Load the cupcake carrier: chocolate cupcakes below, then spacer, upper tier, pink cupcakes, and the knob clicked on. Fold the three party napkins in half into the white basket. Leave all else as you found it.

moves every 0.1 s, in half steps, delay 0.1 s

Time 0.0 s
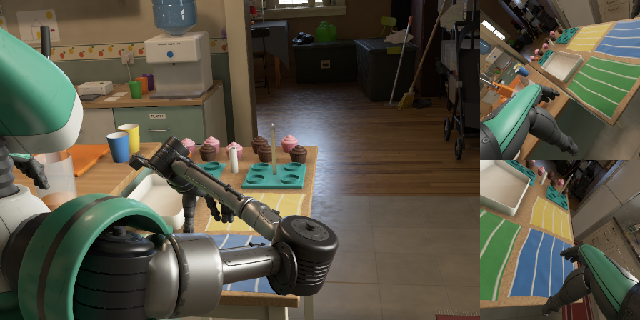C520 R476631511500600500555500584096t515488623i521606624m504606625r487607622l472604602e518605429 L374612529500600499446499416096t515512623i521394624m504394625r487393622l472396602e317629483

hold
R504496496 L508498500e491488502
R512488489 L520496501e480470505
R522478480 L540492502e467444511
R532470473 L558486504e462420524
R541462465 L575484505
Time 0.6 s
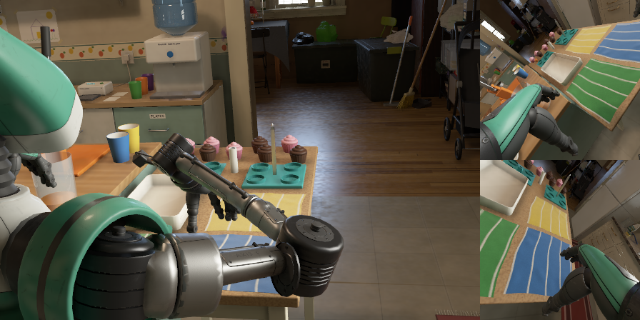C520 R479628508500600500555500584096t515488623i521606624m504606625r487607622l472604602e520604427 L380611529500600499446499416096t515512623i521394624m504394625r487393622l472396602e313623485

R547456460 L586482505
R550452460 L590480504501500499500
R548456461 L586482505
R547456460 L583482505e511300506
R547454457 L586480505e542308502
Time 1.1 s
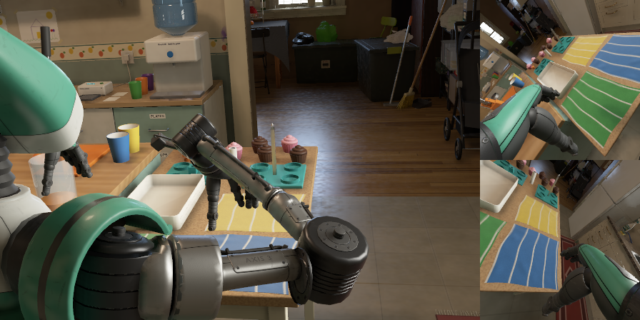C520 R491617498500600500555500584096t515488623i521606624m504606625r487607622l472604602e526600415 L402607531499600499446499416096t515512623i521394624m504394625r487393622l472396602e308587494

R550452457500498500500 L595480505e570346511
R553454457 L596480507e584382515
R550456460 L592482505e586412516
R544458462 L583482505
R535464468 L569484501
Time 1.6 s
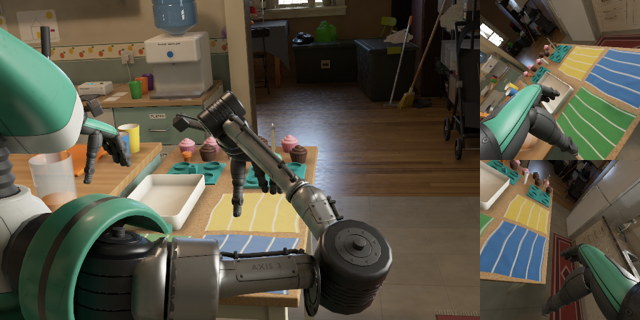C520 R504605487500600501554500584096t515488623i521606624m504606625r487607622l472604602e531596402 L425602532499600499446499416096t515512623i521394624m504394625r487393622l472396602e325548497

R525474477 L550488501
R515484486 L531492501
R506492495
L503498500501500499500
hold
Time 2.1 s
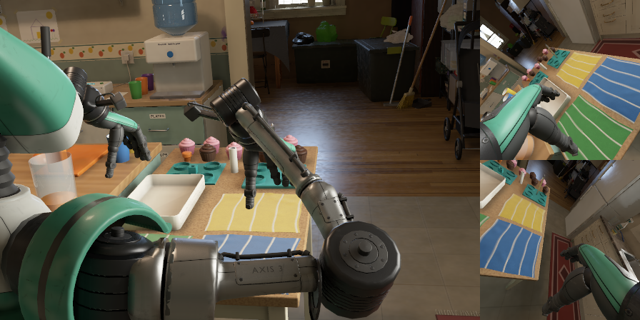C520 R509600482500600500554500584096t515488623i521606624m504606625r487607622l472604602e532593396 L435601533500600500446499416096t515512623i521394624m504394625r487393622l472396602e337540498

hold
L500500500
hold
B500499501
B500496504
B499493508
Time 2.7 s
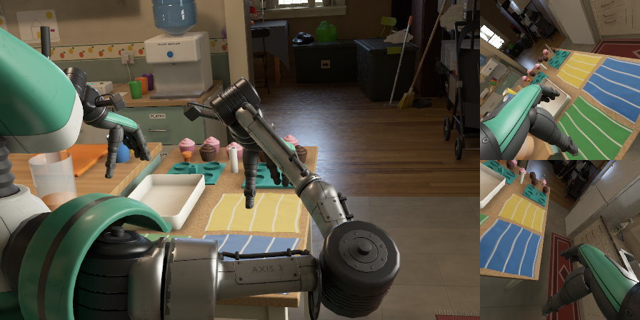C520 R509600482500600500554500584096t515488623i521606624m504606625r487607622l472604602e532593396 L434601533500600500446500416096t515512623i521394624m504394625r487393622l472396602e337540498

B498489511
B498486514
B498483517
B498480520
B498477523
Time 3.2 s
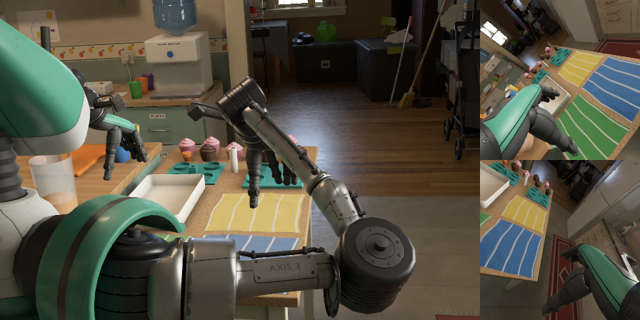C520 R510600483500600500550500587096t515488623i521606624m504606625r487607622l472604602e537593398 L434601529500600500450500413096t515512623i521394624m504394625r487393622l472396602e338540491

B498474526
B497471530
B497468533
L501498499 B497465535
B497463537
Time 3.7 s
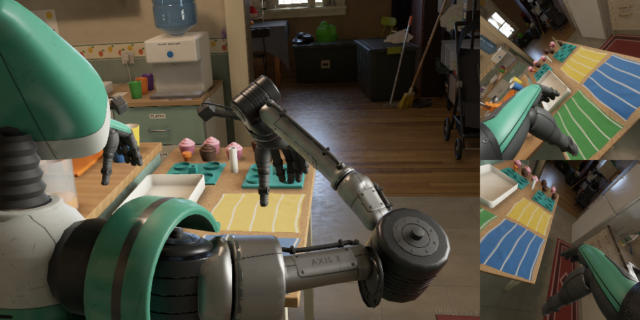C520 R514600485500600500540500592096t515488623i521606624m504606625r487607622l472604602e549593402 L433600523500600500460500408096t515512623i521394624m504394625r487393622l472396602e341540476

B496460540
B496458543
B496455546
B496453548
B496450550
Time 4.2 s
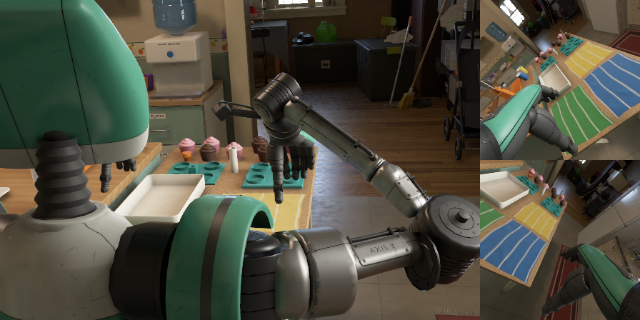C520 R519600487500600500526500597096t515488623i521606624m504606625r487607622l472604602e565593411 L433600513500600500474500403096t515512623i521394624m504394625r487393622l472396602e349540453

B496448552
B496446554
B496445556
B496444558
B496442559
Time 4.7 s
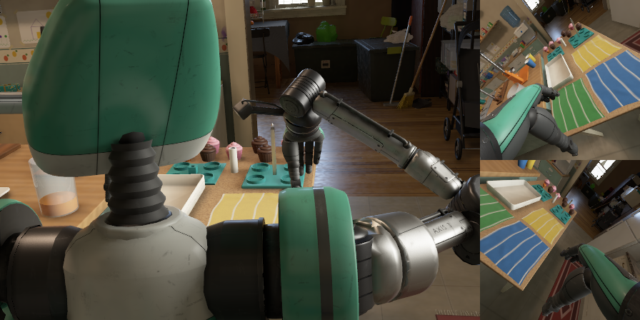C520 R525600492500600500506500600096t515488623i521606624m504606625r487607622l472604602e585593426 L435600501500600500494500400096t515512623i521394624m504394625r487393622l472396602e365540426

B496440560
B496439562
B496438563
B496437564
B496436564
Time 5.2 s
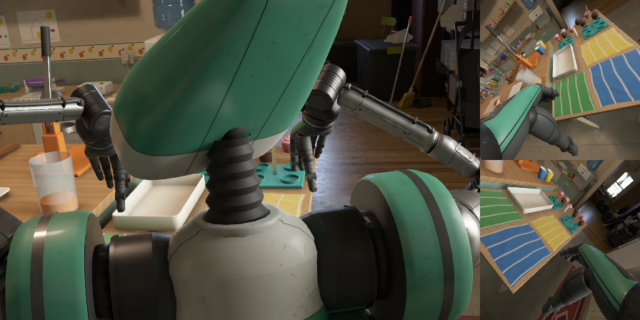C520 R529600499500600500484500599096t515488623i521606624m504606625r487607622l472604602e602593448 L441600487500600500516500401096t515512623i521394624m504394625r487393622l472396602e388540399

B495436565
B495435566
B496435566
B496435566
B496435566
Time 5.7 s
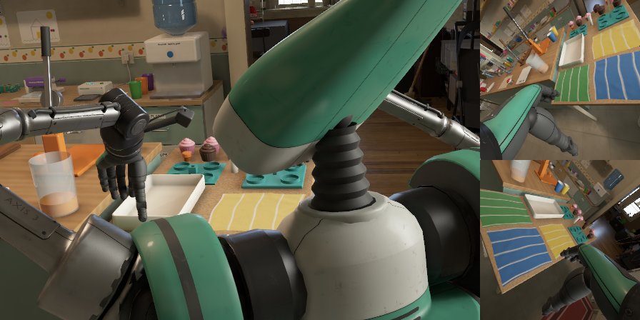C520 R533600507500600500461500592096t515488623i521606624m504606625r487607622l472604602e616593475 L449600475500600500539500408096t515512623i521394624m504394625r487393622l472396602e419540377

B496435566
B496436565
B495437564
B495437564
B496437563
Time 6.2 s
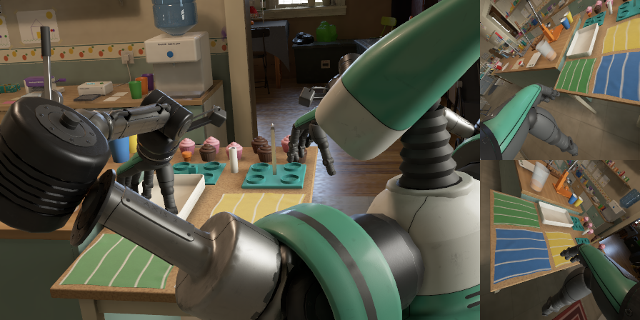C520 R534600516500600500440500580096t515488623i521606624m504606625r487607622l472604602e623593505 L461600465500600500560500420096t515512623i521394624m504394625r487393622l472396602e455540362

B496438562
B496440561
B496440562
B495442559
R531480472 B494444556
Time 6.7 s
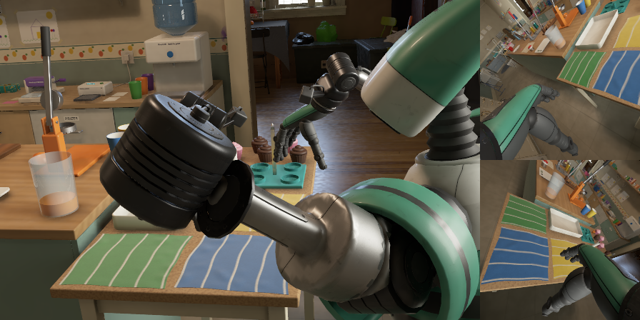C520 R530602528501600499424502565096t515488623i521606624m504606625r487607622l472604602e624593534 L469602462501600499576499435096t515512623i521394624m504394625r487393622l472396602e491541354

B494447554
B496448552
B498450550
B498452548
B497455546
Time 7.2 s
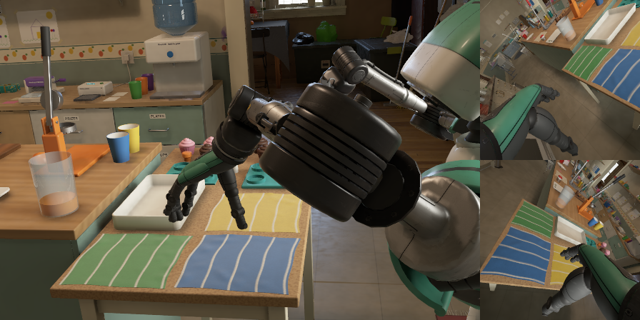C520 R531601533500600500413500549096t515488623i521606624m504606625r487607622l472604602e620592558 L484601456500600500587500451096t515512623i521394624m504394625r487393622l472396602e525541355

B496457544
B496459542
B497462539
B497465536
B497467533
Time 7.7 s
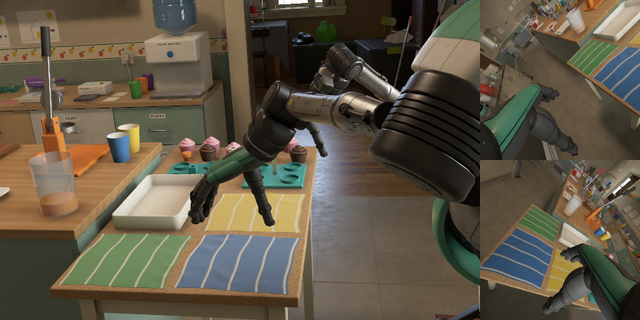C520 R529600538500600500406500535096t515488623i521606624m504606625r487607622l472604602e612592577 L495600455500600500594500465096t515512623i521394624m504394625r487393622l472396602e550541362

B497470530
B497473527
B497476524
B498479521
B498482518
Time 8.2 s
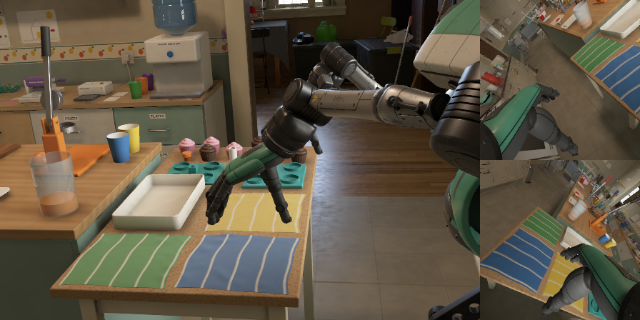C520 R526600541500600500403500525096t515488623i521606624m504606625r487607622l472604602e605592589 L501600455500600500597500474096t515512623i521394624m504394625r487393622l472396602e566541368

B499486515
B499489512
B499492508
B499495505
hold
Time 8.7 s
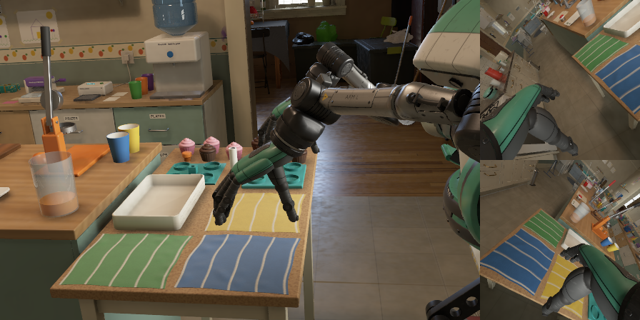C520 R525600542500600500402500521096t515488623i521606624m504606625r487607622l472604602e601592594 L504600455500600500598500479096t515512623i521394624m504394625r487393622l472396602e574541372

B500497500
B500494500
R503500500500500500500 B500490500
B500487500
R506500503 B500483500
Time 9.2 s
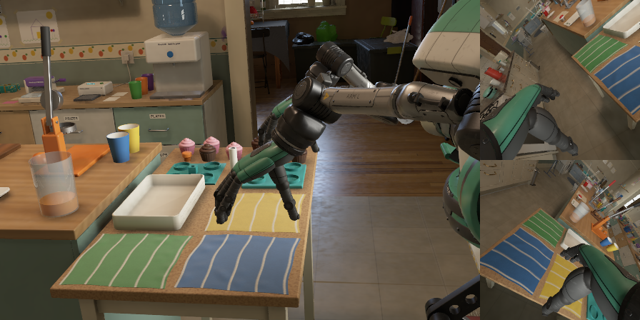C520 R525600544500600500402500521096t515488623i521606624m504606625r487607622l472604602e601592597 L504600457500600500598500479096t515512623i521394624m504394625r487393622l472396602e575541374

B500479500
B500475500
B500471499
B500468499
B500464499
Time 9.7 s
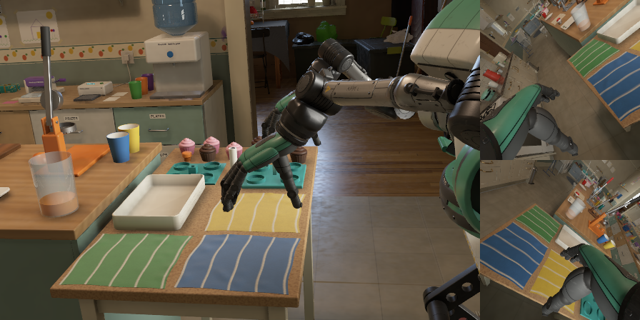C520 R528600557500600500402500521096t515488623i521606624m504606625r487607622l472604602e603592608 L507600470500600500598500479096t515512623i521394624m504394625r487393622l472396602e577541386

B500461500
B500458500
B500455500
B500452499
B500449499
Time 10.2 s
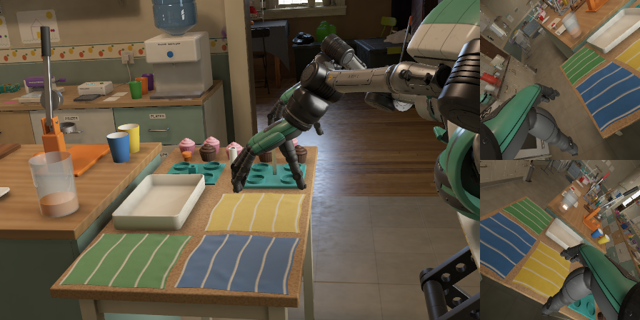C520 R533600578500600500402500521096t515488623i521606624m504606625r487607622l472604602e608592629 L511600491500600500598500479096t515512623i521394624m504394625r487393622l472396602e581541406

B500446499
B500444500
B500442500
B500440499
B500437499
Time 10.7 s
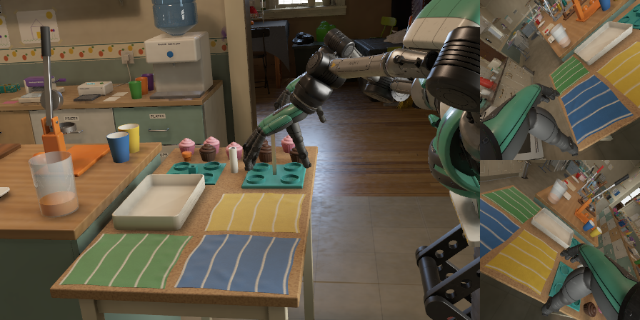C520 R539600607500600500402500521096t515488623i521606624m504606625r487607622l472604602e614592656 L518600520500600500598500478096t515512623i521394624m504394625r487393622l472396602e587541434

B500436499
B500434499
B500433499
B500431499
B500431499
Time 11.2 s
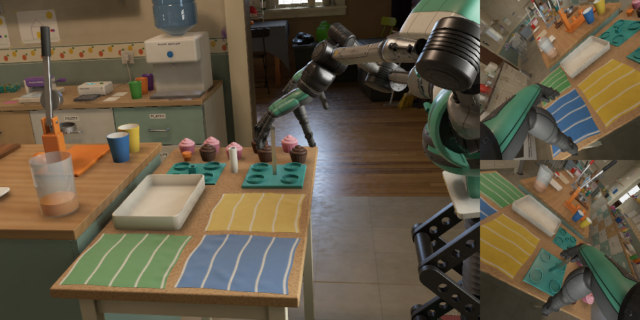C520 R547600641500600500402500522096t515488623i521606624m504606625r487607622l472604602e622592690 L525600554500600500598500478096t515512623i521394624m504394625r487393622l472396602e594541467

B500430499
B500430500
B500429500
B500429499
B499429499
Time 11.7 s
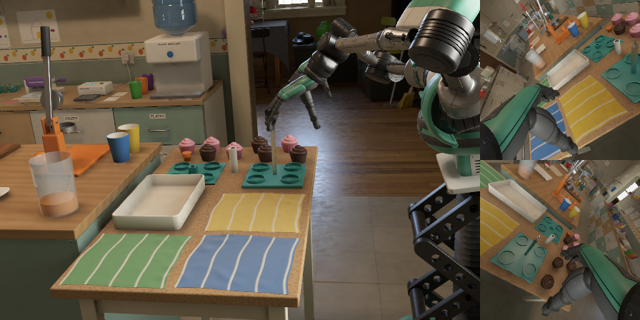C520 R555600677500600500402500522096t515488623i521606624m504606625r487607622l472604602e630592725 L533600590500600500598500478096t515512623i521394624m504394625r487393622l472396602e602541503

B499430499
B500431499
B500431499
B500432499
B500433499
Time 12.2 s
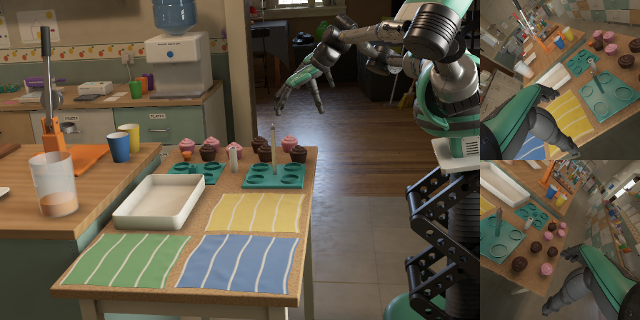C520 R563600710500600500403500522096t515488623i521606624m504606625r487607622l472604602e639592761 L540600623500600500597500478096t515512623i521394624m504394625r487393622l472396602e610541539

B500435499
B500437499
B500439499
B500440500
B500442500
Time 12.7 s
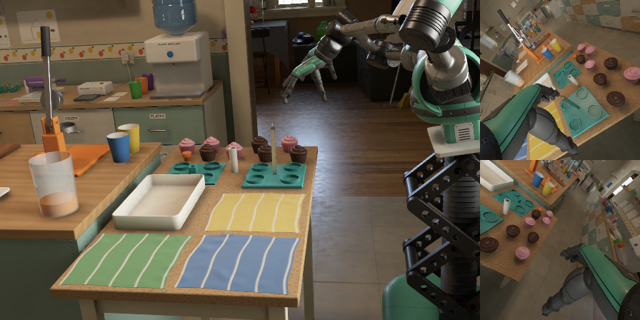C520 R571600746500600500403500523096t515488623i521606624m504606625r487607622l472604602e647592794 L549600659500600500597500477096t515512623i521394624m504394625r487393622l472396602e617541572

B500445499
B500448499
B500450499
B500453500
B500456500
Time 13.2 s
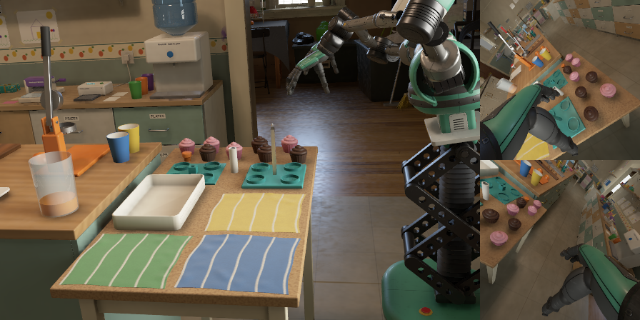C520 R578600773500600500403500523096t515488623i521606624m504606625r487607622l472604602e654592822 L555600687500600500597500477096t515512623i521394624m504394625r487393622l472396602e623541600

B500459500
B500462499
B500466499
B500470499
B500473500
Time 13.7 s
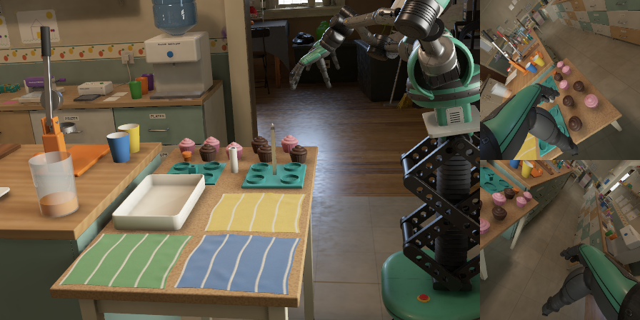C520 R583600793500600500403500523096t515488623i521606624m504606625r487607622l472604602e659592843 L559600707500600500597500477096t515512623i521394624m504394625r487393622l472396602e628541621

B500476500
B500480500
B500484500
B500488500
B500492500
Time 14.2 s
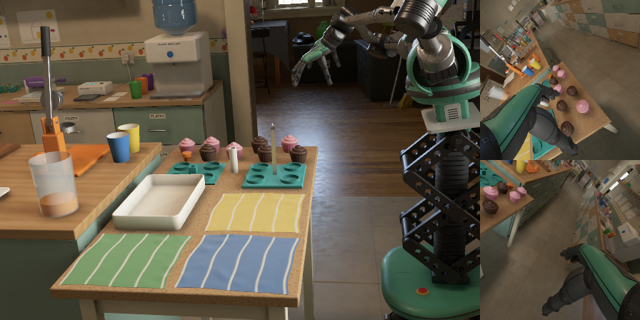C520 R585600803500600500403500523096t515488623i521606624m504606625r487607622l472604602e661592854 L562600717500600500597500477096t515512623i521394624m504394625r487393622l472396602e630541632

hold
hold
hold
hold
hold
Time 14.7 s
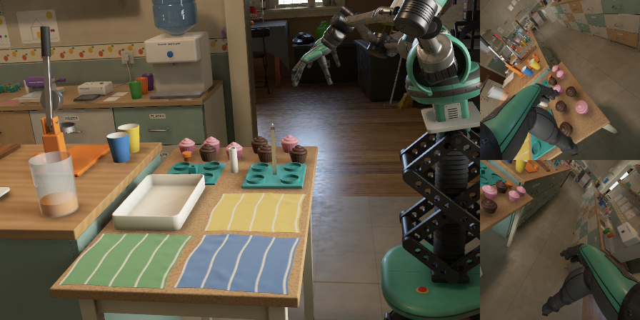C520 R585600805500600500403500523096t515488623i521606624m504606625r487607622l472604602e662592856 L562600718500600500597500477096t515512623i521394624m504394625r487393622l472396602e631541634

R504504502500500500500 L506502500
L504502499 B501499502
B502495506
B505490513
R504500502 B507484520
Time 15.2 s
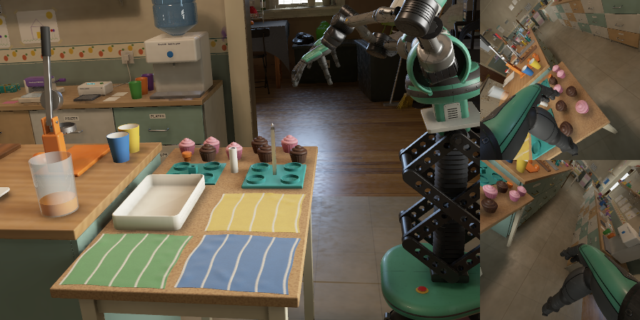C520 R584601805500600501402500522096t515488623i521606624m504606625r487607622l472604602e661592857 L562601718500600500598500478096t515512623i521394624m504394625r487393622l472396602e631541635

B510479527
B513473534
B516469540
B518465546
B520461552
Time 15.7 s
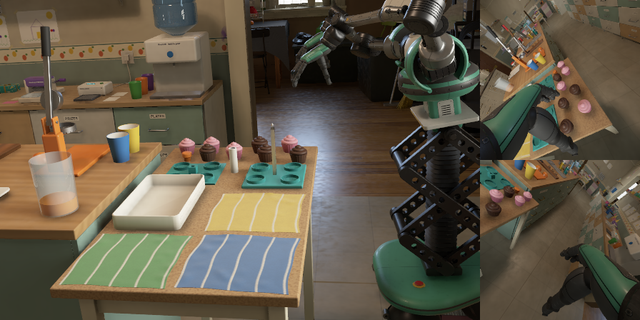C520 R573601806500600501401500510096t515488623i521606624m504606625r487607622l472604602e645592866 L561600717500600500599500489096t515512623i521394624m504394625r487393622l472396602e639541642

B522456557
B523453562
B526449567
B530445572
B533442575
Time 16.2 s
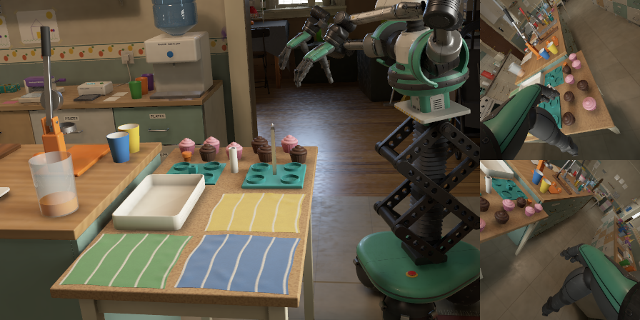C520 R553600805500600500401500488096t515488623i521606624m504606625r487607622l472604602e609593876 L561600716500600500599500512096t515512623i521394624m504394625r487393622l472396602e648540660

B533440579
B533439581
B533437584
B535436586
B536434588
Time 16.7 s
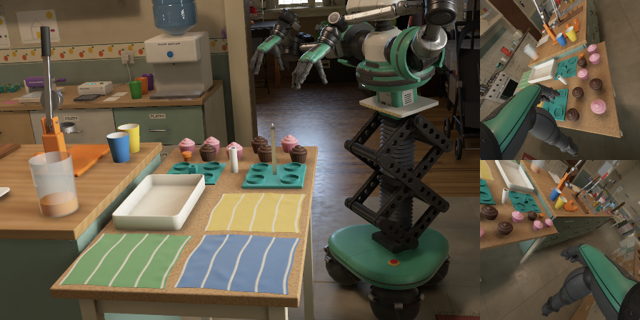C520 R525600796500600500408500460096t515488623i521606624m504606625r487607622l472604602e558593881 L559600713500600500592500540096t515512623i521394624m504394625r487393622l472396602e657540685

B537434588
B537433588
B536434588
B536434587
B535436586
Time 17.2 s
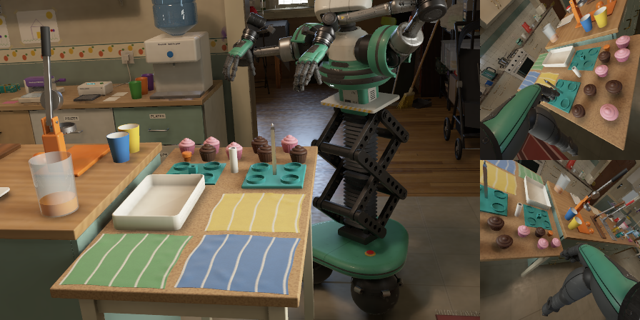C520 R499601778500600500426500433096t515488623i521606624m504606625r487607622l472604602e504593869 L557601710500600500574500567096t515512623i521394624m504394625r487393622l472396602e660540714

B535437584
B533439582
B532440578
B530443575
B529446571
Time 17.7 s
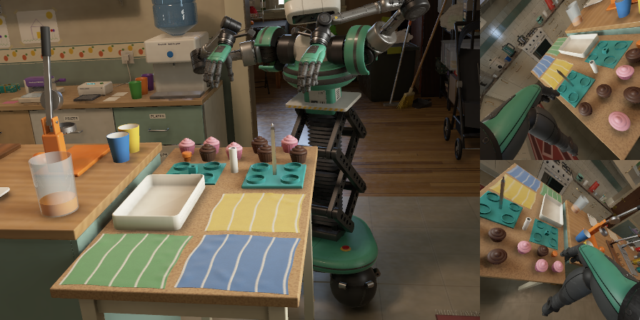C520 R481601754500600500449500414096t515488623i521606624m504606625r487607622l472604602e459593842 L557601706500600500551500586096t515512623i521394624m504394625r487393622l472396602e655540741

B527449567
B525452562
B522456558
B520461552
B518465546
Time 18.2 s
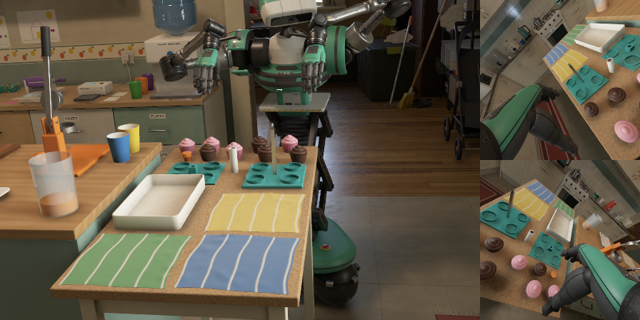C520 R473601733500600500470500405096t515488623i521606624m504606625r487607622l472604602e430593813 L558601703500600500530500595096t515512623i521394624m504394625r487393622l472396602e644540761

B515469540
B512474534
B510479527
B508484520
B505489513
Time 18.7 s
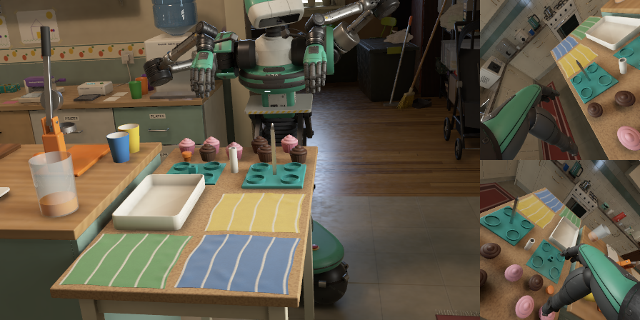C520 R470601721500600500482500402096t515488623i521606624m504606625r487607622l472604602e417593792 L558601702500600500518500598096t515512623i521394624m504394625r487393622l472396602e636540771

B502495507
hold
hold
hold
hold
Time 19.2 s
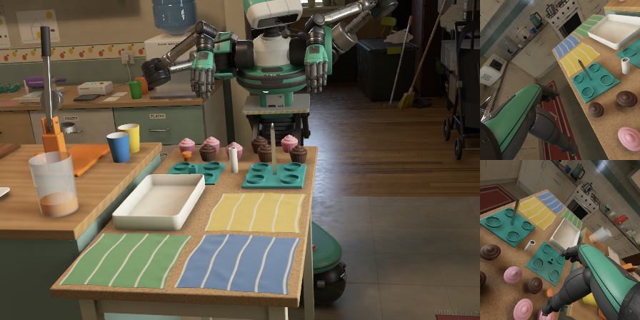C520 R471601719500600500484500401096t515488623i521606624m504606625r487607622l472604602e415593789 L559601702500600500516500599096t515512623i521394624m504394625r487393622l472396602e635540773

hold
hold
Lr500504501
Li501500500m501500500r500524499l501512505
Li502500500m502500500r501558481l504543504
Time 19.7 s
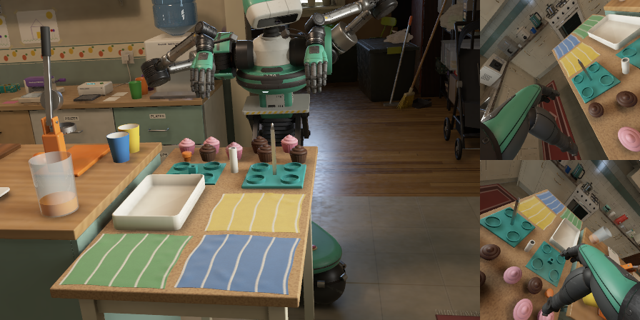C520 R471601719500600500484500401096t515488623i521606624m504606625r487607622l472604602e415593789 L559601702500600500516500599096t515512623i521394624m504394625r488396622l472396603e635540773

Li502500500r502558455l507562480
Lr502535452l505548456
Lr501509469l502520458
Lr501501490l501502479
hold
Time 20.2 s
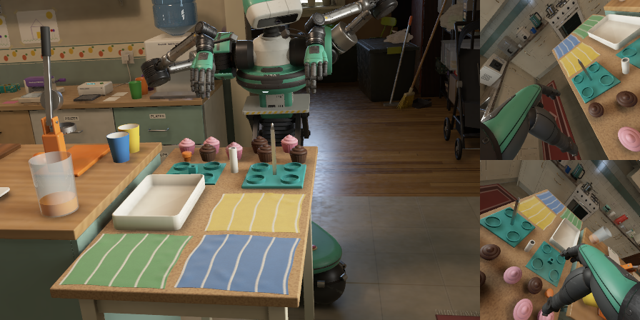C520 R471601719500600500484500401096t515488623i521606624m504606625r487607622l472604602e415593789 L559601702500600500516500599096t515512623i523394624m506394625r489460571l478462565e635540773

Lr500500498l501500498
Rr500497501
Ri501500500m501500500r500476499l501488505 Lr500500498
Ri502500500m502500500r501442481l504457504 Lr500500498l500499499
Ri502500500r502441455l507438480 Lr500500498
Rr502465451l505452456 Ll500499499
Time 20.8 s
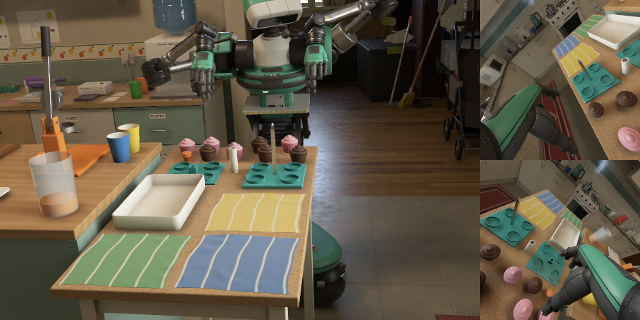C520 R471601719500600500484500401096t515488623i522605624m505606625r487575619l473586609e415593789 L559601702500600500516500599096t515512623i523394624m506394625r490460568l479462561e635540773

Rr501491469l502480458
Rl501498479
hold
Rr501500498l501500498 B501501500
Rr501500498 B507504500
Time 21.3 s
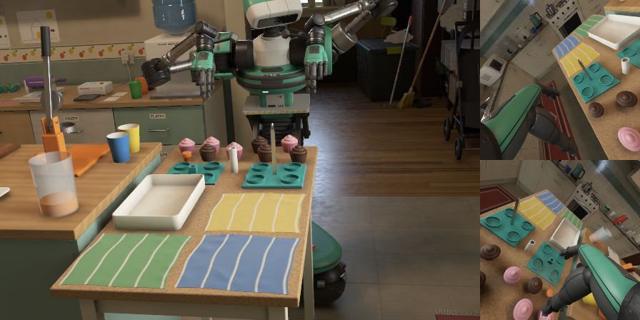C520 R471601719500600500484500401096t515488623i523606624m506606625r490540570l479538563e415593789 L559601702500600500516500599096t515512623i523394624m506394625r490460567l479461560e635540773

Rr500500498 B515507500
Rr500500498l500501499 B520509500
B518509500
Rl500501499 B511505500
hold
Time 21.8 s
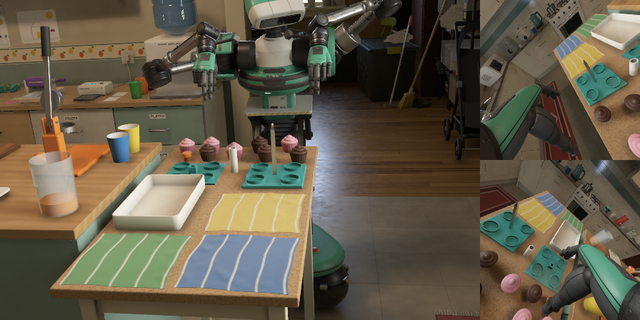C520 R473601711500600500484500401096t515488623i523606624m506606625r490540567l479539561e418593781 L561601694500600500516500599096t515512623i523394624m506394625r490460567l479461560e637540765

Rl500500499
hold
hold
hold
hold
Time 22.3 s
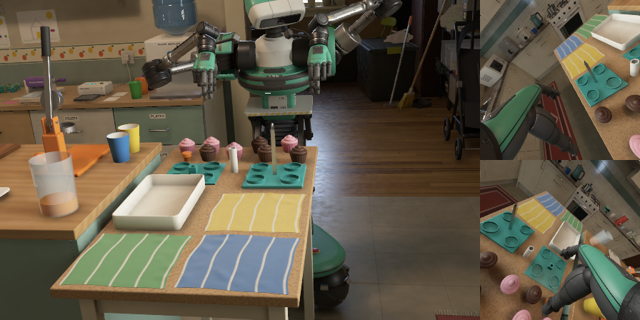C520 R473600712500600500484500401096t515488623i523606624m506606625r490540567l479539560e418593781 L561600695500600500516500599096t515512623i523394624m506394625r490460567l479461560e637540765

hold
hold
hold
hold
Le506508495
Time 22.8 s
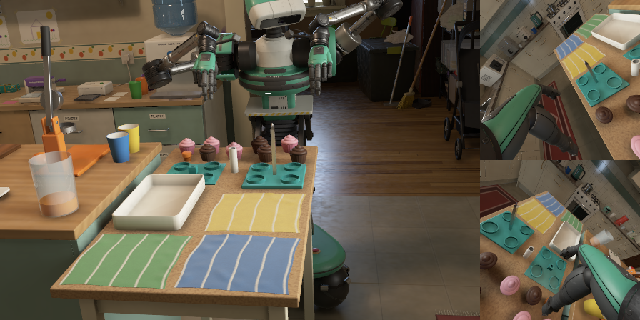C520 R473601711500600500484500401096t515488623i523606624m506606625r490540567l479539560e418593780 L561601694500600500516500599096t515512623i523394624m506394625r490460567l479461560e637540765

L500500500e515530481
Le521548473
Le521556470
Le518556470
Le515552472
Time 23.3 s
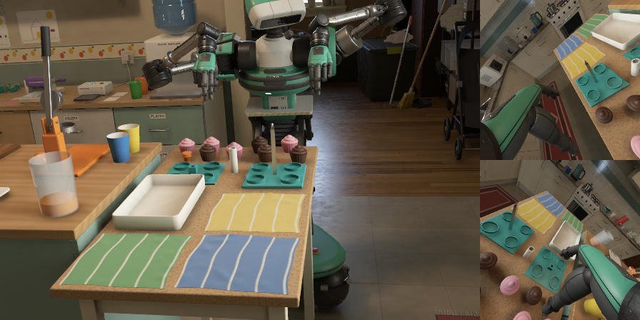C520 R473601711500600500484500401096t515488623i523606624m506606625r490540567l479539560e418593780 L561601694500600500516500599096t515512623i523394624m506394625r490460567l479461560e641549760

Le511550474
L499500501e508548476
Le505548476
Le505546479
Le501542480
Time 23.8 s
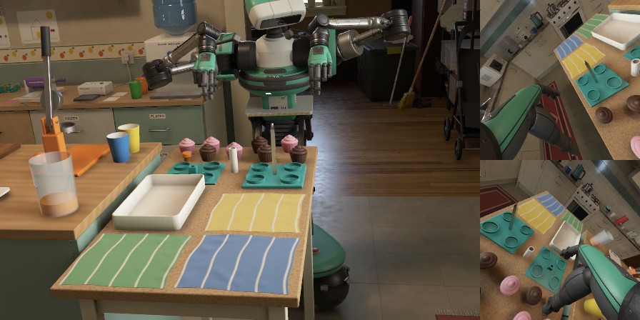C520 R473601711500600500484500401096t515488623i523606624m506606625r490540567l479539560e418593780 L561601694500600500516500599096t515512623i523394624m506394625r490460567l479461560e643562753

Le499548479
Le499544482
Le499530487
hold
hold
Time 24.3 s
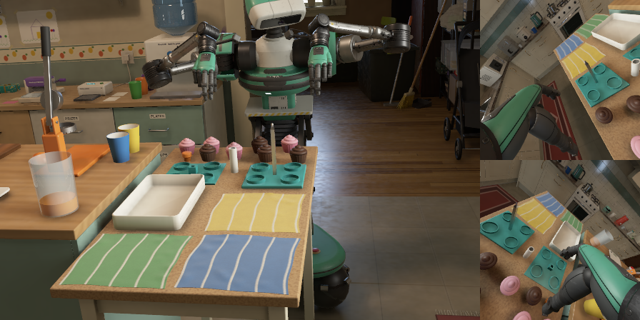C520 R473601711500600500484500401096t515488623i523606624m506606625r490540567l479539560e418593780 L561601694500600500515500599096t515512623i523394624m506394625r490460567l479461560e643572748

hold
hold
hold
L503500500
L507502499
L514504498500500497500
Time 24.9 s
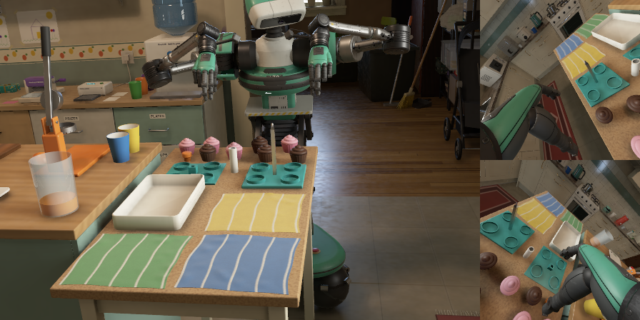C520 R473601711500600500484500401096t515488623i523606624m506606625r490540567l479539560e418593781 L562601694500600500515500599096t515512623i523394624m506394625r490460567l479461560e643573748

L520506495e512492516
L527508494500500497500e516492520
L536510494499500496500e520496525
L541512495499500496500e520496528
L548514494500498497500e524492535
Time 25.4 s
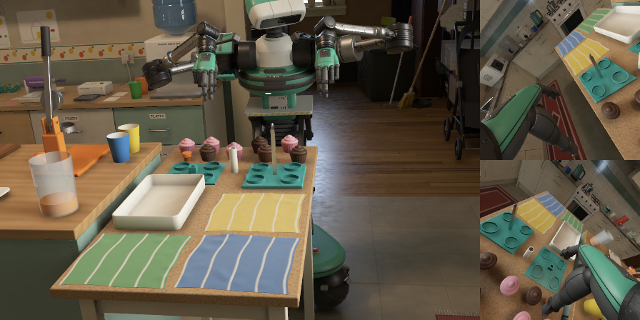C520 R473601711500600500484500401096t515488623i523606624m506606625r490540567l479539560e418593780 L569603692503600499516500599096t515512623i523394624m506394625r490460567l479461560e646572752

L553520495500500497500e525496539
L557522497501500499500e528504542
L559526500e529514544
L559528502503500503500e529512549
L558534507503502506500e529520552
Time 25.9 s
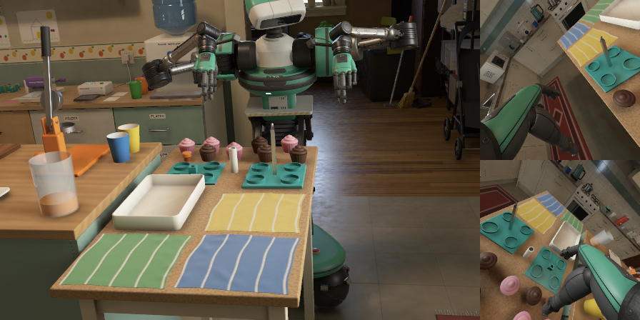C520 R473601711500600500484500401096t515488623i523606624m506606625r490540567l479539560e418593780 L583609691504600501515499599096t515512623i523394624m506394625r490460567l479461560e654572763

L552538509502502509500e527528554
L548540510502502511500e523538552
L542538510504502513500e521546546
L535538509502500514500
L528536507502498514500
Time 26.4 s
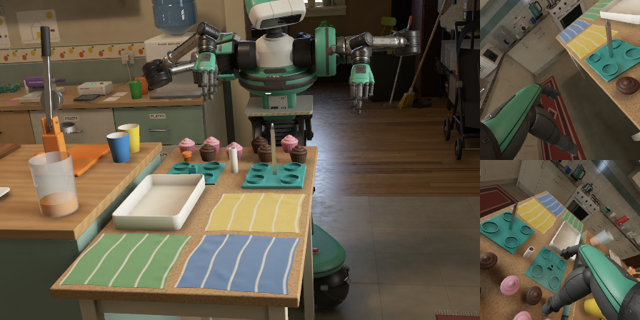C520 R473601711500600500484500401096t515488623i523606624m506606625r490540567l479539560e418593780 L595619694495600503517498598096t515512623i523394624m506394625r490460567l479461560e661581776

L521532502501498513500e507546529
Re503504497 L514526498502498511500e501560513
L506524495502498511500e497568506
L490524493502500511500e490568493
L478532493504504510500e485568481
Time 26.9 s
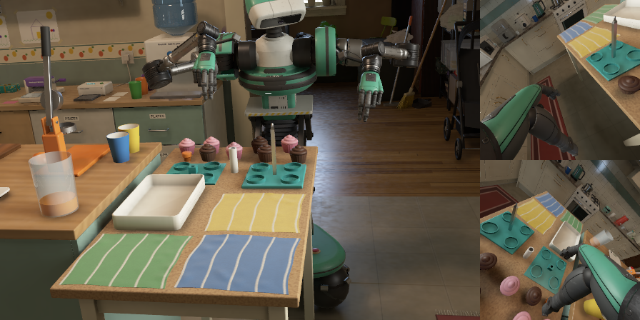C520 R473601711500600500484500401096t515488623i523606624m506606625r490540567l479539560e418594780 L599626694484599504516498599096t515512623i523394624m506394625r490460567l479461560e662593782

L466520490502508509500e483554475
L456518491501510507500e479548468
L445512491500512506500e476544462
L437508490500514503500e472538455
L430502491499518501500e470528449
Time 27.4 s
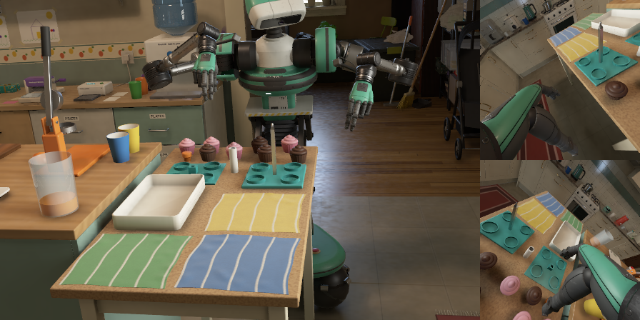C520 R473601711500600500484500401096t515488623i523606624m506606625r490540567l479539560e418594780 L587631692478597508524498597096t515512623i523394624m506394625r490460567l479461560e658608775

L425498493497520500500e470520449
L424496497497520500500e468516448
Re497494503 L425492498494520497500e467508449
L428492501495522494500e467500449
L431486501493522493500e467492449
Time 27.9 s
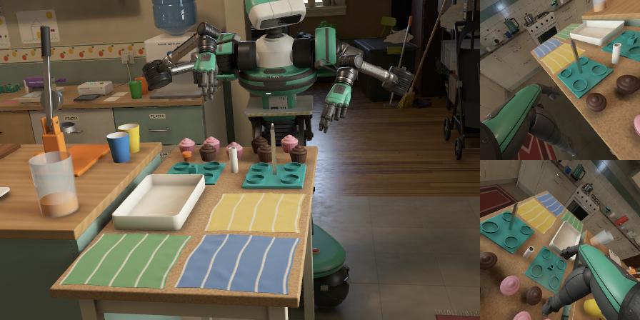C520 R473601711500600500484500401096t515488623i523606624m506606625r490540567l479539560e418594780 L568631691481598509541499591096t515512623i523394624m506394625r490460567l479461560e649613761

L435486503492520491500e468490453
L440488506493518490500e471486456
L447488508493516490500e472484461
L454490507493514490500e475484466
L462490505492514491500e476482471
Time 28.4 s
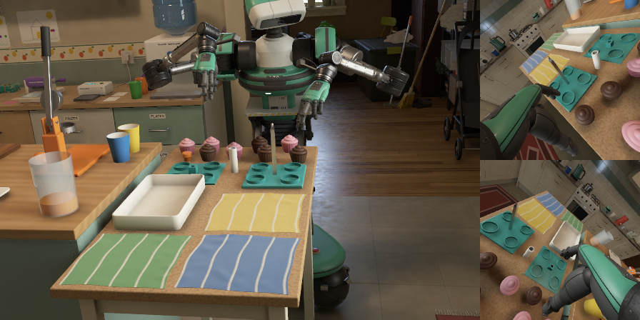C520 R473601711500600500484500401096t515488623i523606624m506606625r490540567l479539560e418593780 L553628692491599506556500583096t515512623i523394624m506394625r490460567l479461560e640610749

L467490506493512493500e481482477
L474492505493510493500e484484480
L480494502496506493500e487486482
L486496502497504494500e488492487
L490496501497504497500e493494493
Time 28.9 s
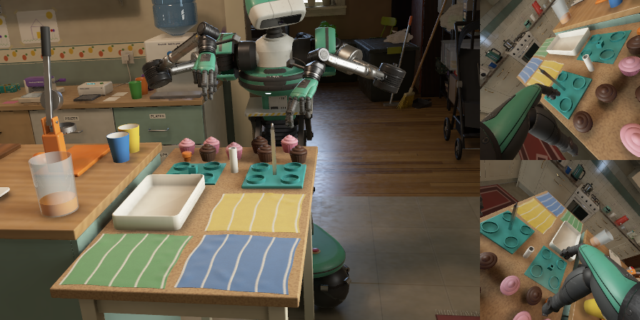C520 R473601711500600500484500401096t515488623i523606624m506606625r490540567l479539560e418593780 L546626693499600501563500577096t515512623i523394624m506394625r490460567l479461560e636606743

L496498501
hold
hold
R499510501500496500500t500505501i500492501m500494500 L500502500t500495501i500508501m500506500
R496522504500490500500t500510501m500490500 L500508500t500490501m500510500
R491538505500484500500t500508501i500493500m500495500 L500514500t500492501i501507500m500505500
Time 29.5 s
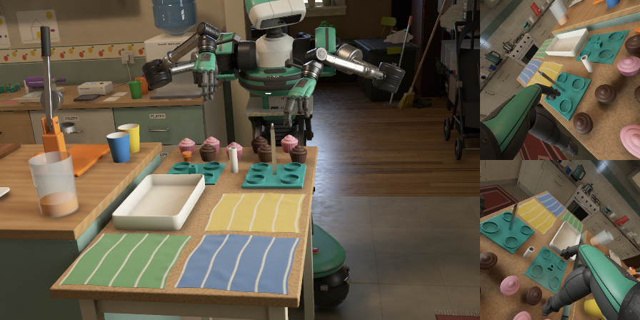C520 R473601711500600500485500401096t515489623i523603625m506605625r490540567l479539560e417593781 L545626693500600500565500576096t515511623i523397625m506395625r490460567l479461560e635606742

R490548507500478500500m500495500 L499518501m500504500
R488562508500474500500t500507501i500496501m500496500r500501499 L500522503t500493501i500504501m500504500r500499498l500500499
R487568509499470499500t500501500i501500500m500498500 L501526501t500499500i500500501m500502500r500499499
R487572509499470499500 L500526500i500499500
R487570509500470500500 L500526500
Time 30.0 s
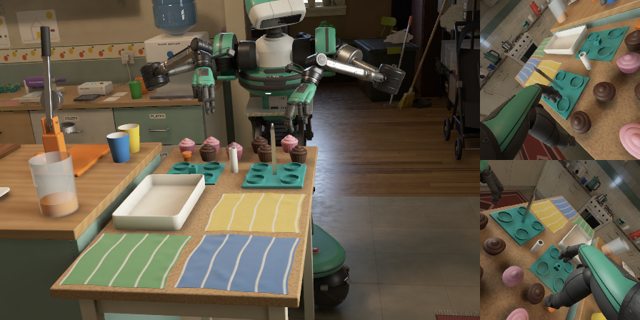C520 R471613712499600500503500400080t515500625i523595626m506596625r490540566l479539560e413597793 L545630693500600500564500576081t515500625i524405626m506404625r490460566l479461559e635607743

R486570508500470500500 L500526500
R486570508500470500500 L500526500
R488566508500472497500 L500524500
R490558507500476497500 L500520500
R491542505500482500500 L500514500
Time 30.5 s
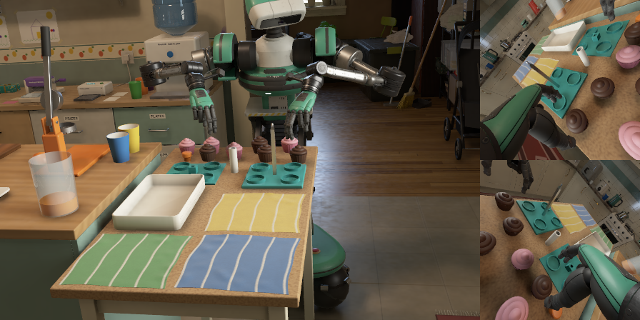C520 R467632714499600500530500405083t515498624i524596625m506596625r490540566l479539559e410597805 L545637693500600500565500576083t515502624i524404625m506404625r490459566l478461559e636610745

R493530504500488500500 L500510500
R497514503500492500500 L501506501
hold
hold
hold
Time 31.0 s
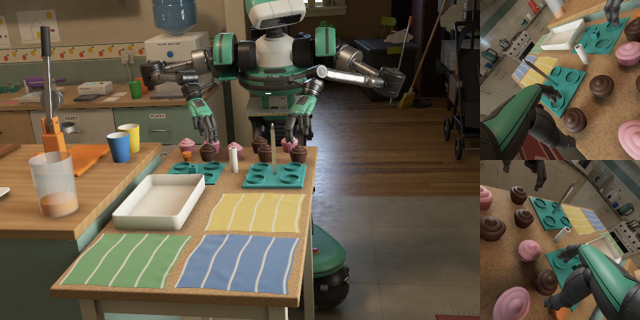C520 R465640715500600500542500409083t515498624i524596625m506596625r490540566l479539559e410597808 L545640693500600500565500576083t515502624i524404625m506404625r490459566l478461559e636611746

R500500500
hold
R500502500 L500502500
R501506501 L499506501
R500514503 L497514503
R500522503 L497520503
R499528501500502500500 L497526503
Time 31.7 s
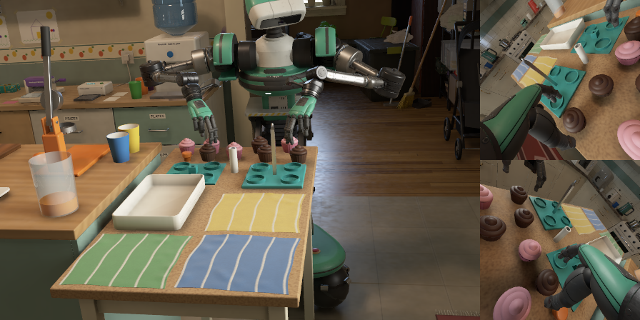C520 R466642716500600500542500409083t515498624i524596625m506596625r490540566l479539559e410597808 L544642693500600500565500576083t515502624i524404625m506404625r490459566l478461559e636611746

R499530501 L499530501
R499532501 L500534500
R500534500 L500534500
R500532500 L500532500
R500530500 L500530500
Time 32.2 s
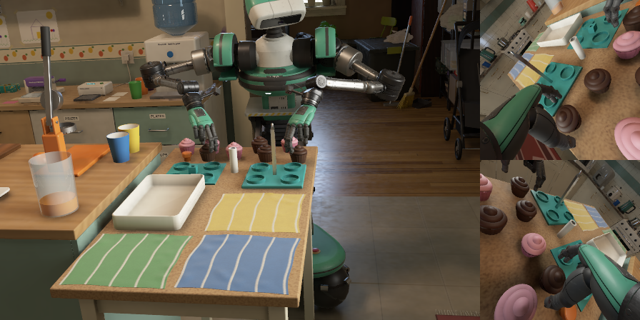C520 R465650716500600500541500409083t515498624i524596625m506596625r490540566l479539559e410599809 L544650694500600500565500576083t515502624i524404625m506404625r490459566l478461559e636614747

R500524500 L500524500
R501518501 L500518500
R501510501 L500510500
hold
hold
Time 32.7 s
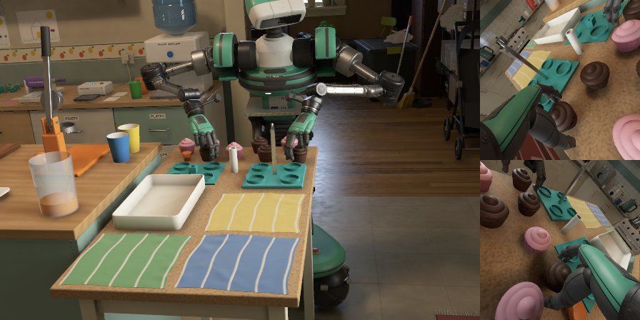C520 R465656716500600500541500409083t515498624i524596625m506596625r490540566l479539559e410600809 L544656693500600500565500576083t515502624i524404625m506404625r490459566l478461559e636616748

hold
Rt500505500i500494500m500495500 Lt500495500i500505500m500505500
hold
Rt500505500i500494500m501495500 Lt500495500i500505500m500505500
Rt500505500i500494500m501495500 Lt500495500i500505500m500505500
Rt500505500i500494500m500495500 Lt500495500i500505500m500505500
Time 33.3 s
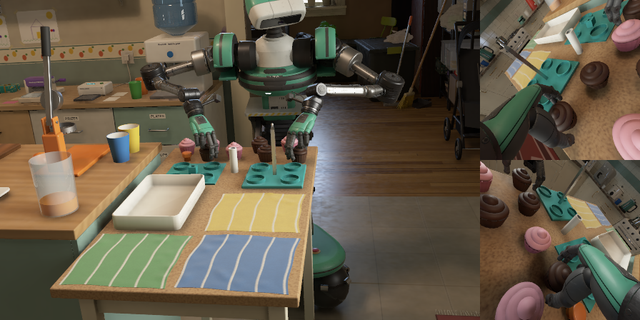C520 R465656716500600500541500409071t515504624i524589625m506591625r490540566l479539559e410600809 L544656694500600500565500576072t515496624i524409625m506409625r490459566l478461559e637616749

Rt500504500i500494500m500495500 Lt500496500i500505500m501505500
Rt500504500i500494500m500495500 Lt500496500i500505500m501505500
Rt500504500i500494500m500495500 Lt500496500i500505500m500505500
Rt500504500i500495500m500495500 Lt500496500i500505500m500505500
Rt500504500i500495500m500495500 Lt500496500i500505500m500505500
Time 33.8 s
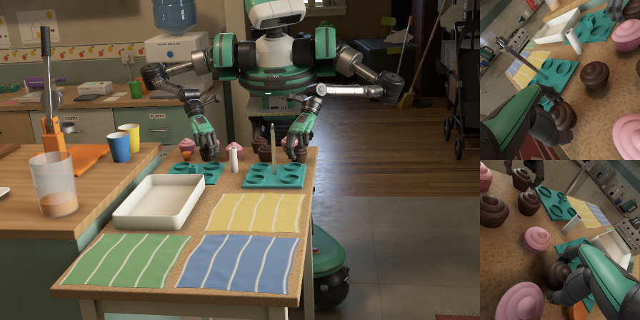C520 R465656716500600500541500409056t515510624i524579625m506582625r490540566l479539559e410600809 L544656694500600500565500576057t515490624i524418625m506417625r490459566l478461559e637616749

Rt500504500i500495500m500495500 Lt500501500i500505500m500501500
Rt500499500i499500500m500495500 Li500501500m500499500
Rt500504500i499499500m500499500 Lt500495500i500501500m500502500r500500499
Rt500506500r500500498l500501498 Lr500500497l501500498
Rt500507500i500498500r500500497l501500497 Lt500494500
Ri500497500m500498499l501500497 Li500502500m500503500r500500497l501500497
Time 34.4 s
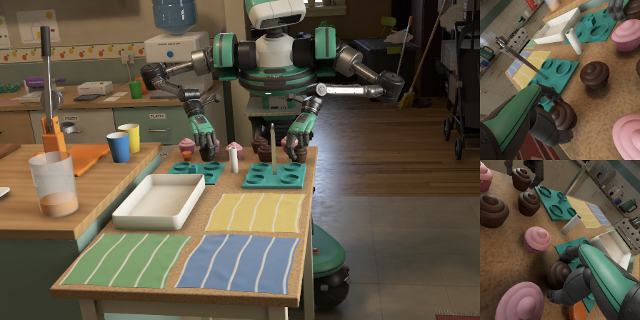C520 R465656716500600500541500409051t515512625i523577625m506579626r490541565l478539558e410600809 L544656694500600500565500576054t515489625i524421625m506419626r490460564l479461558e637616749

Rt500504500m500497499r500500497l500501498 Lm500503499
Lr500499498l500499498
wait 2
L501490501
L501478501e503486494
L500462500
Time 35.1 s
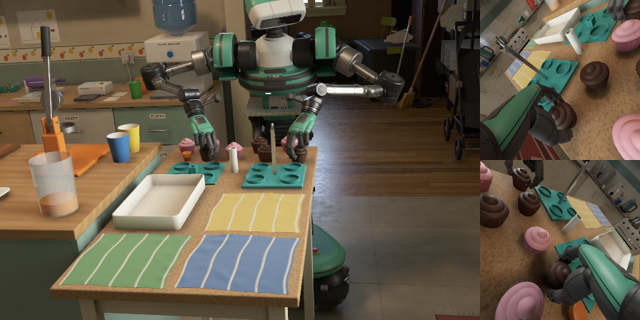C520 R465656716500600500541500409050t515512625i524576625m506578625r490540561l478540556e410600809 L544656694500600500565500576053t515488625i524421626m506420625r490459561l479460555e637616748

L499450499
L499442490t500496500i499503500m500503500
Rt500505500i500497500r499501499l500500499 L501442477
L502458458500502500500
L501476442500504500500
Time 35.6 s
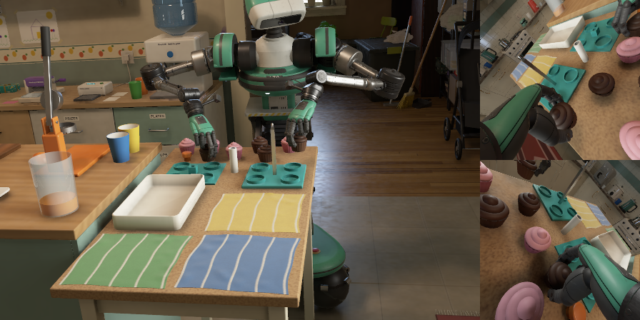C520 R465656716500600500541500409049t515513625i524576626m506578625r490541561l478540555e410600809 L544643691500600500564500576052t515488625i523422626m506421625r490459561l479460555e636611745

L501488434
L501494431500504500500
L501496431
L500496432499502501500
L493496433497504500500
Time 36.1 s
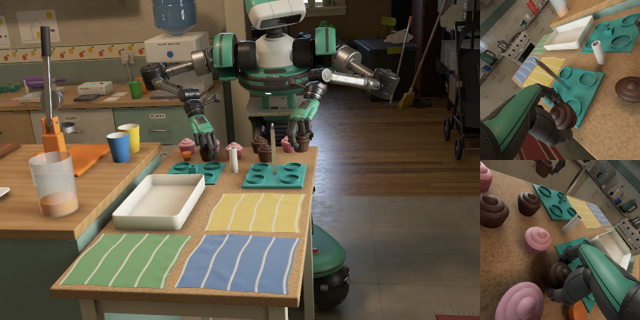C520 R465656716500600500541500409048t515513625i524576626m506578625r490541560l478540555e410600809 L544640674500600501567499574051t515487625i523422626m506421625r490459561l479460555e628610739

L489498434
L481502436500502500500
L477504437499502501500e447486472
L471504439497504500500
L468502442
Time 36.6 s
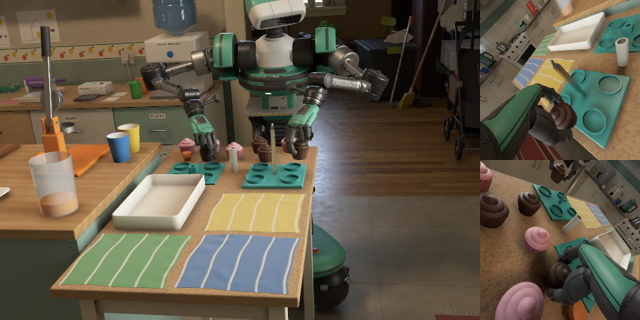C520 R465656716500600500541500409048t515514625i524576626m506578625r490541560l478540555e410600809 L541640657500600501569499572051t515487625i523422626m506421625r490459561l479460555e616608732

L467504446500502500500
Rt501503499l501500500 L469504452
L477502464
L487502477497502500500
Rt501505500i499497499m500497500 L495498488t500495500
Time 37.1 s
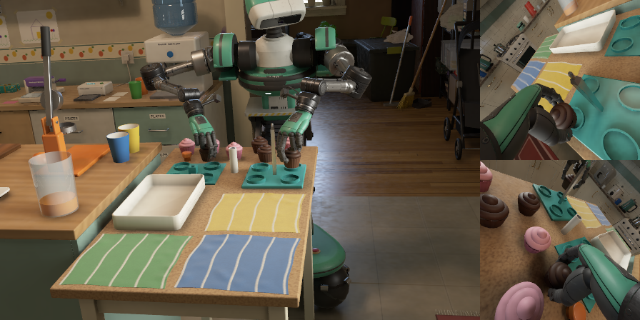C520 R465656716500600500541500409048t515514624i524575626m506578625r490541560l478540555e410600809 L533641644500600501570499571051t515487625i523422626m506421625r490459561l479460555e599604727

L497500497
hold
hold
hold
L501502501
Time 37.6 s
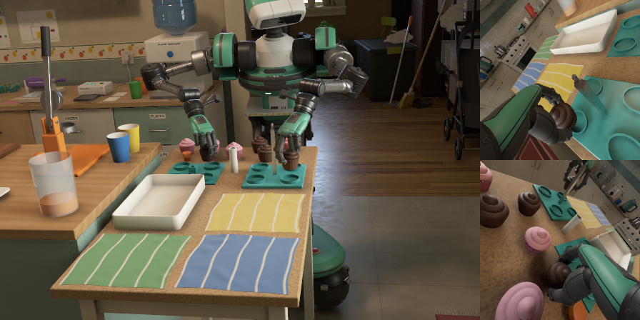C520 R465656716500600500541500409047t516514624i523575625m506577625r490541560l479540555e410600809 L532642642500600500571500570050t515486625i523422626m506421625r490459561l479460555e597603727

L501504501
L500506503
Rt499504500i500497500 L499508501
L499510501
L499510501
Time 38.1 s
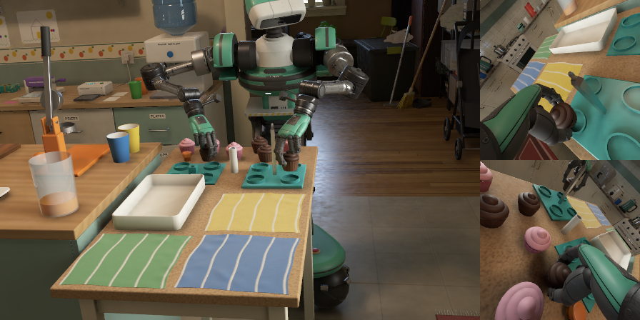C520 R465656716500600500541500409047t516514625i523575625m506577625r490541560l479540555e410600809 L532643643500600500571500570050t515486625i523422626m506421625r490459561l479460555e598604727

L500510503
L500510503
L500510503
L499510501
L500510500
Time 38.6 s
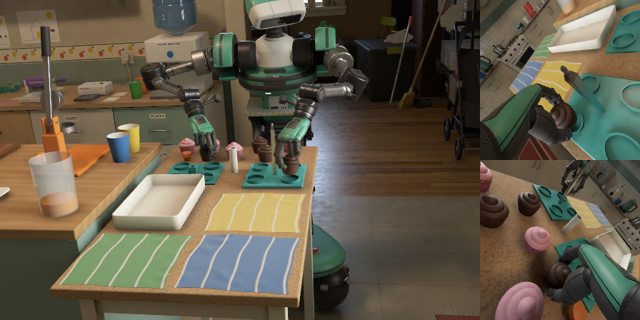C520 R465656716500600500541500409047t515514625i523574625m506577625r490541560l479540555e410600809 L532646643500600500571500570050t515486625i523422626m506421625r490459561l479460555e598606728

L500510500
L500510500
L499510501
L499508501
L500508500
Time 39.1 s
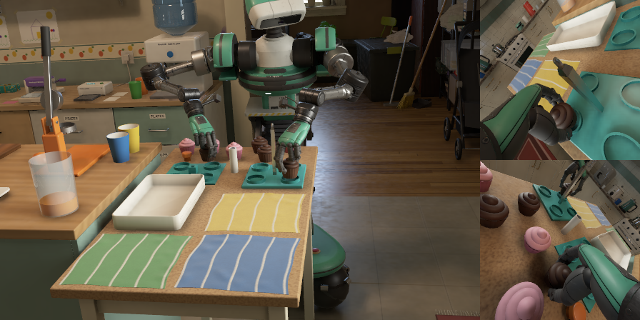C520 R465656716500600500541500409047t515514625i523574625m506577625r490541560l479540555e410600809 L532649643500600500571500570050t515486625i523422626m506421625r490459561l479460555e598607728

L500510500
L501512501
L501510501
L500510500500498500500
L500510500
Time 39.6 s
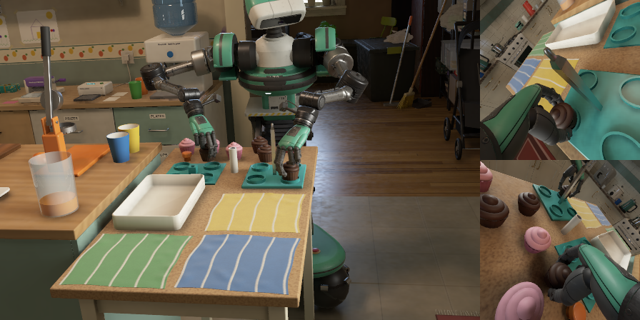C520 R465656716500600500541500409047t515514625i523574625m506577625r490541560l479540555e410600809 L532652643500600500571500570050t515486625i523422626m506421625r490459561l479460555e597608728

L500510500
L500496500t499496499i501503499m499503499
hold
hold
hold
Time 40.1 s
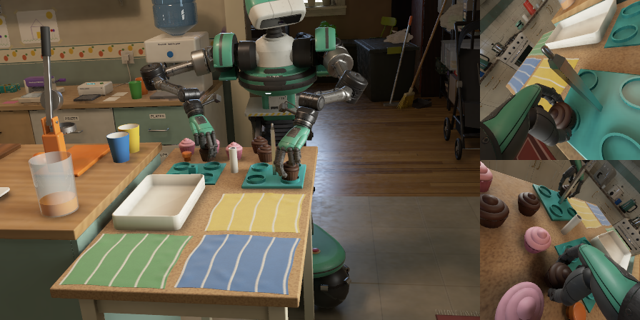C520 R465656716500600500541500409047t515514625i523574625m506577625r490541560l479540555e410600809 L532653643500600500570500571048t514486624i524424625m506422625r490459561l479460555e597609728

hold
Lt501495499m500503500
Lt501497500i500501500m500502500
Lt500499500i500501500m500501500
Lt499501500i500499500m500499500
L501500501t499502500i500498500m500498500
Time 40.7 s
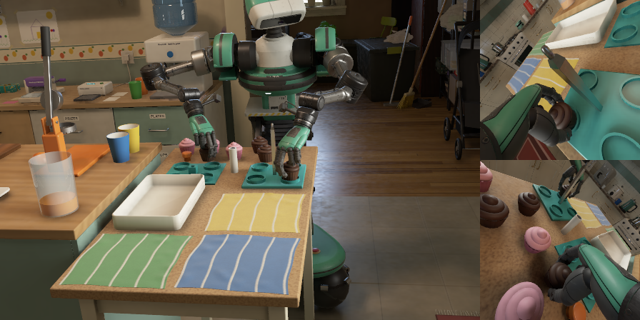C520 R465656716500600500541500409047t515514625i523574625m506577625r490541560l479540555e410600809 L532653643500600500570500571048t515486624i524424625m506422625r490459561l479460555e597609728

Lt500502500i500497500m500497500
Lt500503500i500497500m500497500
L500498500t500506500i500492500m500494500r500500501l500500501
Lt500511500i500487500m500489500r500500502l500501502
Lt501512500i499486500m500486500r500501503l500501503
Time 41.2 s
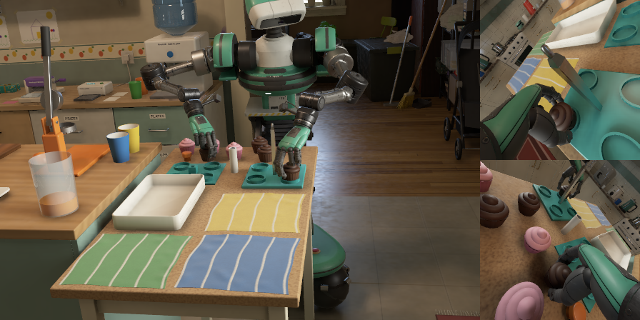C520 R465656716500600500541500409047t515514625i523574625m506577625r490541560l479540555e410600809 L532653643500600500570500571061t514492624i524416625m506416625r490459562l479460556e597609728

Lr500501503
Lr500500502l500500502
Lm501499500r500500502
Li500499500
Ll501500501
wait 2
R500490500 L500490500
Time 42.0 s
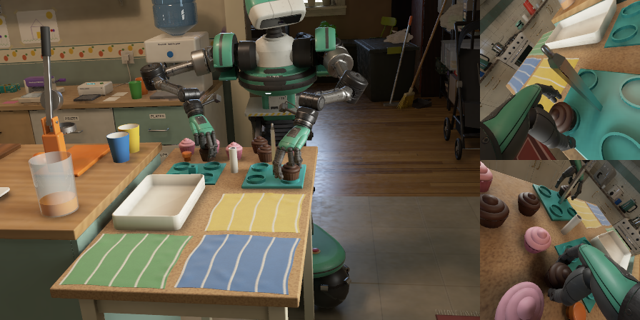C520 R465656716500600500541500409047t515514625i523574625m506577625r490541560l479540555e410600809 L532653643500600500570500571083t515502624i524404625m507404625r490460566l479461560e597609728

R500478500 L500480500
R500462500 L500466500
R501450501 L501458501
R500438500 L501448501501502501500
R499432496500498500500 L501442501
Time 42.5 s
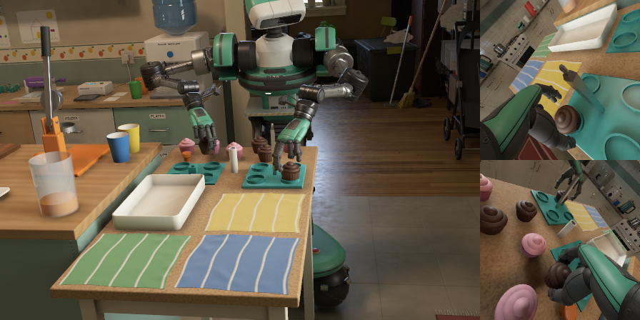C520 R465647716500600500541500409047t515514625i523574625m506577625r490541560l479540555e410599809 L532645643500600500571500571083t515502624i524404625m507404625r490460566l479461560e598606728

R499438482 L503440506
R503446465 L504444513
R504462448 L513460526500496500500
R505480438 L521474541500492500500
R506492432 L526486549500490500500
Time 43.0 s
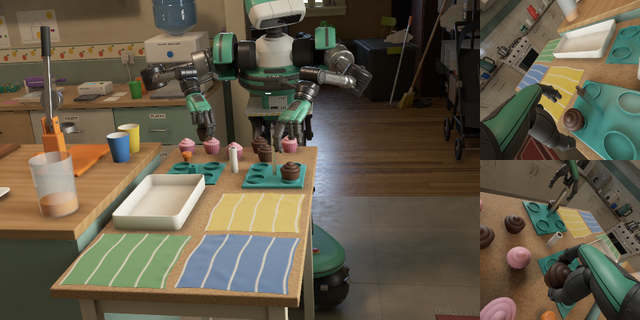C520 R465634707500600500542500409047t515514625i523574625m506577625r490541560l479540555e411600801 L533632647500600500570501572083t515502624i524404625m507404625r490460566l479461560e601602727

R506496432 L526494555501490499500e560510518
R506496432 L525498556501490499500
R504496431 L522500556503490500500
R504498431 L517498557501490501500
R506498432 L510500558500490500500
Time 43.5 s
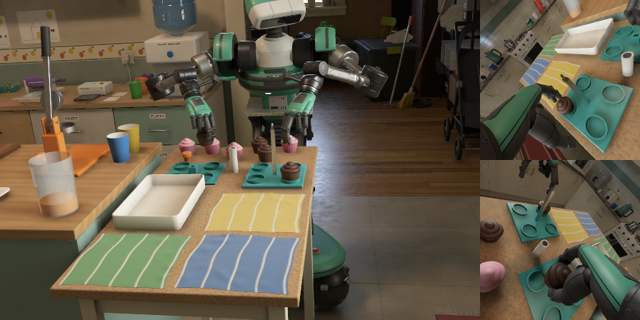C520 R467633689501600501542500409047t515514625i523574625m506577625r490541560l479540555e418606784 L540631661500600500563500578083t515502624i524404625m507404625r490460566l479461560e616606732

R508498432 L503500560501490499500
R510496434 L495500559503488500500
R515500434e539492448 L485500557503488500500
R523500436 L476500554500488500500
R531500439 L470500550500488500500
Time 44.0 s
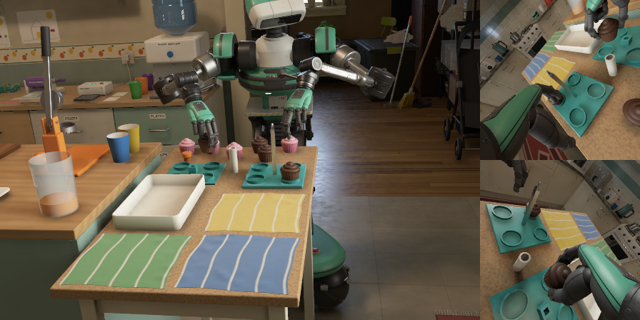C520 R469633672501600501542501409047t515514625i523574625m506577625r490541560l479540555e428607770 L539631676499600500554500584083t515502624i524404625m507404625r490460566l479461560e624608736

R538502444499500501500 L465502548501490499500
R545504448 L464502547501490499500
R550506454 L463500545500490500500
R554506458 L461500547500490500500
R555506460 L461500547500490500500e472500488
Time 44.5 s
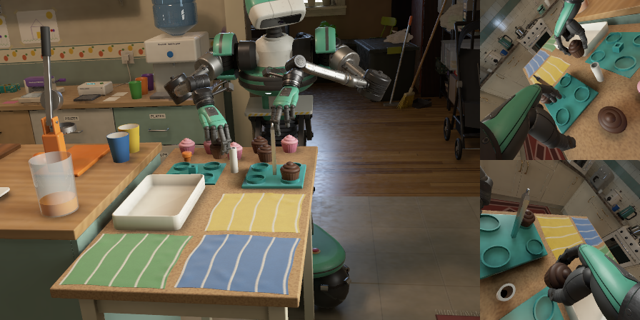C520 R480635658500600501542501409047t515514625i523574625m506577625r490541560l479540555e442605757 L530631688499600500546500589083t515502624i524404625m507404625r490460566l479461560e620610735

R557508464 L461500547500490500500e469498487
R558510466 L460502545500490500500
R561510471 L461510544500490500500
R562514476 L466520540500490500500
R556514481 L476530530501492499500
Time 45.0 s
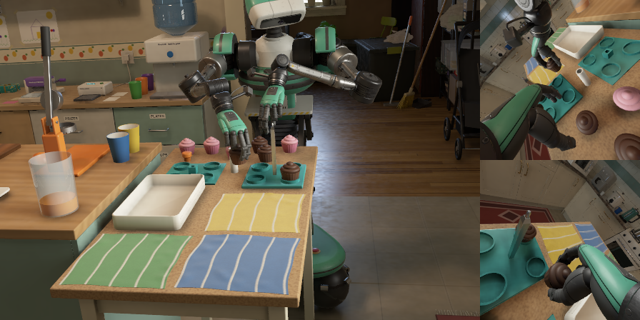C520 R495638648500600501542501409047t515514625i523574625m506577625r490541560l479540555e457602748 L520632700499600500537501593083t515502624i524404625m507404625r490460566l479461560e611611732

R551514488 L487536518
R540512493 L494534508
R528508496 L497524503
R514504498 L500512500
hold
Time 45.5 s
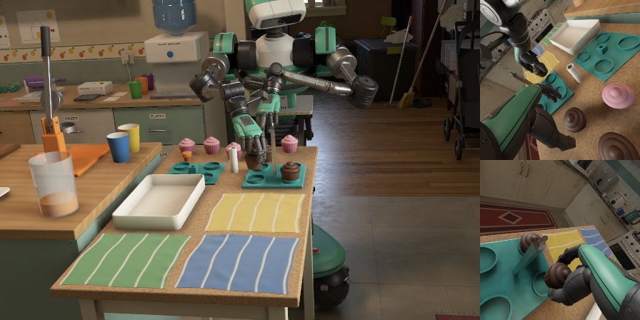C520 R506641646500600501542500409047t515514625i523574625m506577625r490541560l479540555e467602745 L517640704500600500535500594083t515502624i524404625m507404625r490460566l479461560e608615733

hold
hold
R499500501 L499500501
R499502501 L499504501
R499506501 L499510501
R500506503 L499512501
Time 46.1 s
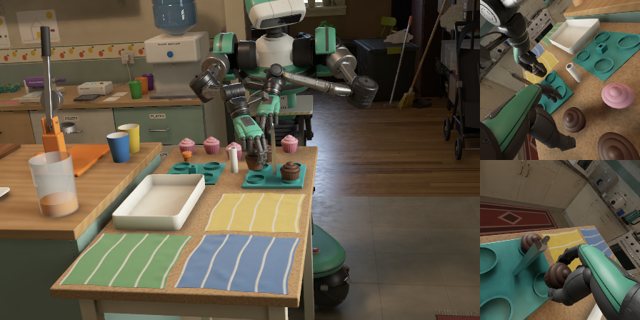C520 R506642646500600500542500409047t515514625i523574625m506577625r490541560l479540555e467602745 L517641704500600500535500594083t515502624i524404625m507404625r490460566l479461560e608615733

R500506503 L497512500
R500506503 L497510500
R499506501 L499510501
R499506501 L499510501
R499506501 L500510500
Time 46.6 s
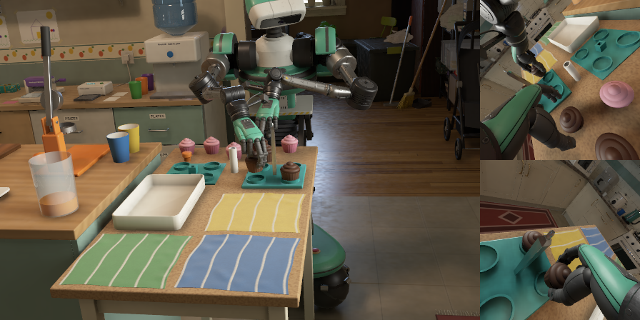C520 R506644646500600500542500409047t515514625i523574625m506577625r490541560l479540555e466603746 L516644704500600500535500594083t515502624i524404625m507404625r490460566l479461560e608617733

R501506501 L500510500
R501506501 L500512500
R501508501 L499512501
R499508501 L500512503
R499506501 L501510501
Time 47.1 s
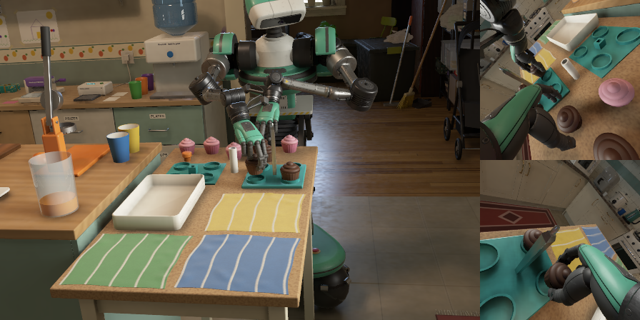C520 R506646646500600500542500409047t515514625i523574625m506577625r490541560l479540555e466604746 L516647704500600500535500594083t515502624i524404625m507404625r490460566l479461560e608618734

R499506501 L500510500
R501506501 L500510500
R501506501 L500512500
R501506501 L500512500
R500506500 L500512500e504498499
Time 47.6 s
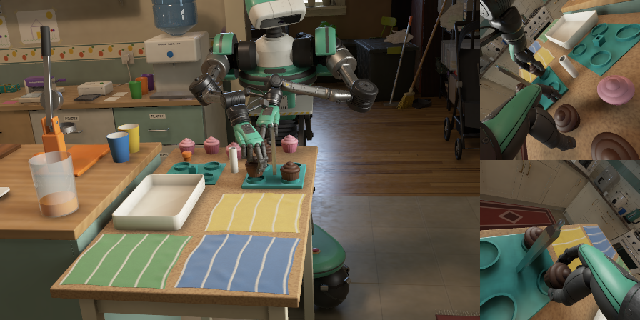C520 R506648646500600500542500409047t515514625i523574625m506577625r490541560l479540555e466605746 L516650704500600500535500594083t515502624i524404625m507404625r490460566l479461560e609619735

R500506500 L500510500
R500506500 L500510500
R500506500497500500500 L500510500
R500506500 L501512501
R501508501 L501512501
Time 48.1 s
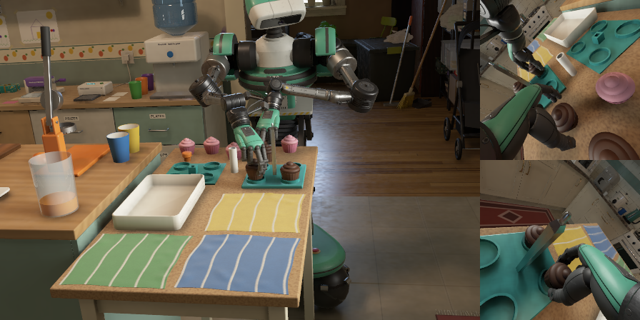C520 R506650646500600500542500409047t515514625i523574625m506577625r490541560l479540555e466606746 L516653704500600500535500594083t515502624i524404625m507404625r490460566l479461560e609619735

R501510501 L500510500
R501512501 L500508500
R500494500 L501496501
hold
L500494500
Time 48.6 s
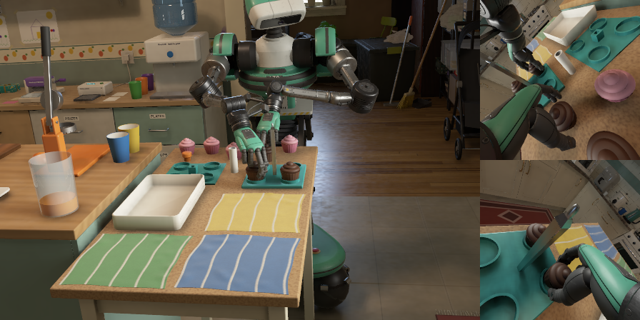C520 R506652646500600499542499409047t515514625i523574625m506577625r490541560l479540555e466607747 L516655704500600500535500594083t515502624i524404625m507404625r490460566l479461560e610620735

hold
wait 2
R499500501
R498500504501500501500 L499502501
R498502504 L500504500
R498502504 L500506500
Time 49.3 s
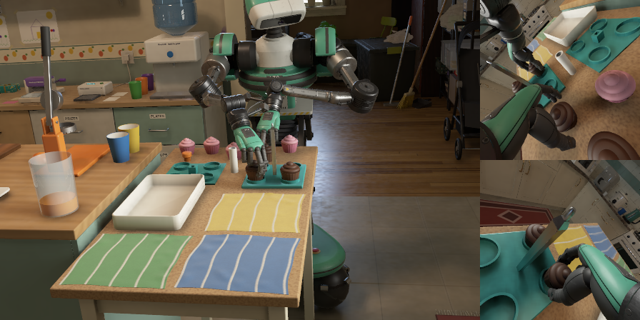C520 R506651647500600500542500409047t515514625i523574625m506577625r490541560l479540555e466607747 L516655704500600500535500594083t515502624i524404625m507404625r490460566l479461560e609620735

R498504504501500499500
R499506501
R500506500
R501506501
R501508501
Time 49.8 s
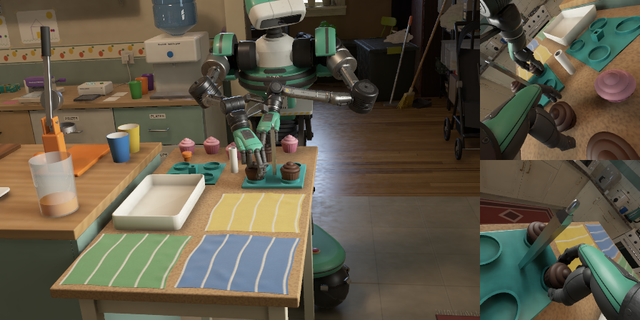C520 R505652647500600501542500409047t515514625i523574625m506577625r490541560l479540555e466608747 L516656704500600500535500594083t515502624i524404625m507404625r490460566l479461560e610620736

R500508500
R500510500
R500498500t501505500m500498500
hold
Rt501505499i500497500m500497500
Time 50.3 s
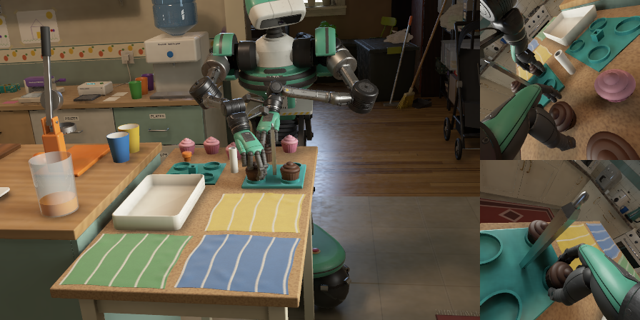C520 R505654647500600501542500409045t515515625i523573625m506576625r490541560l479540555e466608747 L516656704500600500535500594083t515502624i524404625m507404625r490460566l479461560e610620736

Rt500505499
hold
hold
Rt500503500i500498500m500499500 Lt500496500i500505500m500503500
Rt500501500i500499500 Lt500494500i500506500m500505500
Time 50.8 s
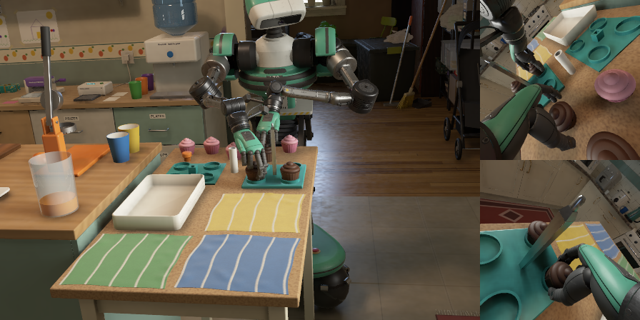C520 R505653647500600501542500409044t515515624i524573626m506575626r490541560l479540555e466608747 L516656704500600500535500594083t515502624i524404625m507404625r490460566l479461560e610620736

Rt500499500i500501500m500501500 Lt500494500i500506500m500505500
Rt500499500i500502500m500502500 Lt500494500i500506500m500505500
Rt500498500i500503500m500502500 Lt500494500i500506500m500505500
Rt500497500i500503500m500503500 Lt500495500i500506500m500505500
Rt500494500i500508500m500506500r500500501l500500501 Lt500495500i500506500m500505500
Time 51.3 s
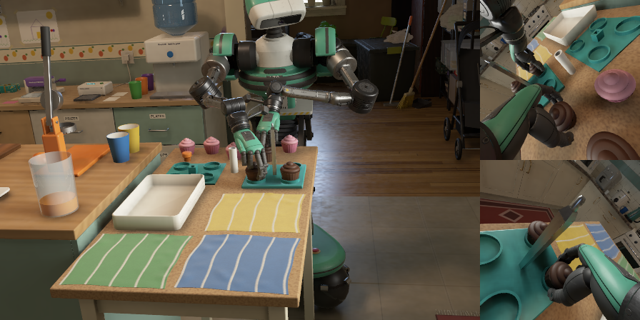C520 R505653647500600501542500409049t515513624i524576626m506578626r490541560l479540555e466608747 L516656704500600500535500594064t515492624i523415625m507412625r490460566l479461560e610620736

Rt500490500i500513500m500511500r500499503l500500502 Lt500495500i500505500m500505500
Rt500486500i500516499m500515499 Lt500495500i500505500m500505500
Ri500512499m500512499r500499503l500500502 Lt500501500i500500501m500505500
Rt500495500r500500502 Lt500501500i500499500m500505500
Rr500500502l500500501 Lt500496500i500502500m500501500
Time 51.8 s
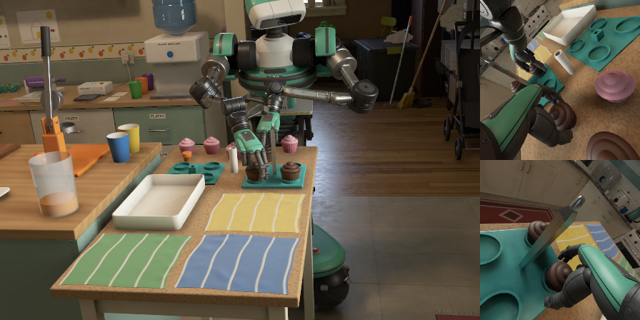C520 R505653647500600501542500409082t515498624i524594625m507595625r490540564l478540557e466608747 L516656704500600500535500594056t515490624i524419626m507419625r490460566l479461560e610620736

Rr500500502 Lt500493500r500500497l500500498
Rl501499501 Li500503500
Lm500502500r500500497l500500497
Lr500499498
Rl500499501 Lr500499498l500499498
Lm500502499
hold
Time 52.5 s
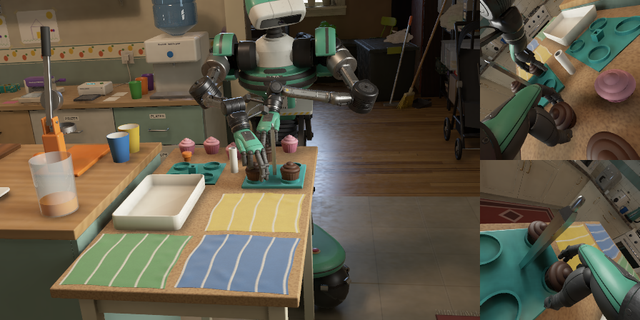C520 R505653647500600501542500409083t515498625i524595625m507596625r490540566l479539559e466608747 L516656704500600500535500594053t515488624i524420625m507419626r490459562l479460556e610620736

R499496501
R499488501 L500494500
R500476500 L500490500
R500462500 L499482501
R501448501 L500478503
R501438501 L501474501
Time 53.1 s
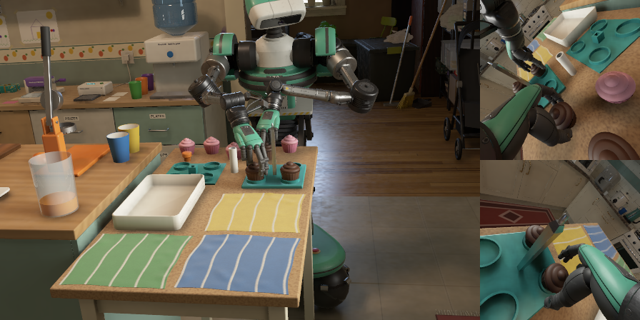C520 R505647647500600500542500409083t515498625i524595625m507596625r490540566l478539560e465607747 L516653704500600500535500594053t515487624i524420625m507420625r490459561l479460555e609620735

R499432501 L500470500i500503500m500502500r500500499
R493432507499502501500 L500468500
R482440516 L499470501
R468458530500504500500 L500470500
R456476541500506500500 L501472499
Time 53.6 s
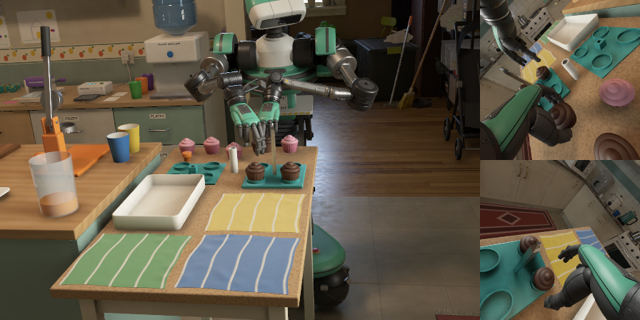C520 R503631649500600499541500409083t515498625i524595625m507596625r490540566l478539560e462601746 L516646704500600500535500594052t515487624i524421626m507420625r490459561l479460555e608618734

R449488545501506499500 L506472495
R447492546501506499500e436510531 L509474489
R448494547503506500500 L513478485500498500500t501495500m500502500
R451492548501506501500 L516486482500496500500
R453492549500508500500 L518490481500496500500
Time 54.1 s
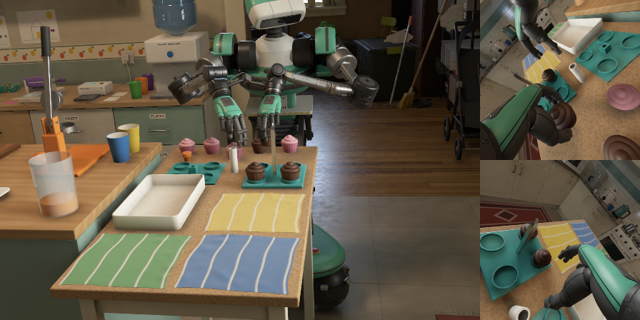C520 R490628661500600500536500407083t515498625i524595625m507596625r490540566l478539560e446604754 L518640701500600500534500594051t515487624i524421626m507420625r490459561l479460555e609615733

R457494553500508500500 L519494480500496500500
R464496558503506500500 L518496478
R470494562503506500500 L518498478500498500500
R482496566501506499500 L521496478500496500500
R492496568500508500500 L521496478
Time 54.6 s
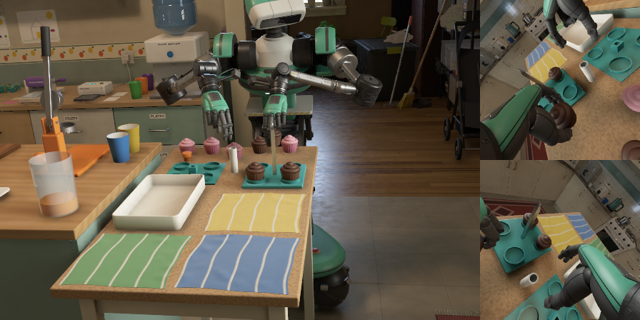C520 R481627676500600500529500404083t515498625i524595625m507596625r490540566l478539560e432607765 L523639695500600501531500595051t516486625i524421626m507420625r490459561l479460555e612614733

R501498569500508500500 L518498478
R507500570503506500500e467496538 L518498478499498499500
R510500570503506500500 L519498480499496499500e514490501
R511498568501506499500 L519498480500496500500
R513498567501506499500 L519496480
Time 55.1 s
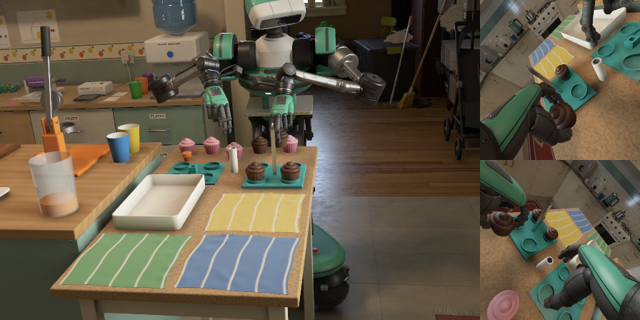C520 R482627694499600500523500403083t515498625i524595625m507596625r490540566l478539560e423607776 L528638689501600500529500596051t516486625i524421626m507420625r490459561l479460555e615613734

R514500569501506499500 L519498480500498500500
R520500566500506500500 L518498478499496501500
R524504565501506501500 L518498478499496501500
R533506559501506501500 L517498477500496500500
R542508554501506499500 L517500477500496500500
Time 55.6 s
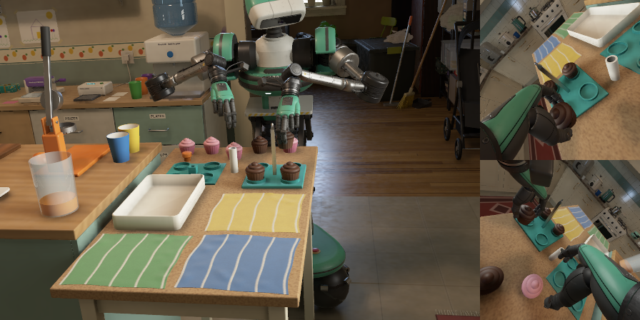C520 R486627710500600499518499402083t515498625i524595625m507596625r490540566l478539560e419607784 L532638684500600500526500596051t516486625i524421626m507420625r490459561l479460555e618612734

R549510547501506499500 L514500477
R554512540501506501500 L512502475500498500500
R560512532501506501500 L511504474500498500500
R563514527500506500500 L508506473500498500500
R561516525500506500500 L505506473500496500500
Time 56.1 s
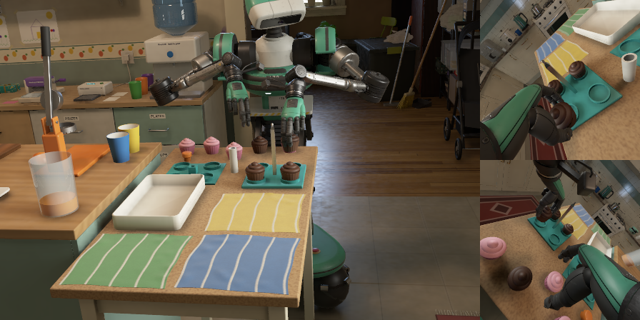C520 R501630722499600500512500401083t515498625i524595625m507596625r490540566l478539560e423611779 L536639677500600500524500597050t516486625i524421626m507420625r490459561l479460555e618611734

R558520525500506500500 L504506475
R545532519e529516473 L502504476
R529540511 L502504479497498500500
R514536506 L499504484
R506524503 L499502490500498500500
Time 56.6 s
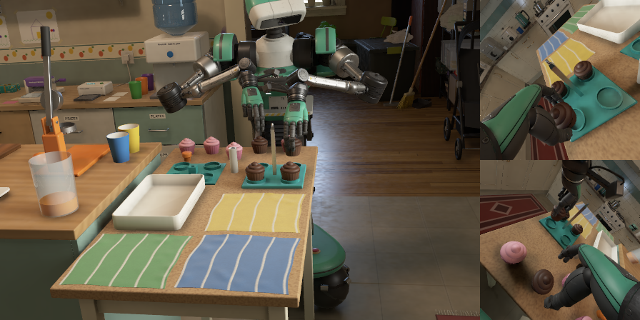C520 R512638727499600500508500400083t515498625i524595625m507596625r490540566l478539560e431616771 L537641671500600500521500598050t516486625i524421626m507420625r490459561l479460555e616611734

R500514503
hold
hold
R500498500
R500502500 L500502500
R499506499 L500504500
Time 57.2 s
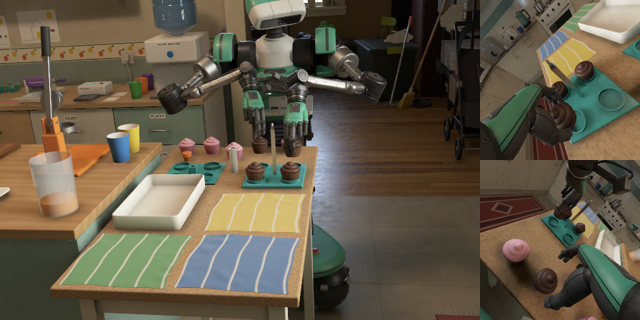C520 R512640727499600500509500400083t515498625i524595625m507596625r490540566l478539560e431617772 L537641670500600500521500598050t516486625i524421626m507420625r490459561l479460555e616611733

R500510500501502499500 L500506500
R500512500 L500506500t499496500i500503500
R500512500 L501506501
R499512501 L500506503
R499512501 L499506501
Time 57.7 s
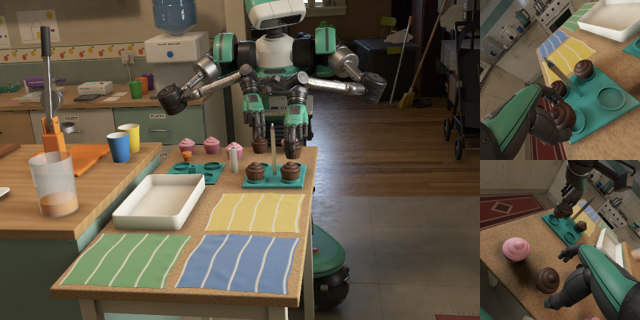C520 R512643727500600501508501400083t515498625i524595625m507596625r490540566l478539560e431618773 L537643670500600500521500598050t515486625i524422626m507420625r490459561l479460555e616612734

R500510500 L500506500
R500510500 L500506500
R500512500 L501506501
R500512500 L500504500t501496499i499503499
R500512500 L500504500
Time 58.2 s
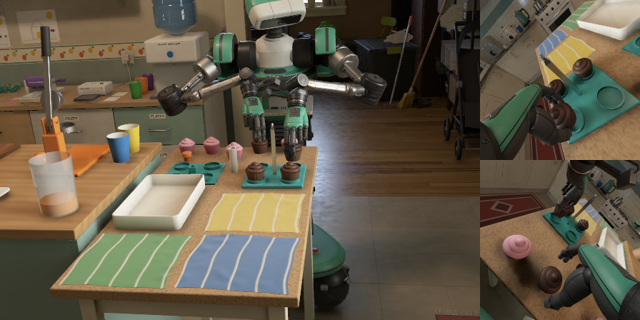C520 R512647727500600500508500400083t515498625i524595625m507596625r490540566l478539560e431619774 L537645670500600500521500598050t514486625i524422626m507420625r490459561l479460555e616613734

R501512501 L500506500
R500510500 L500506500
R500510500 L500506500
R500510500 L500506500e504496502
R500512503 L501506501
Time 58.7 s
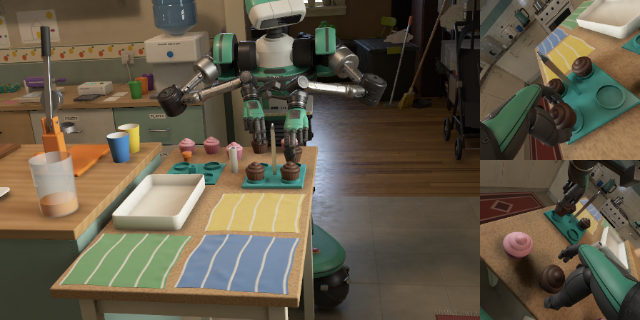C520 R512650727500600501508501400083t515498625i524595625m507596625r490540566l478539560e430621775 L537647670500600500521500598050t515486624i523422625m507421625r490459561l479460555e616614734

R500496500 L500494500
hold
R500492500
L501500501
hold
hold
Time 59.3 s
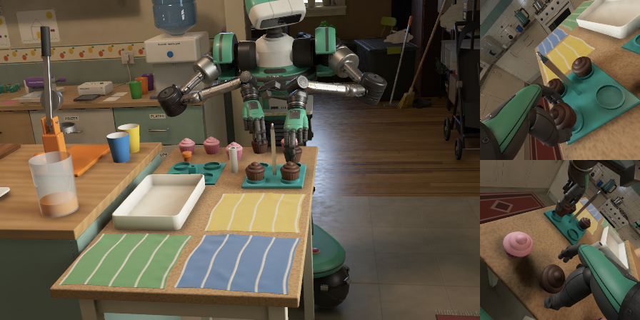C520 R512649727500600500508500400083t515498625i524595625m507596625r490540566l478539560e430620775 L537646670500600500521500598050t515486624i523422625m507421625r490459561l479460555e616613734

R501500501 L500500500
R501504501 L500502500
R500506500 L500506500
R500510500 L500508500
R500510500 L500510500
R501510501499498499500 L501510501
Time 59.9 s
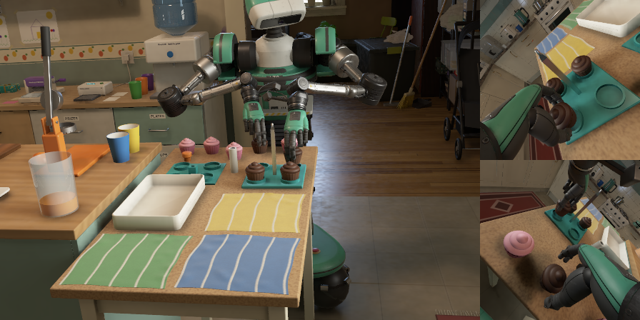C520 R512651727500600501508501400083t515498625i524595625m507596625r490540566l478539560e430621776 L537648670500600500521500598050t515486624i523422625m507421625r490459561l479460555e616613735

R501510501 L501510501
R500512503 L500510500
R499512501 L500510500
R500510500 L500508500
R500510500 L500508500
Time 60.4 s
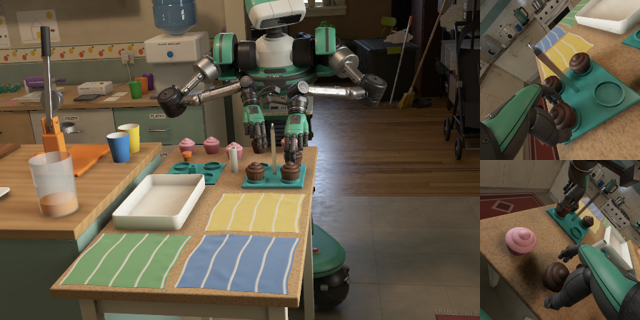C520 R512654727501600500509500400083t515498625i524595625m507596625r490540566l478539560e430622778 L537651670500600500521500598050t515486624i523422625m507421625r490459561l479460555e616614735

R500508500 L500510500
R500506500499500501500 L500510500
L500508500t502496500i500502500
hold
L501504501i500503500m499502500
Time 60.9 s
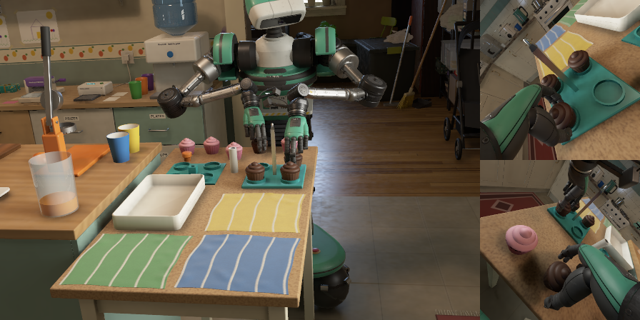C520 R512656727500600499509499400083t515498625i524595625m507596625r490540566l478539560e430623778 L537653670500600500521500598049t516485624i523422625m507421625r490459561l479460555e616615735

hold
L500500500
Lt499496500i500503500m500502500
Rt500504500i500493500m500495500 Lt499498500i500502500m500501500
Lt500499500i500500499m501500500
Rt500504500i500494500m500495500 Lt501501500i500499500m500499500
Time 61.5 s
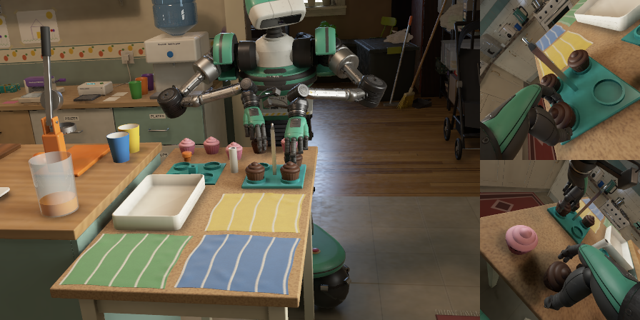C520 R512656727500600499509499400080t515499625i524594625m506595625r490540566l478539560e430623778 L537653670500600500521500598048t516485624i524423625m506422626r490459561l479460555e616616736

Rt500504499i500493500m500495500 Lt501502500i500498500m500498500
Ri500494500m500495500 Lt500502500i500497500m500497500
Rt500504500i500494500m500495500 Lt500503500i500497500m500497500
Rt500506500i500494500m500495500 Lt499507500i500492500m500492500r500500502l500500501
Rt500506500i500495500m500495500 Lt499512500i500487500m500488500r500501503l500501502
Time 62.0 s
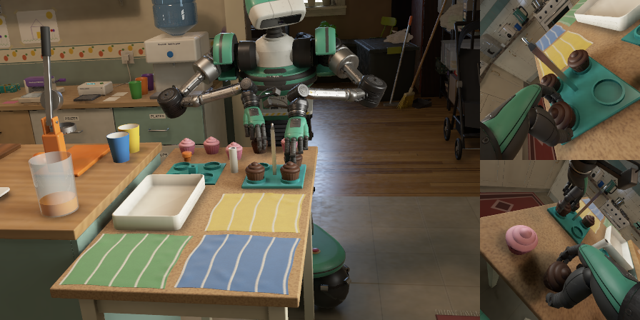C520 R512656727500600499509499400064t515505624i524583625m506586625r490540566l478539560e430623778 L537653670500600500521500598054t517488624i524419625m506419626r490459561l479460555e616616736

Rt500505500i500495500m500495500 Lt499513500i500487500m500487500l500501503
Rt500505500i500495500m500495500 Lr500500502
Rt500501500i500501500m500495500 Lr500500502l500500502
Ri500501500m500495500
Rt500504500i500499500m500499500 Lr500500502
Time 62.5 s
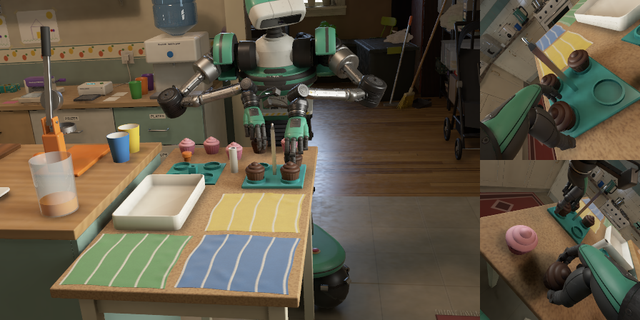C520 R512656727500600499509499400053t515510624i524577625m506579625r490540566l478539560e430623778 L537653670500600500521500598084t515503624i524405625m506404626r491460564l478461559e616616736

Rt500506500i500497500r500501498l501501498
Rr500500497
Rm500498499r500500497l501500497
Rr500500497l500500498
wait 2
R500492500 L501490501
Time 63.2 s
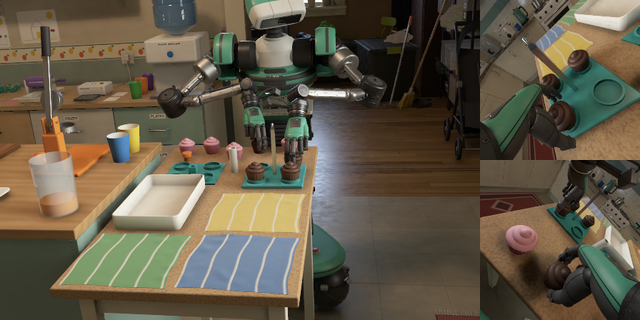C520 R512656727500600499509499400051t515512624i524577625m506579625r490540562l479539556e430623778 L537653670500600500521500598084t515503624i524404625m506404626r491460566l478461559e616616736

R500484500 L501478501
R500474500 L500462500
R501466501 L499450501500502500500
R501458501 L499440501
R500454500 L503436503
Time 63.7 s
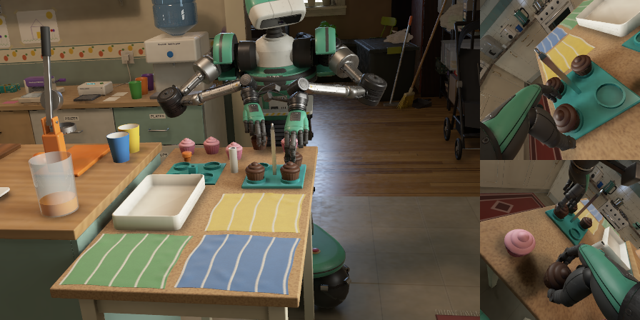C520 R512652727500600499509499400050t515512624i524577625m506578625r490540562l479540556e430621777 L537648670500600500521500598084t515503624i524404625m506404626r491460566l478461559e616613735

R499452499503500500500 L518442508500508500500
R499454493i499497500m500498500r500501499 L535454514500516500500
R499458482500502500500 L552472521500522500500
R498466472e509482478 L561486525500526500500
R497478462500504500500e508484479 L565494527500528500500
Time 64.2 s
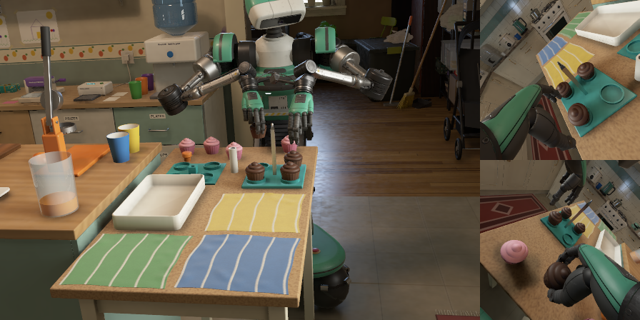C520 R512640725500600500508500400050t515512624i523576625m506578625r490541561l479540556e432618772 L543634672500600499531501595084t515503624i524404625m506404626r491460566l478461559e623609736

R498490456 L563494527501528499500
R498496453500504500500 L560494532501530499500
R496498455500504500500 L554496540500530500500
R496500455499504501500 L545498551501524501500
R496500455499504501500 L533498559503518500500
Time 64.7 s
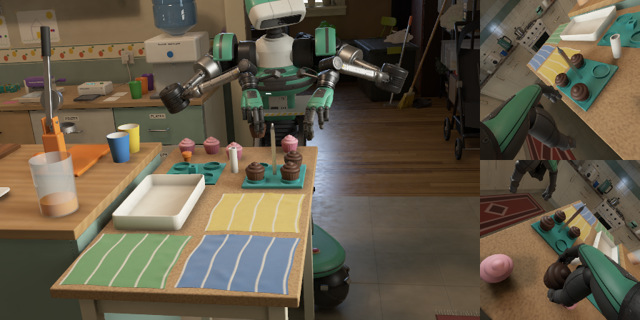C520 R511637714500600501505501400049t515512624i523576625m506578625r490541561l479540556e434616767 L559632680500600499555501584084t515503624i524404625m506404626r491460566l478461559e640607747

R496500455500504500500 L520500563501514499500
R496500452499504499500 L511502566500512500500
R498500453499504499500 L508504568500510500500
R498500453499504501500 L504504570503510500500
R499502455499504501500 L499504569503512500500
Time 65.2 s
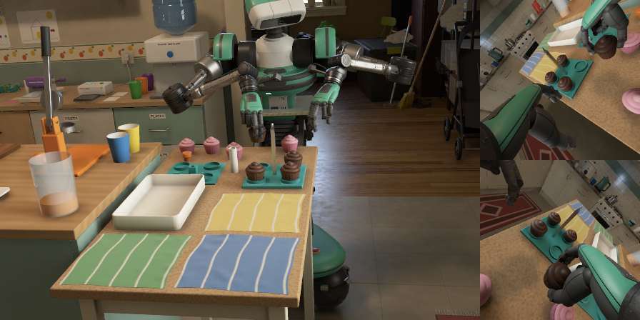C520 R510637702500600501502501400049t515512624i523576625m506578625r490541561l479540556e438615764 L565632697500600499565501576084t515503624i524404625m506404626r491460566l478461559e651602759

R499504455500504500500 L490506566500512500500
R499504455499504499500 L478508561500508500500
R501504453499504499500t499505500i501498500m500498500e515490484 L464510555
R501508453500504500500 L451510545501502499500e484518474
R501508453500504500500 L443510536
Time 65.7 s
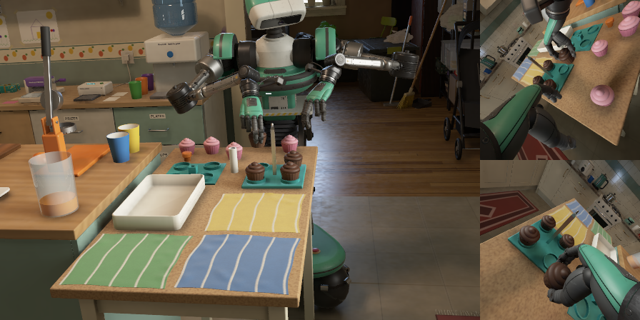C520 R510638690500600501498501400049t515513624i524576626m506578625r490541561l479540556e443614760 L561634713500600499571501571084t515503624i524404625m506404626r491460566l478461559e655600765

R502508455499504501500 L438510530
R502508455499504501500 L439512529
R503506459497504500500 L442510526
R503506465499504499500 L450508522
R503506473 L461506517
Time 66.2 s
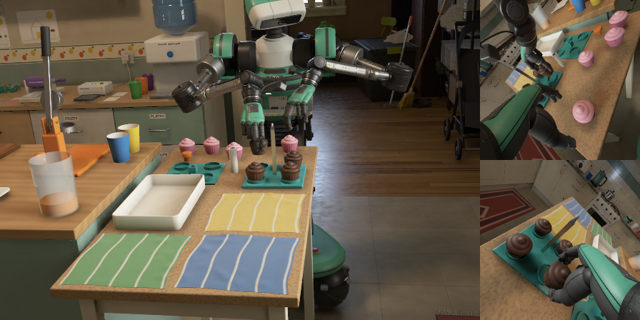C520 R510640677500600500495500400048t514513624i524576626m506578625r490541561l479540556e448613755 L546637722500600500571500570084t515503624i524404625m506404626r491460566l478461559e645609753

R502502482500502500500 L475504512
R500500492t501504500 L487502507
hold
hold
hold
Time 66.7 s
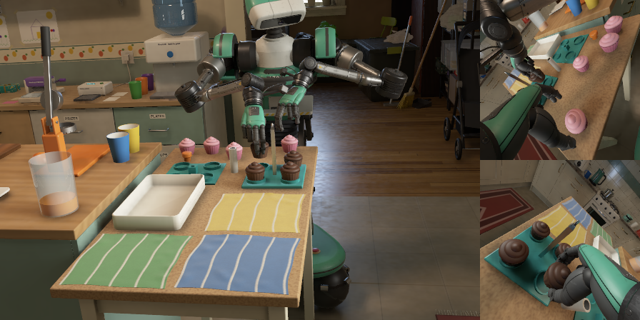C520 R511641673500600501493501400048t515514625i524576626m506578625r490541561l479540556e451612754 L540638724500600500571500570084t515503624i524404625m506404626r491460566l478461559e639612749

R500500500
R500504500
R499506501
R497508500
R497510500497500500500t501503500i499497500
R499510501
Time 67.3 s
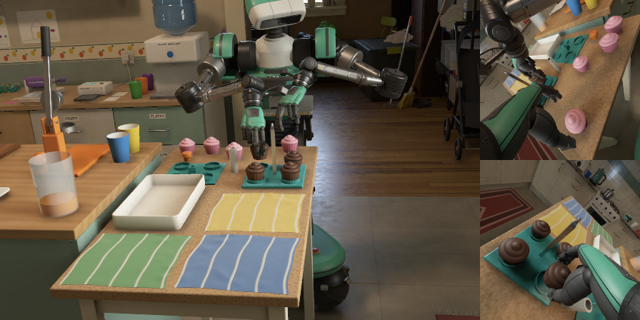C520 R510643673500600500493500400048t515514625i524576626m506578625r490541561l479540556e451613754 L540638724500600500571500570084t515503624i524404625m506404626r491460566l478461559e639612749

R499510501
R500510500
R500510500
R499510501
R499510501
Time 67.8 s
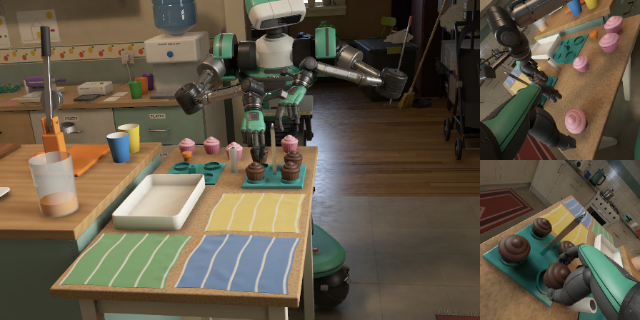C520 R510646673500600499493499400048t516513625i524575626m506577625r490541561l479540556e451615755 L540638724500600500571500570084t515503624i524404625m506404626r491460566l478461559e639612749

R499510501
R500510500
R500510500
R500510500
R500510500
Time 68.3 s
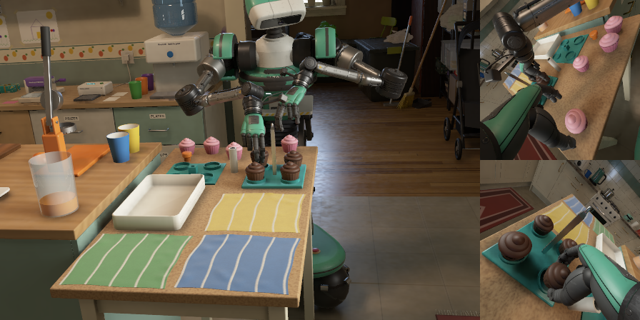C520 R510649673500600499493499400048t516513625i524575626m506577625r490541561l479540556e450616756 L540638724500600500571500570084t515503624i524404625m506404626r491460566l478461559e639612749

R500510500
R500510500
R501510501
R501510501
R500510500
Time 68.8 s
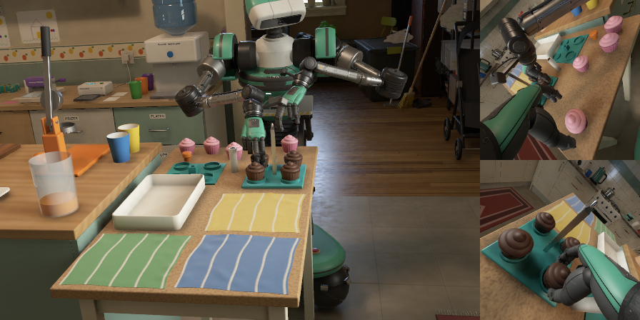C520 R510652673500600499493499400048t516513625i524575626m506577625r490541561l479540556e451617756 L540638724500600500571500570084t515503624i524404625m506404626r491460566l478461559e639612749

R500508500
R500506500t499506499i500497499m500498500
hold
hold
hold
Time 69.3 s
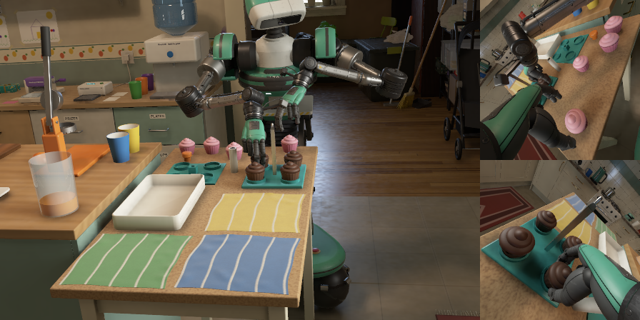C520 R510653673500600499493499400046t515515624i524574625m506576625r490541561l479540556e451618756 L540638724500600500571500570084t515503624i524404625m506404626r491460566l478461559e639612749

R499500501t500502500i500499500m500499500
Rt501500500i500500501m500499500
Rt500499500i500501500m500501500
R500500500t500498500i500502500m500502500
Rt500497500m500503500
Rt500497500i500503500m500503500
Rt500492500i500510500m500509500r500500502l500500501
Rt500488500i500515500m500513500r500499503l500500502
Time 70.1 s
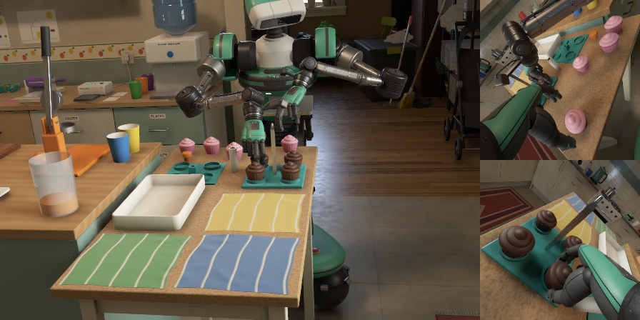C520 R510654673500600499493499400052t515511624i524577626m506579626r490541561l479540556e451618757 L540638724500600500571500570084t515503624i524404625m506404626r491460566l478461559e639612749

Rt500487500i500516500m500514500r500499503
Rt500493500r500500502l500500502
Rr500500502
Rl501500501
hold
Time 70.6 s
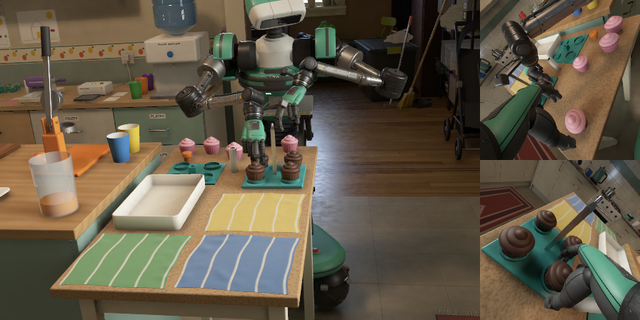C520 R510653673500600499493499400083t515498624i524596626m507596626r490540566l479539559e451618757 L540638724500600500571500570084t515503624i524404625m506404626r491460566l478461559e639612749

hold
R500492500
R500482500
R500470500
R500462500e498480491
R500454500
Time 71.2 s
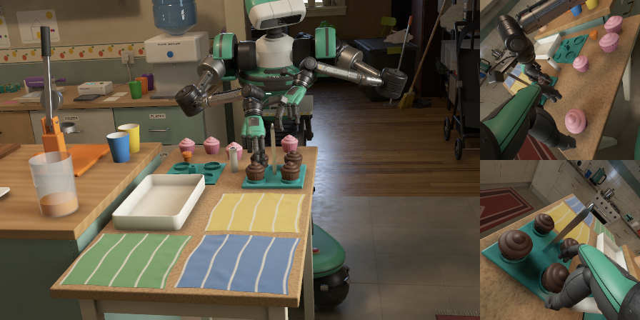C520 R510649673500600499493499400083t515498624i524596626m507596626r490540566l479539559e451617756 L540638724500600500571500570084t515503624i524404625m506404626r491460566l478461559e639612749

R499448501
R499446501
R494446503
R483454505501502501500
R470462509501504501500
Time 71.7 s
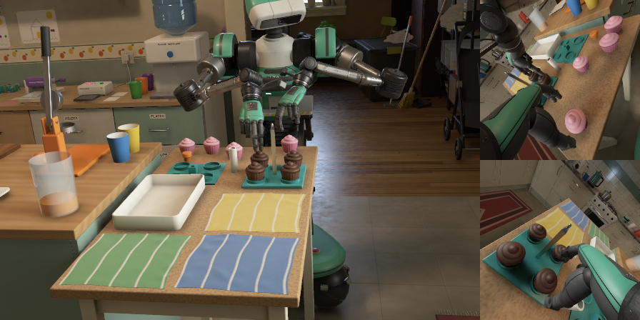C520 R509636673500600499493499400083t515498624i524596626m507596626r490540566l479539559e450611754 L540638724500600500571500570084t515503624i524404625m506404626r491460566l478461559e639612749

R457478512501508499500
R450492513501508499500
R447502513500508500500
R448504515501506501500e464498523
R453502514500506500500e466496523
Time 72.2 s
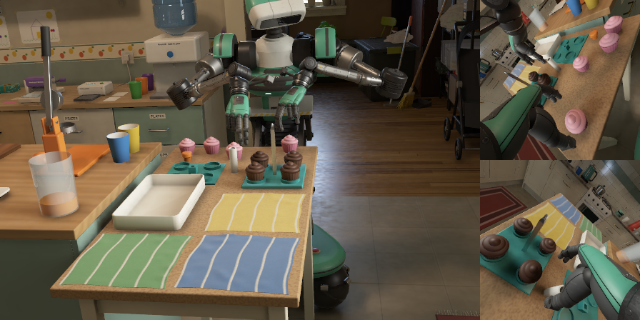C520 R497632677500600500486500401083t515498624i524596626m507596626r490540566l479539559e443610757 L540638724500600500571500570084t515503624i524404625m506404626r491460566l478461559e639612749

R458500511500506500500
R470500509
R479502506500504500500
hold
R497500503
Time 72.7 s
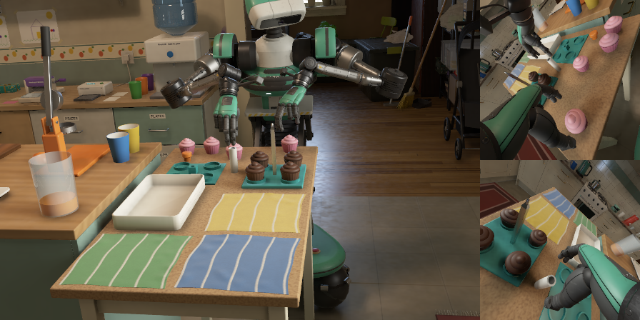C520 R489633679500600500482500402083t515498624i524596626m507596626r490540566l479539559e437610762 L540638724500600500571500570084t515503624i524404625m506404626r491460566l478461559e639612749

hold
hold
R500502500t500503500i500498500m500498500
R500506500t500509500i500493500m500492500
R500512500t500512500i500489500m500488500
R500516500t500512500i500489500m500488500
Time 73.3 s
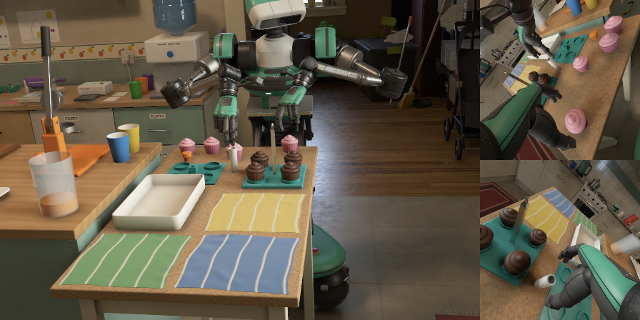C520 R489633679500600500482500402076t515502624i524593626m507593626r490540566l479539559e437610763 L540638724500600500571500570084t515503624i524404625m506404626r491460566l478461559e639612749

R500518500t500511500i500490500m500488500
R499520501501500501500t500504500i500495500m500495500
R497522500t500503500i500495500m500496500
R500522500t500503500i500496500
R500520500i499497500m500497499
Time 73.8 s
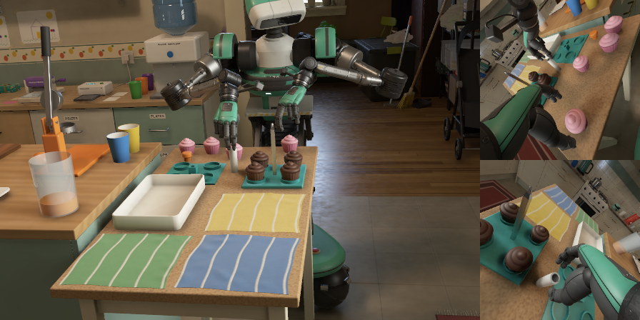C520 R488638679499600500482500402049t515515624i524579626m506578626r490540566l479539559e437612763 L540638724500600500571500570084t515503624i524404625m506404626r491460566l478461559e639612749

R500516500t500501500i500498500m500499500
R499512501t500501500
R499508501
R500504500
hold
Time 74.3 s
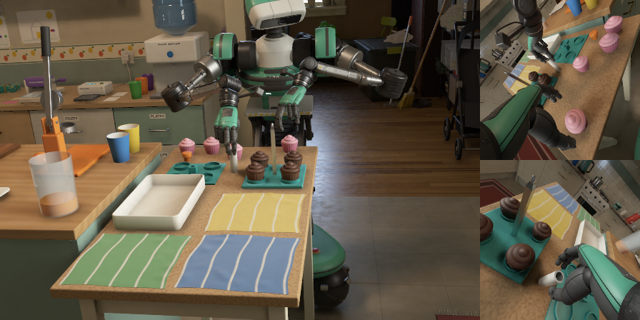C520 R488643679500600500482500402044t515517624i524576626m506576626r490540566l479539559e436614764 L540638724500600500571500570084t515503624i524404625m506404626r491460566l478461559e639612749

hold
hold
Rt500505500i500494500m500494500
hold
Rt500505500i500493500m500494500
Rt500504500i500493500m500494500
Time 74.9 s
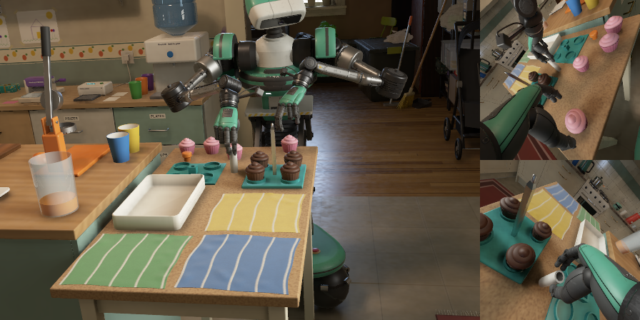C520 R488643679499600500482500402034t515522624i524570626m506571626r490540566l479539559e437614764 L540638724500600500571500570084t515503624i524404625m506404626r491460566l478461559e639612749

Rt500504500i500493500m500494500
Rt500504500i500493500m500494500
Rt500505500i500493500m500494500
Rt500505500i500493500m500494500
Rt500500499i499493499m500499499
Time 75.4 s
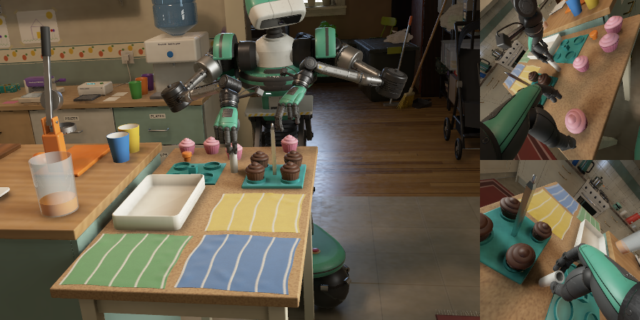C520 R488643679499600500482500402020t515526625i524560626m507563626r490540566l479539559e437614764 L540638724500600500571500570084t515503624i524404625m506404626r491460566l478461559e639612749

Rt500505499i499497499m500497499
Rt501511498i499497499m500496498r500500497l500500498
Rt501509499i499499499m500497499
Rr500500497l500500497
Rt501506499r500500497
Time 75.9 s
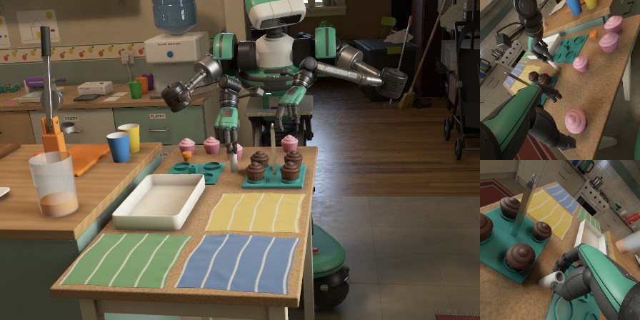C520 R488643679499600500482500402019t515527625i524559626m507562626r490540563l479539557e437614764 L540638724500600500571500570084t515503624i524404625m506404626r491460566l478461559e639612749

Rl500501498
hold
Rt500507498i500496499r500501498l500501499
hold
Rm499496498r500501499l500500499
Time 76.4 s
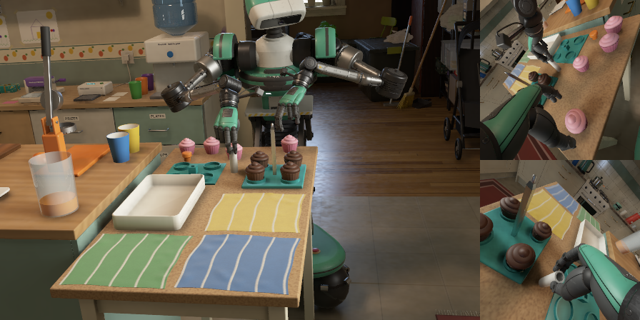C520 R488643679499600500482500402018t515527625i524559626m507562626r490541560l478541555e437614764 L540638724500600500571500570084t515503624i524404625m506404626r491460566l478461559e639612749

R500494500
R499486501r500501499
R500470500
R500456500l501500499
R500444500
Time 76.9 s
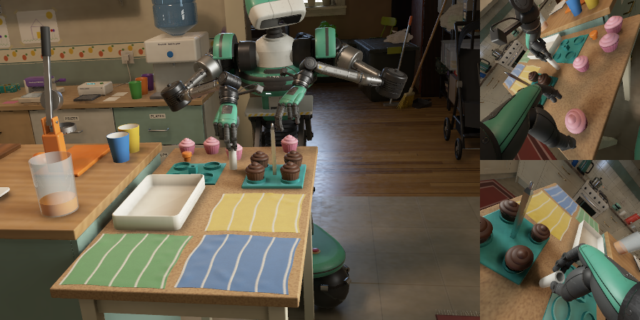C520 R488639679499600500482500402018t515527624i524558626m506562626r490542559l478541554e437613764 L540638724500600500571500570084t515503624i524404625m506404626r491460566l478461559e639612749

R503438500501498499500e501470486
R506434497t500508499r499500499
R509432495t500508498
R514434492l500501499
R519436488
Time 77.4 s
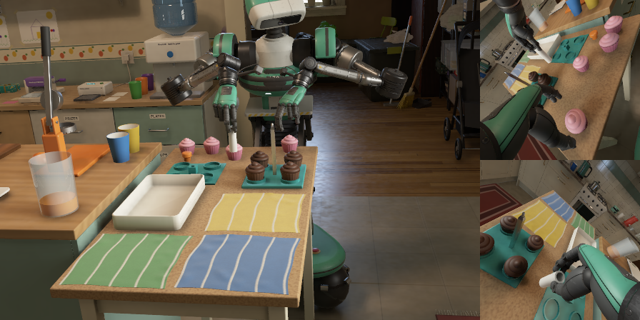C520 R490622678500600501483501401018t515527625i524558626m506562626r490542558l479541553e438606760 L540638724500600500571500570084t515503624i524404625m506404626r491460566l478461559e639612749

R526438484
R529440481
R535444479
R536448477
R539450475497500500500
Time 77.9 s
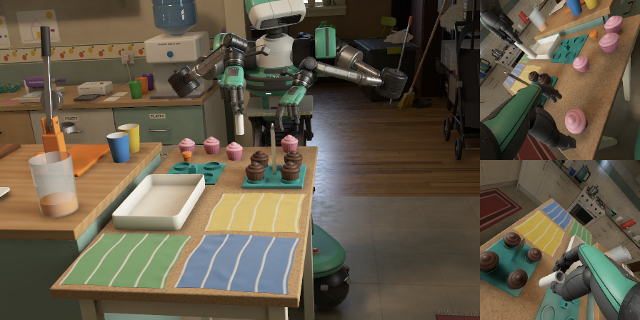C520 R497607674500600501483501401018t515527624i524558626m506562626r490542558l478541552e446598752 L540638724500600500571500570084t515503624i524404625m506404626r491460566l478461559e639612749

R539452475
R541452476
R542454475
R547462471
R551476467
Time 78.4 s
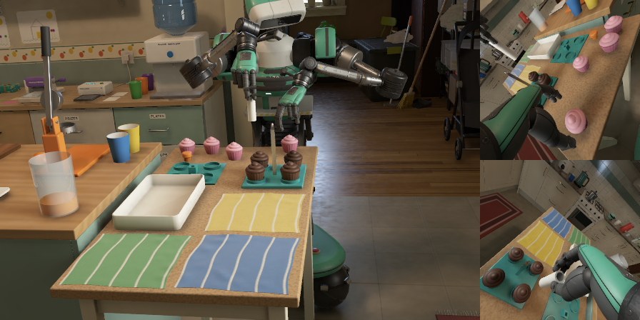C520 R508595666501600500483500401018t515527624i524558626m506562626r490542558l478541552e459588746 L540638724500600500571500570084t515503624i524404625m506404626r491460566l478461559e639612749

R551488467
R547498468
R538504473
R528504480
R517502489
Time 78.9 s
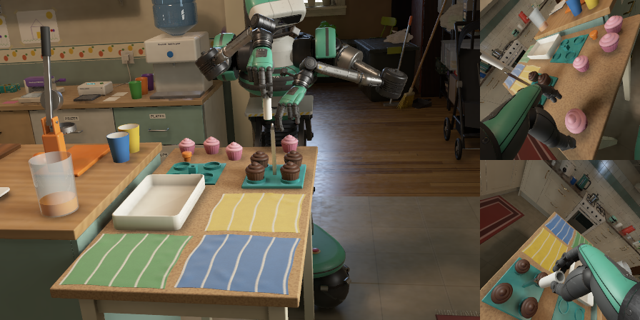C520 R519593658500600500483501401018t515527624i524558626m506562626r490542558l478541552e474582743 L540638724500600500571500570084t515503624i524404625m506404626r491460566l478461559e639612749

hold
hold
hold
hold
R501500499
R502502496501502501500
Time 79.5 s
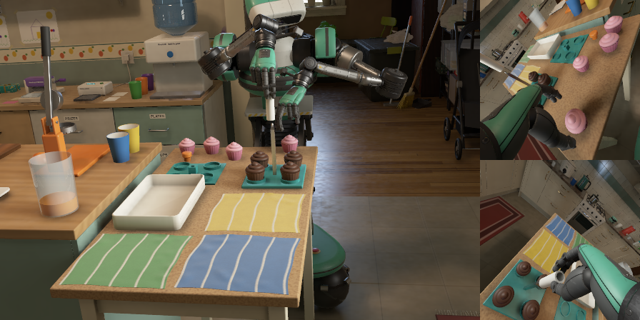C520 R521593657501600500483500401018t515527624i524558626m506562626r490542558l478541552e477581742 L540638724500600500571500570084t515503624i524404625m506404626r491460566l478461559e639612749

R504506496
R503508497
R501510499e491498502
R500510500t499508498i499496498e493502501
R499510501
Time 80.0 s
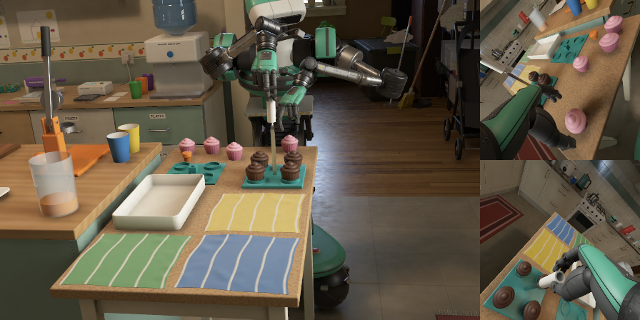C520 R521595656500600501482501402018t515527624i524558626m506562626r490542558l478541552e478581742 L540638724500600500571500570084t515503624i524404625m506404626r491460566l478461559e639612749

R499512501
R500510500
R500510500
R501510501
R500510500
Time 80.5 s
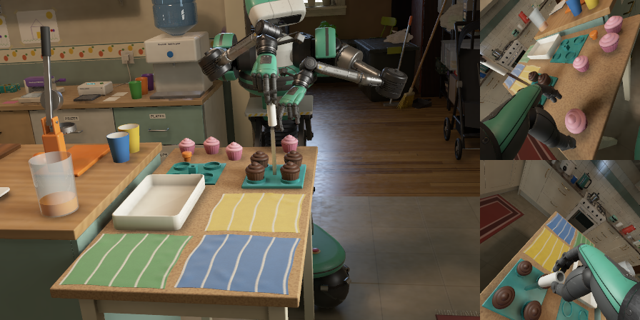C520 R521598656500600501482500402018t514527624i524558625m506563626r490542558l478541552e477582742 L540638724500600500571500570084t515503624i524404625m506404626r491460566l478461559e639612749

R500510500
R499512501
R499512501t502508498
R500510500
R500510500
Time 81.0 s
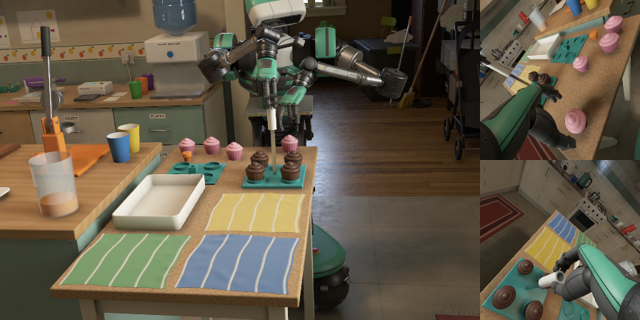C520 R521601657500600501482501402018t514527624i524558625m506563626r490542558l478541552e476585742 L540638724500600500571500570084t515503624i524404625m506404626r491460566l478461559e639612749

R501510501
R500510500
R500510500
R499510501
R499508501
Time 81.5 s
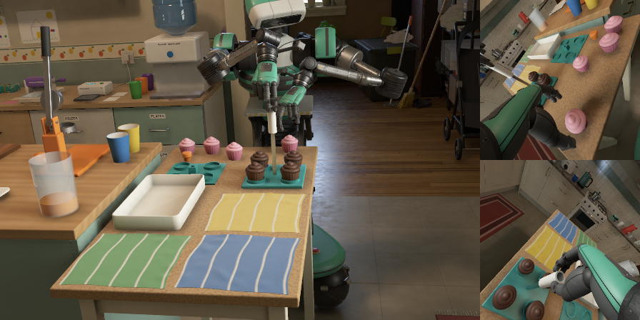C520 R521604656500600501482501402018t515527624i524558625m506562626r490542558l478541552e476586742 L540638724500600500571500570084t515503624i524404625m506404626r491460566l478461559e639612749

hold
hold
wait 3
R501496501
hold
hold
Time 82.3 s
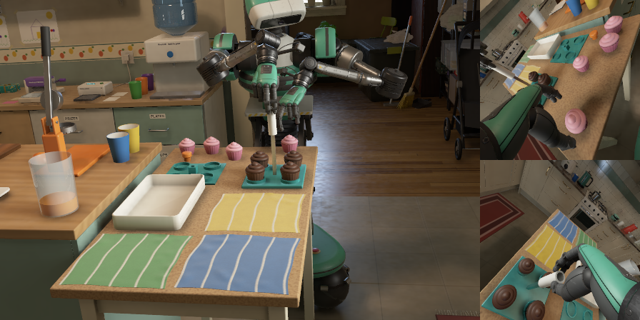C520 R521605657500600501482501402018t515527624i524558625m506562626r490542558l478541552e475587742 L540638724500600500571500570084t515503624i524404625m506404626r491460566l478461559e639612749

R500500500
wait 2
R500504500
R500508500
R500514500
R500518500
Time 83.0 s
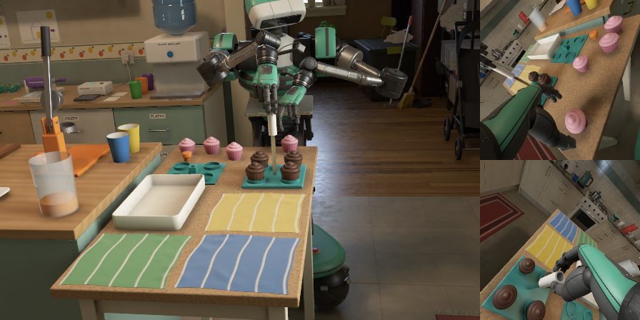C520 R521606657500600501482501402018t515527624i524558625m506562626r490542558l478541552e475587742 L540638724500600500571500570084t515503624i524404625m506404626r491460566l478461559e639612749

R499524501
R499526501
R499528501
R500526500
R500528500
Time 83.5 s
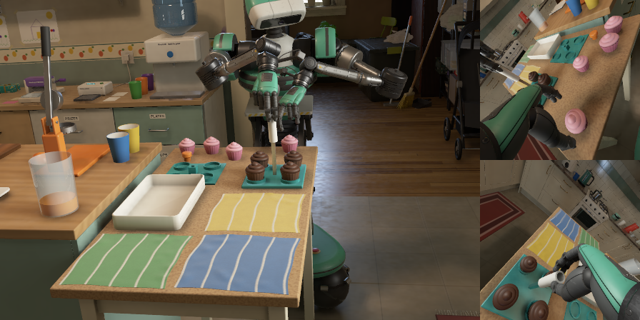C520 R521612657500600501482501402018t515527624i524558625m506562626r490542558l478541552e474591743 L540638724500600500571500570084t515503624i524404625m506404626r491460566l478461559e639612749

R500528500
R499528501
R499528501t499508498i499497499
R499528499497500500500e489510502
R499528499
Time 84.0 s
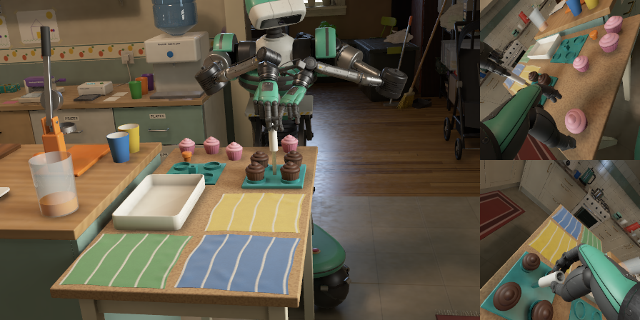C520 R521619657500600501482501402018t515527624i524558625m506562625r490542558l478541552e473596743 L540638724500600500571500570084t515503624i524404625m506404626r491460566l478461559e639612749

R497528500
R497528500
R499528499
R499528499
R497526500
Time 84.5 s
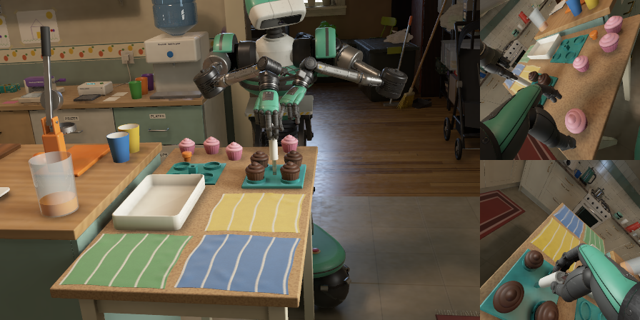C520 R521627657500600499482499402018t515527624i524558625m506562625r490542558l478541552e471599744 L540638724500600500571500570084t515503624i524404625m506404626r491460566l478461559e639612749

R497522500
R497518500
R497512500
R499506499
hold
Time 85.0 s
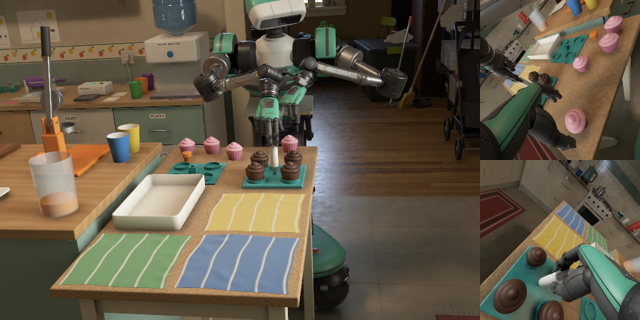C520 R521632657500600500482499402018t515527624i524558625m506562625r490542558l478541552e470602744 L540638724500600500571500570084t515503624i524404625m506404626r491460566l478461559e639612749

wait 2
Rt500504500i500499500m500498500
Rt500499500i500499500m500499500
Ri500501500m500501500
Rt500499500i500502500m500502500
Rt500499500i500503500m500503500
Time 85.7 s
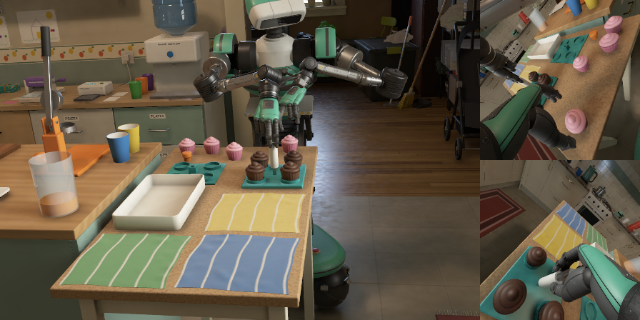C520 R521633657500600499482499402020t515524624i524558625m506562626r490542558l478541552e470602744 L540638724500600500571500570084t515503624i524404625m506404626r491460566l478461559e639612749

Rt500498500i500503500m500504500
Rt500493500i500513500m500510500r500499502l500499502
Rt500488500i500517500m500514500r501497503
Rt500492500i500514500r500499506l501498503
Rt500497500r500500505l501498503
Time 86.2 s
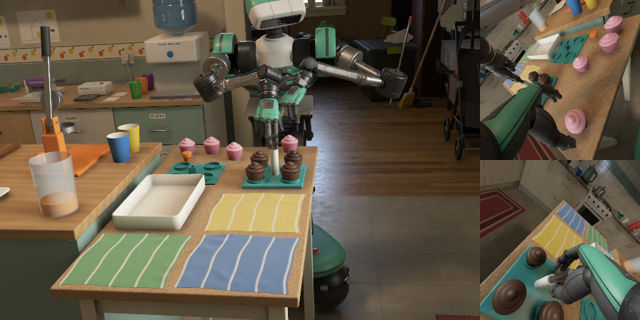C520 R521633657500600499482499402040t515517625i524572625m506573626r490541560l478541554e470602744 L540638724500600500571500570084t515503624i524404625m506404626r491460566l478461559e639612749

Rl501499503
Rr500500502
Rr500500502l500500502
hold
Rl500500502
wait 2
R491496502
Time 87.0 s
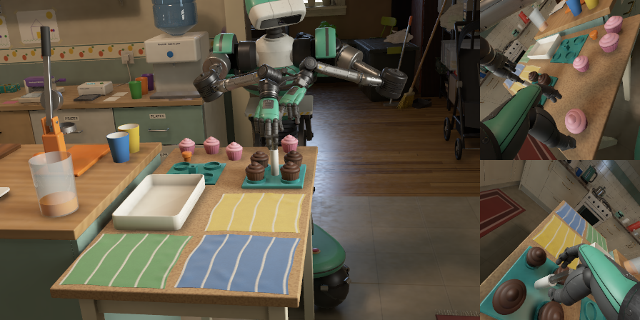C520 R521633657500600499482499402049t515514625i524578625m506579626r490540566l479539560e470602744 L540638724500600500571500570084t515503624i524404625m506404626r491460566l478461559e639612749

R480494505
R463492507
R451490509501498499500
R443492512
R437494517
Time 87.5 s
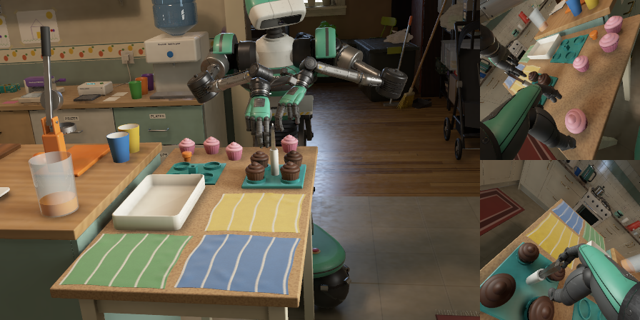C520 R513631658500600500483500401049t515514625i524578625m506579626r490540566l479539560e465602746 L540638724500600500571500570084t515503624i524404625m506404626r491460566l478461559e639612749

R434500520
R434502523e441506524
R437506526
R437508526
R437508526
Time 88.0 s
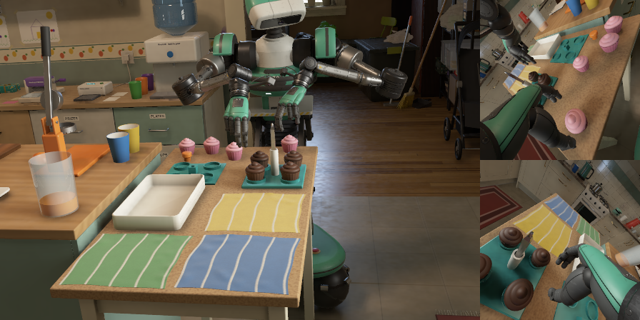C520 R496631664500600500483500401049t515514625i524578625m506579626r490540566l479539560e450605752 L540638724500600500571500570084t515503624i524404625m506404626r491460566l478461559e639612749

R437508526
R437508526
R438508524
R438508524
R438510524e456498541
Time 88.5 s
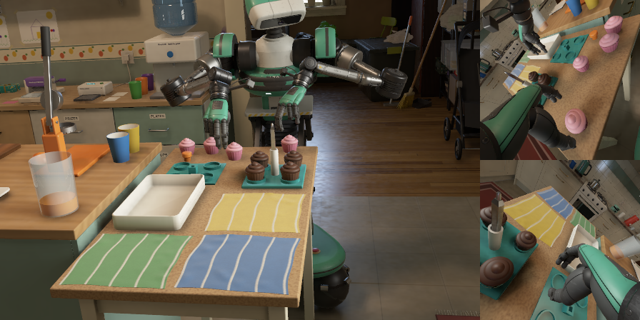C520 R480634671500600500483500401049t515514625i524578625m506579626r490540566l479539560e437608761 L540638724500600500571500570084t515503624i524404625m506404626r491460566l478461559e639612749

R438512524
R438516524
R440524523
R441526519
R447528516
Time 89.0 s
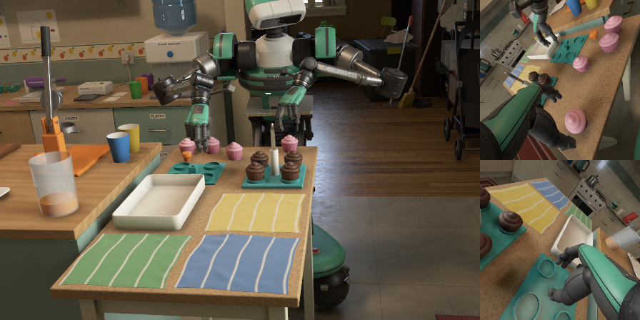C520 R465637677500600500483500401049t515514625i524578625m506579626r490540566l479539560e427608772 L540638724500600500571500570084t515503624i524404625m506404626r491460566l478461559e639612749

R454528512
R467522509
R479516506
R490508504
hold
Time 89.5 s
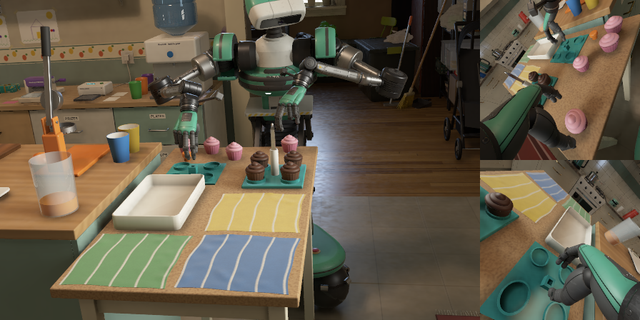C520 R455644680500600500483500401049t515514625i524578625m506579626r490540566l479539560e422609779 L540638724500600500571500570084t515503624i524404625m506404626r491460566l478461559e639612749

hold
R499502501
R497508503500502500500
R496514504
R496518504500502500500
R497522503
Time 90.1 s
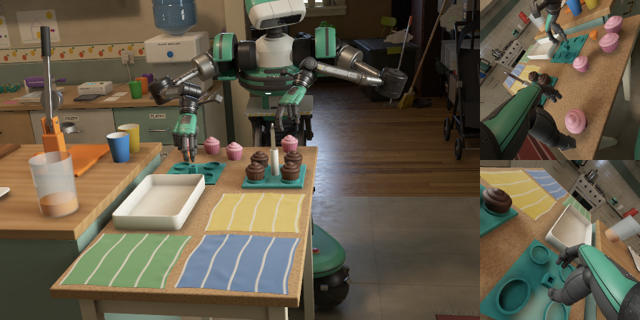C520 R454646680500600500482500402049t515514625i524578625m506579626r490540566l479539560e422610781 L540638724500600500571500570084t515503624i524404625m506404626r491460566l478461559e639612749

R498526504
R500526503
R499526501
R500526500
R500522500
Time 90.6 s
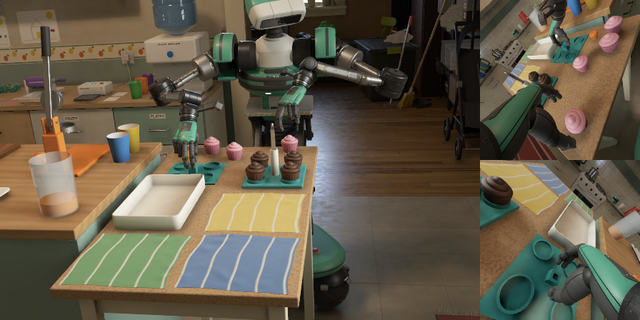C520 R453653681500600500482500402049t515514625i524578625m506579626r490540566l479539560e422612782 L540638724500600500571500570084t515503624i524404625m506404626r491460566l478461559e639612749

R500516500
R500510500
R501506501
hold
hold
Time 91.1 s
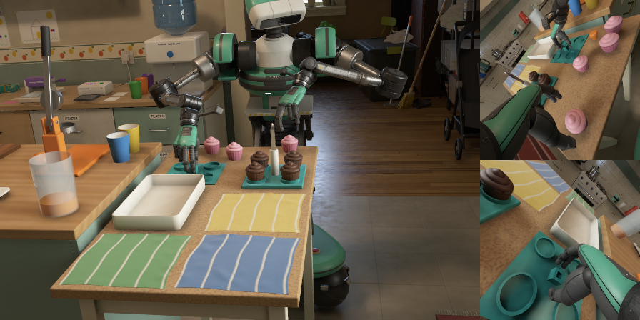C520 R453656681500600500482500402049t515514625i524578625m506579626r490540566l479539560e422613782 L540638724500600500571500570084t515503624i524404625m506404626r491460566l478461559e639612749

R500498500
Rt500503500i500497500m500497500
Rt500505500i500495500m500495500
Rt500505500i500495500m500495500
Rt500505500i500495500m500494500
Rt500505500i500495500m500494500
Rt500505500i500495500m500494500
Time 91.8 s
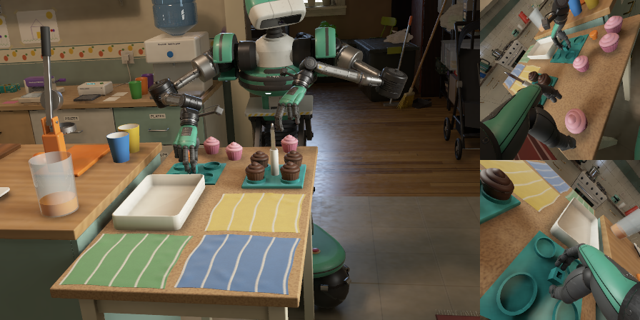C520 R453656681500600500482500402036t515520625i524572625m506572626r490540566l479539560e422613782 L540638724500600500571500570084t515503624i524404625m506404626r491460566l478461559e639612749

Rt500505500i500495500m500494500
Rt500505500i500495500m501494500
Rt500505500i500495500m501497500
Rt500506500i500495500m500500499
Rt500504499i499499500m500497499
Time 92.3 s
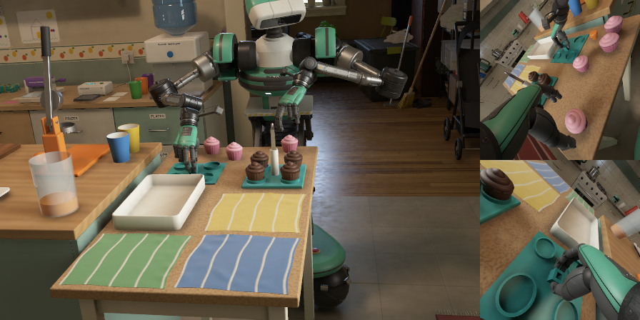C520 R453656681500600500482500402023t515526625i524565626m507565626r490540566l479539560e422613782 L540638724500600500571500570084t515503624i524404625m506404626r491460566l478461559e639612749

Rt501510497i499496498m499493498r500500498l500500498
Rt501516495i498492497m499490497r500500497l501500497
Rt502518494i499491497r500500497
Rt502518495m500491497r500500497l501501497
Rr500500497
Rr500500497l500500498
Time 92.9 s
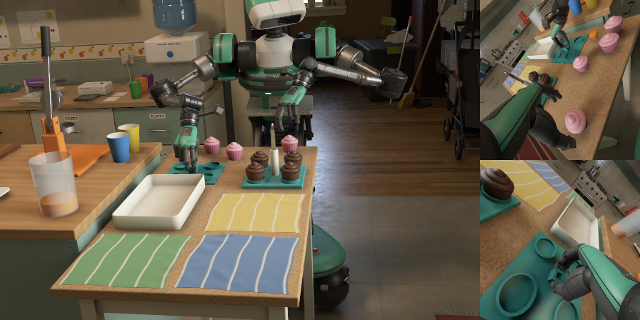C520 R453656681500600500482500402021t515528624i524564625m506564626r490540562l479539556e422613782 L540638724500600500571500570084t515503624i524404625m506404626r491460566l478461559e639612749

Rt501518495r500500497l500500498
hold
Rr500501497l500501498
hold
R500498500
R500490500r500501499l500501499e497490497
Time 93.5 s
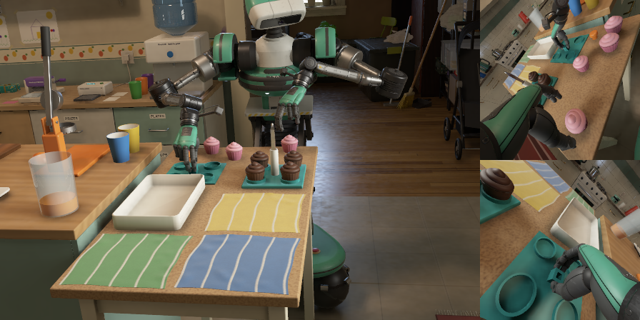C520 R453656681500600500482500402021t515528624i524564625m506564626r490541558l479540553e422613782 L540638724500600500571500570084t515503624i524404625m506404626r491460566l478461559e639612749

R500482500
R500466500
R499456501m499490496r499501499l500501499
R499444501
R500440500
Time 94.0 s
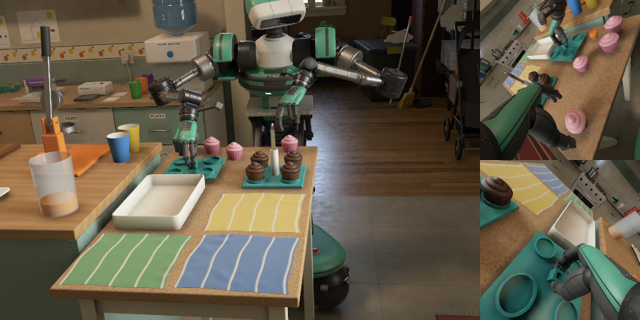C520 R453652681500600500482500402021t515528624i524564625m506564626r490542557l478541551e421611782 L540638724500600500571500570084t515503624i524404625m506404626r491460566l478461559e639612749

R501440499
R506440497
R510440496
R514442495
R520446492
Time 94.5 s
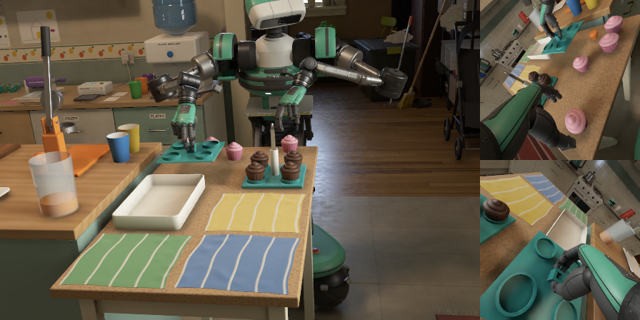C520 R454636680500600500482500402021t515528624i524564625m506564626r489542556l478542551e421607779 L540638724500600500571500570084t515503624i524404625m506404626r491460566l478461559e639612749

R526448490
R532450487
R533454486
R537456485e521478464
R540458485
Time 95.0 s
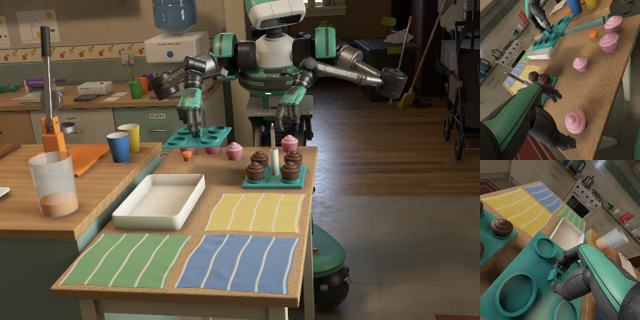C520 R460624678500600500482500402021t515528624i524564625m506564626r489542556l478542551e426603771 L540638724500600500571500570084t515503624i524404625m506404626r491460566l478461559e639612749

R540458485
R540460485
R539460483
R542460483
R545464483
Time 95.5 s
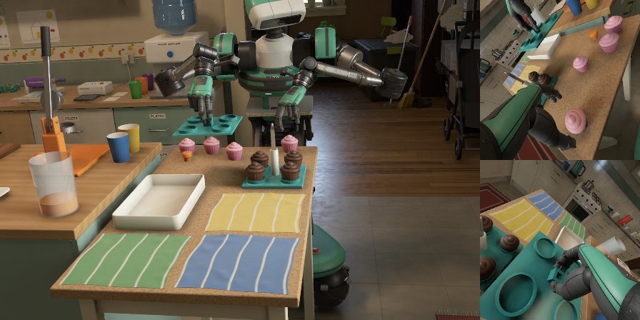C520 R471613673500600500482500402021t515528624i524564625m506564626r489542556l478542551e433598762 L540638724500600500571500570084t515503624i524404625m506404626r491460566l478461559e639613749

R547470484
R549476482
R552480482
R555486482
R556494484
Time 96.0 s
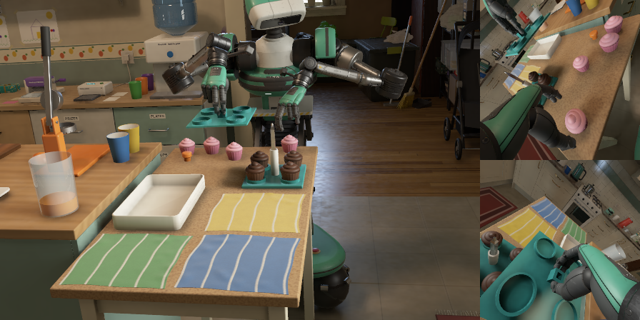C520 R484606668500600500482500402021t515528624i524564625m506564626r489542556l478542551e442594754 L540638724500600500571500570084t515503624i524404625m506404626r491460566l478461559e639613749

R554498485
R554500485
R556500484
R557502485e542488483
R557502485t500518495r500501500e542484483
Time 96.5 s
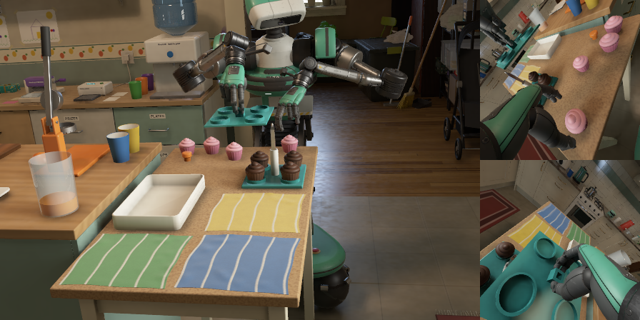C520 R496605664500600500482500402021t515528624i524564625m506564626r489542556l478542551e453592748 L540638724500600500571500570084t515503624i524404625m506404626r491460566l478461559e639613749

R554500485
R554502485
R554500485
R550502487
R546502488
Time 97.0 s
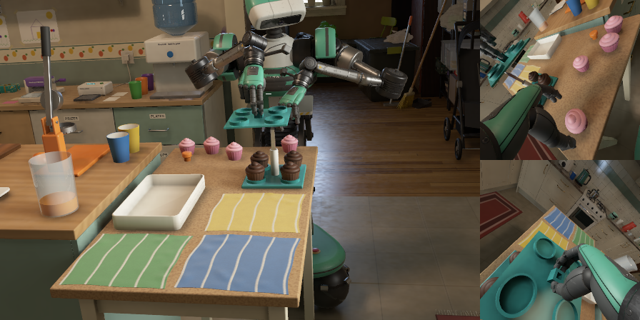C520 R511606659500600500482500402021t514528624i524564625m506564626r490543556l478542551e465589744 L540638724500600500571500570084t515503624i524404625m506404626r491460566l478461559e639612749

R534500490
R523498495
R510498499
hold
R500498500
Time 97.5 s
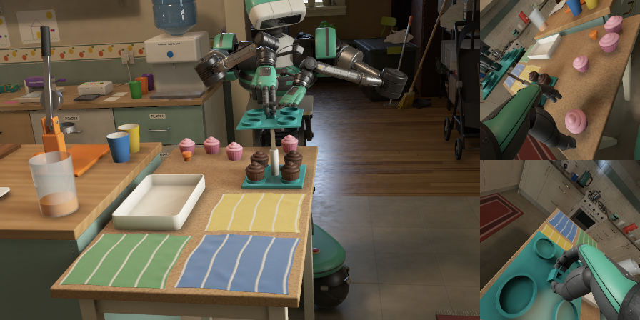C520 R521607657500600500482500402021t514528624i524564625m506564626r490543556l478542551e473587742 L540638724500600500571500570084t515503624i524404625m506404626r491460566l478461559e639612749

hold
hold
hold
R500500503501500501500
R501502504500500503500
R503506503
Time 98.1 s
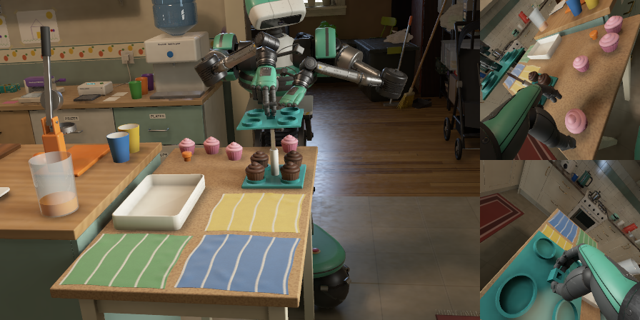C520 R521607657500600500482500402021t514528624i524564625m506564626r490543556l478542551e473587742 L540638724500600500571500570084t515503624i524404625m506404626r491460566l478461559e639612749

R501508501
R501510501
R500508503
R499510501
R499510501
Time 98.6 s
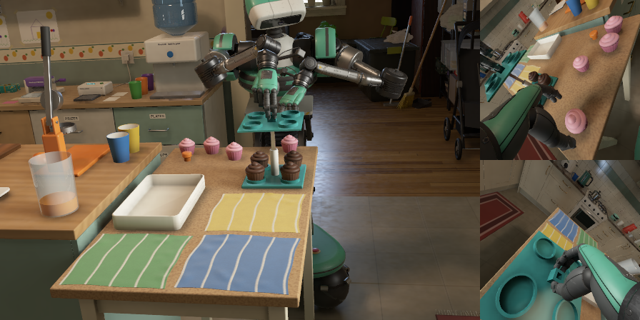C520 R521610657499600500482500402021t514528624i524564625m506564626r490543556l478542551e473589742 L540638724500600500571500570084t515503624i524404625m506404626r491460566l478461559e639612749

R500510500
R501510501
R501510501
R501508501
R500508500
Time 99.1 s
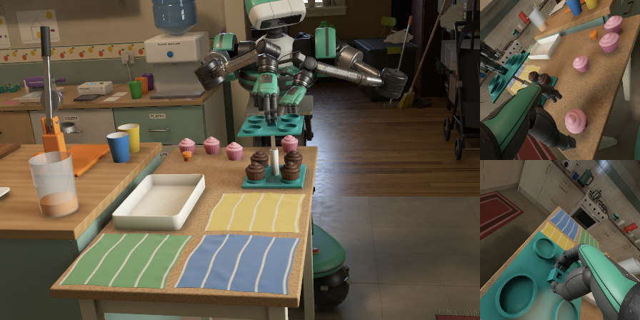C520 R521613657499600500482500402021t514528624i524564625m506564626r490543556l478542551e472591743 L540638724500600500571500570084t515503624i524404625m506404626r491460566l478461559e639612749

R500510500
R500510500
R500510500
R500510500
R500510500
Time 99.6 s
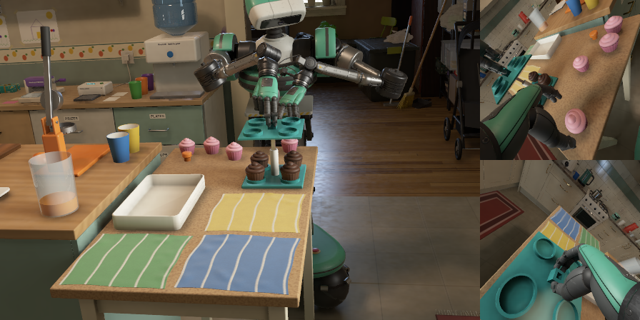C520 R521616657499600500482500402021t514528624i524564625m506564626r490543556l478542551e472592743 L540638724500600500571500570084t515503624i524404625m506404626r491460566l478461559e639612749

R499510501
R499510501
R500508500
R500506500
hold
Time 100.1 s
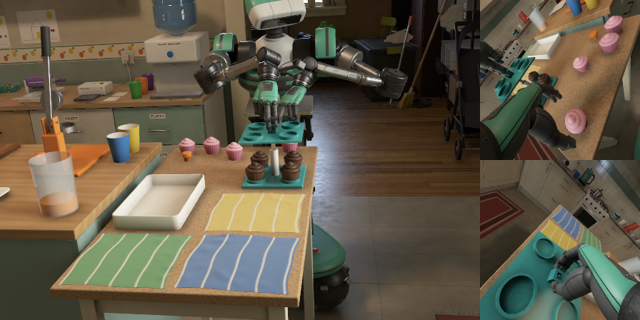C520 R521619657499600500482500402021t514528624i524564625m506564626r490543556l478542551e472594743 L540638724500600500571500570084t515503624i524404625m506404626r491460566l478461559e639612749

hold
hold
R500498500t502518495i498492498m500490496
R501502501
R500506503
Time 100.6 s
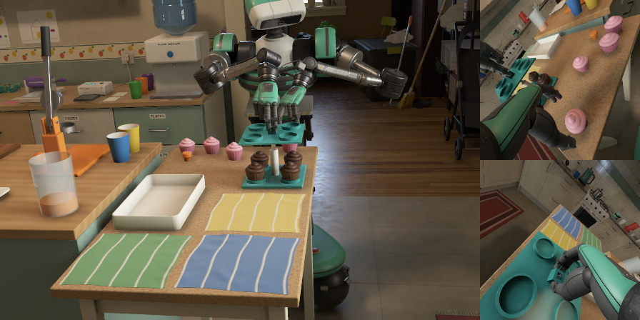C520 R521620657499600500482500402021t514528624i523564625m506563626r490543556l478542551e472594743 L540638724500600500571500570084t515503624i524404625m506404626r491460566l478461559e639612749

R500508503
R500508500
R500508500
R501508501
R500508503
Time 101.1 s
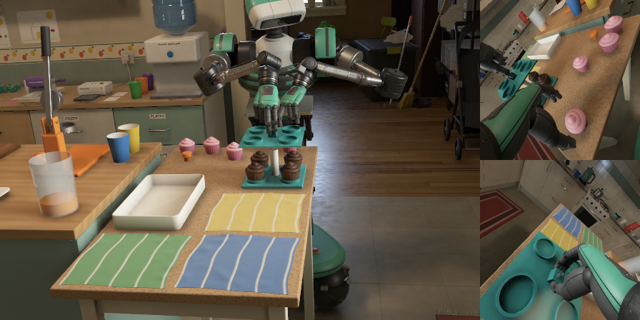C520 R521622657499600500482500402021t515528624i523564625m506563626r490543556l478542551e471596743 L540638724500600500571500570084t515503624i524404625m506404626r491460566l478461559e639612749

R500510503e497498500
R499510501
R501508501
R501510501
R501510501
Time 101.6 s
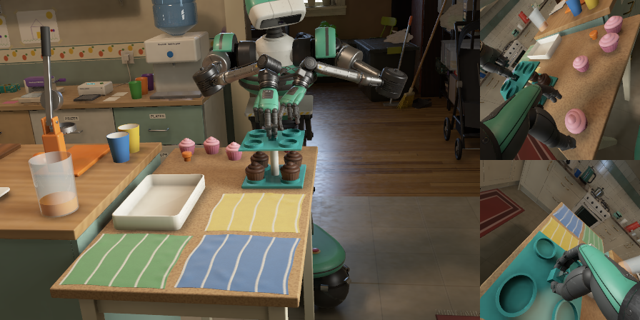C520 R521625657499600500482500402021t515528624i523564625m506563626r490543556l478542551e470596744 L540638724500600500571500570084t515503624i524404625m506404626r491460566l478461559e639612749

R500510500
R500508503
R500508503
R501508501
R501510501
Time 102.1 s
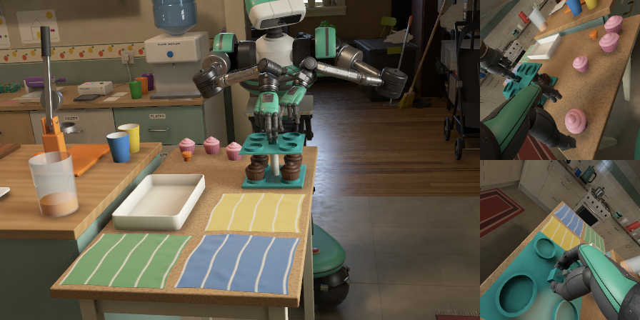C520 R521628657499600500482500402021t515528624i523564625m506564626r490543556l478542551e470598744 L540638724500600500571500570084t515503624i524404625m506404626r491460566l478461559e639612749

R501510501
R500510503
R500508503
R500508503
R501508501
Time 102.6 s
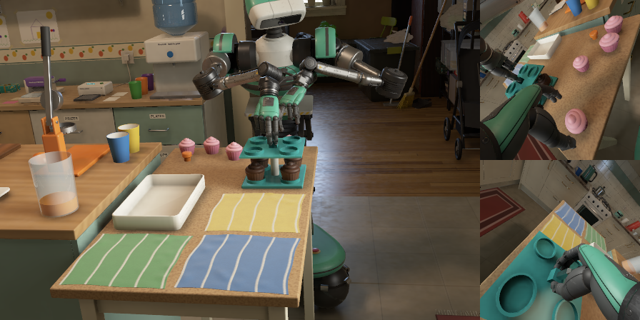C520 R521631657499600500482500402021t515528624i523564625m506564626r490543556l478542551e470599744 L540638724500600500571500570084t515503624i524404625m506404626r491460566l478461559e639612749

R501510501
R500510503
R500498500
hold
R501498501
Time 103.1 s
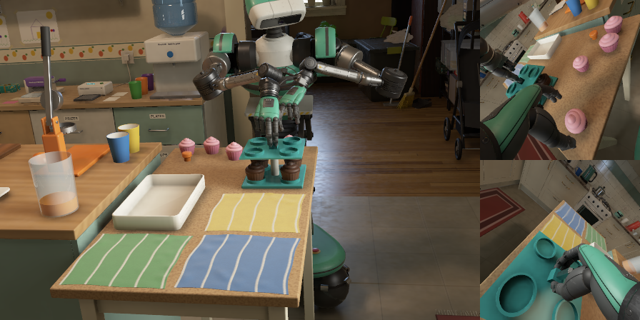C520 R521632657499600500482500402021t515528624i523564625m506564626r490543556l478542551e470600744 L540638724500600500571500570084t515503624i524404625m506404626r491460566l478461559e639612749

R500498503
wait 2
Rt500513496i500494498m500492497
Rt500504499i500498499m500497499
Rt500499500i500501500m500501500
Rt500499500i499501500m500501500
Rt500498500i499502500m500502500
Rt500498500i500502500m500502500
Rt500495500i500505500m500506500r500499501l500499501
R500500500t500491500i501510500m500511499r500500503l501497503
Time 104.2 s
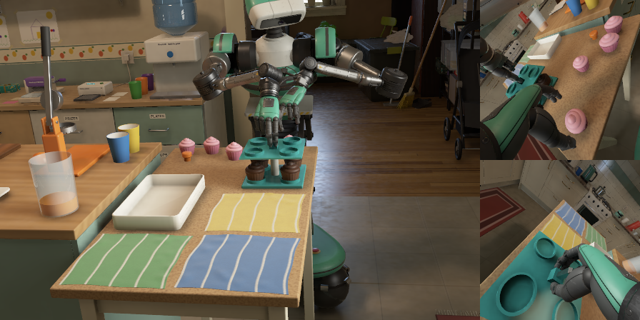C520 R521632658499600500482500402026t515525624i523567625m506567626r490543556l478542551e470600744 L540638724500600500571500570084t515503624i524404625m506404626r491460566l478461559e639612749

Rt500486500i500514500m500514499r500498506l501498505
Rt500484500i500516500m500516500r500499503l501499503
Rt500483500i500517500m500516500r500497504l500501504
Rt501486500i500514500m500514500r500499505l500500503
hold
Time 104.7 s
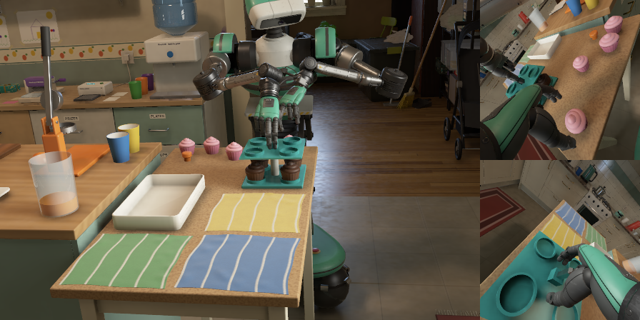C520 R521632657499600500482500402072t514503625i523591626m507590626r490540562l478540556e470600744 L540638724500600500571500570084t515503624i524404625m506404626r491460566l478461559e639612749

Ri500503500r500500502l500500502
Rr500500501
Rl501500501
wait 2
R499490501l500499500 L500500500
R494478503 L500502500
R483468505501498499500 L499506501
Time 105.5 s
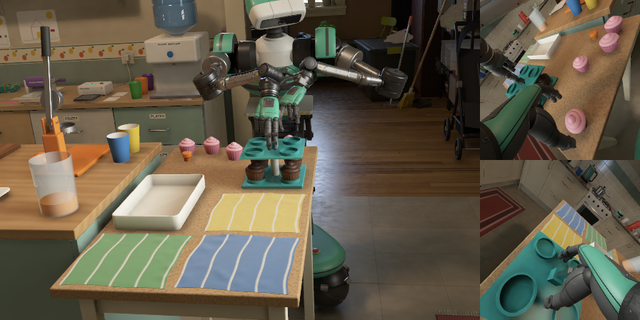C520 R521632658499600500482500402084t515497625i523596626m507596625r490540566l479540559e470600744 L540638724500600500571500570084t515503624i524404625m506404626r491460566l478461559e639612749

R470464509501496499500 L499508501
R453474514500492500500 L499508501
R441488519500490500500 L499510501
R433498521501488499500 L499510501
R433496521501488499500 L500510500
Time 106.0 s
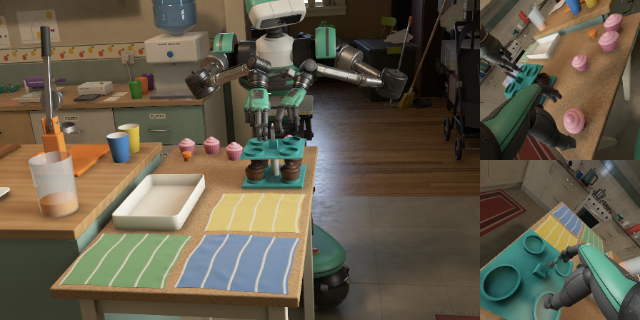C520 R514625660499600500486500401084t515497625i523596626m507596625r490540566l478539559e461599746 L540640725500600500571500570084t515503624i524404625m506404626r491460566l478461559e639613750

R434498523500490500500e437506528 L500510500
R437498526500490500500 L501510501
R439500534500490500500 L500510503
R442500540500490500500 L499510501
R448500547501488499500 L499510501
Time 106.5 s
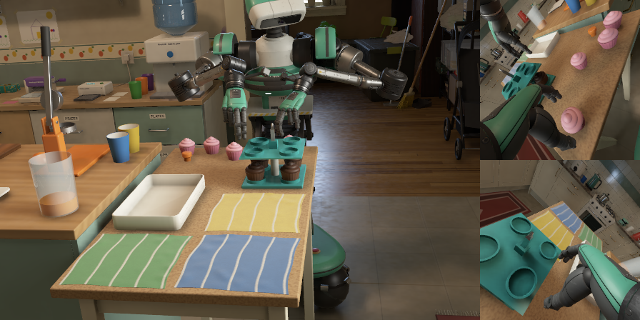C520 R495624667500600500496500400084t515497625i523596626m507596625r490540566l478539559e444602754 L540643725500600500571500570084t515503624i524404625m506404626r491460566l478461559e640614751

R458502555503484500500 L500510500
R466502561501484501500 L500510500
R472502564500486500500 L500510500
R475504564501488499500 L501510501
R476504566501488499500 L501510501500498500500
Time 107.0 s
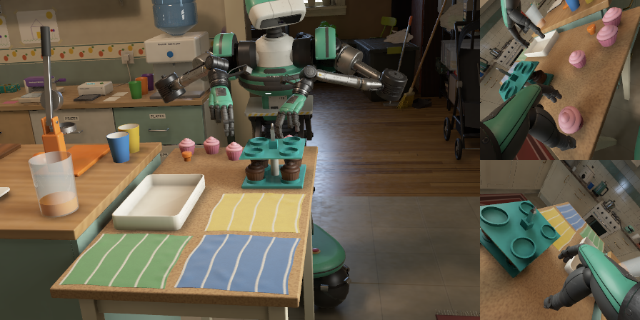C520 R485625680499600500508500400084t515497625i523596626m507596625r490540566l478539559e430605767 L539646725500600500571500570084t515503624i524404625m506404626r491460566l478461559e640615751

R476502566503486500500e454492556 L500512500
R476504566503486500500 L499512501
R476504566500488500500 L499510501
R476502566500488500500 L500508500
R475502567501486499500 L500510500
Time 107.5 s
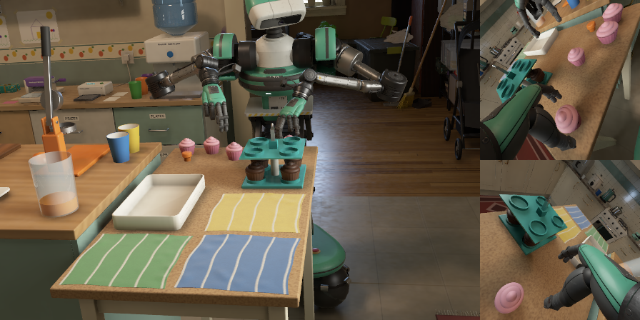C520 R479626699500600500520500402084t515497625i523596626m507596625r490540566l478539559e419604782 L539649725500600500571500571084t515503624i524404625m506404626r491460566l478461559e640616752

R476502566501486499500 L500510500
R476504566501488499500 L500510500
R476506566503486500500 L500510500
R476512566501484501500 L501512501
R479518563500484500500 L501512501
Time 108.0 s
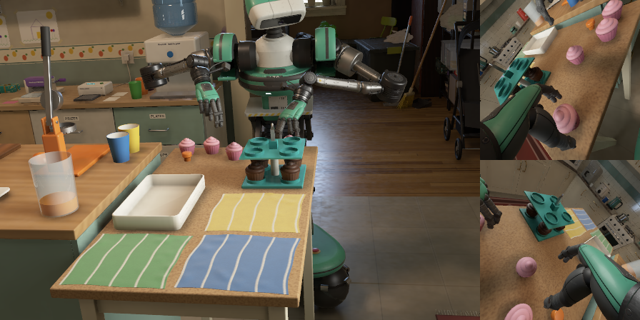C520 R472627717500600500532500405084t515497625i523596626m507596625r490540566l478539559e411598802 L539652725500600500571500571084t515503624i524404625m506404626r491460566l478461559e640617753

R483528562501490499500 L500510500
R486534556501494499500 L500510500
R490540548 L500510500
R494540538500496500500 L501508499
R497534527 L501506499
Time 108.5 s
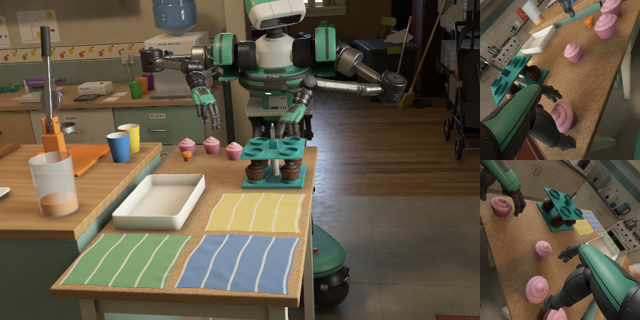C520 R468635732500600500540500408084t515497625i523596626m507596625r490540566l478539559e409584822 L539655725500600500571500571084t515503624i524404625m506404626r491460566l478461559e641618754

R498524515
R498512507 L500502500
hold
hold
hold
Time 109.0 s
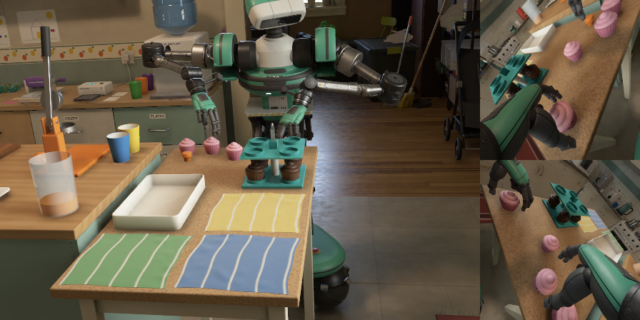C520 R468640736500600500542500409084t515497625i523596626m507596625r490540566l478539559e410581826 L539656725500600500571500571084t515503624i524404625m506404626r491460566l478461559e641618754

R500504500500498500500
R499510501
R499518501500498500500
R497524500500496500500
R499530501
R499532501
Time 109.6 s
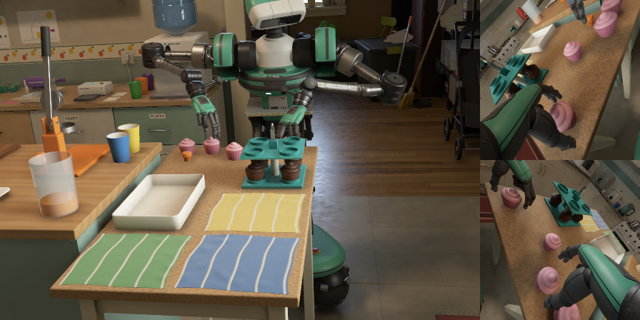C520 R468643736500600500544500410084t515497625i523596626m507596625r490540566l478539559e409581826 L539656725500600500571500571084t515503624i524404625m506404626r491460566l478461559e641618754

R500534500
R500534500
R500532500
R500528500
R500520500
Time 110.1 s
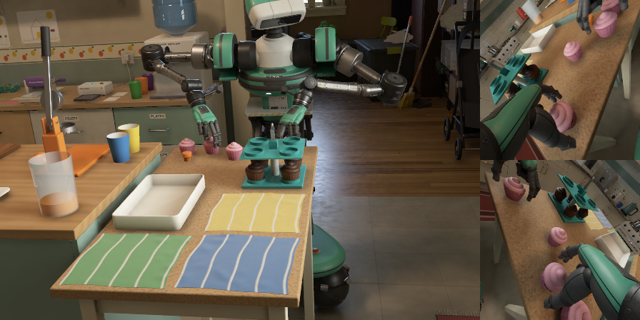C520 R467652736500600500544500410084t515497625i523596626m507596625r490540566l478539559e409584824 L539656725500600500571500571084t515503624i524404625m506404626r491460566l478461559e641618754

R500514500
hold
hold
hold
Rt500504500i500496500m500495500 Lt500495500i500506500m500504500
hold
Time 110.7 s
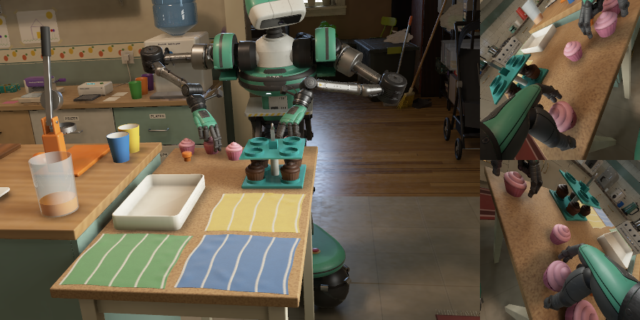C520 R467656736500600500544500410084t515497625i523596626m507596625r490540566l478539559e409585823 L539656725500600500571500571084t515503624i524404625m506404626r491460566l478461559e641618754

Rt500504500i500496500m500495500 Lt500495500i500506500m500504500
Rt499504500i500496500m500495500 Lt500495500i500506500m500505500
Rt499504500m500495500 Lt500495500i500506500
Ri500496500m500495500 Lt500495500i500506500m500505500
Rt500503500i500496500m500495500 Lt500496500i500506500m500505500
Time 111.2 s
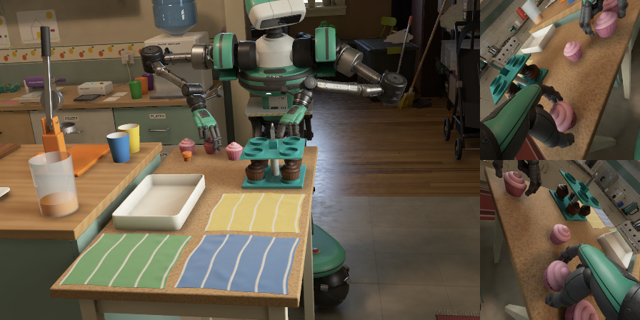C520 R467656736500600500544500410070t515504625i523589626m506588625r490540566l478539559e409585823 L539656725500600500571500571067t515495624i524415625m506411626r491460566l478461559e641618754

Rt500503500i500496500m500495500 Lt500496500i500505500m500505500
Rt500503500i500496500m500495500 Lt500496500i500505500m500505500
Rt500503500i500496500m500495500 Lt500496500i500505500m500505500
Rt500504500i500496500m500495500 Lt500501500i500499500m500505500
Ri500496500m500495500 Li500499500m500506500
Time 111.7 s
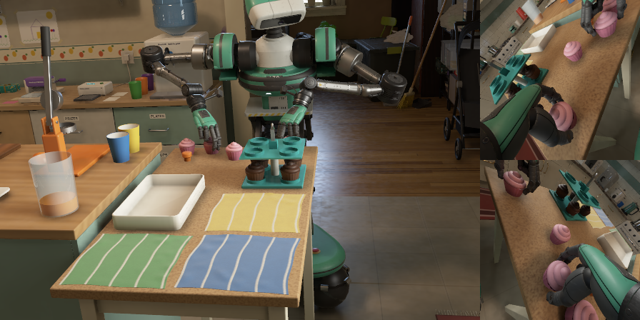C520 R467656736500600500544500410059t515508625i523583626m506580625r490540566l478539559e409585823 L539656725500600500571500571056t515490624i524421625m506419626r491460566l478461559e641618754

Rt500504500i501495500m500495500 Lm500506500
Rt500499500i501495500m500500499 Lt500495500i500502500m500501499r499500499
Ri500495500m500501500 Lt500493500i500503500r499500497l501500498
Ri500494500 Lr500500497
Rt500505500i500499500m500497500r500500499 Lm500502500r500500497l500500497
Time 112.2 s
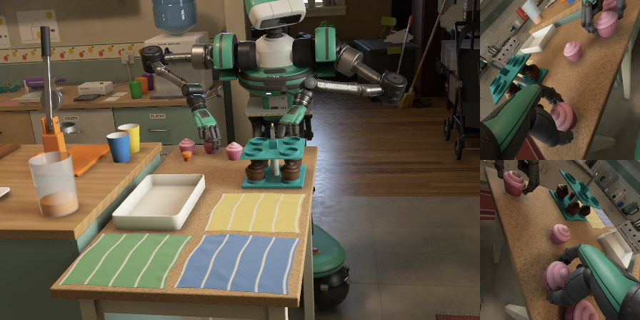C520 R467656736500600500544500410054t515508625i524577626m506578625r490540566l478539559e409585823 L539656725500600500571500571054t515490624i524422625m506421625r490460565l478461559e641618754

Rr500500497l501501498 Li499503500m500503500r500499498
Rt501507499i499500499m500497499 Lr500499498
Ri499498499r500500497l500500498
Rt500504500i499497500r500501498l500500498
Ri500497500m500497500r500501498
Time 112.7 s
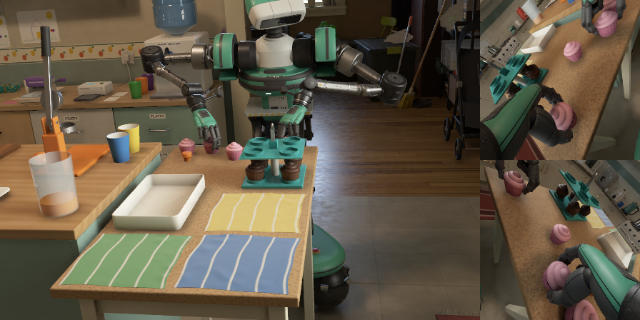C520 R467656736500600500544500410051t515511624i524577625m506576625r490540563l479540557e409585823 L539656725500600500571500571052t515489625i523422625m506422626r490459561l478461556e641618754

hold
hold
R500490500
R500478500
R500462500
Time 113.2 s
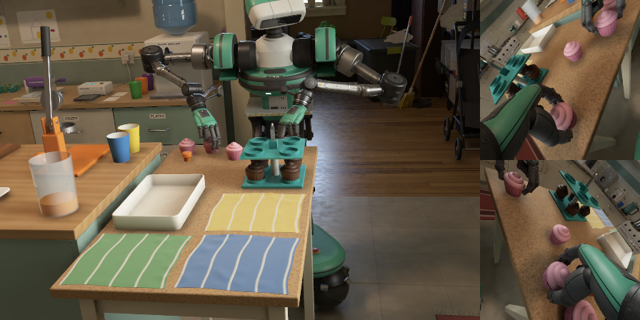C520 R467654736500600500544500410050t515510624i524576626m506576626r490541561l479540556e409585823 L539656725500600500571500571052t515489625i523423625m506422626r490459561l478461556e641618754

R500450500
R500440500501500499500
R500434494
R499436482
R500440470500502500500
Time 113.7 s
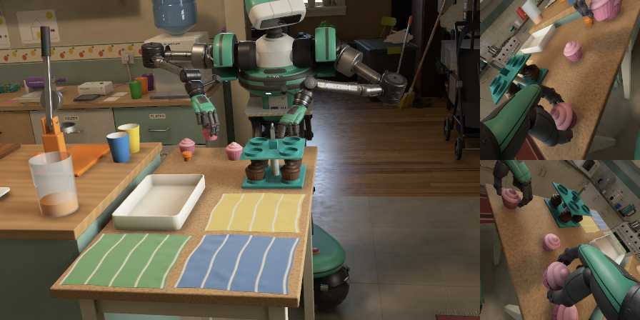C520 R467640735500600500544500410050t515510624i524576625m506575626r490541561l479540556e409581826 L539656725500600500571500571051t515489625i523423625m506422626r490459561l478461556e641618754

R500448456
R501456448500502500500 Lt499496500i501502500m500503500
R502464441500502500500
R501468439e504544431
R501468439500502500500
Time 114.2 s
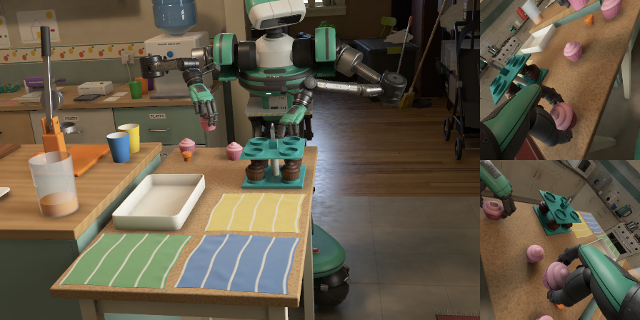C520 R467628722501600501542500409050t515511625i524575625m506575626r490541561l479540556e409591814 L539656725500600500571500571051t514488625i524423626m506423626r490459561l478461556e641618754

R504468439
R507470439
R507472437499502501500t500505500i500497500m500497499 Lt501495499m500502499
R510476437
R514480435499502501500
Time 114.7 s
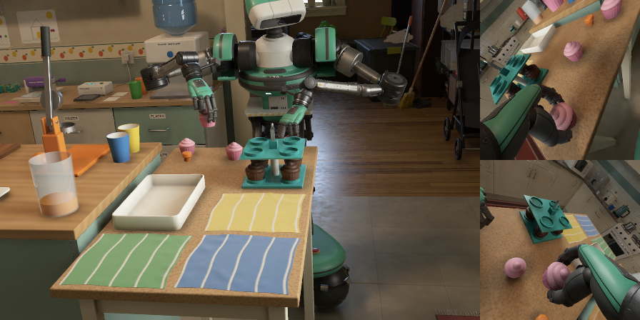C520 R468621706501600501541500409049t515511625i524575626m506575625r490541561l479540556e412599795 L539656725500600500571500571050t515488624i524423626m506423626r490459561l478461556e641618754

R520484436
R523488436500504500500
R525492439
R528494439
R528496439497502500500
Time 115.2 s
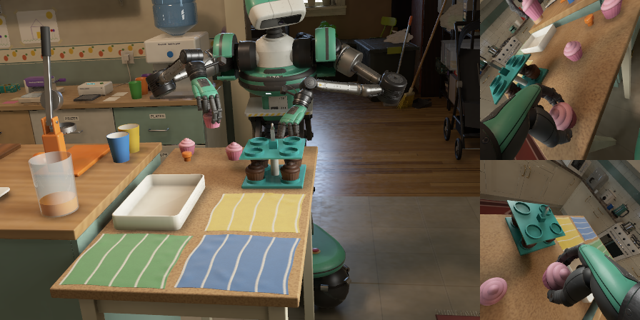C520 R474618689501600502539501408048t515511625i524575626m506575625r490541561l479540556e421602777 L539656725500600500571500571050t515487624i524423626m506423625r490459561l478461556e641618754

R528496439
R528496439497504500500
R531498439
R531496439499502501500e546482452
R531498439499502501500 Lt501497501i499502500
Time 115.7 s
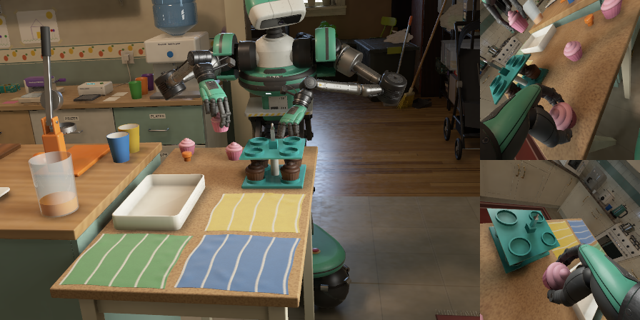C520 R481617673501600501537500407048t515511625i524575626m506575625r490541561l479540556e432601763 L539656725500600500571500571050t515487624i524423626m506423625r490459561l478461556e641618754

R532496440
R538500444499504499500
R540498446
R546502450499502501500
R550502454
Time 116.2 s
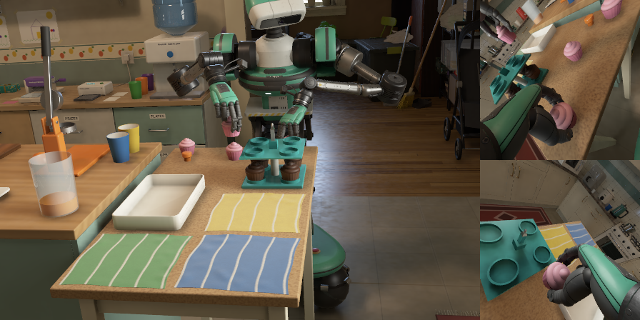C520 R490617658501600501535501406048t515511625i524575626m506575625r490541561l479540556e446597752 L539656725500600500571500571050t515488625i524423626m506423625r490459561l478461556e641618754

R553502460
R550502465497502500500
R545502469
R534502477
R525502485500502500500
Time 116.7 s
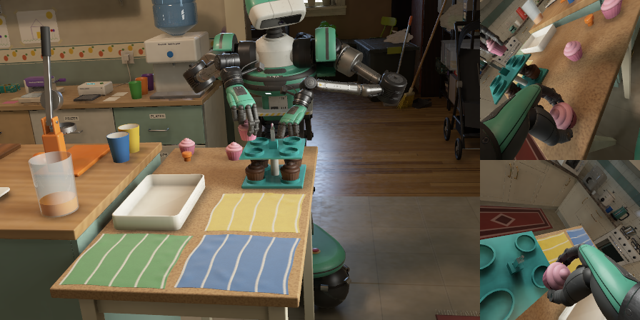C520 R503618648500600500534500406048t515511625i524574626m506575625r490541561l479540556e462593745 L539656725500600500571500571050t516488625i524423626m506423625r490459561l478461556e641618754

R513500493
hold
hold
hold
hold
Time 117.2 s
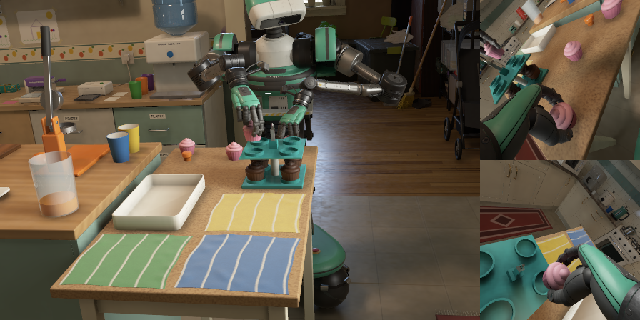C520 R505618646500600501534500406048t515511625i524574626m506574625r490541561l479540556e466591744 L539656725500600500571500571050t516488625i524423626m506423625r490459561l478461556e641618754

hold
R500500500
R500502500
R499506501
R499508501
R497510500
R500510500499498501500
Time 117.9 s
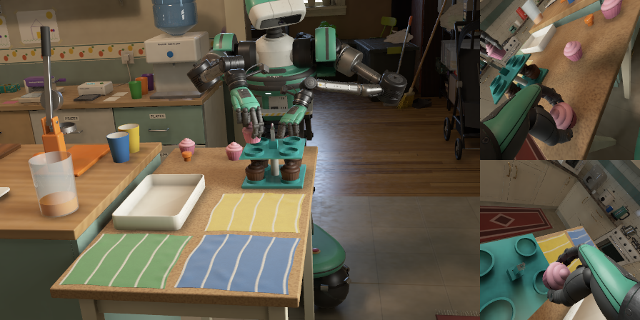C520 R505620646500600501534500406048t515511625i524574626m506574625r490541561l479540556e466592744 L539656725500600500571500571050t516488625i524423626m506423625r490459561l478461556e641618754

R499510501
R499510501 Lt499496499
R499510501
R500510500
R500510500
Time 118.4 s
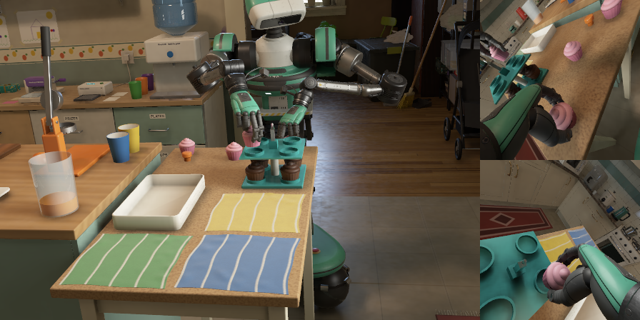C520 R505623646500600500534500406048t515511625i524574626m506574625r490541561l479540556e465594744 L539656725500600500571500571050t515487624i524424626m506423625r490459561l478461556e641618754

R500510500
R500508500
R500508500
R501510501
R501512501
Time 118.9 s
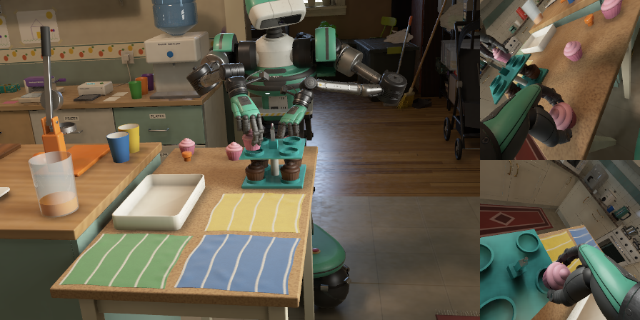C520 R504626646500600500534500406048t515511625i524574626m506574625r490541561l479540556e465595744 L539656725500600500571500571049t515487624i524424626m506423625r490459561l478461556e641618754

R499510501
R499510501 Lt501497500
R500508500
R500510500
R500508500
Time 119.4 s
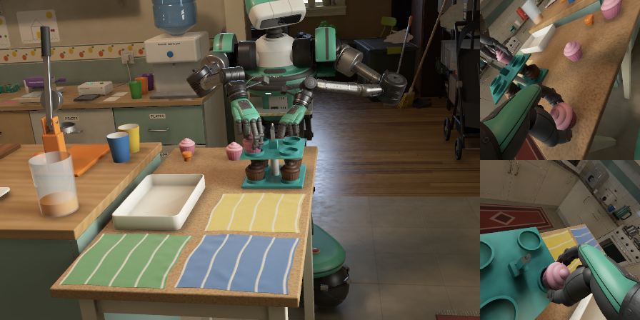C520 R504629646500600500534500406048t515511625i524574626m506574625r490541561l479540556e465597745 L539656725500600500571500571050t515488624i524424626m506423625r490459561l478461556e641618754

R500508500
hold
R501502501
hold
hold
hold
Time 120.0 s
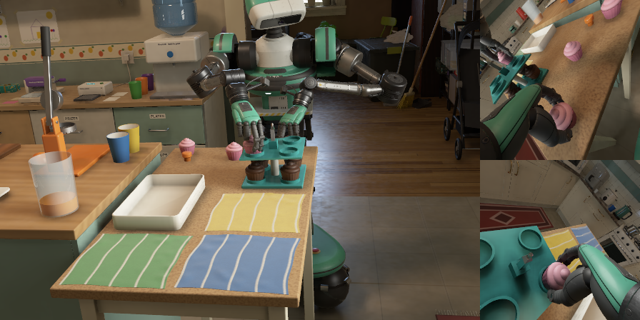C520 R505630646500600500534500406048t515512625i524574626m506574625r490541561l479540556e465598745 L539656725500600500571500571050t515488624i524424626m506423625r490459561l478461556e641618754

R499500501t500502500i500499500m500499500
Rt500499500i500499500m500499500
Ri500501500m500501500
Rt500498500i500502500m500502500
Rt500498500i500503500m500503500
Rt500497500i500503500m500503500
Rt500493500i500512500m500511500r500500502l500500502
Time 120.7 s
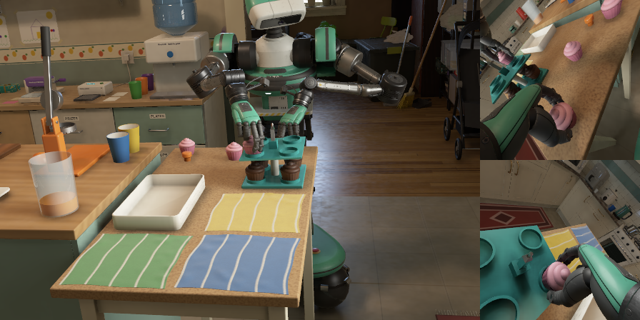C520 R504630646500600500534500406052t515509625i524577626m506577625r490541561l479540556e465598745 L539656725500600500571500571050t515488624i524424626m506423625r490459561l478461556e641618754

Rt500488500i500516500m500515500
Rt500488500i500515500m500515500r500500502
Rt500494500r500500502l500500502
Rt500500499r500500502
Rt500502500
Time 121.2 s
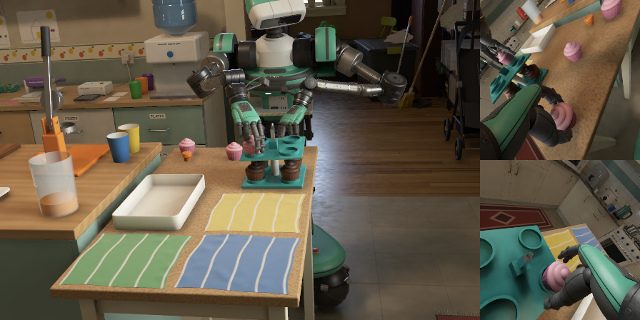C520 R504630646500600500534500406084t515497625i524596626m507595626r490541565l478540559e465598745 L539656725500600500571500571050t515488624i524424626m506423625r490459561l478461556e641618754

hold
Rl501499501
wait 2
R500490500 L500492500
R500478500 L500482500
R500462500 L499470501
R501450501e500470497 L501460501
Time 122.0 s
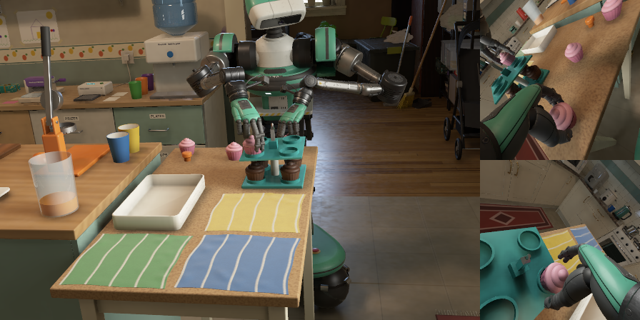C520 R504628646500600500534500406083t515498625i524596626m507595625r490541566l479539560e465597745 L539654725500600500571500571050t515488624i524424626m506423625r490459561l478461556e641618754

R501438501 L501452499500502500500
R497434503 L505448493
R488438511 L506448486
R477446519 L508452479
R462466530499498499500 L511456474e503474492
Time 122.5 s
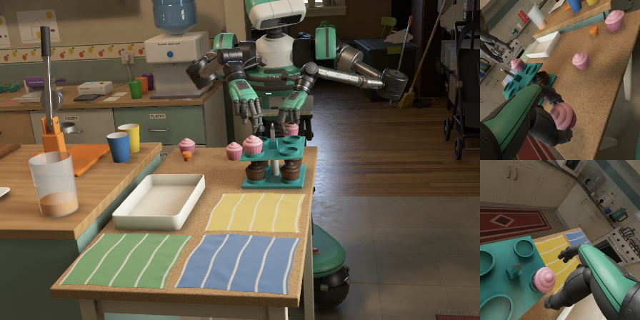C520 R503612647500600500534500406083t515498625i524596626m507596625r490541566l479539560e465589744 L540641723500600500571500570050t515488624i524424626m506423625r490459561l478461556e640614751

R450486538500496497500 L511458468
R444498543501496499500 L514462462
R444500543503496500500 L516468461
R447500543501494501500 L519468461
R447502543500494500500 L519468461
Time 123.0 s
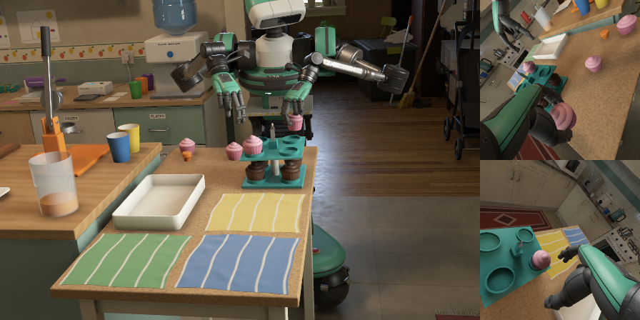C520 R490609658500600500537500407083t515498625i524596626m507596625r490541566l479539560e450592750 L544631713500600500571500570050t515488624i524424626m506423625r490459561l478461556e641609749

R447502546 L517468460
R448504547501496499500 L514468460
R453506549e447510540 L513470458
R455508552503496500500 L512474457
R460510554501494501500 L509476454
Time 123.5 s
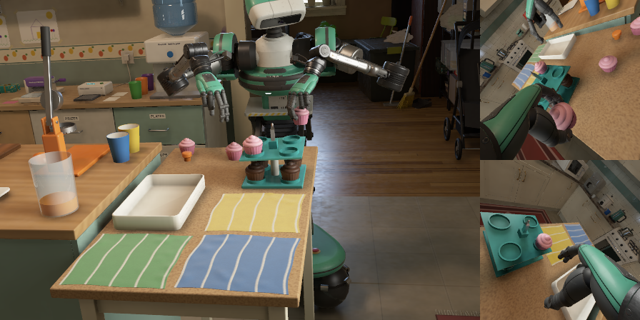C520 R477610670501600499541499409083t515498625i524596626m507596625r490541566l479539560e436597759 L548624702500600500571500570050t515488624i524424626m506423625r490459561l478461556e640606747

R461512555500492500500 L506478451
R465516557501492499500 L503480451499498501500
R466516558501492499500 L501484450
R471518560500492500500 L499488449500498500500
R472518558500494500500 L498490448500498500500
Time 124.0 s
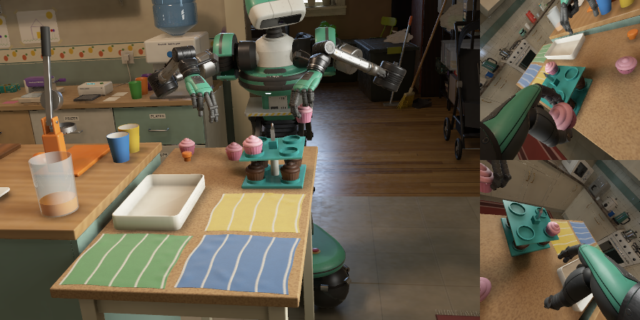C520 R468614685500600499547499412083t515498625i524596626m507596625r490541566l479539560e424601773 L549619689500600500571500571050t515488624i524424626m506423625r490459561l478461556e636605743

R472520558503494500500 L494492449
R471520560503494500500 L494494449499496501500
R471520560501494499500 L492496447
R472518561501494499500 L492496447499498499500
R473518560501494499500 L491494449499498499500
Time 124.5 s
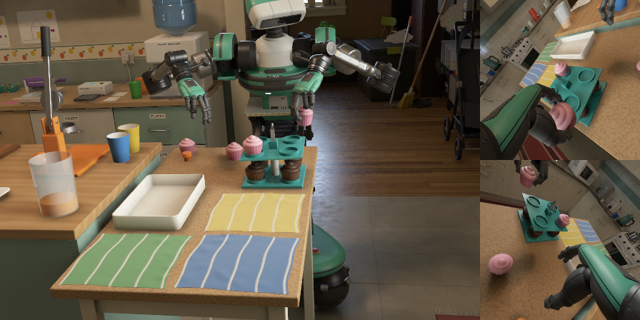C520 R461619700500600499551499414083t515498625i524596626m507596625r490541566l479539560e415602789 L547618675500600500569500572050t515488624i524424626m506423625r490459561l478461556e628604737

R472520558500494500500 L492494450e472486482
R471520560500492500500 L491496449499498501500
R471520560 L487498450499496501500
R471518560501494499500 L482498451
R471520560501492499500 L479498451
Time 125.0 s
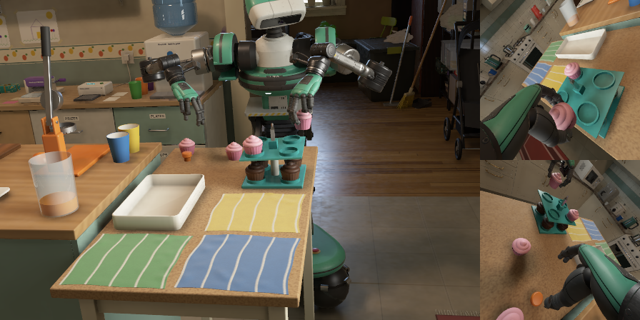C520 R454625716500600499556499417083t515498625i524596626m507596625r490541566l479539560e409594809 L544617662500600500567500574050t515488624i524424626m506423625r490459561l478461556e620601732

R473522560500492500500 L478500452500498500500
R475526558500492500500 L475500455500496500500
R476532554501492499500e512450557 L471500456
R480540549 L468502459497498500500
R484544539500496500500 L468504462497498500500
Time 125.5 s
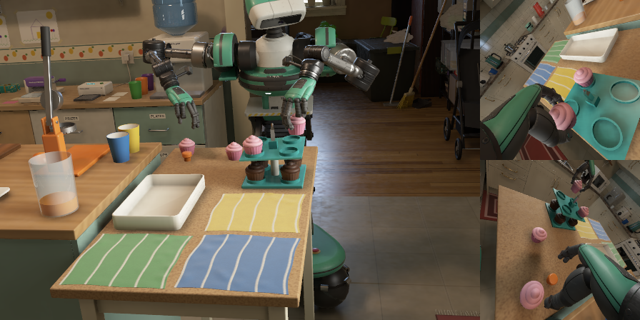C520 R447632731501600500562499421083t515498625i524596626m507596625r490541566l479539560e410578828 L538618650500600501566500575050t515488624i524424626m506423625r490459561l478461556e607598727

R489542532501496501500 L470500468
R495534524 L478500476500498500500
R496524517500498500500 L488500484
R498512507 L495500491
hold
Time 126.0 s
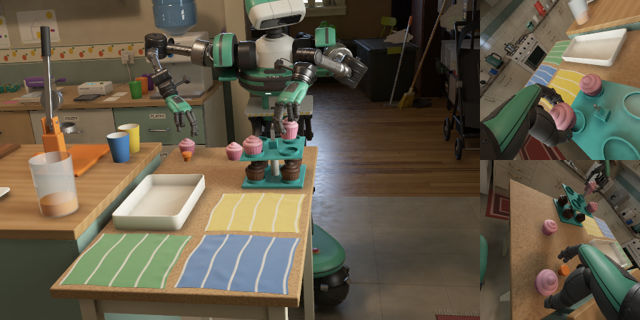C520 R445641738500600500564499423083t515498625i524596626m507596625r490541566l479539560e412573834 L532618643500600501565499576050t515488624i524424626m506423625r490459561l478461556e596594725

L500498500497498500500
hold
L501500501500500500500
hold
hold
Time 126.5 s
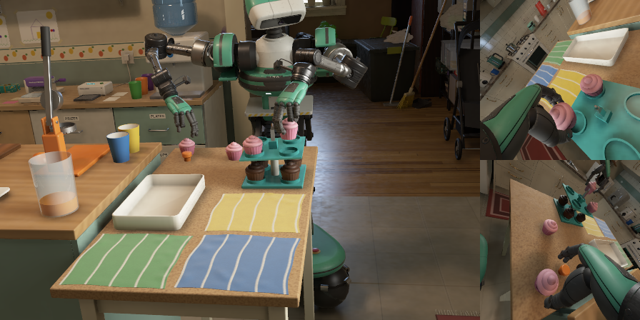C520 R445641737500600500564499423083t515498625i524596626m507596625r490541566l479539560e412573834 L532618643500600500565500576050t515488624i524424626m506423625r490459561l478461556e596594725

hold
R499504501 L500502500
R499508501 L500504500
R499510501 L500506500
R497510500 L500506500
R497510500 L500508500
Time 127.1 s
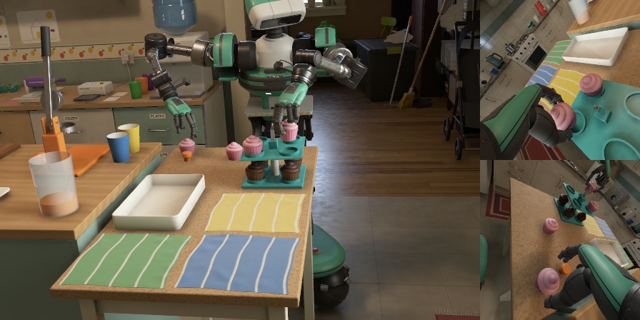C520 R445642738500600500564499423083t515498625i524596626m507596625r490541566l479539560e412573834 L531620643500600500565500576050t515488624i524424626m506423625r490459561l478461556e596595725

R500510500501498501500 L500508500
R500512500 L501508501
R500512500 L501506501
R500512500 L500506500
R500510500 L500506500
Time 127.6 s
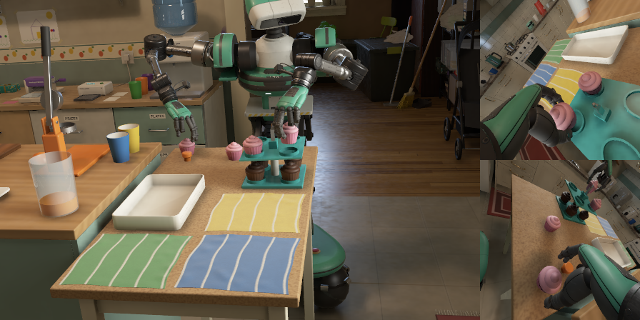C520 R444646737500600500564500424083t515498625i524596626m507596625r490541566l479539560e412574833 L532622643500600500565500576050t515488624i524424626m506423625r490459561l478461556e596596725

R500510500 L500508500
R500510500 L500508500
R501512501 L500508500
R500512503 L500508500
R500512500 L500508500
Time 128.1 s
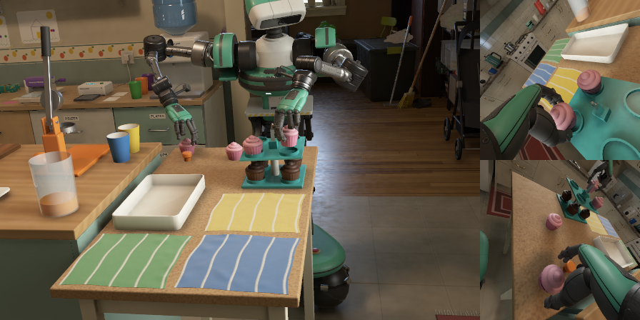C520 R444649737500600500564500423083t515498625i524596626m507596625r490541566l479539560e411575832 L532624643500600500565500576050t515488624i524424626m506423625r490459561l478461556e596597725

R500510500 L500506503
R500510500 L500506503
R500510500 L500506500
R500512500 L501508499
R501512501 L500508500
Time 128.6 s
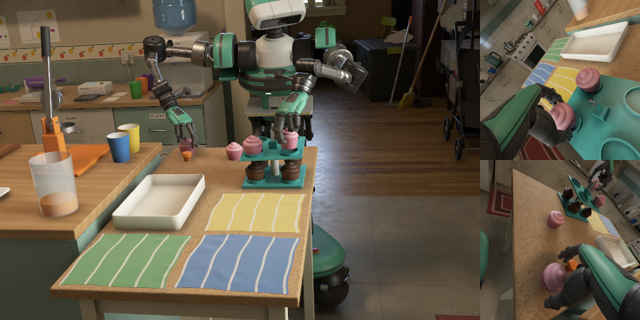C520 R444652737500600500564500424083t515498625i524596626m507596625r490541566l479539560e411576831 L532626643500600500565500576050t515488624i524424626m506423625r490459561l478461556e597598726

R501512501 L500508500
R500510500 L500508500
R499510501 L501508501
R499510501 L500508500
R501508501 L500508500
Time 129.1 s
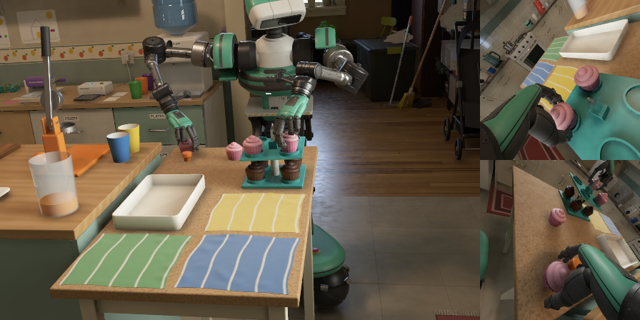C520 R444655737500600500564500423083t515498625i524596626m507596625r490541566l479539560e411577830 L532629643500600500565500576050t515488624i524424626m506423625r490459561l478461556e597599726

L499508501
L500506503
R500500500 L501502501
hold
hold
Ri500501500m500499500 Lt500497500
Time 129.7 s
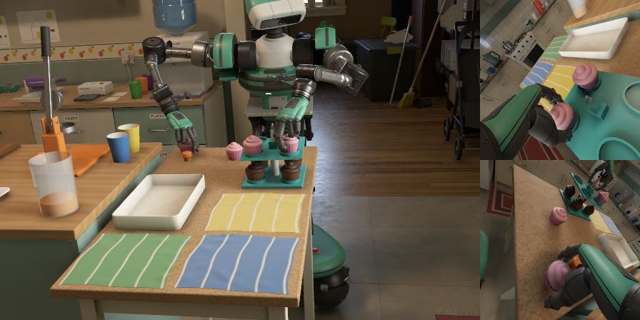C520 R444656737500600500564500424083t515498625i524596626m507596625r490541566l479539560e411577830 L532630643500600500565500576050t515488624i524424626m506423625r490459561l478461556e597600726

Rt500504500i500497500m500495500 Lt500499500i500501500m500501500
Lt500501500i500499500m500499500
Rm500495500
Rt500503500i500498500m500495500 Lt500502500i500498500m500498500
Rt500503500i500498500m500495500 Lt500502500i500497500m500497500
Rt500503500i500498500m500495500 Lt500504500i500496500m500496500
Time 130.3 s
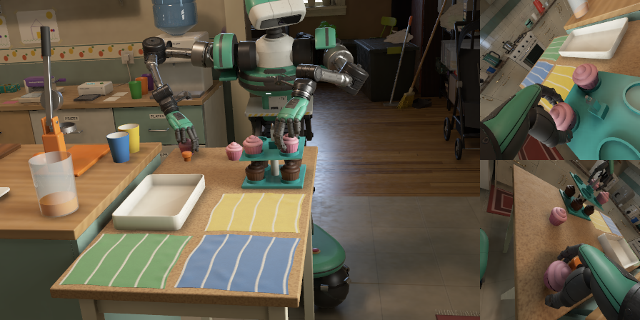C520 R444656737500600500564500424073t515502625i524592626m506589625r490541566l479539560e411577830 L532630643500600500565500576053t515489624i524422626m506422625r490459561l478461556e597600726

Rt500503500i500498500m500495500 Lt500508500i500489500m500490500r500500502l500500502
Rt500503500i500498500m500495500 Lt500513500i500485500m500486500r500501503
Rt500503500i500498500m500495500 Lt500510500i500487500m500488500r500501503
Rt500503500i500498500m500495500 Lt500505500r500500502l501500502
Rt500503500i500498500m500495500 Lr500500502
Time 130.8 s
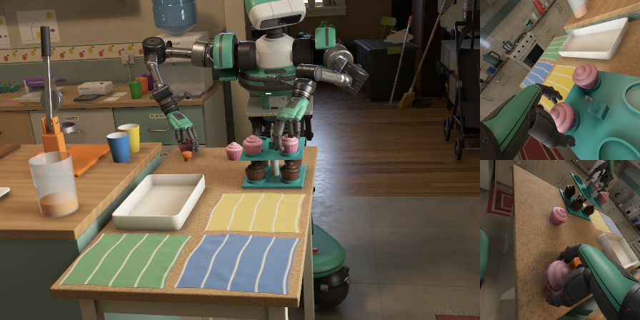C520 R444656737500600500564500424063t515507625i524589626m506581626r490541566l479539560e411577830 L532630643500600500565500576081t515502624i524406626m506407626r490460564l478461558e597600726

Rt500503500i500498500m500495500 Lt500499500
Rt500503500i500498500m500494500
Rt500499500i500497500m500500499
hold
Ri500497500
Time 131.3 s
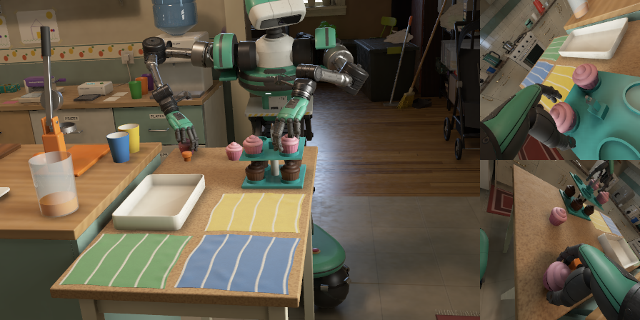C520 R444656737500600500564500424058t515508625i524585626m506576625r490541566l479539560e411577830 L532630643500600500565500576083t515502624i524404626m506405625r490460566l479461559e597600726

Ri500497499
Ri500496500
Ri500495500
Ri500495500m500500501
Ri500495500
Ri500494500
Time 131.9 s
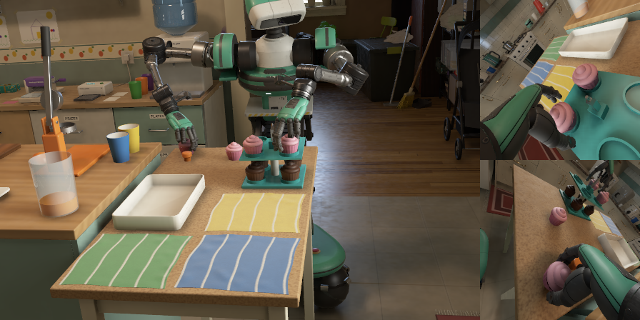C520 R444656737500600500564500424055t515508625i524578626m506577625r490541566l479539560e411577830 L532630643500600500565500576083t515502624i524404626m506405625r490460566l479461559e597600726

Ri500495500
Ri500499500m500499500
Rt500505500i500499500m500497499r500500499l500501498
Rr500500498l500500498
Ri499498499m500497499r500500497l500500497
Rt500504500i499497500r500500497l500500498
Rl500501498
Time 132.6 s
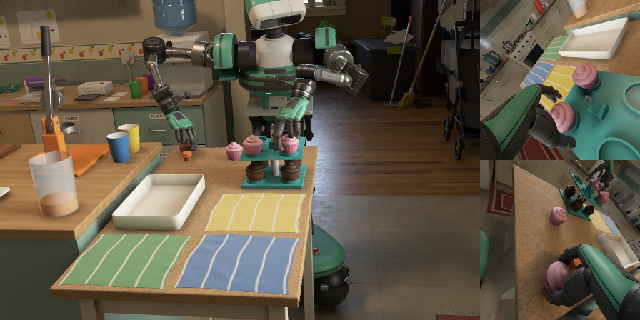C520 R444656737500600500564500424052t515508625i524574626m506575625r490541564l479539558e411577830 L532630643500600500565500576083t515502624i524404626m506405625r490460566l479461559e597600726

Ri500497500
Rt501504500m500498500
hold
hold
L500492500e501488499
L500480500
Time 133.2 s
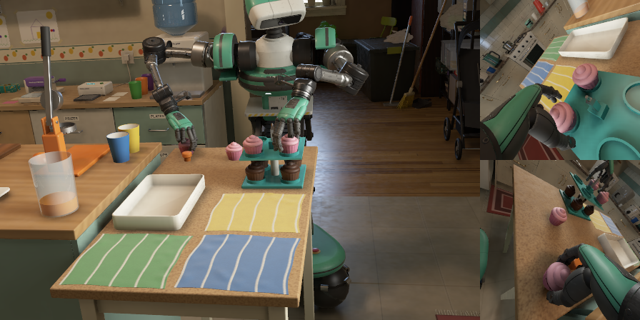C520 R444656737500600500564500424050t515509625i524573626m506575625r490541562l478540556e411577830 L532630643500600500565500576083t515502624i524404626m506405625r490460566l479461559e597600726

L500460500
L500448503
L501430501
L500424503
L496430520500498500500
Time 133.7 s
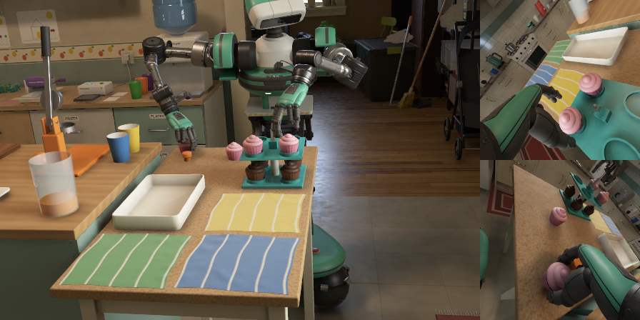C520 R444656737500600500564500424050t515509625i524573626m506574625r490541562l478540556e411577830 L532618643500600500565500576083t515502624i524404626m506405625r490460566l479461559e596594725

Rt499505500i500497500m500497500 L493446542500494500500
L492468562500492500500
L488486573500494500500
L488498579503494500500
L485502581503494500500e537514507
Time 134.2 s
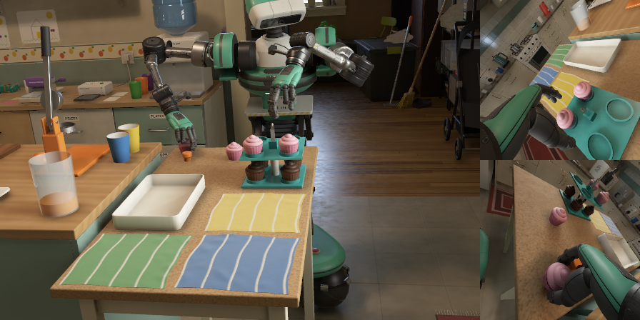C520 R444656737500600500564500424048t514510625i524573626m506574626r490541562l478540556e411577830 L529608656500600499561501579083t515502624i524404626m506405625r490460566l479461559e602593726

L482504581501492499500
L481504580501492499500
L476506577503494500500
Rt501505500i500497499 L470512574501494501500
L463518569500494500500
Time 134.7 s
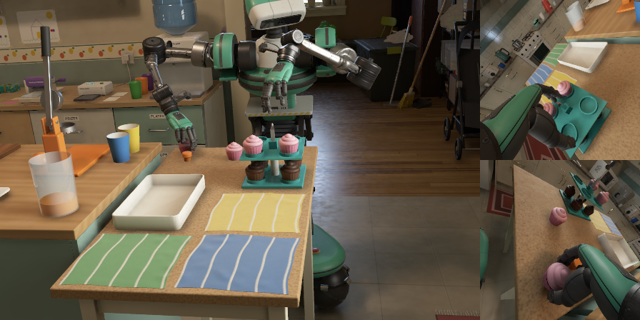C520 R444656737500600500564500424048t514510625i524572626m506573626r490541562l478540556e411577830 L524609677500600500556500583083t515502624i524404626m506405625r490460566l479461559e609597727

L458520566501492499500
L452524560501492499500
L447528554500494500500
L444530551500494500500
L443530550e459506497
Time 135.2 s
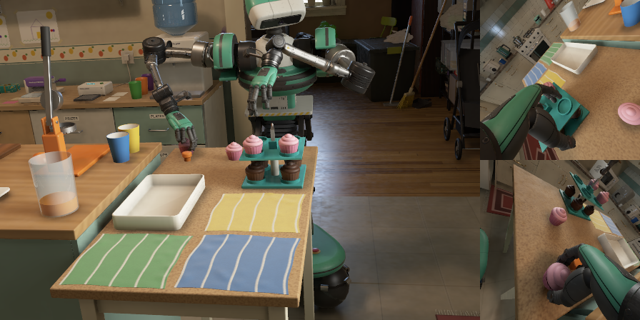C520 R444656737500600500564500424047t515510625i524572625m506573626r490541562l478540556e411577830 L512615693500600500550501587083t515502624i524404626m506405625r490460566l479461559e604600727

L443530550500494500500e456504497
L446530550500494500500
L446532550500494500500
L444530549500494500500
L447538546501494501500
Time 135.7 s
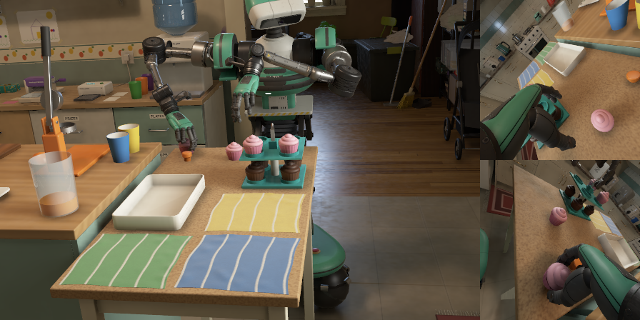C520 R444656737500600500564500424047t515510625i524572625m506573626r490541562l478540556e411577830 L498623706500600500545500589083t515502624i524404626m506405625r490460566l479461559e592602726

L454548542500494500500
L468556530500496500500
L481558518
L493552507
L499538501
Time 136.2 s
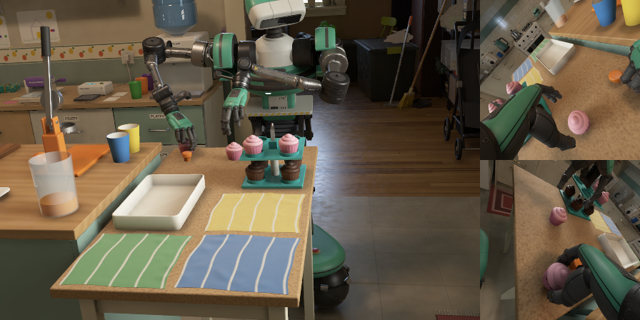C520 R444656737500600500564500424047t515510625i524572625m506573626r490541562l478540556e411577830 L489636715500600500542500591083t515502624i524404626m506405625r490460566l479461559e582608728

L500522500
Le504496499
hold
hold
L501504501
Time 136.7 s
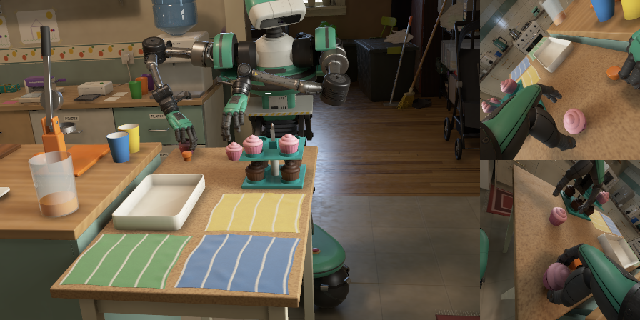C520 R444656737500600500564500424047t515510625i524572625m506573626r490541562l478540556e411577830 L489640715500600500542500591083t515502624i524404626m506405625r490460566l479461559e583610729

L501510501
L501518501
L500524503
L500528503
L501532501
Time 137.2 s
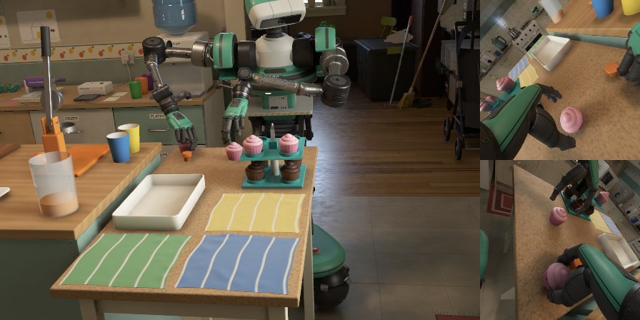C520 R444656737500600500564500424047t515510625i524572625m506573626r490541562l478540556e411577830 L489644715500600500542500591083t515502624i524404626m506405625r490460566l479461559e584611729

L500534500
L500534500
L500530500
L501528501
L501520501
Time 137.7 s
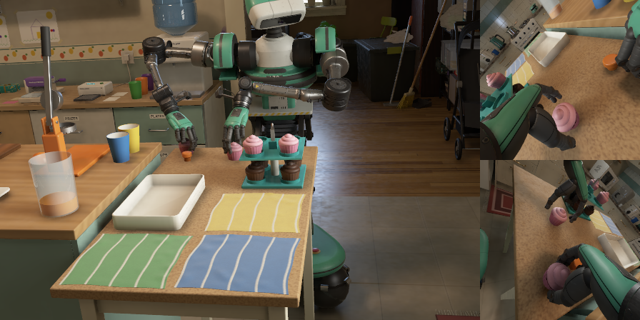C520 R444656737500600500564500424047t515510625i524572625m506573626r490541562l478540556e411577830 L489653715500600500542500591083t515502624i524404626m506405625r490460566l479461559e585615731

Rt502504500m500498499 L500514500
hold
hold
hold
hold
Rt499504500 Lt500497500i500501500m500502500
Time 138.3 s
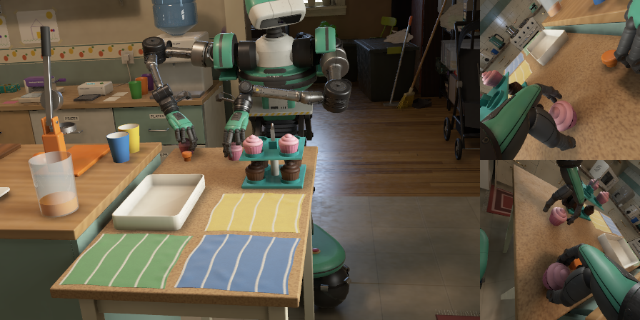C520 R444656737500600500564500424047t516510625i524572625m507573625r490541562l478540556e411577830 L489656715500600500542500591083t515502624i524404626m506405625r490460566l479461559e585617731

Lt500495500i500503500m500505500
Lt500495500
Lt500495500i500503500m500505500
Lt500495500i500503500m500505500
Lt500495500m500505500
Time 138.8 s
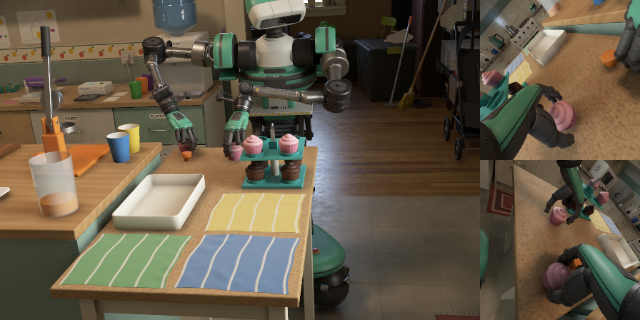C520 R444656737500600500564500424047t515510625i524572625m507573625r490541562l478540556e411577830 L489656715500600500542500591072t515496624i524407626m506411625r490460566l479461559e585617731

Lt500495500i500502500m500505500
Lt500496500i500503500m500505500
Lt500496500m500505500
Lt500496500i500503500m500505500
Lt500496500m500505500
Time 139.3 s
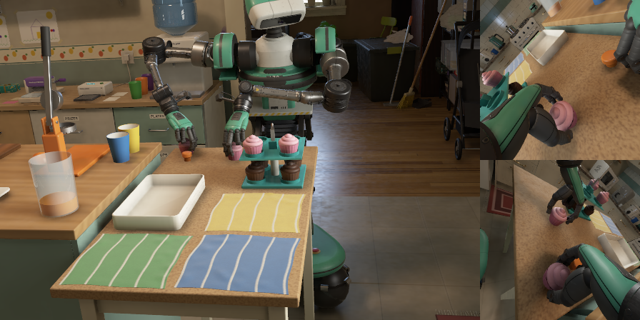C520 R444656737500600500564500424047t515510625i524572625m507573625r490541562l478540556e411577830 L489656715500600500542500591060t515489624i524412626m506418626r490460566l479461559e585617731

Lt500501500i500502500m500500499
Li500503500
Lm500499500
Li500503499
Li500503499
Li500504500
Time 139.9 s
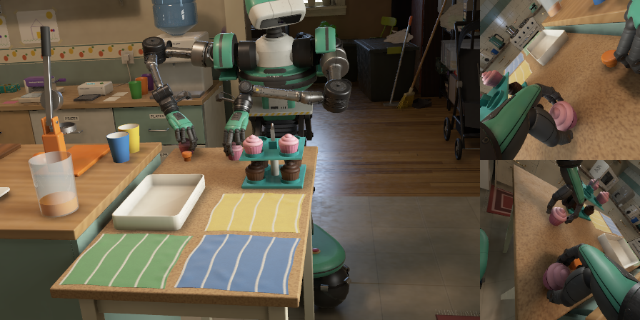C520 R444656737500600500564500424047t515510625i524572625m507573625r490541562l478540556e411577830 L489656715500600500542500591058t515490624i523417625m506418626r490460566l479461559e585617731

Li500505500
Li500505500
Lt500498500i500501500m500501500
Lt500494500m500502499r500500498l500500499
Lr500500497l500500498
Li500502500m500502500r500500497l500500497
Lr500500498
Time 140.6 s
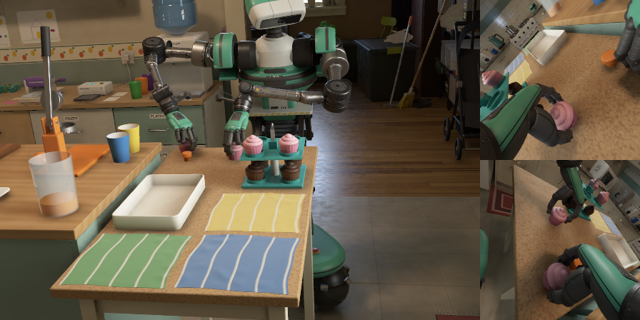C520 R444656737500600500564500424047t515510625i524572625m507573625r490541562l478540556e411577830 L489656715500600500542500591055t515489624i524419625m506419625r490460564l479461558e585617731

Li500503500m500503500r500499498
hold
Ll500499499
hold
L500490500
L500480500
L500464500
L501450501e495474488
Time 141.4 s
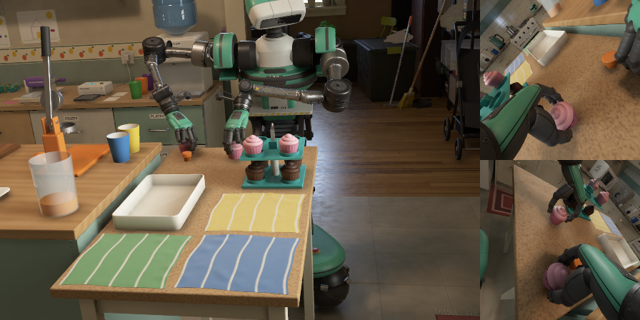C520 R444656737500600500564500424047t515510625i524572625m507573625r490541562l478540556e411577830 L489654715500600500542500591053t515488624i524421625m506420625r490459561l478460555e585616731

L504440499501500499500
L510438496
L522438491t501496500i500503500
L533444486499498499500
L543452482
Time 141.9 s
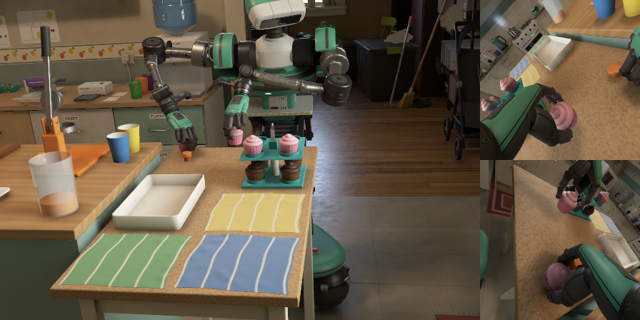C520 R444656737500600500564500424047t515510625i524572625m507573625r490541562l478540556e411577830 L491639714500600501542499591052t515488625i524421626m506420625r490459561l478460555e585610729

L549460479500496500500
L550464478
Rt499504500m500499500 L552466477500496500500
L553466478500496500500e543482499
L553466478500496500500
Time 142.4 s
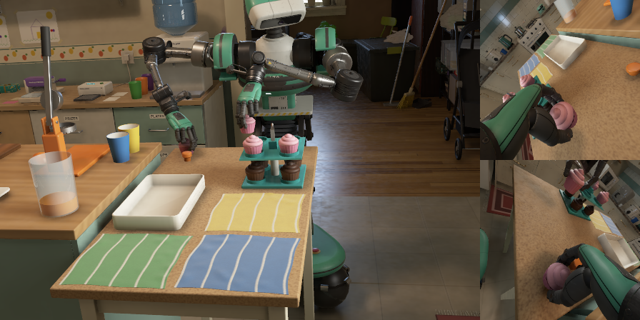C520 R444656737500600500564500424047t515511625i524572625m507573625r490541562l478540556e411577830 L503629709500600500540500592052t515488625i524421626m506421625r490459561l478460555e595607727

L552466477500496500500
L553468475501496499500
L552470471501496499500
L551472470500494500500
L548476464500494500500
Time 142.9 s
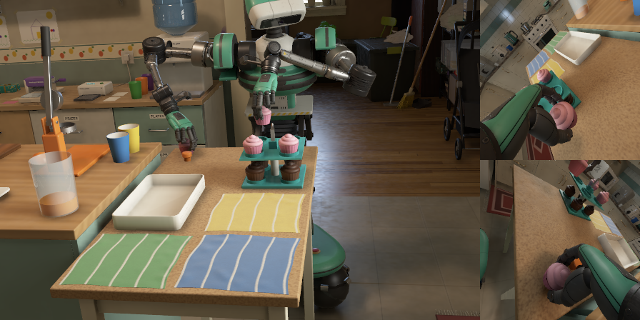C520 R444656737500600500564500424047t514511625i524572625m507573625r490541562l478540556e411577830 L517621702500600501536499593052t516487625i524422626m506421625r490459561l478460555e606603728

L546480458500494500500
L543486452499494499500
L539490448499494499500
L538494446500494500500e521490505
L535496443500494500500e521490505
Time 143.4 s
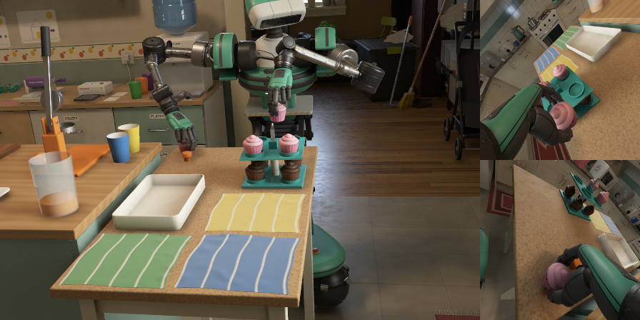C520 R444656737500600500564500424047t514511625i524572625m507573625r490541562l478540556e411577830 L529616690501600500531500595052t516487625i524422626m506421625r490459561l478460555e613601730

Rt501504500i499498500 L534498442500494500500
L529500443500494500500
L521504446499494501500
L511506449
L504506461499498499500
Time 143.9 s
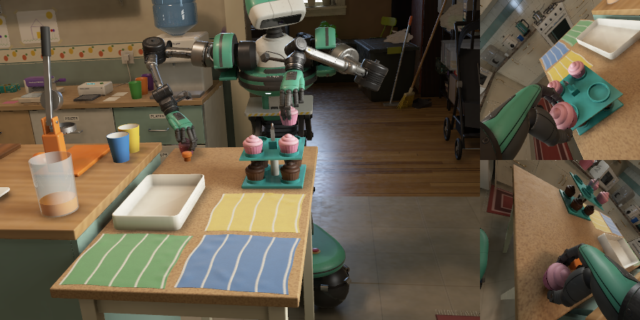C520 R444656737500600500564500424047t515511625i524572626m507573625r490541562l478540556e411577830 L536616675500600501526499597051t516487625i524422626m506421625r490459561l478460555e616600730

L501504475499498499500t500496500m500502500
L499502487
hold
hold
hold
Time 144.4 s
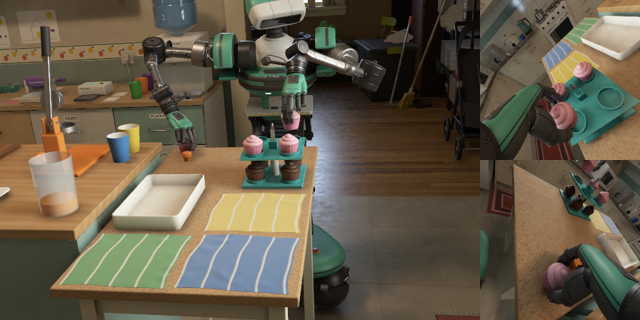C520 R444656737500600500564500424047t515511625i523572626m507573625r490541562l478540556e411577830 L537618669501600500525500597051t515487625i524422626m506421625r490459561l478460555e614599729

L501500501
L501502501
L500506500
L500510500501500501500
L500510500
L503510500
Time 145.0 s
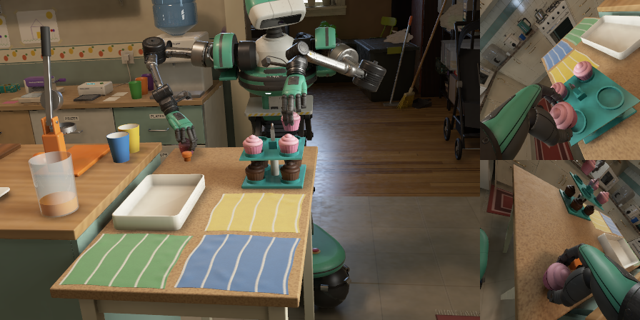C520 R444656737500600500564500424047t515511625i523572626m507573625r490541562l478540556e411577830 L537619669501600500525500597051t515487625i524422626m506421625r490459561l478460555e614600730

L503510500499498501500
L500510500
L500510500
L500512500
L501512501
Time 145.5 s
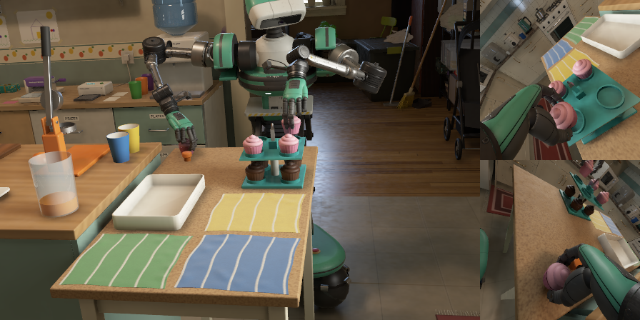C520 R444656737500600500564500424047t515511625i524572626m507573625r490541562l478540556e411577830 L537622669500600500524500597051t515487625i524422626m506421625r490459561l478460555e615602730

L501510501
L500510500
L500510500
L500510500
L500510500
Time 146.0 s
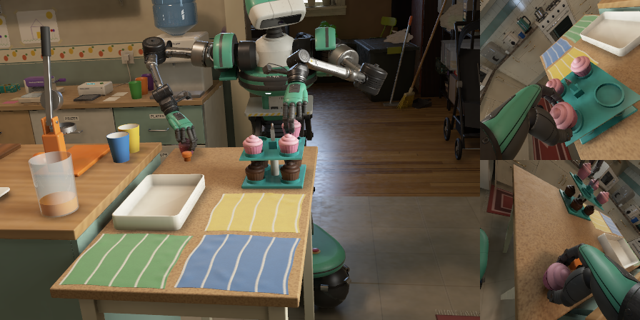C520 R444656737500600500564500424047t515511625i524572626m507573625r490541562l478540556e411577830 L537625669500600500524500597051t515487625i524422626m506421625r490459561l478460555e615603731

L500512500
L500512500
L501510501
L501510501
L500508500
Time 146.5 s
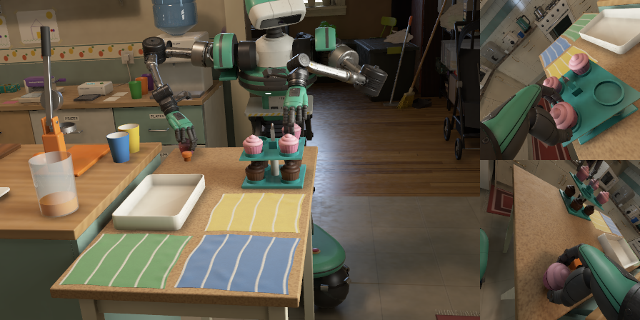C520 R444656737500600500564500424047t515511625i524572626m507573625r490541562l478540556e411577830 L537628669500600500524500597051t515487625i524422626m506421625r490459561l478460555e616605731

L500508500
hold
hold
L500500500
hold
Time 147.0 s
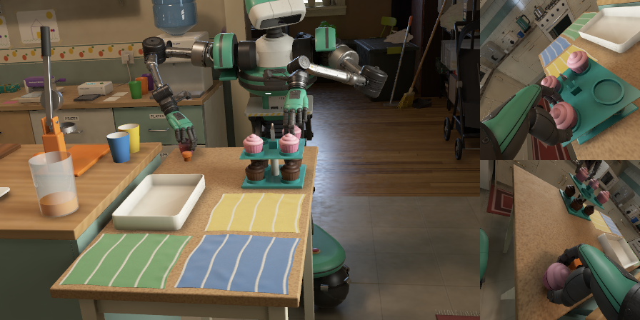C520 R444656737500600500564500424047t515511625i524572626m507573625r490541562l478540556e411577830 L537630669500600500524500597051t515487625i524422626m506421625r490459561l478460555e616605732

hold
Lt500498500i500501500m500501500
Lt501500500i500499500m500500501
Lt500501500m500499500
Lt500502500i500498500m500498500
Lt500503500i500498500m500497499
Lt500503500i500497500m500497500
Lt500508500i500491500m500491500r500500502l500500501
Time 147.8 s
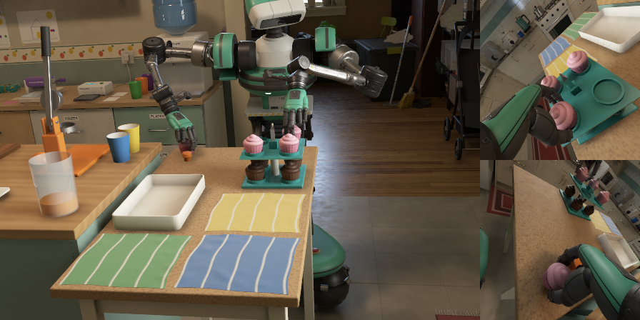C520 R444656737500600500564500424047t515511625i524572626m507573625r490541562l478540556e411577830 L537630669500600500524500597056t516489625i524419626m506419625r490459561l478460555e616606732

Lt500512500i500486500m500487500l500501503
Li500488500m500488500r500501503l501501503
Lr500500502l501501503
Lr500500502
Lr500500501l500500501
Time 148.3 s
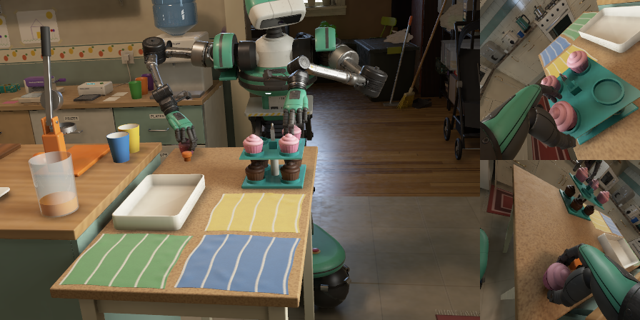C520 R444656737500600500564500424047t515511625i524572626m507573625r490541562l478540556e411577830 L537630669500600500524500597083t515502625i524404626m506404626r490459565l479461559e616606732

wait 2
R500488500 L500494500
R500478500 L501486501
R500464500 L501476501
R501452501 L501470501e499482496
R501440499500502500500 L500464500e497478494
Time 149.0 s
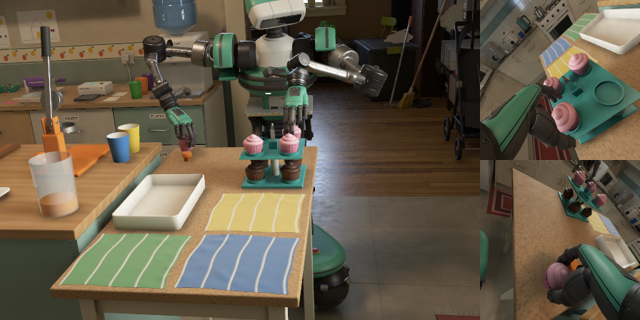C520 R444651737500600500564500424047t515511625i524572626m507573625r490541562l478540556e411576831 L537627669500600500524500597083t515502625i524404626m506404626r490459566l479461560e616605731

R504434496 L500460500
R513436491501502499500 L500458500500502500500
R522442483500504497500 L501458501
R534452475500512500500 L503458503
R541460468500520500500 L504460507
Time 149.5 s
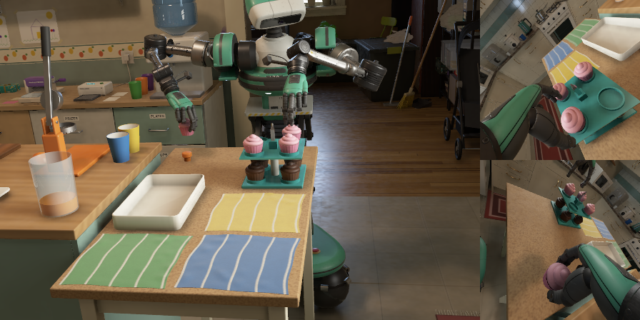C520 R448635735501600500562500422047t515511625i523572626m507573625r490541562l478540556e412574832 L537616669500600500525500597083t515502625i524404626m506404626r490459566l479461560e615600730

R547466465500520500500 L512470516500506500500
R548470464500518500500 L520480525500510500500
R550472462500518500500 L527492529500512500500
R551474461500518500500 L528498531500512500500
R550472462500518500500 L528504531501514499500
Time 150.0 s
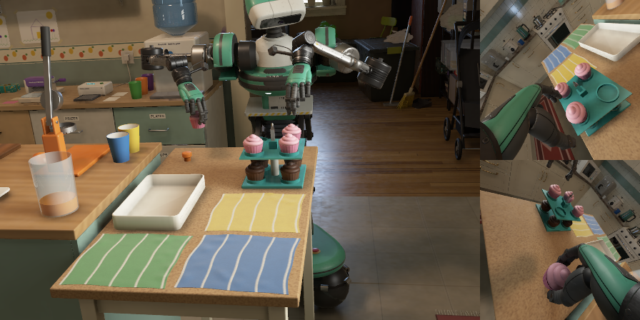C520 R460627725500600500548500412047t515511625i523572626m507573625r490541562l478540556e409584822 L542611674500600500531501595083t515502625i524404626m506404626r490459566l479461560e619598731

R550472462500518500500 L528504531501512499500
R550474462499518501500 L528504531500512500500
R551476461499518501500 L528502531500512500500
R551476461500518500500 L528502531500512500500
R550478460500518500500 L527502532503512500500
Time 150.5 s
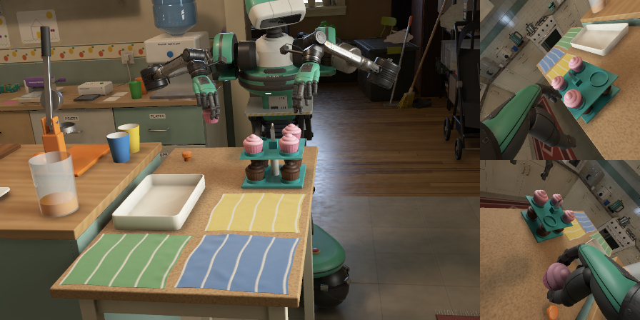C520 R473620715500600500533500405047t515511625i523572626m507573625r490541562l478540556e412601800 L549612682500600499542501591083t515502625i524404626m506404626r490459566l479461560e629600736

R550482457500516500500 L527504532503514500500e538496527
R549486455500514500500 L527504532500514500500
R549490455499514501500 L526508531500514500500
R549492455499514501500 L524512532500516500500
R547494454500514500500 L520516533500516500500
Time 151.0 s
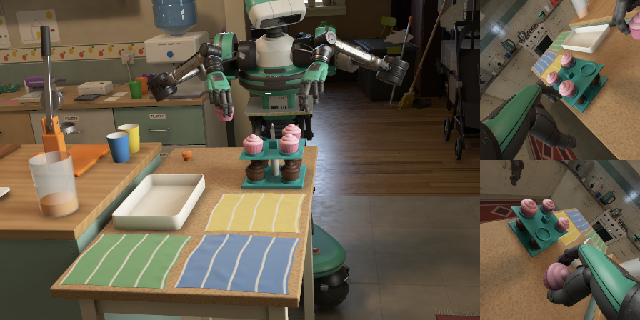C520 R485617703500600501519500402047t515511625i523572626m507573625r490541562l478540556e422606778 L556613691500600500553500585083t515502625i524404626m506404626r490459566l479461560e639600744

R546496452500514500500 L518518532500516500500
R546498452497514500500 L514522530501514499500
R547498451497512500500e545490451 L510526529501514499500
R546498452500512500500 L506530527501514501500
R545498451500514500500 L505532526501514501500
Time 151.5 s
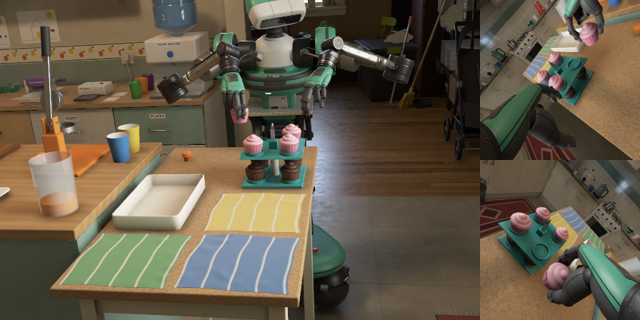C520 R497616690500600500507500400047t515511625i523572626m507573625r490541562l478540556e434605763 L560619699500600500564500577083t515502625i524404626m506404626r490459566l479461560e646600752

R545498451499514501500 L503532524500512500500
R543500449497514500500 L501534521500512500500
R536502453499512499500 L499534520500512500500
R529506457500508500500 L499530517500512500500
R520506465499506501500 L498520513500508500500
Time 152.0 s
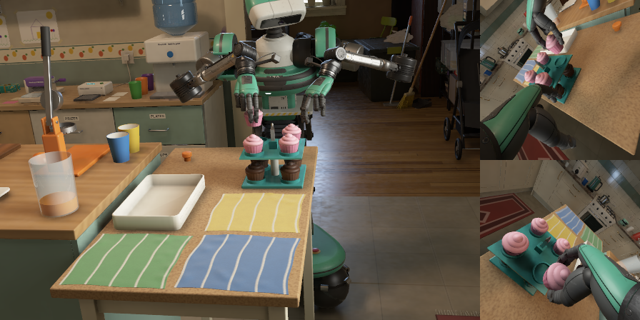C520 R508617677501600501495501400047t515511625i523572626m507573625r490541562l478540556e448603752 L560628704500600500572500569083t515502625i524404626m506404626r490459566l479461560e651601758

R514504477497504500500 L498512510500506500500
R506500489 L500506506
hold
L500500500
hold
R500500500
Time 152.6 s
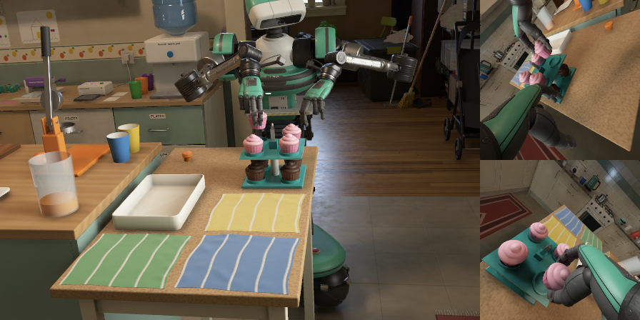C520 R510617673500600500493500400047t515511625i523572626m507573625r490541562l478540556e453602750 L560631706500600500575500566083t515502625i524404626m506404626r490459566l479461560e652601760

R500502500
R500506500
R499508501
R499510501
R500510500
R500510500
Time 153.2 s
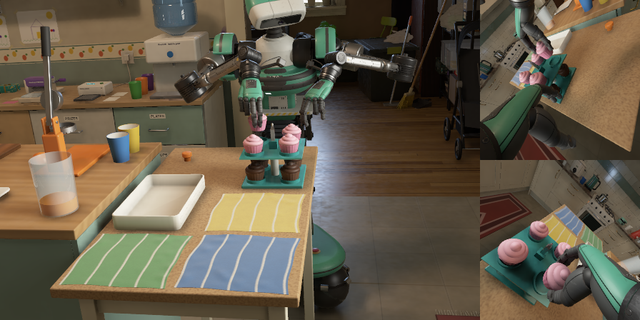C520 R510619673500600500493500400047t515511625i523572626m507573625r490541562l478540556e452603750 L560631706500600500575500566083t515502625i524404626m506404626r490459566l479461560e652601760

R499510501
R499512501
R500512500
R500510500
R500510500
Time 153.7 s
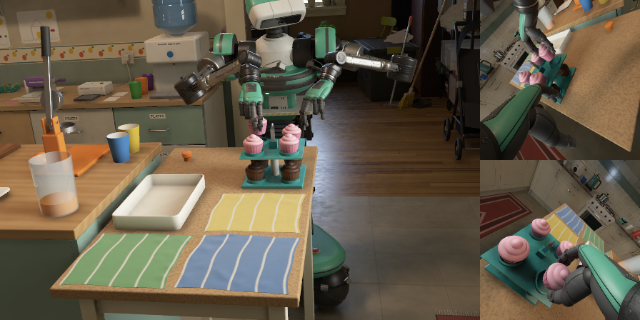C520 R510622673501600500493500400047t515511625i523572626m507573625r490541562l478540556e452604751 L560630706500600500575500566083t515502625i524404626m506404626r490459566l479461560e652601760

R499510501
R499510501
R500510500
R500512500
R500512500
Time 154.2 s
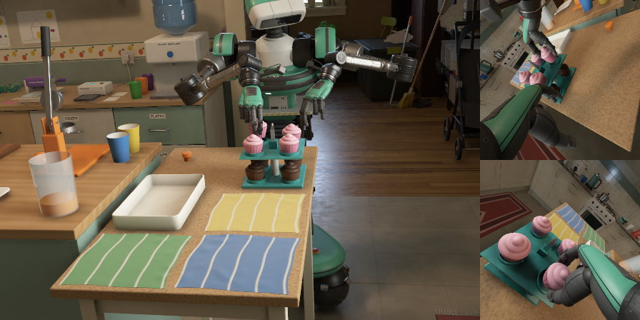C520 R510625673500600500493500400047t515511625i523572626m507573625r490541562l478540556e452606751 L560630706500600500575500566083t515502625i524404626m506404626r490459566l479461560e652601760

R500512500
R500510500
R499510501
R499510501
R500508500
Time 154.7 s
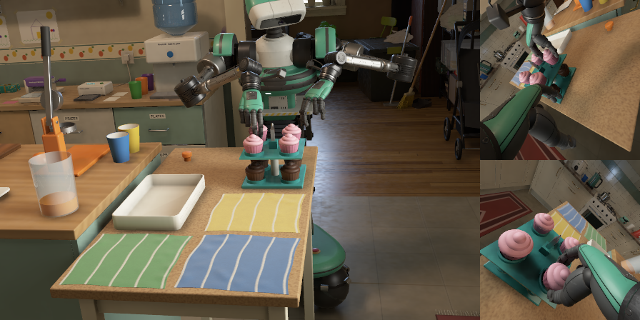C520 R510629673500600500493500400047t515511625i523572626m507573625r490541562l478540556e451607752 L560630706500600500575500566083t515502625i524404626m506404626r490459566l479461560e652601760

R500506500
hold
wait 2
R500500500t500502500i500499500m500499500
Rt499500500i500499500m500499500
Rt500499500i500501500m500501500
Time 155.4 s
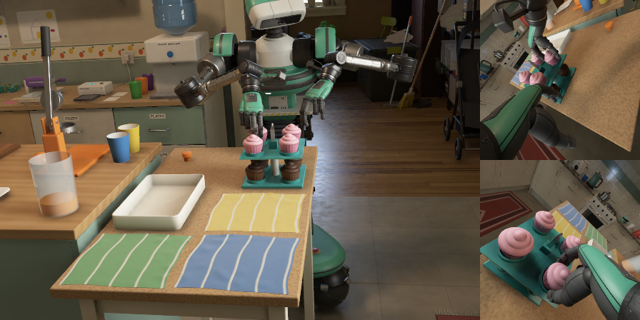C520 R510630673500600500493500400047t515511625i524572626m507573626r490541562l478540556e451608752 L560630706500600500575500566083t515502625i524404626m506404626r490459566l479461560e652601760

Rt500498500i500502500m500502500
Rt500498500i500503500m500503500
Rt500497500i500503500m500503500
Rt500493500i500512500m500512500r500500502l500500501
Rt500488500i500517500m500516500l500500502
Rt500487499i500518499m500517499r500500502
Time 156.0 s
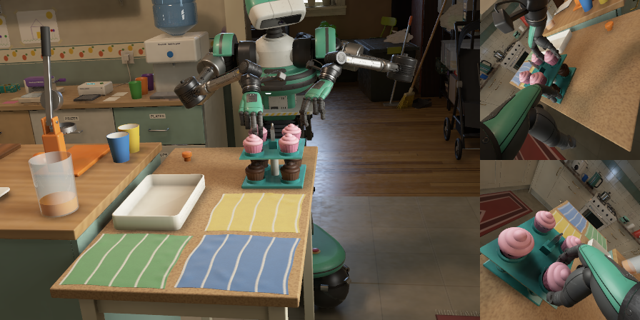C520 R510630673500600500493500400058t515506625i524579626m507579626r490541562l478540556e451608752 L560630706500600500575500566083t515502625i524404626m506404626r490459566l479461560e652601760

Rt500493499i500510499r500500502l500500502
Rt500499500r500500502
Rt500503500
Rl501499501
hold
Rr500500501
hold
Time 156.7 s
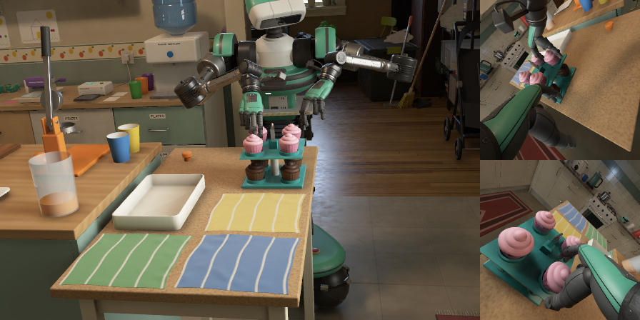C520 R510630673500600500493500400083t515498624i524596625m507596625r490540566l479539560e451608752 L560630706500600500575500566083t515502625i524404626m506404626r490459566l479461560e652601760

hold
R501488501
R501474501
R500456500e500472492
R500444500501502501500
R499432501
R495428507
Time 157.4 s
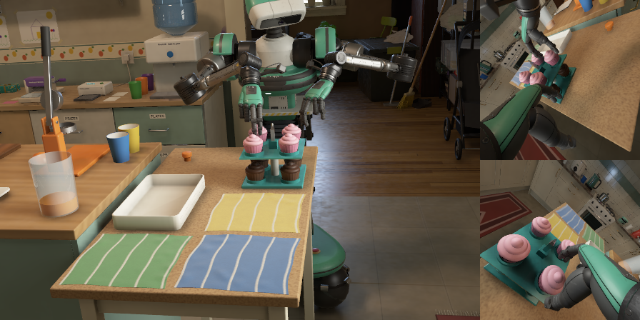C520 R510622673500600500492500400083t515498624i524596625m507596625r490540566l479539560e452603750 L560630706500600500575500566083t515502625i524404626m506404626r490459566l479461560e652601760

R477442519
R456462532
R443486541500502500500
R439500546500504500500
R439506548
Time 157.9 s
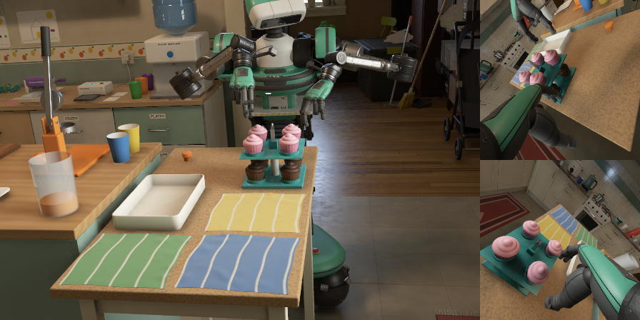C520 R502610679500600500491500400083t515498624i524596625m507596625r490541566l479539560e446600753 L560631706500600500575500566083t515502625i524404626m506404626r490459566l479461560e652601760

R439506548501502501500
R439508548501504501500e441506549
R439510548
R437512547
R437516544501502499500
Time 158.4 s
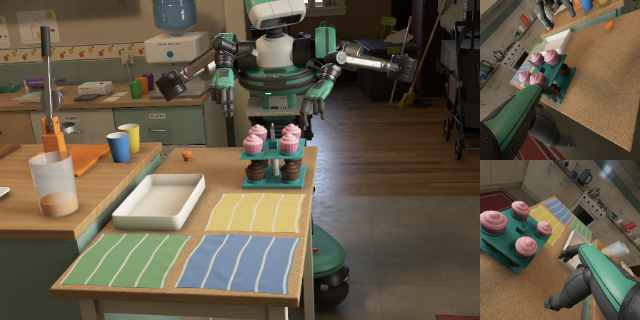C520 R486612691499600500488500401083t515498624i524596625m507596625r490541566l479539560e431603765 L560630706500600500575500566083t515502625i524404626m506404626r490459566l479461560e652601760

R439522543501504499500
R440528541
R440532541501502501500
R442536540500504500500
R443538539500504500500
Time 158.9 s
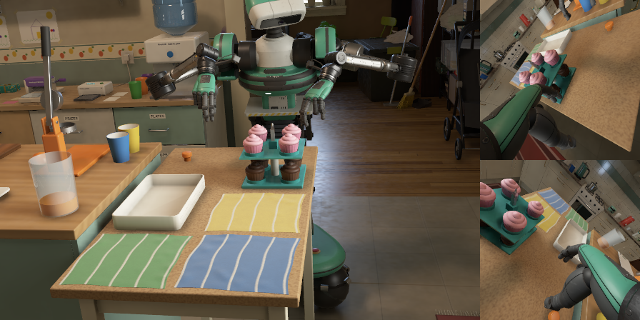C520 R470618703500600500486500401083t515498624i524596625m507596625r490541566l479539560e419605782 L560631706500600500575500566083t515502625i524404626m506404626r490459566l479461560e652601760

R445540537
R445540537500502500500
R445542537500504500500
R446544536
R450548535501504499500
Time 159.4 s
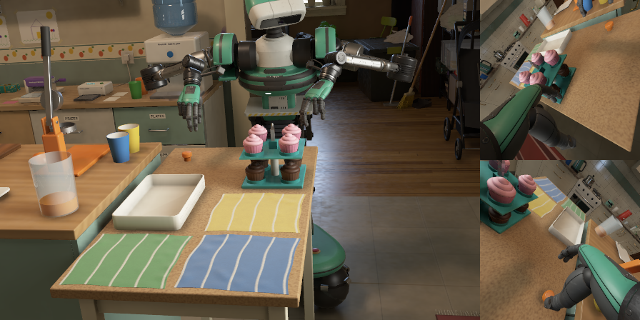C520 R456629713500600500483500401083t515498624i524596625m507596625r490541566l479539560e410599804 L560630706500600500575500566083t515502625i524404626m506404626r490459566l479461560e652601760

R464550525
R477552516
R490546507
R496532501
R499516501
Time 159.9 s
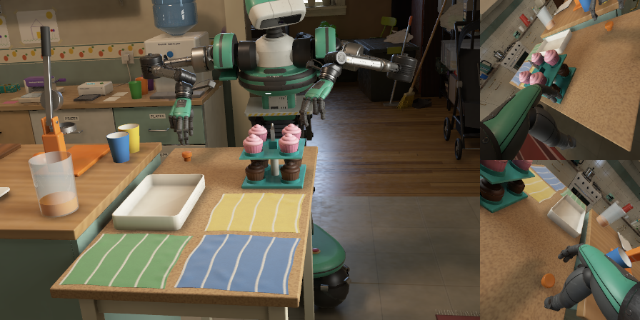C520 R447642719500600500482500402083t515498624i524596625m507596625r490541566l479539560e409591817 L560630706500600500575500566083t515502625i524404626m506404626r490459566l479461560e652601760

hold
hold
hold
R499502499t500504500i500497500m500497500
R499506499t500509500i500491500m500491500
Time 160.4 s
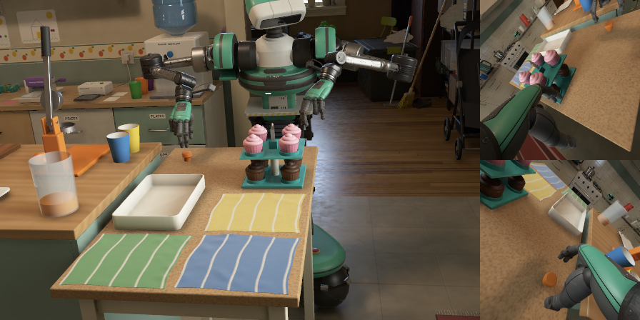C520 R447644719500600500482500402083t515498624i524595625m507596625r490541566l479539560e409591817 L560630706500600500575500566083t515502625i524404626m506404626r490459566l479461560e652601760

R496512498t500513500i500487500m500487500
R496516498t500511500i500489500m500488500
R496520498499498501500t500505500i500498500m500498500r500500499l500500499
R497522500i500498500m500499500r500499500l500501500
R497524500m500499500l500500501
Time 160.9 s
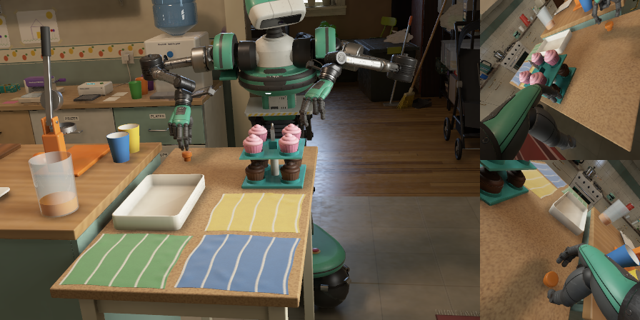C520 R446648718500600500483500402057t515511624i524583625m507584625r490540566l479539559e409592817 L560630706500600500575500566083t515502625i524404626m506404626r490459566l479461560e652601760

R497524500t500503500i500497500m500497500r500500498l500500499
R500522500t501500500i500499500m500500501r500501500l500499500
R500518500t500504500i500498500m500499500r500501499l500500499
R500514500t500501500i500499500m500499500r500500501l500500501
R500510500
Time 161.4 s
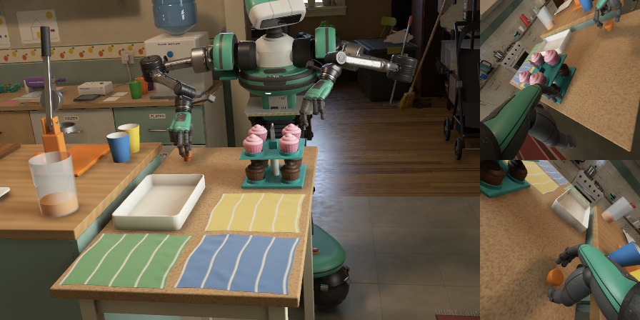C520 R446654718499600500483500402052t515514624i524580625m507582625r490541565l478539559e409593816 L560630706500600500575500566083t515502625i524404626m506404626r490459566l479461560e652601760

Ri500501500
hold
hold
Rt500505500i500495500m500495500
hold
Ri500495500m500495500
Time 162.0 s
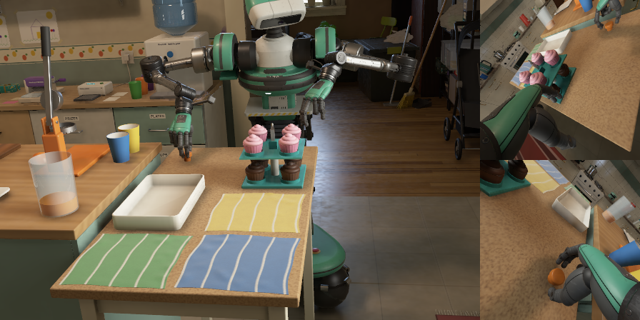C520 R446655718499600500483500402047t515516624i524578625m507578625r490540566l478539560e409594816 L560630706500600500575500566083t515502625i524404626m506404626r490459566l479461560e652601760

Rt500504500i500495500m500495500
Ri500495500m500495500
Rt500504500i500495500m500495500
Rt500504500i500495500m500495500
Rt500504500i500495500m500495500
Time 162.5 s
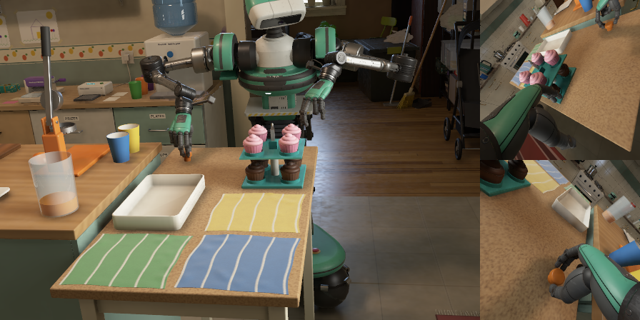C520 R446655718499600500483500402035t515521624i524571625m507571625r490540566l478539560e409594816 L560630706500600500575500566083t515502625i524404626m506404626r490459566l479461560e652601760

Rt500504500i500495500m500495500
Rt500499500i500495500m499500500
Ri500495500m500501500
Rt500507499i500498500m500496499
Rt501519496i499495498m500491497r500500498l501500498
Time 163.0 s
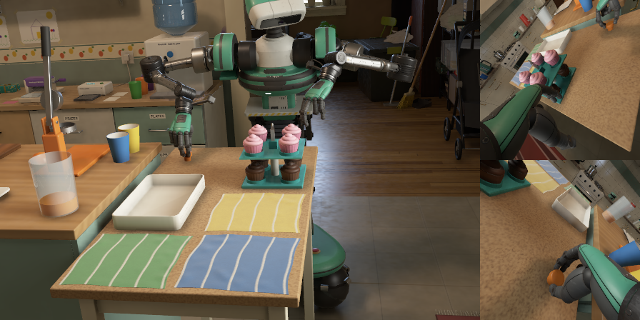C520 R446654718499600500483500402029t515522625i524564626m506568626r490540566l478539560e409594816 L560630706500600500575500566083t515502625i524404626m506404626r490459566l479461560e652601760

Rt502520495r500500497
Rt502520495i498492497m500491497l501501497
Rt502520494i498491497m500490496r500500497
Rr500500497l501500497
Ri499491497r500500497l500500498
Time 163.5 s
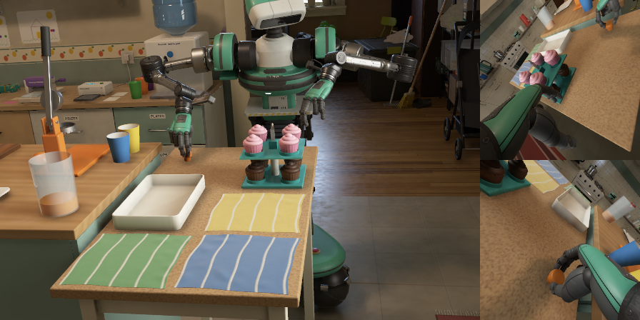C520 R446654718499600500483500402025t516525624i523564625m507567625r490540562l479540556e409594816 L560630706500600500575500566083t515502625i524404626m506404626r490459566l479461560e652601760

Rr500500497l500500498
Rr500500497l500500498
hold
R500494500r499501498l500501498
R500484500
R500466500
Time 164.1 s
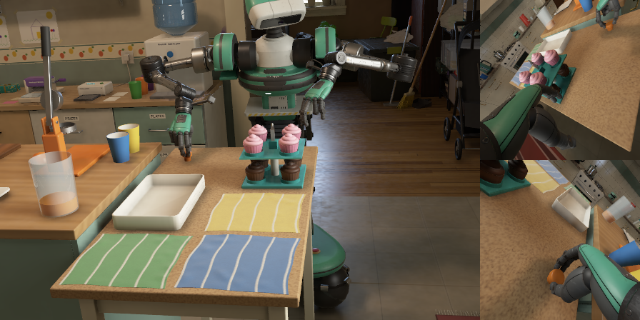C520 R446654718499600500483500402025t516525624i524564625m507567625r490540558l479540553e409594816 L560630706500600500575500566083t515502625i524404626m506404626r490459566l479461560e652601760

R500448500r500501499l500501499
R504436496501500499500
R513428491
R523428481r500502499
R534432472e507532445
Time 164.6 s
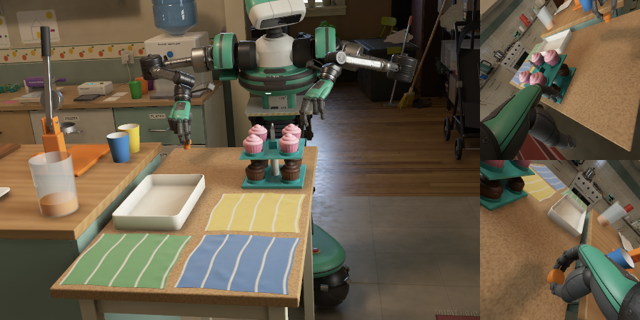C520 R447641717500600500483500402025t516525624i524564625m507567625r490541556l478542551e409592816 L560630706500600500575500566083t515502625i524404626m506404626r490459566l479461560e652601760

R544442465
R551452461
R556458457
R556460454
R557460456
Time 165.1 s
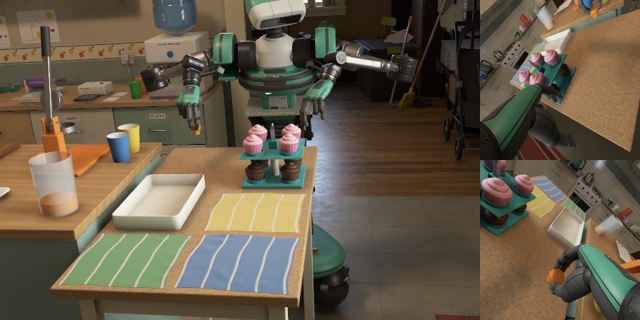C520 R458626708500600500482500402025t516525624i524564625m507567625r490543556l478542551e413602797 L560630706500600500575500566083t515502625i524404626m506404626r490459566l479461560e652601760

R556460457
R556460457
R556460457
R557460456
R557460456
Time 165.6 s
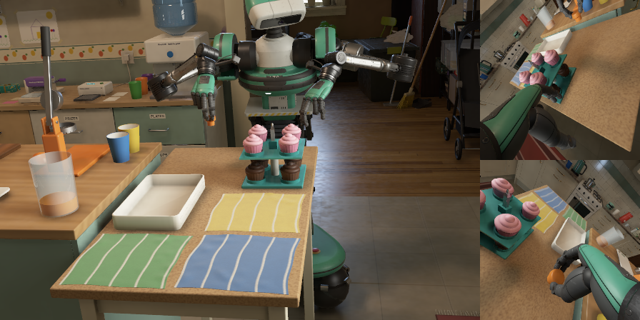C520 R473616696500600501482501402025t516525624i524564625m507567625r490543556l478542551e423605775 L560630706500600500575500566083t515502625i524404626m506404626r490459566l479461560e652601760

R557462456499500501500
R557466456
R559472454
R560476453
R561482452t501521494m499489496
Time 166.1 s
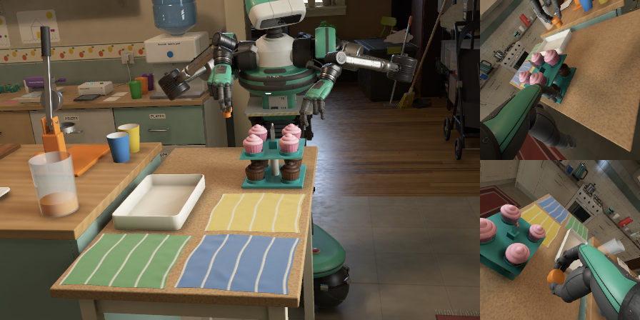C520 R488607684500600501482501402025t516525624i524564625m507567625r490543556l478542551e438601758 L560630706500600500575500566083t515502625i524404626m506404626r490459566l479461560e652601760

R562486449t501524493i498489497m499487495
R562492449t502526491i498488496m499486494e560474464
R562496449t502528491i498487496e561474469
R563500450e566478472
R563500450t502527491e569478475
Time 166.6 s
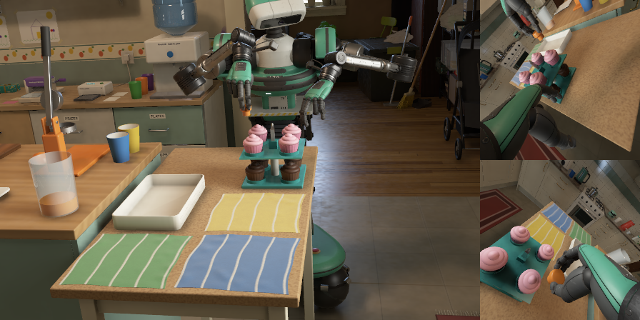C520 R504604671500600501482501402025t516526624i524564625m506567625r490543556l478542551e454594748 L560631706500600500575500566083t515502625i524404626m506404626r490459566l479461560e652602760

R559502451
R553506457
R545508467
R534506477
R519504488
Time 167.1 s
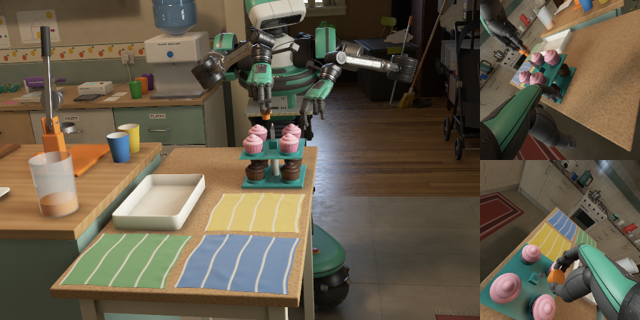C520 R517605660500600501482501402024t515526624i524564625m506567625r490543556l478542551e471589743 L560631706500600500575500566083t515502625i524404626m506404626r490459566l479461560e652602760

R506502495t501520494i499491497m500489496
Rt501519494i499492497m500490496
R500500500
hold
hold
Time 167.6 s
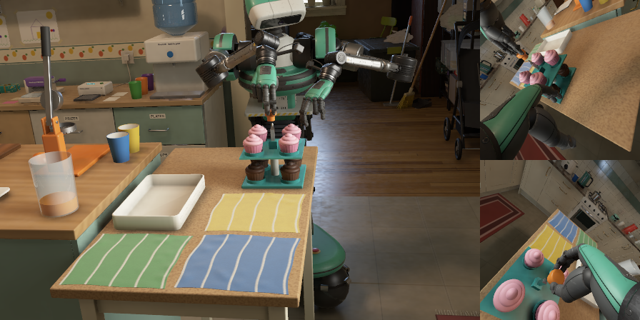C520 R521606657500600500482500402025t515525624i524564625m506567625r490543556l478542551e474588742 L560630706500600500575500566083t515502625i524404626m506404626r490459566l479461560e652602760

hold
R501500501
R501502501
R503504503
R503504503
R501504501
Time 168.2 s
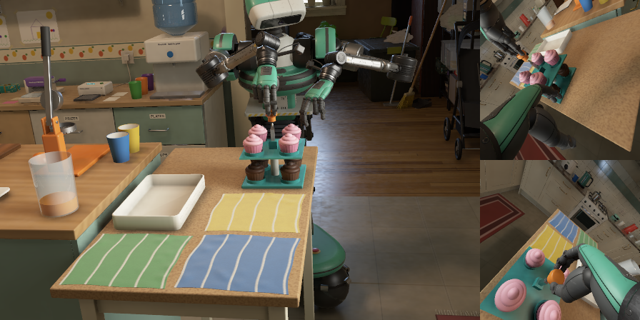C520 R521607657500600500482500402025t515525624i524564625m506567625r490543556l478542551e474589742 L560631706500600500575500566083t515502625i524404626m506404626r490459566l479461560e652602760

R500506500
R500506500
R500506500
R500506500
R499506501
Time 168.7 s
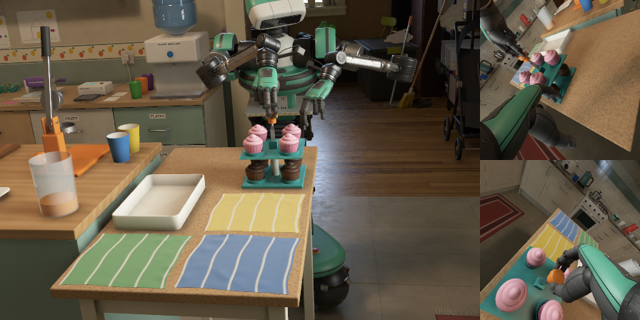C520 R521608657500600500482500402025t515525624i524564625m506567625r490543556l478542551e474590742 L560630706500600500575500566083t515502625i524404626m506404626r490459566l479461560e652602760

R499506501
R500506500
R500506500
R500506500
R500506500
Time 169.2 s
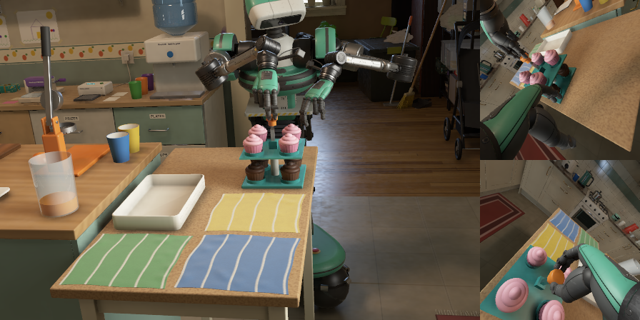C520 R521610657500600500482500402025t515525624i524564625m506567625r490543556l478542551e474591743 L560630706500600500575500566083t515502625i524404626m506404626r490459566l479461560e652602760

R500506500
R500506503
R499506501
R500508500t501521494m500489496
R500512500t501524493i498490497m500488496
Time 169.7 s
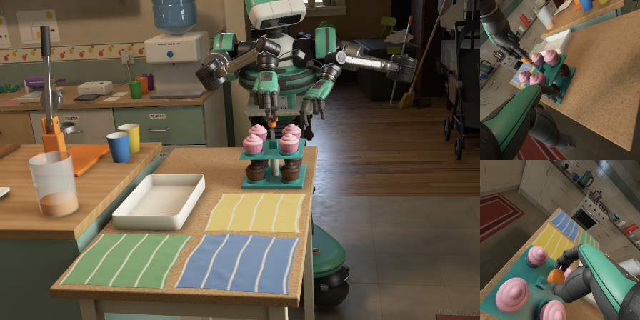C520 R521611657500600500482500402025t515525624i524564625m506567625r490543556l478542551e473592743 L560630706500600500575500566083t515502625i524404626m506404626r490459566l479461560e652602760

R500500500t502528491i498488496m499486495
hold
Rt502527491
hold
hold
hold
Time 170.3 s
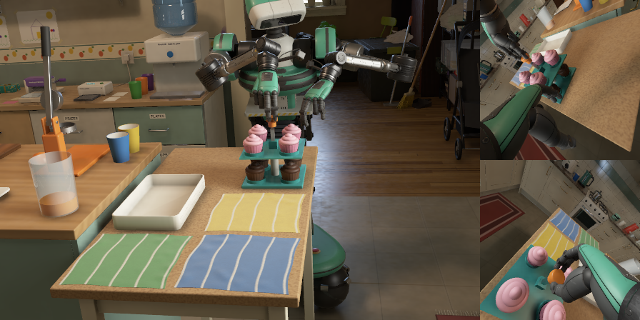C520 R521611657500600500482500402024t515526624i524564625m505567625r490543556l478542551e474592743 L560631706500600500575500566083t515502625i524404626m506404626r490459566l479461560e652602760

Rt502531489i497486496m500484494
R499502501t503538484i497482494m500480491
R499504501t504539483i497481493
Rt504540482i497480492m500478490
R499506499m499478490
R499508499
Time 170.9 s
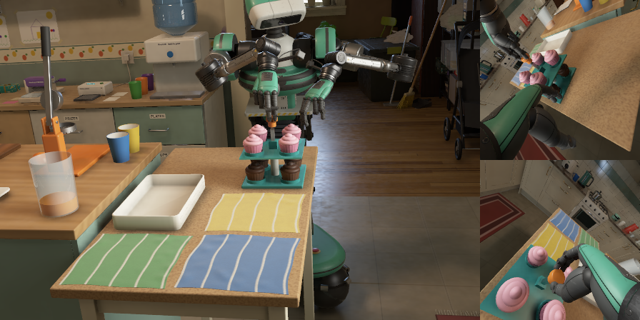C520 R521611657500600500482500402024t515526624i524563625m508567625r490543556l478542551e473592743 L560630706500600500575500566083t515502625i524404626m506404626r490459566l479461560e652602760

R500510500
hold
R497512500
R497514500
hold
R497516500
R497518500
hold
R496520498
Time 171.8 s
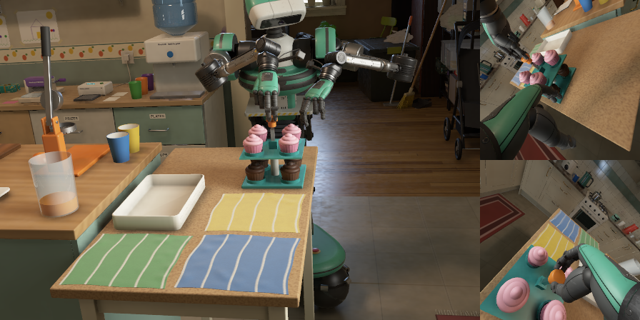C520 R522611657500600499483499402024t515526624i523563625m505567625r490543556l478542551e473592743 L560630706500600500575500566083t515502625i524404626m506404626r490459566l479461560e652602760

R497522497
hold
R497524500
R496526498
hold
hold
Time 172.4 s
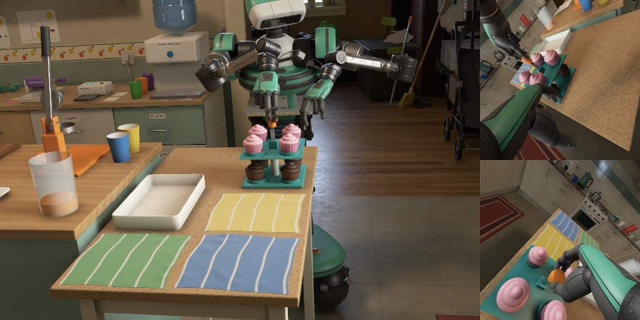C520 R522611657500600499483499402023t515527624i523563625m505567625r490543556l478542551e473592743 L560630706500600500575501566083t515502625i524404626m506404626r490459566l479461560e652602760

R496520498
R496516498
R496512498
R497508500
R497506500
R497504500
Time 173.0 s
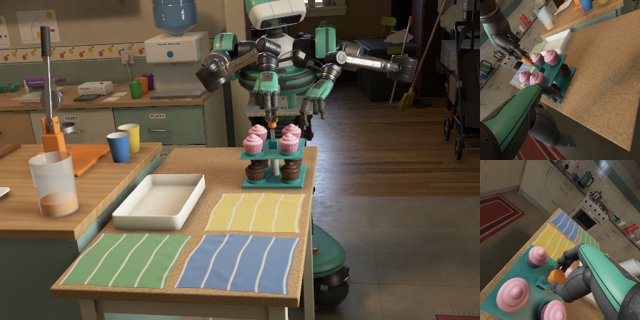C520 R522611657500600500483500402023t515526624i523563625m505567625r490543556l478542551e474592743 L560630706500600500575500566083t515502625i524404626m506404626r490459566l479461560e652602760

R497502500
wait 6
R497498500
R497496500
hold
Rt505541481m500479491
hold
hold
hold
R497496500
hold
R497494500
hold
hold
hold
hold
R497496500t502522493i499490497m500489496
R497498500t499500500i500499500m500499500
Rt500499500i500501500m500501500
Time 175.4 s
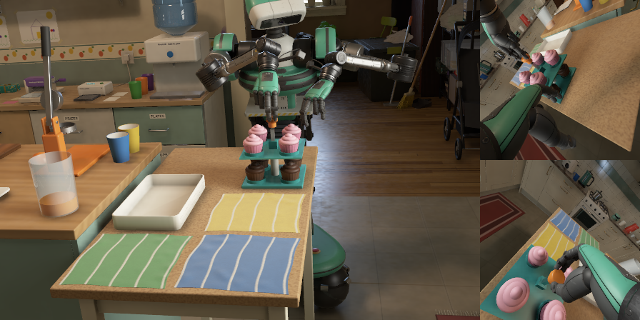C520 R522611657500600500482500402024t515526624i523563625m506567625r490543556l478542551e474592743 L560630706500600500575500566083t515502625i524404626m506404626r490459566l479461560e652602760

Rt500499500i499502500m500502500
Rt500499500i499502500m500502500
Ri500502500m500502500
Rt500493500i500509500m500508500r500498504l500499501
Rt500487499i500515500m500513500l501498505
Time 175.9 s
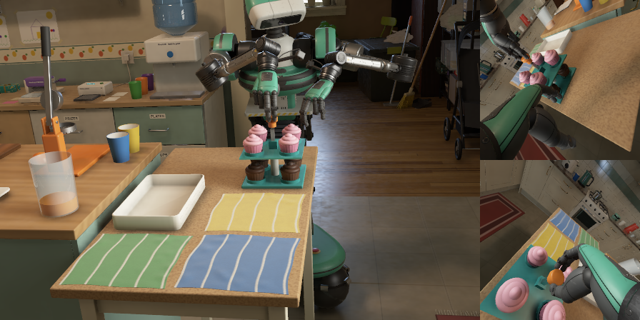C520 R521611657500600500482500402031t515522625i523567625m506570626r490543556l478542551e474592743 L560630706500600500575500566083t515502625i524404626m506404626r490459566l479461560e652602760

Rt500487500i500516500m500514500r500498507l500499504
Rt500492500m500508500l500499503
Rt500497500r500500504l500500502
R501498501r500500502 Lt500498500i500501500m500502500
R500488500r500500502l500500502 L500494500500498500500t500493500i500507500m500508500
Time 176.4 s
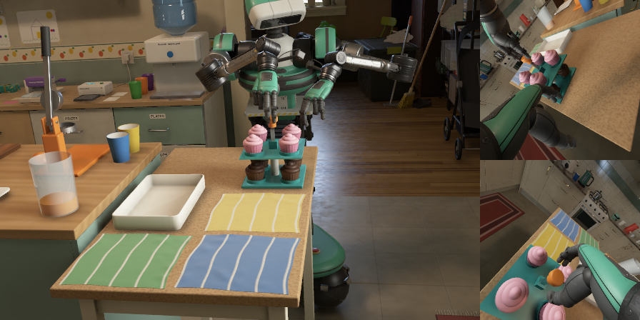C520 R521611657500600500482500402061t515509624i523585625m506585626r490541564l478540556e474592743 L560630706500600500575500566083t515502625i524404626m506404626r490459566l479461560e652602760

R499476501 L497488500500494500500t500489500i500510500m500511500
R498460504r500500501l500500502 L494480500500492500500t499500500i500499500m500500499
R495450510l501500501 L494474500500488500500t500497500i499500500m500501500r500500499l500500498
R485450528500498500500t500501500l501500501 L494468500500486500500i500503500m500503500r500500501l501500500
R473462547500496500500e450498508 L493464498500484500500t500498499i500502499l500500501
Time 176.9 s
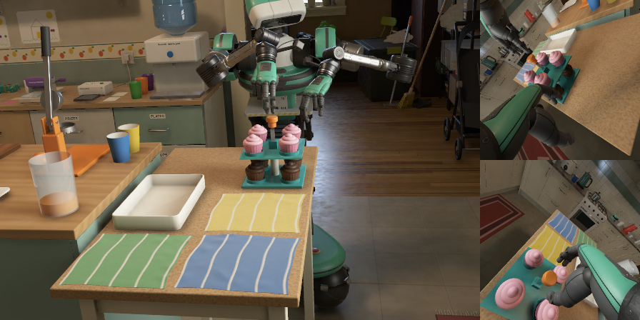C520 R521602659500600500482500402061t515509624i523585625m506585626r490540566l479540559e474588742 L559626705500600500570500572070t515495625i524410626m506411625r490459565l479461559e651601758

R462478559500494500500e427498513 L490462498500484500500t500497500i500503500l500500501
R459490565e424502518 L490464498500484500500t499500500i500499500
R459496568501494501500e430512521 L493464498500484500500t500496500i500502500m500503499r500500498l500500498
R462494568e437516523 L494462497500484500500t500499500m500501500r500501500l501500500
R462496568503494500500 L494464500500484500500t500498500i500501500m500501500
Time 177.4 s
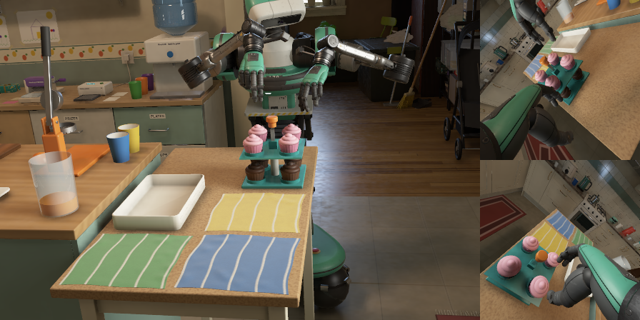C520 R511598674500600499487499401060t515509624i523585625m506585626r490540566l479540559e458589746 L557617705499600500559500581061t515491625i524413626m506416625r490459565l479461559e647600753

R462496568503494500500 L493464498500484500500t500501500i500502500m500499500r500500501l500500501
R459496568501494499500 L493464498500484500500
R459496568501494499500e439502534 L493464498500484500500
R460496566503494500500e438490538 L492464500499484499500
R462494568e437480544 L492462500500484497500
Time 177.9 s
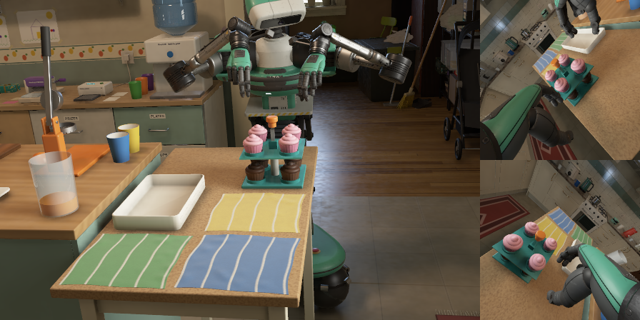C520 R502597692500600499492499400060t515509624i523585625m506585626r490540566l479540559e443593754 L556607704499600500546501589061t515491625i524416625m506416625r491460566l479461560e642598746

R462496568501496501500e439480548 L493462498501484499500
R460496566501494501500e444490549 L493464498500484500500
R463496561503494500500 L493468498500486500500
R468496554501496499500 L494470497500488500500
R476498541501496499500 L496478498500490500500e488480490
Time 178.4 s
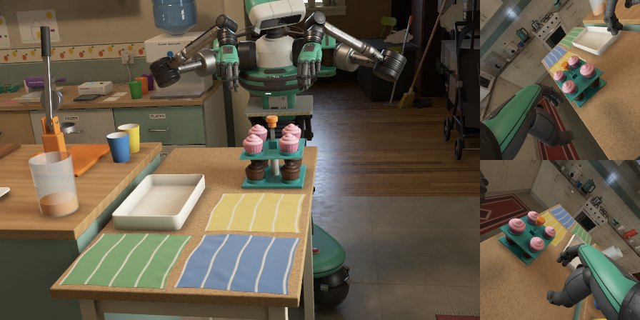C520 R492595709500600500497500400060t515509624i523585625m506585626r490540566l479540559e428590765 L554598704500600500533500594061t515491625i524416625m506416625r491460566l479461560e635594739

R483498529 L497484500500492500500e496480496
R492498515 Le499486499
hold
hold
hold
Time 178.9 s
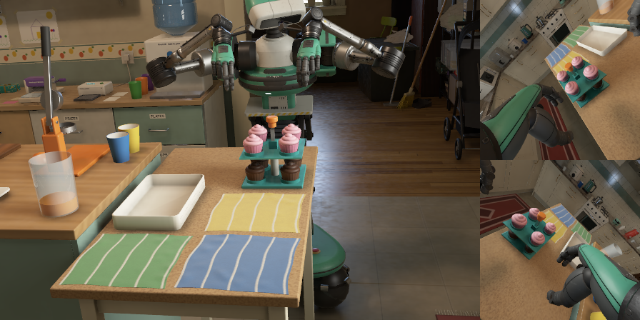C520 R489595714500600500498500400060t515509624i523585625m506585626r490540566l479540559e424590771 L553596704500600500529500596061t515491625i524416625m506416625r491460566l479461560e633591738

L500498500
R500488503e506498497 L500488503e494500500
R501470504499500501500e513492496 L500470503e490492501
R503454503e516478499 L500454503497500500500e488476505
R503446503e517468501 L501446504e487468507
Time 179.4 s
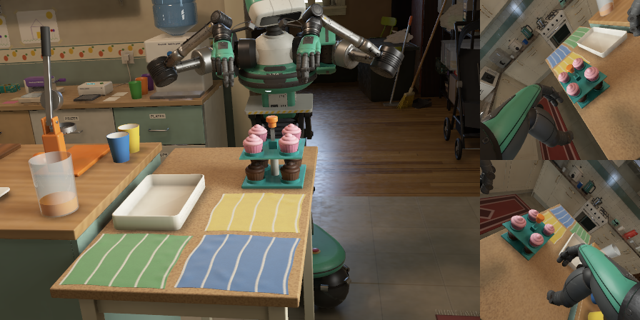C520 R489591714500600499498499400060t515509624i523585625m506585626r490540566l479540559e425589770 L553591703500600500529500596061t515491625i524416625m506416625r491460566l479461560e632590738

R501442501e516464499 L501442501e484464504
R500448500e514468501 L500448500e484466504
R499456499e513470502 L499456499e488468505
R500460497e511470503 L500460497e490468507
R499464499e511474503 L501462499e490472507
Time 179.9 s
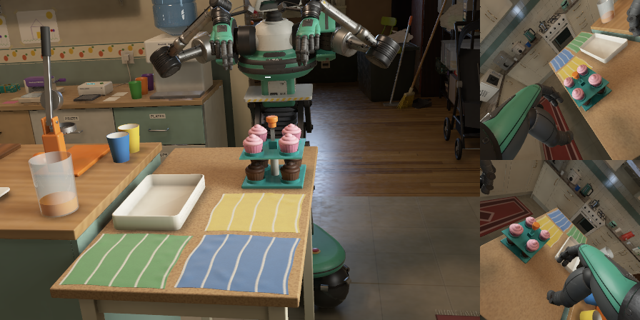C520 R489577714500600500498500400060t515509624i523585625m506585626r490540566l479540559e429581770 L553577704500600499529501596061t515491625i524416625m506416625r491460566l479461560e628581739

R500472500e511478506 L500472500503500500500e491478508
R499486499501500499500e508492506 L499486499e493492507
R500498497e506502500 L499498499e496502504
hold
hold
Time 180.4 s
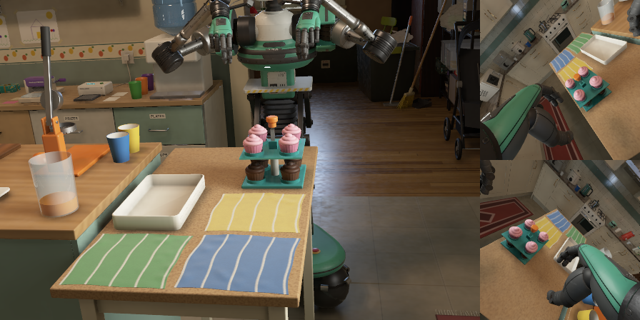C520 R489573714500600500498500400060t515509624i523585625m506585626r490540566l479540559e432577771 L553573704500600500529500596061t515491625i524416625m506416625r491460566l479461560e626577741

hold
hold
B500501498
B499504495
B498508490
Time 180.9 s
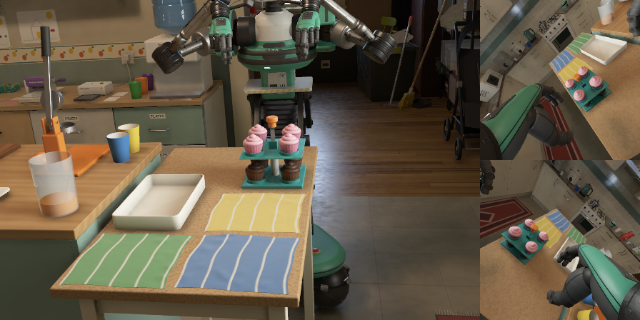C520 R489573714500600500498500400060t515509624i523585625m506585626r490540566l479540559e432577771 L553573703500600500529500596061t515491625i524416625m506416625r491460566l479461560e626577740

B496512485
B496516481
B495520477
B494524472
B493527467
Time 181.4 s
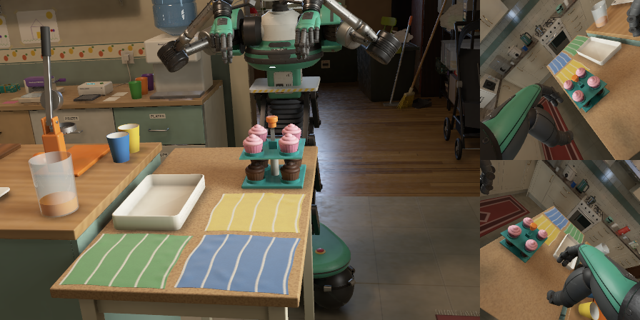C520 R490573718500600500491500400060t515509624i523585625m506585626r490540566l479540559e436577778 L553573703500600500536500593061t515491625i524416625m506416625r491460566l479461560e628577736

B493530463
B493533460
B492536456
B491539452
B490542449
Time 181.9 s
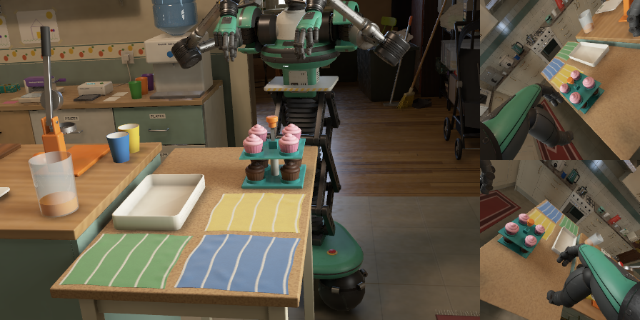C520 R494573727500600500477500403060t515509624i523585625m506585626r490540566l479540559e448577793 L554573703500600500549500587061t515491625i524416625m506416625r491460566l479461560e633577725

B490545446
B490547443
B490549440
B489551438
B489553436
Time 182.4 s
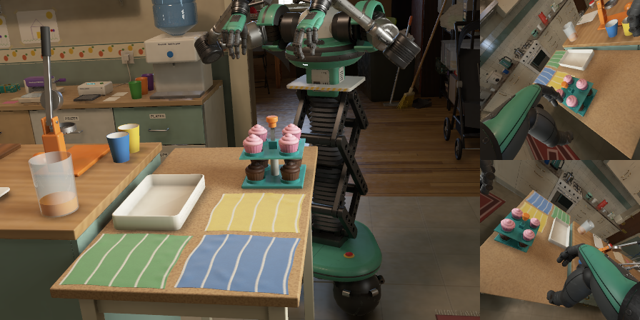C520 R501573738500600500457500409060t515509624i523585625m506585626r490540566l479540559e469577812 L555573703500600500566500575061t515491625i524416625m506416625r491460566l479461560e636577709

L501500499 B488555434
B488556432
B488557431
B488558430
B488558430
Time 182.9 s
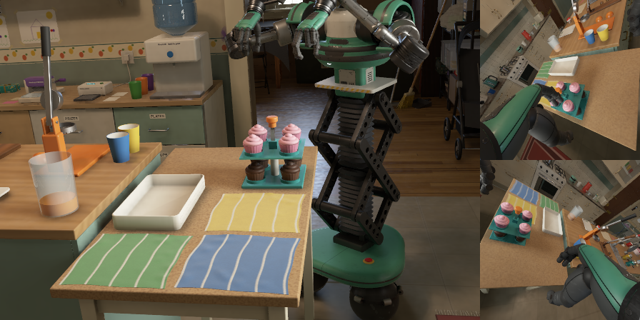C520 R512573749500600500437500423060t515509624i523585625m506585626r490540566l479540559e498577828 L556573702500600500582500557061t515491625i524416625m506416625r491460566l479461560e636577688

B488559429
B489559429
B488558429
B488557430
B488557431
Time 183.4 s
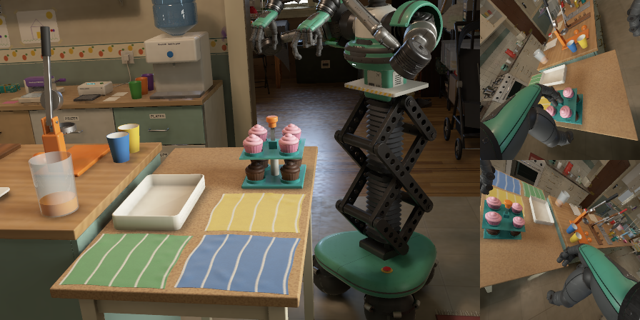C520 R526573758500600500419500441060t515509624i523585625m506585626r490540566l479540559e533577837 L556573700500600500594500534061t515491625i524416625m506416625r490460566l479461560e630577667

B489557432
B489555434
B489553436
B489551438
B489549440
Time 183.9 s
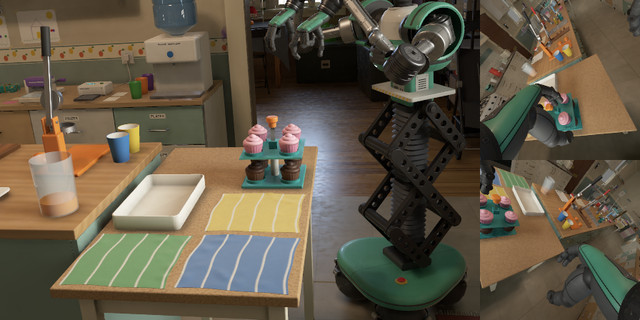C520 R540573761500600500408500460060t515509624i523585625m506585626r490540566l479540559e567577838 L557573699500600500599500513061t515491625i524416625m506416625r491460566l479461560e620577648

B489547442
B490545445
B492544446
B493543449
B492538456
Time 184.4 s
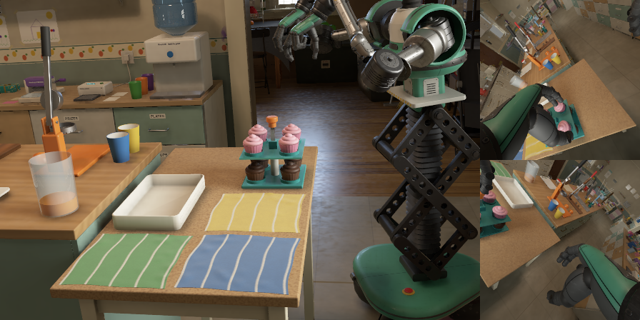C520 R549574763502600500402502482060t515509624i523585625m506585626r490540566l479540559e596577833 L551575698502600500600498491061t515491625i524416625m506416625r490460566l479461560e609577635

B491533461
B491529464
B492525468
B495522472
B496519476
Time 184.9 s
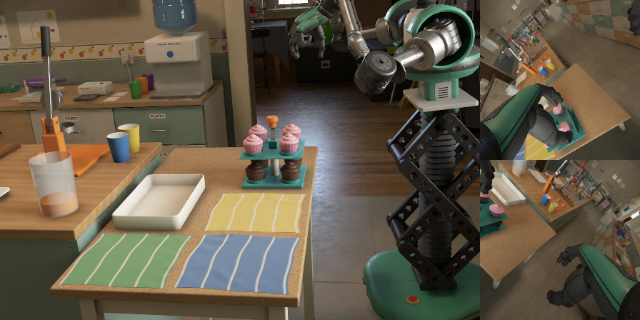C520 R562573762500600500400500496060t515509624i523585625m506585626r490540566l479540559e616577825 L556573697500600500597500477061t515491625i524416625m506416625r490460566l479461560e600576626

B497516480
B497512485
B497509490
B498505494
B500503498
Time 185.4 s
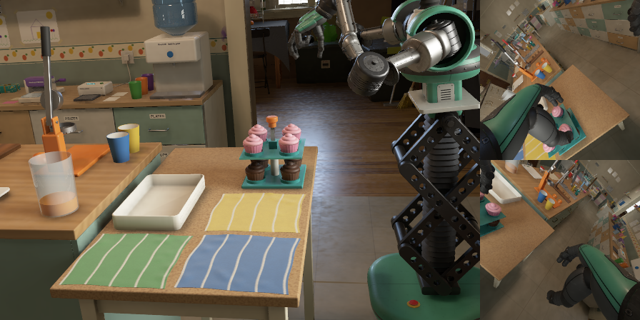C520 R566573761500600500400500502060t515509624i523585625m506585626r490540566l479540559e624577820 L556573697500600500596500471061t515491625i524416625m506416625r490460566l479461560e594576623

B501506500
B500513501
B500521500
B501529500
B502536500
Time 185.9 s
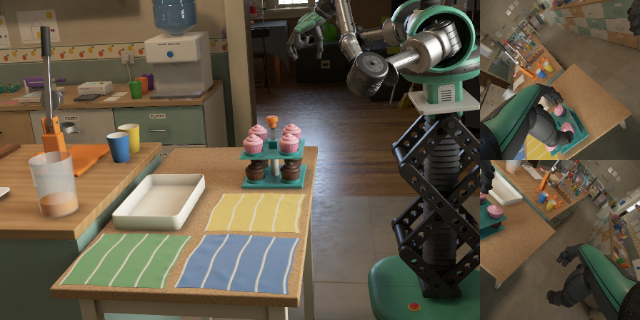C520 R565573756500600500400500502060t515509624i523585625m506585626r490540566l479540559e623577815 L555573692500600499596500471061t515491625i524416625m506416625r490460566l479461560e593576619

B502542500
B501547500
B501552500
B502556501
B503560501
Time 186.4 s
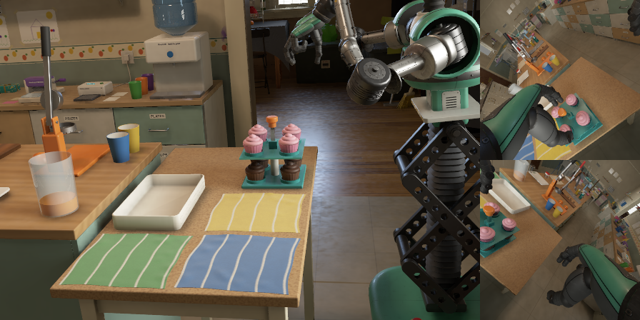C520 R560573732500600500400500502060t515509624i523585625m506585626r490540566l479540559e619577793 L550573668500600500596500471061t515491625i524416625m506416625r490460566l479461560e589576596

B502563500
B502566500
B502566500
B503566501
B502565500
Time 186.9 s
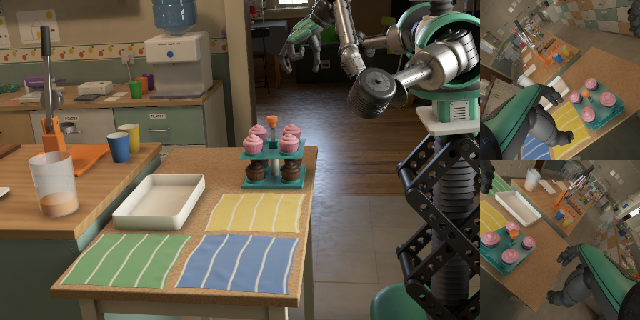C520 R554573702500600500400500501060t515509624i523585625m506585626r490540566l479540559e612577760 L544573637500600500596500471061t515491625i524416625m506416625r490460566l479461560e583576564

B502564500
B502561500
B502557501
R506500500 B502552501
B502547500
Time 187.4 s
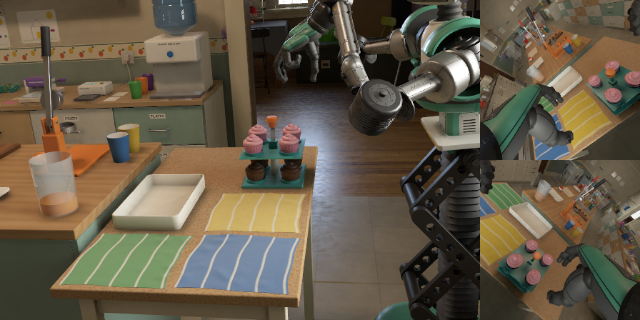C520 R547573666500600500400500501060t515509624i523585625m506585626r490540566l479540559e606577728 L538573602500600500596500472061t515491625i524416625m506416625r490460566l479461560e577576531

B502542500
B501536500
B501529500
B501522500
B500515500
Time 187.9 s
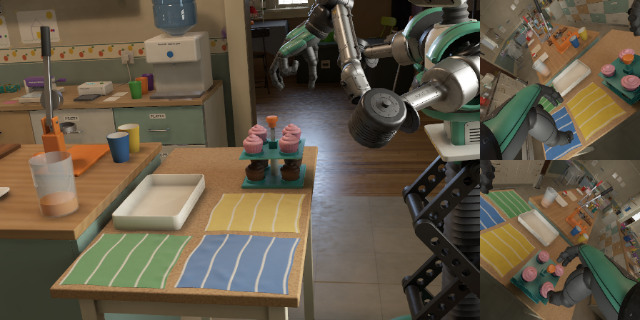C520 R544573647500600500400500501060t515509624i523585625m506585626r490540566l479540559e602577708 L534573583500600500596500472061t515491625i524416625m506416625r490460566l479461560e573576511

hold
hold
hold
hold
hold
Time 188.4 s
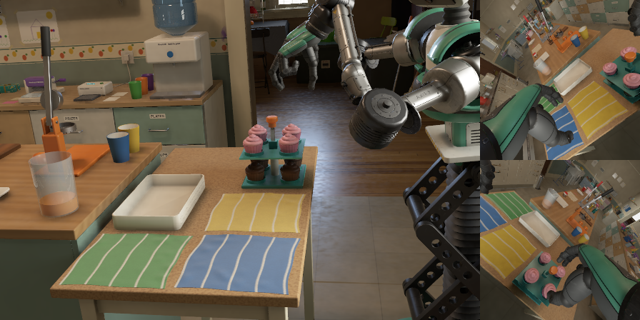C520 R544573646500600500400500501060t515509624i523585625m506585626r490540566l479540559e602577704 L534573581500600500596500472061t515491625i524416625m506416625r490460566l479461560e573576507

hold
hold
hold
hold
hold
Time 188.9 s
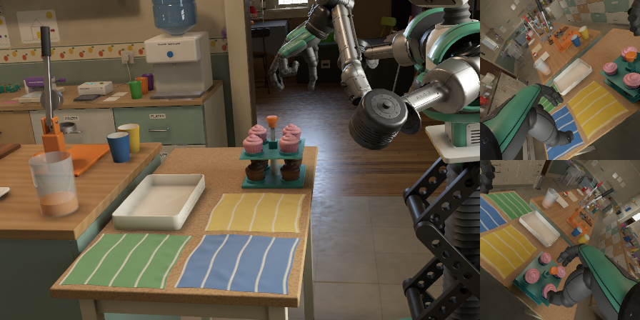C520 R544573645500600500400500501060t515509624i523585625m506585626r490540566l479540559e602577704 L534573581500600500596500472061t515491625i524416625m506416625r490460566l479461560e573576507

hold
R504502499 L504502496500500500500 B501501500
B504507500
L504502499 B510515499
B517524498
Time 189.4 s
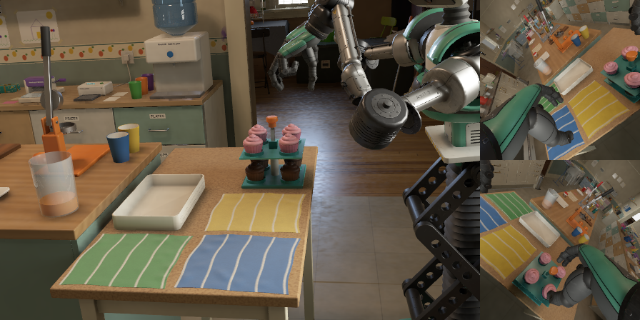C520 R543573645500600500400500501060t515509624i523585625m506585626r490540566l479540559e601577704 L533573580500600499596500472061t515491625i524416625m506416625r490460566l479461560e572577506

R496502490 B523532498
R495502491501500499500 B528540498
B532546497
R503500494 B534550497
B536552497
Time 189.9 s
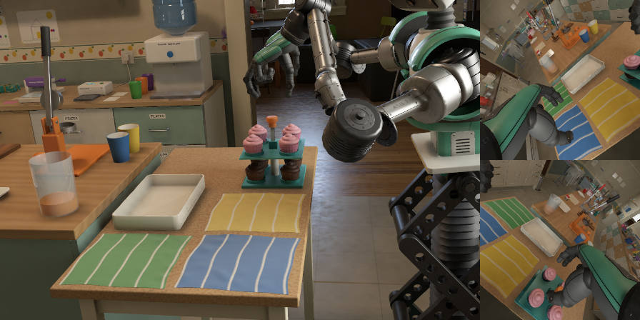C520 R526573628500600500400500502060t515509624i523585625m506585626r490540566l479540559e587577688 L516573563500600499596500471061t515491625i524416625m506416625r490460566l479461560e557577491

B537553497
B537553496
B535551496
B532547497
B529542498
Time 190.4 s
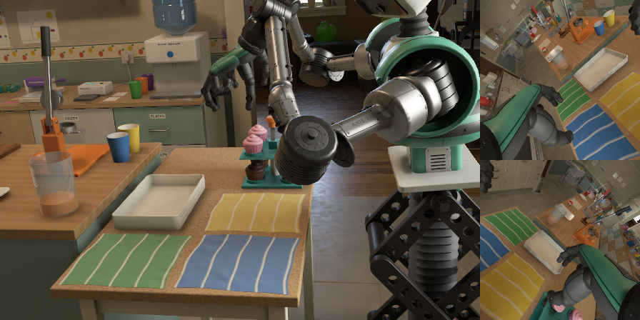C520 R504573605501600501400501504060t515509624i523585625m506585626r490540566l479540559e566577665 L492573540500600500595500470061t515491625i524416625m506416625r490460566l479461560e532577468

B524535498
B519528498
B513519499
B507510499
hold
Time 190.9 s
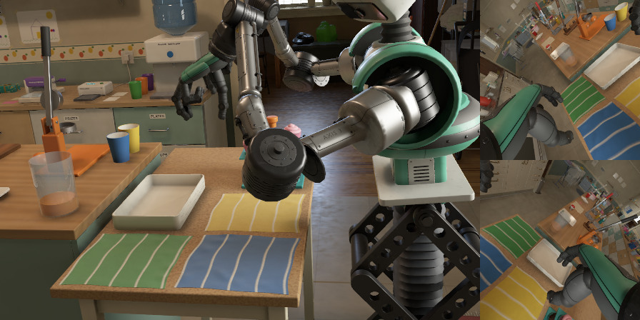C520 R491573592501600501400500504060t515509624i523585625m506585626r490540566l479540559e551577650 L479573527500600500595500469061t515491625i524416625m506416625r490460566l479461560e517577454

hold
hold
hold
hold
hold
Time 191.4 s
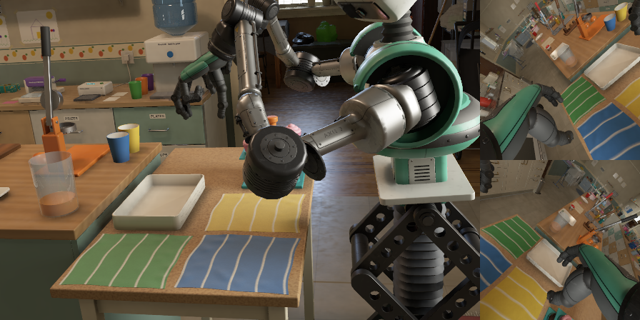C520 R491573593500600500400500504060t515509624i523585625m506585626r490540566l479540559e551577650 L479573529500600500595500469061t515491625i524416625m506416625r490460566l479461560e516577454

hold
hold
hold
hold
R504508502 L504508502
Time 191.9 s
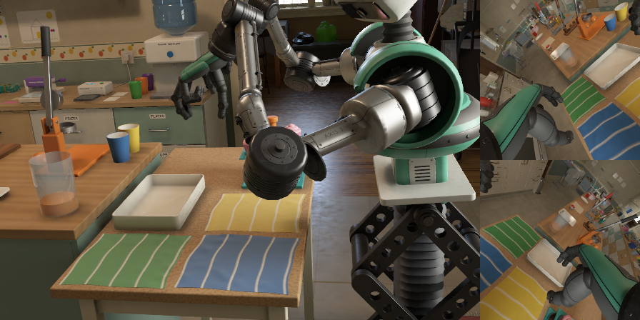C520 R491573593500600500400500504060t515509624i523585625m506585626r490540566l479540559e551577650 L480573528500600500595500469061t515491625i524416625m506416625r490460566l479461560e516577454

R508516506e511500509 L508516506e500498500
R512524510e522494521 L511524515e502494493
R515530513e530490527 L515530522503500500500e503492492
R516542518501502501500e537496528 L517540528e502498496
R518550519e540508526 L518548532504500502500e500512506
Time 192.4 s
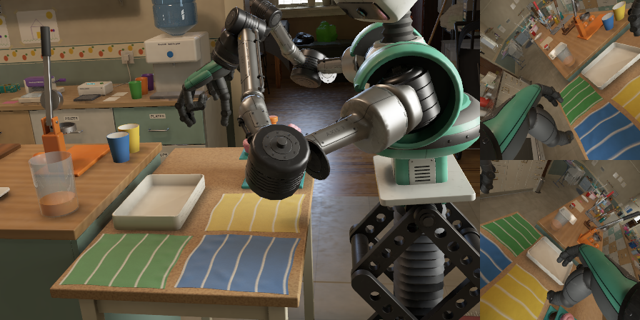C520 R493579595500600501400500504060t515509624i523585625m506585626r490540566l479540559e556576655 L481579532500600500595500469061t515491625i524416625m506416625r490460566l479461560e517575451

R520556522499502501500 L520556536506500500500e498526513
R520560525 L521562541
R520562528 L521562541504500499500
R522562526 L522562542506500500500
R522562526499502501500 L521562541
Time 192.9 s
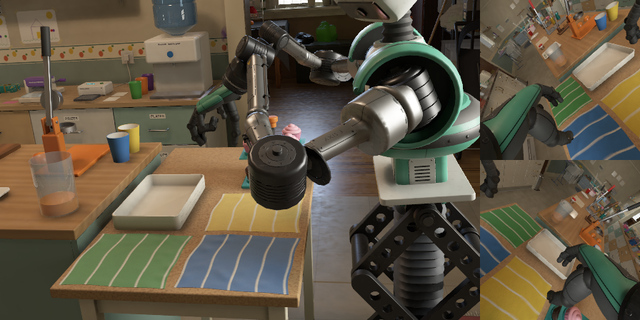C520 R497594602500600501400500506060t515509624i523585625m506585626r490540566l479540559e571578662 L486594542501600504595501469061t515491625i524416625m506416625r490460566l479461560e517580453

R522562526 L521562541503502500500
R522562526500502503500 L522562539504502499500
R522564526 L522562542506500500500
R522564526 L522564542506500500500
R520562528499502501500 L521564541
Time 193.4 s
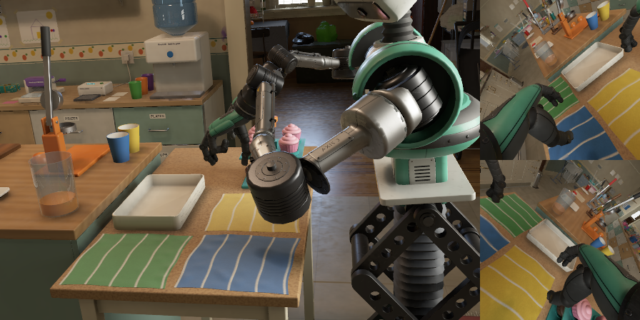C520 R502609608498600501400498507060t515509624i523585625m506585626r490540566l479540559e588577667 L490608552501600508595502468061t515491625i524416625m506416625r490460566l479461560e518589458

R522562526 L522564539503500500500
R522564526 L521562541504500502500
R519566523501502501500 L521562541506500500500
R516568520 L521564541506502500500
R514568515 L520566536
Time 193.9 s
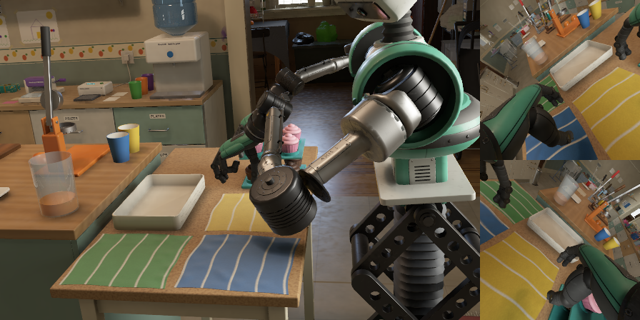C520 R506627614498600501400498508060t515509624i523585625m506585626r490540566l479540559e599572669 L496626564501599512595503468061t515491625i524416625m506416625r490460566l479461560e520598465

R511568512 L518568532503500500500
R508570506499502501500 L517570528
R507570505 L515572522503500500500
R507568502 L511570515
R508562503 L509566510
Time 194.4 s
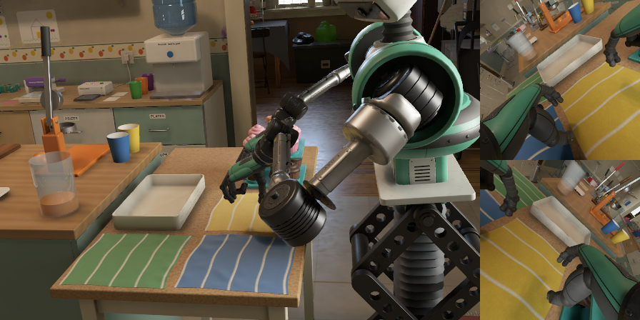C520 R508645617498600500400498508060t515509624i523585625m506585626r490540566l479540559e601575669 L500644571501599514595503468061t515491625i524416625m506416625r490460566l479461560e524607470

R507552502 L510556507
R506542503 L508546506
R504530502 L506534503
R506520500 L504524502
R504512502
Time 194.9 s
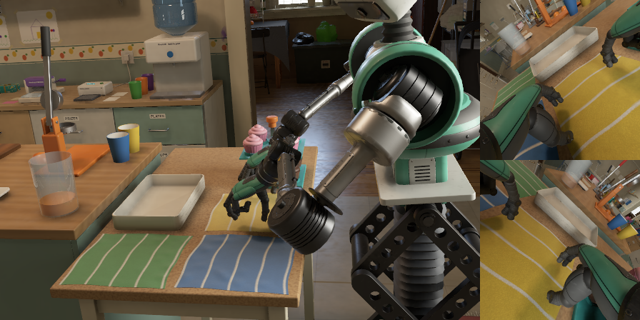C520 R509656617497600500400497508060t515509624i523585625m506585626r490540566l479540559e600581668 L501656573501599514595503468061t515491625i524416625m506416625r490460566l479461560e527612471

L503504500
hold
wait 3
R506504500 L506502497
hold
hold
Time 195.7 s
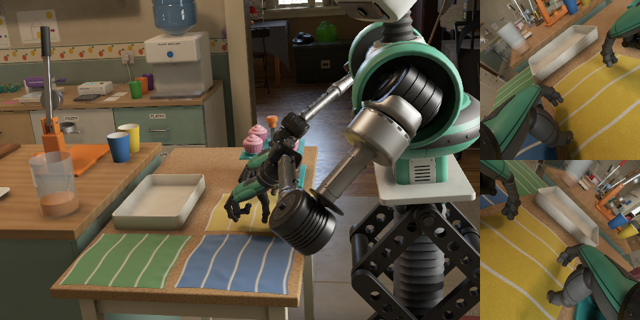C520 R509657617497600500400497508060t515509624i523585625m506585626r490540566l479540559e600581668 L501657573501599514595503468061t515491625i524416625m506416625r490460566l479461560e528612471

R506502500 L503502500
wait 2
R504508502 L503508500
R504514502 L504514502
R506518500 L506518500
R506516500 L506518500
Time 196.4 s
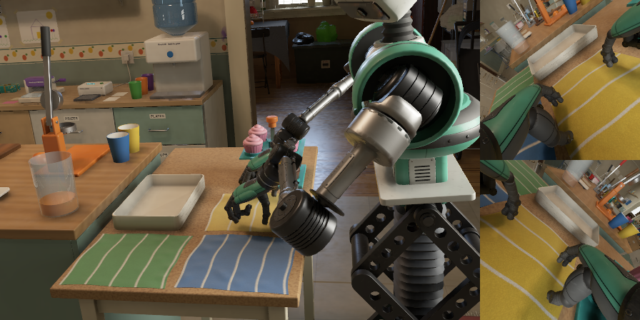C520 R509658617497600500400497508060t515509624i523585625m506585626r490540566l479540559e600582667 L501658573501599514595504468061t515491625i524416625m506416625r490460566l479461560e528613471

R506514500 L503514500
R503510500 L504510502
R504512502 L503510500t500499500
R504510502
R504508502
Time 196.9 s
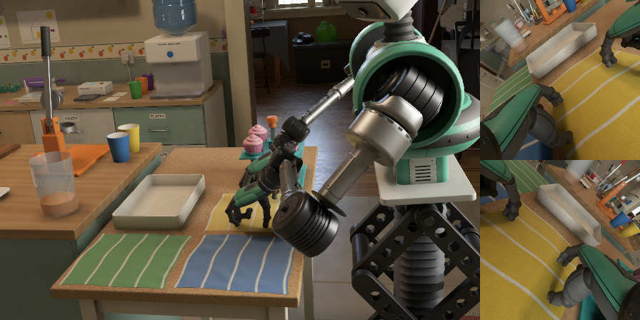C520 R509660617498600500400498508061t514509624i523585625m506585626r490540566l479540559e600583667 L501660574501599515595503468061t515491624i524416625m506416625r490460566l479461560e529613471

R504508502t501500501 L503508500
hold
hold
Rt502500500
R504508502
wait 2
R504506502500500500500
R504508502500500497500 L503508500499500499500t501498500
R504508502500500497500 L503508500497500497500
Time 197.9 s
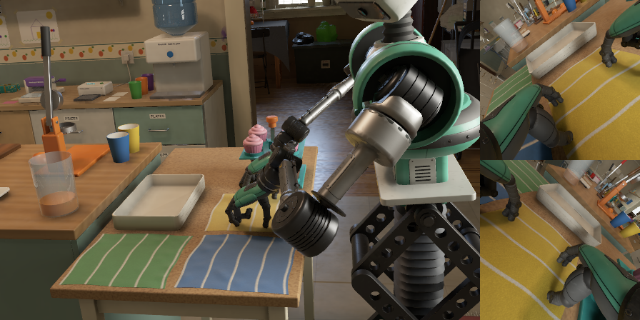C520 R509660617498600500400498508060t515509624i523585625m506585626r490540566l479540559e600583667 L501660574502599514595503468061t515491624i524416625m506416625r490460566l479461560e529613471

hold
Rm501500500 L503506500500500500500
hold
L503508500
Lm500500501
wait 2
R504508499t500505500i500495500m500495500 Lt501494500i500505500m500505500
R504510499500500497500 Lt500494500
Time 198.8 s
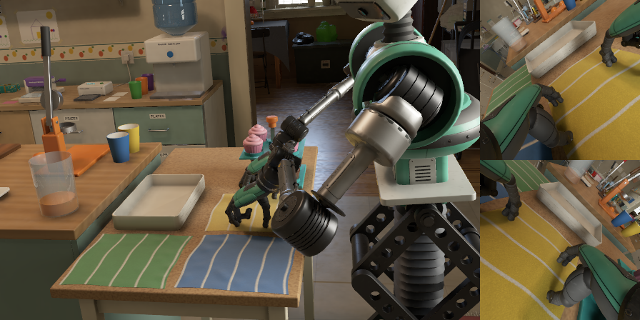C520 R509660617500600500400500508060t515509624i523585625m506585625r490540566l479540559e599583667 L501660574503599514595501468060t515491624i524416625m506416625r490460566l479461560e529613472

Ri500495500 L503510500i500505500
R504508502t500505500i500495500m500495500 Lt500495500i500505500m500505500
Rt500504500 Li500505500m500505500
R507510502t500504500i500495500m500495500 Li500505500
Rt500504500i500495500m500495500 Lt500495500i500505500m500505500
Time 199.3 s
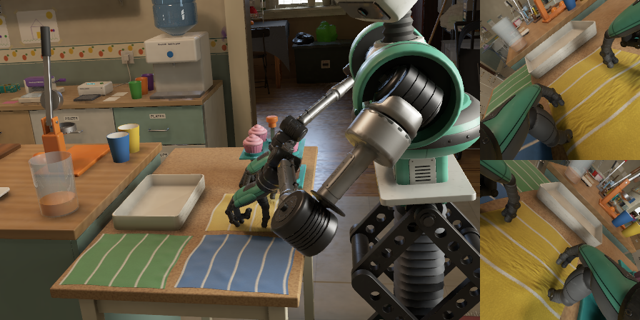C520 R509660617500600500400500508051t515514624i523579625m506580625r490540566l479540559e599584667 L501660574503599514595502468053t515488624i524425626m506418625r490460566l479461560e529613472

Lt500495500i500505500
Rt500505500i500495500m500495500 L504508499i500505500m500505500
Rm500495500 L504510499t500495500i500505500m500501500
Rt500505500i500495500 Lt500495500i500506500
Rt500505500i500494500m500495500 Lt500495500i500506500
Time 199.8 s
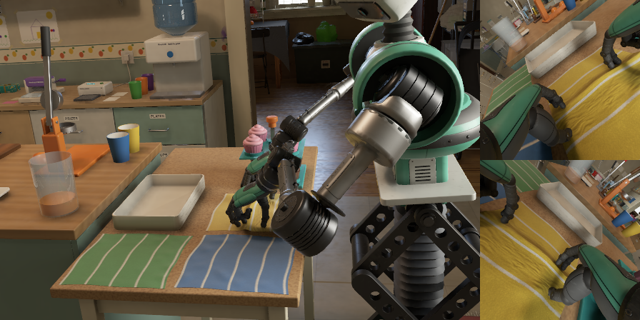C520 R509660617500600500400500508044t515516625i524578626m506572625r490540566l479540559e599584667 L501660574503599514595502468046t515486624i524433626m506419625r490460566l479461560e529613472

R506508500t500505500m500495500 Lt500495500i500506500
Rt500506499i500494499m500495500 Lt500494500i500506500
R504510502t500506499i500493499m500495500 Li500506500
Rt500505500i500494500m500495500 Lt500498500i500506500
Rm500495500 L503508500i500506500
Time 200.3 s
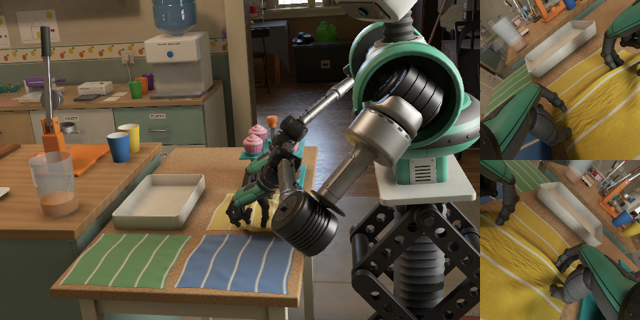C520 R509660617500600500400500508032t515521624i524571625m506566625r490540566l479540559e599584667 L502660574503599514595501468040t515485625i524442626m506419625r490460566l479461560e529613472

R507510502t500504500i500495500m500495500 Li500506500
Rt500506500i500494500m500495500 Li500507499
Rt500507500i500494500m500495500 Li500507499
Ri500494500m500495500 L503510500t501480496i497509496m500509498r500500498l500500499
R504510502t500503499i500493499m500495500 Lt503462489i495515492m499518495r500500497l501500497
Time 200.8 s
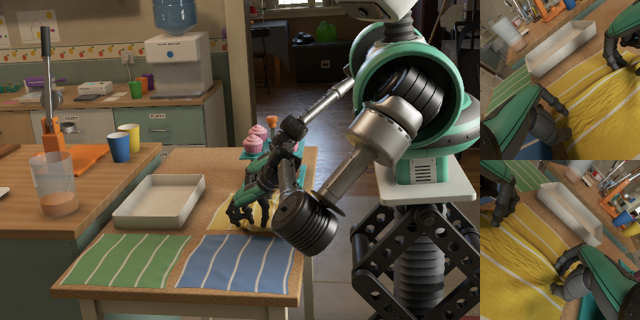C520 R509660617500600500400500508024t515524625i524567626m507559625r490540566l479540559e599583667 L502660574503599514595501468036t515485625i524451625m506419625r490460566l479461560e529613472

Ri500493499m500495500 Lt505450479i493519489m499525492
Ri500493500m500495500 Lt504466484m499518495r500500497l501499497
Rm500495500 Lt506473487r500500497
Ri499499500m500494500 Lt503513507i502494503m501493506r499500503l500500503
Rt500501500i499497499m500496499 Lt505496500i499502499m501502502r499500502l500500502
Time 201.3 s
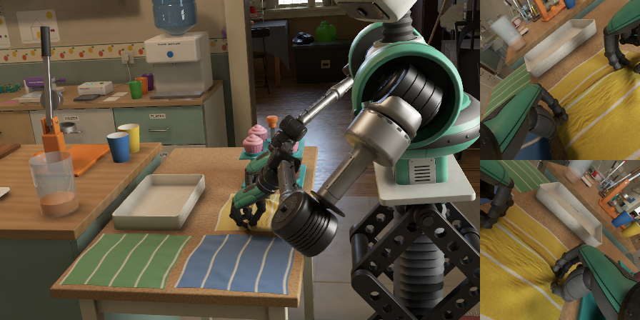C520 R508660617500600500400500508015t515526624i524560626m507553626r490540566l479540559e599584667 L501661574504599513595501468000t512453617i521460622m505440620r491460562l479460556e529614472

Rt502520495i498488496m499490495r500500499l500500499 Lt507478489i495513493m500512497r500499499l500500499
Rt504537485i496480492m498484489r500500497l500500497 Lt509468481i493518489m499516493r500500497
R507508502t506544476i495476488m497480486 Lm499516493r500500497
Rt505538478r500500497l501500498 Lm499517492r500500497l500500498
Ri497481490m498480487r500500497l501501498 L503504497t509471481i495513492l500499498
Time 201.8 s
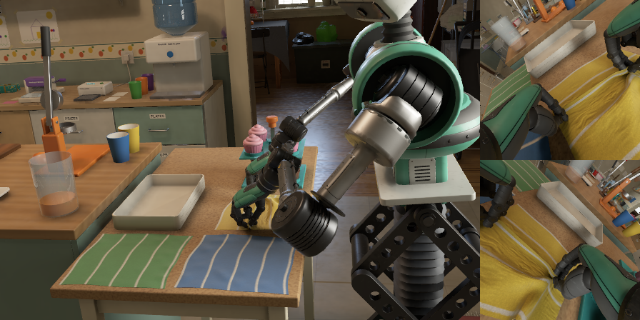C520 R509660617501600500400501508000t516537622i522550623m506547624r490540563l479540556e599584667 L501661574503599514595501468000t511452619i521461621m505441622r490460561l479460556e529614472

Rt505537478i496481490l501501498 Lr500499497l500499498
Rt505538478i495480490m497479486r500500497l500500498 Lm505515493r500499497l500499498
Ri495480490m497479486l500500498 Li494514491l500499498
Rt505539477i494479490r500501497l500500498 Lr500499498l500499498
Rt505540477i494479489l500501498 Lt507472482m497518491
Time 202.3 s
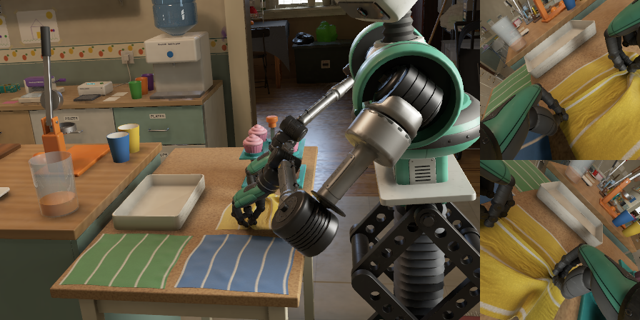C520 R509660617501600500400501508000t517538622i523549624m506545624r491540559l479540554e599584667 L502661574503599514595501467000t514450618i522459622m508442623r490459557l478459552e529613472

Rt505541476i494478489 Lr499499499
Rr499501499l500501499 Lr499499499
Rt505541475i493478488r499501499 Li495512492
Ri493477487
Rr500501499 Lm503519490r500499500
Ri492478488
Rr500501499
Rt505542475
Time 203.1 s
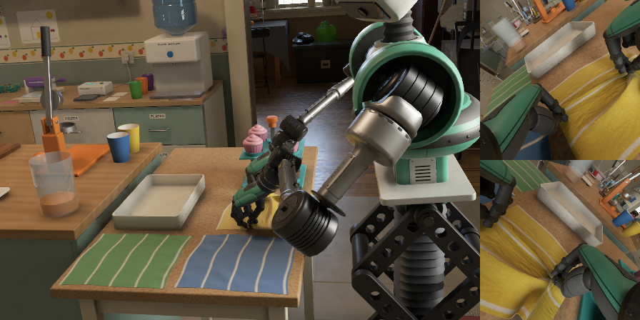C520 R509660617501600500400501508000t517538623i524548625m506545624r490543556l478542551e599584667 L502660574503599514594502467000t512449618i520462621m503441624r490457556l478458551e529613472

hold
hold
hold
R504504502 L502504496
R504500502t505542474 L502498496
R503494500i491477487 L500492497
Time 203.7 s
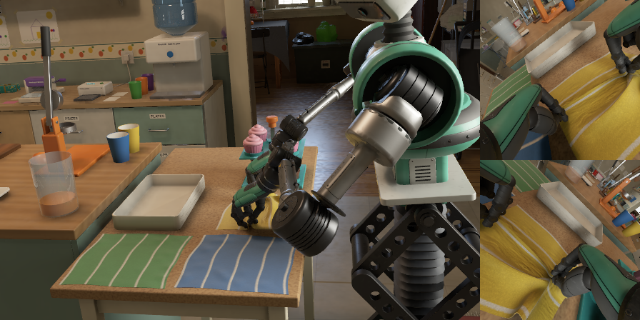C520 R509659617501600500400501508000t517538623i525548625m506545625r490543556l478542551e599583667 L502660574503599514594502467000t512449618i520462621m503441624r490457556l478458551e529613472

R503488500 L500486497
R503484500 L501482499
R504482502 L503480500t507480488i496510494m502516492r500500499l500500499
R504484502 L503482500t506486493i497506496m503512494r500499498l500499498
R503484500 L503482500t505493497i499503498m503509496
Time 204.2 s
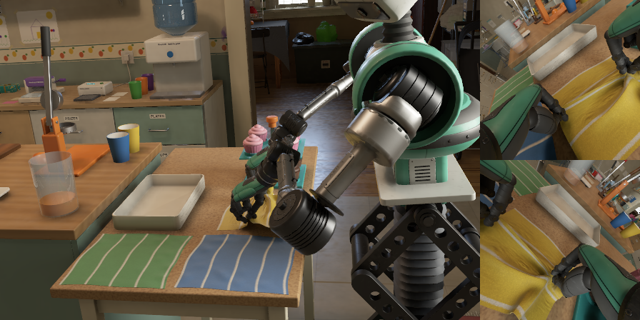C520 R509656617501600500400501508000t517538623i524548625m506545625r490543556l478542551e599582667 L501656574503599514595501468000t512448618i521461621m503441624r490457555l478458551e528613472

R501484499 L501482499t504495499i499503499m502508497
R501484499 L503482500i498503499r500500501l501501501
R503486500 L503486500t503495498
R504490502 L503490500m500509495
Li497506497
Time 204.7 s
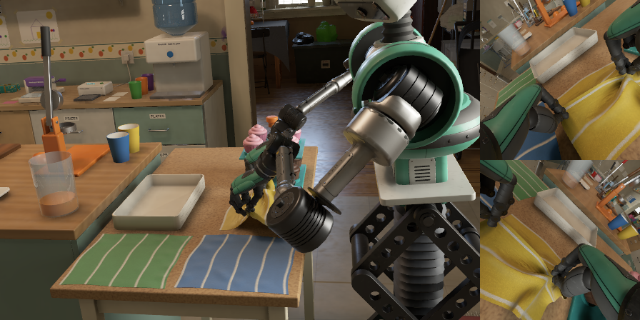C520 R509651617501600500400501508000t517538623i524548625m506545625r490543556l478542551e600580668 L501651574503599513595501468000t514448619i523457623m505440625r490456555l478458550e527611472

R503500500
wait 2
Li498506497
L503500500
R504496502 L503494500
R501490501 L500488500
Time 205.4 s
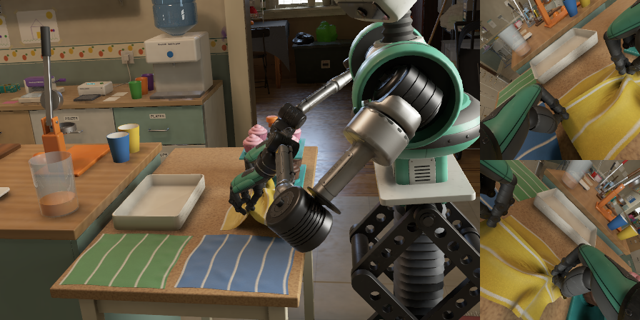C520 R508651617501600500400501508000t517538623i524548625m506545625r490543556l478542551e600580668 L501651574503599513595501468000t514448619i523458623m505440625r490456555l478458550e527611473

R497480503 L497480500
R496474504 L496472501500500503500
R496468504 L496466501e483482508
R493466504 L496464501500500503500e480480508
R490464504 L490462501500500503500
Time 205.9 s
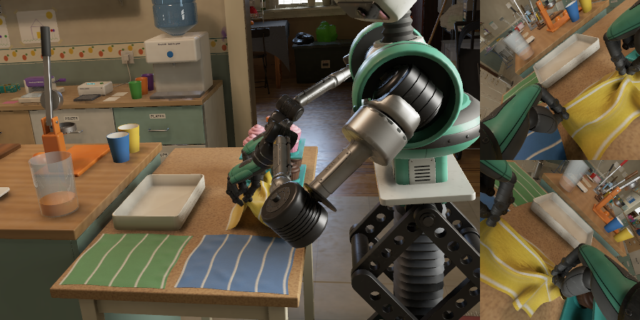C520 R507644617501600500400501508000t517538623i524548625m506545625r490543556l478542551e600578668 L499644574502599514595502468000t514448619i523458622m505440625r490456555l478458550e525609473

R486464505501500501500 L487462504501500504500
R483466508 L483464505
R478472509 L480468505501500501500
R474476510500502503500 L474472507501498504500
R470480511 L471476510
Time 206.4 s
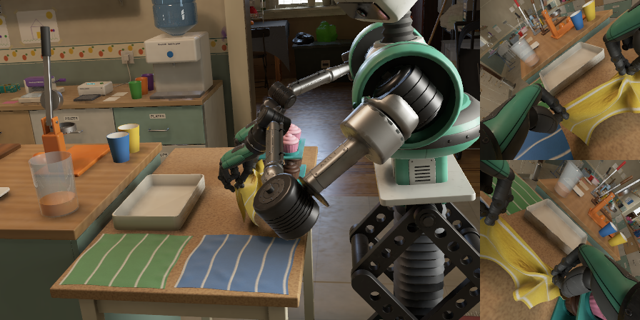C520 R501635619500600500400500508000t517538623i524548625m506545625r490543556l478542551e598577669 L494634576500599515595505468000t514448619i523458622m505440625r490456555l478458550e521606475

R468484513500502503500 L468482510501498504500
R468490513500502503500 L466484510503498506500
R465492513 L466488510503498506500
R465492513500502503500 L466490510501498504500
R465492513 L466490510501498504500
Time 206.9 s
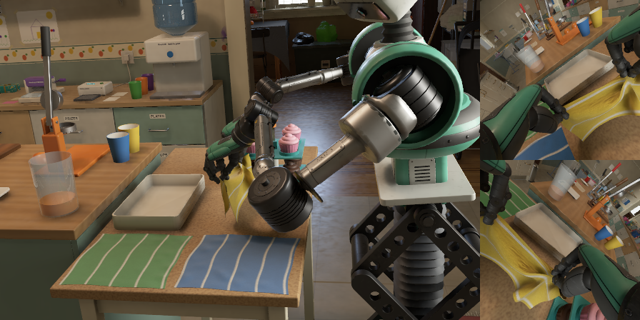C520 R492632622498600500400498510000t517538623i524548625m506545625r490543556l478542551e593581667 L485630579495599516595509470000t514448619i523458622m505440625r490456555l478458550e519603478

R465492513503502503500 L463490510503498506500e488482516
R470494511503502503500 L467490509
R474494510 L473492509501498504500t503492496m500510495
R483496508500502503500 L481494506t503493497
R488498505 L487496504t503495498m500509496
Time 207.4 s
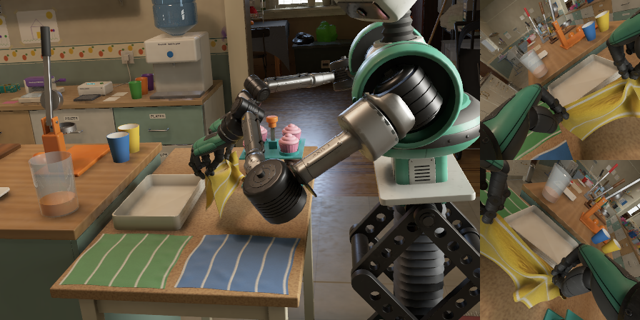C520 R483629625497600501401497511000t517538623i524548625m506545625r490543556l478542551e587585665 L475627581492598517595513471000t514448619i523458622m505440625r490456555l478458550e517600481

R496500504
hold
hold
hold
hold
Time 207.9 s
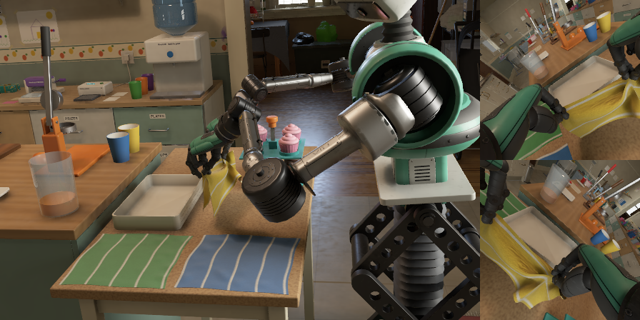C520 R481629625496600501401496512000t517538623i524548625m506545625r490543556l478542551e585585665 L474627582491598517595513471000t514448619i523458622m505440625r490456555l478458550e517600482

hold
hold
hold
hold
hold
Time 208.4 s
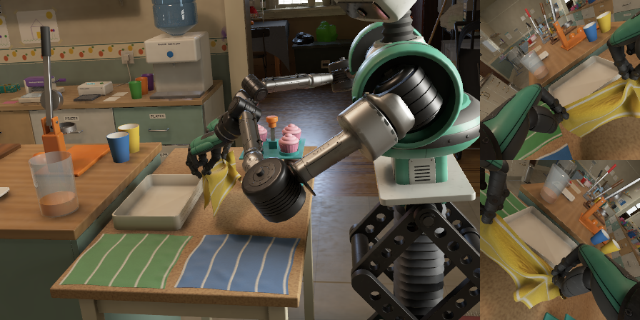C520 R481629625496600501401496512000t517538623i524548625m506545625r490543556l478542551e585585665 L474627582491598517595513471000t514448619i523458622m505440625r490456555l478458550e517600482

hold
hold
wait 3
B505498500
B512494500
R500502503 B518491500
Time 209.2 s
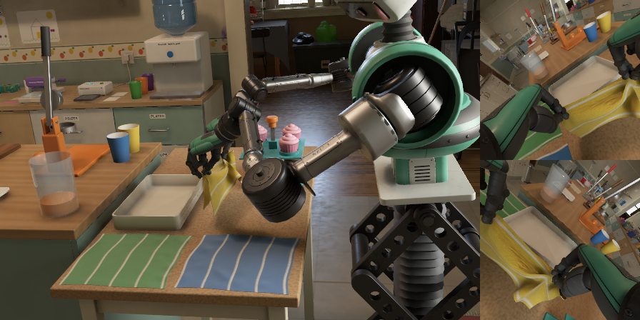C520 R481629625496600501401496512000t517538623i524548625m506545625r490543556l478542551e585585665 L474627582491598517595513471000t514448619i523458622m505440625r490456555l478458550e516600482

L491506505500500500500 B516492500
B509495500
Lt503491496i496506497m500511495
Lt504487493i496508496m500513493
Lt505485491i495510494m500514492
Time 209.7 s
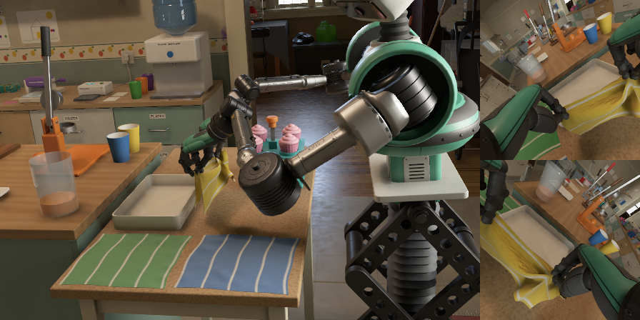C520 R476630631496600500401496512000t517538623i524548625m506545625r490543556l478542551e577587668 L468627587491598517595514471000t514448619i523458623m505440625r490456555l478458550e511600487

Lt504492496i498508496m501510495
Lt504495498i498506497m501508496
hold
Lm501510495
hold
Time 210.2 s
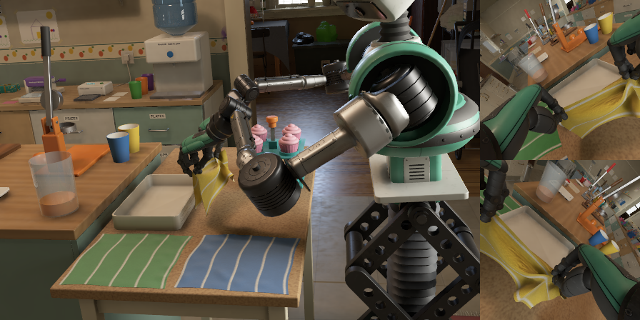C520 R476630630496600501401496512000t517538623i524548625m506545625r490543556l478542551e576587668 L468627586491598517595514471000t512449619i520458623m505439625r490456555l478458550e510600487

hold
hold
hold
hold
hold
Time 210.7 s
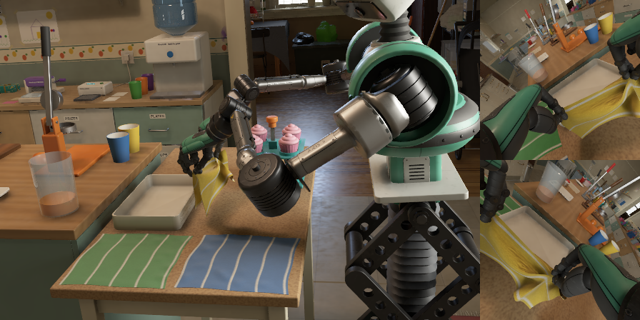C520 R476629630496600501401496512000t517538623i524548625m506545625r490543556l478542551e576587668 L468627586491598517595514471000t512449619i520458623m506439625r490456555l478458550e510600487

hold
hold
hold
hold
hold
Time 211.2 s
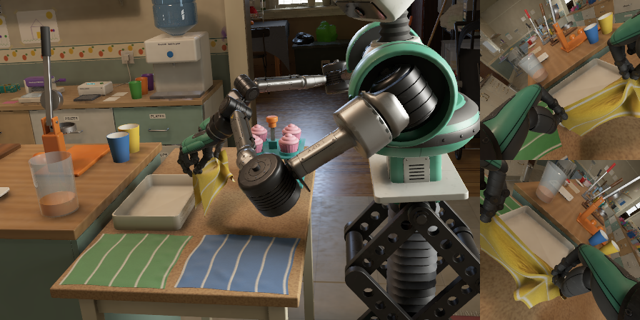C520 R476629630496600501401496512000t517538623i524548625m506545625r490543556l478542551e576587668 L468627586491598517595514471000t512449619i520458623m506439625r490456555l478458550e510600487

R494500500 L494500500
R489502502 L489500502501500501500
R481504503 L479502503
R473506503 L472504504501500504500
R469508504 L466504504500500506500
R466508504500502500500 L463504507500502506500
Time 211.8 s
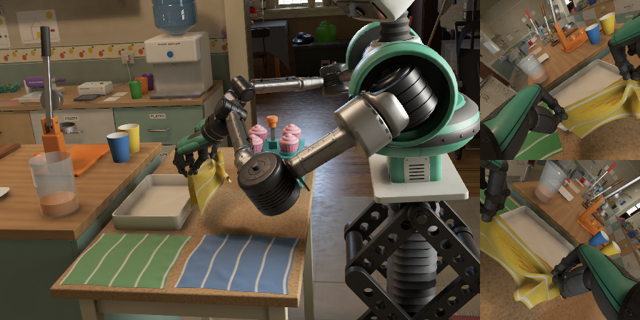C520 R472630631496600501401496512000t517538623i524548625m506545625r490543556l478542551e573589667 L464628587490598518595515471000t512449619i520458623m506439625r490456555l478458550e510599488

R464508506 L460504507503502506500
R463508507 L462506505503500506500t505492496i499507496m500511494
R464510506 L462508505503500506500t506488494i498509495m499513493
R464512506 L463510507503502506500t505494497i499506497m500510495
R464512506 L464512506503502506500t505492497m500511495
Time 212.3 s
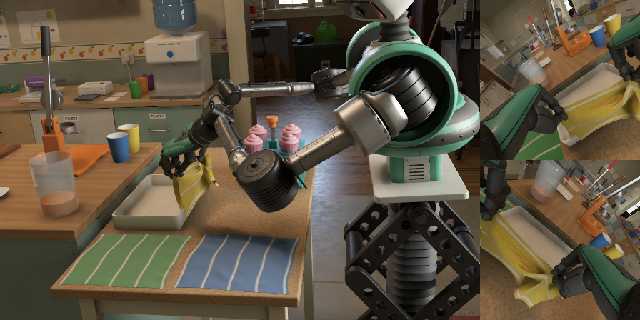C520 R463632632497600500401497513000t517538623i524548625m506545625r490543556l478542551e566592663 L455629589486597519594520471000t512449619i520459622m506439625r490456555l478458550e510599491

R464512506501502501500 L464512506503500506500t506488494i498507496m500513493
R466514504 L464514506503500506500i497507496e497494511
R467514506 L464516506501500507500t505494498i499504498m500510495
R467516506 L466520504501502507500t505490495i498506497m500512494
R467518506500502503500 L467520506504502507500t505491496i498505498
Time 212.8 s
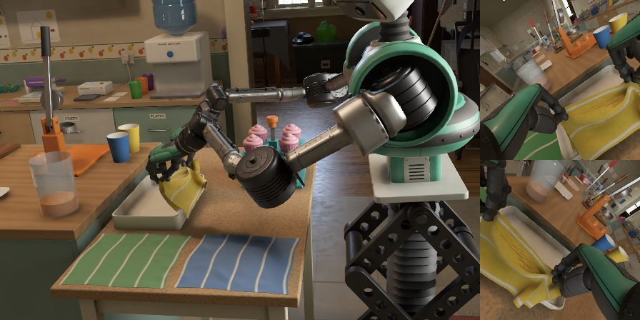C520 R453636634496600501401496514000t517538623i524548625m506545625r490543556l478542551e559594658 L444633591481596521592525470000t513449619i522460622m506439625r490456555l478458550e509598494

R469520504 L469522507504500507500t505492497i498505498m499511495
R470518506 L469522504501500507500t505493497
R470520506 L470524503501500507500t505492496i498507496
R469520504501502501500 L472524504503502506500t504494497i497504498
R470522506 L472528504503502506500m500510495
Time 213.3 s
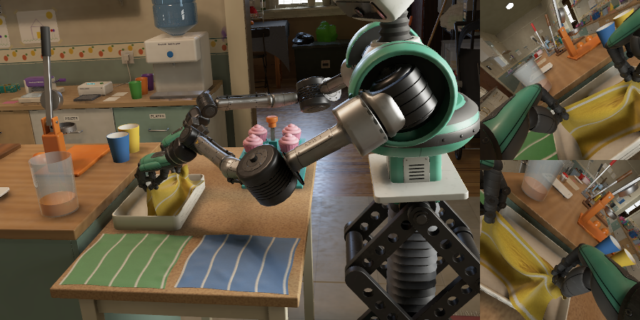C520 R445642636495600500401495514000t517538623i524548625m506545625r490543556l478542551e553596653 L435639592475594523590531470000t512449619i522460622m506439626r490456555l478458550e510599498

R472524504 L472526504503500506500t505492496i498504497m500511494
R472524504500500503500 L472528504503500506500i498507496
R473524503 L473528506t505492497i498505498
R474526505 L473528503501500504500t504494498i499503499m499510495
R474526505501500501500 L474526505501500504500t505490495i498507496m499512494
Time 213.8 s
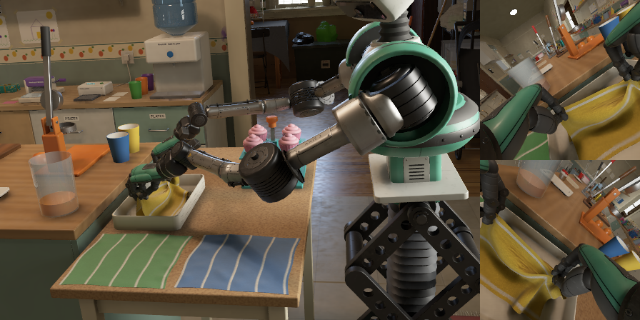C520 R437648637494600501401494515000t517538623i524548625m506545625r490543556l478542551e547597646 L428647594472593525588535469000t512449618i521459622m506439625r490456555l478458550e511599504

R476522503 L476526503501502504500t505494497i498505497m500510495
R479520503 L479522503501502504500t505494498i498504498
R484516504 L483518502501500504500
R491510502501500501500 L489510502t505492497i499506498m500511495e501490518
R496504501 L496504501t505494497i498505497m500510495e497490508
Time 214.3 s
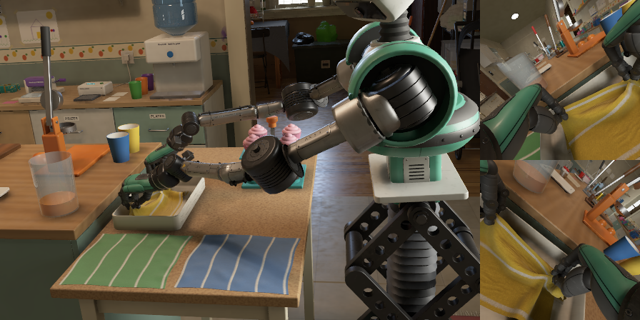C520 R431654638494600501401494515000t517538623i524548625m506545625r490543556l478542551e542597640 L422653595469591526587538469000t512449619i522459622m506439625r490456555l478458550e513598513

hold
hold
Li498504498m499510495
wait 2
R497498500 L497498500
hold
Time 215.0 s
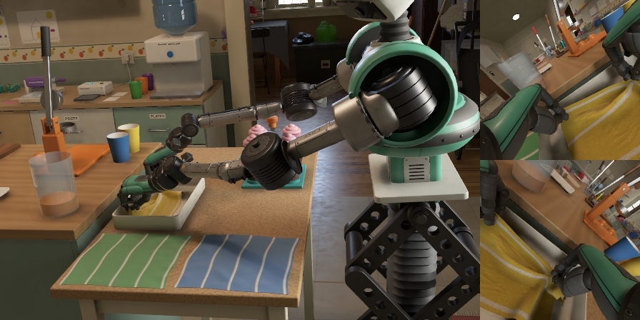C520 R431655638493600501401493515000t517538623i524548625m506545625r490543556l478542551e541598640 L421654595468591526587539469000t512450619i522460622m506439625r490456555l478458550e512597514

hold
hold
hold
R499492501 L499492501
R499486501 L497484500500500497500
R496478501499498499500 L496476501499500496500e487478495
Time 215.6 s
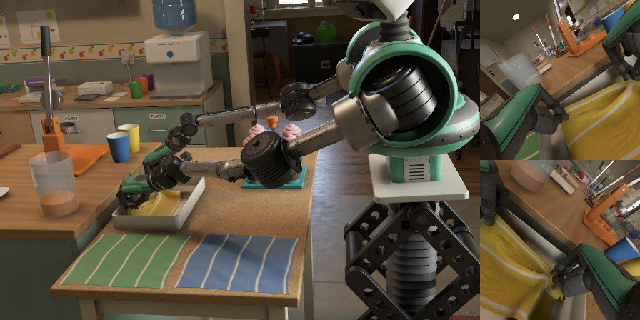C520 R430654638493600501401493515000t517538623i524548625m506545625r490543556l478542551e541597639 L421653595468591526587539469000t512450619i522460622m506439625r490456555l478458550e512597514

R496476501 L494474500497500494500e486472497
R497478503499498499500 L497476500497500494500e487476498
R497484503 L497482500e492482497
R499490501 L500488500500500497500e496490498
hold
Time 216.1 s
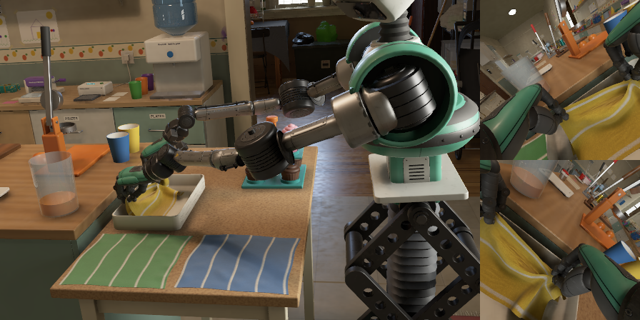C520 R429649639494600500401494514000t517538623i524548625m506545625r490543556l478542551e540595640 L420648595472593525588535468000t512450619i522460622m506439625r490456555l478458550e509591513

hold
L500500500
hold
hold
Rt505541475 Lt505494498
Rt503531485i495486493m498489491r500499502l500500501 Lt504500501i500497501m500506497r500502502l500501501
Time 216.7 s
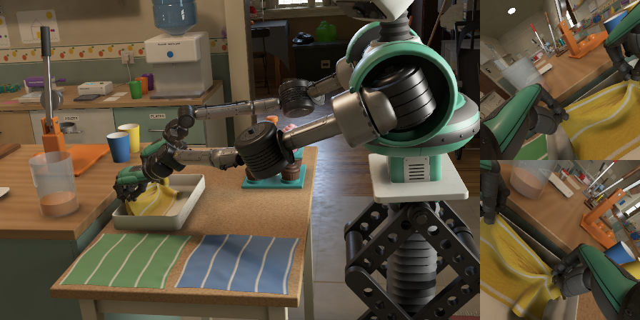C520 R429649639494600500401494514000t517538623i524548625m506545625r490543556l478542551e540595640 L420648595473593525589534468000t512450619i522460622m506439625r490456555l478458550e509591514

Rt500508497i499505500m500507498r500499503l501498503 Lt503513505i502484504m500499499r500504504l501501503
Rt498491501i500516500m500520501r500498508l501498507 Lt503522506i502476504m500494500r500501506l501503506
Rt498486502i500518500m500521501r500499505 Lt503523505i501477503m500494500r500501508l501502507
Rt498484502i500514499m500516501l500499504 Lt502515502i500484500
Rt499493501i500505500m500505500r500500502l500500502 Lt500505500i500494499r500501503
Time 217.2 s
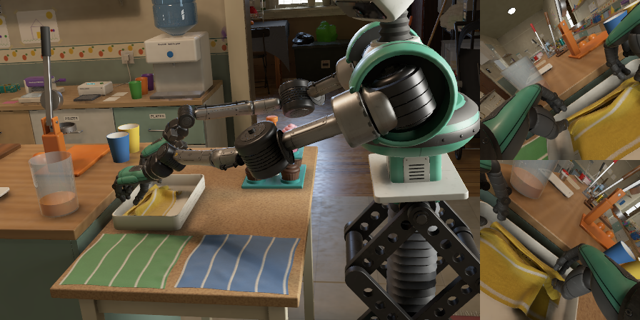C520 R429649639494600500401494514020t515530624i524566626m506565625r490541563l479539558e540595640 L420647595473593525589534468021t515471625i524437626m506434625r490459564l479461557e509591514

Lr500500502l500500501
Rt500501500i500498500m500498500r500500502l500500501 Lr500500501l500500501
Rr500500502
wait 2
R503494500501498499500t500501500 L504494499496502498500t500498500i500501500m500501500
R506488500500496497500t501508498i500497499m500497499r500500499l501500499 L510488499493502495500t501490498i499505499m500505499r500500499l500500499
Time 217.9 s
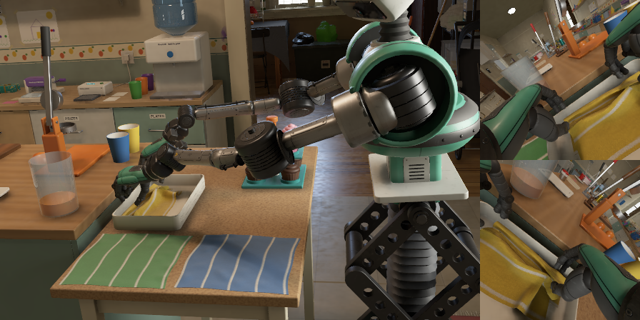C520 R429649639494600500401494514024t515527624i524567625m506567625r490541566l478539560e540595640 L420647595473593525589534468026t515474624i524434625m506433625r490460566l479461559e509591514

R513482499500494497500t500501500i500499500m500499500r500499500l501500500 L518484499490502493500t500498500i500501500m500501500r499500500l500499500
R521480499500492497500t500505499i500498500m500498500 L526484498488504490500t501491498i499505499m500505499r500500498l500499499
R528486498500488497500t501513496i499494499m500494498r500500497l500500498 L534488496485504487500t500503501i500499500m500499500r500500501l500500501
R536492497499486496500t500500501i500501500m500500501r500501500l499500500e527498532 L540494496485506484500
R540500496499488496500t499494502i500502501r500500501l500500501 L543502496486506485500r500500501
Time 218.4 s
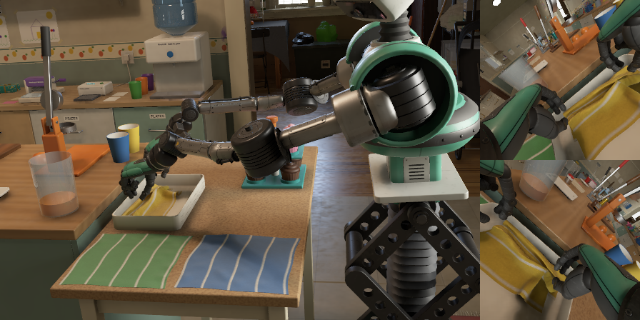C520 R434645638497600501400497506008t516538622i523562624m506562624r490540564l479539558e543595644 L426644594482597515590523463016t515467624i523437625m506437625r490460566l478461559e507589510

R541506497499488496500 L543506496486504485500
R538510497499488496500 L543510496486504485500
R536512497500488497500t500498500 L540510496486504485500
R530520497500490497500 L533520497488504487500
R521528499 L526530498491502490500
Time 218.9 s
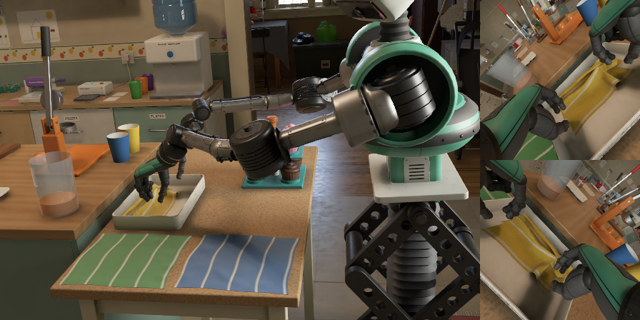C520 R443647638500600500400500496020t515529624i523565626m506565626r490540566l479539560e551596651 L436646593493600505590508458021t515471624i523436625m506435625r490460566l478461560e507588508

R511532498499496499500 L516536499495500491500
R506532500 L506534500497500494500
R500524500 L501526501
R500516500 L500518500499500499500
R501508499 L500508500
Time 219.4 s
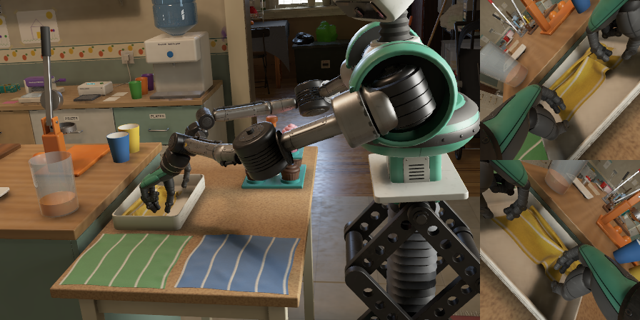C520 R446655638501600500400501493021t515529624i523565626m506565626r490540566l479539560e553598651 L440655593500600500590500457021t515471624i523436625m506435625r490460566l478461560e508590511

R501502499501500499500 L500502500
hold
hold
hold
Re498482510
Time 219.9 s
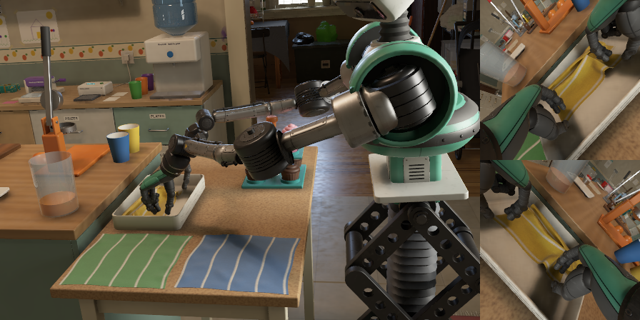C520 R446655637501600500400501493021t515529624i523565626m506565626r490540566l479539560e553598650 L440656593500600499590499456021t515471624i523436625m506435625r490460566l478461560e509591512

Re494468517
Re492460518
Re492462515
Re491462514
Re491462511 Le497494500
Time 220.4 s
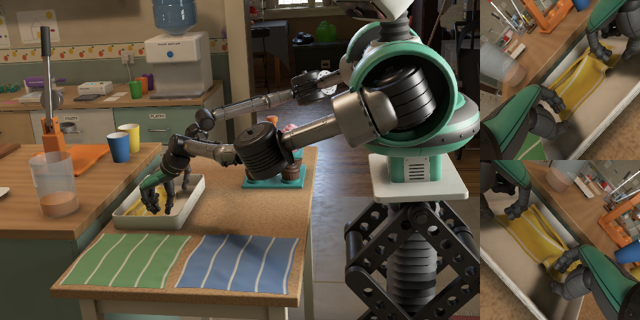C520 R446655637501600500400501493021t515529624i523565626m506565626r490540566l479539560e551591654 L440656593500600499590500456021t515471624i523436625m506435625r490460566l478461560e509591512

Re488462508
Re488462505
R501500501e490466504
Re494476503
hold
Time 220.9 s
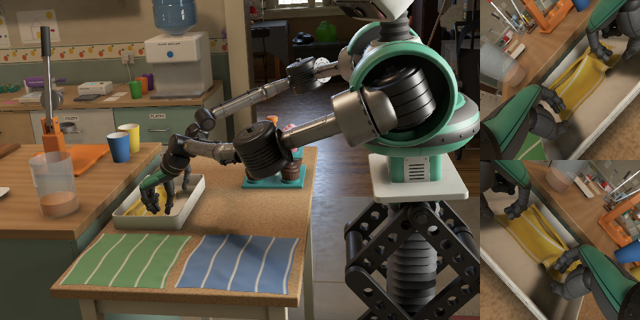C520 R446655637501600500400501493021t515529624i523565626m506565626r490540566l479539560e548582656 L440656593500600500590500456021t515471624i523436625m506435625r490460566l478461560e508590512

hold
hold
R500504500 L500502500
R500510500 L499508501
R500514500500498500500 L497514503
R500514500 L494514503
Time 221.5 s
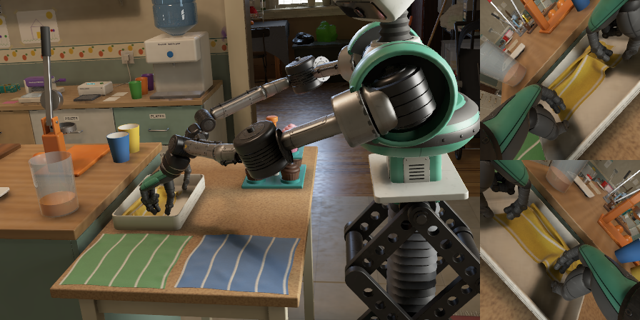C520 R446656638501600500400501493021t515529624i523565626m506565626r490540566l479539560e548581656 L440656593500600500590500456021t515471624i523436625m506435625r490460566l478461560e509590513

R500512500 L494512503501500499500
R501508499 L499508501
R501506499 L500506500
R501508499 L500504500
L500506500
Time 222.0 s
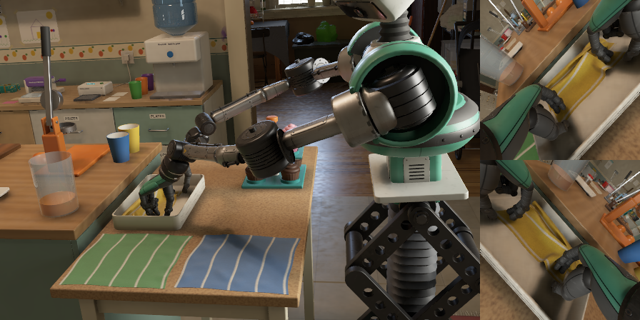C520 R446659637501600500400501492021t515529624i523565625m506565625r490540566l479539560e548582655 L439659593501600500590499457021t515471624i523436625m506435625r490460566l478461560e510591515

L501506501
Ri501500500m500501500 L500506500
L500506500
Ri501501500 Li501499501
Lt500501500m501500501
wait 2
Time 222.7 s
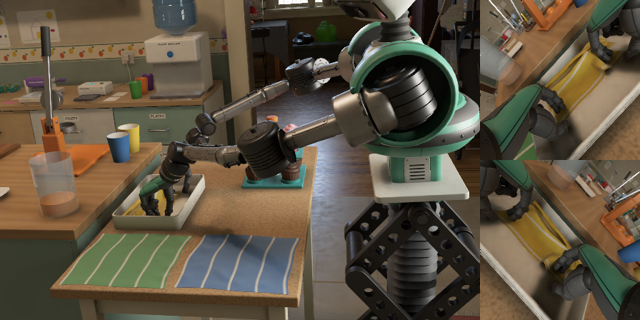C520 R446659637500600500400500492020t515529624i524564625m506565625r490540566l479539560e547582655 L439660593501600500590500457021t515471624i524436625m507436625r490460566l478461560e510591516

Rt500503500i500499500m500498500 Lt500497500i500502500m500503500
Rt500505500i500497500m500496500 Lt500495500i500505500m500505500
Lt500495500m500505500
Rt500505500i500497501m500496501 Lt500495500i500505500m500505500
R500506500t501505500i500497501m500496501 Lt500496500i500505500m500505500
Rt501505500i500496500m500495500 Lt500495500i500505500m500505500
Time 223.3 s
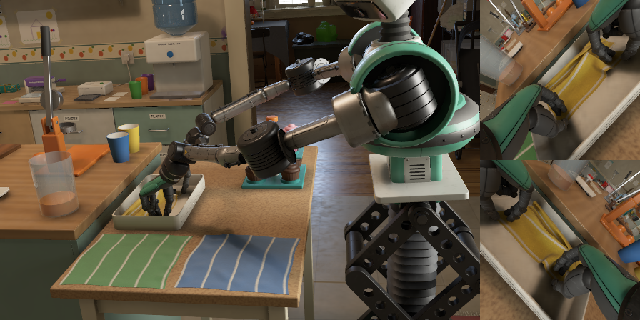C520 R446659637501600500400501492011t515534625i524560625m506560625r490540566l479539560e547582655 L439660593501600500590500456009t515466625i524443625m507442625r490460566l478461560e510591516

Rt500505500i500494500m500494500 L500508500t500495500i500505500m500505500
Rt500505500i500495500m500495500 Lt500494500i500505500m500505500
Rt500505500i500495500m500495500 L499508499t500493500i500505500m500505500
Rt500506500i500494500m500494500 L499506499t500491499i500505499m500506500
R500510500t500507499i500494499 Lt500491499
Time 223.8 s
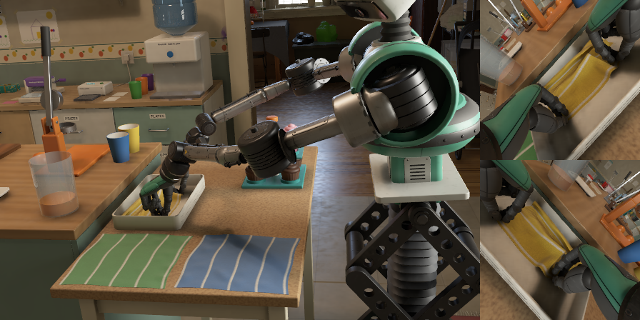C520 R446659637501600500400501492000t515539625i524553626m506552626r490540566l479539560e547582655 L440660593501600500590499456000t515462626i524450626m507450626r490460566l478461560e510591516

Rt500507499i499494499m500495500 Lt501491497i499502499m499503498
R501508501t501508497m500497498 Lt502481493i497507497m498507496r500500498l501500498
Rt502519492i497491496m499492495r500500497l500500498 Lt503472487i495512495m498512493r500500497
Rt503529487i495487494m498488492 Lt503470486i495514494m498514492r500500497l501500497
Rt503531486i495487494m498487492r500500497l501500497 L497506500i496515493r500500497
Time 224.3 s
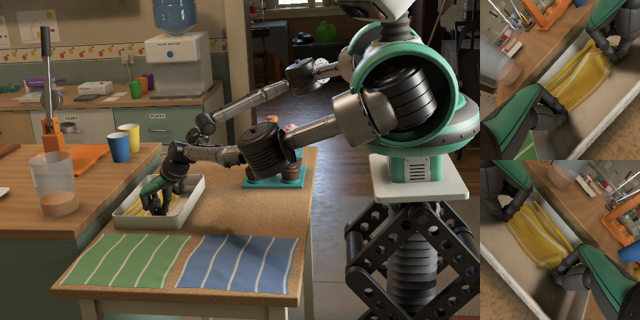C520 R446659637501600500400501492000t515542625i524548625m506548625r490540565l479539559e547582655 L440660593501600500590499456000t515456624i523451625m505453625r490460564l479461558e510591516

Rr500500497 Lr500500497l501500497
Ri498486494r500500497l501501497 Lt503472486i494513494r500500497
Ri494490495r500500497 Lr500500497l500500498
Rr500500497l500500498 L499508499r500499497l500500498
Rr500500497l500500498 Ll500499498
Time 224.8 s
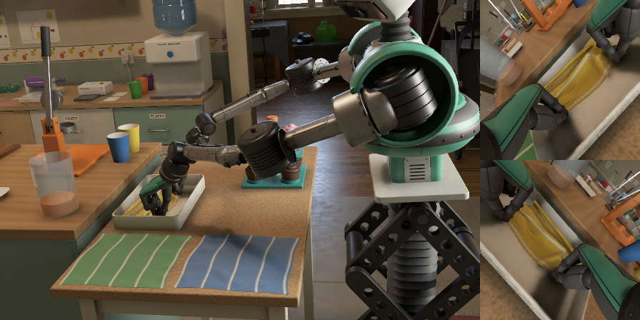C520 R446659638501600500400501492000t515545624i525546624m506547624r490540560l479540555e547582655 L439660593501600500590499456000t516455624i523450625m507454624r490460560l479461554e510591516

Rr500501497l500500498 Li496516493r500499498l500499498
Rl500501498
Rr499501499 Lr500499498l500499499
Rr499501499l500501499
Rr499501499l500501499 L499506499r499499499l500499499
Rr500502499 Lr499498499l500499499
L499508499
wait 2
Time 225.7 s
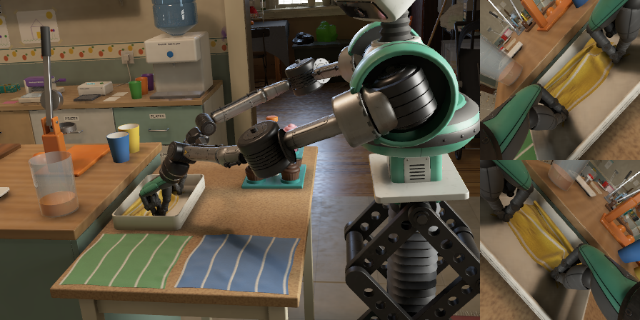C520 R446659638501600500400501492000t515545624i525545624m506547624r490542556l478542551e547582655 L439660593501600500590499456000t516455624i523451625m507455624r490457556l478458551e510591516

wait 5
L500506497
hold
L499508499
hold
hold
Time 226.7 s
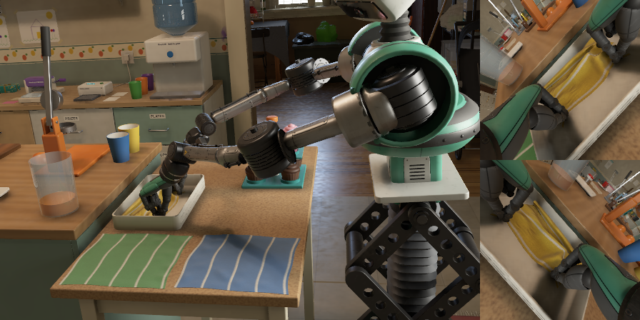C520 R446659638501600500400501492000t515546624i525545624m506547624r490543556l478542551e547582655 L439660593501600500590499456000t516455624i523451625m507455624r490457556l478458551e510591516

hold
hold
hold
hold
hold
L499506499
hold
L499508499
hold
hold
hold
hold
hold
hold
L499506499
hold
L499508499
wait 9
R499502499500500500500 L499502499
R499496499 L499496499
R497488500 L496488498499500501500
R497480500 L496480498
R497478500 L499476499500500503500e491486490
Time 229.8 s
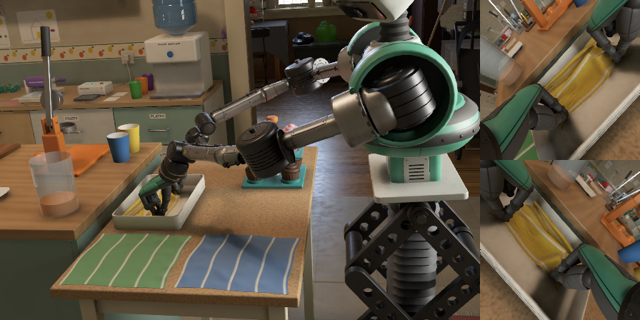C520 R446658637501600500400501492000t515546624i525546624m506546624r490543556l478542551e548582655 L439659593501600500590499456000t516455624i523451625m507455624r490457556l478458551e510591515

R497478500 L499476499
R497478500 L499478499
R497478500499502501500t500498500i498505501m500504501r500499504l501499503 L497480500t499502500i500499500m500495501r500501504l501501503
R499482501t500497500i499505502r500498506l501498505 L497482500501500501500r500502506l501502505
R500486500m500504501r500498507l501498506 L500486500r500502507l501502506
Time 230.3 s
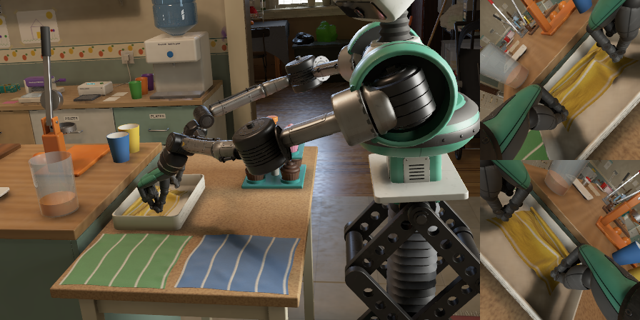C520 R445653637501600500400501492000t515545624i525546624m506547624r490543556l478542551e548580656 L438654593499600500590500457000t516455624i523451625m507455624r490457556l478458551e508588513

Rt501500499m499501500l500499504 L501492499t500494498i500501500m499500500r500501504
Rt501502498i500498499 Lt500495498m499499500r501500500l501500500
R500500500t501503499m500499500 L499500499t500498499i501499500m500498501r500500499l500500499
Rt501504499i499498499r500500499l500500499 Lr500500501l500500501
Rr500501498l500501498 Lt500498499r500500501l500500501
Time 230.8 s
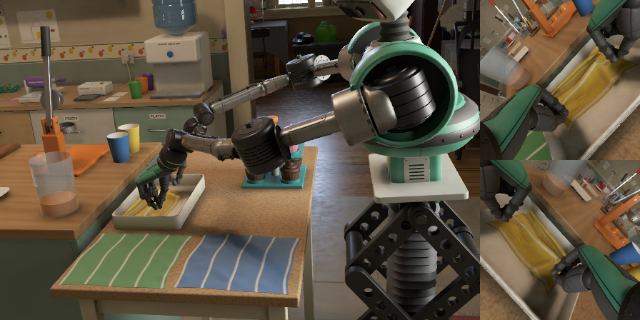C520 R445651637500600500400500493000t516543624i525551626m505550625r490540564l479539558e548579656 L438652593499600500590501457000t515457624i524450626m505451625r490459562l479460556e508588512

Lt500498499
Rr500501498 Lr500500501
Rl501500499 Lm499498500
hold
Lm500499501
Rm500499499 Lt500497499r500500499
Lr500500498l500500499
Ri500498499 Lt500498499i501498500
Rt500503499 Lm500499500
Lr500500501
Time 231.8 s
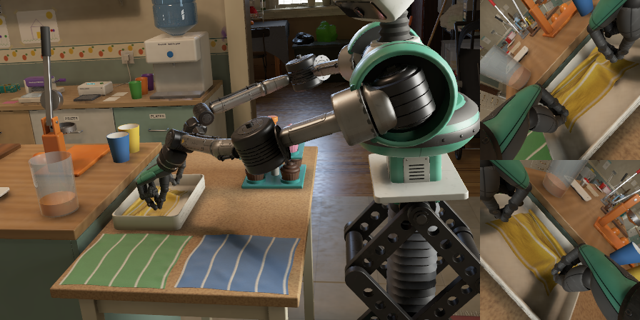C520 R445651637500600499400500493000t516544624i525551626m505550625r490542561l479540555e548579656 L438652593499600500590501457000t515458624i524451625m505450625r490459562l478460556e508588512

Lr500500501
Lr499500500
Lt500497498m499500500r500500499
Lm499500500l501500499
Lm500501500r500500499
R500494500 L500494500t500497499m501500500r500500499l500499499
R500488503501500501500 L500488500500498500500
R500478503501502501500 L499478499500496503500
R501468504500504503500 L499468496500496503500
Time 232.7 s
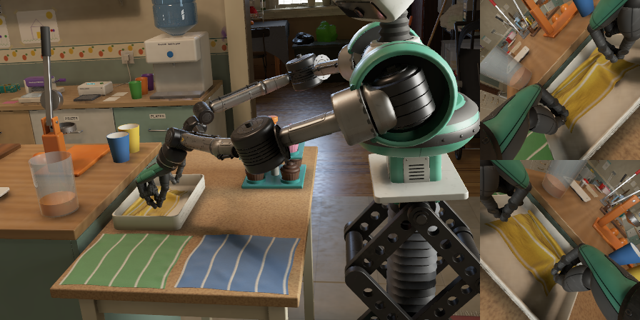C520 R445649638500600500400500493000t516544624i525551625m505550625r490542561l479540555e548579657 L438650593499600500590501457000t514458623i524452625m505450625r490459561l478460555e507587512

R500460506500504503500 L497460494501496501500
R498456507500504503500 L496454496501496501500
R498454507500506503500 L496452496501494501500
R498452507501506504500 L497452497501494501500
R501452507500506503500e507478510 L499452496501494501500
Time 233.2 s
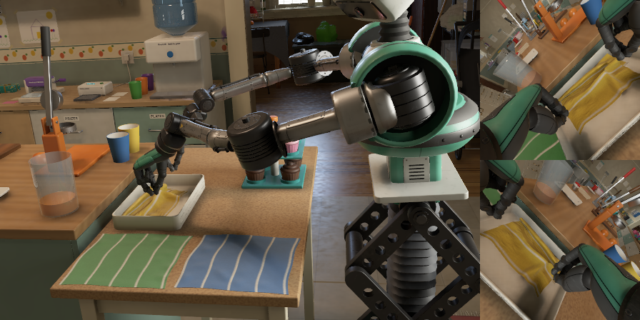C520 R444639639497600500400497498000t516544624i525551625m505550625r490542561l479540555e551576659 L437640592497600501592503461000t514458623i524452625m505450625r490459561l478460555e506584509

R501452504500504503500e505476509 L500454494500494503500
R503452506500504503500 L502454496500496503500
R503452503500504503500 L503452497501496501500e492474491
R506454503500504500500 L504454496
R507454502500504500500 L504452496500496500500t500497499
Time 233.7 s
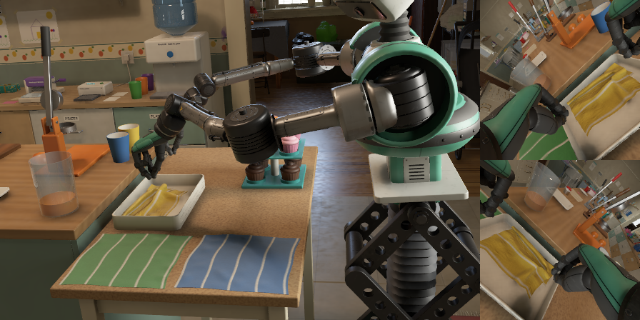C520 R445626641494600500400494502000t516544624i525551625m505550625r490542561l479540555e553571662 L437627591495600502594506466000t514458623i524452625m505450625r490459561l478460555e504579506

R507454502 L506452495
R507452502500502500500 L507452496500498500500
R510452502501504499500 L509454495500498500500
R510452502 L510452496500496500500m500501500
R508452500500504500500 L507452496499496499500
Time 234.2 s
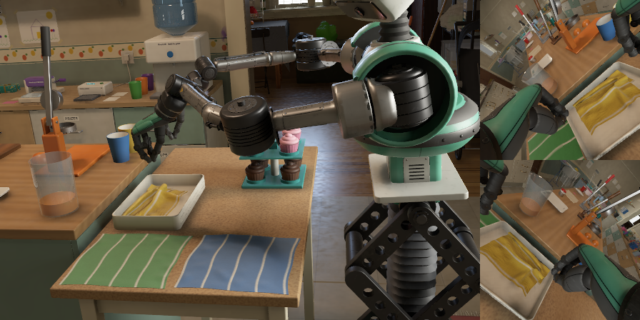C520 R447614641494600501400494505000t516544624i525551625m505550625r490542561l479540555e555567663 L438615590495600502595506468000t514458623i524452625m505450625r490459561l478460555e502574504

R508454500 L509454498499496499500
R508456500500502500500 L509456498
R507462502500502500500 L507460496500498500500
R506468500 L504468496500498500500
R506476500500502500500 L504476499
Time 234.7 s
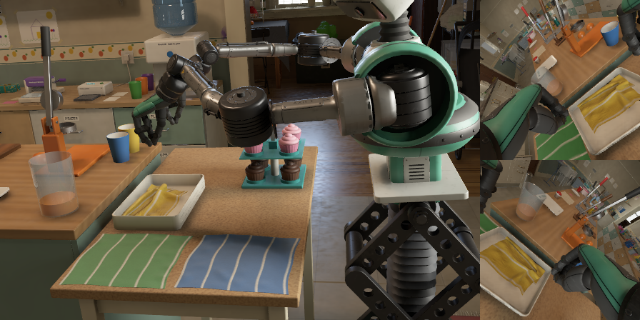C520 R449603641494600501400494507000t516544624i525551625m505550625r490542561l479540555e556563664 L440604589495600501595505471000t514458623i524452625m505450625r490459561l478460555e502570504

R503486500 L503488500
hold
hold
R499506499i499497500 L499506499
R499514499t500498499i499501500m500503500e496496498 L497514500t500501500i502492502m500496501
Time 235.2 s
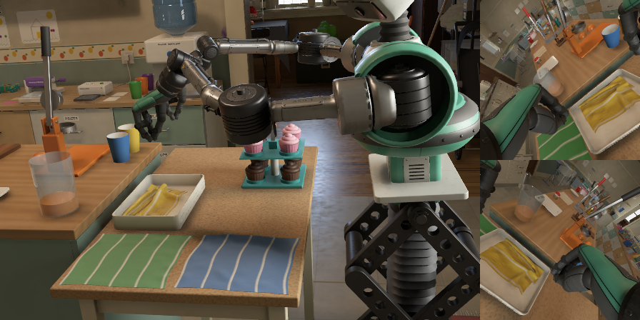C520 R449601642494600501400494508000t516544624i525551626m505550625r490542561l479540555e557563664 L440602589495600501596505471000t514458623i524452625m505450625r490459561l478460555e501569504

R497524497500498497500t500487501i500510501m501513502r500500502l500500502 L496524501500502500500t500513501i503484502m500485501r500500502l501501502e500504497
R494530497499496499500t500476501i501519501m500518501r500498504l500498503 L496530504501504499500t499524501i503473502m500478501r500499503l501502503
R493542495499496499500t500477500i501521500m500521500 L493540504501504499500t500523500i500482499m500479500r500499503
R492548497500496497500i499514499r500499503l500500502 L493550507501504499500t500513500i499486499r500500502l500500502
R493556495500494497500i498507499 L491556508501506499500i498494499
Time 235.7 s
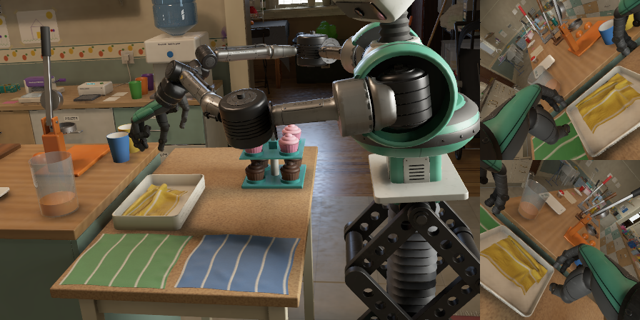C520 R448609641496600500400496505035t516521624i526571626m506571625r490540565l479538558e556564664 L439610590496600502595505469039t514481624i526428627m506427626r490459564l479461558e502571504

R492560494500494497500t500499500l500501501 L490560507501506499500i499497499r500501501l500500501
R492564494500494497500t499500501m501500500 L490562507503506500500i499500499l500500501
R489562494499494499500 L490562507503506500500t501499500m501501500r500501501
R489562494499494499500 L490562507501506499500
R492562494500494497500e485516487 L490562507501508499500
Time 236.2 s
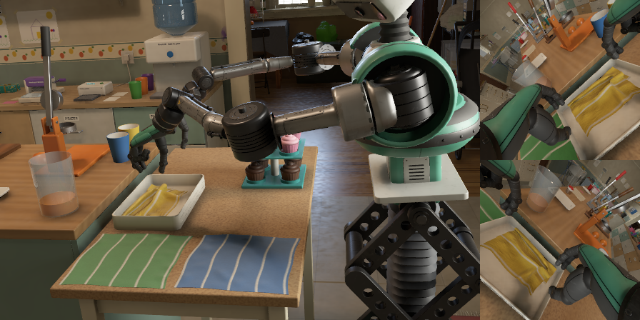C520 R446625639499600500400499500042t515518624i524575626m507575625r490540566l478539559e552570661 L437626592497600504593504464044t515483624i525424625m506424626r490460566l479461559e503578506

R492562494500492497500e484516485 L493564507501508499500t500499500i499501500
R490560495500492497500e485518484 L493562507501508499500
R492564494 L491562505
R493562495500498500500 L491562505501502499500
R494558497500498500500 L496558504500502497500e510508529
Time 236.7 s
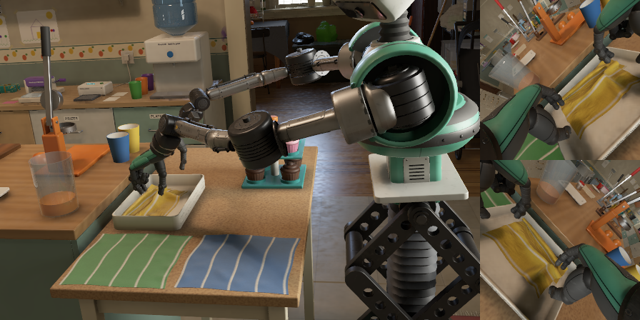C520 R443642638501600500400501494042t515518625i524575626m507575625r490540566l478539559e548575657 L434643593499600504591503458042t515482624i524425625m506425626r490460566l479461559e506584511

R496552498 L497554503502502496500e509502530
R496544498 L494542503500500497500e513502532
R497538497500498500500 L496536501500500497500e516506532
R499526499 L499526501
R500516500 L499518501
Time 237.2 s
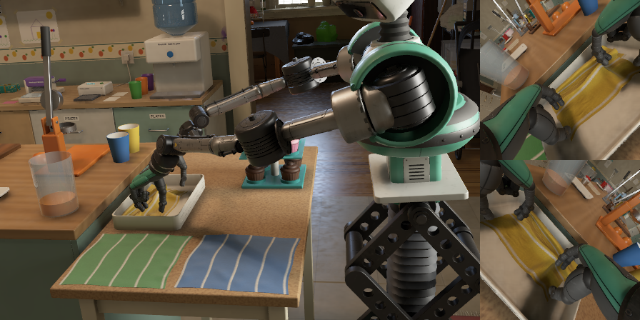C520 R442653638501600500400501493042t515518625i524575626m507575625r490540566l478539559e545581653 L434654594502600504590500457042t515482624i524425625m506425626r490460566l479461560e509586519

R500508500 L500508500500500500500
L500502500
R500500500
hold
hold
R500506500501500501500 L501506501
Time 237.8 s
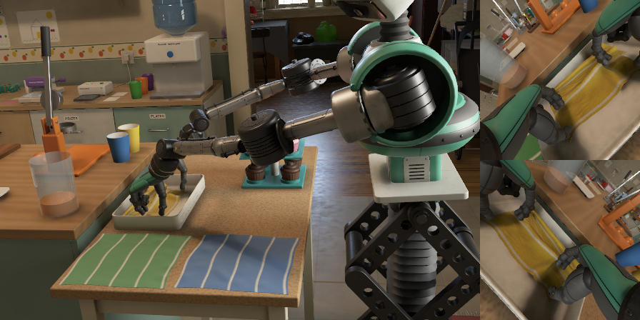C520 R442656638501600500400501493042t515518625i524575626m507575625r490540566l478539559e545582652 L433657594503600505590500457042t515482624i524425625m506425626r490460566l479461559e511587522

R497512500500500503500 L501512501501502501500
R497516500501500504500 L500516503
R497516500501500504500 L499516501500500503500
R501514499 L501512501
R500508500 L500508500501500501500
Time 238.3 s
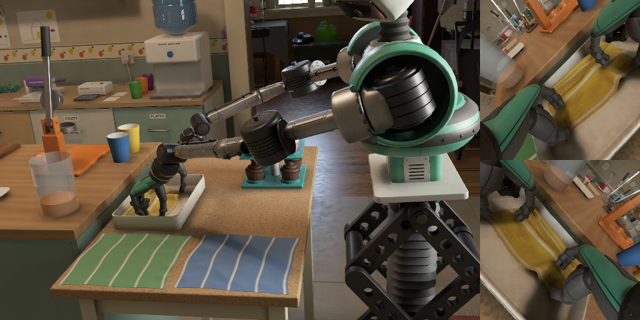C520 R441659638499600500400499493042t515518625i524575626m507575625r490540566l478539559e545583652 L433660595502600505590501457042t515482624i524425625m506425626r490460566l479461559e512588524

R500510500 L500508500
R500510500 L500508500
hold
R501508501
Rt501501500
Rm499500500 Lm500499500
Rt501500500 Lt501500501
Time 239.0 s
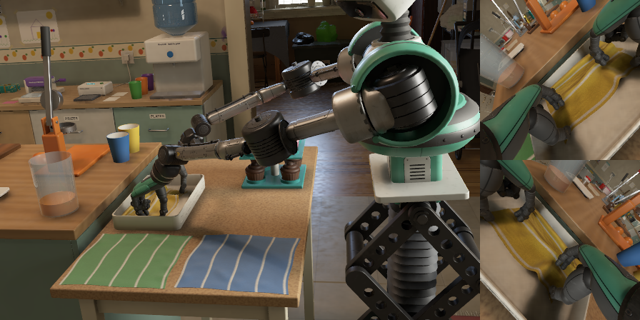C520 R441659638498600500400498493041t515519624i524575625m506575625r490540566l478539559e544584651 L433660595501600506590502456042t515482624i524425625m506425625r490460566l479461559e513588524

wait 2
Lm499500500
hold
Rm501501500
Ri499499500 Lt501501500
L497508500499500499500
R500508500500500497500t501500500 L497508500497500497500m501500500
hold
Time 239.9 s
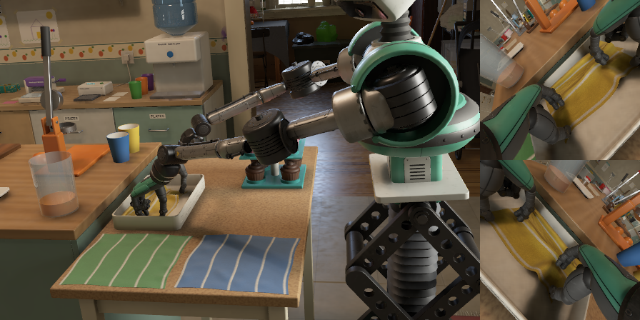C520 R441659638498600500400499493042t515519624i523575625m507576625r490540566l478539559e545584652 L433660595502600505590500456042t515481625i524425625m506425625r490460566l479461559e513588525

R500510500
hold
Rt501500500i501500499
hold
Ri501500500m500500501
R500508500 Lm500499501
Rm499500501 Lt500500499
Rt500502500i500498500m500497500 Lt500497500i500503500m500502501
Rt500504500i500496500m500495500 Lt500495500i500505500m500504501
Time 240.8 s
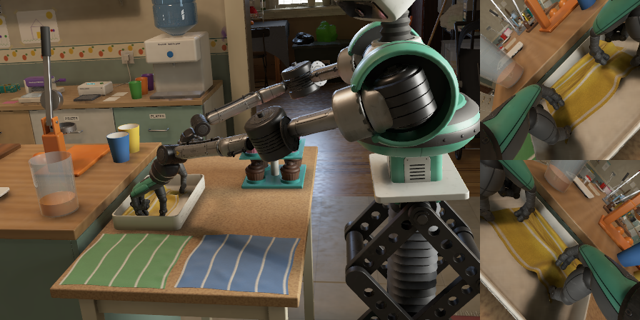C520 R441659638499600500400499493041t515518624i524574625m506575625r490540566l478539559e544584651 L433660595502600504590500456042t515482624i524425625m506426625r490460566l479461559e514587528

Rm500495500 Li500505500m500504500
R501510501t500504500i500496500m500495500 Lt500495500i500505500m500505500
Rt500504500i500496500m500495500 Lt500496500i500505500m500504500
Rt500504500m500495500 Lt500496500i500505500m500504501
Rt500504500i500496500m500495500 L500508500t500495500i500505500m500504500
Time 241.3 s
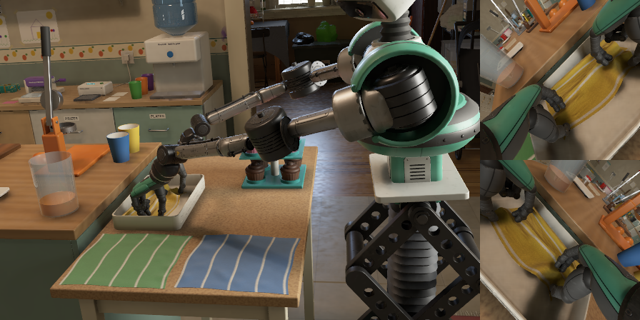C520 R441659637499600500400499493032t515522624i524570625m506568625r490540566l478539559e544584651 L433660595502600505590500456030t515476625i524432625m507431625r490460566l479461559e514587528

Rt500504500i500496500m500495500 Lt500495500i500505500m500505500
Rt500504500i500496500m500495500 Lt500495500i500506500m500505500
Rt500505500i500496500m500495500 Lt500495500i500506500
Rt500505500i500496500m500495500 Lt500494500i500506500m500505501
Rt500505500i500496500m500495500 Lt500494499i500506499m500505500
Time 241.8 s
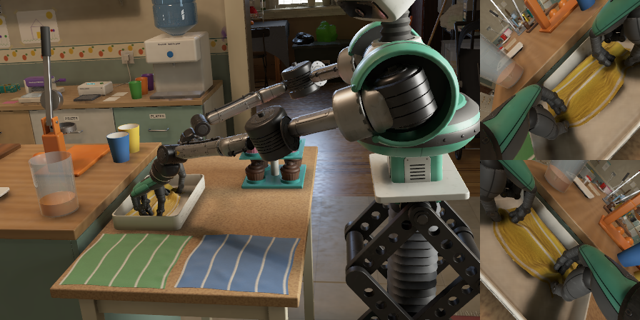C520 R441659637499600500400499493020t515527624i524564625m507561625r490540566l478539559e544584651 L433660595502600505590500456018t515471625i524440626m507438625r490460566l479461559e515587528

Rt500505500i499496500m500495500 Lt500493500i500506500m500505500
Rt500505500i500496500m500495500 Lt500494500i500505500m500505500
Rt500505500i500496500m500495500 L500508497t500493499i500505500m500505500
R500508503t500505500i500496500m500495500 Lt500492499i500506499m500506500
Rt500505500i500496500m500495500 L499508499i499505499m499506500
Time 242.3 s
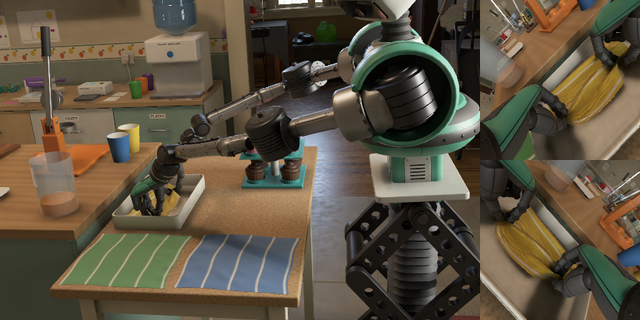C520 R441659637499600500400499493005t515535624i524556625m507553625r490540566l478539559e544584651 L433660595502600505590500456004t515465625i524449626m507445626r490460566l479461559e514587528

R500510503t500506500i500496501m500495500 Lt500496499i499502500m499501500
Rt500507500i500496501m499495500 Lt502477492i497510496m499510495r500499499l500500499
Rt500503499i500494499m499499499 Lt504461480i494517491m498518489r500500497l501500497
R501512501t501514496i498494498m499493497 Lt507452470i492521488m497524485
R501510501t503532487i496486494m498485492r500501498l501500498 Lt507458472r500500497l501499497
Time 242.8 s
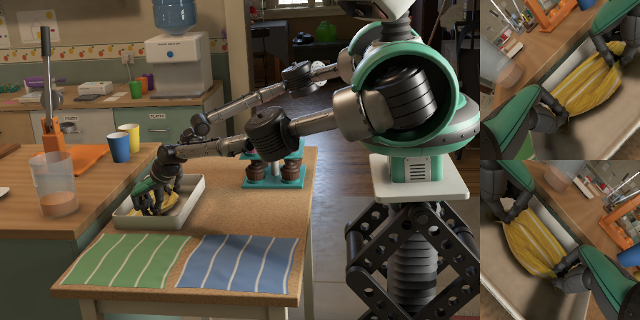C520 R441658637499600500400499493001t515535626i525551626m506551626r490540566l478539559e544584651 L433660595502600505590500456000t515457623i523456624m507448625r490460564l479461558e514587528

Rt506547474i493479489m497477486r500500497 Lr500500497
Rt508551468i492477487m496474483l501500497 Ll500500498
R501510501i492478488r500500497 Lt508459473r500500497l500500498
Rr500500497l500500498 L497508497l500500498
Rm496473482r500500497l500500498 Lm497524485r499500497l500499498
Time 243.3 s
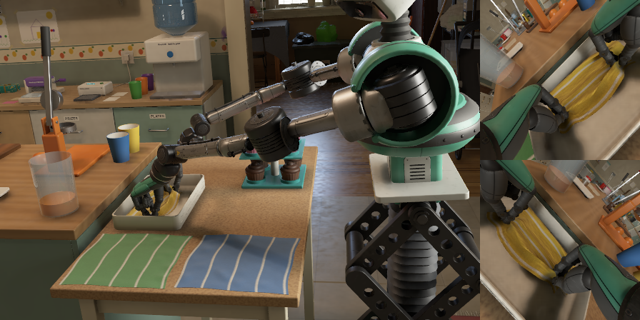C520 R441658637499600500400499493000t515537625i524549625m507551627r491540562l479539556e544584651 L433660595502600505590500456000t514455623i523456623m506448625r491460560l479460554e514587528

Rr500500497l500500498 L500510497r499499498l500499498
Rl500501498 L500508497r500499498
R501508501r500501497l500501498 Ll500499499
Rl500501498 Lr500499499l500499499
R501510501i493478488r499501498
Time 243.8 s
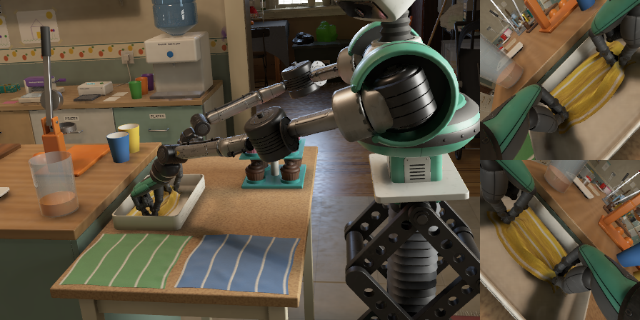C520 R441658637499600500400499493000t515537625i524549625m507551627r491540558l479540553e544584651 L433660595502600505590500456000t514455623i523456623m506448625r490459557l478459552e514587528

Rr499501499l500501499 Lr499499499
Rl500501499 Lr500499499
Rr500502499 Lr500498499
Rt508551468
hold
R501508501
hold
hold
R500510503
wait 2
R503504503 L497504497
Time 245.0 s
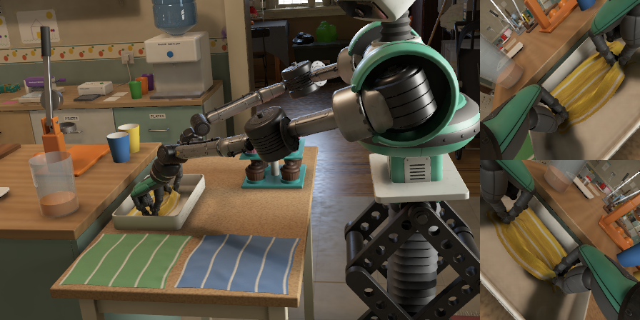C520 R441658637499600500400499493000t515537625i523549625m507551627r490543556l478542551e544584651 L434660595502600505590500456000t514455623i523456624m506448625r490457556l478458551e514587528

R503500503 L499498496500500500500
R503492503 L499490496
R501484501500500500500i493477487 L502484496501500501500i492519489
R503478500 L503478497
R503478500499500501500 L503478497501500501500
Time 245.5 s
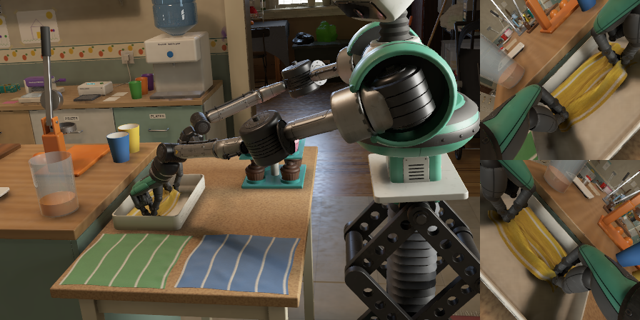C520 R442657638499600500400499493000t515537625i523549625m507551627r490543556l478542551e545583652 L433658595502600505590501456000t514455623i523456624m506448625r490457556l478458551e512588522

R503480500 L503478497501500501500
R501482501 L501480499
R501484501 L501484499501500501500
R501486501 L501486499
hold
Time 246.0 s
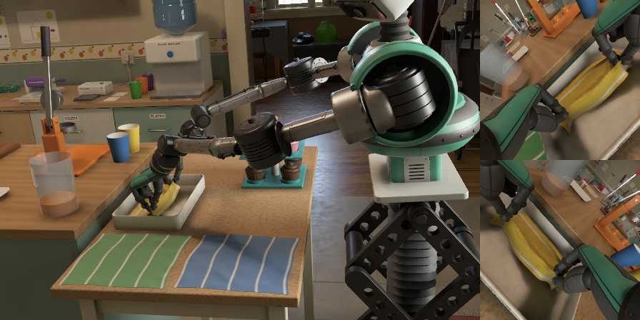C520 R442652638499600500400499493000t515537625i523549625m507551627r490543556l478542551e546581654 L434653594500600506590502457000t514455623i523456623m506448625r490457556l478458551e509587516

R501496499
hold
hold
hold
hold
R500494500 L500492500499500501500
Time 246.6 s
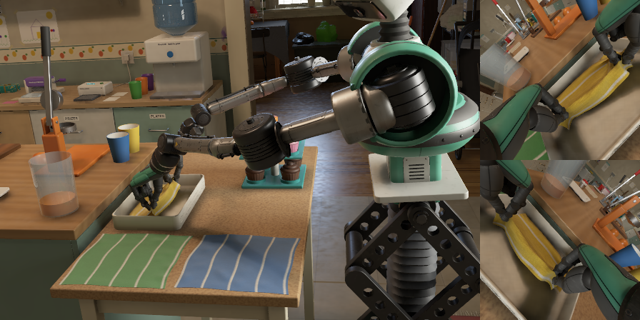C520 R442651638499600500400499493000t515537625i523549625m507551627r490543556l478542551e547580655 L434652594500600506590503457000t514455623i523456623m506448625r490457556l478458551e508587515

R500486500 L500486500
R500476500500502500500 L501476499500498503500
R501472501500504503500 L501470499
R500464503 L501464499500496500500
R500460503500502503500 L501462499499496501500
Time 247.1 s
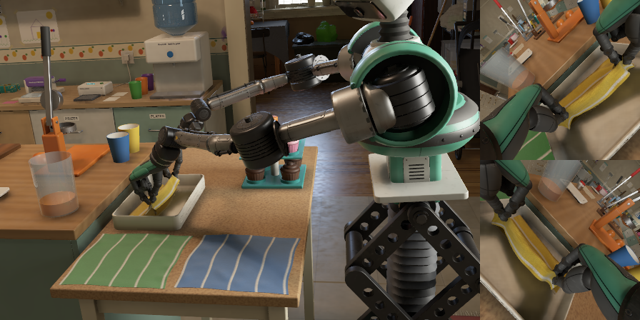C520 R442646638498600500400498494000t515537625i523549625m507551627r490543556l478542551e547579656 L434647594499600506591504458000t514455623i523456623m506448625r490457556l478458551e507585513

R500458503500504500500 L500458497
R503460503500504500500 L500458497499498501500
R501458504500504503500 L503458497500496500500
R503458503e507478510 L503458497499496501500e491478490
R503460503501504501500 L503458497499496501500e491476490
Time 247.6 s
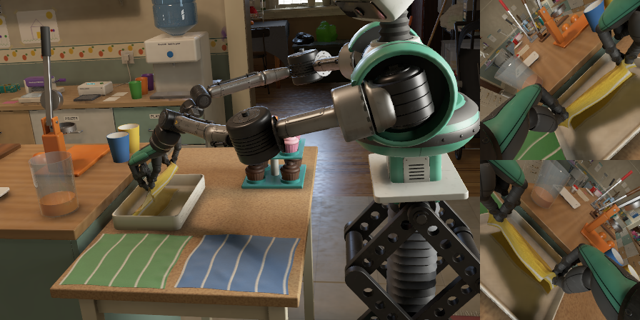C520 R442635639496600500400496497000t515537625i523549625m507551627r490543556l478542551e549575658 L434636594497600506592505461000t514455623i523456623m506449625r490457556l478458551e505582510

R504460504 L504460496499496501500
R506460503500502500500 L504460496
R507458502500502500500 L506458495499498501500
R510458502500504500500 L507458493499496501500
R511460503 L510460493
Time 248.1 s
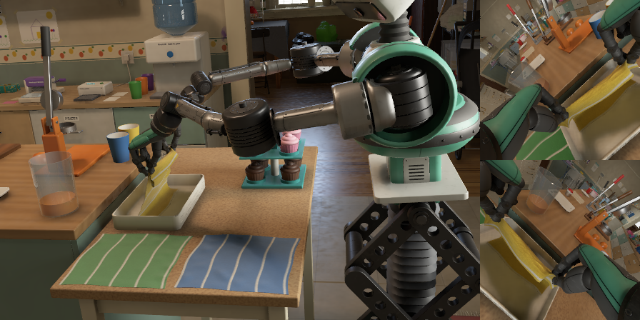C520 R443624639495600500400495500000t515537625i524549625m507551627r490543556l478542551e551571660 L435626593496600505593505463000t514455623i523456623m506449625r490457556l478458551e503577508

R513462505500502500500 L512460495
R513462505500502500500 L510462493497498500500
R515460505 L512462492
R515462505501502499500 L513460493500496500500
R515462505501504499500 L513460491500496500500
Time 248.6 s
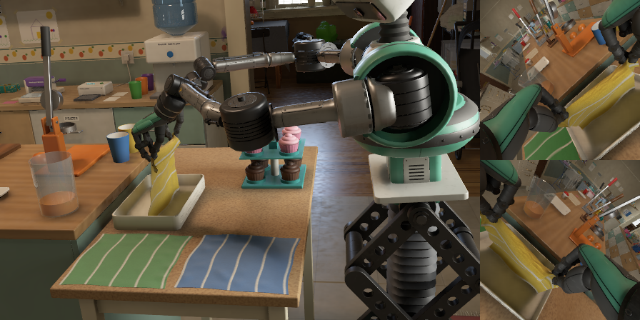C520 R446614638494600500400494501000t515537625i524549625m507551627r490543556l478542551e554568663 L439615593496600504593506465000t515454623i523456623m506448625r490457556l478458551e502573505

R515462505 L513462491
R515462505 L512462492497498500500e498476491
R515462505500502500500 L512462492497496500500
R514464506 L510464491
R514470506501502499500 L509470492
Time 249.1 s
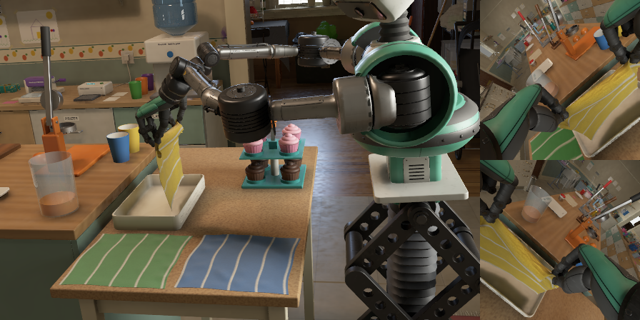C520 R450604638494600500400494504000t515537625i524549625m507551627r490543556l478542551e557564664 L442605592495600504594506467000t515454623i523456624m506448625r490457556l478458551e501568503

R511476506501502499500 L506478492t507460473
R507484507 L503484492
hold
R502498509
hold
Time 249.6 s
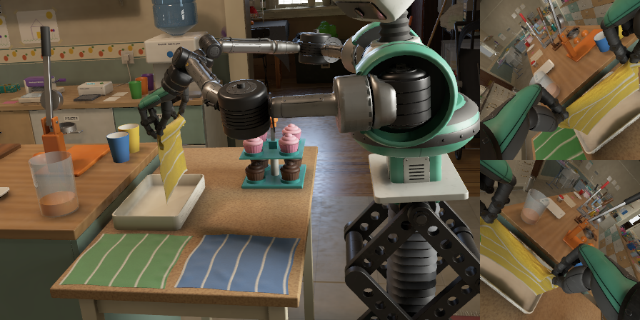C520 R451600638494600500400494504000t515537625i524549625m507551627r490543556l478542551e558563665 L444601592495600504594506467000t515454623i523456624m506448626r490457556l478458551e501566502

L496500493
R501502507
Re504492502
hold
hold
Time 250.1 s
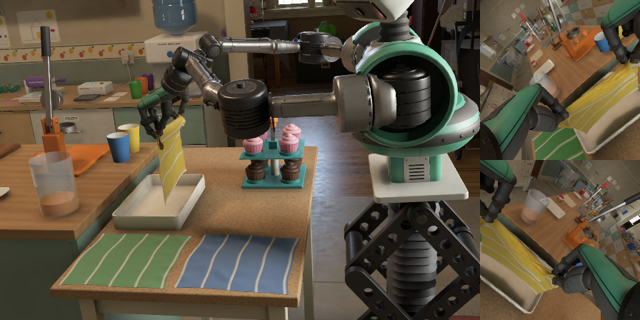C520 R451600638494600500400494504000t515537625i524549625m507551627r490543556l478542551e558562665 L444600592495600504594506467000t515454623i523456624m506448626r490457556l478458551e501566502

hold
hold
hold
hold
hold
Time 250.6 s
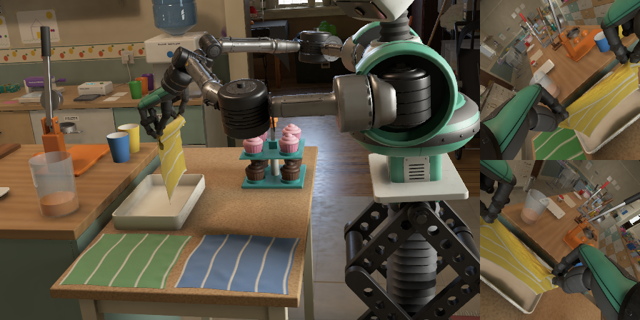C520 R451600638494600500400494504000t515537625i524549625m507551627r490543556l478542551e558562665 L444601592495600504594506467000t515454623i523456624m506448626r490457556l478458551e501566502

hold
hold
hold
hold
hold
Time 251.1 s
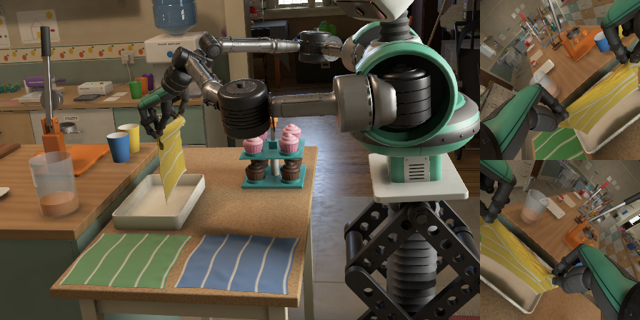C520 R451600638494600500400494504000t515537625i524549625m507551627r490543556l478542551e558562665 L444601592495600504594506467000t515454623i523456624m506448626r490457556l478458551e501566502

hold
hold
hold
R503506506 L497506494
R504510504 L499510493
R507516505501500499500 L502516496
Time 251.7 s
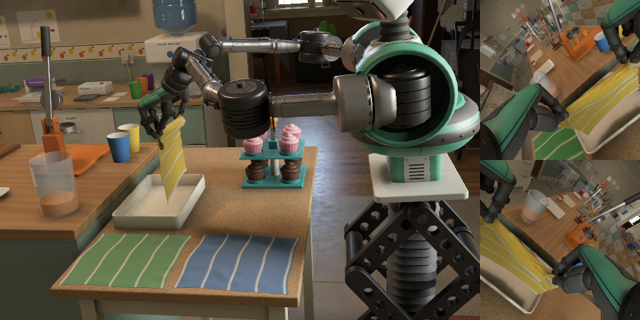C520 R451600638494600500400494504000t515537625i524549625m507551627r490543556l478542551e558562665 L444601592495600504594506467000t515454623i523456624m506448626r490457556l478458551e501566502

R508520503501498499500 L504518496499500501500
R507524502 L506524497499502501500
R508526500500496497500 L506526497499504499500
R510528499 L506528497
R510528496501496499500 L506528500500502500500
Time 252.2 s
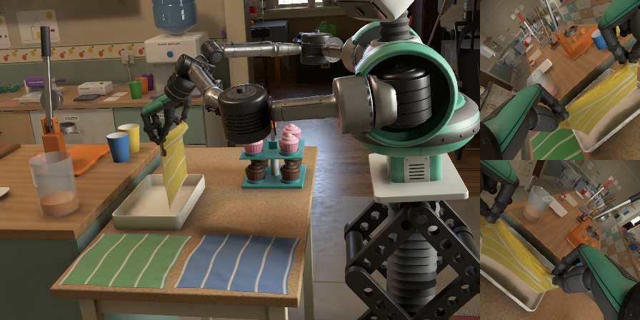C520 R453605637495600500400495503000t515537625i524549625m507551627r490543556l478542551e559563666 L446606592495600503594505465000t515454623i523456624m506448626r490457556l478458551e501568501

R507528496501496499500 L506528500500504503500
R507530496 L504530502
R503530497500498500500 L501528501501502501500
R499528499 L497528503501500501500
R494528500499498501500 L493526501501500504500
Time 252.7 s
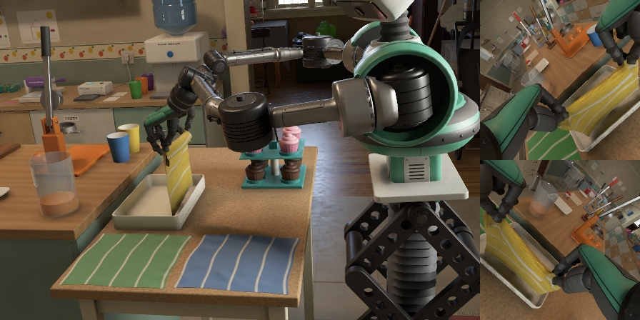C520 R455611636496600500400496500000t515537625i524549625m507551627r490543556l478542551e560566666 L447612592495600503593506463000t515454623i523456624m506448626r490457556l478458551e501572500

R493526501500500503500 L489524502
R489524502500500503500 L486522502503500506500
R486524502500500503500 L486522502503500506500e501506499
R483522502 L484520501504500507500e500504497
R481520503500500503500 L483518502
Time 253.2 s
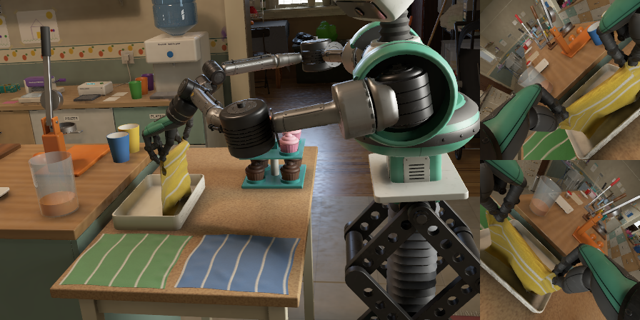C520 R452619637494600500400494500000t515537625i524549625m507551627r490543556l478542551e559568665 L444619593491599505592510463000t515454623i523456624m506448626r490457556l478458551e502575501

R480518502 L481520503503500506500
R481518503500500503500 L481518503503502506500
R481518503 L483518502504502507500
R481518503500502503500 L482518501
R480520502 L483520502504500504500
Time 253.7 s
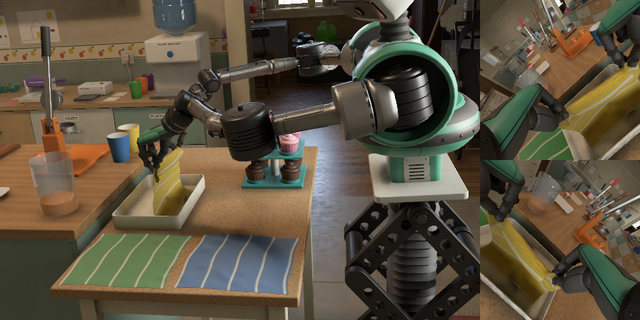C520 R447624638493600500400493500000t515537625i523549625m507551627r490543556l478542551e555571663 L439624594486599508591516463000t515454623i523456624m506448626r490457556l478458551e502577502

R481520503500500503500 L481518503503500506500
R481518503 L481518503503500506500
R481518503500500503500e485502489 L483518502503500506500
R481518503500502503500 L483520502504500507500
R480518502 L482520501
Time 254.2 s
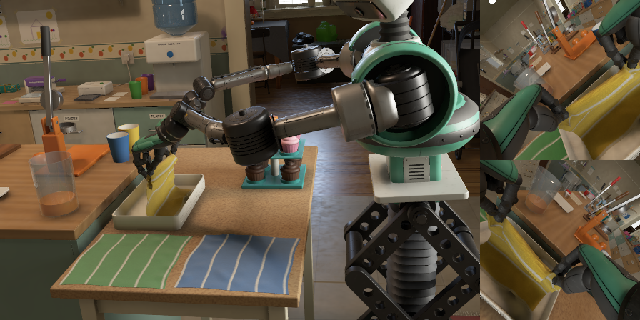C520 R442630639491600499400491500000t515537625i523549625m507551627r490543556l478542551e552573660 L434629595482598510591521463000t515454623i523456624m506449626r490457556l478458551e503580504

R480518502501500501500 L480518502503500506500
R480520502501500504500 L481518503503500506500
R483520505 L484520504504500507500
R483520505 L483518502
R481518503500500503500 L480518502503500506500
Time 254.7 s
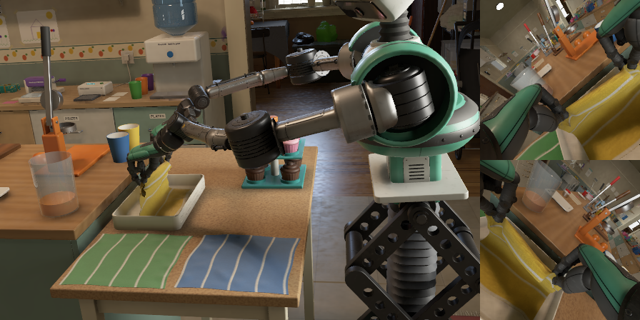C520 R437635640489599500401489501000t515537625i523549625m507551627r490543556l478542551e548575657 L429635596477596513589526464000t515454623i523456624m506449626r490457556l478458551e505583507

R480518502 L481518503503500506500
R480518505500502503500 L483520502504500507500
R481518503 L483518502
R483518502 L483516502504500504500
R484516501500500503500 L486514502503500506500
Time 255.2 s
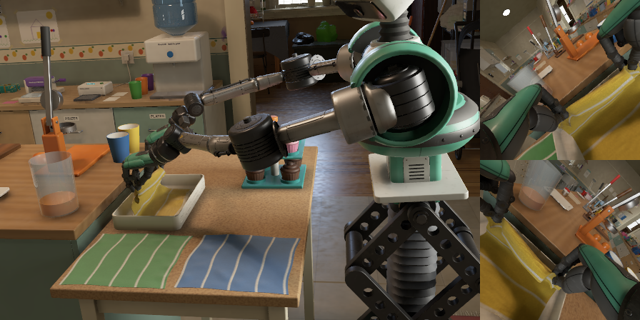C520 R432640641487599500401487501000t515537625i523549625m507551627r490543556l478542551e543578652 L424640596472595515588531465000t515454623i523456624m506449625r490457556l478458551e506585511

R489512502 L490510501
R491508502501500501500 L493508501
L496504501501500501500
hold
hold
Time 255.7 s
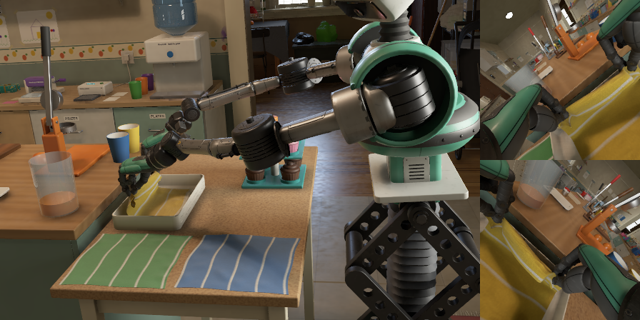C520 R429643641486599500401486501000t515537625i523549625m507551627r490543556l478542551e541580649 L421643597470594517587534465000t515454623i523456624m506449625r490457556l478458551e508587514

hold
hold
R503500500 L503498497499500499500
R507500499500500497500 L506498497499500496500
R511500498500498494500 L510500499496502493500
R513500496500498494500 L514502498493502490500
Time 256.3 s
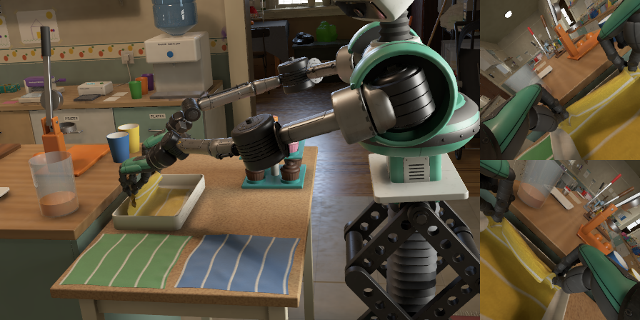C520 R430643641487599500401487501000t515537625i523549625m507551627r490543556l478542551e541580650 L422643597472595516588532465000t515454623i523456624m506449626r490457556l478458551e508587513

R514502498499498493500 L517504498493500487500
R517504498500498492500 L519504497493500487500
R517506498500498492500 L520506498493502487500
R519506497500500492500 L519506497493502487500
R519506497500500494500 L519506497493502487500
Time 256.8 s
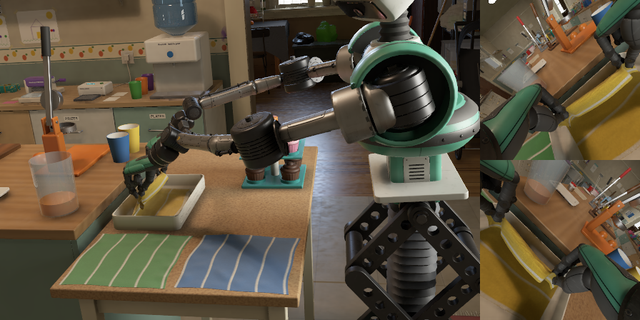C520 R434644640494600500400494499000t515537625i523549625m507551627r490543556l478542551e542579651 L427644596482598511590520462000t515454623i523456624m506449626r490457556l478458551e507585514

R516508496499498496500 L519508497495502488500e497492500
R516510496499498496500 L518508499496502490500
R516510496 L516510496496500490500
R516510496500500497500 L516510496496500490500
R514512498502498496500 L516512496496502490500
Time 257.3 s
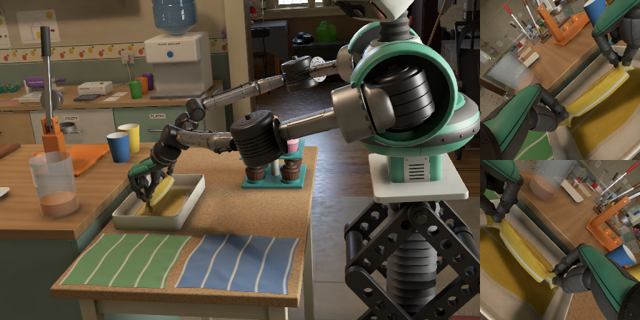C520 R438647639497600500400497499000t515537625i523549625m507551627r490543556l478542551e544580653 L432647595492599507592510461000t515453623i523456624m506448626r490457556l478458551e507584514

R511512498 L516514499496502490500
R511514498500500497500 L513516499496502490500
R510516499e503498503 L510518499496500493500
R507518499 L507520496
R504518499 L507520499
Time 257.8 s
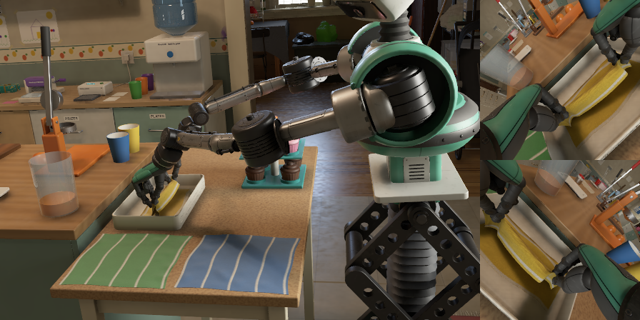C520 R441651639500600500400500498000t515537625i523549625m507551627r490543556l478542551e545580654 L435651594500600503592501460000t515453622i523456624m506448626r490457556l478458551e508585516

R504518499 L504520499
R501516499 L501518499
R500514500 L500516500499500499500
R500510500 L500512500
R500508500 L500510500
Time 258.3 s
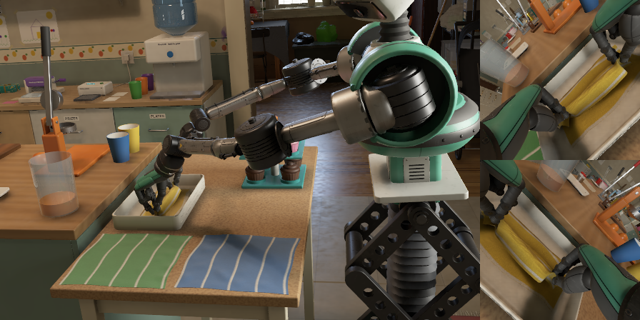C520 R442655639500600500400500498000t515537625i523549625m507551627r490543556l478542551e545582653 L436656594501600503592500460000t515453622i523456624m506448626r490457556l478458551e509587517

hold
hold
hold
hold
R500500500 L499500501
R496502501 L494502503
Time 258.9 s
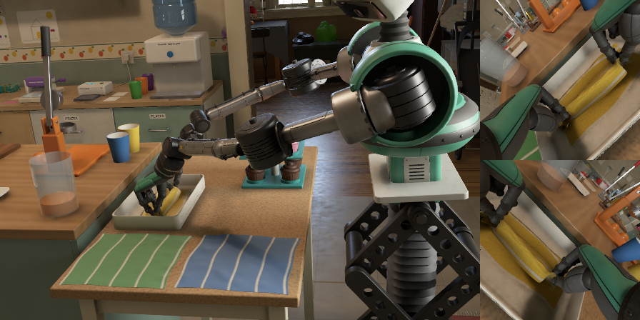C520 R441656639500600500400500498000t515537625i523549625m507551627r490543556l478542551e545582653 L436657594501600503592500460000t515453622i523456624m506448626r490457556l478458551e510588518

R493504501 L493504504
R491506502 L491506502
R493508501 L493508504
R493508501 L493510504
R494508500 L494510503
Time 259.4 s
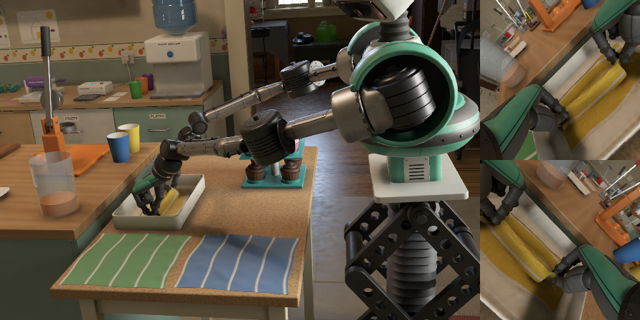C520 R440658639500600500400500498000t515537625i523549625m507551627r490543556l478542551e543583651 L434659595501600503592500460000t515453622i523456624m506448626r490457556l478458551e512587524

L499506501
R500504500
hold
hold
R500502500
hold
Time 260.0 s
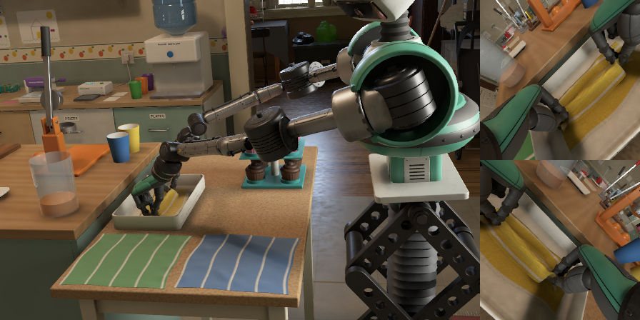C520 R439658639500600500400500498000t515537625i523549625m507551627r490543556l478542551e543584650 L434659595501600503592500460000t515453622i523456624m506448626r490457556l478458551e514587528

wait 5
R501502499t507546473i494481490m497477485r500500501l500500501 L500502500t506466478i494515492m498520487r500501501
R504502499t503522490i499499498m499496494r500499504 L503502500t503488493i499499499m500503495r500502503l501502502
R507502499t500490499i501519501m500518498r500498508l501498504 L506502497t500519502i501478502m500482499r500503508l500501504
R508502500t500478500i501524501m500525499r500499506l501497507 L507502496t500531502i501474501m500478500r500501505l500502505
R508500500t499472500i500523499m500525500r500500503 L509500498t500536503i500474500m500476500r500500503
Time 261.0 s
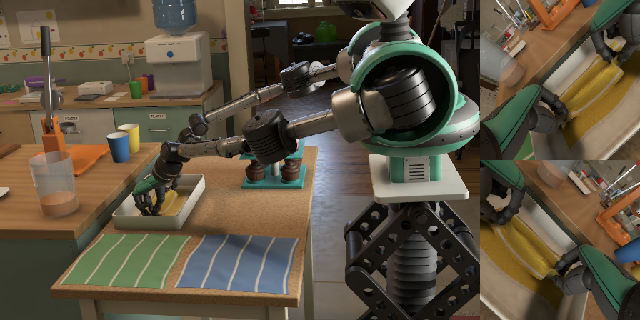C520 R440658639500600500400500498008t515537624i524559626m507561625r490541562l479540554e543584650 L434660595501600503592500460004t515459622i524443625m506438624r490460561l478460554e513588525

R507500499t500485500i499516499m500512500r500500502 L507498499i498479499m500488500r500500502l500500502
R507500499i499508499m500503500r500500502l500500502 L507500499t500507500i498485499m500496500l501500502
R507498499t500501500i500501500m500499500 L507500499t500499500i500497500r500500502
R507498499r500499501 L507500499t500497500i501504500r500500502l500500502
R508500500m500499500r500499501 L507498496t500497500i501505501m500501500l500500502
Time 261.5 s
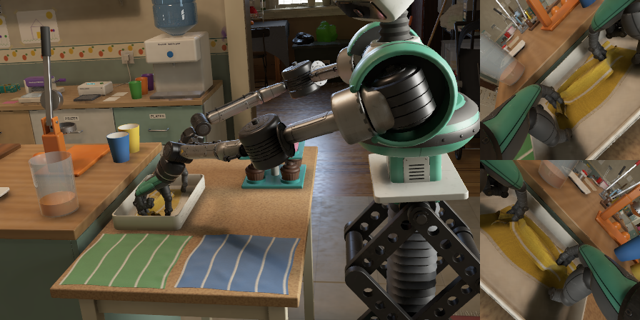C520 R442658639500600500400500498047t515516624i524579625m507578625r490541565l479539559e545583652 L436660595501600503592500460051t515486624i523419625m506422625r490459564l479461558e511589521

R508500500 L507500496
R507502499 L509502498r500500501
R507502499 L507502499
R507504499 L507504499
R508504500 L507504496i500501500
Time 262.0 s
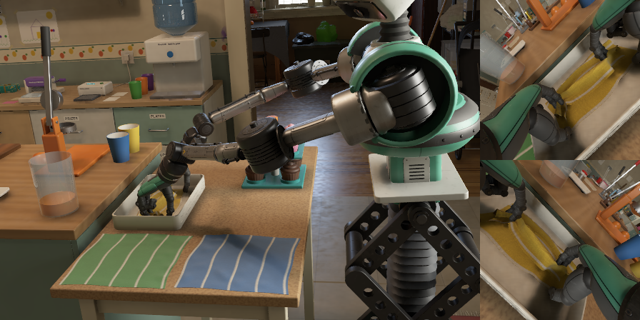C520 R444659639500600500400500498046t515516624i524578625m506577625r490540566l479539560e546583653 L438660594501600503592501460047t515484624i524422625m506422625r490460566l479461560e510590517

R508504500 L507504496
R508504500i500499501m500500501 L507504496
R507504499 L509504498m500501501
R507504499
hold
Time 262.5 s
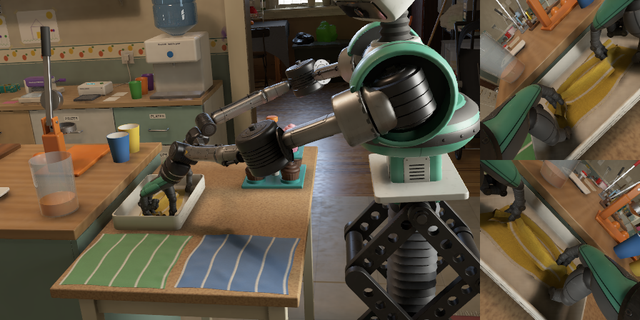C520 R445659639499600500400499498046t515516624i524577626m506578626r490540566l479539560e548583655 L440660593500600503592501460046t515483624i524422625m506423625r490460566l479461560e509590515

L501504499i499501500
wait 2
Ri500499499
R501502501m499499500 L500500500i500501500m501500500
R501496501 L500494500
R500488500 L500486500i501500500
R499480501i500501500 L499478499
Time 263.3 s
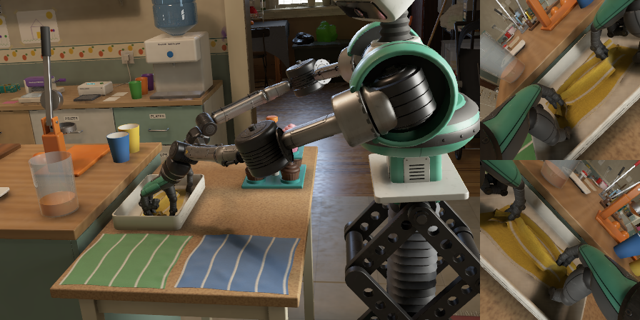C520 R446658639500600500400500498045t515516624i524576625m506577626r490540566l479539560e548583655 L440660593501600503592501460045t515483624i523424625m507423626r490460566l479461560e509590514

R497476500500498500500 L500474500m499500500
R499474499m501501499 L499474501
R499476499 L497474500
R499476501m501501500 L497474500503502500500
R500478500 L500478500
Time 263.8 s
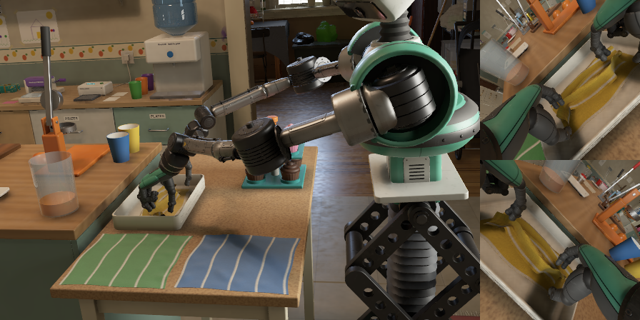C520 R445653639500600500400500497046t515516624i524577625m506577625r490540566l479539560e549581656 L439654594501600503592500460046t515483624i524423626m506423626r490460566l479461560e508588512

R499480499 L500482500
R500488500 L500486500
hold
hold
R500500500
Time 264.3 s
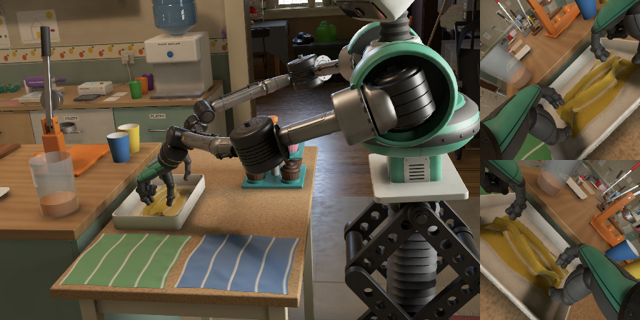C520 R445649639500600500400500497046t515516624i524577625m507578625r490540566l479539560e549580657 L439650594501600504591501459046t515483624i524423626m506423626r490460566l479461560e507587510

hold
R499498499t500505500i500495500m500494500 L499500501t500495500i500505500m500505500
R494500500t500511500i500490500m500489500 L496502501
R490502498499498501500t500511500i500489500m500488500 L490502501i500506500m500506500
R487504498500496503500t501510498i499496499m499495498r500500499l500500499 L486504502500498503500t500496500i500506500m500506500
R487504498500496503500t500499500i500500501m500499500r500500501l501500500 L487504504
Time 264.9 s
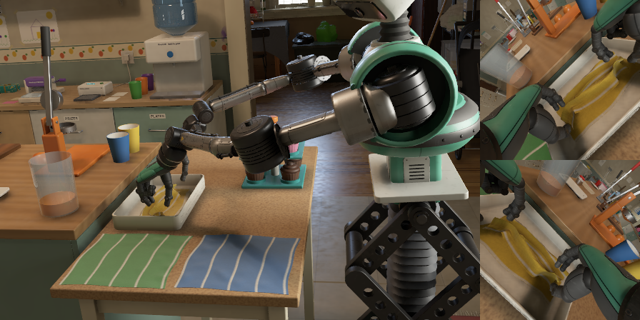C520 R444649639500600500400500497031t515524624i524570625m507570625r490540566l479539560e548580656 L438650594501600504591501459037t515479624i524428626m506427626r490460566l479461560e507587512

R487504498500498503500t500499500i500500501m500500501 L487506504t500496500
R490508498500498503500t501515496i499491498m500491498r500500499l500500499 L489508502501500501500t500498499i500502499m500502499
R493512498t500500501i500497500m500498500r499500500l499500500 L490512501t500491498i499505499m500505498r500500498l500500498
R496514498t500503499i500497499m500497499l500501500 L494514500t499500500i499500500m500501500r499500500l501500500
R499514499t499494502i501503501m500504501r500500501l500500501 L499516501t500495500i499502500m500502500r500500499l500500499
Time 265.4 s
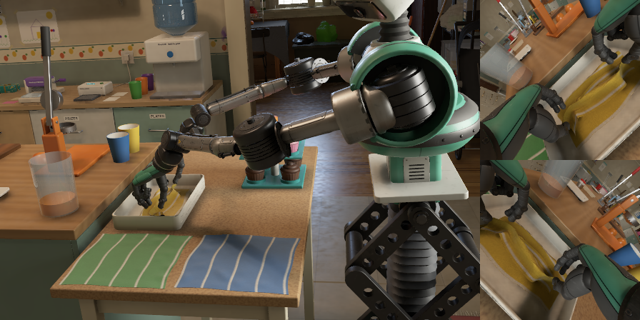C520 R441651638498600500400498494011t516535622i523562624m506561624r490540565l478539559e546582654 L435652594499600504592502460024t516473623i524435625m506434625r490459566l479461559e509587516

R500514500 L499516499t500503501i500497501m500497501r500500501l500500501
R501514501m500502501 L500516500
R500512500 L500514500
R500510500 L500512500
R500508500 L499508499
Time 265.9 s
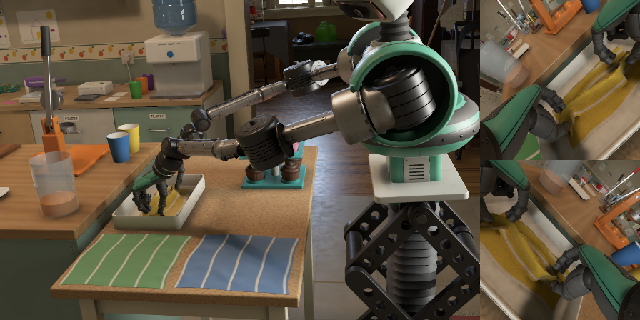C520 R441655639498600500400498495020t515529624i524565625m506565625r490540566l478539560e546583653 L434656595499600504592502460025t515473624i523433626m506433625r490460566l478461560e510588519

hold
hold
L501498501
hold
R500502500 L500502500
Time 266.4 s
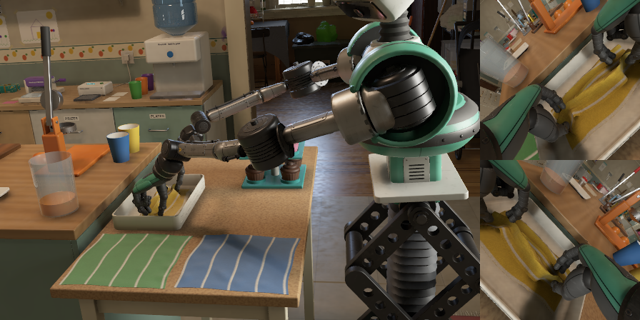C520 R441656638497600500400497494020t515529624i524565625m506565625r490540566l478539560e546584653 L434657595499600504592503460026t515474624i523433626m506433625r490460566l478461560e511589520

R500508500 L500508500
R500510497 L500510500
R500510500 L500510500
R500506500 L500508500
R500506500 L500506500
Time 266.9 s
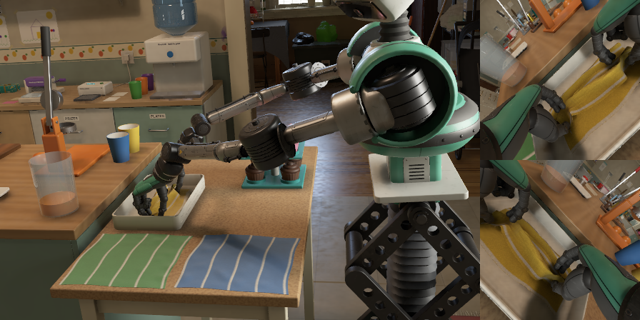C520 R441658639498600500400498494020t515529624i524565625m506565625r490540566l478539560e545585652 L434659595499600504592503460026t515474624i523433626m506433625r490460566l478461560e512589521

R500506500 L501506501
R500508500 L500508500
hold
R500508500t501499500
Li501500499
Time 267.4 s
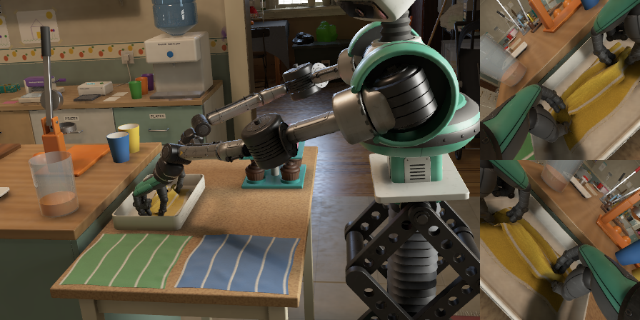C520 R441659638497600500400497495020t514530624i524565625m506565625r490540566l478539560e545585651 L434660595499600504592503460026t515474624i523433626m506433625r490460566l478461560e512589523

L500508500t500500501m501500500
Rt501499501
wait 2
Lt501501500
Rt501498501
Lm499500500
R500510500499500499500t502498500 L500508500499500499500t501502500
R500510500500500497500 L499508499497500497500
R500508500500500497500 L497508500i499500501
R500508500500500497500 L500508500500500497500t501502501
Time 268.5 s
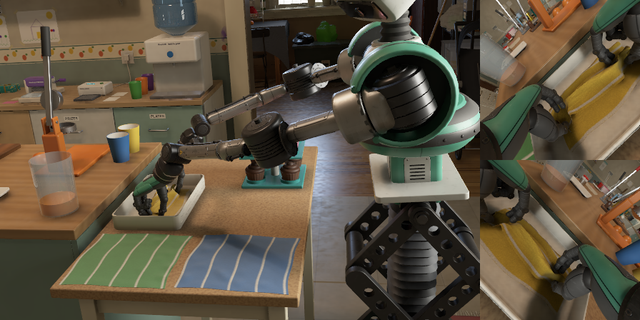C520 R441659638498600499400498495020t515529624i524565625m506565625r490540566l478539560e545585651 L434660595500600504592502460026t515473624i524433625m506432625r490460566l478461560e513589524

Rt502498501
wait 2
R500510500 Li500499500
hold
Rt501498500
hold
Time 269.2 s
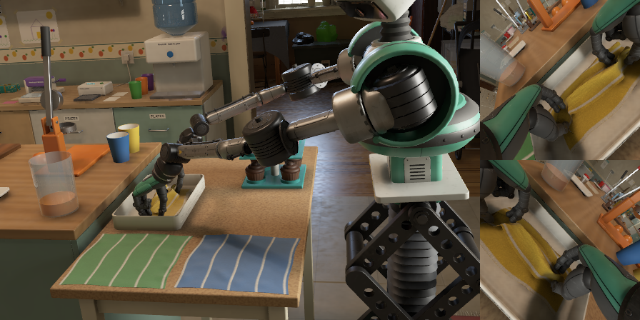C520 R441659638499600500400499495021t515529625i524565625m506565625r490540566l478539560e544585651 L434660595501600504591501460026t515473624i523433626m506433625r490460566l478461560e513588525

Lt502503500
R500510500500500494500 L499508499499500499500
L499508499497500497500i501500500
Rt501498501i499500501
Rm500501500 L500508500
Lt500502501i500499500
Rt500500501i500501500
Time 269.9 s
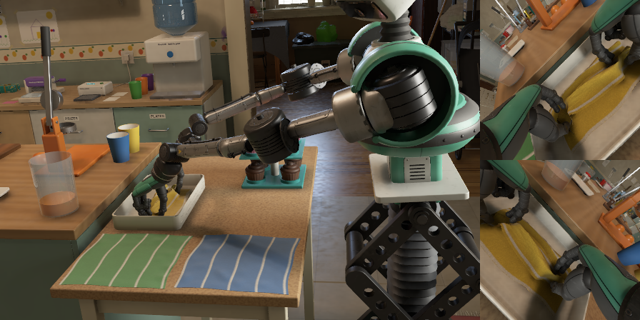C520 R440659638501600499400501495021t516527625i523564626m506564625r490540566l478539560e543585650 L434660595502600503591499460026t516474624i524433625m506433625r490460566l478461560e514587527

Rt500501500i501502500 Lm501499501
hold
R501510501
hold
Rt499500499 Lm500499500
hold
Lt500503500
hold
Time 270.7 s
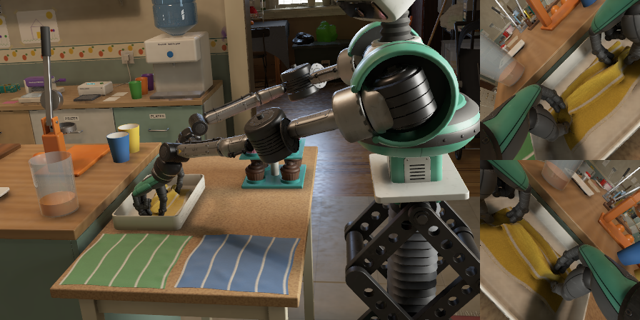C520 R440659638501600499400501495021t515528624i524564625m506565625r490540566l478539560e543585650 L434660595502600503591499460026t515474624i524433625m507433625r490460566l478461560e514587527

hold
Rt500501500
Ri501500500m500499500
Rt500506499i500498499m500497499r500500498l501500498 Lt499502501i499499501
Rt501510498i499495499m500495499r500500497 Lm499499501
Rt501508498i499496499r500500497l501501497
Rt500504499i500498500r500500497 Lm499499500
Rt500499501r500500497l501500497 Lt500502500i501498500m500499500
Rt499497501i500501501m500501500r500500497l500500498
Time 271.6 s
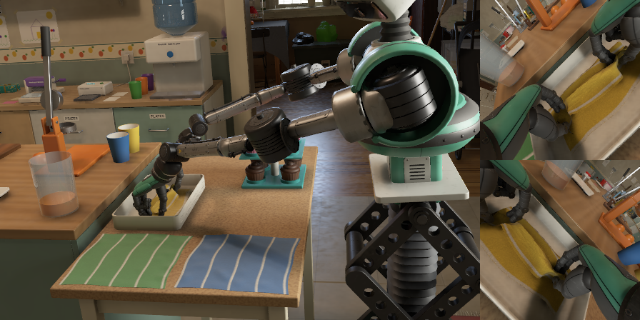C520 R440659638501600500400501495007t516537622i523560624m506560624r490540563l479540557e543585650 L434660595502600503591499459026t514474625i523433626m506433625r490460566l478461560e514587527

Rr500501498l500501498
Rt500497501m500501501 Lt501502500
Rr500501501l500500501
Rt500498501
Rr500500502 Lt500504501i501496500m500496500
R504508502t500495501i501505501m500504501r500500502l500500502 L502510496t500510501i501489500m501490500
R507508502t500486501i501514502m500513501 L504508496500498500500t501518500i500482499m501482500
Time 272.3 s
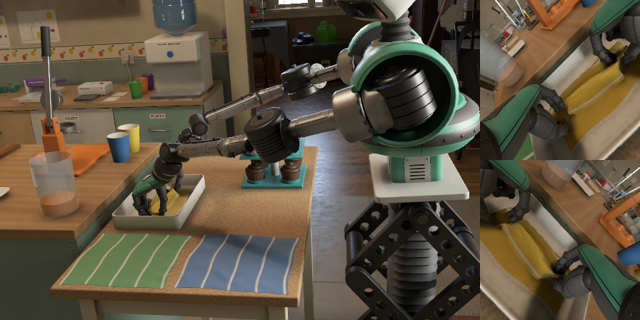C520 R440659638501600500400501495011t515534624i523560624m506561625r490541562l479540555e543585650 L434660595502600503591499459027t515474624i524433625m506432625r490460566l478461560e514587527

R510508502500500500500t500479501i501521501m500520501r500499503l500500502 L506508495t501520499i500481499m500482499
R510508502t500480500i500520500m500518500r500499503l500500502 L506508495500500500500t501518499i500485499m500487499
R507510502500500500500t500485499i500517499m500514499 L504508496t500512500i500499501m500492500
R507510502t500489499i500512499m500510499 L504508496t500497500i499505501m500500501
R508508503500500500500t499491499i500508500l501499501 L507508496500500500500t500476498i499514500m499512499r500500498l501500498
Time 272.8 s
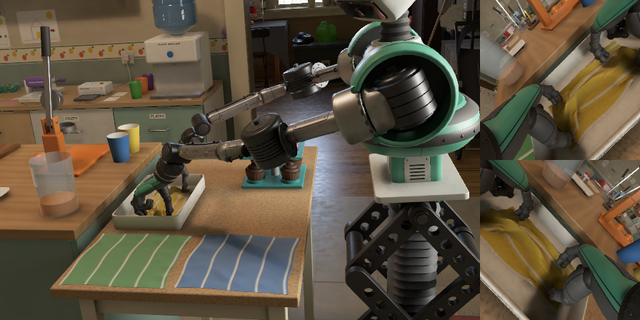C520 R442659638500600499400500495052t515514624i523581625m506581625r490540566l478540558e545585652 L435660594501600503592500460067t516493624i524412625m507412624r490460566l478461560e512589522

R510508502 L507510496t502459491i499520498m499521497r500500497
R508508503t500497501m500504501 L506510495500500503500t504454486i499522496m499524495r500500497l501500497
R508508503t501510501i500494501m500496501r500501499l500500499 L504508496t503473491i499517497m500517497r500500497
R508510503t501523498i499486500m500489499r500500497l500500498 Lt500495500m500508500r500500497l501500497
R510512505t502535492i499481498m499482497l500500497 L503506497t498507505i500504500m500503501r500500497
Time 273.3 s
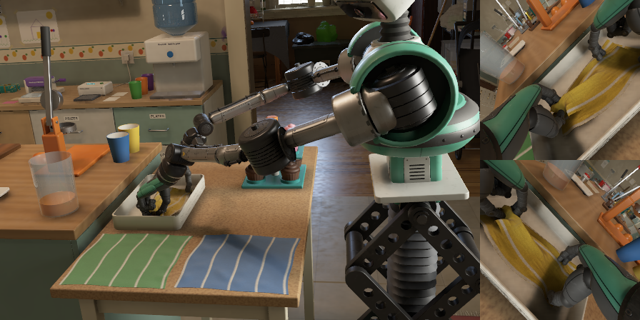C520 R444659639500600499400500495061t515511624i524587625m507588625r490540566l479539559e547585653 L437661594500600503591501460000t518449614i523436623m506436621r490460563l479461557e511591518

R508512503t502530492i499483498m499484497r500500497 L501506499t498511506i500501501m500500502r500500497l500500498
Rt501512497i499488499m500491499r500500497l501501498 Lt498512506r500500497l500500498
R503508503t500497503i500494500m500496501r500500497l501501498 Lt499509504i500500501l500500498
R503508503501500499500t499491505m500499502r500500497l501501498 Lt499506502m500499501r500499498l500499499
Rt499492504i500499501r500500497l500500498 Lt499504502r499498500
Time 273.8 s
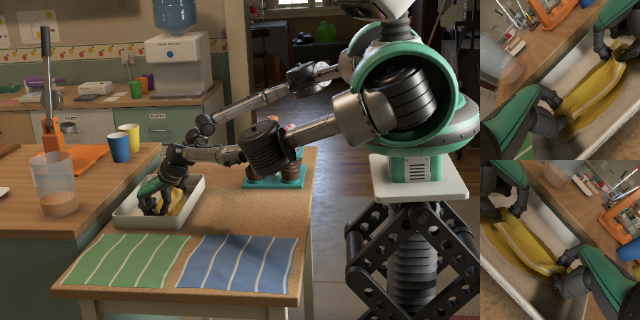C520 R445659639499600499400499494010t517542619i523567624m506568623r491540561l479540555e548585654 L437661594500600504591502460009t516461622i523438624m506437623r491460558l479461553e511591517

Ri500499501l500500498 Lt499504502i500499501m500498502r499499501l500499501
Rt499495502r499501499l500501498 Lt499504502r500500503l500500502
Rr499502500l500501500 Lr500500503l500500503
Rt499496501m500500501r499501502l500500502 Lr500500503
Lm501499501l501501502
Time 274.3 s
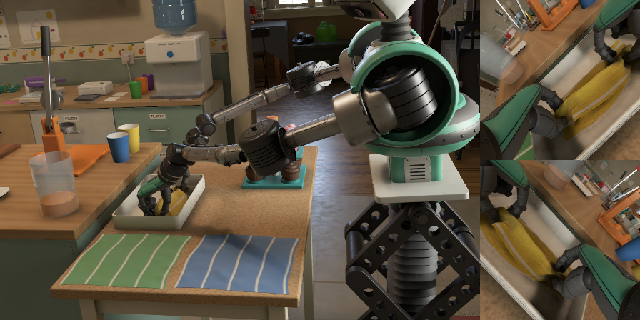C520 R445659639499600500400499494017t516535623i523566625m506567624r490541558l479541552e548585654 L437660594500600504591502460011t515463623i523437625m506437624r490459560l478460555e511591517

Rt499496501i500500501m500501500r500500502 Lt500504501r500500502
Rt499489502i500506501m501506501r500500502l501499502 Lt499511502i501493501m500492502l500500501
R503508503500500497500t499478502i500516501m501515501r500501503l501499504 L500508497t499522502i501483501m500483501r500500502l500500502
Rt500473501i500522500m500519500r500501504l500499504 L500508497499498496500t499528501i500478500m500478501r500501503
R500508503500500497500t500474500i500519499m500515499r500500502 L497508497t500525500m500481500l500500502
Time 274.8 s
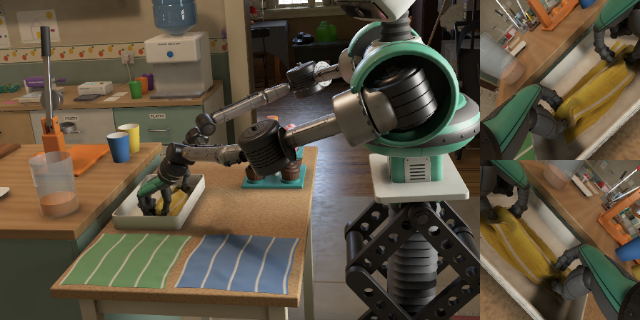C520 R445659639499600499400499494029t515528624i523571626m507574626r490541562l479540556e548585654 L437660594500600504591502460025t515470624i524430626m506430625r490459563l478460557e510591517

R497508503t500481499i500514499r500500502 L496508498499500499500t501522499i500492499m500486499
R493508501t500486499i501509499m500503500r500499501 L494508500t501516499i500497500m500489500
R493506501l501500501 L492508500t501511499m500491500
R493506501t500501500r500499501 L492506500
R491506502t500510501i500495501m500497501 L492504500t500494501i500503500m500502501
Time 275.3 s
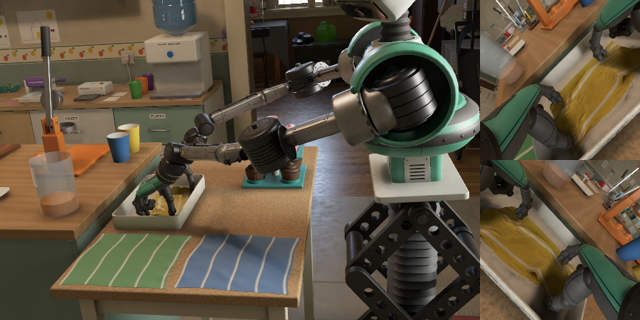C520 R444659639500600499400500494078t515498624i524593625m507589625r490541565l479539559e547585654 L437660594501600503592500460072t515498624i524413625m507411624r490460566l478460559e511590519

R491504502t501520501i499489501m500493500r500500498l500500498 L493504501t500480501i499508500m499509501r500500498l501500498
R493504501t500503500i500497500m500501500r500500501l500499500 L493504501t501467498i499514499m499515499r500500497
R493504501t500506500i500496500m500496500r500500499l500500499 L492504500t502465494i499515498m499516497r500500497l501500497
R493504501t500511499i500493500m500492500r500500497l500500498 L492504500t501479495i500512498m500513498r500500497
R491504502t500510500i500494500m500493500r500500497l501500497 L491502502t500495499i500508499m500508500r500500497l500500498
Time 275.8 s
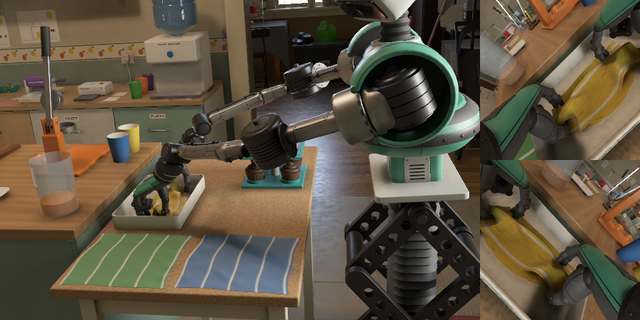C520 R442659639500600499400500494061t515509624i524586625m507585625r490540565l479539559e546585652 L435660594501600503592500460030t516470622i523427624m506424623r490460563l479460557e512589523

R494504503i500495500m500495500r500500497l501501497 L493500501t499505502i500504500r500500497l500500498
R494502503t500502500i499495500m500496500r500500497 L494500503t499506503i500502501m500502501r500500497l500499498
Rt500501500l500501498 Lt499505502r500499497l500499498
Rm500497500r500501499 L499502501t500504501m500501501l500499498
Ri500498500r500501500l500500501 Lt500503501r499498500l500500499
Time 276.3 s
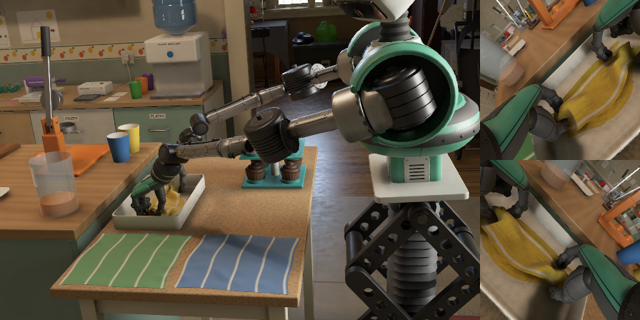C520 R441659639500600499400500494042t515519624i523578625m507576625r490540560l479540555e544585651 L433660594501600503592500460020t515468623i523435624m506432624r490460559l479459553e514587528

Ri500498500m500498500r500501501 Lt500503501r500499502l500500501
Rr500500502 Lt500503501r500500503l501501503
Ri500498500r500500502l500500501 Lt500503501i500500501m501499501r500501503
Rr500500502l500499502 Lt500503501l500501503
Lr500500502
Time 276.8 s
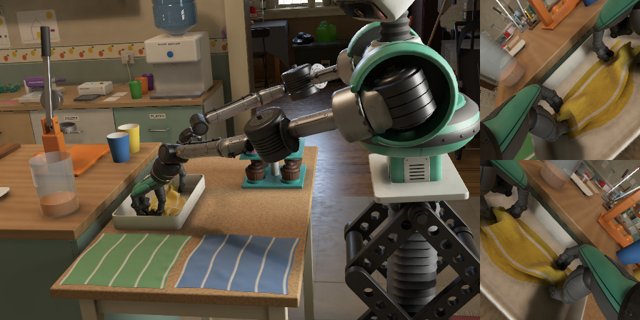C520 R440659639500600499400500494040t515520624i524576625m507573625r490541562l479540556e544585650 L433660594501600503592500460022t515471623i523435625m506433624r490459561l479460555e514587528

Rr500500501 L500502500r500500502
R500500500r500500501 Lm500500501l501500501
L500500500r500500501
R500498500
L501500499r500500501l500500501
R500498500i500499500 L501498499i501501500
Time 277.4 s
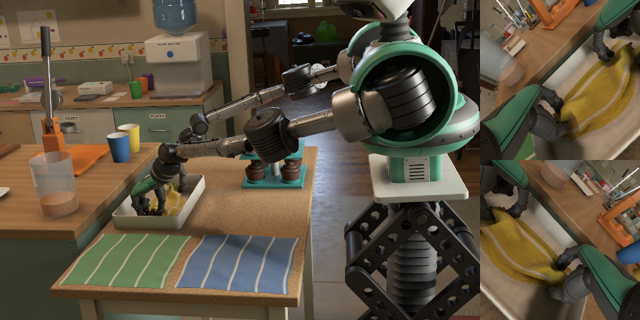C520 R441659639500600500400500494039t515520624i524575625m507573625r490541564l478539558e544585651 L433660594501600503592500460024t515473624i523435625m507433625r490459564l479461557e514587527

R500496500m500499501
Rl501500501 L500498500m500501500
R500496500i500499500r500500501 L500496500t500499500
R500494500 L500492500
R500488500t500501500i500499500m500499500 L501490499
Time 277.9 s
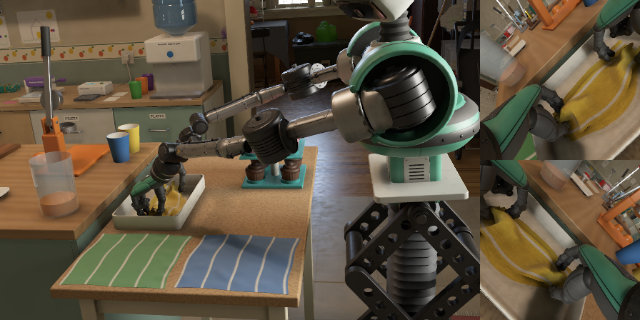C520 R441658640500600499400500494038t515520624i524574625m507572626r490541565l479539558e544585651 L433659594501600503592500460023t515473624i524436625m507433625r490459564l479461558e514588526

R501482499 L501484499
R501478499t500495500i500505500m500507500r500499501l500500501 L499476499
R500472500t500489500i500511500m500513500 L499470499
R500468500t500486500i500514500m500515500 L500468497e484484477
R500468500 L501470499e484482480
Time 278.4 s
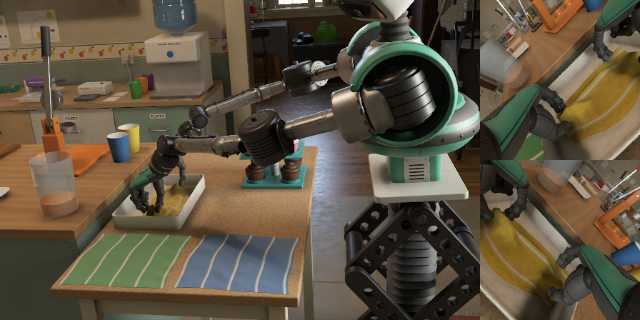C520 R441653640500600499400500494054t515513624i524582626m507581626r490540566l479539559e545583652 L433654594501600503592500460022t515472624i524436625m507434625r490459564l479461558e511587522

R500470500 L501470499t500506500i500492500m500495500r500500502l500500501
R501480499t500498500 L503478500t500511500i500487500m500489500
R500486500 L499484499t500516500i500483500m500485500
R500492500 Lt500516500i500484500m500485500
L500498500
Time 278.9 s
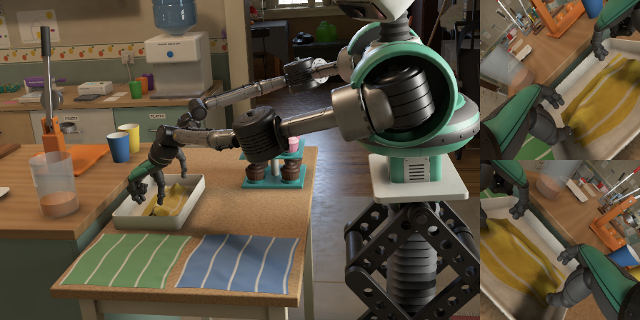C520 R441647639500600499400500494068t515505624i524589625m507588626r490540566l479539560e546581654 L433648594501600503592500460050t515485624i524421625m507420626r490459566l478461559e508584518

hold
hold
R504492499t500503500i500497500m500497500 L503492497t500493500i500504500m500504500
R507482496500502500500t500509500i500491500m500491500 L507482493501498501500t500491500i500509500m500510500
R512470489501504501500t500512500i500488500m500488500 L513472485501496501500t500495500i499502500m500502500
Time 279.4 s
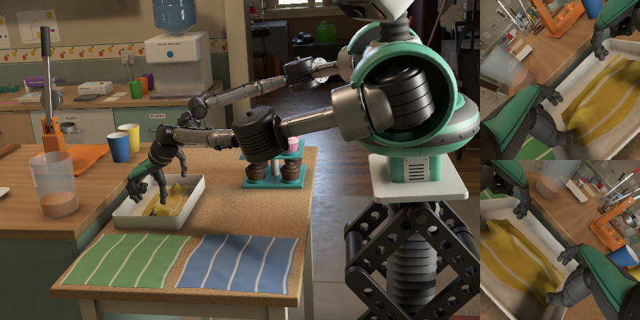C520 R441646639500600499400500495065t515507624i524587625m507586626r490540566l479539560e546580654 L433647594501600503592500460059t515489624i524416625m507416626r490459566l478461559e508584517

R519464480501506501500t500501500i500497500m500497500 L519464477503496503500t501480497i499509499m499509498r500500498l500500499
R530462467501506501500t501512498i500495499m499494498r500501499l500500499 L528460463503494503500t500497500i500504500m500504500r500501500l501500500
R539466453500506503500t500501500i500497500m500497500r499500500l500500501 L536464451501494501500t500499500i500505500m500505500
R546476441499506501500t500503500i500496500m500496500l500500501e525484521 L542474437500494500500t500493499i500505499m500504499r499500500
R550486433497506500500t500511499i499493500m500494499r500500499l500500499 L545484428500494500500t502476494i499512498m500511497r500500497l500500498
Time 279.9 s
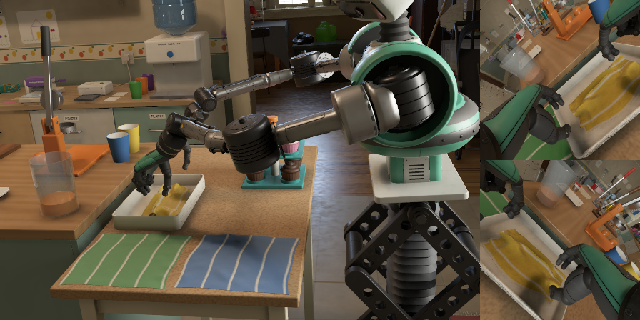C520 R448637631498600500400498500043t515518624i524576625m506575625r490540565l479539560e551577659 L440639585498600505593503465040t515480624i524424625m506425625r490460566l479461559e503583500

R551496429499506499500t502529493i499486497m499487496r500500497l501500497 L549496423t500503501i500500501m500499501r500499500l500500501
R551502426499506499500t500502500i500499500m500499500r500500501l501500500 L547502421500496497500t499512502r500500501e509500410
R550504427497504497500t499488502i501506501m500506502r500500502l500500501 L547506421499496496500i501494501e513496414
R550504427497504497500t499483503 L547506421499496496500
R550504427499504499500 L549506423500496497500
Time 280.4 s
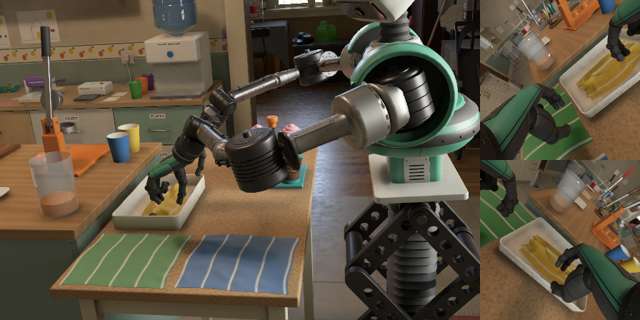C520 R461637612499600499400499505034t515523624i524573625m506573625r490540566l479539559e554577662 L452638565498600505595503469040t515480624i524426626m506425626r490460566l479461560e505582476

R550504427499504499500 L547504421500496497500
R550504427499504499500 L547506421500496497500
R550504424499504499500e484508485 L546506423500496497500
R548502426497504500500e480508481 L547506424500496497500
R550502427497504500500e478510479 L547506424499496496500
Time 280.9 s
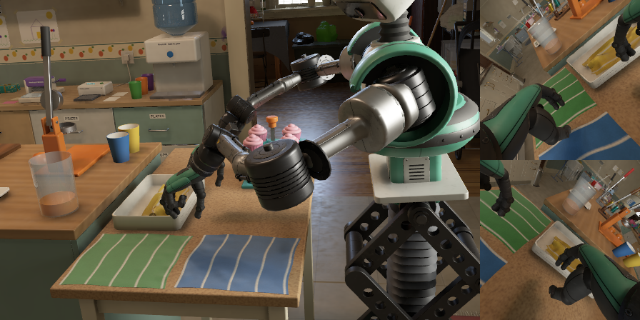C520 R474638593499600497400499509041t515519624i524575625m506575625r490540566l479539559e552580659 L464638545499600506596502472041t515481624i524425625m506425626r490460566l479461560e513582455

R551504429499504499500 L549506423497496497500
R550504427499504499500 L546504423499496499500
R550506427499506499500 L546506423500496497500
R550510427499506499500 L546510423500496497500
R547520430499504499500 L546520425500496497500
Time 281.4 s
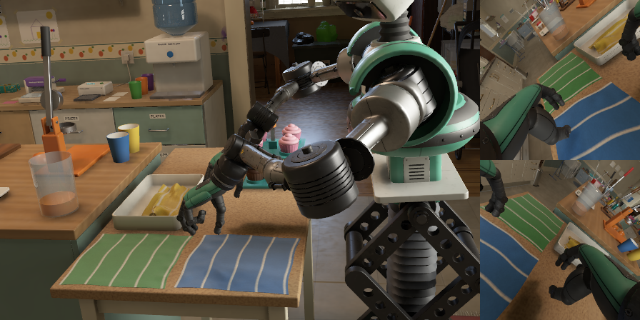C520 R486639574499600496401500514041t515519624i524575625m506575625r490540566l479539559e545584652 L476640524501600505597501476041t515481624i524425625m506425626r490460566l479461560e527578437

R544534435e472528455 L543532431499496499500
R539544445500502500500e479530457 L538544441
R532550455e486532461 L532550452500498500500
R524548467500502500500e494530470 L523548466
R517544477e498526477 L515544475500498500500
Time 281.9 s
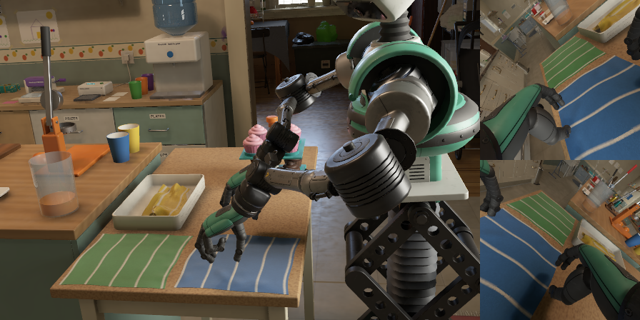C520 R496649559499600496401500516041t515519624i524575625m506575625r490540566l479539559e539592641 L486650509501600506598500479041t515481624i524425625m506425626r490460566l479461560e543574427

R511532485e501518486 L509532483
R507522490e500512492 L507522490
R504510496e502506496 L504512496
R501504499e501502499
R500500500499502501500
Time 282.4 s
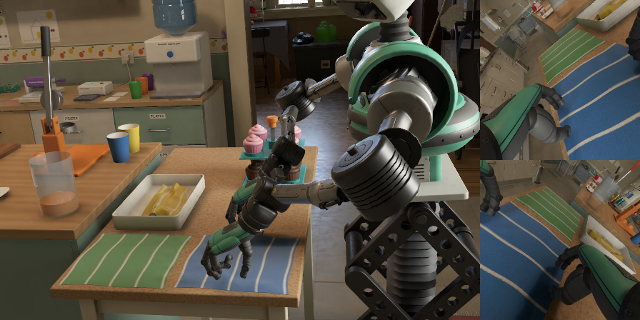C520 R498656556499600496401500516041t515519624i524575625m506575625r490540566l479539559e539597637 L488656505501600505598500479041t515481624i524425625m506425626r490460566l479461560e545575426

hold
R500500500500500500500
hold
R501506501 L500506500
R503514500 L503514500
R504518499 L503518500
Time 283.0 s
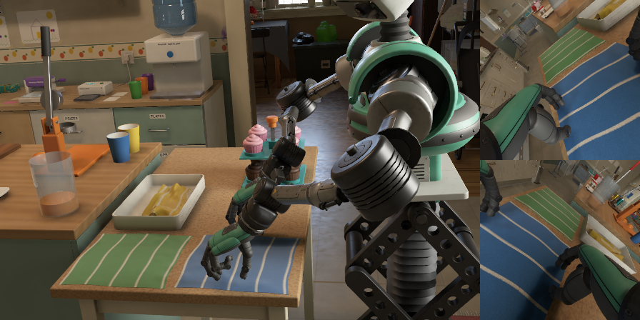C520 R499657556499600495401500517041t515519624i524575625m506575625r490540566l479539559e539597637 L488657505501600505598500479041t515481624i524425625m506425626r490460566l479461560e545575426

R506518497 L503516500
R504514499 L503512500
R501508499 L503510500
R500506500 L500506500
R500508500 L500508500
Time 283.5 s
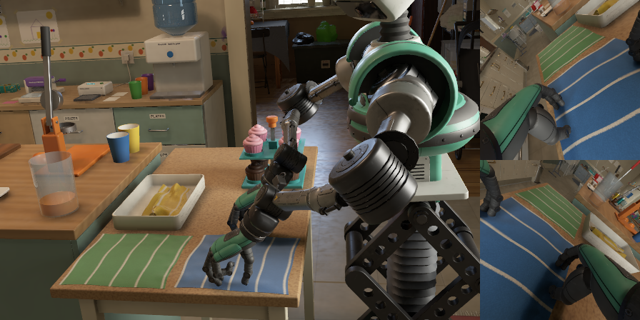C520 R499660555499600495401500517040t515519624i524575625m506574625r490540566l479539559e540599636 L489661505501600505598501479041t515481624i524425625m506425625r490460566l479461560e544576426

hold
R500506500 L500506500
Rm501501501
hold
Lt501500501
R500504500t500500501 L501504499
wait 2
Rt499500500
L500506500
Rt500504500i500497500m500498500 Lt501497500i500503500m500503500
R500506500500500497500t500506500i500495500m500495500 L500506500500500497500t500494500i500505500m500505500
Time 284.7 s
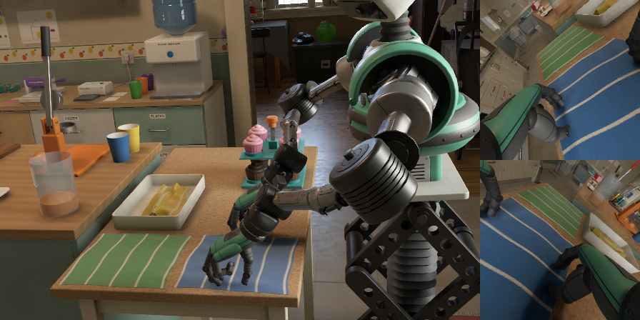C520 R499660555499600495401500517040t515519625i524575625m506574625r490540566l479539559e540599636 L489661505501600505598500479041t515481625i524425625m506425625r490460566l479461560e544576426

Ri500495500 Li500505500m500505500
Rt500507499i500495500m500495500 Lt500494500i500505500m500505500
R501506501499500499500t500506499i500495500m500495500 L501504499t500493500i500505500m500505500
Rt500506500i500495500m500495500 Li500505500m500505500
Rt500504500i500495500m499500500 L499506499t501492499i500506500m500505500
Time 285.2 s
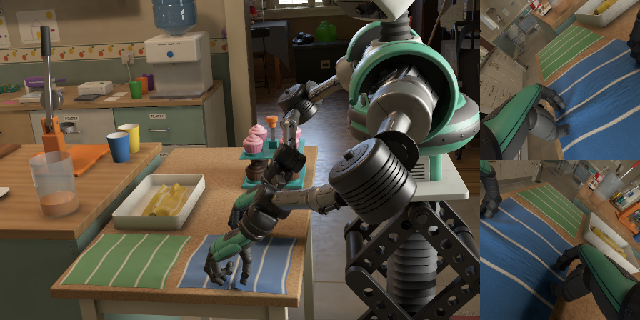C520 R499660555500600495401501517028t515526624i524567626m507570625r490540566l479539559e540599636 L489660506502600505598499479030t514477625i524433626m506430625r490460566l479461560e544576426

Rt500504500i500494500m500501500 Lt501497499i500506500m500505500
R500506500t500505500i500494500 Li500506500m500505500
Rt500505500i500494500 L499504499i500506500m500505500
Rt500506500i500494500 Li500506500m500505500
Rt500501499i500494499m500501500 L501506499i500506500m500505500
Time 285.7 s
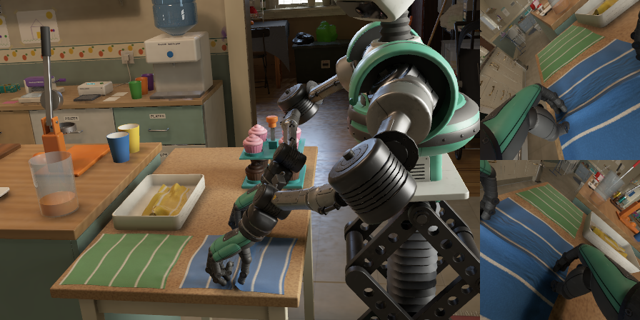C520 R500660555500600495401501517021t515529625i524559626m507571625r490540566l479539559e540599637 L489661506502600505598499479020t515473625i524441626m506436625r490460566l479461560e544576426

Rt500501499i500494499 Li500506500m500506500
Ri500495500 Li499506499m500503500
Ri500496500 Lt500498500m500501500
Ri499495499 Lt502480494i497509496m499509496r500500498l500500498
Rt502519494i497492496m499493498r500500499l500500499 Lt504463485i495516492m499517491r500500497
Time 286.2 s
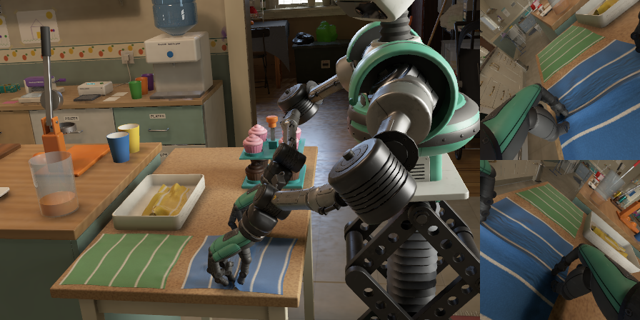C520 R500660555501600494401501517016t515529625i524550626m507571624r490540566l479539559e540599637 L488661506501600505598500479013t515473624i524451625m507441625r490460566l479461560e544576426

Rt504535485i495486493m499485495r500500497l501500497 L501506499t506456476i494520489m498521488r500500497l501500497
Rt506544475i494482489m499479491 Li493522488r500500497
Rt507536478m500484493r500500497l501501497 Lt506460477i492523488m497514492r500500497l501499497
Rt507529482i493482490r500500497 L501508499499500499500t506460476i492524487m498516491r500500497
Rm499485494r500500497l500500498 Lt506458476i491524487m498517491r500500497l500500498
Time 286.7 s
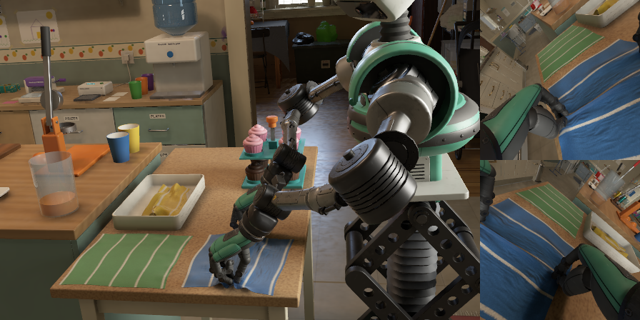C520 R499660555500600494401501517000t513549618i522544623m506561622r490540563l479539557e540599637 L489661506502600506598500479000t515464623i524451625m507450622r490460562l479461557e544576426

Ri493483490r500500497l500500498 Lt507457475m498517490r500499497l500500498
Rt507528482i493483489m499484493l500501498 Lm499517490l500500498
Rm500483493r500501497l500501498 Lt507456474m499517489r500499498l500499498
Ri493485490l500501498 Lr500499498l500499498
R499504501i494485491l500501498 L499506499
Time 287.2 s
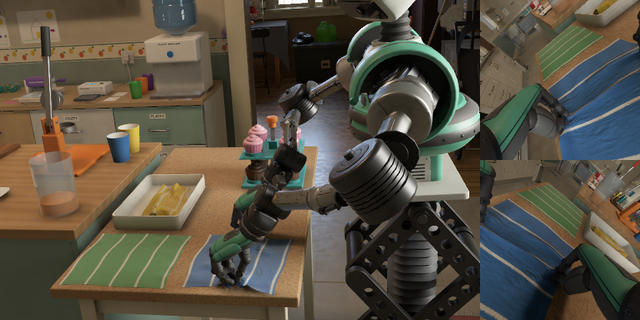C520 R500660555500600495401501517000t513551618i522541622m506561622r490540559l479541553e540599637 L489661506502600505598499479000t515464623i524453625m505452623r490459558l479460553e544576426

R499500501r500501499 L499502499r500499499l500499499
R497494500 L497496500r499499499
R496486501t507528482r499501499 L497490500r499498499
R497480500r499501499 L497482500t506456474
R499478501t507528481i493483490 L499478499
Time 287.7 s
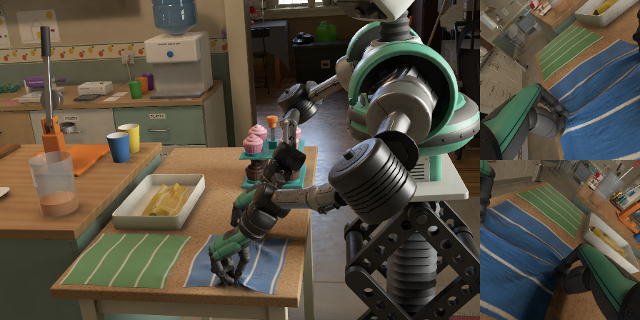C520 R499659555500600495401501517000t514551618i522542623m506560623r490541557l478541551e540598637 L489660506502600505598499479000t516463623i524452625m505453622r490458556l478458551e544576426

R500480500t507529481m499483491r500501499 L500478500
R499480501 L500478500
R499480501t507529480 L497480500m499516489
R499482501m496485492r500501500 L497482500
R499486499 L499486501
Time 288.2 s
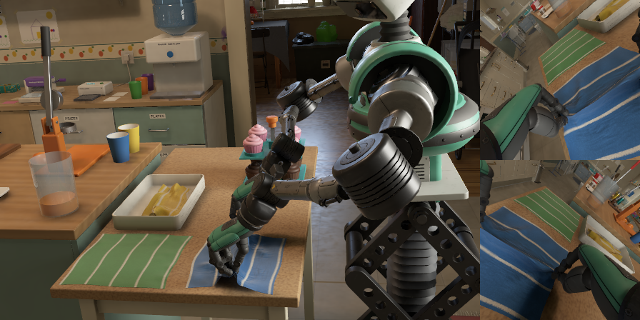C520 R499653556500600495401501517000t513552618i522542623m510558623r490543556l478542551e540597638 L488654505502600505598499479000t516463623i525451625m505453622r490457556l478458551e545574425

R499492499
hold
Rt508527481i495487491
hold
Rt508527482i496488492
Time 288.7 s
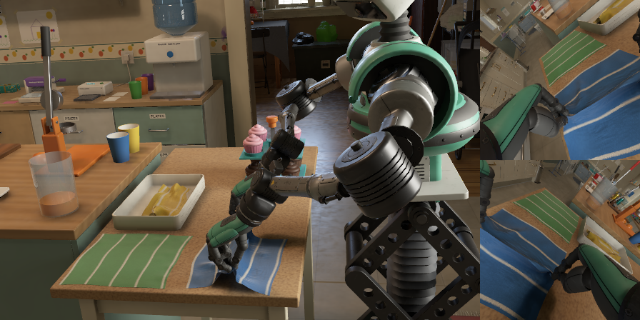C520 R499652555500600495401501517000t513553618i522542622m508558623r490543556l478542551e539596638 L488652506502600505598499479000t516463623i525451625m505453622r490457556l478458551e546573425

R499500499500498500500t506518489i498494496m497488494r500499501l500500501
R499500496503496500500t503494501i502510502m498500499r500497503l500499503
R497502494504494499500t502473505i505521504m499511502r500498508l501498507
R497502494504494499500t502469506i505524505m500513503r500499505l501499504
R496502496503494500500t502472505i504520504m500510502r500500503
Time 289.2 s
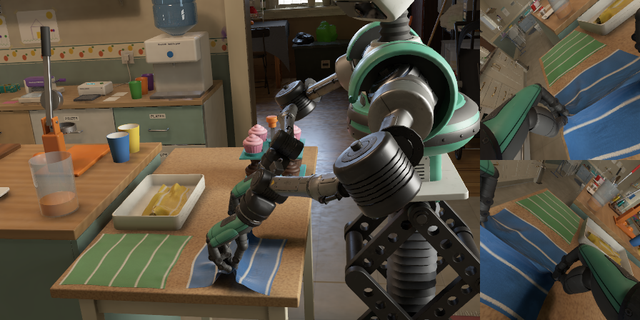C520 R498652555501600496401501514000t512550618i522548622m506562624r490541560l478540555e539596637 L488652506502600505598499479000t516463623i525451625m505453622r490457556l478458551e546573425

R496502496503494500500i500511500r500500502l500500502
R496502496503494500500t500496501
R497500494503494500500t501499501i499503500m500499500r500500502
R497500494503496500500r500500502l500500501
Ri499500500
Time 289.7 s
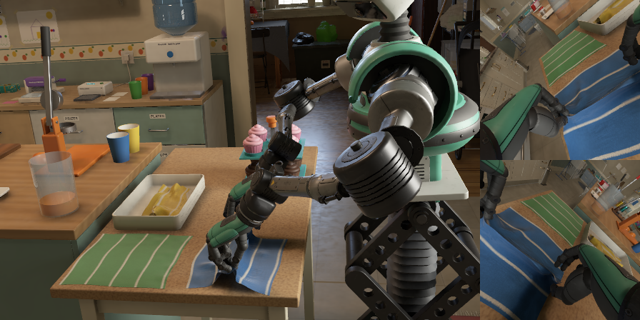C520 R497652554501600499400501509034t514522624i525571626m506572626r490541565l478540558e538595635 L488652506502600505598499479000t516462623i525451625m505453622r490457556l478458551e546573425

R500500500t500501500
Rl501499501
hold
R500502500
R500506500
R501512499
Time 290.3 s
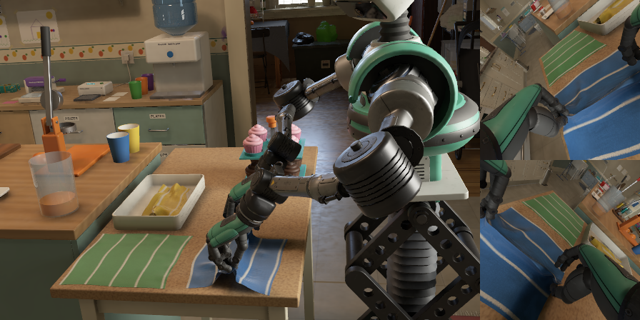C520 R497652553501600500400501508033t515523624i524571626m506571626r490540566l479539560e537595635 L488652506502600505598499479000t516462623i525451625m505453622r490457556l478458551e546573425

R501516499500498500500
R500516500
R500516500
R500516500
R500516497500498500500
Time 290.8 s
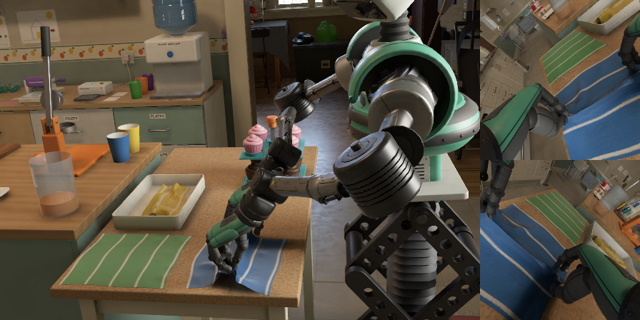C520 R497656553501600500400501507033t515523624i524571626m506571626r490540566l479539560e538597635 L488652506502600505598499479000t516462623i525451625m505453622r490457556l478458551e546573425

R499512499
R500510500
hold
hold
R500500500
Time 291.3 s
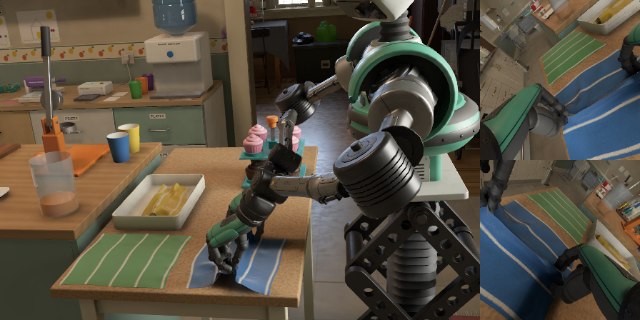C520 R497659553501600500400501507033t515523624i524571626m506571626r490540566l479539560e538598634 L488652506502600505598499479000t516462623i525451625m505454622r490457556l478458551e546573425

hold
hold
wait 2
Rt500502501i500496500m500496500
Rt500503501i500494500m500494500
Rt500504500i500494499m500494499
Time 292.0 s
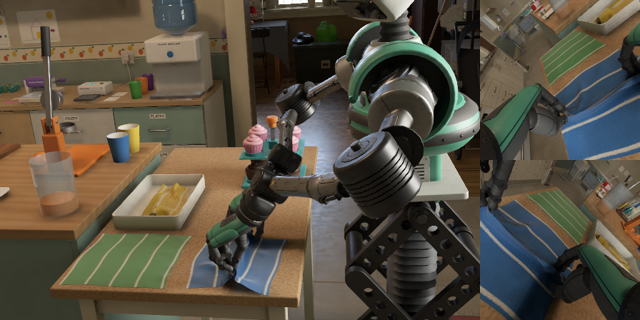C520 R497660553501600500400501507030t515524624i524569626m506569626r490540566l479539560e538598634 L488652506502600505598499479000t517461623i525450626m505456621r490457556l478458551e546573425

Rt500506500i500494500m500494500
Rt500506500i500495500m501494500
Ri500495500m501495500
Rt500505500i500494500m500494500
Rt500505500i500495500m500494500
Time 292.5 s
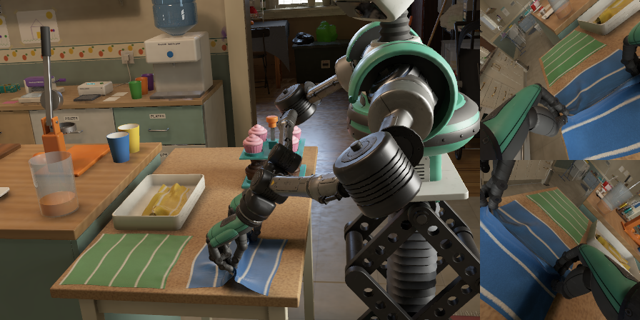C520 R497660553501600500400501507013t515531625i524560625m507559626r490540566l479539560e538598634 L488652506502600505598499479000t517461623i525450626m505456621r490457556l478458551e546573425

Rt500506500i499494500m500494500
Rt500506500i499494500m500494500
Rt500506500i500494500m500494500
Rt500506499i500494499m500493499
Rt500509499i500494498
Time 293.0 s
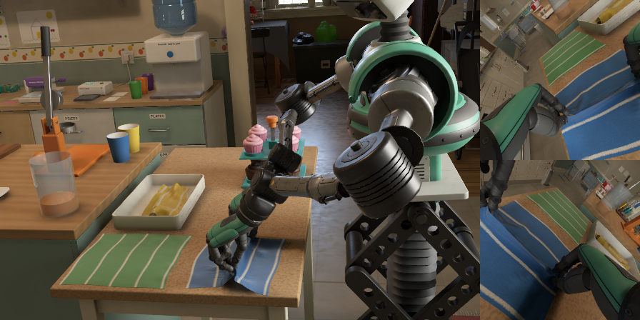C520 R497659553501600500400501507000t515537626i524552626m507552627r490540566l479539560e538598634 L488652506502600505598499479000t517461623i525450626m505456621r490457556l478458551e546573425

Rt501515495i498492497m499491495l500500499
Rt503534485i495485494m497483490r500500497l500500498
Rt506548471i491477488m496476483l501500497
Rt506550468i490476487m495475482r500500497
Rm496476483r500500497l501501497
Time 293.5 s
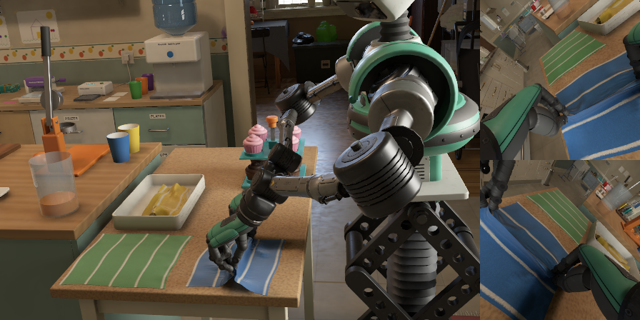C520 R497659553501600500400501507000t516539625i526549625m506549626r490540563l479539557e538598634 L488652505502600505598499479000t517461623i525450626m505456621r490457556l478458551e546573425

Rr500500497
Rr500500497l500500498
Ri491476487r500500497l500500498
Rl500500498
Rr500501497l500501498
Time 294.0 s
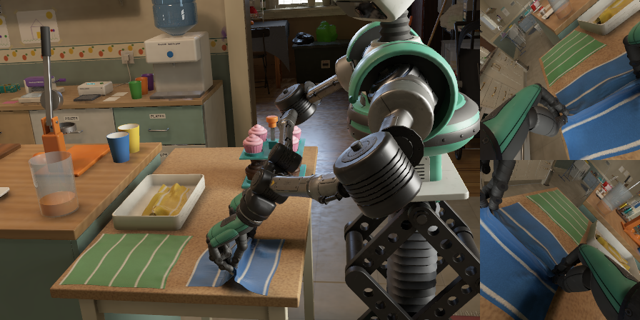C520 R497659553501600500400501506000t516539625i525549625m506549626r490540559l479540554e538598634 L488652506502600505598499479000t517461623i525450626m505456621r490457556l478458551e546573425

hold
Rl500501499
Rr499501499l500501499
hold
Rr500501499l500501499
Rr500502499
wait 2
R500498503 L500498500
R500492503 L500498500500502500500
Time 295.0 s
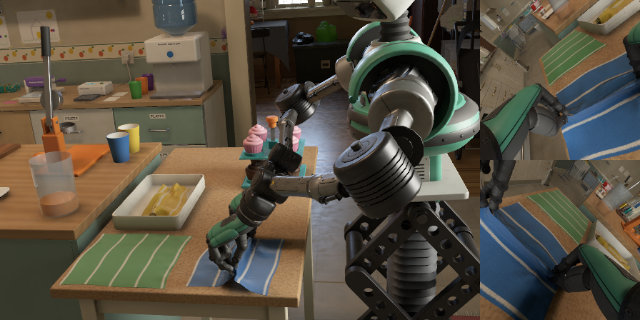C520 R497659553501600500400501506000t516539625i525549625m506549626r490543556l478542551e538598634 L488652506502600505598499479000t517461623i525450626m505456621r490457556l478458551e546573425

R499486501 L499496501500504500500
R500482500500500503500 L499496501500504500500
R500480500e494488503 L499498501500504503500
R500480500 L500498500500504503500
R500480500 L501498501500504500500
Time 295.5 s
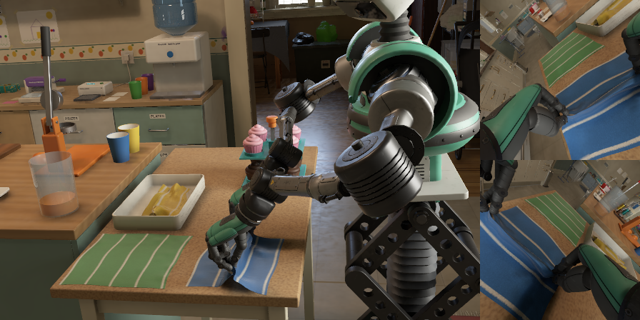C520 R497655553500600500400500506000t515539625i525549625m506549626r490543556l478542551e538597635 L488652506501600505597500476000t517461623i525450626m505456621r490457556l478458551e546573425

R501482501 L500496503500504500500
R501484501 L499496501500504500500
R500486500 L500498500500504500500
hold
hold
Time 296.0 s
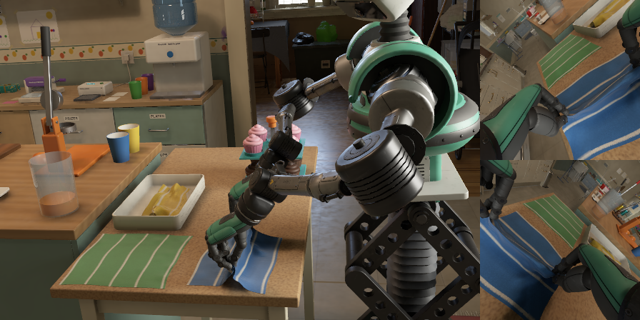C520 R497651553500600500400500507000t515539625i525549625m506549626r490543556l478542551e537595635 L488651506502600505596500473000t517461623i525450626m505456621r490457556l478458551e546573425

hold
hold
R499494501 L499494501
R497488503 L497488503501500501500
R496478504 L496478504
R494472505 L494472505500500503500
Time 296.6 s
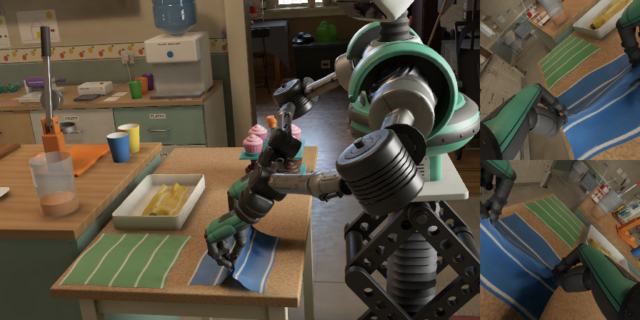C520 R497650553500600500400500506000t515539625i525549625m506549626r490543556l478542551e537595635 L487650506501600505596500473000t517461623i525450626m505456621r490457556l478458551e547572425

R493464507501500501500 L493462507
R491458508e493476510 L493456510
R488450511 L491450511501500501500
R485448514 L490450512
R484448521499500501500 L488450519501500504500
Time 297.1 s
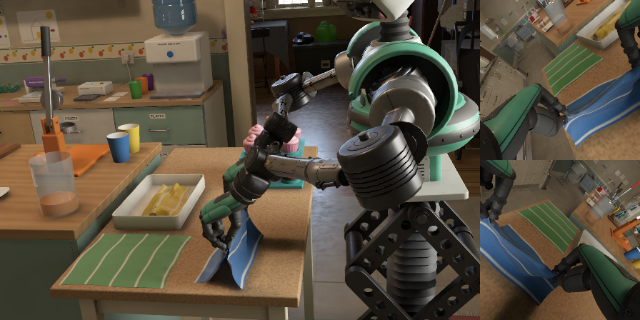C520 R494639555499600500400499506000t515539625i525549625m506549626r490543556l478542551e536590637 L485639509500600506596502473000t517461623i525450626m505456621r490457556l478458551e546571424

R485454528 L486456529
R484464539501500501500 L486464540
R483474546 L484474547501500501500
R482486552e524480541 L484484553501502504500
R482492554499502501500e528482542 L485492555
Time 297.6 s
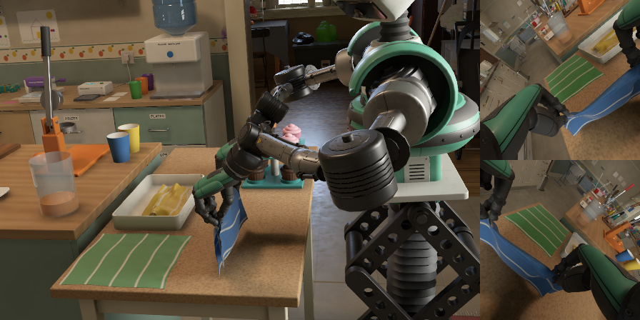C520 R490629565498600501400498506000t515539625i525549625m506549626r490543556l478542551e538585644 L481630518497600507596504473000t517461623i525450626m505456621r490457556l478458551e540572428

R485496555 L486496553
R485496555 L486496553501500501500e452516539
R485496555 L485496555501500504500e453512540
R484498556 L486498556
R484498556501502501500 L485498555
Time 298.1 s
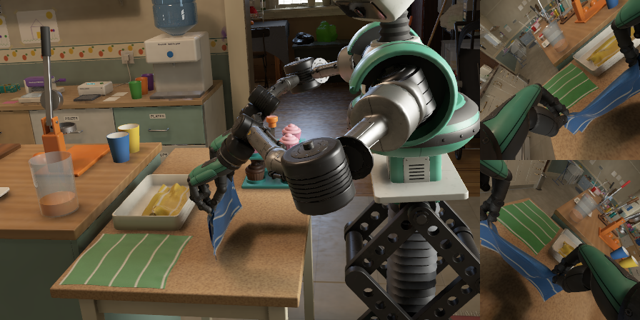C520 R486628579498600500400498507000t515539625i525549625m506549626r490543556l478542551e546581654 L477629532495600507596507472000t517461623i525450626m505456621r490457556l478458551e527577437

R484496556 L485496555501502501500
R485496555 L486496553
R485498555 L488496555500500503500
R488498555 L488496555501500504500
R488498555 L489498556
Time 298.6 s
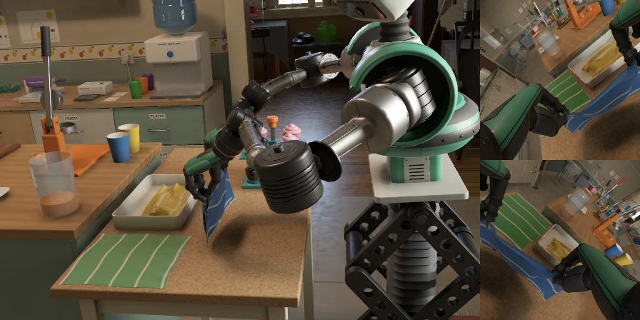C520 R482628593497600501400497508000t515539625i525549625m506549626r490543556l478542551e555579661 L474628547494600507596508472000t517461623i525450626m505456621r490457556l478458551e517581450

R489500556 L491500555
R491500558500502500500e533484521 L492500556500502503500e474504551
R492500556e533482518 L493498555501502504500e475502550
R492500556 L493498555
R495502556 L496502555
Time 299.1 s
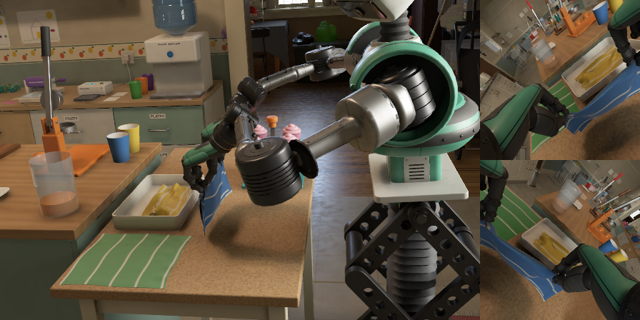C520 R479628607497600500400497509000t515539625i525549625m506549626r490543556l478542551e564575667 L471628560492599508595510471000t517461623i525450626m505456621r490457556l478458551e510583463

R495502556 L496502555501500504500
R495502556 L496502555
R495500556500502500500 L496502555
R495500554 L496500552501502501500
R495502548 L495500548503502503500e491498544
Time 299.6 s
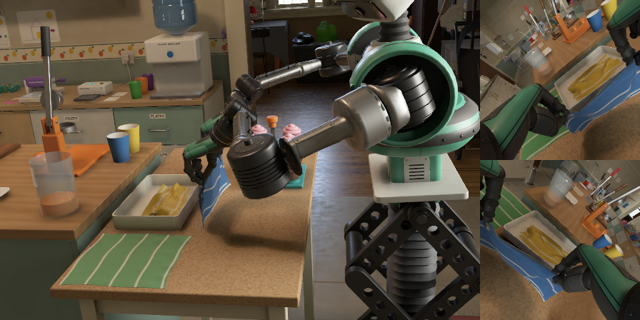C520 R478628623497600500400497509000t515539625i525549625m506549626r490543556l478542551e572573670 L470629576490599508595512471000t517461623i525450626m505456621r490457556l478458551e506586477

R494502541 L496500539
R496500534 L497502532500500503500
R498500524 L498500524
R498500515 L499500517
R500500508
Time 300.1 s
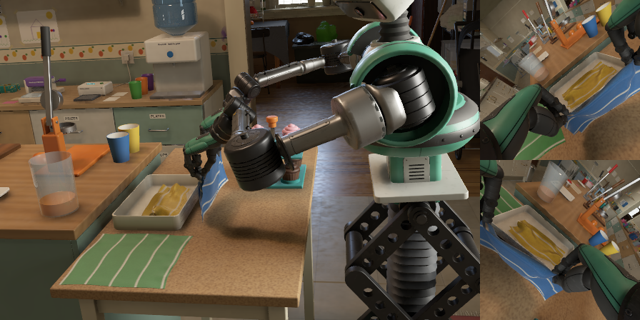C520 R477629632497600500400497509000t515539625i525549625m506549626r490543556l478542551e576572672 L469629585488599509594514470000t517461623i525450626m505456621r490457556l478458551e504586486

hold
hold
hold
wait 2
R497500500 L496500501
R492502500 L490502501
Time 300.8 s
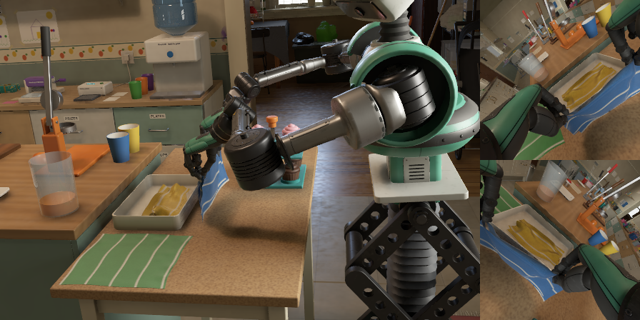C520 R477629633497600501401497509000t515539625i525549625m506549626r490543556l478542551e576572672 L469629586488599509594514470000t517461623i525450626m505456621r490457556l478458551e504586487

R484506501 L486504502
R480510502 L480506502
R476512503 L474508505
R473512506 L472510504
R472512504 L471510507
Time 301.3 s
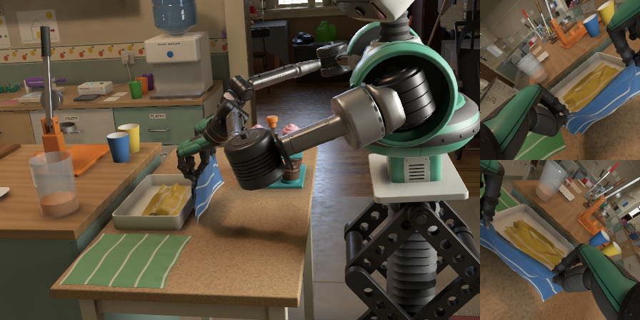C520 R472631633497600500400497509000t515539625i525549625m506549626r490543556l478542551e573573671 L464631586488599509594514470000t517461623i525450626m505456621r490457556l478458551e504586489

R473512506 L473510506
R472512504e479502492 L472510504
R472514504e478502491 L472510504
R472512504e478504491 L470510506
R473514506 L472510504
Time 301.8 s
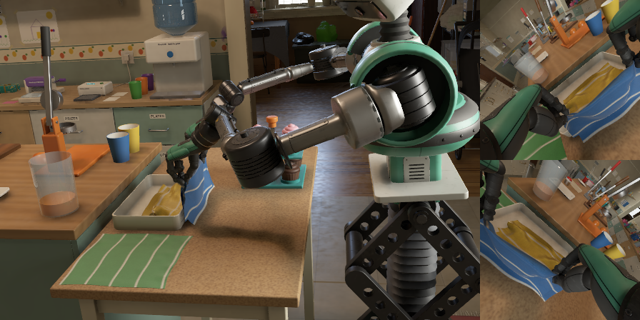C520 R465634635497600500400497509000t515539625i525549625m506549626r490543556l478542551e567575668 L457633588488599509594514470000t517461623i525450626m505456621r490457556l478458551e504587492

R473514506 L472512504501500501500
R473514503 L472510504e500496511
R473516503 L473514503e499496514
R474516505 L473512503501500501500
R474518505 L474516505
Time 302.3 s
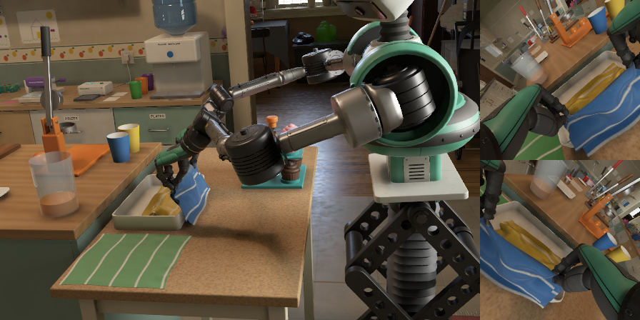C520 R457639636497600500400497509000t515539625i525549625m506549626r490543556l478542551e561577665 L449637589488599509594514470000t517461623i525450626m505456621r490457556l478458551e504586495

R474518505 L474516505501500504500
R476518503 L474516505
R476516506 L474516505
R474516505 L476516506501500501500
R473516503 L474516505
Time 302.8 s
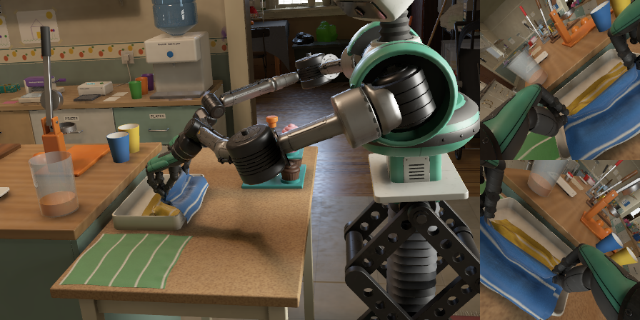C520 R450643638497600500400497510000t515539625i525549625m506549626r490543556l478542551e556579662 L442642591486599510594516470000t517461623i525450626m505456621r490457556l478458551e505588499

R474516505 L474516505501500504500
R474514505 L474514505
R473514503500502503500 L474514505503500506500
R472512504 L473512503503500506500
R472512504 L473514503501500507500
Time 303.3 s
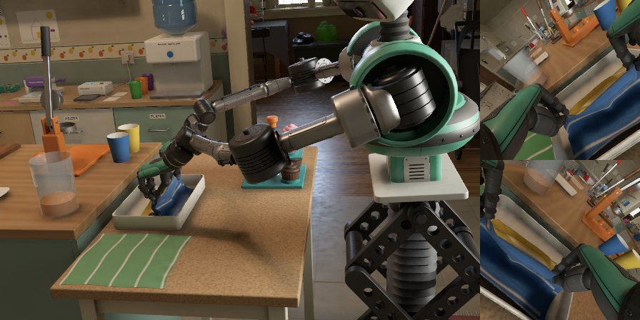C520 R443648639496600500401496510000t515539625i525549625m506549626r490543556l478542551e550582657 L435646592483598511593520470000t517461623i525450626m505456621r490457556l478458551e506589504

R472510504 L474512505501500507500
R473512506501500501500 L474514505501500507500
R473510506 L474512505504500507500
R474508505500500503500 L474512505503500506500
R476506503 L477510505503500506500
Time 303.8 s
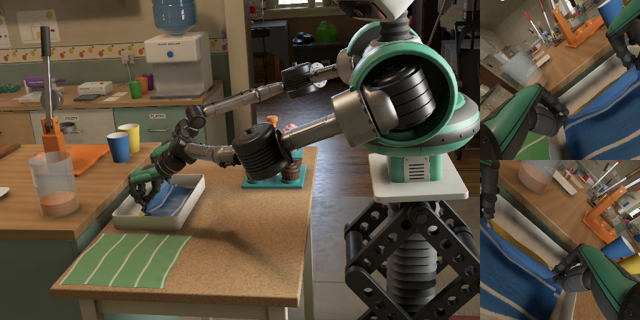C520 R436651640496600501401496510000t515539625i525549625m506549626r490543556l478542551e544584651 L428649593478597513592525470000t517461623i525450626m505456621r490457556l478458551e508590510

R483506502 L483508502
R489504502 L490504501501498504500m499513491
L496500501
R499500501501500501500
hold
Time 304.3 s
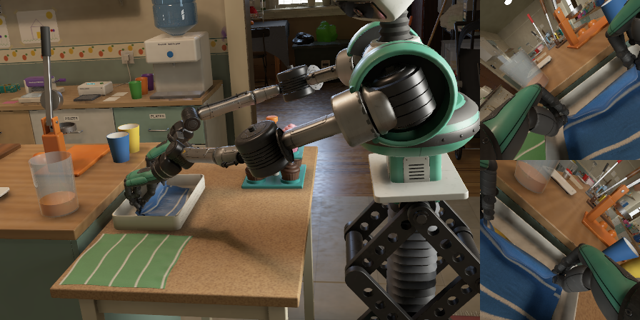C520 R432652641495600500401495510000t515539625i525549625m506549626r490543556l478542551e541585647 L425651594475596513592528471000t517461623i525450626m505456621r490457556l478458551e510590514

hold
hold
R499500501t507548469m497477484 L497502500501500501500t505459475
R497502500500500503500t504536481i495486493m498486490r500499502l500499501 L494502500501500504500t503470485i494516492m500505496r500501502l500501501
R494502500500500506500t501509495i499504499m500505497r500497506l501497503 L494502500501500504500t500494497i498497498m501488502r500503506l501501503
R496502501500500506500t500488499i501517501m500518500r500498508l501497508 L494502500501500504500t499512501i500484500m502477504r500502508l501503506
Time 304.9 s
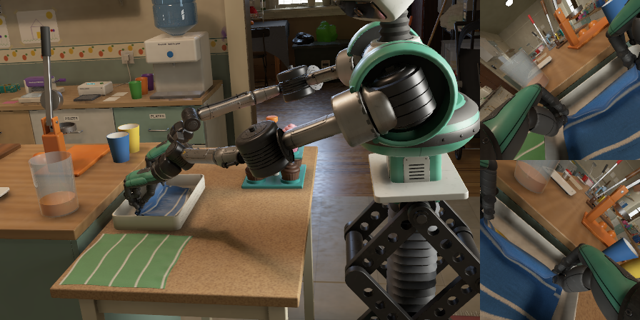C520 R432652641494600501401494510000t515539625i523550626m506549626r490543556l478542551e540585646 L424651594473595514591530471000t516461623i524449626m505456621r490457556l478458551e510591515

R496502501501500504500t499483499i502519500m500519500r500499507 L496504501503500506500t499517502i501484499m501475505r500501507l501502507
R496502501501500504500t499481501i500515499m500516501 L496504501501500507500t499518503i500484500m502483503
R494502500500500506500t500492501i500505499m500505500r500500502 L496502501501500507500t500507501i500494500m501494501r500500502l500500502
R494502500500500506500l500500501 L494502500503500506500i500499500m501500500l500500501
R496502501500500506500t500501500i500499500m500498500 L494504500503500506500m500502500
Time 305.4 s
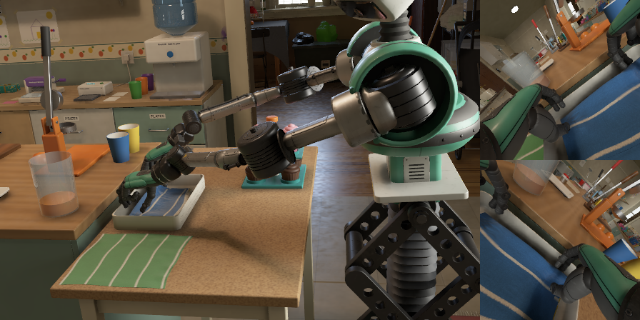C520 R430653642489599501401489510032t515523624i524570625m506571625r490541565l479539559e541586646 L422652594469594515590535472032t515476625i524430625m507429626r490459565l479461559e510592516

R496502501501500504500i500499500 L496504501501500504500i500501500
R497500500501500504500 L496502501501500504500
R497500500501500504500 L493498501501500504500
R496498501500500506500 L492498500503500506500
R496498501500500506500 L493498501503500506500
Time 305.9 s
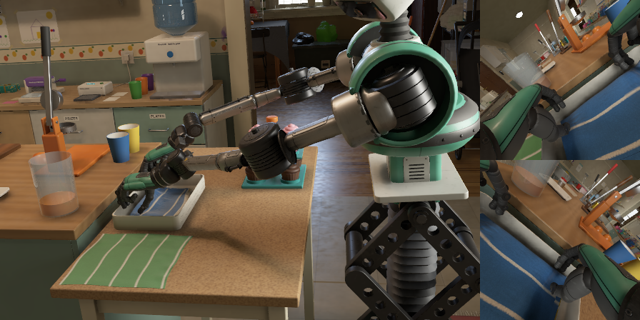C520 R429654642485599502402485510029t515524624i524569625m506569625r490541566l478539559e541587646 L421653595465592517588538472030t515476624i524431625m507431626r490459566l478461559e511592517

R496496501500500506500 L493500501500500506500
R494494500501500504500e499494501 L494496503501500504500
R496486501e497488503 L496486501
R497478500 L496478498499500499500
R500472500 L499472499
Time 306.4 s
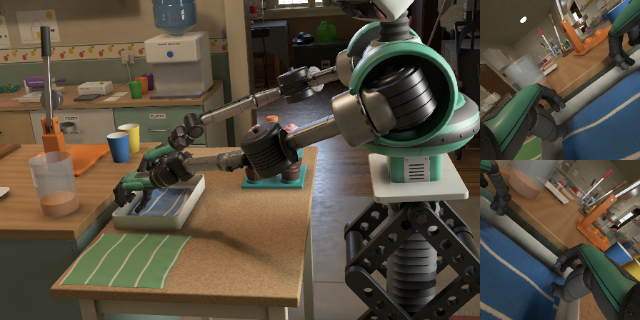C520 R427652642481598502402481510029t515524624i524569625m506569625r490541566l478539559e541586647 L419652595461590518586542473030t515476624i524431625m507431626r490459566l478461559e512592518

R500472500499500499500 L500472500499500496500
R499470501 L500472500e486482488
R497472500 L500472500499500496500
R497472500 L500474500499500496500
R497474500501500499500 L499472501
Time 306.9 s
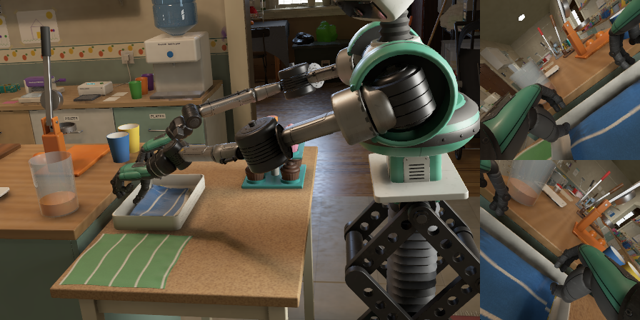C520 R427645642482598502402482510029t515524624i524569625m506569625r490541566l478539559e541583648 L418645595464592517588540472030t515476624i524431625m507431626r490459566l478461559e509588516

R499482501 L500482500
L500492500499500499500
hold
hold
R503498492499500499500t500497500i500504500m500504500 L502498493500500497500t500503500i500497500m500497500
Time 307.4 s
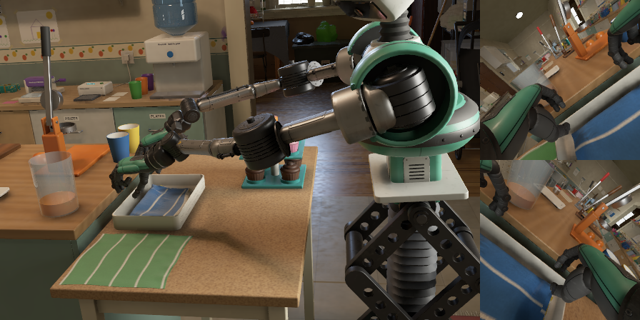C520 R427642642482598502402482510029t515524624i524569625m506569625r490541566l478539559e541582649 L418641595466592516588538472030t515476624i524431625m507431626r490459566l478461559e508587515

R505494485499498496500t500494500i500506500m500506500 L505494485497502494500t500505500i500495500m500494500
R510488475500498494500t500495500 L508490473496502490500i500495500
R510484464500496494500 L511486468495502486500
R512484454499496493500 L512486454492500483500
R511484441499496493500 L512486445492502483500
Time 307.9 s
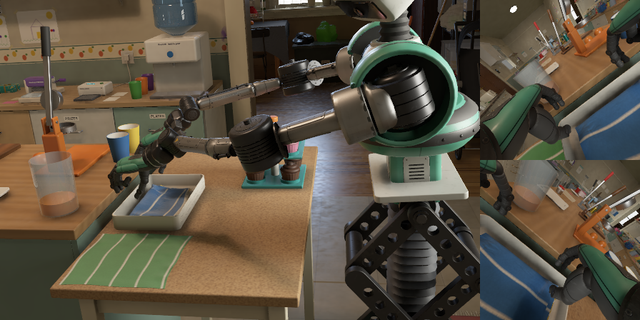C520 R428640637486599502401486508040t515519624i524575625m506574625r490541566l478539559e541581649 L420640590472595514590531470040t515480624i524426625m507425626r490459566l478461559e506586509

R507490431499496493500 L508492435494502484500
R503496424500496494500e480490481 L503496429493502487500
R500500421500498494500e477494475 L499502425496502490500e494490437
R498502423502498496500e477500469 L499502425498502491500
R498504423500498497500e477504466 L499504425496502493500
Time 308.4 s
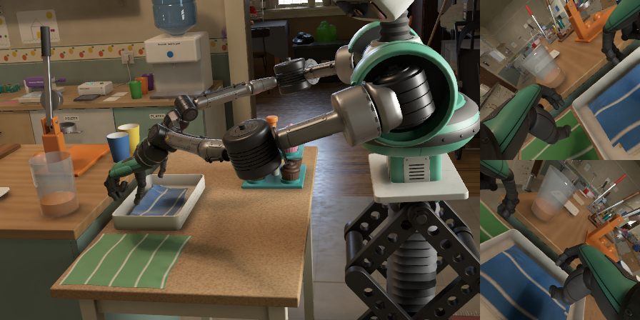C520 R430638620491600501401491505040t515519624i524575625m506574625r490541566l478539559e537579645 L422638573484598509593518468041t515480624i524425625m507425626r490459566l478461559e503583493

R498502423499498496500e476502465 L497504426496502493500
R499502422499498496500e476502462 L497504426496502493500
R498502421500496497500 L497504426496502493500
R496502422500496497500 L497502426496502493500
R498504423 L499506425496502493500
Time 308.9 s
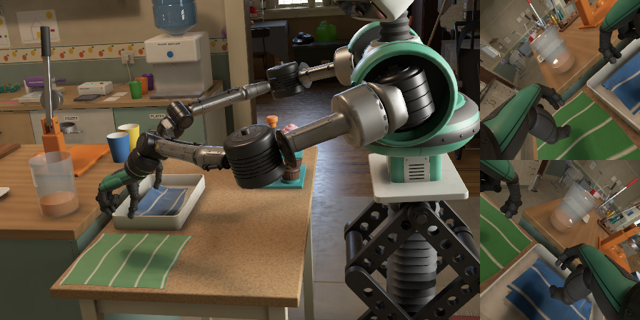C520 R429639599495600500400495503040t515519624i524575625m506574625r490541566l478539559e531580636 L421639554490599506593512466041t515480624i524425625m507425626r490459566l478461559e504582478

R498502423500498497500 L500504426496502493500
R499502422500498497500 L497504426497500494500
R498502423499498496500 L497502426497500494500
R498504423500498497500e481496441 L497506426496502493500
R497512426500498497500e484496438 L499514431496502493500
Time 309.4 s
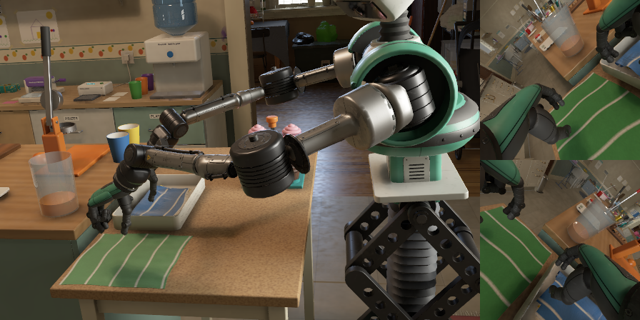C520 R428640579498600500400498501040t515519624i524575625m506574625r490541566l478539559e526581623 L421641534496600503593505465041t515480624i524425625m507425626r490459566l478461559e508582467

R499524433500498497500e487502439 L498526436497502494500
R501542453500498497500e495516447 L501542453497502494500
R501554475 L500552467497500497500
R502554490499500499500 L499548484
R502544496 L502542490
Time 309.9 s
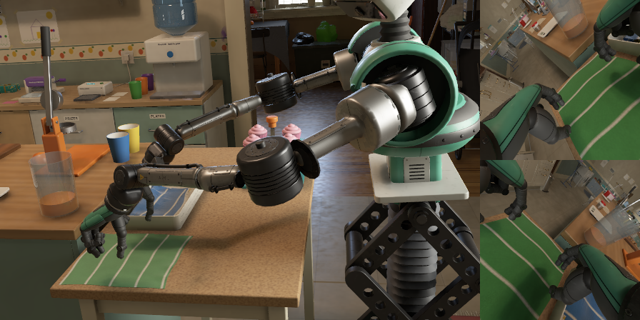C520 R427648565501600500400501499040t515519624i524575625m506574625r490541566l478539559e524584608 L420649520501600500593500463041t515480624i524425625m507425626r490459566l478461559e510583462

R501532499500500500500 L500528494500500500500
R501520499 L500520494
R500510500 L500510497
hold
R500500500
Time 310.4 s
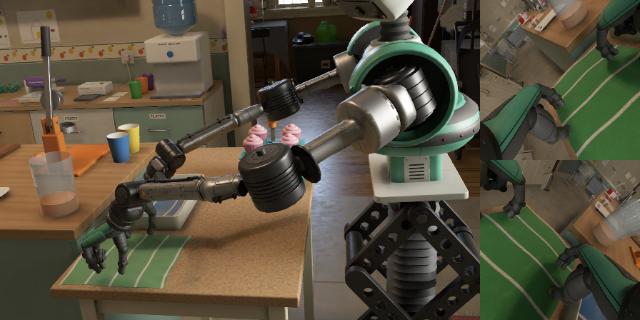C520 R428656564501600500400501499040t515519624i524575625m506574625r490541566l478539559e524587604 L420656518501600500593499463041t515480624i524425625m507425626r490459566l478461559e511586463

hold
R501500499
R506506497 L503506500
R509514498 L507514502
R509520498 L507520502
R506520500 L504520502
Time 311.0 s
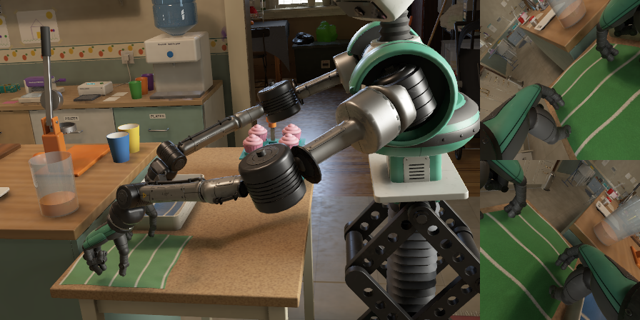C520 R429658564501600500400501499040t515519624i524575625m506574625r490541566l478539559e525588604 L421658518501600500593499463041t515480624i524425625m507425626r490459566l478461559e511587463

R504516499 L503514500
R501510499 L503508500
L500506500
L497508500
R500508500500500497500i500500501m500501501 L497508500
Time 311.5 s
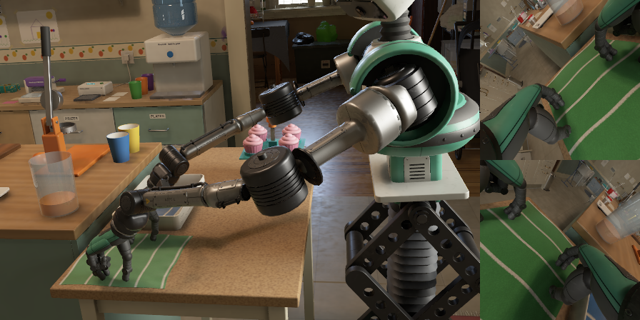C520 R429660564500600500400500500040t515519624i524575625m506574625r490541566l478539559e525589603 L422661518501600500593499463041t515480624i524425625m507425626r490459566l478461559e511588463

L500510500
hold
Lm499499500
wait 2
R503508500
hold
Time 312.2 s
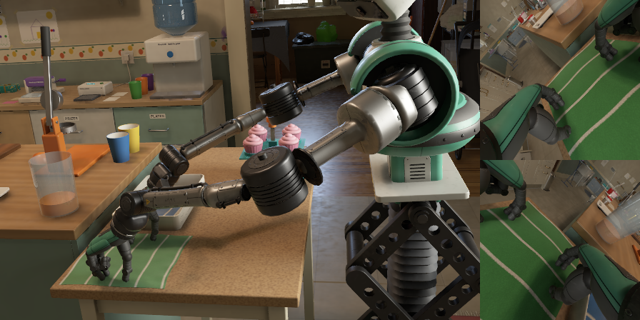C520 R429660564500600500400500500040t515519624i524574626m506574625r490541566l478539559e525589603 L422661518500600500593500463041t515481624i524426625m506425625r490459566l478461559e511589464

hold
R500508500
R500508500500500500500 L499510499499500499500
R500508500501500501500 Lm501499501
L499508499
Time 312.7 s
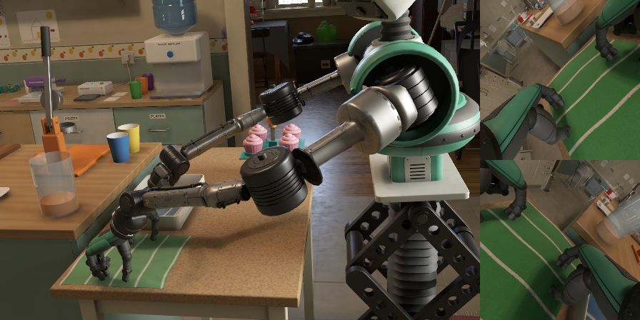C520 R429660564499600500400499500041t515519624i524575626m506575625r490541566l478539559e525589604 L422661518501600500593499463041t515481624i524426625m506426625r490459566l478461559e511589464

R500508500500500500500i500499499 L499508499500500497500t500499500i500499501
hold
L501510499
L501510499
Rt501500501i500501501 L501510499499500499500i499498500
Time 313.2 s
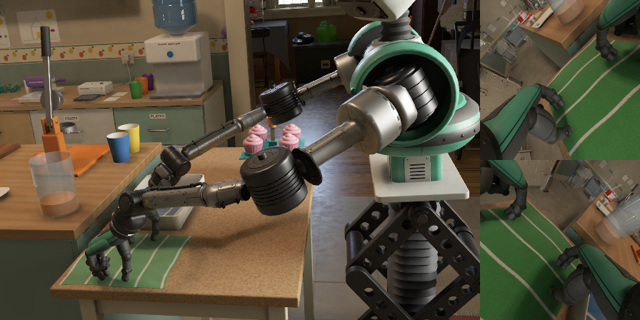C520 R429660564499600500400499500040t514519624i524574625m506575626r490541566l478539559e525589605 L422661518501600500593499463040t515481624i524426626m507426625r490459566l478461559e511589464

hold
Rm501500500
Rt501503500i500497500m500497500 Lt500497500i500503500m500502500
R499508501501500499500t501506500i500494500m500494500 Lt500495500i500505500m500505500
R499508501500500497500i500494500 Lt500495500
Ri500494500m500494500 Lt500495500i500506500m500505500
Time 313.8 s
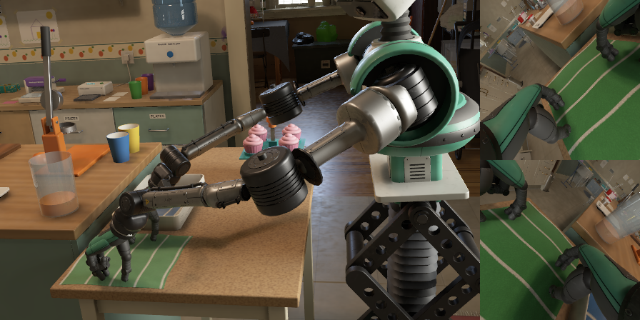C520 R429660564500600500400500499037t515520625i524572626m507573626r490541566l478539559e525589604 L422661518501600500593500463037t515478624i523427626m507427625r490459566l478461559e511589464

Rt500506500i500493500m500494500 L501510499499500499500t500496500i500506500m500505500
Rt500506500i500493500m500494500 Lt500496500i500502500m500505500
R503508500t500506499i500494499m500494499 Lt500495500i500501499m500505500
Rt500506500i499497499m500494500 Lt500495500m500505500
R503508500m500494500 Lt500495500m500505500
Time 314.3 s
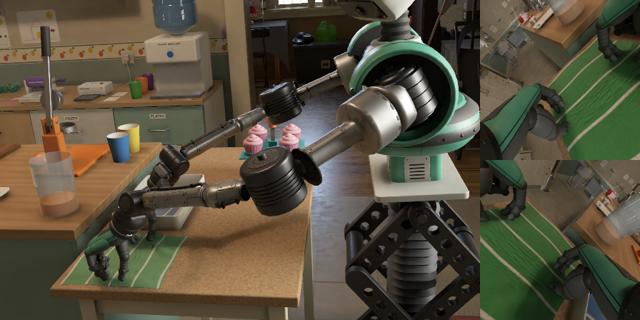C520 R429660564500600500400500500022t515529625i524567626m507564626r490541566l478539559e525589604 L421661519500600500593500463027t515473625i524428626m507435625r490459566l478461559e511589464

Rt500504500m500495500 L501508499t500495500m500506500
Rt500506500m500494500 Lt500494499m500506499
R499508501m500494500 Lt500493499m500506499
Rt500507500m500494500 Lt500498499m500506499
Rt500502499m500494499 Lm500505500
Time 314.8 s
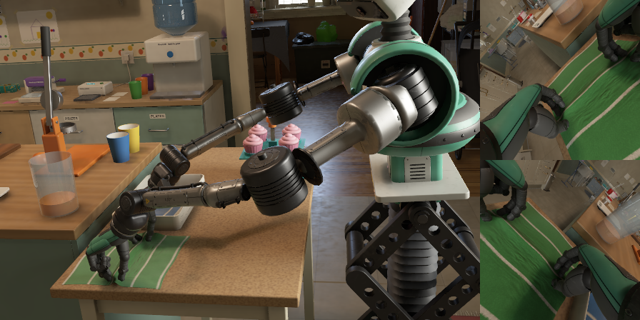C520 R430660563500600500400500499012t515533625i523566626m507555626r490541566l478539559e525589604 L422661518501600500593499463018t515469625i524429625m507443625r490459566l478461559e511588464

Rm500493499 Lm500504500
Rt501514496i500495499m499495497 L497508500i500499500m500505500
Rt504532487i499486495m498488492r500500498l501501498 Lt500499500m500505500
Rt506546475i497479492m497481487r500500497 Lt500499500m500505500
Rt506541473i497481492m498479486l501500497 Lt502482495i499508499m499507496r500500499l501500499
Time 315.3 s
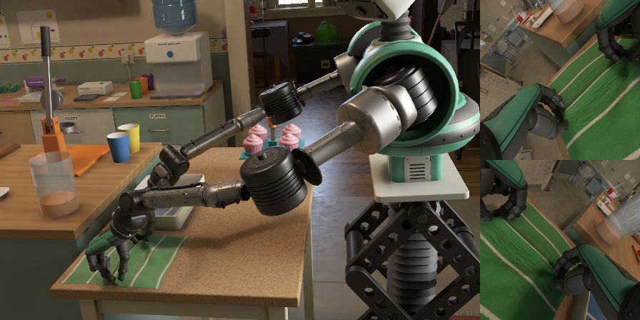C520 R430660563500600500400500499000t516542623i523560624m506550625r490541565l479539559e525589604 L422661518501600500593499463016t515470624i524429625m507450625r490459566l478461559e511589464

Rm498480487r500500497l501500497 L501510499t504465484i498518495m497514490r500500497l501500497
R500506503r500500497 Lt506455474i497524492m497521485
Ri497480491r500500497l500500498 Lt505461476r500500497l501500497
Rr500500497l500500498 Lt502468480m497519488r500500497l501499497
Rt505539474l500500498 Lt500472482i499518494m499508496
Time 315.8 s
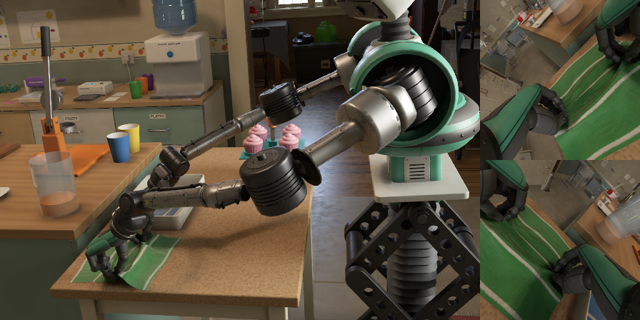C520 R429660563500600500400500499000t517544623i522560624m506549624r490541560l479539555e525589604 L422662519501600500593499463000t521451619i522438623m505464617r490459562l479461556e511589464

Rr500501497l500501498 Li499520493m500501502r500499497l500500498
Lt500476483i498522492l500500498
Rl500501499 Lt501482488m500501500r500499497
Rr499501499l500501499 Lm499501499l500499498
Lt496518510i501499501m502482511r500501508l500501507
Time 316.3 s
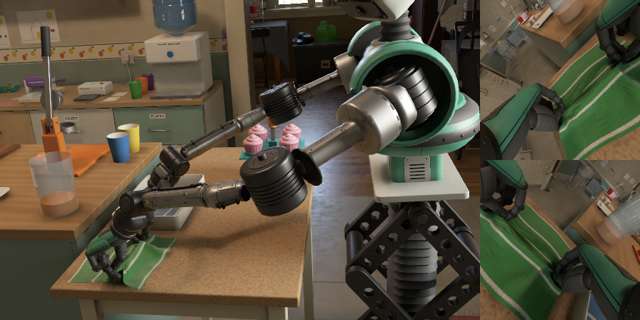C520 R429660563500600500400500499000t518545622i519560624m506549624r490542557l479540552e525589604 L422662519501600500593499463000t519441615i523437624m504471614r490459558l479460552e511589464

R501502501r500501499l500501499 L500504497t496515509i501501501
R501500501r500501499 L500502497i501502501
L500502500t497507504i500504500
Rm498480486 Li500505500
R500500500 L500500500500500500500i500505500
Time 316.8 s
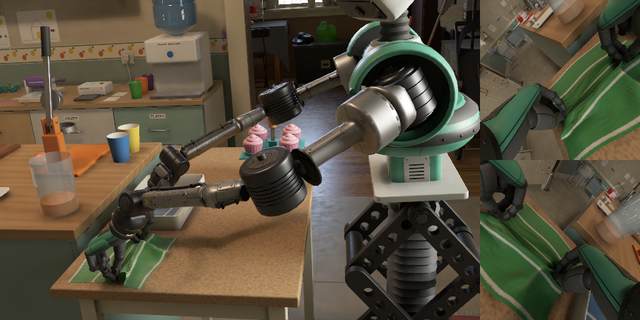C520 R429660564500600500400500500000t518546622i519560624m506549624r490543556l478542551e525589604 L421661518501600500593499463000t518451623i524439625m506457623r490460566l479461560e511588464

Lt497502501i500506500
Li499507499
Li499508499
Li499509499
Li499509499
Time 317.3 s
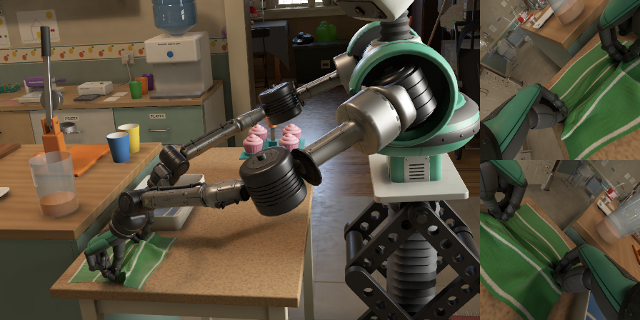C520 R429660564500600500400500500000t518546622i519560624m506549624r490543556l478542551e525589604 L421661518501600500593500463000t517452624i525443627m506457623r490460566l479461560e511588464

Lt498499500i499509498m501497502
Lt500483492i496515494m499506497r500500498l500499498
Lt503464480i492524489m498513491r500500497l501500497
Lt505455470i490528486m497517487r500500497l501499497
Lt505457471m497514489r500500497l501499497
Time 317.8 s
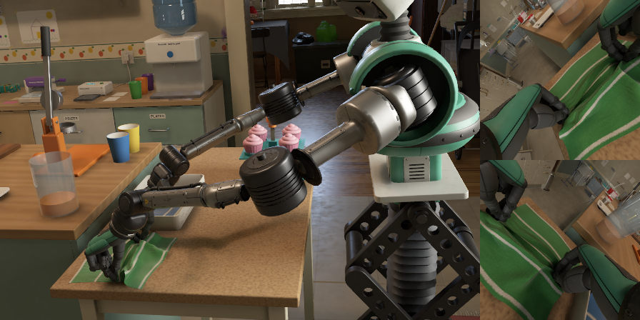C520 R429660564500600500400500500000t518546622i519560624m506549624r490543556l478542551e525589604 L421661518501600500593499463000t516449623i526448626m505461621r490460564l479461557e511588464

Lr500500497
Lt507462473m498512491r500500497l500500498
Lr500500497l500500498
Ll500500498
Lr500499497l500499498
Ll500499498
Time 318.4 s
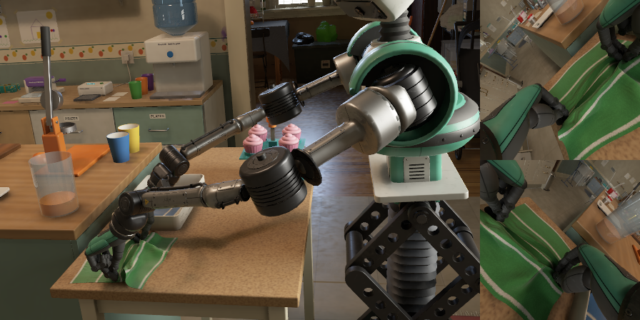C520 R429660564500600500400500500000t518546622i519560624m506549624r490543556l478542551e525589604 L421661518501600500593499463000t515446622i524451625m505462620r490460559l479460553e511588464

hold
Lr500499499l500499499
hold
Lr499499499
Lr499499499
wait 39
L500496500t507463474i492523488m498511492
L500490500t504477486i496511495m500501498r500501502l500501501
L500482500t501508499i499493499m501481504r500501503l501501503
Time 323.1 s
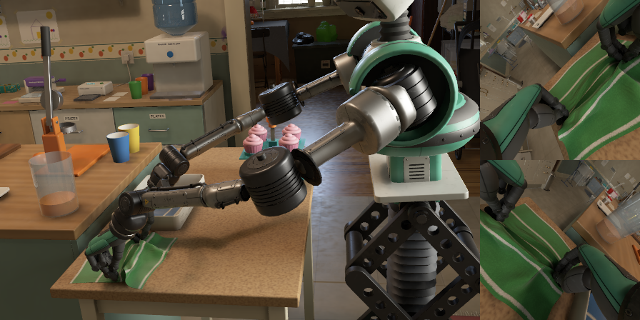C520 R429660564501600500400501500000t518546622i519560624m506549624r490543556l478542551e525589604 L421661518501600500593499463000t515446622i524451625m505462620r490457556l478458551e511588464

L501476499t500530502i500478500m501470505r500502508l501503506
L501472499t501530504i501478500m501467506r500501505l501502507
L501470499t498533505i500483500
L509474498t499515501i499493500r500500502
L517478498
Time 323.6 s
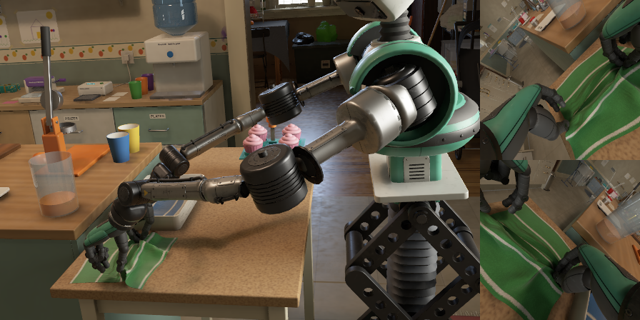C520 R429660564501600500400501500000t518546622i519560624m506549624r490543556l478542551e525589604 L422656518501600500593499463026t516471624i525430626m506431625r490459563l479461558e511586461

L524486497499500499500r500500502
L528492496r500500502
L530498494500500497500
L530502494499500496500
L531502496
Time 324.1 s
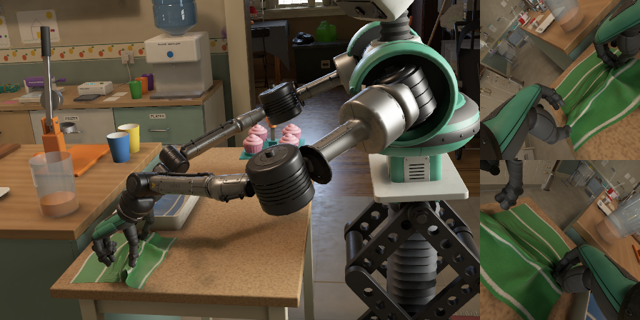C520 R429660564501600500400501500000t518546622i519560624m506549624r490543556l478542551e525589604 L428652517501600499593499463041t515481624i524426626m506425625r490460566l479461559e514585455

L531500496500498497500
L530500494500498497500
L528500496
L528504496497500497500
L526508495
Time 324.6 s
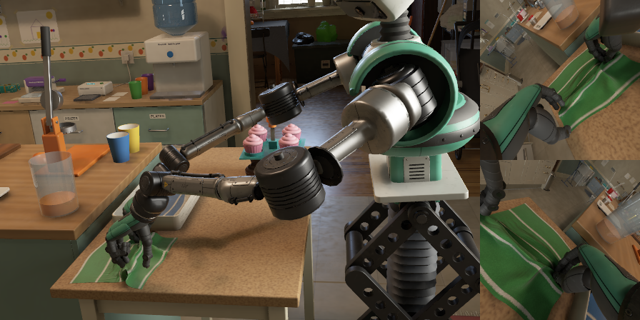C520 R429660564501600500400501500000t518546622i519560624m506549624r490543556l478542551e525589604 L435652516503600499593496464041t515481624i524425626m506425625r490460566l479461559e518584450

L523514498
L517518498
L511516498e502498496
L506512497
hold
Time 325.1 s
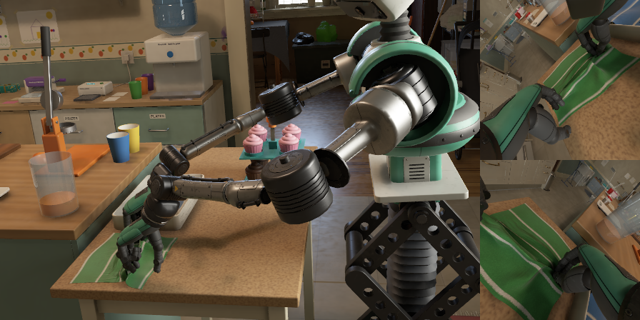C520 R429660564500600500400500500000t518546622i519560624m506549624r490543556l478542551e525589604 L441656515505600498593495464041t515481624i524425626m506425625r490460566l479461559e520585448

hold
hold
L500504500
L500512500
L501520501
L501520501
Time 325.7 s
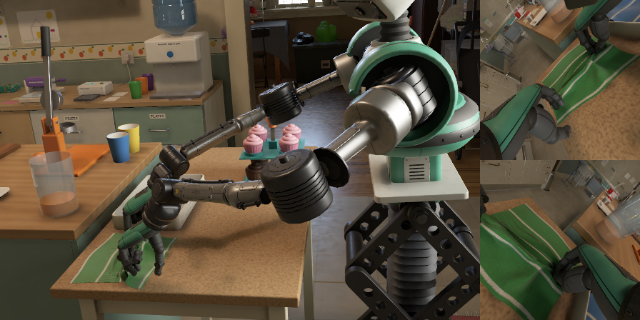C520 R429660564500600500400500500000t518546622i519560624m506549624r490543556l478542551e525589604 L441657515505600498593495464041t515481624i524425626m506425625r490460566l479461559e520585448

L501514499
L501506499
L500504500
L500502500
L500502500
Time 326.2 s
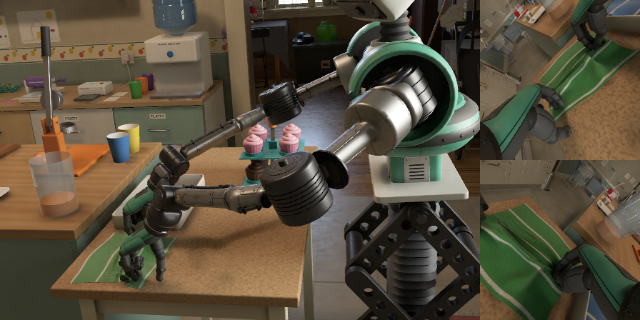C520 R429660564500600500400500500000t518546622i519560624m506549624r490543556l478542551e525589604 L441660515505600498593495464041t515481624i524425626m506425625r490460566l479461559e520586449

hold
L500502500
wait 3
L501504499
L507504499
L511502500
L517502501500500497500
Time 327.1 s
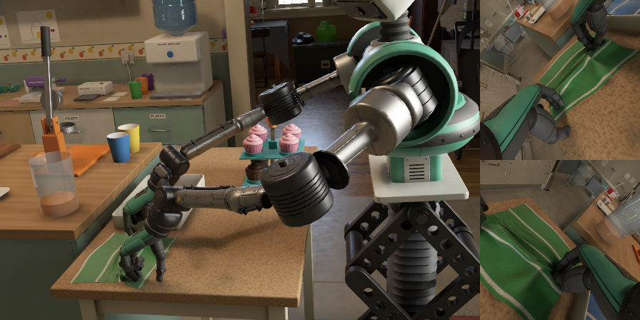C520 R429660564500600500400500500000t518546622i519560624m506549624r490543556l478542551e525589604 L442661515504600498593495464041t515481624i524425626m506425625r490460566l479461559e520587448

L517502501
L517502501
L518502502i500502499
L520502501
L520502501
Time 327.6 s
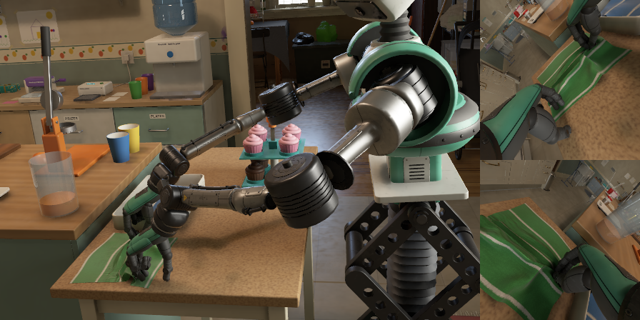C520 R429660564500600500400500500000t518546622i519560624m506549624r490543556l478542551e525589604 L446661515505600498593495465041t515481624i524424625m506426625r490460566l479461559e521586446

L517502501
L517502501i500500501
L517502501
L518502502
L518502502
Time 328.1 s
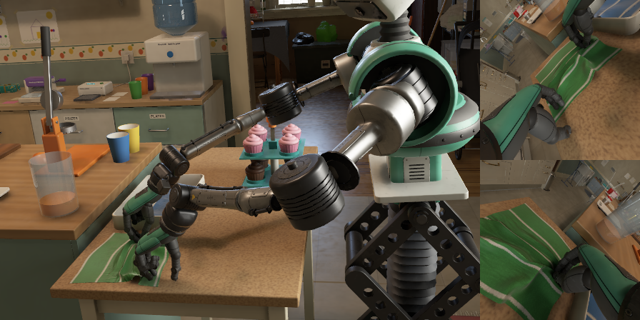C520 R429660564500600500400500500000t518546622i519560624m506549624r490543556l478542551e525589604 L450661515505600498593495464042t515481624i524425626m506425625r490460566l479461559e523586444

L517502501
L514502501
L510502499
L506502500i500502499
hold
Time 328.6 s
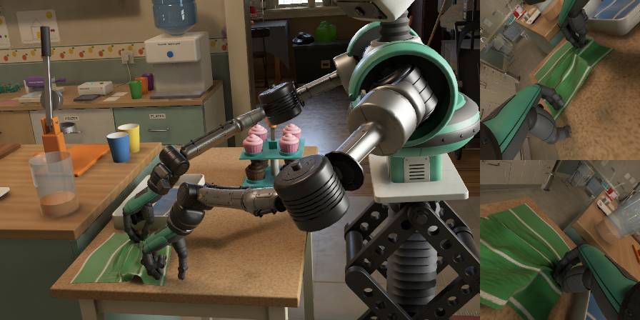C520 R429660564500600500400500500000t518546622i519560624m506549624r490543556l478542551e525589604 L454661515505600498593495464042t515481624i524424626m506425625r490460566l479461559e525586443

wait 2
Li500499500
hold
L500498500
L500494500
L500488500m501500500
L497480500501498501500
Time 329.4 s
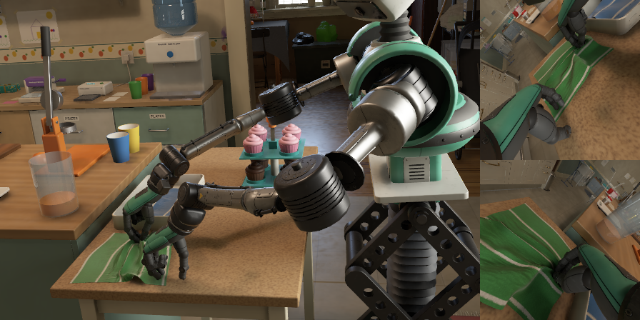C520 R429660564500600500400500500000t518546622i519560624m506549624r490543556l478542551e525589604 L454660515505600498593494464041t515481624i524425625m506425625r490460566l479461559e525586442

L496472501501498504500
L491466502501500504500
L481466503501500504500m499500500
L470476503
L463488504501502501500
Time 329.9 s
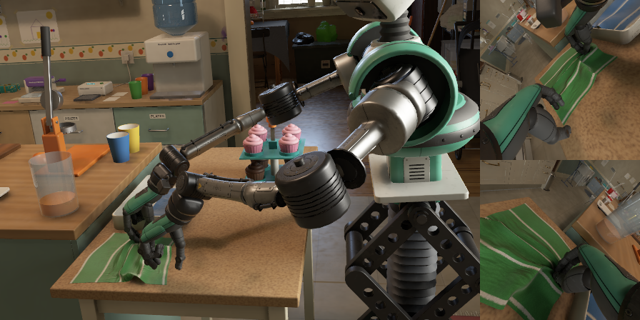C520 R429660564500600500400500500000t518546622i519560624m506549624r490543556l478542551e525589604 L452653516502600499594497465041t515481624i524425625m507425625r490460566l479461559e525584442

L459496505
L457498504
L457498504
L457498504
L459498505
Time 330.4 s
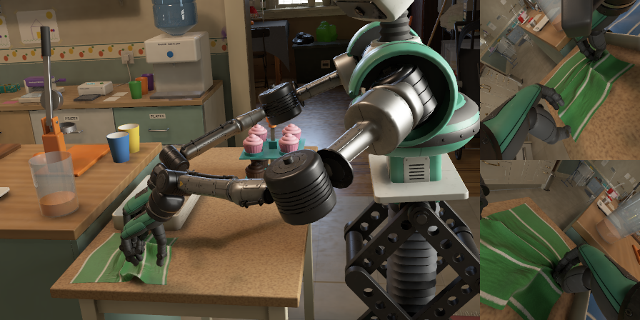C520 R429660564500600500400500500000t518546622i519560624m506549624r490543556l478542551e525589604 L441652517502600500593498464041t515481624i524425625m506425625r490460566l479461559e520585447

L459500505
L457500504500502503500
L457502504e479496527
L463504504
L469508504500500500500
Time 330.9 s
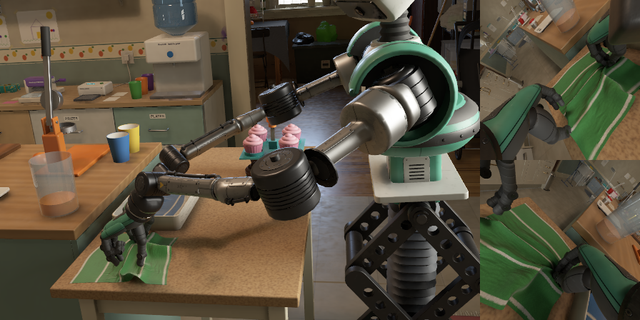C520 R429660564500600500400500500000t518546622i519560624m506549624r490543556l478542551e525589604 L430652518501600500593499463041t515481624i524425625m506425625r490460566l479461559e515585454

L477510502
L484510501
L493506501
hold
hold
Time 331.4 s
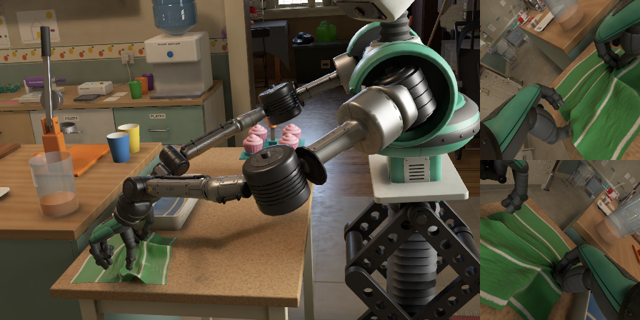C520 R429660564500600500400500500000t518546622i519560624m506549624r490543556l478542551e525589605 L425654519502600500593498463041t515481624i524425625m506425625r490460566l479461559e512586459

R500496500 Lt500497500i500501501m500502500
R500490500 L500502503500498500500t500495500i500503501m500505500
R500484500 L498502504500496500500t500495500i500504500
R500482500t503526481m500496498 L500502506500496500500t500496500i500506500m500505500
R501480499 L500500506501496501500t501490498i499506499m500504499r500500499
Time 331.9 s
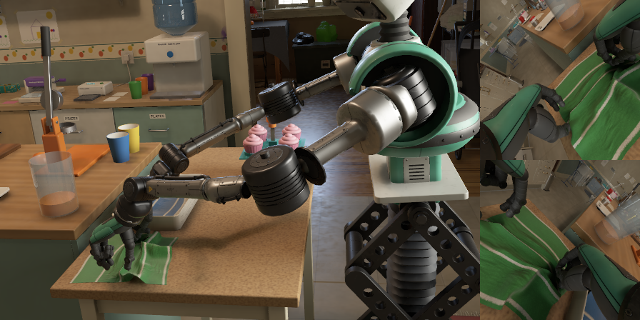C520 R429658564500600500400500500000t518556618i519562625m504532613r490543556l478542551e525589606 L424655519501600500594499465032t515476625i524429625m506430625r490460566l479461559e512586460

R501482499t497488507i504498501m502514512r500497510l501497509 Lt500498500i500502500m500502500r500501500
L501500501500498500500r500500501
Rt497489505i503496500m502515508 Lr500500501
Ri501494500
Rt497492501i500492500m501510502
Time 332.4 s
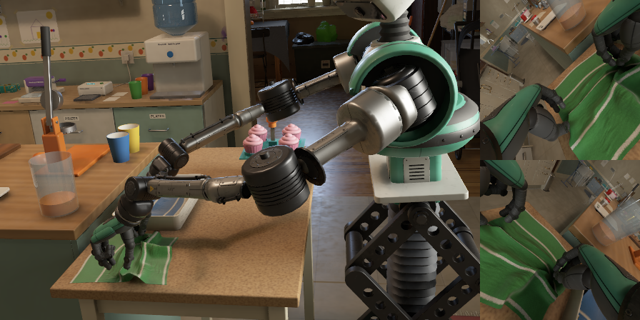C520 R429655563501600500400500500000t518548623i523560626m506544623r490540565l479539559e525588607 L425655520501600500594499467027t515474624i524432625m506433625r490460567l479461559e512587460

R501496499t497487501i500499500m501514502
R503492500t497483501i500507499m500518502
R504484502t498482500i500514499m500518501
R508480500t499483500i500516500m500516500
R514480495500500497500m500511500
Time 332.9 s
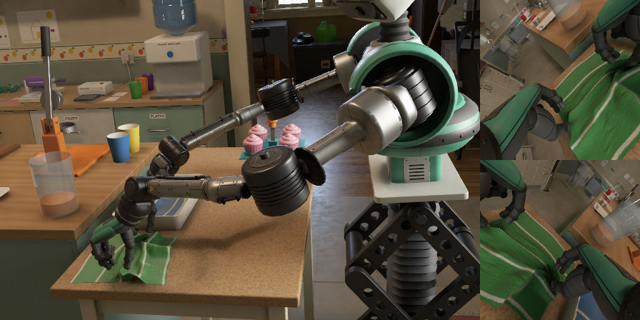C520 R430653563500600500400500500024t515528624i524566625m506566625r490540566l479539560e525587608 L425655520501600500594499467027t515474625i524432625m506433625r490460567l479461559e512587460

R520484495t500494500
R526488493500500497500
R530494491500500497500
R531498493
R530500491500500497500
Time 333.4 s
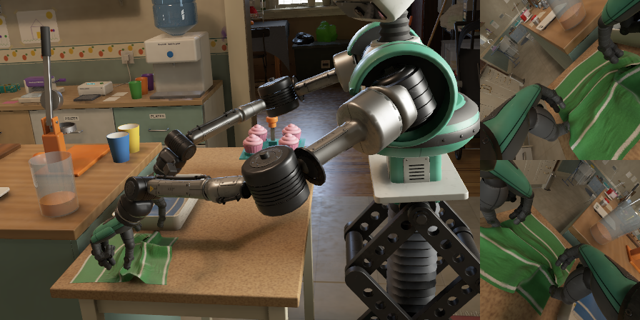C520 R436650561502600500400502500040t515519624i524574626m506575625r490540566l479539560e525587614 L425655520501600500594499467027t515474625i524432625m506433625r490460567l479461559e512587460

R530500491
R530500491500500497500
R530502491
R530502491500500497500
R529508493e504500513
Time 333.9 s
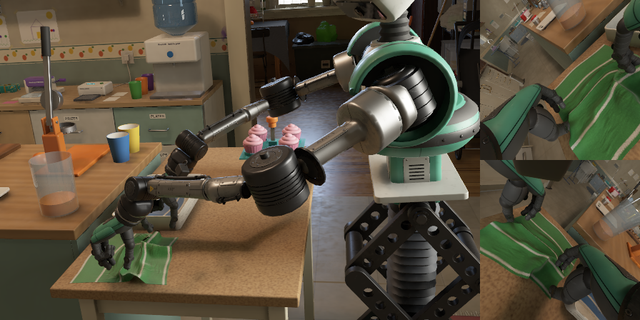C520 R444651559504600500400504500040t515519624i524574626m506575625r490540566l479539560e527588618 L425655520501600500594499467027t515474625i524432625m506433625r490460567l479461559e512587460

R524514494
R519520494
R514522498
R510520499
R506514500
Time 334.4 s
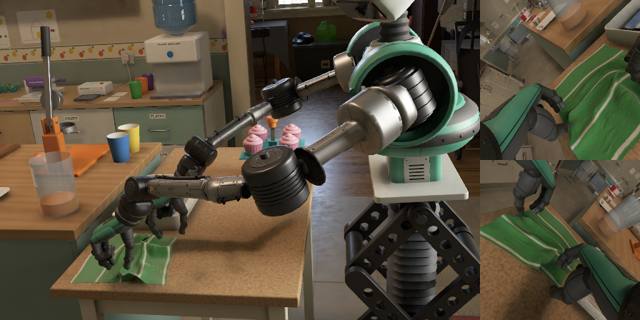C520 R449655558505600500400505500040t515519624i524574626m506575625r490540566l479539560e528589620 L425655520501600500594499467027t515474625i524432625m506433625r490460567l479461559e512587460

hold
R500502500
hold
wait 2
R501504499
R501510499
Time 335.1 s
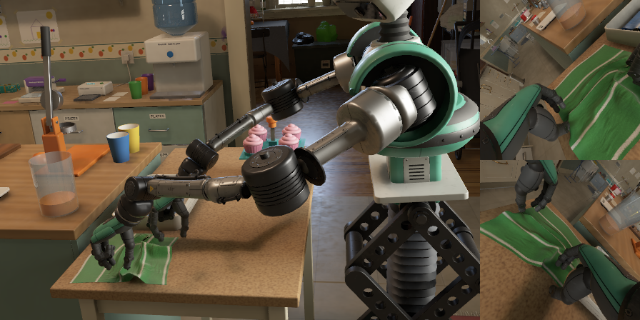C520 R450657558505600500400505500040t515519624i524574626m506575625r490540566l479539560e528590620 L425655520501600500594499467027t515474625i524432625m506433625r490460567l479461559e512587460

R503514500
R501514501
hold
R500502500
hold
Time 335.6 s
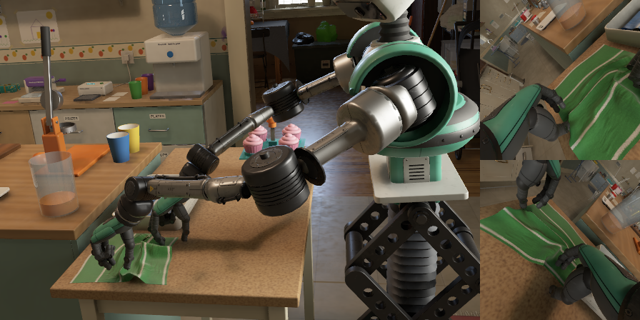C520 R450660558505600500400505500040t515519624i524574626m506575625r490540566l479539560e528592620 L425655520501600500594499467027t515474625i524432625m506433625r490460567l479461559e512587460

R500500500
R500502500
hold
R501502499
R501504499
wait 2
R503504500
R507502502
R511502500
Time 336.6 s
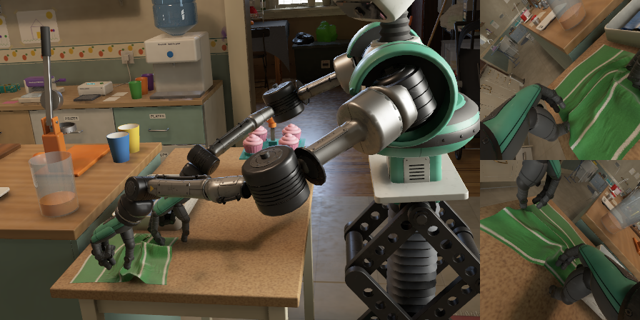C520 R450660558504600500400504500040t515519624i523574625m506575625r490540566l479539560e529592619 L425655520501600500594499467027t515474625i524432625m506433625r490460567l479461559e512587460

R517502501
R520504501
R521502502500498497500
R521502502
R521502502499500499500i500497499
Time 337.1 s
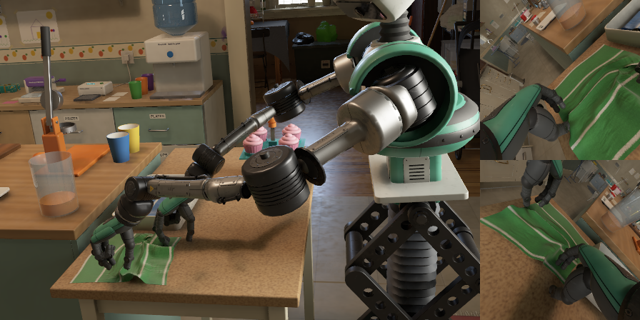C520 R453660558504600500400504500041t515519624i524576626m506575625r490540566l479539560e530592622 L425655520501600500594499467027t515474625i524432625m506433625r490460567l479461559e512587460

R521502502
R520502501
R520502501
R520502501i500501500
R520502501
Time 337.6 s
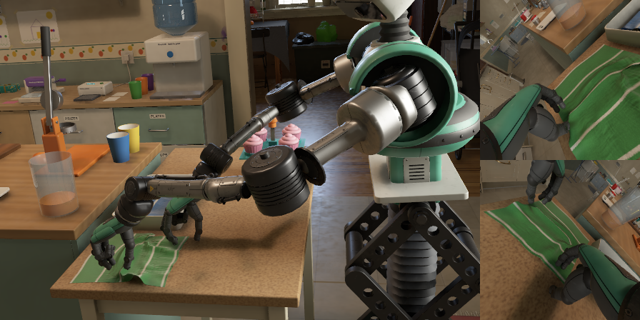C520 R458660558505600500400505500040t515519624i524574625m506576625r490540566l479539560e531593626 L425655520501600500594499467027t515474625i524432625m506433625r490460567l479461559e512587460

R520502501500500497500m500498500
R518502502i500500501
R518502502m500498501
R513502502
R508502500
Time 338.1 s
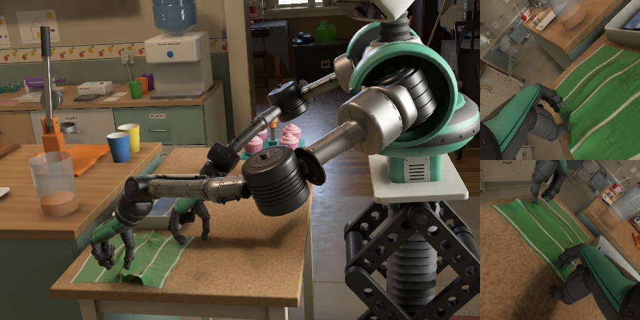C520 R463660558505600499400505500041t515519624i524576626m506574625r490540566l479539560e533594628 L425655520501600500594499467027t515474625i524432625m506433625r490460567l479461559e512587460

hold
Rm500500499
Ri500499499
R500498500500500500500
R500494500
R499486501
R497478503500500503500
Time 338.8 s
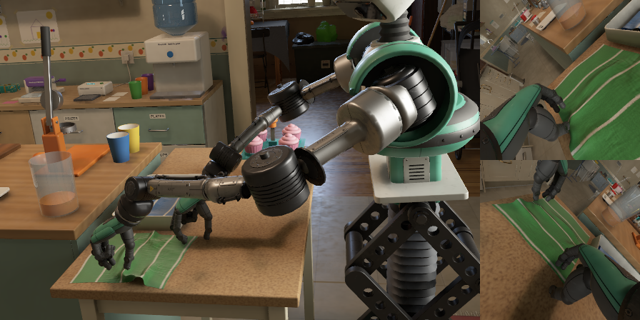C520 R464659558505600500400505500040t515519624i524574625m506575625r490540566l479539560e533594629 L425655520501600500594499467027t515474625i524432625m506433625r490460567l479461559e512587460

R493470501501500504500
R484468504501500504500
R476472503500498503500
R467484506500498503500
R460492507
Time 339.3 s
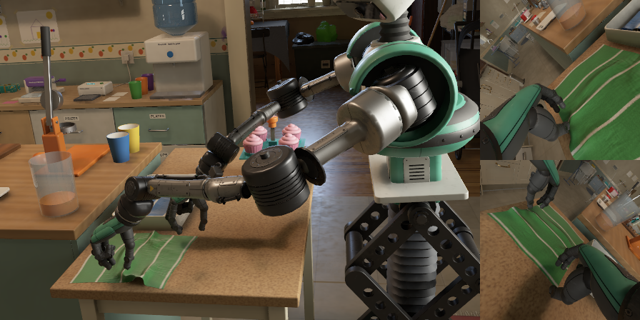C520 R461653559503600500400503499040t515519624i524574625m506575625r490540566l479539560e532591629 L425655520501600500594499467027t515474625i524432625m506433625r490460567l479461559e512587460

R459496508
R460498507
R460500507
R460500507500498503500e489490483
R460498507
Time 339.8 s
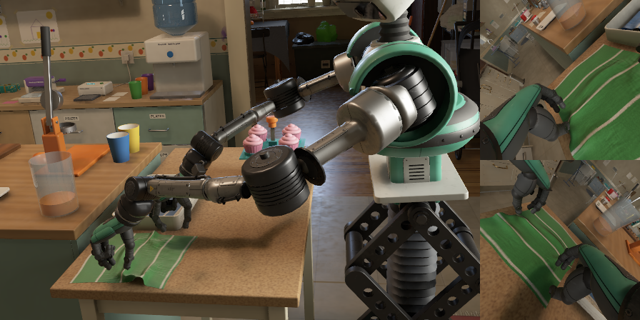C520 R450652561502600500400502499040t515519624i524574625m506575625r490540566l479539560e530590625 L425655520501600500594499467027t515474625i524432625m506433625r490460567l479461559e512587460

R459498508
R460502507
R461504508
R466506507
R472508504
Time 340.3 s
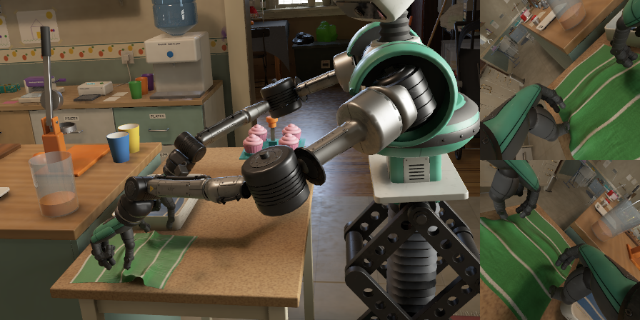C520 R440652563501600500400501498040t515519624i524574625m506575625r490540566l479539560e527589619 L425655520501600500594499467027t515474625i524432625m506433625r490460567l479461559e512587460

R480510502
R489508502
R496504501
hold
hold
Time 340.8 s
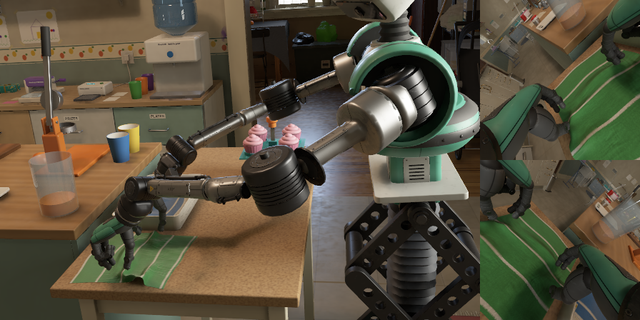C520 R435654564501600500400501498040t515519624i524574625m506575625r490540566l479539560e526589614 L425655520501600500594499467027t515474625i524432625m506433625r490460567l479461559e512587460

R500502500501498501500t500501500 L501502501500502500500t500501500m500499500
R497504500i500501500 L503504500500506500500t500504500i500497500m500496500
R496506498500496500500t501511498i499496500m500495499r500500499l500501499 L503508500500508500500
R494506497500496500500t500502500i500499500m500499500r500500501l500501500 L503508500500508500500
R496508498500496500500t500505499i500499500m500498500r500501500 L503510503
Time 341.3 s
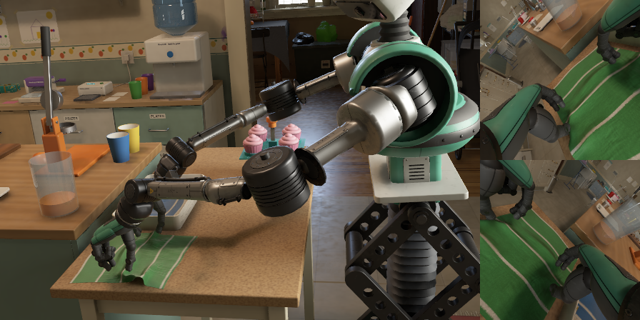C520 R434655564501600500400501495032t515525624i523572625m506572624r490540565l479539559e526589614 L425656520501600500593499463033t515477625i524429625m506429625r490460567l479461559e512587460

R497510500t501517496i499492499m499492498r500501498l500500498 L501510501500502500500
R499510499t500499500i500501500m500500501r500501500l500499500 L500512500
R499510499t501508498i500495499m500495499r500500499l500500499 L500510500
R500508500t499489503i501503501m500503502r500500501l501500501 L501508499
R501506501m500502501r500499501 L501506499
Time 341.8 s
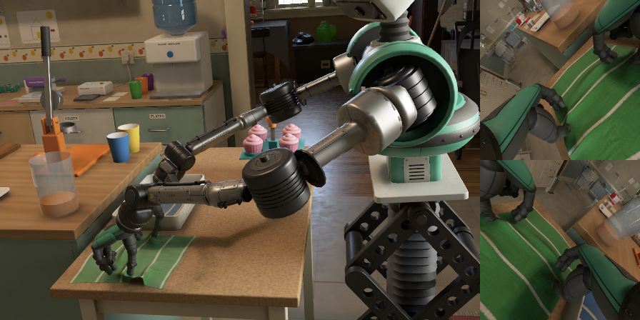C520 R433658563501600500400501494021t516532622i523568624m506568624r490541565l478539558e526590612 L425659520501600500592499461034t515478625i524429625m506429625r490460567l479461559e512588461

L500504500
Rt500497500
R500500500
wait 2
R501504499 L501504499
R500508500 L501508499
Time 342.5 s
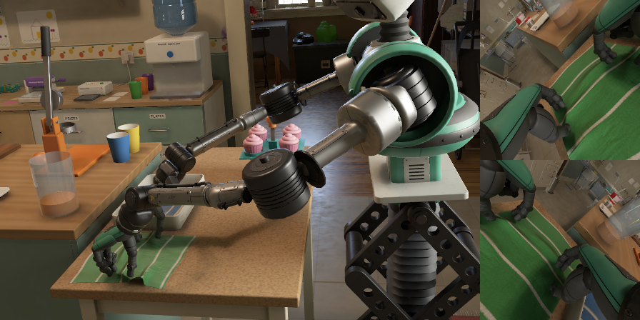C520 R433659564501600500400501494033t515523624i524571625m506571625r490540566l479539559e526591611 L425660520501600500592499461034t515478625i524429625m506429625r490460567l479461559e512589461

R500508500 L500508500
R500506500 L500506503
R501504499 L501506501
R501506499
R500508500 L500506500
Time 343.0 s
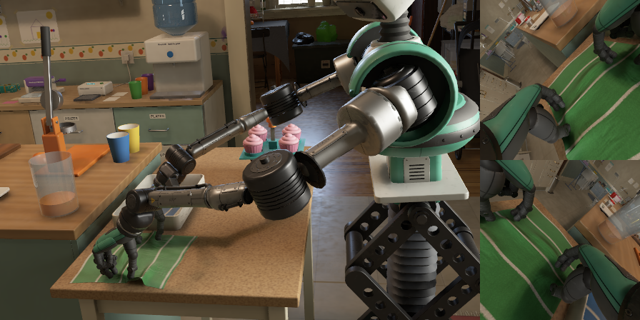C520 R433660564500600500400500494033t515523624i524571625m506571625r490540566l479539559e526591611 L425661520501600500592499462034t515478625i523429625m506429625r490460567l479461559e512589462

Lm501500500
L501508501t500499500
R501506499m500501500
hold
Rt501499500i500499500 L500508500
hold
Lm500500501
Rt501502500i500497500m500498500 Lt500496499i500502500m500502500
R500506500500500500500t500508500i500492500m500492500 Lt500494500i500504500m500505500
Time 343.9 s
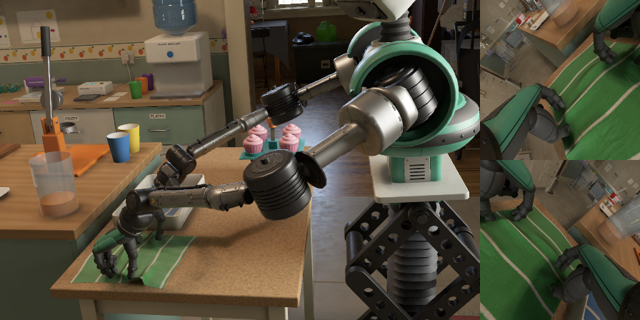C520 R433660564500600500400500494033t515523624i524571625m506571625r490540566l479539559e526591611 L425661520501600500592499462034t515478625i523429625m507429625r490460567l479461559e512589462

Rt501508499i500496499m500496499 Li500505500
R503508500t502526492i498486496m500488495r500501498l500500498 L503506500t500496500m500505500
Rt505541481i497479492m499481491r500500497 Lt501495500i500505500m500505500
Rt505539479i497480492m499481491r500500497l500500497 Lt501495500i500505500m500505500
Rt503522487i498485495m499487495r500500497 L501508499t501499500i500501500m499500500
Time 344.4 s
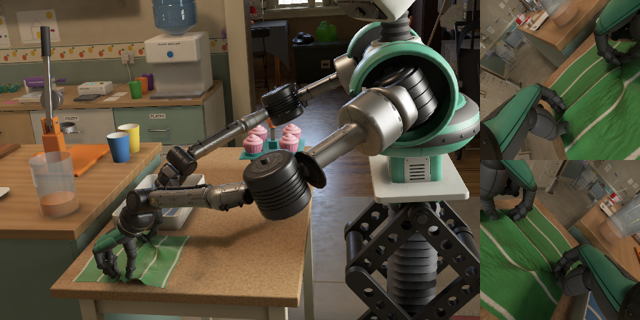C520 R434661563500600500400500494000t517550617i522556622m506556621r490540564l479539557e527592611 L425661521501600500592499462022t515471625i524434626m507436625r490460567l479461559e512589462

R499502501t503519489i499487495r500500497l501501498 Lt502482494i499510497m499508497r500500498l500500499
R499504501t502516492i499488496m500490496r500500497l501501498 Lt504468487i498518494m499515493r500500497l500500497
Rt502511495i499490497m501493498r500500497l500501498 L501506499t504469486i497518494m499516493r500500497l501500497
Rt501505499i500493499m501496500l500500498 L499504499t502483492i498511496m500509496r500500497l501499497
Rt500500501i500496500m500499501r500501497l500500498 Lt501488495i499509497m500506498r500500497
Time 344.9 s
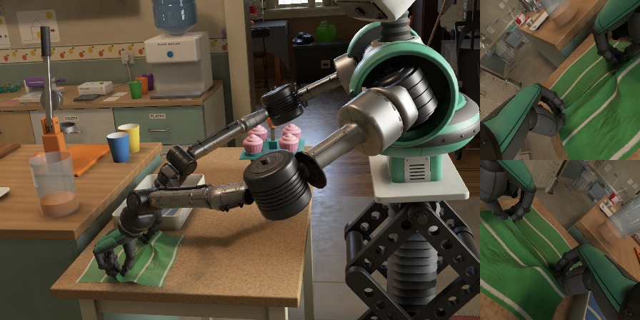C520 R434661563500600500400500494000t517549618i522556623m506553622r490540559l479540554e527592611 L426662521501600500592499461000t516457621i523441624m505445622r490460563l479461556e512590462

Rt499498502i500497500m500501501l500501498 Lt501493498i499507499m500504499r500500497l500499498
Rt499496502i500499500 Lt500497499i499505499m500503499r500500497l500500498
Rt499495502m500502501r499501499 Lt499499501i500503500m500502500l500500498
R500508500500498500500t499494502i500501500m500502501r499502500 Lt499501501m500501501r500499497l500499498
Rt500494502i500502501m501502501r500501502l500499501 Lt499502501i500501500m500500501r500499498
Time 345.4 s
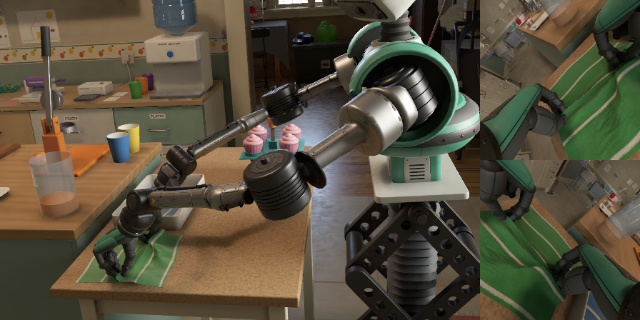C520 R433660564499600500400499495000t516544621i523554624m506554623r490541557l478541552e527592611 L425661521501600500592499461000t516458622i523443625m506445624r490460559l479460553e512590462

Rt500496502m501502501r500500503l500499503 Lr500498499l500499500
Rt500495502r500499503 Lt499502501r500499501l500500502
Ri501503501m500502501r500499503l501499503 Lr500500503
Rr500499503 Lt500502501l501501503
Rt500495502l501500502 Lr500501503
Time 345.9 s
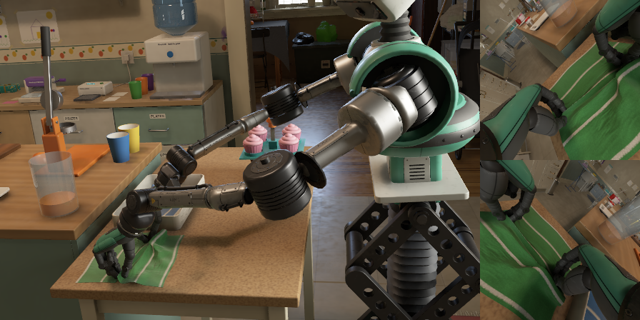C520 R433660564499600500400499494000t515542622i523554624m506555624r490541561l479540555e527592611 L425661521501600500592499461002t515461623i523443625m506445624r490459560l478459554e512590462

Rr500500502l500500502 Ll501501502
L499502499t501491497i499505499m500504498r500500502
L500502497t503476489i498512495m499511494r500499500
Lt505463478i496520491m498518490r500499498l500499498
Rr500500501 Lt506461475i496521490m498519489l500500498
Lt507461475m498519489r499500497l500500498
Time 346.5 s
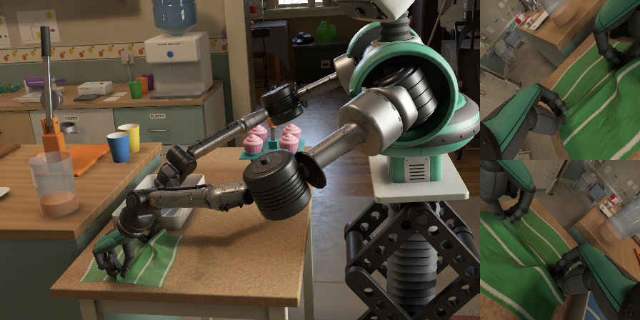C520 R433660563499600500400499494000t515542623i523555624m506556624r490541564l478539557e527592611 L425662520501600500592499461000t515457622i527447624m507447624r490459561l479460555e512590462

Rl501500501 Ll500499498
Ri500501501 Li493520490m498520488r500499497l500499498
Lt506463475l500499498
Lr500499498l500499498
Li494521489r500499498
hold
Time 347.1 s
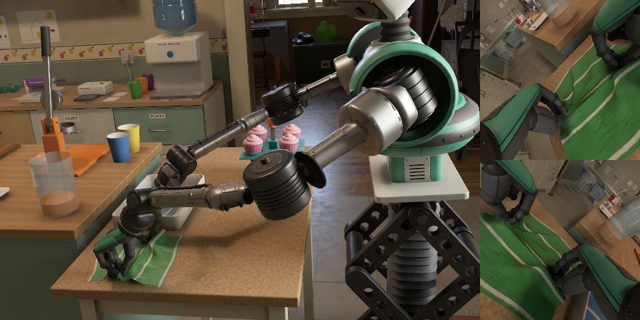C520 R433660563499600500400499493000t515541623i523556625m506557625r490541564l479539558e527592611 L426661521501600500592499461000t515455622i524446625m506447623r490458557l478458552e512590462

hold
R503506503t500495501i500502500m500501500
R503502503501502499500t500489502i501508501m500507501r500499501 L497500494
R501494504t500484502i500513501m500513501l500500501 L497498494
R498486504500502497500t499483501i500514500m500513500 L499496496
R500478503500500497500t499486500r500500501 L500494497
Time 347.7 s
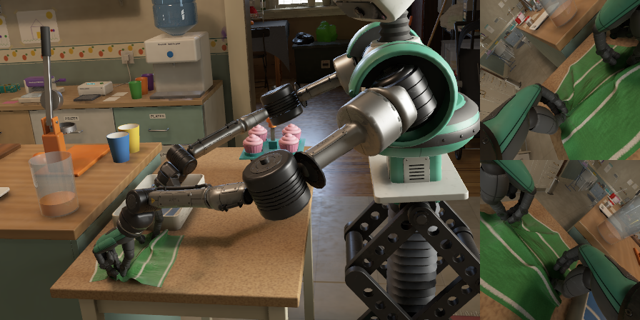C520 R434660563500600500400500494021t516530625i524566626m506566626r490540565l479539559e527592612 L425661520501600500592499462000t515455622i525447624m506447624r490457556l478458551e512590462

R503472500t500494500 L500492500
R503472500501500499500t500499500i500501500 L501492501
R504474499502502496500 L501492501
R510478496 L500492500
R517482495 L499494499
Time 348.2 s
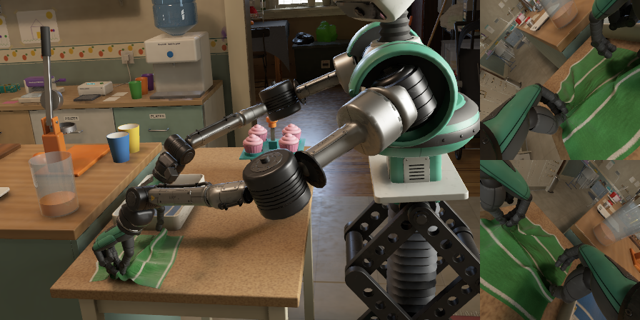C520 R434653563502600501400502495035t515522625i524572625m506572625r490540566l479539559e526589613 L425660520501600500592499461000t515455622i525447624m506447624r490457556l478458551e512589461

R523490495500502497500 L500494500
R526496495 L500492500
R527500494 L500492500
R526500493 L501494499
R526498493 L501494501
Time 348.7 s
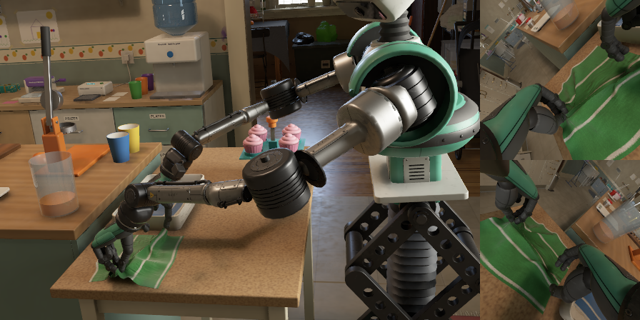C520 R440651562503600501400503496035t515522625i524572625m506572625r490540566l479539559e527589618 L425658520501600500592499461000t515455622i525447624m506447624r490457556l478458551e512588461

R524498494500502497500 L500492500
R526500493 L500492500
R526500493e502496511 L501494499
R527500494501502499500 L500494500
R526500495 L500494500
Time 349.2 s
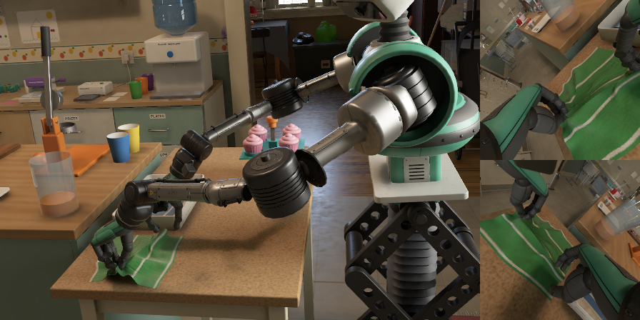C520 R447651560504600501400504497035t515522625i524572625m506572625r490540566l479539559e528590621 L425656520501600500592499461000t515455622i525447624m506447624r490457556l478458551e512588460

R526504493500502497500 L501494501
R524506494 L500492500
R521512494 L500492500
R517518495 L500492500
R513520496 L500494500
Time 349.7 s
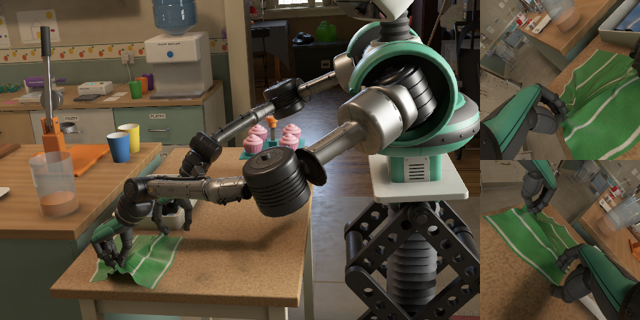C520 R453653558506600501400506498035t515522625i524572625m506572625r490540566l479539559e529591623 L425655520501600500592499461000t515455622i525447624m506447624r490457556l478458551e512587460

R510518499 L500494500
R506514500
R504510499 L500496500
R501506499
hold
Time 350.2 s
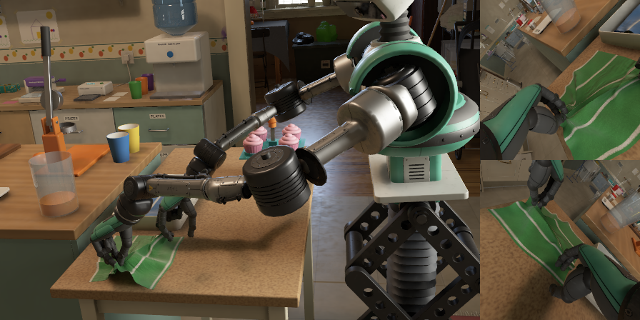C520 R455657558506600501400506498035t515522625i524572625m506572625r490540566l479539559e530593623 L425654520501600500592499462000t515455622i525447624m506447624r490457556l478458551e512587460

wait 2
R501502501
R501508501
R501512501
R501512499
R501508499
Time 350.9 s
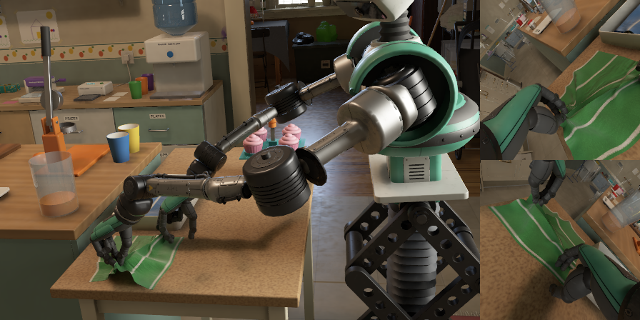C520 R455659558506600501400506498035t515522625i524572625m506572625r490540566l479539559e531594623 L425654520501600500592499462000t515455622i525447624m506447624r490457556l478458551e512587460

R501504499
R500502500
R500504500
hold
hold
hold
Ri500501501
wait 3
R503504500i501502500
R507502499
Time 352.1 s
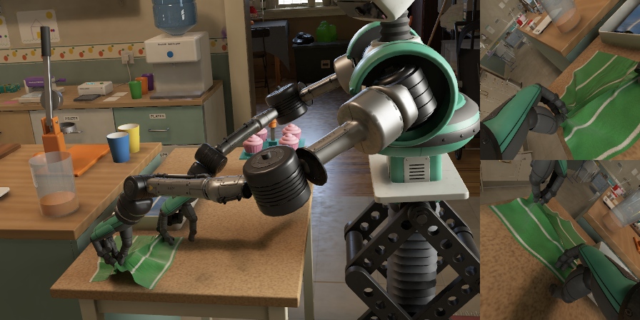C520 R455660558505600501400505498035t515522625i523571626m506572625r490540566l479539559e531594623 L425654520501600500592499461000t515455622i525447624m506447624r490457556l478458551e512587460

R513502499499500499500
R516502499
R517502498
R517502498i500498500
R517502498
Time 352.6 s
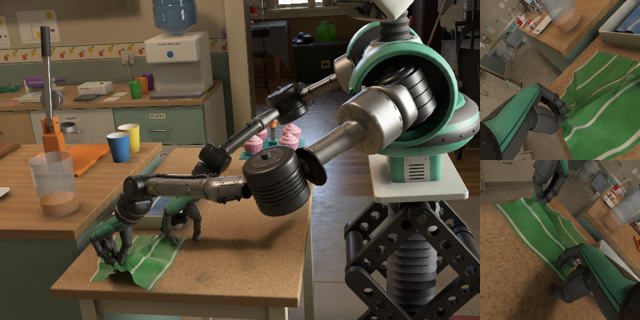C520 R458660557505600500400505498036t515522625i524574626m506572625r490540566l479539559e532595624 L425654520501600500592499461000t515455622i525447624m506447624r490457556l478458551e512587460

R517502498
R517502498i499497500
R518502499
R517502498i499497500
R513502499i500497499
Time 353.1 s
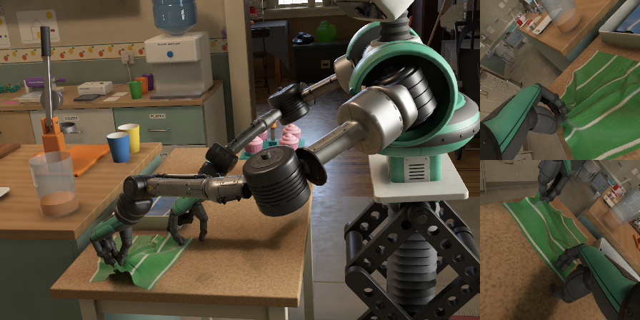C520 R462660557505600500400505498036t515522625i524573626m506572625r490540566l479539559e533596626 L425654520501600500592499461000t515455622i525447624m506447624r490457556l478458551e512587460

R508502500i500497499
R506502500500498500500
hold
hold
R500494500500500500500
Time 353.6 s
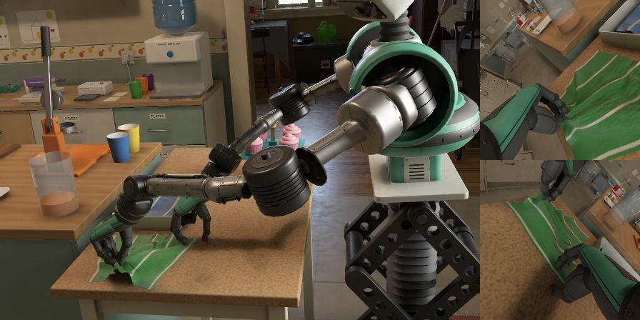C520 R464660557505600500400505498035t515522625i524571625m506572625r490540566l479539559e533596627 L425654520501600500592499461000t515455622i525447624m506447624r490457556l478458551e512587460

R500488500
R497478500499500501500i500501501
R494472503500500503500
R487470504500500506500i500501500
R480472505
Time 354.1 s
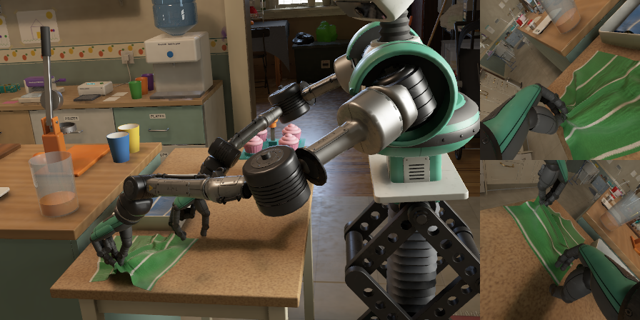C520 R463655557504600500400504498035t515522625i524571626m506572625r490540566l479539559e533595628 L425654520501600500592499461000t515455622i525447624m506447624r490457556l478458551e512587460

R470480506500500503500
R466490507
R463498507
R461500508500500503500
R461498508
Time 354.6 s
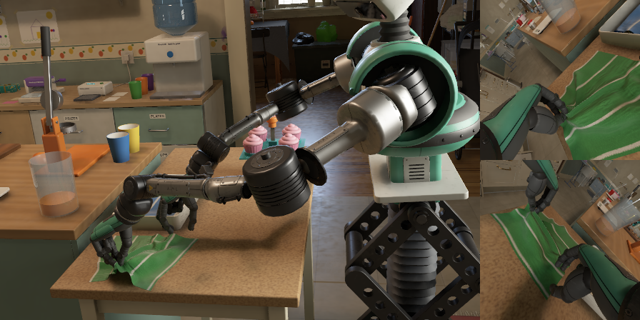C520 R455652558502600500400502497035t515522625i524571625m506572625r490540566l479539559e531593626 L425654520501600500592499462000t515455622i525447624m506447624r490457556l478458551e512587460

R461498508
R463498510e489490483
R463500507e489490483
R463502507500502503500e491492481
R464506508
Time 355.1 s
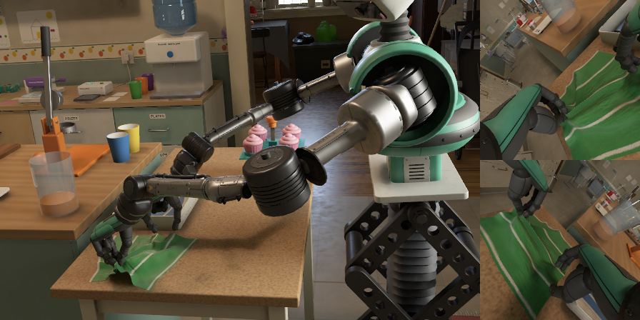C520 R445652561501600500400501497035t515522625i524571625m506572625r490540566l479539559e529591622 L425654520501600500592499461000t515455622i525447624m506447624r490457556l478458551e512587460

R469508507500500503500
R474512505
R481514503
R490512504
hold
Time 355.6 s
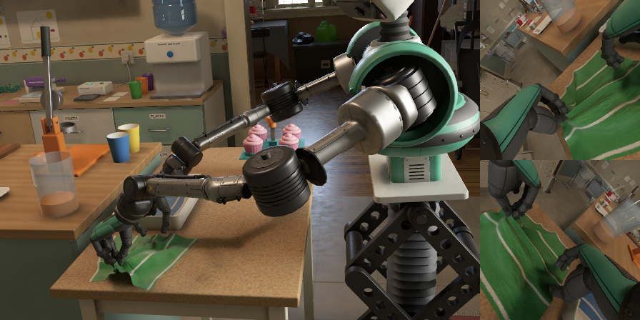C520 R437655563500600500400500498035t515522625i524571625m506572625r490540566l479539559e527591616 L425654520501600500592499462000t515455622i525447624m506447624r490457556l478458551e512587460

R500502500
R500500500
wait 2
R501506499
R501512499
R503516497
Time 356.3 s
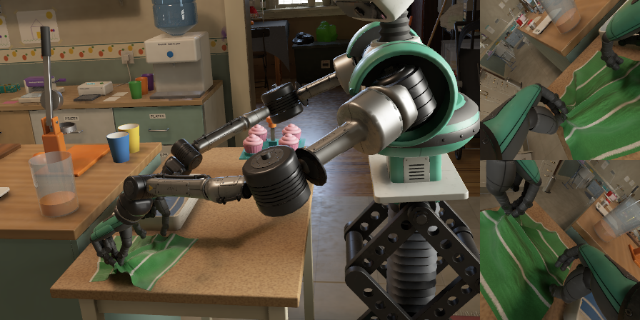C520 R437657562500600500400500498035t515522625i524571625m506572625r490540566l479539559e527592615 L425654520501600500592499461000t515455622i525447624m506447624r490457556l478458551e512587460

R503516497
R503512497
R501508499
R500506500
hold
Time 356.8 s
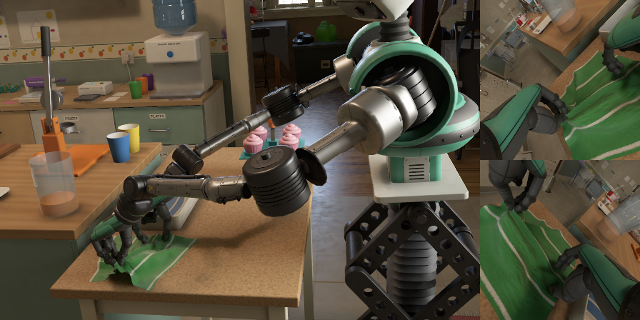C520 R437660562499600500400499498035t515522625i524571625m506572625r490540566l479539559e528593614 L425654520501600500592499461000t515455622i525447624m506447624r490457556l478458551e512587460

R501504501
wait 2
R500506500
hold
R501504501
hold
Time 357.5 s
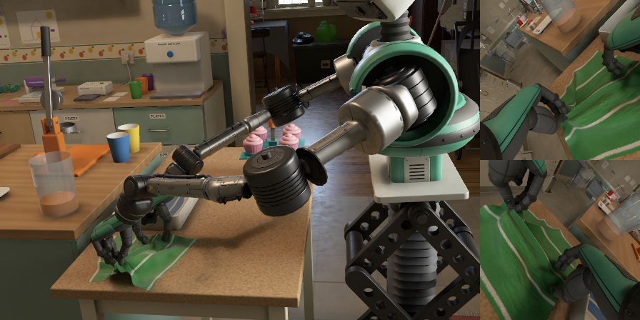C520 R438660562500600500400500498035t515522624i524571625m506572625r490540566l479539559e528593614 L425654520501600500592499461000t515455622i525447624m506447624r490457556l478458551e512587460

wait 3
Rt501499499
hold
R499504501t501499500
hold
Rt501503500i500498500m500498500
Rt501519496i499491498m500491497r500500498l500500498
Rt503535488i498482495m499483494r500500497
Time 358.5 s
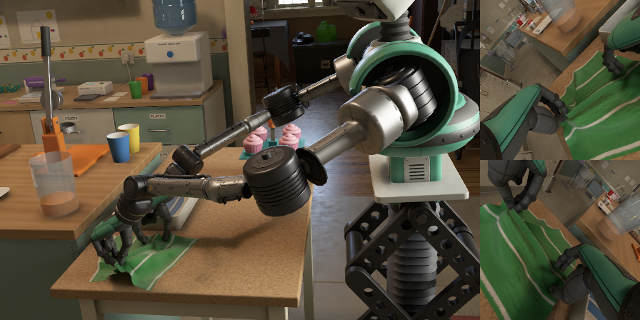C520 R437660562500600500400500498035t515521624i524571625m506571625r490540566l479539559e528593614 L425654520501600500592499461000t515455622i525447624m506447624r490457556l478458551e512587460

Rt505543479i498478492m499479491r500500497l501500497
R500502500t504530484i498482494m499484494r500500497
Rt503523487m499486494r500500497l501501498
Rt503522488i498484494m499486494r500500497l500500498
R501504501501500499500t502520490i498484495m500487495r500500497l500500498
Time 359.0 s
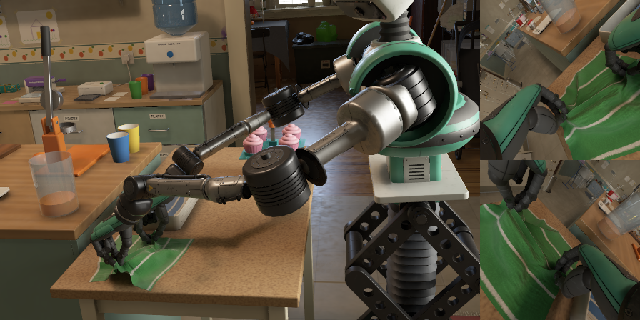C520 R437661562499600500400499498000t517546618i523559623m505558622r490540562l479540556e528593614 L425654520501600500592499461000t515455622i525447624m506447624r490457556l478458551e512587460

Rt501514494i498487496m501490497l500500498
R500506500t500508498i498490498m501493498r500501497l500501498
Rt499503500i499493498m501495499l500501498
Rt499500501i500495499m500497499l500501498
Rt499499502i500497500m500498500r500501499
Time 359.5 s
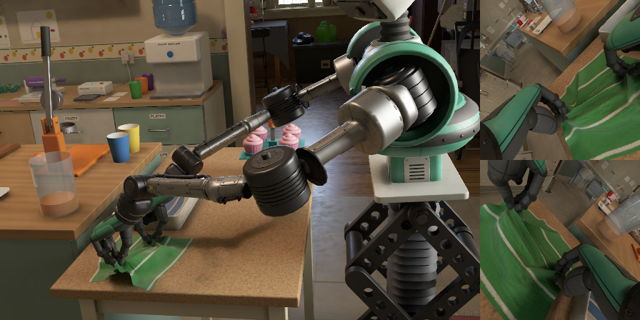C520 R437660562499600500400499498000t517544620i523557624m506557624r490541558l479541552e528593613 L425654520501600500592499462000t515455622i525447624m506447624r490457556l478458551e512587460

Rt499497501i500498500m500499500l500501499
Rt499497501i500499500r499502500l500500501
Rt499497501r499501502
Rt499497501m500501500r500500503l501499503
Rm500501501r500499503l501499503
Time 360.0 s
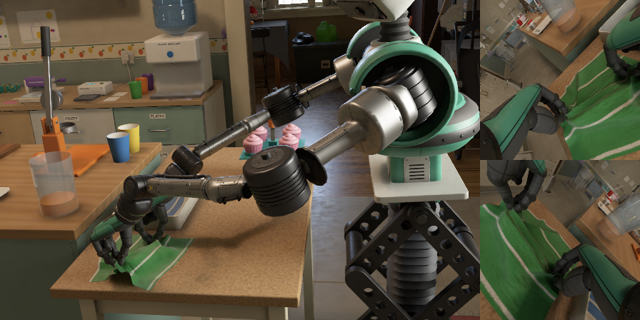C520 R437660562499600500400499498002t516539623i523556625m506556624r490542557l478541552e528593613 L425654520501600500592499461000t515455622i525447624m506447624r490457556l478458551e512587460

Rt500498501i500500501r500499503l501499503
Rt500497501r500499503
R500502500500500500500t501508497i499495498m500496498l500499502
R503504500t503525489i498487495m499488494r500500499l501500500
R503506500t505537478i496480490m499482489r500501498l500501498
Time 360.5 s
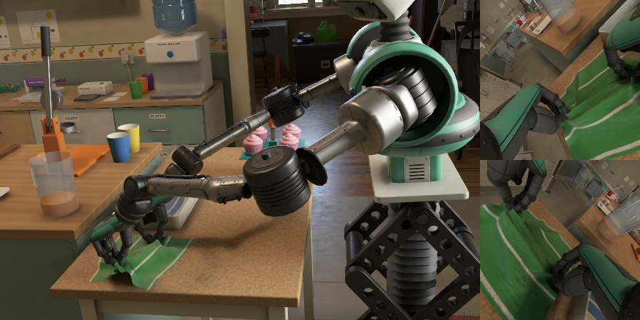C520 R437660562499600500400499498000t516541622i523554624m506555624r490541562l479539556e528593614 L425654520501600500592499461000t515455622i525447624m506447624r490457556l478458551e512587460

R504504502500500497500t506538476i496480490m499481489r500500497
Rr500500497l500500498
Rt505538476i495479490r500501497l500501498
Ri495478489m499482489l500501498 L500500500
Rm499481489r500501498l500501498
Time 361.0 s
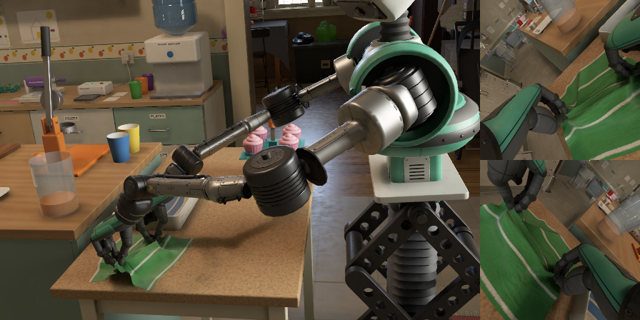C520 R437660562500600500400500498000t516543622i523555625m506553623r490542558l478541553e528593614 L425654520501600500592499462000t515455622i525447624m506447624r490457556l478458551e512587460

R501506501t506538475i496477488
Rt506539475r499501499
Rm499481488
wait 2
R501504501
R501500501
R501494501
R501488501
R500482500
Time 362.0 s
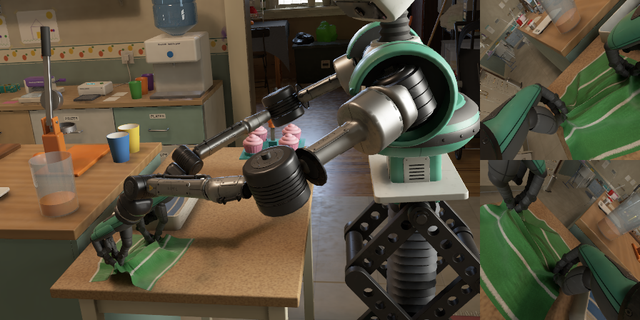C520 R438660562500600500400500498000t516543622i523555625m505552624r489543556l478542551e528593614 L425654520501600500592499462000t515455622i525447624m506447624r490457556l478458551e512587460

R500480500i496476488
R500480500
R500480500
R500480500m499480488
R500482500
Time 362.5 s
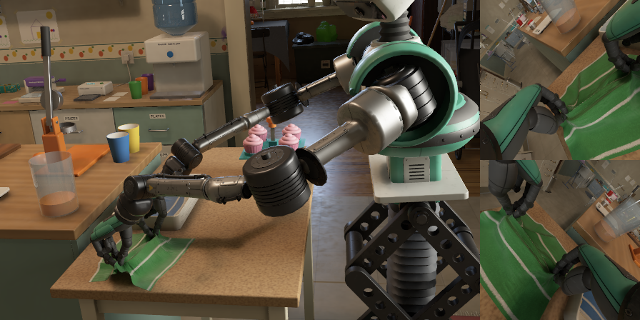C520 R438655562500600500400500498000t516542622i523554625m505552624r489543556l478542551e528592615 L425654520501600500592499461000t515455622i525447624m506447624r490457556l478458551e512587460

R500488500t506540474
Ri495476488
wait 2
Rt506541474
hold
R501498501 L501496501
R503494500 L503492500
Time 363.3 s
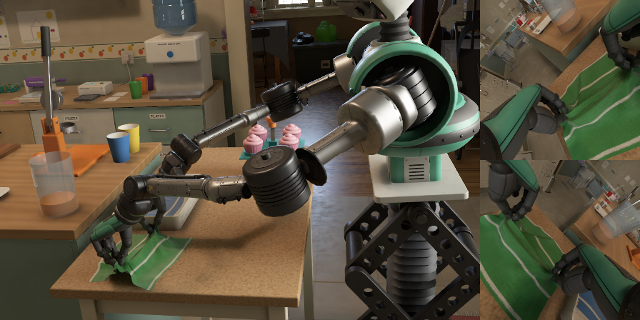C520 R437653562500600500400500498000t516542623i524553625m506551624r489543556l478542551e527591616 L425654520501600500592499461000t515455622i525447624m506447624r490457556l478458551e512587460

R503486500t506541473 L503486500499502501500
R501480499500498500500 L504480499
R501476499 L506476500
R504474499500498500500 L508472500500502500500
R506470500500498500500 L508470500
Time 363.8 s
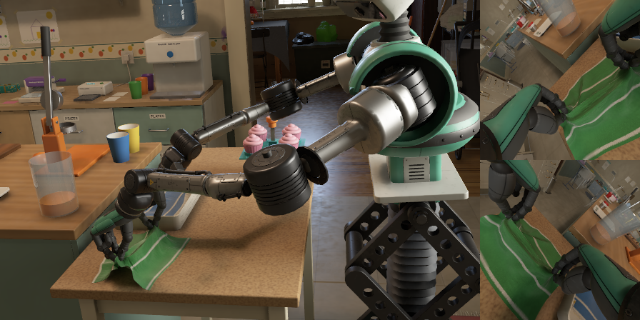C520 R438649562500600500400500497000t516542623i524553625m506551624r489543556l478542551e527590617 L426650520501600499592499461000t515455622i525447624m506447623r490457556l478458551e513585458

R506470500 L510468499500502500500
R504470502500498500500 L510468499
R506472500e498484513 L511470500501502501500
R507472499500498500500 L514472501
R510472499 L516472499500502500500
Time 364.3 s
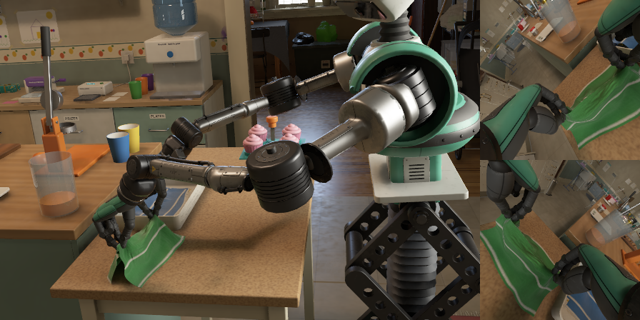C520 R439642562500600500400500496000t516542623i524553625m506551624r489543556l478542551e527587620 L428642520500600500591500459000t515455622i525447624m506447623r490457556l478458551e514583455

R511472500 L516472499
R514472501 L518474499
R517474501 L520476501
R518476502500498500500 L522476504
R521480505 L524478502
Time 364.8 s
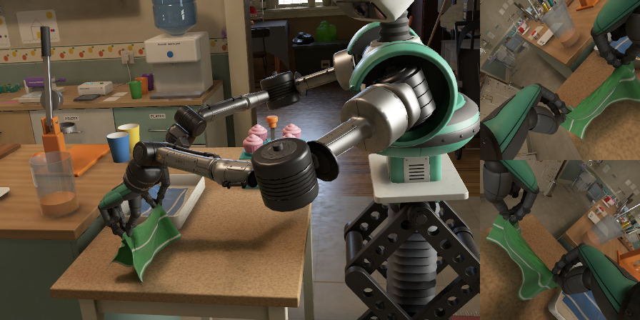C520 R442635562500600500400500495000t516542623i524553625m506551624r489543556l478542551e527584624 L433635520500600500591500458000t515455622i525447624m506447623r490457556l478458551e516581451

R522482507 L527482505
R524484508 L527484505
R525484507 L528486507
R525486510 L528488510
R525488510 L528490510e506488489
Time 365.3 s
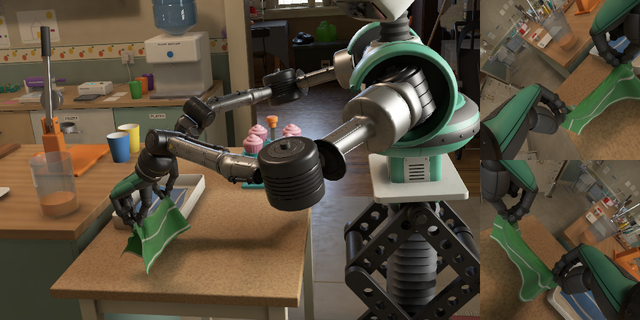C520 R448630563499600500400499494000t516542623i524553625m506551624r489543556l478542551e529584629 L439631521500600500591500458000t515455622i525447624m506447623r490457556l478458551e518579447

R525490510 L528490510
R526490511 L529490508
R526492511 L529492508
R522492509 L525494510
R517494506e505492514 L521494508
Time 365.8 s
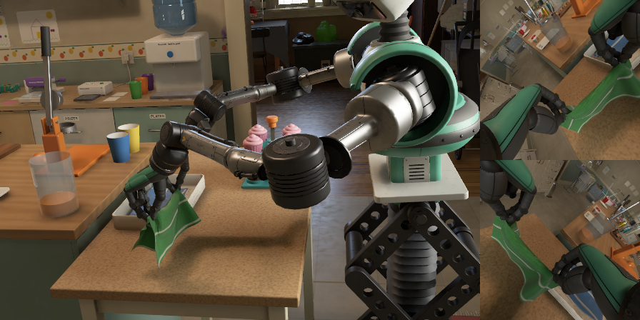C520 R455627566500600500400500494000t516542623i524553625m506551624r489543556l478542551e532584635 L447628524500600500591500458000t515455622i525447624m506447623r490457556l478458551e520577444

R514496506 L515496505
L508498503
L504498502
hold
hold
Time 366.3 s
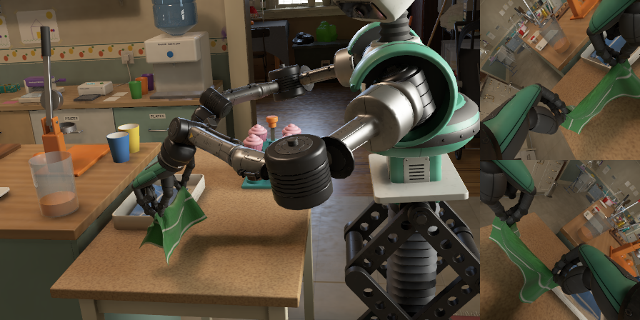C520 R458627567500600500400500494000t516542623i524553625m506551624r489543556l478542551e533583638 L450627525500600500591500458000t515455622i525447624m506447623r490457556l478458551e520577444

hold
hold
R501498501
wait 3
R506500503 L504500504
R510500507 L510500507
R516500515 L518500513
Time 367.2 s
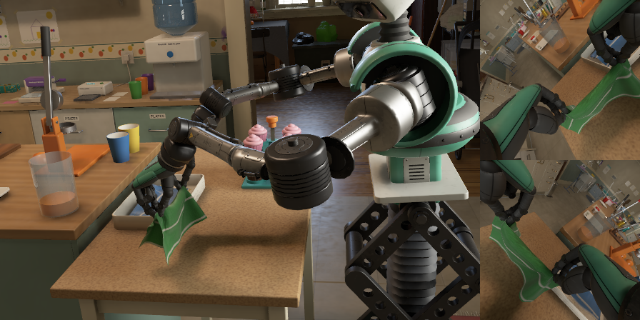C520 R458626568500600500400500494000t516542623i524553625m506551624r489543556l478542551e533583638 L450627525500600500591500458000t515455622i525447624m506447623r490457556l478458551e520577444

R520498519 L523500519
R524498526 L526500525
R526500531 L526500528
R523500534 L525500534
R518500535 L521500535
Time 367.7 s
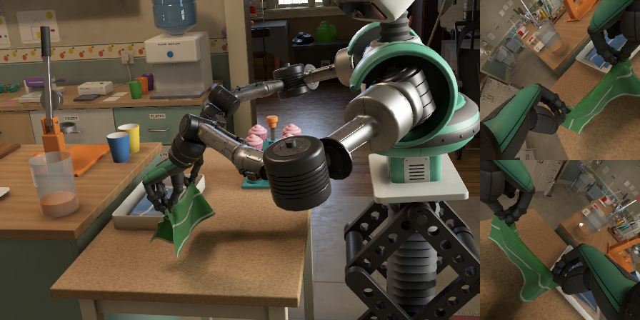C520 R463626572500600500400500494000t516542623i524553625m506551624r489543556l478542551e538583644 L455627530500600500591500458000t515455622i525447624m506447623r490457556l478458551e520578445

R515500537 L515500537
R511502539 L512500540
R510500540 L510500540
R510500540 L508500539
R508500541e524488526 L510500540
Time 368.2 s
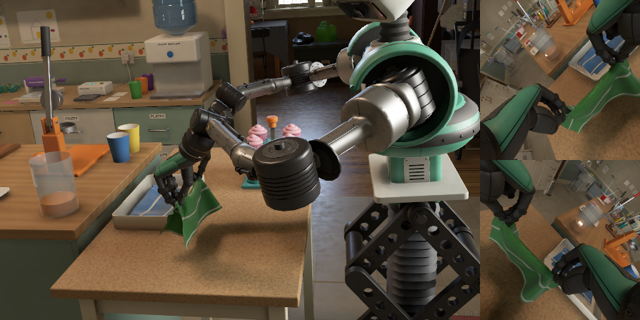C520 R467627583500600500400500494000t516542623i524553625m506551624r489543556l478542551e544583652 L460628540500600500591500458000t515455622i525447624m506447623r490457556l478458551e516580451

R507500540 L510500540
R507500540500502500500 L510500540e482500530
R508500539 L508500539
R510500540 L508498539
R510500540 L510500540
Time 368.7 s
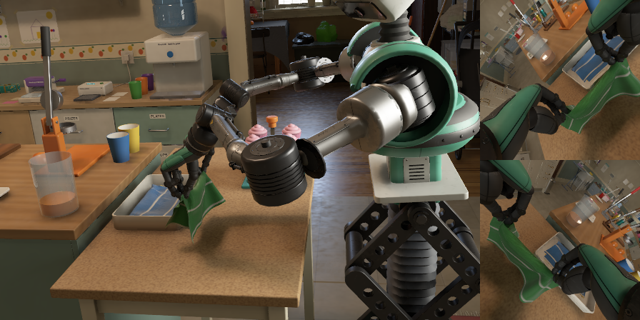C520 R469627593500600500400500495000t516542623i524553625m506551624r489543556l478542551e551581658 L462628551500600500591500458000t515455622i525447624m506447623r490457556l478458551e511581458

R507500540 L508500541
R507500540 L507500540
R508502539 L508498539
R510500540 L510500540
R510500540 L510500540
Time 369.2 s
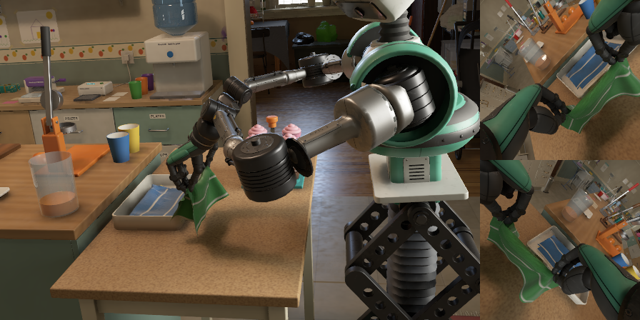C520 R472627604500600500400500495000t516542623i524553625m506551624r489543556l478542551e559579663 L465628561500600500591500458000t515455622i525447624m506447623r490457556l478458551e508583467

R507500540 L510500540
R507500540 L508500539e490496536
R507500540 L507500540
R507500540 L507500540
R507502540 L508502539500498500500
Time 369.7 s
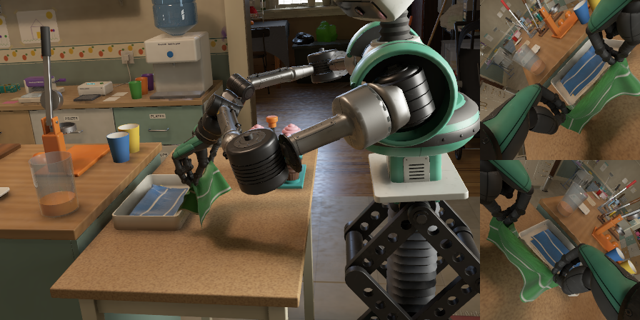C520 R474627614500600500400500495000t516542623i524553625m506551624r489543556l478542551e566577667 L467628572500600500591500458000t515455622i525447624m506447623r490457556l478458551e505583477

R505500541500502500500 L505500538
R504502540 L505500541
R504502540 L504500540
R504502540 L504500540
R501500537 L501500537
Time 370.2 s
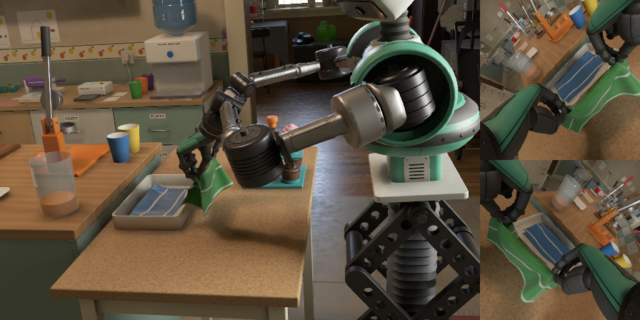C520 R475628625500600500400500496000t516542623i524553625m506551624r489543556l478542551e572575670 L468628582500600500591500459000t515455622i525447624m506447623r490457556l478458551e504584487

R503500533 L502500531
R500500524 L500500524
R501500516 L502500517
R501500507
hold
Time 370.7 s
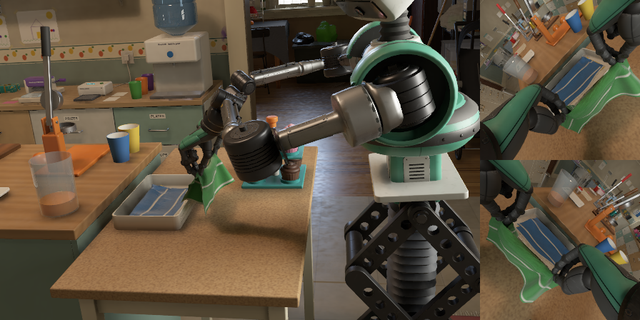C520 R476628632500600500400500495000t516542623i524553625m506551624r489543556l478542551e576574671 L469629590500600500591500459000t515455622i525447624m506447623r490457556l478458551e504584494

hold
hold
hold
hold
hold
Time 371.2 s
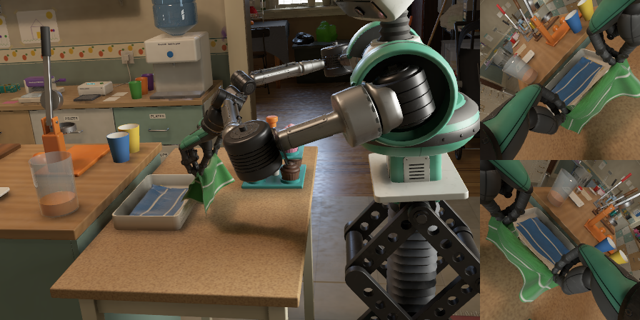C520 R476628633500600500400500496000t516542623i524553625m506551624r489543556l478542551e576574671 L469629590500600500591500459000t515455622i525447624m506447623r490457556l478458551e504584494

hold
hold
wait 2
R496502501 L496500501
R491504502 L490502501500498503500
R486506502 L486504502501498504500
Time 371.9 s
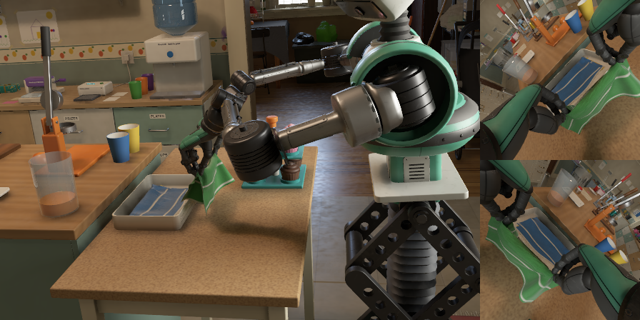C520 R475628633500600500400500496000t516542623i524553625m506551624r489543556l478542551e576574671 L469629590500600500591500459000t515455622i525447624m506447623r490457556l478458551e504584495

R482508501 L480508502501500504500e497496500
R476510500500500503500e482502495 L477510502503502506500
R472512502 L473510500503500506500
R472510504 L472508502504500507500
R474512502500500503500 L473510503504500507500
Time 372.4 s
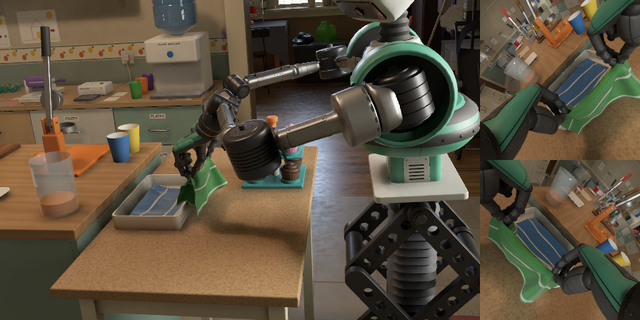C520 R470631633499600500400499496000t516542623i524553625m506551624r489543556l478542551e572575670 L463631590496600501591504460000t515455622i525447624m506447623r490457556l478458551e503584495

R473512503 L473508503503500506500
R472512502 L473508503503500506500
R473512503 L472510502504500507500i494520490
R474512502500500503500 L473512500504500507500
R474514502 L474512502503500506500
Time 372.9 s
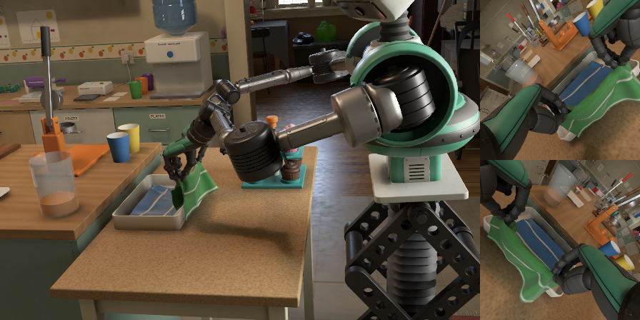C520 R463634634498600500400498496000t516542623i524553625m506551624r489543556l478542551e566578667 L455633591490599504591510460000t515455622i524447624m506448623r490457556l478458551e504585496

R473514503 L476514503501500504500t507462475
R473516503 L474514505501500504500
R473516503 L473514503
R474516502 L474514502
R476516503 L474514502501500501500
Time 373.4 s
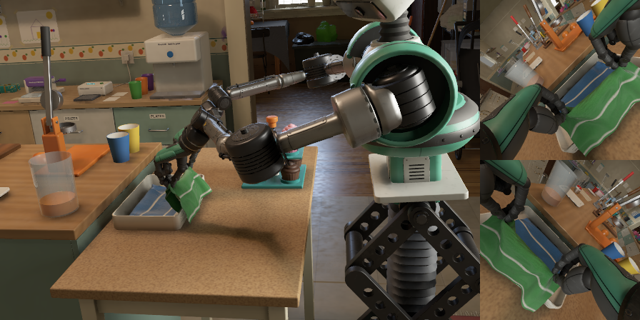C520 R456638635497600500400497496000t516542623i524553625m506551624r489543556l478542551e561581664 L449637592487599505591514460000t515455622i524447625m506448623r490457556l478458551e505587498

R476516503 L474516502501500504500m499520488
R476518503 L476516503
R476516503 L476516503
R476516503 L474514505501500501500m499520488
R473514503 L474514505503500503500e502498517
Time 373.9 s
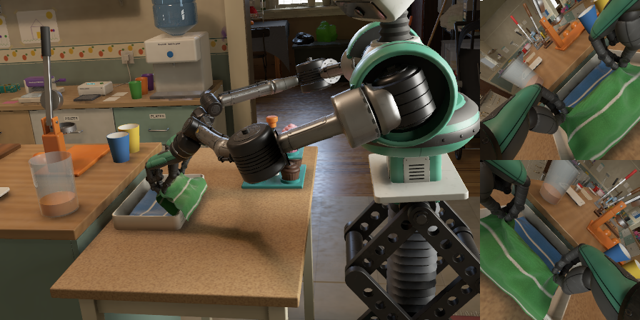C520 R449643636497600500400497496000t516542623i524553625m506551624r489543556l478542551e555583660 L442641593485599506590516460000t515455622i524447625m505448624r490457556l478458551e505588502

R473514503 L474514505503500506500e502498517
R473512503 L473514503503500506500
R474514505500500503500 L476514503503500506500
R473512506 L474514502503500506500
R473512506 L474512505503500506500
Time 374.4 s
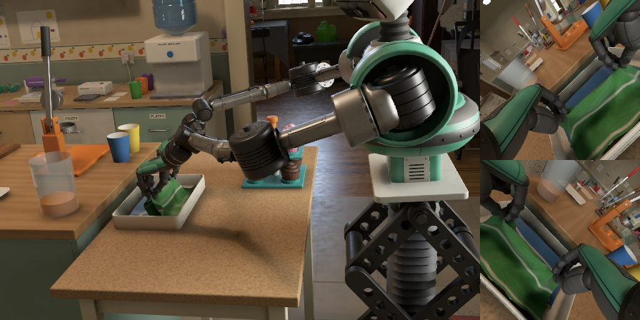C520 R442647637496600499400496496000t516542623i524553625m506551624r489543556l478542551e549585655 L435645594482598508590520460000t515456622i524447625m506448624r490457556l478458551e506588507

R472508504501502501500 L474512505503500506500
R472508504 L474512505504500507500
R474508505501500501500 L476512503504500507500
R479508503 L479510503503500506500
R483506502500500503500 L484506504
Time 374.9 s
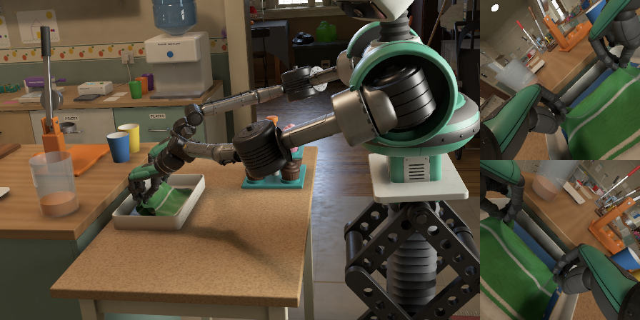C520 R435650639495600500400495496000t516542623i524553625m506551624r489543556l478542551e543587649 L428649596477597510588525461000t515456622i524448625m506448624r490457556l478458551e508589512

R489504502 L490504504500500503500
R494502503
hold
hold
hold
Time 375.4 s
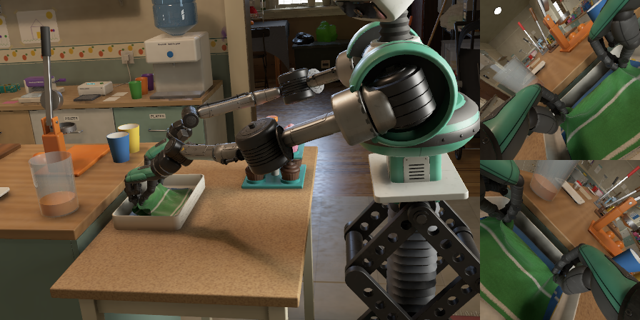C520 R432651639494600500400494496000t516542623i524553625m506551624r489543556l478542551e541587646 L425650596475596510588527461000t515456622i524448624m506448624r490457556l478458551e510589516

hold
R499500501t506540475 L497502500501500501500t507463476
R496502501t503529484i496486492m499489492r500499501l500499501 L494504500503500506500t505474485i496512494m499511493r500501502l500501501
R494504500t500504497i498502498m500505499r501498505l501497503 L494504500503500506500t502498498i499496499m500496499r500501504l501501502
R494504500t499485501i500514500m502516501r500499506l501498507 L496504498503500506500t501517502i500485501m502484502r500503507l501502507
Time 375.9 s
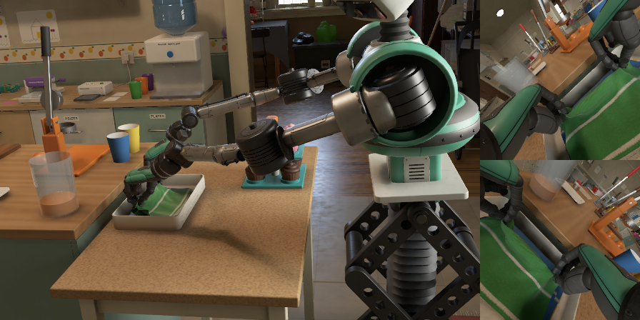C520 R431651639494600500400494496000t516543622i525554625m503551623r490542557l478541552e540587645 L425651596473596512587530461000t514456622i523446625m503448623r490458557l478459552e510590516

R496502501t499479502i500515500m503518502r500499504 L496504501503500506500t501521503i501485501m502482503r500502507
R496502501500500503500i500512501m502513502r500500502l500500504 L496506501503500506500t499519503i501488501m502487502
R496502501t500492501i500504501m500504501r500500502 L496506501503500506500t500508501i500496500m501496500l500500502
R496504501t500499500r500500502l500500502 L494504500503500506500t500501500m501500500r500500502
R494504500t500501500m500499500r500500502 L494504500503500506500i500501500
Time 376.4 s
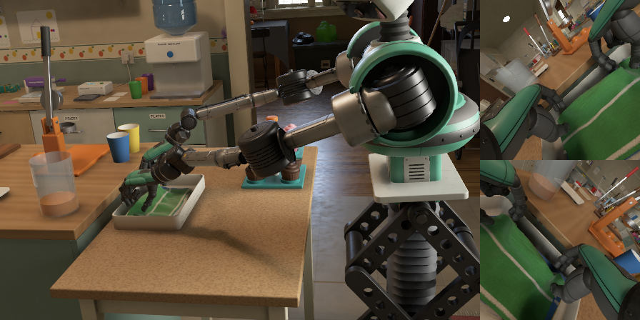C520 R430652640493600500400493496031t515524624i524569625m506570625r490541563l478539559e539588644 L423652597469594514586534462031t515476625i524430625m506430625r490460565l479460558e511591517

R494504500r500500502 L494504500
R494502500500500503500l501500500 L494504500501500504500
R494498500r500499501 L493500501503500506500
R497498503500500503500 L494500503503500506500
R496498501500500503500 L494498503501500504500
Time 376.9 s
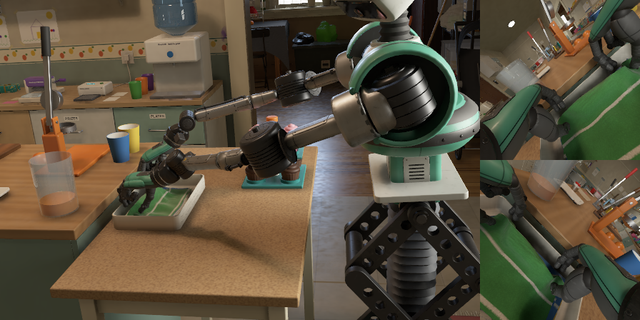C520 R428653640492600500400492496029t515525624i524569626m506569625r490540566l479539560e538588642 L421653597464592516584539462030t515475625i524431625m506431625r490460566l479460559e512592518

R496498501500500503500 L494498500501500504500
R496496498500500503500 L493496501501500504500
R497486500 L494488500
R499476501 L497476500500498500500
R499470501e501482513 L500470500500498497500
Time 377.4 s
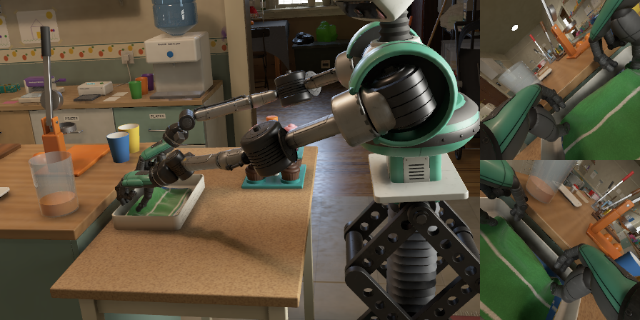C520 R427651640490599500401490496029t515525624i524569626m506569625r490540566l479539560e538588642 L419651597462591516583542463030t515475625i524431625m506431625r490460566l479460559e512592520

R500470500e500482511 L500470500499500496500
R500470500 L499470501499502496500
R500470500500500497500 L499468501499500496500
R500470500 L500472500499500496500
R499472499 L500472500
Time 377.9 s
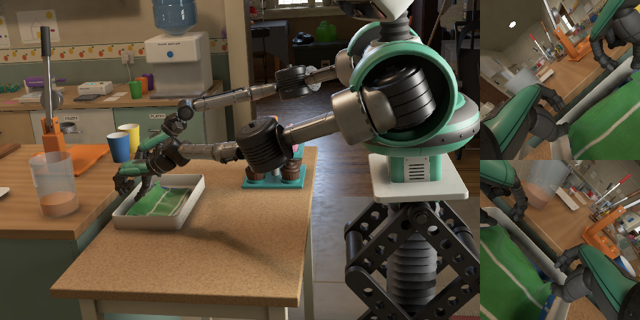C520 R427643640491600500401491496029t515525624i524569626m506569625r490540566l479539560e538584644 L419644597465592515585538463030t515475625i524431625m506431625r490460566l479460559e510589517

R500482500 L500482500499500499500
L500492500
hold
hold
Ri500501500
Rt515505501i501512500m500505502r500500501
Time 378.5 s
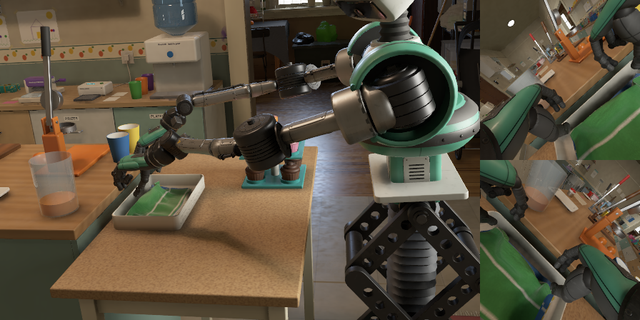C520 R427640640491600500400491496029t515525624i524569626m506569625r490540566l479539560e538583645 L419641597466593515585537463030t515475625i524431625m506431625r490460566l479460559e509587516

Rt540525492i502538496m500526504r500500517l500499504
Rt549544477i502557484m499557496r496527548l496507529
Rt534557461i501553475m498568481r493579545l487541544
Rt501557456i500531480m498552475r493597513l479577522
Rt487537471i500513490m499522485r497573483l483571497
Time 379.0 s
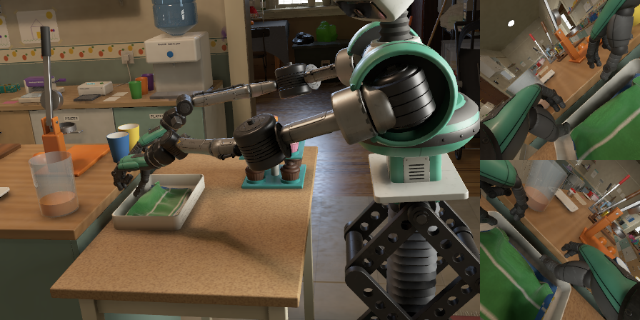C520 R427640640491600500400491496044t568567603i526626612m506626623r486570617l474548592e538583645 L419641597466593515585537462030t515475625i524431625m506431625r490460566l479460559e509587516

R500498500t491515488i500506495m499509491r500523488l496541482
Rt497500501i497493507m499496503r500503497l501511491
Rt498486510i491463524m499461519r501479512l502496503
Rt489472513i491430526m500412507r504431510l506459516
Rt477460508i496422513m502408469r506409475l515426496
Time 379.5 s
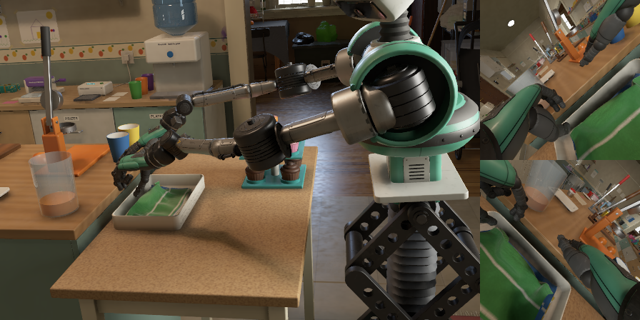C520 R427640640491600500400491496019t557598580i522627612m504637615r483632608l460618590e538583645 L419641597466593515585537462030t515475625i524431625m506431625r490460566l479460559e509587516

Rt470458496i499451501m503442450r506432450l516432466
Rt477471493m502482464r502475456l504464460
Rt486483497i500495499r501497481l505493475
Rt494495498i500496499m500499496r500500494l503500494
Rt498498499l501500496
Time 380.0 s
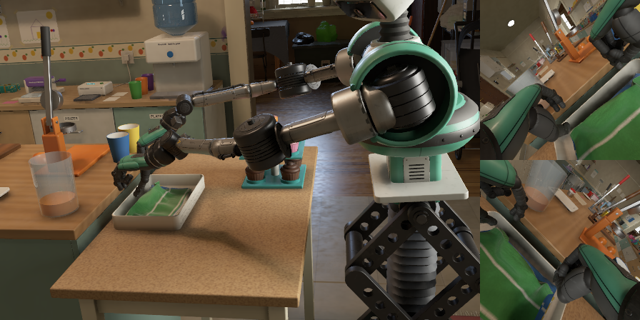C520 R427640640491600500400491496000t524547583i517553626m506544576r490540568l476538564e538583645 L419641597466593515585537462030t515475625i524431625m506431625r490460566l479460559e509587516

R503502500t498499497i500496499
R507504499500500497500t499499498
R513508502t499499499
R515508502502500496500
R521512502500500494500
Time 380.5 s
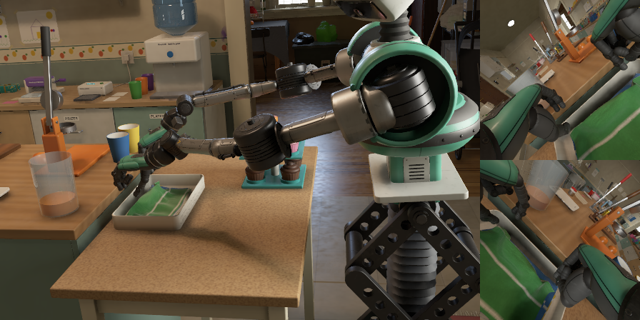C520 R428641640492600500400492496000t522544580i517548625m506543574r490540566l477538560e539583646 L419641597466593515585537463030t515475625i524431625m506431625r490460566l479460559e509587516

R523512501500500494500
R524514502500500494500
R524514502500500494500
R523516501499500493500
R520516504500500494500
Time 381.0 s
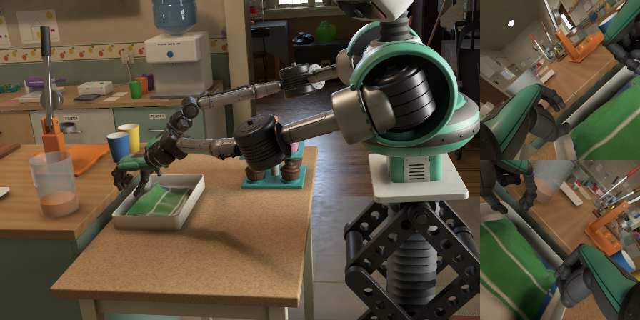C520 R434645640497600500400497496000t521544581i517548625m506543574r490540566l477538560e542584649 L419641597466593515585537462030t515475625i524431625m506431625r490460566l479460559e509587516

R514520501
R510524502500500497500
R506526503
R501526501500500500500
R499526501
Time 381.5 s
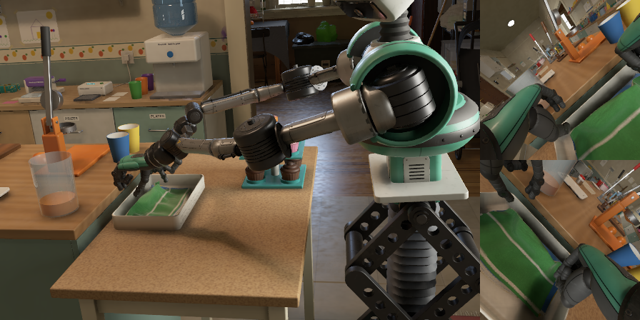C520 R438651641500600500400500496000t521544581i517548625m506543574r490540566l477538560e544586650 L419641597466593515585537463030t515475625i524431625m506431625r490460566l479460559e509587516

R496524504
R486516505
R477508505
R474504505
R476502506500500503500
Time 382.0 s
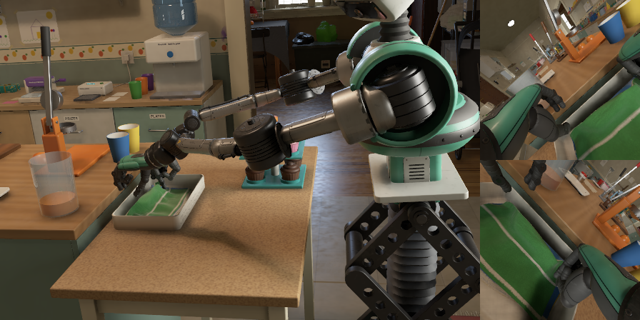C520 R435656642500600500400500496000t521544581i517548625m506543574r490540566l477538560e540588645 L419641597466593515585537462030t515475625i524431625m506431625r490460566l479460559e509587516

R473500506500500506500
R474498507501500507500
R480494505501500507500
R484484501500500506500
R490476498
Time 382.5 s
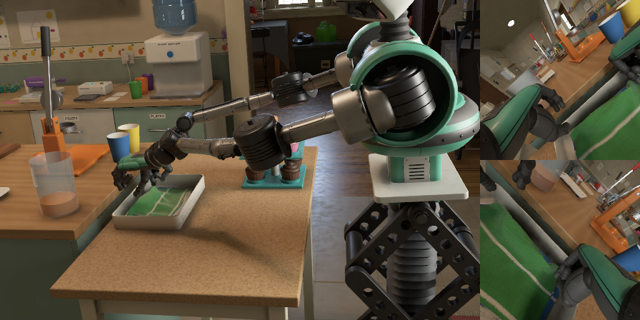C520 R429656644497600500400497496000t521544581i517548625m506543574r490540566l477538560e535588638 L419641597466593515585537463030t515475625i524431625m506431625r490460566l479460559e509587516

R497474497
R502474496
R503474497
R502474496
R500476497e504484513
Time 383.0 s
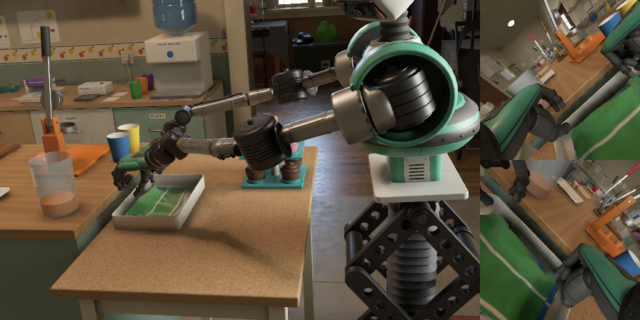C520 R427650643495600500400495496000t521544581i517548625m506543574r490540566l477538560e536586640 L419641597466593515585537462030t515475625i524431625m506431625r490460566l479460559e509587516

R500482497
R500486497
hold
hold
hold
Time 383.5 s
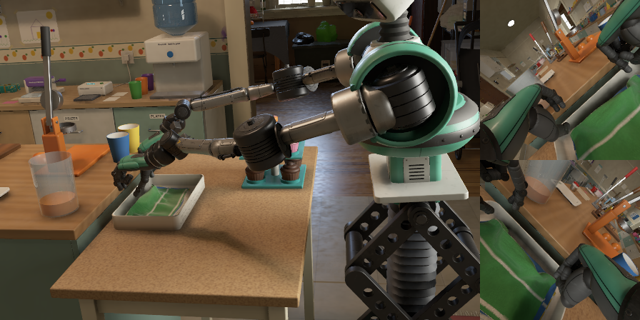C520 R427646643495600500400495496000t521544581i517548625m506543574r490540566l477538560e536584642 L419641597466593515585537463030t515475625i524431625m506431625r490460566l479460559e509587516

hold
R502498493 L502496493499500499500t500505500i500495500m500495500e493492490
R502494487 L503490486500500497500t500511500i500489500m500490500e488490475
R504492480499500499500 L504482475499500496500t500516500i500485500m500485500
R504488475496500498500 L506476465497500494500t500517500i500483500m500483500
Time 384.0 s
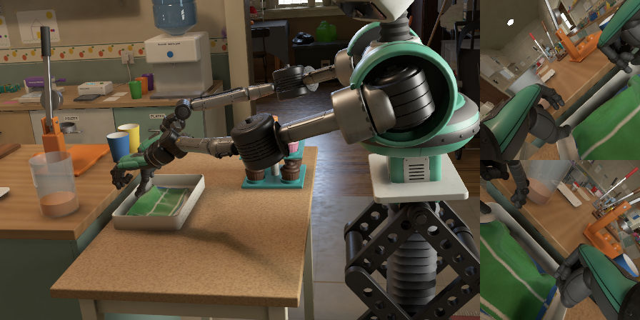C520 R427645641495600500400495496000t521544581i517548625m506543574r490540566l477538560e537584642 L420640596467593514585536462045t515483625i524423626m506423626r490460566l479460559e507586513

R504488466496498498500 L507472458498498491500t500518500i500483500m500483500
R506488465497498500500 L509470454498498491500t500518500i500483500m500483500
R504490463497498500500 L510468452498500491500t500516498i500486499m500485500
R504490463496500498500 L510470452498500491500i500492498
R504492461496500498500 L513472452496498490500
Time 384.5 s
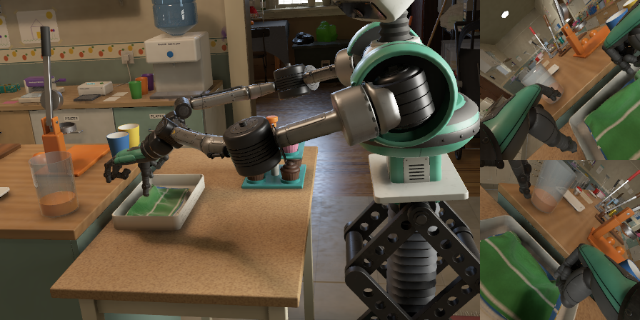C520 R428642632496600496400496495000t521544581i517548625m506543574r490540566l477538560e537583644 L422632584473595512588530462096t515510623i524396625m507396626r490460566l479460559e504584499

R504494461496498498500 L513476452496498490500
R506496462497498497500 L515476451496498493500
R504496461496498496500 L516478450496496493500e499482452
R503498462494498497500 L516480450498496491500
R503500462494498497500 L516482450498496491500
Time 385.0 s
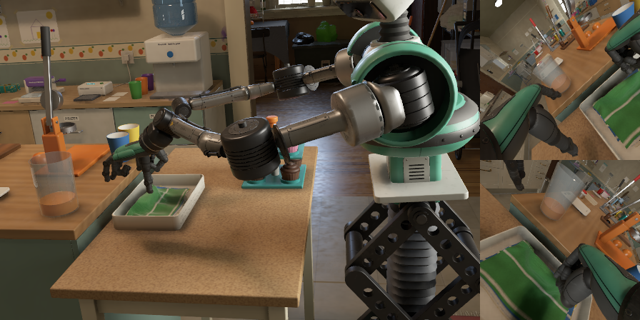C520 R429641622498600493400498494000t521544581i517548625m506543574r490540566l477538560e537583643 L426626571479597508591522464096t515513623i524399626m507394626r490460566l479460559e503581486

R504502461494498497500 L518484448498498491500
R503502462494498497500 L519482450497498494500l500501501
R503502462496498496500 L519480450497498494500
R503502462497498497500 L518480451496496493500
R503502462496498498500 L516482450498496491500
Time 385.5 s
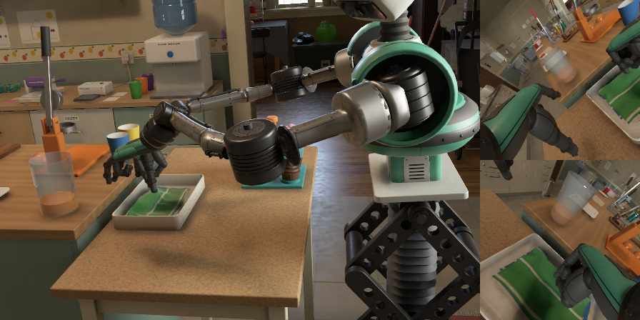C520 R430642612502599489400501492000t521544581i517548625m506543574r490540566l477538560e535584640 L430622558485599506593516466096t515513623i524399626m507394626r490460566l479461560e504578474

R503504462494498497500 L519484450498496491500
R502504460494498497500e491498487 L521484448497496494500e512484457
R503506462494498497500 L521484448497496494500
R503508462496498496500 L521486448497496494500
R502510463496498496500 L521488448499496496500
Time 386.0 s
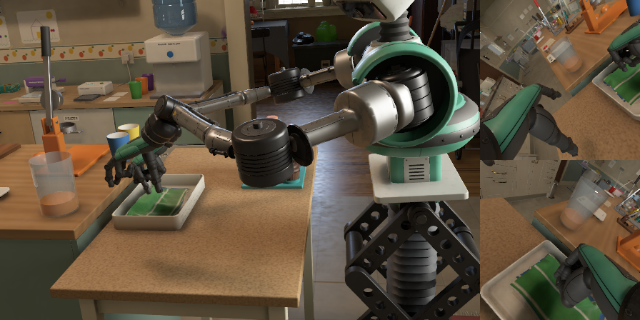C520 R431643601504599484401503490000t521544581i517548625m506543574r490540566l477538560e533585637 L435618544490599503595510469096t515513623i524399626m507394626r490460566l478461560e508575463

R500514465496498496500 L521488448499494496500
R500516465496498496500 L522490450500494494500
R501518466496498496500 L522490450499494496500
R500520467 L522490450497494494500
R498522472497500497500 L519490453499494496500
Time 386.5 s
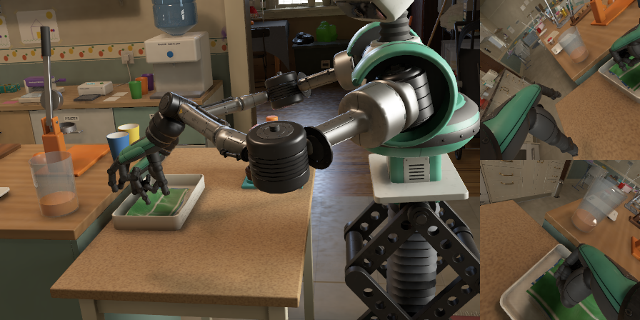C520 R431647592509598481401507488000t521544581i517548625m506543574r490540566l477538560e530586630 L441615531494600502596507474096t515513623i524399626m507394626r490460566l478461560e513573452

R498520477496500496500 L517490460499494496500
R499514482 L514494468
R500510489499498499500 L509496478500498497500
R500504494 L505498490
hold
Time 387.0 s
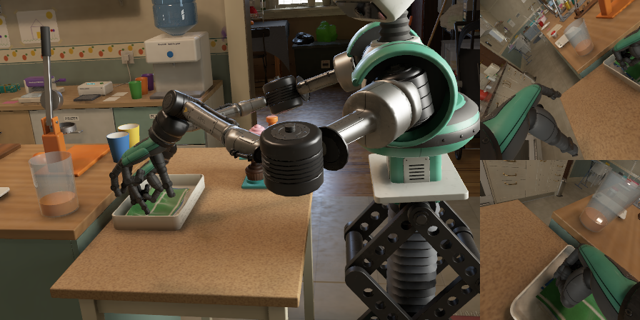C520 R431652587511597479401509487000t521544581i517548625m506543574r490540566l477538560e529588625 L444613522496600501597504478096t515513623i524399626m507394626r490460566l478461560e518572445

hold
hold
R500500500
R499504499
R499508499
R496508498
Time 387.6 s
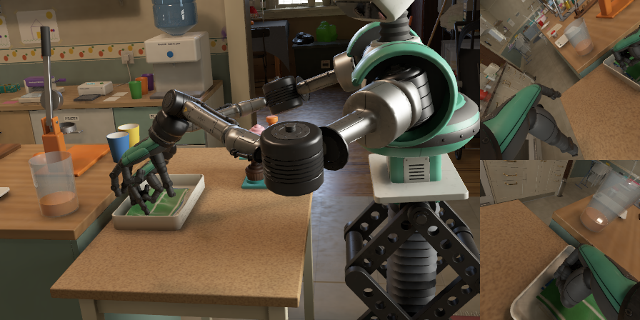C520 R430652587511597479401509487000t521544581i517548625m506543574r490540566l477538560e529588624 L444613522497600501597504478096t515513623i524399626m507394626r490460566l478461560e518572445

R496508498
R496508498
R497510497
R496510498
R497510500
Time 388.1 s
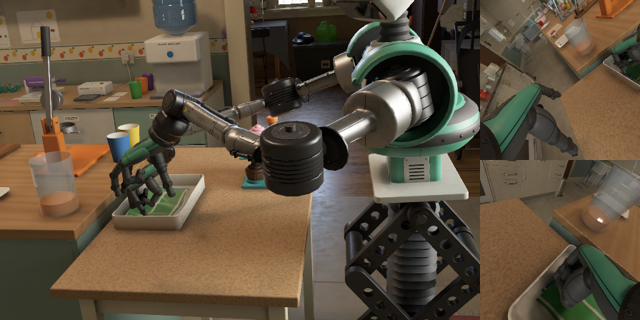C520 R429654586511597479401509487000t521544581i517548625m506543574r490540566l477538560e528589621 L444613522497600501597504478096t515513623i524399626m507394626r490460566l478461560e518572445

R499508499
R500506497
R500506500
R501506501
R500506500
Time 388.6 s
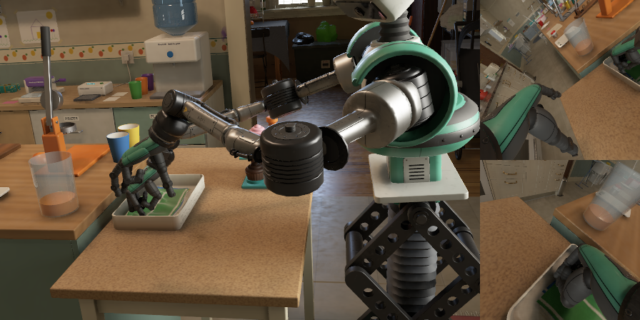C520 R429657586511597479401509487000t521544581i517548625m506543574r490540566l477538560e527590619 L444613522497600501597504478096t515513623i524399626m507394626r490460566l478461560e518572445

R500506500
R500504500
R500502500
R500502500
hold
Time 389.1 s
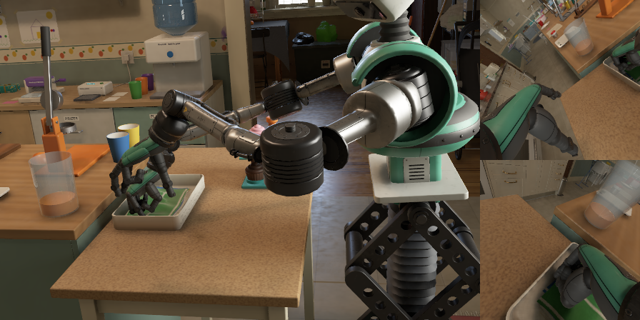C520 R429658586511597479401509487000t521544581i517548625m506543574r490540566l477538560e527590618 L444613522497600501597504478096t515513623i524399626m507394626r490460566l478461560e518572445

R500502500
hold
R501502499
hold
R500502500
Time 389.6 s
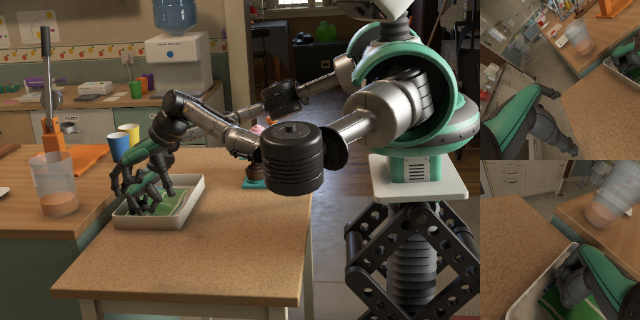C520 R429659586511597479401509487000t521544581i517548625m506543574r490540566l477538560e527590617 L444613522497600501597504478096t515513623i524399626m507394626r490460566l478461560e518572445

hold
R500502500
hold
R500502500
hold
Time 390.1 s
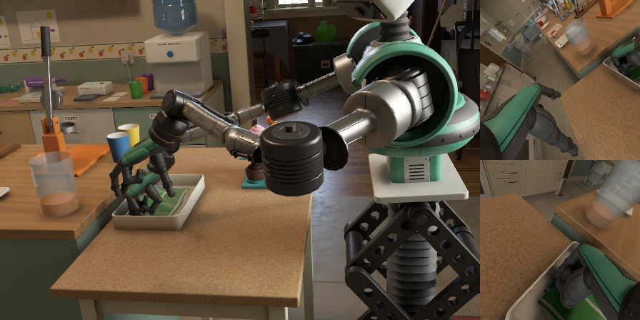C520 R429659586511597479401509487000t521544581i517548625m506543574r490540566l477538560e527590617 L444613522497600501597504478096t515513623i524399626m507394626r490460566l478461560e518572445

R500500500
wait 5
R503500500
R504500499
R507500499
R507500499
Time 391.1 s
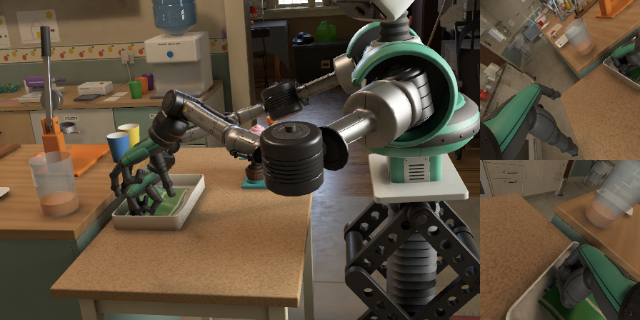C520 R429659586511597479401509487000t521544581i517548625m506543574r490540566l477538560e527591617 L444613522497600501597504478096t515513623i524399626m507394626r490460566l478461560e518572445

R507500499499502499500
R506500497
R506502497
R506502497
R507500499
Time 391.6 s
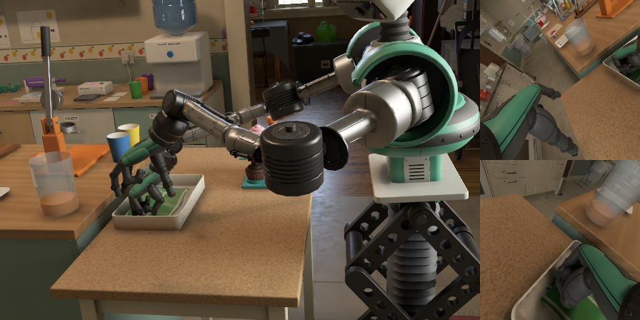C520 R430659586511597478401509488000t521544581i517548625m506543574r490540566l477538560e528591620 L444613522497600501597504478096t515513623i524399626m507394626r490460566l478461560e518572445

R507500499497500500500
R507502499
R506502497
R506500497
hold
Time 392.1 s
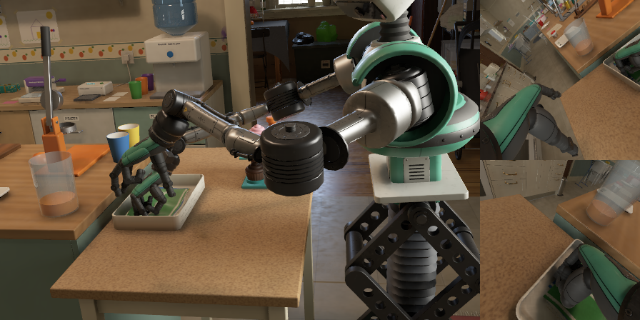C520 R432659585511597477401509488000t521544581i517548625m506543574r490540566l477538560e529592622 L444613522497600501597504478096t515513623i524399626m507394626r490460566l478461560e518572445

Ri500501500
hold
Ri500499500
R500496500i499503501
R500490500i500502501
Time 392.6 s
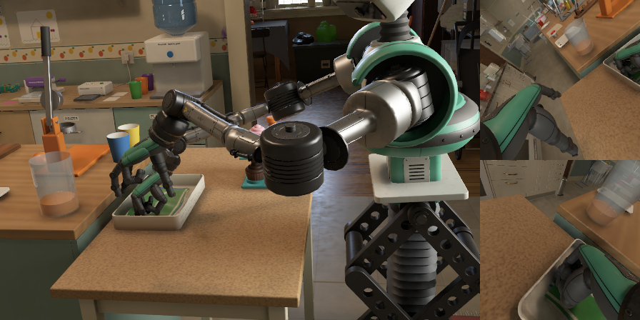C520 R432659585511597477401509488000t521544581i517548624m506543574r490540566l477538560e530592623 L444613522497600501597504478096t515513623i524399626m507394626r490460566l478461560e518572445

R499484501i501500500
R499484501i500498499
R496484501
R494484503
R493482504503500500500
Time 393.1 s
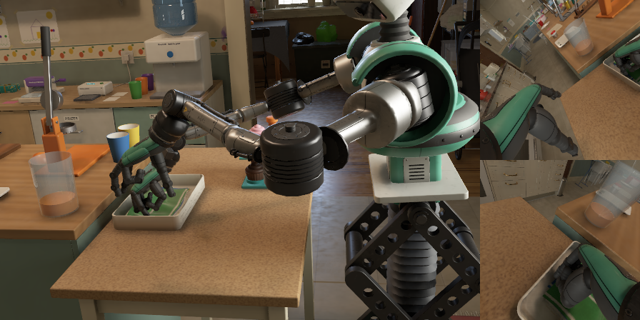C520 R432656585511597477401509488000t521544581i517548624m506543574r490540566l477538560e530591624 L444613522497600501597504478096t515513623i524399626m507394626r490460566l478461560e518572445

R491484505
R488482505
R490484504
R496490504
R499496501
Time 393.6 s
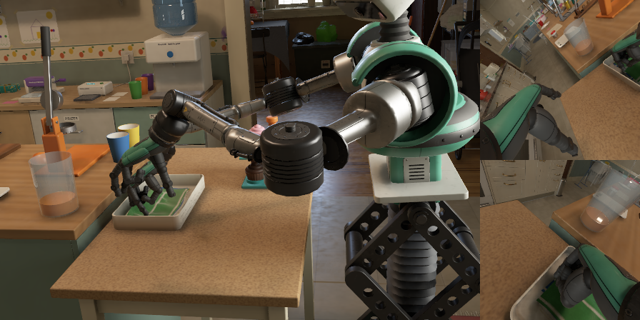C520 R429652586511597478401509488000t521544581i517548624m506543574r490540566l477538560e528589622 L444613522497600501597504478096t515513623i524399626m507394626r490460566l478461560e518572445

hold
hold
R500506500
R501512501
R503514500
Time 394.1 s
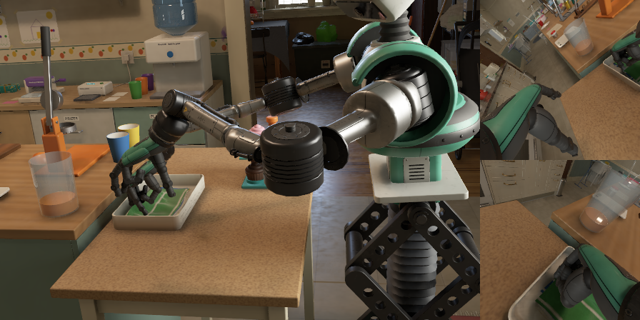C520 R429653587511597478401509488000t521544581i517548624m506543574r490540566l477538560e528589622 L444613522497600501597504478096t515513623i524399626m507394626r490460566l478461560e518572445

R503514500
R503514500501498501500
R501514501
R500512500500500500500
R500510500
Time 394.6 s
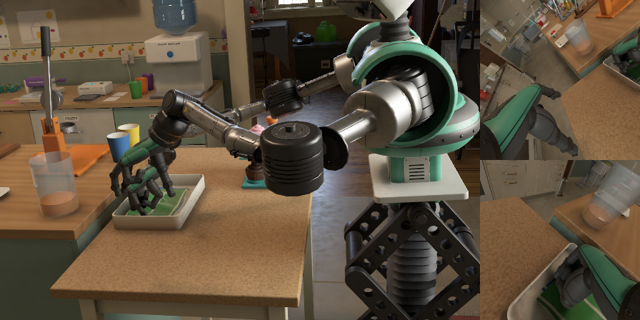C520 R430656587511597479401509487000t521544581i517548624m506543574r490540566l477538560e528590621 L444613522497600501597504478096t515513623i524399626m507394626r490460566l478461560e518572445

R500508500
R500508500
R500508500
hold
R500504500
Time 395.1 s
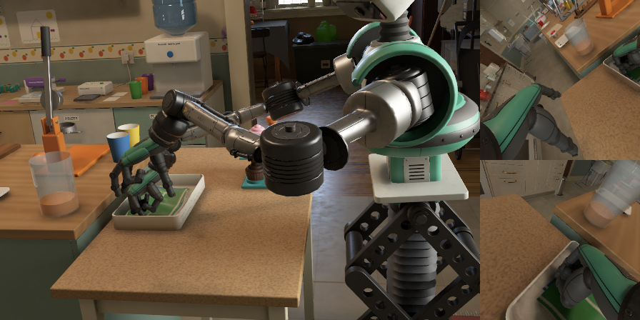C520 R430659587511597478401509488000t521544581i517548624m506543574r490540566l477538560e528591619 L444613522497600501597504478096t515513623i524399626m507394626r490460566l478461560e518572445

R500504500
R500504500
R501504501
hold
hold
R503502500
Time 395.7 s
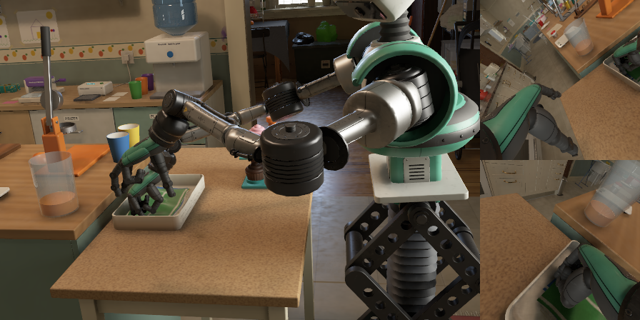C520 R430659587511597478401509488000t521544581i517547624m506543574r490540566l477538560e528591618 L444613522497600501597504478096t515513623i524399626m507394626r490460566l478461560e518572445

R506502497
R506502497
R507502496
R509502498i500499500
R509502498499500499500i500500499
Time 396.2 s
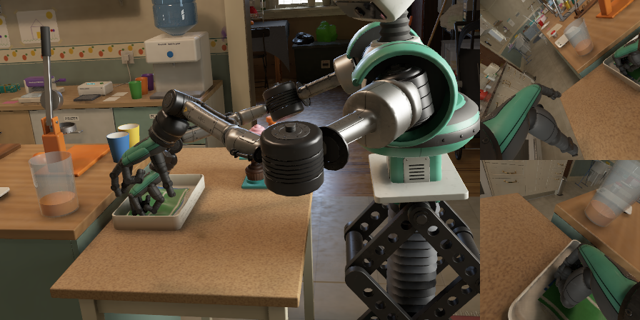C520 R430659586511597478401509488000t521544581i517547624m506543574r490540566l477538560e529592620 L444613522497600501597504478096t515513623i524399626m507394626r490460566l478461560e518572445

R506502497
R506500497i500501500
R506500497499500501500i500499500
R506500497
R506500497i501496499
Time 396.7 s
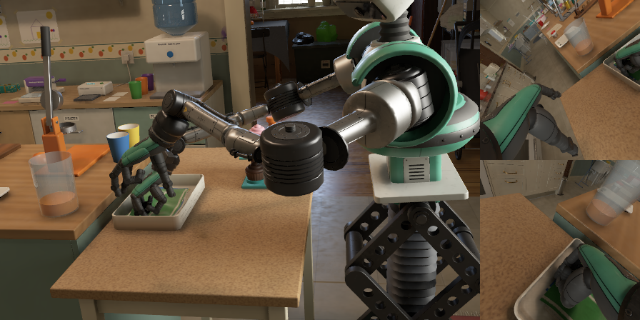C520 R432660586511597478401509488000t521544581i518546623m506543574r490540566l477538560e530592622 L444613522497600501597504478096t515513623i524399626m507394626r490460566l478461560e518572445

R506500497i501495498
Ri500498500
R501498499i499504502
R500498500499500499500i499506503
hold
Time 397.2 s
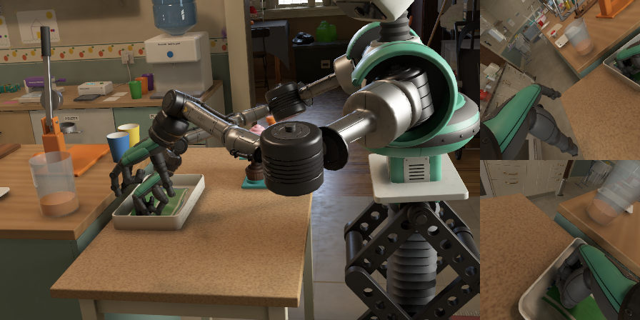C520 R433660585511597477401509488000t521544580i518544623m506543574r490540566l477538560e530593624 L444613522497600501597504478096t515513623i524399626m507394626r490460566l478461560e518572445

hold
hold
R500494500i499503501
R500486500
R500482500
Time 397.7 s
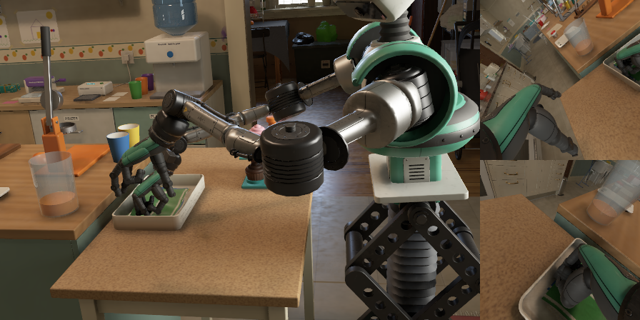C520 R433659585512597477401509488000t521544580i517548625m506543574r490540566l477538560e530593623 L444613522497600501597504478096t515513623i524399626m507394626r490460566l478461560e518572445

R500482500i500499500
R496482504501500501500
R491482511503500503500
R490482512506502503500
R488484511506502503500
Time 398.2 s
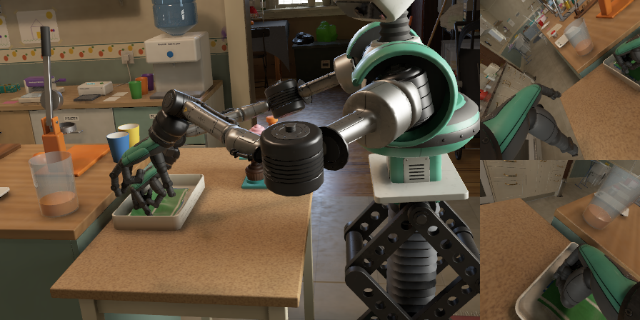C520 R432654586510597478401508488000t521544580i517547624m506543574r490540566l477538560e530591625 L444613522497600501597504478096t515513623i524399626m507394626r490460566l478461560e518572445

R488484511506500503500
R488484511504500504500
R488482511504502504500
R488484511504502502500
R493490507
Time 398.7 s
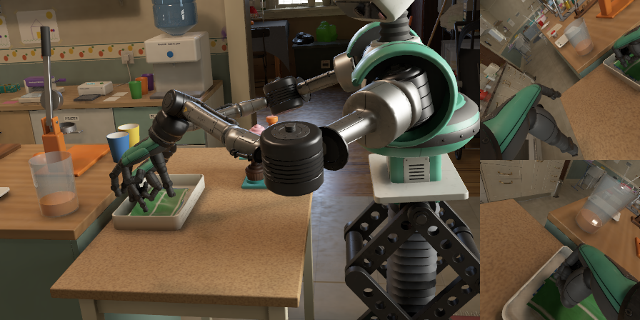C520 R429651589507598482401505489000t521544580i517547624m506543574r490540566l477538560e529589625 L444613522497600501597504478096t515513623i524399626m507394626r490460566l478461560e518572445

hold
hold
R504504496e501496504
R509510492496498498500
R512514489494498497500
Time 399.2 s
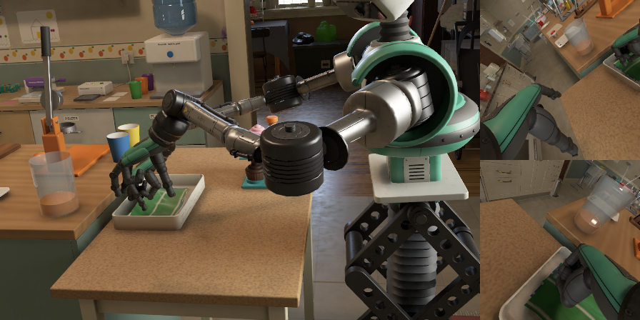C520 R428650589508598483401506490000t521544580i517547624m506543574r490540566l477538560e529588625 L444613522497600501597504478096t515513623i524399626m507394626r490460566l478461560e518572445

R512516489494500497500
R510514488496500498500
R512514489494498497500
R513514488
R512514489497500497500
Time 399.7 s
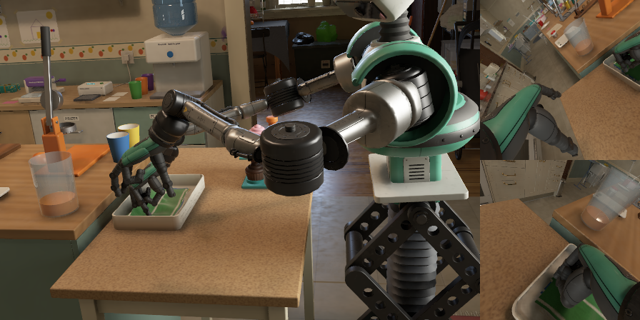C520 R431654586510597478401508488000t521544580i517547624m506543574r490540566l477538560e529590625 L444613522497600501597504478096t515513623i524399626m507394626r490460566l478461560e518572445

R507514493497500497500
R503514497
R500512500
R500512500
R500508500
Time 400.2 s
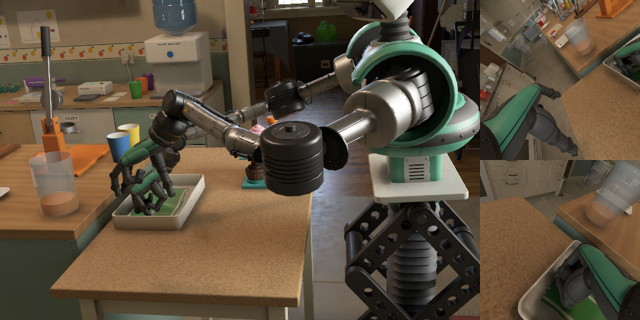C520 R433658585512597477401509488000t521544580i517547624m506543574r490540566l477538560e530592624 L444613522497600501597504478096t515513623i524399626m507394626r490460566l478461560e518572445

R501506499
hold
R500502500
R500502500
R500504500
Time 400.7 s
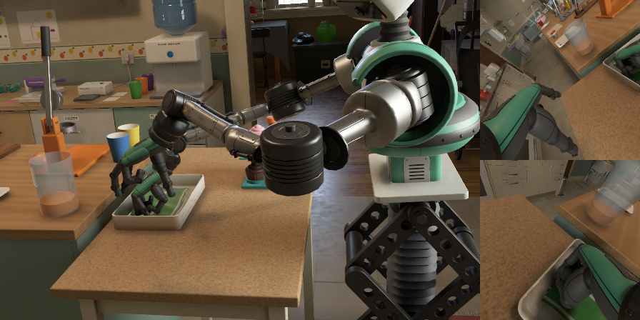C520 R433659585512597477401509488000t521544580i517547624m506543574r490540566l477538560e530592623 L444613522497600501597504478096t515513623i524399626m507394626r490460566l478461560e518572445

hold
hold
R501500499i500502501
R503500497
R504500496499500501500
R507500496
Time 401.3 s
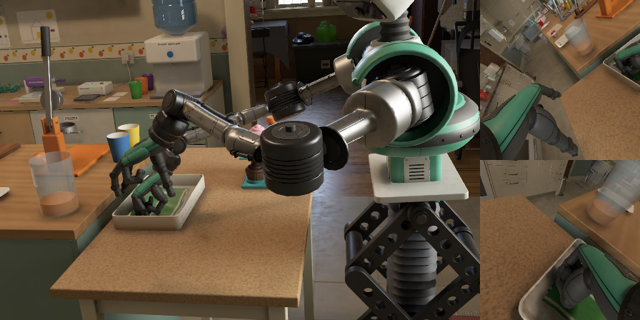C520 R433659585512597477401509488000t521544580i518547624m506543574r490540566l477538560e530592623 L444613522497600501597504478096t515513623i524399626m507394626r490460566l478461560e518572445

R507500496497500500500
R506502495i499501500
R504502496499500499500
R506502497i499500500
R507502499
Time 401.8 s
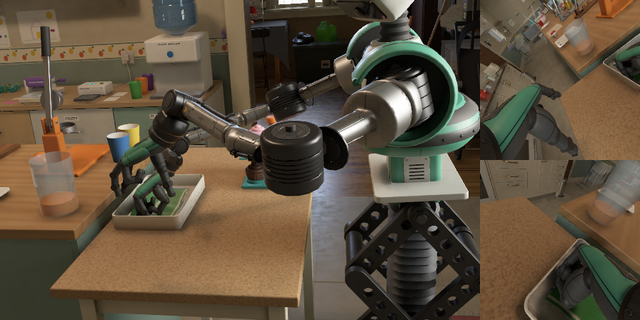C520 R434659584511596475401508488000t521544580i517548624m506543574r490540566l477538560e531593624 L444613522497600501597504478096t515513623i524399626m507394626r490460566l478461560e518572445

R509502498499500499500i500499500
R509502498i500501500
R507502499i500501500
R506500497499500499500
R507500496i499503501
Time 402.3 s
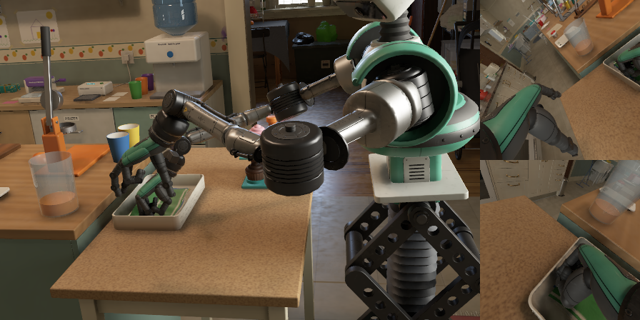C520 R436660583512596475401509488000t521544580i518546624m506543574r490540566l477538560e532594626 L444613522497600501597504478096t515513623i524399626m507394626r490460566l478461560e518572445

R507498496499500499500i499503501
R507500499
hold
hold
R500500500i499502501
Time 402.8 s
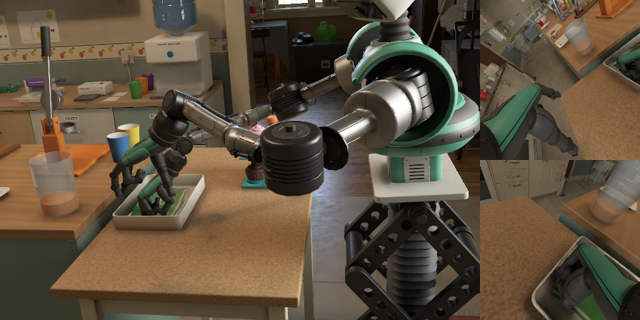C520 R437660582513596474401510488000t521544580i517547624m506543574r490540566l477538560e532594627 L444613522497600501597504478096t515513623i524399626m507394626r490460566l478461560e518572445

hold
Ri499503501
R503500500500502497500i500502501
R504502499
R504502499499502496500
R507502499500502494500i499501500
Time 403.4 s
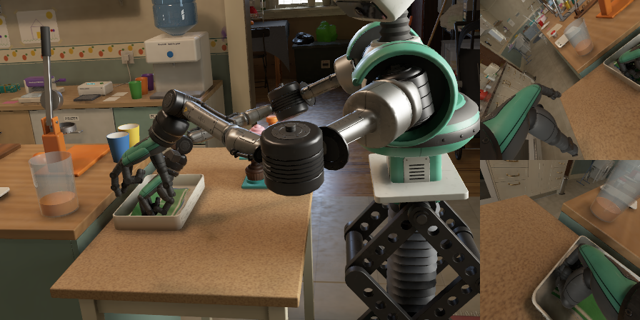C520 R438659582514595474401511488000t521544580i517548625m506543574r490540566l477538560e532594627 L444613522497600501597504478096t515513623i524399626m507394626r490460566l478461560e518572445

R507502499
R507502499499500496500i499500500
R507502499499502496500i499503501
R507502499500502494500i499502501
R507502499i500499500
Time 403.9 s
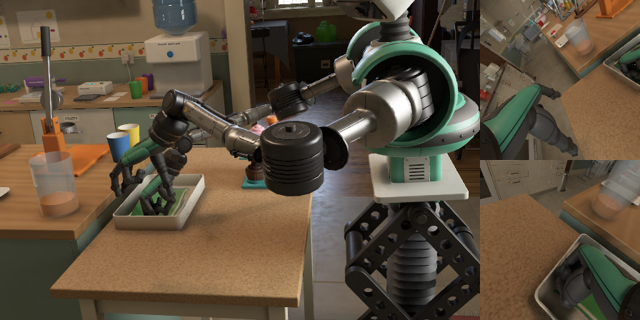C520 R439659582517595473402515490000t521544580i517549625m506543574r490540566l477538560e532594627 L444613522497600501597504478096t515513623i524399626m507394626r490460566l478461560e518572445

R507504499499502496500
R507504499499502496500
R504500499500502494500
R504494499
R501488499
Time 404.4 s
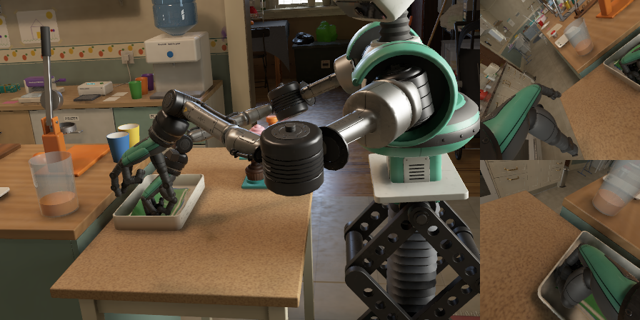C520 R441660582520594472402519491000t521544580i517547624m506543574r490540566l477538560e532593627 L444613522497600501597504478096t515513623i524399626m507394626r490460566l478461560e518572445

R499486501
R499484501i500501500
R495480507503500503500
R488474511504500507500e498482513
R485472514505500509500i500502501
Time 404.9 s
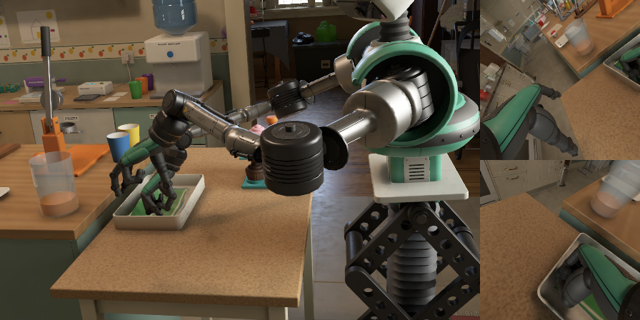C520 R441656582520594473402519492000t521544580i518546624m506543574r490540566l477538560e532592629 L444613522497600501597504478096t515513623i524399626m507394626r490460566l478461560e518572445

R487472515508500509500i500502501
R487474515508500509500
R485474514507500507500
R485474514507500507500
R487474515508500509500
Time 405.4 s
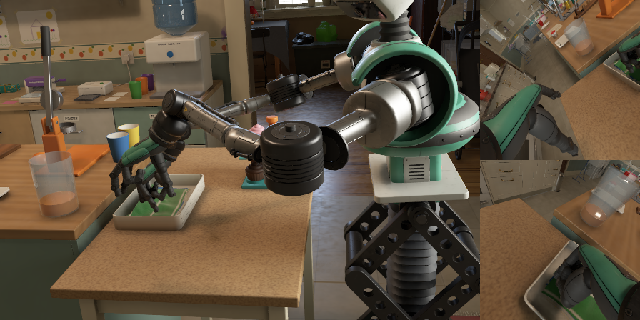C520 R436649586513597479401512493000t521544580i518547624m506543574r490540566l477538560e531588631 L444613522497600501597504478096t515513623i524399626m507394626r490460566l478461560e518572445

R487472515507500510500
R485476514505500509500
R491484508
hold
hold
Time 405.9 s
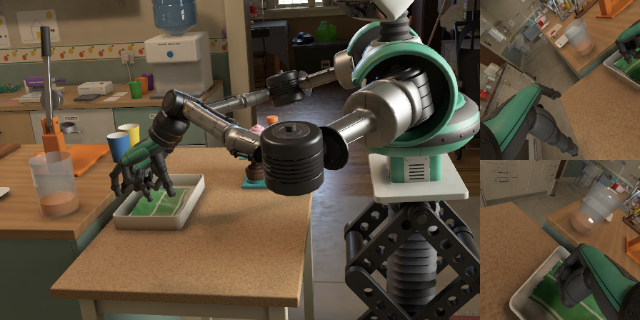C520 R433643590506599484400505493000t521544580i518547624m506543574r490540566l477538560e531586633 L444613522497600501597504478096t515513623i524399626m507394626r490460566l478461560e518572445

hold
R497510500501500501500
R494520500503500503500
R493526498504500504500
R493526498504502504500
R494526500504502504500
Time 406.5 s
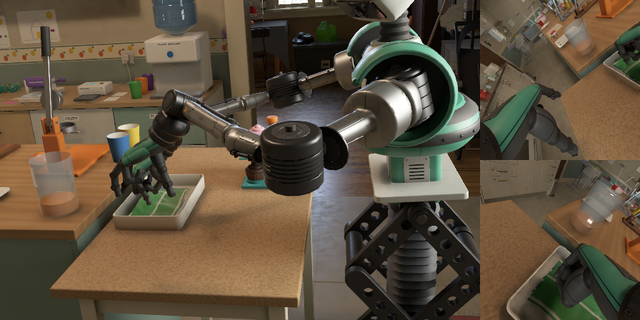C520 R432647590505599486400504493000t521544580i518547624m506543574r490540566l477538560e531587631 L444613522497600501597504478096t515513623i524399626m507394626r490460566l478461560e518572445

R496526498504502504500
R494526500504500504500
R494524500503500503500
R494520500
R496514498
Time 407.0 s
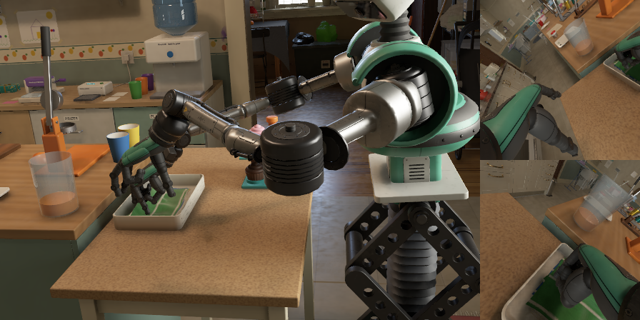C520 R430653590501599489400501494000t521544580i518547624m506543574r490540566l477538560e531589628 L444613522497600501597504478096t515513623i524399626m507394626r490460566l478461560e518572445

R497510500
R497510503
R497512500
R497510500
R494506500
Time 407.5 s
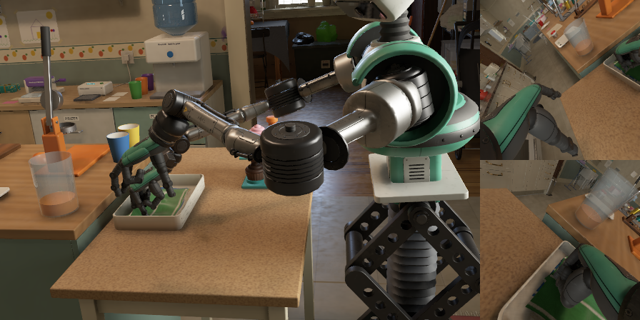C520 R429657590501599489400501494000t521544580i518547624m506543574r490540566l477538560e530591625 L444613522497600501597504478096t515513623i524399626m507394626r490460566l478461560e518572445

R494502503
R493500501
R493498501
R493498501
R491498502
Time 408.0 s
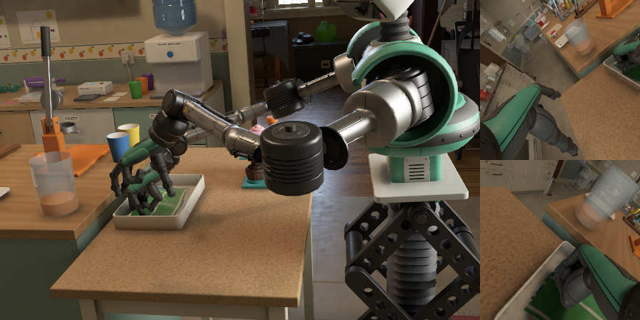C520 R427658590501599489400501494000t521544580i518547624m506543574r490540566l477538560e529591623 L444613522497600501597504478096t515513623i524399626m507394626r490460566l478461560e518572445

R491500502
R493498501
R493498501
R493498501
R493500501
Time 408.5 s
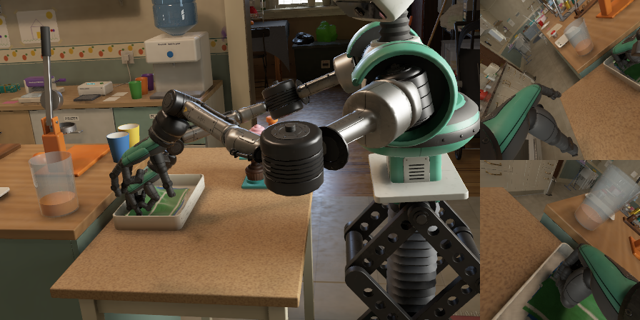C520 R425658591501599489400501494000t521544580i518547624m506543574r490540566l477538560e528590620 L444613522497600501597504478096t515513623i524399626m507394626r490460566l478461560e518572445

R493500501
hold
hold
hold
hold
R497500500500500503500
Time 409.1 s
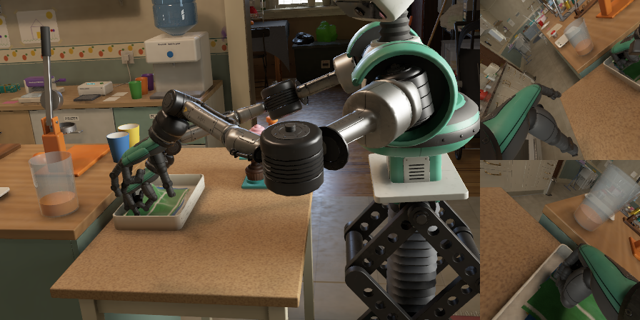C520 R424658591501599489400501494000t521544580i518547624m506543574r490540566l477538560e527590618 L444613522497600501597504478096t515513623i524399626m507394626r490460566l478461560e518572445

R494500503
R493500504
R491498502500500503500
R493498501
R494498503500500503500
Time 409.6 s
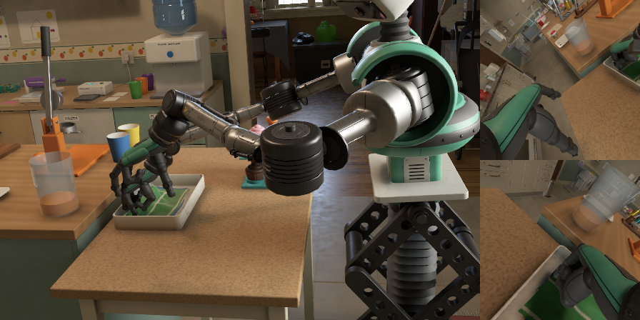C520 R422658591499599489400498494000t521544580i518547624m506543574r490540566l477538560e527590616 L444613522497600501597504478096t515513623i524399626m507394626r490460566l478461560e518572445

R493498501500502503500
R493498501
R496492501
R499486501
R500482503
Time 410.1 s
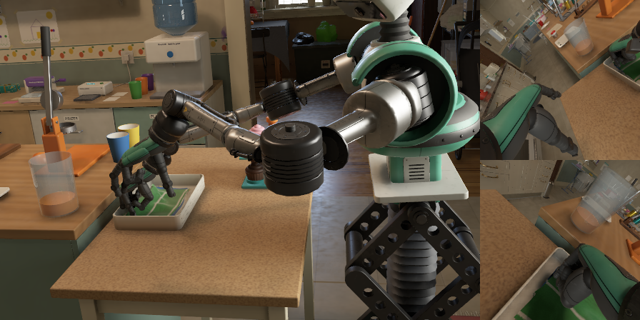C520 R421657592498599489400497495000t521544580i518547624m506543574r490540566l477538560e526589614 L444613522497600501597504478096t515513623i524399626m507394626r490460566l478461560e518572445

R503480500
R507476502501500501500
R514472506
R518470508503502500500e511486550
R521470508
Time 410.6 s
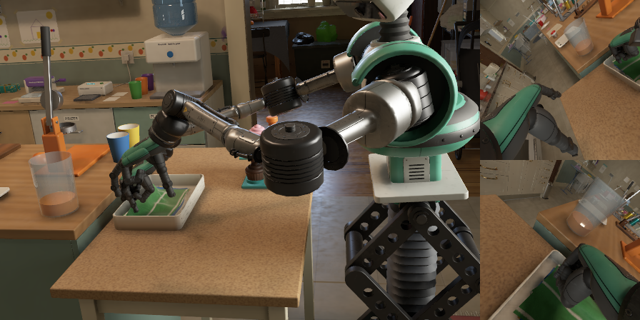C520 R422651593497599490400496495000t521544580i518547624m506543574r490540566l477538560e528588621 L444613522497600501597504478096t515513623i524399626m507394626r490460566l478461560e518572445

R520470506503502500500
R520468506503502500500
R520468506
R520470506501502499500
R518470508504502499500
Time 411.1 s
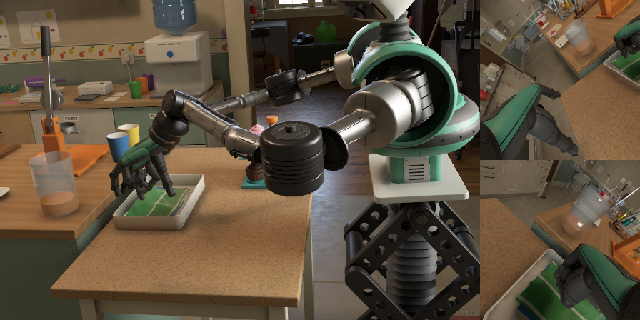C520 R428643594496600493400496497000t521544580i518547624m506543574r490540566l477538560e530585632 L444613522497600501597504478096t515513623i524399626m507394626r490460566l478461560e518572445

R517472506
R513482505
R506492500
hold
hold
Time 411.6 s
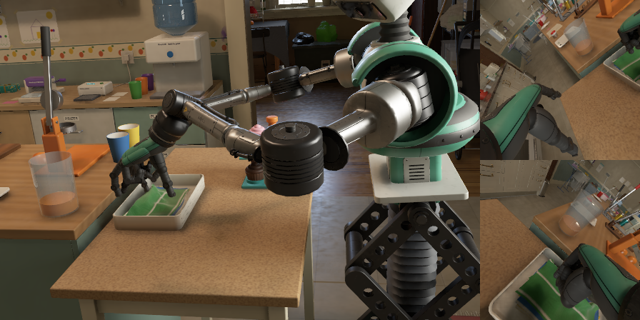C520 R431638595497600495400496498000t521544580i518547624m506543574r490540566l477538560e532583636 L444613522497600501597504478096t515513623i524399626m507394626r490460566l478461560e518572445

R500512494497500497500
R499524490496498496500
R499530487493496495500
R499530484493496495500
R499530484493496495500
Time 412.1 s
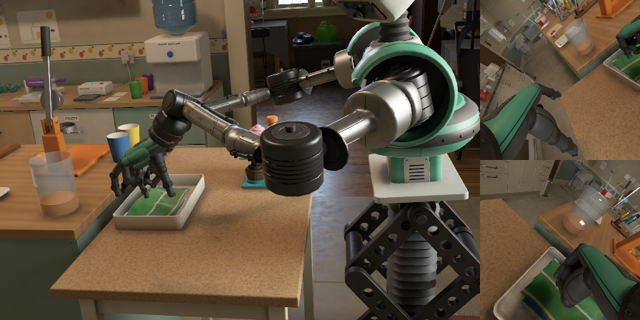C520 R430643593500600491400499496000t521544580i518547624m506543574r490540566l477538560e532585634 L444613522497600501597504478096t515513623i524399626m507394626r490460566l478461560e518572445

R499528484493496495500
R501528486493496495500
R501530486495496494500
R501530486495496494500
R499528487494498497500
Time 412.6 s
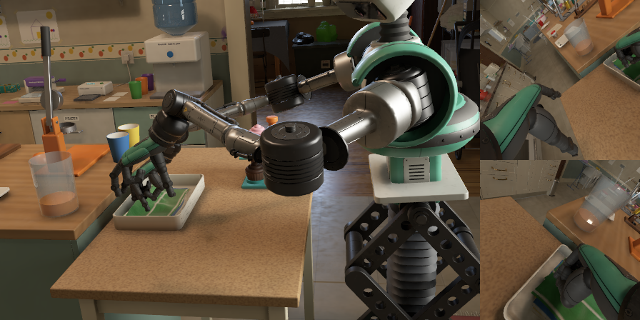C520 R430651589505599485400504492000t521544580i518547624m506543574r490540566l477538560e530588629 L444613522497600501597504478096t515513623i524399626m507394626r490460566l478461560e518572445

R500522492496498498500
R500516497
R500510500
R500510500
R500510500
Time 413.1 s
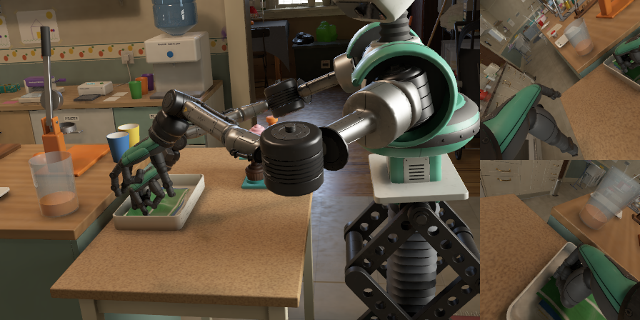C520 R430656588507598483401505491000t521544580i518547624m506543574r490540566l477538560e530591625 L444613522497600501597504478096t515513623i524399626m507394626r490460566l478461560e518572445

R500512500
R500512500
R501510499
R501506499
hold
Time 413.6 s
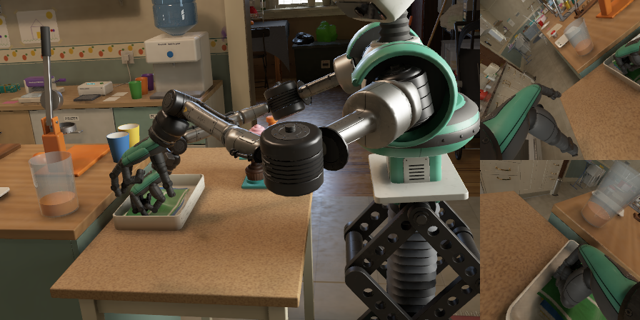C520 R430659587507598483401505491000t521544580i518547624m506543574r490540566l477538560e530592623 L444613522497600501597504478096t515513623i524399626m507394626r490460566l478461560e518572445

R504500499i499501500
R507500499
R507502499
R507500499
R510500499500500497500
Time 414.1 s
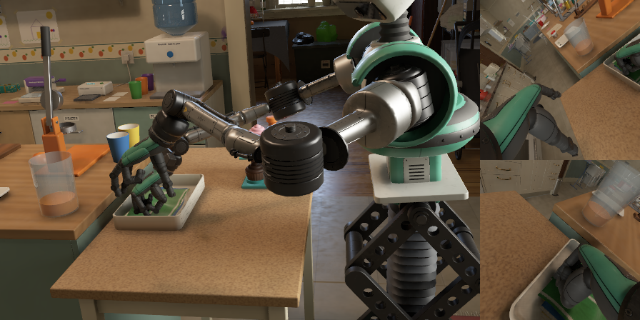C520 R431659587506598483401505491000t521544580i518546624m506543574r490540566l477538560e530592625 L444613522497600501597504478096t515513623i524399626m507394626r490460566l478461560e518572445

R510500499
R507500499i499503501e502492509
R507500499
R509500498i499504501
R510500499
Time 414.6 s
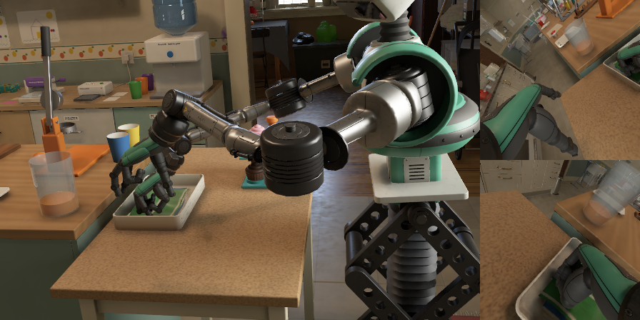C520 R434659587508598483401506491000t521544580i517547624m506543574r490540566l477538560e531591627 L444613522497600501597504478096t515513623i524399626m507394626r490460566l478461560e518572445

R510500499i499503501
R507500499i499504501
R509500498i499504501
R507500499500500497500
R506494500i499504501
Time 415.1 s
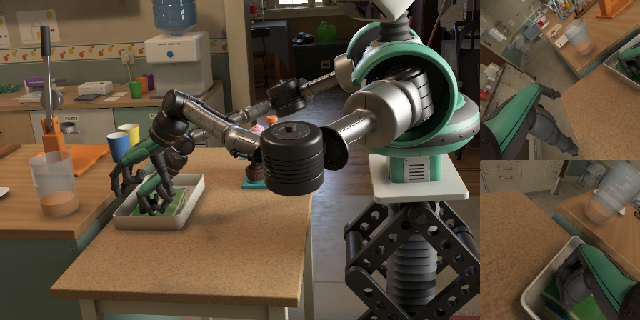C520 R436659586508598483401506491000t521544580i517548624m506543574r490540566l477538560e532592629 L444613522497600501597504478096t515513623i524399626m507394626r490460566l478461560e518572445

R501486501500500500500
R499480501i499503501
R499478501i500501500
R494482503503502503500i500499500
R488484508504502504500
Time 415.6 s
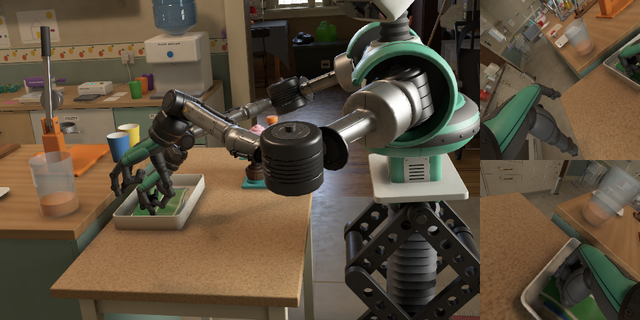C520 R436655587508598483401507491000t521544580i517549625m506543574r490540566l477538560e532590631 L444613522497600501597504478096t515513623i524399626m507394626r490460566l478461560e518572445

R486486508505502506500
R486488508507504507500
R486490508507504507500
R488490508505502506500
R491492505
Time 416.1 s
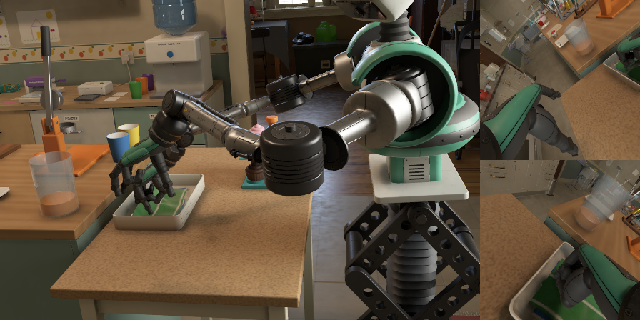C520 R432652589502599489400501494000t521544580i517548624m506543574r490540566l477538560e531589630 L444613522497600501597504478096t515513623i524399626m507394626r490460566l478461560e518572445

R497496503501500501500
R500498500
hold
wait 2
R501508499
R504516499
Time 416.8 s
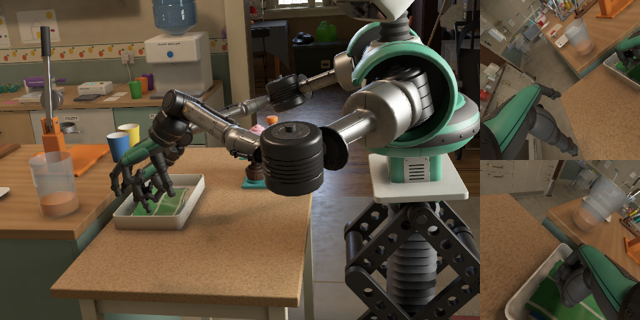C520 R431652589501599489400500494000t521544580i517548624m506543574r490540566l477538560e531588630 L444613522497600501597504478096t515513623i524399626m507394626r490460566l478461560e518572445

R506520497
R504518499
R501514499
R500510500
R497510500
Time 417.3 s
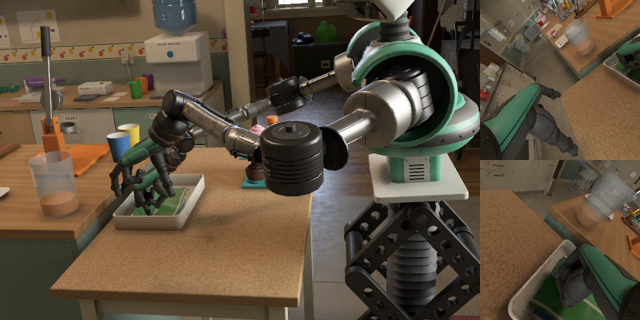C520 R432656589501599489400501494000t521544580i517548624m506543574r490540566l477538560e532590629 L444613522497600501597504478096t515513623i524399626m507394626r490460566l478461560e518572445

R499510501
R496506501
R493500501
R493498501
R493498501
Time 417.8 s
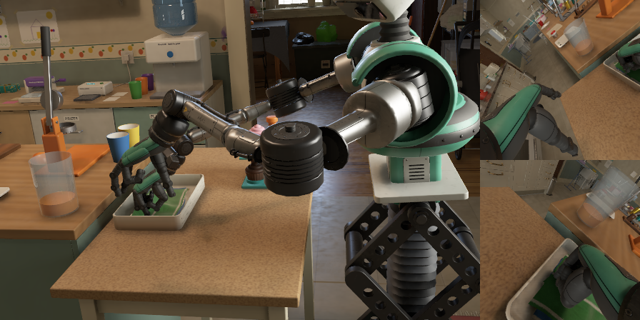C520 R431658589501599489400501494000t521544580i517548624m506543574r490540566l477538560e531591628 L444613522497600501597504478096t515513623i524399626m507394626r490460566l478461560e518572445

R491500502
R491500502
R493500501
R493498501
R493498501
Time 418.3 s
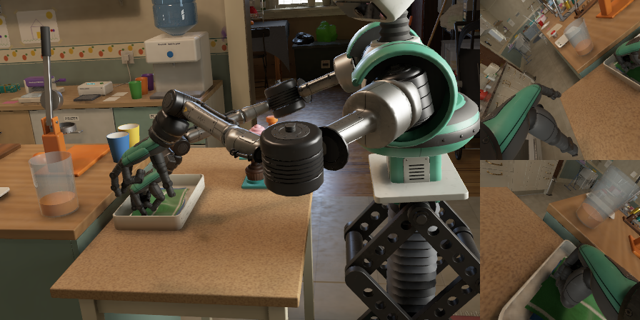C520 R429658590501599489400501494000t521544580i517548624m506543574r490540566l477538560e530591625 L444613522497600501597504478096t515513623i524399626m507394626r490460566l478461560e518572445

R491498502
R493500501
R493500501
R491500502
R491498502
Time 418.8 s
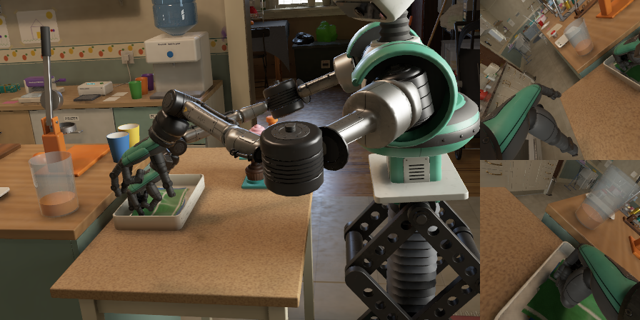C520 R427658590501599489400501494000t521544580i517548624m506543574r490540566l477538560e529591623 L444613522497600501597504478096t515513623i524399626m507394626r490460566l478461560e518572445

R493498501
R493498501
R496492501
R499486501
R500484500
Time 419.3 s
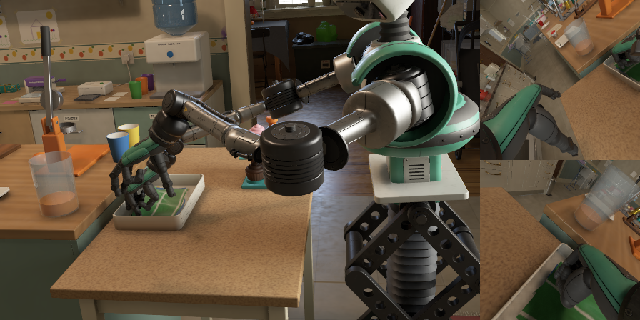C520 R425657591501599489400501494000t521544580i517548624m506543574r490540566l477538560e528590620 L444613522497600501597504478096t515513623i524399626m507394626r490460566l478461560e518572445

R501482501
R507476505501502501500
R512470508503502503500
R515466508503502503500e510484540
R517466509501502501500
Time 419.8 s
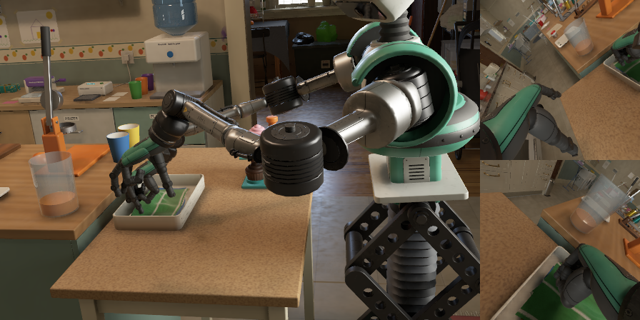C520 R426652591500600491400499495000t521544580i517548624m506543574r490540566l477538560e529588625 L444613522497600501597503478096t515513623i524399626m507394626r490460566l478461560e518572445

R515466508501502501500
R517468506503502500500
R515466508504502502500
R517466509
R517468509501502501500
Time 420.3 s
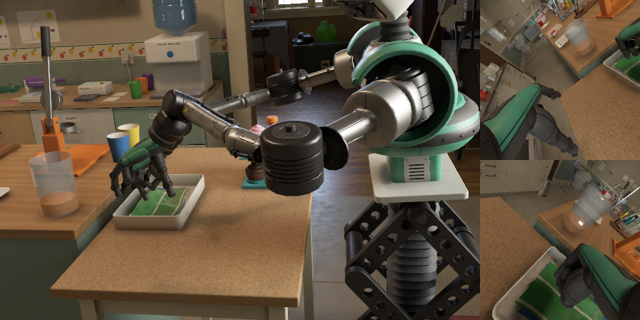C520 R430644593498600493400498497000t521544580i517548624m506543574r490540566l477538560e532585634 L444613522497600501597503478096t515513623i524399626m507394626r490460566l478461560e518572445

R515468508501502501500
R510480505
hold
hold
hold
hold
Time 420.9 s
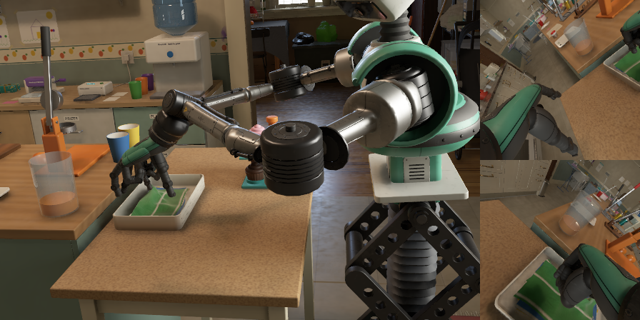C520 R433637595497600494400497498000t521544580i517548624m506543574r490540566l477538560e534583638 L444613522497600501597504478096t515513623i524399626m507394626r490460566l478461560e518572445

R504488504501500499500
R510476507503500497500
R515460513504500496500
R522450518503500494500
R527440524503502494500e511466530
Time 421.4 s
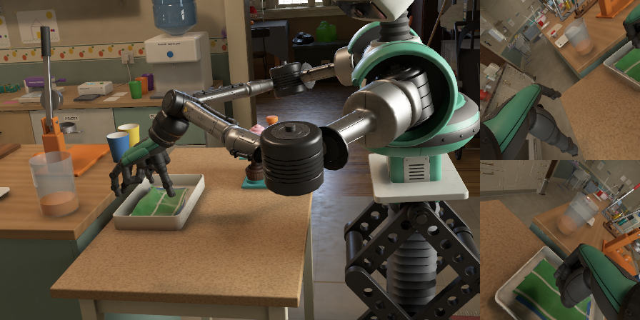C520 R435631597499600496400499498000t521544580i517548624m506543574r490540566l477538560e534581640 L444613522497600501597504478096t515513623i524399626m507394626r490460566l478461560e518572445

R533436527505502493500
R538434527506500492500
R540436529505500493500
R541438530503500492500
R545442532505500490500
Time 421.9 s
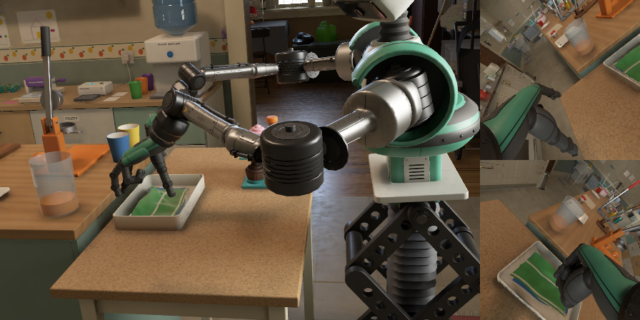C520 R445615604504600500400504499000t521544580i517548624m506543574r490540566l477538560e538573648 L444613522497600501597504478096t515513623i524399626m507394626r490460566l478461560e518572445

R548444532506500489500
R550446533503500489500
R552450533503500489500
R555450533505500490500
R555452533505500490500e530474527
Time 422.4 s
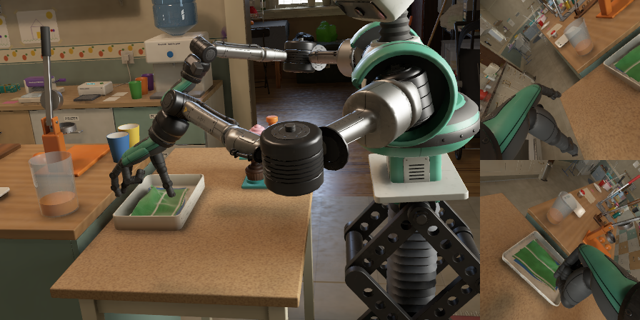C520 R458601613512599504401512500000t521544580i517548624m506543574r490540566l477538560e545567656 L444613522497600501597504478096t515513623i524399626m507394626r490460566l478461560e518572445

R554450535503500492500e531474525
R554452535502500490500e533478524
R554450535502500490500
R555452533503500492500
R554452532503500492500
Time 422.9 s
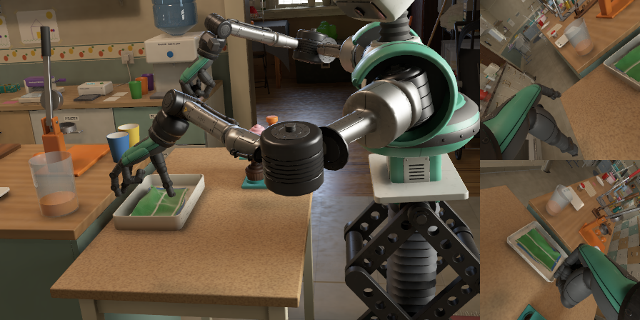C520 R473588621520598506402520500000t521544580i517548624m506543574r490540566l477538560e554561663 L444613522497600501597504478096t515513623i524399626m507394626r490460566l478461560e518572445

R550454530503500492500
R541460527503500492500
R530470521503500494500
R522480515502500496500
R512490508
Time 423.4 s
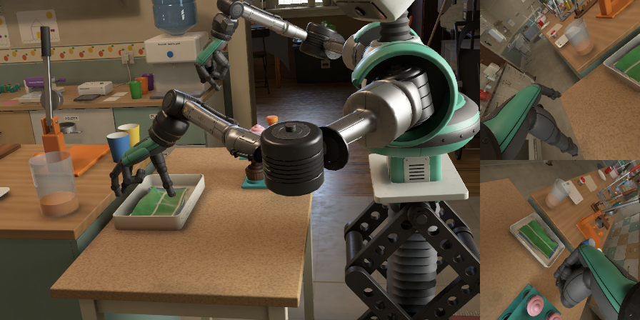C520 R484579628525597509403525501000t521544580i517548624m506543574r490540566l477538560e561558666 L444613522497600501597504478096t515513623i524399626m507394626r490460566l478461560e518572445

hold
hold
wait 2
Ri500501500
Rt500501508i499509503m500500504r500500501
Rt498492529i499528505m499502520r500499513l501499505
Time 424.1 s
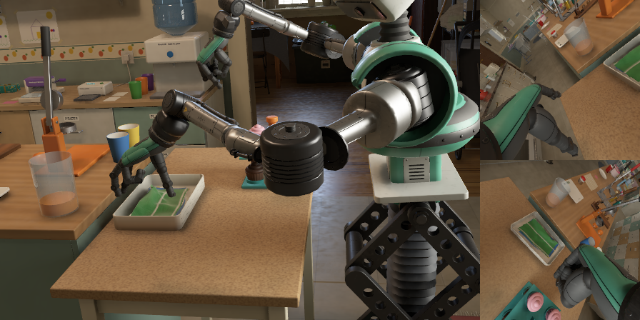C520 R485578629525596509403525501000t521544581i517548624m506543574r490540566l477538560e561558667 L444613522497600501597504478096t515513623i524399626m507394626r490460566l478461560e518572445

Rt495468542i501540503m498522541r499507537l501501526
Rt495449532i503544497m498555543r498544552l497525546
Rt497455513i505531495m499553527r498561540l493560537
Rt499473500m500538508r499550515l494557516
Rt499489498m500517500r500526500l499535496
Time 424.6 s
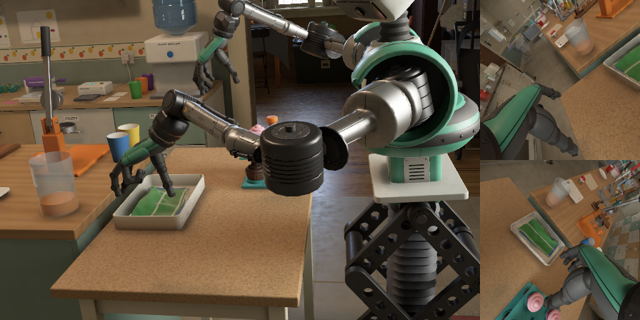C520 R485578629525596509403525501090t516494625i520603625m504595626r488588624l472580611e561558667 L444613522497600501597504478096t515513623i524399626m507394626r490460566l478461560e518572445

Rr500512498l500515493
hold
hold
hold
hold
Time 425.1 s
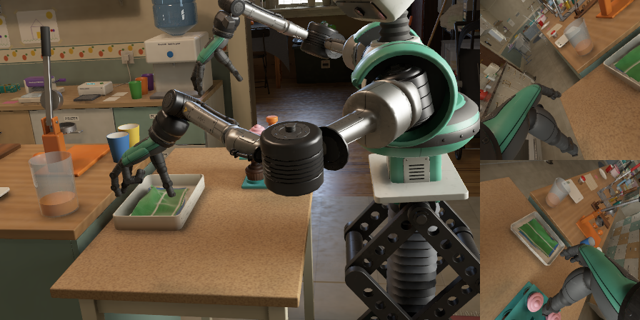C520 R485578629525596509403525501096t515488623i521605624m504606625r488606622l472602604e561558667 L444613522497600501597504478096t515513623i524399626m507394626r490460566l478461560e518572445

hold
hold
hold
hold
hold
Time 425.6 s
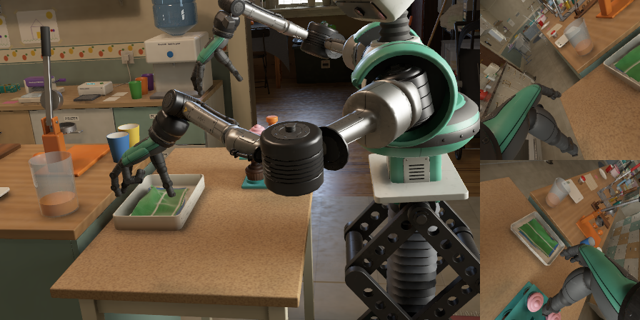C520 R485578629525596509403525501096t515488623i521605624m504606625r488606622l472602604e561558667 L444613522497600501597504478096t515513623i524399626m507394626r490460566l478461560e518572445

done
